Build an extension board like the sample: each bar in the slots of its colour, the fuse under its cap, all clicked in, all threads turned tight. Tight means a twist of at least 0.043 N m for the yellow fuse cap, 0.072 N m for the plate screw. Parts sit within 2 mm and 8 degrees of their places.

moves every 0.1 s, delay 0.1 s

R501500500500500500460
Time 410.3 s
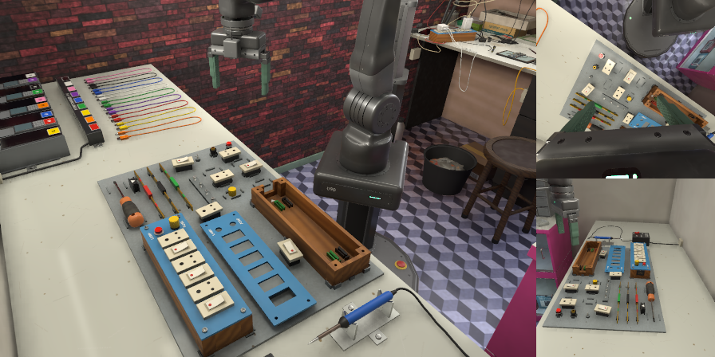C535 R484592468500600500594500467110e567514506

R496503498500502500460
R487509495500505500460
R477515490500509500460
R469520487500512500475
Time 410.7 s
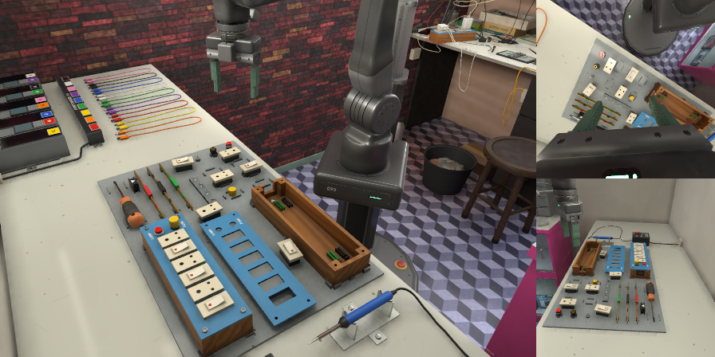C535 R478595466500600500592500460070e561515502

R465524486500514500500
R463525485500515501500
R463525485500515501500
R464524485500514500500
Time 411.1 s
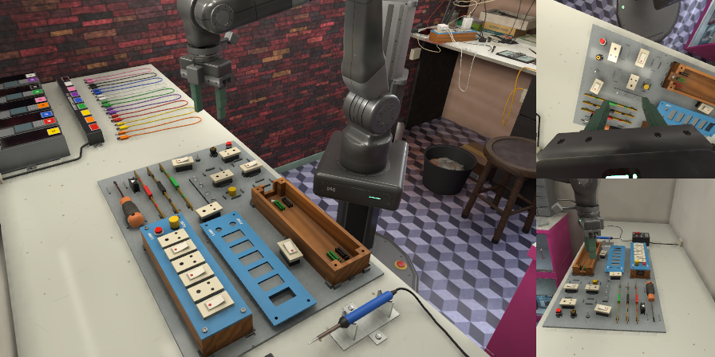C535 R462606460500600501581500441057e544520492

R465525486499514500500
R466528487499514501500
R470532488500515501500
R476535490500514501500
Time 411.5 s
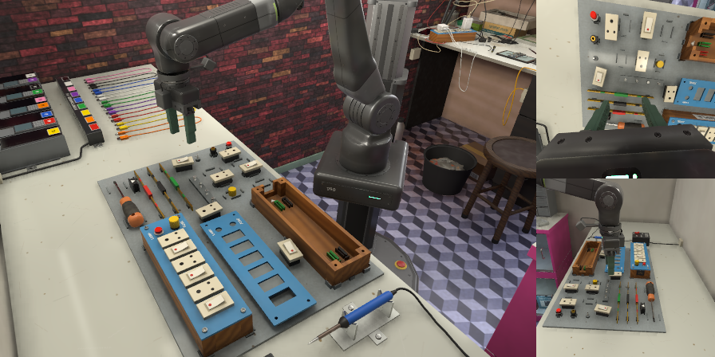C535 R447619454501600500566500425057e528528484

R484533493500512501500
R493528497500510501500
R498518499500506501500
R501507500
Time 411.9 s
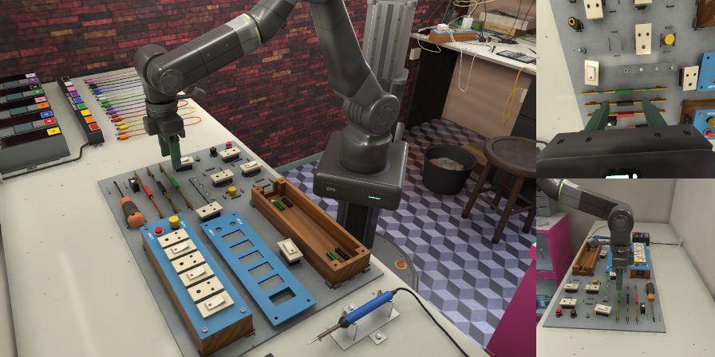C535 R442632452500600501554501416057e521533479

R501501501499501500500
hold
R501499501500500500500
hold
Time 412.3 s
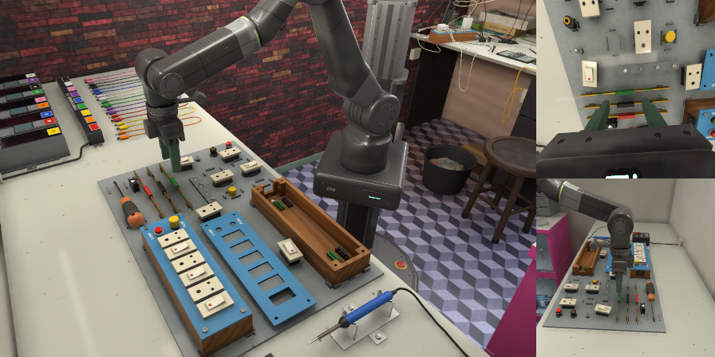C535 R442632452500600500553500415057e521533479

hold
hold
hold
R502498501
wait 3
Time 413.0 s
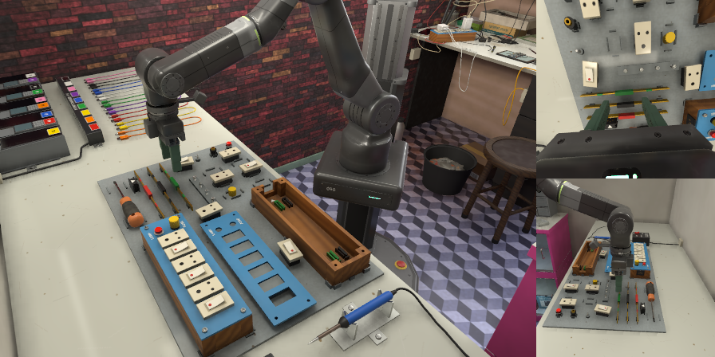C535 R442632452500600500553500415057e521533480

R500503501
R499508503500499500500
R499516503
R500521501
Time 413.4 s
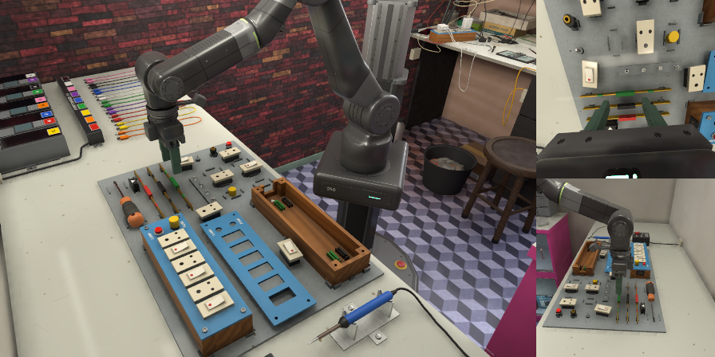C535 R442636453500600500554500416057e519534479

R501522500
R501519500
R501515501
R502511501
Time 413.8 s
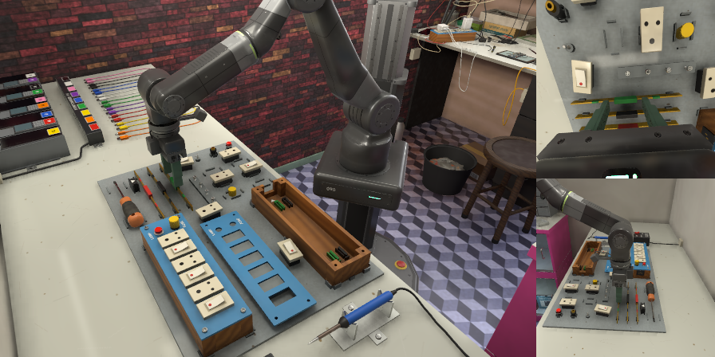C535 R442645452500600500554500416057e516537477

R501506501
R501501500
hold
R501499500500500500460
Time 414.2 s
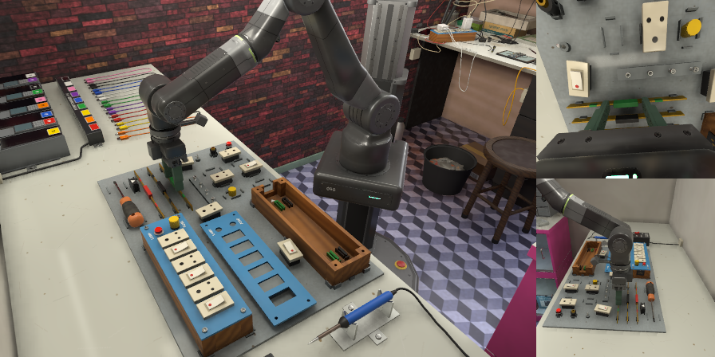C535 R442647452500600500554500416058e516537477

R501499501500500500460
R501499501500500500460
hold
R502499500500500500490
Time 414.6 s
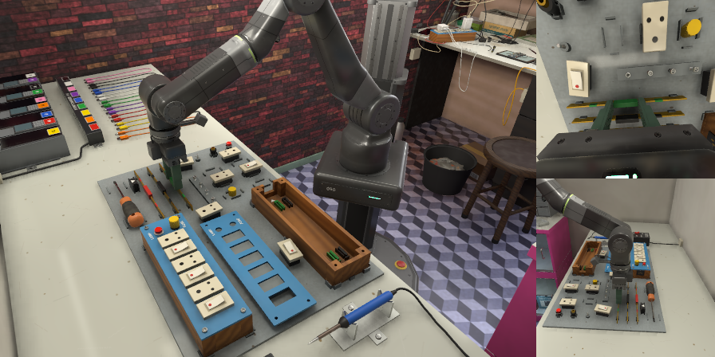C535 R442647453500600500554500416043e516537477

R502499500500500500490
R501499501500500500490
hold
hold
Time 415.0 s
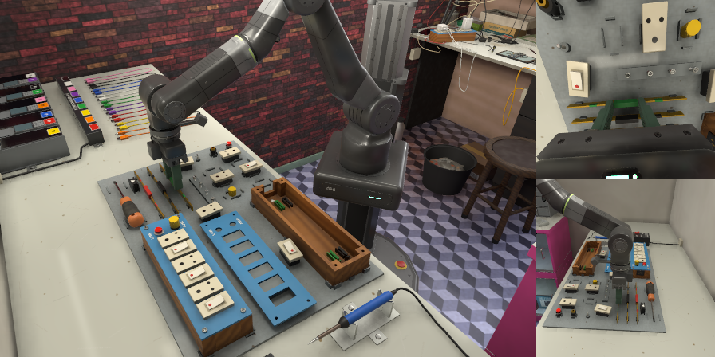C535 R442647453500600500554500416043e516537477

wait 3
R501492500
R503483499
R513476494
R524474488
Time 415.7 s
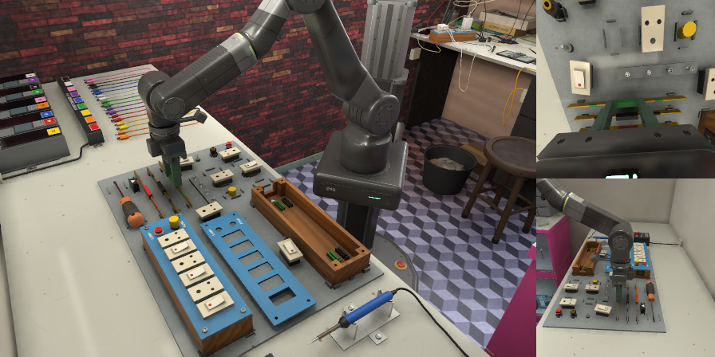C535 R442642452500600500554500416043e519535478

R535479482
R542486479
R546491477
R546492476
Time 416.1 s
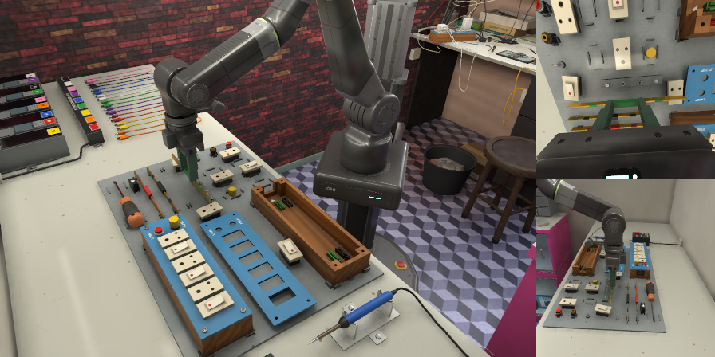C535 R458634444500600501554500416043e532528478

R546493476499500500500
R546494477
R546493477
R546493477
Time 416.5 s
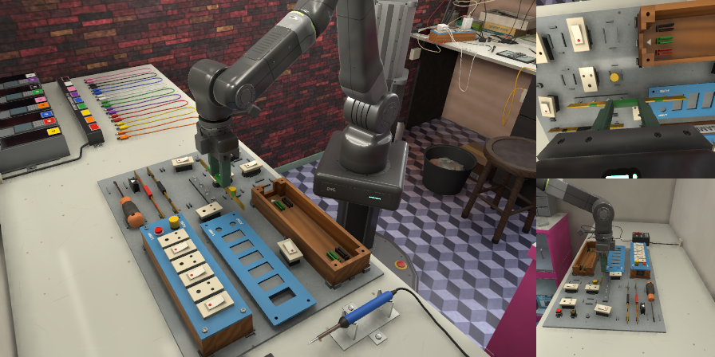C535 R478632433500600500554500416043e544523478

R546493476
R546494477
R545494477
R545494477
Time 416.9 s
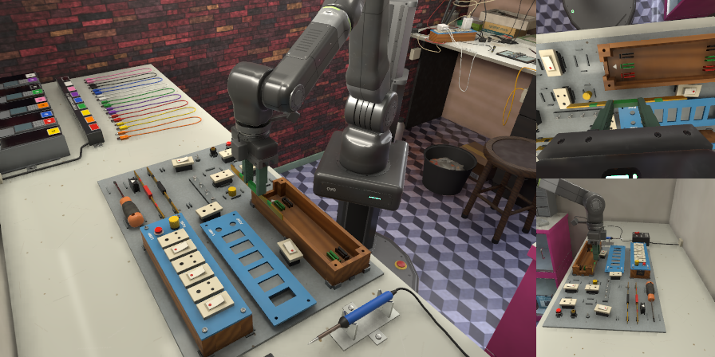C535 R498629423500600500554500416043e554521478

R546496477
R544501478
R533507483
R520512490
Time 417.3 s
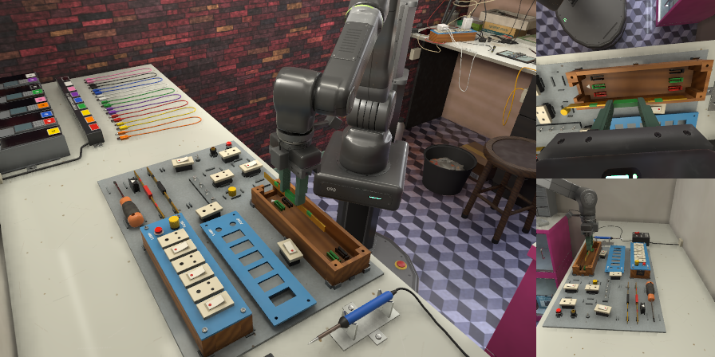C535 R517629412499600500554500416043e561520477

R509510496
R502505499
R500501501
R500500501
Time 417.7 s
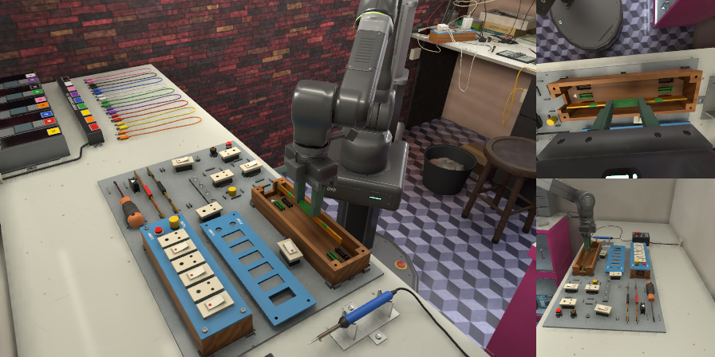C535 R520633410500600500554500416043e561521475

hold
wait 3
R499499501
hold
hold
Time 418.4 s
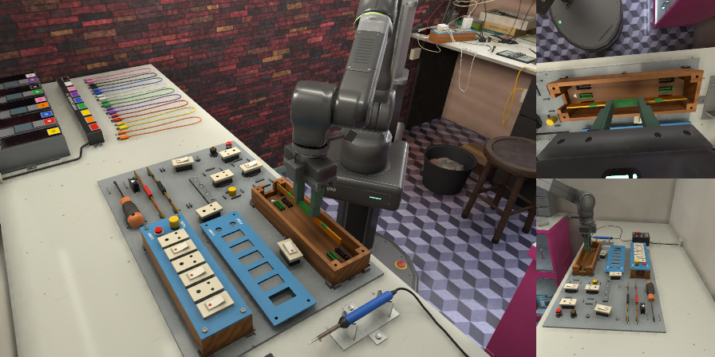C535 R520633410500600500554500416043e561521475

hold
R501509501
R501518501
R500519500
R500514500
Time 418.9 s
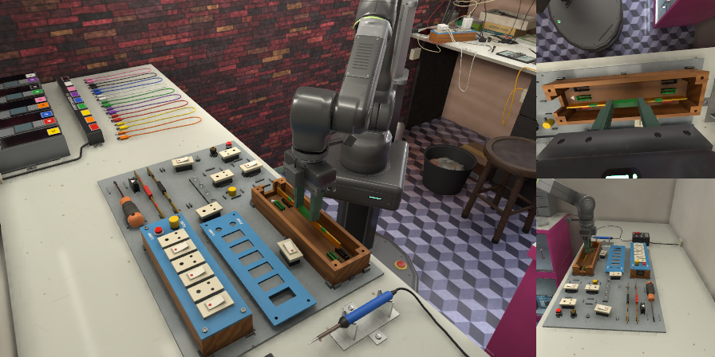C535 R520638410500600500554500416043e559522471

R500509501
R501506501
R501504501
R500504501
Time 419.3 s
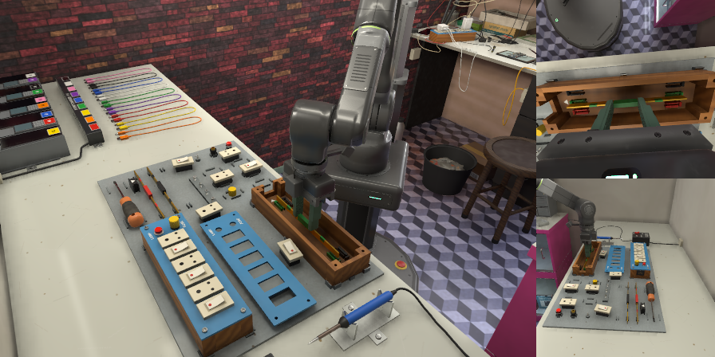C535 R520642410500600500554500416043e559523469

R500504501
R500504501
R501504501
R501504501
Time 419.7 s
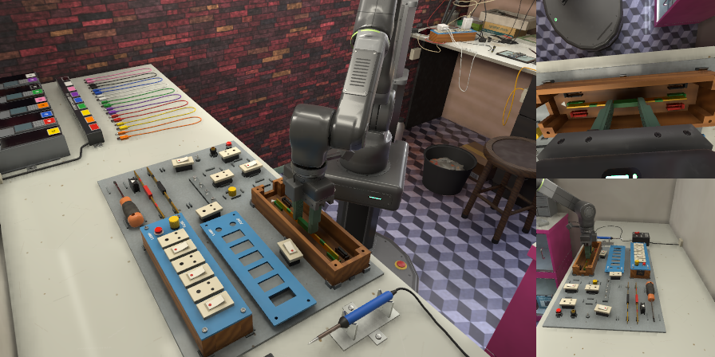C535 R520644410500600500554500416043e558524468

hold
hold
R500501501500500500510
hold
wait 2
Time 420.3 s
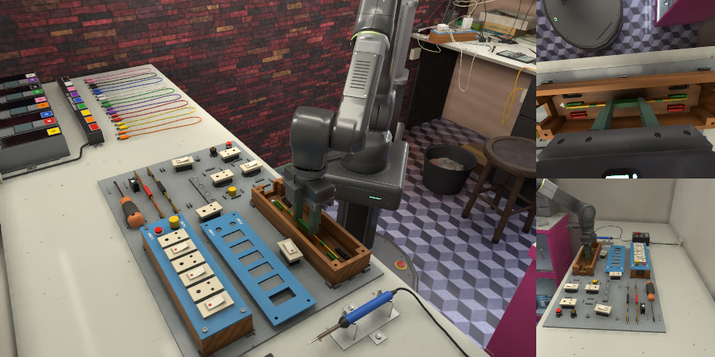C535 R520645410500600500554500416051e558524468

R500500501
R500494501
R500485501
R497474503
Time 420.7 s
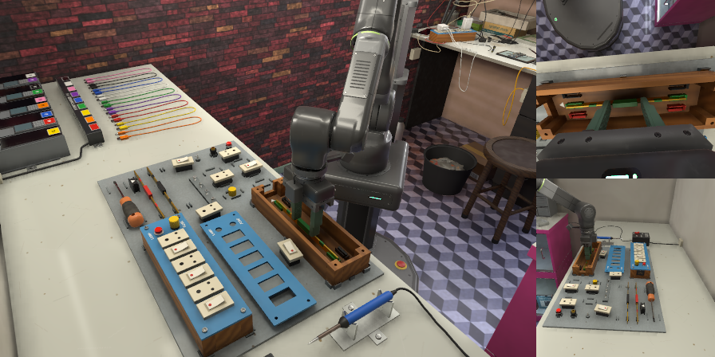C535 R520643410500600500554500416053e559523470

R490468505
R476475511
R463486517500500500505
R456495520
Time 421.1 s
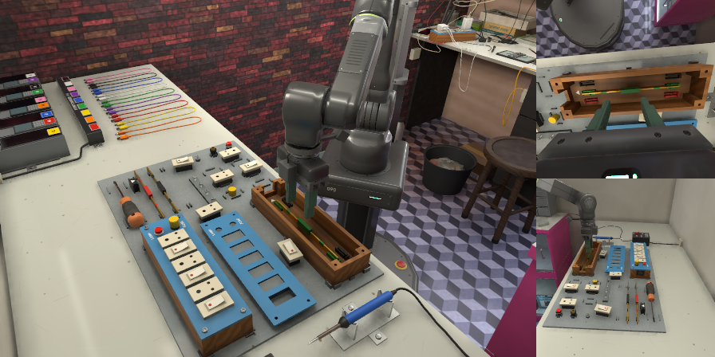C535 R513632414500600500554500416053e557521476

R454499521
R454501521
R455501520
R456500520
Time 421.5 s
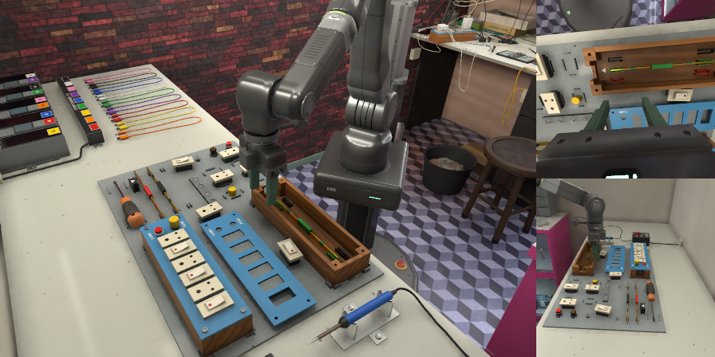C535 R492632423500600500554500416058e548523476

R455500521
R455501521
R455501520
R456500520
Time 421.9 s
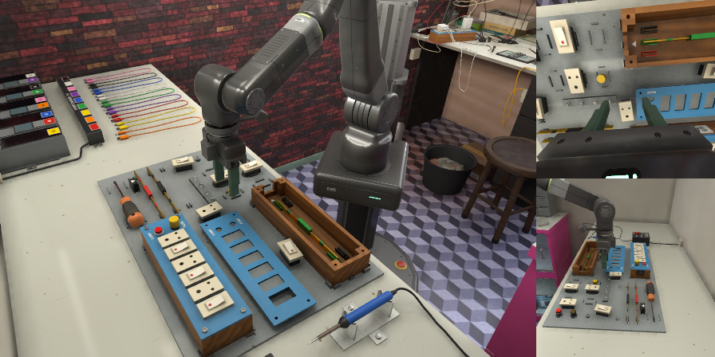C535 R472633431500600500554500416058e537527475

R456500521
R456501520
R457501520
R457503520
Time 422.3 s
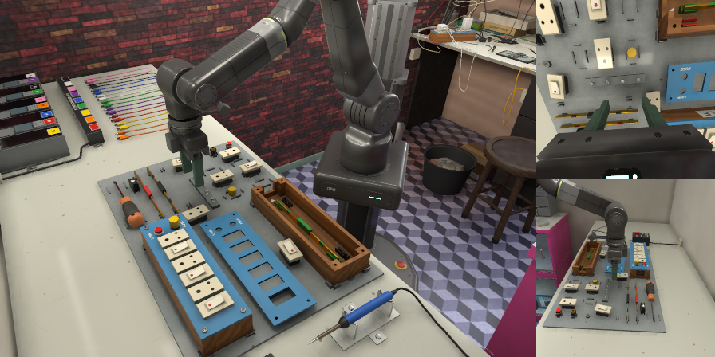C535 R452633440500600500554500416058e525532475

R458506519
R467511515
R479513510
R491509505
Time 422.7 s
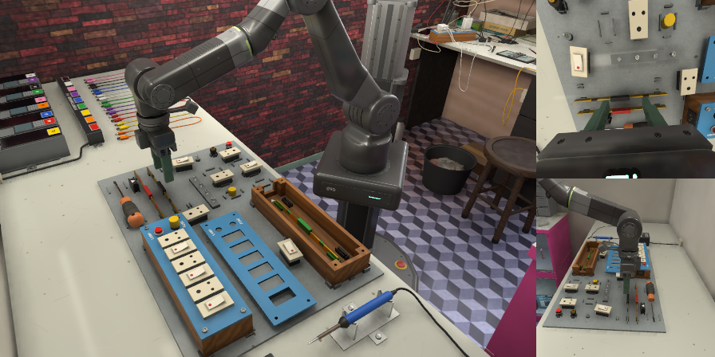C535 R436637447501600500554500416058e514539475

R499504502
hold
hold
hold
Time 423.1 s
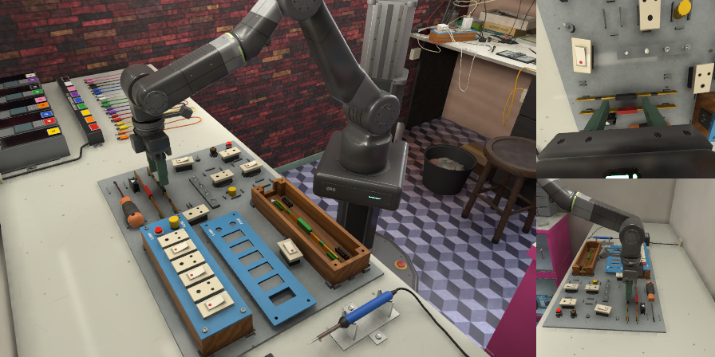C535 R434639448500600500554500416058e513540475

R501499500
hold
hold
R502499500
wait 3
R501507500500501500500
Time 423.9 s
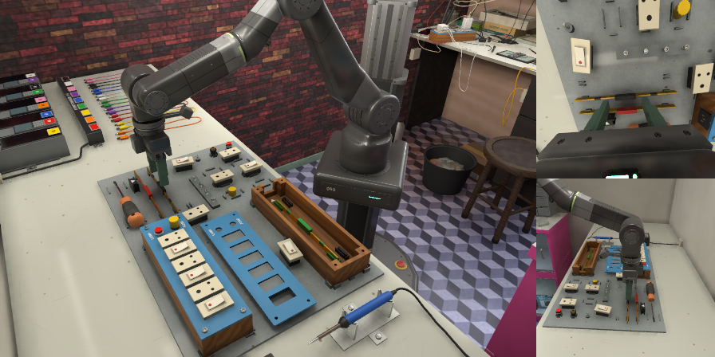C535 R434639448500600500554500416058e513540475

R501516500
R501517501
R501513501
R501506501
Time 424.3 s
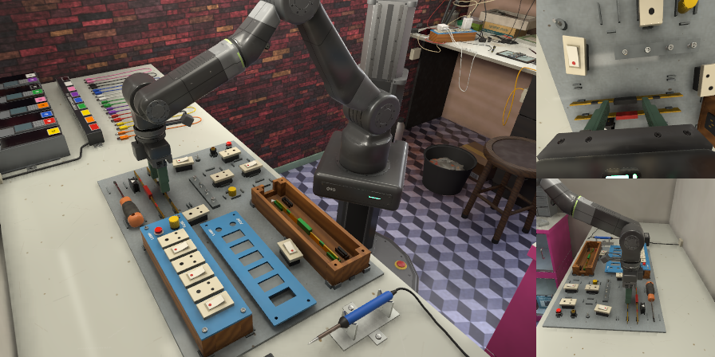C535 R434645448500600500553500415058e511542474

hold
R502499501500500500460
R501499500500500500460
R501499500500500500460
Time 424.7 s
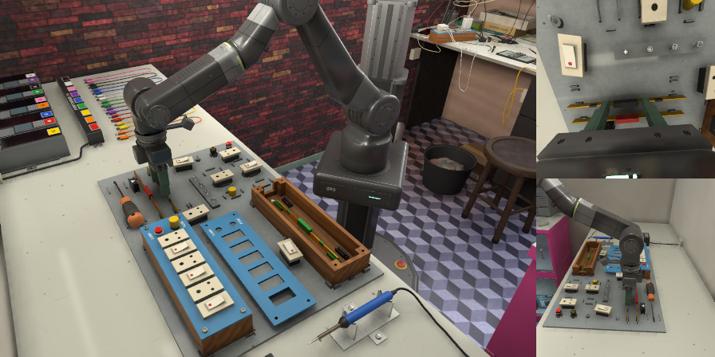C535 R434647448500600500553500415058e511542474

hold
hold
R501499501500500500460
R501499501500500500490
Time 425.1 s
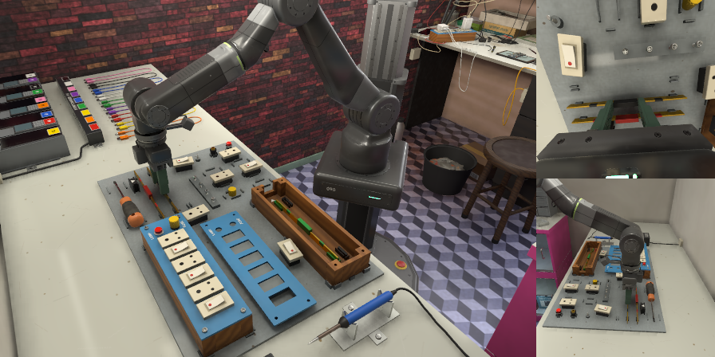C535 R434647448500600500553500415043e511542474

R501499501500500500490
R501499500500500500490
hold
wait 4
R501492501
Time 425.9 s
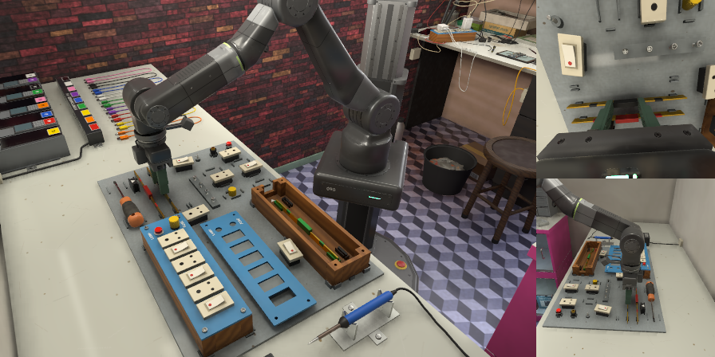C535 R434647448500600500553500415043e511542474

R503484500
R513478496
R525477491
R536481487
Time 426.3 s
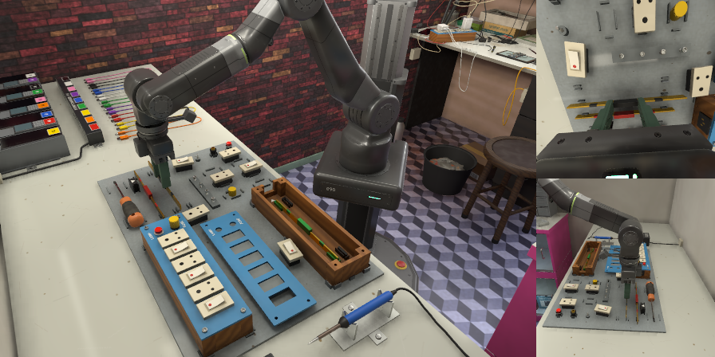C535 R440639446500600500553500415043e517537475

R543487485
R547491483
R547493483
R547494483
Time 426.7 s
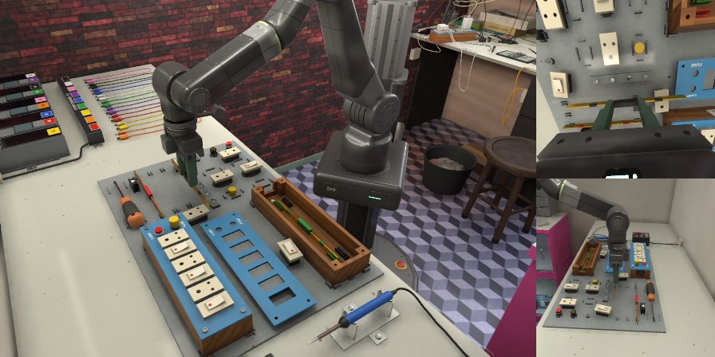C535 R459635438500600501553501415043e530530475

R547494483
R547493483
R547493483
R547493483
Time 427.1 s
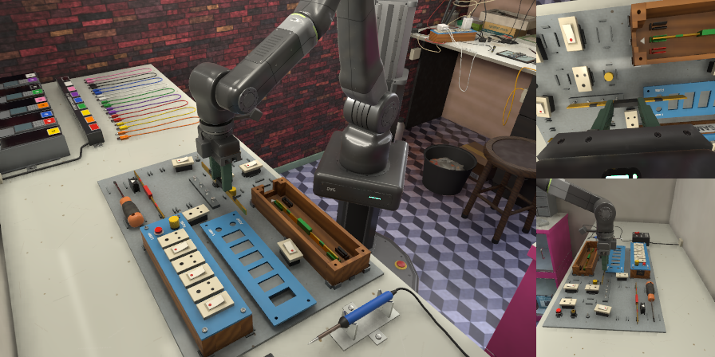C535 R479632431500600501553501415043e543524477

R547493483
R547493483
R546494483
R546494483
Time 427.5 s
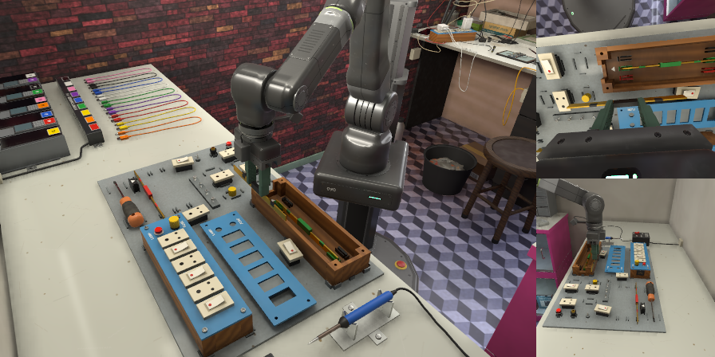C535 R499630423500600501553501415043e554521479

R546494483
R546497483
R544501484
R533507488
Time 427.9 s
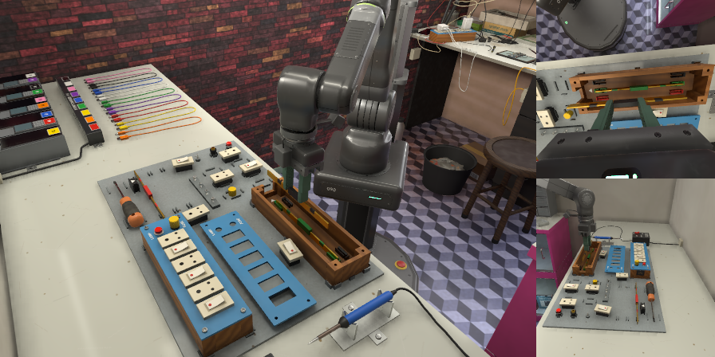C535 R519629415500600501553501415043e562519480

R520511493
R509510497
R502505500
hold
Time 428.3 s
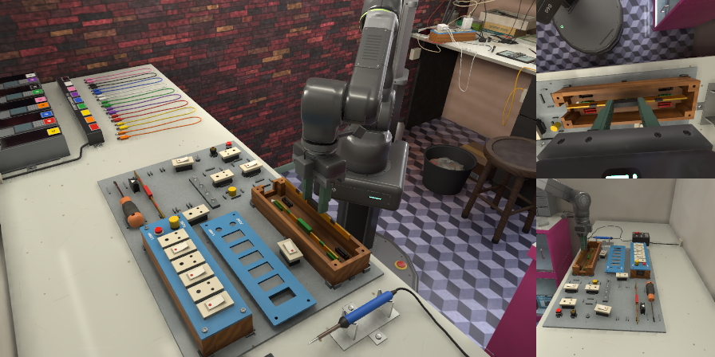C535 R525633413500600501553500415043e563520478

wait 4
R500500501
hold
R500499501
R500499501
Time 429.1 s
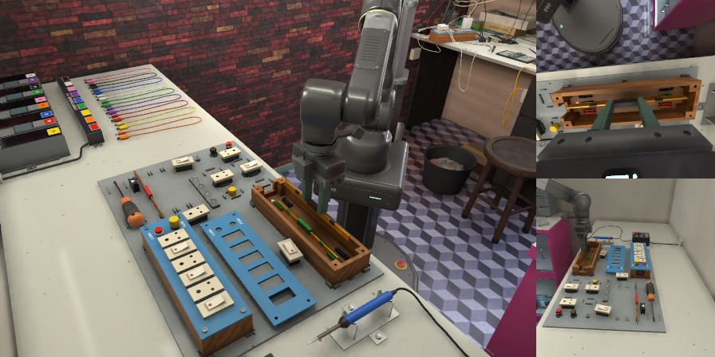C535 R524633413500600500553500415043e563520478

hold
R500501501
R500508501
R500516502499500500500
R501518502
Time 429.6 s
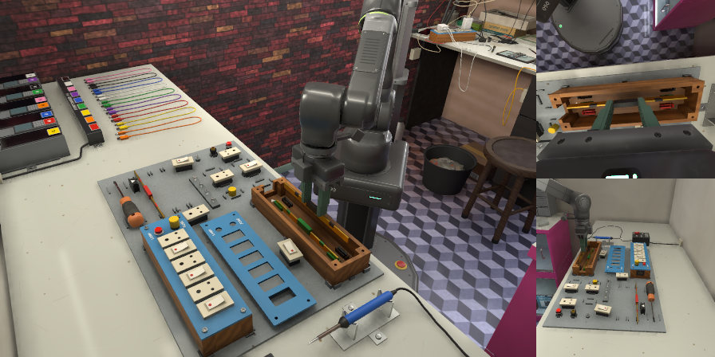C535 R524637413500600500553500415043e562521476

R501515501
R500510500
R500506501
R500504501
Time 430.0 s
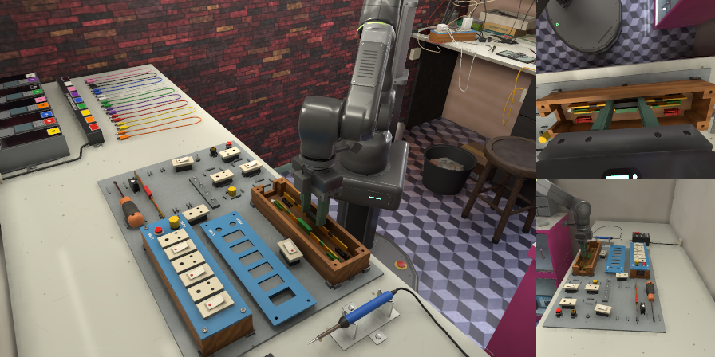C535 R524642413500600500553499415043e561522473

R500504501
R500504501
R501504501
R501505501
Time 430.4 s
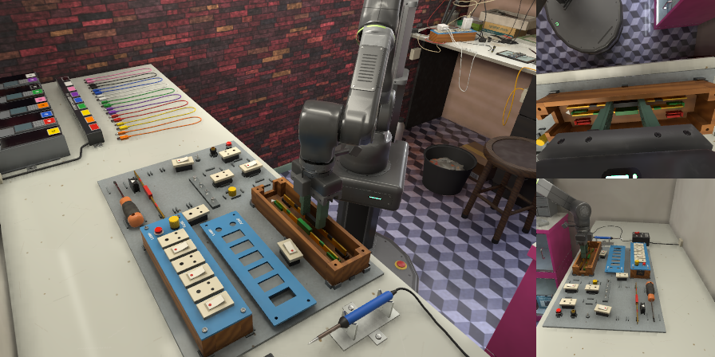C535 R524643414500600500553500415043e561522471

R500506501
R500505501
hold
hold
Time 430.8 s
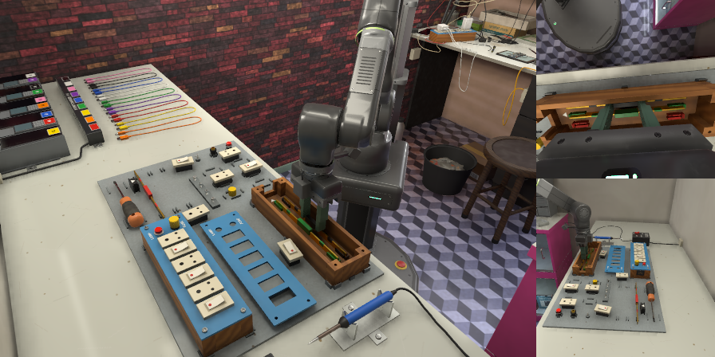C535 R524645413501600499553499415043e560523471

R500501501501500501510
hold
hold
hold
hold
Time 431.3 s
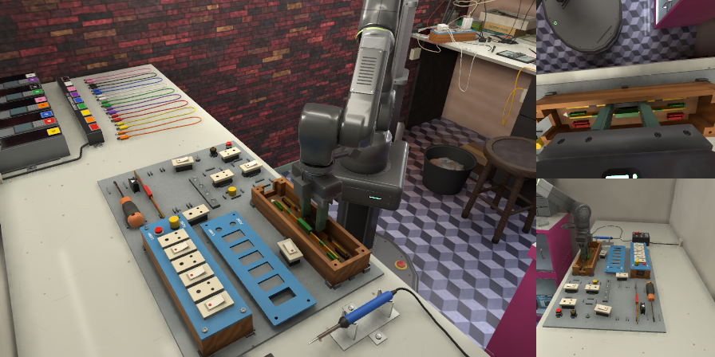C535 R524645413500600499553499415051e560523471

hold
R500500501500500500500
R500493501
R499484501
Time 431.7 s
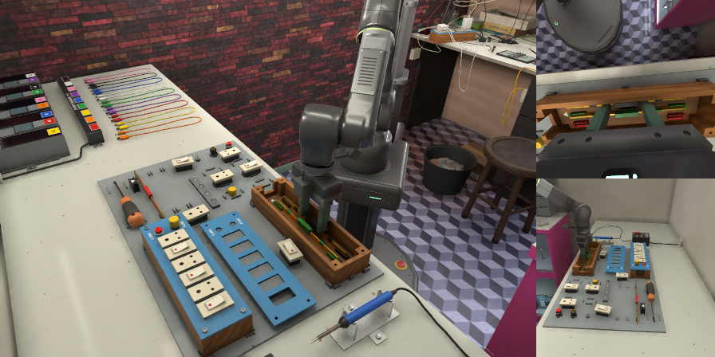C535 R524645414500600500553500415053e560522471

R494472503
R486467505
R471476510
R457488514500500500497
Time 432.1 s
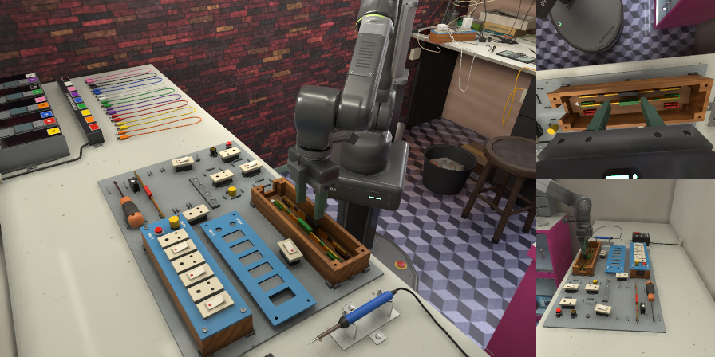C535 R520633415500600499553500415053e560520478

R450496516
R449500516
R449501516
R450501516
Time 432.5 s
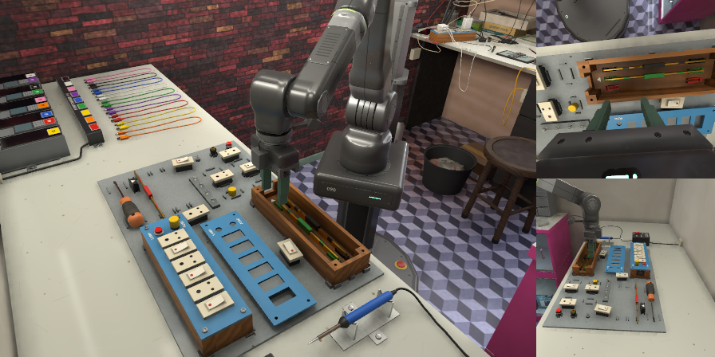C535 R498632422501600499553499415050e551522476

R450501516
R450501516
R450500516
R450500516
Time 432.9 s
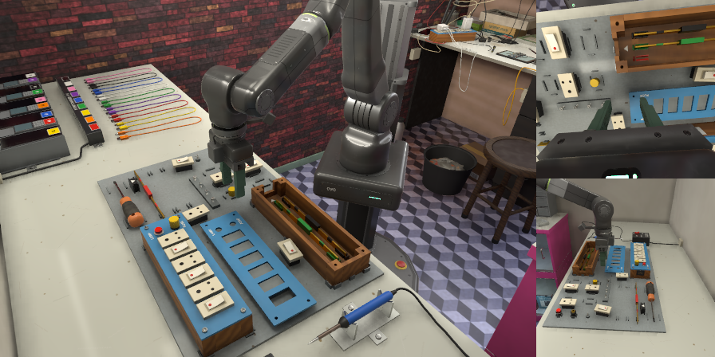C535 R475633428501600499553499415050e539527474

R450501516
R450501516
R451500516
R452500516
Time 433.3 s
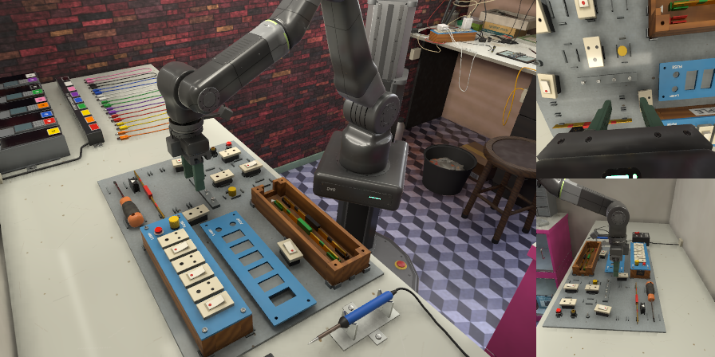C535 R453633435501600500553499415050e525533473

R452503516
R453506515
R463511512
R475513508
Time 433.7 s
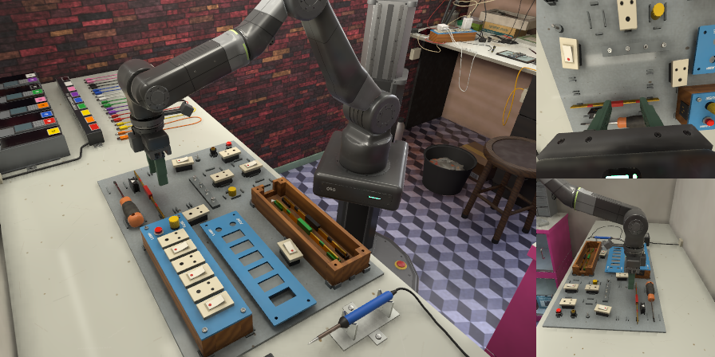C535 R432635442501600500553499415050e511543473

R488509504
R498504502
hold
hold
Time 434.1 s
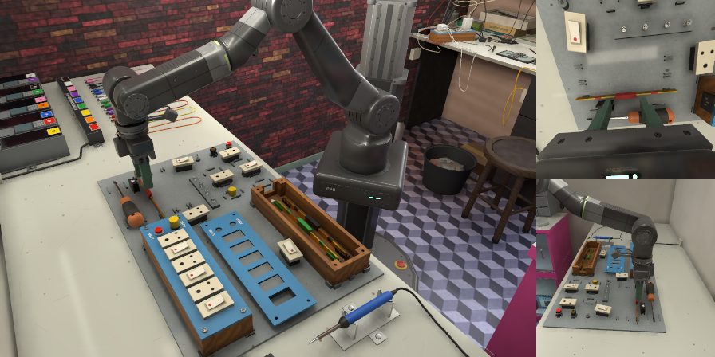C535 R427639443500600500553500415050e508545472

R501499500
hold
R501499500500499500500
hold
R501504501
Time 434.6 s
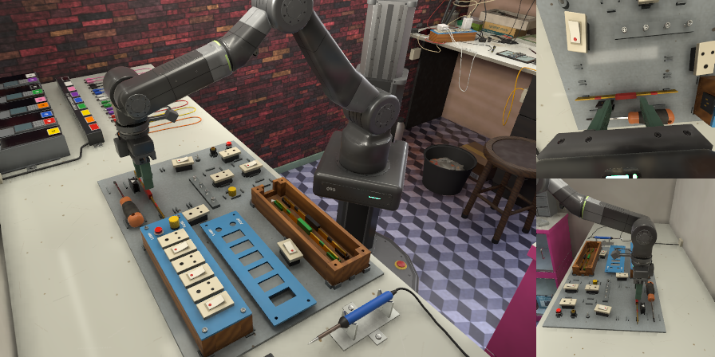C535 R427639443500600500554500416050e508545472

R502513501
R502517501501500500500
R501515500
R501509500
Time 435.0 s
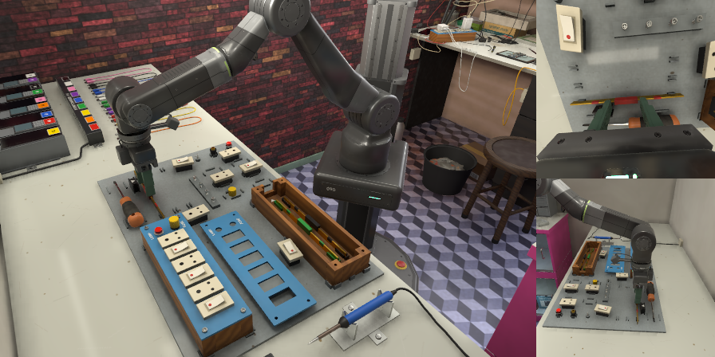C535 R427646443500600501554500416050e506547471

hold
R502500501
R501500501500500500460
R501500500500500500460
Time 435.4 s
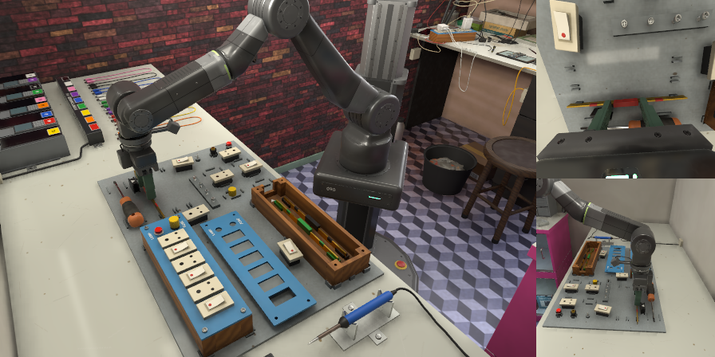C535 R427647443500600501554500416050e506548471

R501500500500500500460
hold
R501500501500500500490
R501500501500500500490
R501500501500500500490
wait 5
R501492501
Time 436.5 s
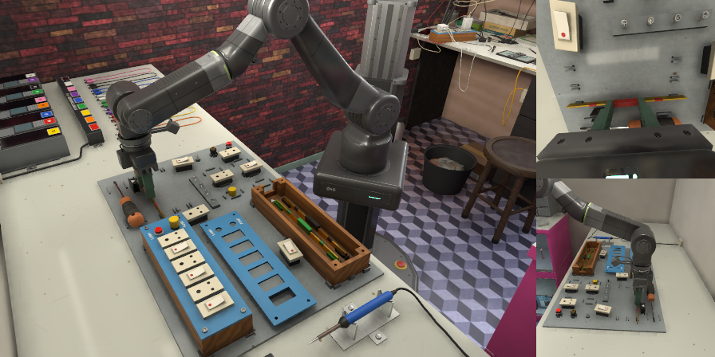C535 R427647443500600501554500416043e506548471

R502483500
R506471499
R512465496
R526470490
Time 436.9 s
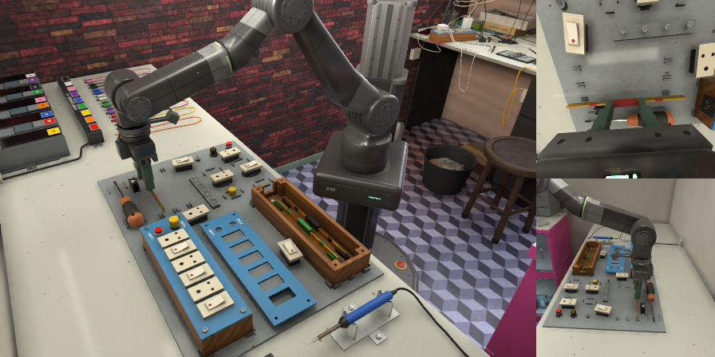C535 R429636443500600501554500416043e510543472

R539481485
R546489482
R548494482
R549496482
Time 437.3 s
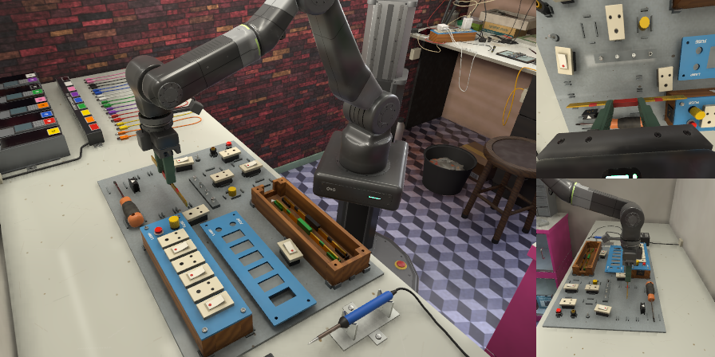C535 R448631435500600501554501416043e524534472

R549496481
R548496481
R548496482
R548495482
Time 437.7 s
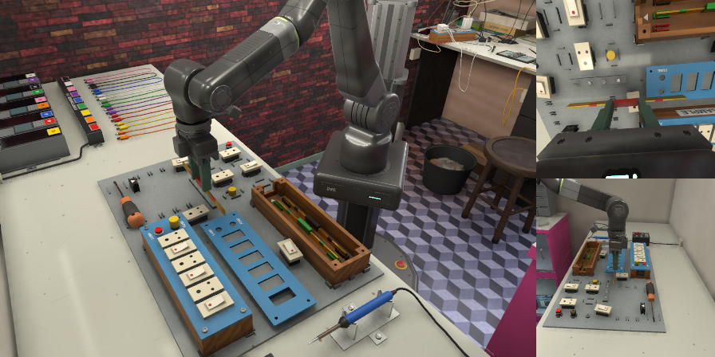C535 R469630427500600501554501416043e537528473

R548495481
R548496481
R548496482
R547496482499500500500
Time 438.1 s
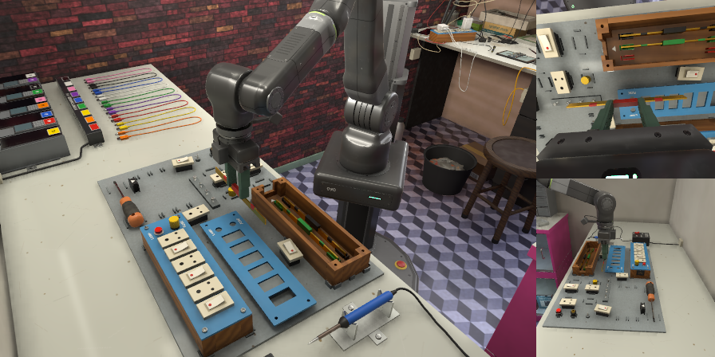C535 R489628418500600501554501416043e548524474

R547497482
R548500482
R546503483
R534508487
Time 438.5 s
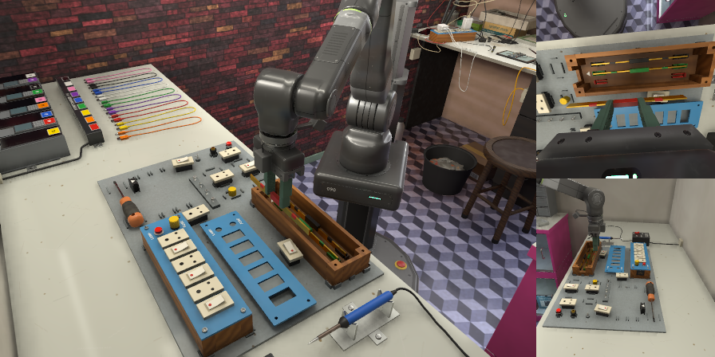C535 R510628410500600500554500416043e557522474

R520513493
R508511497
R502505500
R501501501
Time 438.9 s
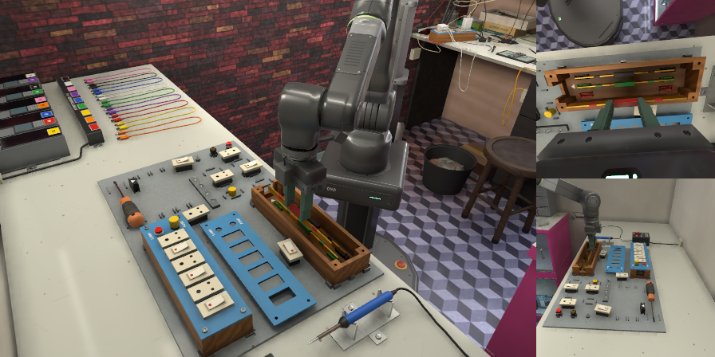C535 R515633408500600500554500416043e558523472

hold
hold
hold
R500509501
R500518501
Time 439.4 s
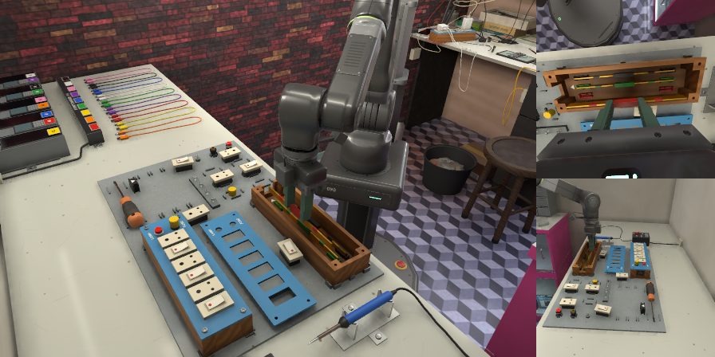C535 R515634408500600500554500416043e558523471

R500519501
R500514501
R500509501
R500506501
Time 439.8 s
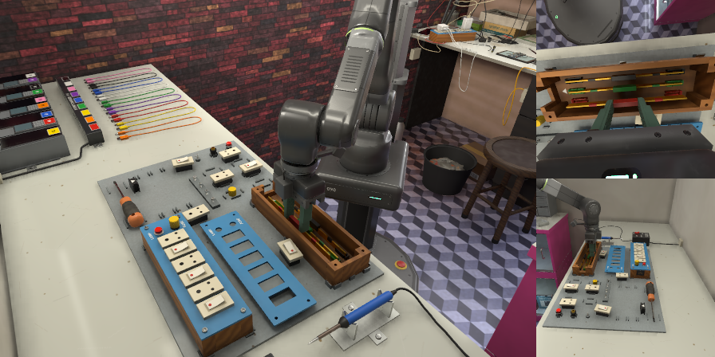C535 R515641408500600500554500416043e556525467

R500504501
R501503501
R501503501
R501504501
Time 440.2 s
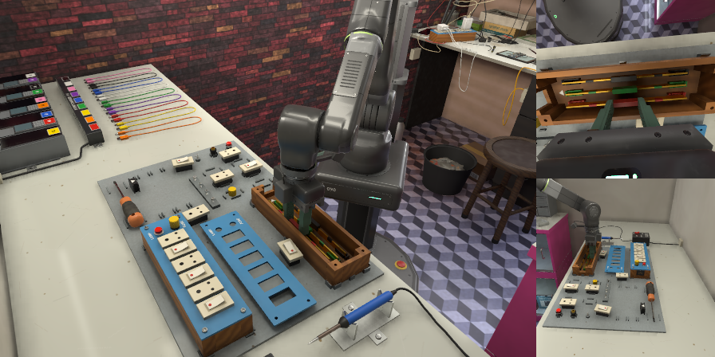C535 R515643408500600500554500416043e556525466

R500505501
R500506501
R500503501
hold
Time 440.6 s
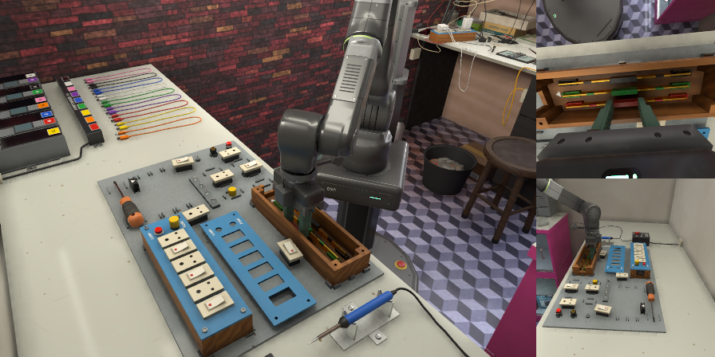C535 R515645408500600500554500416043e555526465

hold
R501501501500500500510
hold
hold
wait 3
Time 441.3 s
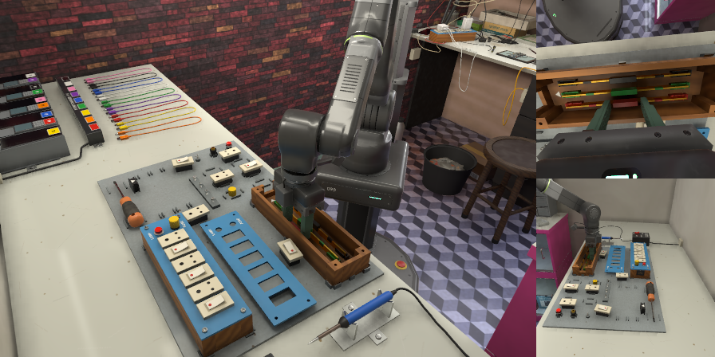C535 R515645407500600500554500416053e555526465

R500497502
R500490502
R498479502500499500500
R494469503500497500500
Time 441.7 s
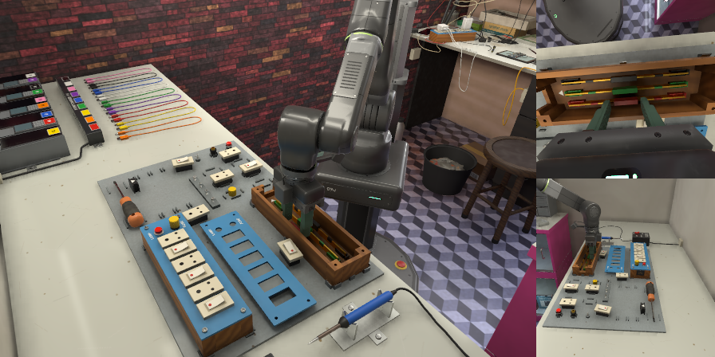C535 R515641408500600500554500416053e556525468

R483470508500493500500
R468481515500489500500
R457491519500487500479
R454497521500486500500
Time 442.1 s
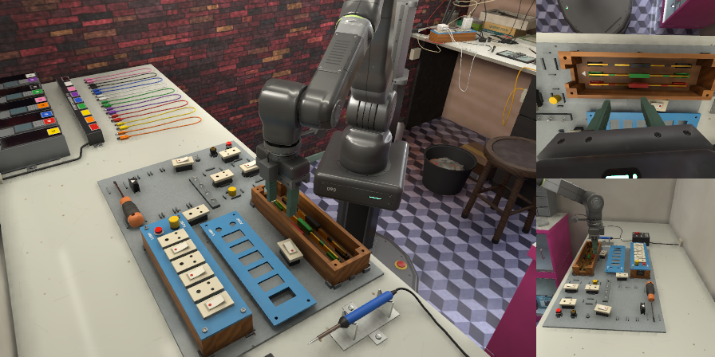C535 R502632413500600500566500425053e553523473

R454500521500485500500
R454500521500485501500
R454501521500486501500
R454500521500486501500
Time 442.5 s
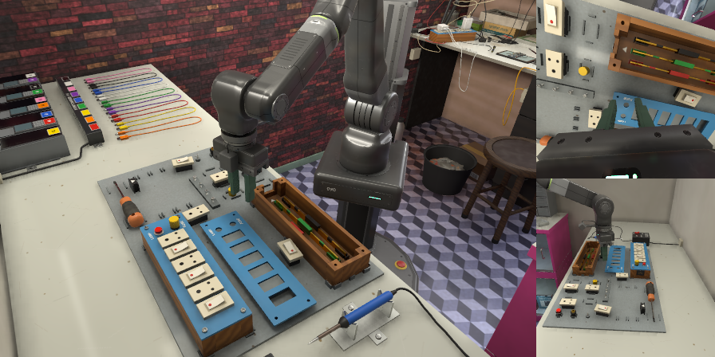C535 R481632422500600500581499441032e543526473

R454500520500486501500
R455500520500486500500
R455501521500486500500
R454501521500486501500
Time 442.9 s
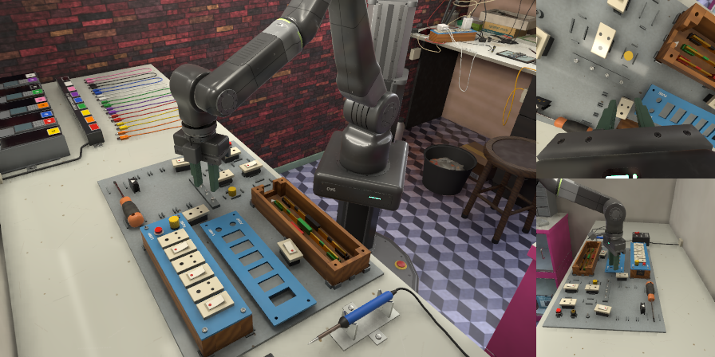C535 R461633431501600500592499460032e531530473

R455500521500486501500
R455500520500486501500
R455500520500486501500
R456500520500486501500
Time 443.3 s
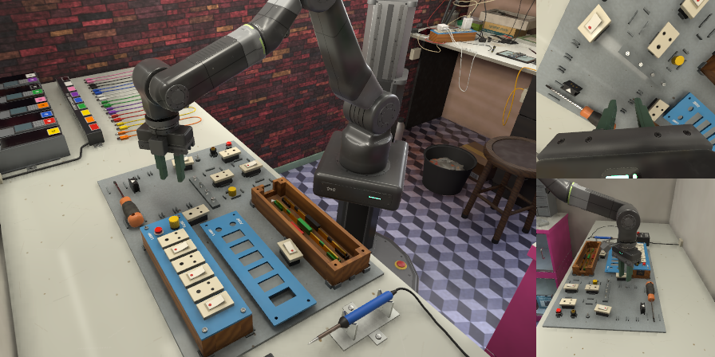C535 R440633440501600500598499481032e518537473

R456501520500486501500
R456504520500486500500
R461509518500487500500
R472513513500490501500
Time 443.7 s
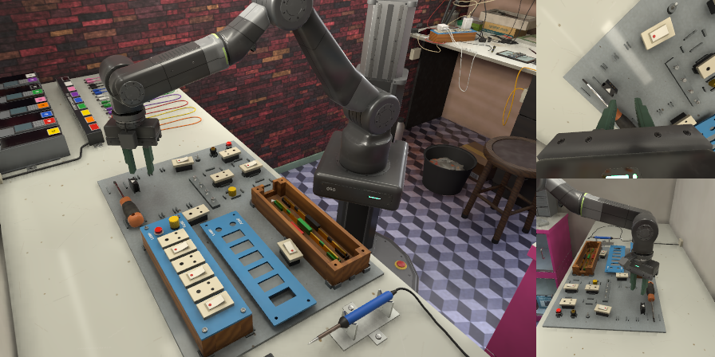C535 R421636448501600500600499502032e505547474

R485512508500493501500
R495506503
R500501501500499501500
hold
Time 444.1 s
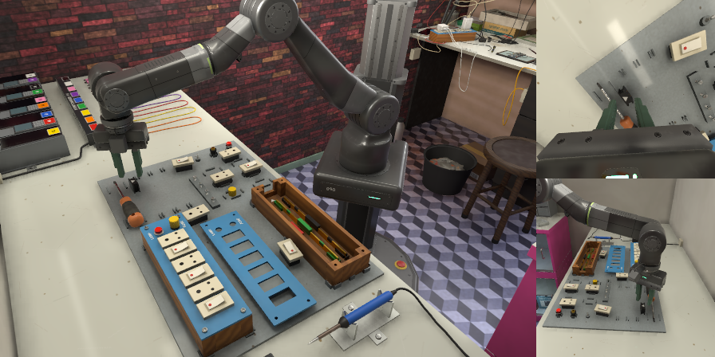C535 R417639450500600500600500508032e501550474

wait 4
R502499500
hold
hold
hold
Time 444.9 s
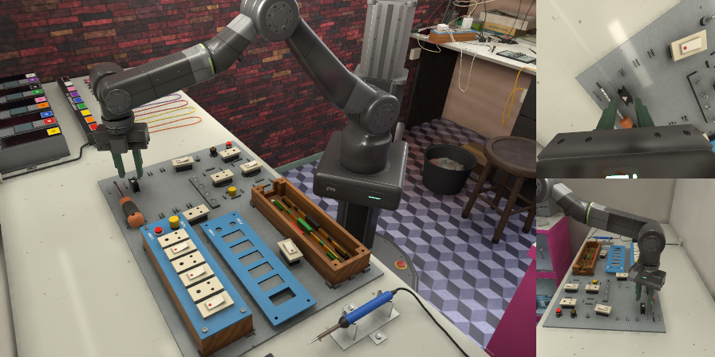C535 R417639450500600500600500508032e502550474

R501498501500494500500
R501497501500487500500
R501497501500484500500
R501497501500483500500
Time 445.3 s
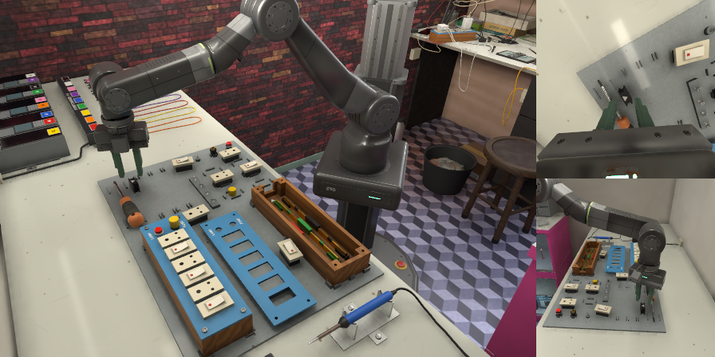C535 R417639450500600500597500524032e502550474

R501499501500482500500
R501500501500482500500
R501501501500483500500
R501501501500485501500
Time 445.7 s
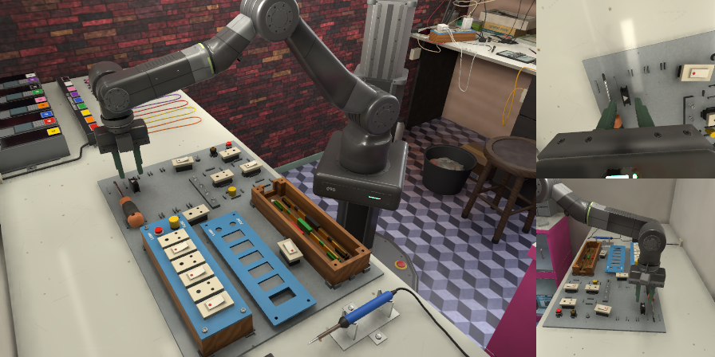C535 R417639450501600500587499549032e501550474

R501500501500491501500
hold
hold
R501508501
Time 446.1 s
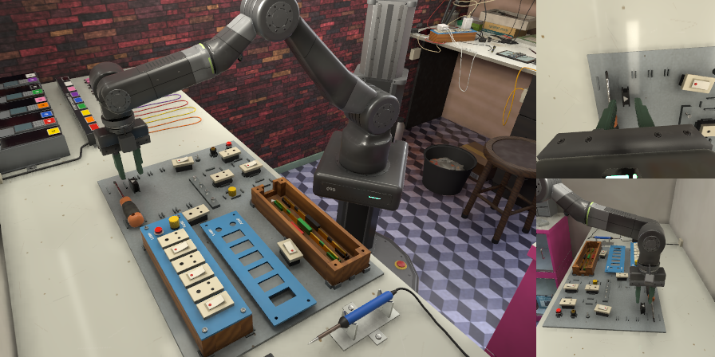C535 R417639450500600500583500556032e501550474

R501516501
R501517501500500499500
R501512501
R501506500
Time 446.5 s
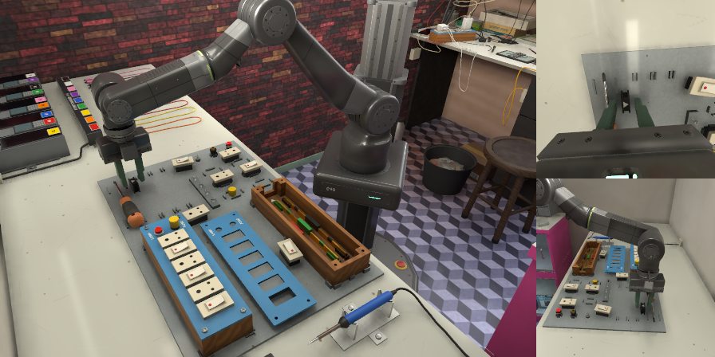C535 R417646451501600500583499556032e499553474

hold
hold
R501499501500500501468
hold
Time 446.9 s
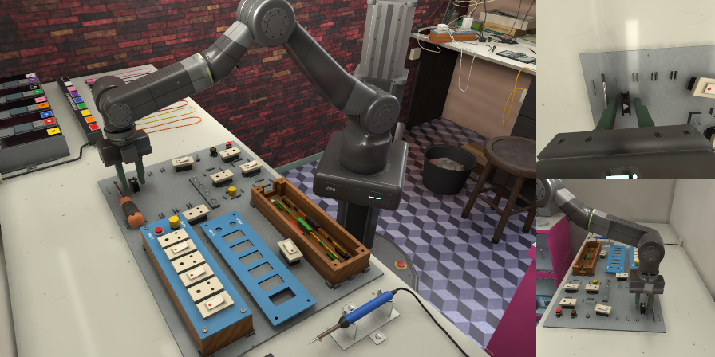C535 R417647450500600500583500556032e499553474

hold
hold
hold
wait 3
R501491500
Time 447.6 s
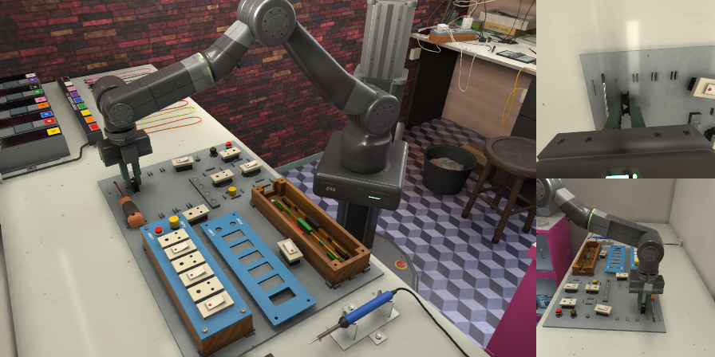C535 R417647450500600500583500556014e500552474

R503483500500498500500
R514478499499491500500
R526477498500484500500
R538481497500479500500
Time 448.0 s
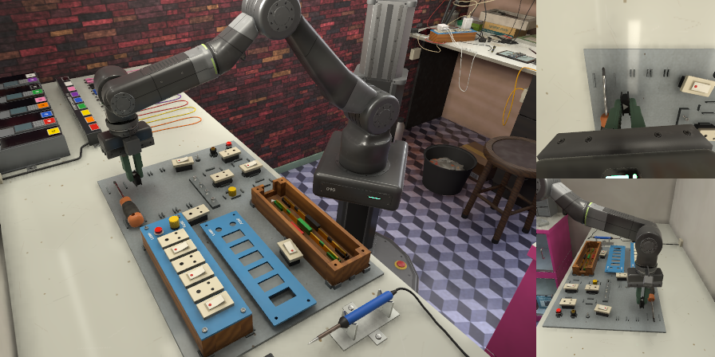C535 R422638450500600500575500566014e505546475

R545487496500477500500
R548490496500476500500
R550492495500475499500
R550493495500476499500
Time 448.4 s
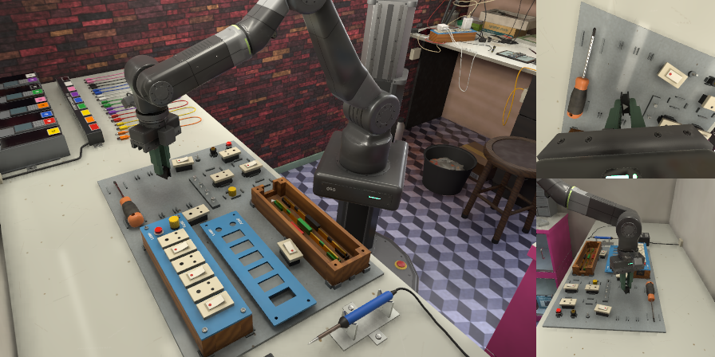C535 R442634448500600500546500589014e520534477

R549493495500476500500
R549492495500476500500
R549492496500476500500
R549493496500476499500
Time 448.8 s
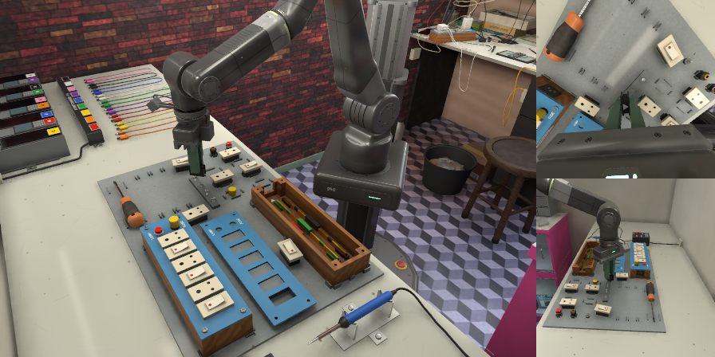C535 R464631445500600500511500599014e536525481

R548493495500476499500
R548493495500476500500
R548494496500476500500
R549496496500476500500
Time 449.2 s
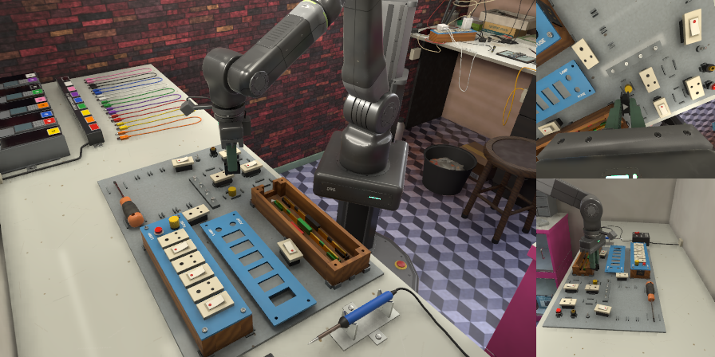C535 R485629443500600500474499597014e550520486

R547500495500477499500
R535506496499482499500
R521511498499487499500
R510509500500493500500
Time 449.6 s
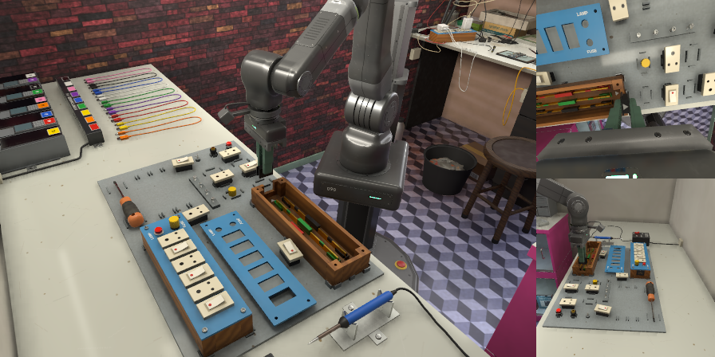C535 R500631442500600500448500585014e557517489

R503506500
R500502500500500500500
hold
hold
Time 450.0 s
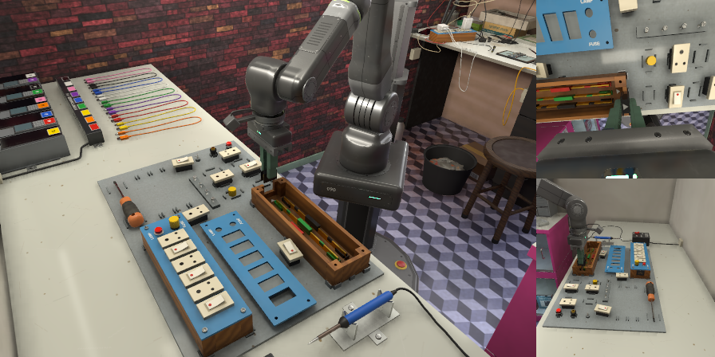C535 R501632442500600500446500584014e557518489

hold
hold
hold
R500500500
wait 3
R501502500503500494500
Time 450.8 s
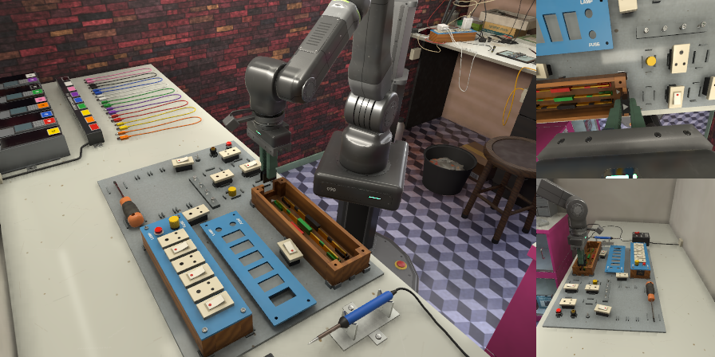C535 R500633441500600500446500584014e557518489

R501504500506500489500
R499506500505500492500
R500505500
R500502500
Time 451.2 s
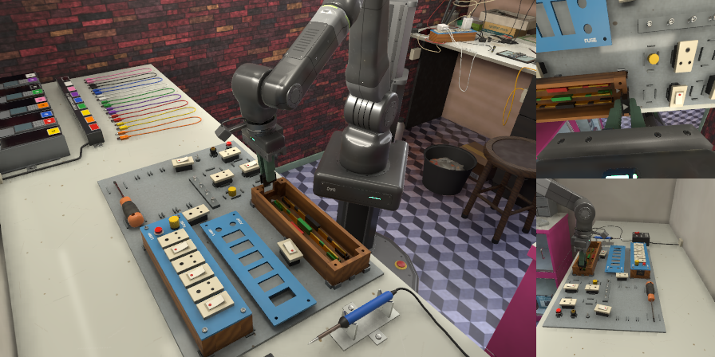C535 R500635441511599506447500585014e552520483

R499501500
R499501500499500503500
R500502500497500505500
R501502501496500507500
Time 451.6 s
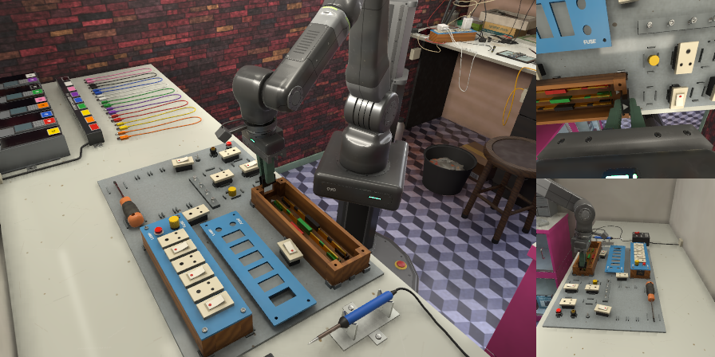C535 R500636441507600504446500584014e553520484

R501503501495500507500
R502505501
R502506501499500502500
R501509501
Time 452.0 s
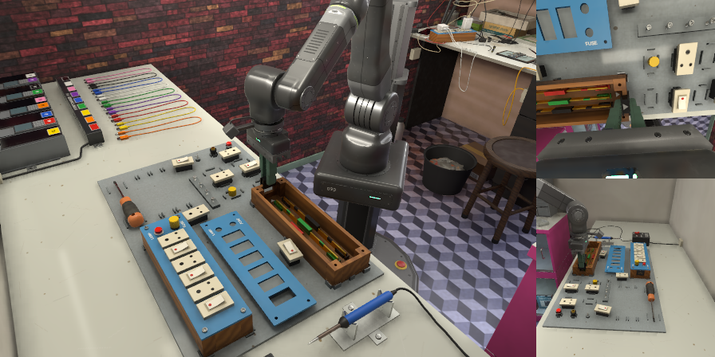C535 R500638441500600500447500584014e555519486

R501510501
R501509500
R501507500
hold
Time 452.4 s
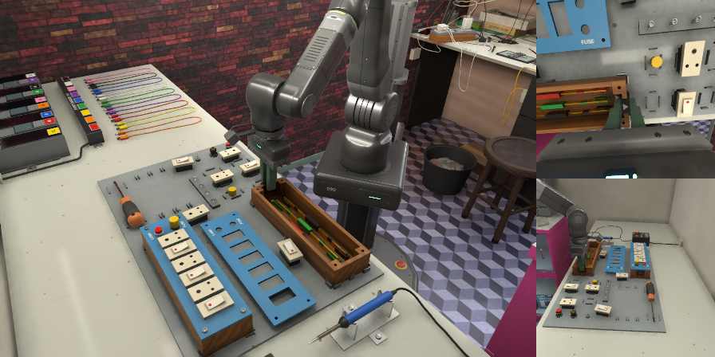C535 R500642441500600500446500584014e553519484

R501502501
hold
hold
R501500501
R501499501500500500510
R501499501500500500509
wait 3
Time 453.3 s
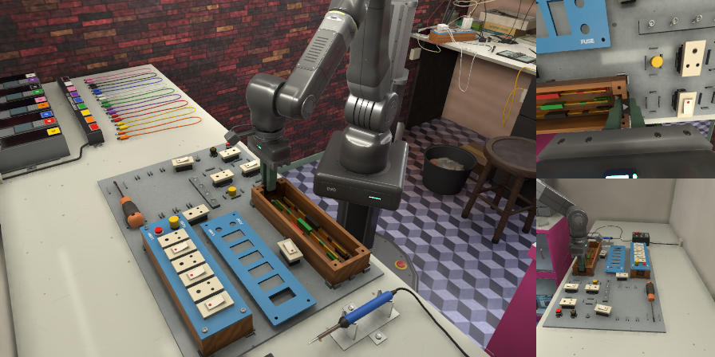C535 R501641441500600500446500584023e553519484

R500499500
R500498500
R500493500
R500486499
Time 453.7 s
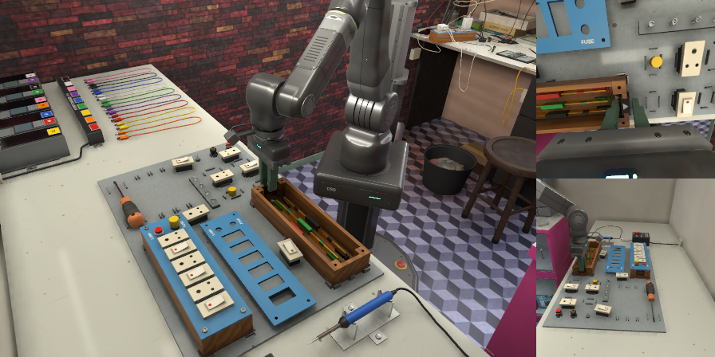C535 R500640441500600500447500584023e554519485

R499479490
R497477478
R495485465
R493494456500500500540
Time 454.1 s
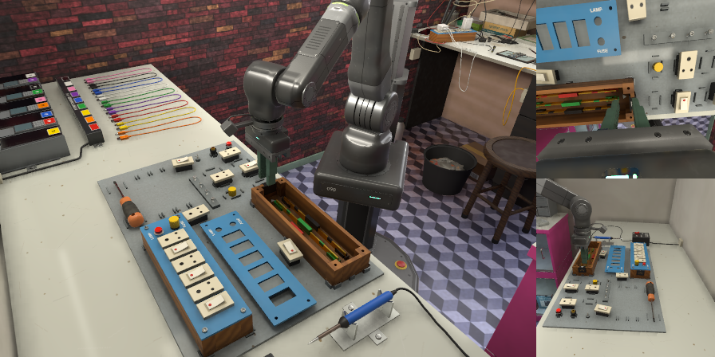C535 R499632432500600500446500584023e554519483

R492500452
R493502451
R493502452
R493502453
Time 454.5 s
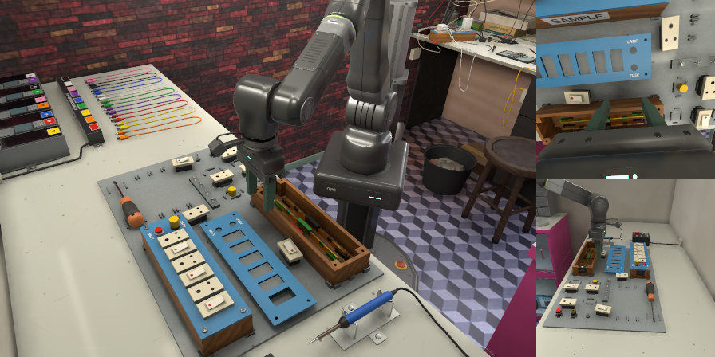C535 R495633411500600500447500585063e549525469

R492504453
R493508454
R495512465
R497514477
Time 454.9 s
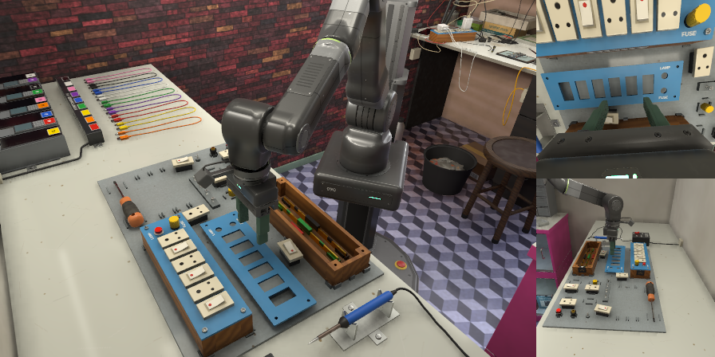C535 R492636391500600500446500584063e544534455

R498509490
R500504498
R501501501500500500500
hold
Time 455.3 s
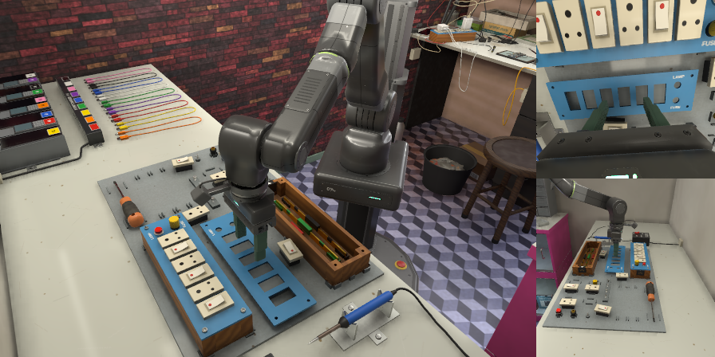C535 R492639389500600500447500584063e543536452

R500499501
hold
hold
hold
R501510499
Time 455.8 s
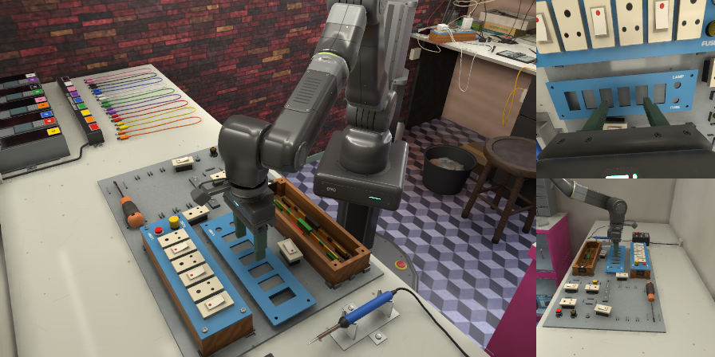C535 R492639389500600500446500584063e543536452

R502519498
R502519499
R501512501499500500500
R501506501
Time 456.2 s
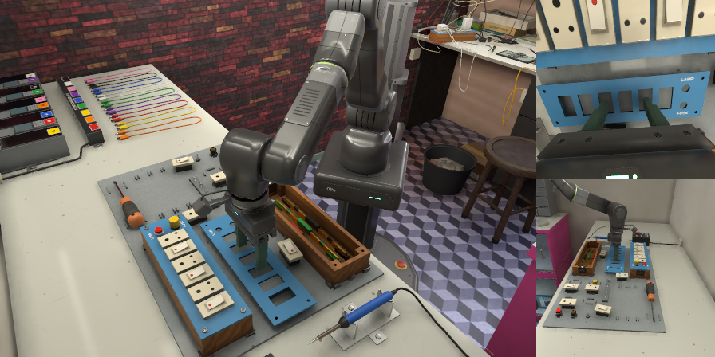C535 R492646388500600500446500584063e542539449

hold
hold
R500499501500500500460
R500499501500500500460
R501499501500500500460
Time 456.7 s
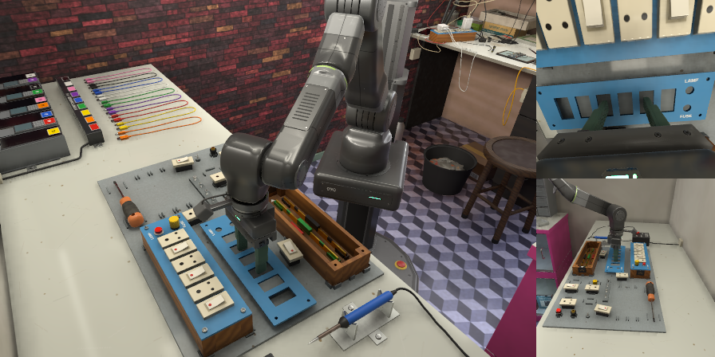C535 R492647388500600500446500584063e542539449

R501499500500500500460
R501499500500500500490
R500499501500500500490
R500499501500500500490
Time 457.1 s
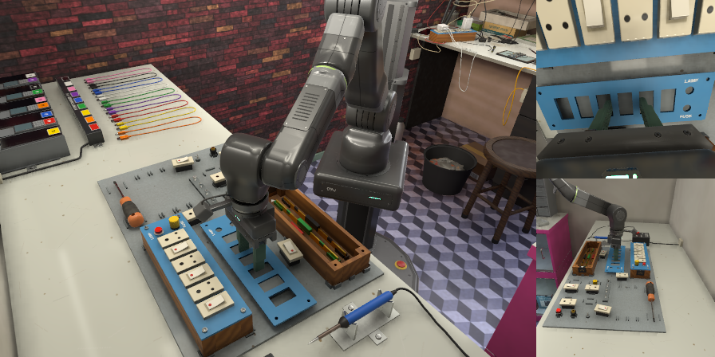C535 R492647388500600500446500584048e542539449

hold
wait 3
R501493501
R502486501
R506479505
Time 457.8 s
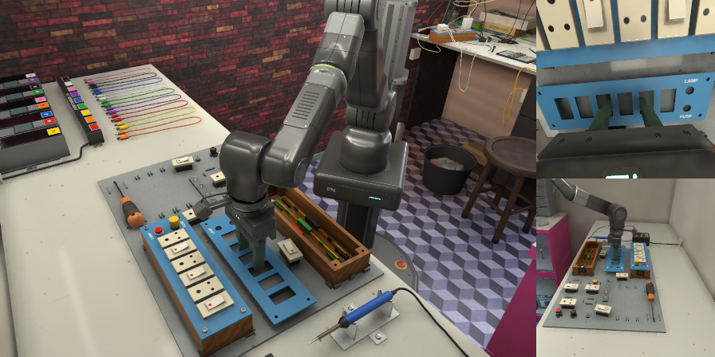C535 R492644388500600500447500584048e542538450

R511475510
R521477518
R530483525
R534487528
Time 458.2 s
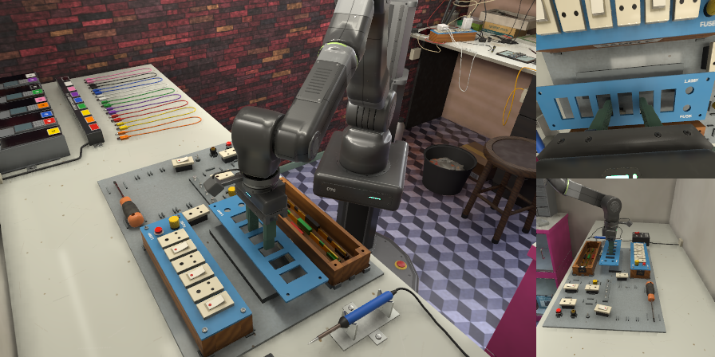C535 R500635395500600500446500584048e549530459

R534490529
R535493530
R533496529
R525501522
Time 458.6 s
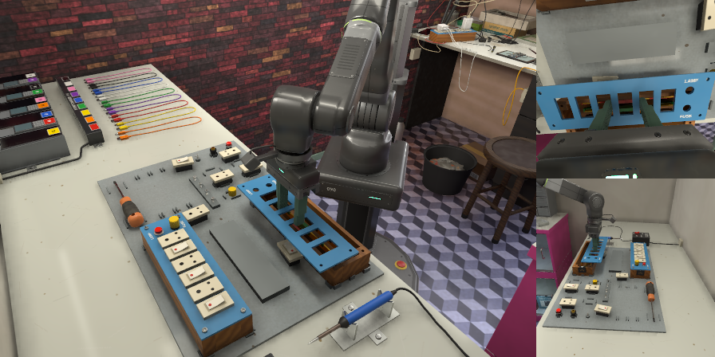C535 R515632408500600500446500584048e558522472

R516506514
R508506507
R503504502
hold
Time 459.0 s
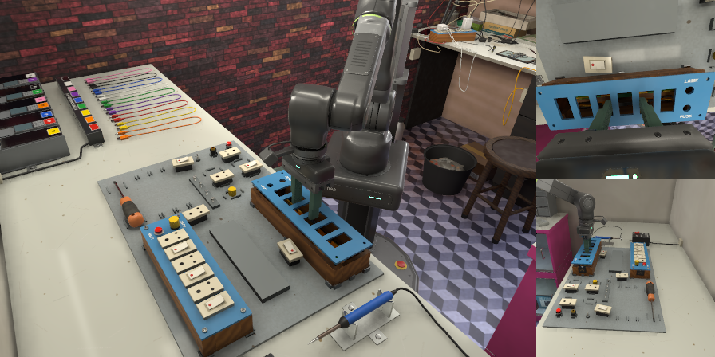C535 R520635411500600500446500584048e560521474

hold
hold
R501500502
R502501503
R503501503502500497500
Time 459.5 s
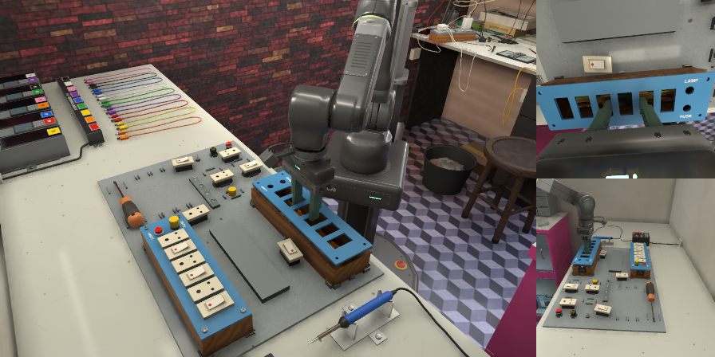C535 R520635412500600500446500584048e560521474

R503501502503500495500
R501503501502500496500
R500505501
R499503500
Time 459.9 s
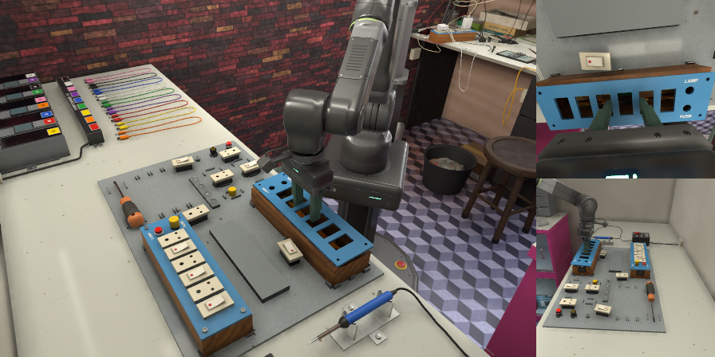C535 R520637412506600503447500585048e558522472

R498500499500500501500
R498500499498500503500
R500502500497500505500
R502503502498500504500
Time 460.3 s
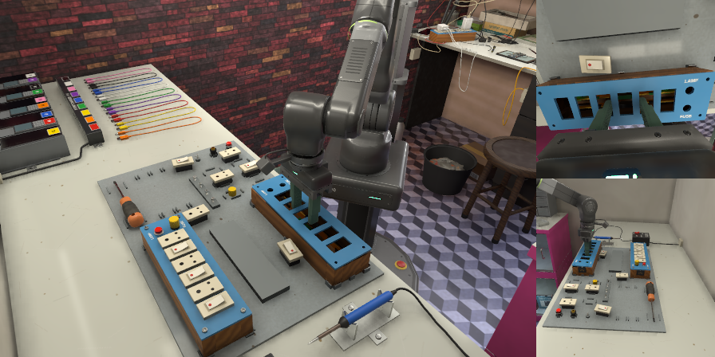C535 R520638411502600501447500585048e559522472

R502505502499500502500
R502505502
hold
hold
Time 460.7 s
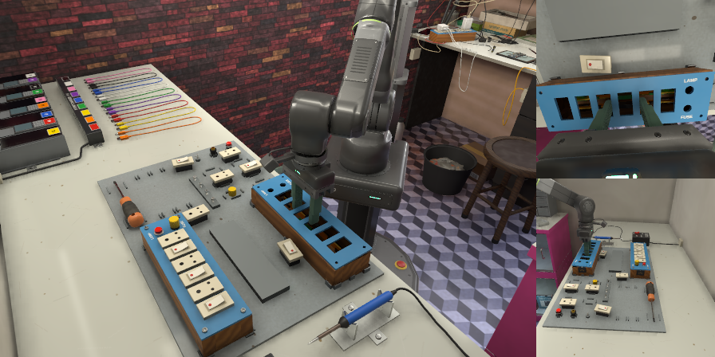C535 R520638412500600500446500584048e560522473

hold
R501504502
hold
R501503502
R501502501
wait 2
R500503502
R501502502
R502502501
hold
R501503501
R500503500
R500502500
R499502500
hold
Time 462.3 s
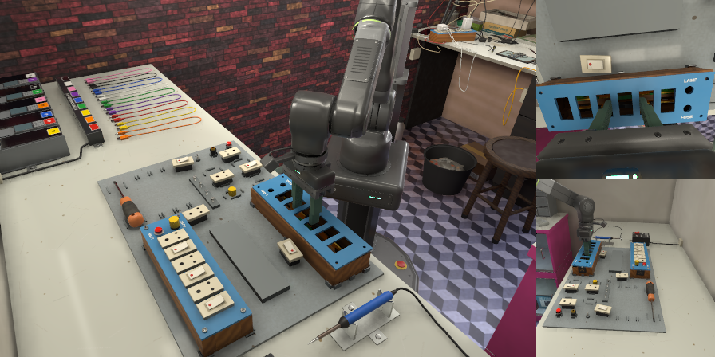C535 R520638411500600500447500584048e560522473

R499502501
R499502503
hold
R501503503
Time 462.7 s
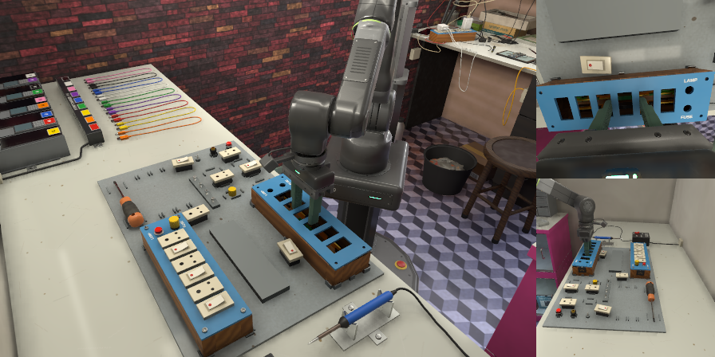C535 R519638412500600500446500584048e559522473

R502503504
R503502504
hold
R502502502
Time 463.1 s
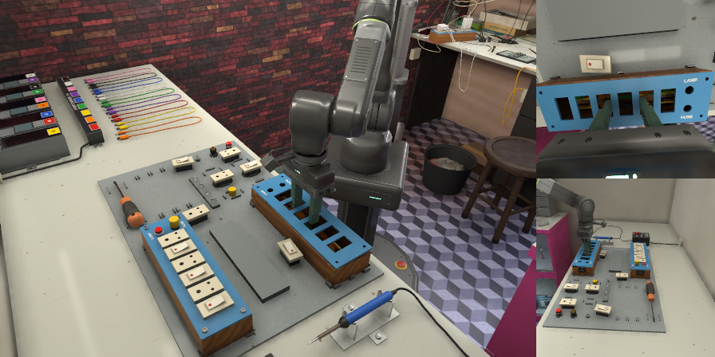C535 R520638412500600500446500584048e560522473

R502503501
R502502500
R502502499
R501503498
R500503498
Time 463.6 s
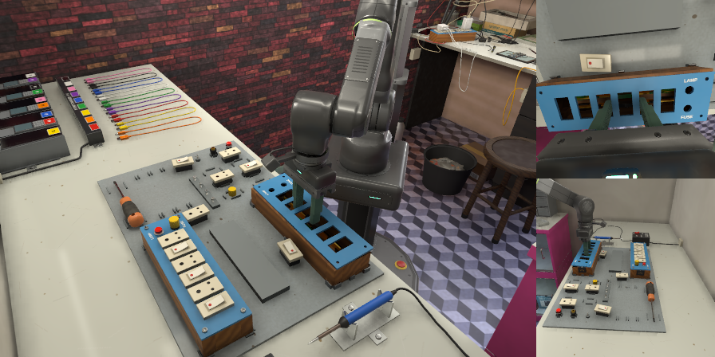C535 R520638412500600500447500584048e560522473

R500502497
R499502497
R498502498
R498503498
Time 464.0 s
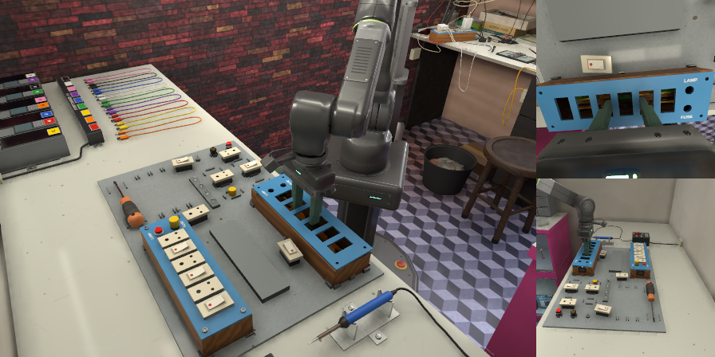C535 R520638411500600500447500585048e559522472

hold
R500502500
R501501500
R501502500
R501502501
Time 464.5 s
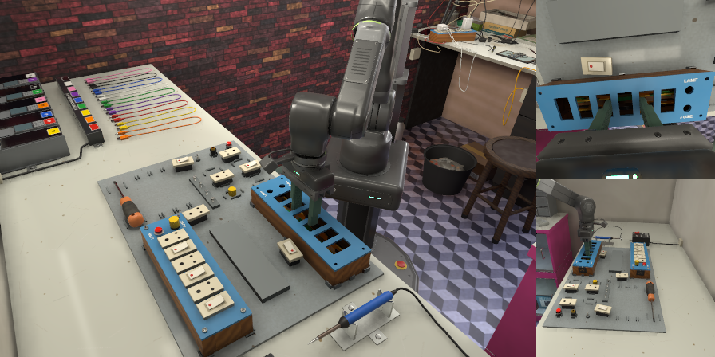C535 R519638411499600500447500584048e559522472

R501503501
hold
R501504501500500500500
hold
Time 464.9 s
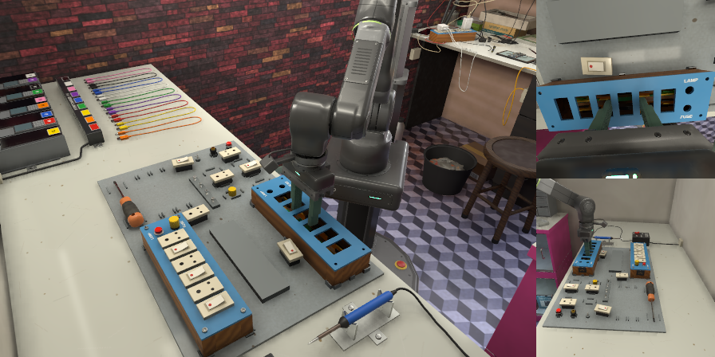C535 R519639411499600499447500584048e560522472

R500503501500500501500
R500503500499500501500
R500503500499500502500
hold
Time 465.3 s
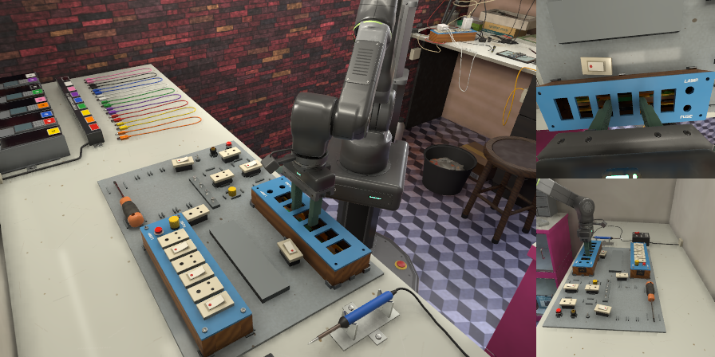C535 R519639411498600499446500584048e560522472

hold
hold
R500502500
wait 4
R500502501
R501502500
hold
R500502499
hold
hold
hold
R499503500
R499502500
R499502501
hold
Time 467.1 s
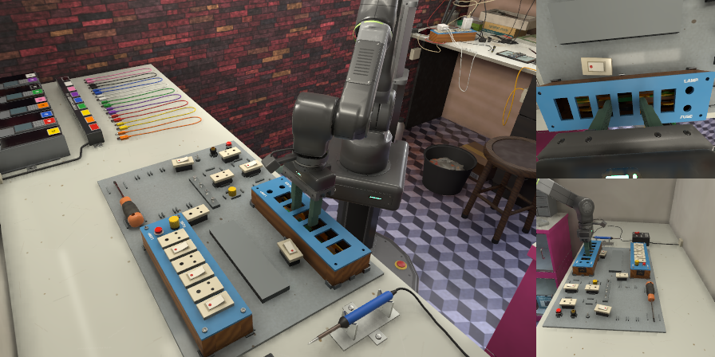C535 R519639411497600499446500584048e560522472

R500502502
R501502503
hold
R501503501
R502503501
R503502500
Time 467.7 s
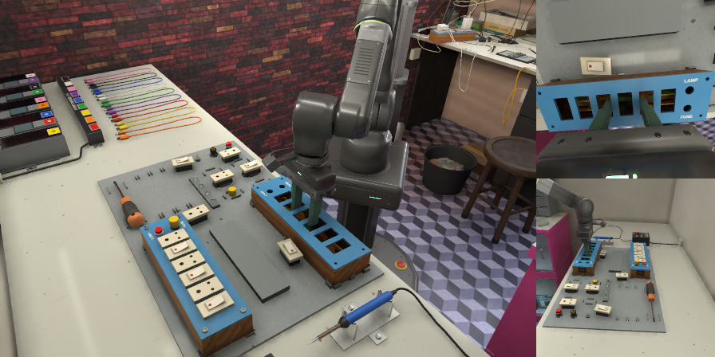C535 R519639411497600498446500584048e560522473

R503502499
R502503498
R502503498
hold
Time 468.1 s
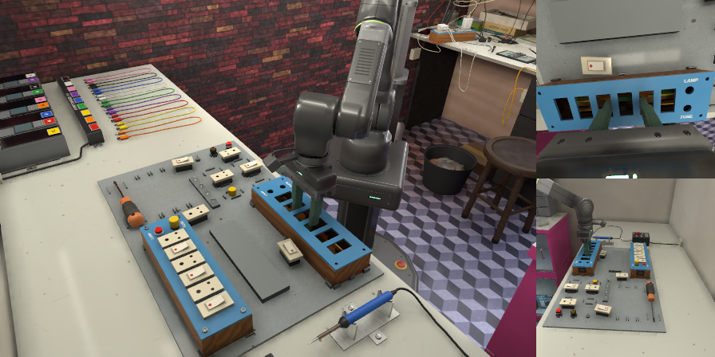C535 R520639411497600498446500584048e560522473

R502502497
R501502496
R500502495
hold
R500502497
R500502499
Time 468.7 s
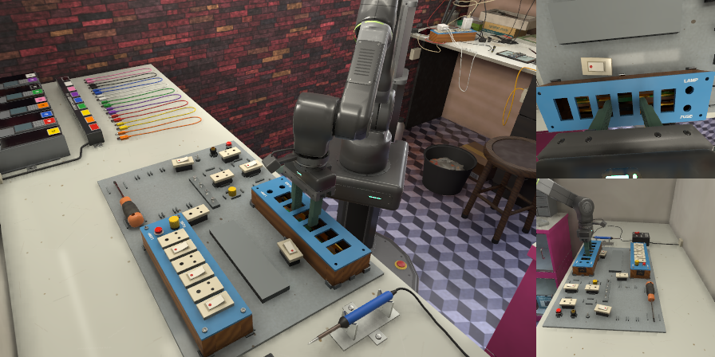C535 R519639411497600499446499584048e560522472

R500502501499499499500
R500502502
R500502503499500500500
R500503503499501500500
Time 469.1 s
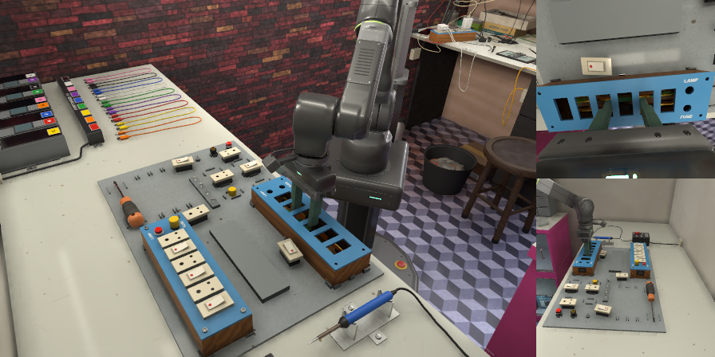C535 R519639411497600498446499584048e560522473

R500502502499502499500
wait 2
R500503502
R499503502
R498502503
hold
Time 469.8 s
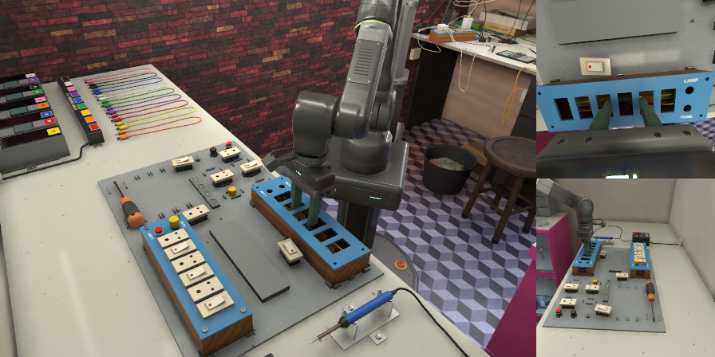C535 R519639411497600498447500585048e560522473

R498503504
R498503505
R497502506
R498502505500501500500
R500499501500500500500
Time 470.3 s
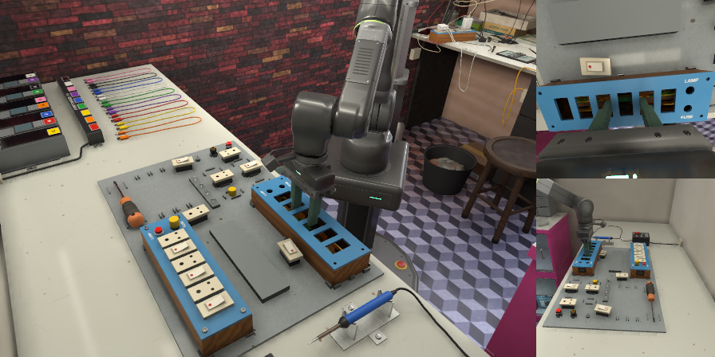C535 R519639411497600498447501585048e560522473

hold
hold
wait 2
R499500502500500500510
R499500502500500500509
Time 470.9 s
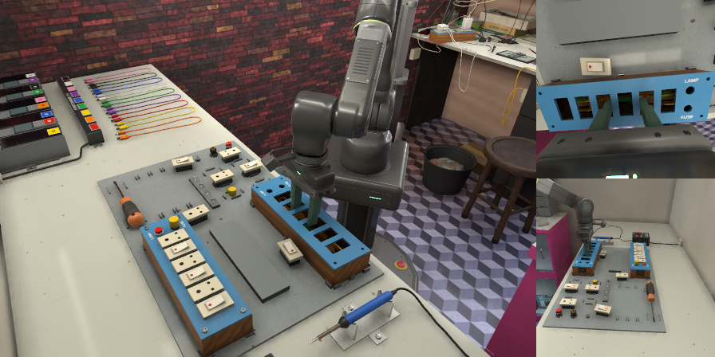C535 R519639411497600497447501585048e560522473

hold
hold
R500495501
R500488501
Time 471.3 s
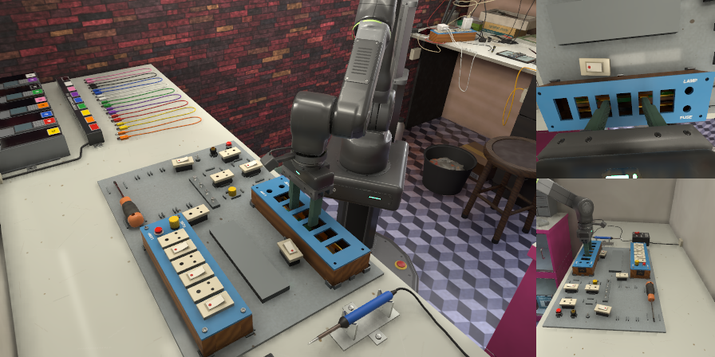C535 R519638412497600498447501585057e560522474

R493484504500501500500
R480483511500502500500
R467487516500503500465
R459494520501503499500
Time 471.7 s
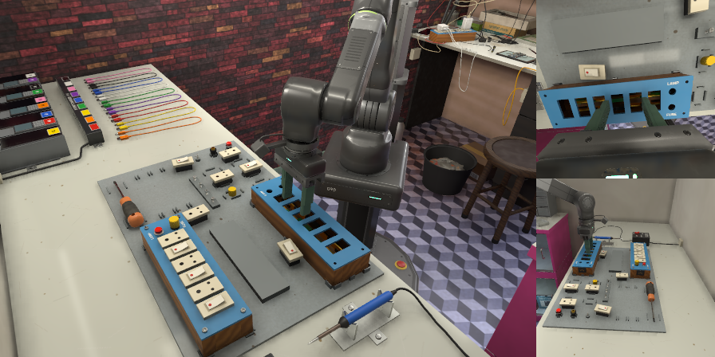C535 R511632416497600498449501586057e558520478

R455500522501503499500
R454502522501503500500
R455502522501503500500
R456502522501503500500
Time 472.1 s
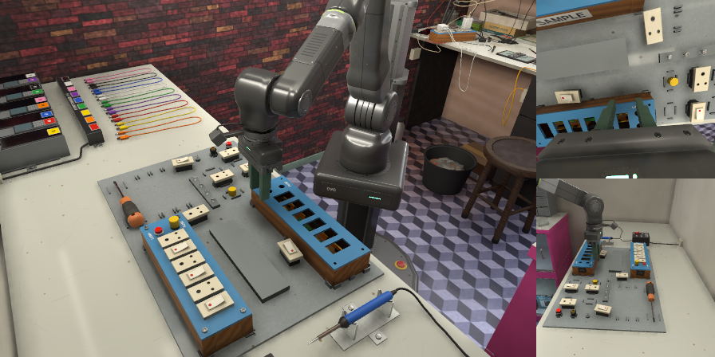C535 R491632425499600499453500588022e549522477

R455503522500503500500
R455506522500503500500
R461510519501503500500
R473515514501503500500
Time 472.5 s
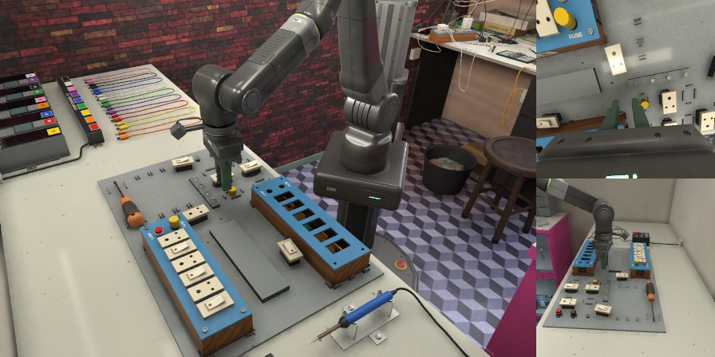C535 R470636435500600500458500591022e538526476

R485514508
R495507503
hold
hold
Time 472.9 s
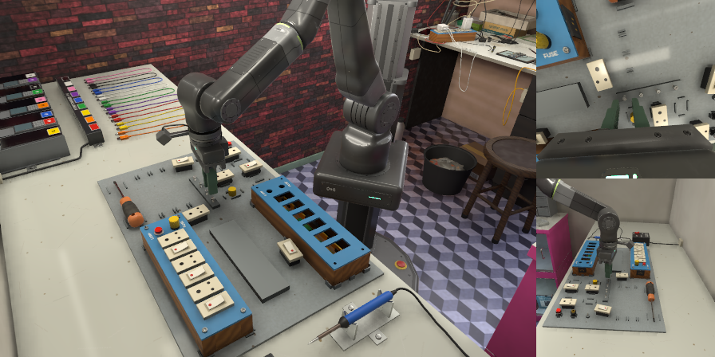C535 R467639436500600500458500591022e534528474

hold
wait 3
R502499501
hold
hold
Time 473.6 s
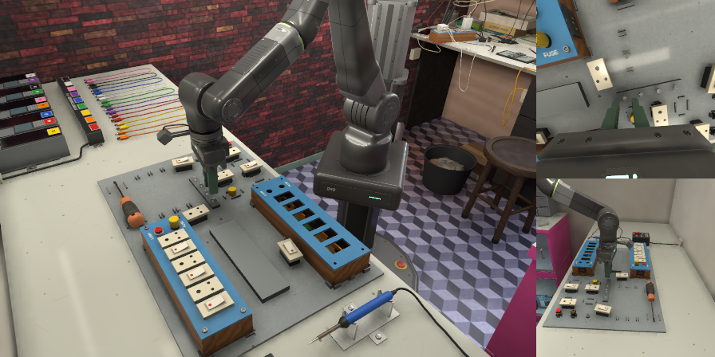C535 R467639436500600500458500591022e534528474

R501499500
hold
R501504500
R502511500
R502515500
R501514500
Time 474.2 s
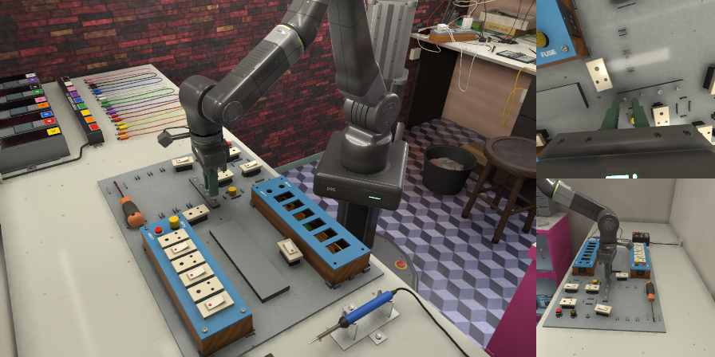C535 R468642436500600500458500591022e532530473

R501510500
hold
hold
R501499501500500500478
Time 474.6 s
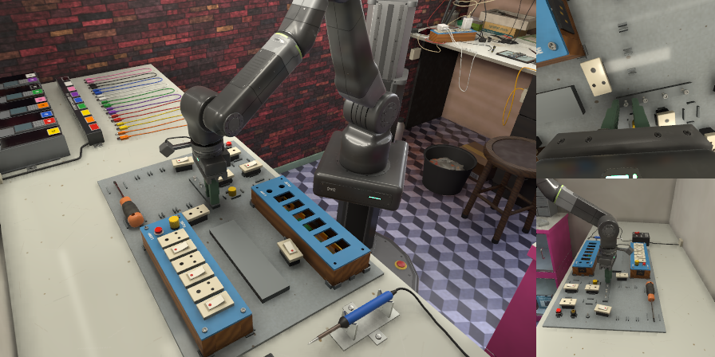C535 R468646435500600500458500591022e531530472

hold
hold
hold
hold
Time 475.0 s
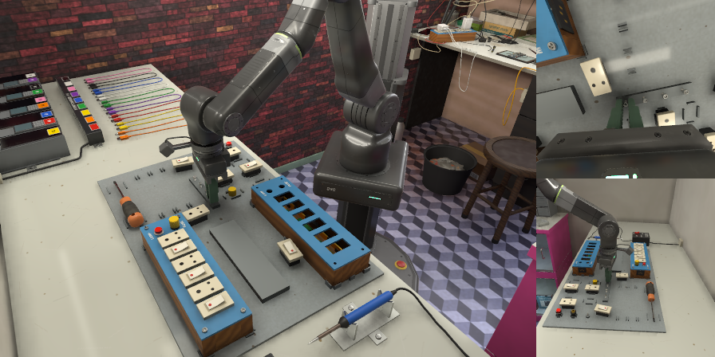C535 R468646435500600500458500591008e531531472

hold
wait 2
R501493501
R503486501
R510480500500498500500
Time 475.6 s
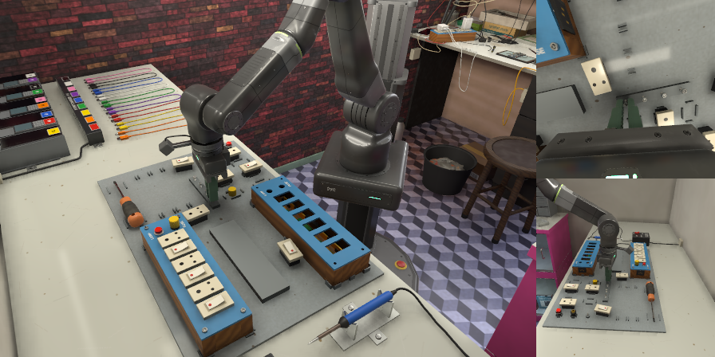C535 R468643436500600500458500591008e533530473

R520478500500495500500
R531478500500493500500
R538479500500492500500
R541481500500492500500
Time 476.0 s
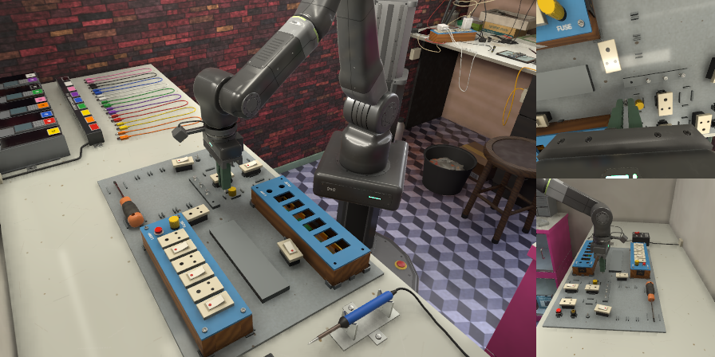C535 R480634435500600500450500587008e543523479

R540484501500492499500
R531492501500494499500
R521499500500496500500
R511503500
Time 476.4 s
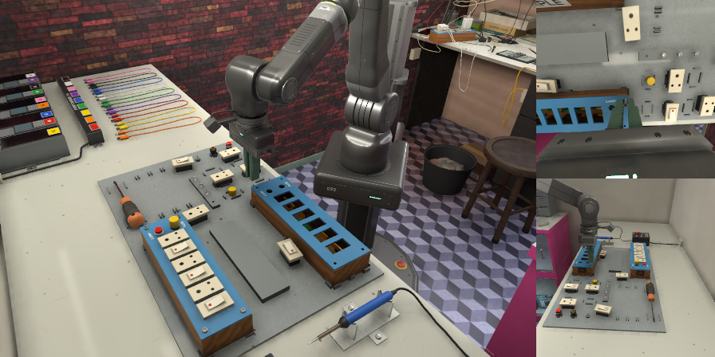C535 R493631435500600500442500582008e552520484

R504503500
hold
hold
hold
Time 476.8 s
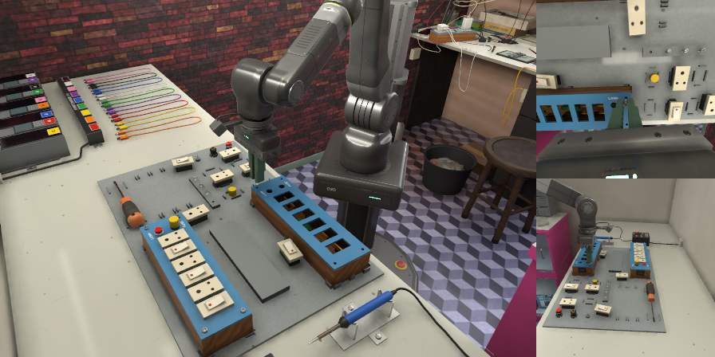C535 R494632435500600500442500581008e553520484

hold
hold
R500500501
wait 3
R500500500
R500502500
R501504500
R501505501
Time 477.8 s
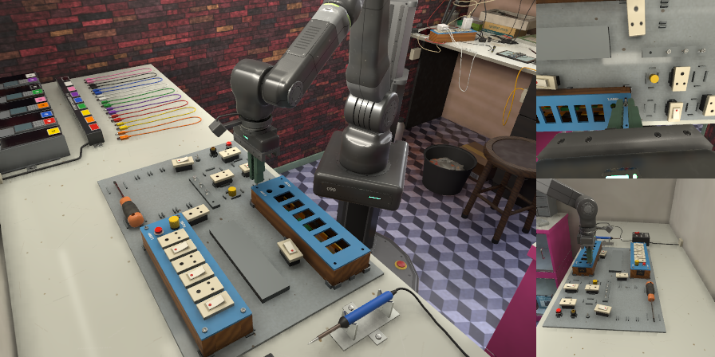C535 R494632435500600500442500581008e552520483

R501505501
R501505500
R501505500
R501505501
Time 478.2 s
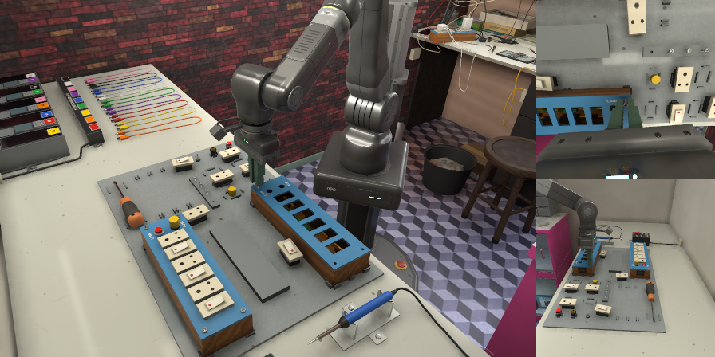C535 R494635435500600500442500581008e551520482

R500505501
R500505501
R501505500
R501499501
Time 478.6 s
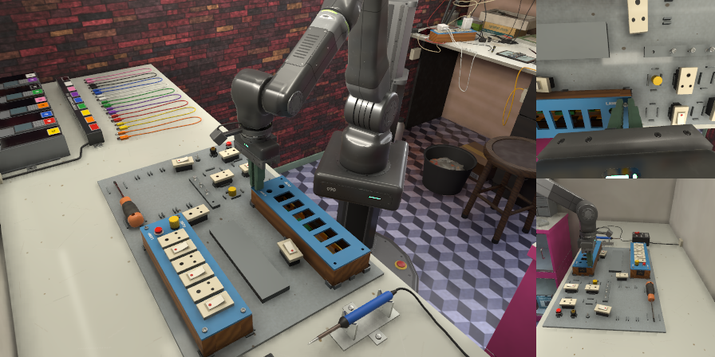C535 R494637435500600500442500581008e550521481

hold
hold
hold
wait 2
R501501500500524500500
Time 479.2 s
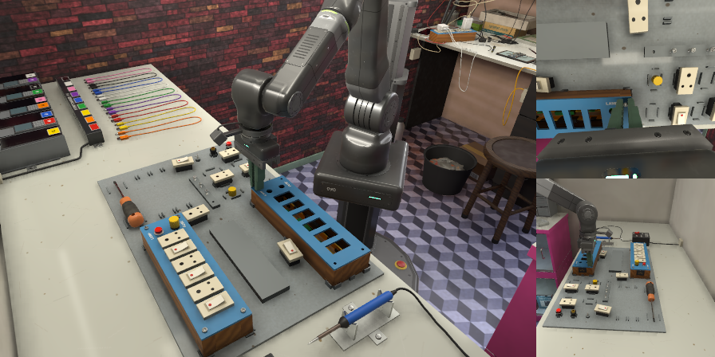C535 R494637435500600500442500581008e551521481

R501502500500549500500
R501502500500558500500
R501502500500559500500
R501502500500560500500
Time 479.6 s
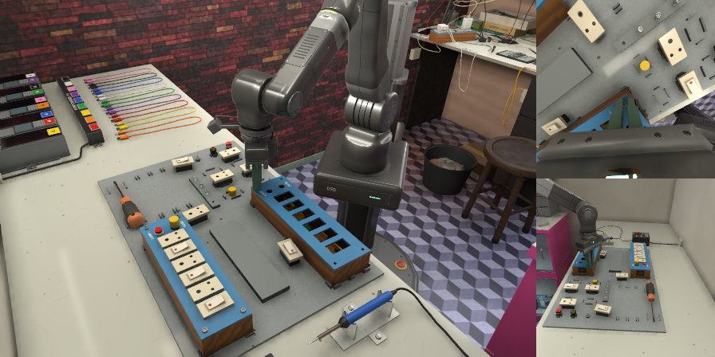C535 R494637435500600500518500598008e550521481

R501502500499560500500
R501502500499559500500
R501502500500559499500
R500502499500560499500
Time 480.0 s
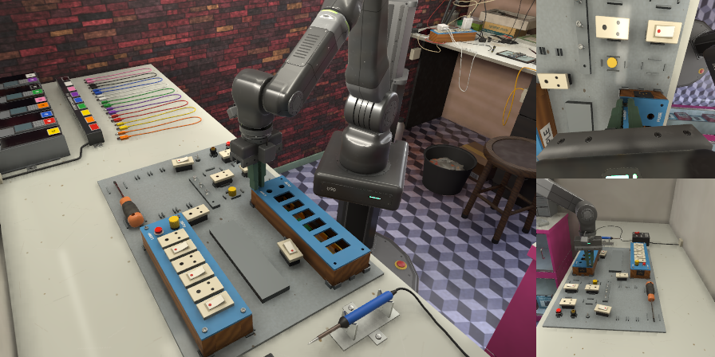C535 R494637435500600500588500548008e550521481

R500502499500560500500
R500502499500560500500
R500502499500559500500
R500502499500559500500
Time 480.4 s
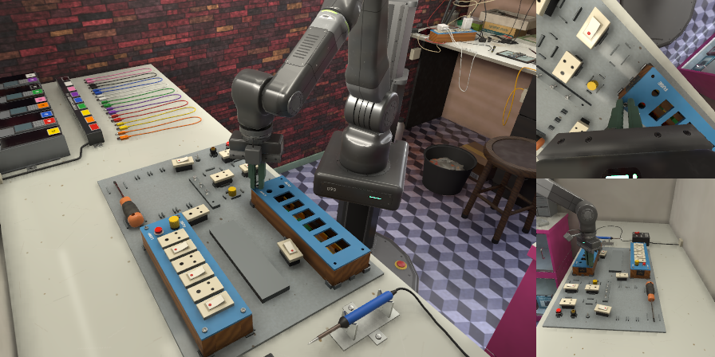C535 R494637435500600500592500462008e550521481

R500502499500560500500
R500502499500560500500
R499502499500559500500
R499502500500559500500
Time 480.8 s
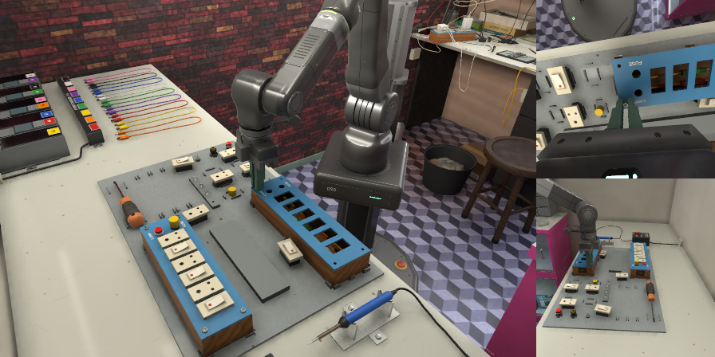C535 R494637435501600500528500404008e550521481

R499502500500560500500
R499502500500560501500
R499502500500559501500
R499502500500559500500
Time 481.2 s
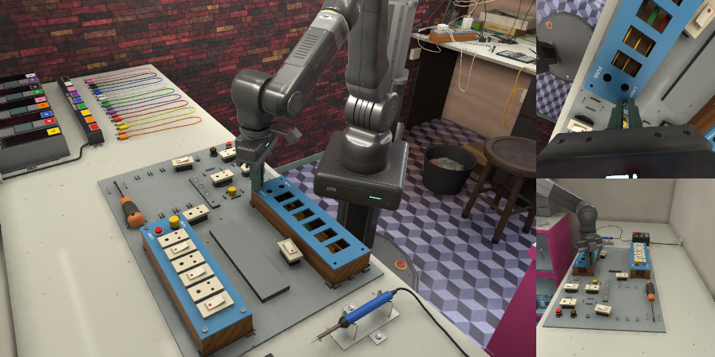C535 R494637435500600500443500418008e550521481

R499502500500560500500
R499502501500560500500
R500502501500559500500
R500502501501559500500
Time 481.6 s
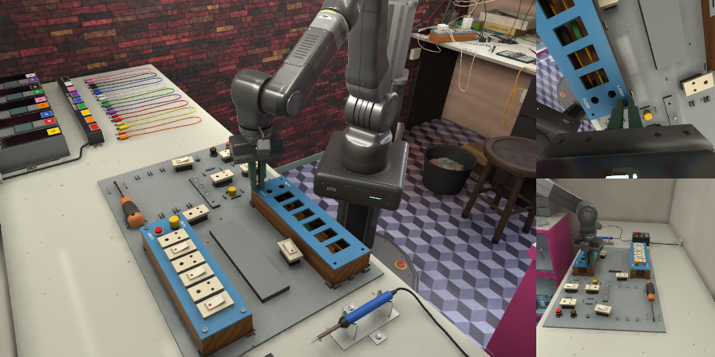C535 R494637435501600499400500493008e550521481

R500502501501556500500
R500502501500535500500
R500502501500513500500
hold
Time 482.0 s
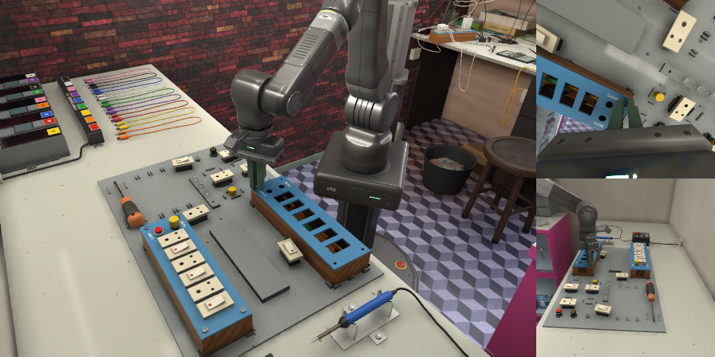C535 R494637435500600499411501545008e550521481

hold
R500500500
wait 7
R501500500500500500510
R501500500500500500508
hold
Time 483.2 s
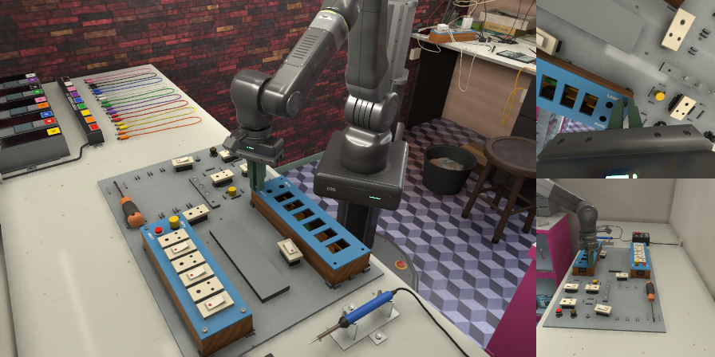C535 R494637435501600500411501545014e550521481

hold
R500499501
R500500501500484501500
R501501501500460501500
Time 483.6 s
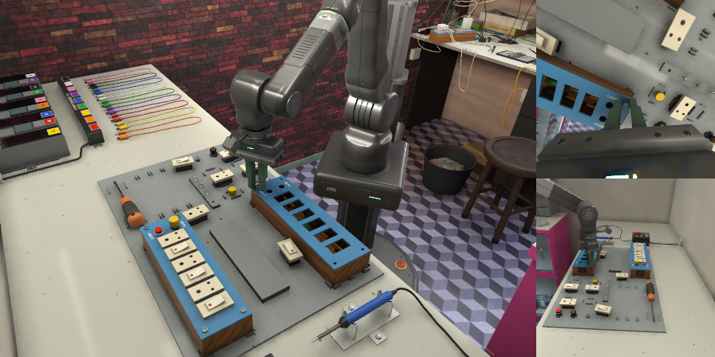C535 R494637435500600500407500536016e550521481

R501501501500445500500
R501500501500441500500
R501500500499441500500
R501500500499441500500
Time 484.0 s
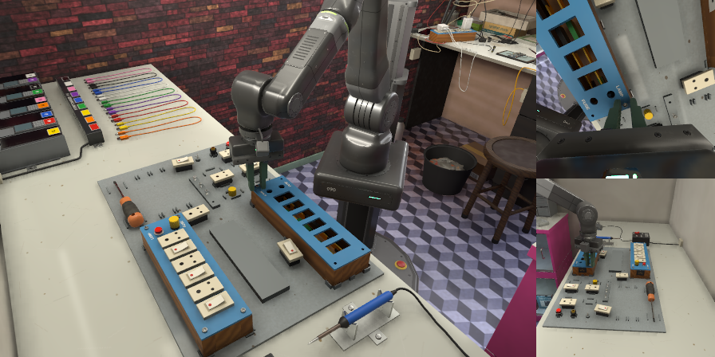C535 R494638435500600500412500453016e550521481

R500500500500441500500
R500500501500441500500
R500499501500441500500
R500499501500441500500
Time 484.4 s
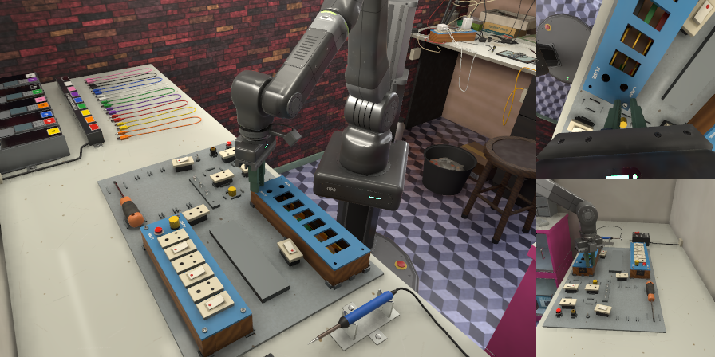C535 R494637435500600500481500402016e550521481

R501499500500440500500
R501500500500440500500
R501499501499441500500
R501499501499441500500
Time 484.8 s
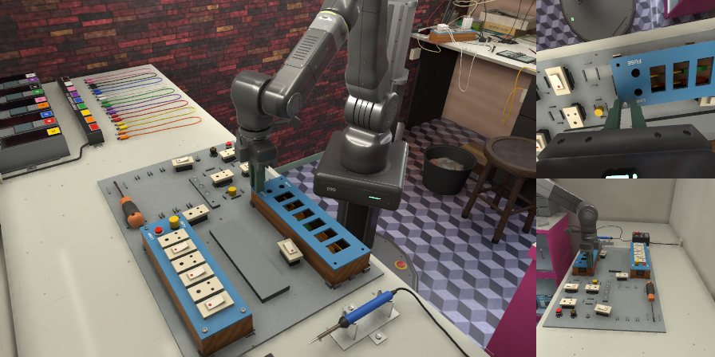C535 R494637435501600500565499424016e550521481

R501499501500441501500
R500499500500441501500
R500499500500441500500
R501500500500441500500
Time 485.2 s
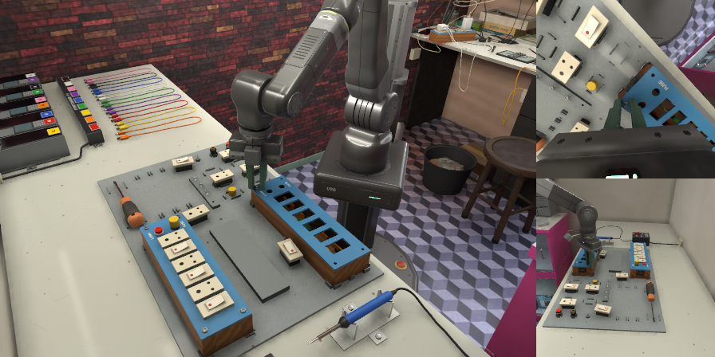C535 R494637435500600500600500503016e550521481

R501500501500441500500
R501499501500440500500
R500499501499440500500
R501499500499441500500
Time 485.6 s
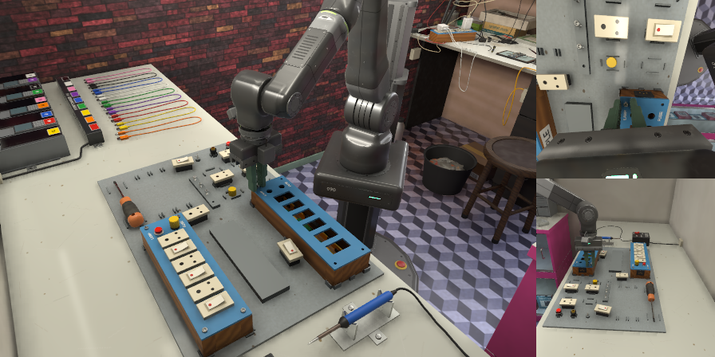C535 R494637435501600500559500581016e550521481

R501499500500441501500
R501499501500441501500
R501499501500441500500
R500499500499441500484
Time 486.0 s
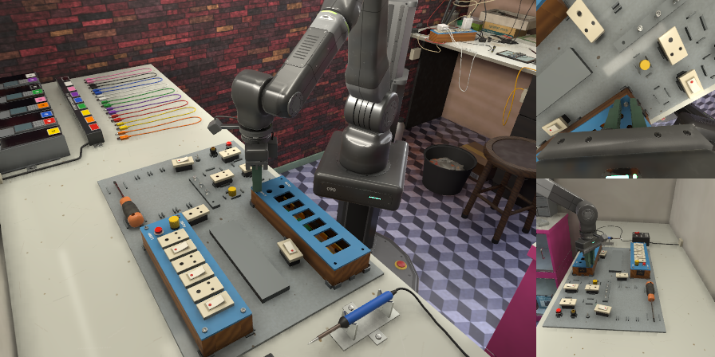C535 R494637435500600500474500597016e550521481

R500500500499456500500
R501500501500480500500
hold
hold
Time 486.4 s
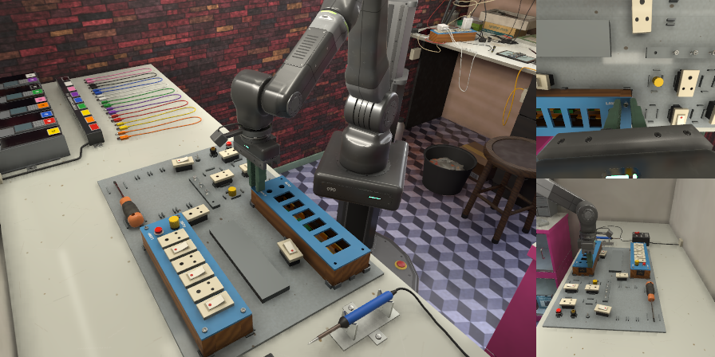C535 R494637435500600500439500579008e550521481

hold
hold
R501499500500516500500
R501499500500540500500
R501499500500555500500
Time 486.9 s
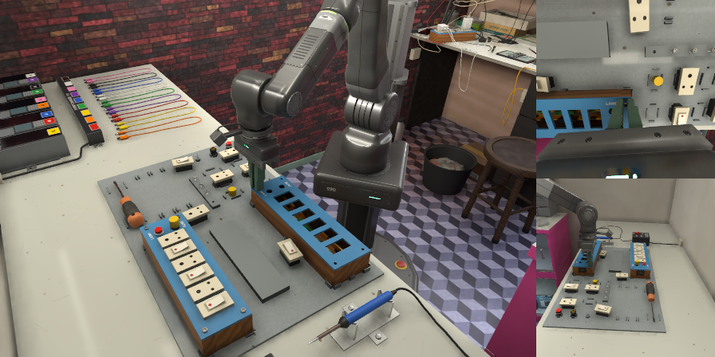C535 R494637435500600500454500589008e550521481

R501499501500559500500
R501499500500559500500
R501499500500559500500
R500499500500559500500
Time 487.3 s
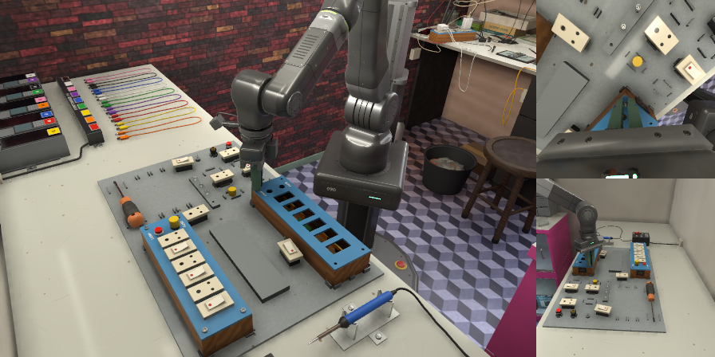C535 R494637435500600500540500592008e550521481

R500499500500559500500
R500499500500559500500
R500499500500559500500
R500499500500560499500
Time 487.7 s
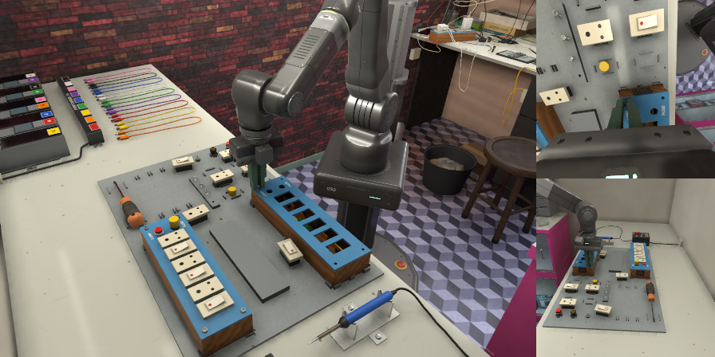C535 R494637435500600500596500527008e550521481

R500499500500560499500
R500499500500559500500
R500499500500559500500
R499499500500559500500
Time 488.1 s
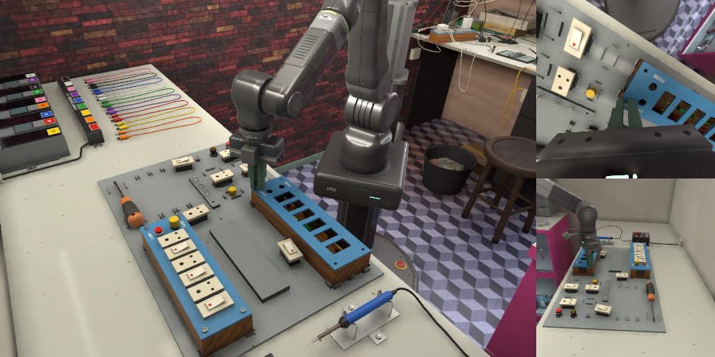C535 R494637435500600500581500441008e550521481

R499499500500559500500
R499500500500559500500
R499500500500560500500
R499500500501560500500
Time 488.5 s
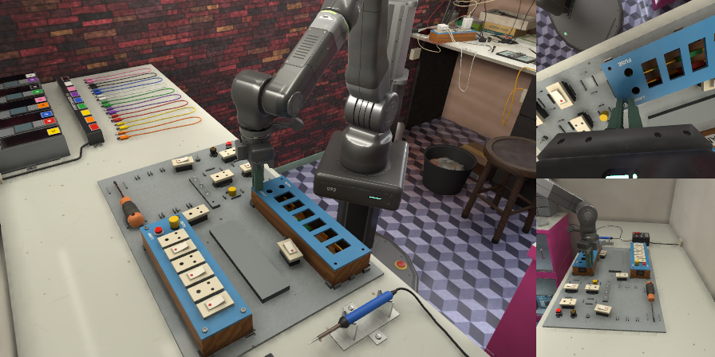C535 R494637435501600500504500400008e550521481

R499500501501559500500
R499500501500559501500
R499500501500559501500
R499500501500559500500
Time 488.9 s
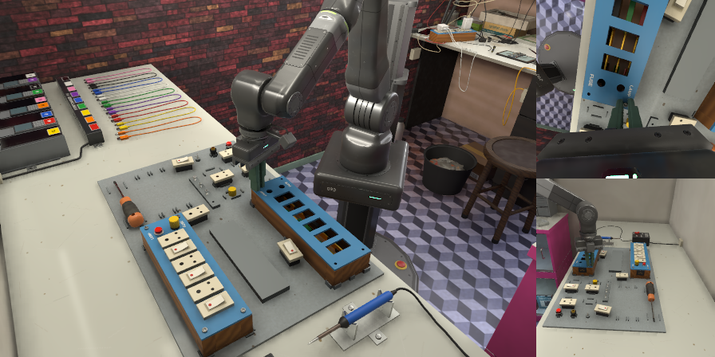C535 R494637435501600500424500434008e550521481

R500500501501559500500
R500500501501559500500
R500500501500559500500
R500500501500544500500
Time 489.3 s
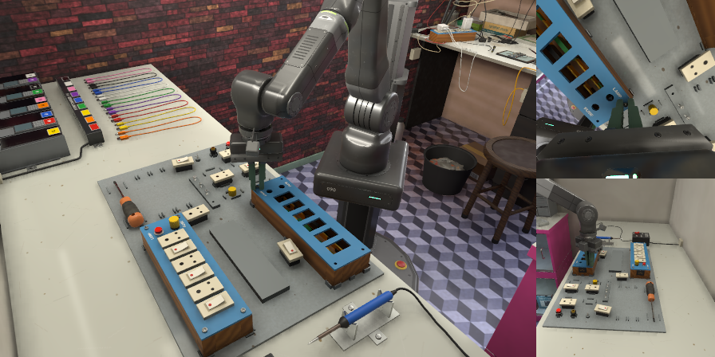C535 R494637435501600500402501518008e550521481

R500500501500520500500
hold
hold
R500500501500500500510
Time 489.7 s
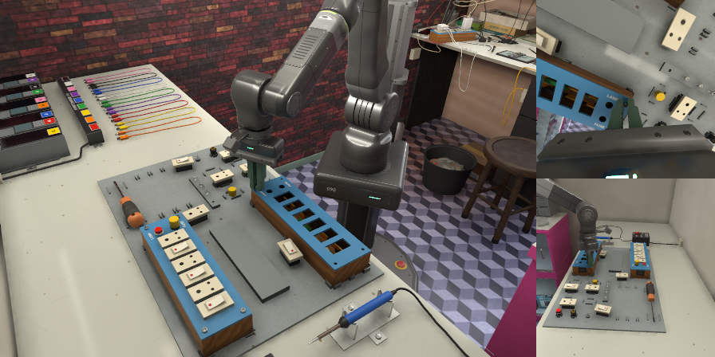C535 R494637435501600499411501545008e550521481

R500500501500500500508
hold
hold
R501499501500494500500
R501499500500473501500
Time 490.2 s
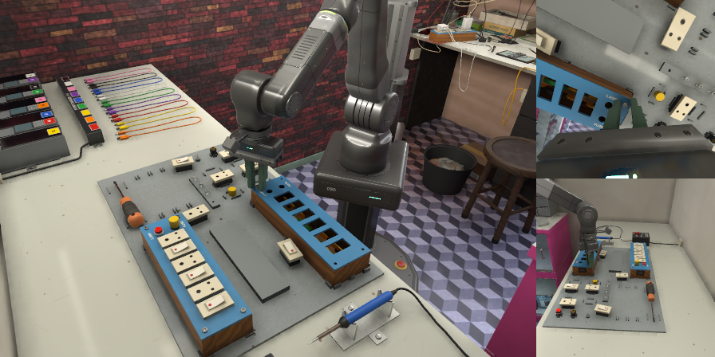C535 R494637435501600500409501542016e550521481

R501499500500452501500
R501499500500442500500
R500499500500441500500
R500500501500441500500
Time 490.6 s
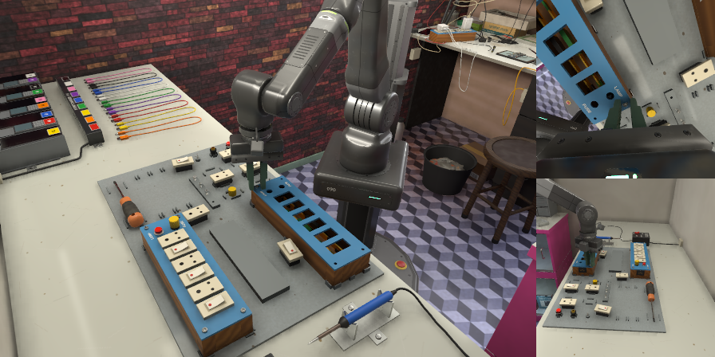C535 R494637435500600500407500464016e550521481

R501500501500440500500
R501499501500440500500
R501499500500441500500
R501499500499441500500
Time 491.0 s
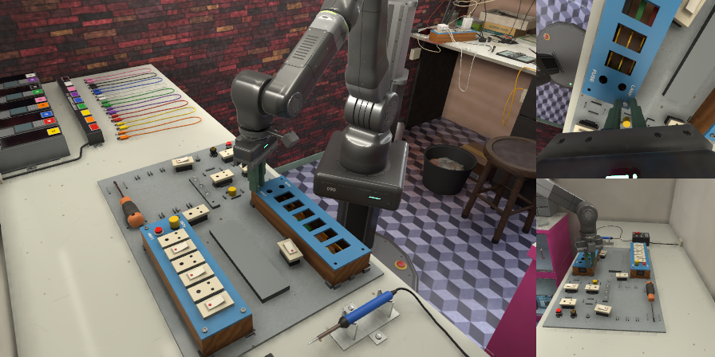C535 R494637435500600500470500405016e550521481

R501499501499441500500
R501499501500441500500
R500500500500441500500
R500500500500441500500
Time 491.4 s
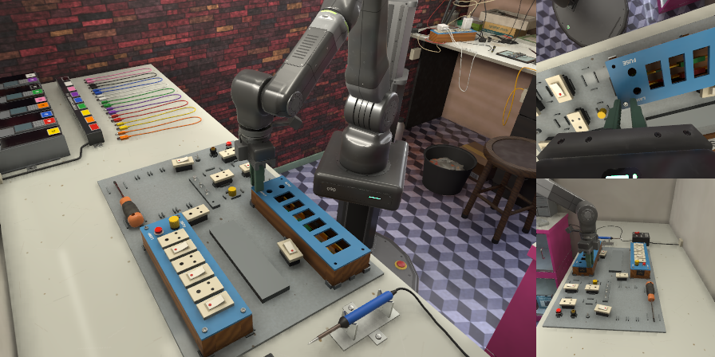C535 R494637435501600500556499417016e550521481

R501499501500441501500
R501499501500440501500
R501499501500440500500
R501500500500441500500
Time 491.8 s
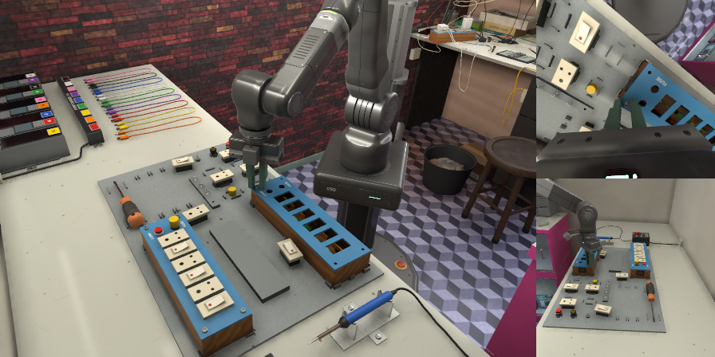C535 R494637435500600500600500492016e550521481

R501500500500441500500
R501499501500441500500
R500499501499441500500
R500499501499441500500
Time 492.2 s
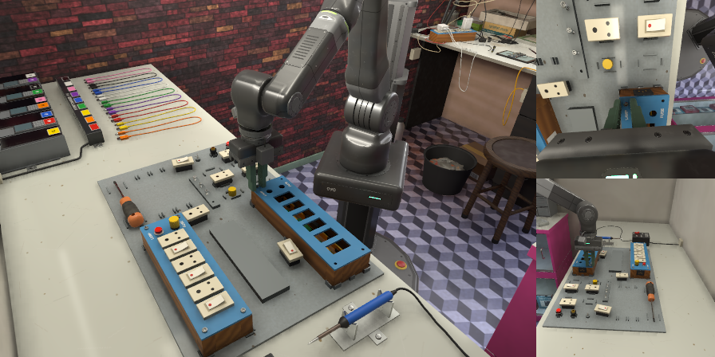C535 R494637435500600500568500573016e550521481

R501499500500440500500
R501499500500440501500
R501500500499441501500
R501499501500441500500
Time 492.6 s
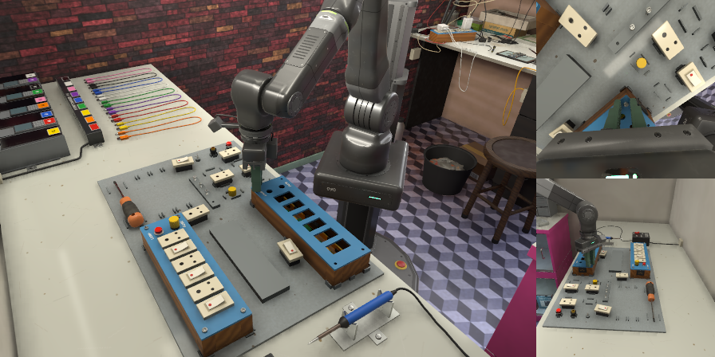C535 R494637435500600500485500599016e550521481

R500499501500447500484
R500500500500468500500
R501500501500489500500
hold
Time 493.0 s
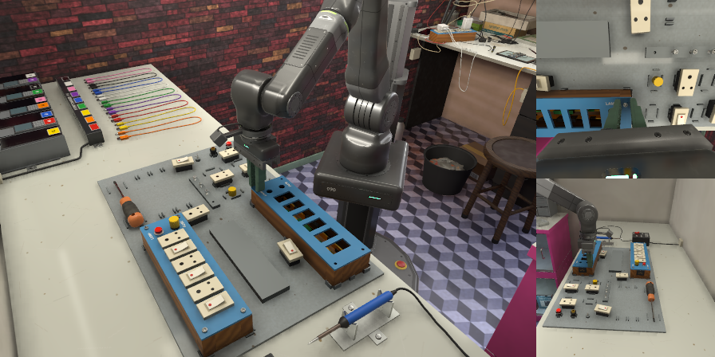C535 R494637435500600500439500579008e550521481

R501499501
hold
R501499500500506500500
R501499500500528500500
R501499500500549500500
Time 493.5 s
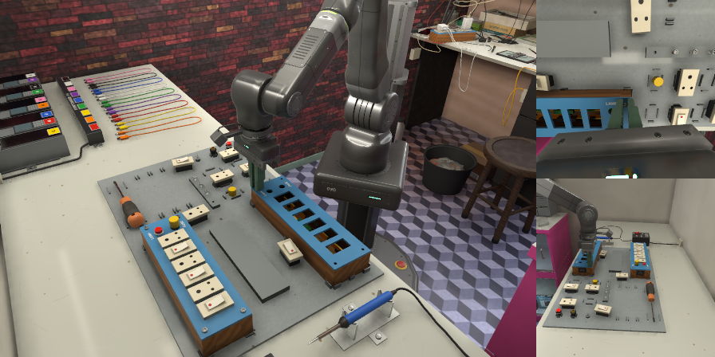C535 R494637435500600500446500584008e550521481

R501499501500557500500
R501499501500559500500
R501499500500559500500
R501499500500559500500
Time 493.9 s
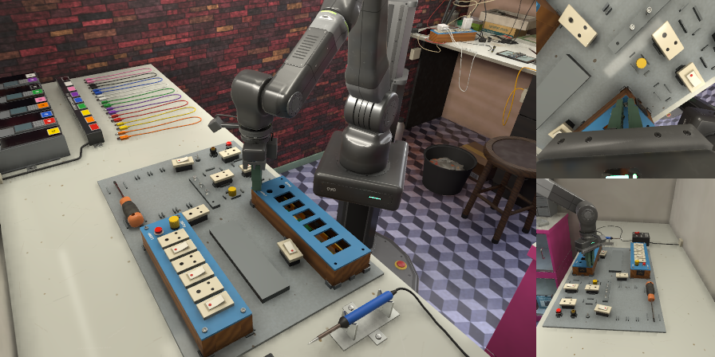C535 R494637435500600500529500596008e550521481

R501499500500559500500
R500499500500559500500
R500499500500560500500
R500499500500560500500
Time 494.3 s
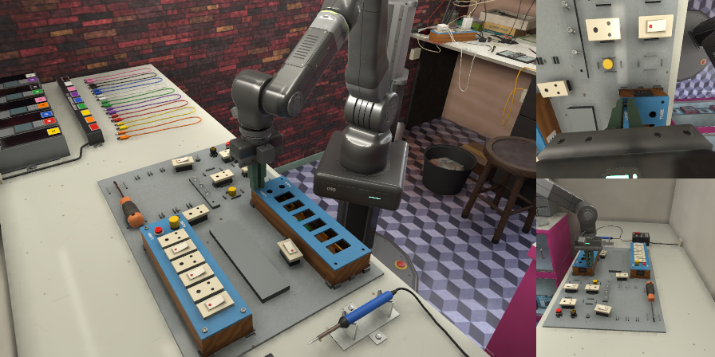C535 R494637435500600500593500537008e550521481

R500499500500559500500
R500499500500559500500
R500499500500559500500
R499499500500559500500
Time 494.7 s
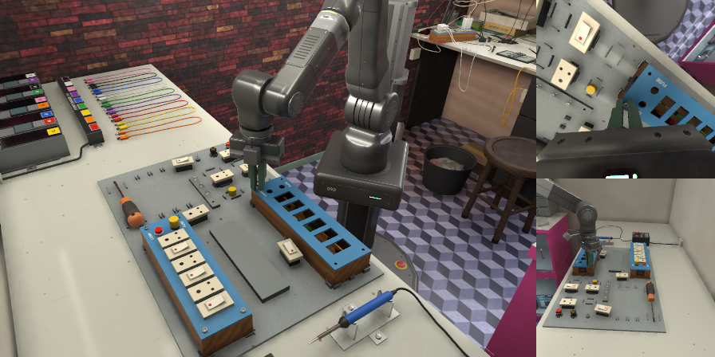C535 R494637435500600500587500450008e550521481

R499499500500559500500
R499499500500560500500
R499499500500560500500
R499499500500559500500
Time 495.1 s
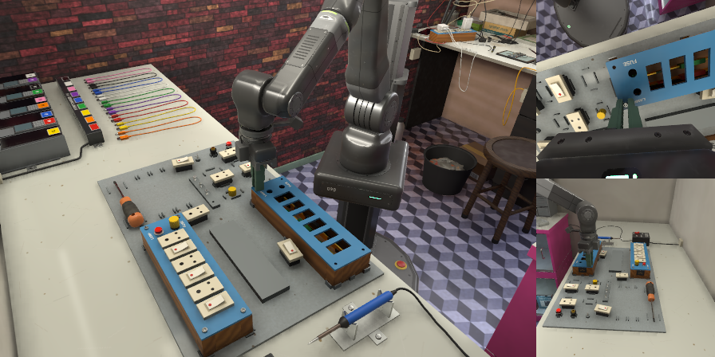C535 R494637435501600500515500401008e550521481

R499499501500559501500
R499499501500559501500
R499499501500559500500
R499500501500560500500
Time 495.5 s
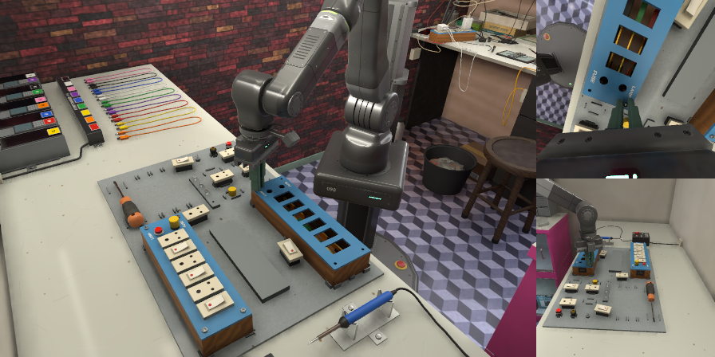C535 R494637435500600500432500426008e550521481

R499500501501560500500
R500500501501559500500
R500500501500559500500
R500500501500554500500
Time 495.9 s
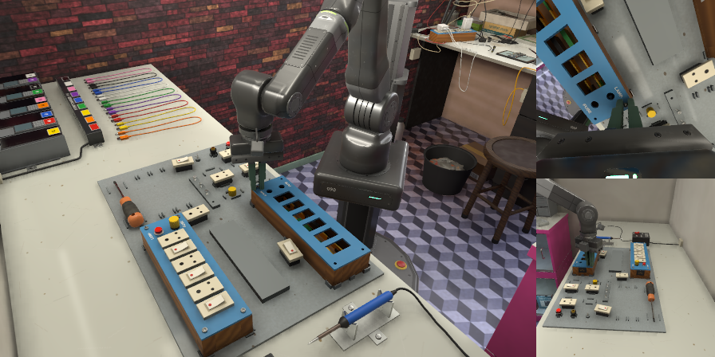C535 R494637435501600500400501507008e550521481

R500500501500532500500
hold
hold
R501499501501500500510
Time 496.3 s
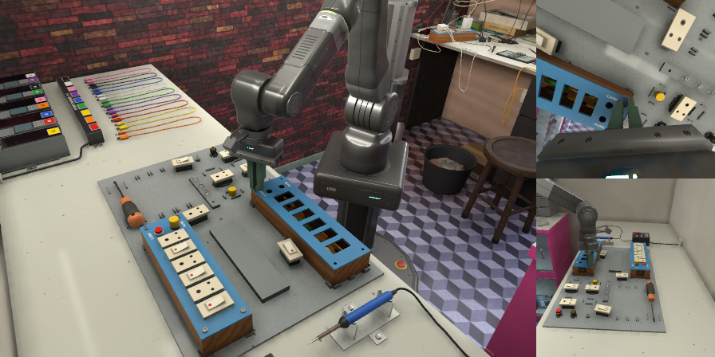C535 R494637435500600499411501545008e550521481

R501499501501500500508
R501500501500500500500
hold
hold
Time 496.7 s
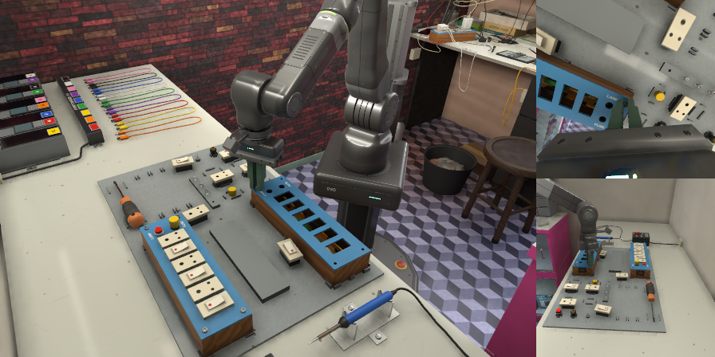C535 R494637435501600500411501545012e550521481

hold
hold
R500499500500485500500
R500499500500460500500
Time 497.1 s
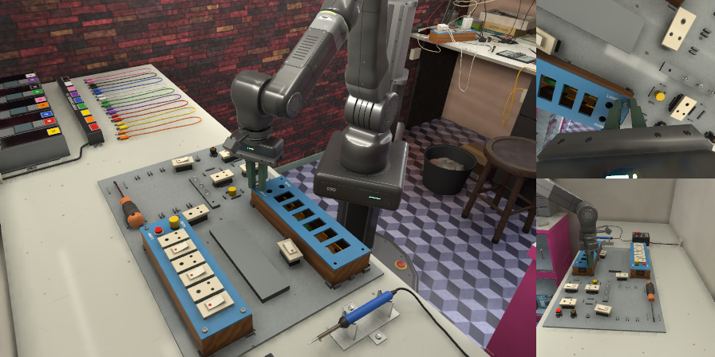C535 R494637435501600500407501537016e550521481

R501499501500445500500
R501499501499441500500
R501499501499441500500
R501500500500441501500
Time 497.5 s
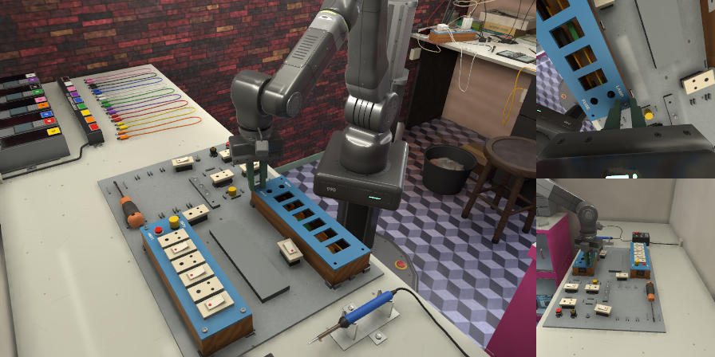C535 R494637435501600500411501454016e550521481

R501500500500441501500
R500499500500441500500
R500499501500441500500
R501500501500440500500
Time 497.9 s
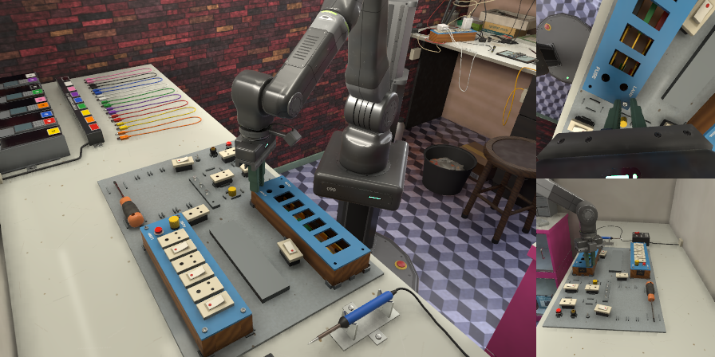C535 R494637435500600500481500402016e550521481

R501500501500440500500
R501499500500441500500
R501499500500441500500
R500499500500441500500
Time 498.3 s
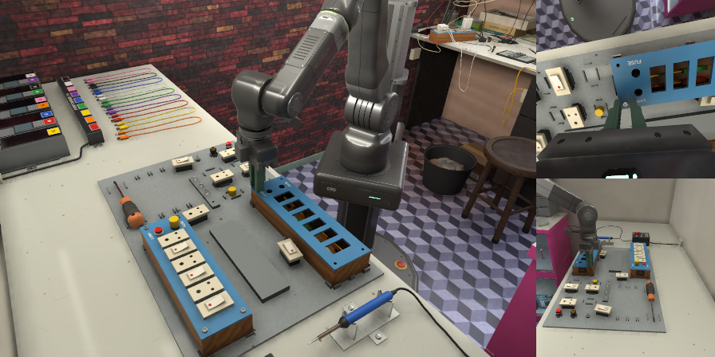C535 R494637435500600500565500424016e550521481

R500500501500441500500
R501500501500441500500
R501499501500441500500
R501499500500440500500
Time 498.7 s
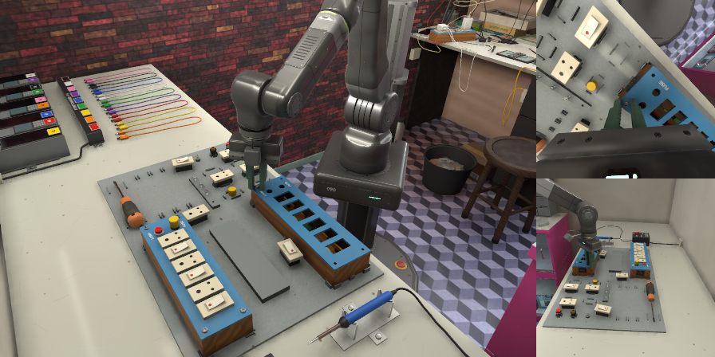C535 R494637435500600500600500503016e550521481

R501499500499440500500
R501500500499441500500
R500500501500441500500
R500499501500441501500
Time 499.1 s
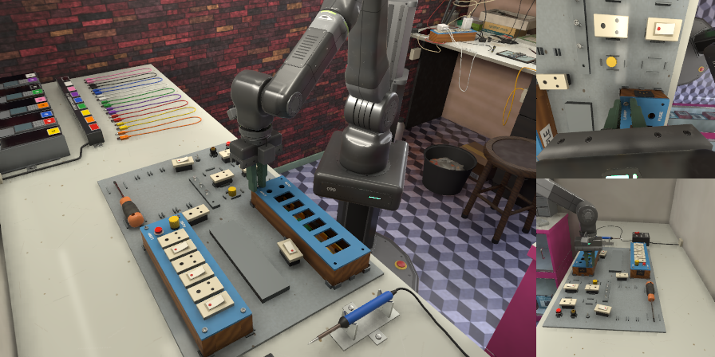C535 R494638435501600500560500580016e550521481

R501499501500441501500
R501499501500441500500
R501500500500441500500
R500500500499441500484
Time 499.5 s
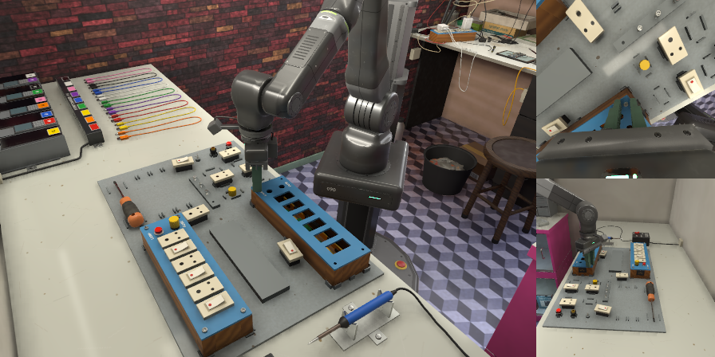C535 R494637435500600500475500597016e550521481

R501499501499456500500
R501499501500480500500
hold
hold
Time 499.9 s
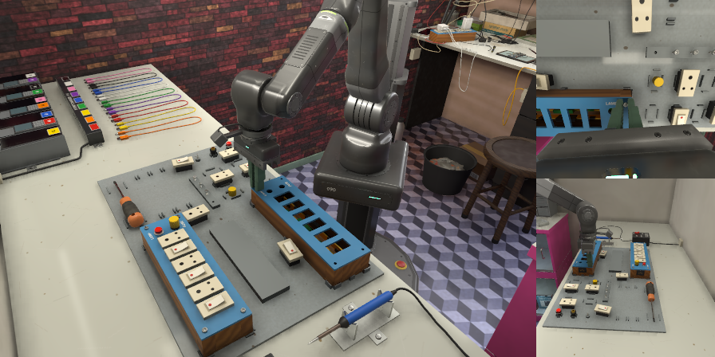C535 R494637435500600500439500579008e550521481

R501499500500516500500
R501500500500540500500
R501500500500555500500
R501500500500559500500
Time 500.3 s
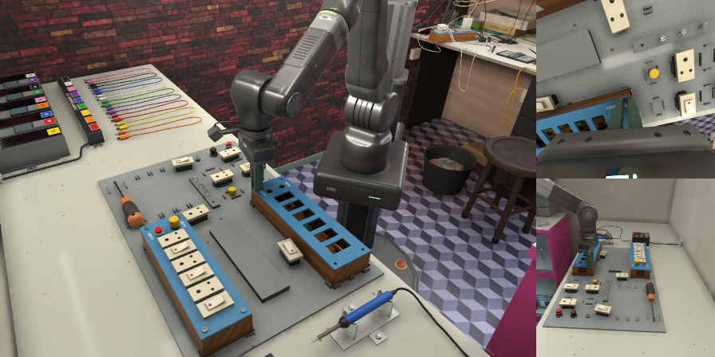C535 R494637435500600500485500599008e550521481

R501500500500559500500
R501500500500559500500
R501500500500559500500
R501500500500559500500
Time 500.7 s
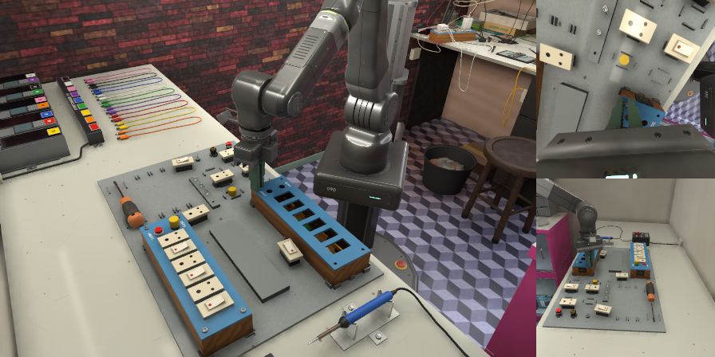C535 R494637435500600500568500574008e550521481

R500500500500559499500
R500500499500559499500
R500500499500560500500
R500500499500560500500
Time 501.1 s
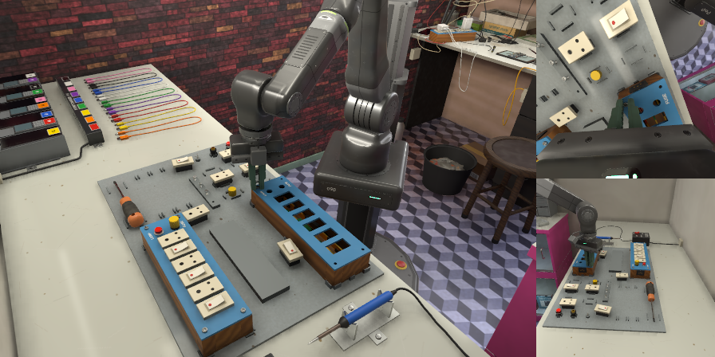C535 R494637435500600500600500493008e550521481

R500500499500559500500
R500500499500559500500
R500500499500559500500
R500500500500559500500
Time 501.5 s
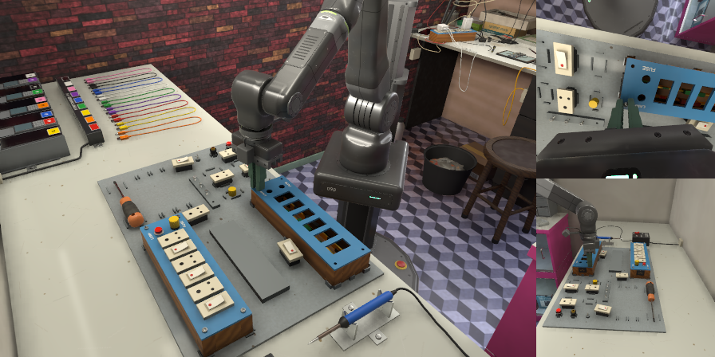C535 R494638435501600500557500418008e550521481

R499500500500559500500
R499500500500560500500
R499500500500560500500
R499500500500559500500
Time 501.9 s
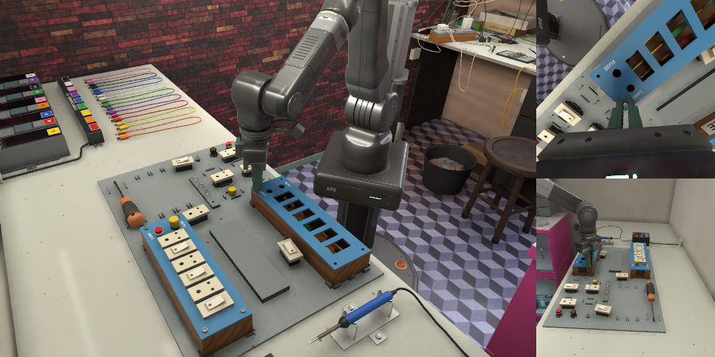C535 R494638435501600500471500404008e550521481

R499500500500559500500
R500500500500560500500
R500500501500560500500
R500500501500559500500
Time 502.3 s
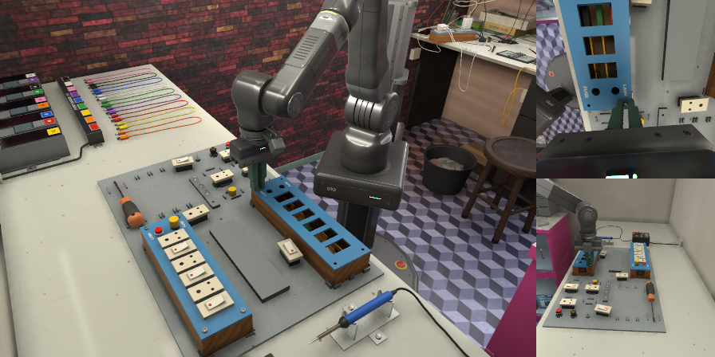C535 R494638435500600500407500463008e550521481

R500500501500559500500
R500500501500559500500
R500500501500544500500
R500500501500520500500
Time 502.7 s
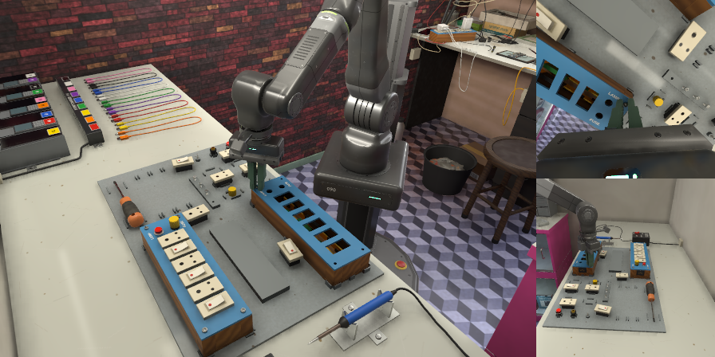C535 R494638435500600500409500541008e550521481

hold
hold
R500500501500500500510
R500500501500500500508
hold
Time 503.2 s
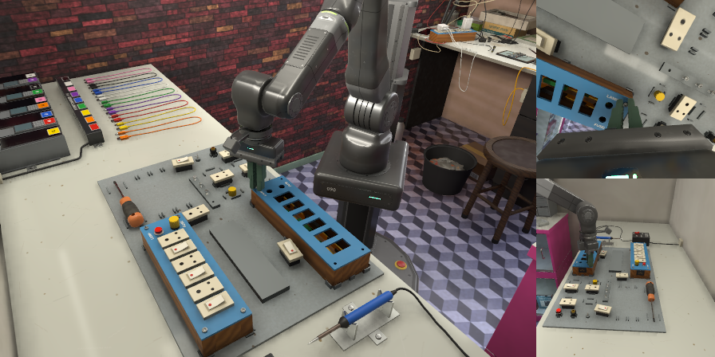C535 R494638435500600500411500545012e550521481

hold
R501500500500494500500
R501500500500473500500
R501500500500452500500
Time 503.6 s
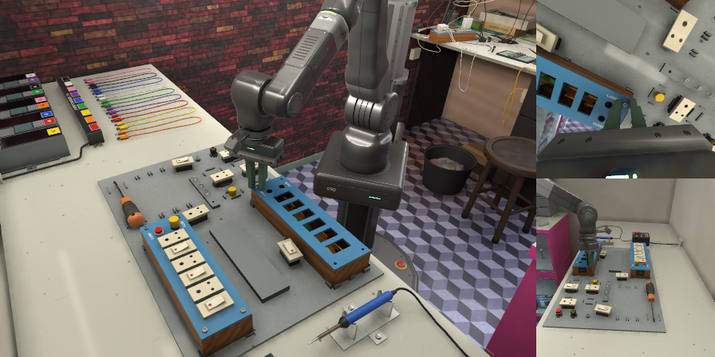C535 R494638435500600500404500529016e550521481

R501500500500442500500
R501500500499441500500
R501500500499441500500
R500500500500441500500
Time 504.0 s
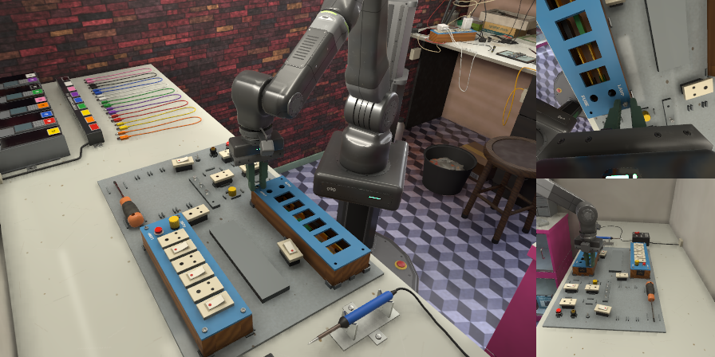C535 R494638435500600500417500445016e550521481

R500500501500441500500
R500500501500441500500
R501500501500441500500
R501500500500441500500
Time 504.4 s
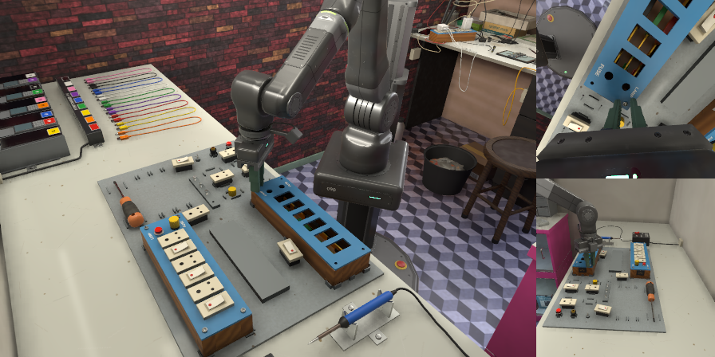C535 R494638435500600500491500400016e550521481

R500500500500441500500
R500500500499441500500
R501500500499441500500
R501500501500441500500
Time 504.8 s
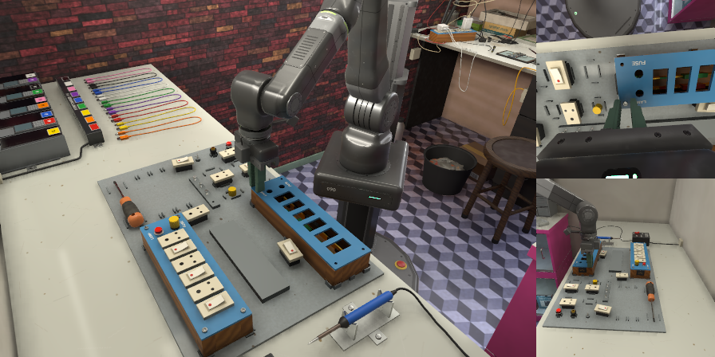C535 R494638435501600500572499430016e550521481

R501500501500441501500
R500499500500447501484
R500499500500468500500
hold
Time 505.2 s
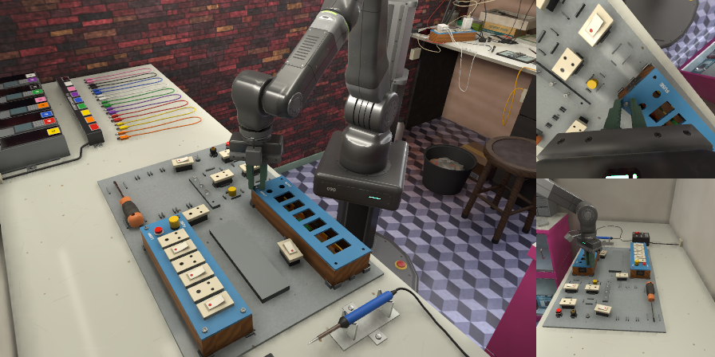C535 R494637435500600500600500495009e550521481

hold
R500500501500506500500
R500500501500527500500
R500500501500549500500
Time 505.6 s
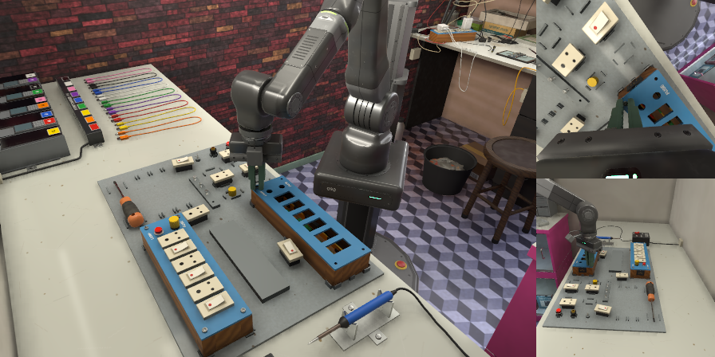C535 R494637435501600500598499479008e550521481

R500500501500558500500
R501500501500559500500
R501500500500558500500
R501500500500558500500
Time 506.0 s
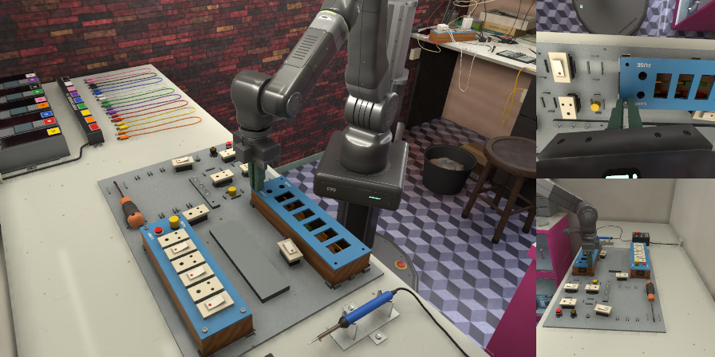C535 R494637435501600500546500411008e550521481

R501500500500559500500
R501500500500559500500
R501500500500559500500
R501500500500559500500
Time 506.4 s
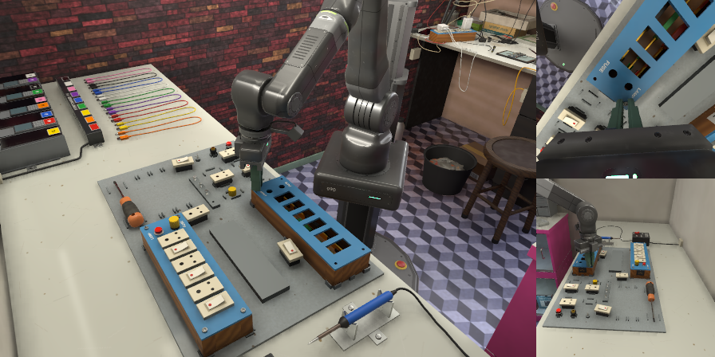C535 R494637435500600500460500408008e550521481

R501500500500559500500
R500500500500559500500
R500500500500559500500
R500500500500559500500
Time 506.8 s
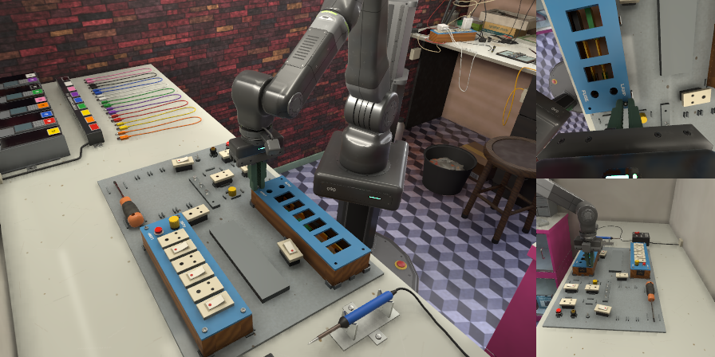C535 R494638435500600500404500473008e550521481

R500500500500559500500
R500500500500554500500
R500500500500533500500
hold
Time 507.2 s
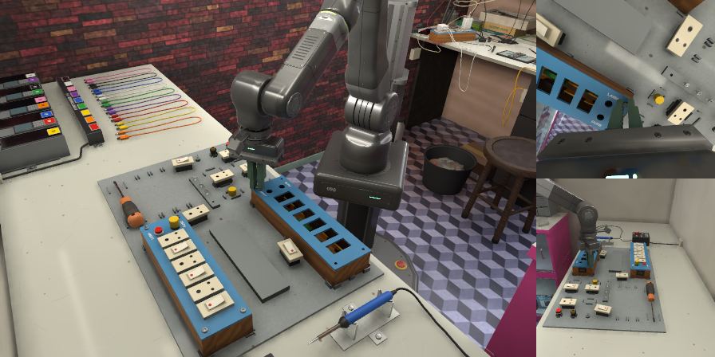C535 R494638435501600500410501544008e550521481

hold
R501500501500500500510
R501500501500500500508
hold
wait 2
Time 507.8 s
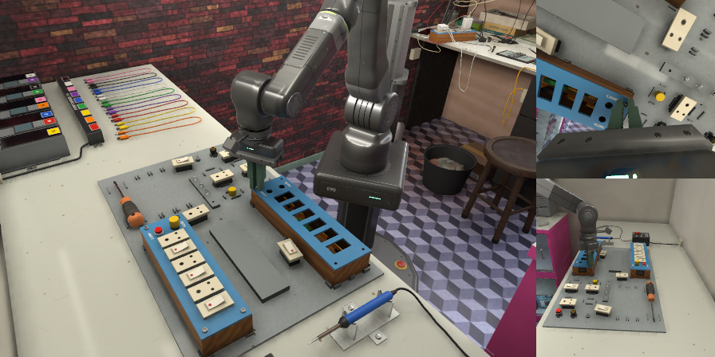C535 R494638435501600500411501545016e550521481

R500497501500499500500
R500491501500496500500
R497489501500486501500
R492491502500473501506
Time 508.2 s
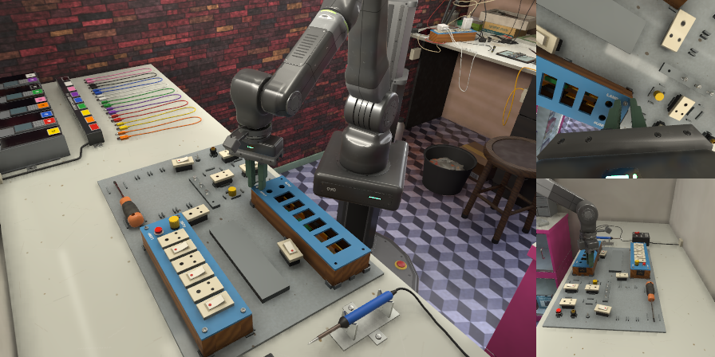C535 R494635435501600500408500540016e551520482

R487494504500463500500
R484497505500458500500
R484499504500456500500
R483500504499456500500
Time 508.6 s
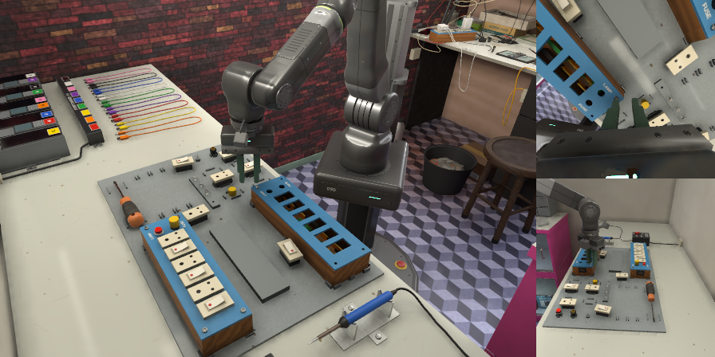C535 R488633437500600500401500484022e548521482

R483501505500456500500
R483501505500456500500
R484501505500455500500
R484502505500455500500
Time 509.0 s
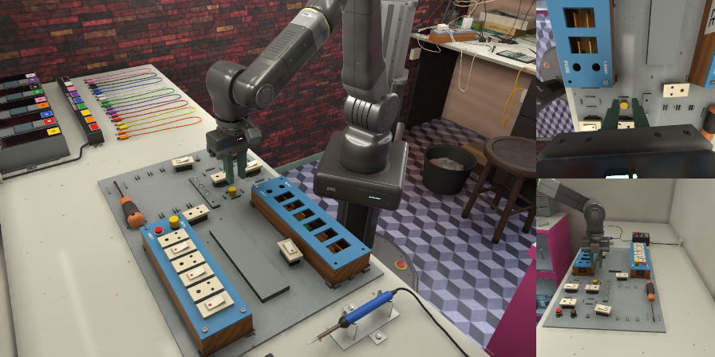C535 R480634439501600500432500426022e543523480

R484502504500455501500
R483502505499454501500
R483503505499454500500
R483504505500454500500
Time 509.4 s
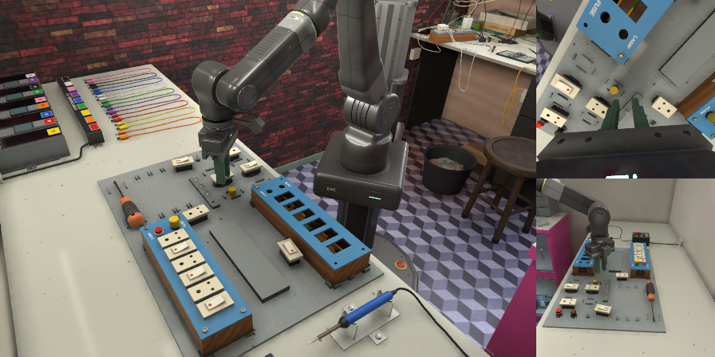C535 R472635441500600499495499400022e538525479

R483504504500454501500
R484506505500454501500
R487507504500459500500
R492507503500467500500
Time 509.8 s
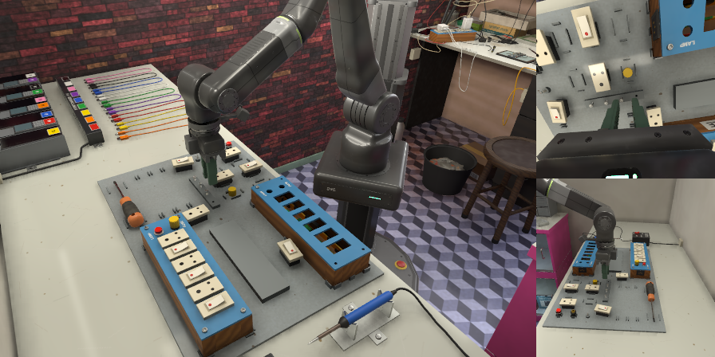C535 R465638442500600500559499420022e532528477

R496505502500479501500
R500502501500490501500
hold
hold
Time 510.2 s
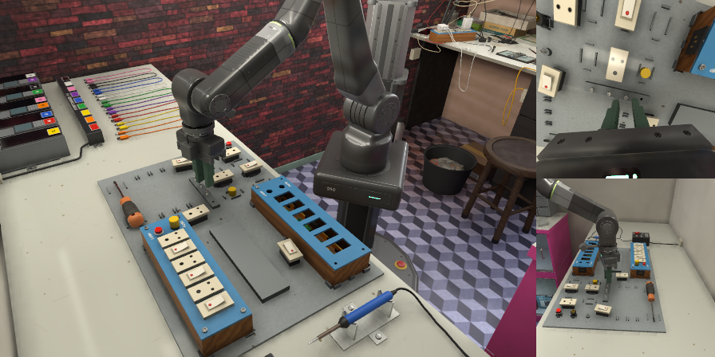C535 R463640443500600500579500439022e531529477

R501500500
R501506501
R502513501
R502514501
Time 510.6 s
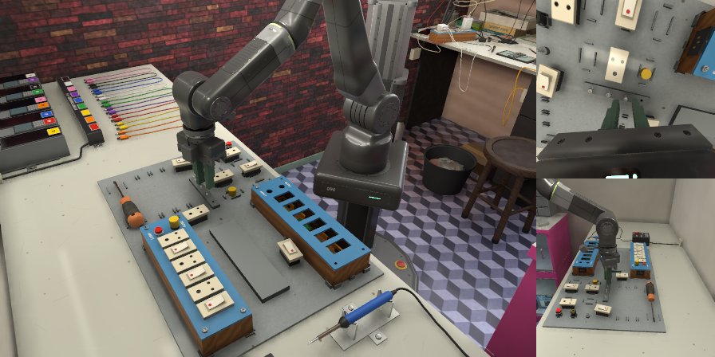C535 R463643443500600500579500438022e530529476

R501511500
R501505500
hold
R501499501
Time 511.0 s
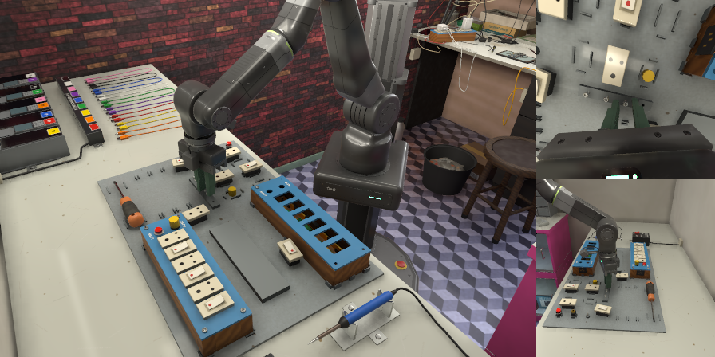C535 R463646443500600500579500438022e529530475

R501499501500500500478
hold
hold
hold
hold
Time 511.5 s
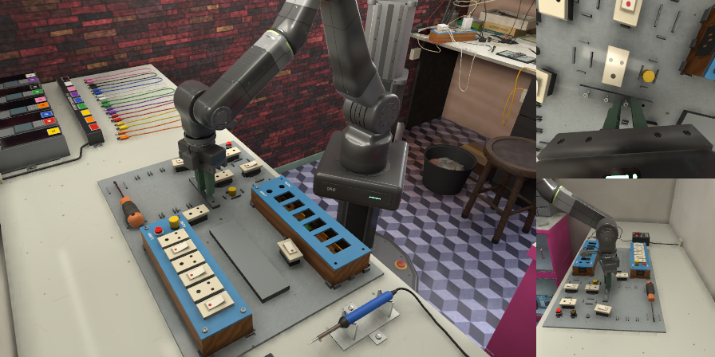C535 R463646443500600500579500438008e529530475

hold
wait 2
R501491500500499500500
R502484501500496500500
R507481501500483500500
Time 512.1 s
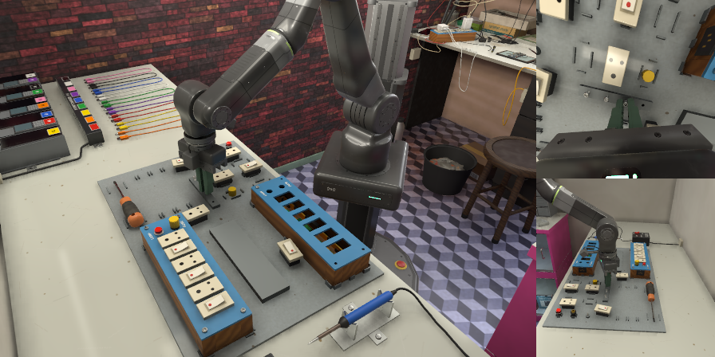C535 R463644443500600500579500439008e530529476

R513482501500469500500
R519484501500460500500
R524486501500456500500
R526489501500455500500
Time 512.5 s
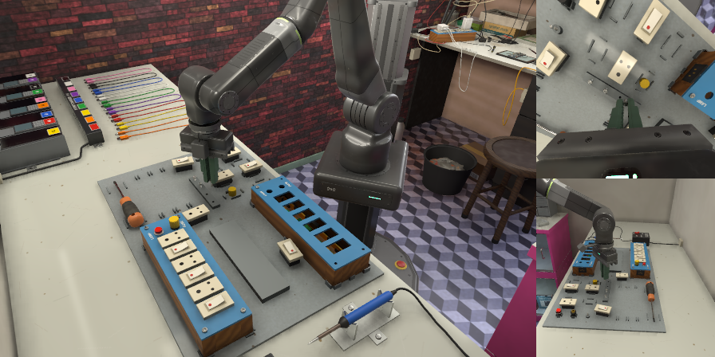C535 R469637443500600500599500484008e538525480

R527490502500455500500
R527491502500455500500
R528492501499454500500
R528493501499454500500
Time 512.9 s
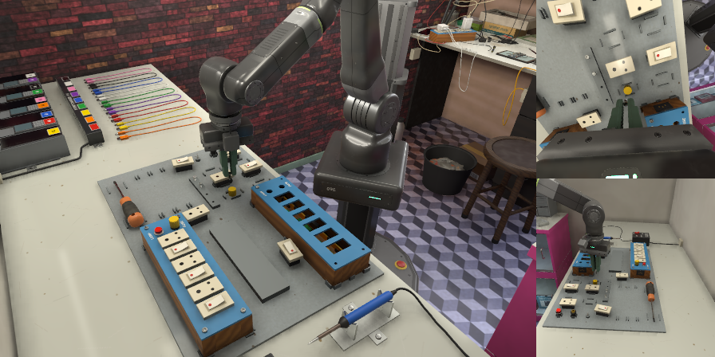C535 R480633444500600500587500550008e547521484

R527493501500454500500
R527493501500455500500
R527493501500455500500
R527493502500454500500
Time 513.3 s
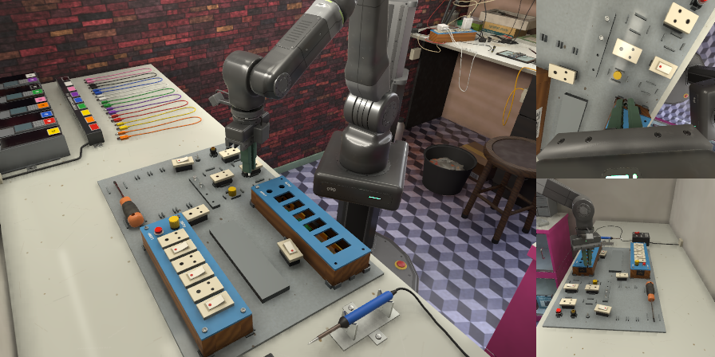C535 R492630444500600500534500594008e555518489

R528495502500454499500
R528497501500454499500
R527500501500455500500
R520505501500463500500
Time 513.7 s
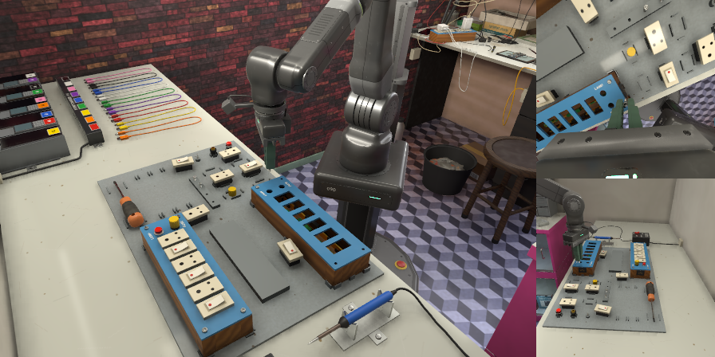C535 R504628444500600500466500594008e562516494

R511508501500473500500
R505507500500486500500
R502504500
hold
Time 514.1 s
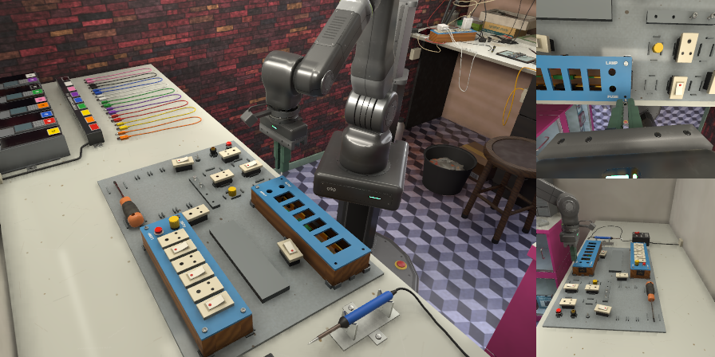C535 R509631444500600500437500577008e562516494

R500500501500500500500
hold
hold
R500500500
R500502499
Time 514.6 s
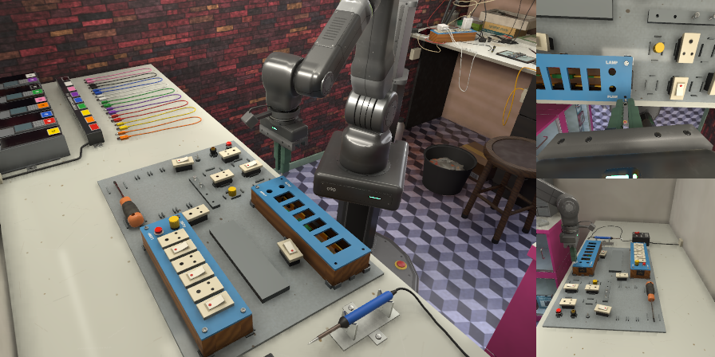C535 R508631445500600500437500577008e562516494

R500504499
R500505500
R501505500
R501505500
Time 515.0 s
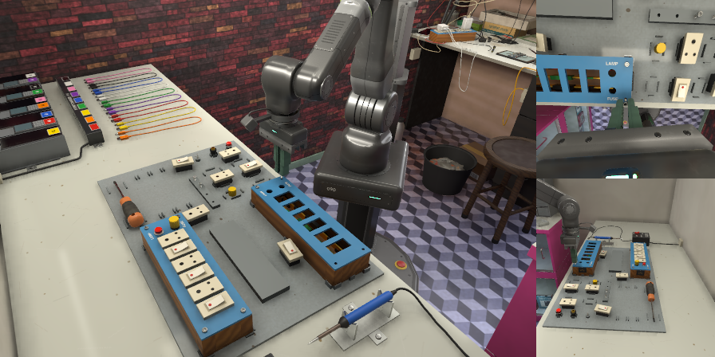C535 R508634444500600501437500577008e561516493

R500505500
R500505500
R501506501
R501506501
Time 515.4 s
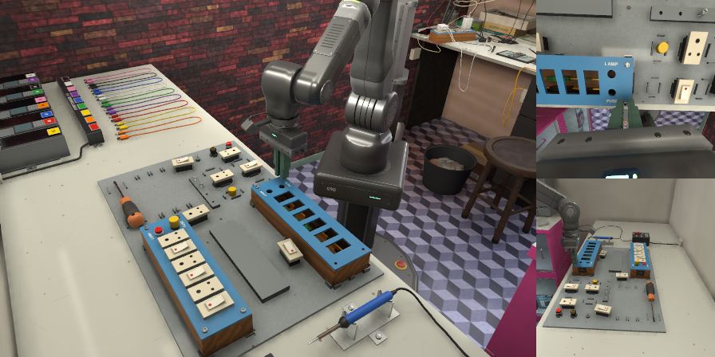C535 R508636444500600501437500577008e560517491

R500505500
R500504500
R500500500
hold
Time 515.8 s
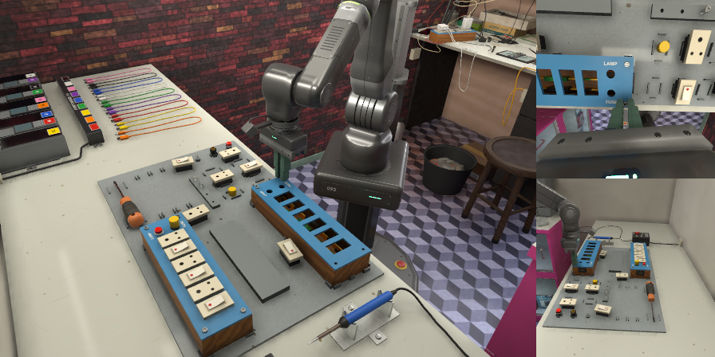C535 R508637444500600501437500577008e560517491

hold
hold
hold
hold
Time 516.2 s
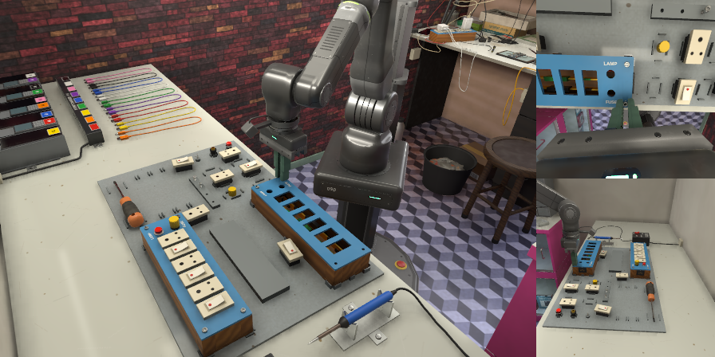C535 R508637444500600501437500577008e560517491

R500501500499524500500
R500502500499549500500
R500502500500559500500
R500502500500560500500
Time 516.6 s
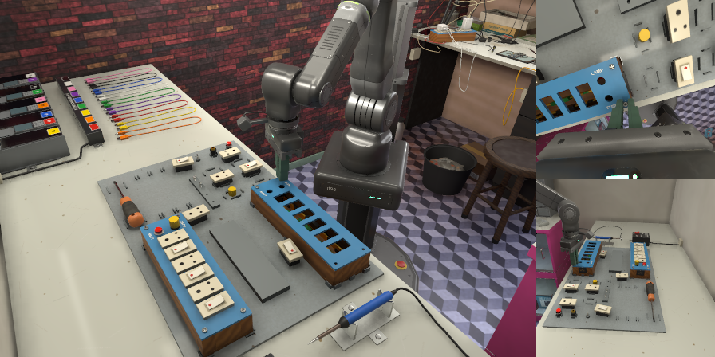C535 R508637444500600500489500599008e560517491

R500502500500560500500
R500502500500559500500
R500502500500559499500
R500502500500560499500
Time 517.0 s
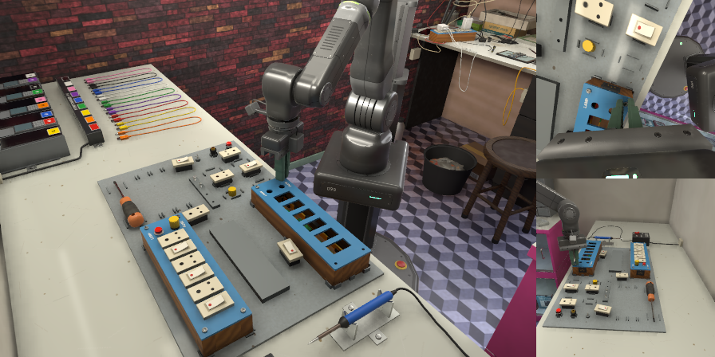C535 R508637444500600499571500571008e560517491

R500502500501560500500
R500502500501559500500
R500502500500560500500
R500502500500560500500
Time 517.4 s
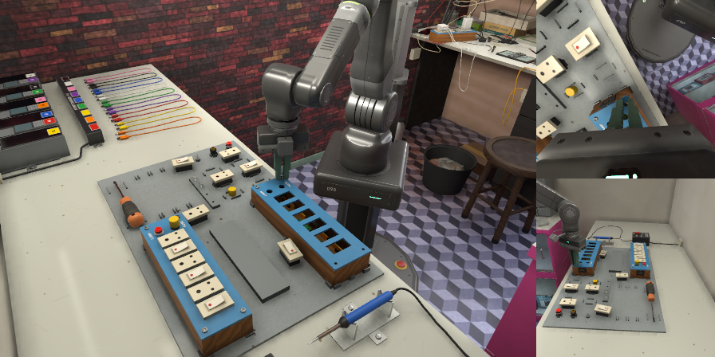C535 R508637444500600500599500489008e560517491

R500502500500560499500
R500502500500560499500
R500502500500559500500
R500502500500559500500
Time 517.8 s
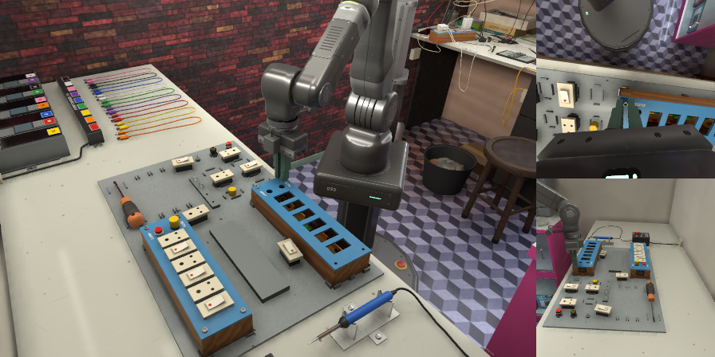C535 R508637444500600500554500416008e560517491

R500502500500560500500
R500502500500560500500
R500502500500560500500
R500502500500560500500
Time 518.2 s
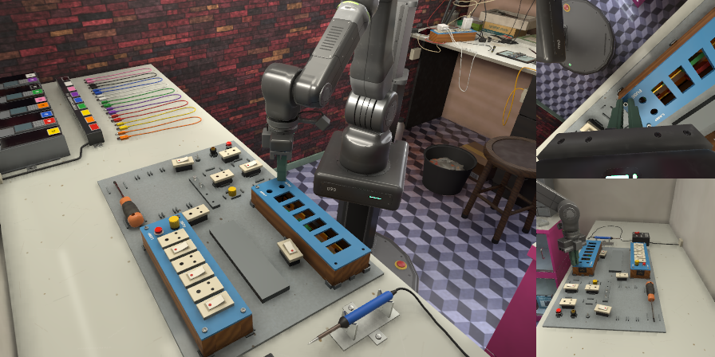C535 R508637444500600500468500405008e560517491

R500502500500559500500
R500502500500559500500
R500502500500560500500
R500502500500560500500
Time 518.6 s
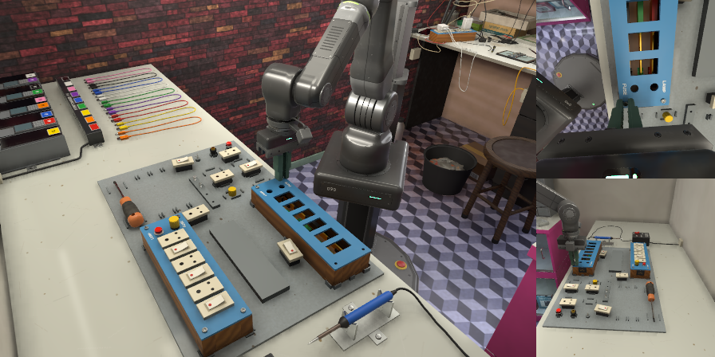C535 R508637444500600500406500465008e560517491

R500502500500560499500
R500502500500556499500
R500502500500535500500
hold
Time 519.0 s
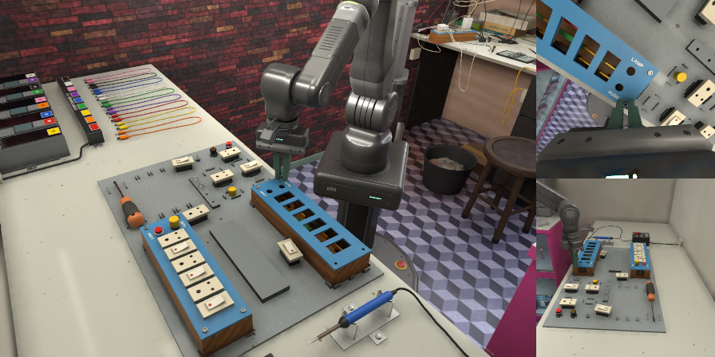C535 R508637444500600500407501538008e560517491

hold
hold
R500500500
hold
hold
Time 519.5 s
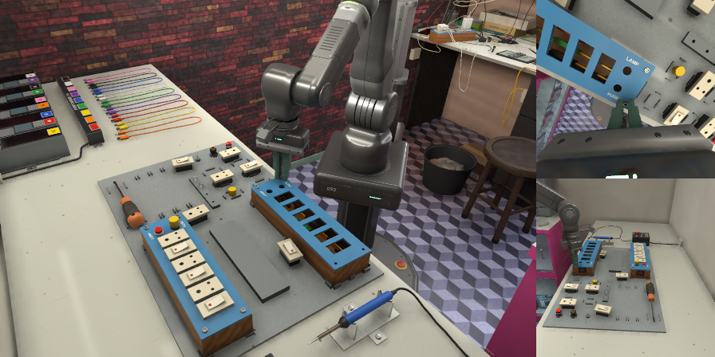C535 R508637444500600500408500539008e560517491

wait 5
R500500500500500500510
R500500500500500500508
hold
hold
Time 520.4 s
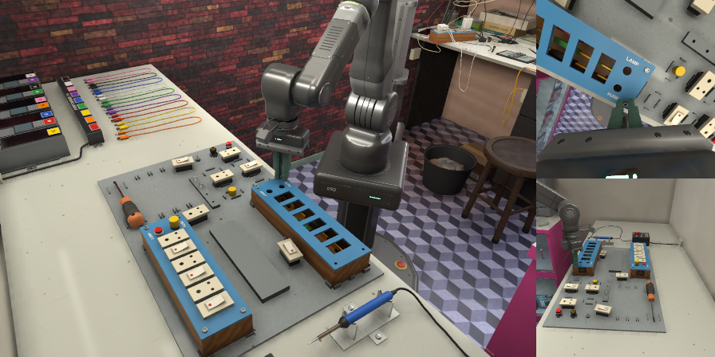C535 R508637444501600500408501539008e560517491

hold
hold
R501500501500495500500
R501501500500473500500
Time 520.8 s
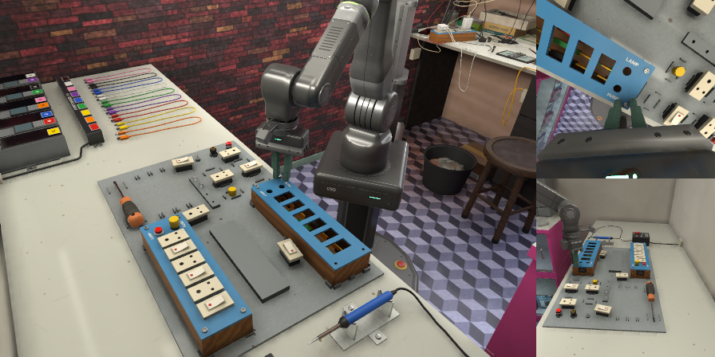C535 R508637444500600500408501538016e560517491

R501501500500452500500
R500500500500443500500
R500500500499441500500
R500500500499441500500
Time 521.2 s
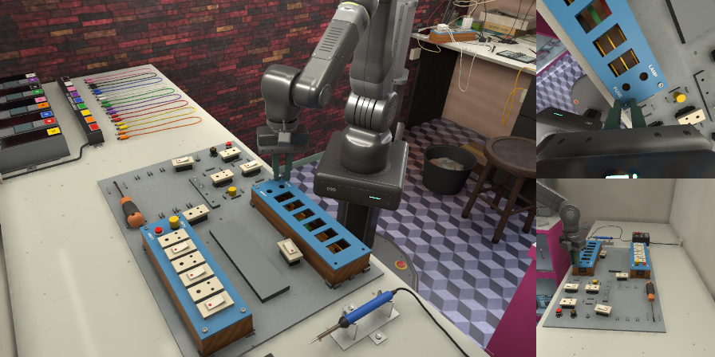C535 R508637444501600500405501469016e559517490

R501500501500441501500
R501500501500440501500
R501499500500440500500
R500499500500441500500
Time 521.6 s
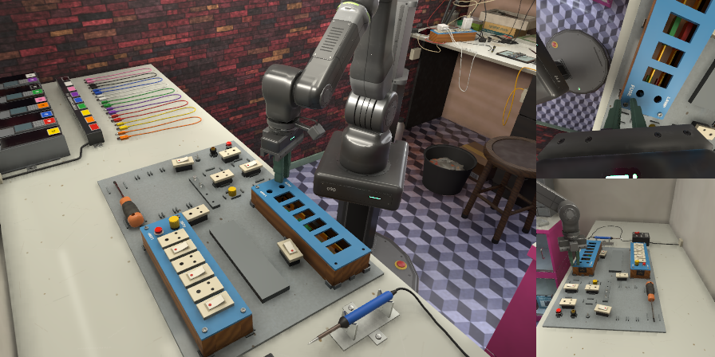C535 R508637444500600500466500406016e560517490

R500500500500441500500
R501500500500441500500
R501499500500441500500
R500499501500441500500
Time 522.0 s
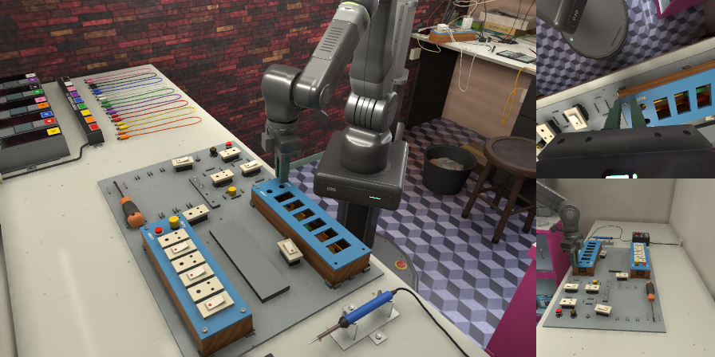C535 R508637444500600500552500414016e560517490

R500499501500441500500
R501500500500441500500
R501499500500441500500
R500499500500440500500
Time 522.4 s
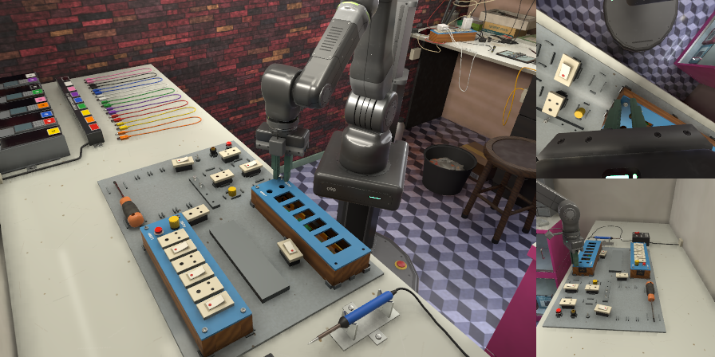C535 R508637444500600500599500487016e560517490

R500499500499440500500
R501500501499441500500
R501500501500441501500
R500499500500441501500
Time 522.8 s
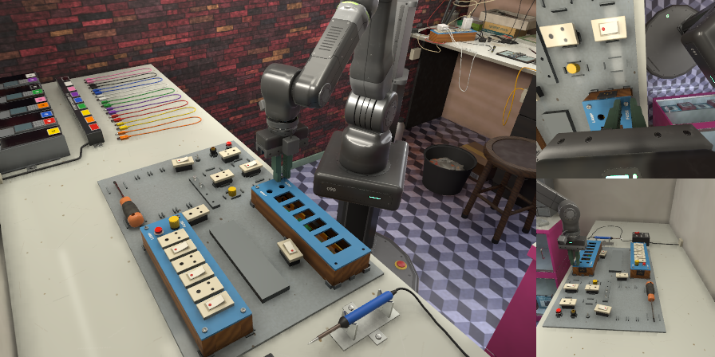C535 R508637444501600500572500569016e560517491

R500499500500441500500
R500500501500441500500
R501500501500441500500
R501499500499441500500
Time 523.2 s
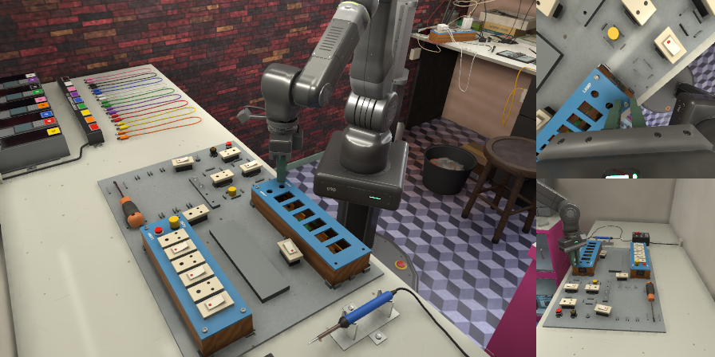C535 R508637444500600500491500600016e560517490

R500499500499446500484
R500500500500468500500
R500500500500489500500
hold
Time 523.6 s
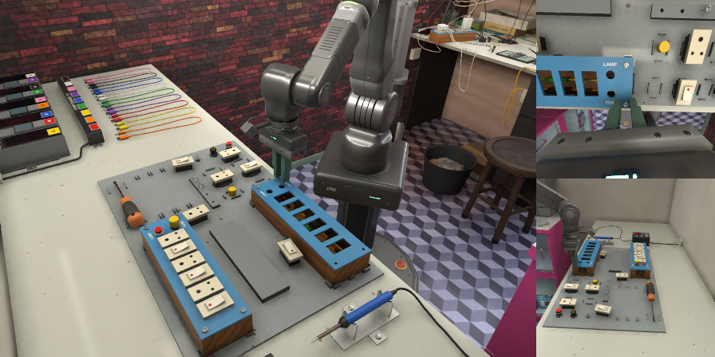C535 R508637444501600500435500576015e560517490

R501499501
hold
R501499501500506500500
R500499500500528500500
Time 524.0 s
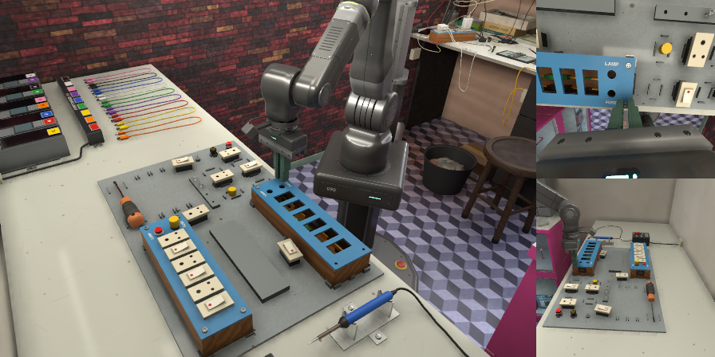C535 R508637444501600500435500576008e560517491

R500499500500549500500
R500499500500557500500
R501499500500559500500
R501499500500560500500
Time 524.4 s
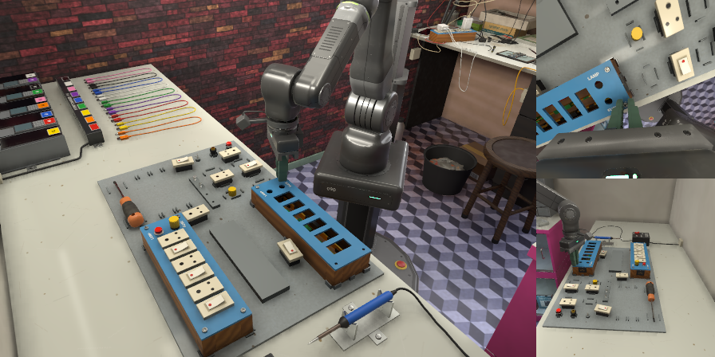C535 R508637444500600500501500600008e560517491

R501499500500559500500
R501499500500559500500
R501499500500559499500
R500499500500559499500
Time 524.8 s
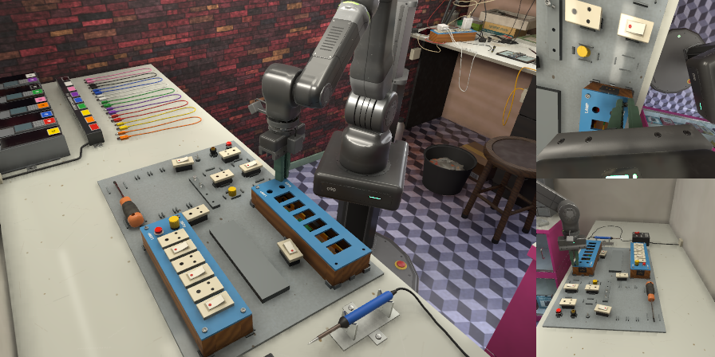C535 R508637444500600500579500561008e560517491

R500499500500560500500
R500500500500560500500
R500500500500559500500
R500500500500559499500
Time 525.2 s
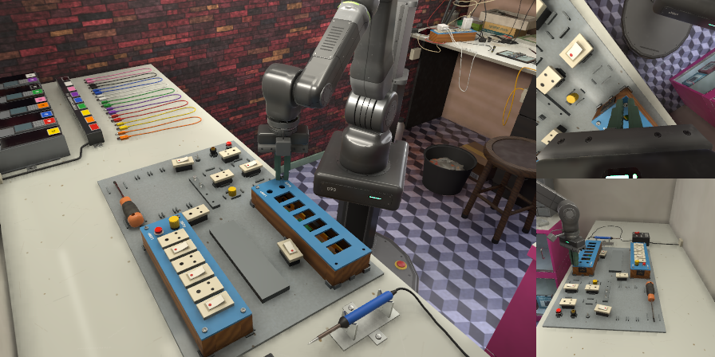C535 R509637444500600500597500476008e560517491

R500500500500559499500
R499500500500559500500
R499500500500559500500
R499500500500560500500
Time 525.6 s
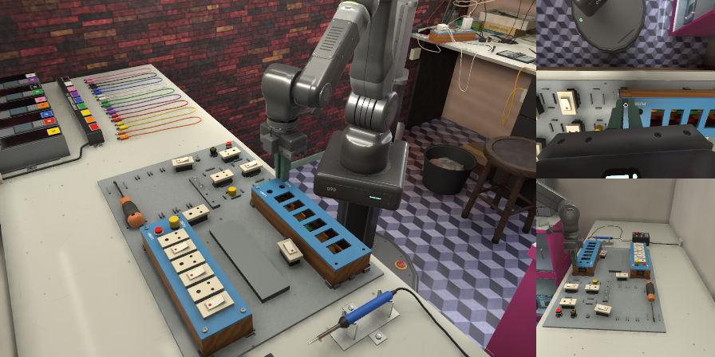C535 R509637444501600500543499409008e560517491

R499500500501560500500
R499500500501559500500
R499500501500559500500
R499500501500559501500
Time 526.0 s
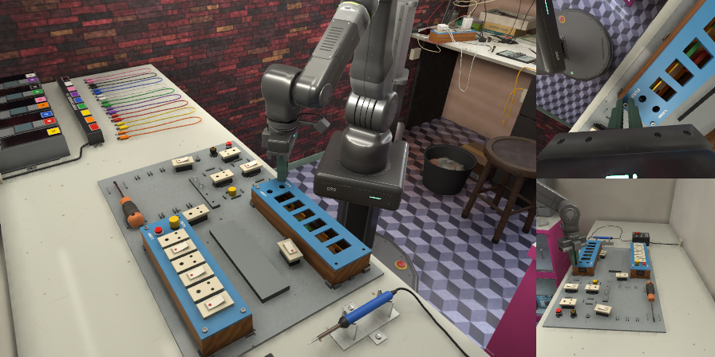C535 R509637444501600500455500410008e560517490

R499500501501559500500
R499500501501559500500
R500500501500560500500
R500500501500560501500
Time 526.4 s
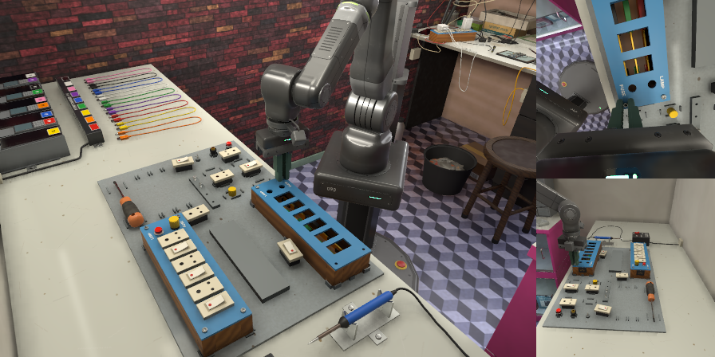C535 R508637444501600500402501479008e560517490

R500500501501553500500
R500500501501532500500
hold
hold
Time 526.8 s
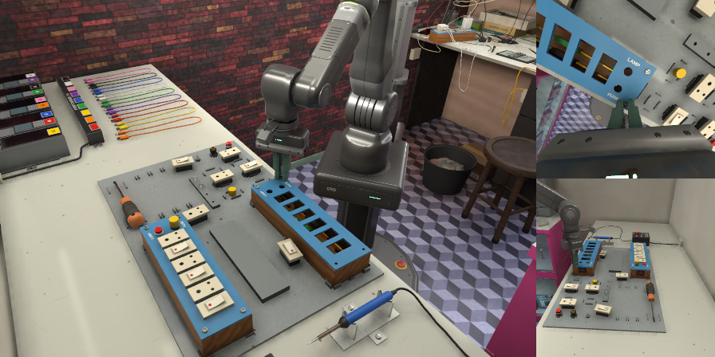C535 R508637444501600500408501540008e560517490

R500500501500500500510
R500500501500500500508
hold
hold
hold
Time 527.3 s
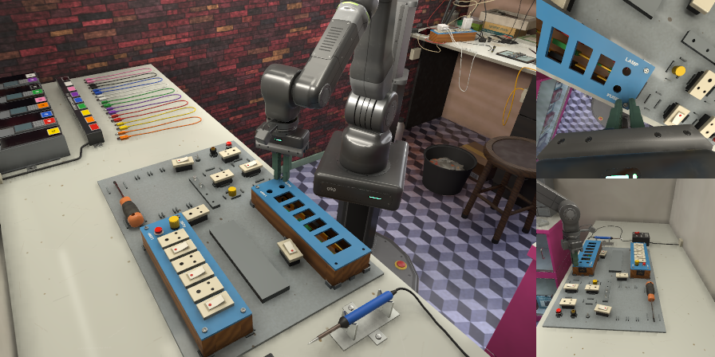C535 R508637444501600500408501540018e559517490

hold
R501499500
R501499500500485500500
R501499500500463500500
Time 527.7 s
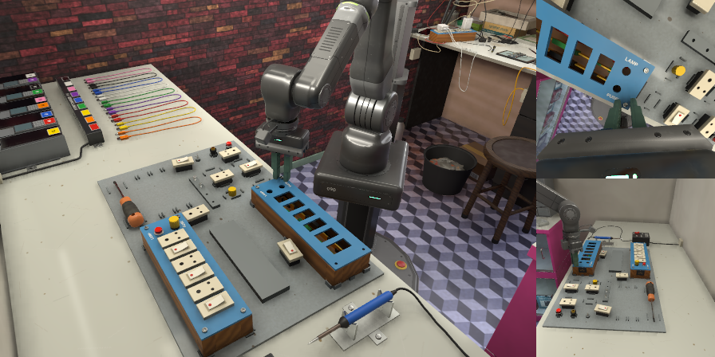C535 R508637444501600500405501532016e560517490

R500500500499449500500
R500500500499446500500
R501500501500445501500
R501499501500445501500
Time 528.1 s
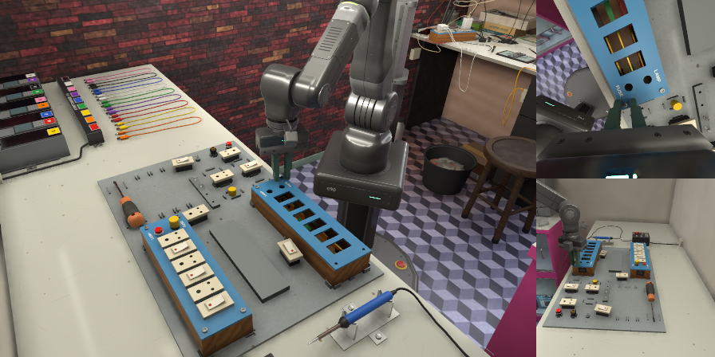C535 R508637444500600500411500455016e560517490

R501499500500445500500
R500499500500445500500
R500500500500445500500
R500500500500445500500
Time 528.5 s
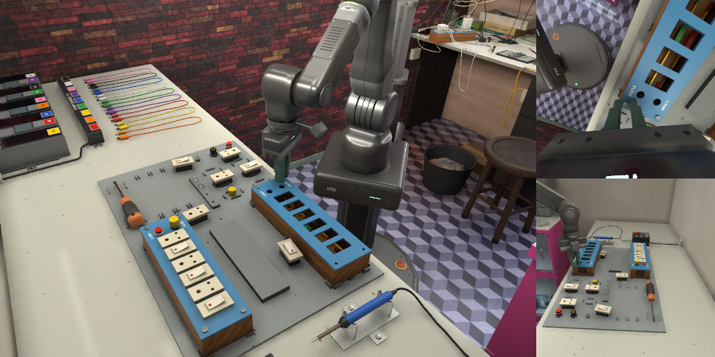C535 R508637444500600500474500404016e560517490

R501500500500445500500
R501499501500445500500
R501499501500445500500
R500499500500445500500
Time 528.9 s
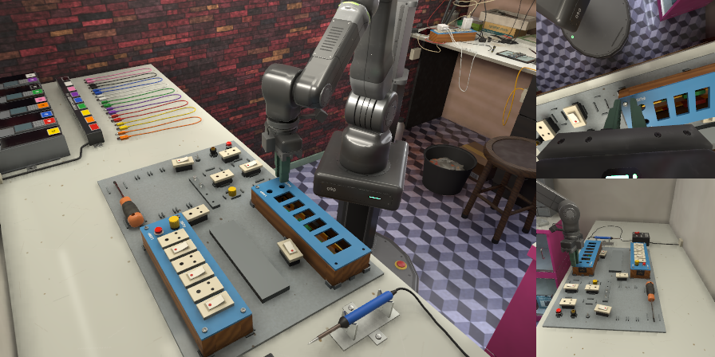C535 R508637444500600500554500416016e560517491

R500500500500445500500
R500500501500445500500
R501500501500445500500
R501499500499445500500
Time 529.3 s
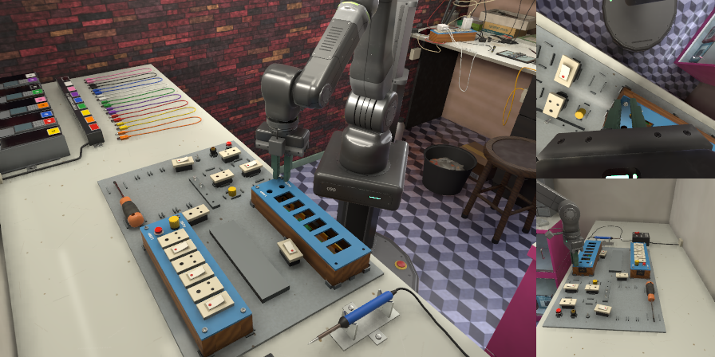C535 R508637444500600500599500483016e560517490

R500499500499445500500
R500499500500445500500
R501500500500445501500
R501500500500445501500
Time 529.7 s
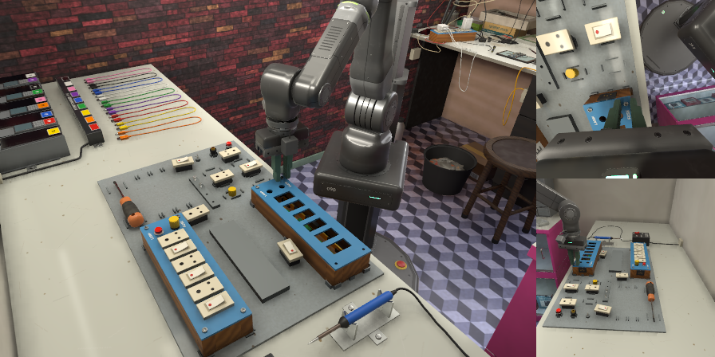C535 R508637444500600500579500562016e560517490

R500499501500445500500
R500499501500445500500
R500500501499445500500
R501500500499445500500
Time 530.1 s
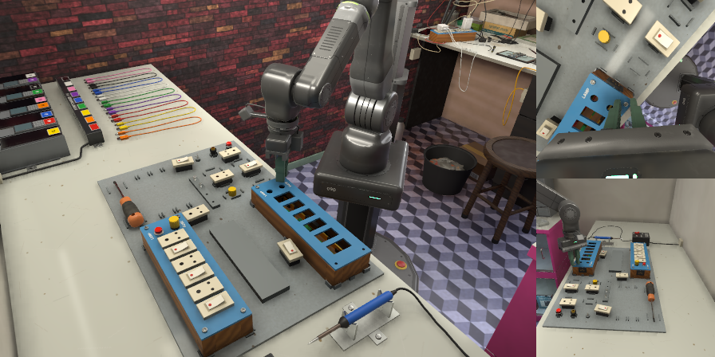C535 R508637444500600500507500600016e560517491

R501500500500445500500
R500499500500445501484
R500499500500459501500
R501499501500482500500
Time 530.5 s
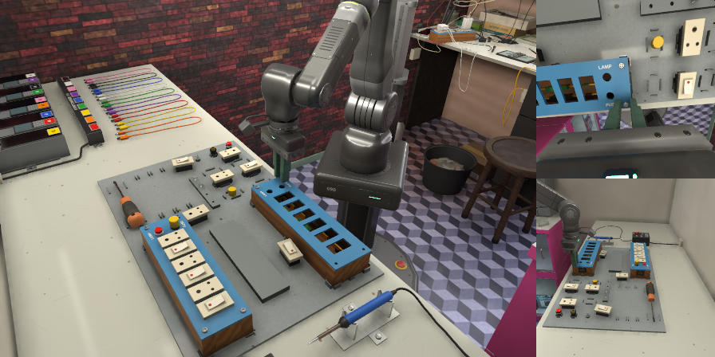C535 R508637444500600500437500578012e560517491

R501500501
hold
R501500500500516500500
R501500500500540500500
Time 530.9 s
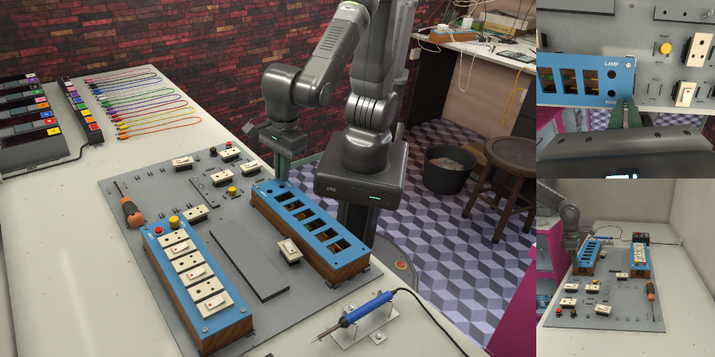C535 R508637444500600500442500581007e560517491

R501500500500555500500
R501500500500558500500
R500500500500559500500
R500500500500559500500
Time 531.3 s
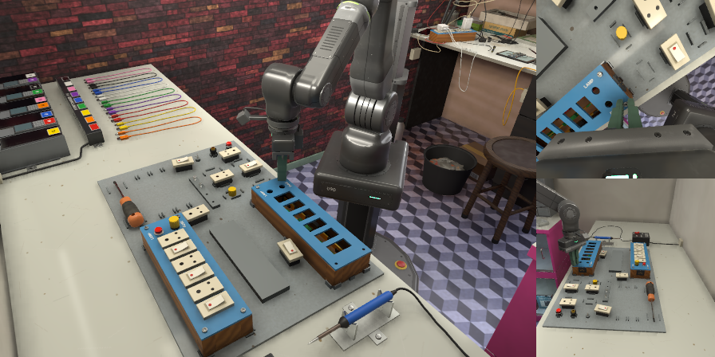C535 R508637444500600500523500597007e560517491

R500500500500559500500
R501500500500560500500
R501500500500560500500
R500500500500559499500
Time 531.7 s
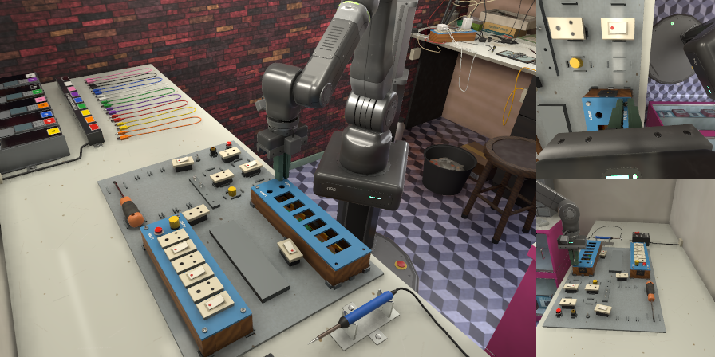C535 R508637444500600500591500542007e560517491

R500500499500559499500
R500500499500559500500
R500500499500559500500
R500500499500559500500
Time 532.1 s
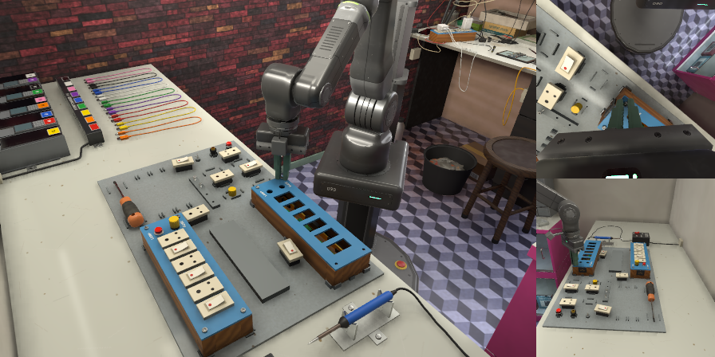C535 R509637444501600500590500456007e560517491

R500500499500560500500
R499500500500560500500
R499500500500559500500
R499500500500559501500
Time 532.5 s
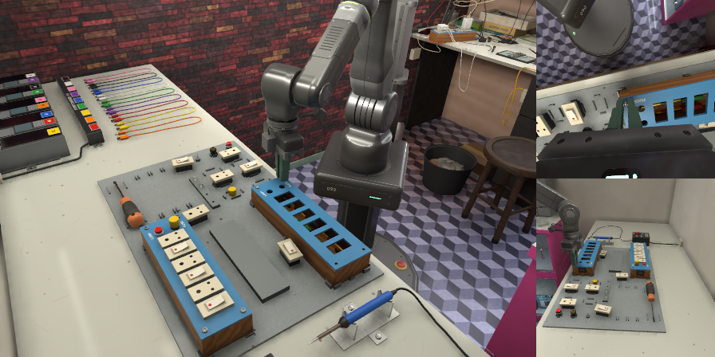C535 R509637444501600500521500402007e560517491

R499500500500559501500
R499500500500559500500
R499500500500559500500
R499501501501560500500
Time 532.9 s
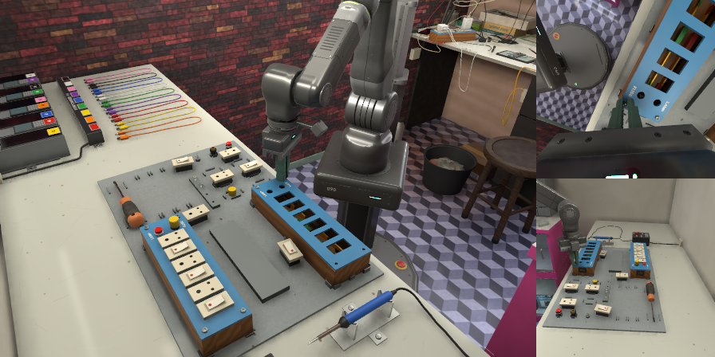C535 R509637444501600500437500422007e560517491

R499501501501560500500
R499501501500559500500
R500501501500559500500
R500501501501559500500
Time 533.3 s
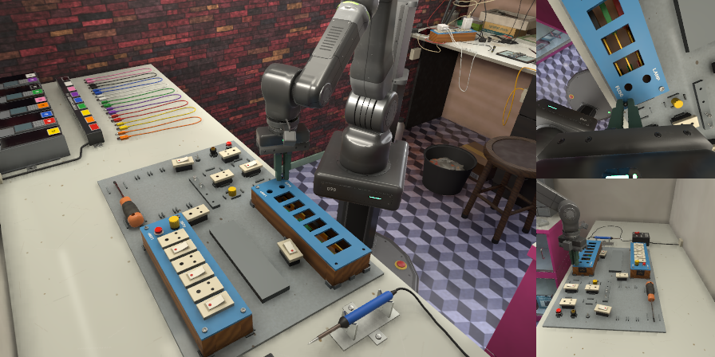C535 R508637444500600499400500501007e560517491

R500501501501544500500
R500501501500520500500
hold
hold
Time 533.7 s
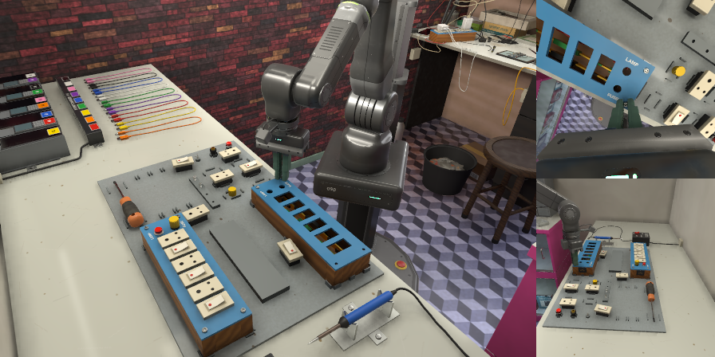C535 R508637444500600500409501540007e560517490

R500501501500499500510
R500501501500499500509
hold
hold
R500499501500494500500
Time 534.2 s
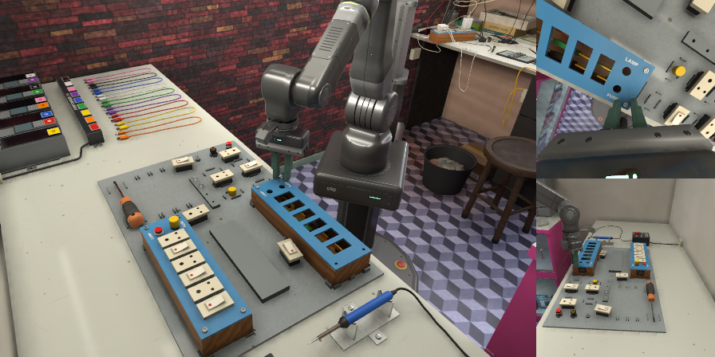C535 R508637444501600500408501540017e560517490

R501499501500473500500
R501499500500451501500
R501500500500442501500
R500500500500441500500
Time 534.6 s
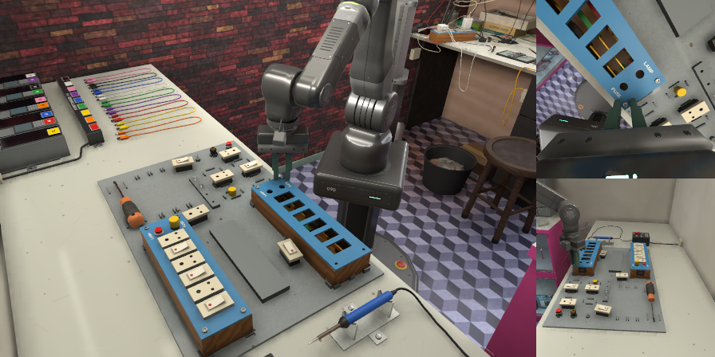C535 R508637444500600500402500480016e560517491

R500500500500441500500
R500499500500441500500
R501499501500441500500
R501500501500441500500
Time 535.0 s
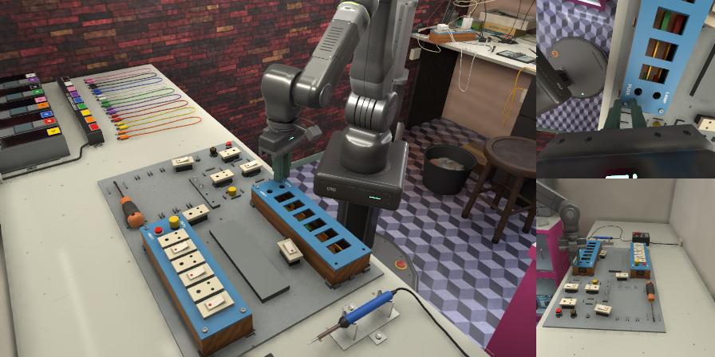C535 R508637444500600500455500411016e560517490

R501500500500440500500
R500500500500440500500
R500500500500441500500
R500499501500441500500
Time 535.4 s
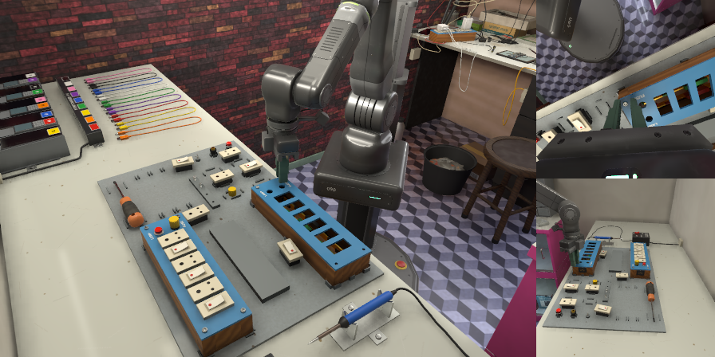C535 R508637444500600500542500409016e560517490

R501499501500441500500
R501500500499441500500
R501500500499441500500
R500500501500441500500
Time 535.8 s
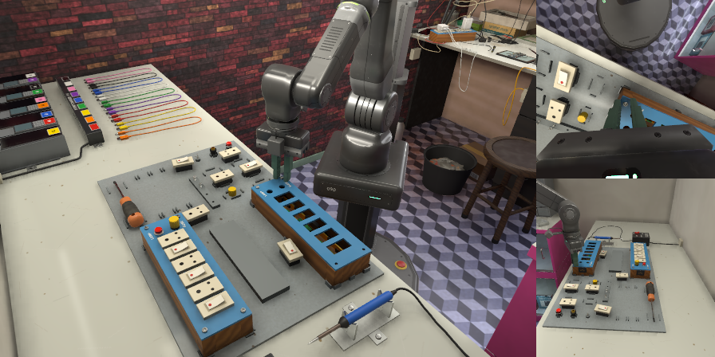C535 R508637444501600499597499476016e560517491

R500499501500440501500
R500499500500440501500
R501500500500441500500
R501500500500441500500
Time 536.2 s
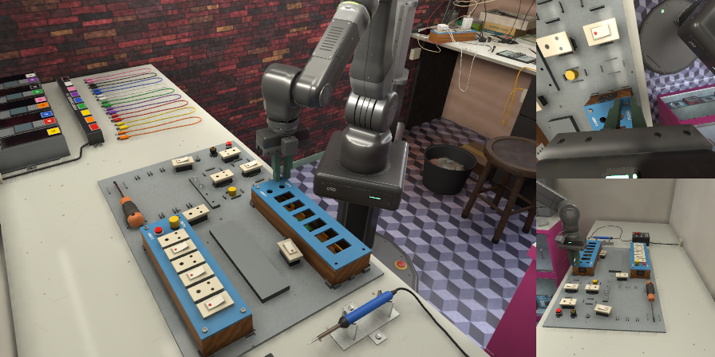C535 R508637444500600500579500561016e560517490

R500500500500441500500
R500499501500441500500
R500500501499441500500
R501500500499441500500
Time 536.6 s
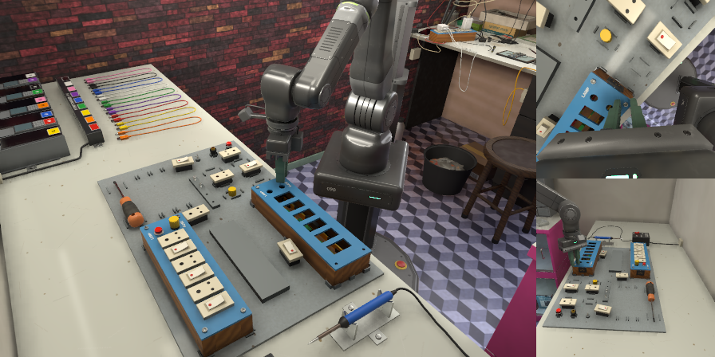C535 R508637444501600500502500600016e560517490

R501499500500440501500
R500499500500446501484
R500500501500468500500
hold
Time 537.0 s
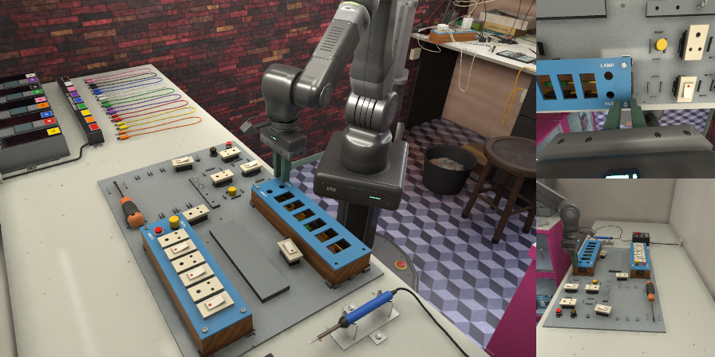C535 R508637444500600500435500576015e560517490

R501499500
hold
hold
R501499500499505500500
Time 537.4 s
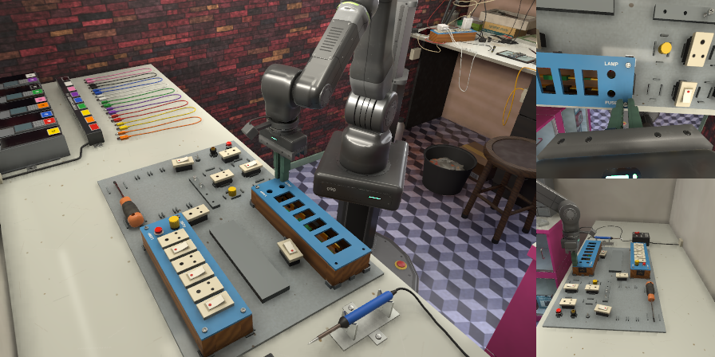C535 R508637444500600500435500576008e560517490

R501499500500527500500
R501499500500549500500
R500500500500558500500
R500500500500559500500
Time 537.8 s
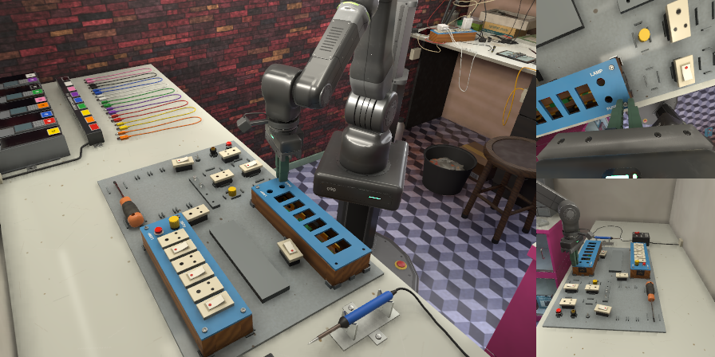C535 R508637444500600500490500599008e560517490

R500500500500559500500
R500500500500559500500
R501500500500559500500
R500500500500559500500
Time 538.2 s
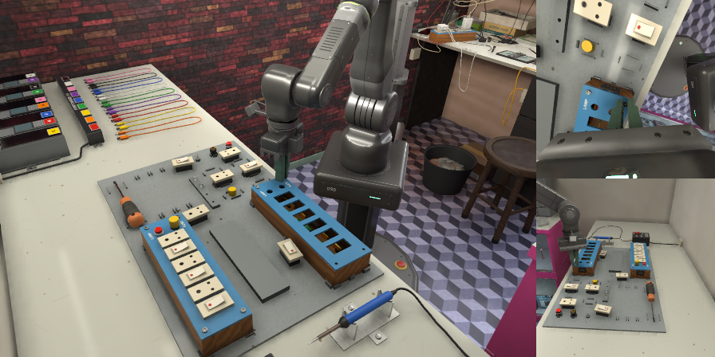C535 R508637444500600500571500570008e560517490

R500500500500559500500
R500500500500560500500
R500500500500560499500
R500500500500559499500
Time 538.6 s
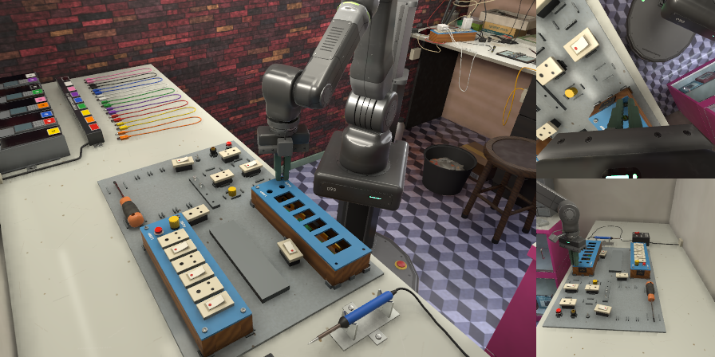C535 R508637444500600500599500488008e560517490

R500500500500559500500
R500500500500559500500
R500500500500559500500
R500500500500559500500
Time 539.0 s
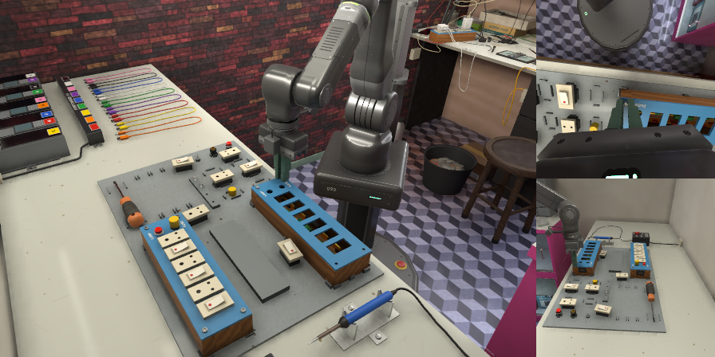C535 R509637444500600500552500415008e560517490

R499500500500560500500
R499500500500560500500
R499500500500559500500
R499500500500559500500
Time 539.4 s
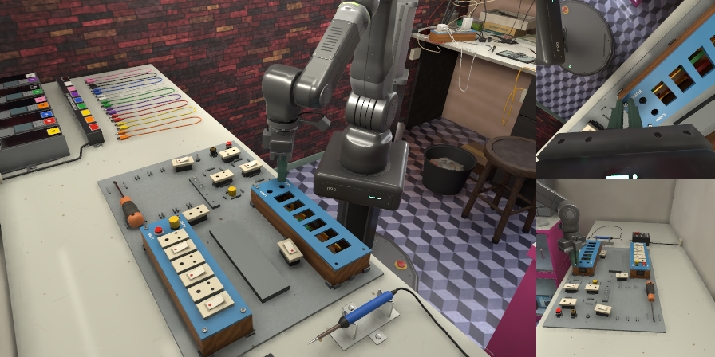C535 R509637444500600500466500406008e560517490

R499500500500559500500
R500500501500559500500
R500500501500559500500
R500500501501560500500
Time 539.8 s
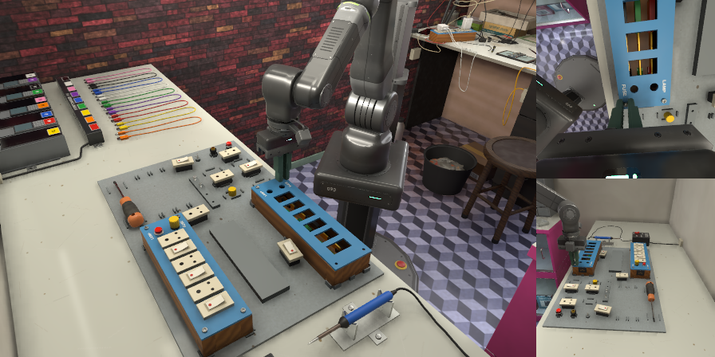C535 R508638444500600499405500468008e560517491

R500500501501560499500
R500500501500553500500
R500500501500532500500
hold
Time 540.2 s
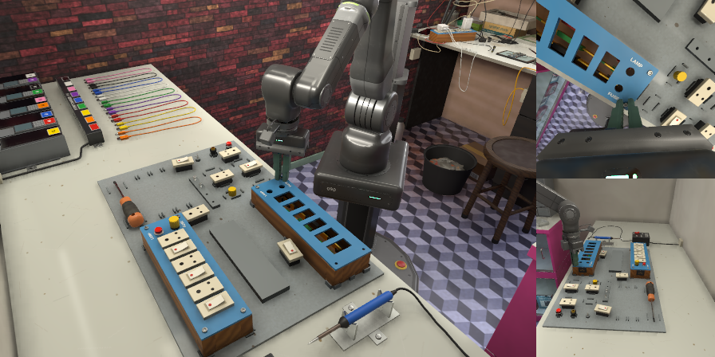C535 R508638444500600500408500539008e560517490

hold
R500500500500500500510
R500500500500500500508
hold
hold
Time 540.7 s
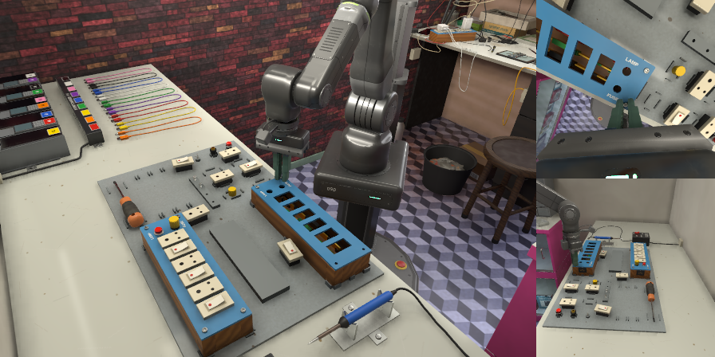C535 R508638444500600500408500540018e560517490

hold
R501500501500485500500
R501500501500461500500
R501500500500445500500
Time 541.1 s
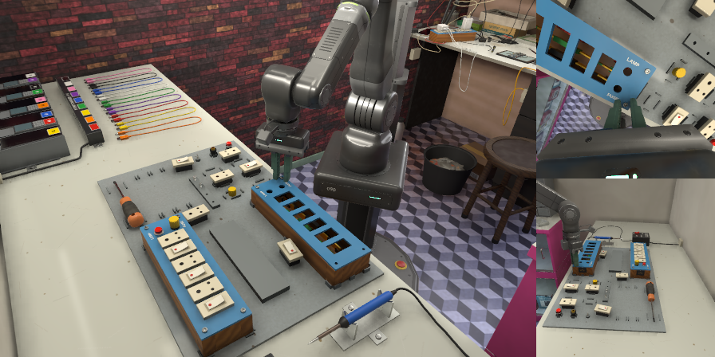C535 R508638444500600500403500524016e560517490

R500500500500441500500
R500500500499441500500
R501500500499441500500
R501500500500441500500
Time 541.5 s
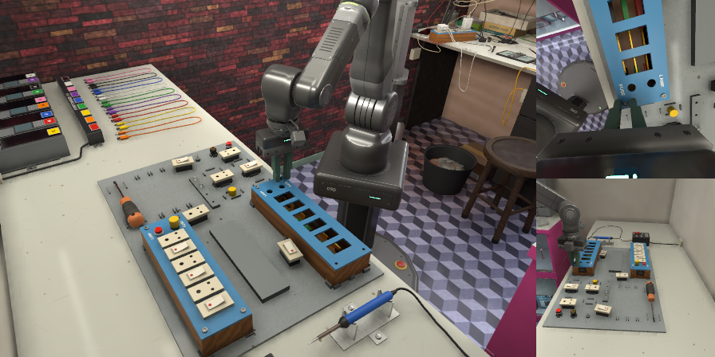C535 R508638444500600499420500440016e560517490

R500500500500441500500
R500500500500442500500
R500500501500442500500
R500500501500441500500
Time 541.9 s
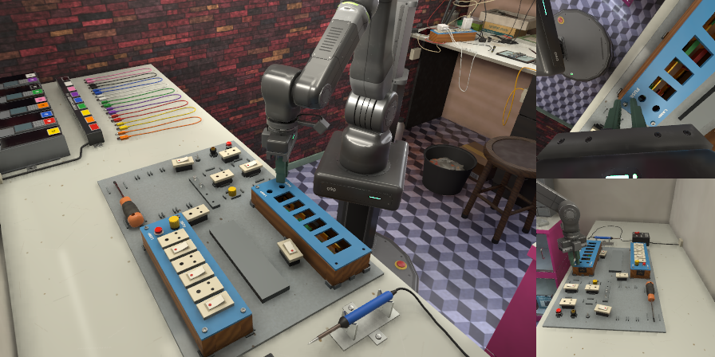C535 R508638444501600500496500400016e559517490

R500500500499441501500
R500500500499441501500
R500500500500441500500
R500500500500441500500
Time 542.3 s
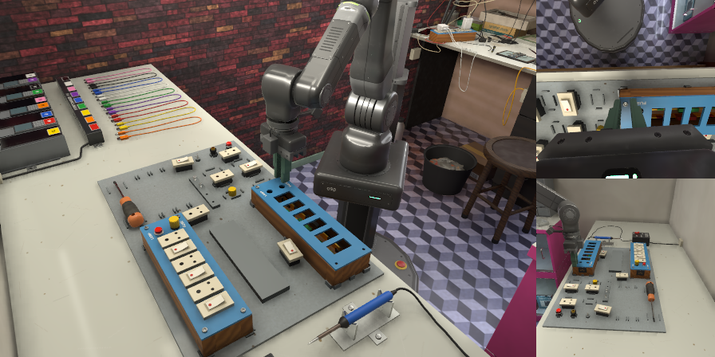C535 R508637444500600500575500434016e560517490

R500500500500441500484
R501500500500457500500
R501500500500481500500
hold
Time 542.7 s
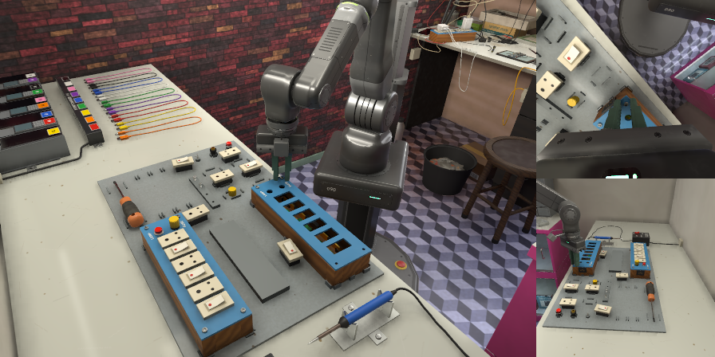C535 R508637444501600500600499500009e559517490

hold
R500500500500515500500
R500500500500539500500
R500500500500555500500
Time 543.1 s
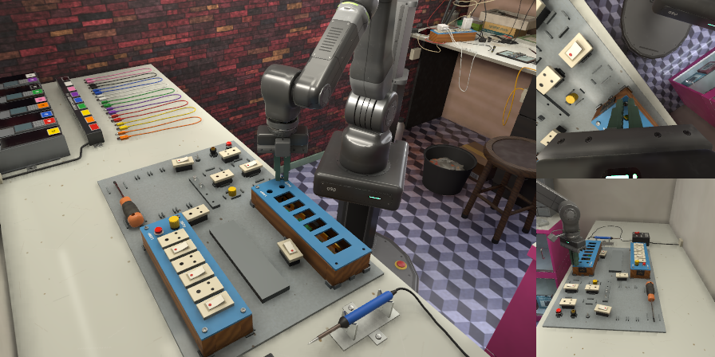C535 R508637444501600500599499484008e559517490

R500500500500558500500
R500500500500559500500
R501500500500559500500
R501500500500559500500
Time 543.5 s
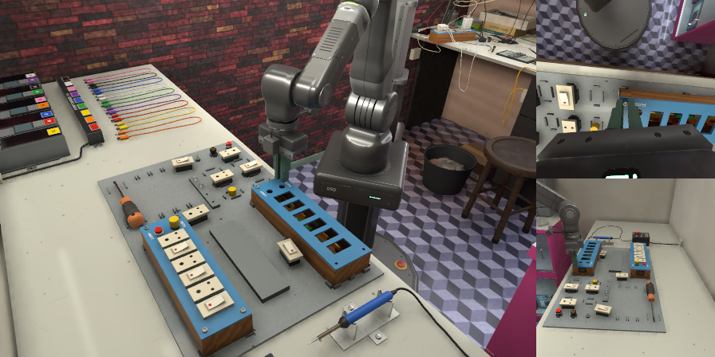C535 R508638444500600500550500414008e560517490

R501500500500559500500
R501500500500559500500
R500500500500559500500
R500500500500559500500
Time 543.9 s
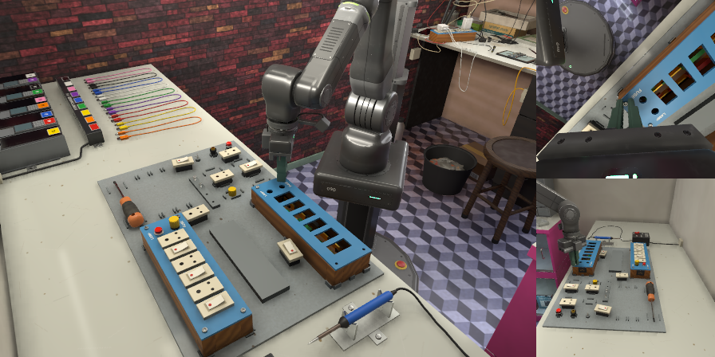C535 R508638444500600500465500406008e560517490

R500501500500559500500
R500501500500559500500
R500501500500559500500
R500501500500559500500
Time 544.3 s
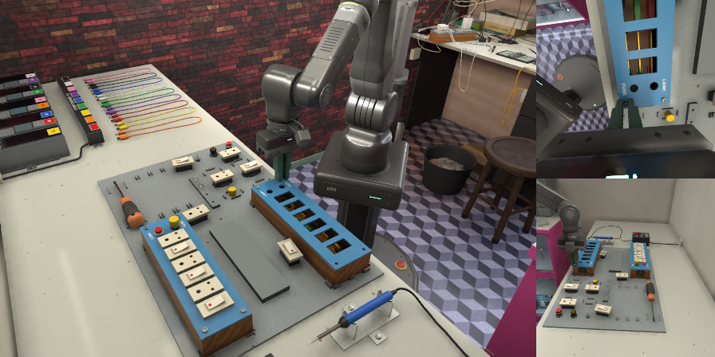C535 R508638444500600500405500468008e560517490

R500501500500559500500
R500501500500544500500
R500501500500520500500
hold
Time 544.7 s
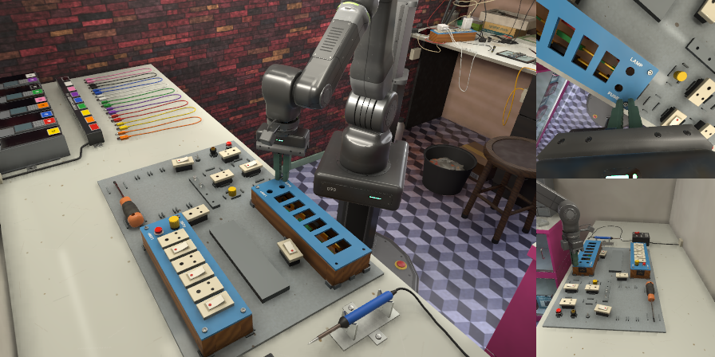C535 R508638444500600500408500538008e560517490

hold
R500500500
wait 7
R500500500500500500510
R500500500500500500508
hold
hold
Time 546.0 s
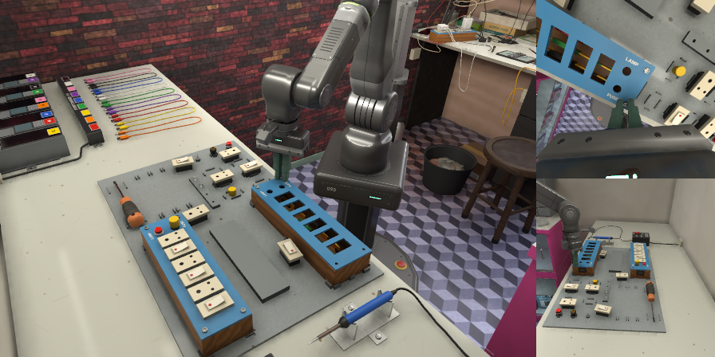C535 R508637444500600500408500540009e560517490

hold
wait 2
R500496501500499500500
R500490501500496500500
R496487501500486500500
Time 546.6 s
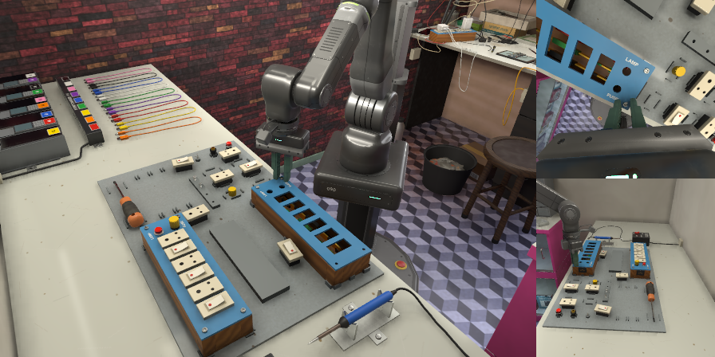C535 R508636444500600500408500538016e560517491

R489487502500473500506
R482490502500464500500
R478494503500459500500
R475498503500457500500
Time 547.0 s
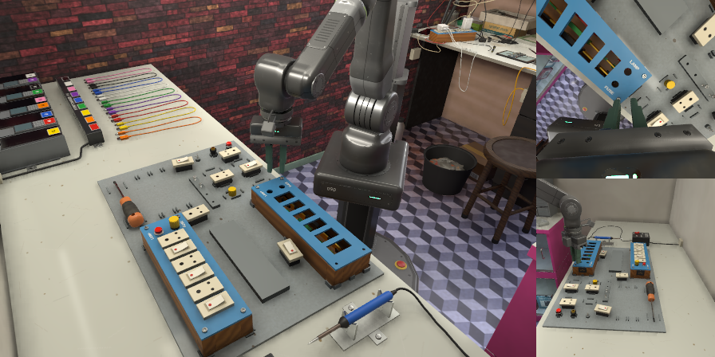C535 R502631445500600500400500496022e558517491

R475499503499457500500
R475500504499457500500
R475501504500456501500
R474502504500455501500
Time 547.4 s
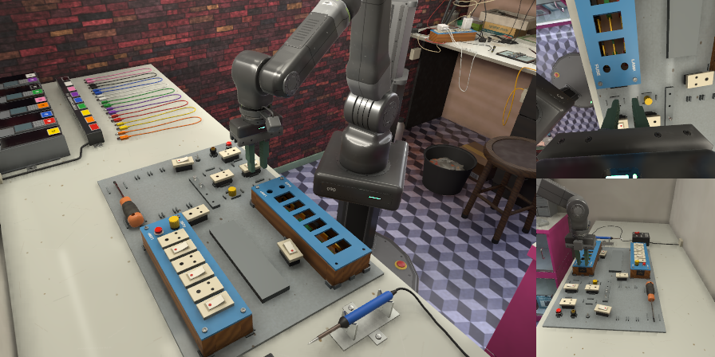C535 R491631446501600499423500436022e552519488

R475503504500456500500
R475502503500456500500
R475502503500456501500
R475502504500456501500
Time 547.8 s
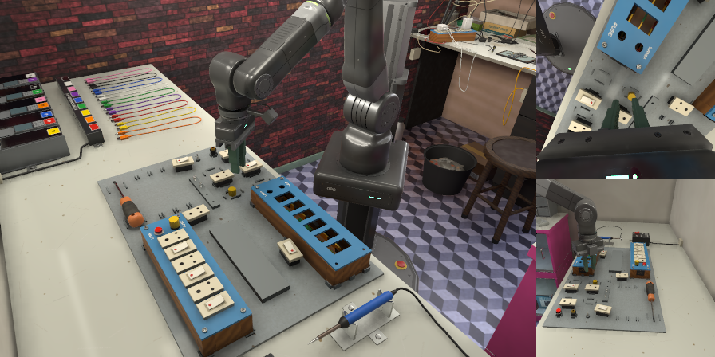C535 R480633448501600500480500402022e545521485

R476502504500457501500
R475503503500457500500
R475504503500456500500
R476506504500455501500
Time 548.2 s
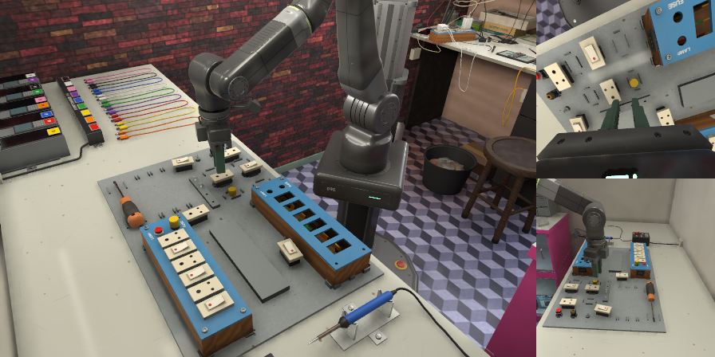C535 R468634449501600500544500410022e536525482

R477508504499455501500
R482510503500462500500
R489511501500471500500
R496508500500481501500
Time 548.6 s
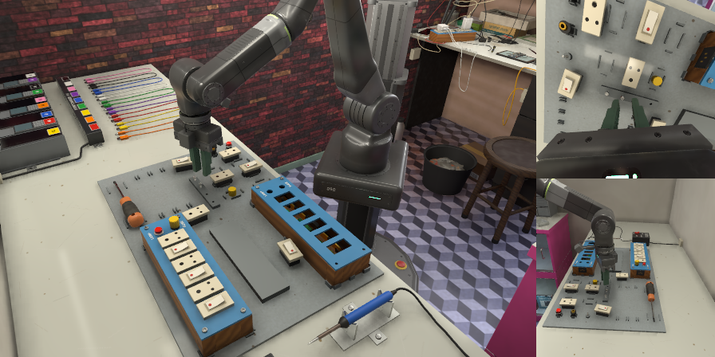C535 R459638450501600500587499451022e529528480

R500503501500491501500
hold
hold
R501507500
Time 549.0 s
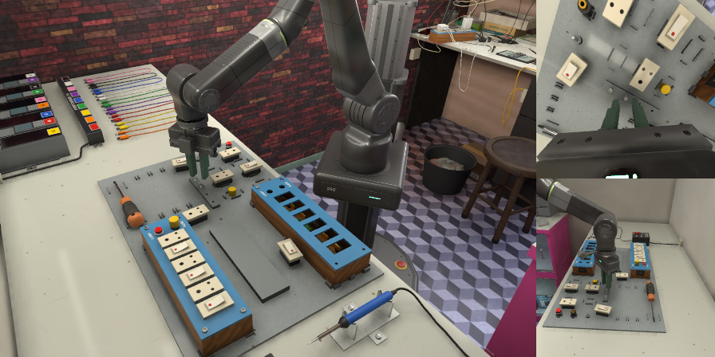C535 R458640451500600500593500463022e529529480

R501513499
R501514499
R501510500
R502506501
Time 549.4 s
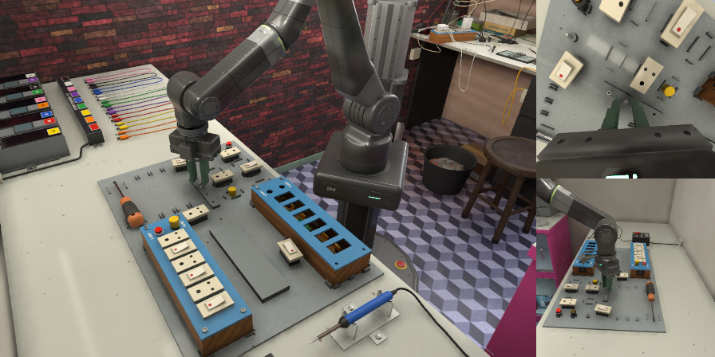C535 R458645450500600500593500463022e526531478

hold
hold
R501499501500500501478
hold
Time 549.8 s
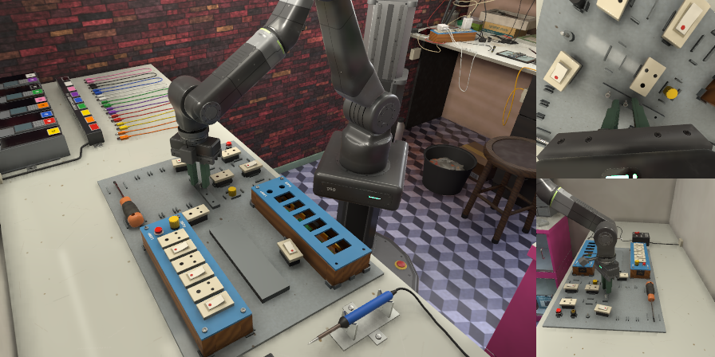C535 R458646450500600500593500463022e526531478

hold
hold
hold
hold
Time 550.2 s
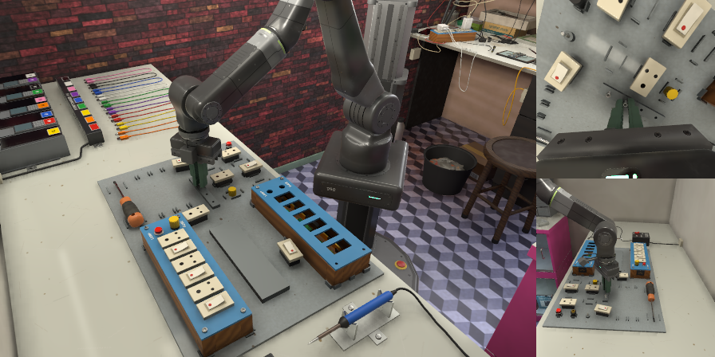C535 R458646450500600500593500463008e526531478

hold
hold
R501491500
R503483499500497500500
R512478493500486500500
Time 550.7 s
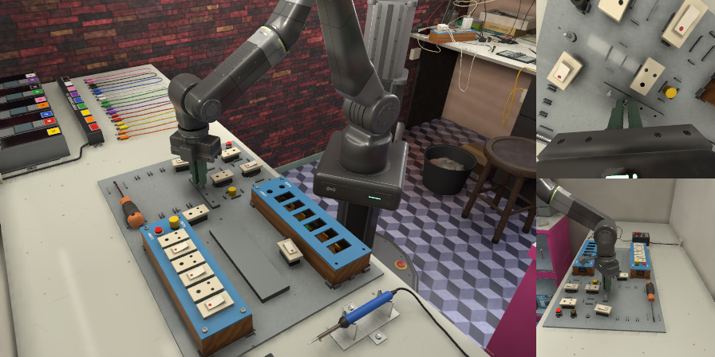C535 R458643450500600500593500464008e528529479

R522477486500473500500
R531481478500465500500
R537487473500462500500
R540491471500461500500
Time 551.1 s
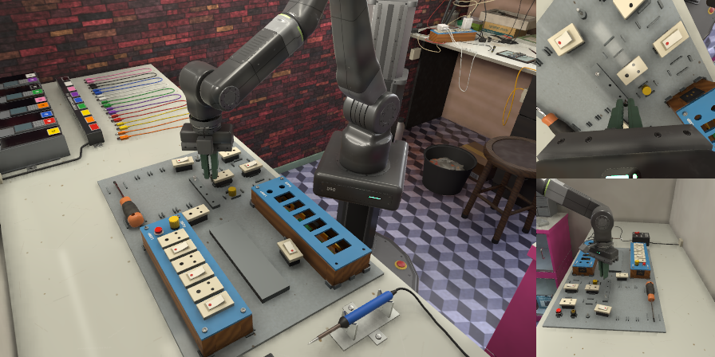C535 R471635441499600500599501512008e538525479

R541493471500460499500
R542494471499460499500
R542495471499460500500
R541494471500460500500
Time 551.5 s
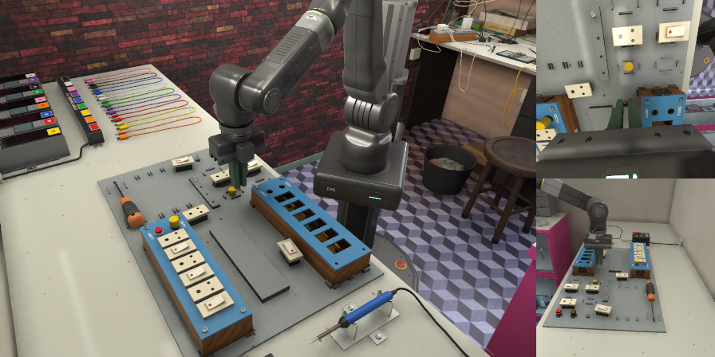C535 R488633428500600500574500567008e548522478

R541494470500460500500
R541494470499460499500
R541494471499460499500
R540494471500460500500
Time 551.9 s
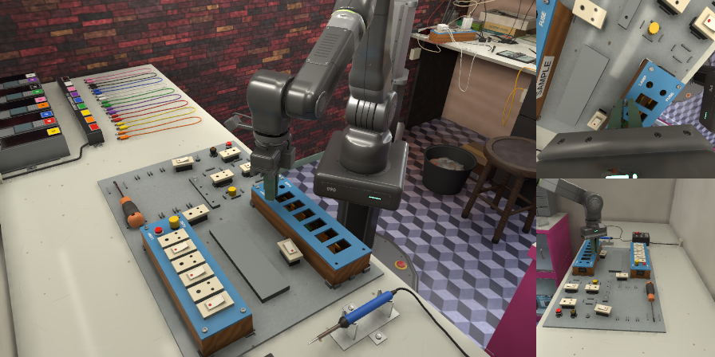C535 R506630415500600500522500598008e556522475

R540494471500460500500
R541495471500460500500
R541495472499461499500
R540494472499461499500
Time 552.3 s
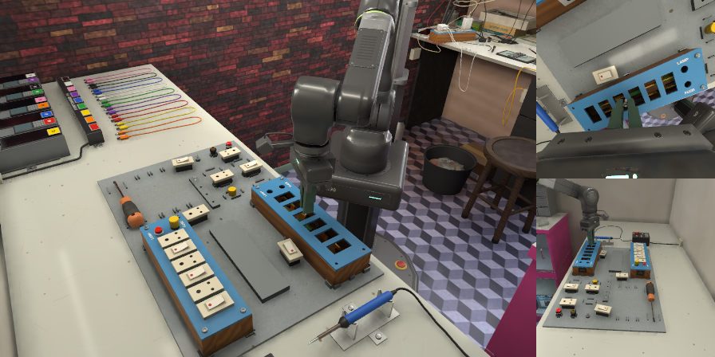C535 R524628402500600500462500593008e562522472

R539495472500461500500
R540498471500460500500
R539502472500461499500
R529507480499469499500
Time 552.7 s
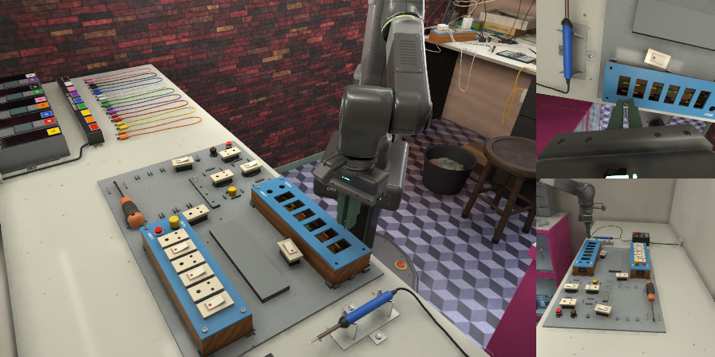C535 R541627389500600501416499555008e568524465

R517512488499479500500
R507510496499489500500
R502505500500496500500
hold
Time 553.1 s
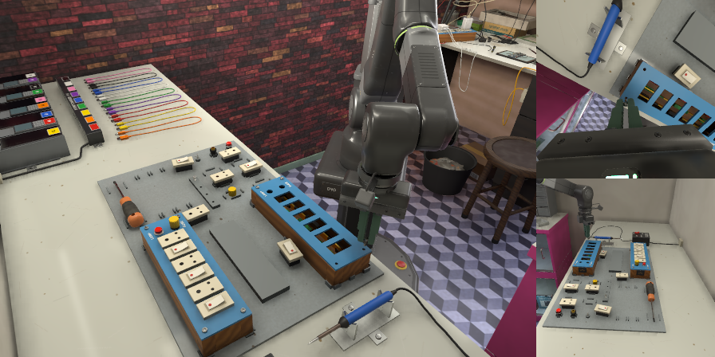C535 R546631385500600500407500536008e569526462

R499500501
R499500501
hold
hold
hold
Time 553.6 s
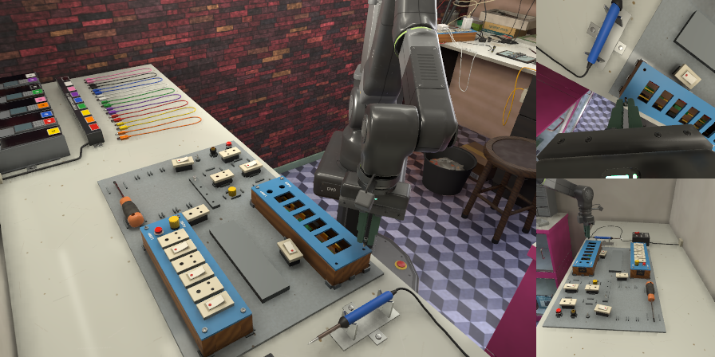C535 R546632385500600500407500536008e569526462

hold
R500499502
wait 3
R500500501
R500502501
R501504501
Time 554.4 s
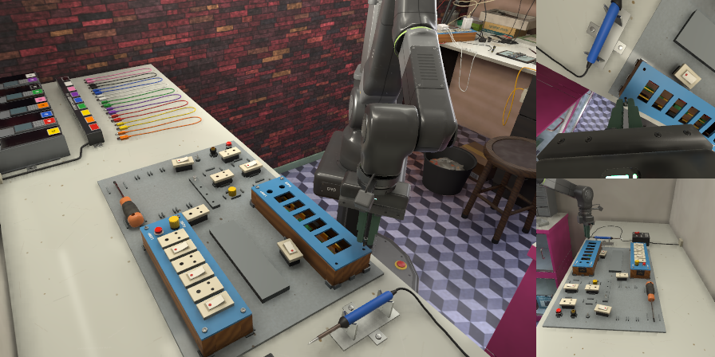C535 R546632386500600500407500536008e569526462

R501505501
R500505501
R500504501
R500504501
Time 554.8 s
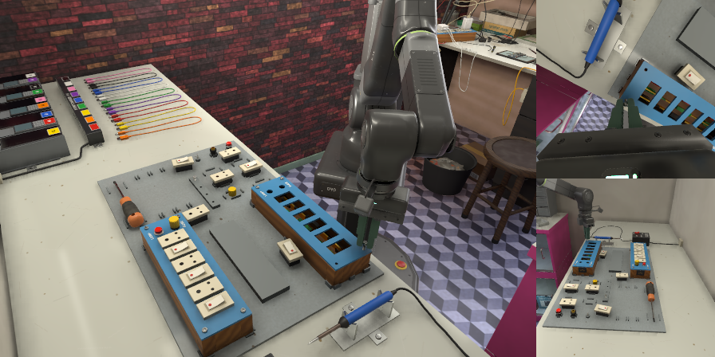C535 R546635386500600500407500536008e569526460

R500505501
R500505501
R500505501
R500505501
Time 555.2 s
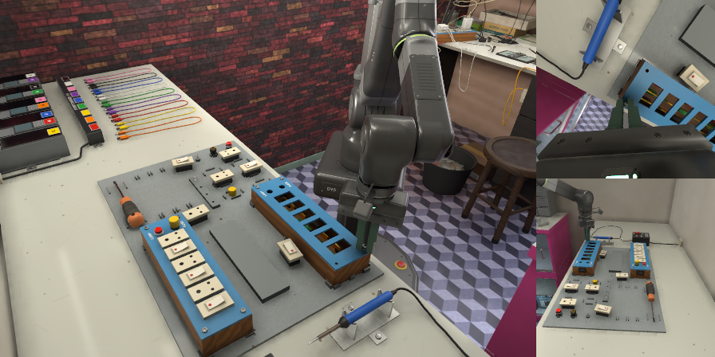C535 R546637385500600500407500536008e569527459

R500499501
hold
hold
hold
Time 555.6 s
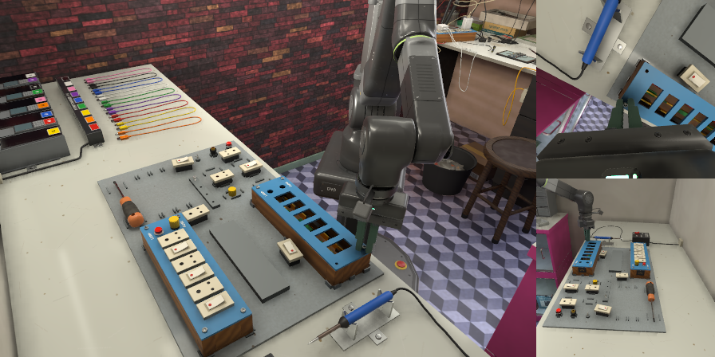C535 R546637385500600500407500536008e569527459

hold
hold
R501499501500504500500
R501500501500524500500
R501501501500547499500
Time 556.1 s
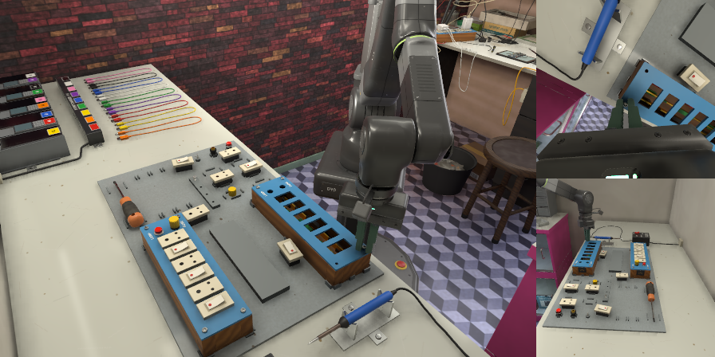C535 R546637385500600500410500543008e569527459

R501501501500557499500
R501501501500559500500
R501501501500559500500
R501501501500559500500
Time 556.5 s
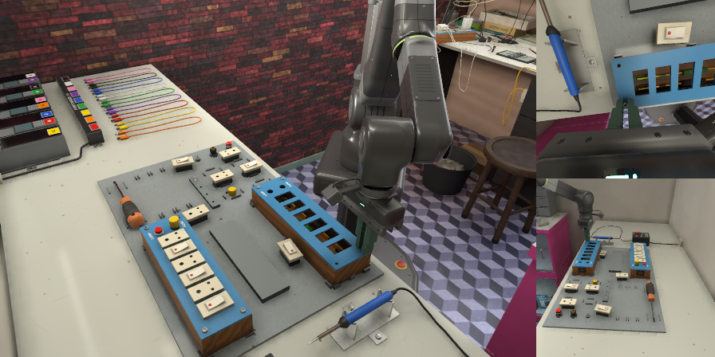C535 R546637385500600500472500596008e569527459

R501501501500560500500
R501501501500560500500
R501501501500559499500
R501501501500559499500
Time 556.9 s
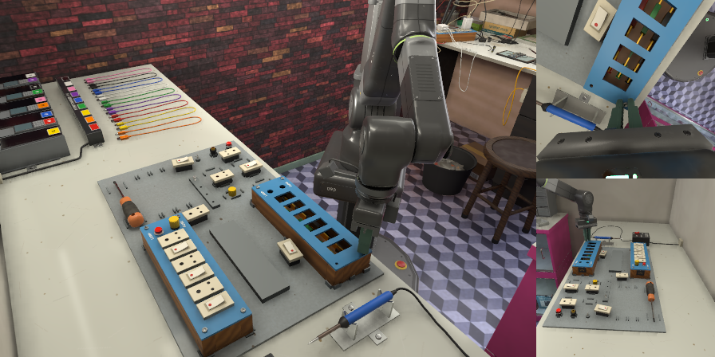C535 R546637386500600500557500582008e569527459

R501502501500559500500
R501502501500559500500
R501502501500560499500
R501502501500560499500
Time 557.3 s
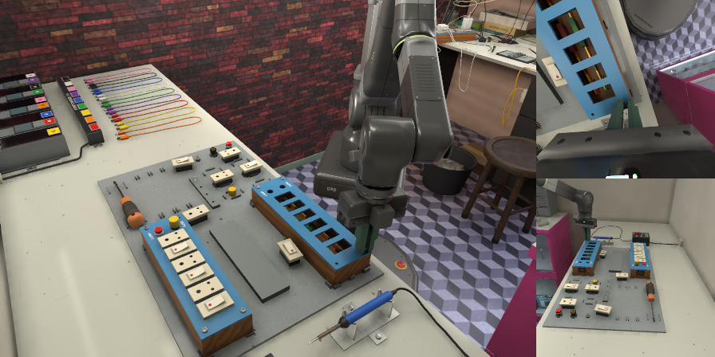C535 R546637386500600500600500507008e569527459

R501502501500559500500
R501502501500559500500
R501502501500560499500
R501502501500560499500
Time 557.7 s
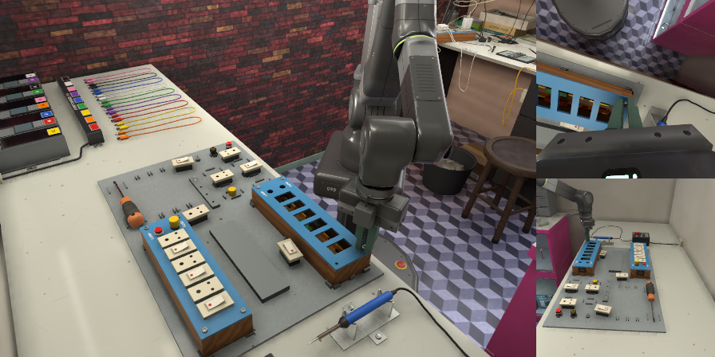C535 R546637386500600500568500427008e569527459

R500502501500559499500
R500502501500559499500
R500502501500559500500
R500502501500560500500
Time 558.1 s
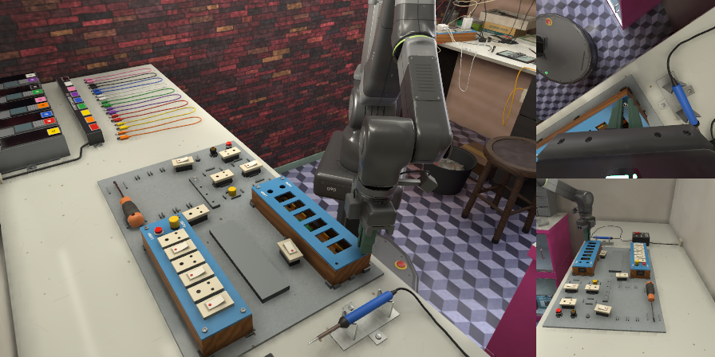C535 R546637385500600500485500401008e569527459

R501502501500560500500
R501502501500559500500
R501502501500559499500
R500502501500555499500
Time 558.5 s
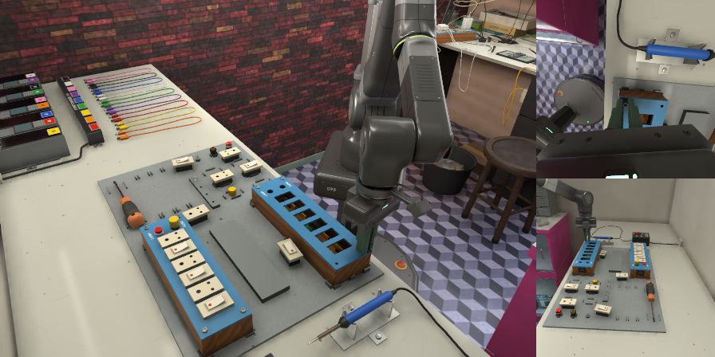C535 R546637385500600500414500449008e569527459

R500502501500535500500
R501502501500513500500
hold
hold
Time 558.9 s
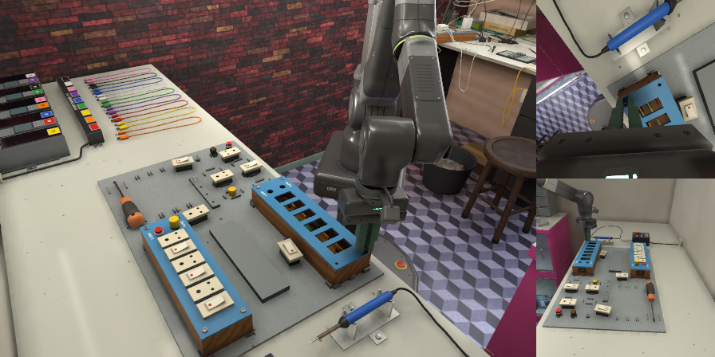C535 R546637385500600500401500489008e569527459

R500499501
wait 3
R500499501500500500510
R500499501500500500508
hold
hold
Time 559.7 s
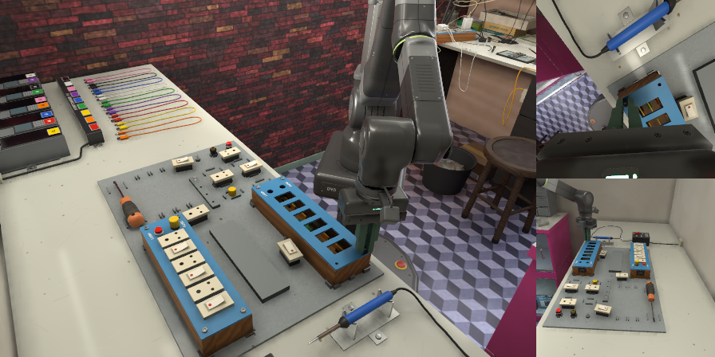C535 R546637385500600500401500489017e569527459

R500500501500498500500
R501501501500480500500
R501501501500456500500
R500501502500444500500
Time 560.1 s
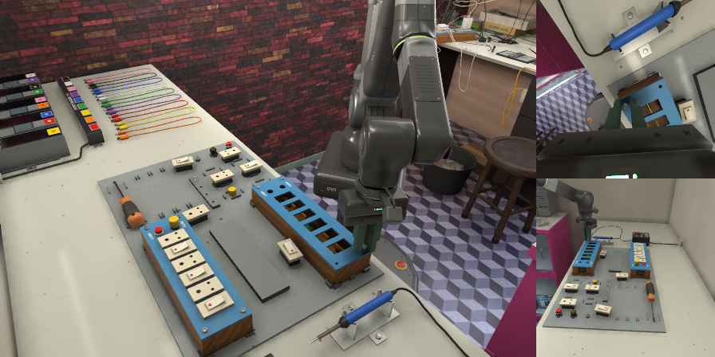C535 R546638385500600500405500468016e569527459

R500501501500441500500
R500500501500441500500
R500500501500441500500
R500500501500440500500
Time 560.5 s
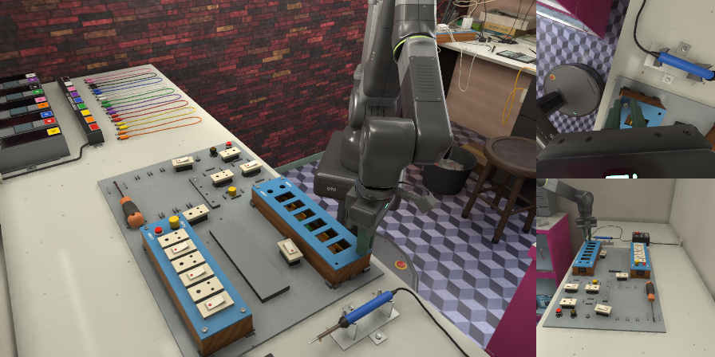C535 R546638386500600500465500406016e569527459

R500500501500440500500
R500500501500441500500
R500500501500441500500
R500500501500441500500
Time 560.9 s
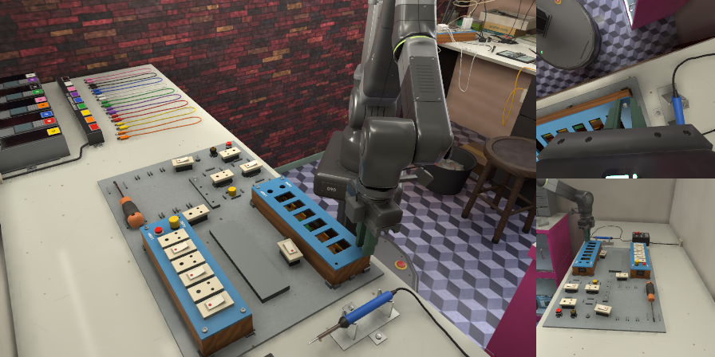C535 R546638385500600500551500414016e569527459

R500500501500440500500
R500500501500440500500
R500500501500441500500
R500499501500441500500
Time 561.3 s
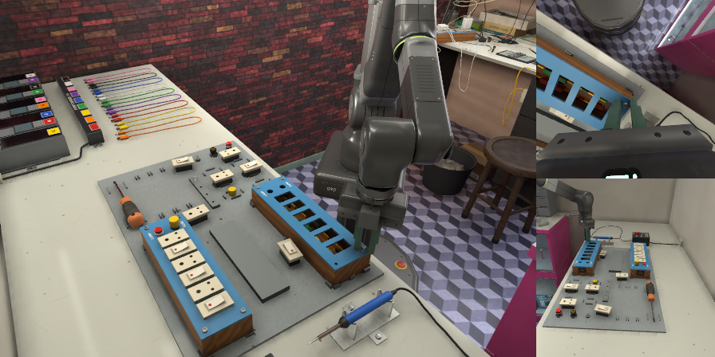C535 R546638386500600500599500487016e569527459

R500499501499441500500
R500499501499441500500
R500499501500440500500
R500499501500440500500
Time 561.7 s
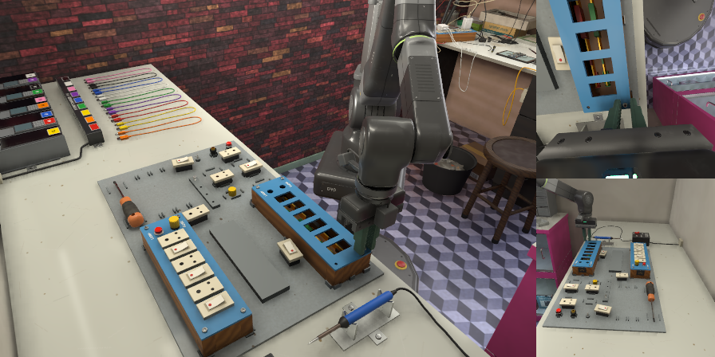C535 R546638386500600500572500569016e569527459

R500499501500441500500
R500499501499441500500
R500499501499441500500
R500499501500441501500
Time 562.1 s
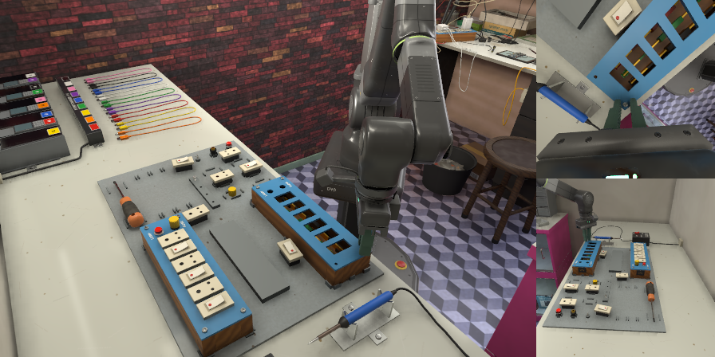C535 R546637386501600500491500600016e569527459

R500499501500441501500
R501499501500440500500
R500499501499442500484
R500499501499461500500
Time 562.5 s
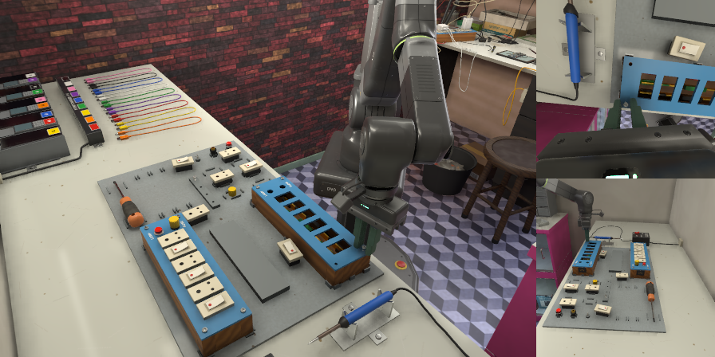C535 R546637386500600500416500555016e569527459

R500499501500485500500
hold
hold
hold
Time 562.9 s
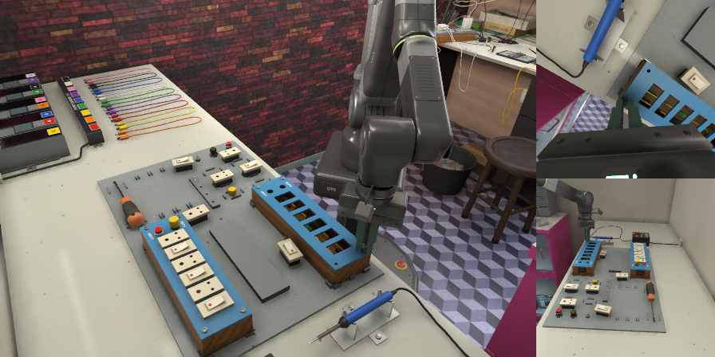C535 R546637386500600500406500533008e569527459

R500500501500501500500
R500500501500520500500
R500500501500544500500
R500500501500556500500
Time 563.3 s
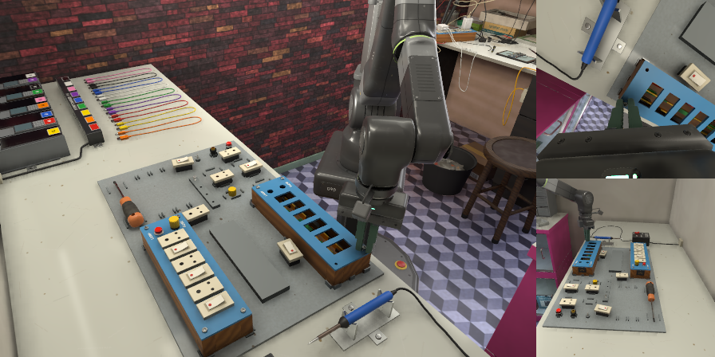C535 R546637386500600500415500553008e569527459

R500500501500559500500
R500500501500559500500
R500500501500559500500
R500500501500559500500
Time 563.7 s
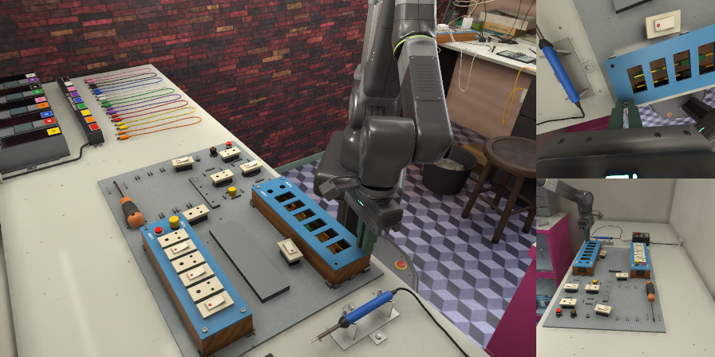C535 R546637386500600500487500599008e569527459

R500500501500559500500
R500500501500560499500
R500500501500560499500
R500500501500559500500
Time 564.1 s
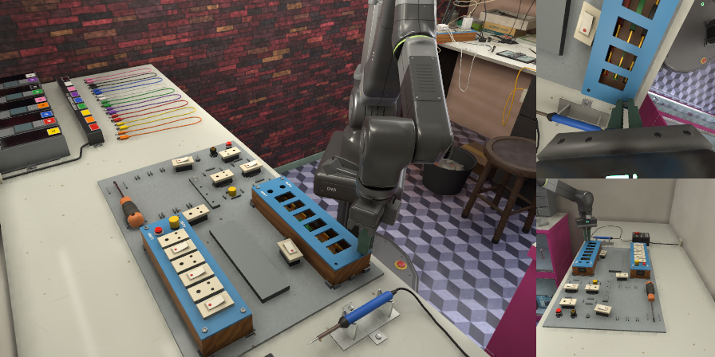C535 R546637385500600500570500571008e569527459

R500500502500559500500
R500500502500559500500
R500500502501559500500
R501500502501559499500
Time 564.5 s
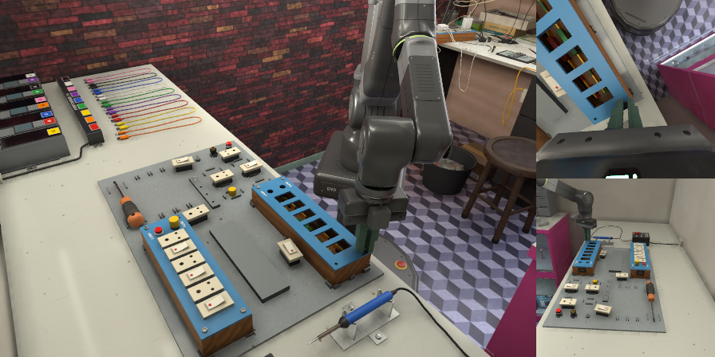C535 R546637385500600499600500490008e569527459

R501500502500560499500
R501500502500560500500
R501500501500559499500
R501500501500559499500
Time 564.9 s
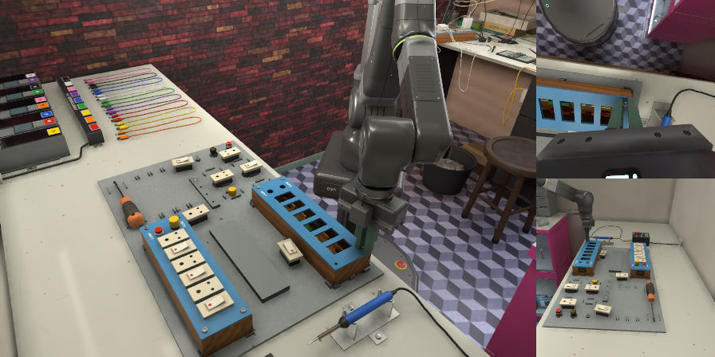C535 R546637385500600500554500416008e569527459

R501500501500559499500
R501500501500559500500
R501500501500559500500
R501500501500559499500
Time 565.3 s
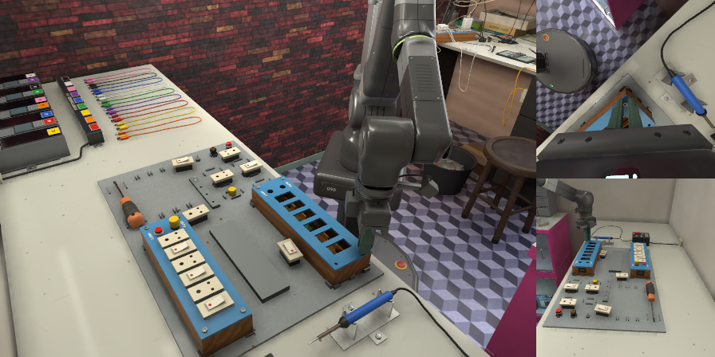C535 R546637386500600500468500405008e569527459

R501500501500560499500
R501500501500560499500
R501500501500558500500
R501500501500539500500
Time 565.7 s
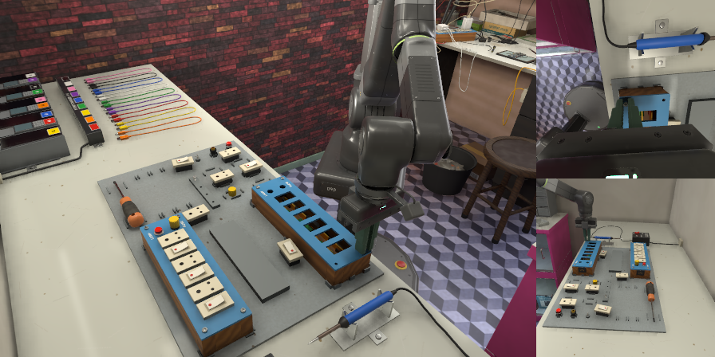C535 R546637386500600500406500466008e569527459

R501500501500515500500
hold
hold
R501500500500500500510
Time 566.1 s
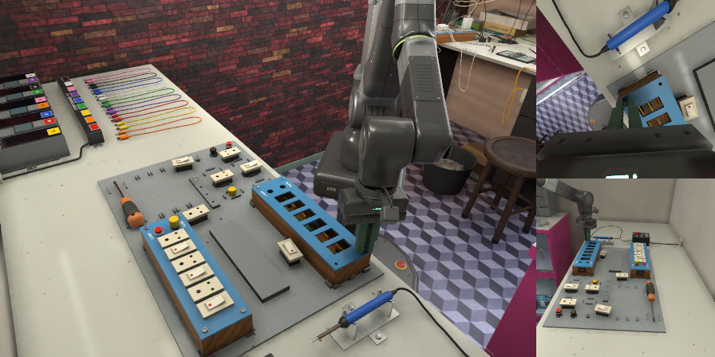C535 R546637386500600500401500489008e569527459

R501500500500500500508
hold
hold
R500500501500490500500
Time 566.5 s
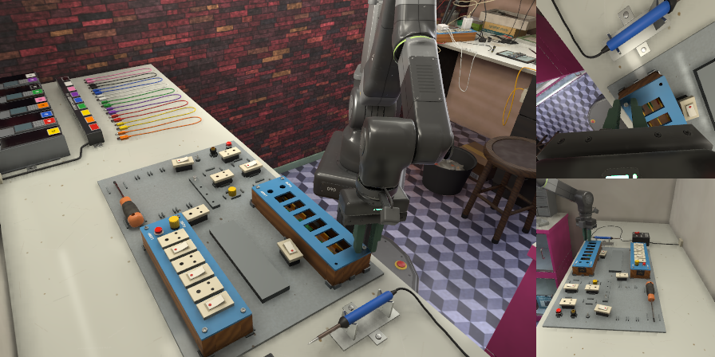C535 R546638385500600500401500490016e569527459

R500500501500467500500
R500500501500448500500
R500500501500442500500
R500500502500441500500
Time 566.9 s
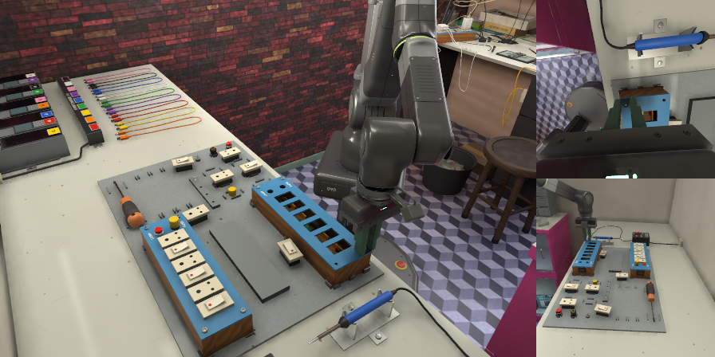C535 R546638385500600500428500431016e569527459

R500500502500441500500
R499500502500441500500
R499500501500440500500
R500500501500440500500
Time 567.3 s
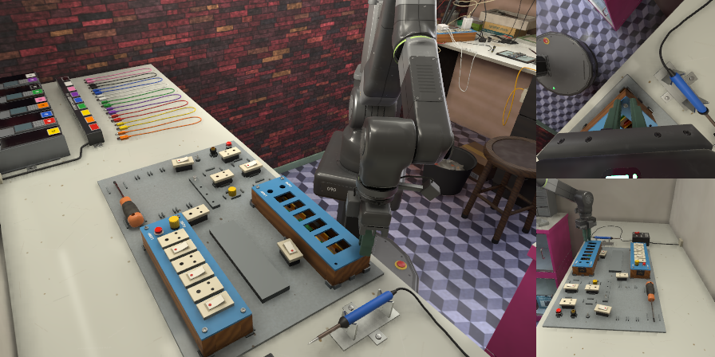C535 R546638386500600500509500400016e569527459

R500500501500441500500
R500500501500441500500
R500500501500441500500
R500500501500440500500
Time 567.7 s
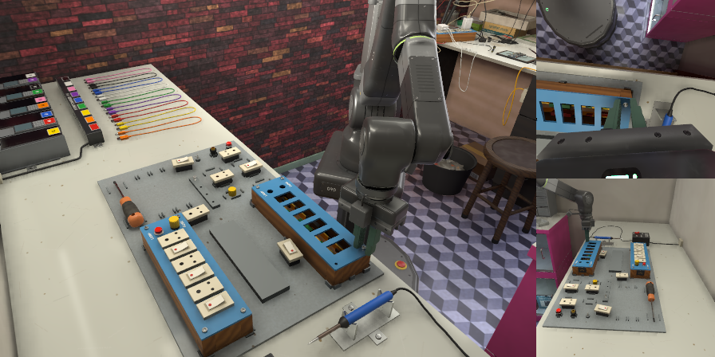C535 R546638386500600500583500445016e569527459

R500500501500440500500
R500500501500441500500
R500500501499441500500
R501500500499441500500
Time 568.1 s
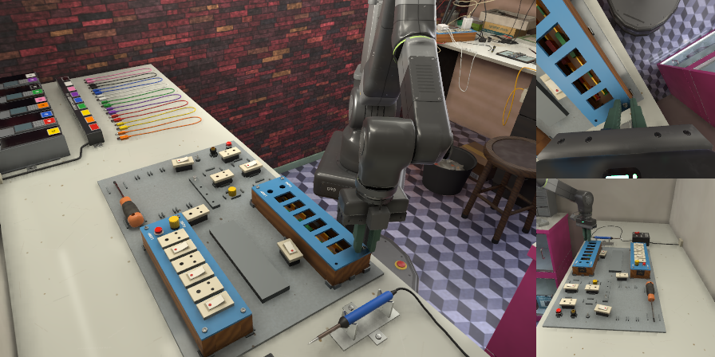C535 R546638386500600500595500531016e569527459

R500500500500441500500
R500500501500440500500
R500500501500440500500
R500500501500441500500
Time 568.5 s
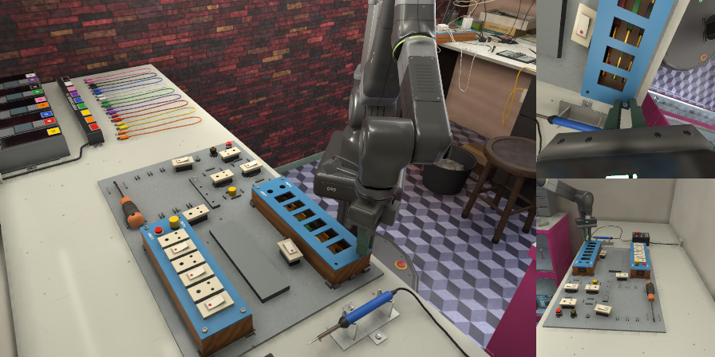C535 R546638386500600500535500594016e569527459

R500500500499441500500
R500500501499441500500
R501500501500441500500
R500500501500440500500
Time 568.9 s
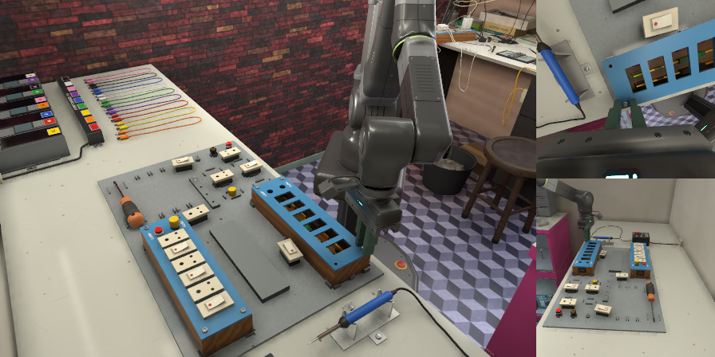C535 R546638386500600500449500586016e569527459

R500500500499440500500
R500500501499450500484
R500500501500473500500
R500500501500492500500
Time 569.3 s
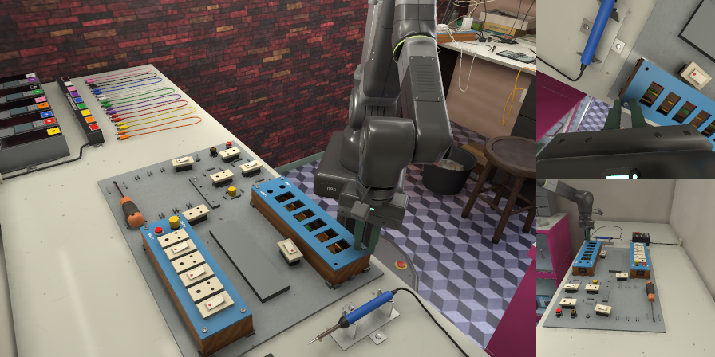C535 R546638386500600500406500534016e569527459

hold
hold
hold
R501500500500510500500
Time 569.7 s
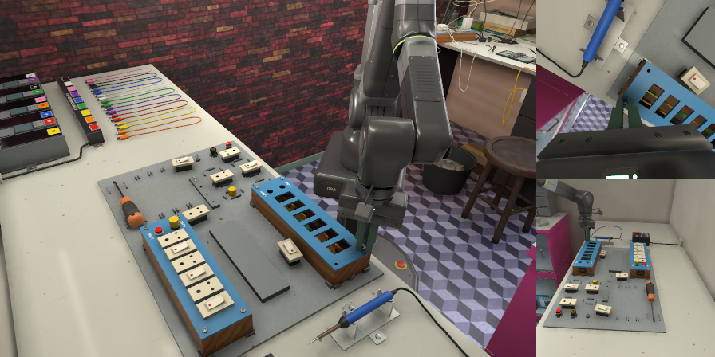C535 R546638386500600500406500533008e569527459

R501500500500532500500
R500500500500551500500
R500500500500559500500
R500500500500560500500
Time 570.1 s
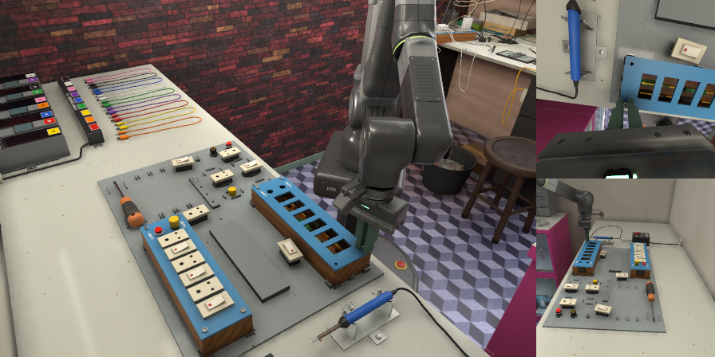C535 R546638386500600500445500584008e569527459

R500500501500560500500
R500500501500560500500
R500500501500559500500
R500500501500559500500
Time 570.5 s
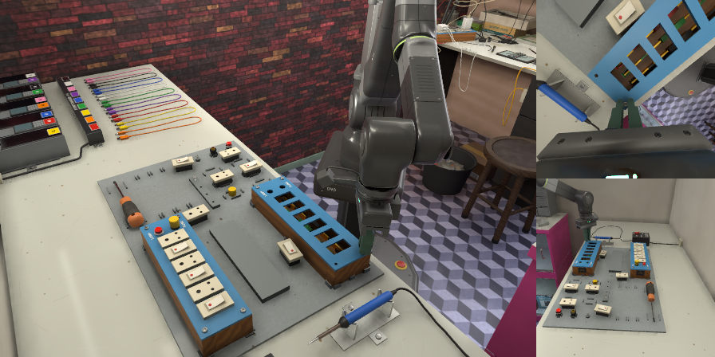C535 R546638385500600500532500595008e569527459

R500500502500560500500
R500500502500559499500
R500500502500559499500
R500500502500560500500
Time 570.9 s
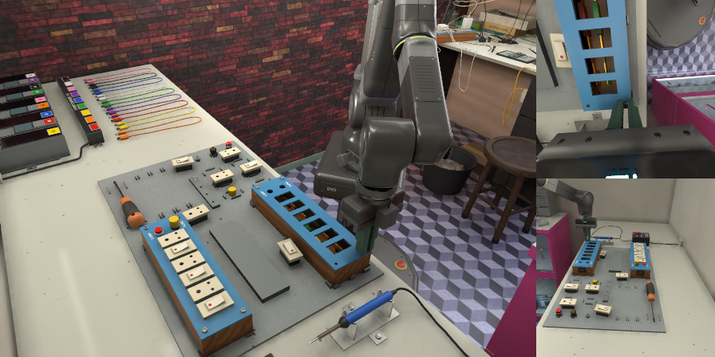C535 R546638385500600500594500534008e569527459

R500500502500560500500
R501500502500559499500
R501500502500559499500
R501500502500559499500
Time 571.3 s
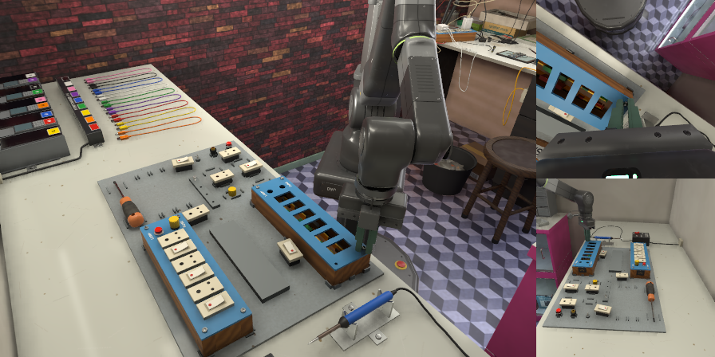C535 R546638385500600500585500448008e569527459

R501500502500560499500
R502501502500560499500
R502501501500559499500
R502501501500559499500
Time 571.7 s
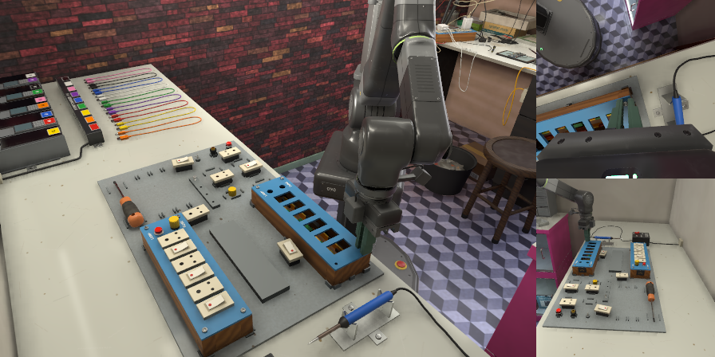C535 R546638386500600500512500401008e569527459

R502501501500560499500
R502501501500560499500
R502501500500559500500
R502501500500559500500
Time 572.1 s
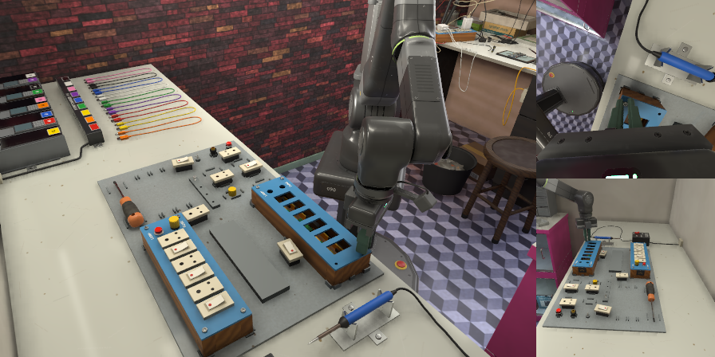C535 R546638386500600500430500429008e569527459

R502501500500559499500
R501501500500550499500
R501501500500527500500
R501501500500508500500
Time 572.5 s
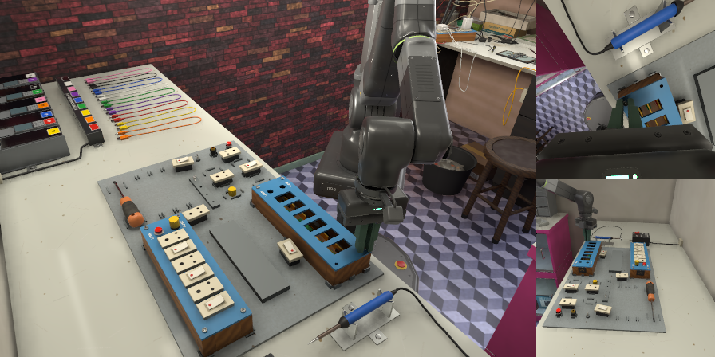C535 R546638386500600500401500488008e569527459

hold
hold
R500499501500500500500
hold
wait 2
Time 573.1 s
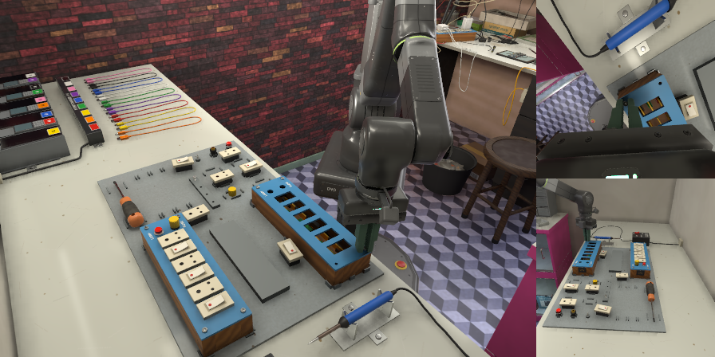C535 R546638386500600500401500490008e569527459

R500499501500500500510
R500499501500500500508
hold
hold
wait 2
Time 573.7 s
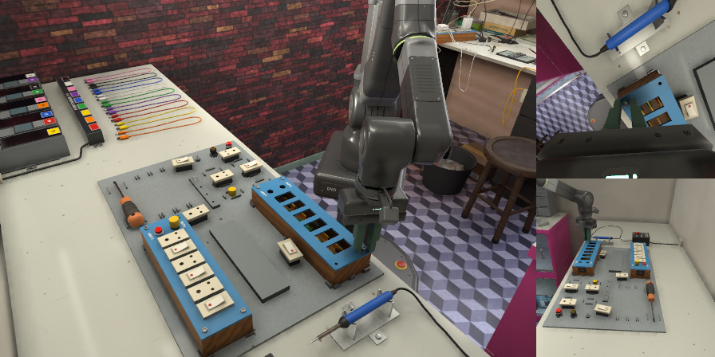C535 R546637386500600501401500490016e569527459

R500500501499494500500
R501501500499474500500
R501501500500455500500
R500501501500447500500
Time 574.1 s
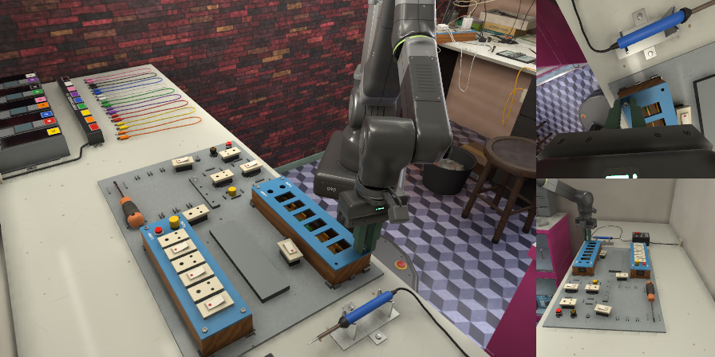C535 R546638385500600500411500455016e569527459

R500501501500445500500
R500501501500444500500
R499501501500445500500
R500501501500445500500
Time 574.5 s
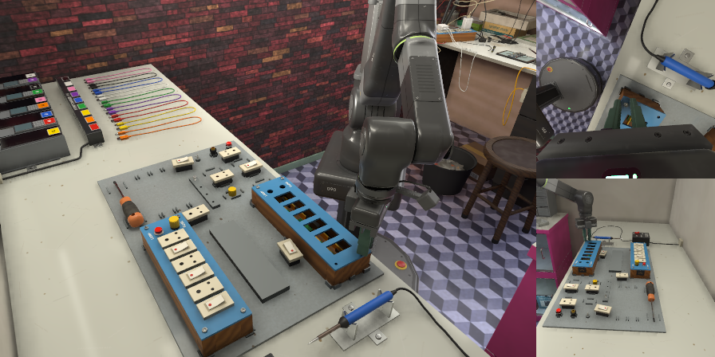C535 R546638386500600500473500404016e569527459

R500501501500445500500
R500501501500445500500
R500501501499445500500
R500501501500445500500
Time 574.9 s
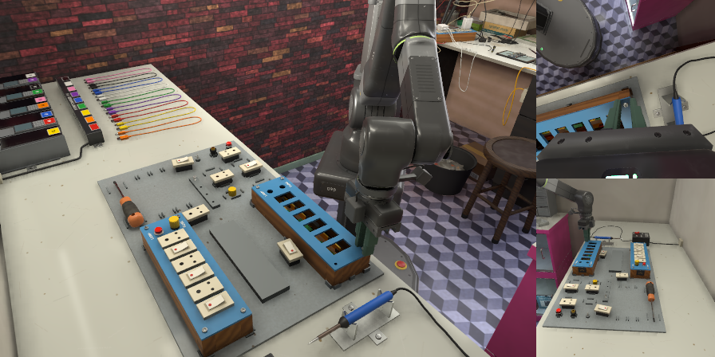C535 R546638386500600500553500415016e569527459

R499501500500445500500
R499501500500444500500
R500501500499444500500
R500501500499445500500
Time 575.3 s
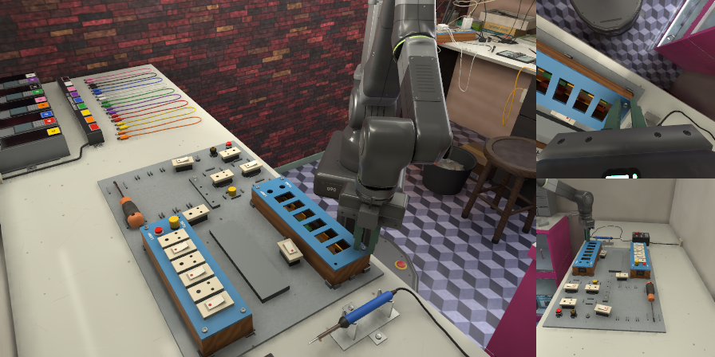C535 R546638386500600500599500483016e569527459

R500501499500445500500
R500501499500445500500
R500501500499445500500
R501501500499445500500
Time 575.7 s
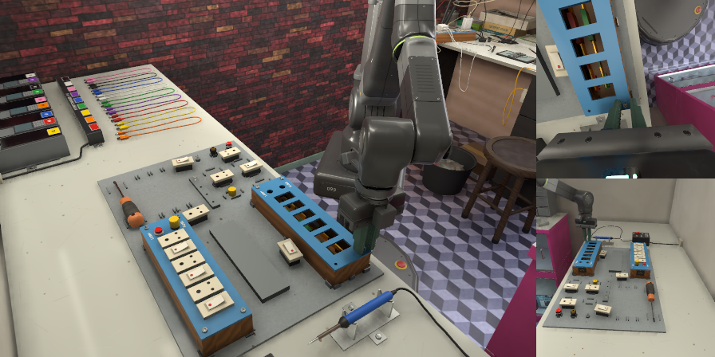C535 R546638386500600500579500561016e569527459

R501501500500444500500
R499501501500444500500
R499501501500445500500
R500501500500445500500
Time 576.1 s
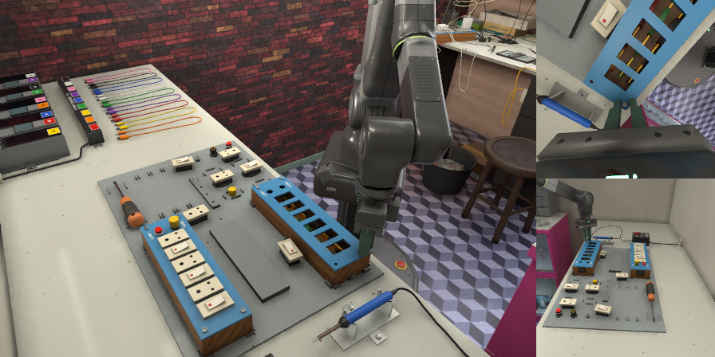C535 R546638386500600500508500600016e569527459

R501501500499445500500
R502501500499445500500
R501501501500445500500
R499501501500445500500
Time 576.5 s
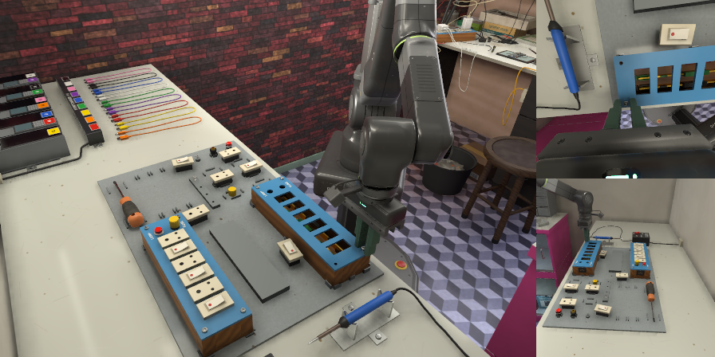C535 R546638386500600500431500573016e569527459

R498501500500450500484
R499501500499470500500
R500501500499490500500
hold
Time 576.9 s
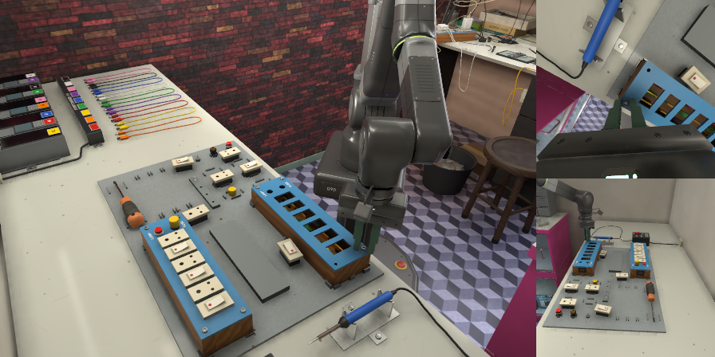C535 R546638386500600500406500533008e569527459

hold
hold
R501501500500506500500
R501501500500527499500
R501501500500549499500
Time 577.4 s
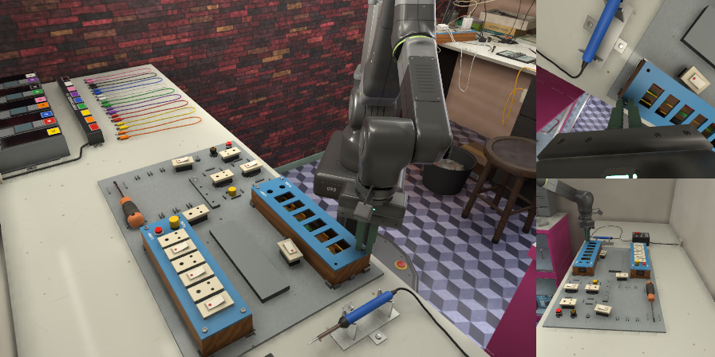C535 R546638386500600500409500541008e569527459

R501501500500559500500
R500501501500561500500
R500501501500561499500
R500501501500561500500
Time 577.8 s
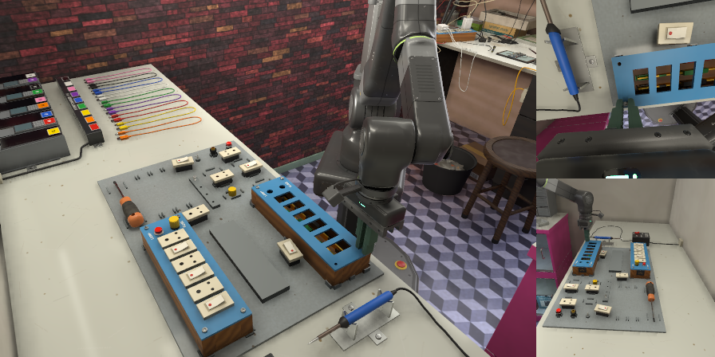C535 R546638385500600500471500596008e569527459

R500501501500561500500
R500501502500560500500
R500501502500560499500
R500501502500561499500
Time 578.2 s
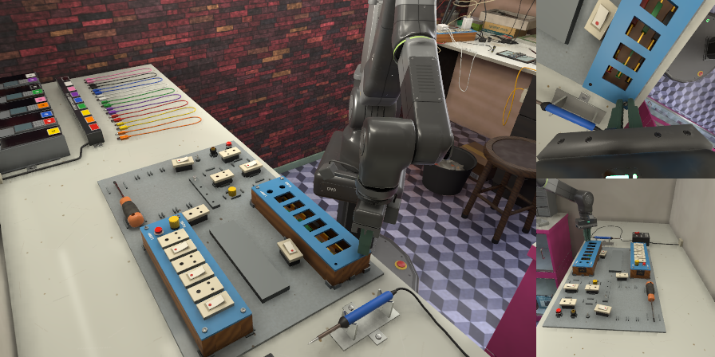C535 R546638385500600500556500583008e569527459

R500501502500561500500
R501502502500561500500
R501502502500561499500
R501502502500561499500
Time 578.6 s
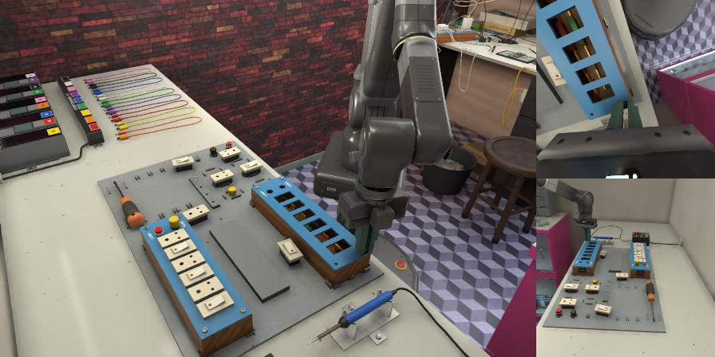C535 R546638385500600500600500507008e569527459

R501502502500561499500
R501502502500561499500
R501502502500561499500
R501502502500561499500
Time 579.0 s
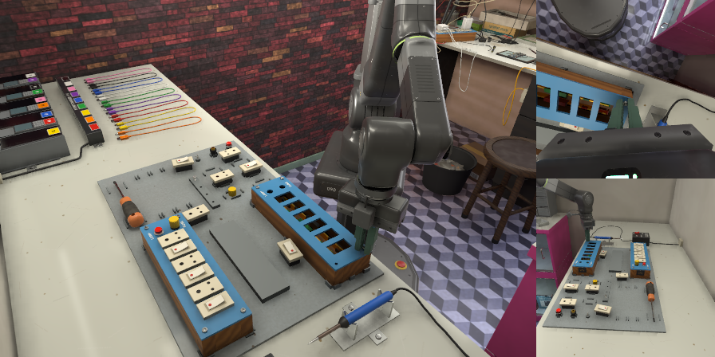C535 R546638385500600500568500426008e569527459

R501502502500561499500
R502502501500561499500
R502502501500560500500
R502502501500560500500
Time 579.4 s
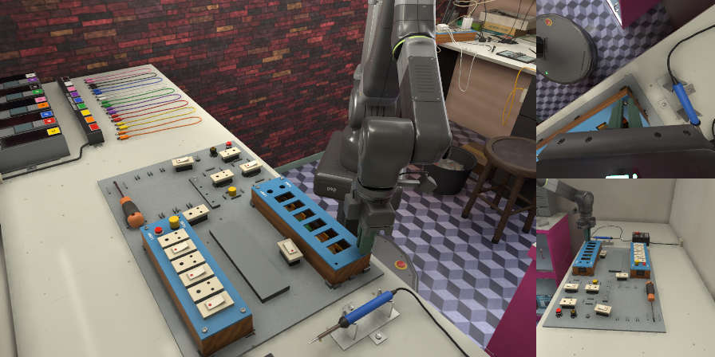C535 R546638386500600500484500401008e569527459

R502502501500561499500
R501502500500561499500
R501502500500561500500
R501502500500555500500
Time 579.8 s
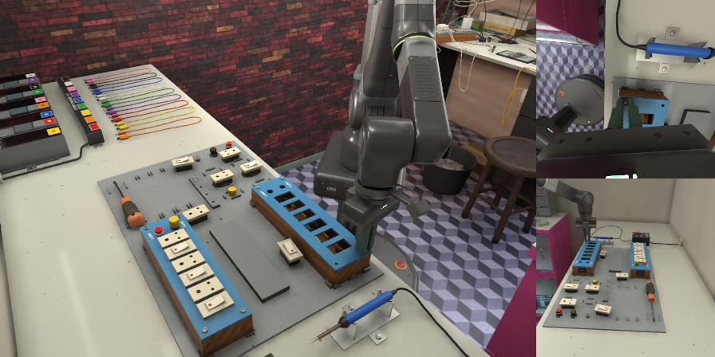C535 R546638386500600500413500450008e569527459

R501502500500533500500
R501502500500512500500
hold
hold
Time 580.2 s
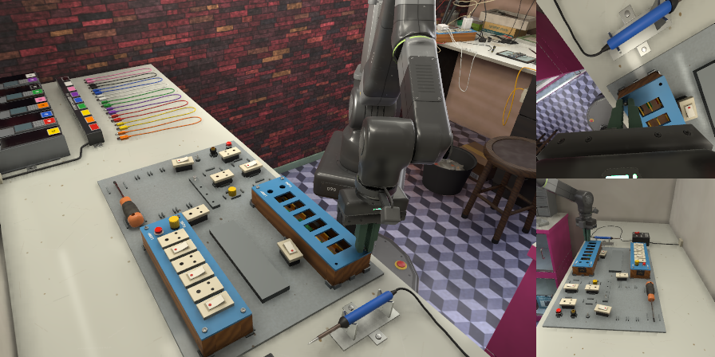C535 R546638386500600500401500488008e569527459

R500500500500500500500
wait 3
R500499501500500500500
hold
hold
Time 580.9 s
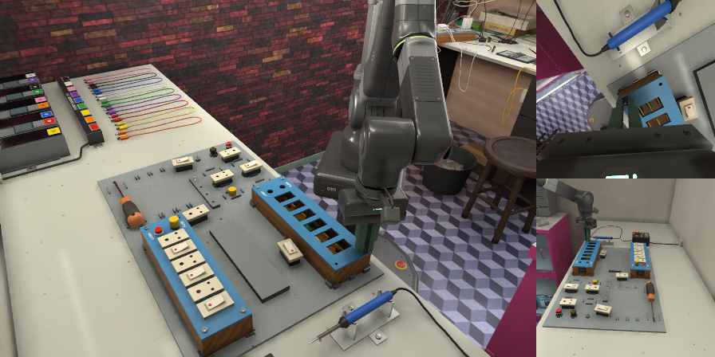C535 R546638386500600500401500488008e569527459

hold
R500499501500500500510
R500499501500500500508
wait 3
R500500501
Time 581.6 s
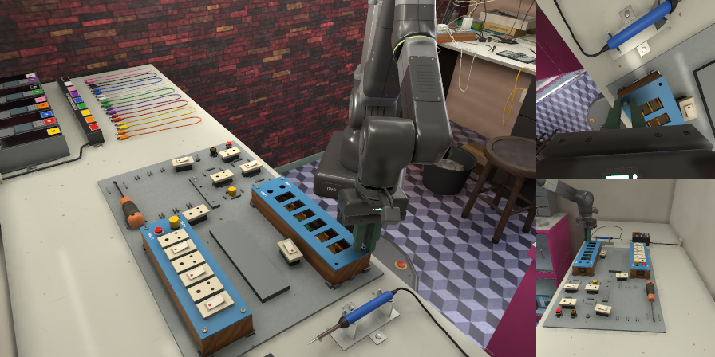C535 R546638386500600501401500488016e569527459

hold
R501500501499484500500
R501502500499460500500
R501502501500446500500
R500502501500442500500
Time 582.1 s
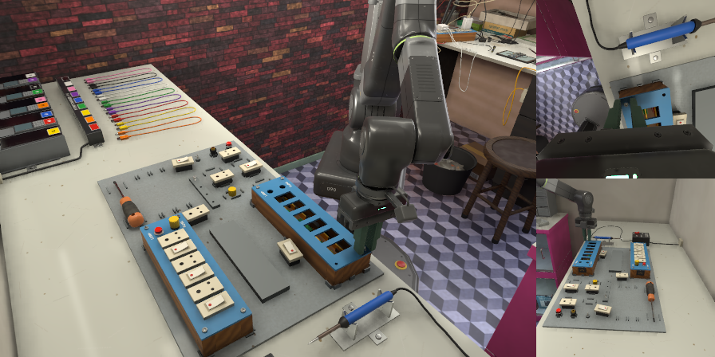C535 R546638385500600500419500442016e569527459

R499502501500441500500
R498502501500441500500
R498502501500441500500
R500502501500441500500
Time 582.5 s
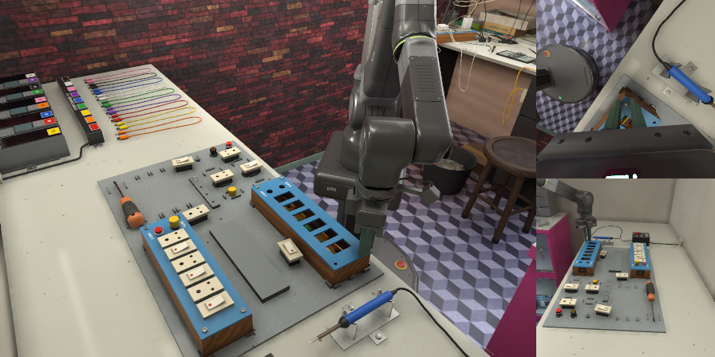C535 R546638386500600500494500400016e569527459

R501502501499441500500
R501502500499441500500
R500502500500441500500
R499502500500441500500
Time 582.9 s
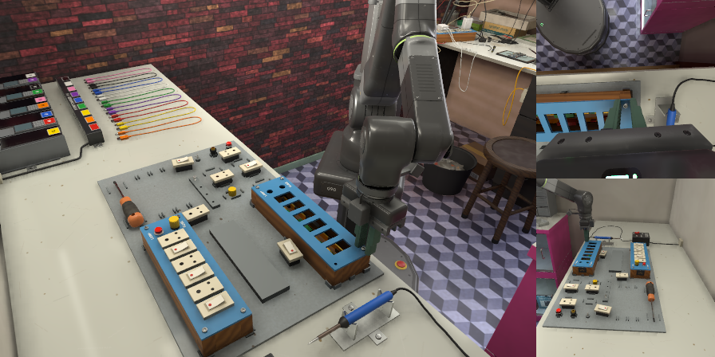C535 R547638386500600500574500433016e569527459

R498502500499441500500
R499502499499440500500
R499502499499440500500
R500502499499442500484
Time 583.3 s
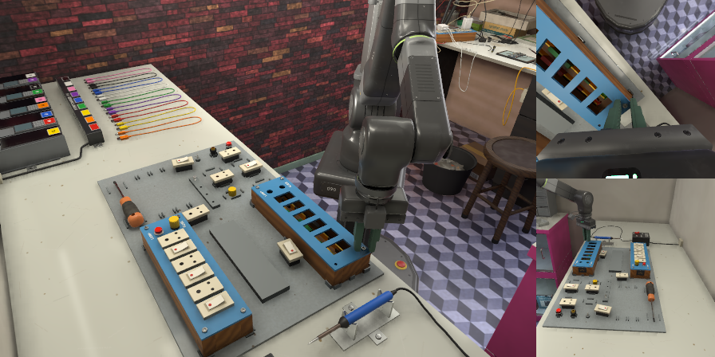C535 R546638386500600500599500515016e569527459

R500502499500459500500
R500502498500482500500
R501502499
hold
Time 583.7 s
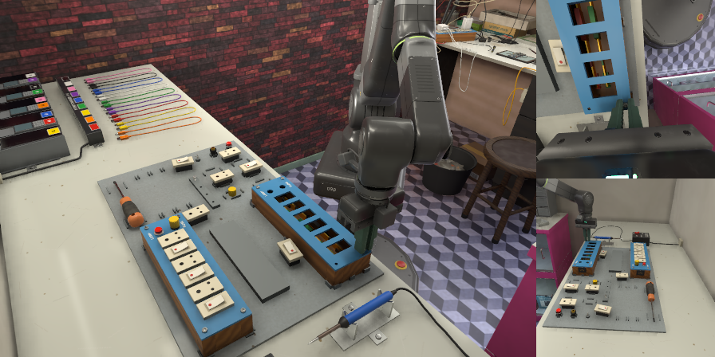C535 R546638386500600501586500551008e569527459

R501502500499518500500
R501502500499542500500
R501502500500556499500
R501502499500560499500
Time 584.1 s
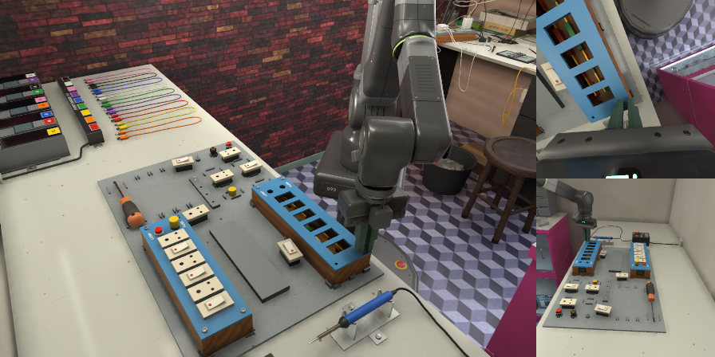C535 R546638386500600500600500502008e569527459

R501502499500560500500
R500503499500560500500
R500503500500560500500
R500503500500560500500
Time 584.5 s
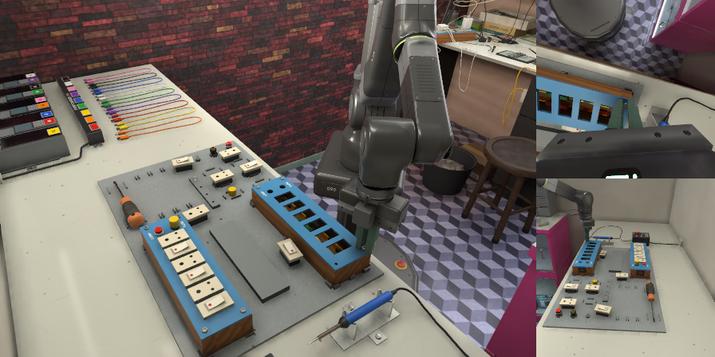C535 R546638386500600500565500424008e569527459

R500503500500561500500
R499503500500561500500
R499503501500560499500
R499503501500560500500
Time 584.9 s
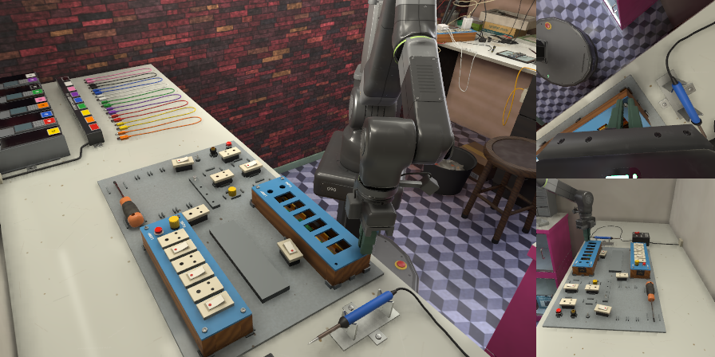C535 R546638385500600500482500402008e569527459

R500503501500561500500
R500503502500561500500
R500503502500560499500
R500503502500560499500
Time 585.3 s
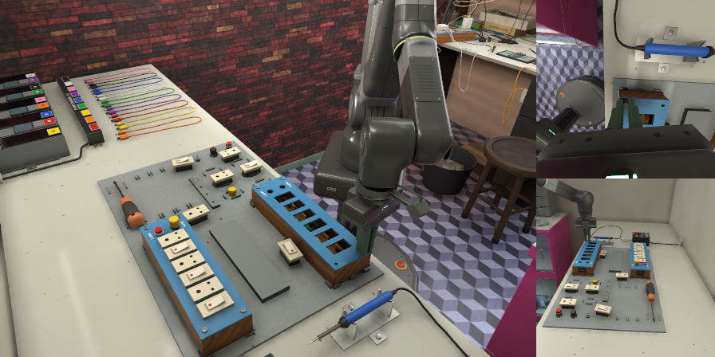C535 R546638385500600500412500452008e569527459

R500503502500543500500
R500503502500519500500
hold
hold
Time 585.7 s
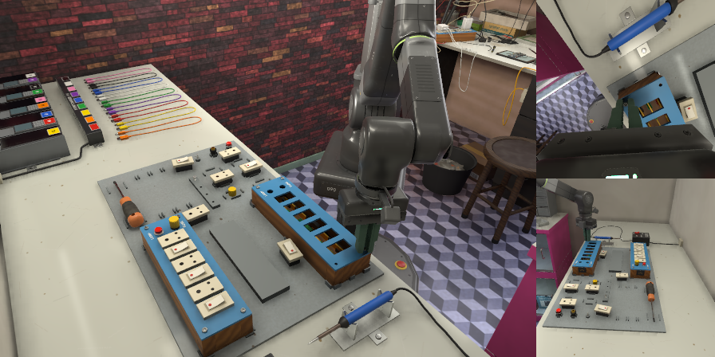C535 R546638385500600499401500488008e569527459

R500500501500500500500
hold
hold
hold
R500499501
hold
hold
hold
R500499501500500500510
R500499501500500500508
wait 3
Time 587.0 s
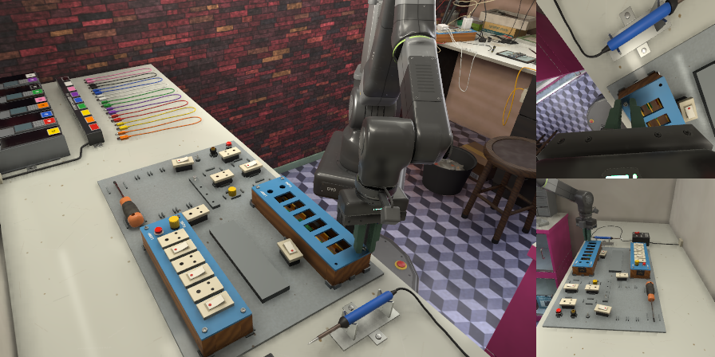C535 R546637385500600500401500488016e569527459

hold
hold
R500495502
R500489503500499500500
R490484510500489500500
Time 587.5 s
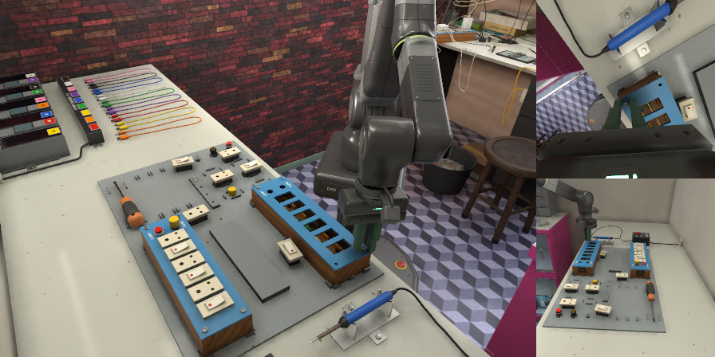C535 R546636386500600500401500488016e569526461

R477483519500477500506
R466489527500469500500
R461496531500466500500
R459500532500465500500
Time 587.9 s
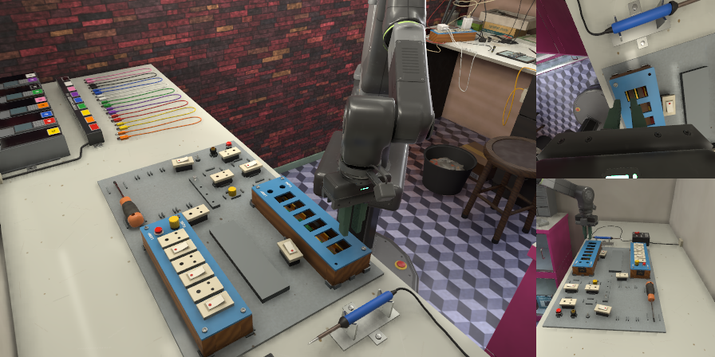C535 R535631394500600500412500453022e564523468

R458500533500464500500
R458501533500464501500
R459502533500464501500
R459502533500464501500
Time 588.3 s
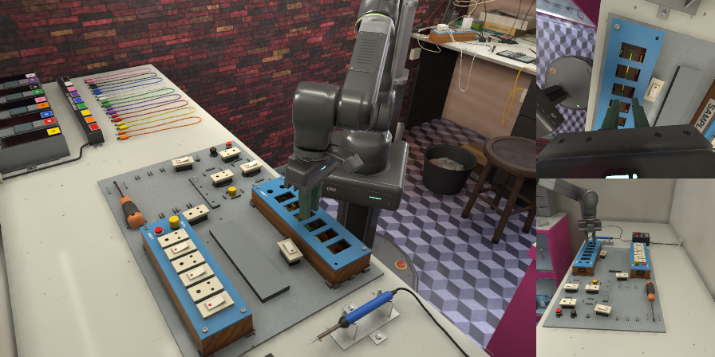C535 R516631408500600499448500414022e558522474

R459501533500464501500
R459501533501464500500
R459502533501464500500
R459502532500464501500
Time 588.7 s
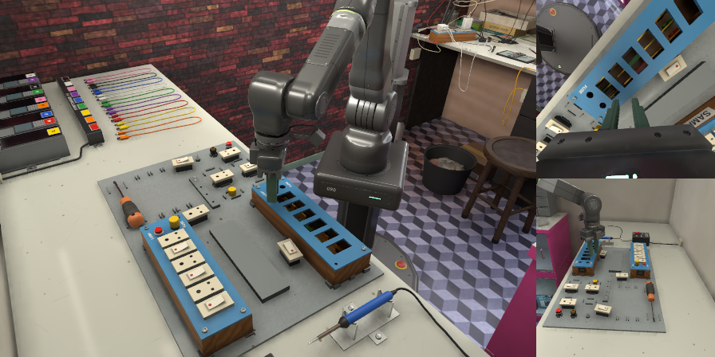C535 R498632423501600500500500400022e551522478

R460502532500464501500
R460501533500464501500
R459501533500464501500
R460501532500464501500
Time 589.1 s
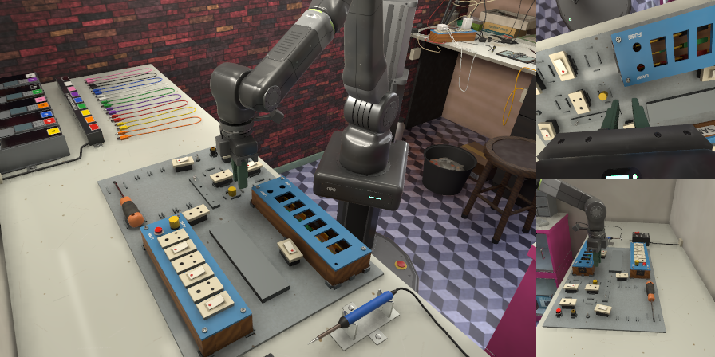C535 R480633437501600499552499414022e543523480

R461502531500465501500
R460503532500465501500
R460506532501464501500
R468511527501468501500
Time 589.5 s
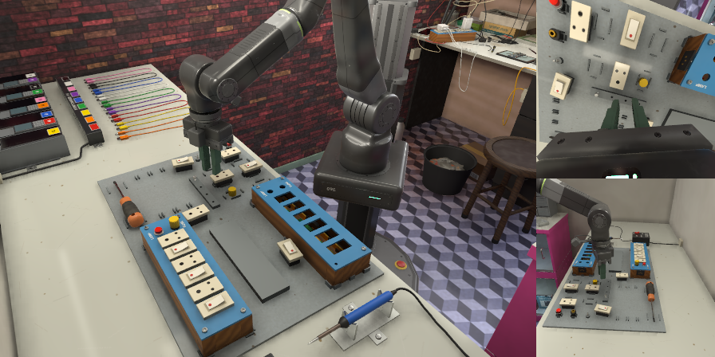C535 R462635451500600499588499453022e532526482

R478515518500476500500
R489511509500485500500
R497505503
R501501501500498501500
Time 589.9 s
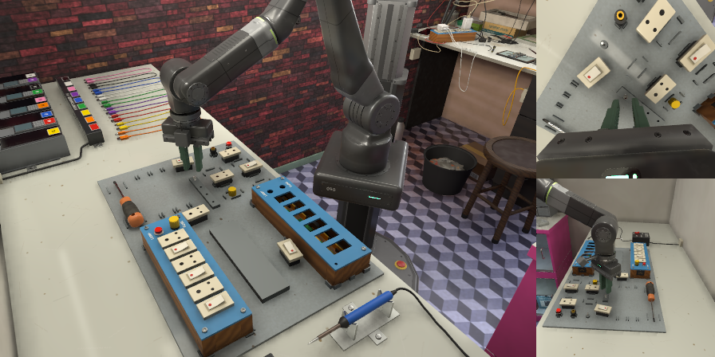C535 R453640458501600500598499483022e526529482

hold
hold
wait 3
R502499499
R503499499
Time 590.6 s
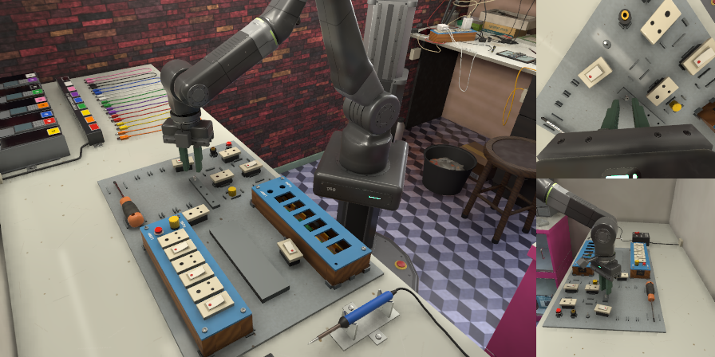C535 R453640458500600500599500483022e526529482

hold
hold
R501506501
R501513501
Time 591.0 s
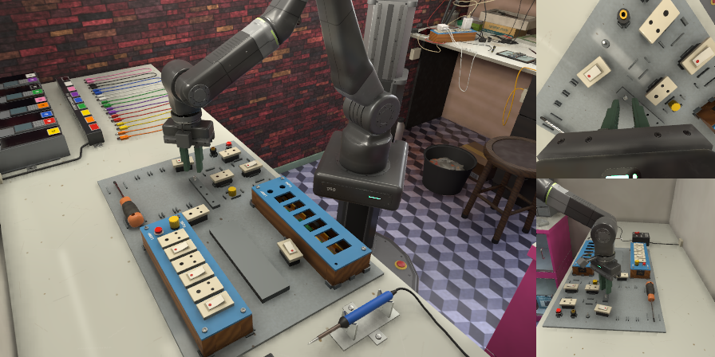C535 R454640457500600500599500483022e526530482

R501514501501500500500
R501510500
R501505500
hold
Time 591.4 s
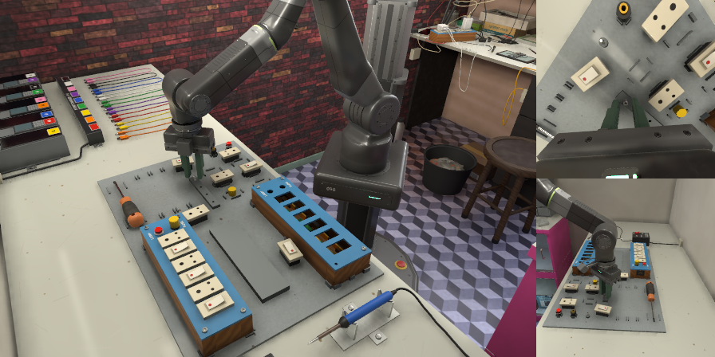C535 R454646458501600501599500483022e524531480

hold
R501499500500500500478
hold
hold
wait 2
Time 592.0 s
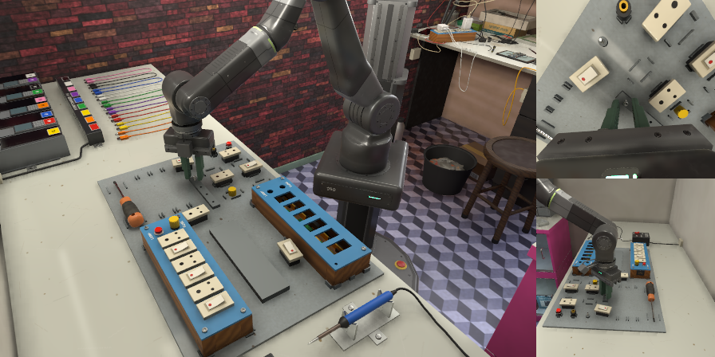C535 R453646458501600501599499483010e523531480

hold
hold
hold
R501492501
R503484499499498501500
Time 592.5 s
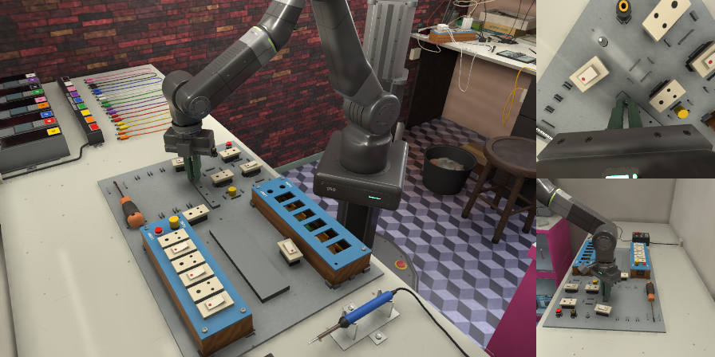C535 R453645458501600501599500483008e524531481

R511478491499487501500
R521477480500475500500
R529482471501468500500
R534488466500465500500
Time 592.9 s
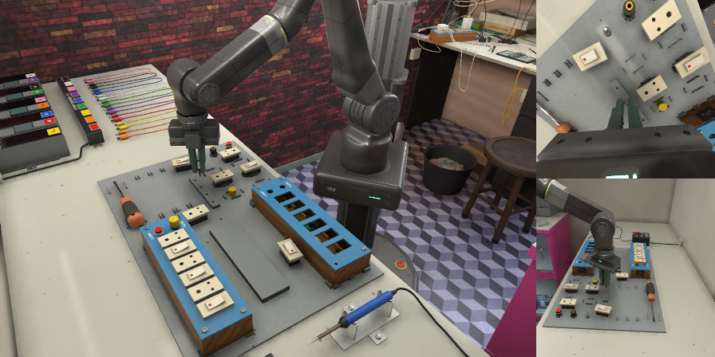C535 R461636450500600500599500516008e532527481

R536492464500465499500
R536493464500465499500
R537495464500464500500
R537495464499464500500
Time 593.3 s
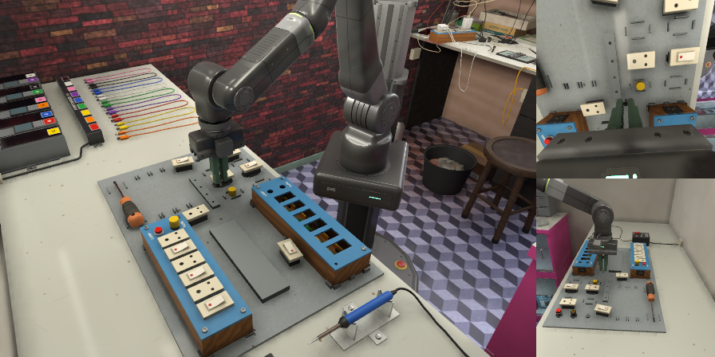C535 R477634434500600501576500565008e541525477

R537494463499464499500
R536494463499464499500
R536494463499464500500
R537494464500465500500
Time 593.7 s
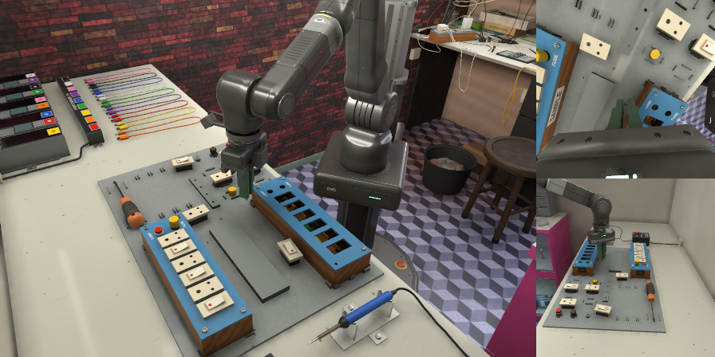C535 R492631417500600500531500595008e549524473

R537494464500465500500
R536495464499464499500
R536495464499464499500
R536494464500464500500
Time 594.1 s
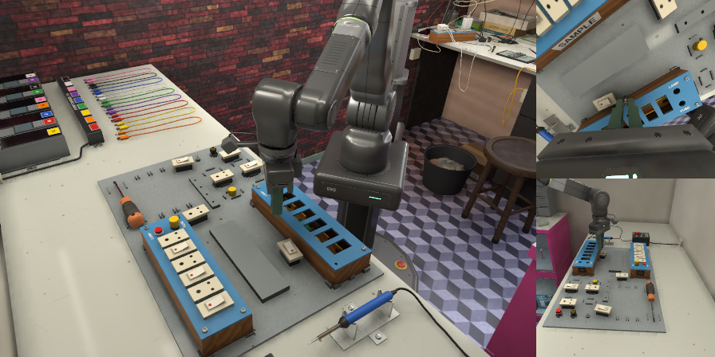C535 R508629401500600500477500597008e555525467

R535494465500465500500
R535495465499465499500
R536497464499465499500
R535500465499465500500
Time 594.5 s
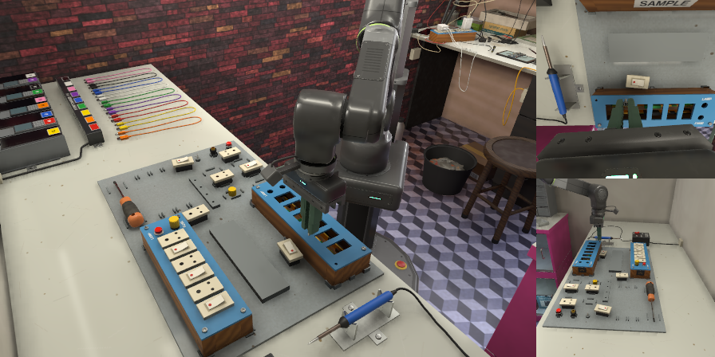C535 R524627385500600500430500571008e560528459

R526507474500471500500
R516511485500480500500
R507510494499490499500
R502505499
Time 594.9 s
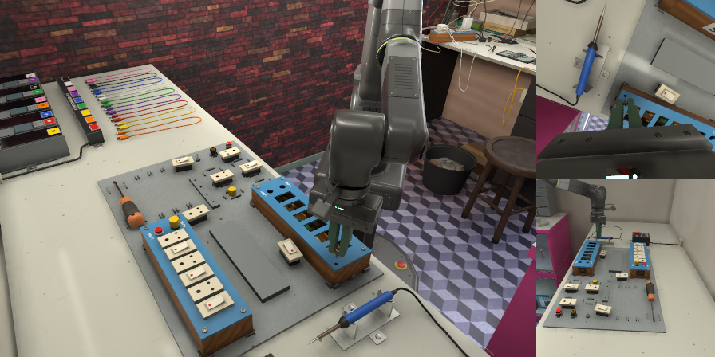C535 R532631376500600501411500545008e563531453

hold
R499500501500500500500
hold
hold
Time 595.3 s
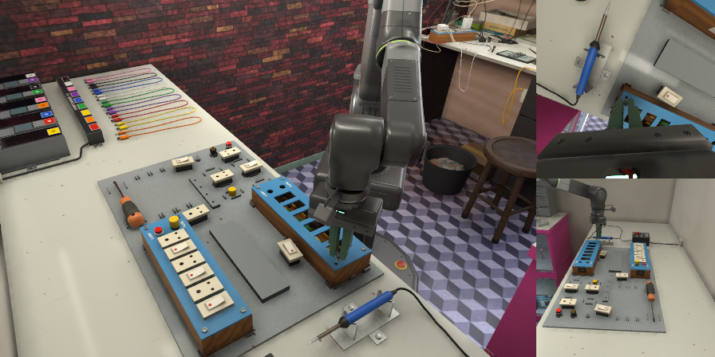C535 R532632376501600500411500545008e563531453

hold
hold
hold
R500499502
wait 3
R499500500
R499502500
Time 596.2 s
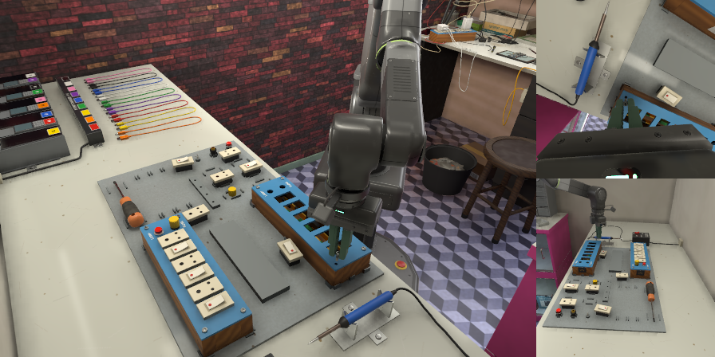C535 R532632376501600500411500545008e562531453

R499504500
R500504501
R500504501
R500505501
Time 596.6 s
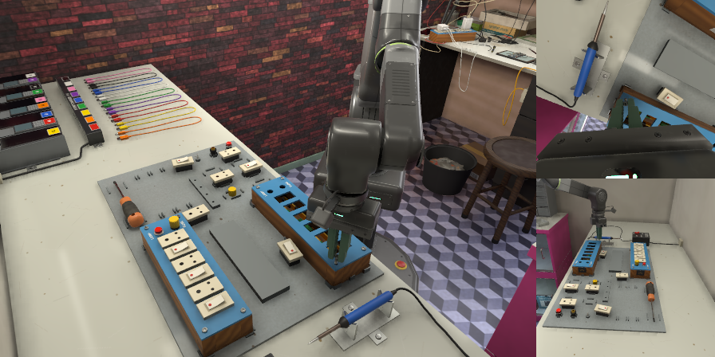C535 R531634376501600500411500545008e562532452

R500506501
R500505501
R500499501
hold
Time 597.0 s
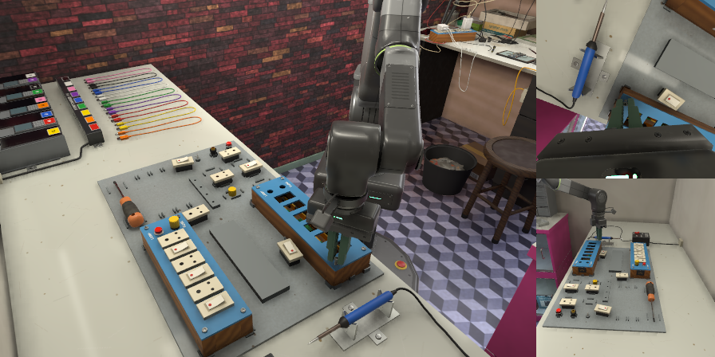C535 R531635376500600500411500545008e562532452

hold
hold
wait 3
R501500500
R500501500
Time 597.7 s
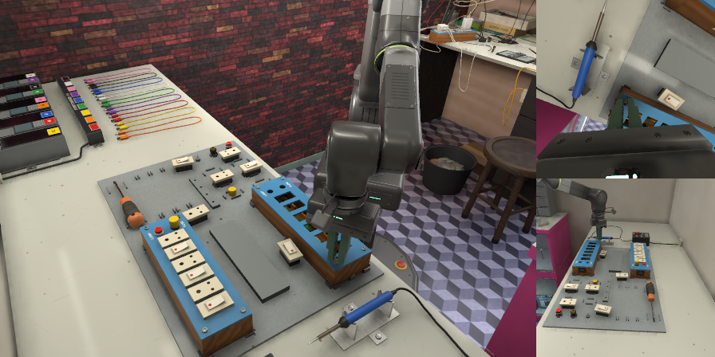C535 R531635376501600500411500545008e562532452

R500501501
R500501503
R501501503
hold
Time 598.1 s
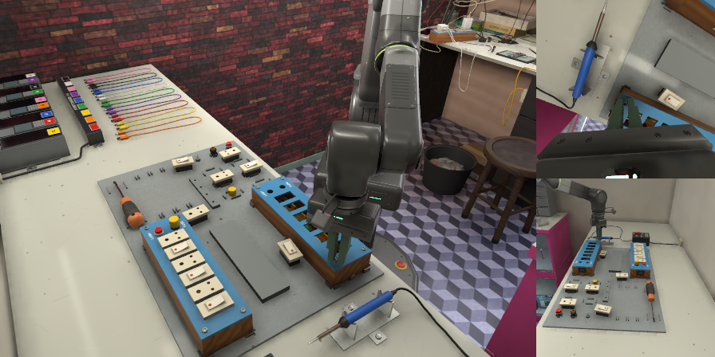C535 R532635377501600500411500545008e562532452

R501499500
R501499499
R500499499
R499500500
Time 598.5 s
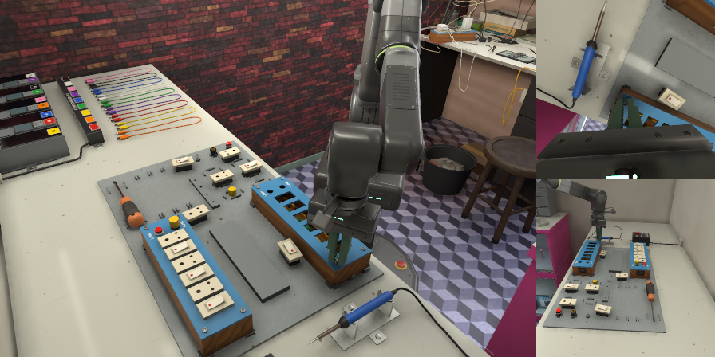C535 R532635376500600501411500545008e562532451

hold
R500501501
R500503501
R500504501
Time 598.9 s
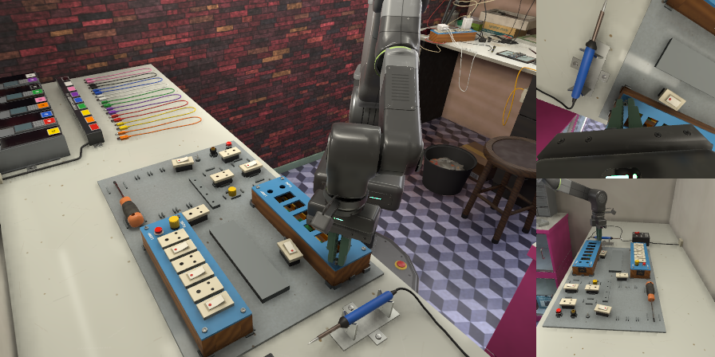C535 R532636376501600500411500545008e562532451

R500505501
R500505501
R500499501500500500500
R500499501500500500500
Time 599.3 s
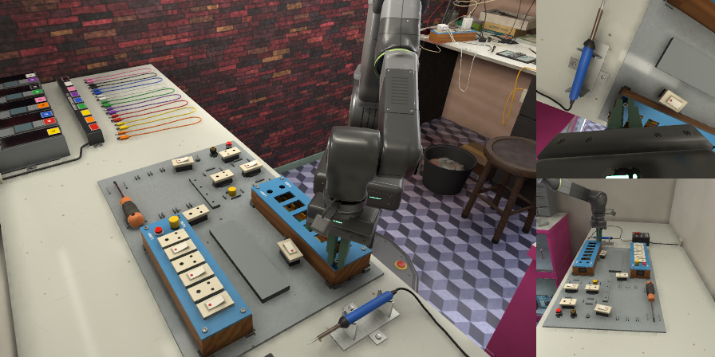C535 R531637376500600501411500545008e562533451

hold
hold
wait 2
R501500501500525501500
R501501501500549501500
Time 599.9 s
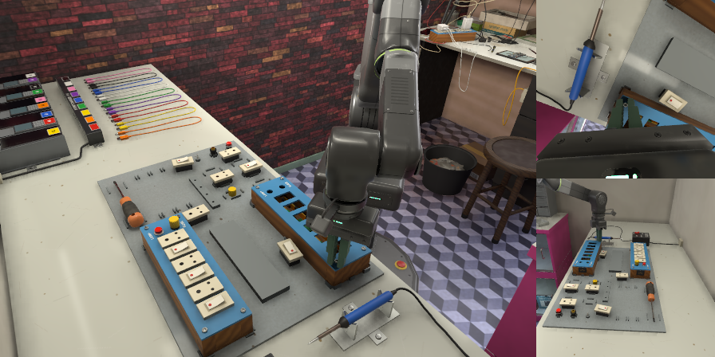C535 R531637376500600500419500558008e562533451

R501501501500558500500
R501501501500559500500
R501501500500559500500
R501501500500559500500
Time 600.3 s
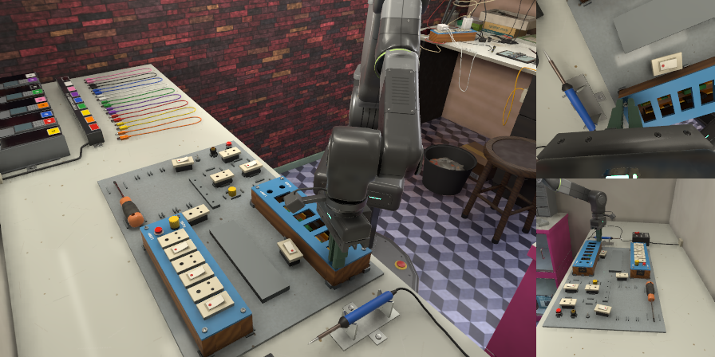C535 R531637376500600500493500600008e562533451

R501501500500559500500
R501501500500559500500
R501501500499559500500
R501502500499559500500
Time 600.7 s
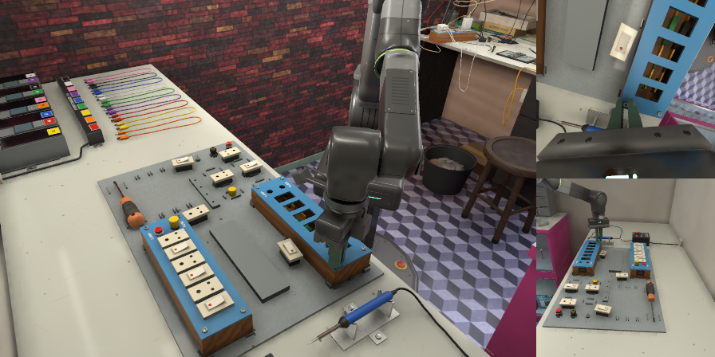C535 R531637377500600500573500568008e562533451

R500502500500559500500
R500502500500559500500
R500502500500559500500
R500502499500559500500
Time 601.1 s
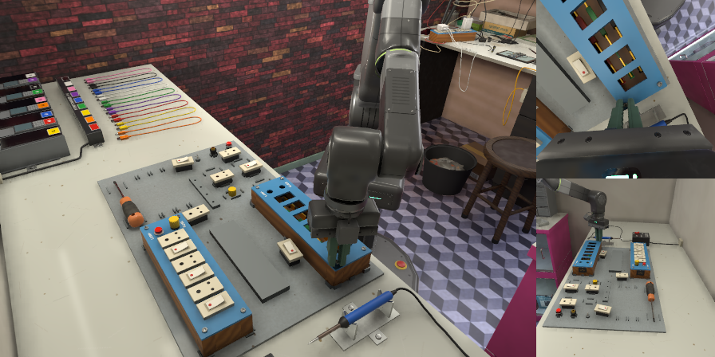C535 R532637377500600501599500486008e562533451

R500502499499559500500
R500502500499559500500
R500502500500559500500
R500502500500559500500
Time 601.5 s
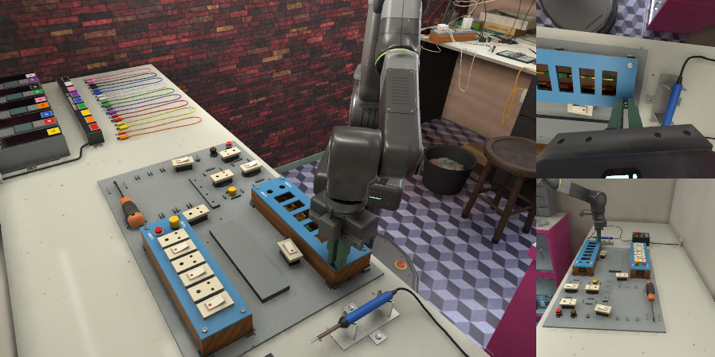C535 R532637376500600500551500414008e562533451

R500502500500559500500
R500502500500560500500
R500502500500560500500
R500502500500559500500
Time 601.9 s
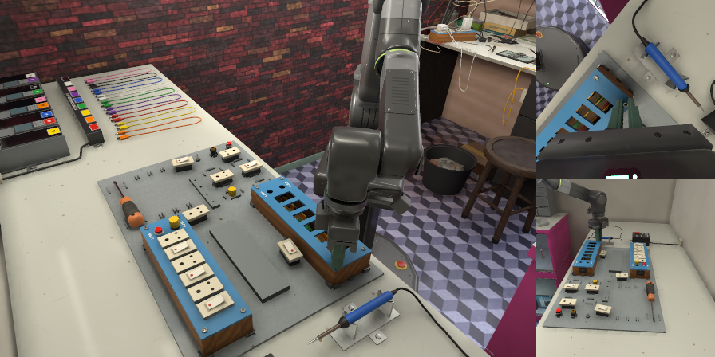C535 R532637376500600500464500407008e562533451

R500502500500559501500
R500502501500559501500
R500502501500559500500
R500502501499555500500
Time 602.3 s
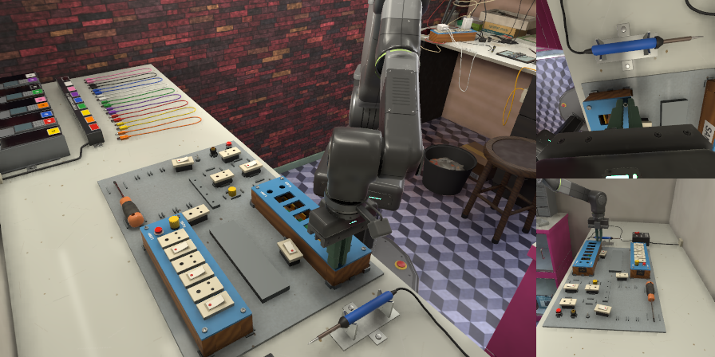C535 R532637376500600500405500469008e562533451

R500502501500534500500
R500502501500512500500
hold
hold
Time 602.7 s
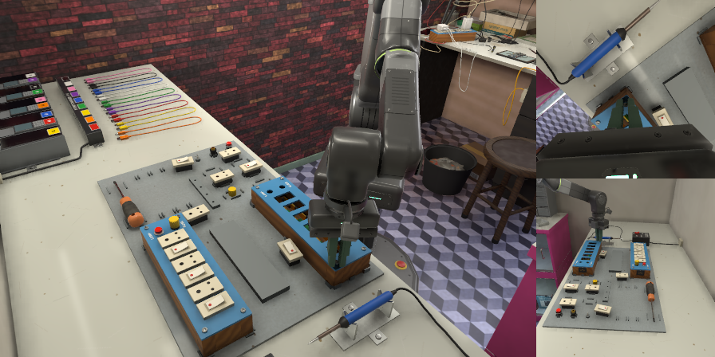C535 R531637376500600500400500500008e562533451

R500499501500500500500
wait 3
R500499501500500500510
R500499501500500500508
hold
hold
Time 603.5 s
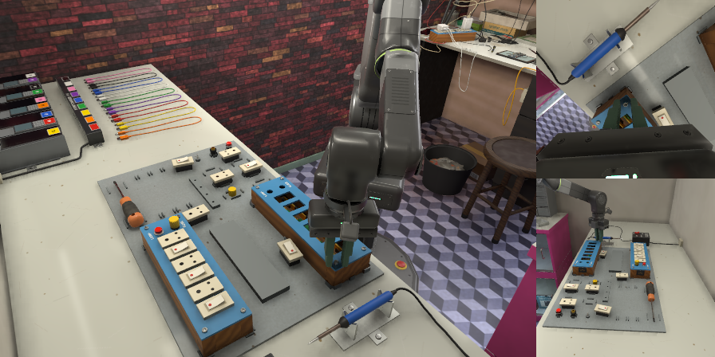C535 R531637376500600500400500500016e562533451

R500500501500498500500
R500501501500481500500
R500501501500459500500
R501501501500448500500
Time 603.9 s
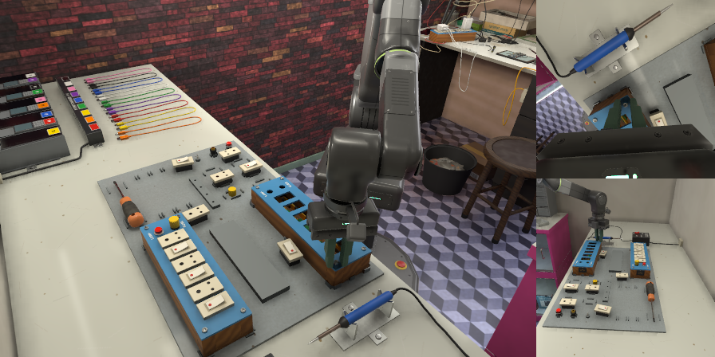C535 R531638376500600500405500470016e562533451

R501500501500445500500
R501500501500445500500
R500500500500445500500
R500499501500445500500
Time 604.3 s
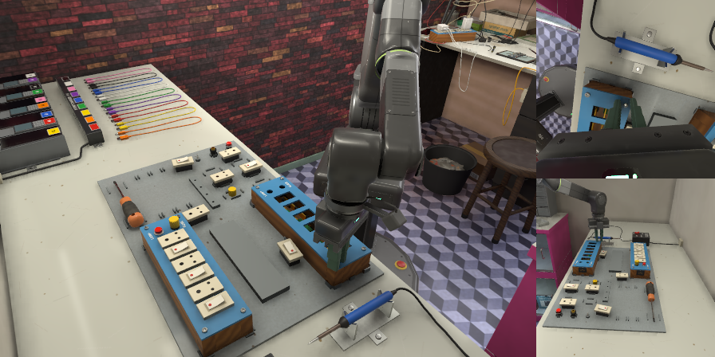C535 R532638376500600500458500409016e562533451

R500499501500445500500
R500499501500445500500
R500499501500445500500
R500499501500445500500
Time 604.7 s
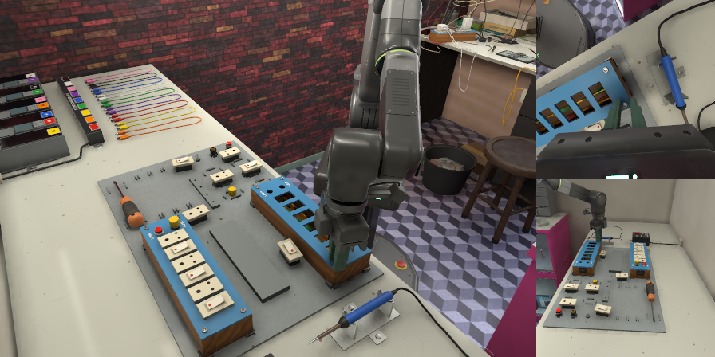C535 R532638376500600500539500408016e562533451

R500499501500445500500
R500499501500445500500
R500499501500445500500
R500499501500445500500
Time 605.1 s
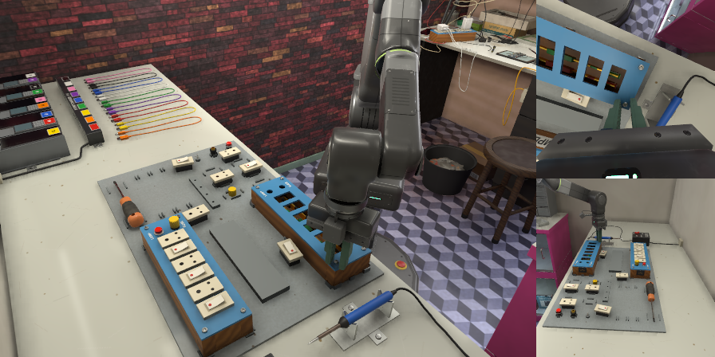C535 R531637376500600500594500467016e562533451

R500499501500445500500
R500499501500445500500
R500499501500445500500
R500499501500445500500
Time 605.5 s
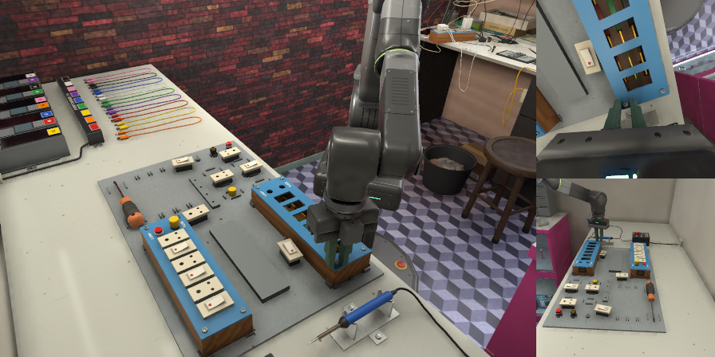C535 R531637376500600500588500548016e562533451

R500499501500445500500
R500499501500445500500
R501499501500445500500
R501500501500445500500
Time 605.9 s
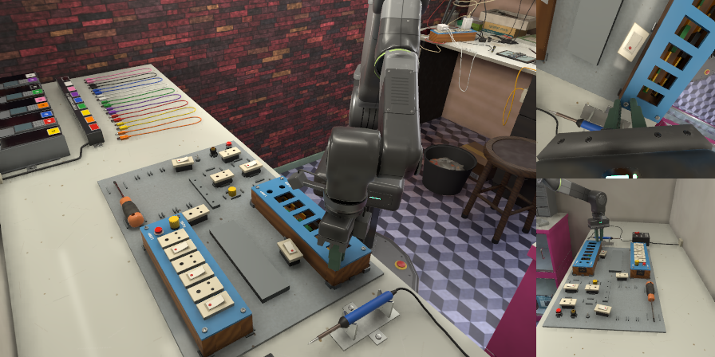C535 R531637376500600500524500597016e562533451

R500499501500445500500
R500499501500445500500
R500499501499445500500
R500499501499445500500
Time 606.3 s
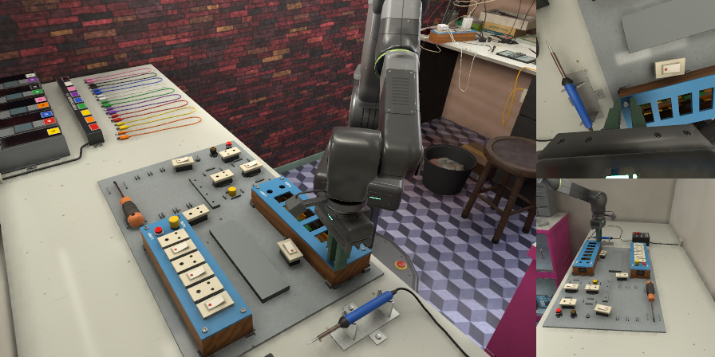C535 R532637376500600500444500583016e562533451

R500499501500446500484
R500499500500464500500
R500500500500486500500
hold
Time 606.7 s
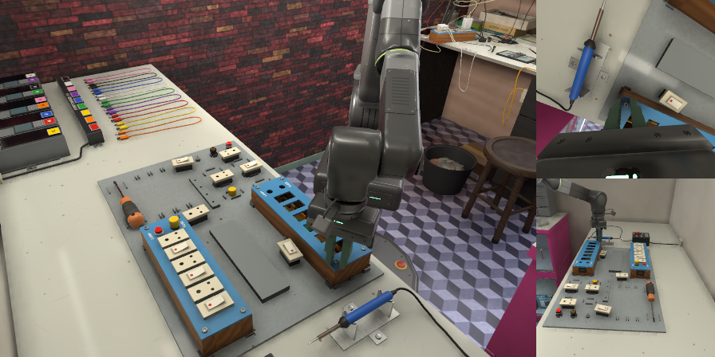C535 R531637376500600500409500543010e562533451

hold
hold
R501499501500502500500
R501499501500520500500
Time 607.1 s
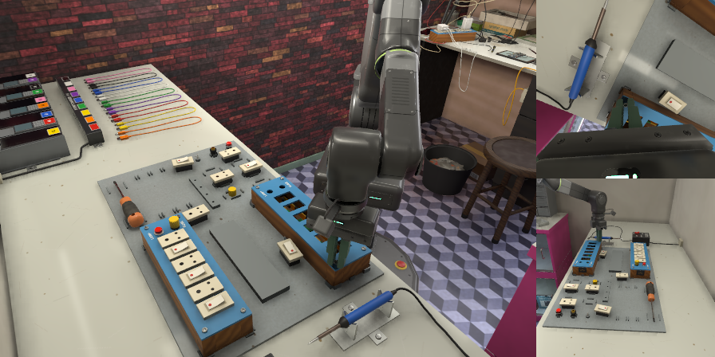C535 R531637376500600500412500547008e562533451

R500499501500543500500
R500499501500556500500
R501499501500559500500
R501499501500559500500
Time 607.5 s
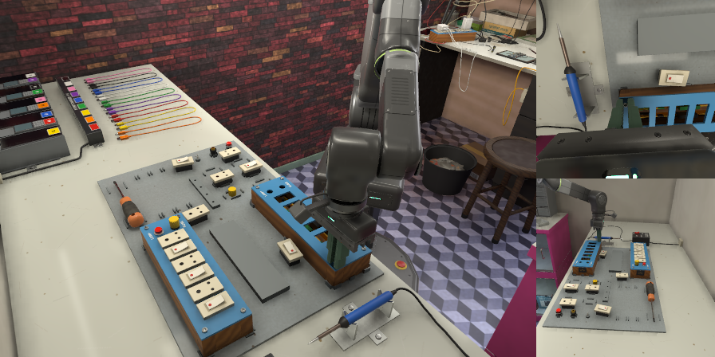C535 R531637376500600500464500593008e562533451

R501499501500559500500
R501499500500560500500
R501499500500560500500
R501499500500559500500
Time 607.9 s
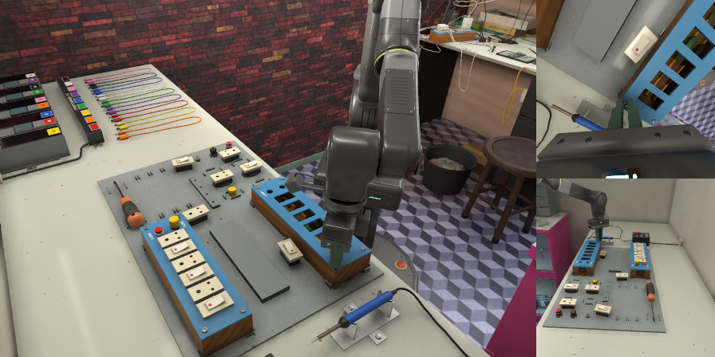C535 R531637377500600500551500586008e562533451

R501499500500559500500
R501499500500559500500
R501499499500559500500
R500499499499559500500
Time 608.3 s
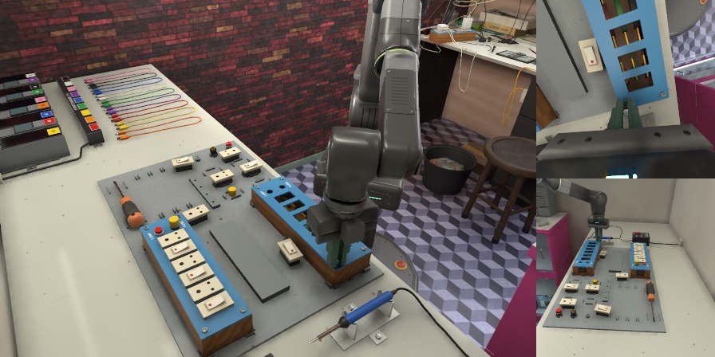C535 R531637377500600501599500514008e562533451

R500499499499559501500
R500500499499560501500
R501500500499560500500
R500500500499559500500
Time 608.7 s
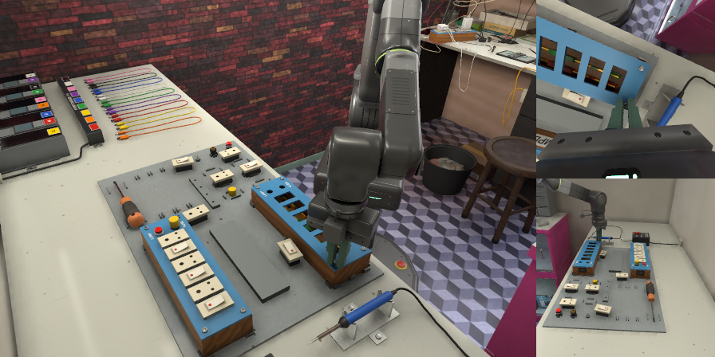C535 R532637376500600500572500431008e562533451

R500500500500559500500
R500500500500559500500
R500500500499559500500
R500500500499559500500
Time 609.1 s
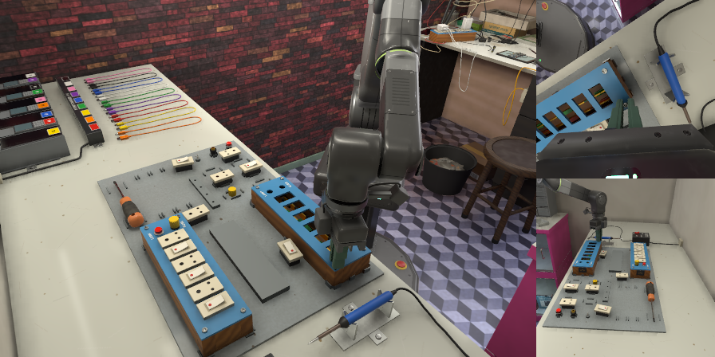C535 R532637376500600500492500400008e562533451

R500500501500560500500
R500500501500560500500
R500500501500559500500
R500500501500559500500
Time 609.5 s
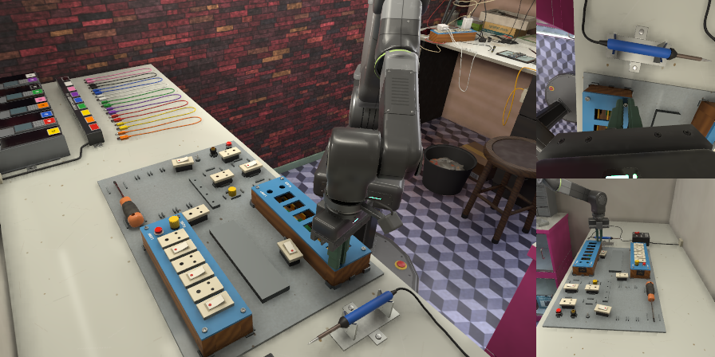C535 R531637376500600500417500445008e562533451

R500500501500558500500
R500500502500539501500
R501500502500515501500
R501500501500503500500
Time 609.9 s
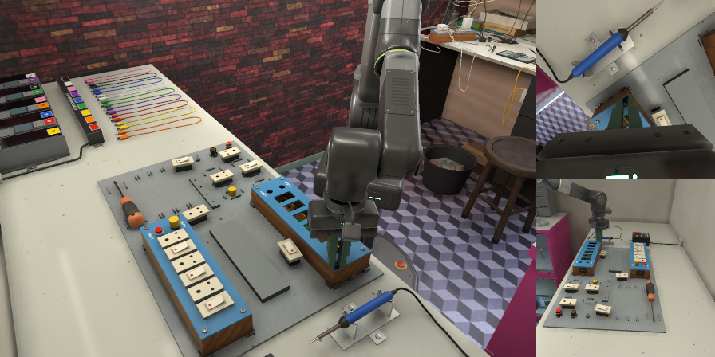C535 R531637376500600500400500499008e562533451

R500500501
R500500501500500500510
R500500501500500500508
hold
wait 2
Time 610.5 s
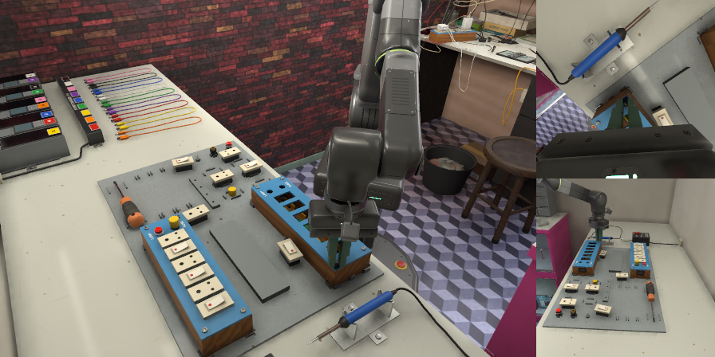C535 R531637376500600500400500499016e562533451

hold
R500499501500498500500
R500499501500480500500
R500499501500456500500
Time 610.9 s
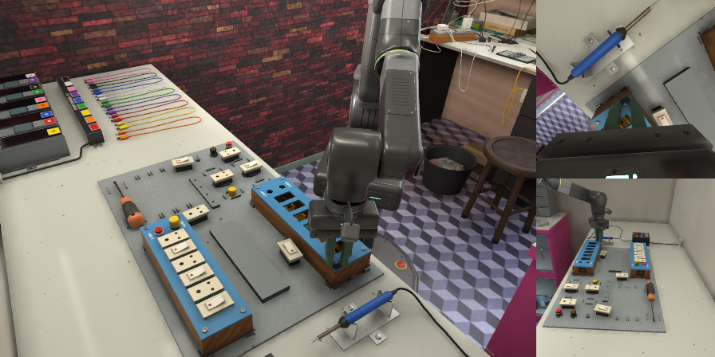C535 R531638376500600500400500494016e562533451

R500499501500444500500
R500499501500441500500
R501499501500441500500
R501499501500441500500
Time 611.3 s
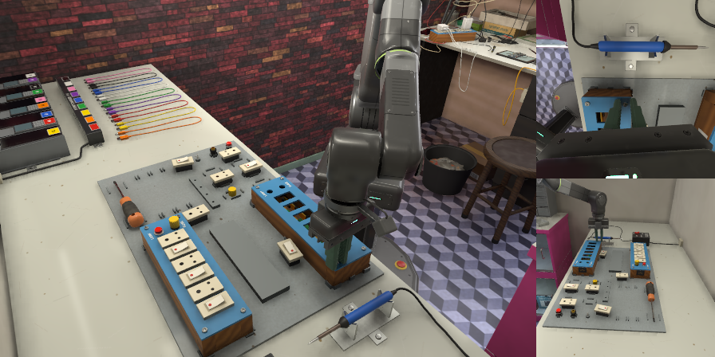C535 R531637376500600500437500422016e562533451

R500499501500440500500
R500499501500440499500
R500499501500441499500
R500500500500441500500
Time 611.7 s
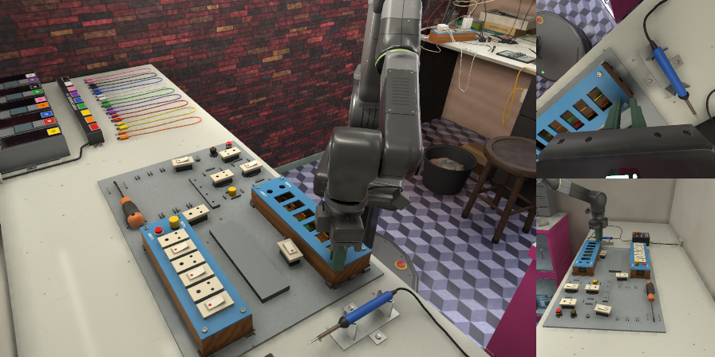C535 R532637376500600500522500402016e562533451

R500500500500441500500
R500499501500441500500
R500499501500441500500
R500499501500441500500
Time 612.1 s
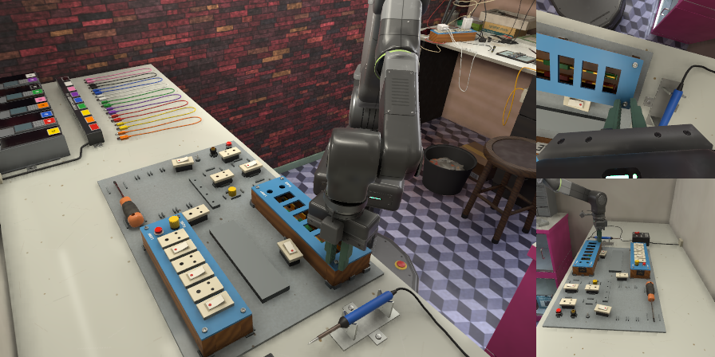C535 R531637376500600500590500456016e562533451

R500500501500441500500
R500499501500440500500
R500499501500440500500
R500499501499441500500
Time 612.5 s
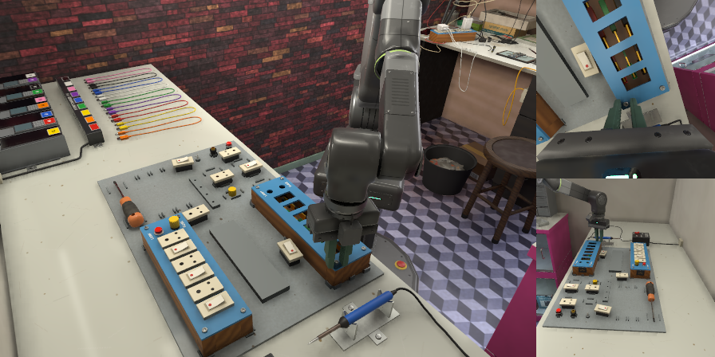C535 R531637376500600501590500543016e562533451

R500499501499441500500
R500499501500441500500
R501500501500441500500
R501500501500441500500
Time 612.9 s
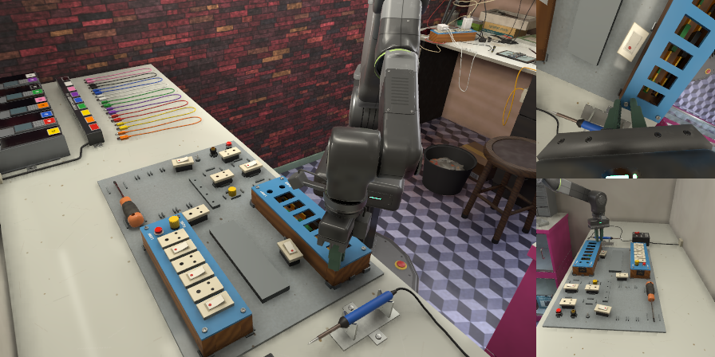C535 R531637376500600500523500597016e562533451

R500499501500440500500
R500499501500440500500
R500499501500441500500
R500499501500443500484
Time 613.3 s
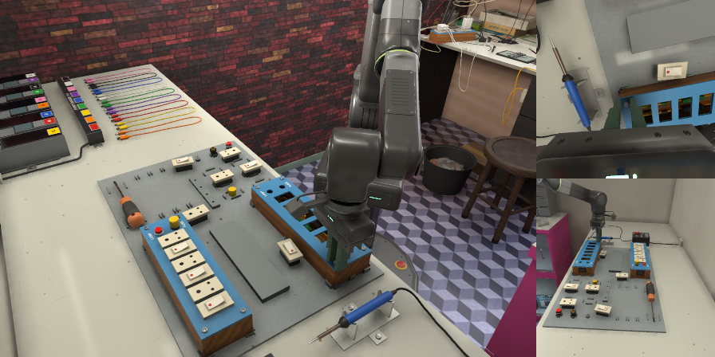C535 R532637376500600501438500578016e562533451

R500499501499461500500
R500500501499484500500
hold
hold
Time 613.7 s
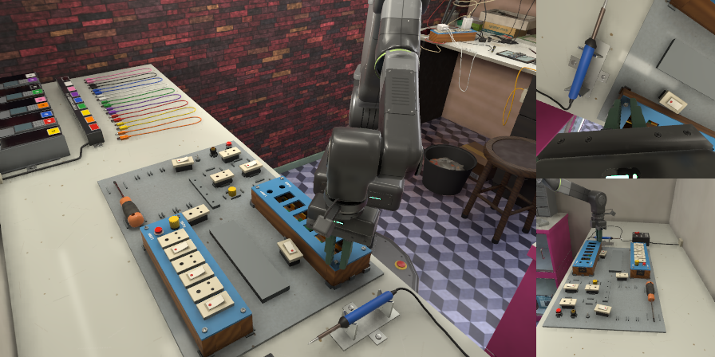C535 R531637376500600500409500542009e562533451

hold
R500499501500502500500
R500499501500520500500
R500499501500544500500
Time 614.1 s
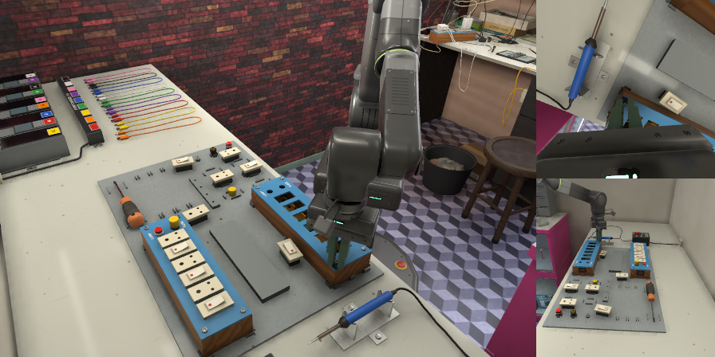C535 R531637376500600500411500546008e562533451

R500499501500556500500
R500499500500559500500
R500499500500559500500
R501499500500559500500
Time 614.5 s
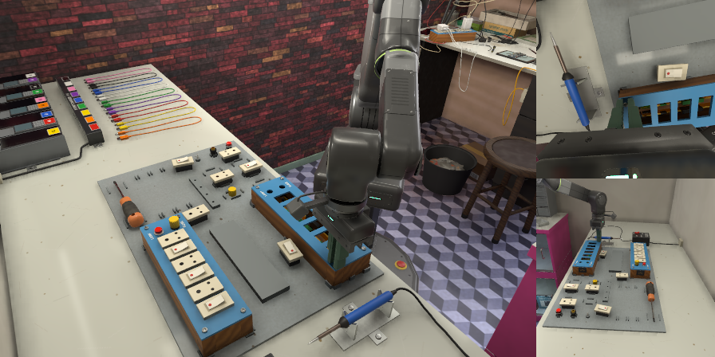C535 R531637376500600500475500597008e562533451

R501499500500560500500
R501499500500560500500
R501499500500559500500
R500500500500559500500
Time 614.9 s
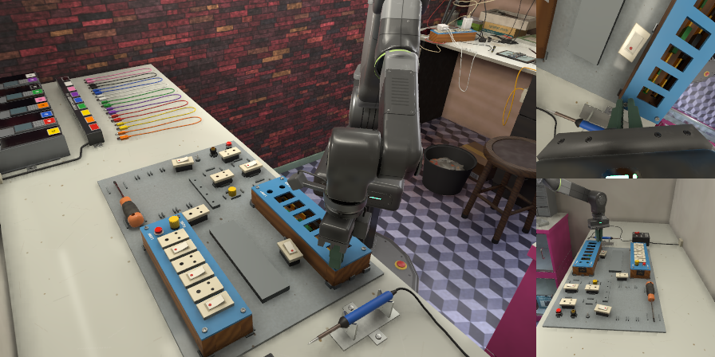C535 R531637376500600500561500580008e562533451

R500500500500559500500
R500500500500559500500
R501500500499559500500
R500500500499559500500
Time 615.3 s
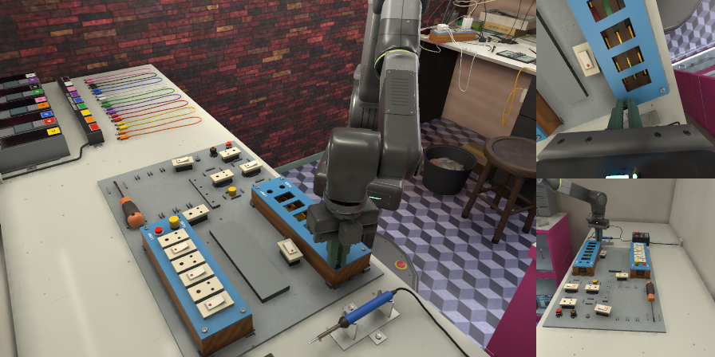C535 R531637376500600501600500503008e562533451

R500500500500559500500
R500500500500560500500
R500500500500560500500
R500500500500559500500
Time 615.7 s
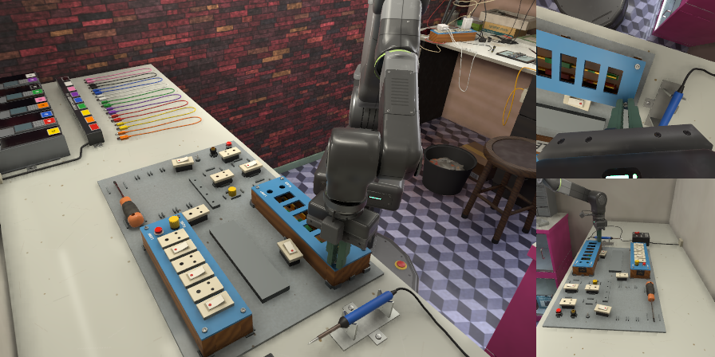C535 R531638376500600500564500423008e562533451

R500500500500559501500
R500500500500559501500
R500500501499559500500
R500500501499560500500
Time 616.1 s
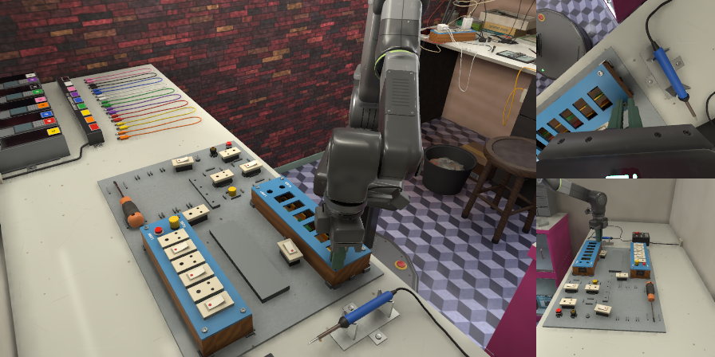C535 R531638376500600501480501402008e562533451

R500500501500560500500
R500500501500559500500
R500500501500559500500
R501500501500558500500
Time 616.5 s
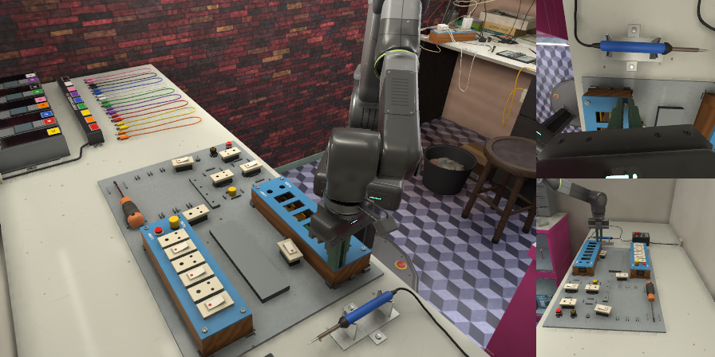C535 R531638376500600500411500454008e562533451

R501500501500539500500
R501500501500515500500
R501500501500503500500
hold
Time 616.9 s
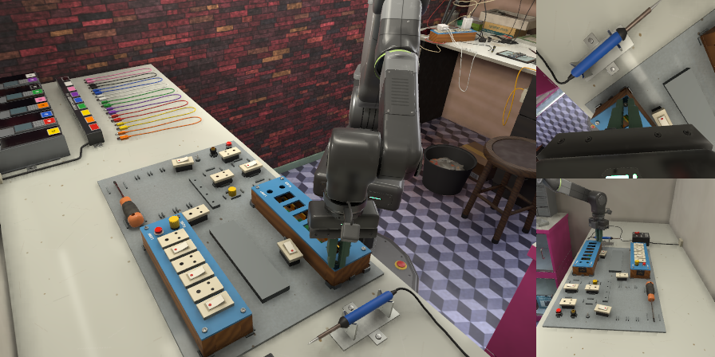C535 R531638376500600500400500499008e562533451

R501500501500500500510
R501500501500500500508
hold
hold
hold
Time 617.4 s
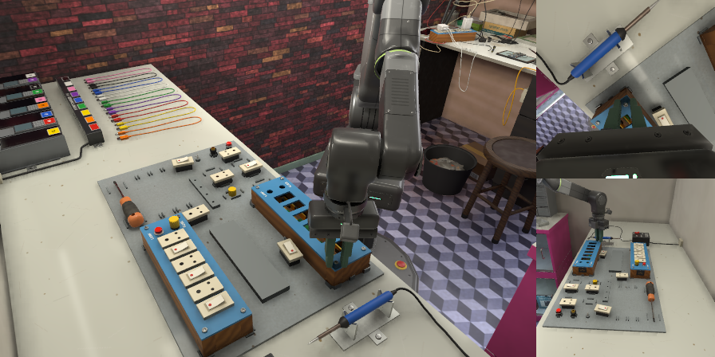C535 R532638376500600500400500499017e562533451

R500500501
R500500501500498500500
R500500501500480500500
R500500501500456500500
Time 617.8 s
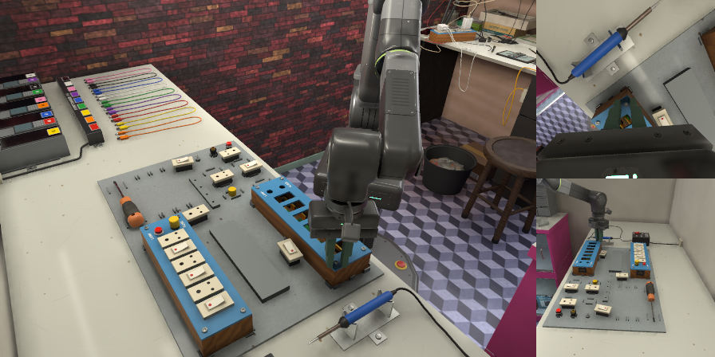C535 R532638376500600500401500487016e562533451

R500500501500444500500
R500500501500441500500
R500500501500440500500
R500500501500440500500
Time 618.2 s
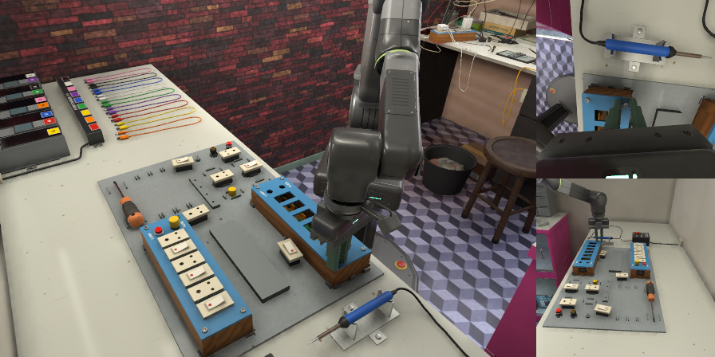C535 R532638376500600500446500416016e562533451

R500500501500441500500
R500500501500441500500
R500500501500441500500
R500500501500441500500
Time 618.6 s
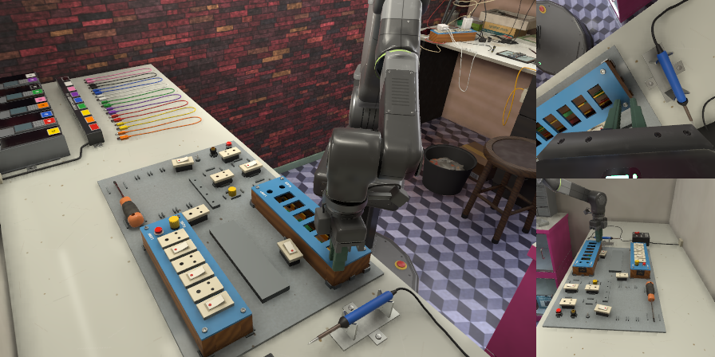C535 R531638376500600500532500405016e562533451

R500500501500440500500
R500500501500440500500
R501500501500441500500
R501500501500441500500
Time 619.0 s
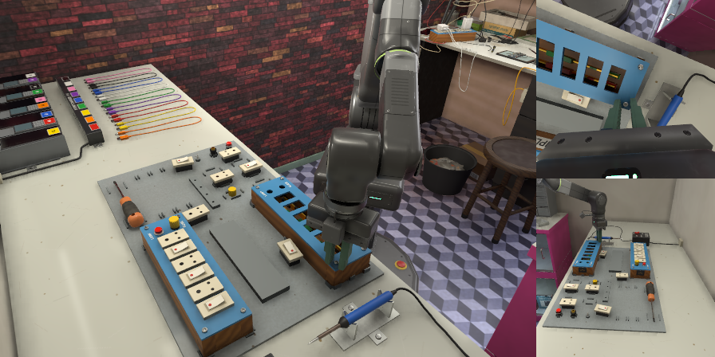C535 R531638376500600500594500466016e562533451

R500500500500441500500
R500500501500441500500
R500500500500440500500
R501500500500440500500
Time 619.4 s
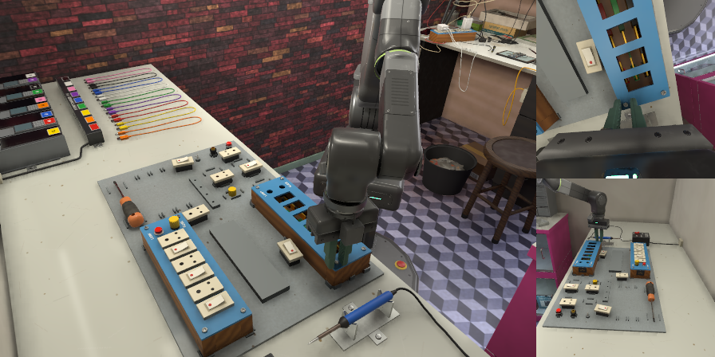C535 R531638376500600500585500553016e562533451

R501500500500441500500
R501500501500441500500
R501500501500440500500
R501500501500440500500
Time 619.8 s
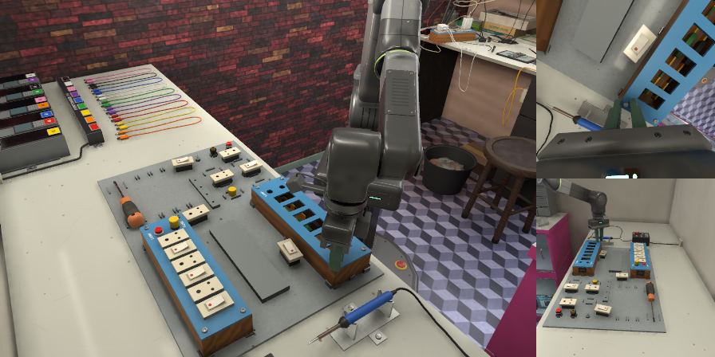C535 R531638376500600500512500599016e562533451

R501500501500441500500
R501500501500441499500
R500500501500441499500
R500500502500442500484
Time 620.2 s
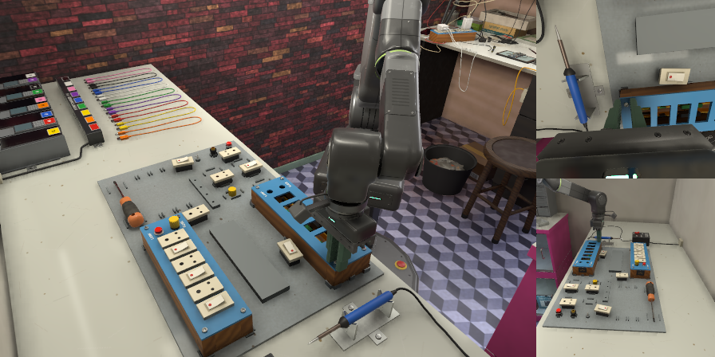C535 R532638376500600500430500571016e562533451

R500500501500461500500
R500500500500484500500
hold
hold
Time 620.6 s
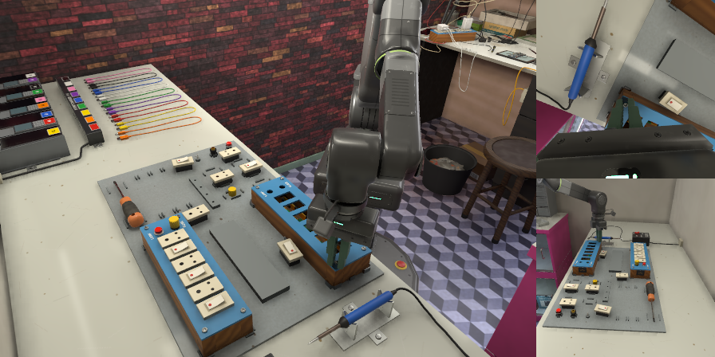C535 R531638376500600501409500542008e562533450

hold
R500500501499502500500
R500500501499521500500
R500500501500545500500
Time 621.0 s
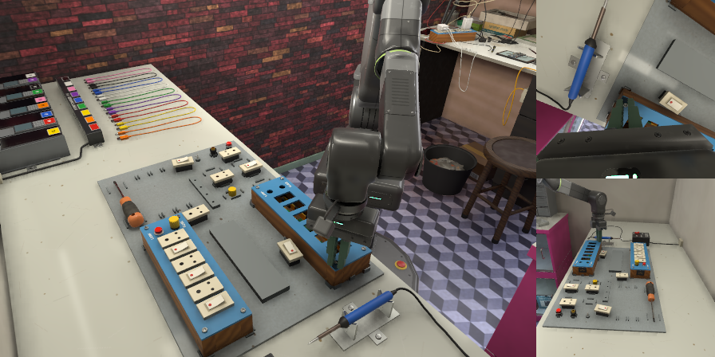C535 R531638376500600500415500553008e562533451

R501500501500557500500
R501500501500559500500
R501500501500560500500
R501500501500560500500
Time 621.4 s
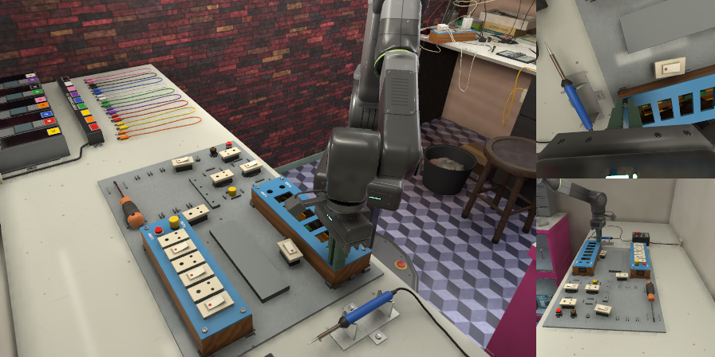C535 R531638376500600500486500599008e562533451

R501500500500560500500
R501500500500560500500
R501500500500559500500
R501500500500559500500
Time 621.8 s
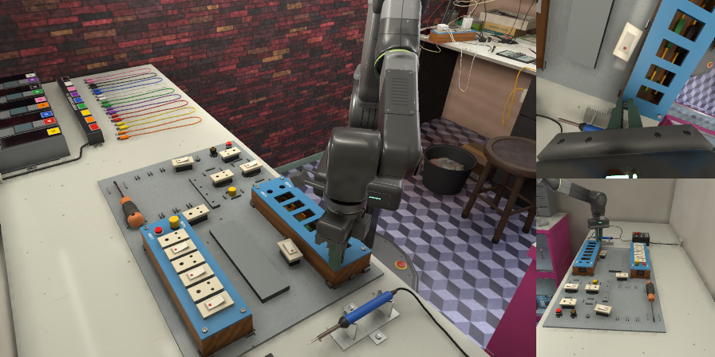C535 R531638377500600500568500573008e562533451

R501500500500560500500
R500500500500560500500
R500500500500560500500
R500501499500560500500
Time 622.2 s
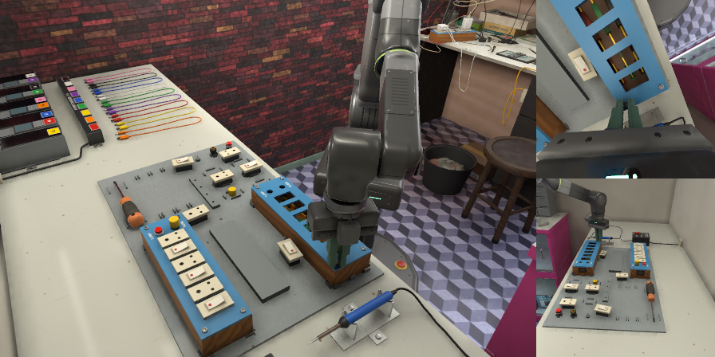C535 R532638377500600500600500492008e562533451

R500501500500560500500
R500501500500560500500
R500501500500560500500
R500501500500560500500
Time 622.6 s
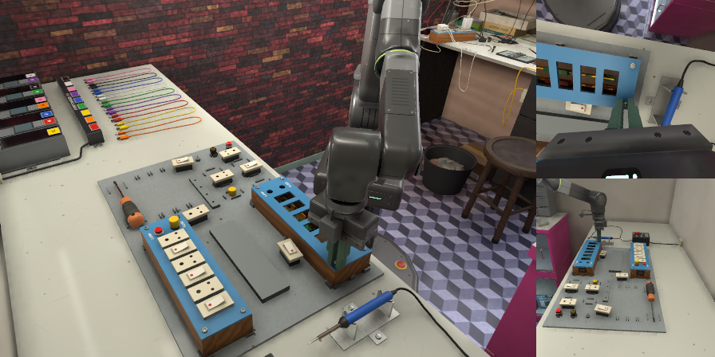C535 R532638376500600500555500417008e562533451

R500501500500559500500
R500501500500559500500
R500501500500560500500
R500501501500560500500
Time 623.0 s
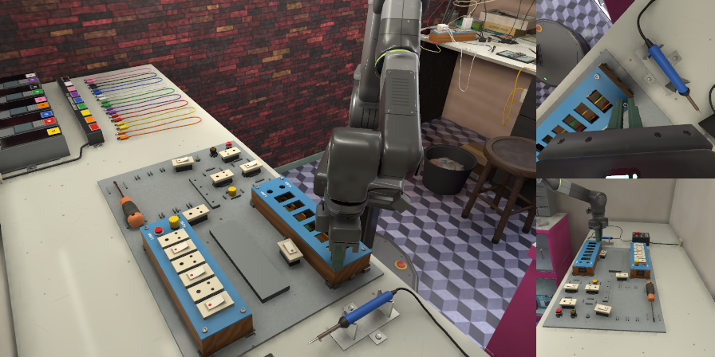C535 R532638376500600500470500405008e562533451

R500501501500560500500
R500501501500560500500
R500501501500560500500
R500501501500558500500
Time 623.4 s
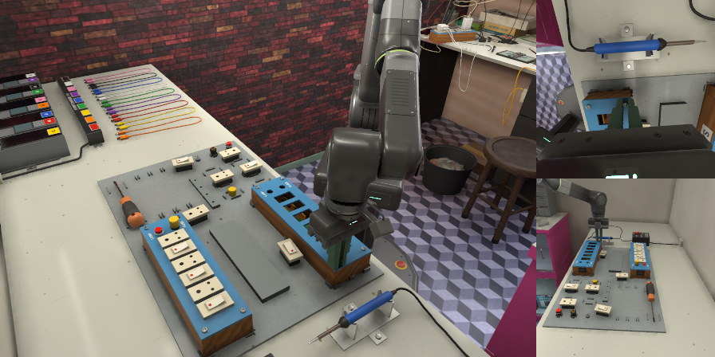C535 R531638376500600500407500465008e562533451

R500501501500539500500
R500501501500516500500
hold
hold
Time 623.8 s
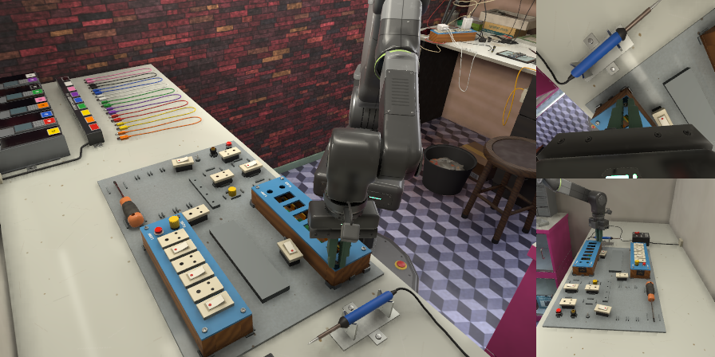C535 R531638376500600500400500499008e562533451

R500499501
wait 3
R500499501500500500510
R500499501500500500508
hold
hold
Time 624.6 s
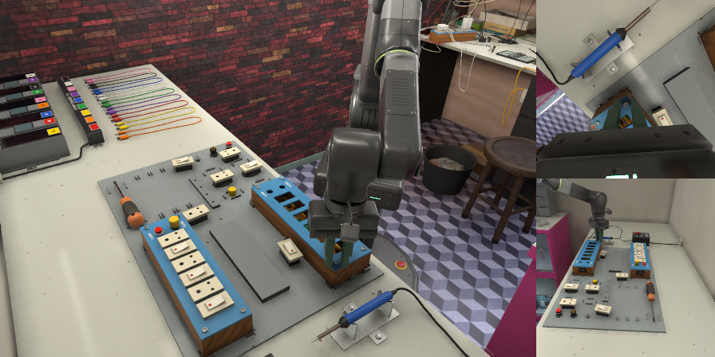C535 R531638376500600500400500499016e562533451

hold
R500500501500485500500
R501501501500461500500
R501501501500446500500
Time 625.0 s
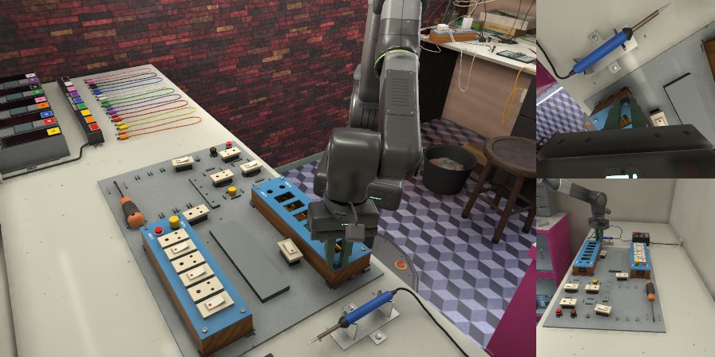C535 R531638376500600500404500472016e562533451

R500501501500441500500
R500501502500441500500
R500501502500441500500
R500501501500441500500
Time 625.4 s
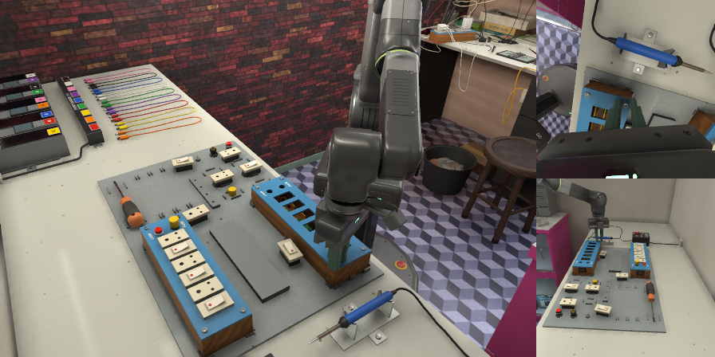C535 R532638376500600500461500408016e562533451

R499501501500441500500
R500501501500441500500
R500501501500442500500
R501501501500442500500
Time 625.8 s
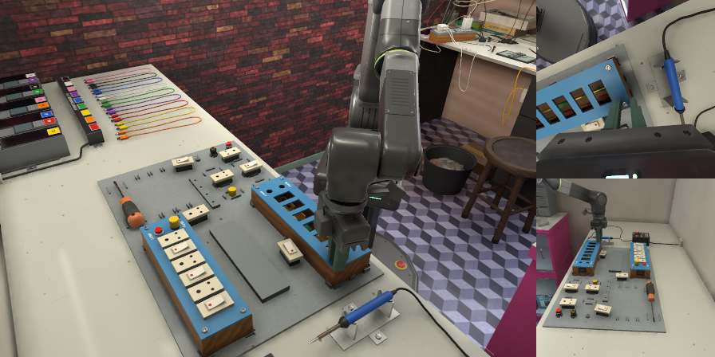C535 R531638376500600500547500412016e562533451

R501501501500441500500
R500501501500441500500
R500500501500441500500
R500500501500441500500
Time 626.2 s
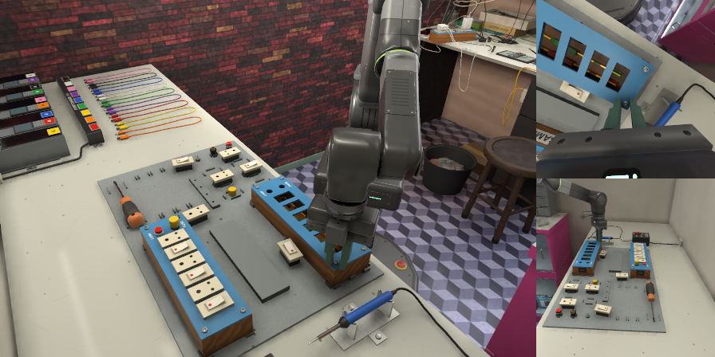C535 R531638376500600500598500481016e562533451

R500500501500441500484
R501500501500457500500
R501500501500481500500
R501500500500495500500
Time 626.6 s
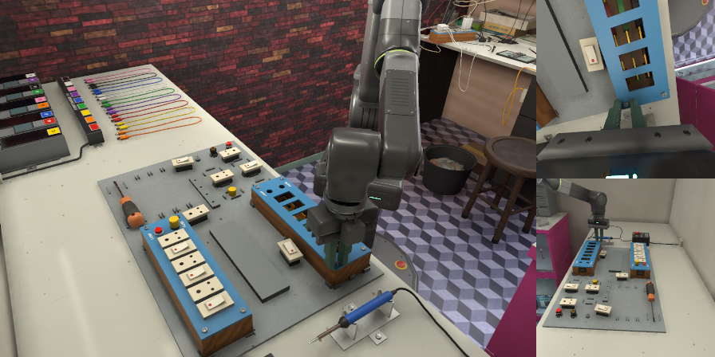C535 R531638376500600500591500540008e562533451

hold
hold
hold
R500500500499516500500
R500500500499540500500
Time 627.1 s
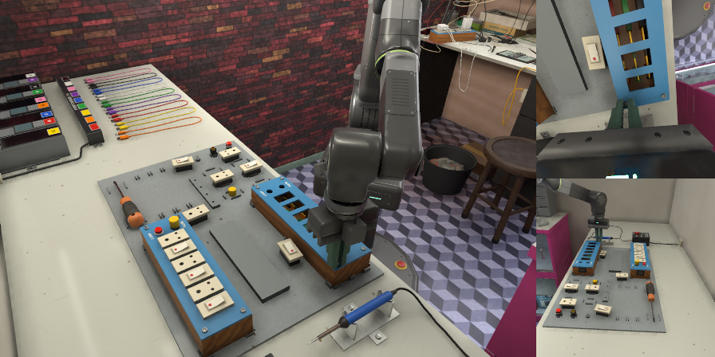C535 R531638376500600501592500539008e562533451

R500501500500555500500
R500501500500559500500
R501501500500560500500
R501501501500560500500
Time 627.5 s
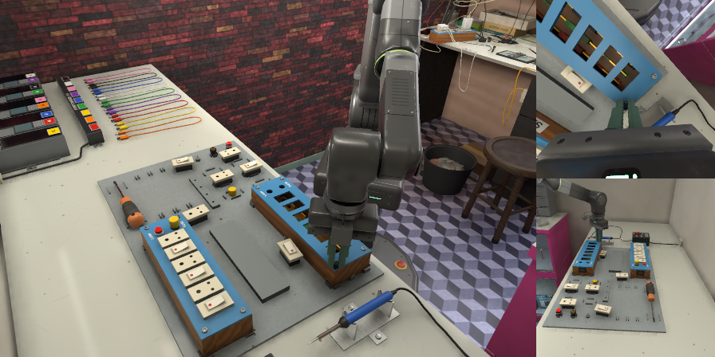C535 R531638376500600500592500462008e562533451

R501501501500560500500
R500501501500560500500
R500501500500560500500
R500501500500561500500
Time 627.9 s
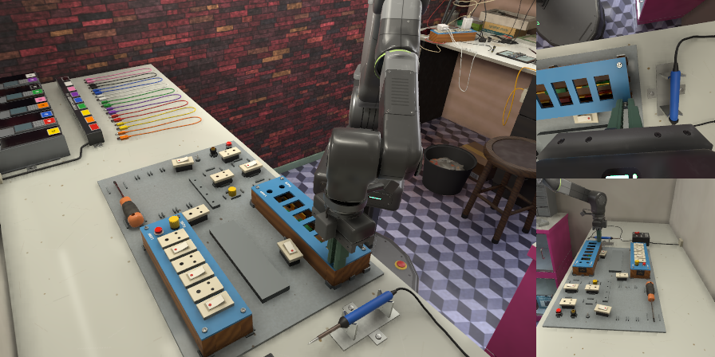C535 R531638376500600500529500404008e562533451

R501501500500561500500
R501501500500560500500
R500501500500560500500
R500501501500560500500
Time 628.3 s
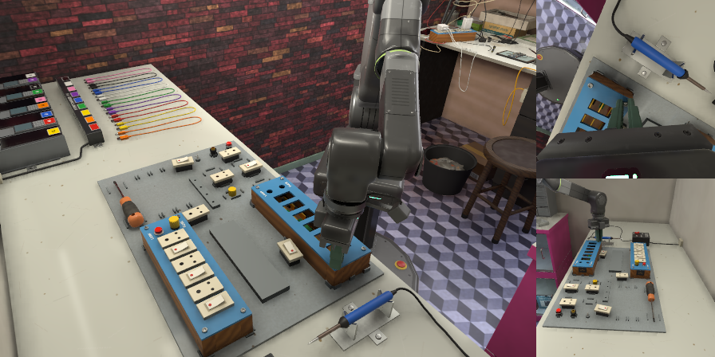C535 R532638376500600500444500417008e562533451

R500501501500560500500
R500501501500560500500
R500501501500545500500
R500501501500522500500
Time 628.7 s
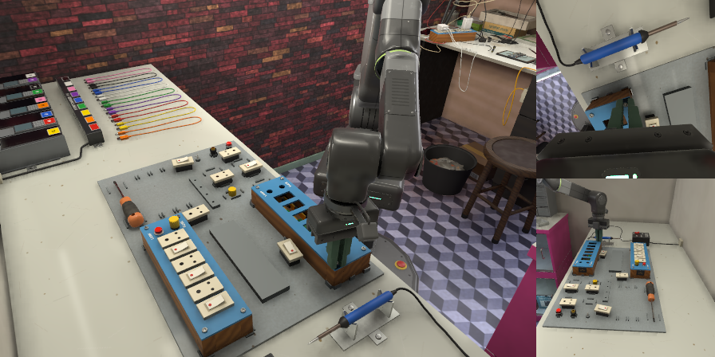C535 R531638376500600500401500488008e562533451

hold
hold
R500499501500500500500
hold
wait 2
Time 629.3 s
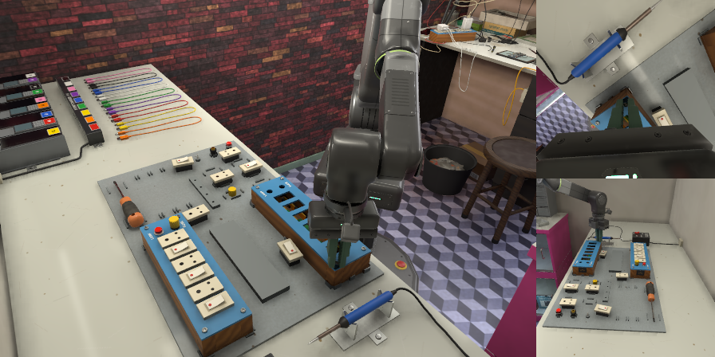C535 R531638376500600500400500498008e562533451

hold
R500499501500500500510
R500499501500500500508
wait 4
R500497501
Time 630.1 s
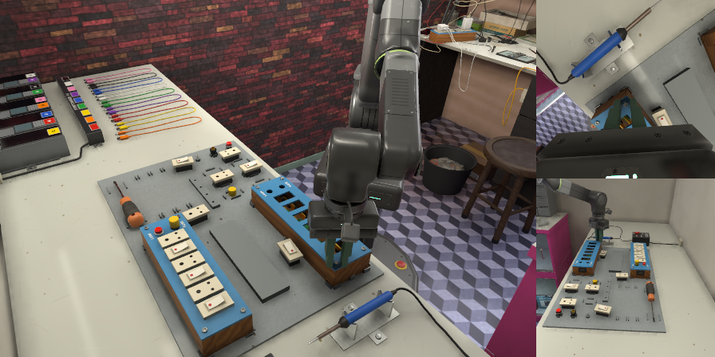C535 R531637376500600500400500498016e562533451

R500491502500501500500
R497486509
R491484521
R484486533500500500513
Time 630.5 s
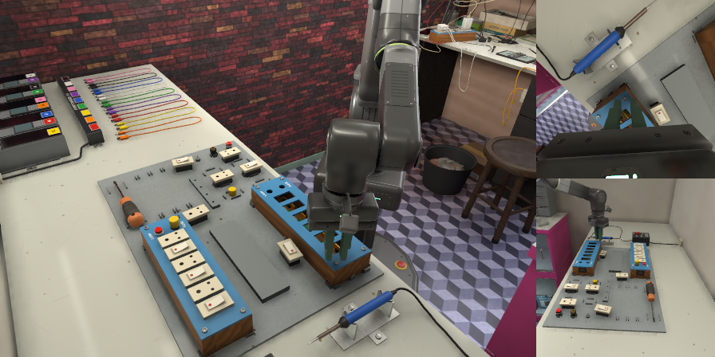C535 R530633380500600500400500499016e562530455

R480493542
R478498545
R478500546
R478501546
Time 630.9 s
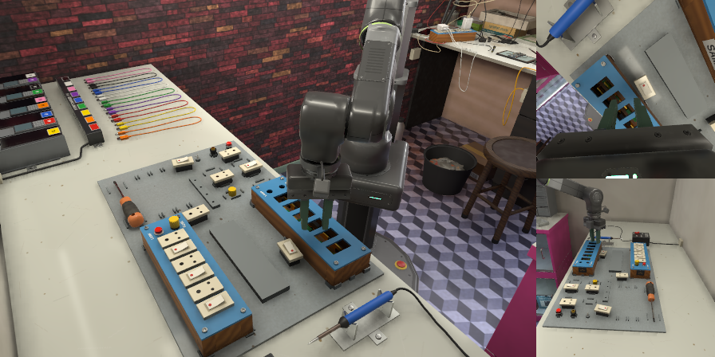C535 R520631399500600500400500499029e560524468

R478501547
R478501546
R478501546
R478501546
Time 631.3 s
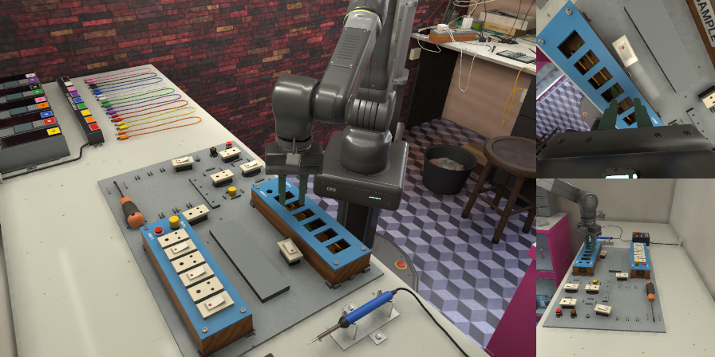C535 R510632419500600500400500499029e558520479

R478501546
R478500546
R478501546
R479501546
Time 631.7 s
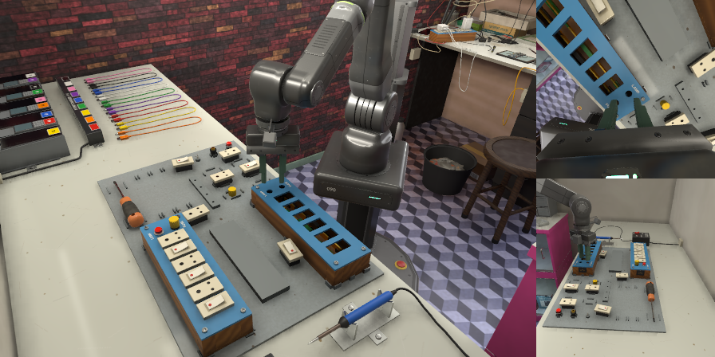C535 R500632439500600500400500499029e556518488

R478501546
R478501546
R478501546
R478501545
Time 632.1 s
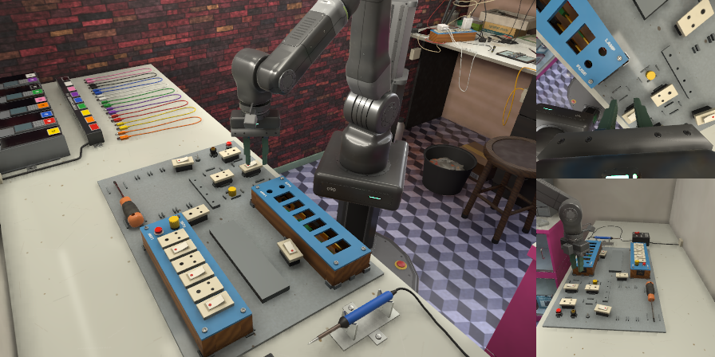C535 R491633460500600500400500499029e555517494

R478501545
R478501545
R478501545
R479502545
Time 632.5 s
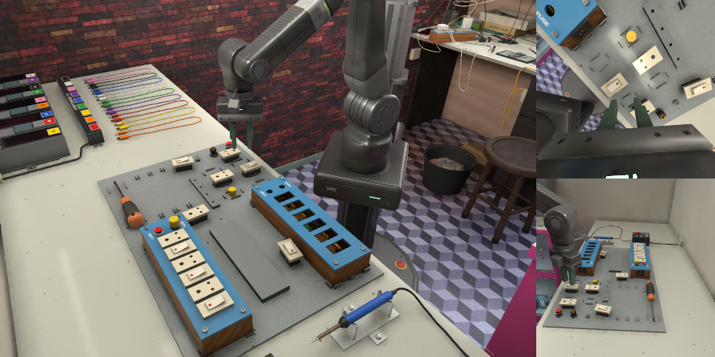C535 R481634479500600500400500499029e551517498

R478505545
R480509540
R485513529
R492513517
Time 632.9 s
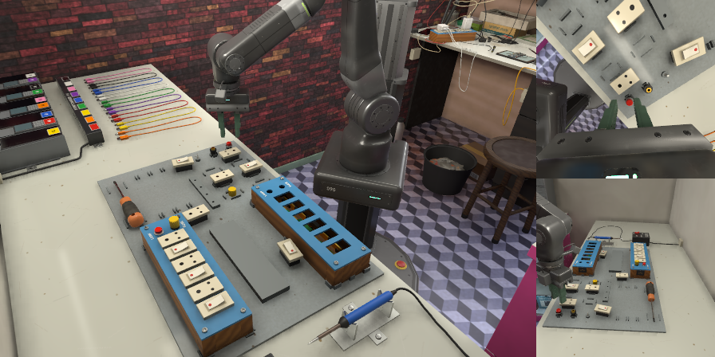C535 R473637496500600500400500499029e543519501

R497508507
hold
hold
hold
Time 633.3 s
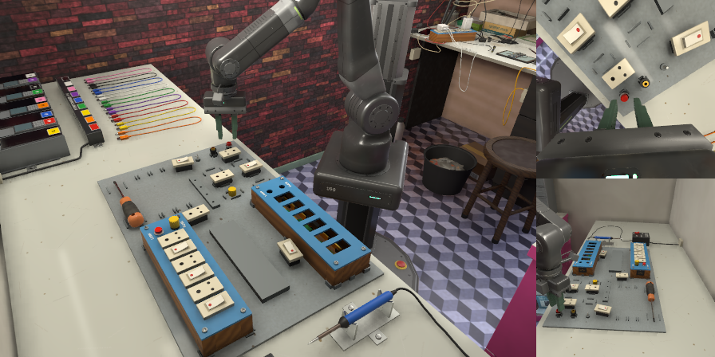C535 R472640498500600500400500499029e541520501

hold
hold
R501500499
R502500498
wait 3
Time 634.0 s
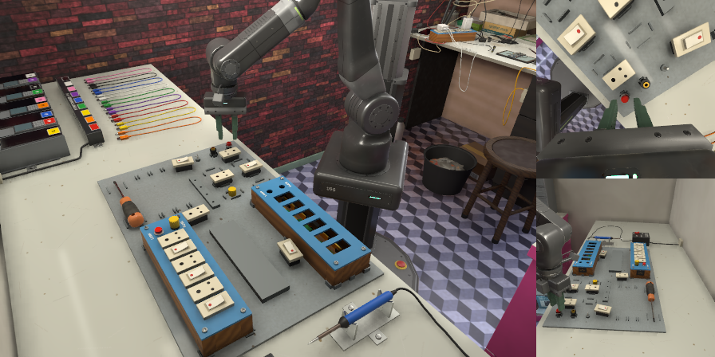C535 R472640498500600500400500499029e541520501

R501506500
R502511500499500500500
R502512499
R502509499
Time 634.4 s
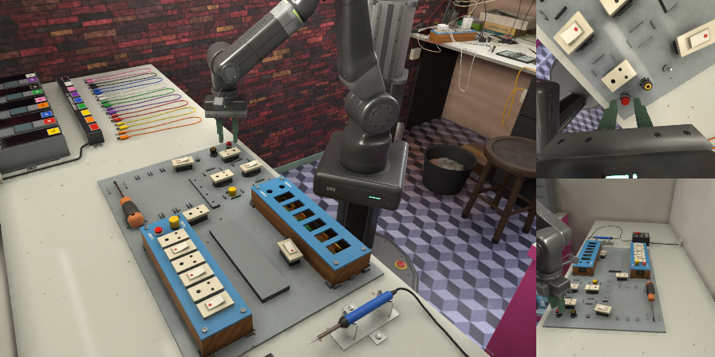C535 R472644498500600500400500499029e539520500

R501505500
hold
hold
R501499500500500500471
hold
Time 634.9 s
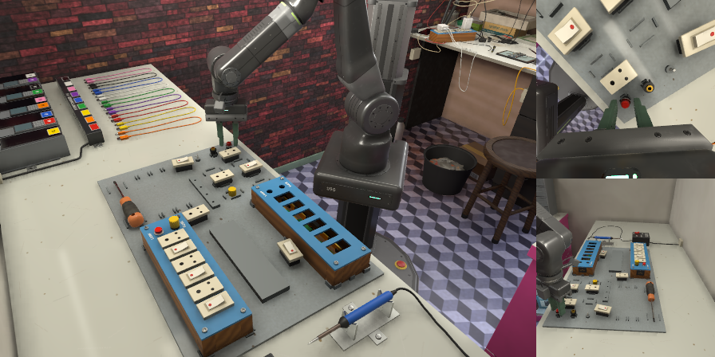C535 R472645498500600500400500499029e538521500

hold
hold
hold
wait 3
R501493500
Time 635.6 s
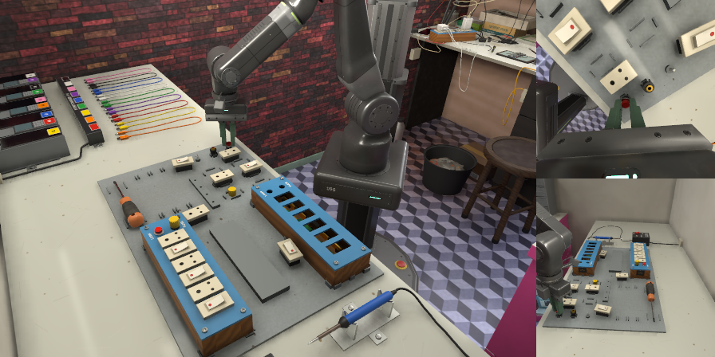C535 R472645498500600500400500499014e538521500

R502485498
R506479490
R510477480
R514479469
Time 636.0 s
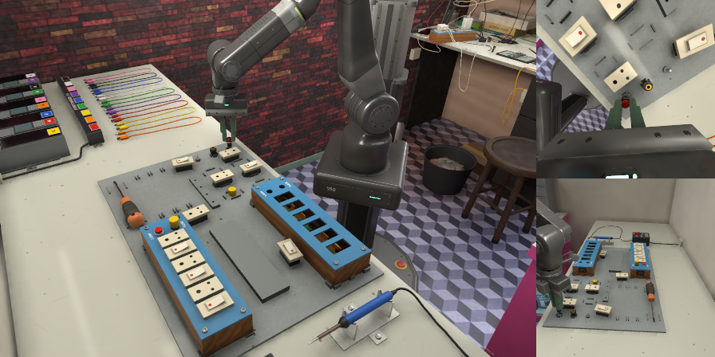C535 R474637493500600500400500499014e545519501

R518485461
R520490457
R521491455
R520492455
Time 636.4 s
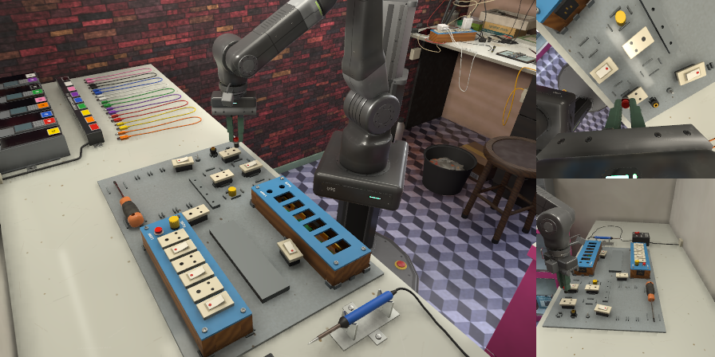C535 R481632478500600500400500499014e552517498

R520492456
R520492456
R520492456
R520492456
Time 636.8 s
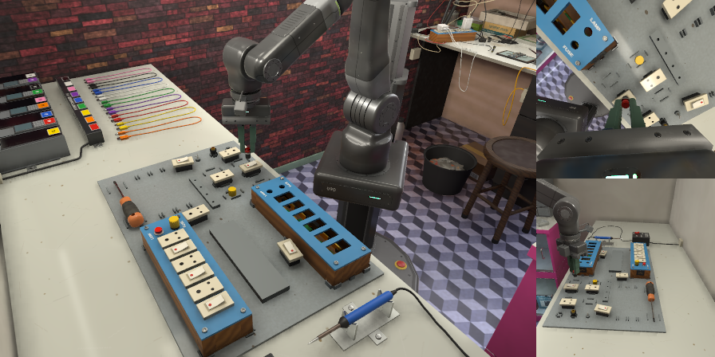C535 R490629458500600500400500499014e556517495

R520493457
R520496457
R519499458
R515506469
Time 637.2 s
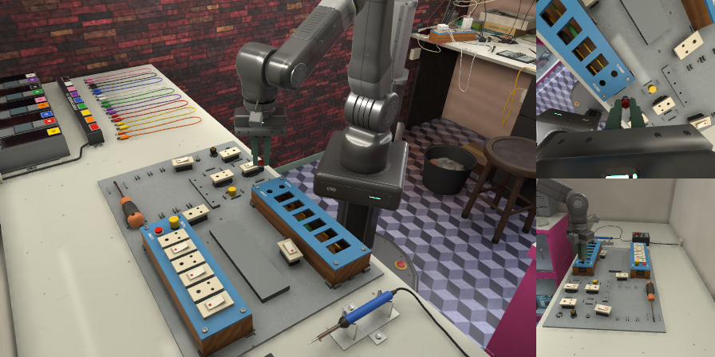C535 R498626439500600500400500499014e557518489

R509511481
R504509492
R501505498
hold
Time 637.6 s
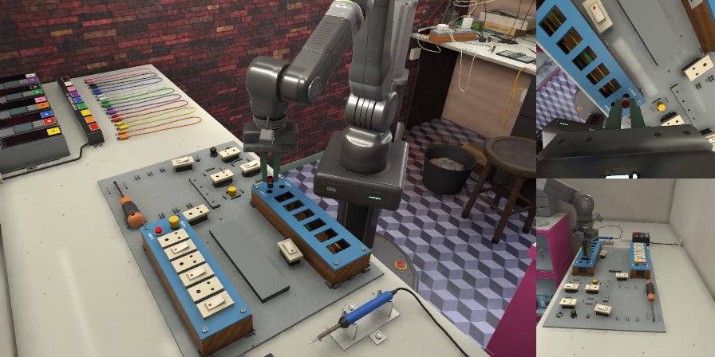C535 R501630431500600500400500499014e556519485

hold
R501500501
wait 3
R500499501
hold
hold
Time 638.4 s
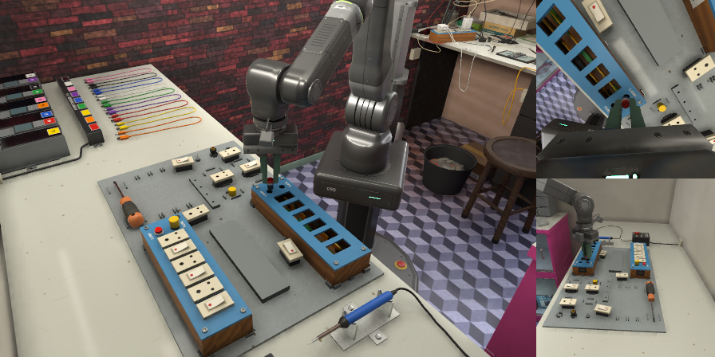C535 R501630432500600500400500499014e556519485

hold
R500503501
R499506502
R499506502
R500504501
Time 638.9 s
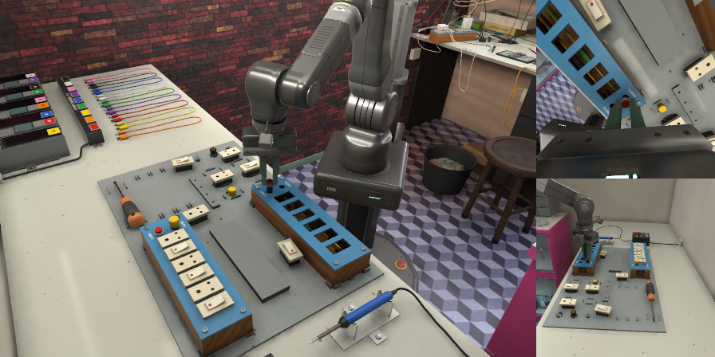C535 R501632432500600500400500499014e555519484

R501504500
R501505500
R501507500
R500507500
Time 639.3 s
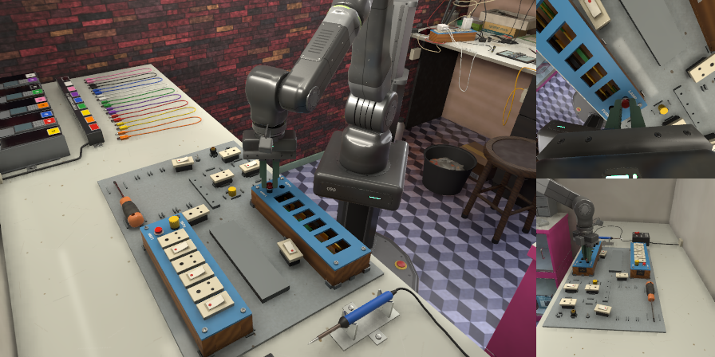C535 R501635432500600500400500499014e555520482

R500508501
R501510501
R501512501
R501515501
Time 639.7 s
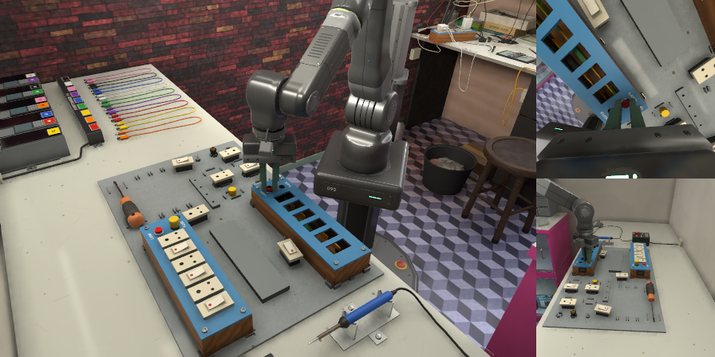C535 R501637432500600499400500499014e554520481

R500515501
R500513501
R500506501
R501500501
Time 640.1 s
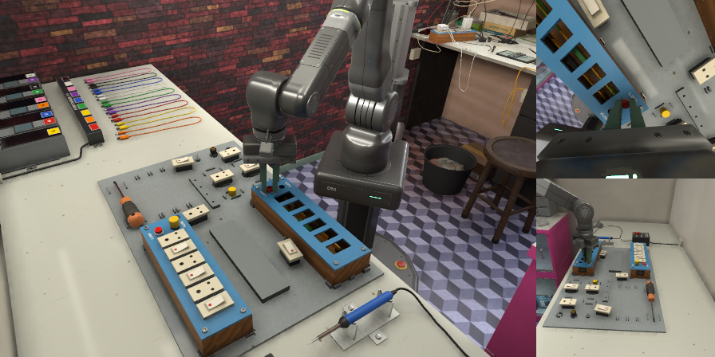C535 R501637432500600499400500499014e554520481

R501498501
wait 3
R500498501500500500510
R500498501500500500509
hold
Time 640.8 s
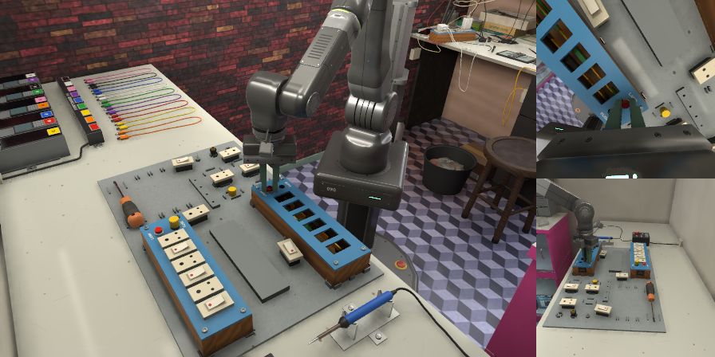C535 R501637432500600499400500499014e554520482

hold
hold
hold
R501496500
R501488500
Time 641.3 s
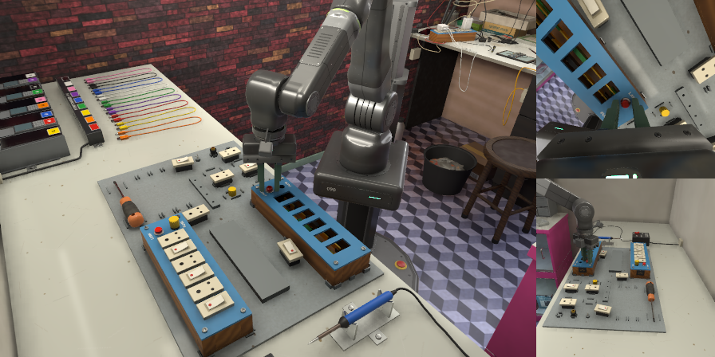C535 R501636432500600499400500499023e554520482

R496482508
R487482521
R479487533500500500503
R474495540
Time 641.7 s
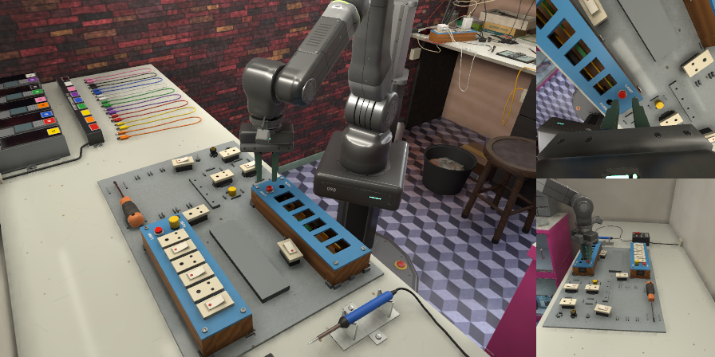C535 R497629438500600499400500499023e555518488

R472501544
R471504544
R471504544
R471505544
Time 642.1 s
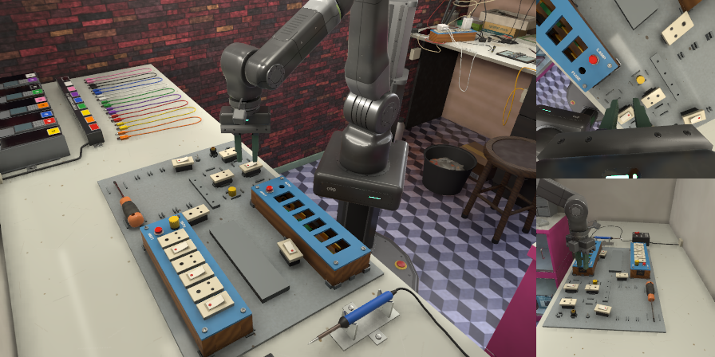C535 R485630457501600499400501499026e551518493

R471505544501500501500
R472505544
R472505543
R471507543
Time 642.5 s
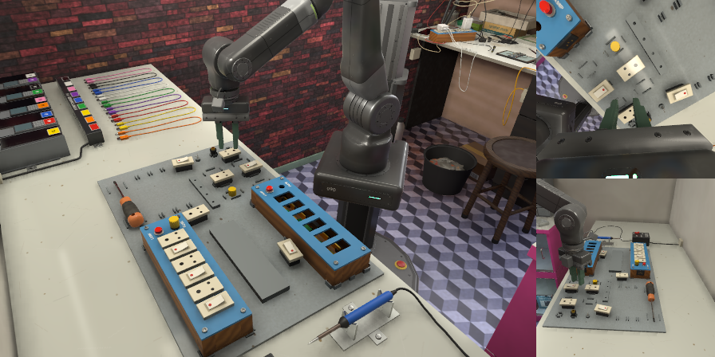C535 R472632476500600499400500499026e543519496

R475512538
R482516528
R491514516
R497508506
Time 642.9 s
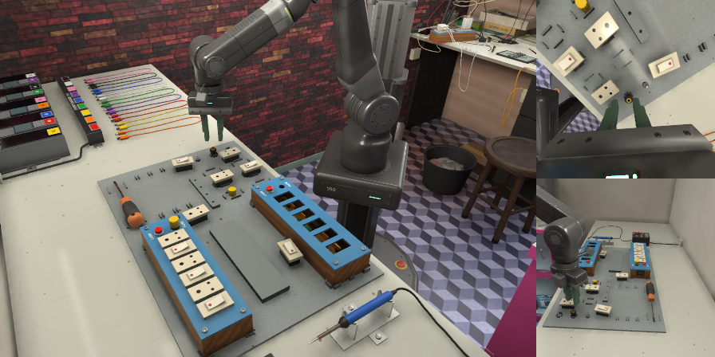C535 R462638491500600499400500499026e534522498

hold
hold
hold
R501500500
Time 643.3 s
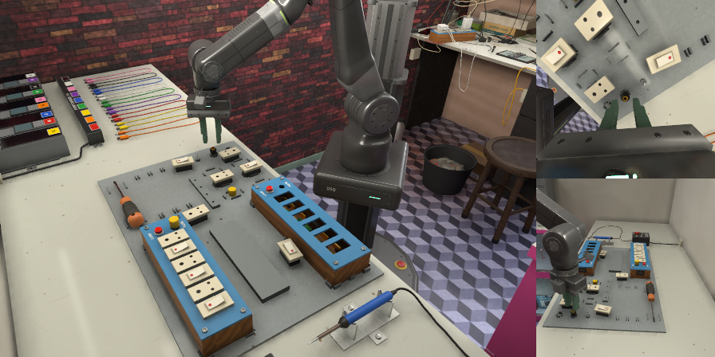C535 R461639491500600500400500499026e534522498

hold
hold
R501500499
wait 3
R501506500
R501512500
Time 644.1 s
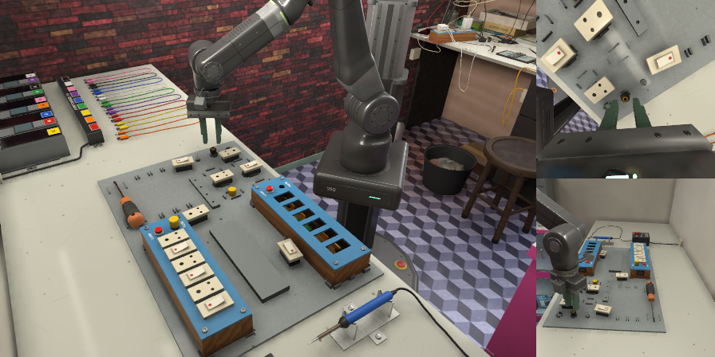C535 R461640491500600500400500499026e533523497

R501513500
R502509500501500500500
R502504500
R501501500500500500500
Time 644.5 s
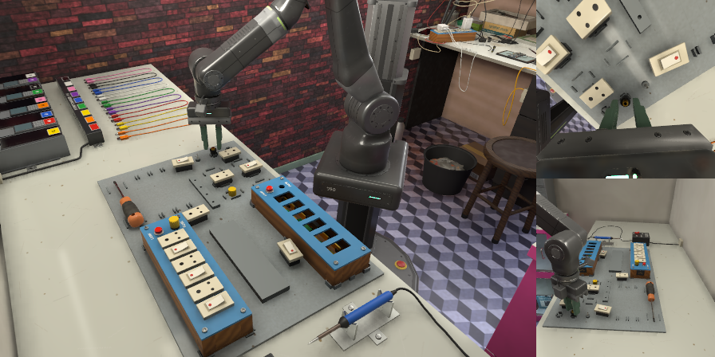C535 R462645491500600501400500499026e531524496

hold
R501500500500500500475
hold
hold
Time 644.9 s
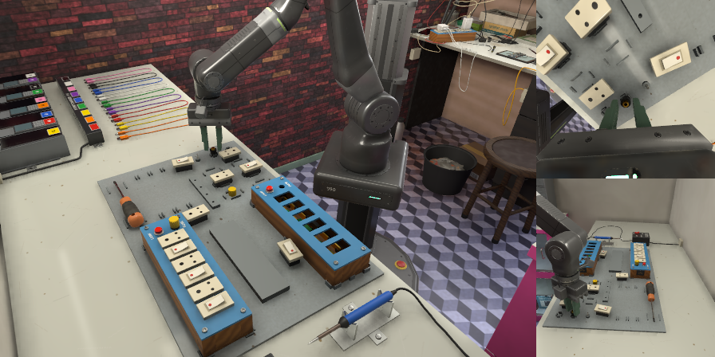C535 R462645491500600500400500499026e530524496

hold
hold
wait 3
R501493500
R502485499
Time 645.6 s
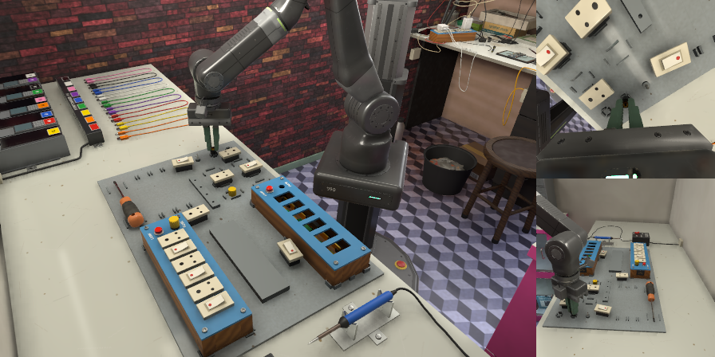C535 R462645491500600500400500499009e531524496

R507479492500497500500
R514476483500493500500
R523479474500491500500
R529485468500490500500
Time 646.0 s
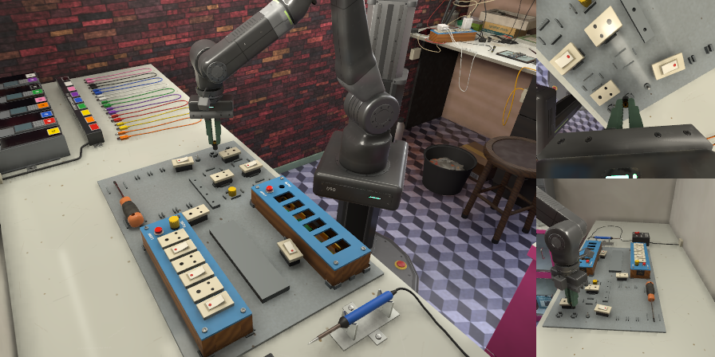C535 R466636486500600501400500492009e540520497

R531489465499489500500
R532491464499489500500
R533492463500489499500
R532492463500489499500
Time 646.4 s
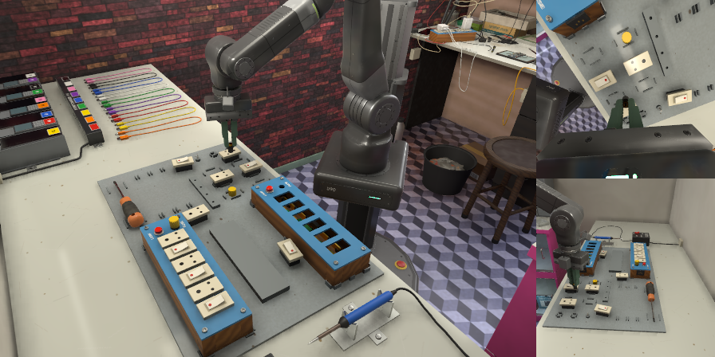C535 R479631470500600501403500476009e551518495

R532492464499489500500
R532492464499489500500
R531492464499490500500
R531494464500490499500
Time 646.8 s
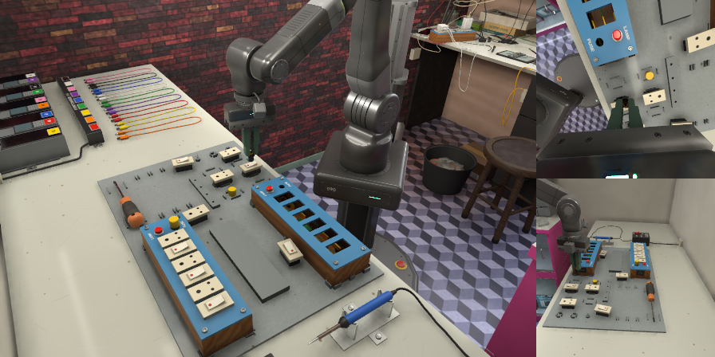C535 R493628454499600500408500460009e559516495

R532496464500489499500
R530499465499490500500
R522505474499492500500
R514510485499494499500
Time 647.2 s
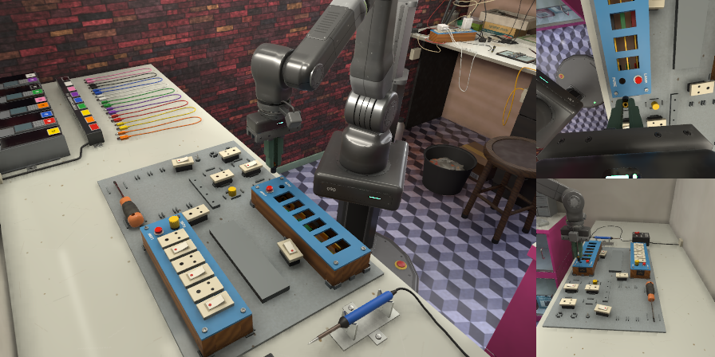C535 R506627439499600501415500447009e561516492

R506510493
R502506498500499500500
hold
R500500501
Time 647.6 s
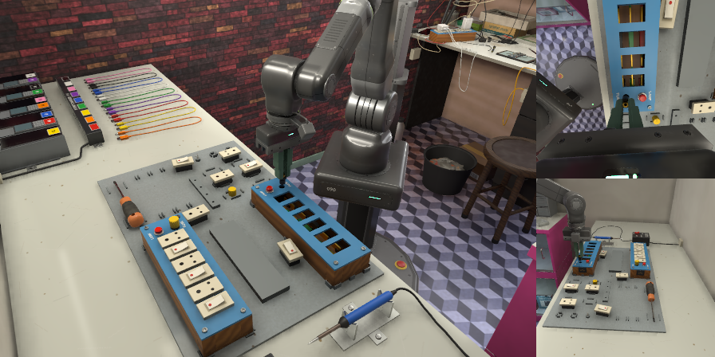C535 R508630436500600500418500443009e561517490

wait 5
R500499501
hold
hold
hold
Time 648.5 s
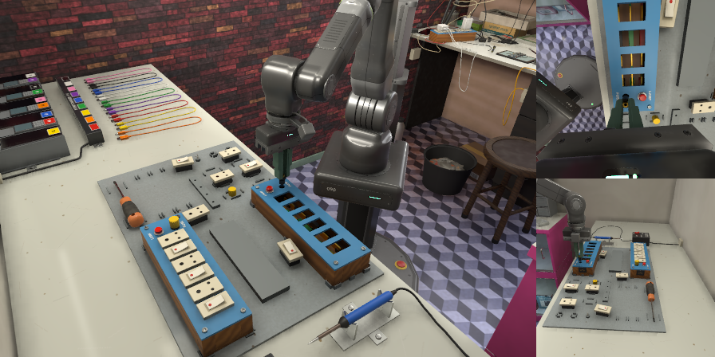C535 R508630437500600500418500443009e561517490

R500503500
R500505500
R500506501
R501505501
R501505500
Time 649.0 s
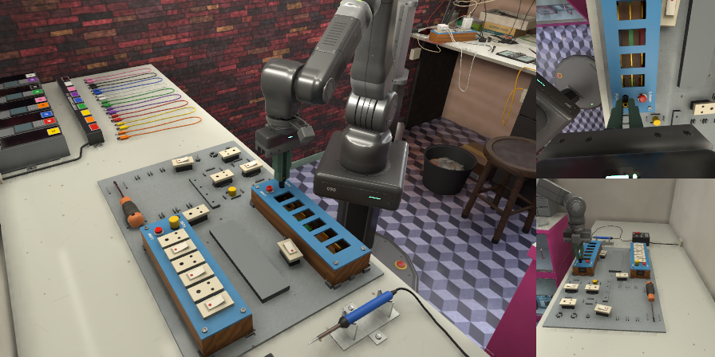C535 R508632437500600500418500443009e560517489

R500505500
R500506501
R500507501
R500511501
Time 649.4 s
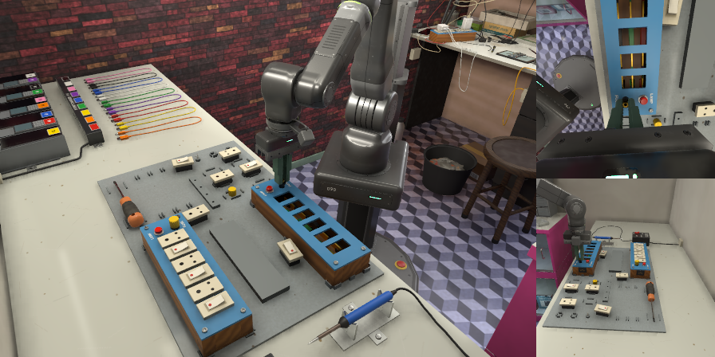C535 R508634436500600500418500443009e559518487

R500513501
R500515501
R500515501
R500515501
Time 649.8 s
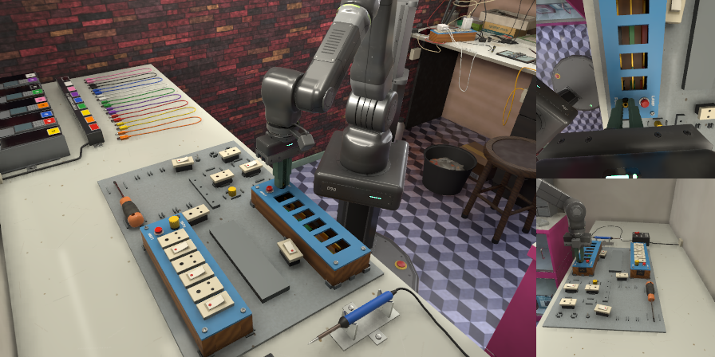C535 R508636436500600500418500443009e558518486

R500514501
R500507501
R500501501
R500500501
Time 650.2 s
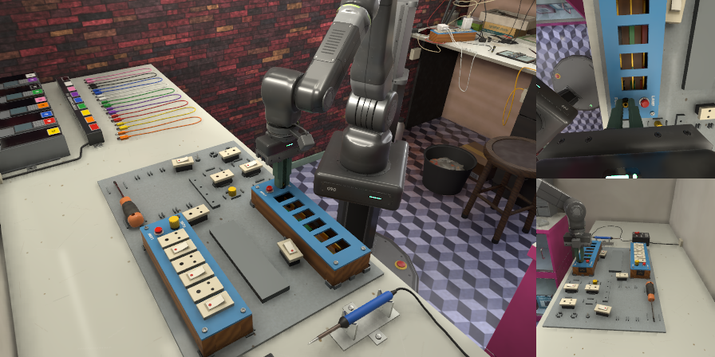C535 R508636436500600500418500443009e558518486

R500499501
hold
hold
R500499501500500500510
R500499501500500500509
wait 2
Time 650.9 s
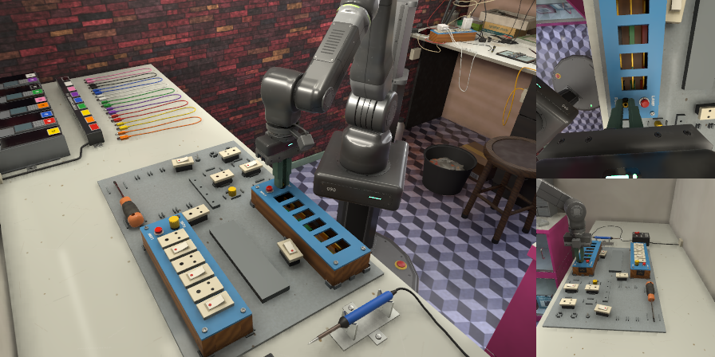C535 R508636437500600500418500443019e558518487

R501500500
R501500500
R501496500
R500489501
R495484505500502500500
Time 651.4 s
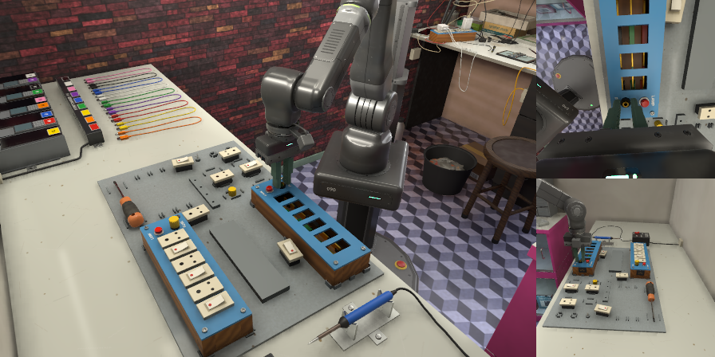C535 R508635437500600500418500443018e559518488

R486483513500504500500
R476487521500505500503
R468494528500505500500
R464499531500506500500
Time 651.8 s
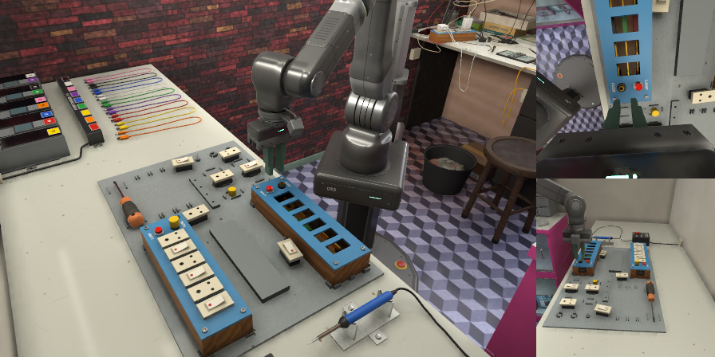C535 R500629443500600500415500448018e558517492

R463502532500506501500
R463504532500506501503
R463504531501506500500
R463504531501506500500
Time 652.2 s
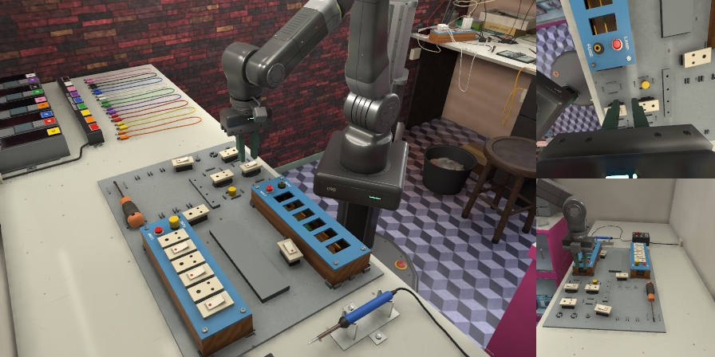C535 R484630457500600499410500456021e550518492

R464504531500506501500
R465504531500506501500
R465504531501506501500
R465505531501506500500
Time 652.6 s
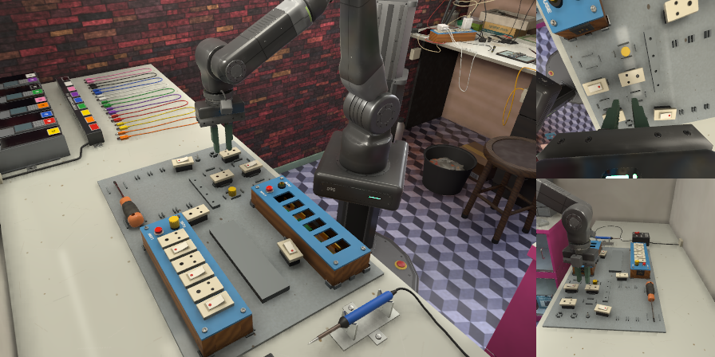C535 R468632471500600500406500465021e539521493

R465507531500506500500
R470511526500506501500
R479515519501505501500
R489513510
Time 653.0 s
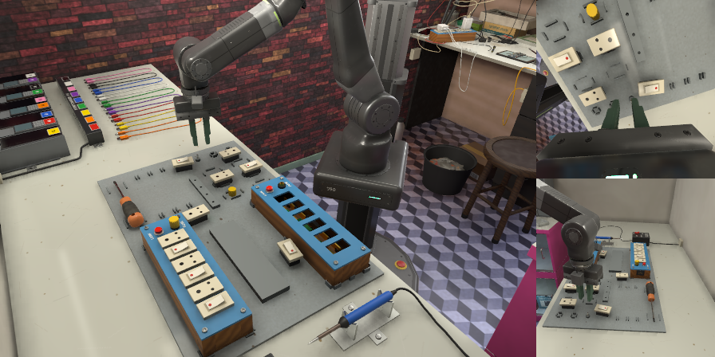C535 R453636483500600500404500473021e528526494

R496507503500501501500
hold
hold
R501499500500500500500
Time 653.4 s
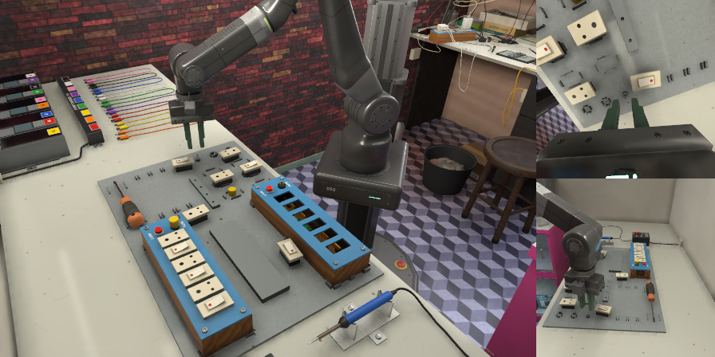C535 R451639485500600500403500475021e526526494

hold
hold
R501509500
R501517500
R502518500
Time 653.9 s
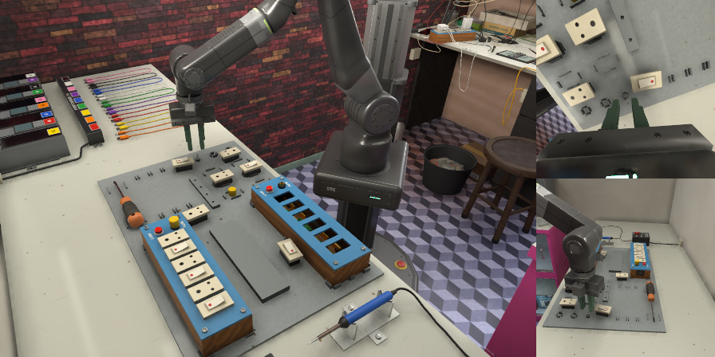C535 R451643485500600500403500475021e524528493

R502513500
R501506500
hold
hold
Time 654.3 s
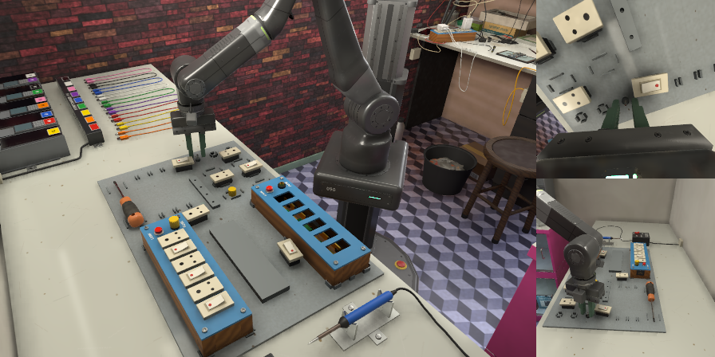C535 R451647485500600500403500475021e522529492

R501500501500500500479
hold
R501499500
hold
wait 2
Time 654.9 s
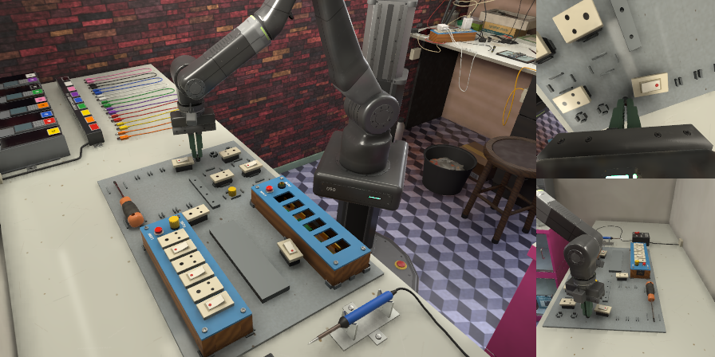C535 R451647485500600500403500475004e522529492

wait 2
R501492500
R502484499
R508476495
R516471488
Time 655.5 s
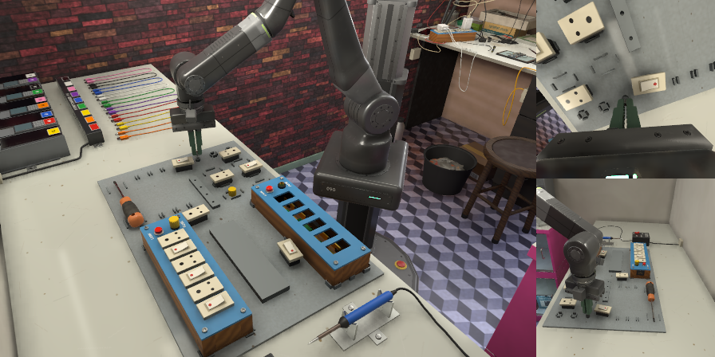C535 R452642484500600500403500475004e526526493

R526475479
R534482472
R538487469
R539490468
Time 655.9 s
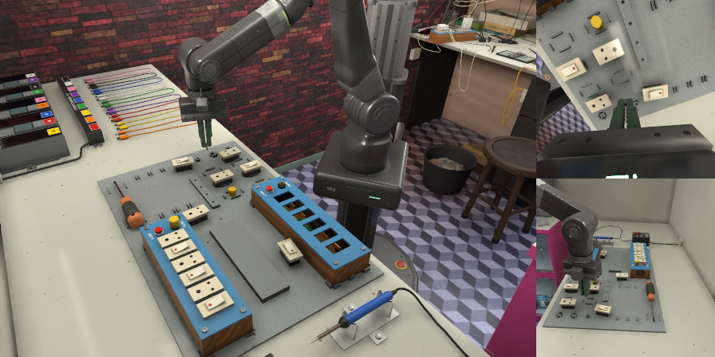C535 R464632474500600500403500475004e540521493

R539491468
R539491468
R539491468
R539491468
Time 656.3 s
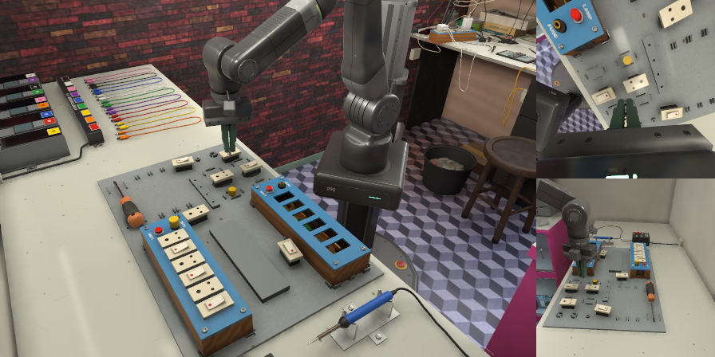C535 R480629460500600500403500475004e552518493

R538491468
R538491468
R539494468
R538498469
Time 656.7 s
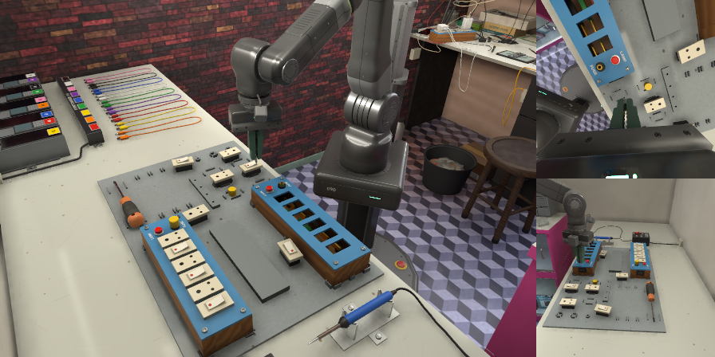C535 R497625446500600500403500475004e560516493

R528505476
R517510485
R508509494
R502505499
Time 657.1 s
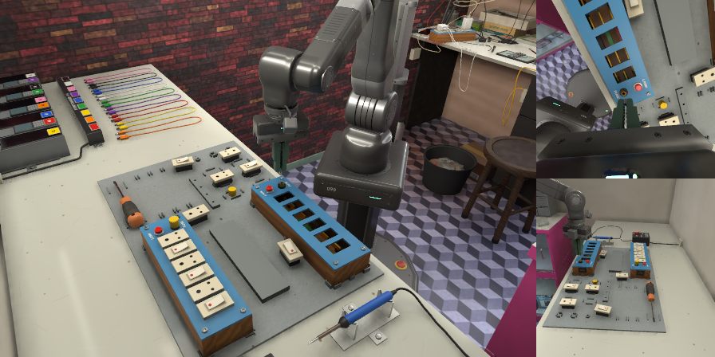C535 R508627437500600500403500475004e561517491

R500502500
R500501500
hold
hold
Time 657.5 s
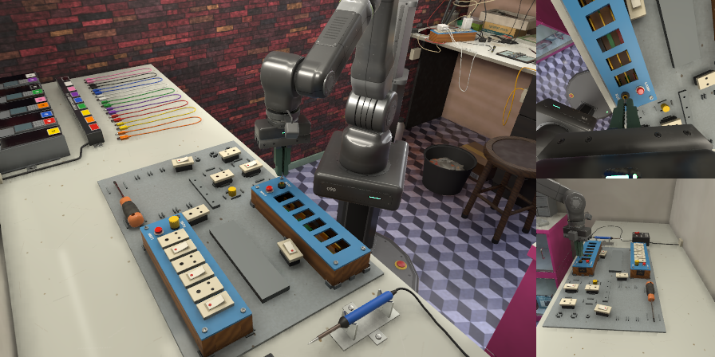C535 R508629437500600500403500475004e561517491

hold
R501502501
R501504501
R501505500
R500505500
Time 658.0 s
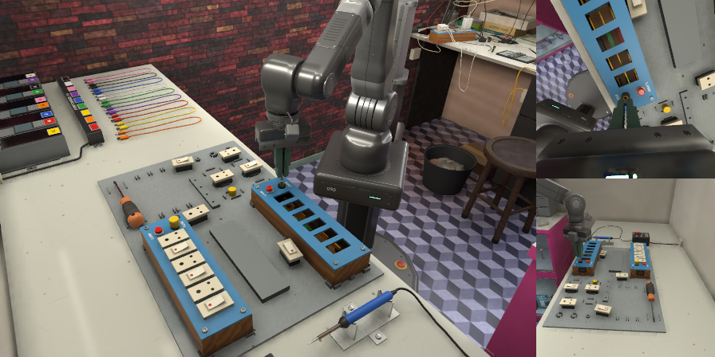C535 R508630437500600500403500475004e561517490

R500506501
R501506501
R501505500
R500505500
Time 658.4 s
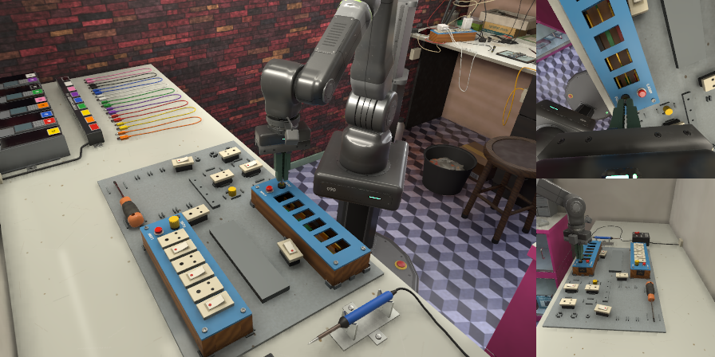C535 R508633437500600500403500475004e560517489

R500505501
R501505501
R501505500
R501504500
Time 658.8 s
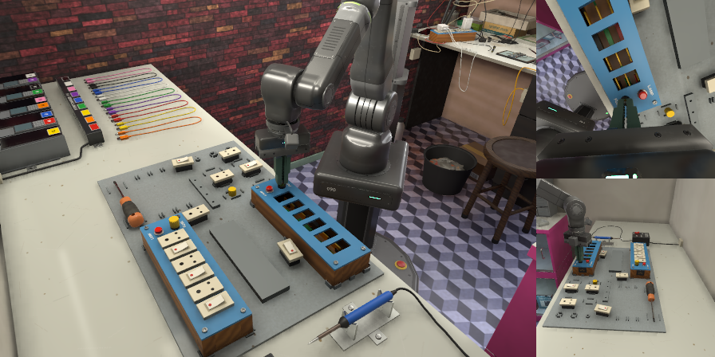C535 R508635437500600500403500475004e559518487

R500500500
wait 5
R501500500500500500510
hold
hold
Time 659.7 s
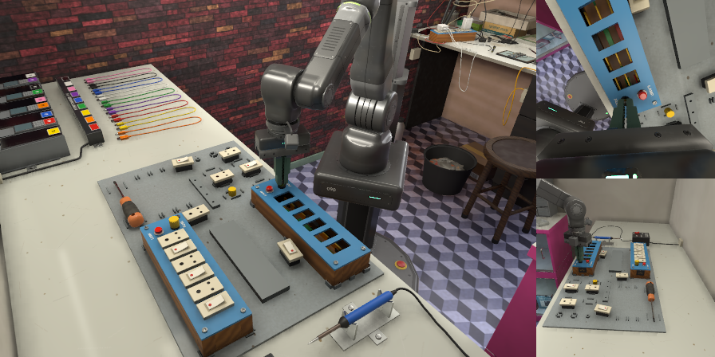C535 R508635437500600500403500475004e559518487

hold
hold
hold
R500498501
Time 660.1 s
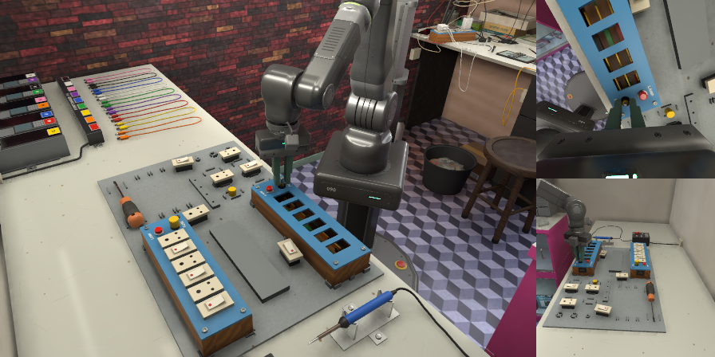C535 R508635437500600500403500475014e559518487

R500493501500499500500
R500487501500496500500
R495488502500484500500
R489492503500469500520
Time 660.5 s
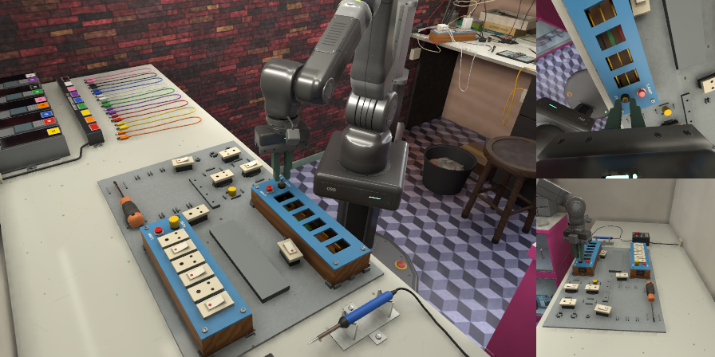C535 R507631437500600500407500464014e560517489

R484497505500461500500
R482500506500457500500
R481502506500455500500
R481503506500455500500
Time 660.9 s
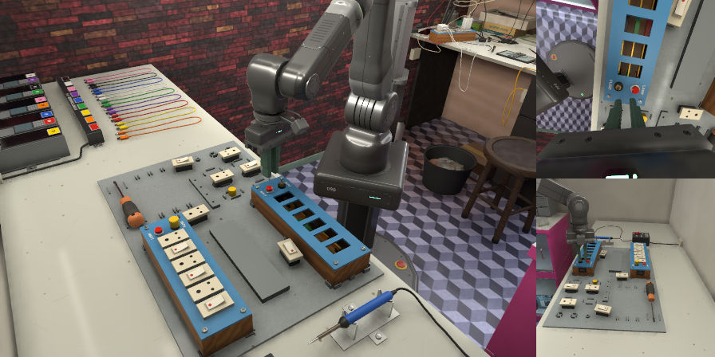C535 R499630439500600500446500416033e556518488

R481504506500456500500
R482505506500455501500
R482505506500454501500
R481504506500454500500
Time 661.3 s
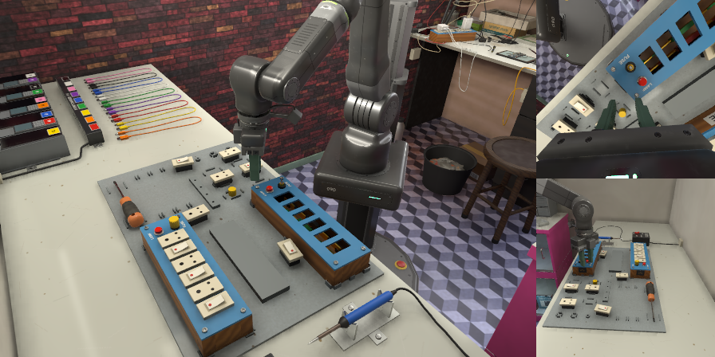C535 R491633442500600500511500401034e552519486

R481505506500454500500
R482506506500454500500
R482507506500453500500
R483509506500454500500
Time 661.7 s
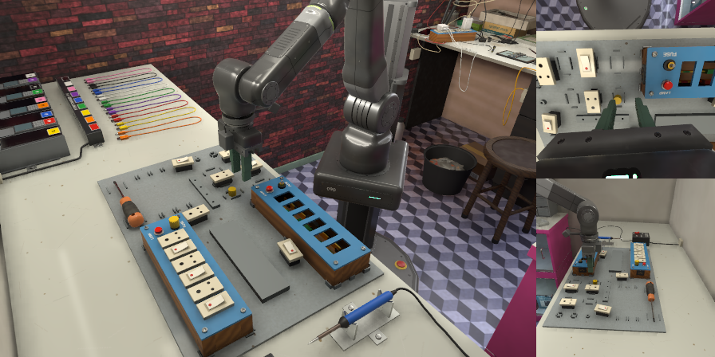C535 R482635444501600500573500431034e545521483

R487509505500461501500
R492508503500470501500
R497505502500482500500
R500502501500493500500
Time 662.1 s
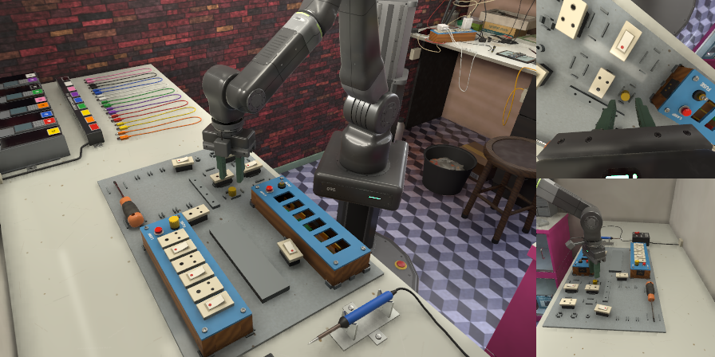C535 R478639445501600500596500471034e541523481

R501500500
hold
hold
R501511501
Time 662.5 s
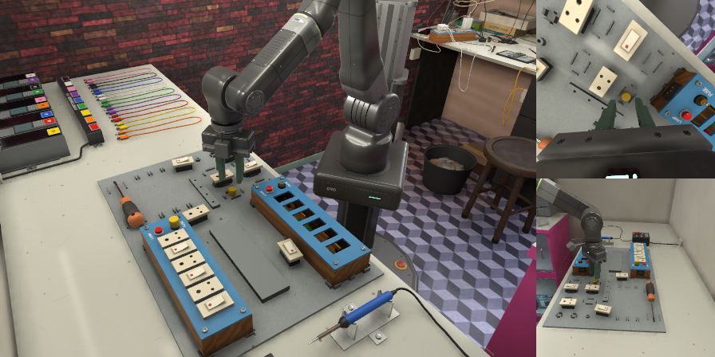C535 R478639445500600500596500472034e541523481

R502521501
R501521500
R501514500
R501506500
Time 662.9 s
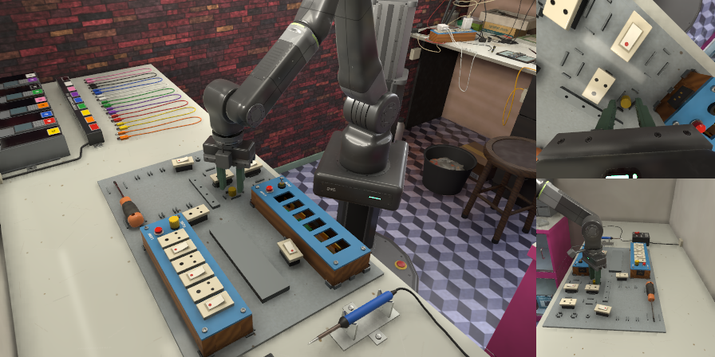C535 R478647445500600500596500472034e538526478

R501501500
hold
R501499501500500500481
hold
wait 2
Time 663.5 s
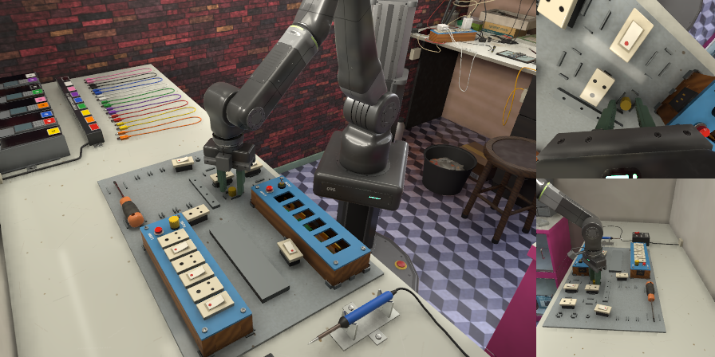C535 R478648445500600500596500472023e537526478

hold
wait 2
R501500500499500501496
hold
R501500501500500500500
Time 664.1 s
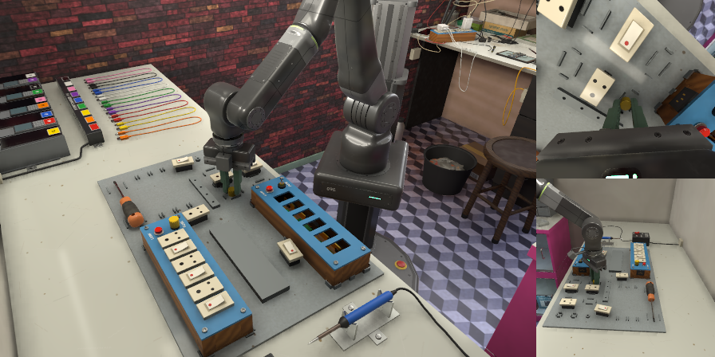C535 R478648445500600500596500472018e538526478

hold
R501498500
R501492500500499500500
R502486500500495500500
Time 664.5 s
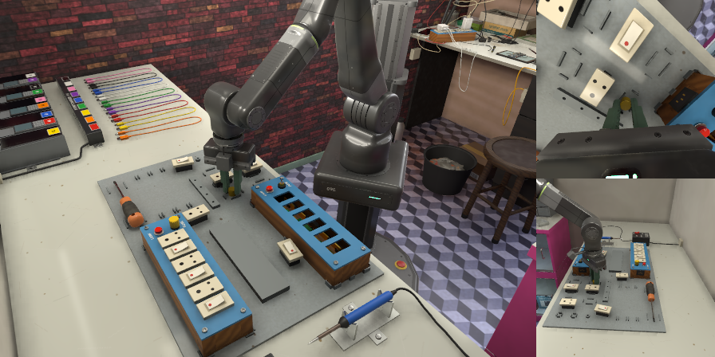C535 R478647445500600500596500472018e538525478

R505483499500482500500
R510484498500468500500
R515485497500460500500
R518486496500457500500
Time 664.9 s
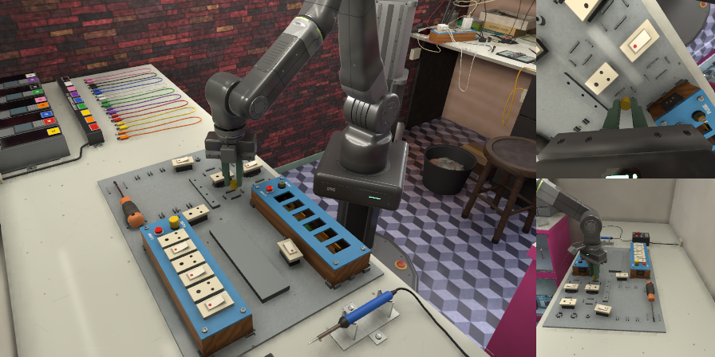C535 R481641445500600500600500506018e543523481

R519487495500456500500
R519488495500455500500
R520489495500454500500
R520489495499454500500
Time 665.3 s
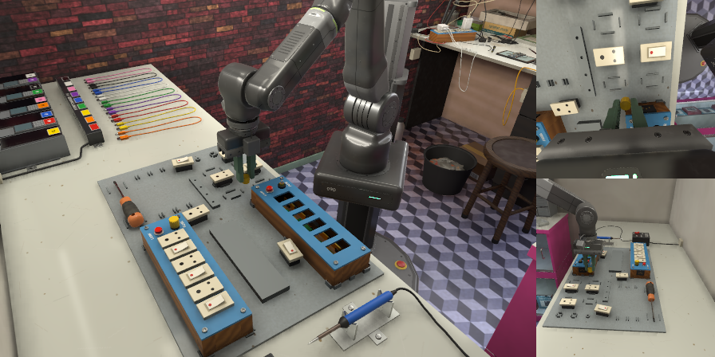C535 R489635442500600500574500567018e550520485

R520489494499455500500
R520489494500456500500
R520490495500455500500
R520490495500454500500
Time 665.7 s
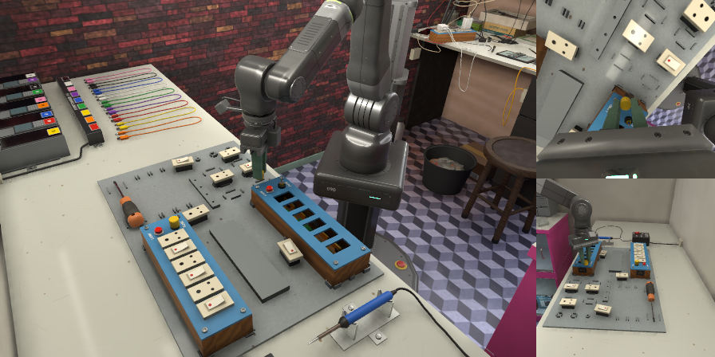C535 R498631440500600500515500599018e556518488

R521491494500453500500
R521493494500454500500
R517498496500462500500
R511502498500473499500
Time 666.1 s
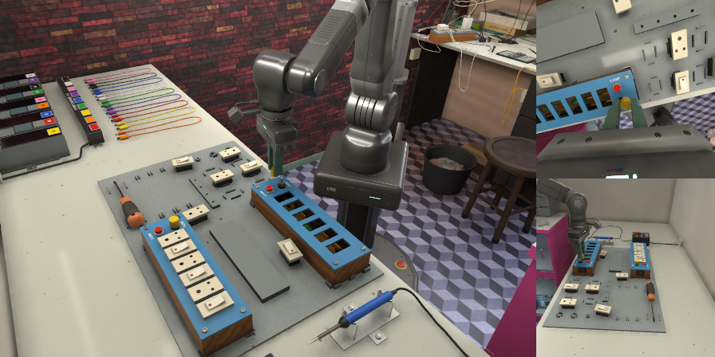C535 R506627437500600500448500586018e561517491

R505504499500486499500
R502503500
R501502500500499500500
hold
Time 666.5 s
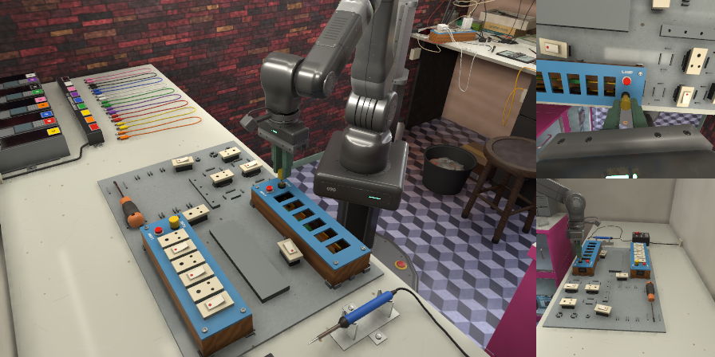C535 R508629437500600500433500575018e561517490

hold
hold
R500500501
R500502500
R500505500
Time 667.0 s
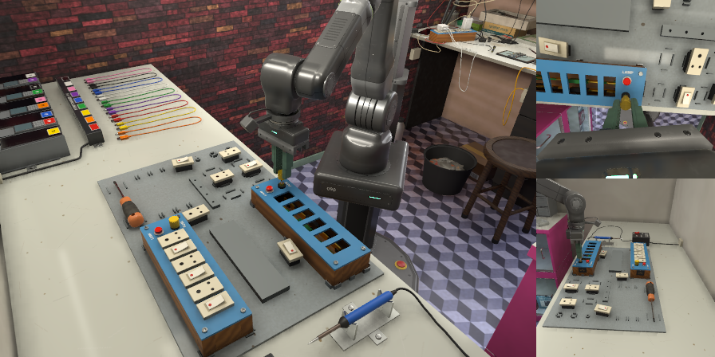C535 R508630437500600500433500574018e561517490

R500506500
R500505501
R501505501
R501505501
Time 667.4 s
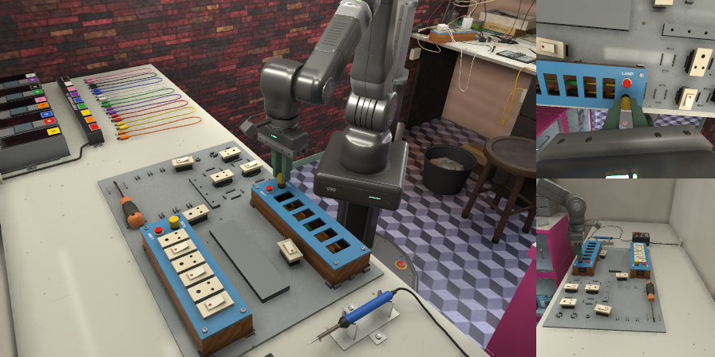C535 R508632437500600500433500574018e560517489

R501505500
R500505500
R500500500
hold
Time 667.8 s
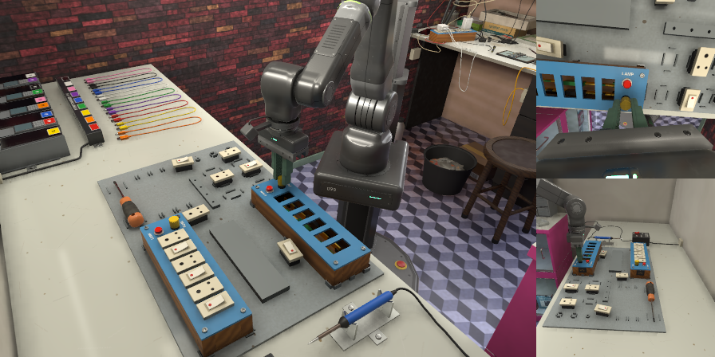C535 R508633437500600500433500574018e559517488

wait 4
R500500500500504500504
R500501500500525501500
R500502500500547501500
R500502500499557500500
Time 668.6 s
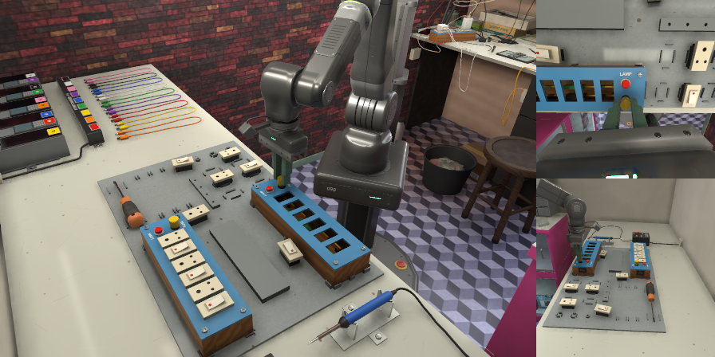C535 R508633437500600500454500589018e559517488

R500502500500559500500
R500502500500559500500
R500502500500560500500
R500502500500560500500
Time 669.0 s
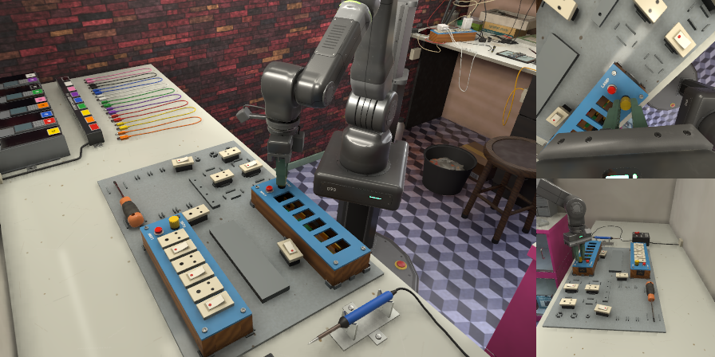C535 R508633437500600500540500592018e559517488

R500502500500559500500
R500502500500559500500
R500502500500560500500
R500502500500560500500
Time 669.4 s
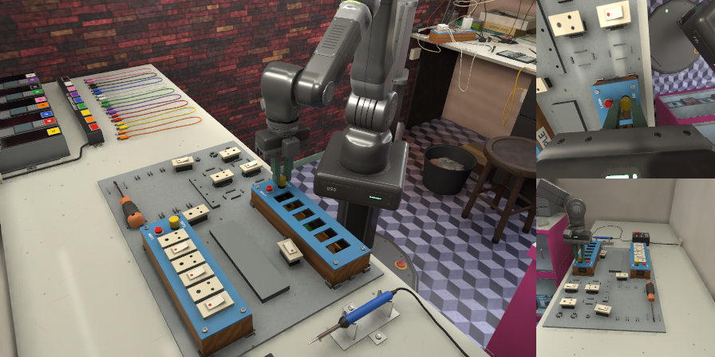C535 R508633437500600500596500527018e559518488

R500502500500559500500
R500502500500559500500
R501502500500560500500
R501502500500560500500
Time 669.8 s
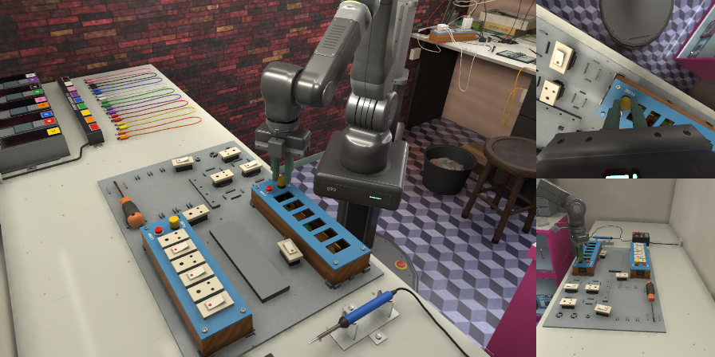C535 R508634437500600500581500442018e559518488

R500502500500559500500
R500502500500559500500
R500502500500560500500
R500502500500560500500
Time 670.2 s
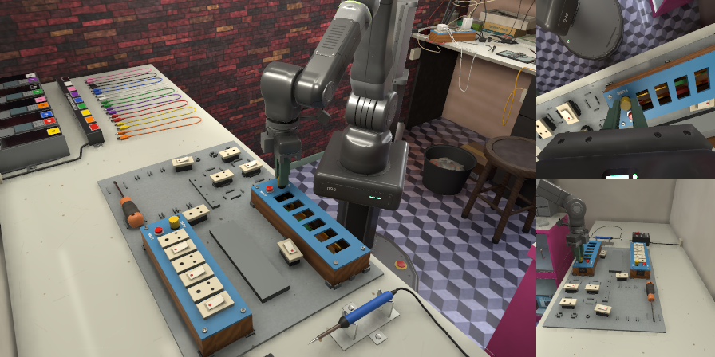C535 R508634437500600500505500400018e559518488

R500502500500560500500
R501502500500559500500
R501502500500559500500
R500502500500560500500
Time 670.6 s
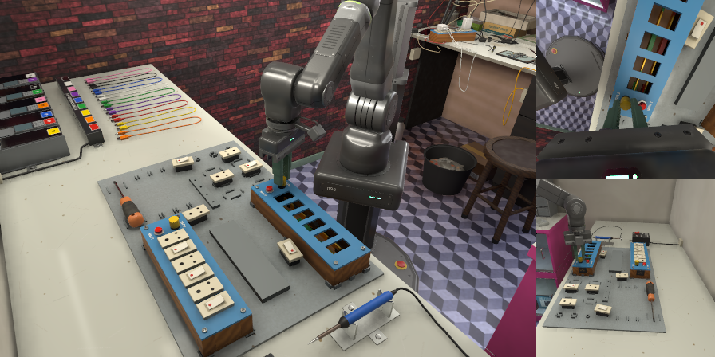C535 R508634437500600500426500433018e559517488

R500502500500560500500
R500502500500559500500
R500502500500555500500
R501502500500535500500
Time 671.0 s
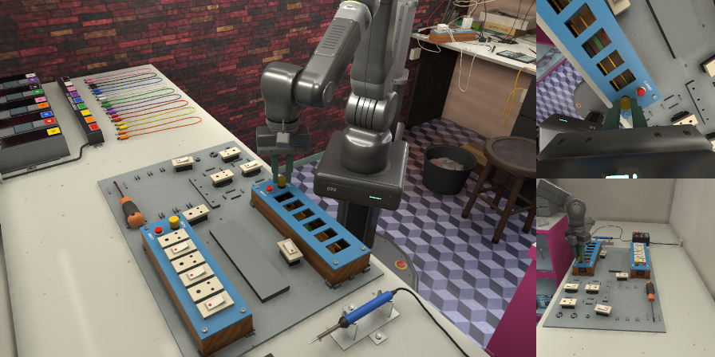C535 R508634437500600500401500515018e559518488

hold
R500502500500502500500
hold
R500500500
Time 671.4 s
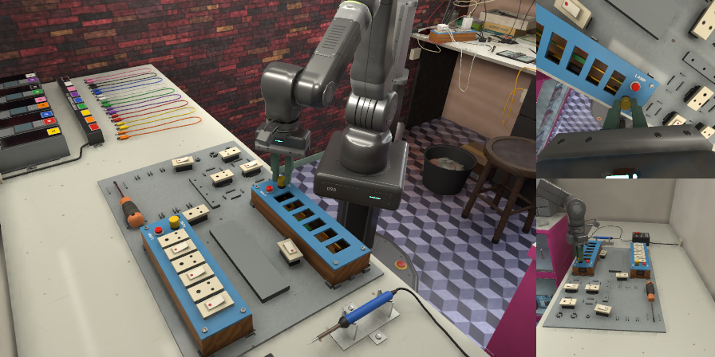C535 R508634437500600500406500535018e559518488

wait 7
R500500500500500500510
R500500500500500500508
hold
hold
hold
hold
hold
hold
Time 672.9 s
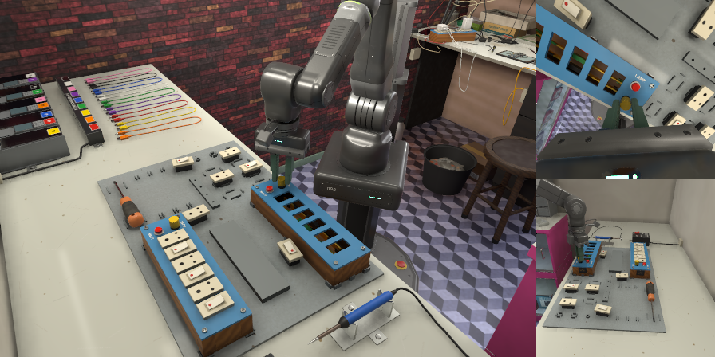C535 R508634436500600500406500535026e559518488

hold
R501500501500486500500
R501501501500463500500
R501501501500449501500
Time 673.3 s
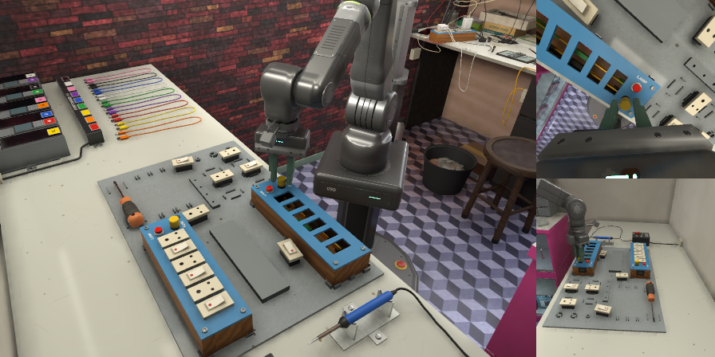C535 R508634437500600500401500510026e559518488

R501501500499446500500
R501500500500445500500
R500499500500445500500
R500499500500445500500
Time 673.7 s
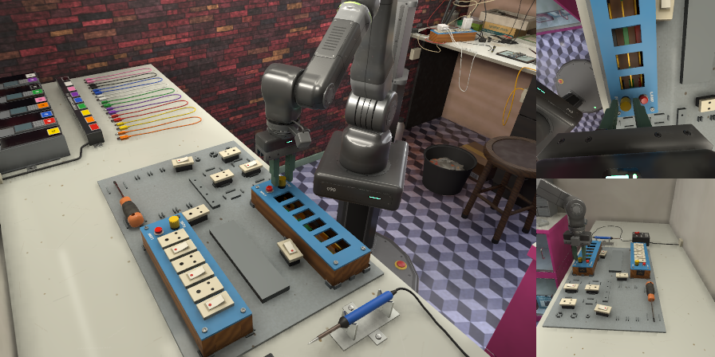C535 R508634436500600500425500433026e559518488

R500500501500445500500
R501500501500445500500
R501499501500445500500
R500499500500445500500
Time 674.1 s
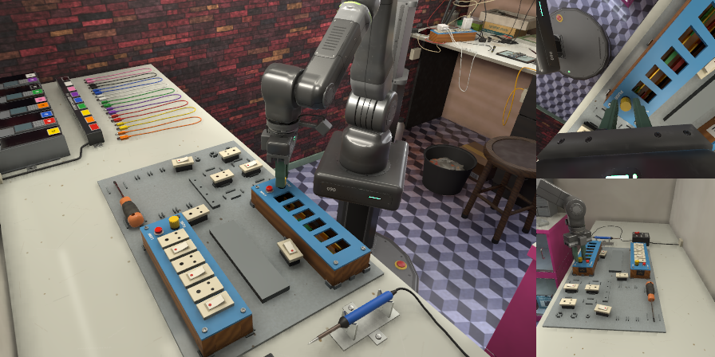C535 R508634437500600500499500400026e559518488

R500500500500445500500
R501500500500445500500
R501499501500445500500
R500499501500445500500
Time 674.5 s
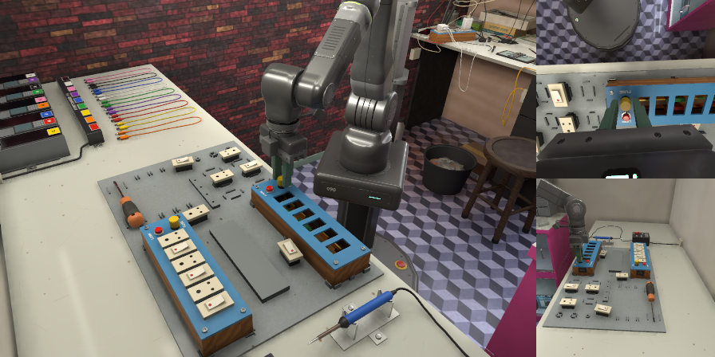C535 R508634437500600500574500432026e559518488

R500500500500445500500
R501500500500445500500
R501499500500445500500
R500499501500445500500
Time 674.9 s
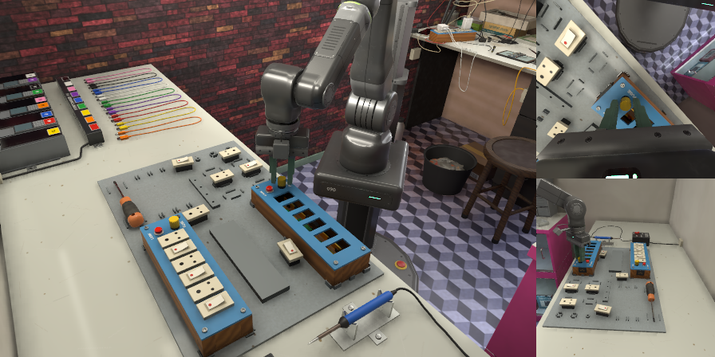C535 R508634436500600500600500509026e559518488

R500500501500445500500
R501500500500445500500
R501499500500445500500
R500499501499445500500
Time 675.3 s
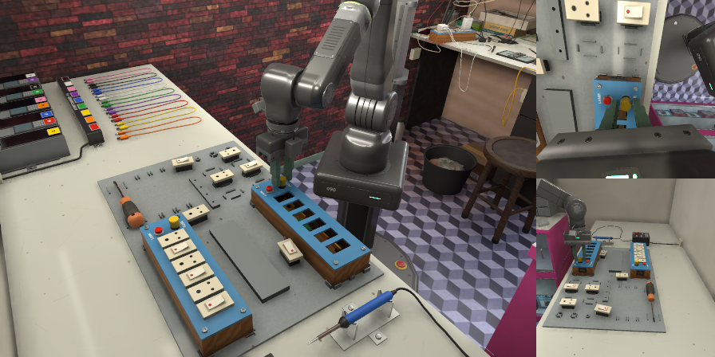C535 R508634436500600501560499580026e559518487

R500499501499445500500
R501500500500445501500
R501500500500445501500
R500499501500445500500
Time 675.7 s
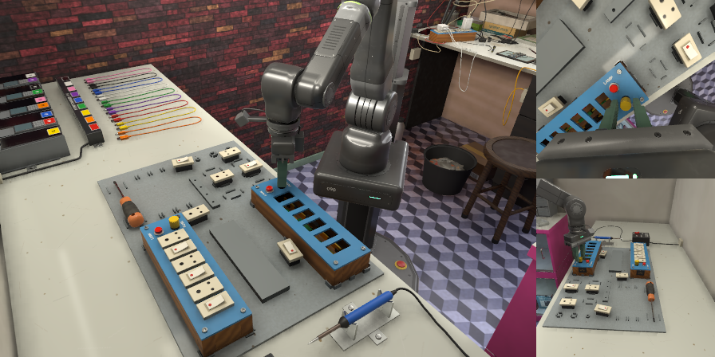C535 R508634436500600500481500598026e559518488

R500499501500446500488
R501500500500460500500
R501500500500482500500
hold
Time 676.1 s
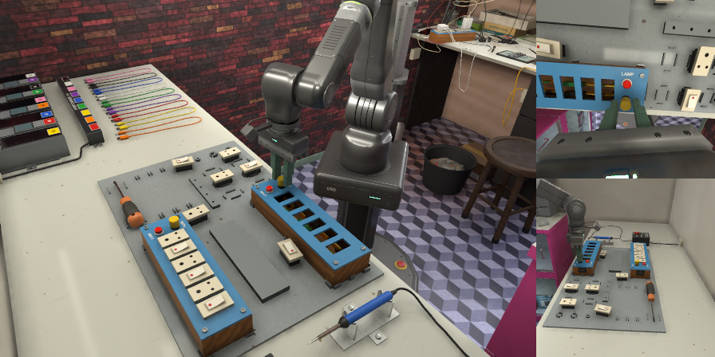C535 R508634436500600500431500573018e559518488

hold
R500499500500515500500
R500499500500539500495
R500499501500555500500
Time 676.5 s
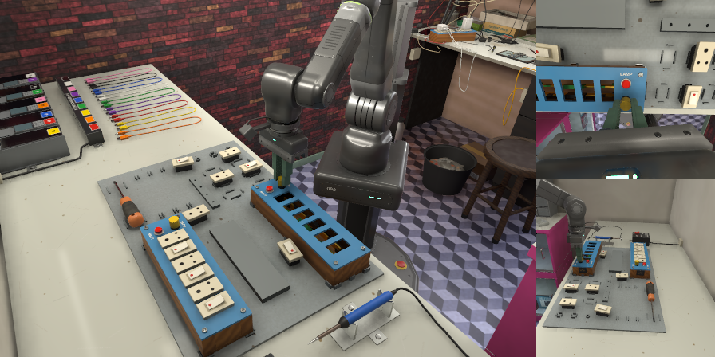C535 R508634436500600500454500589018e559518488

R500499501500559500500
R500499501500559500500
R500499501500559500500
R500499501500559500500
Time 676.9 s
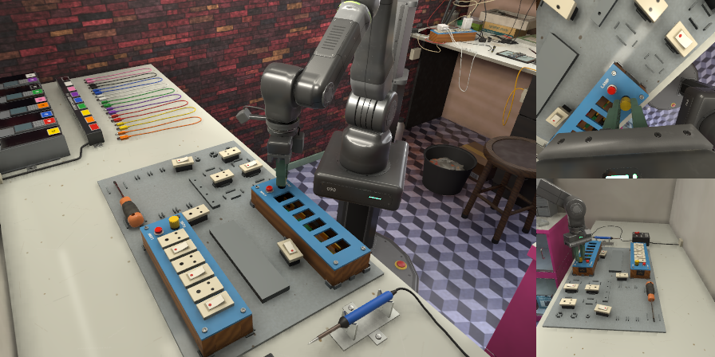C535 R508634436500600500540500592018e559518488

R500500501501560500500
R501500500501560500500
R501500500500559500500
R501500501500559500500
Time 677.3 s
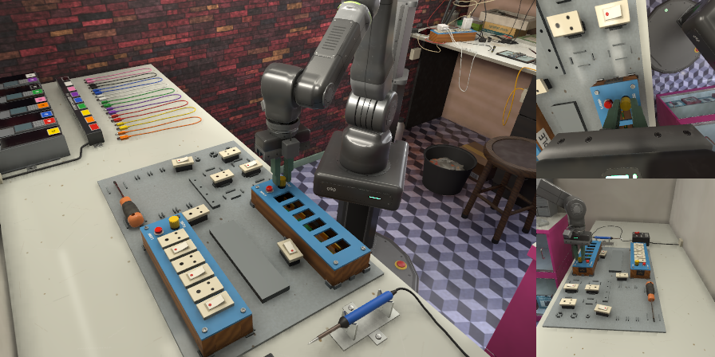C535 R508634436500600500597500526018e559518488

R501500501500559500500
R501500501500559500500
R501500500500560500500
R501500500500560500500
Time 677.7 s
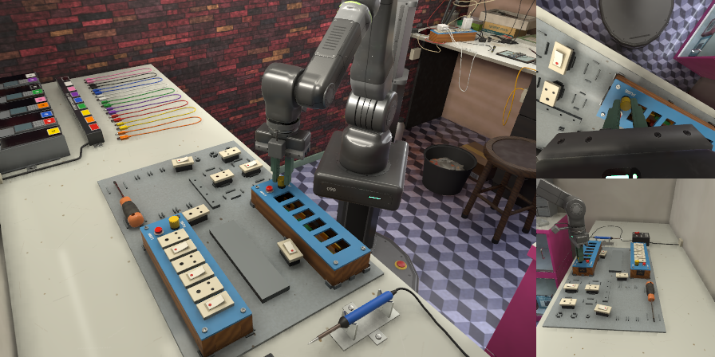C535 R508634437500600500580500440018e559518488

R501500500500559500500
R500500500499559500500
R500500500499559500500
R500500500499559500500
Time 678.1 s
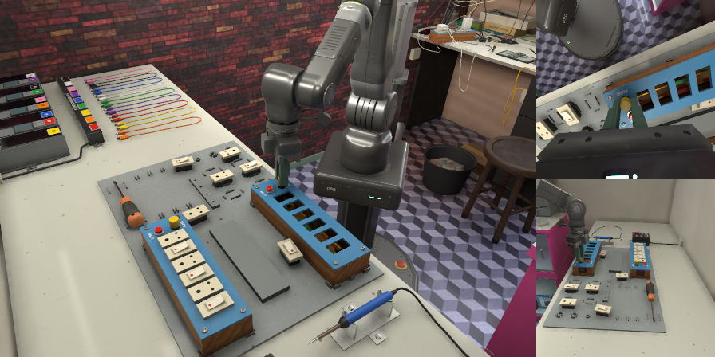C535 R508634437500600500504500400018e559518488

R501500500500559500500
R501500500500560500500
R500500500499560500500
R500500500499559500500
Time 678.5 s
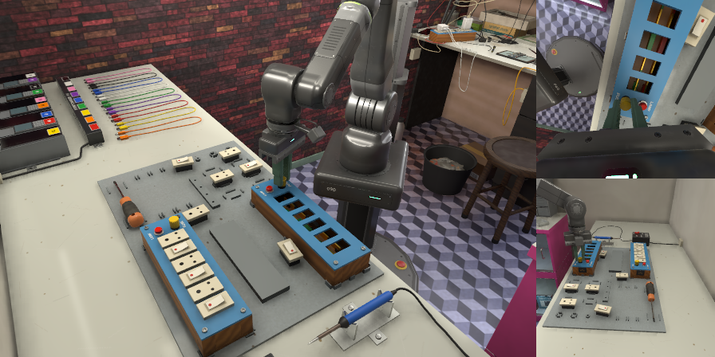C535 R508634437500600500424500435018e559518488

R500500500500559500500
R500500500500559500500
R500500500500559501500
R500500500500544501500
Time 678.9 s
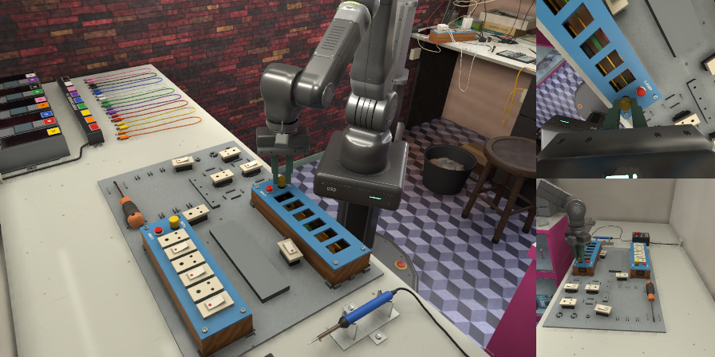C535 R508634437500600500402500519018e559518488

R500500500500520500500
hold
hold
R500500500500500501510
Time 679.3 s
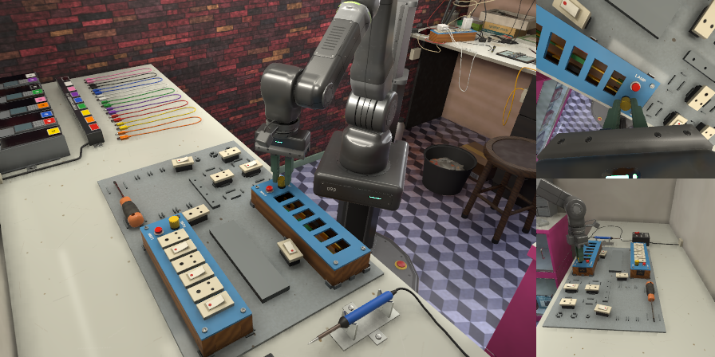C535 R508634437500600500407500536018e559518488

R500500500500500501508
hold
hold
hold
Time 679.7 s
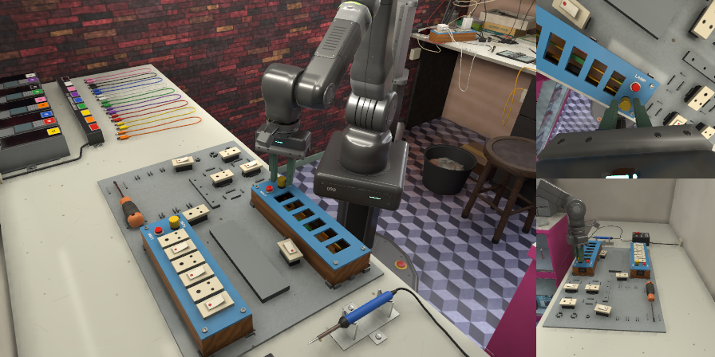C535 R508634436500600500407500536026e559518488

hold
R501499501500494500500
R501499501500472500500
R501499500500451500500
R500500500500443500500
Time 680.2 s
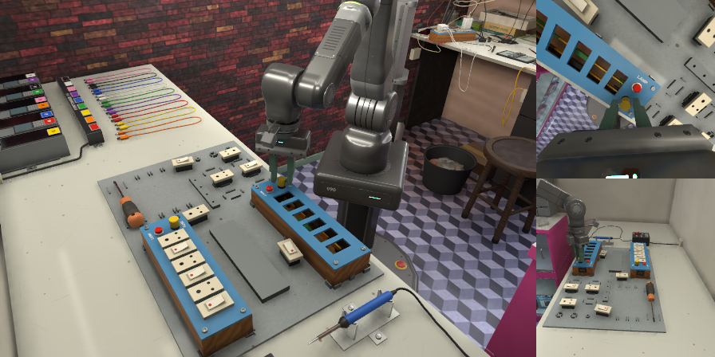C535 R508634437500600500400500508026e559518488

R500500501500441500500
R500500501500441500500
R501499500500441500500
R501499500500441500500
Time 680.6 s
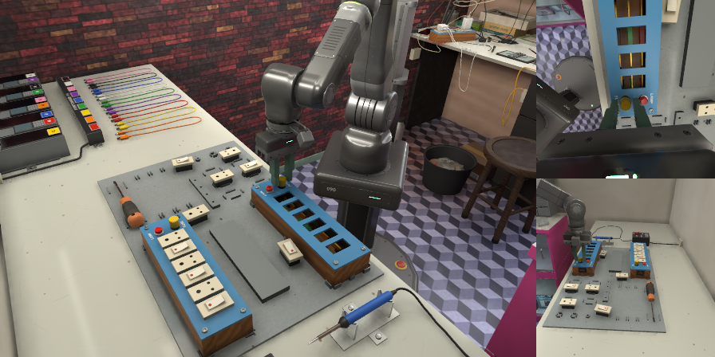C535 R508634437500600500431500428026e559518488

R501499500500441500500
R500500501500441500500
R500500501500440500500
R500500500500440500500
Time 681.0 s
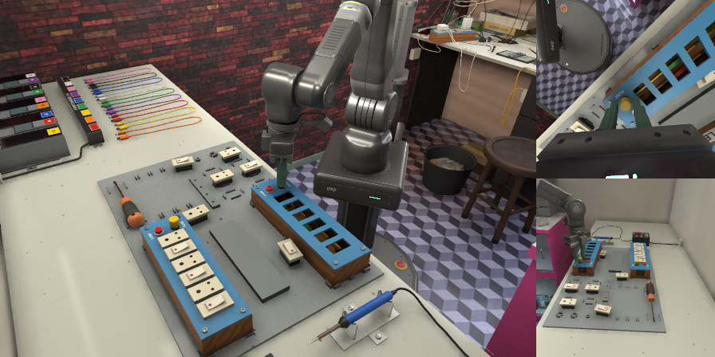C535 R508634437500600500513500401026e559518488

R501499500500441500500
R501499500500441500500
R501499501500441500500
R500500501500441501500
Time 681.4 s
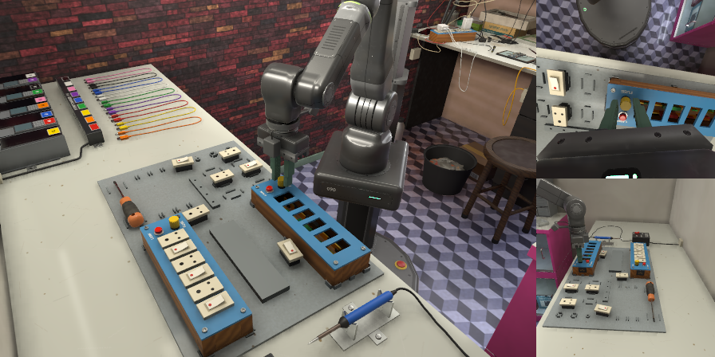C535 R508634436500600500586500449026e559518488

R500500501500441501500
R501499500500440500500
R501499500500440500500
R500500500500441500500
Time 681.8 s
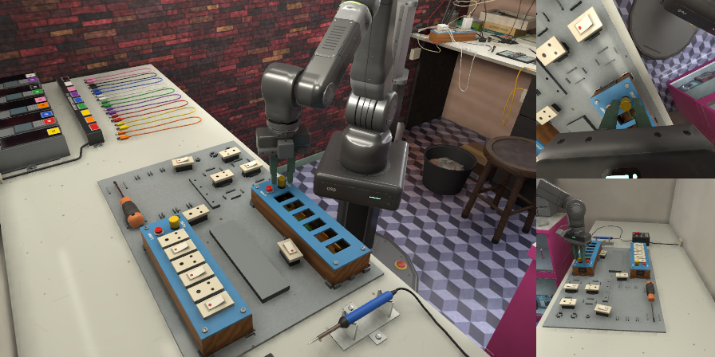C535 R508634436500600500593500536026e559518488

R500500501500441500500
R500499501500441500500
R501499500500441501500
R501499500500441501500
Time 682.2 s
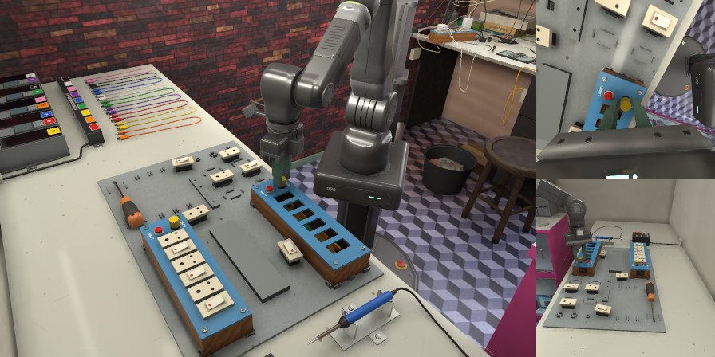C535 R508634437500600500531500595026e559518488

R501499501500441500500
R500500501500441500500
R500500500500446500488
R501500500500468500500
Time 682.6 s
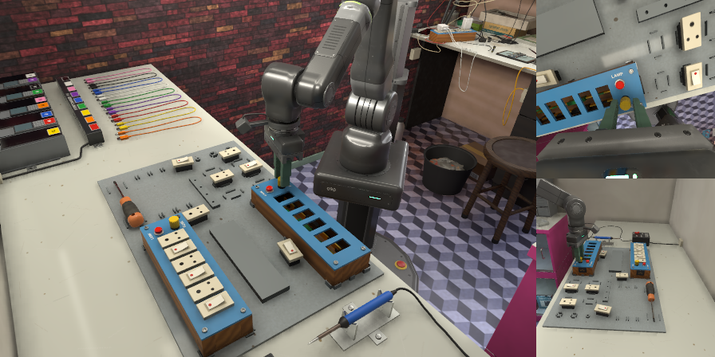C535 R508634437500600500446500584026e559518488

R501499500500489500500
hold
hold
R500500501
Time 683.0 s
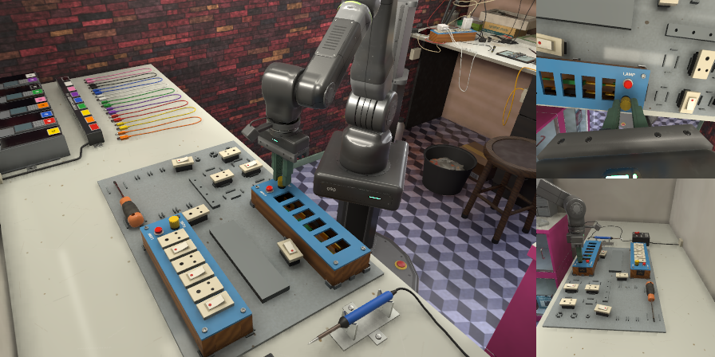C535 R508634436500600500431500572018e559518488

R500500501500506500500
R500500501500528500495
R500500501500549500500
R500500501500557500500
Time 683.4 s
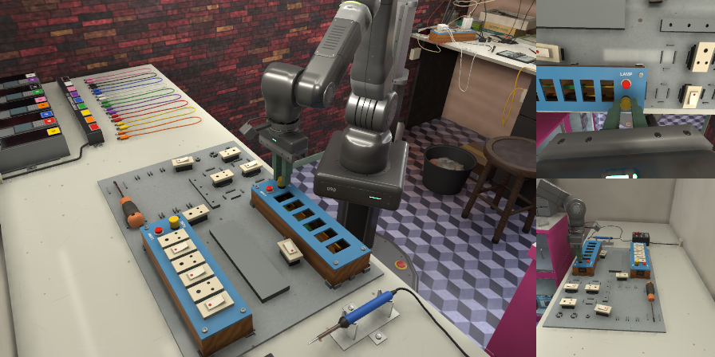C535 R508634436500600500454500589018e559517488

R500500501500559500500
R500500501500560500500
R500500501500559500500
R500500500501559500500
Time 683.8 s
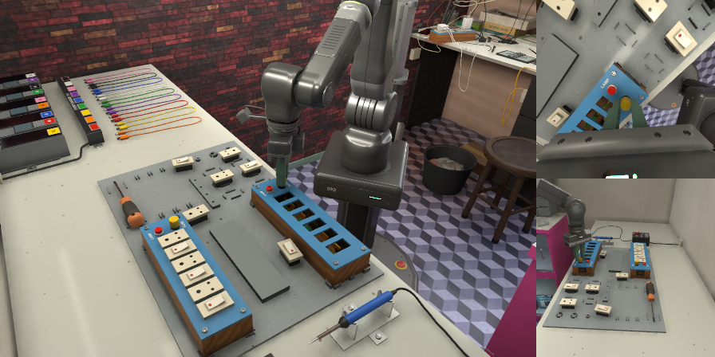C535 R508634436500600499541501591018e559517488

R500500500501559500500
R501500500500559500500
R501500501500559500500
R501500501500560500500
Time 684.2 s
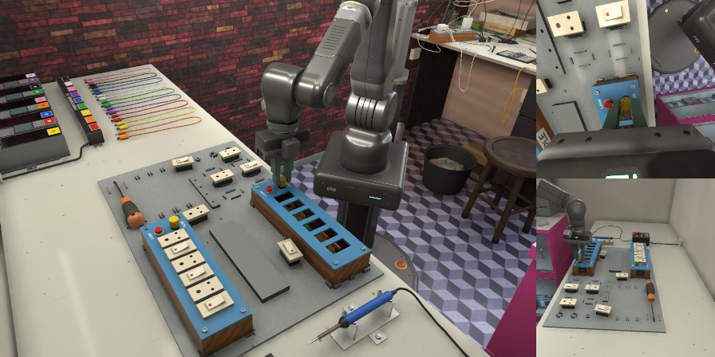C535 R508634436500600500597500526018e559518488

R500500501500560500500
R500500500500559500500
R500500500500559500500
R500500500499559500500
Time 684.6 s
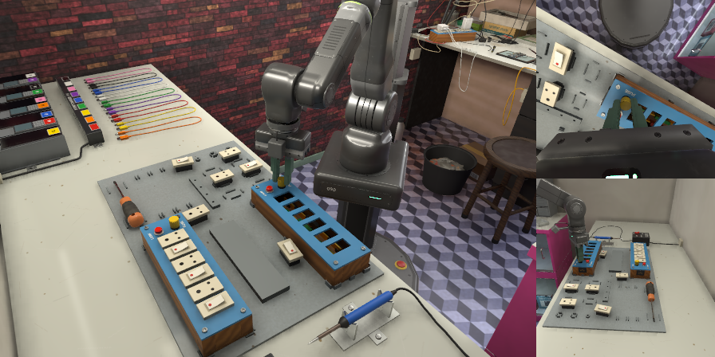C535 R508634437500600501580501440018e559518488

R500500500499559500500
R501500500500560500500
R501500500500560500500
R501500500499559500500
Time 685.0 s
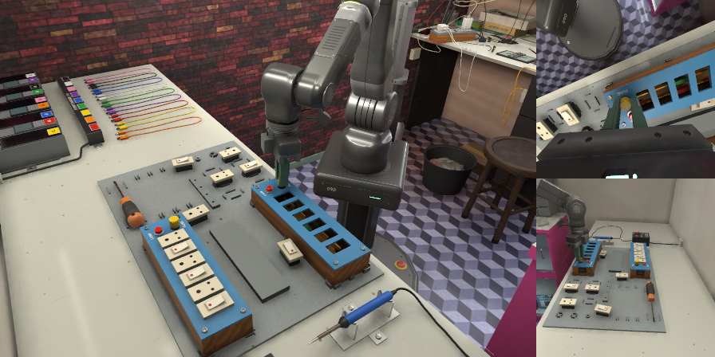C535 R508634437500600501503501400018e559518488

R500500500499559500500
R500500500500559500500
R500500500500559500500
R500500500500559501500
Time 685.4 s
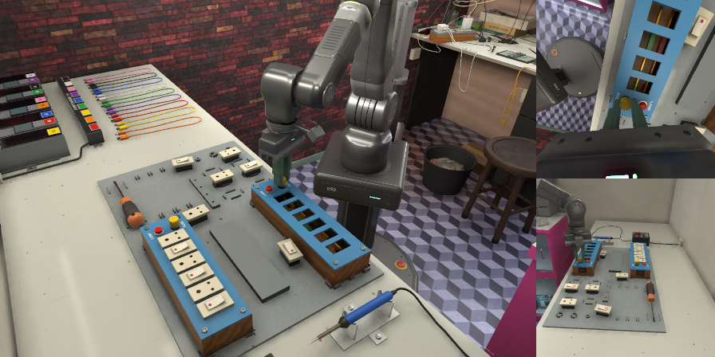C535 R508634437500600501424501435018e559518488

R500500500500560501500
R500500500500560500500
R500500500499553500500
R500500500500532501500
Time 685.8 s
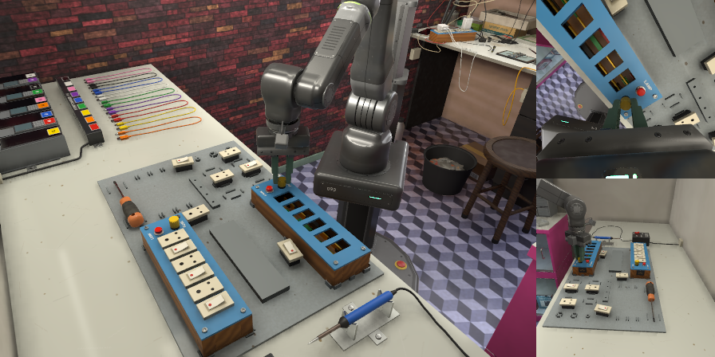C535 R508634437501600500402501518018e559518488

R500500500500511501500
hold
hold
R500500500500500500510
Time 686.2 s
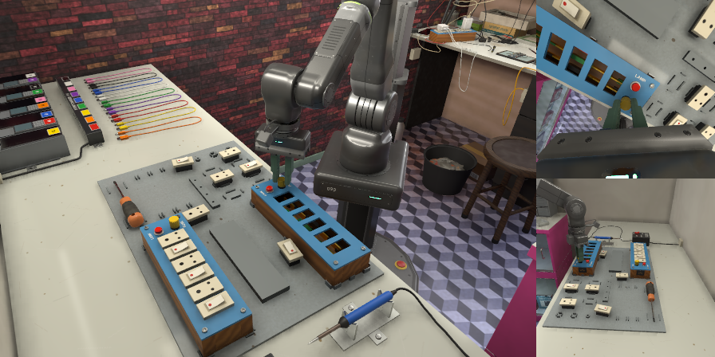C535 R508634437500600500407500536018e559518488

R500500500500500500508
hold
hold
R501500501500495500500
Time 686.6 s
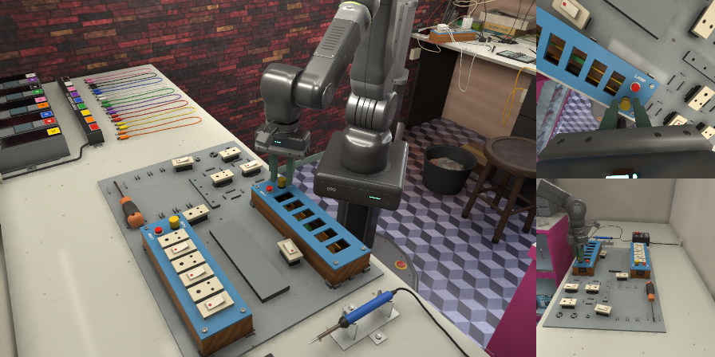C535 R508634436500600500407500536026e559518487

R501500501500476500500
R501499501499457500500
R500499500499449500500
R500499500500448501500
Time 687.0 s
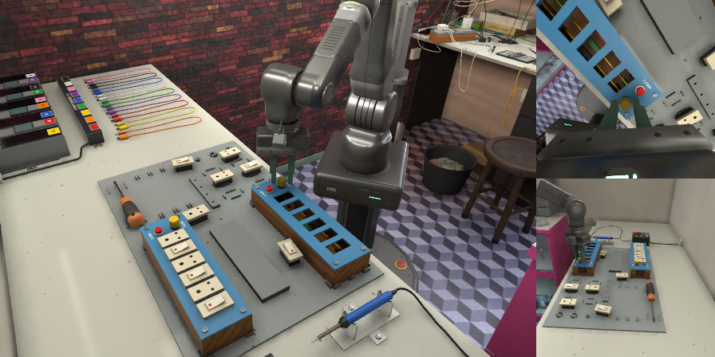C535 R508634437500600500401500483026e559518488

R500500500500448501500
R501500501500448500500
R501499501500448500500
R501499500500447500500
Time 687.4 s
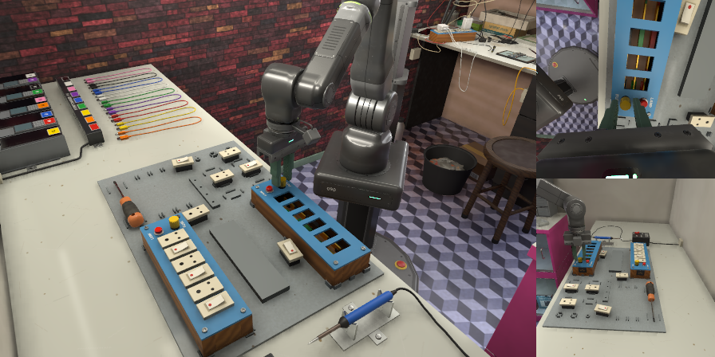C535 R508634437500600500443500418026e559517488

R500499500500447500500
R500500501500453500474
R501500501500472500500
hold
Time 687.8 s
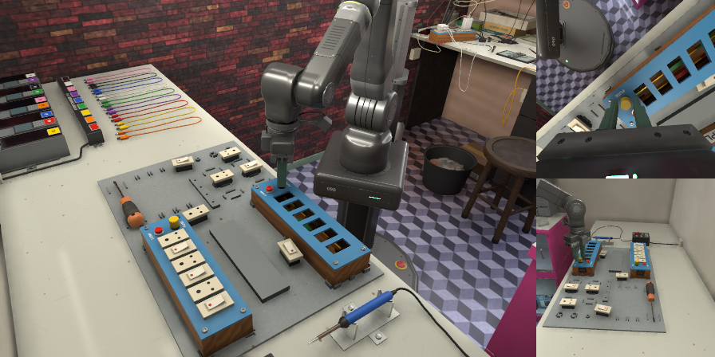C535 R508634437500600500503500400020e559517488

hold
R500500500
R500503500
R500506500500504500500
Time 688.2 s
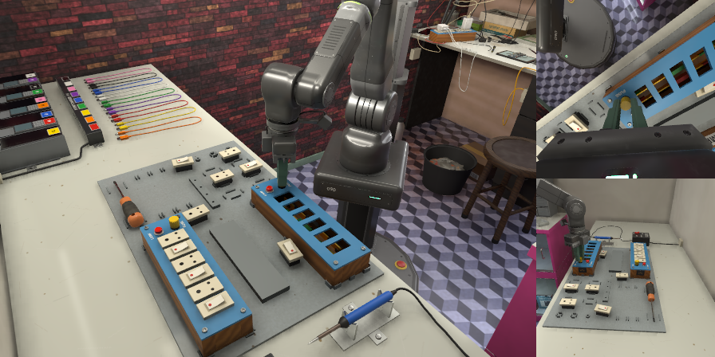C535 R508634437500600500504500400018e559518488

R500507500500520500500
R500507500500536500500
R500507500500543500500
R500507500500544500500
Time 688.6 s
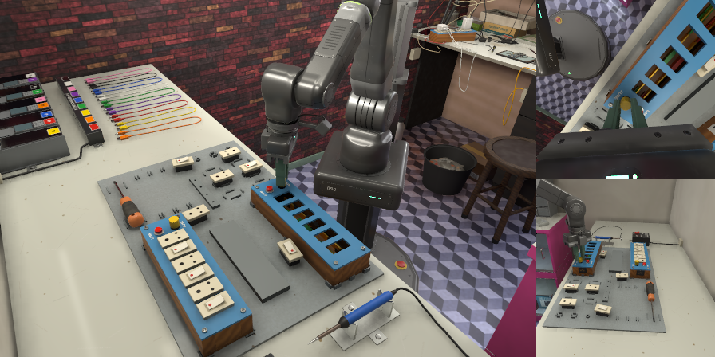C535 R508634437500600500461500408018e559518487

R500507500500544500500
R500507500500544500500
R500507500500544500500
R500507500500545500500
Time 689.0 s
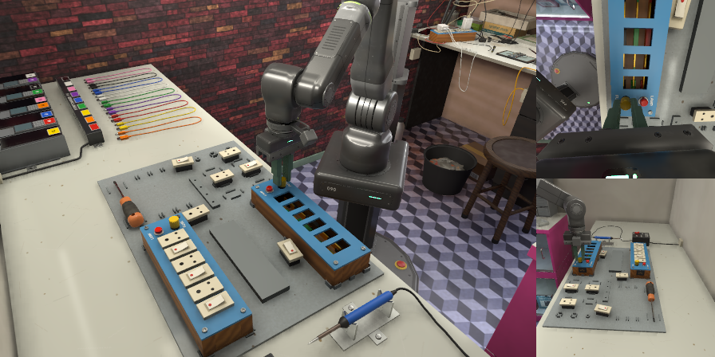C535 R508634437500600500413500451018e559518487

R500507500500545500500
R500507500500544500500
R500507500500544500500
R500507500500541500500
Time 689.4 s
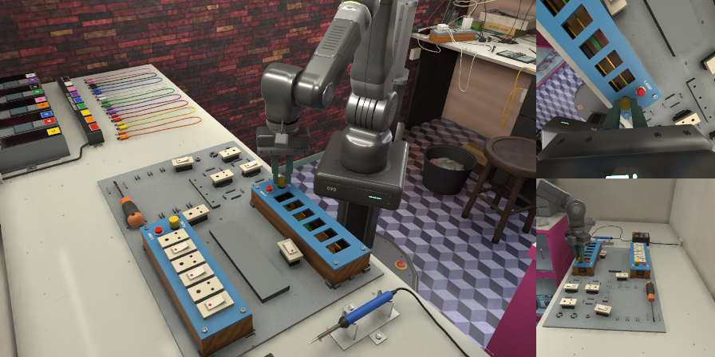C535 R508634437500600500401500514018e559518487

R500507500500525500500
hold
hold
hold
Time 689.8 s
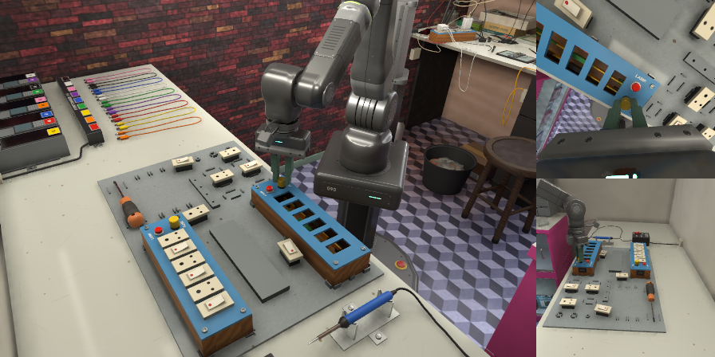C535 R508634437500600500406500535018e559518488

R500504500
R500502500500501500510
R500502500500501500508
hold
hold
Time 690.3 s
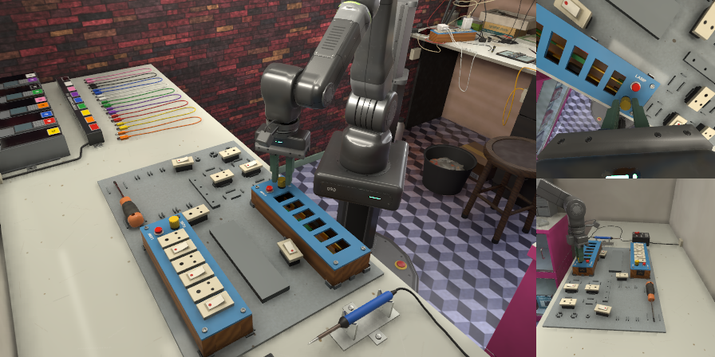C535 R508635436500600500406500535028e559518487

R501498501
R501491501
R499485503500498500500
R491486516500487500500
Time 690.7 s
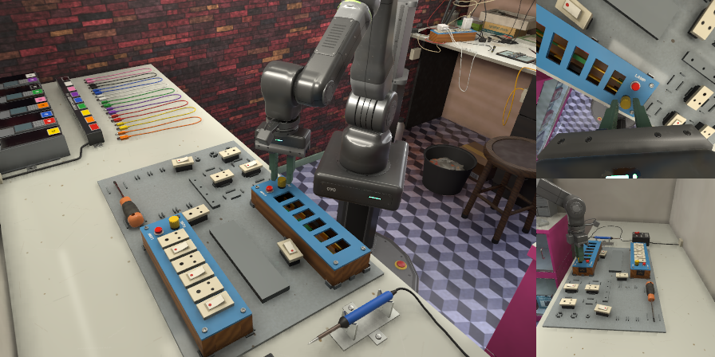C535 R508631437500600500406500534026e560517489

R483492530500475501540
R477501540500469500540
R475508543500467500540
R474513545501466500540
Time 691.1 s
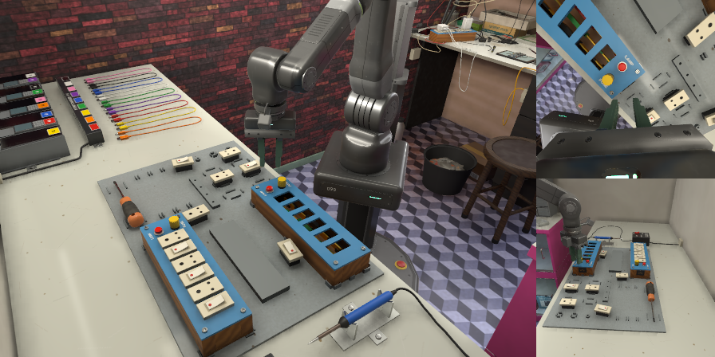C535 R499631453501600499400500492043e559516495

R475515544501465501527
R480517535500470501500
R486518524500477501500
R493512512501487501500
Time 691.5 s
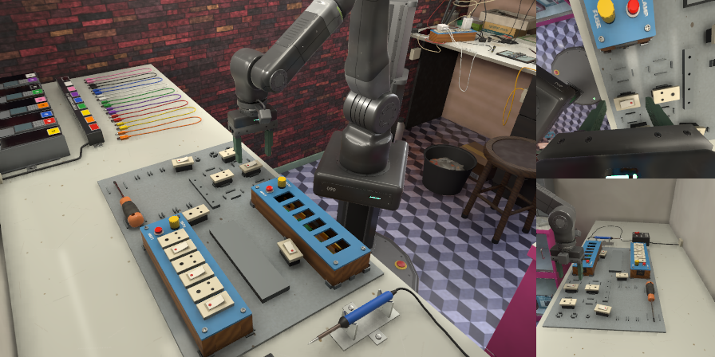C535 R490638468500600499413500450070e553517495

R498505504501495500500
hold
R501500500
hold
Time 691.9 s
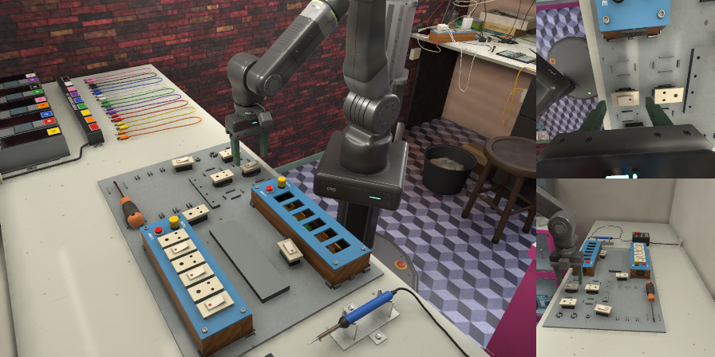C535 R489640469500600500416500446070e551518494

hold
R501506500
R501513500
R501514500
R501510500
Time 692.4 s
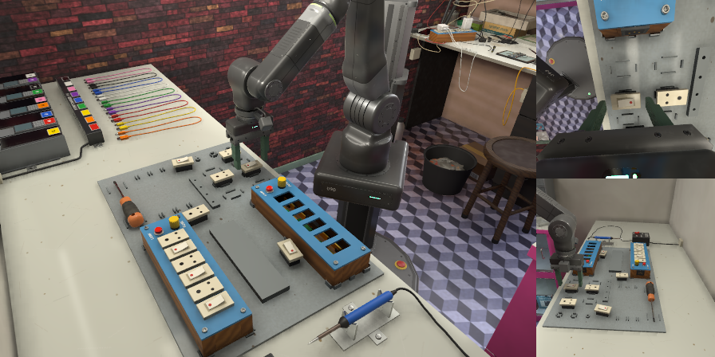C535 R489644469500600500416500446070e549519492

R501505500
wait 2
R501500500500500500460
R501500500500500500460
R501500500500500500460
hold
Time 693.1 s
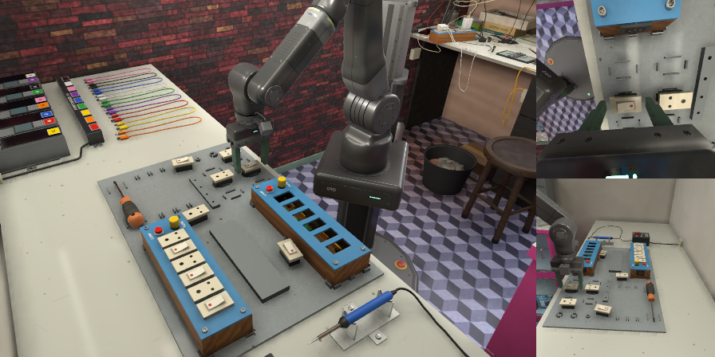C535 R489645469500600500416500446070e548519492

hold
hold
hold
R500499501500500500460
R500499501500500501490
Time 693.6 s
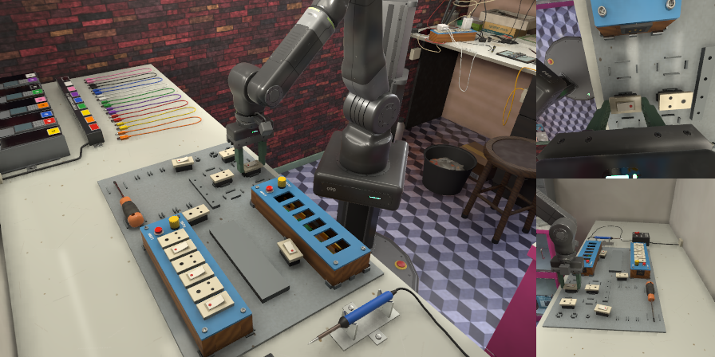C535 R489645469500600500416500446054e548519492

R501499500500500501490
R501500500500500500490
hold
hold
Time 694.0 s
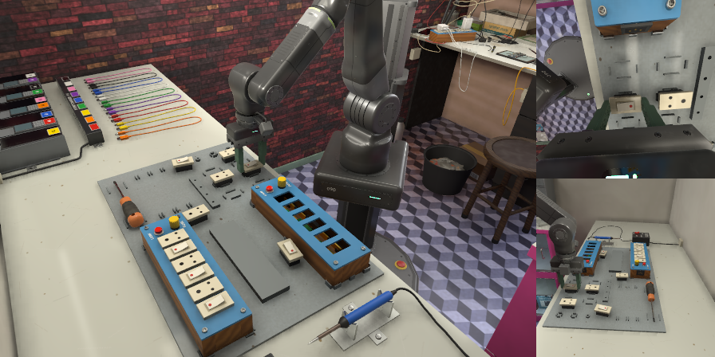C535 R489645469500600500416500446054e548519492

hold
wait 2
R501492500
R501484499
R504475494
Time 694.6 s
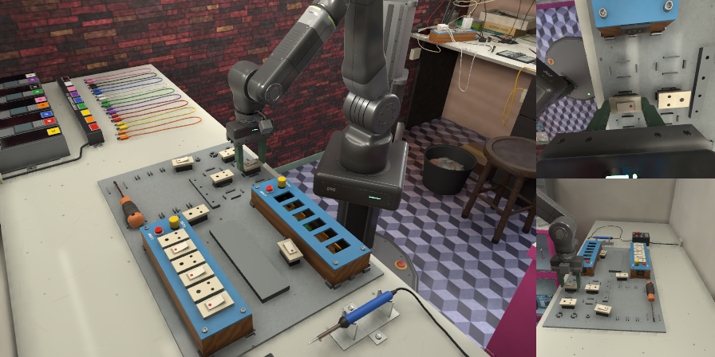C535 R489642469500600500416500446054e550518493

R508470487
R513471475
R518477465
R521483460
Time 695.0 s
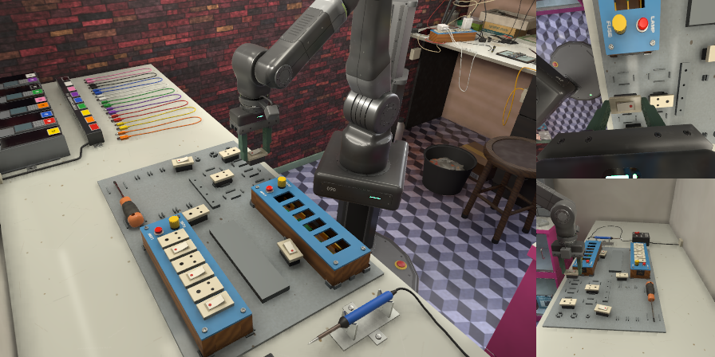C535 R494631458500600501416500446054e558516496

R521487458
R522489458
R522490458
R522490458
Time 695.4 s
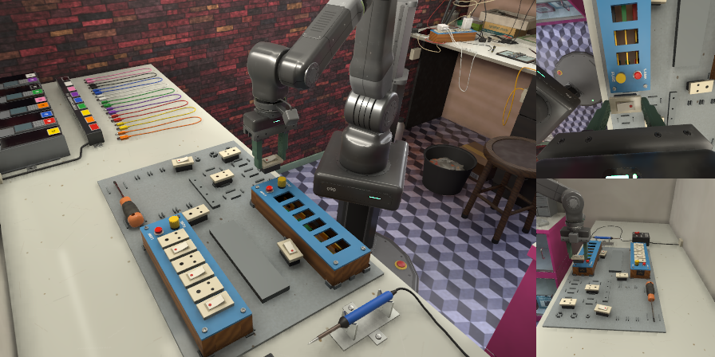C535 R504625440500600501416500446054e561516493

R522492458
R521500459
R519509462
R512516475
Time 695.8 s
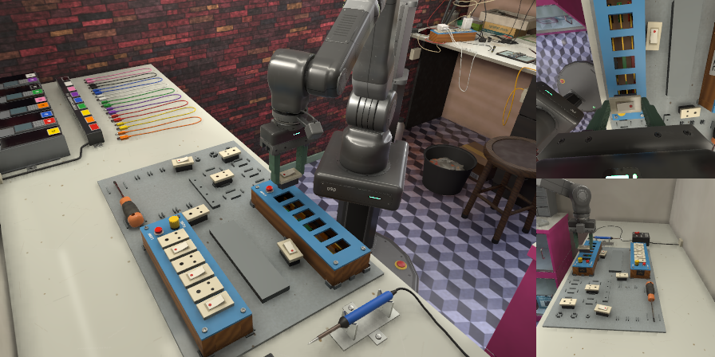C535 R513626420500600501416500446054e561518484

R506519489
R502513498
R501506501
hold
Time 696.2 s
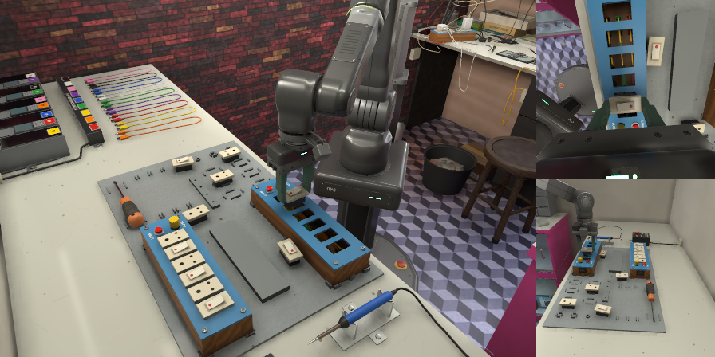C535 R514631419500600500416500446054e560519480

R500500501
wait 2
R500502500
R500504500
R501505501
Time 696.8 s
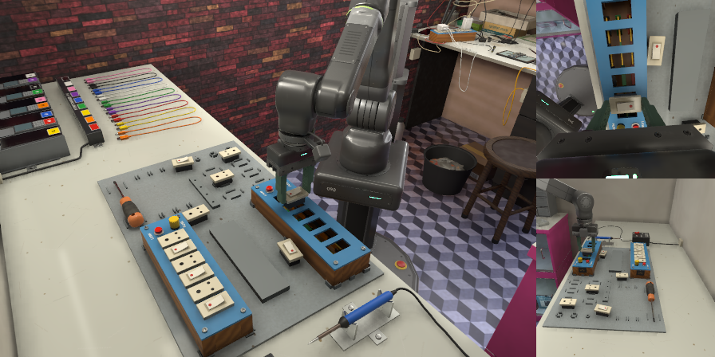C535 R514632419500600500416500446054e559520479

R501504501
R501505501
R500506501
R500507501
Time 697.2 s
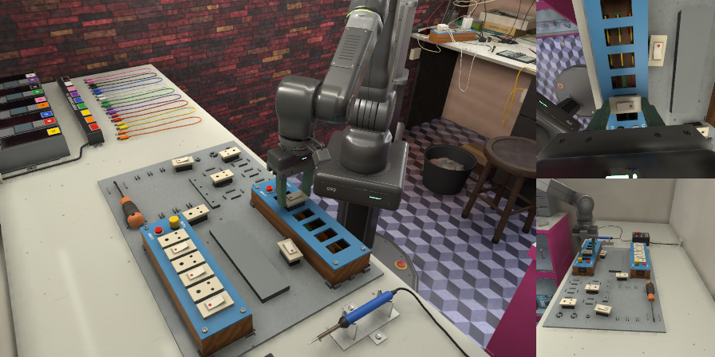C535 R514634419500600500416500446054e559520478

R500508501
R501510500
R501512500
R500513500
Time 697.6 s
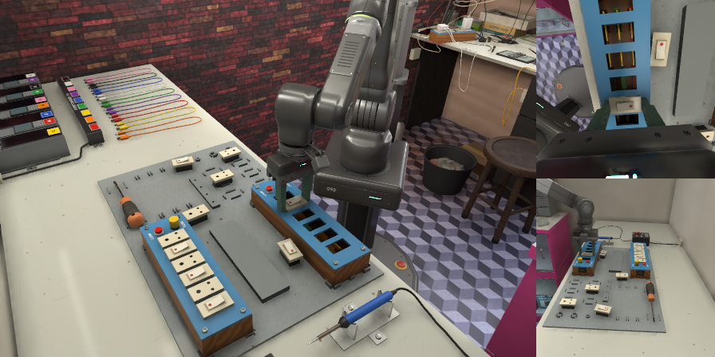C535 R514638419500600500416500446054e558521476

R500517500
R500518500
R500516500
R500509500
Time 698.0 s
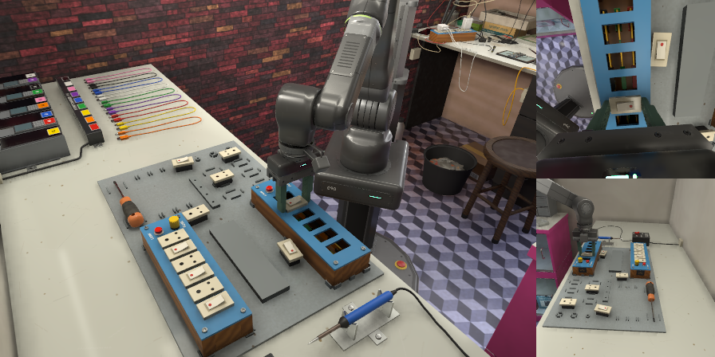C535 R514638419500600500416500446054e558521476

R500502500
R500500500
hold
hold
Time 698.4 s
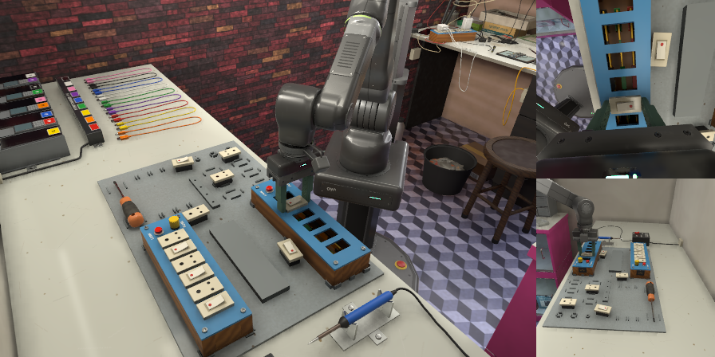C535 R514638419500600500416500446054e558521477

R500500500500500500510
R500500500500500500508
hold
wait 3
R501496501
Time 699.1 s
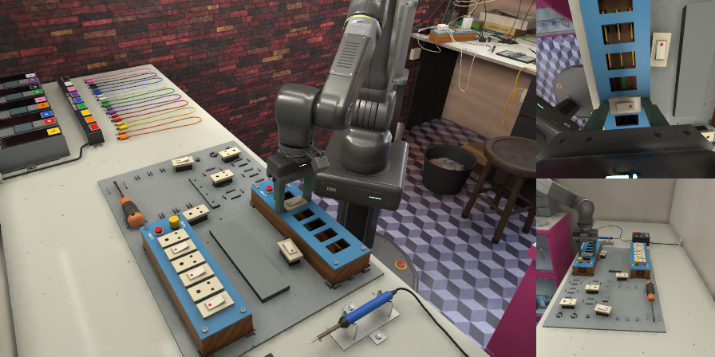C535 R514638419500600500416500446062e558521476

R501488501
R493481501
R480477502
R466481503500499500500
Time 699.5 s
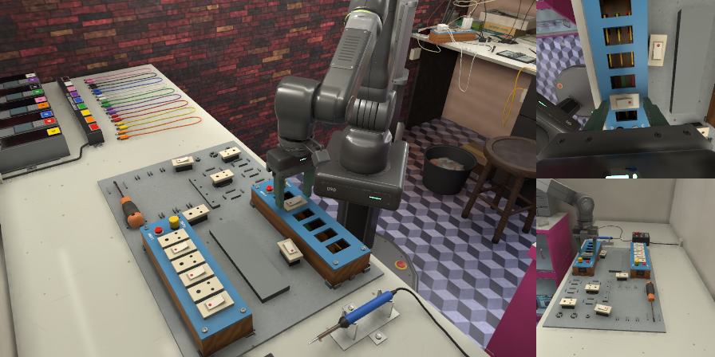C535 R512632419500600500416500446062e558520479

R455491504500498500500
R448499504500498500508
R446502503
R447503504500499501500
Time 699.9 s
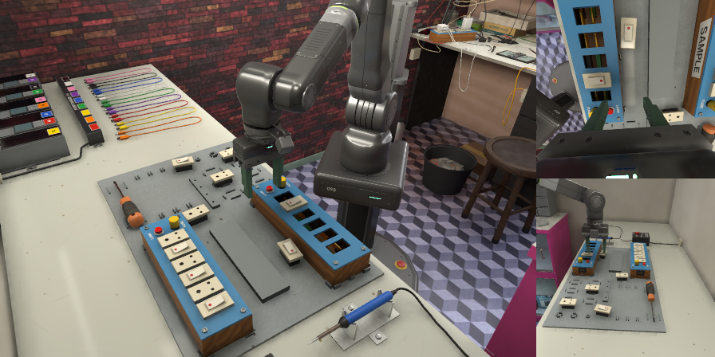C535 R491628420500600500417500444062e548524475

R448504504500498501500
R449507504
R448511504500499500500
R459515503
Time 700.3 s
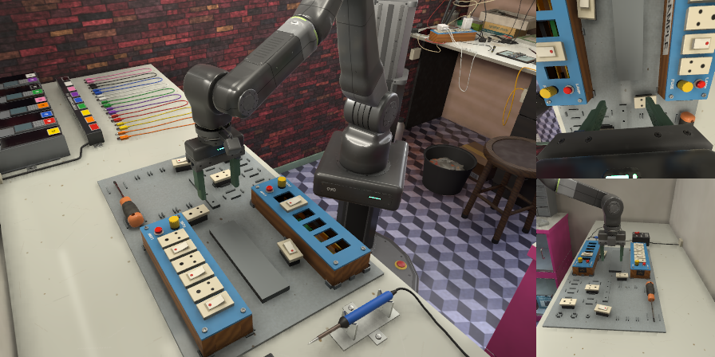C535 R468631422500600500418500443070e533531469

R477520502500499501500
R493518501
R500510501
R501503500
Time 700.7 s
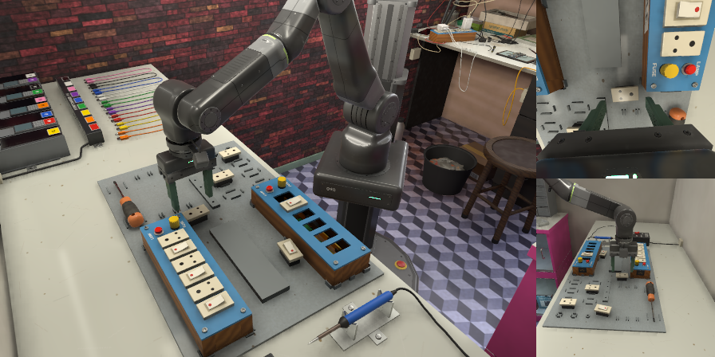C535 R459639422500600500419500442070e527535466

hold
hold
hold
R502499501
R502501501
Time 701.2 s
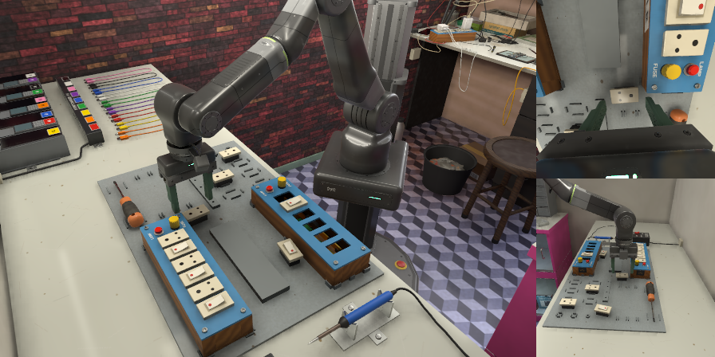C535 R459639422500600500419500442070e527535466

R502506501
R501512501
R501513501
R501511501
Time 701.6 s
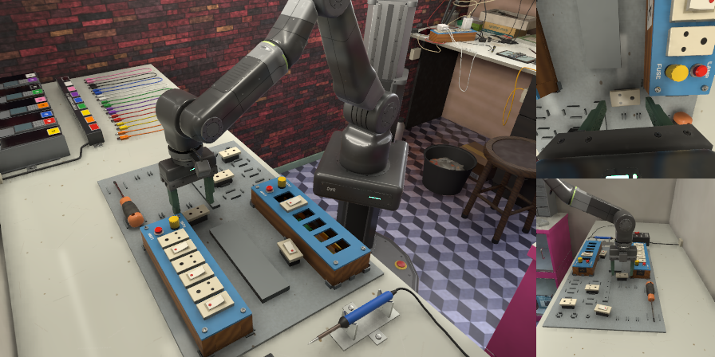C535 R459644422500600500419500442070e526537465

hold
R501501500
hold
R501499500500500500460
R501499501500500500460
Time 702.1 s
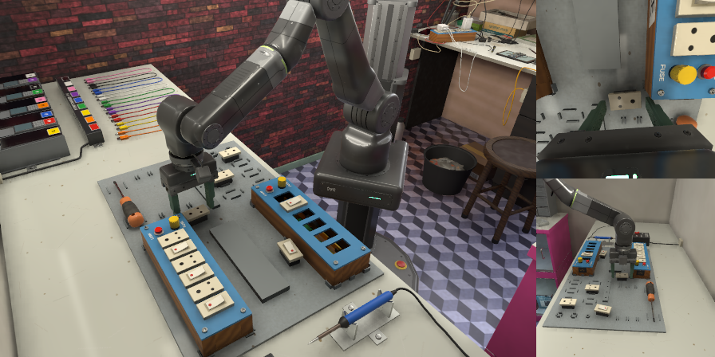C535 R459645422500600500419500442070e525537464

R501499501500500500460
R501499500500500500460
R501499500500500500490
R501499500500500500490
R501499501500500500490
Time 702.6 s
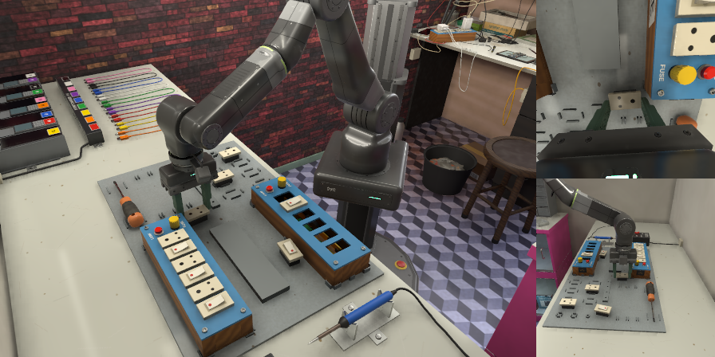C535 R459646422500600500419501442054e525537464

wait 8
R502498500
hold
hold
hold
R501492501
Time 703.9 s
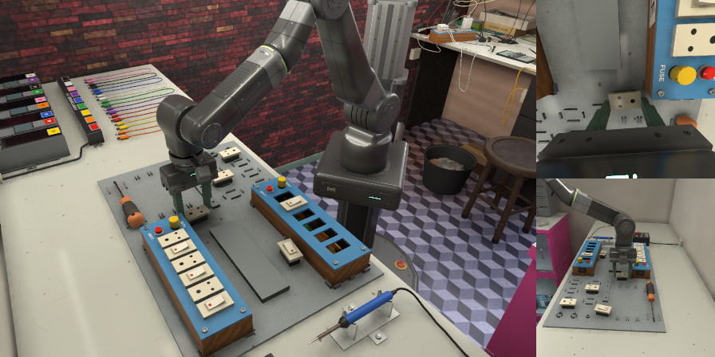C535 R459645422500600500419501442054e525537464

R502482501
R507471502
R514465502500501500500
R529469504
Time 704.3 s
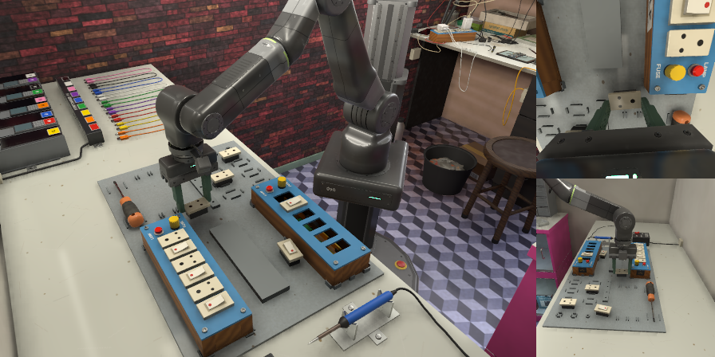C535 R461636423500600500419500442054e531533468

R543478505500501500500
R551485506500501500500
R552489507500502500500
R552490507
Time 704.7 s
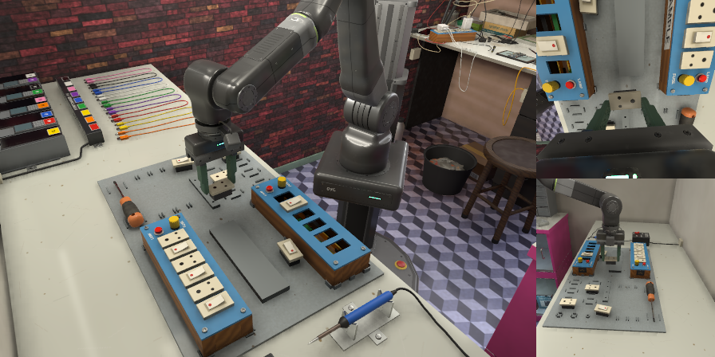C535 R479628425500600500417500444054e545524476

R552491507500501499500
R552495507500502499500
R549501506
R535509505500501500500
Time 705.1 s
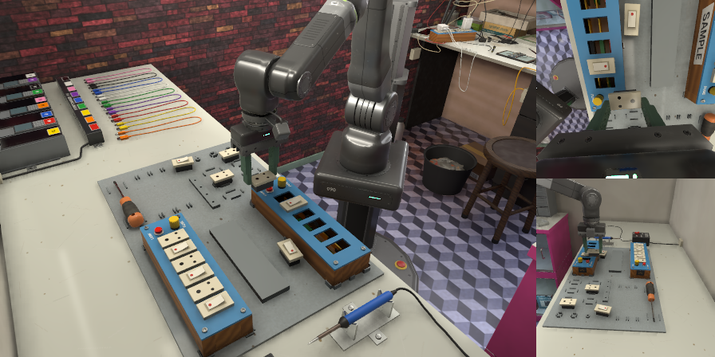C535 R502625427500600500416500446054e558518485

R517516503
R505514501
R501507500
hold
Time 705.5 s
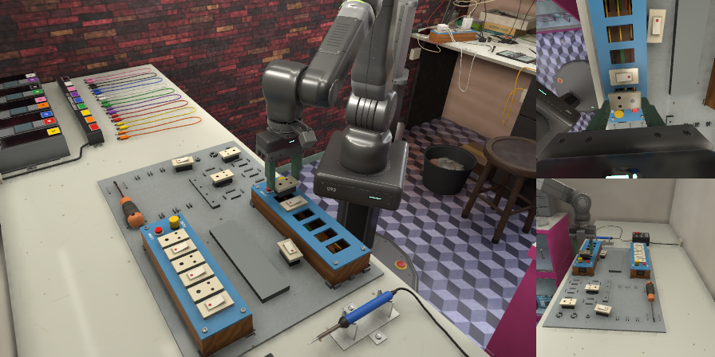C535 R509630428500600500416500446054e559518485

hold
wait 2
R500500500
hold
hold
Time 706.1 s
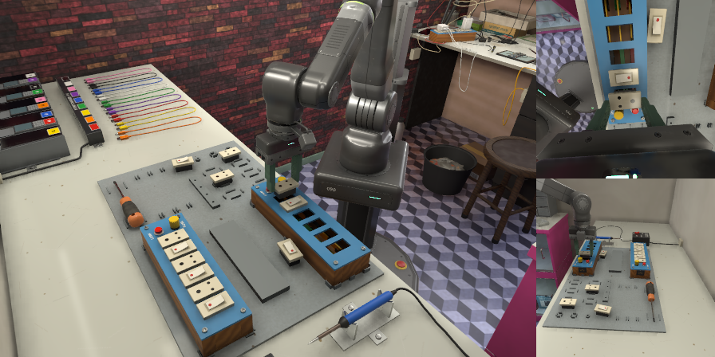C535 R508631428500600500416500446054e559518485

R500500501
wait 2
R500502500
R500504501
R500505501
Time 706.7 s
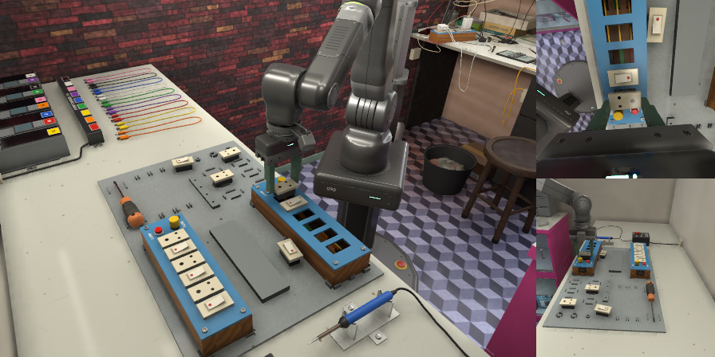C535 R508632428500600500416500446054e558519484

R501505501
R501505500
R501505500
R500506500
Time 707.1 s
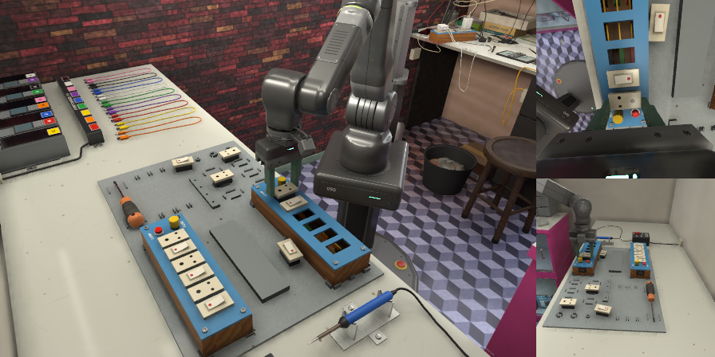C535 R508634428500600500416500446054e558519483

R500508500
R501510501
R501512501
R501513501
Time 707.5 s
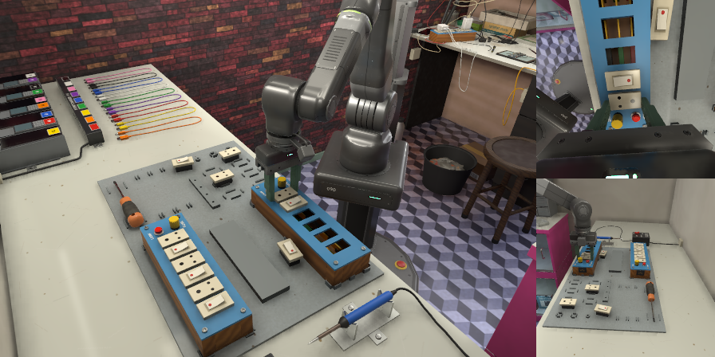C535 R508637428500600500416500446054e557520481

R500517501
hold
R501515500
R501508500
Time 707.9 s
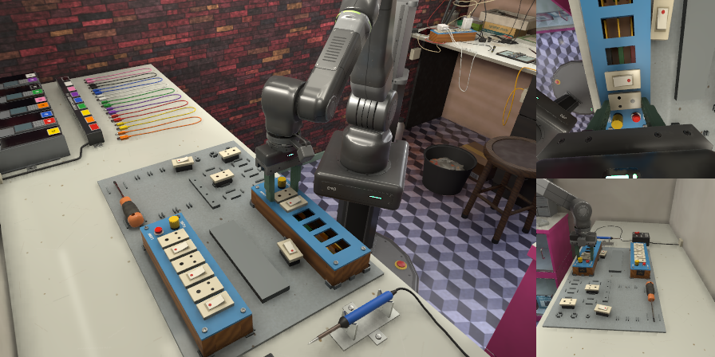C535 R508638428500600500416500446054e556520480

R501501500
R501499500
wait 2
R500499501500500500510
R500499501500500500508
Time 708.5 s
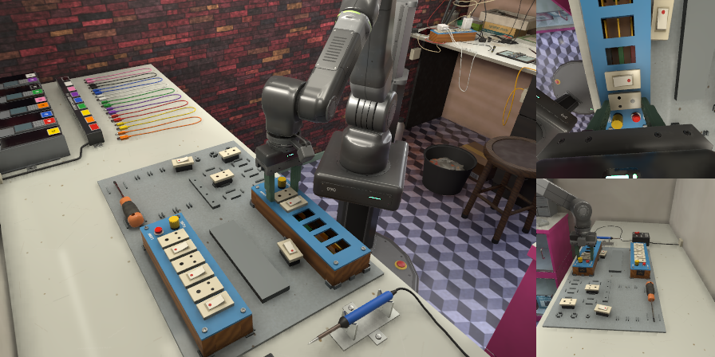C535 R508638428500600500416500446054e557520481

hold
hold
hold
hold
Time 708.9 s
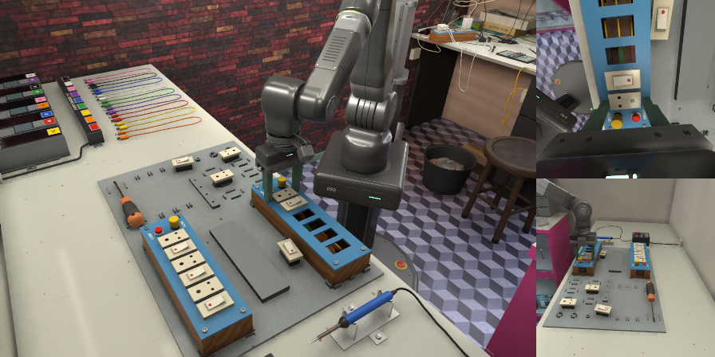C535 R508637428500600500416500446062e557520481

R501495500
R501488500
R494483506
R482482515
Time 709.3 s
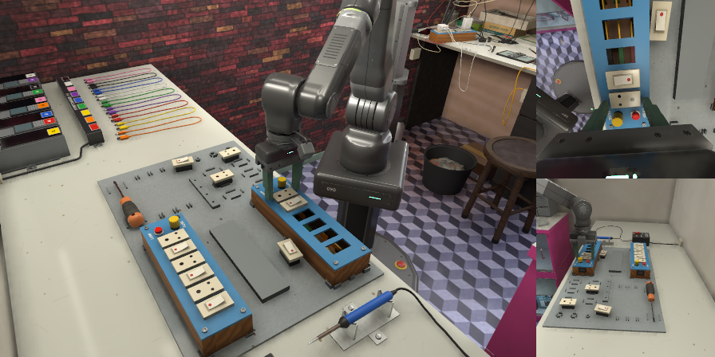C535 R508634429500600500416500446062e558519484

R471487523
R464496529
R460503532500500500508
R459506532
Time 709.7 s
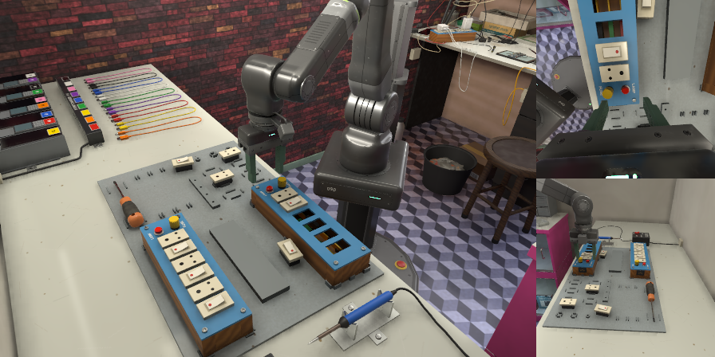C535 R494630439500600500416500446062e553519487

R460508532
R460510532
R465513528
R474517521
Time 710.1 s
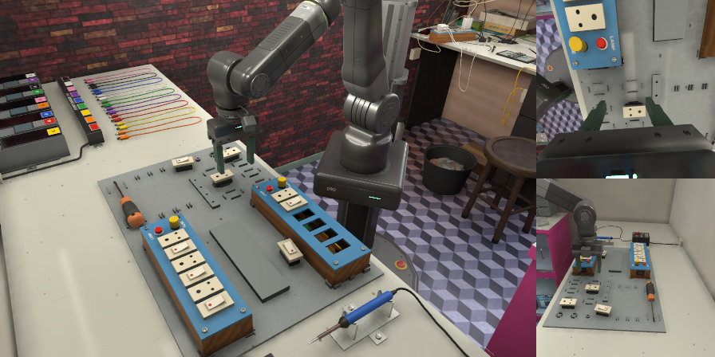C535 R477634453501600499416500446070e542522486

R485514512
R495507505
R500502501
hold
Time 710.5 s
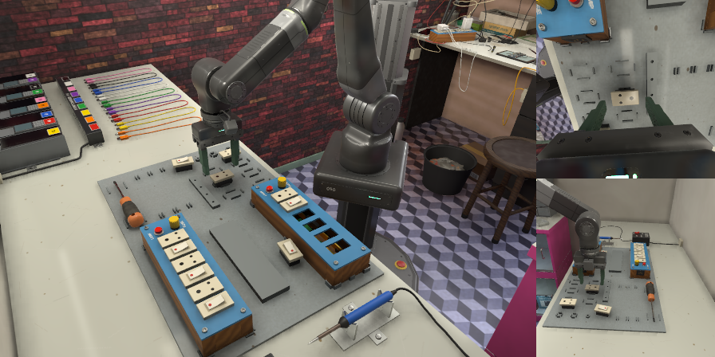C535 R471639457501600500416500446070e538523485

hold
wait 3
R502499500
hold
hold
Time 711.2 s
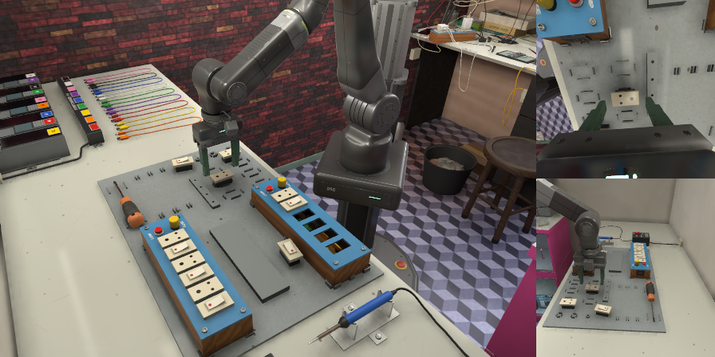C535 R471639457500600500416500446070e538523485

hold
R502507500
R502513500
R501514500
R501511501
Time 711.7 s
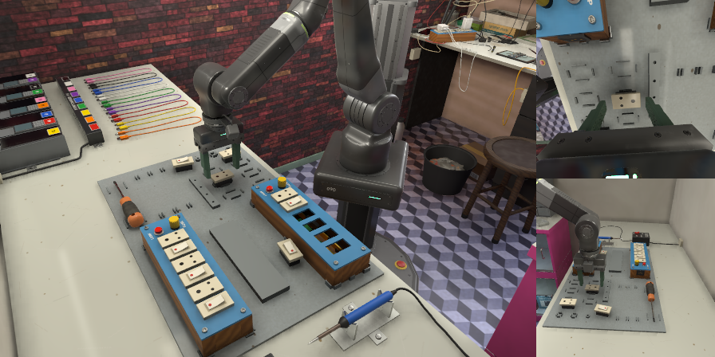C535 R471643457500600500416500446070e536524484

R501506501
hold
hold
R501499500501501500460
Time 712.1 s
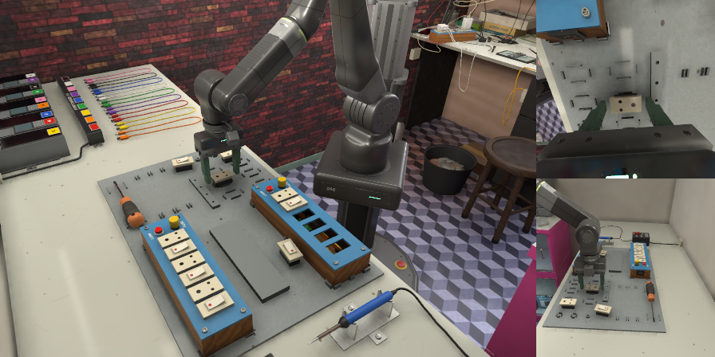C535 R471645457500600500416500446070e535525483

R501499500501501500460
R501499500500500501460
R501499500499500501460
R501499500500500500490
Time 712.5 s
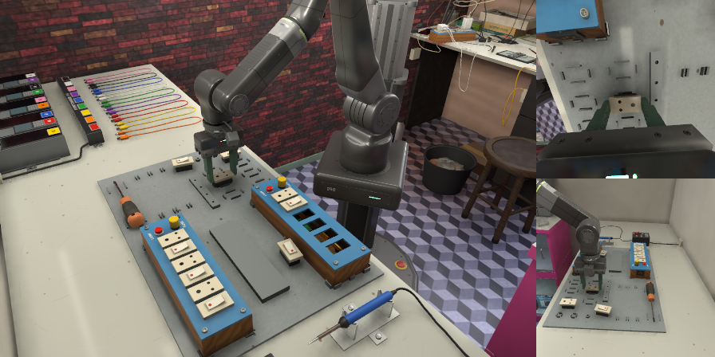C535 R471645457500600500415500447054e536525483

R501499501500500500490
R501500501500500500490
hold
hold
hold
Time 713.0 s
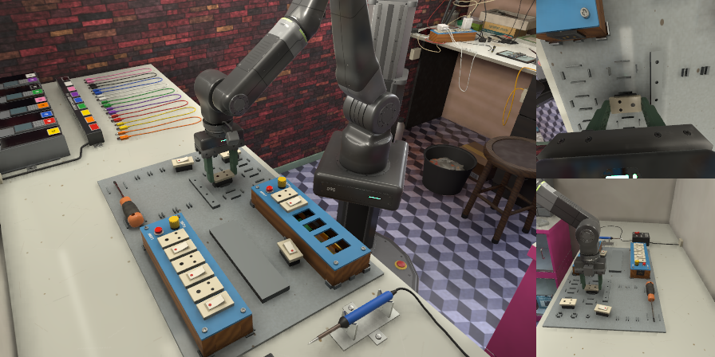C535 R471645457500600500415500447054e535525483

hold
R501492500
R502484499
R507476494
R514472488
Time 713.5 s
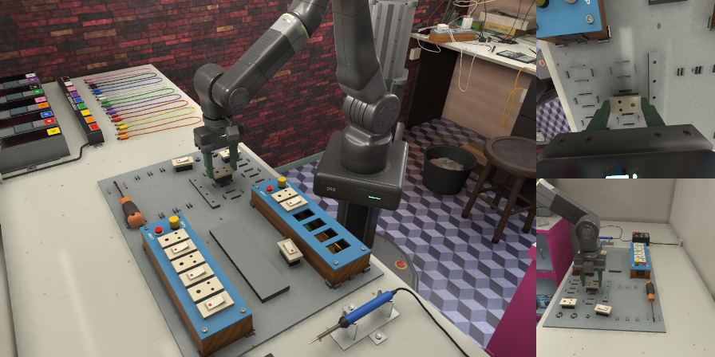C535 R472639456500600500415500447054e539523485

R523473479
R530478472
R534484469
R535488468
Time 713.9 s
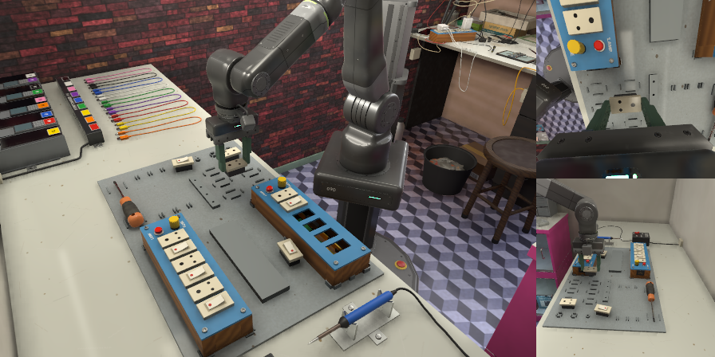C535 R484630445500600501415500447054e549520486

R535490467
R536490467
R535489467
R535489467
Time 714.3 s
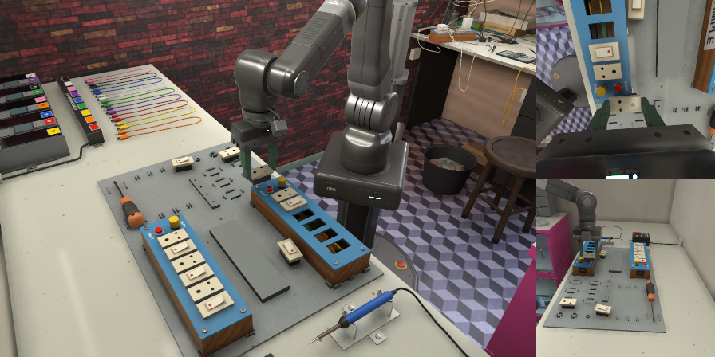C535 R499625430499600501415500447054e556519485

R535491468
R535493468499499499500
R534501469
R530510472
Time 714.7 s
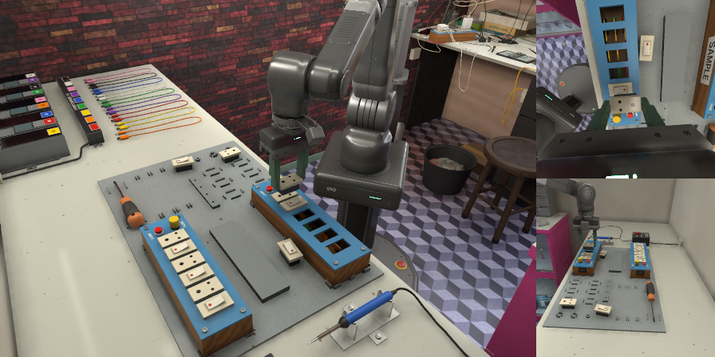C535 R514623416500600500416500446054e561519482

R519517483
R508519493
R501514500
R500506501
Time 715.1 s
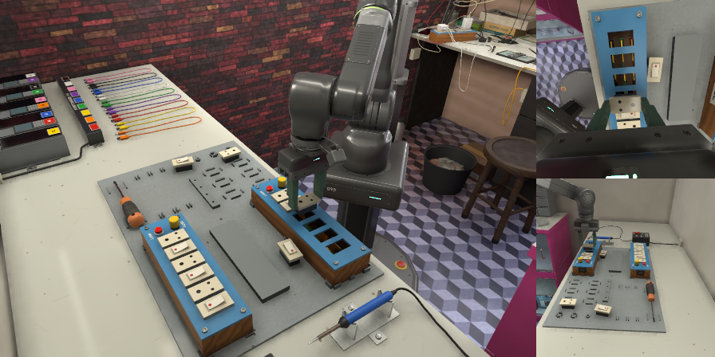C535 R519630411500600500416500446054e561520476

R500501501
hold
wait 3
R499500502
hold
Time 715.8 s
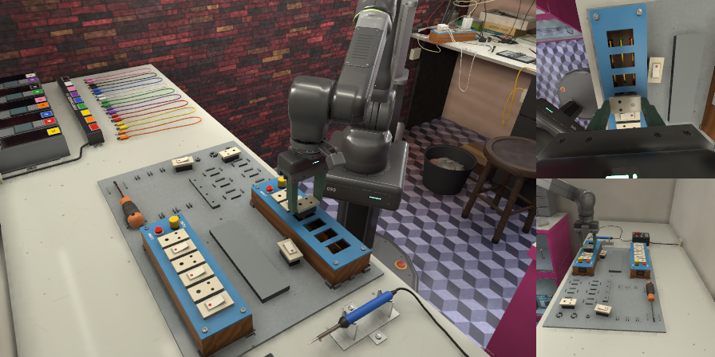C535 R519631411500600500416500446054e561521476

R500499501
hold
hold
R501502500
R501505500
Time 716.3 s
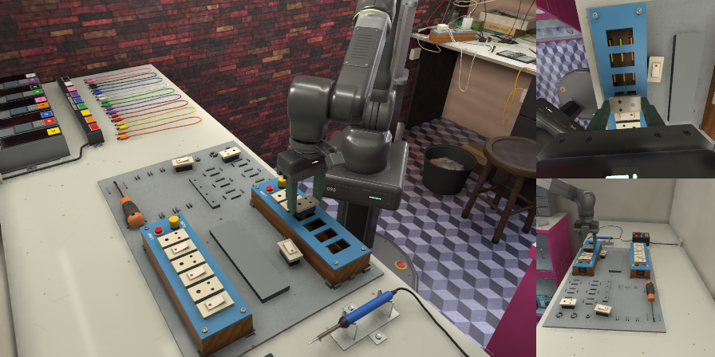C535 R519631411500600500416500446054e561521476

R501506500
R500505501
R500504501
R500505501
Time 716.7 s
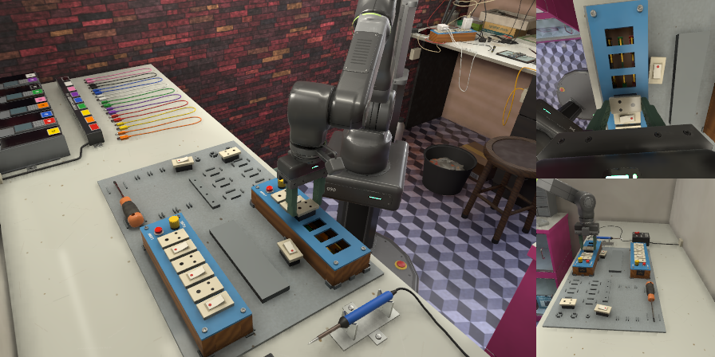C535 R519634411500600500416500446054e560521474

R501507501
R501508501
R500510500
R500512500
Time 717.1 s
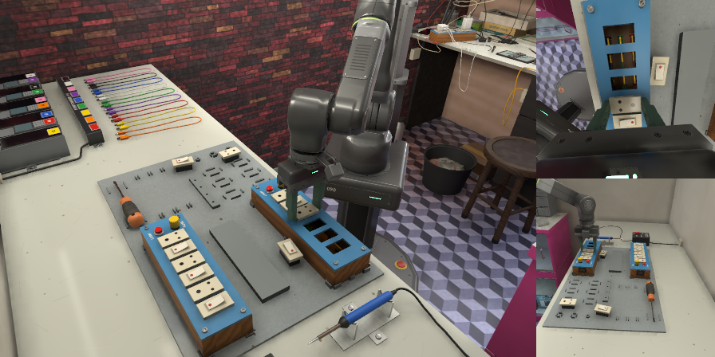C535 R519637411500600500416500446054e559522473

R500514501
R500518501
hold
R501516501
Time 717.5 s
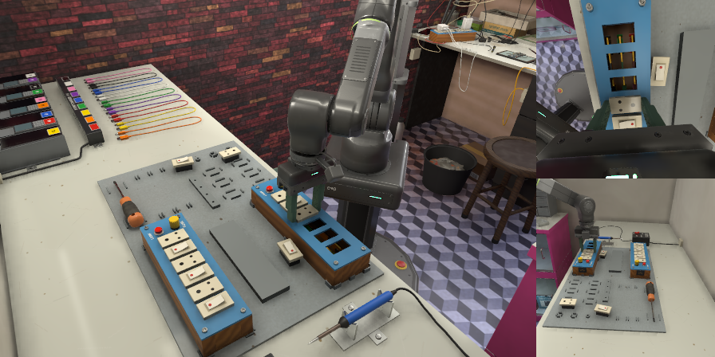C535 R519637411500600499416500446054e559522472

R501508501
R501501501
R501500501
R501499501
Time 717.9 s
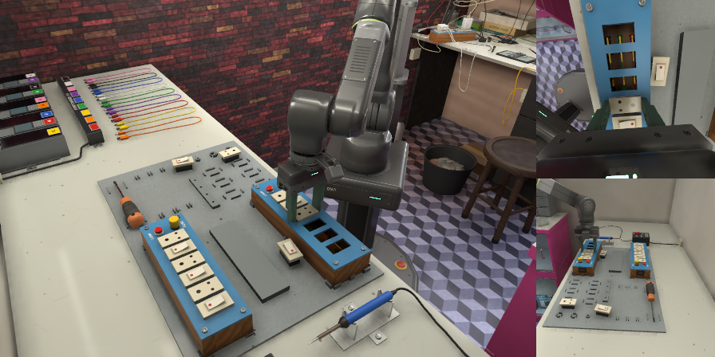C535 R519637411500600499416500446054e559522473

hold
hold
R500499501501501500510
R500499501501501500508
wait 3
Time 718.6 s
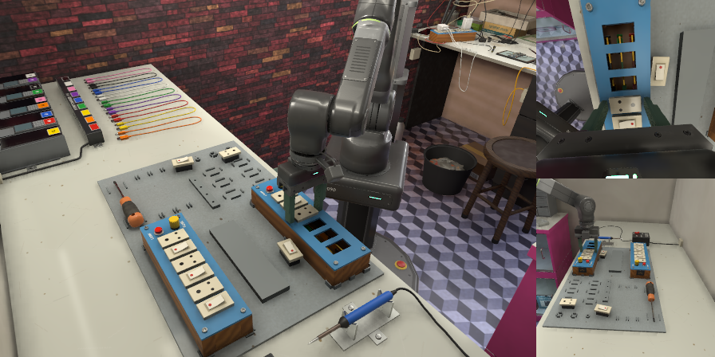C535 R519637411500600500415500447064e559522473

hold
R501496500500499500500
R501489500500498500500
R499486497500490500500
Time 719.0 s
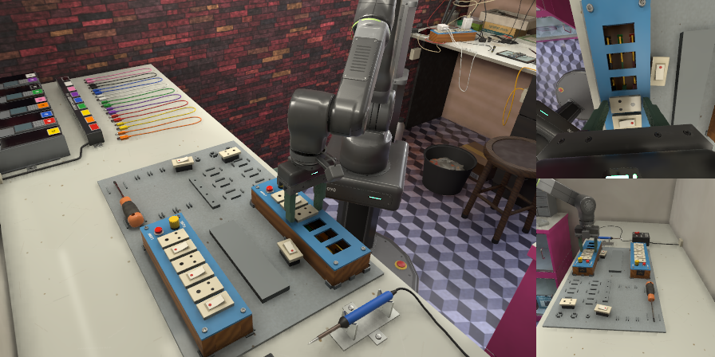C535 R519635411500600500416500445062e560522474

R496487491500476500500
R493491485500464500508
R491496481500458500500
R489500478500456500500
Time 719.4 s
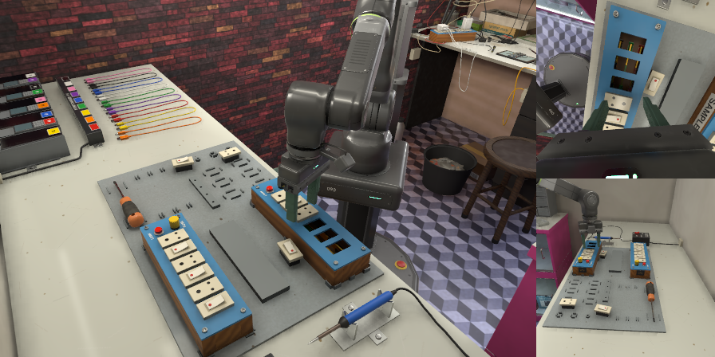C535 R516631405500600500451500413070e559523471

R489502477500455500500
R490505478499455500500
R491509480499455500500
R493512485500461500500
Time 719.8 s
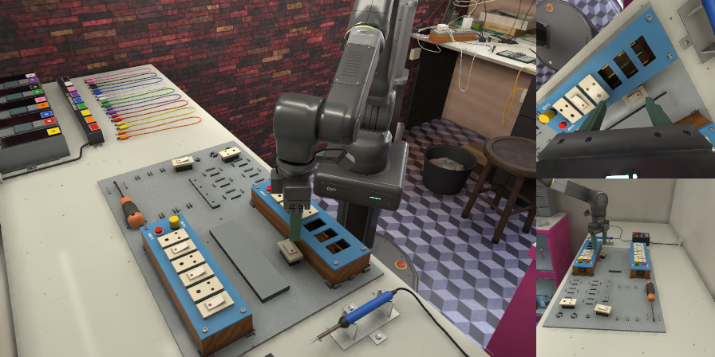C535 R512634395500600500517500402070e555528462

R497514492500472500500
R499512498500484500500
R500507501499493500500
hold
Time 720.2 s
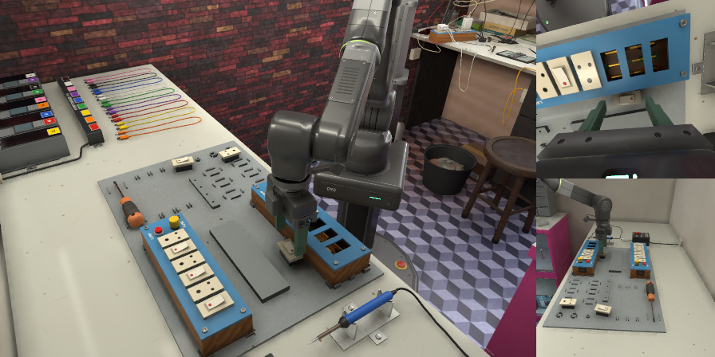C535 R511639393500600500545500411070e553530458

R501500501
hold
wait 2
R501506500501502501500
R502513499
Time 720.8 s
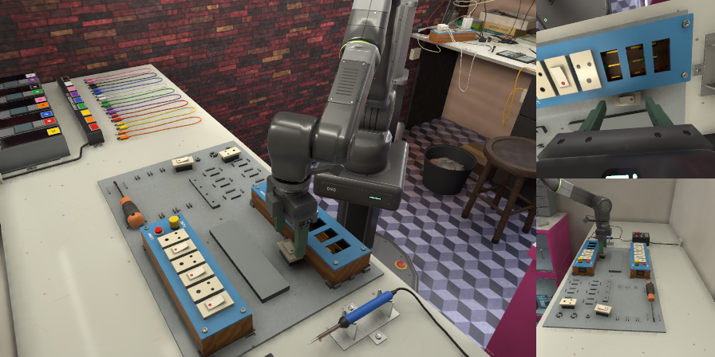C535 R511640393500600500544500410070e553530457

R502514499500501500500
R500510500
R500505501
hold
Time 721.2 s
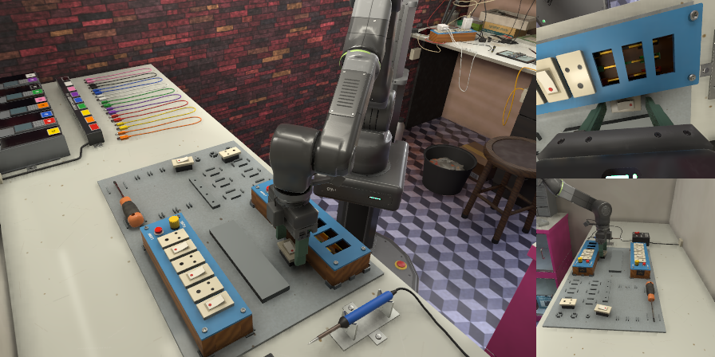C535 R511645392500600501543501410070e552532455

hold
R500499501500500500460
R500499501500500500460
R500499501500500500460
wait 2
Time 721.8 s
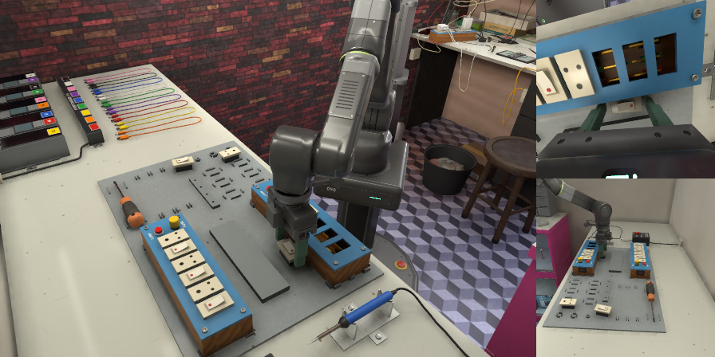C535 R511645392500600501543501410055e552532455

R501500500500500500460
R501500500500500500490
R500500501500500500490
R500500501500500500490
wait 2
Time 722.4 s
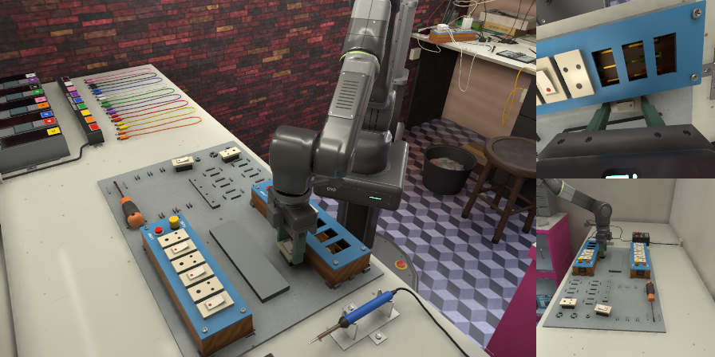C535 R511645392500600501543501410054e552532455

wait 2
R501492501
R501483501
R500471501
R501463501500503500500
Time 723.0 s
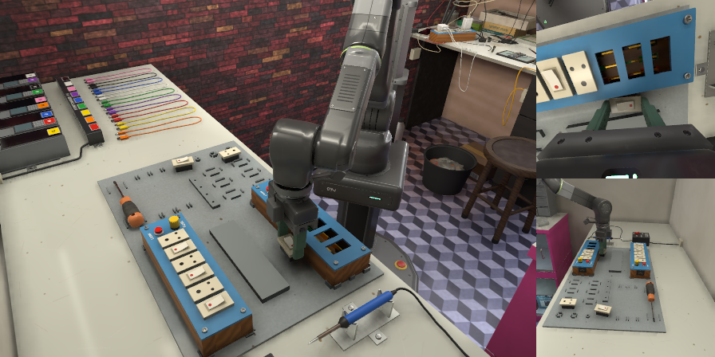C535 R511638392500600501543501410054e554530458

R503465503500517500500
R506473505500532500500
R510483509500539500500
R515491513500542500500
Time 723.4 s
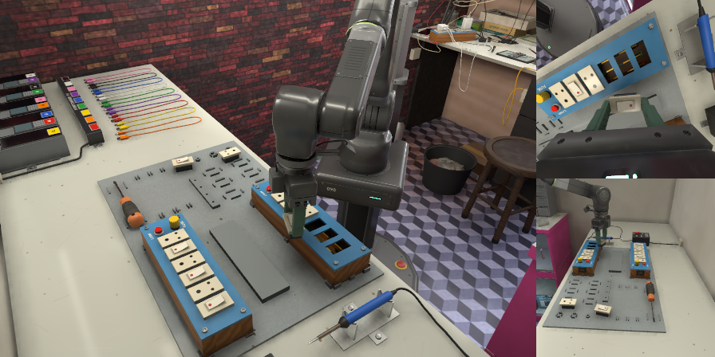C535 R514627394500600501504501400054e557526464

R517496516500543500500
R518500516500543500500
R518504515500544500500
R516506514500542500500
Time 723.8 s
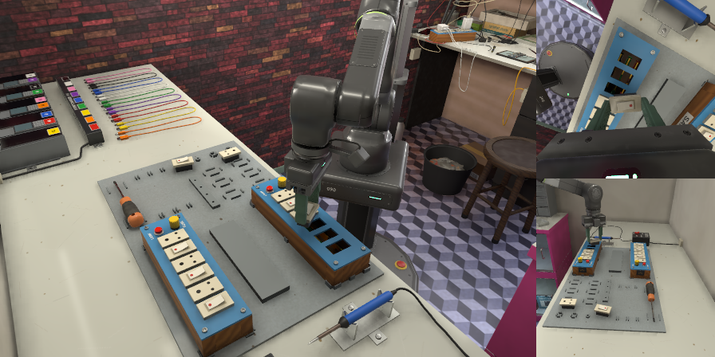C535 R521627401500600500442500419054e561523471

R511508510500534500500
R506509506500524500500
R502508503500512500500
hold
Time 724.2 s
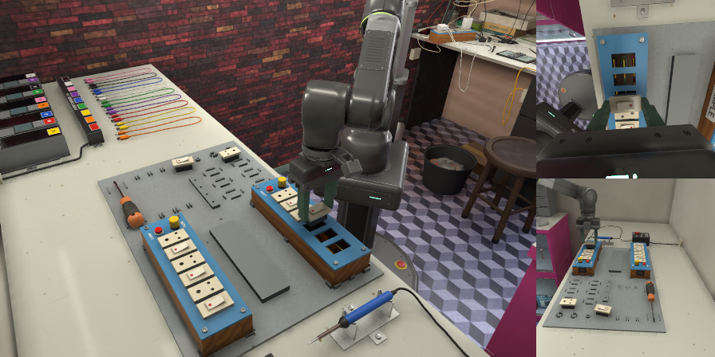C535 R524630403500600500416501446054e562522472

hold
R500500501
hold
R501499501500501500500
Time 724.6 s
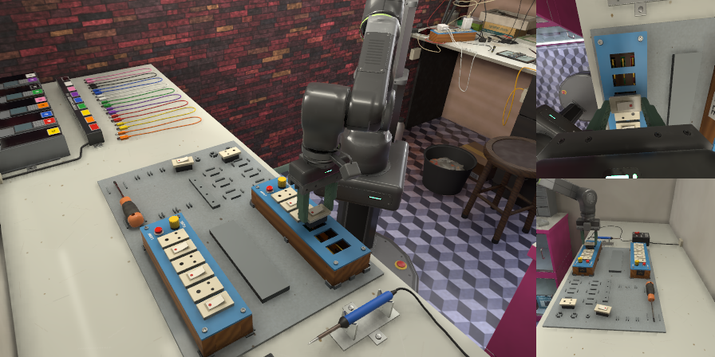C535 R524631403500600500416500446054e562522472

R501499501
hold
R500500501
R500502501
R500505501
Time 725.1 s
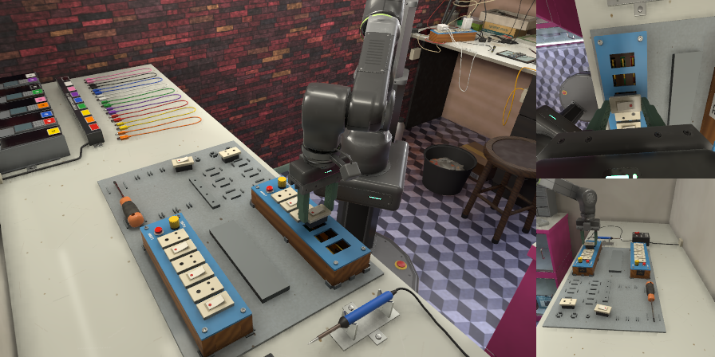C535 R524631403500600500415500447054e562522471

R500505501
R500504501
R500504500
R500506500499500501500
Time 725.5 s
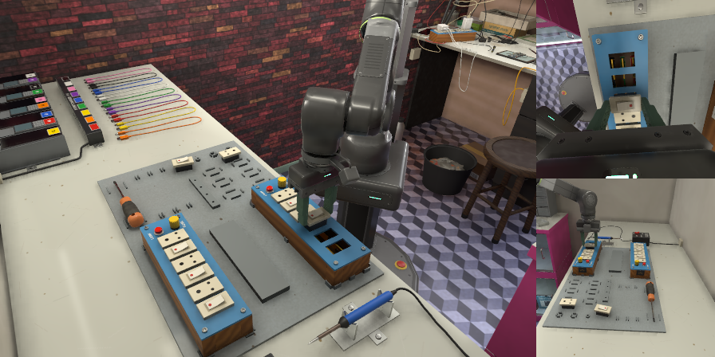C535 R524633403500600500415501447054e561523470

R500507501
R500507501
R500510501
R501512501
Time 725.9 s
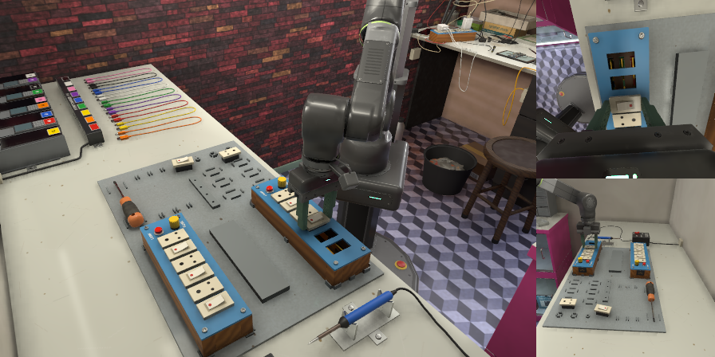C535 R524637403499600500415499447054e561523469

R500513501
R500516500500500500500
R500517501
R500516501
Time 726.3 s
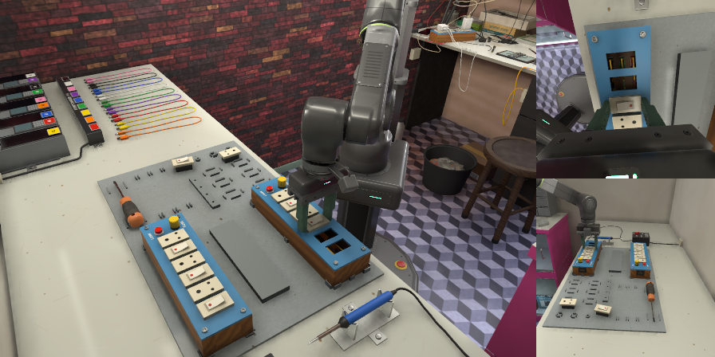C535 R524637403500600499416499446054e561524468

R500508501
R500501501
R500499501
hold
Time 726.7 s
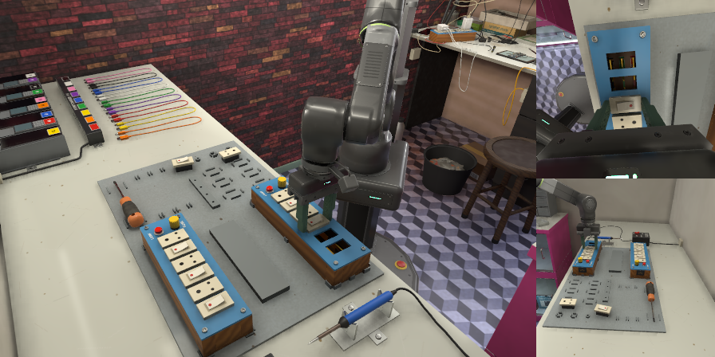C535 R524637403500600499416499446054e561523469

hold
R500499501501500500510
R500499501501500500508
hold
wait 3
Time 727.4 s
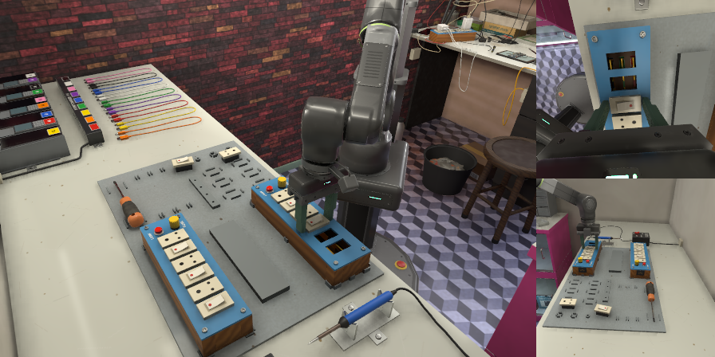C535 R524637403500600499416499446062e561523469

R501496501
R501489501
R498483506
R492479515
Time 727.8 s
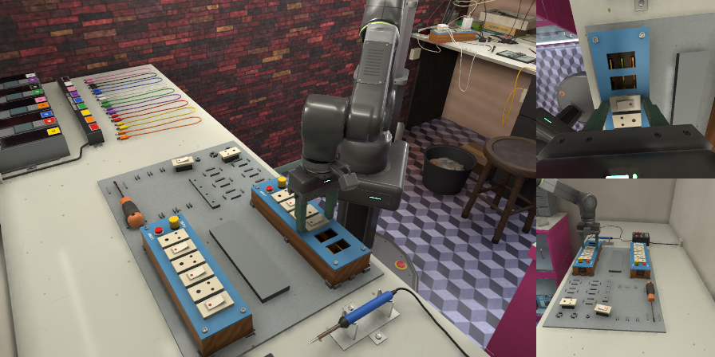C535 R524634403500600500416500446062e561522471

R485481526
R479490535
R475498541500500500508
R474501543
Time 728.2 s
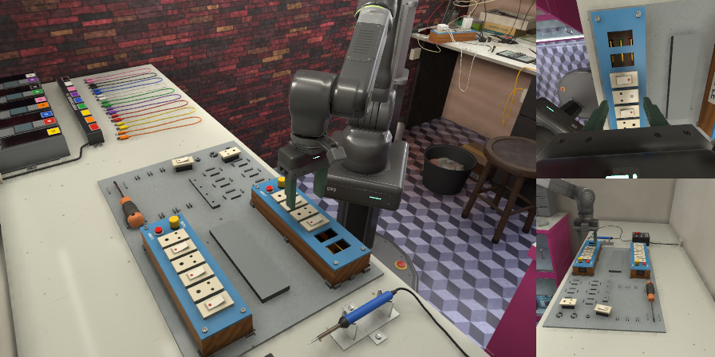C535 R516628416500600500416500446062e561519481

R475502543
R475503543
R475504543
R474503542
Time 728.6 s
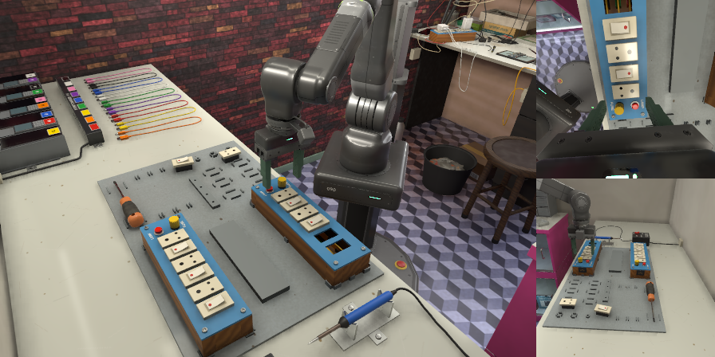C535 R505630435500600499416500446070e559517489

R474503542
R475503542
R475503542501499500500
R475503542
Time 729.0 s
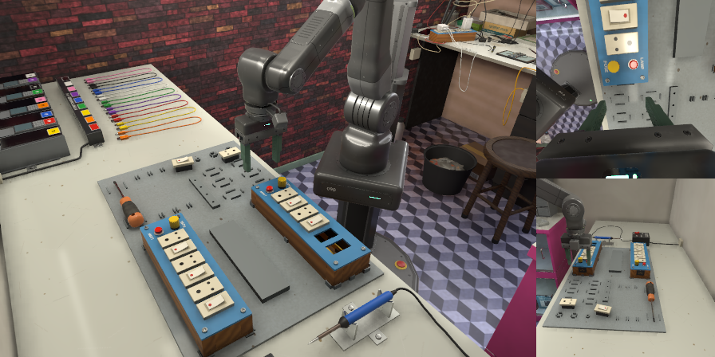C535 R494631453500600499416500446070e556517494

R475503542
R475503542
R475504541
R475507541
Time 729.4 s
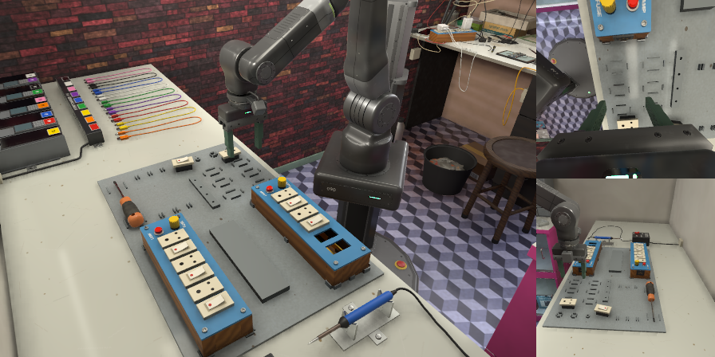C535 R483633471501600500416500446070e551517497

R478511536
R485515525
R492513514
R497507505
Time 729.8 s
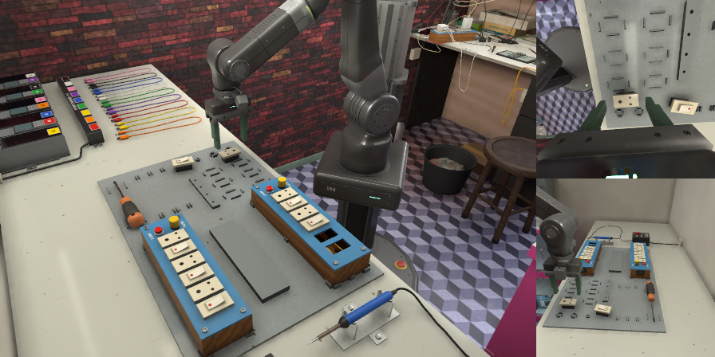C535 R474638485501600500416500446070e543519497

R500502501
hold
hold
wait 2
R502500499
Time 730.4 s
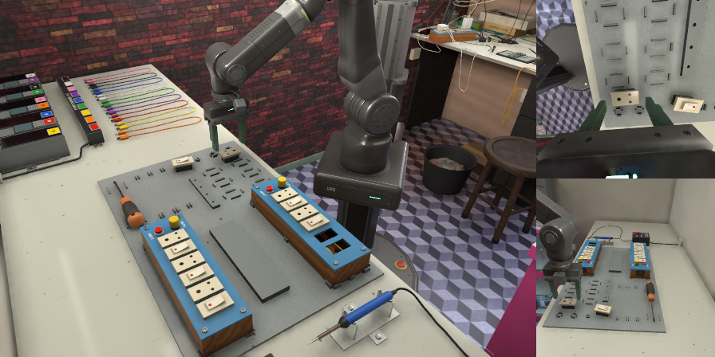C535 R474639486500600500416500446070e542520497

hold
hold
hold
R501506500
R501513500
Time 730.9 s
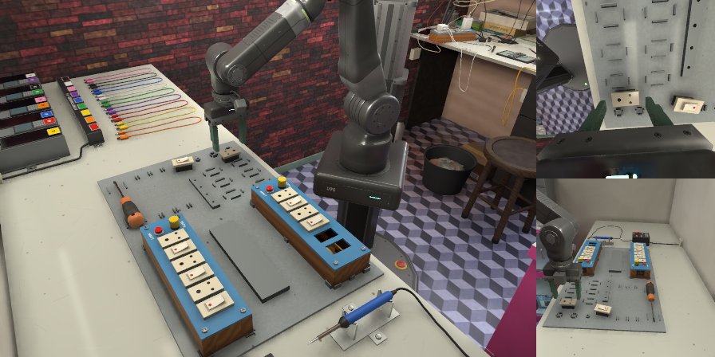C535 R474639486500600500416500446070e542520497

R501514500500499500500
R501511500
R501506500
hold
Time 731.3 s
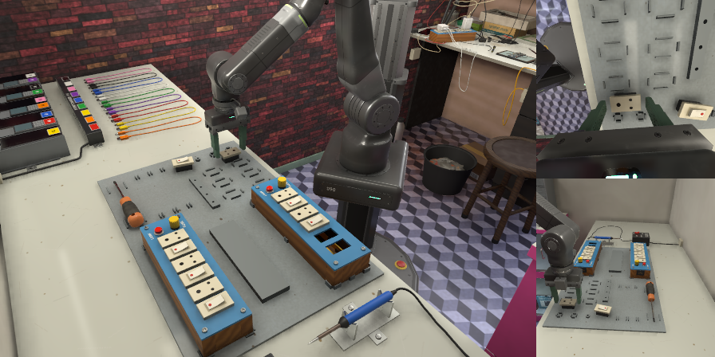C535 R474645486500600500417500445070e539521495

hold
R501499500500500500460
R501499500500500500460
R501499500500500501460
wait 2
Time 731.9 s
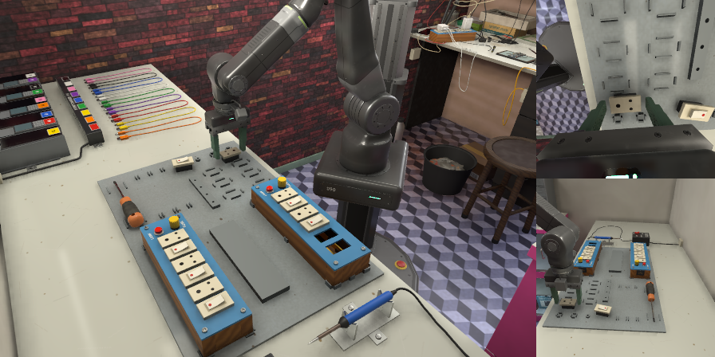C535 R474645486500600500417500445055e539521496

R501500500500500500460
R501500500500500500490
R501500500500500500490
R501500500500500500490
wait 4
R501492500
R502483498500497500500
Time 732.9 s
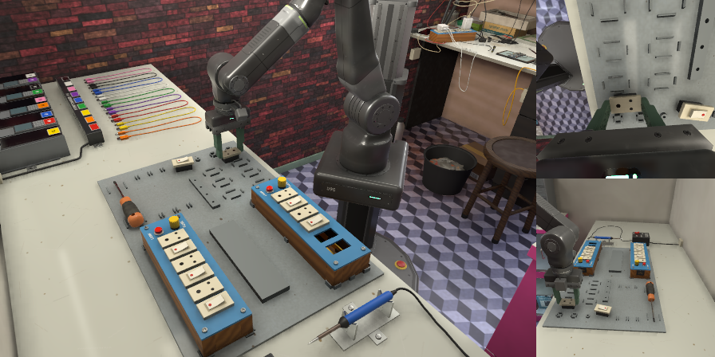C535 R474644486500600500417500445054e540521496

R506473492500484500500
R511468483500471500500
R518471472500464500500
R524479462500462499500
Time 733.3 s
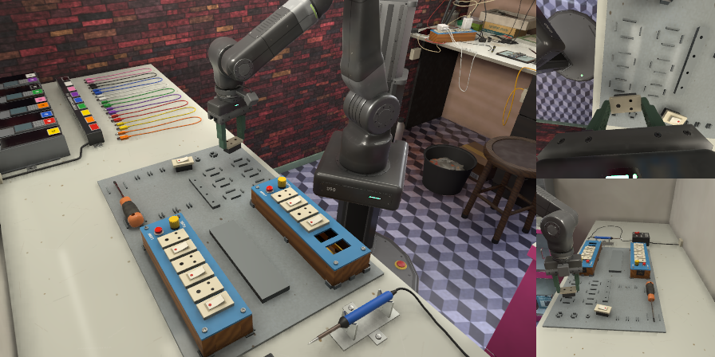C535 R478632478499600500443500418054e550517498

R527487457500461499500
R528491456500460500500
R528493456499459500500
R528493456499460499500
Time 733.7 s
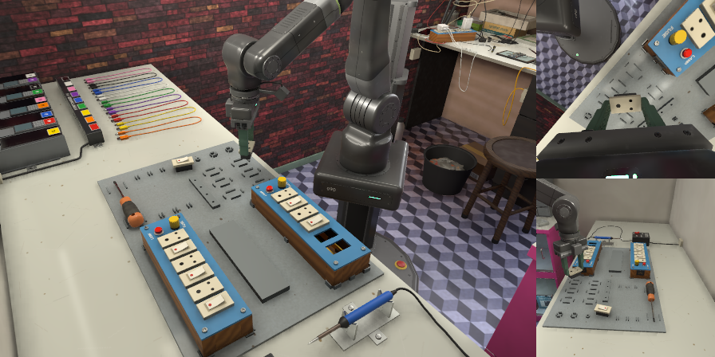C535 R490627459499600500500500400054e557516496

R528493456500460499500
R528493455500460500500
R528493455499460500500
R528493456499460499500
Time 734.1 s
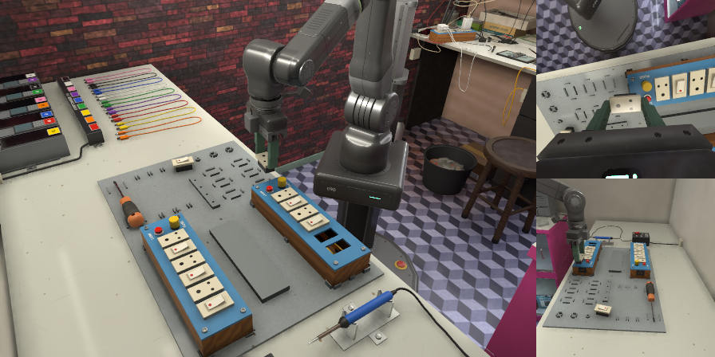C535 R502624440500600501558501418054e561516492

R527493456499460499500
R527493456500460500500
R528493456500460500500
R528493456499460500500
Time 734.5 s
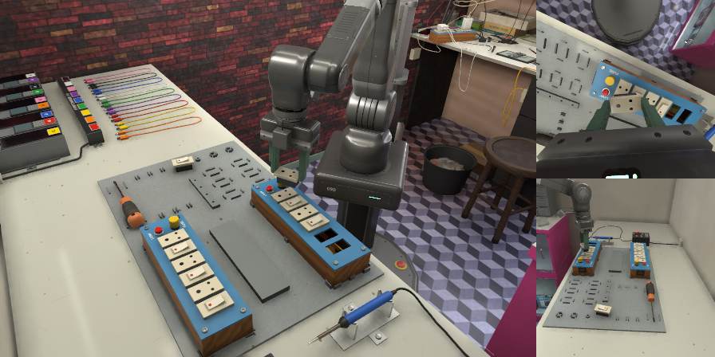C535 R514621420500600501594501466054e562518486

R527494456499460499500
R527497457500460499500
R525508459500460500500
R522518465499462500500
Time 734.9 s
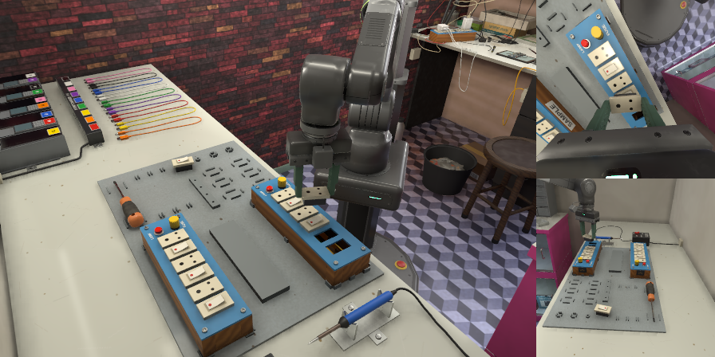C535 R526621401500600501596500527054e563521475

R514523479499472500500
R505523493499484500500
R501515500499493500500
R500506501
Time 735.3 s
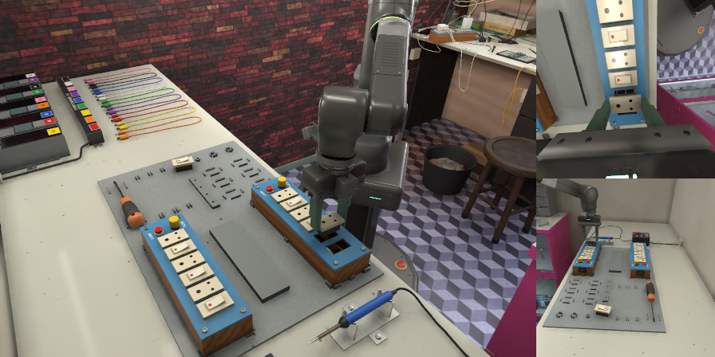C535 R529630395500600500584500554054e563524467

hold
hold
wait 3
R499499503
hold
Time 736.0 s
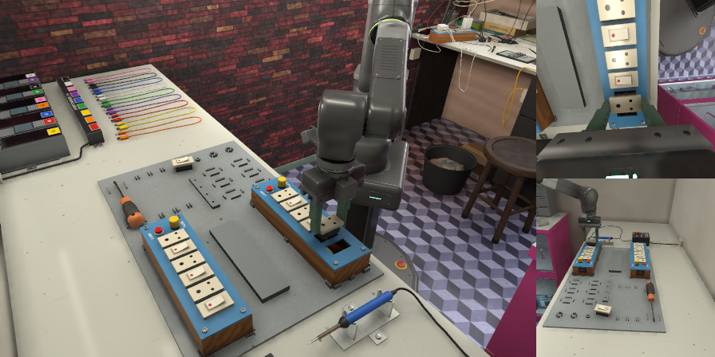C535 R529631395500600500584500553054e563524467

hold
hold
R500502500
R500505500501499499500
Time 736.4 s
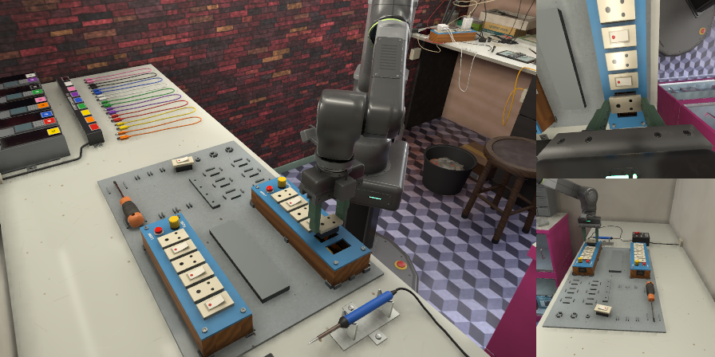C535 R529631395500600500585500553054e563524467

R500506501
R500505501500500500500
R500504501
R501505501
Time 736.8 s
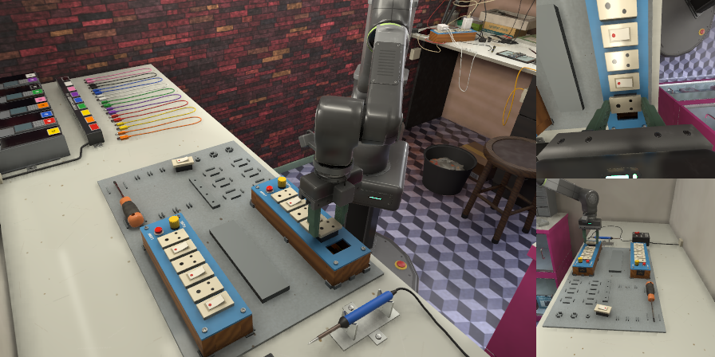C535 R529634395500600501584499554054e562525465

R501507501
R500508501
R500509501
R500511501
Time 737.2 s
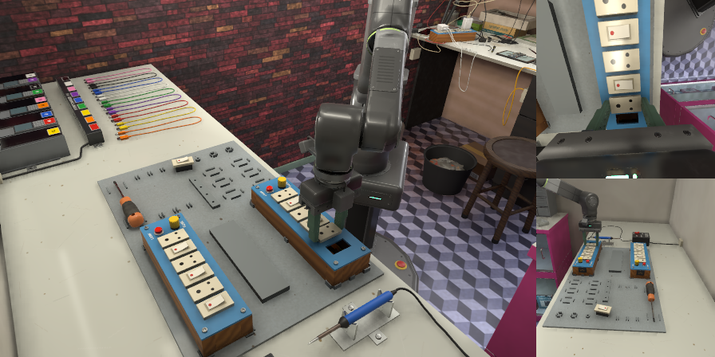C535 R529637395500600500584500554054e562525464

R500514501
R500517501
R501518501
R500516501
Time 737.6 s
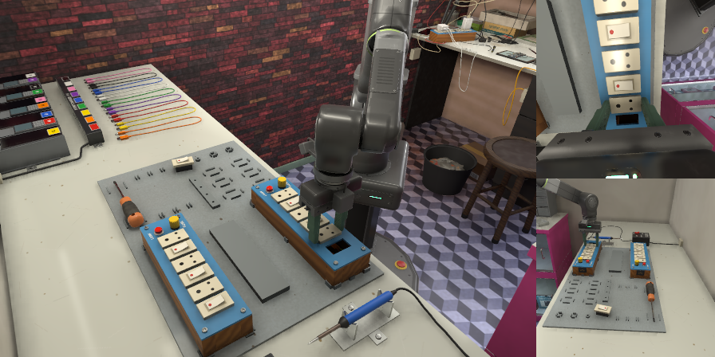C535 R529637395500600499584500554054e562525463

R500508501
R500501501
R500499501
hold
hold
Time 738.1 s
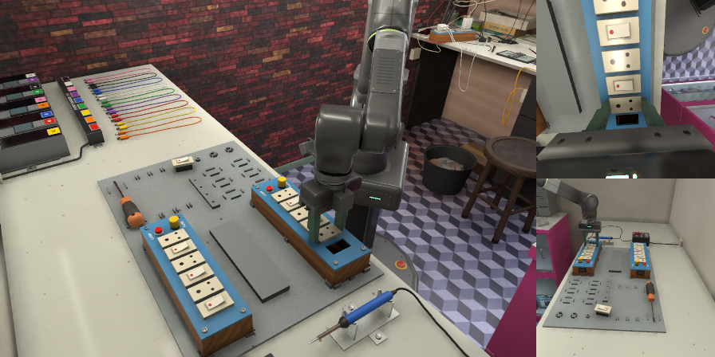C535 R529637395500600500584500554054e562525464

R500499501501500500510
R500499501501500500508
hold
hold
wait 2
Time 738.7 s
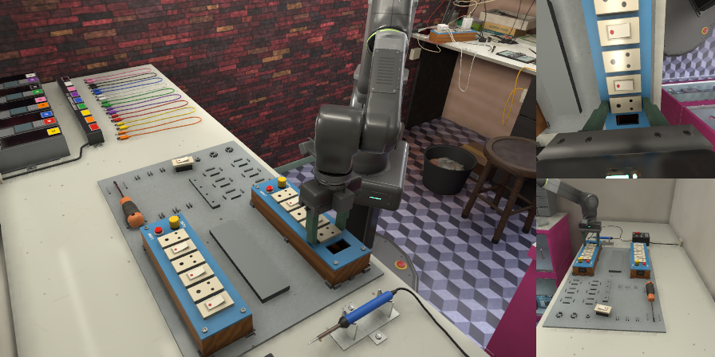C535 R529637395500600500584500554062e562525464

R501496501
R500488501
R494482507500501500500
R483481517
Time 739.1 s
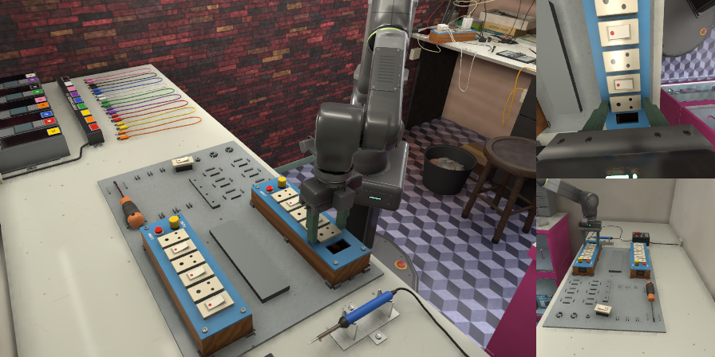C535 R529634396500600501584500554062e562524466

R472486527500502500508
R465493533500503500500
R462499536500503500500
R462501536500503500500
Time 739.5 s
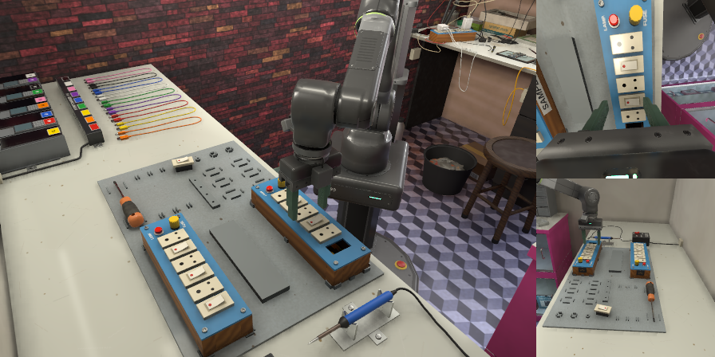C535 R516629408500600500586499551062e558522474

R462502536
R462502535500502501500
R461502535500503501500
R462502536500503501500
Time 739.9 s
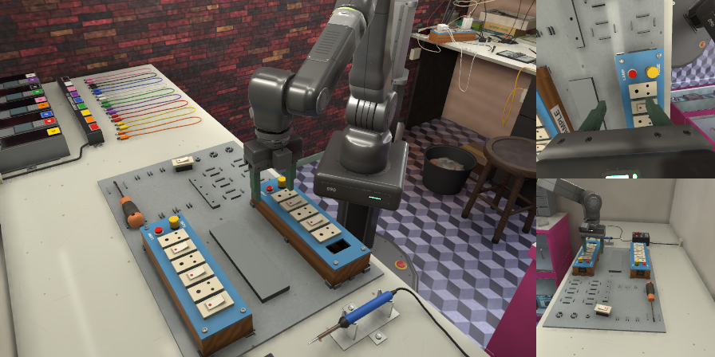C535 R499630423500600500588500548070e552521479

R462502536500503500500
R462501536501503500500
R462502536501502501500
R463502535500502501500
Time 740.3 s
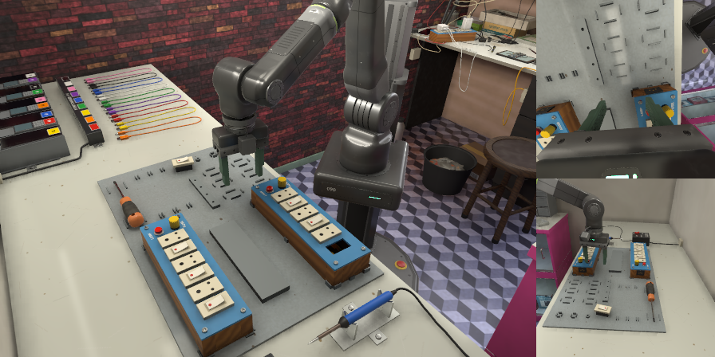C535 R482631439501600500590499544070e545522482

R463501535500503501500
R462501535500503501500
R462502535500503500500
R463502535501503500500
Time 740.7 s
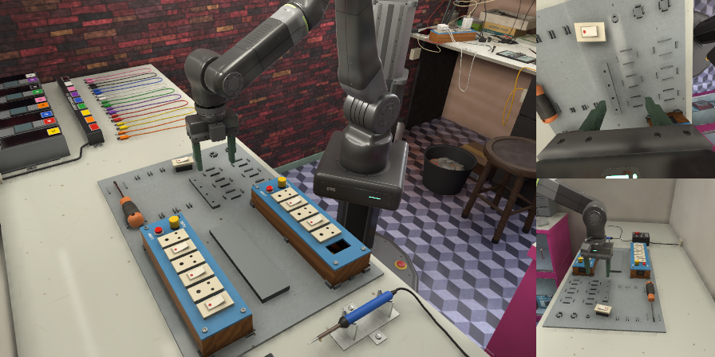C535 R465632454500600499592500540070e535524485

R463503535501502501500
R463505535500502501500
R468509530500503501500
R477514522
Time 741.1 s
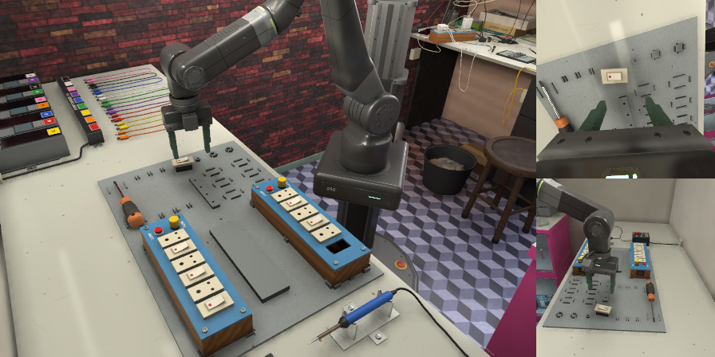C535 R448634469500600500593500537070e524529488

R487513513
R496507505500501500500
R500502501
hold
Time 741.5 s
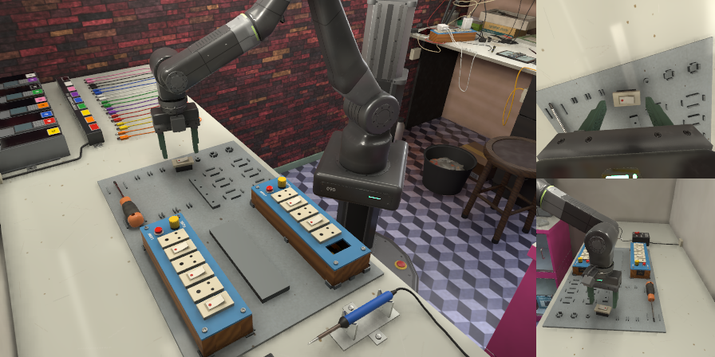C535 R443639474500600500594500535070e520531488

hold
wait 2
R502499500
R503499499
hold
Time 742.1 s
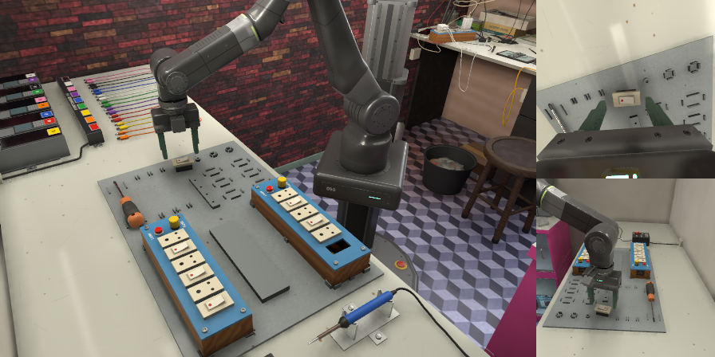C535 R443639474500600500594500535070e520531488

hold
hold
R501506501
R501513501501499500500
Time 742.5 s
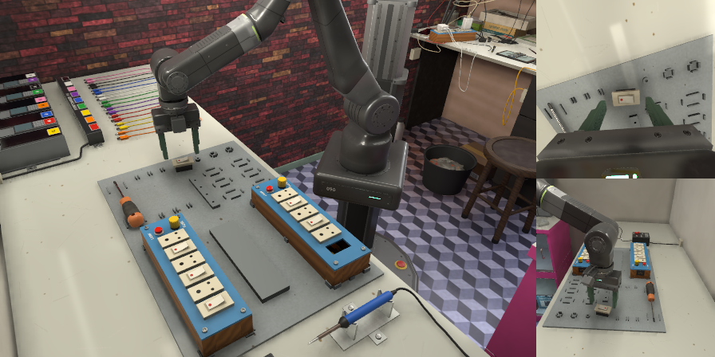C535 R443640474500600500594500535070e520531488

R501514500
R501510500
R502505500
hold
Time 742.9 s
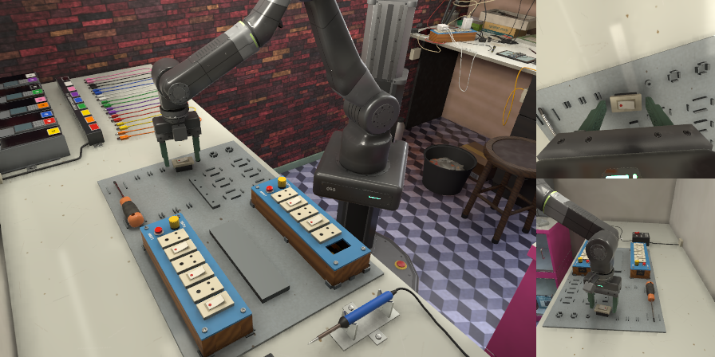C535 R443645474500600501593499536070e518533487

R501500500
R501500501500500501460
R501499501500500500460
R501499500499500500460
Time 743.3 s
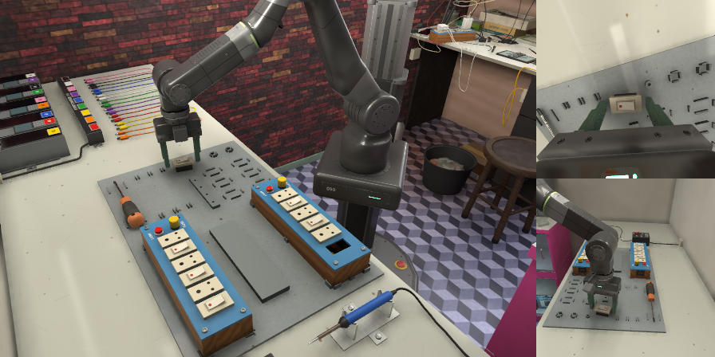C535 R443645474500600501593500536070e518533487

hold
R501499501500500500460
R501499501500500500490
R501499500500500500490
R501499500500500500490
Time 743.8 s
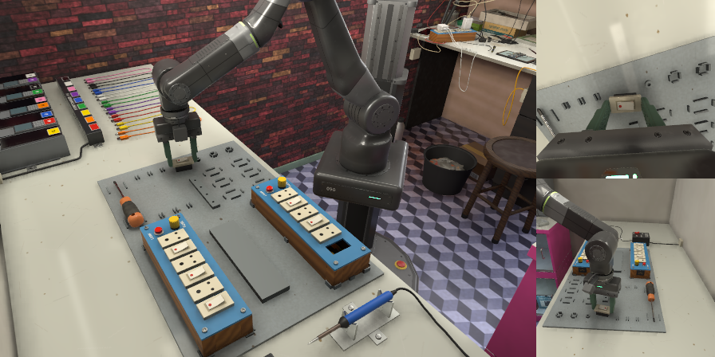C535 R443645474500600500593500536054e518533487

hold
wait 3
R501491500
R503482499
R511475491500499500500
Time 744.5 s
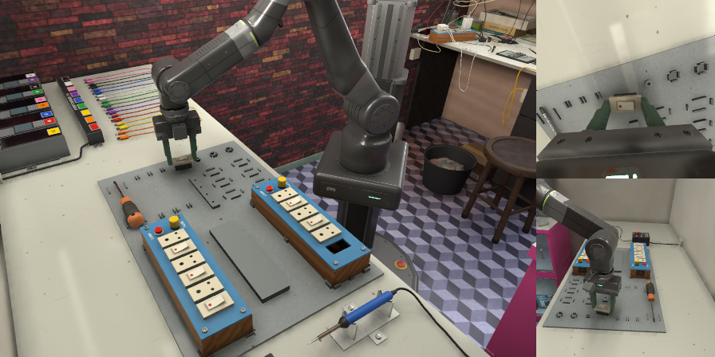C535 R444642474500600500593500536054e519531488

R520472482
R530478473500498500500
R536486467500497500500
R539491464
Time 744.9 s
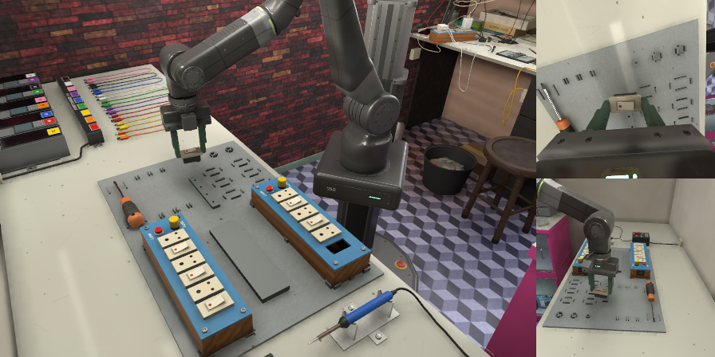C535 R455633463500600500592500539054e531526486

R539493464500498500500
R539494464500497500500
R539494464
R539494464499498499500
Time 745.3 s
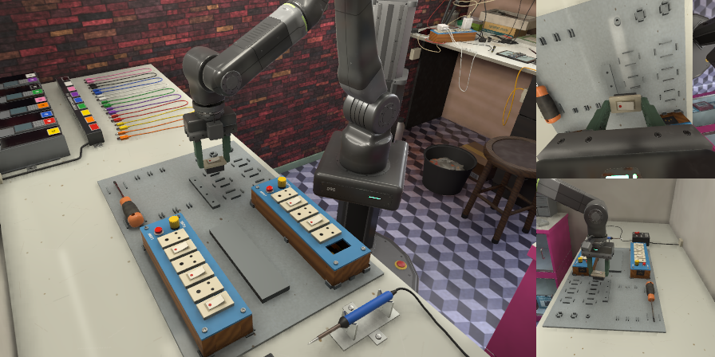C535 R472630446499600501591500541054e542523483

R540494465499497499500
R539494464
R539494464500498500500
R539495464500497500500
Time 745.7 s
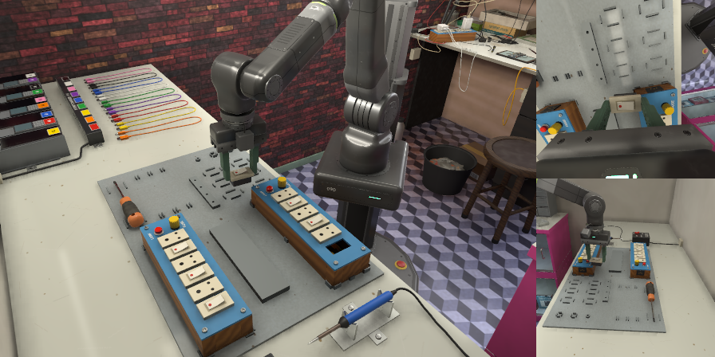C535 R489628430500600501590500545054e550521481

R540494465
R539494465499498499500
R539494464499497499500
R539494464
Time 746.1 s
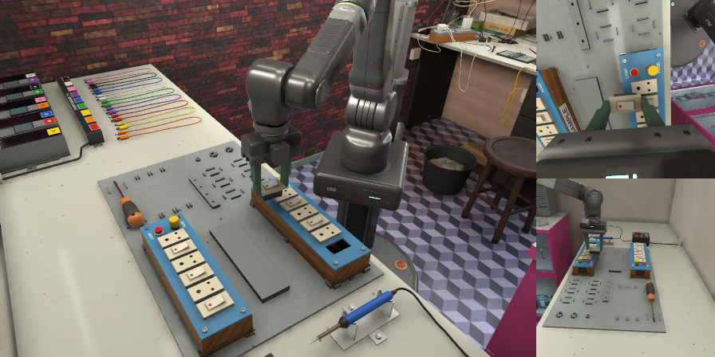C535 R506625414500600500588500548054e556521477

R539494464500498500500
R538494465500497500500
R538496465
R538501465499498499500
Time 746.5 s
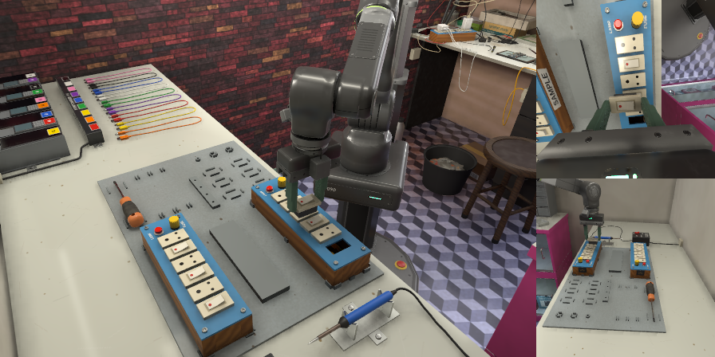C535 R523623398499600501586500551054e562522471

R536506466499497499500
R525513477
R514517488500499500500
R505514497
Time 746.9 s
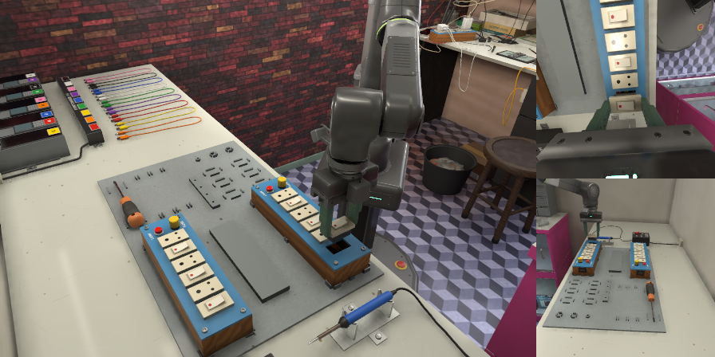C535 R534629387500600501585500553054e565526463

R501507500
hold
hold
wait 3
R499499502
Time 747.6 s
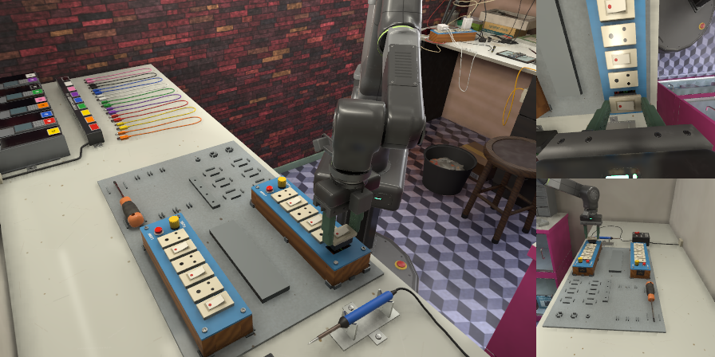C535 R534631387500600501585500553054e565526462

hold
hold
hold
R500503501499499500500
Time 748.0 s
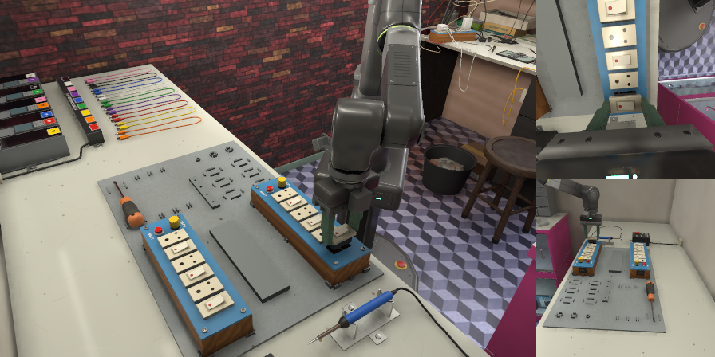C535 R534630388500600501585500553054e564526462

R500506501
R500505501
R500504501
R500504502
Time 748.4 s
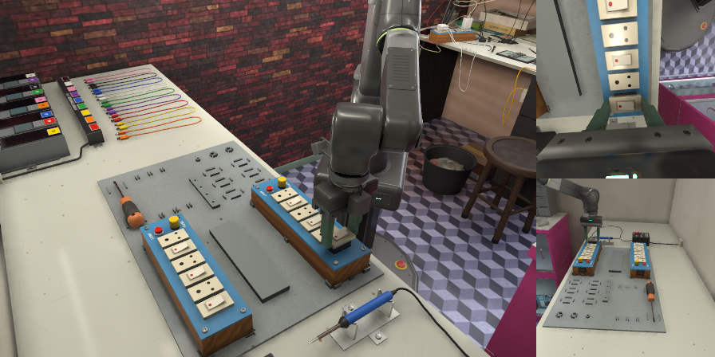C535 R534633387500600500584500554054e564526461

R500505502
R500507501
R500508501
R500510501
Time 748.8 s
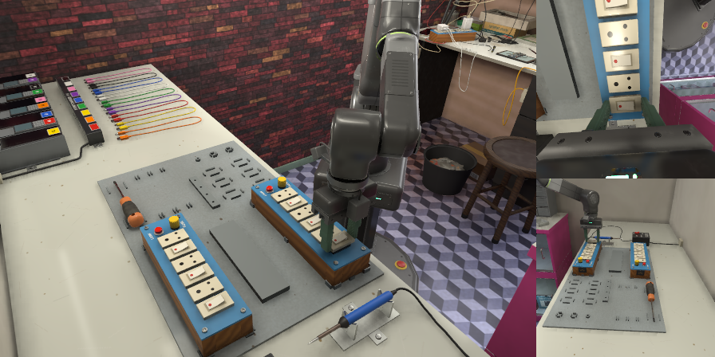C535 R534636388500600500584500554054e564527460

R500512501
R500513501
R500517501
R500517501
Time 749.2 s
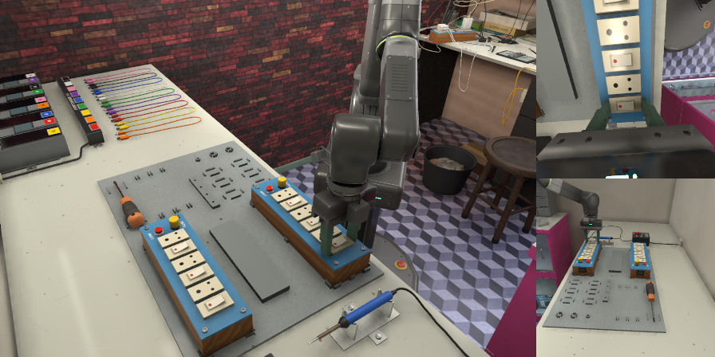C535 R534637388500600499584501554054e564528459

R500515501
R500508501
R500501501
R500499501
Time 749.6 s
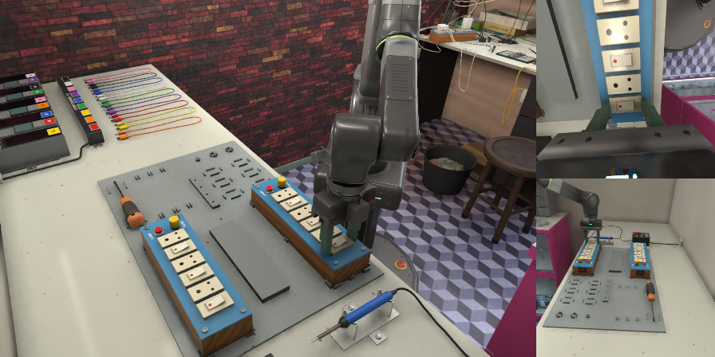C535 R534637388500600499584501554054e564528459

hold
hold
R500499501501500500510
R500499501501500500508
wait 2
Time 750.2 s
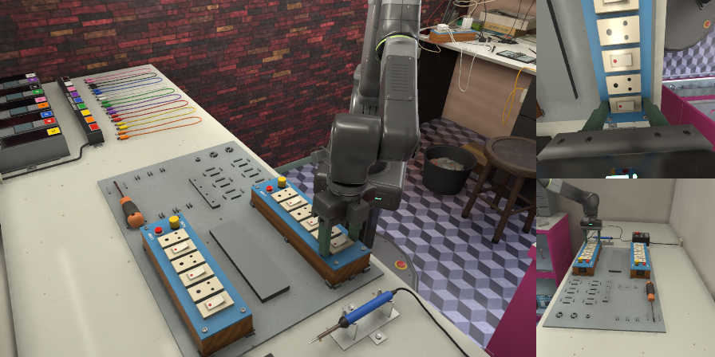C535 R534637388500600499584500554064e564527459

R500496501
R500490502
R500482502
R500474502
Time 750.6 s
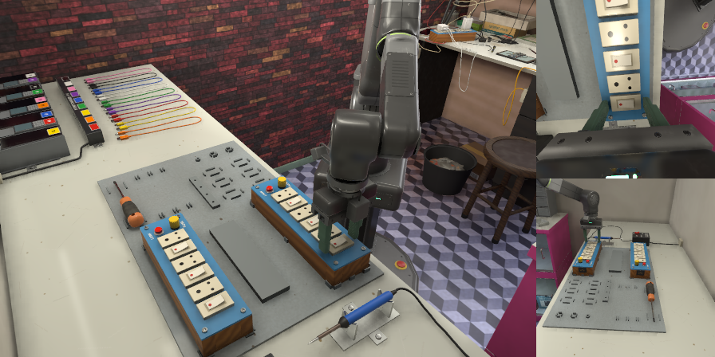C535 R534633388500600500584500554062e564526461

R499466504500500500540
R496459507500500500540
R494457510500500500540
R493458513500500500538
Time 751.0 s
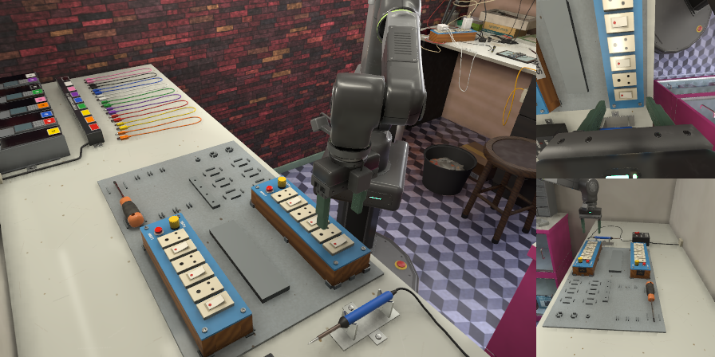C535 R532616390500600500584500554094e565522470

R493465513
R494474510
R496485507
hold
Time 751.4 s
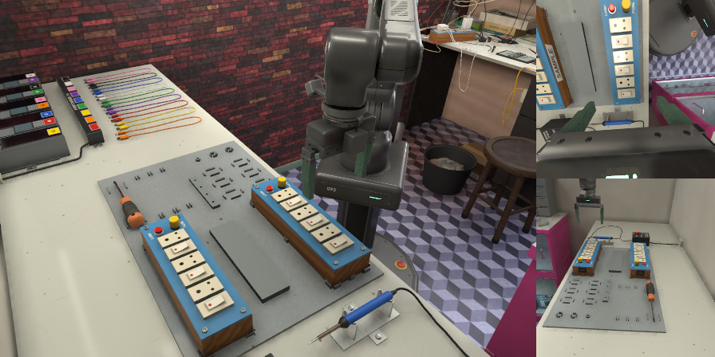C535 R530605394500600500584500554110e565520476

hold
hold
hold
hold
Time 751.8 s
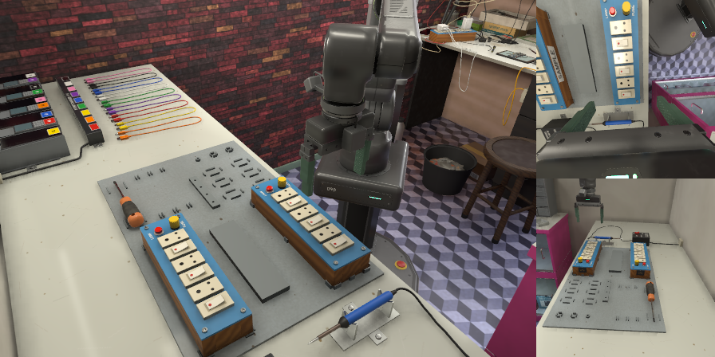C535 R530605394500600500584500554110e565520476

hold
hold
hold
hold
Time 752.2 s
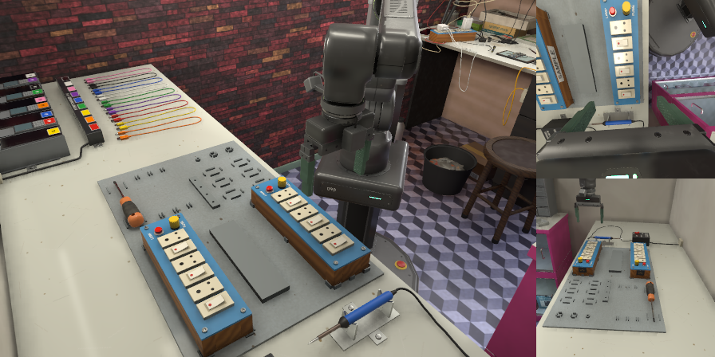C535 R530605394500600500584500554110e565520476

done
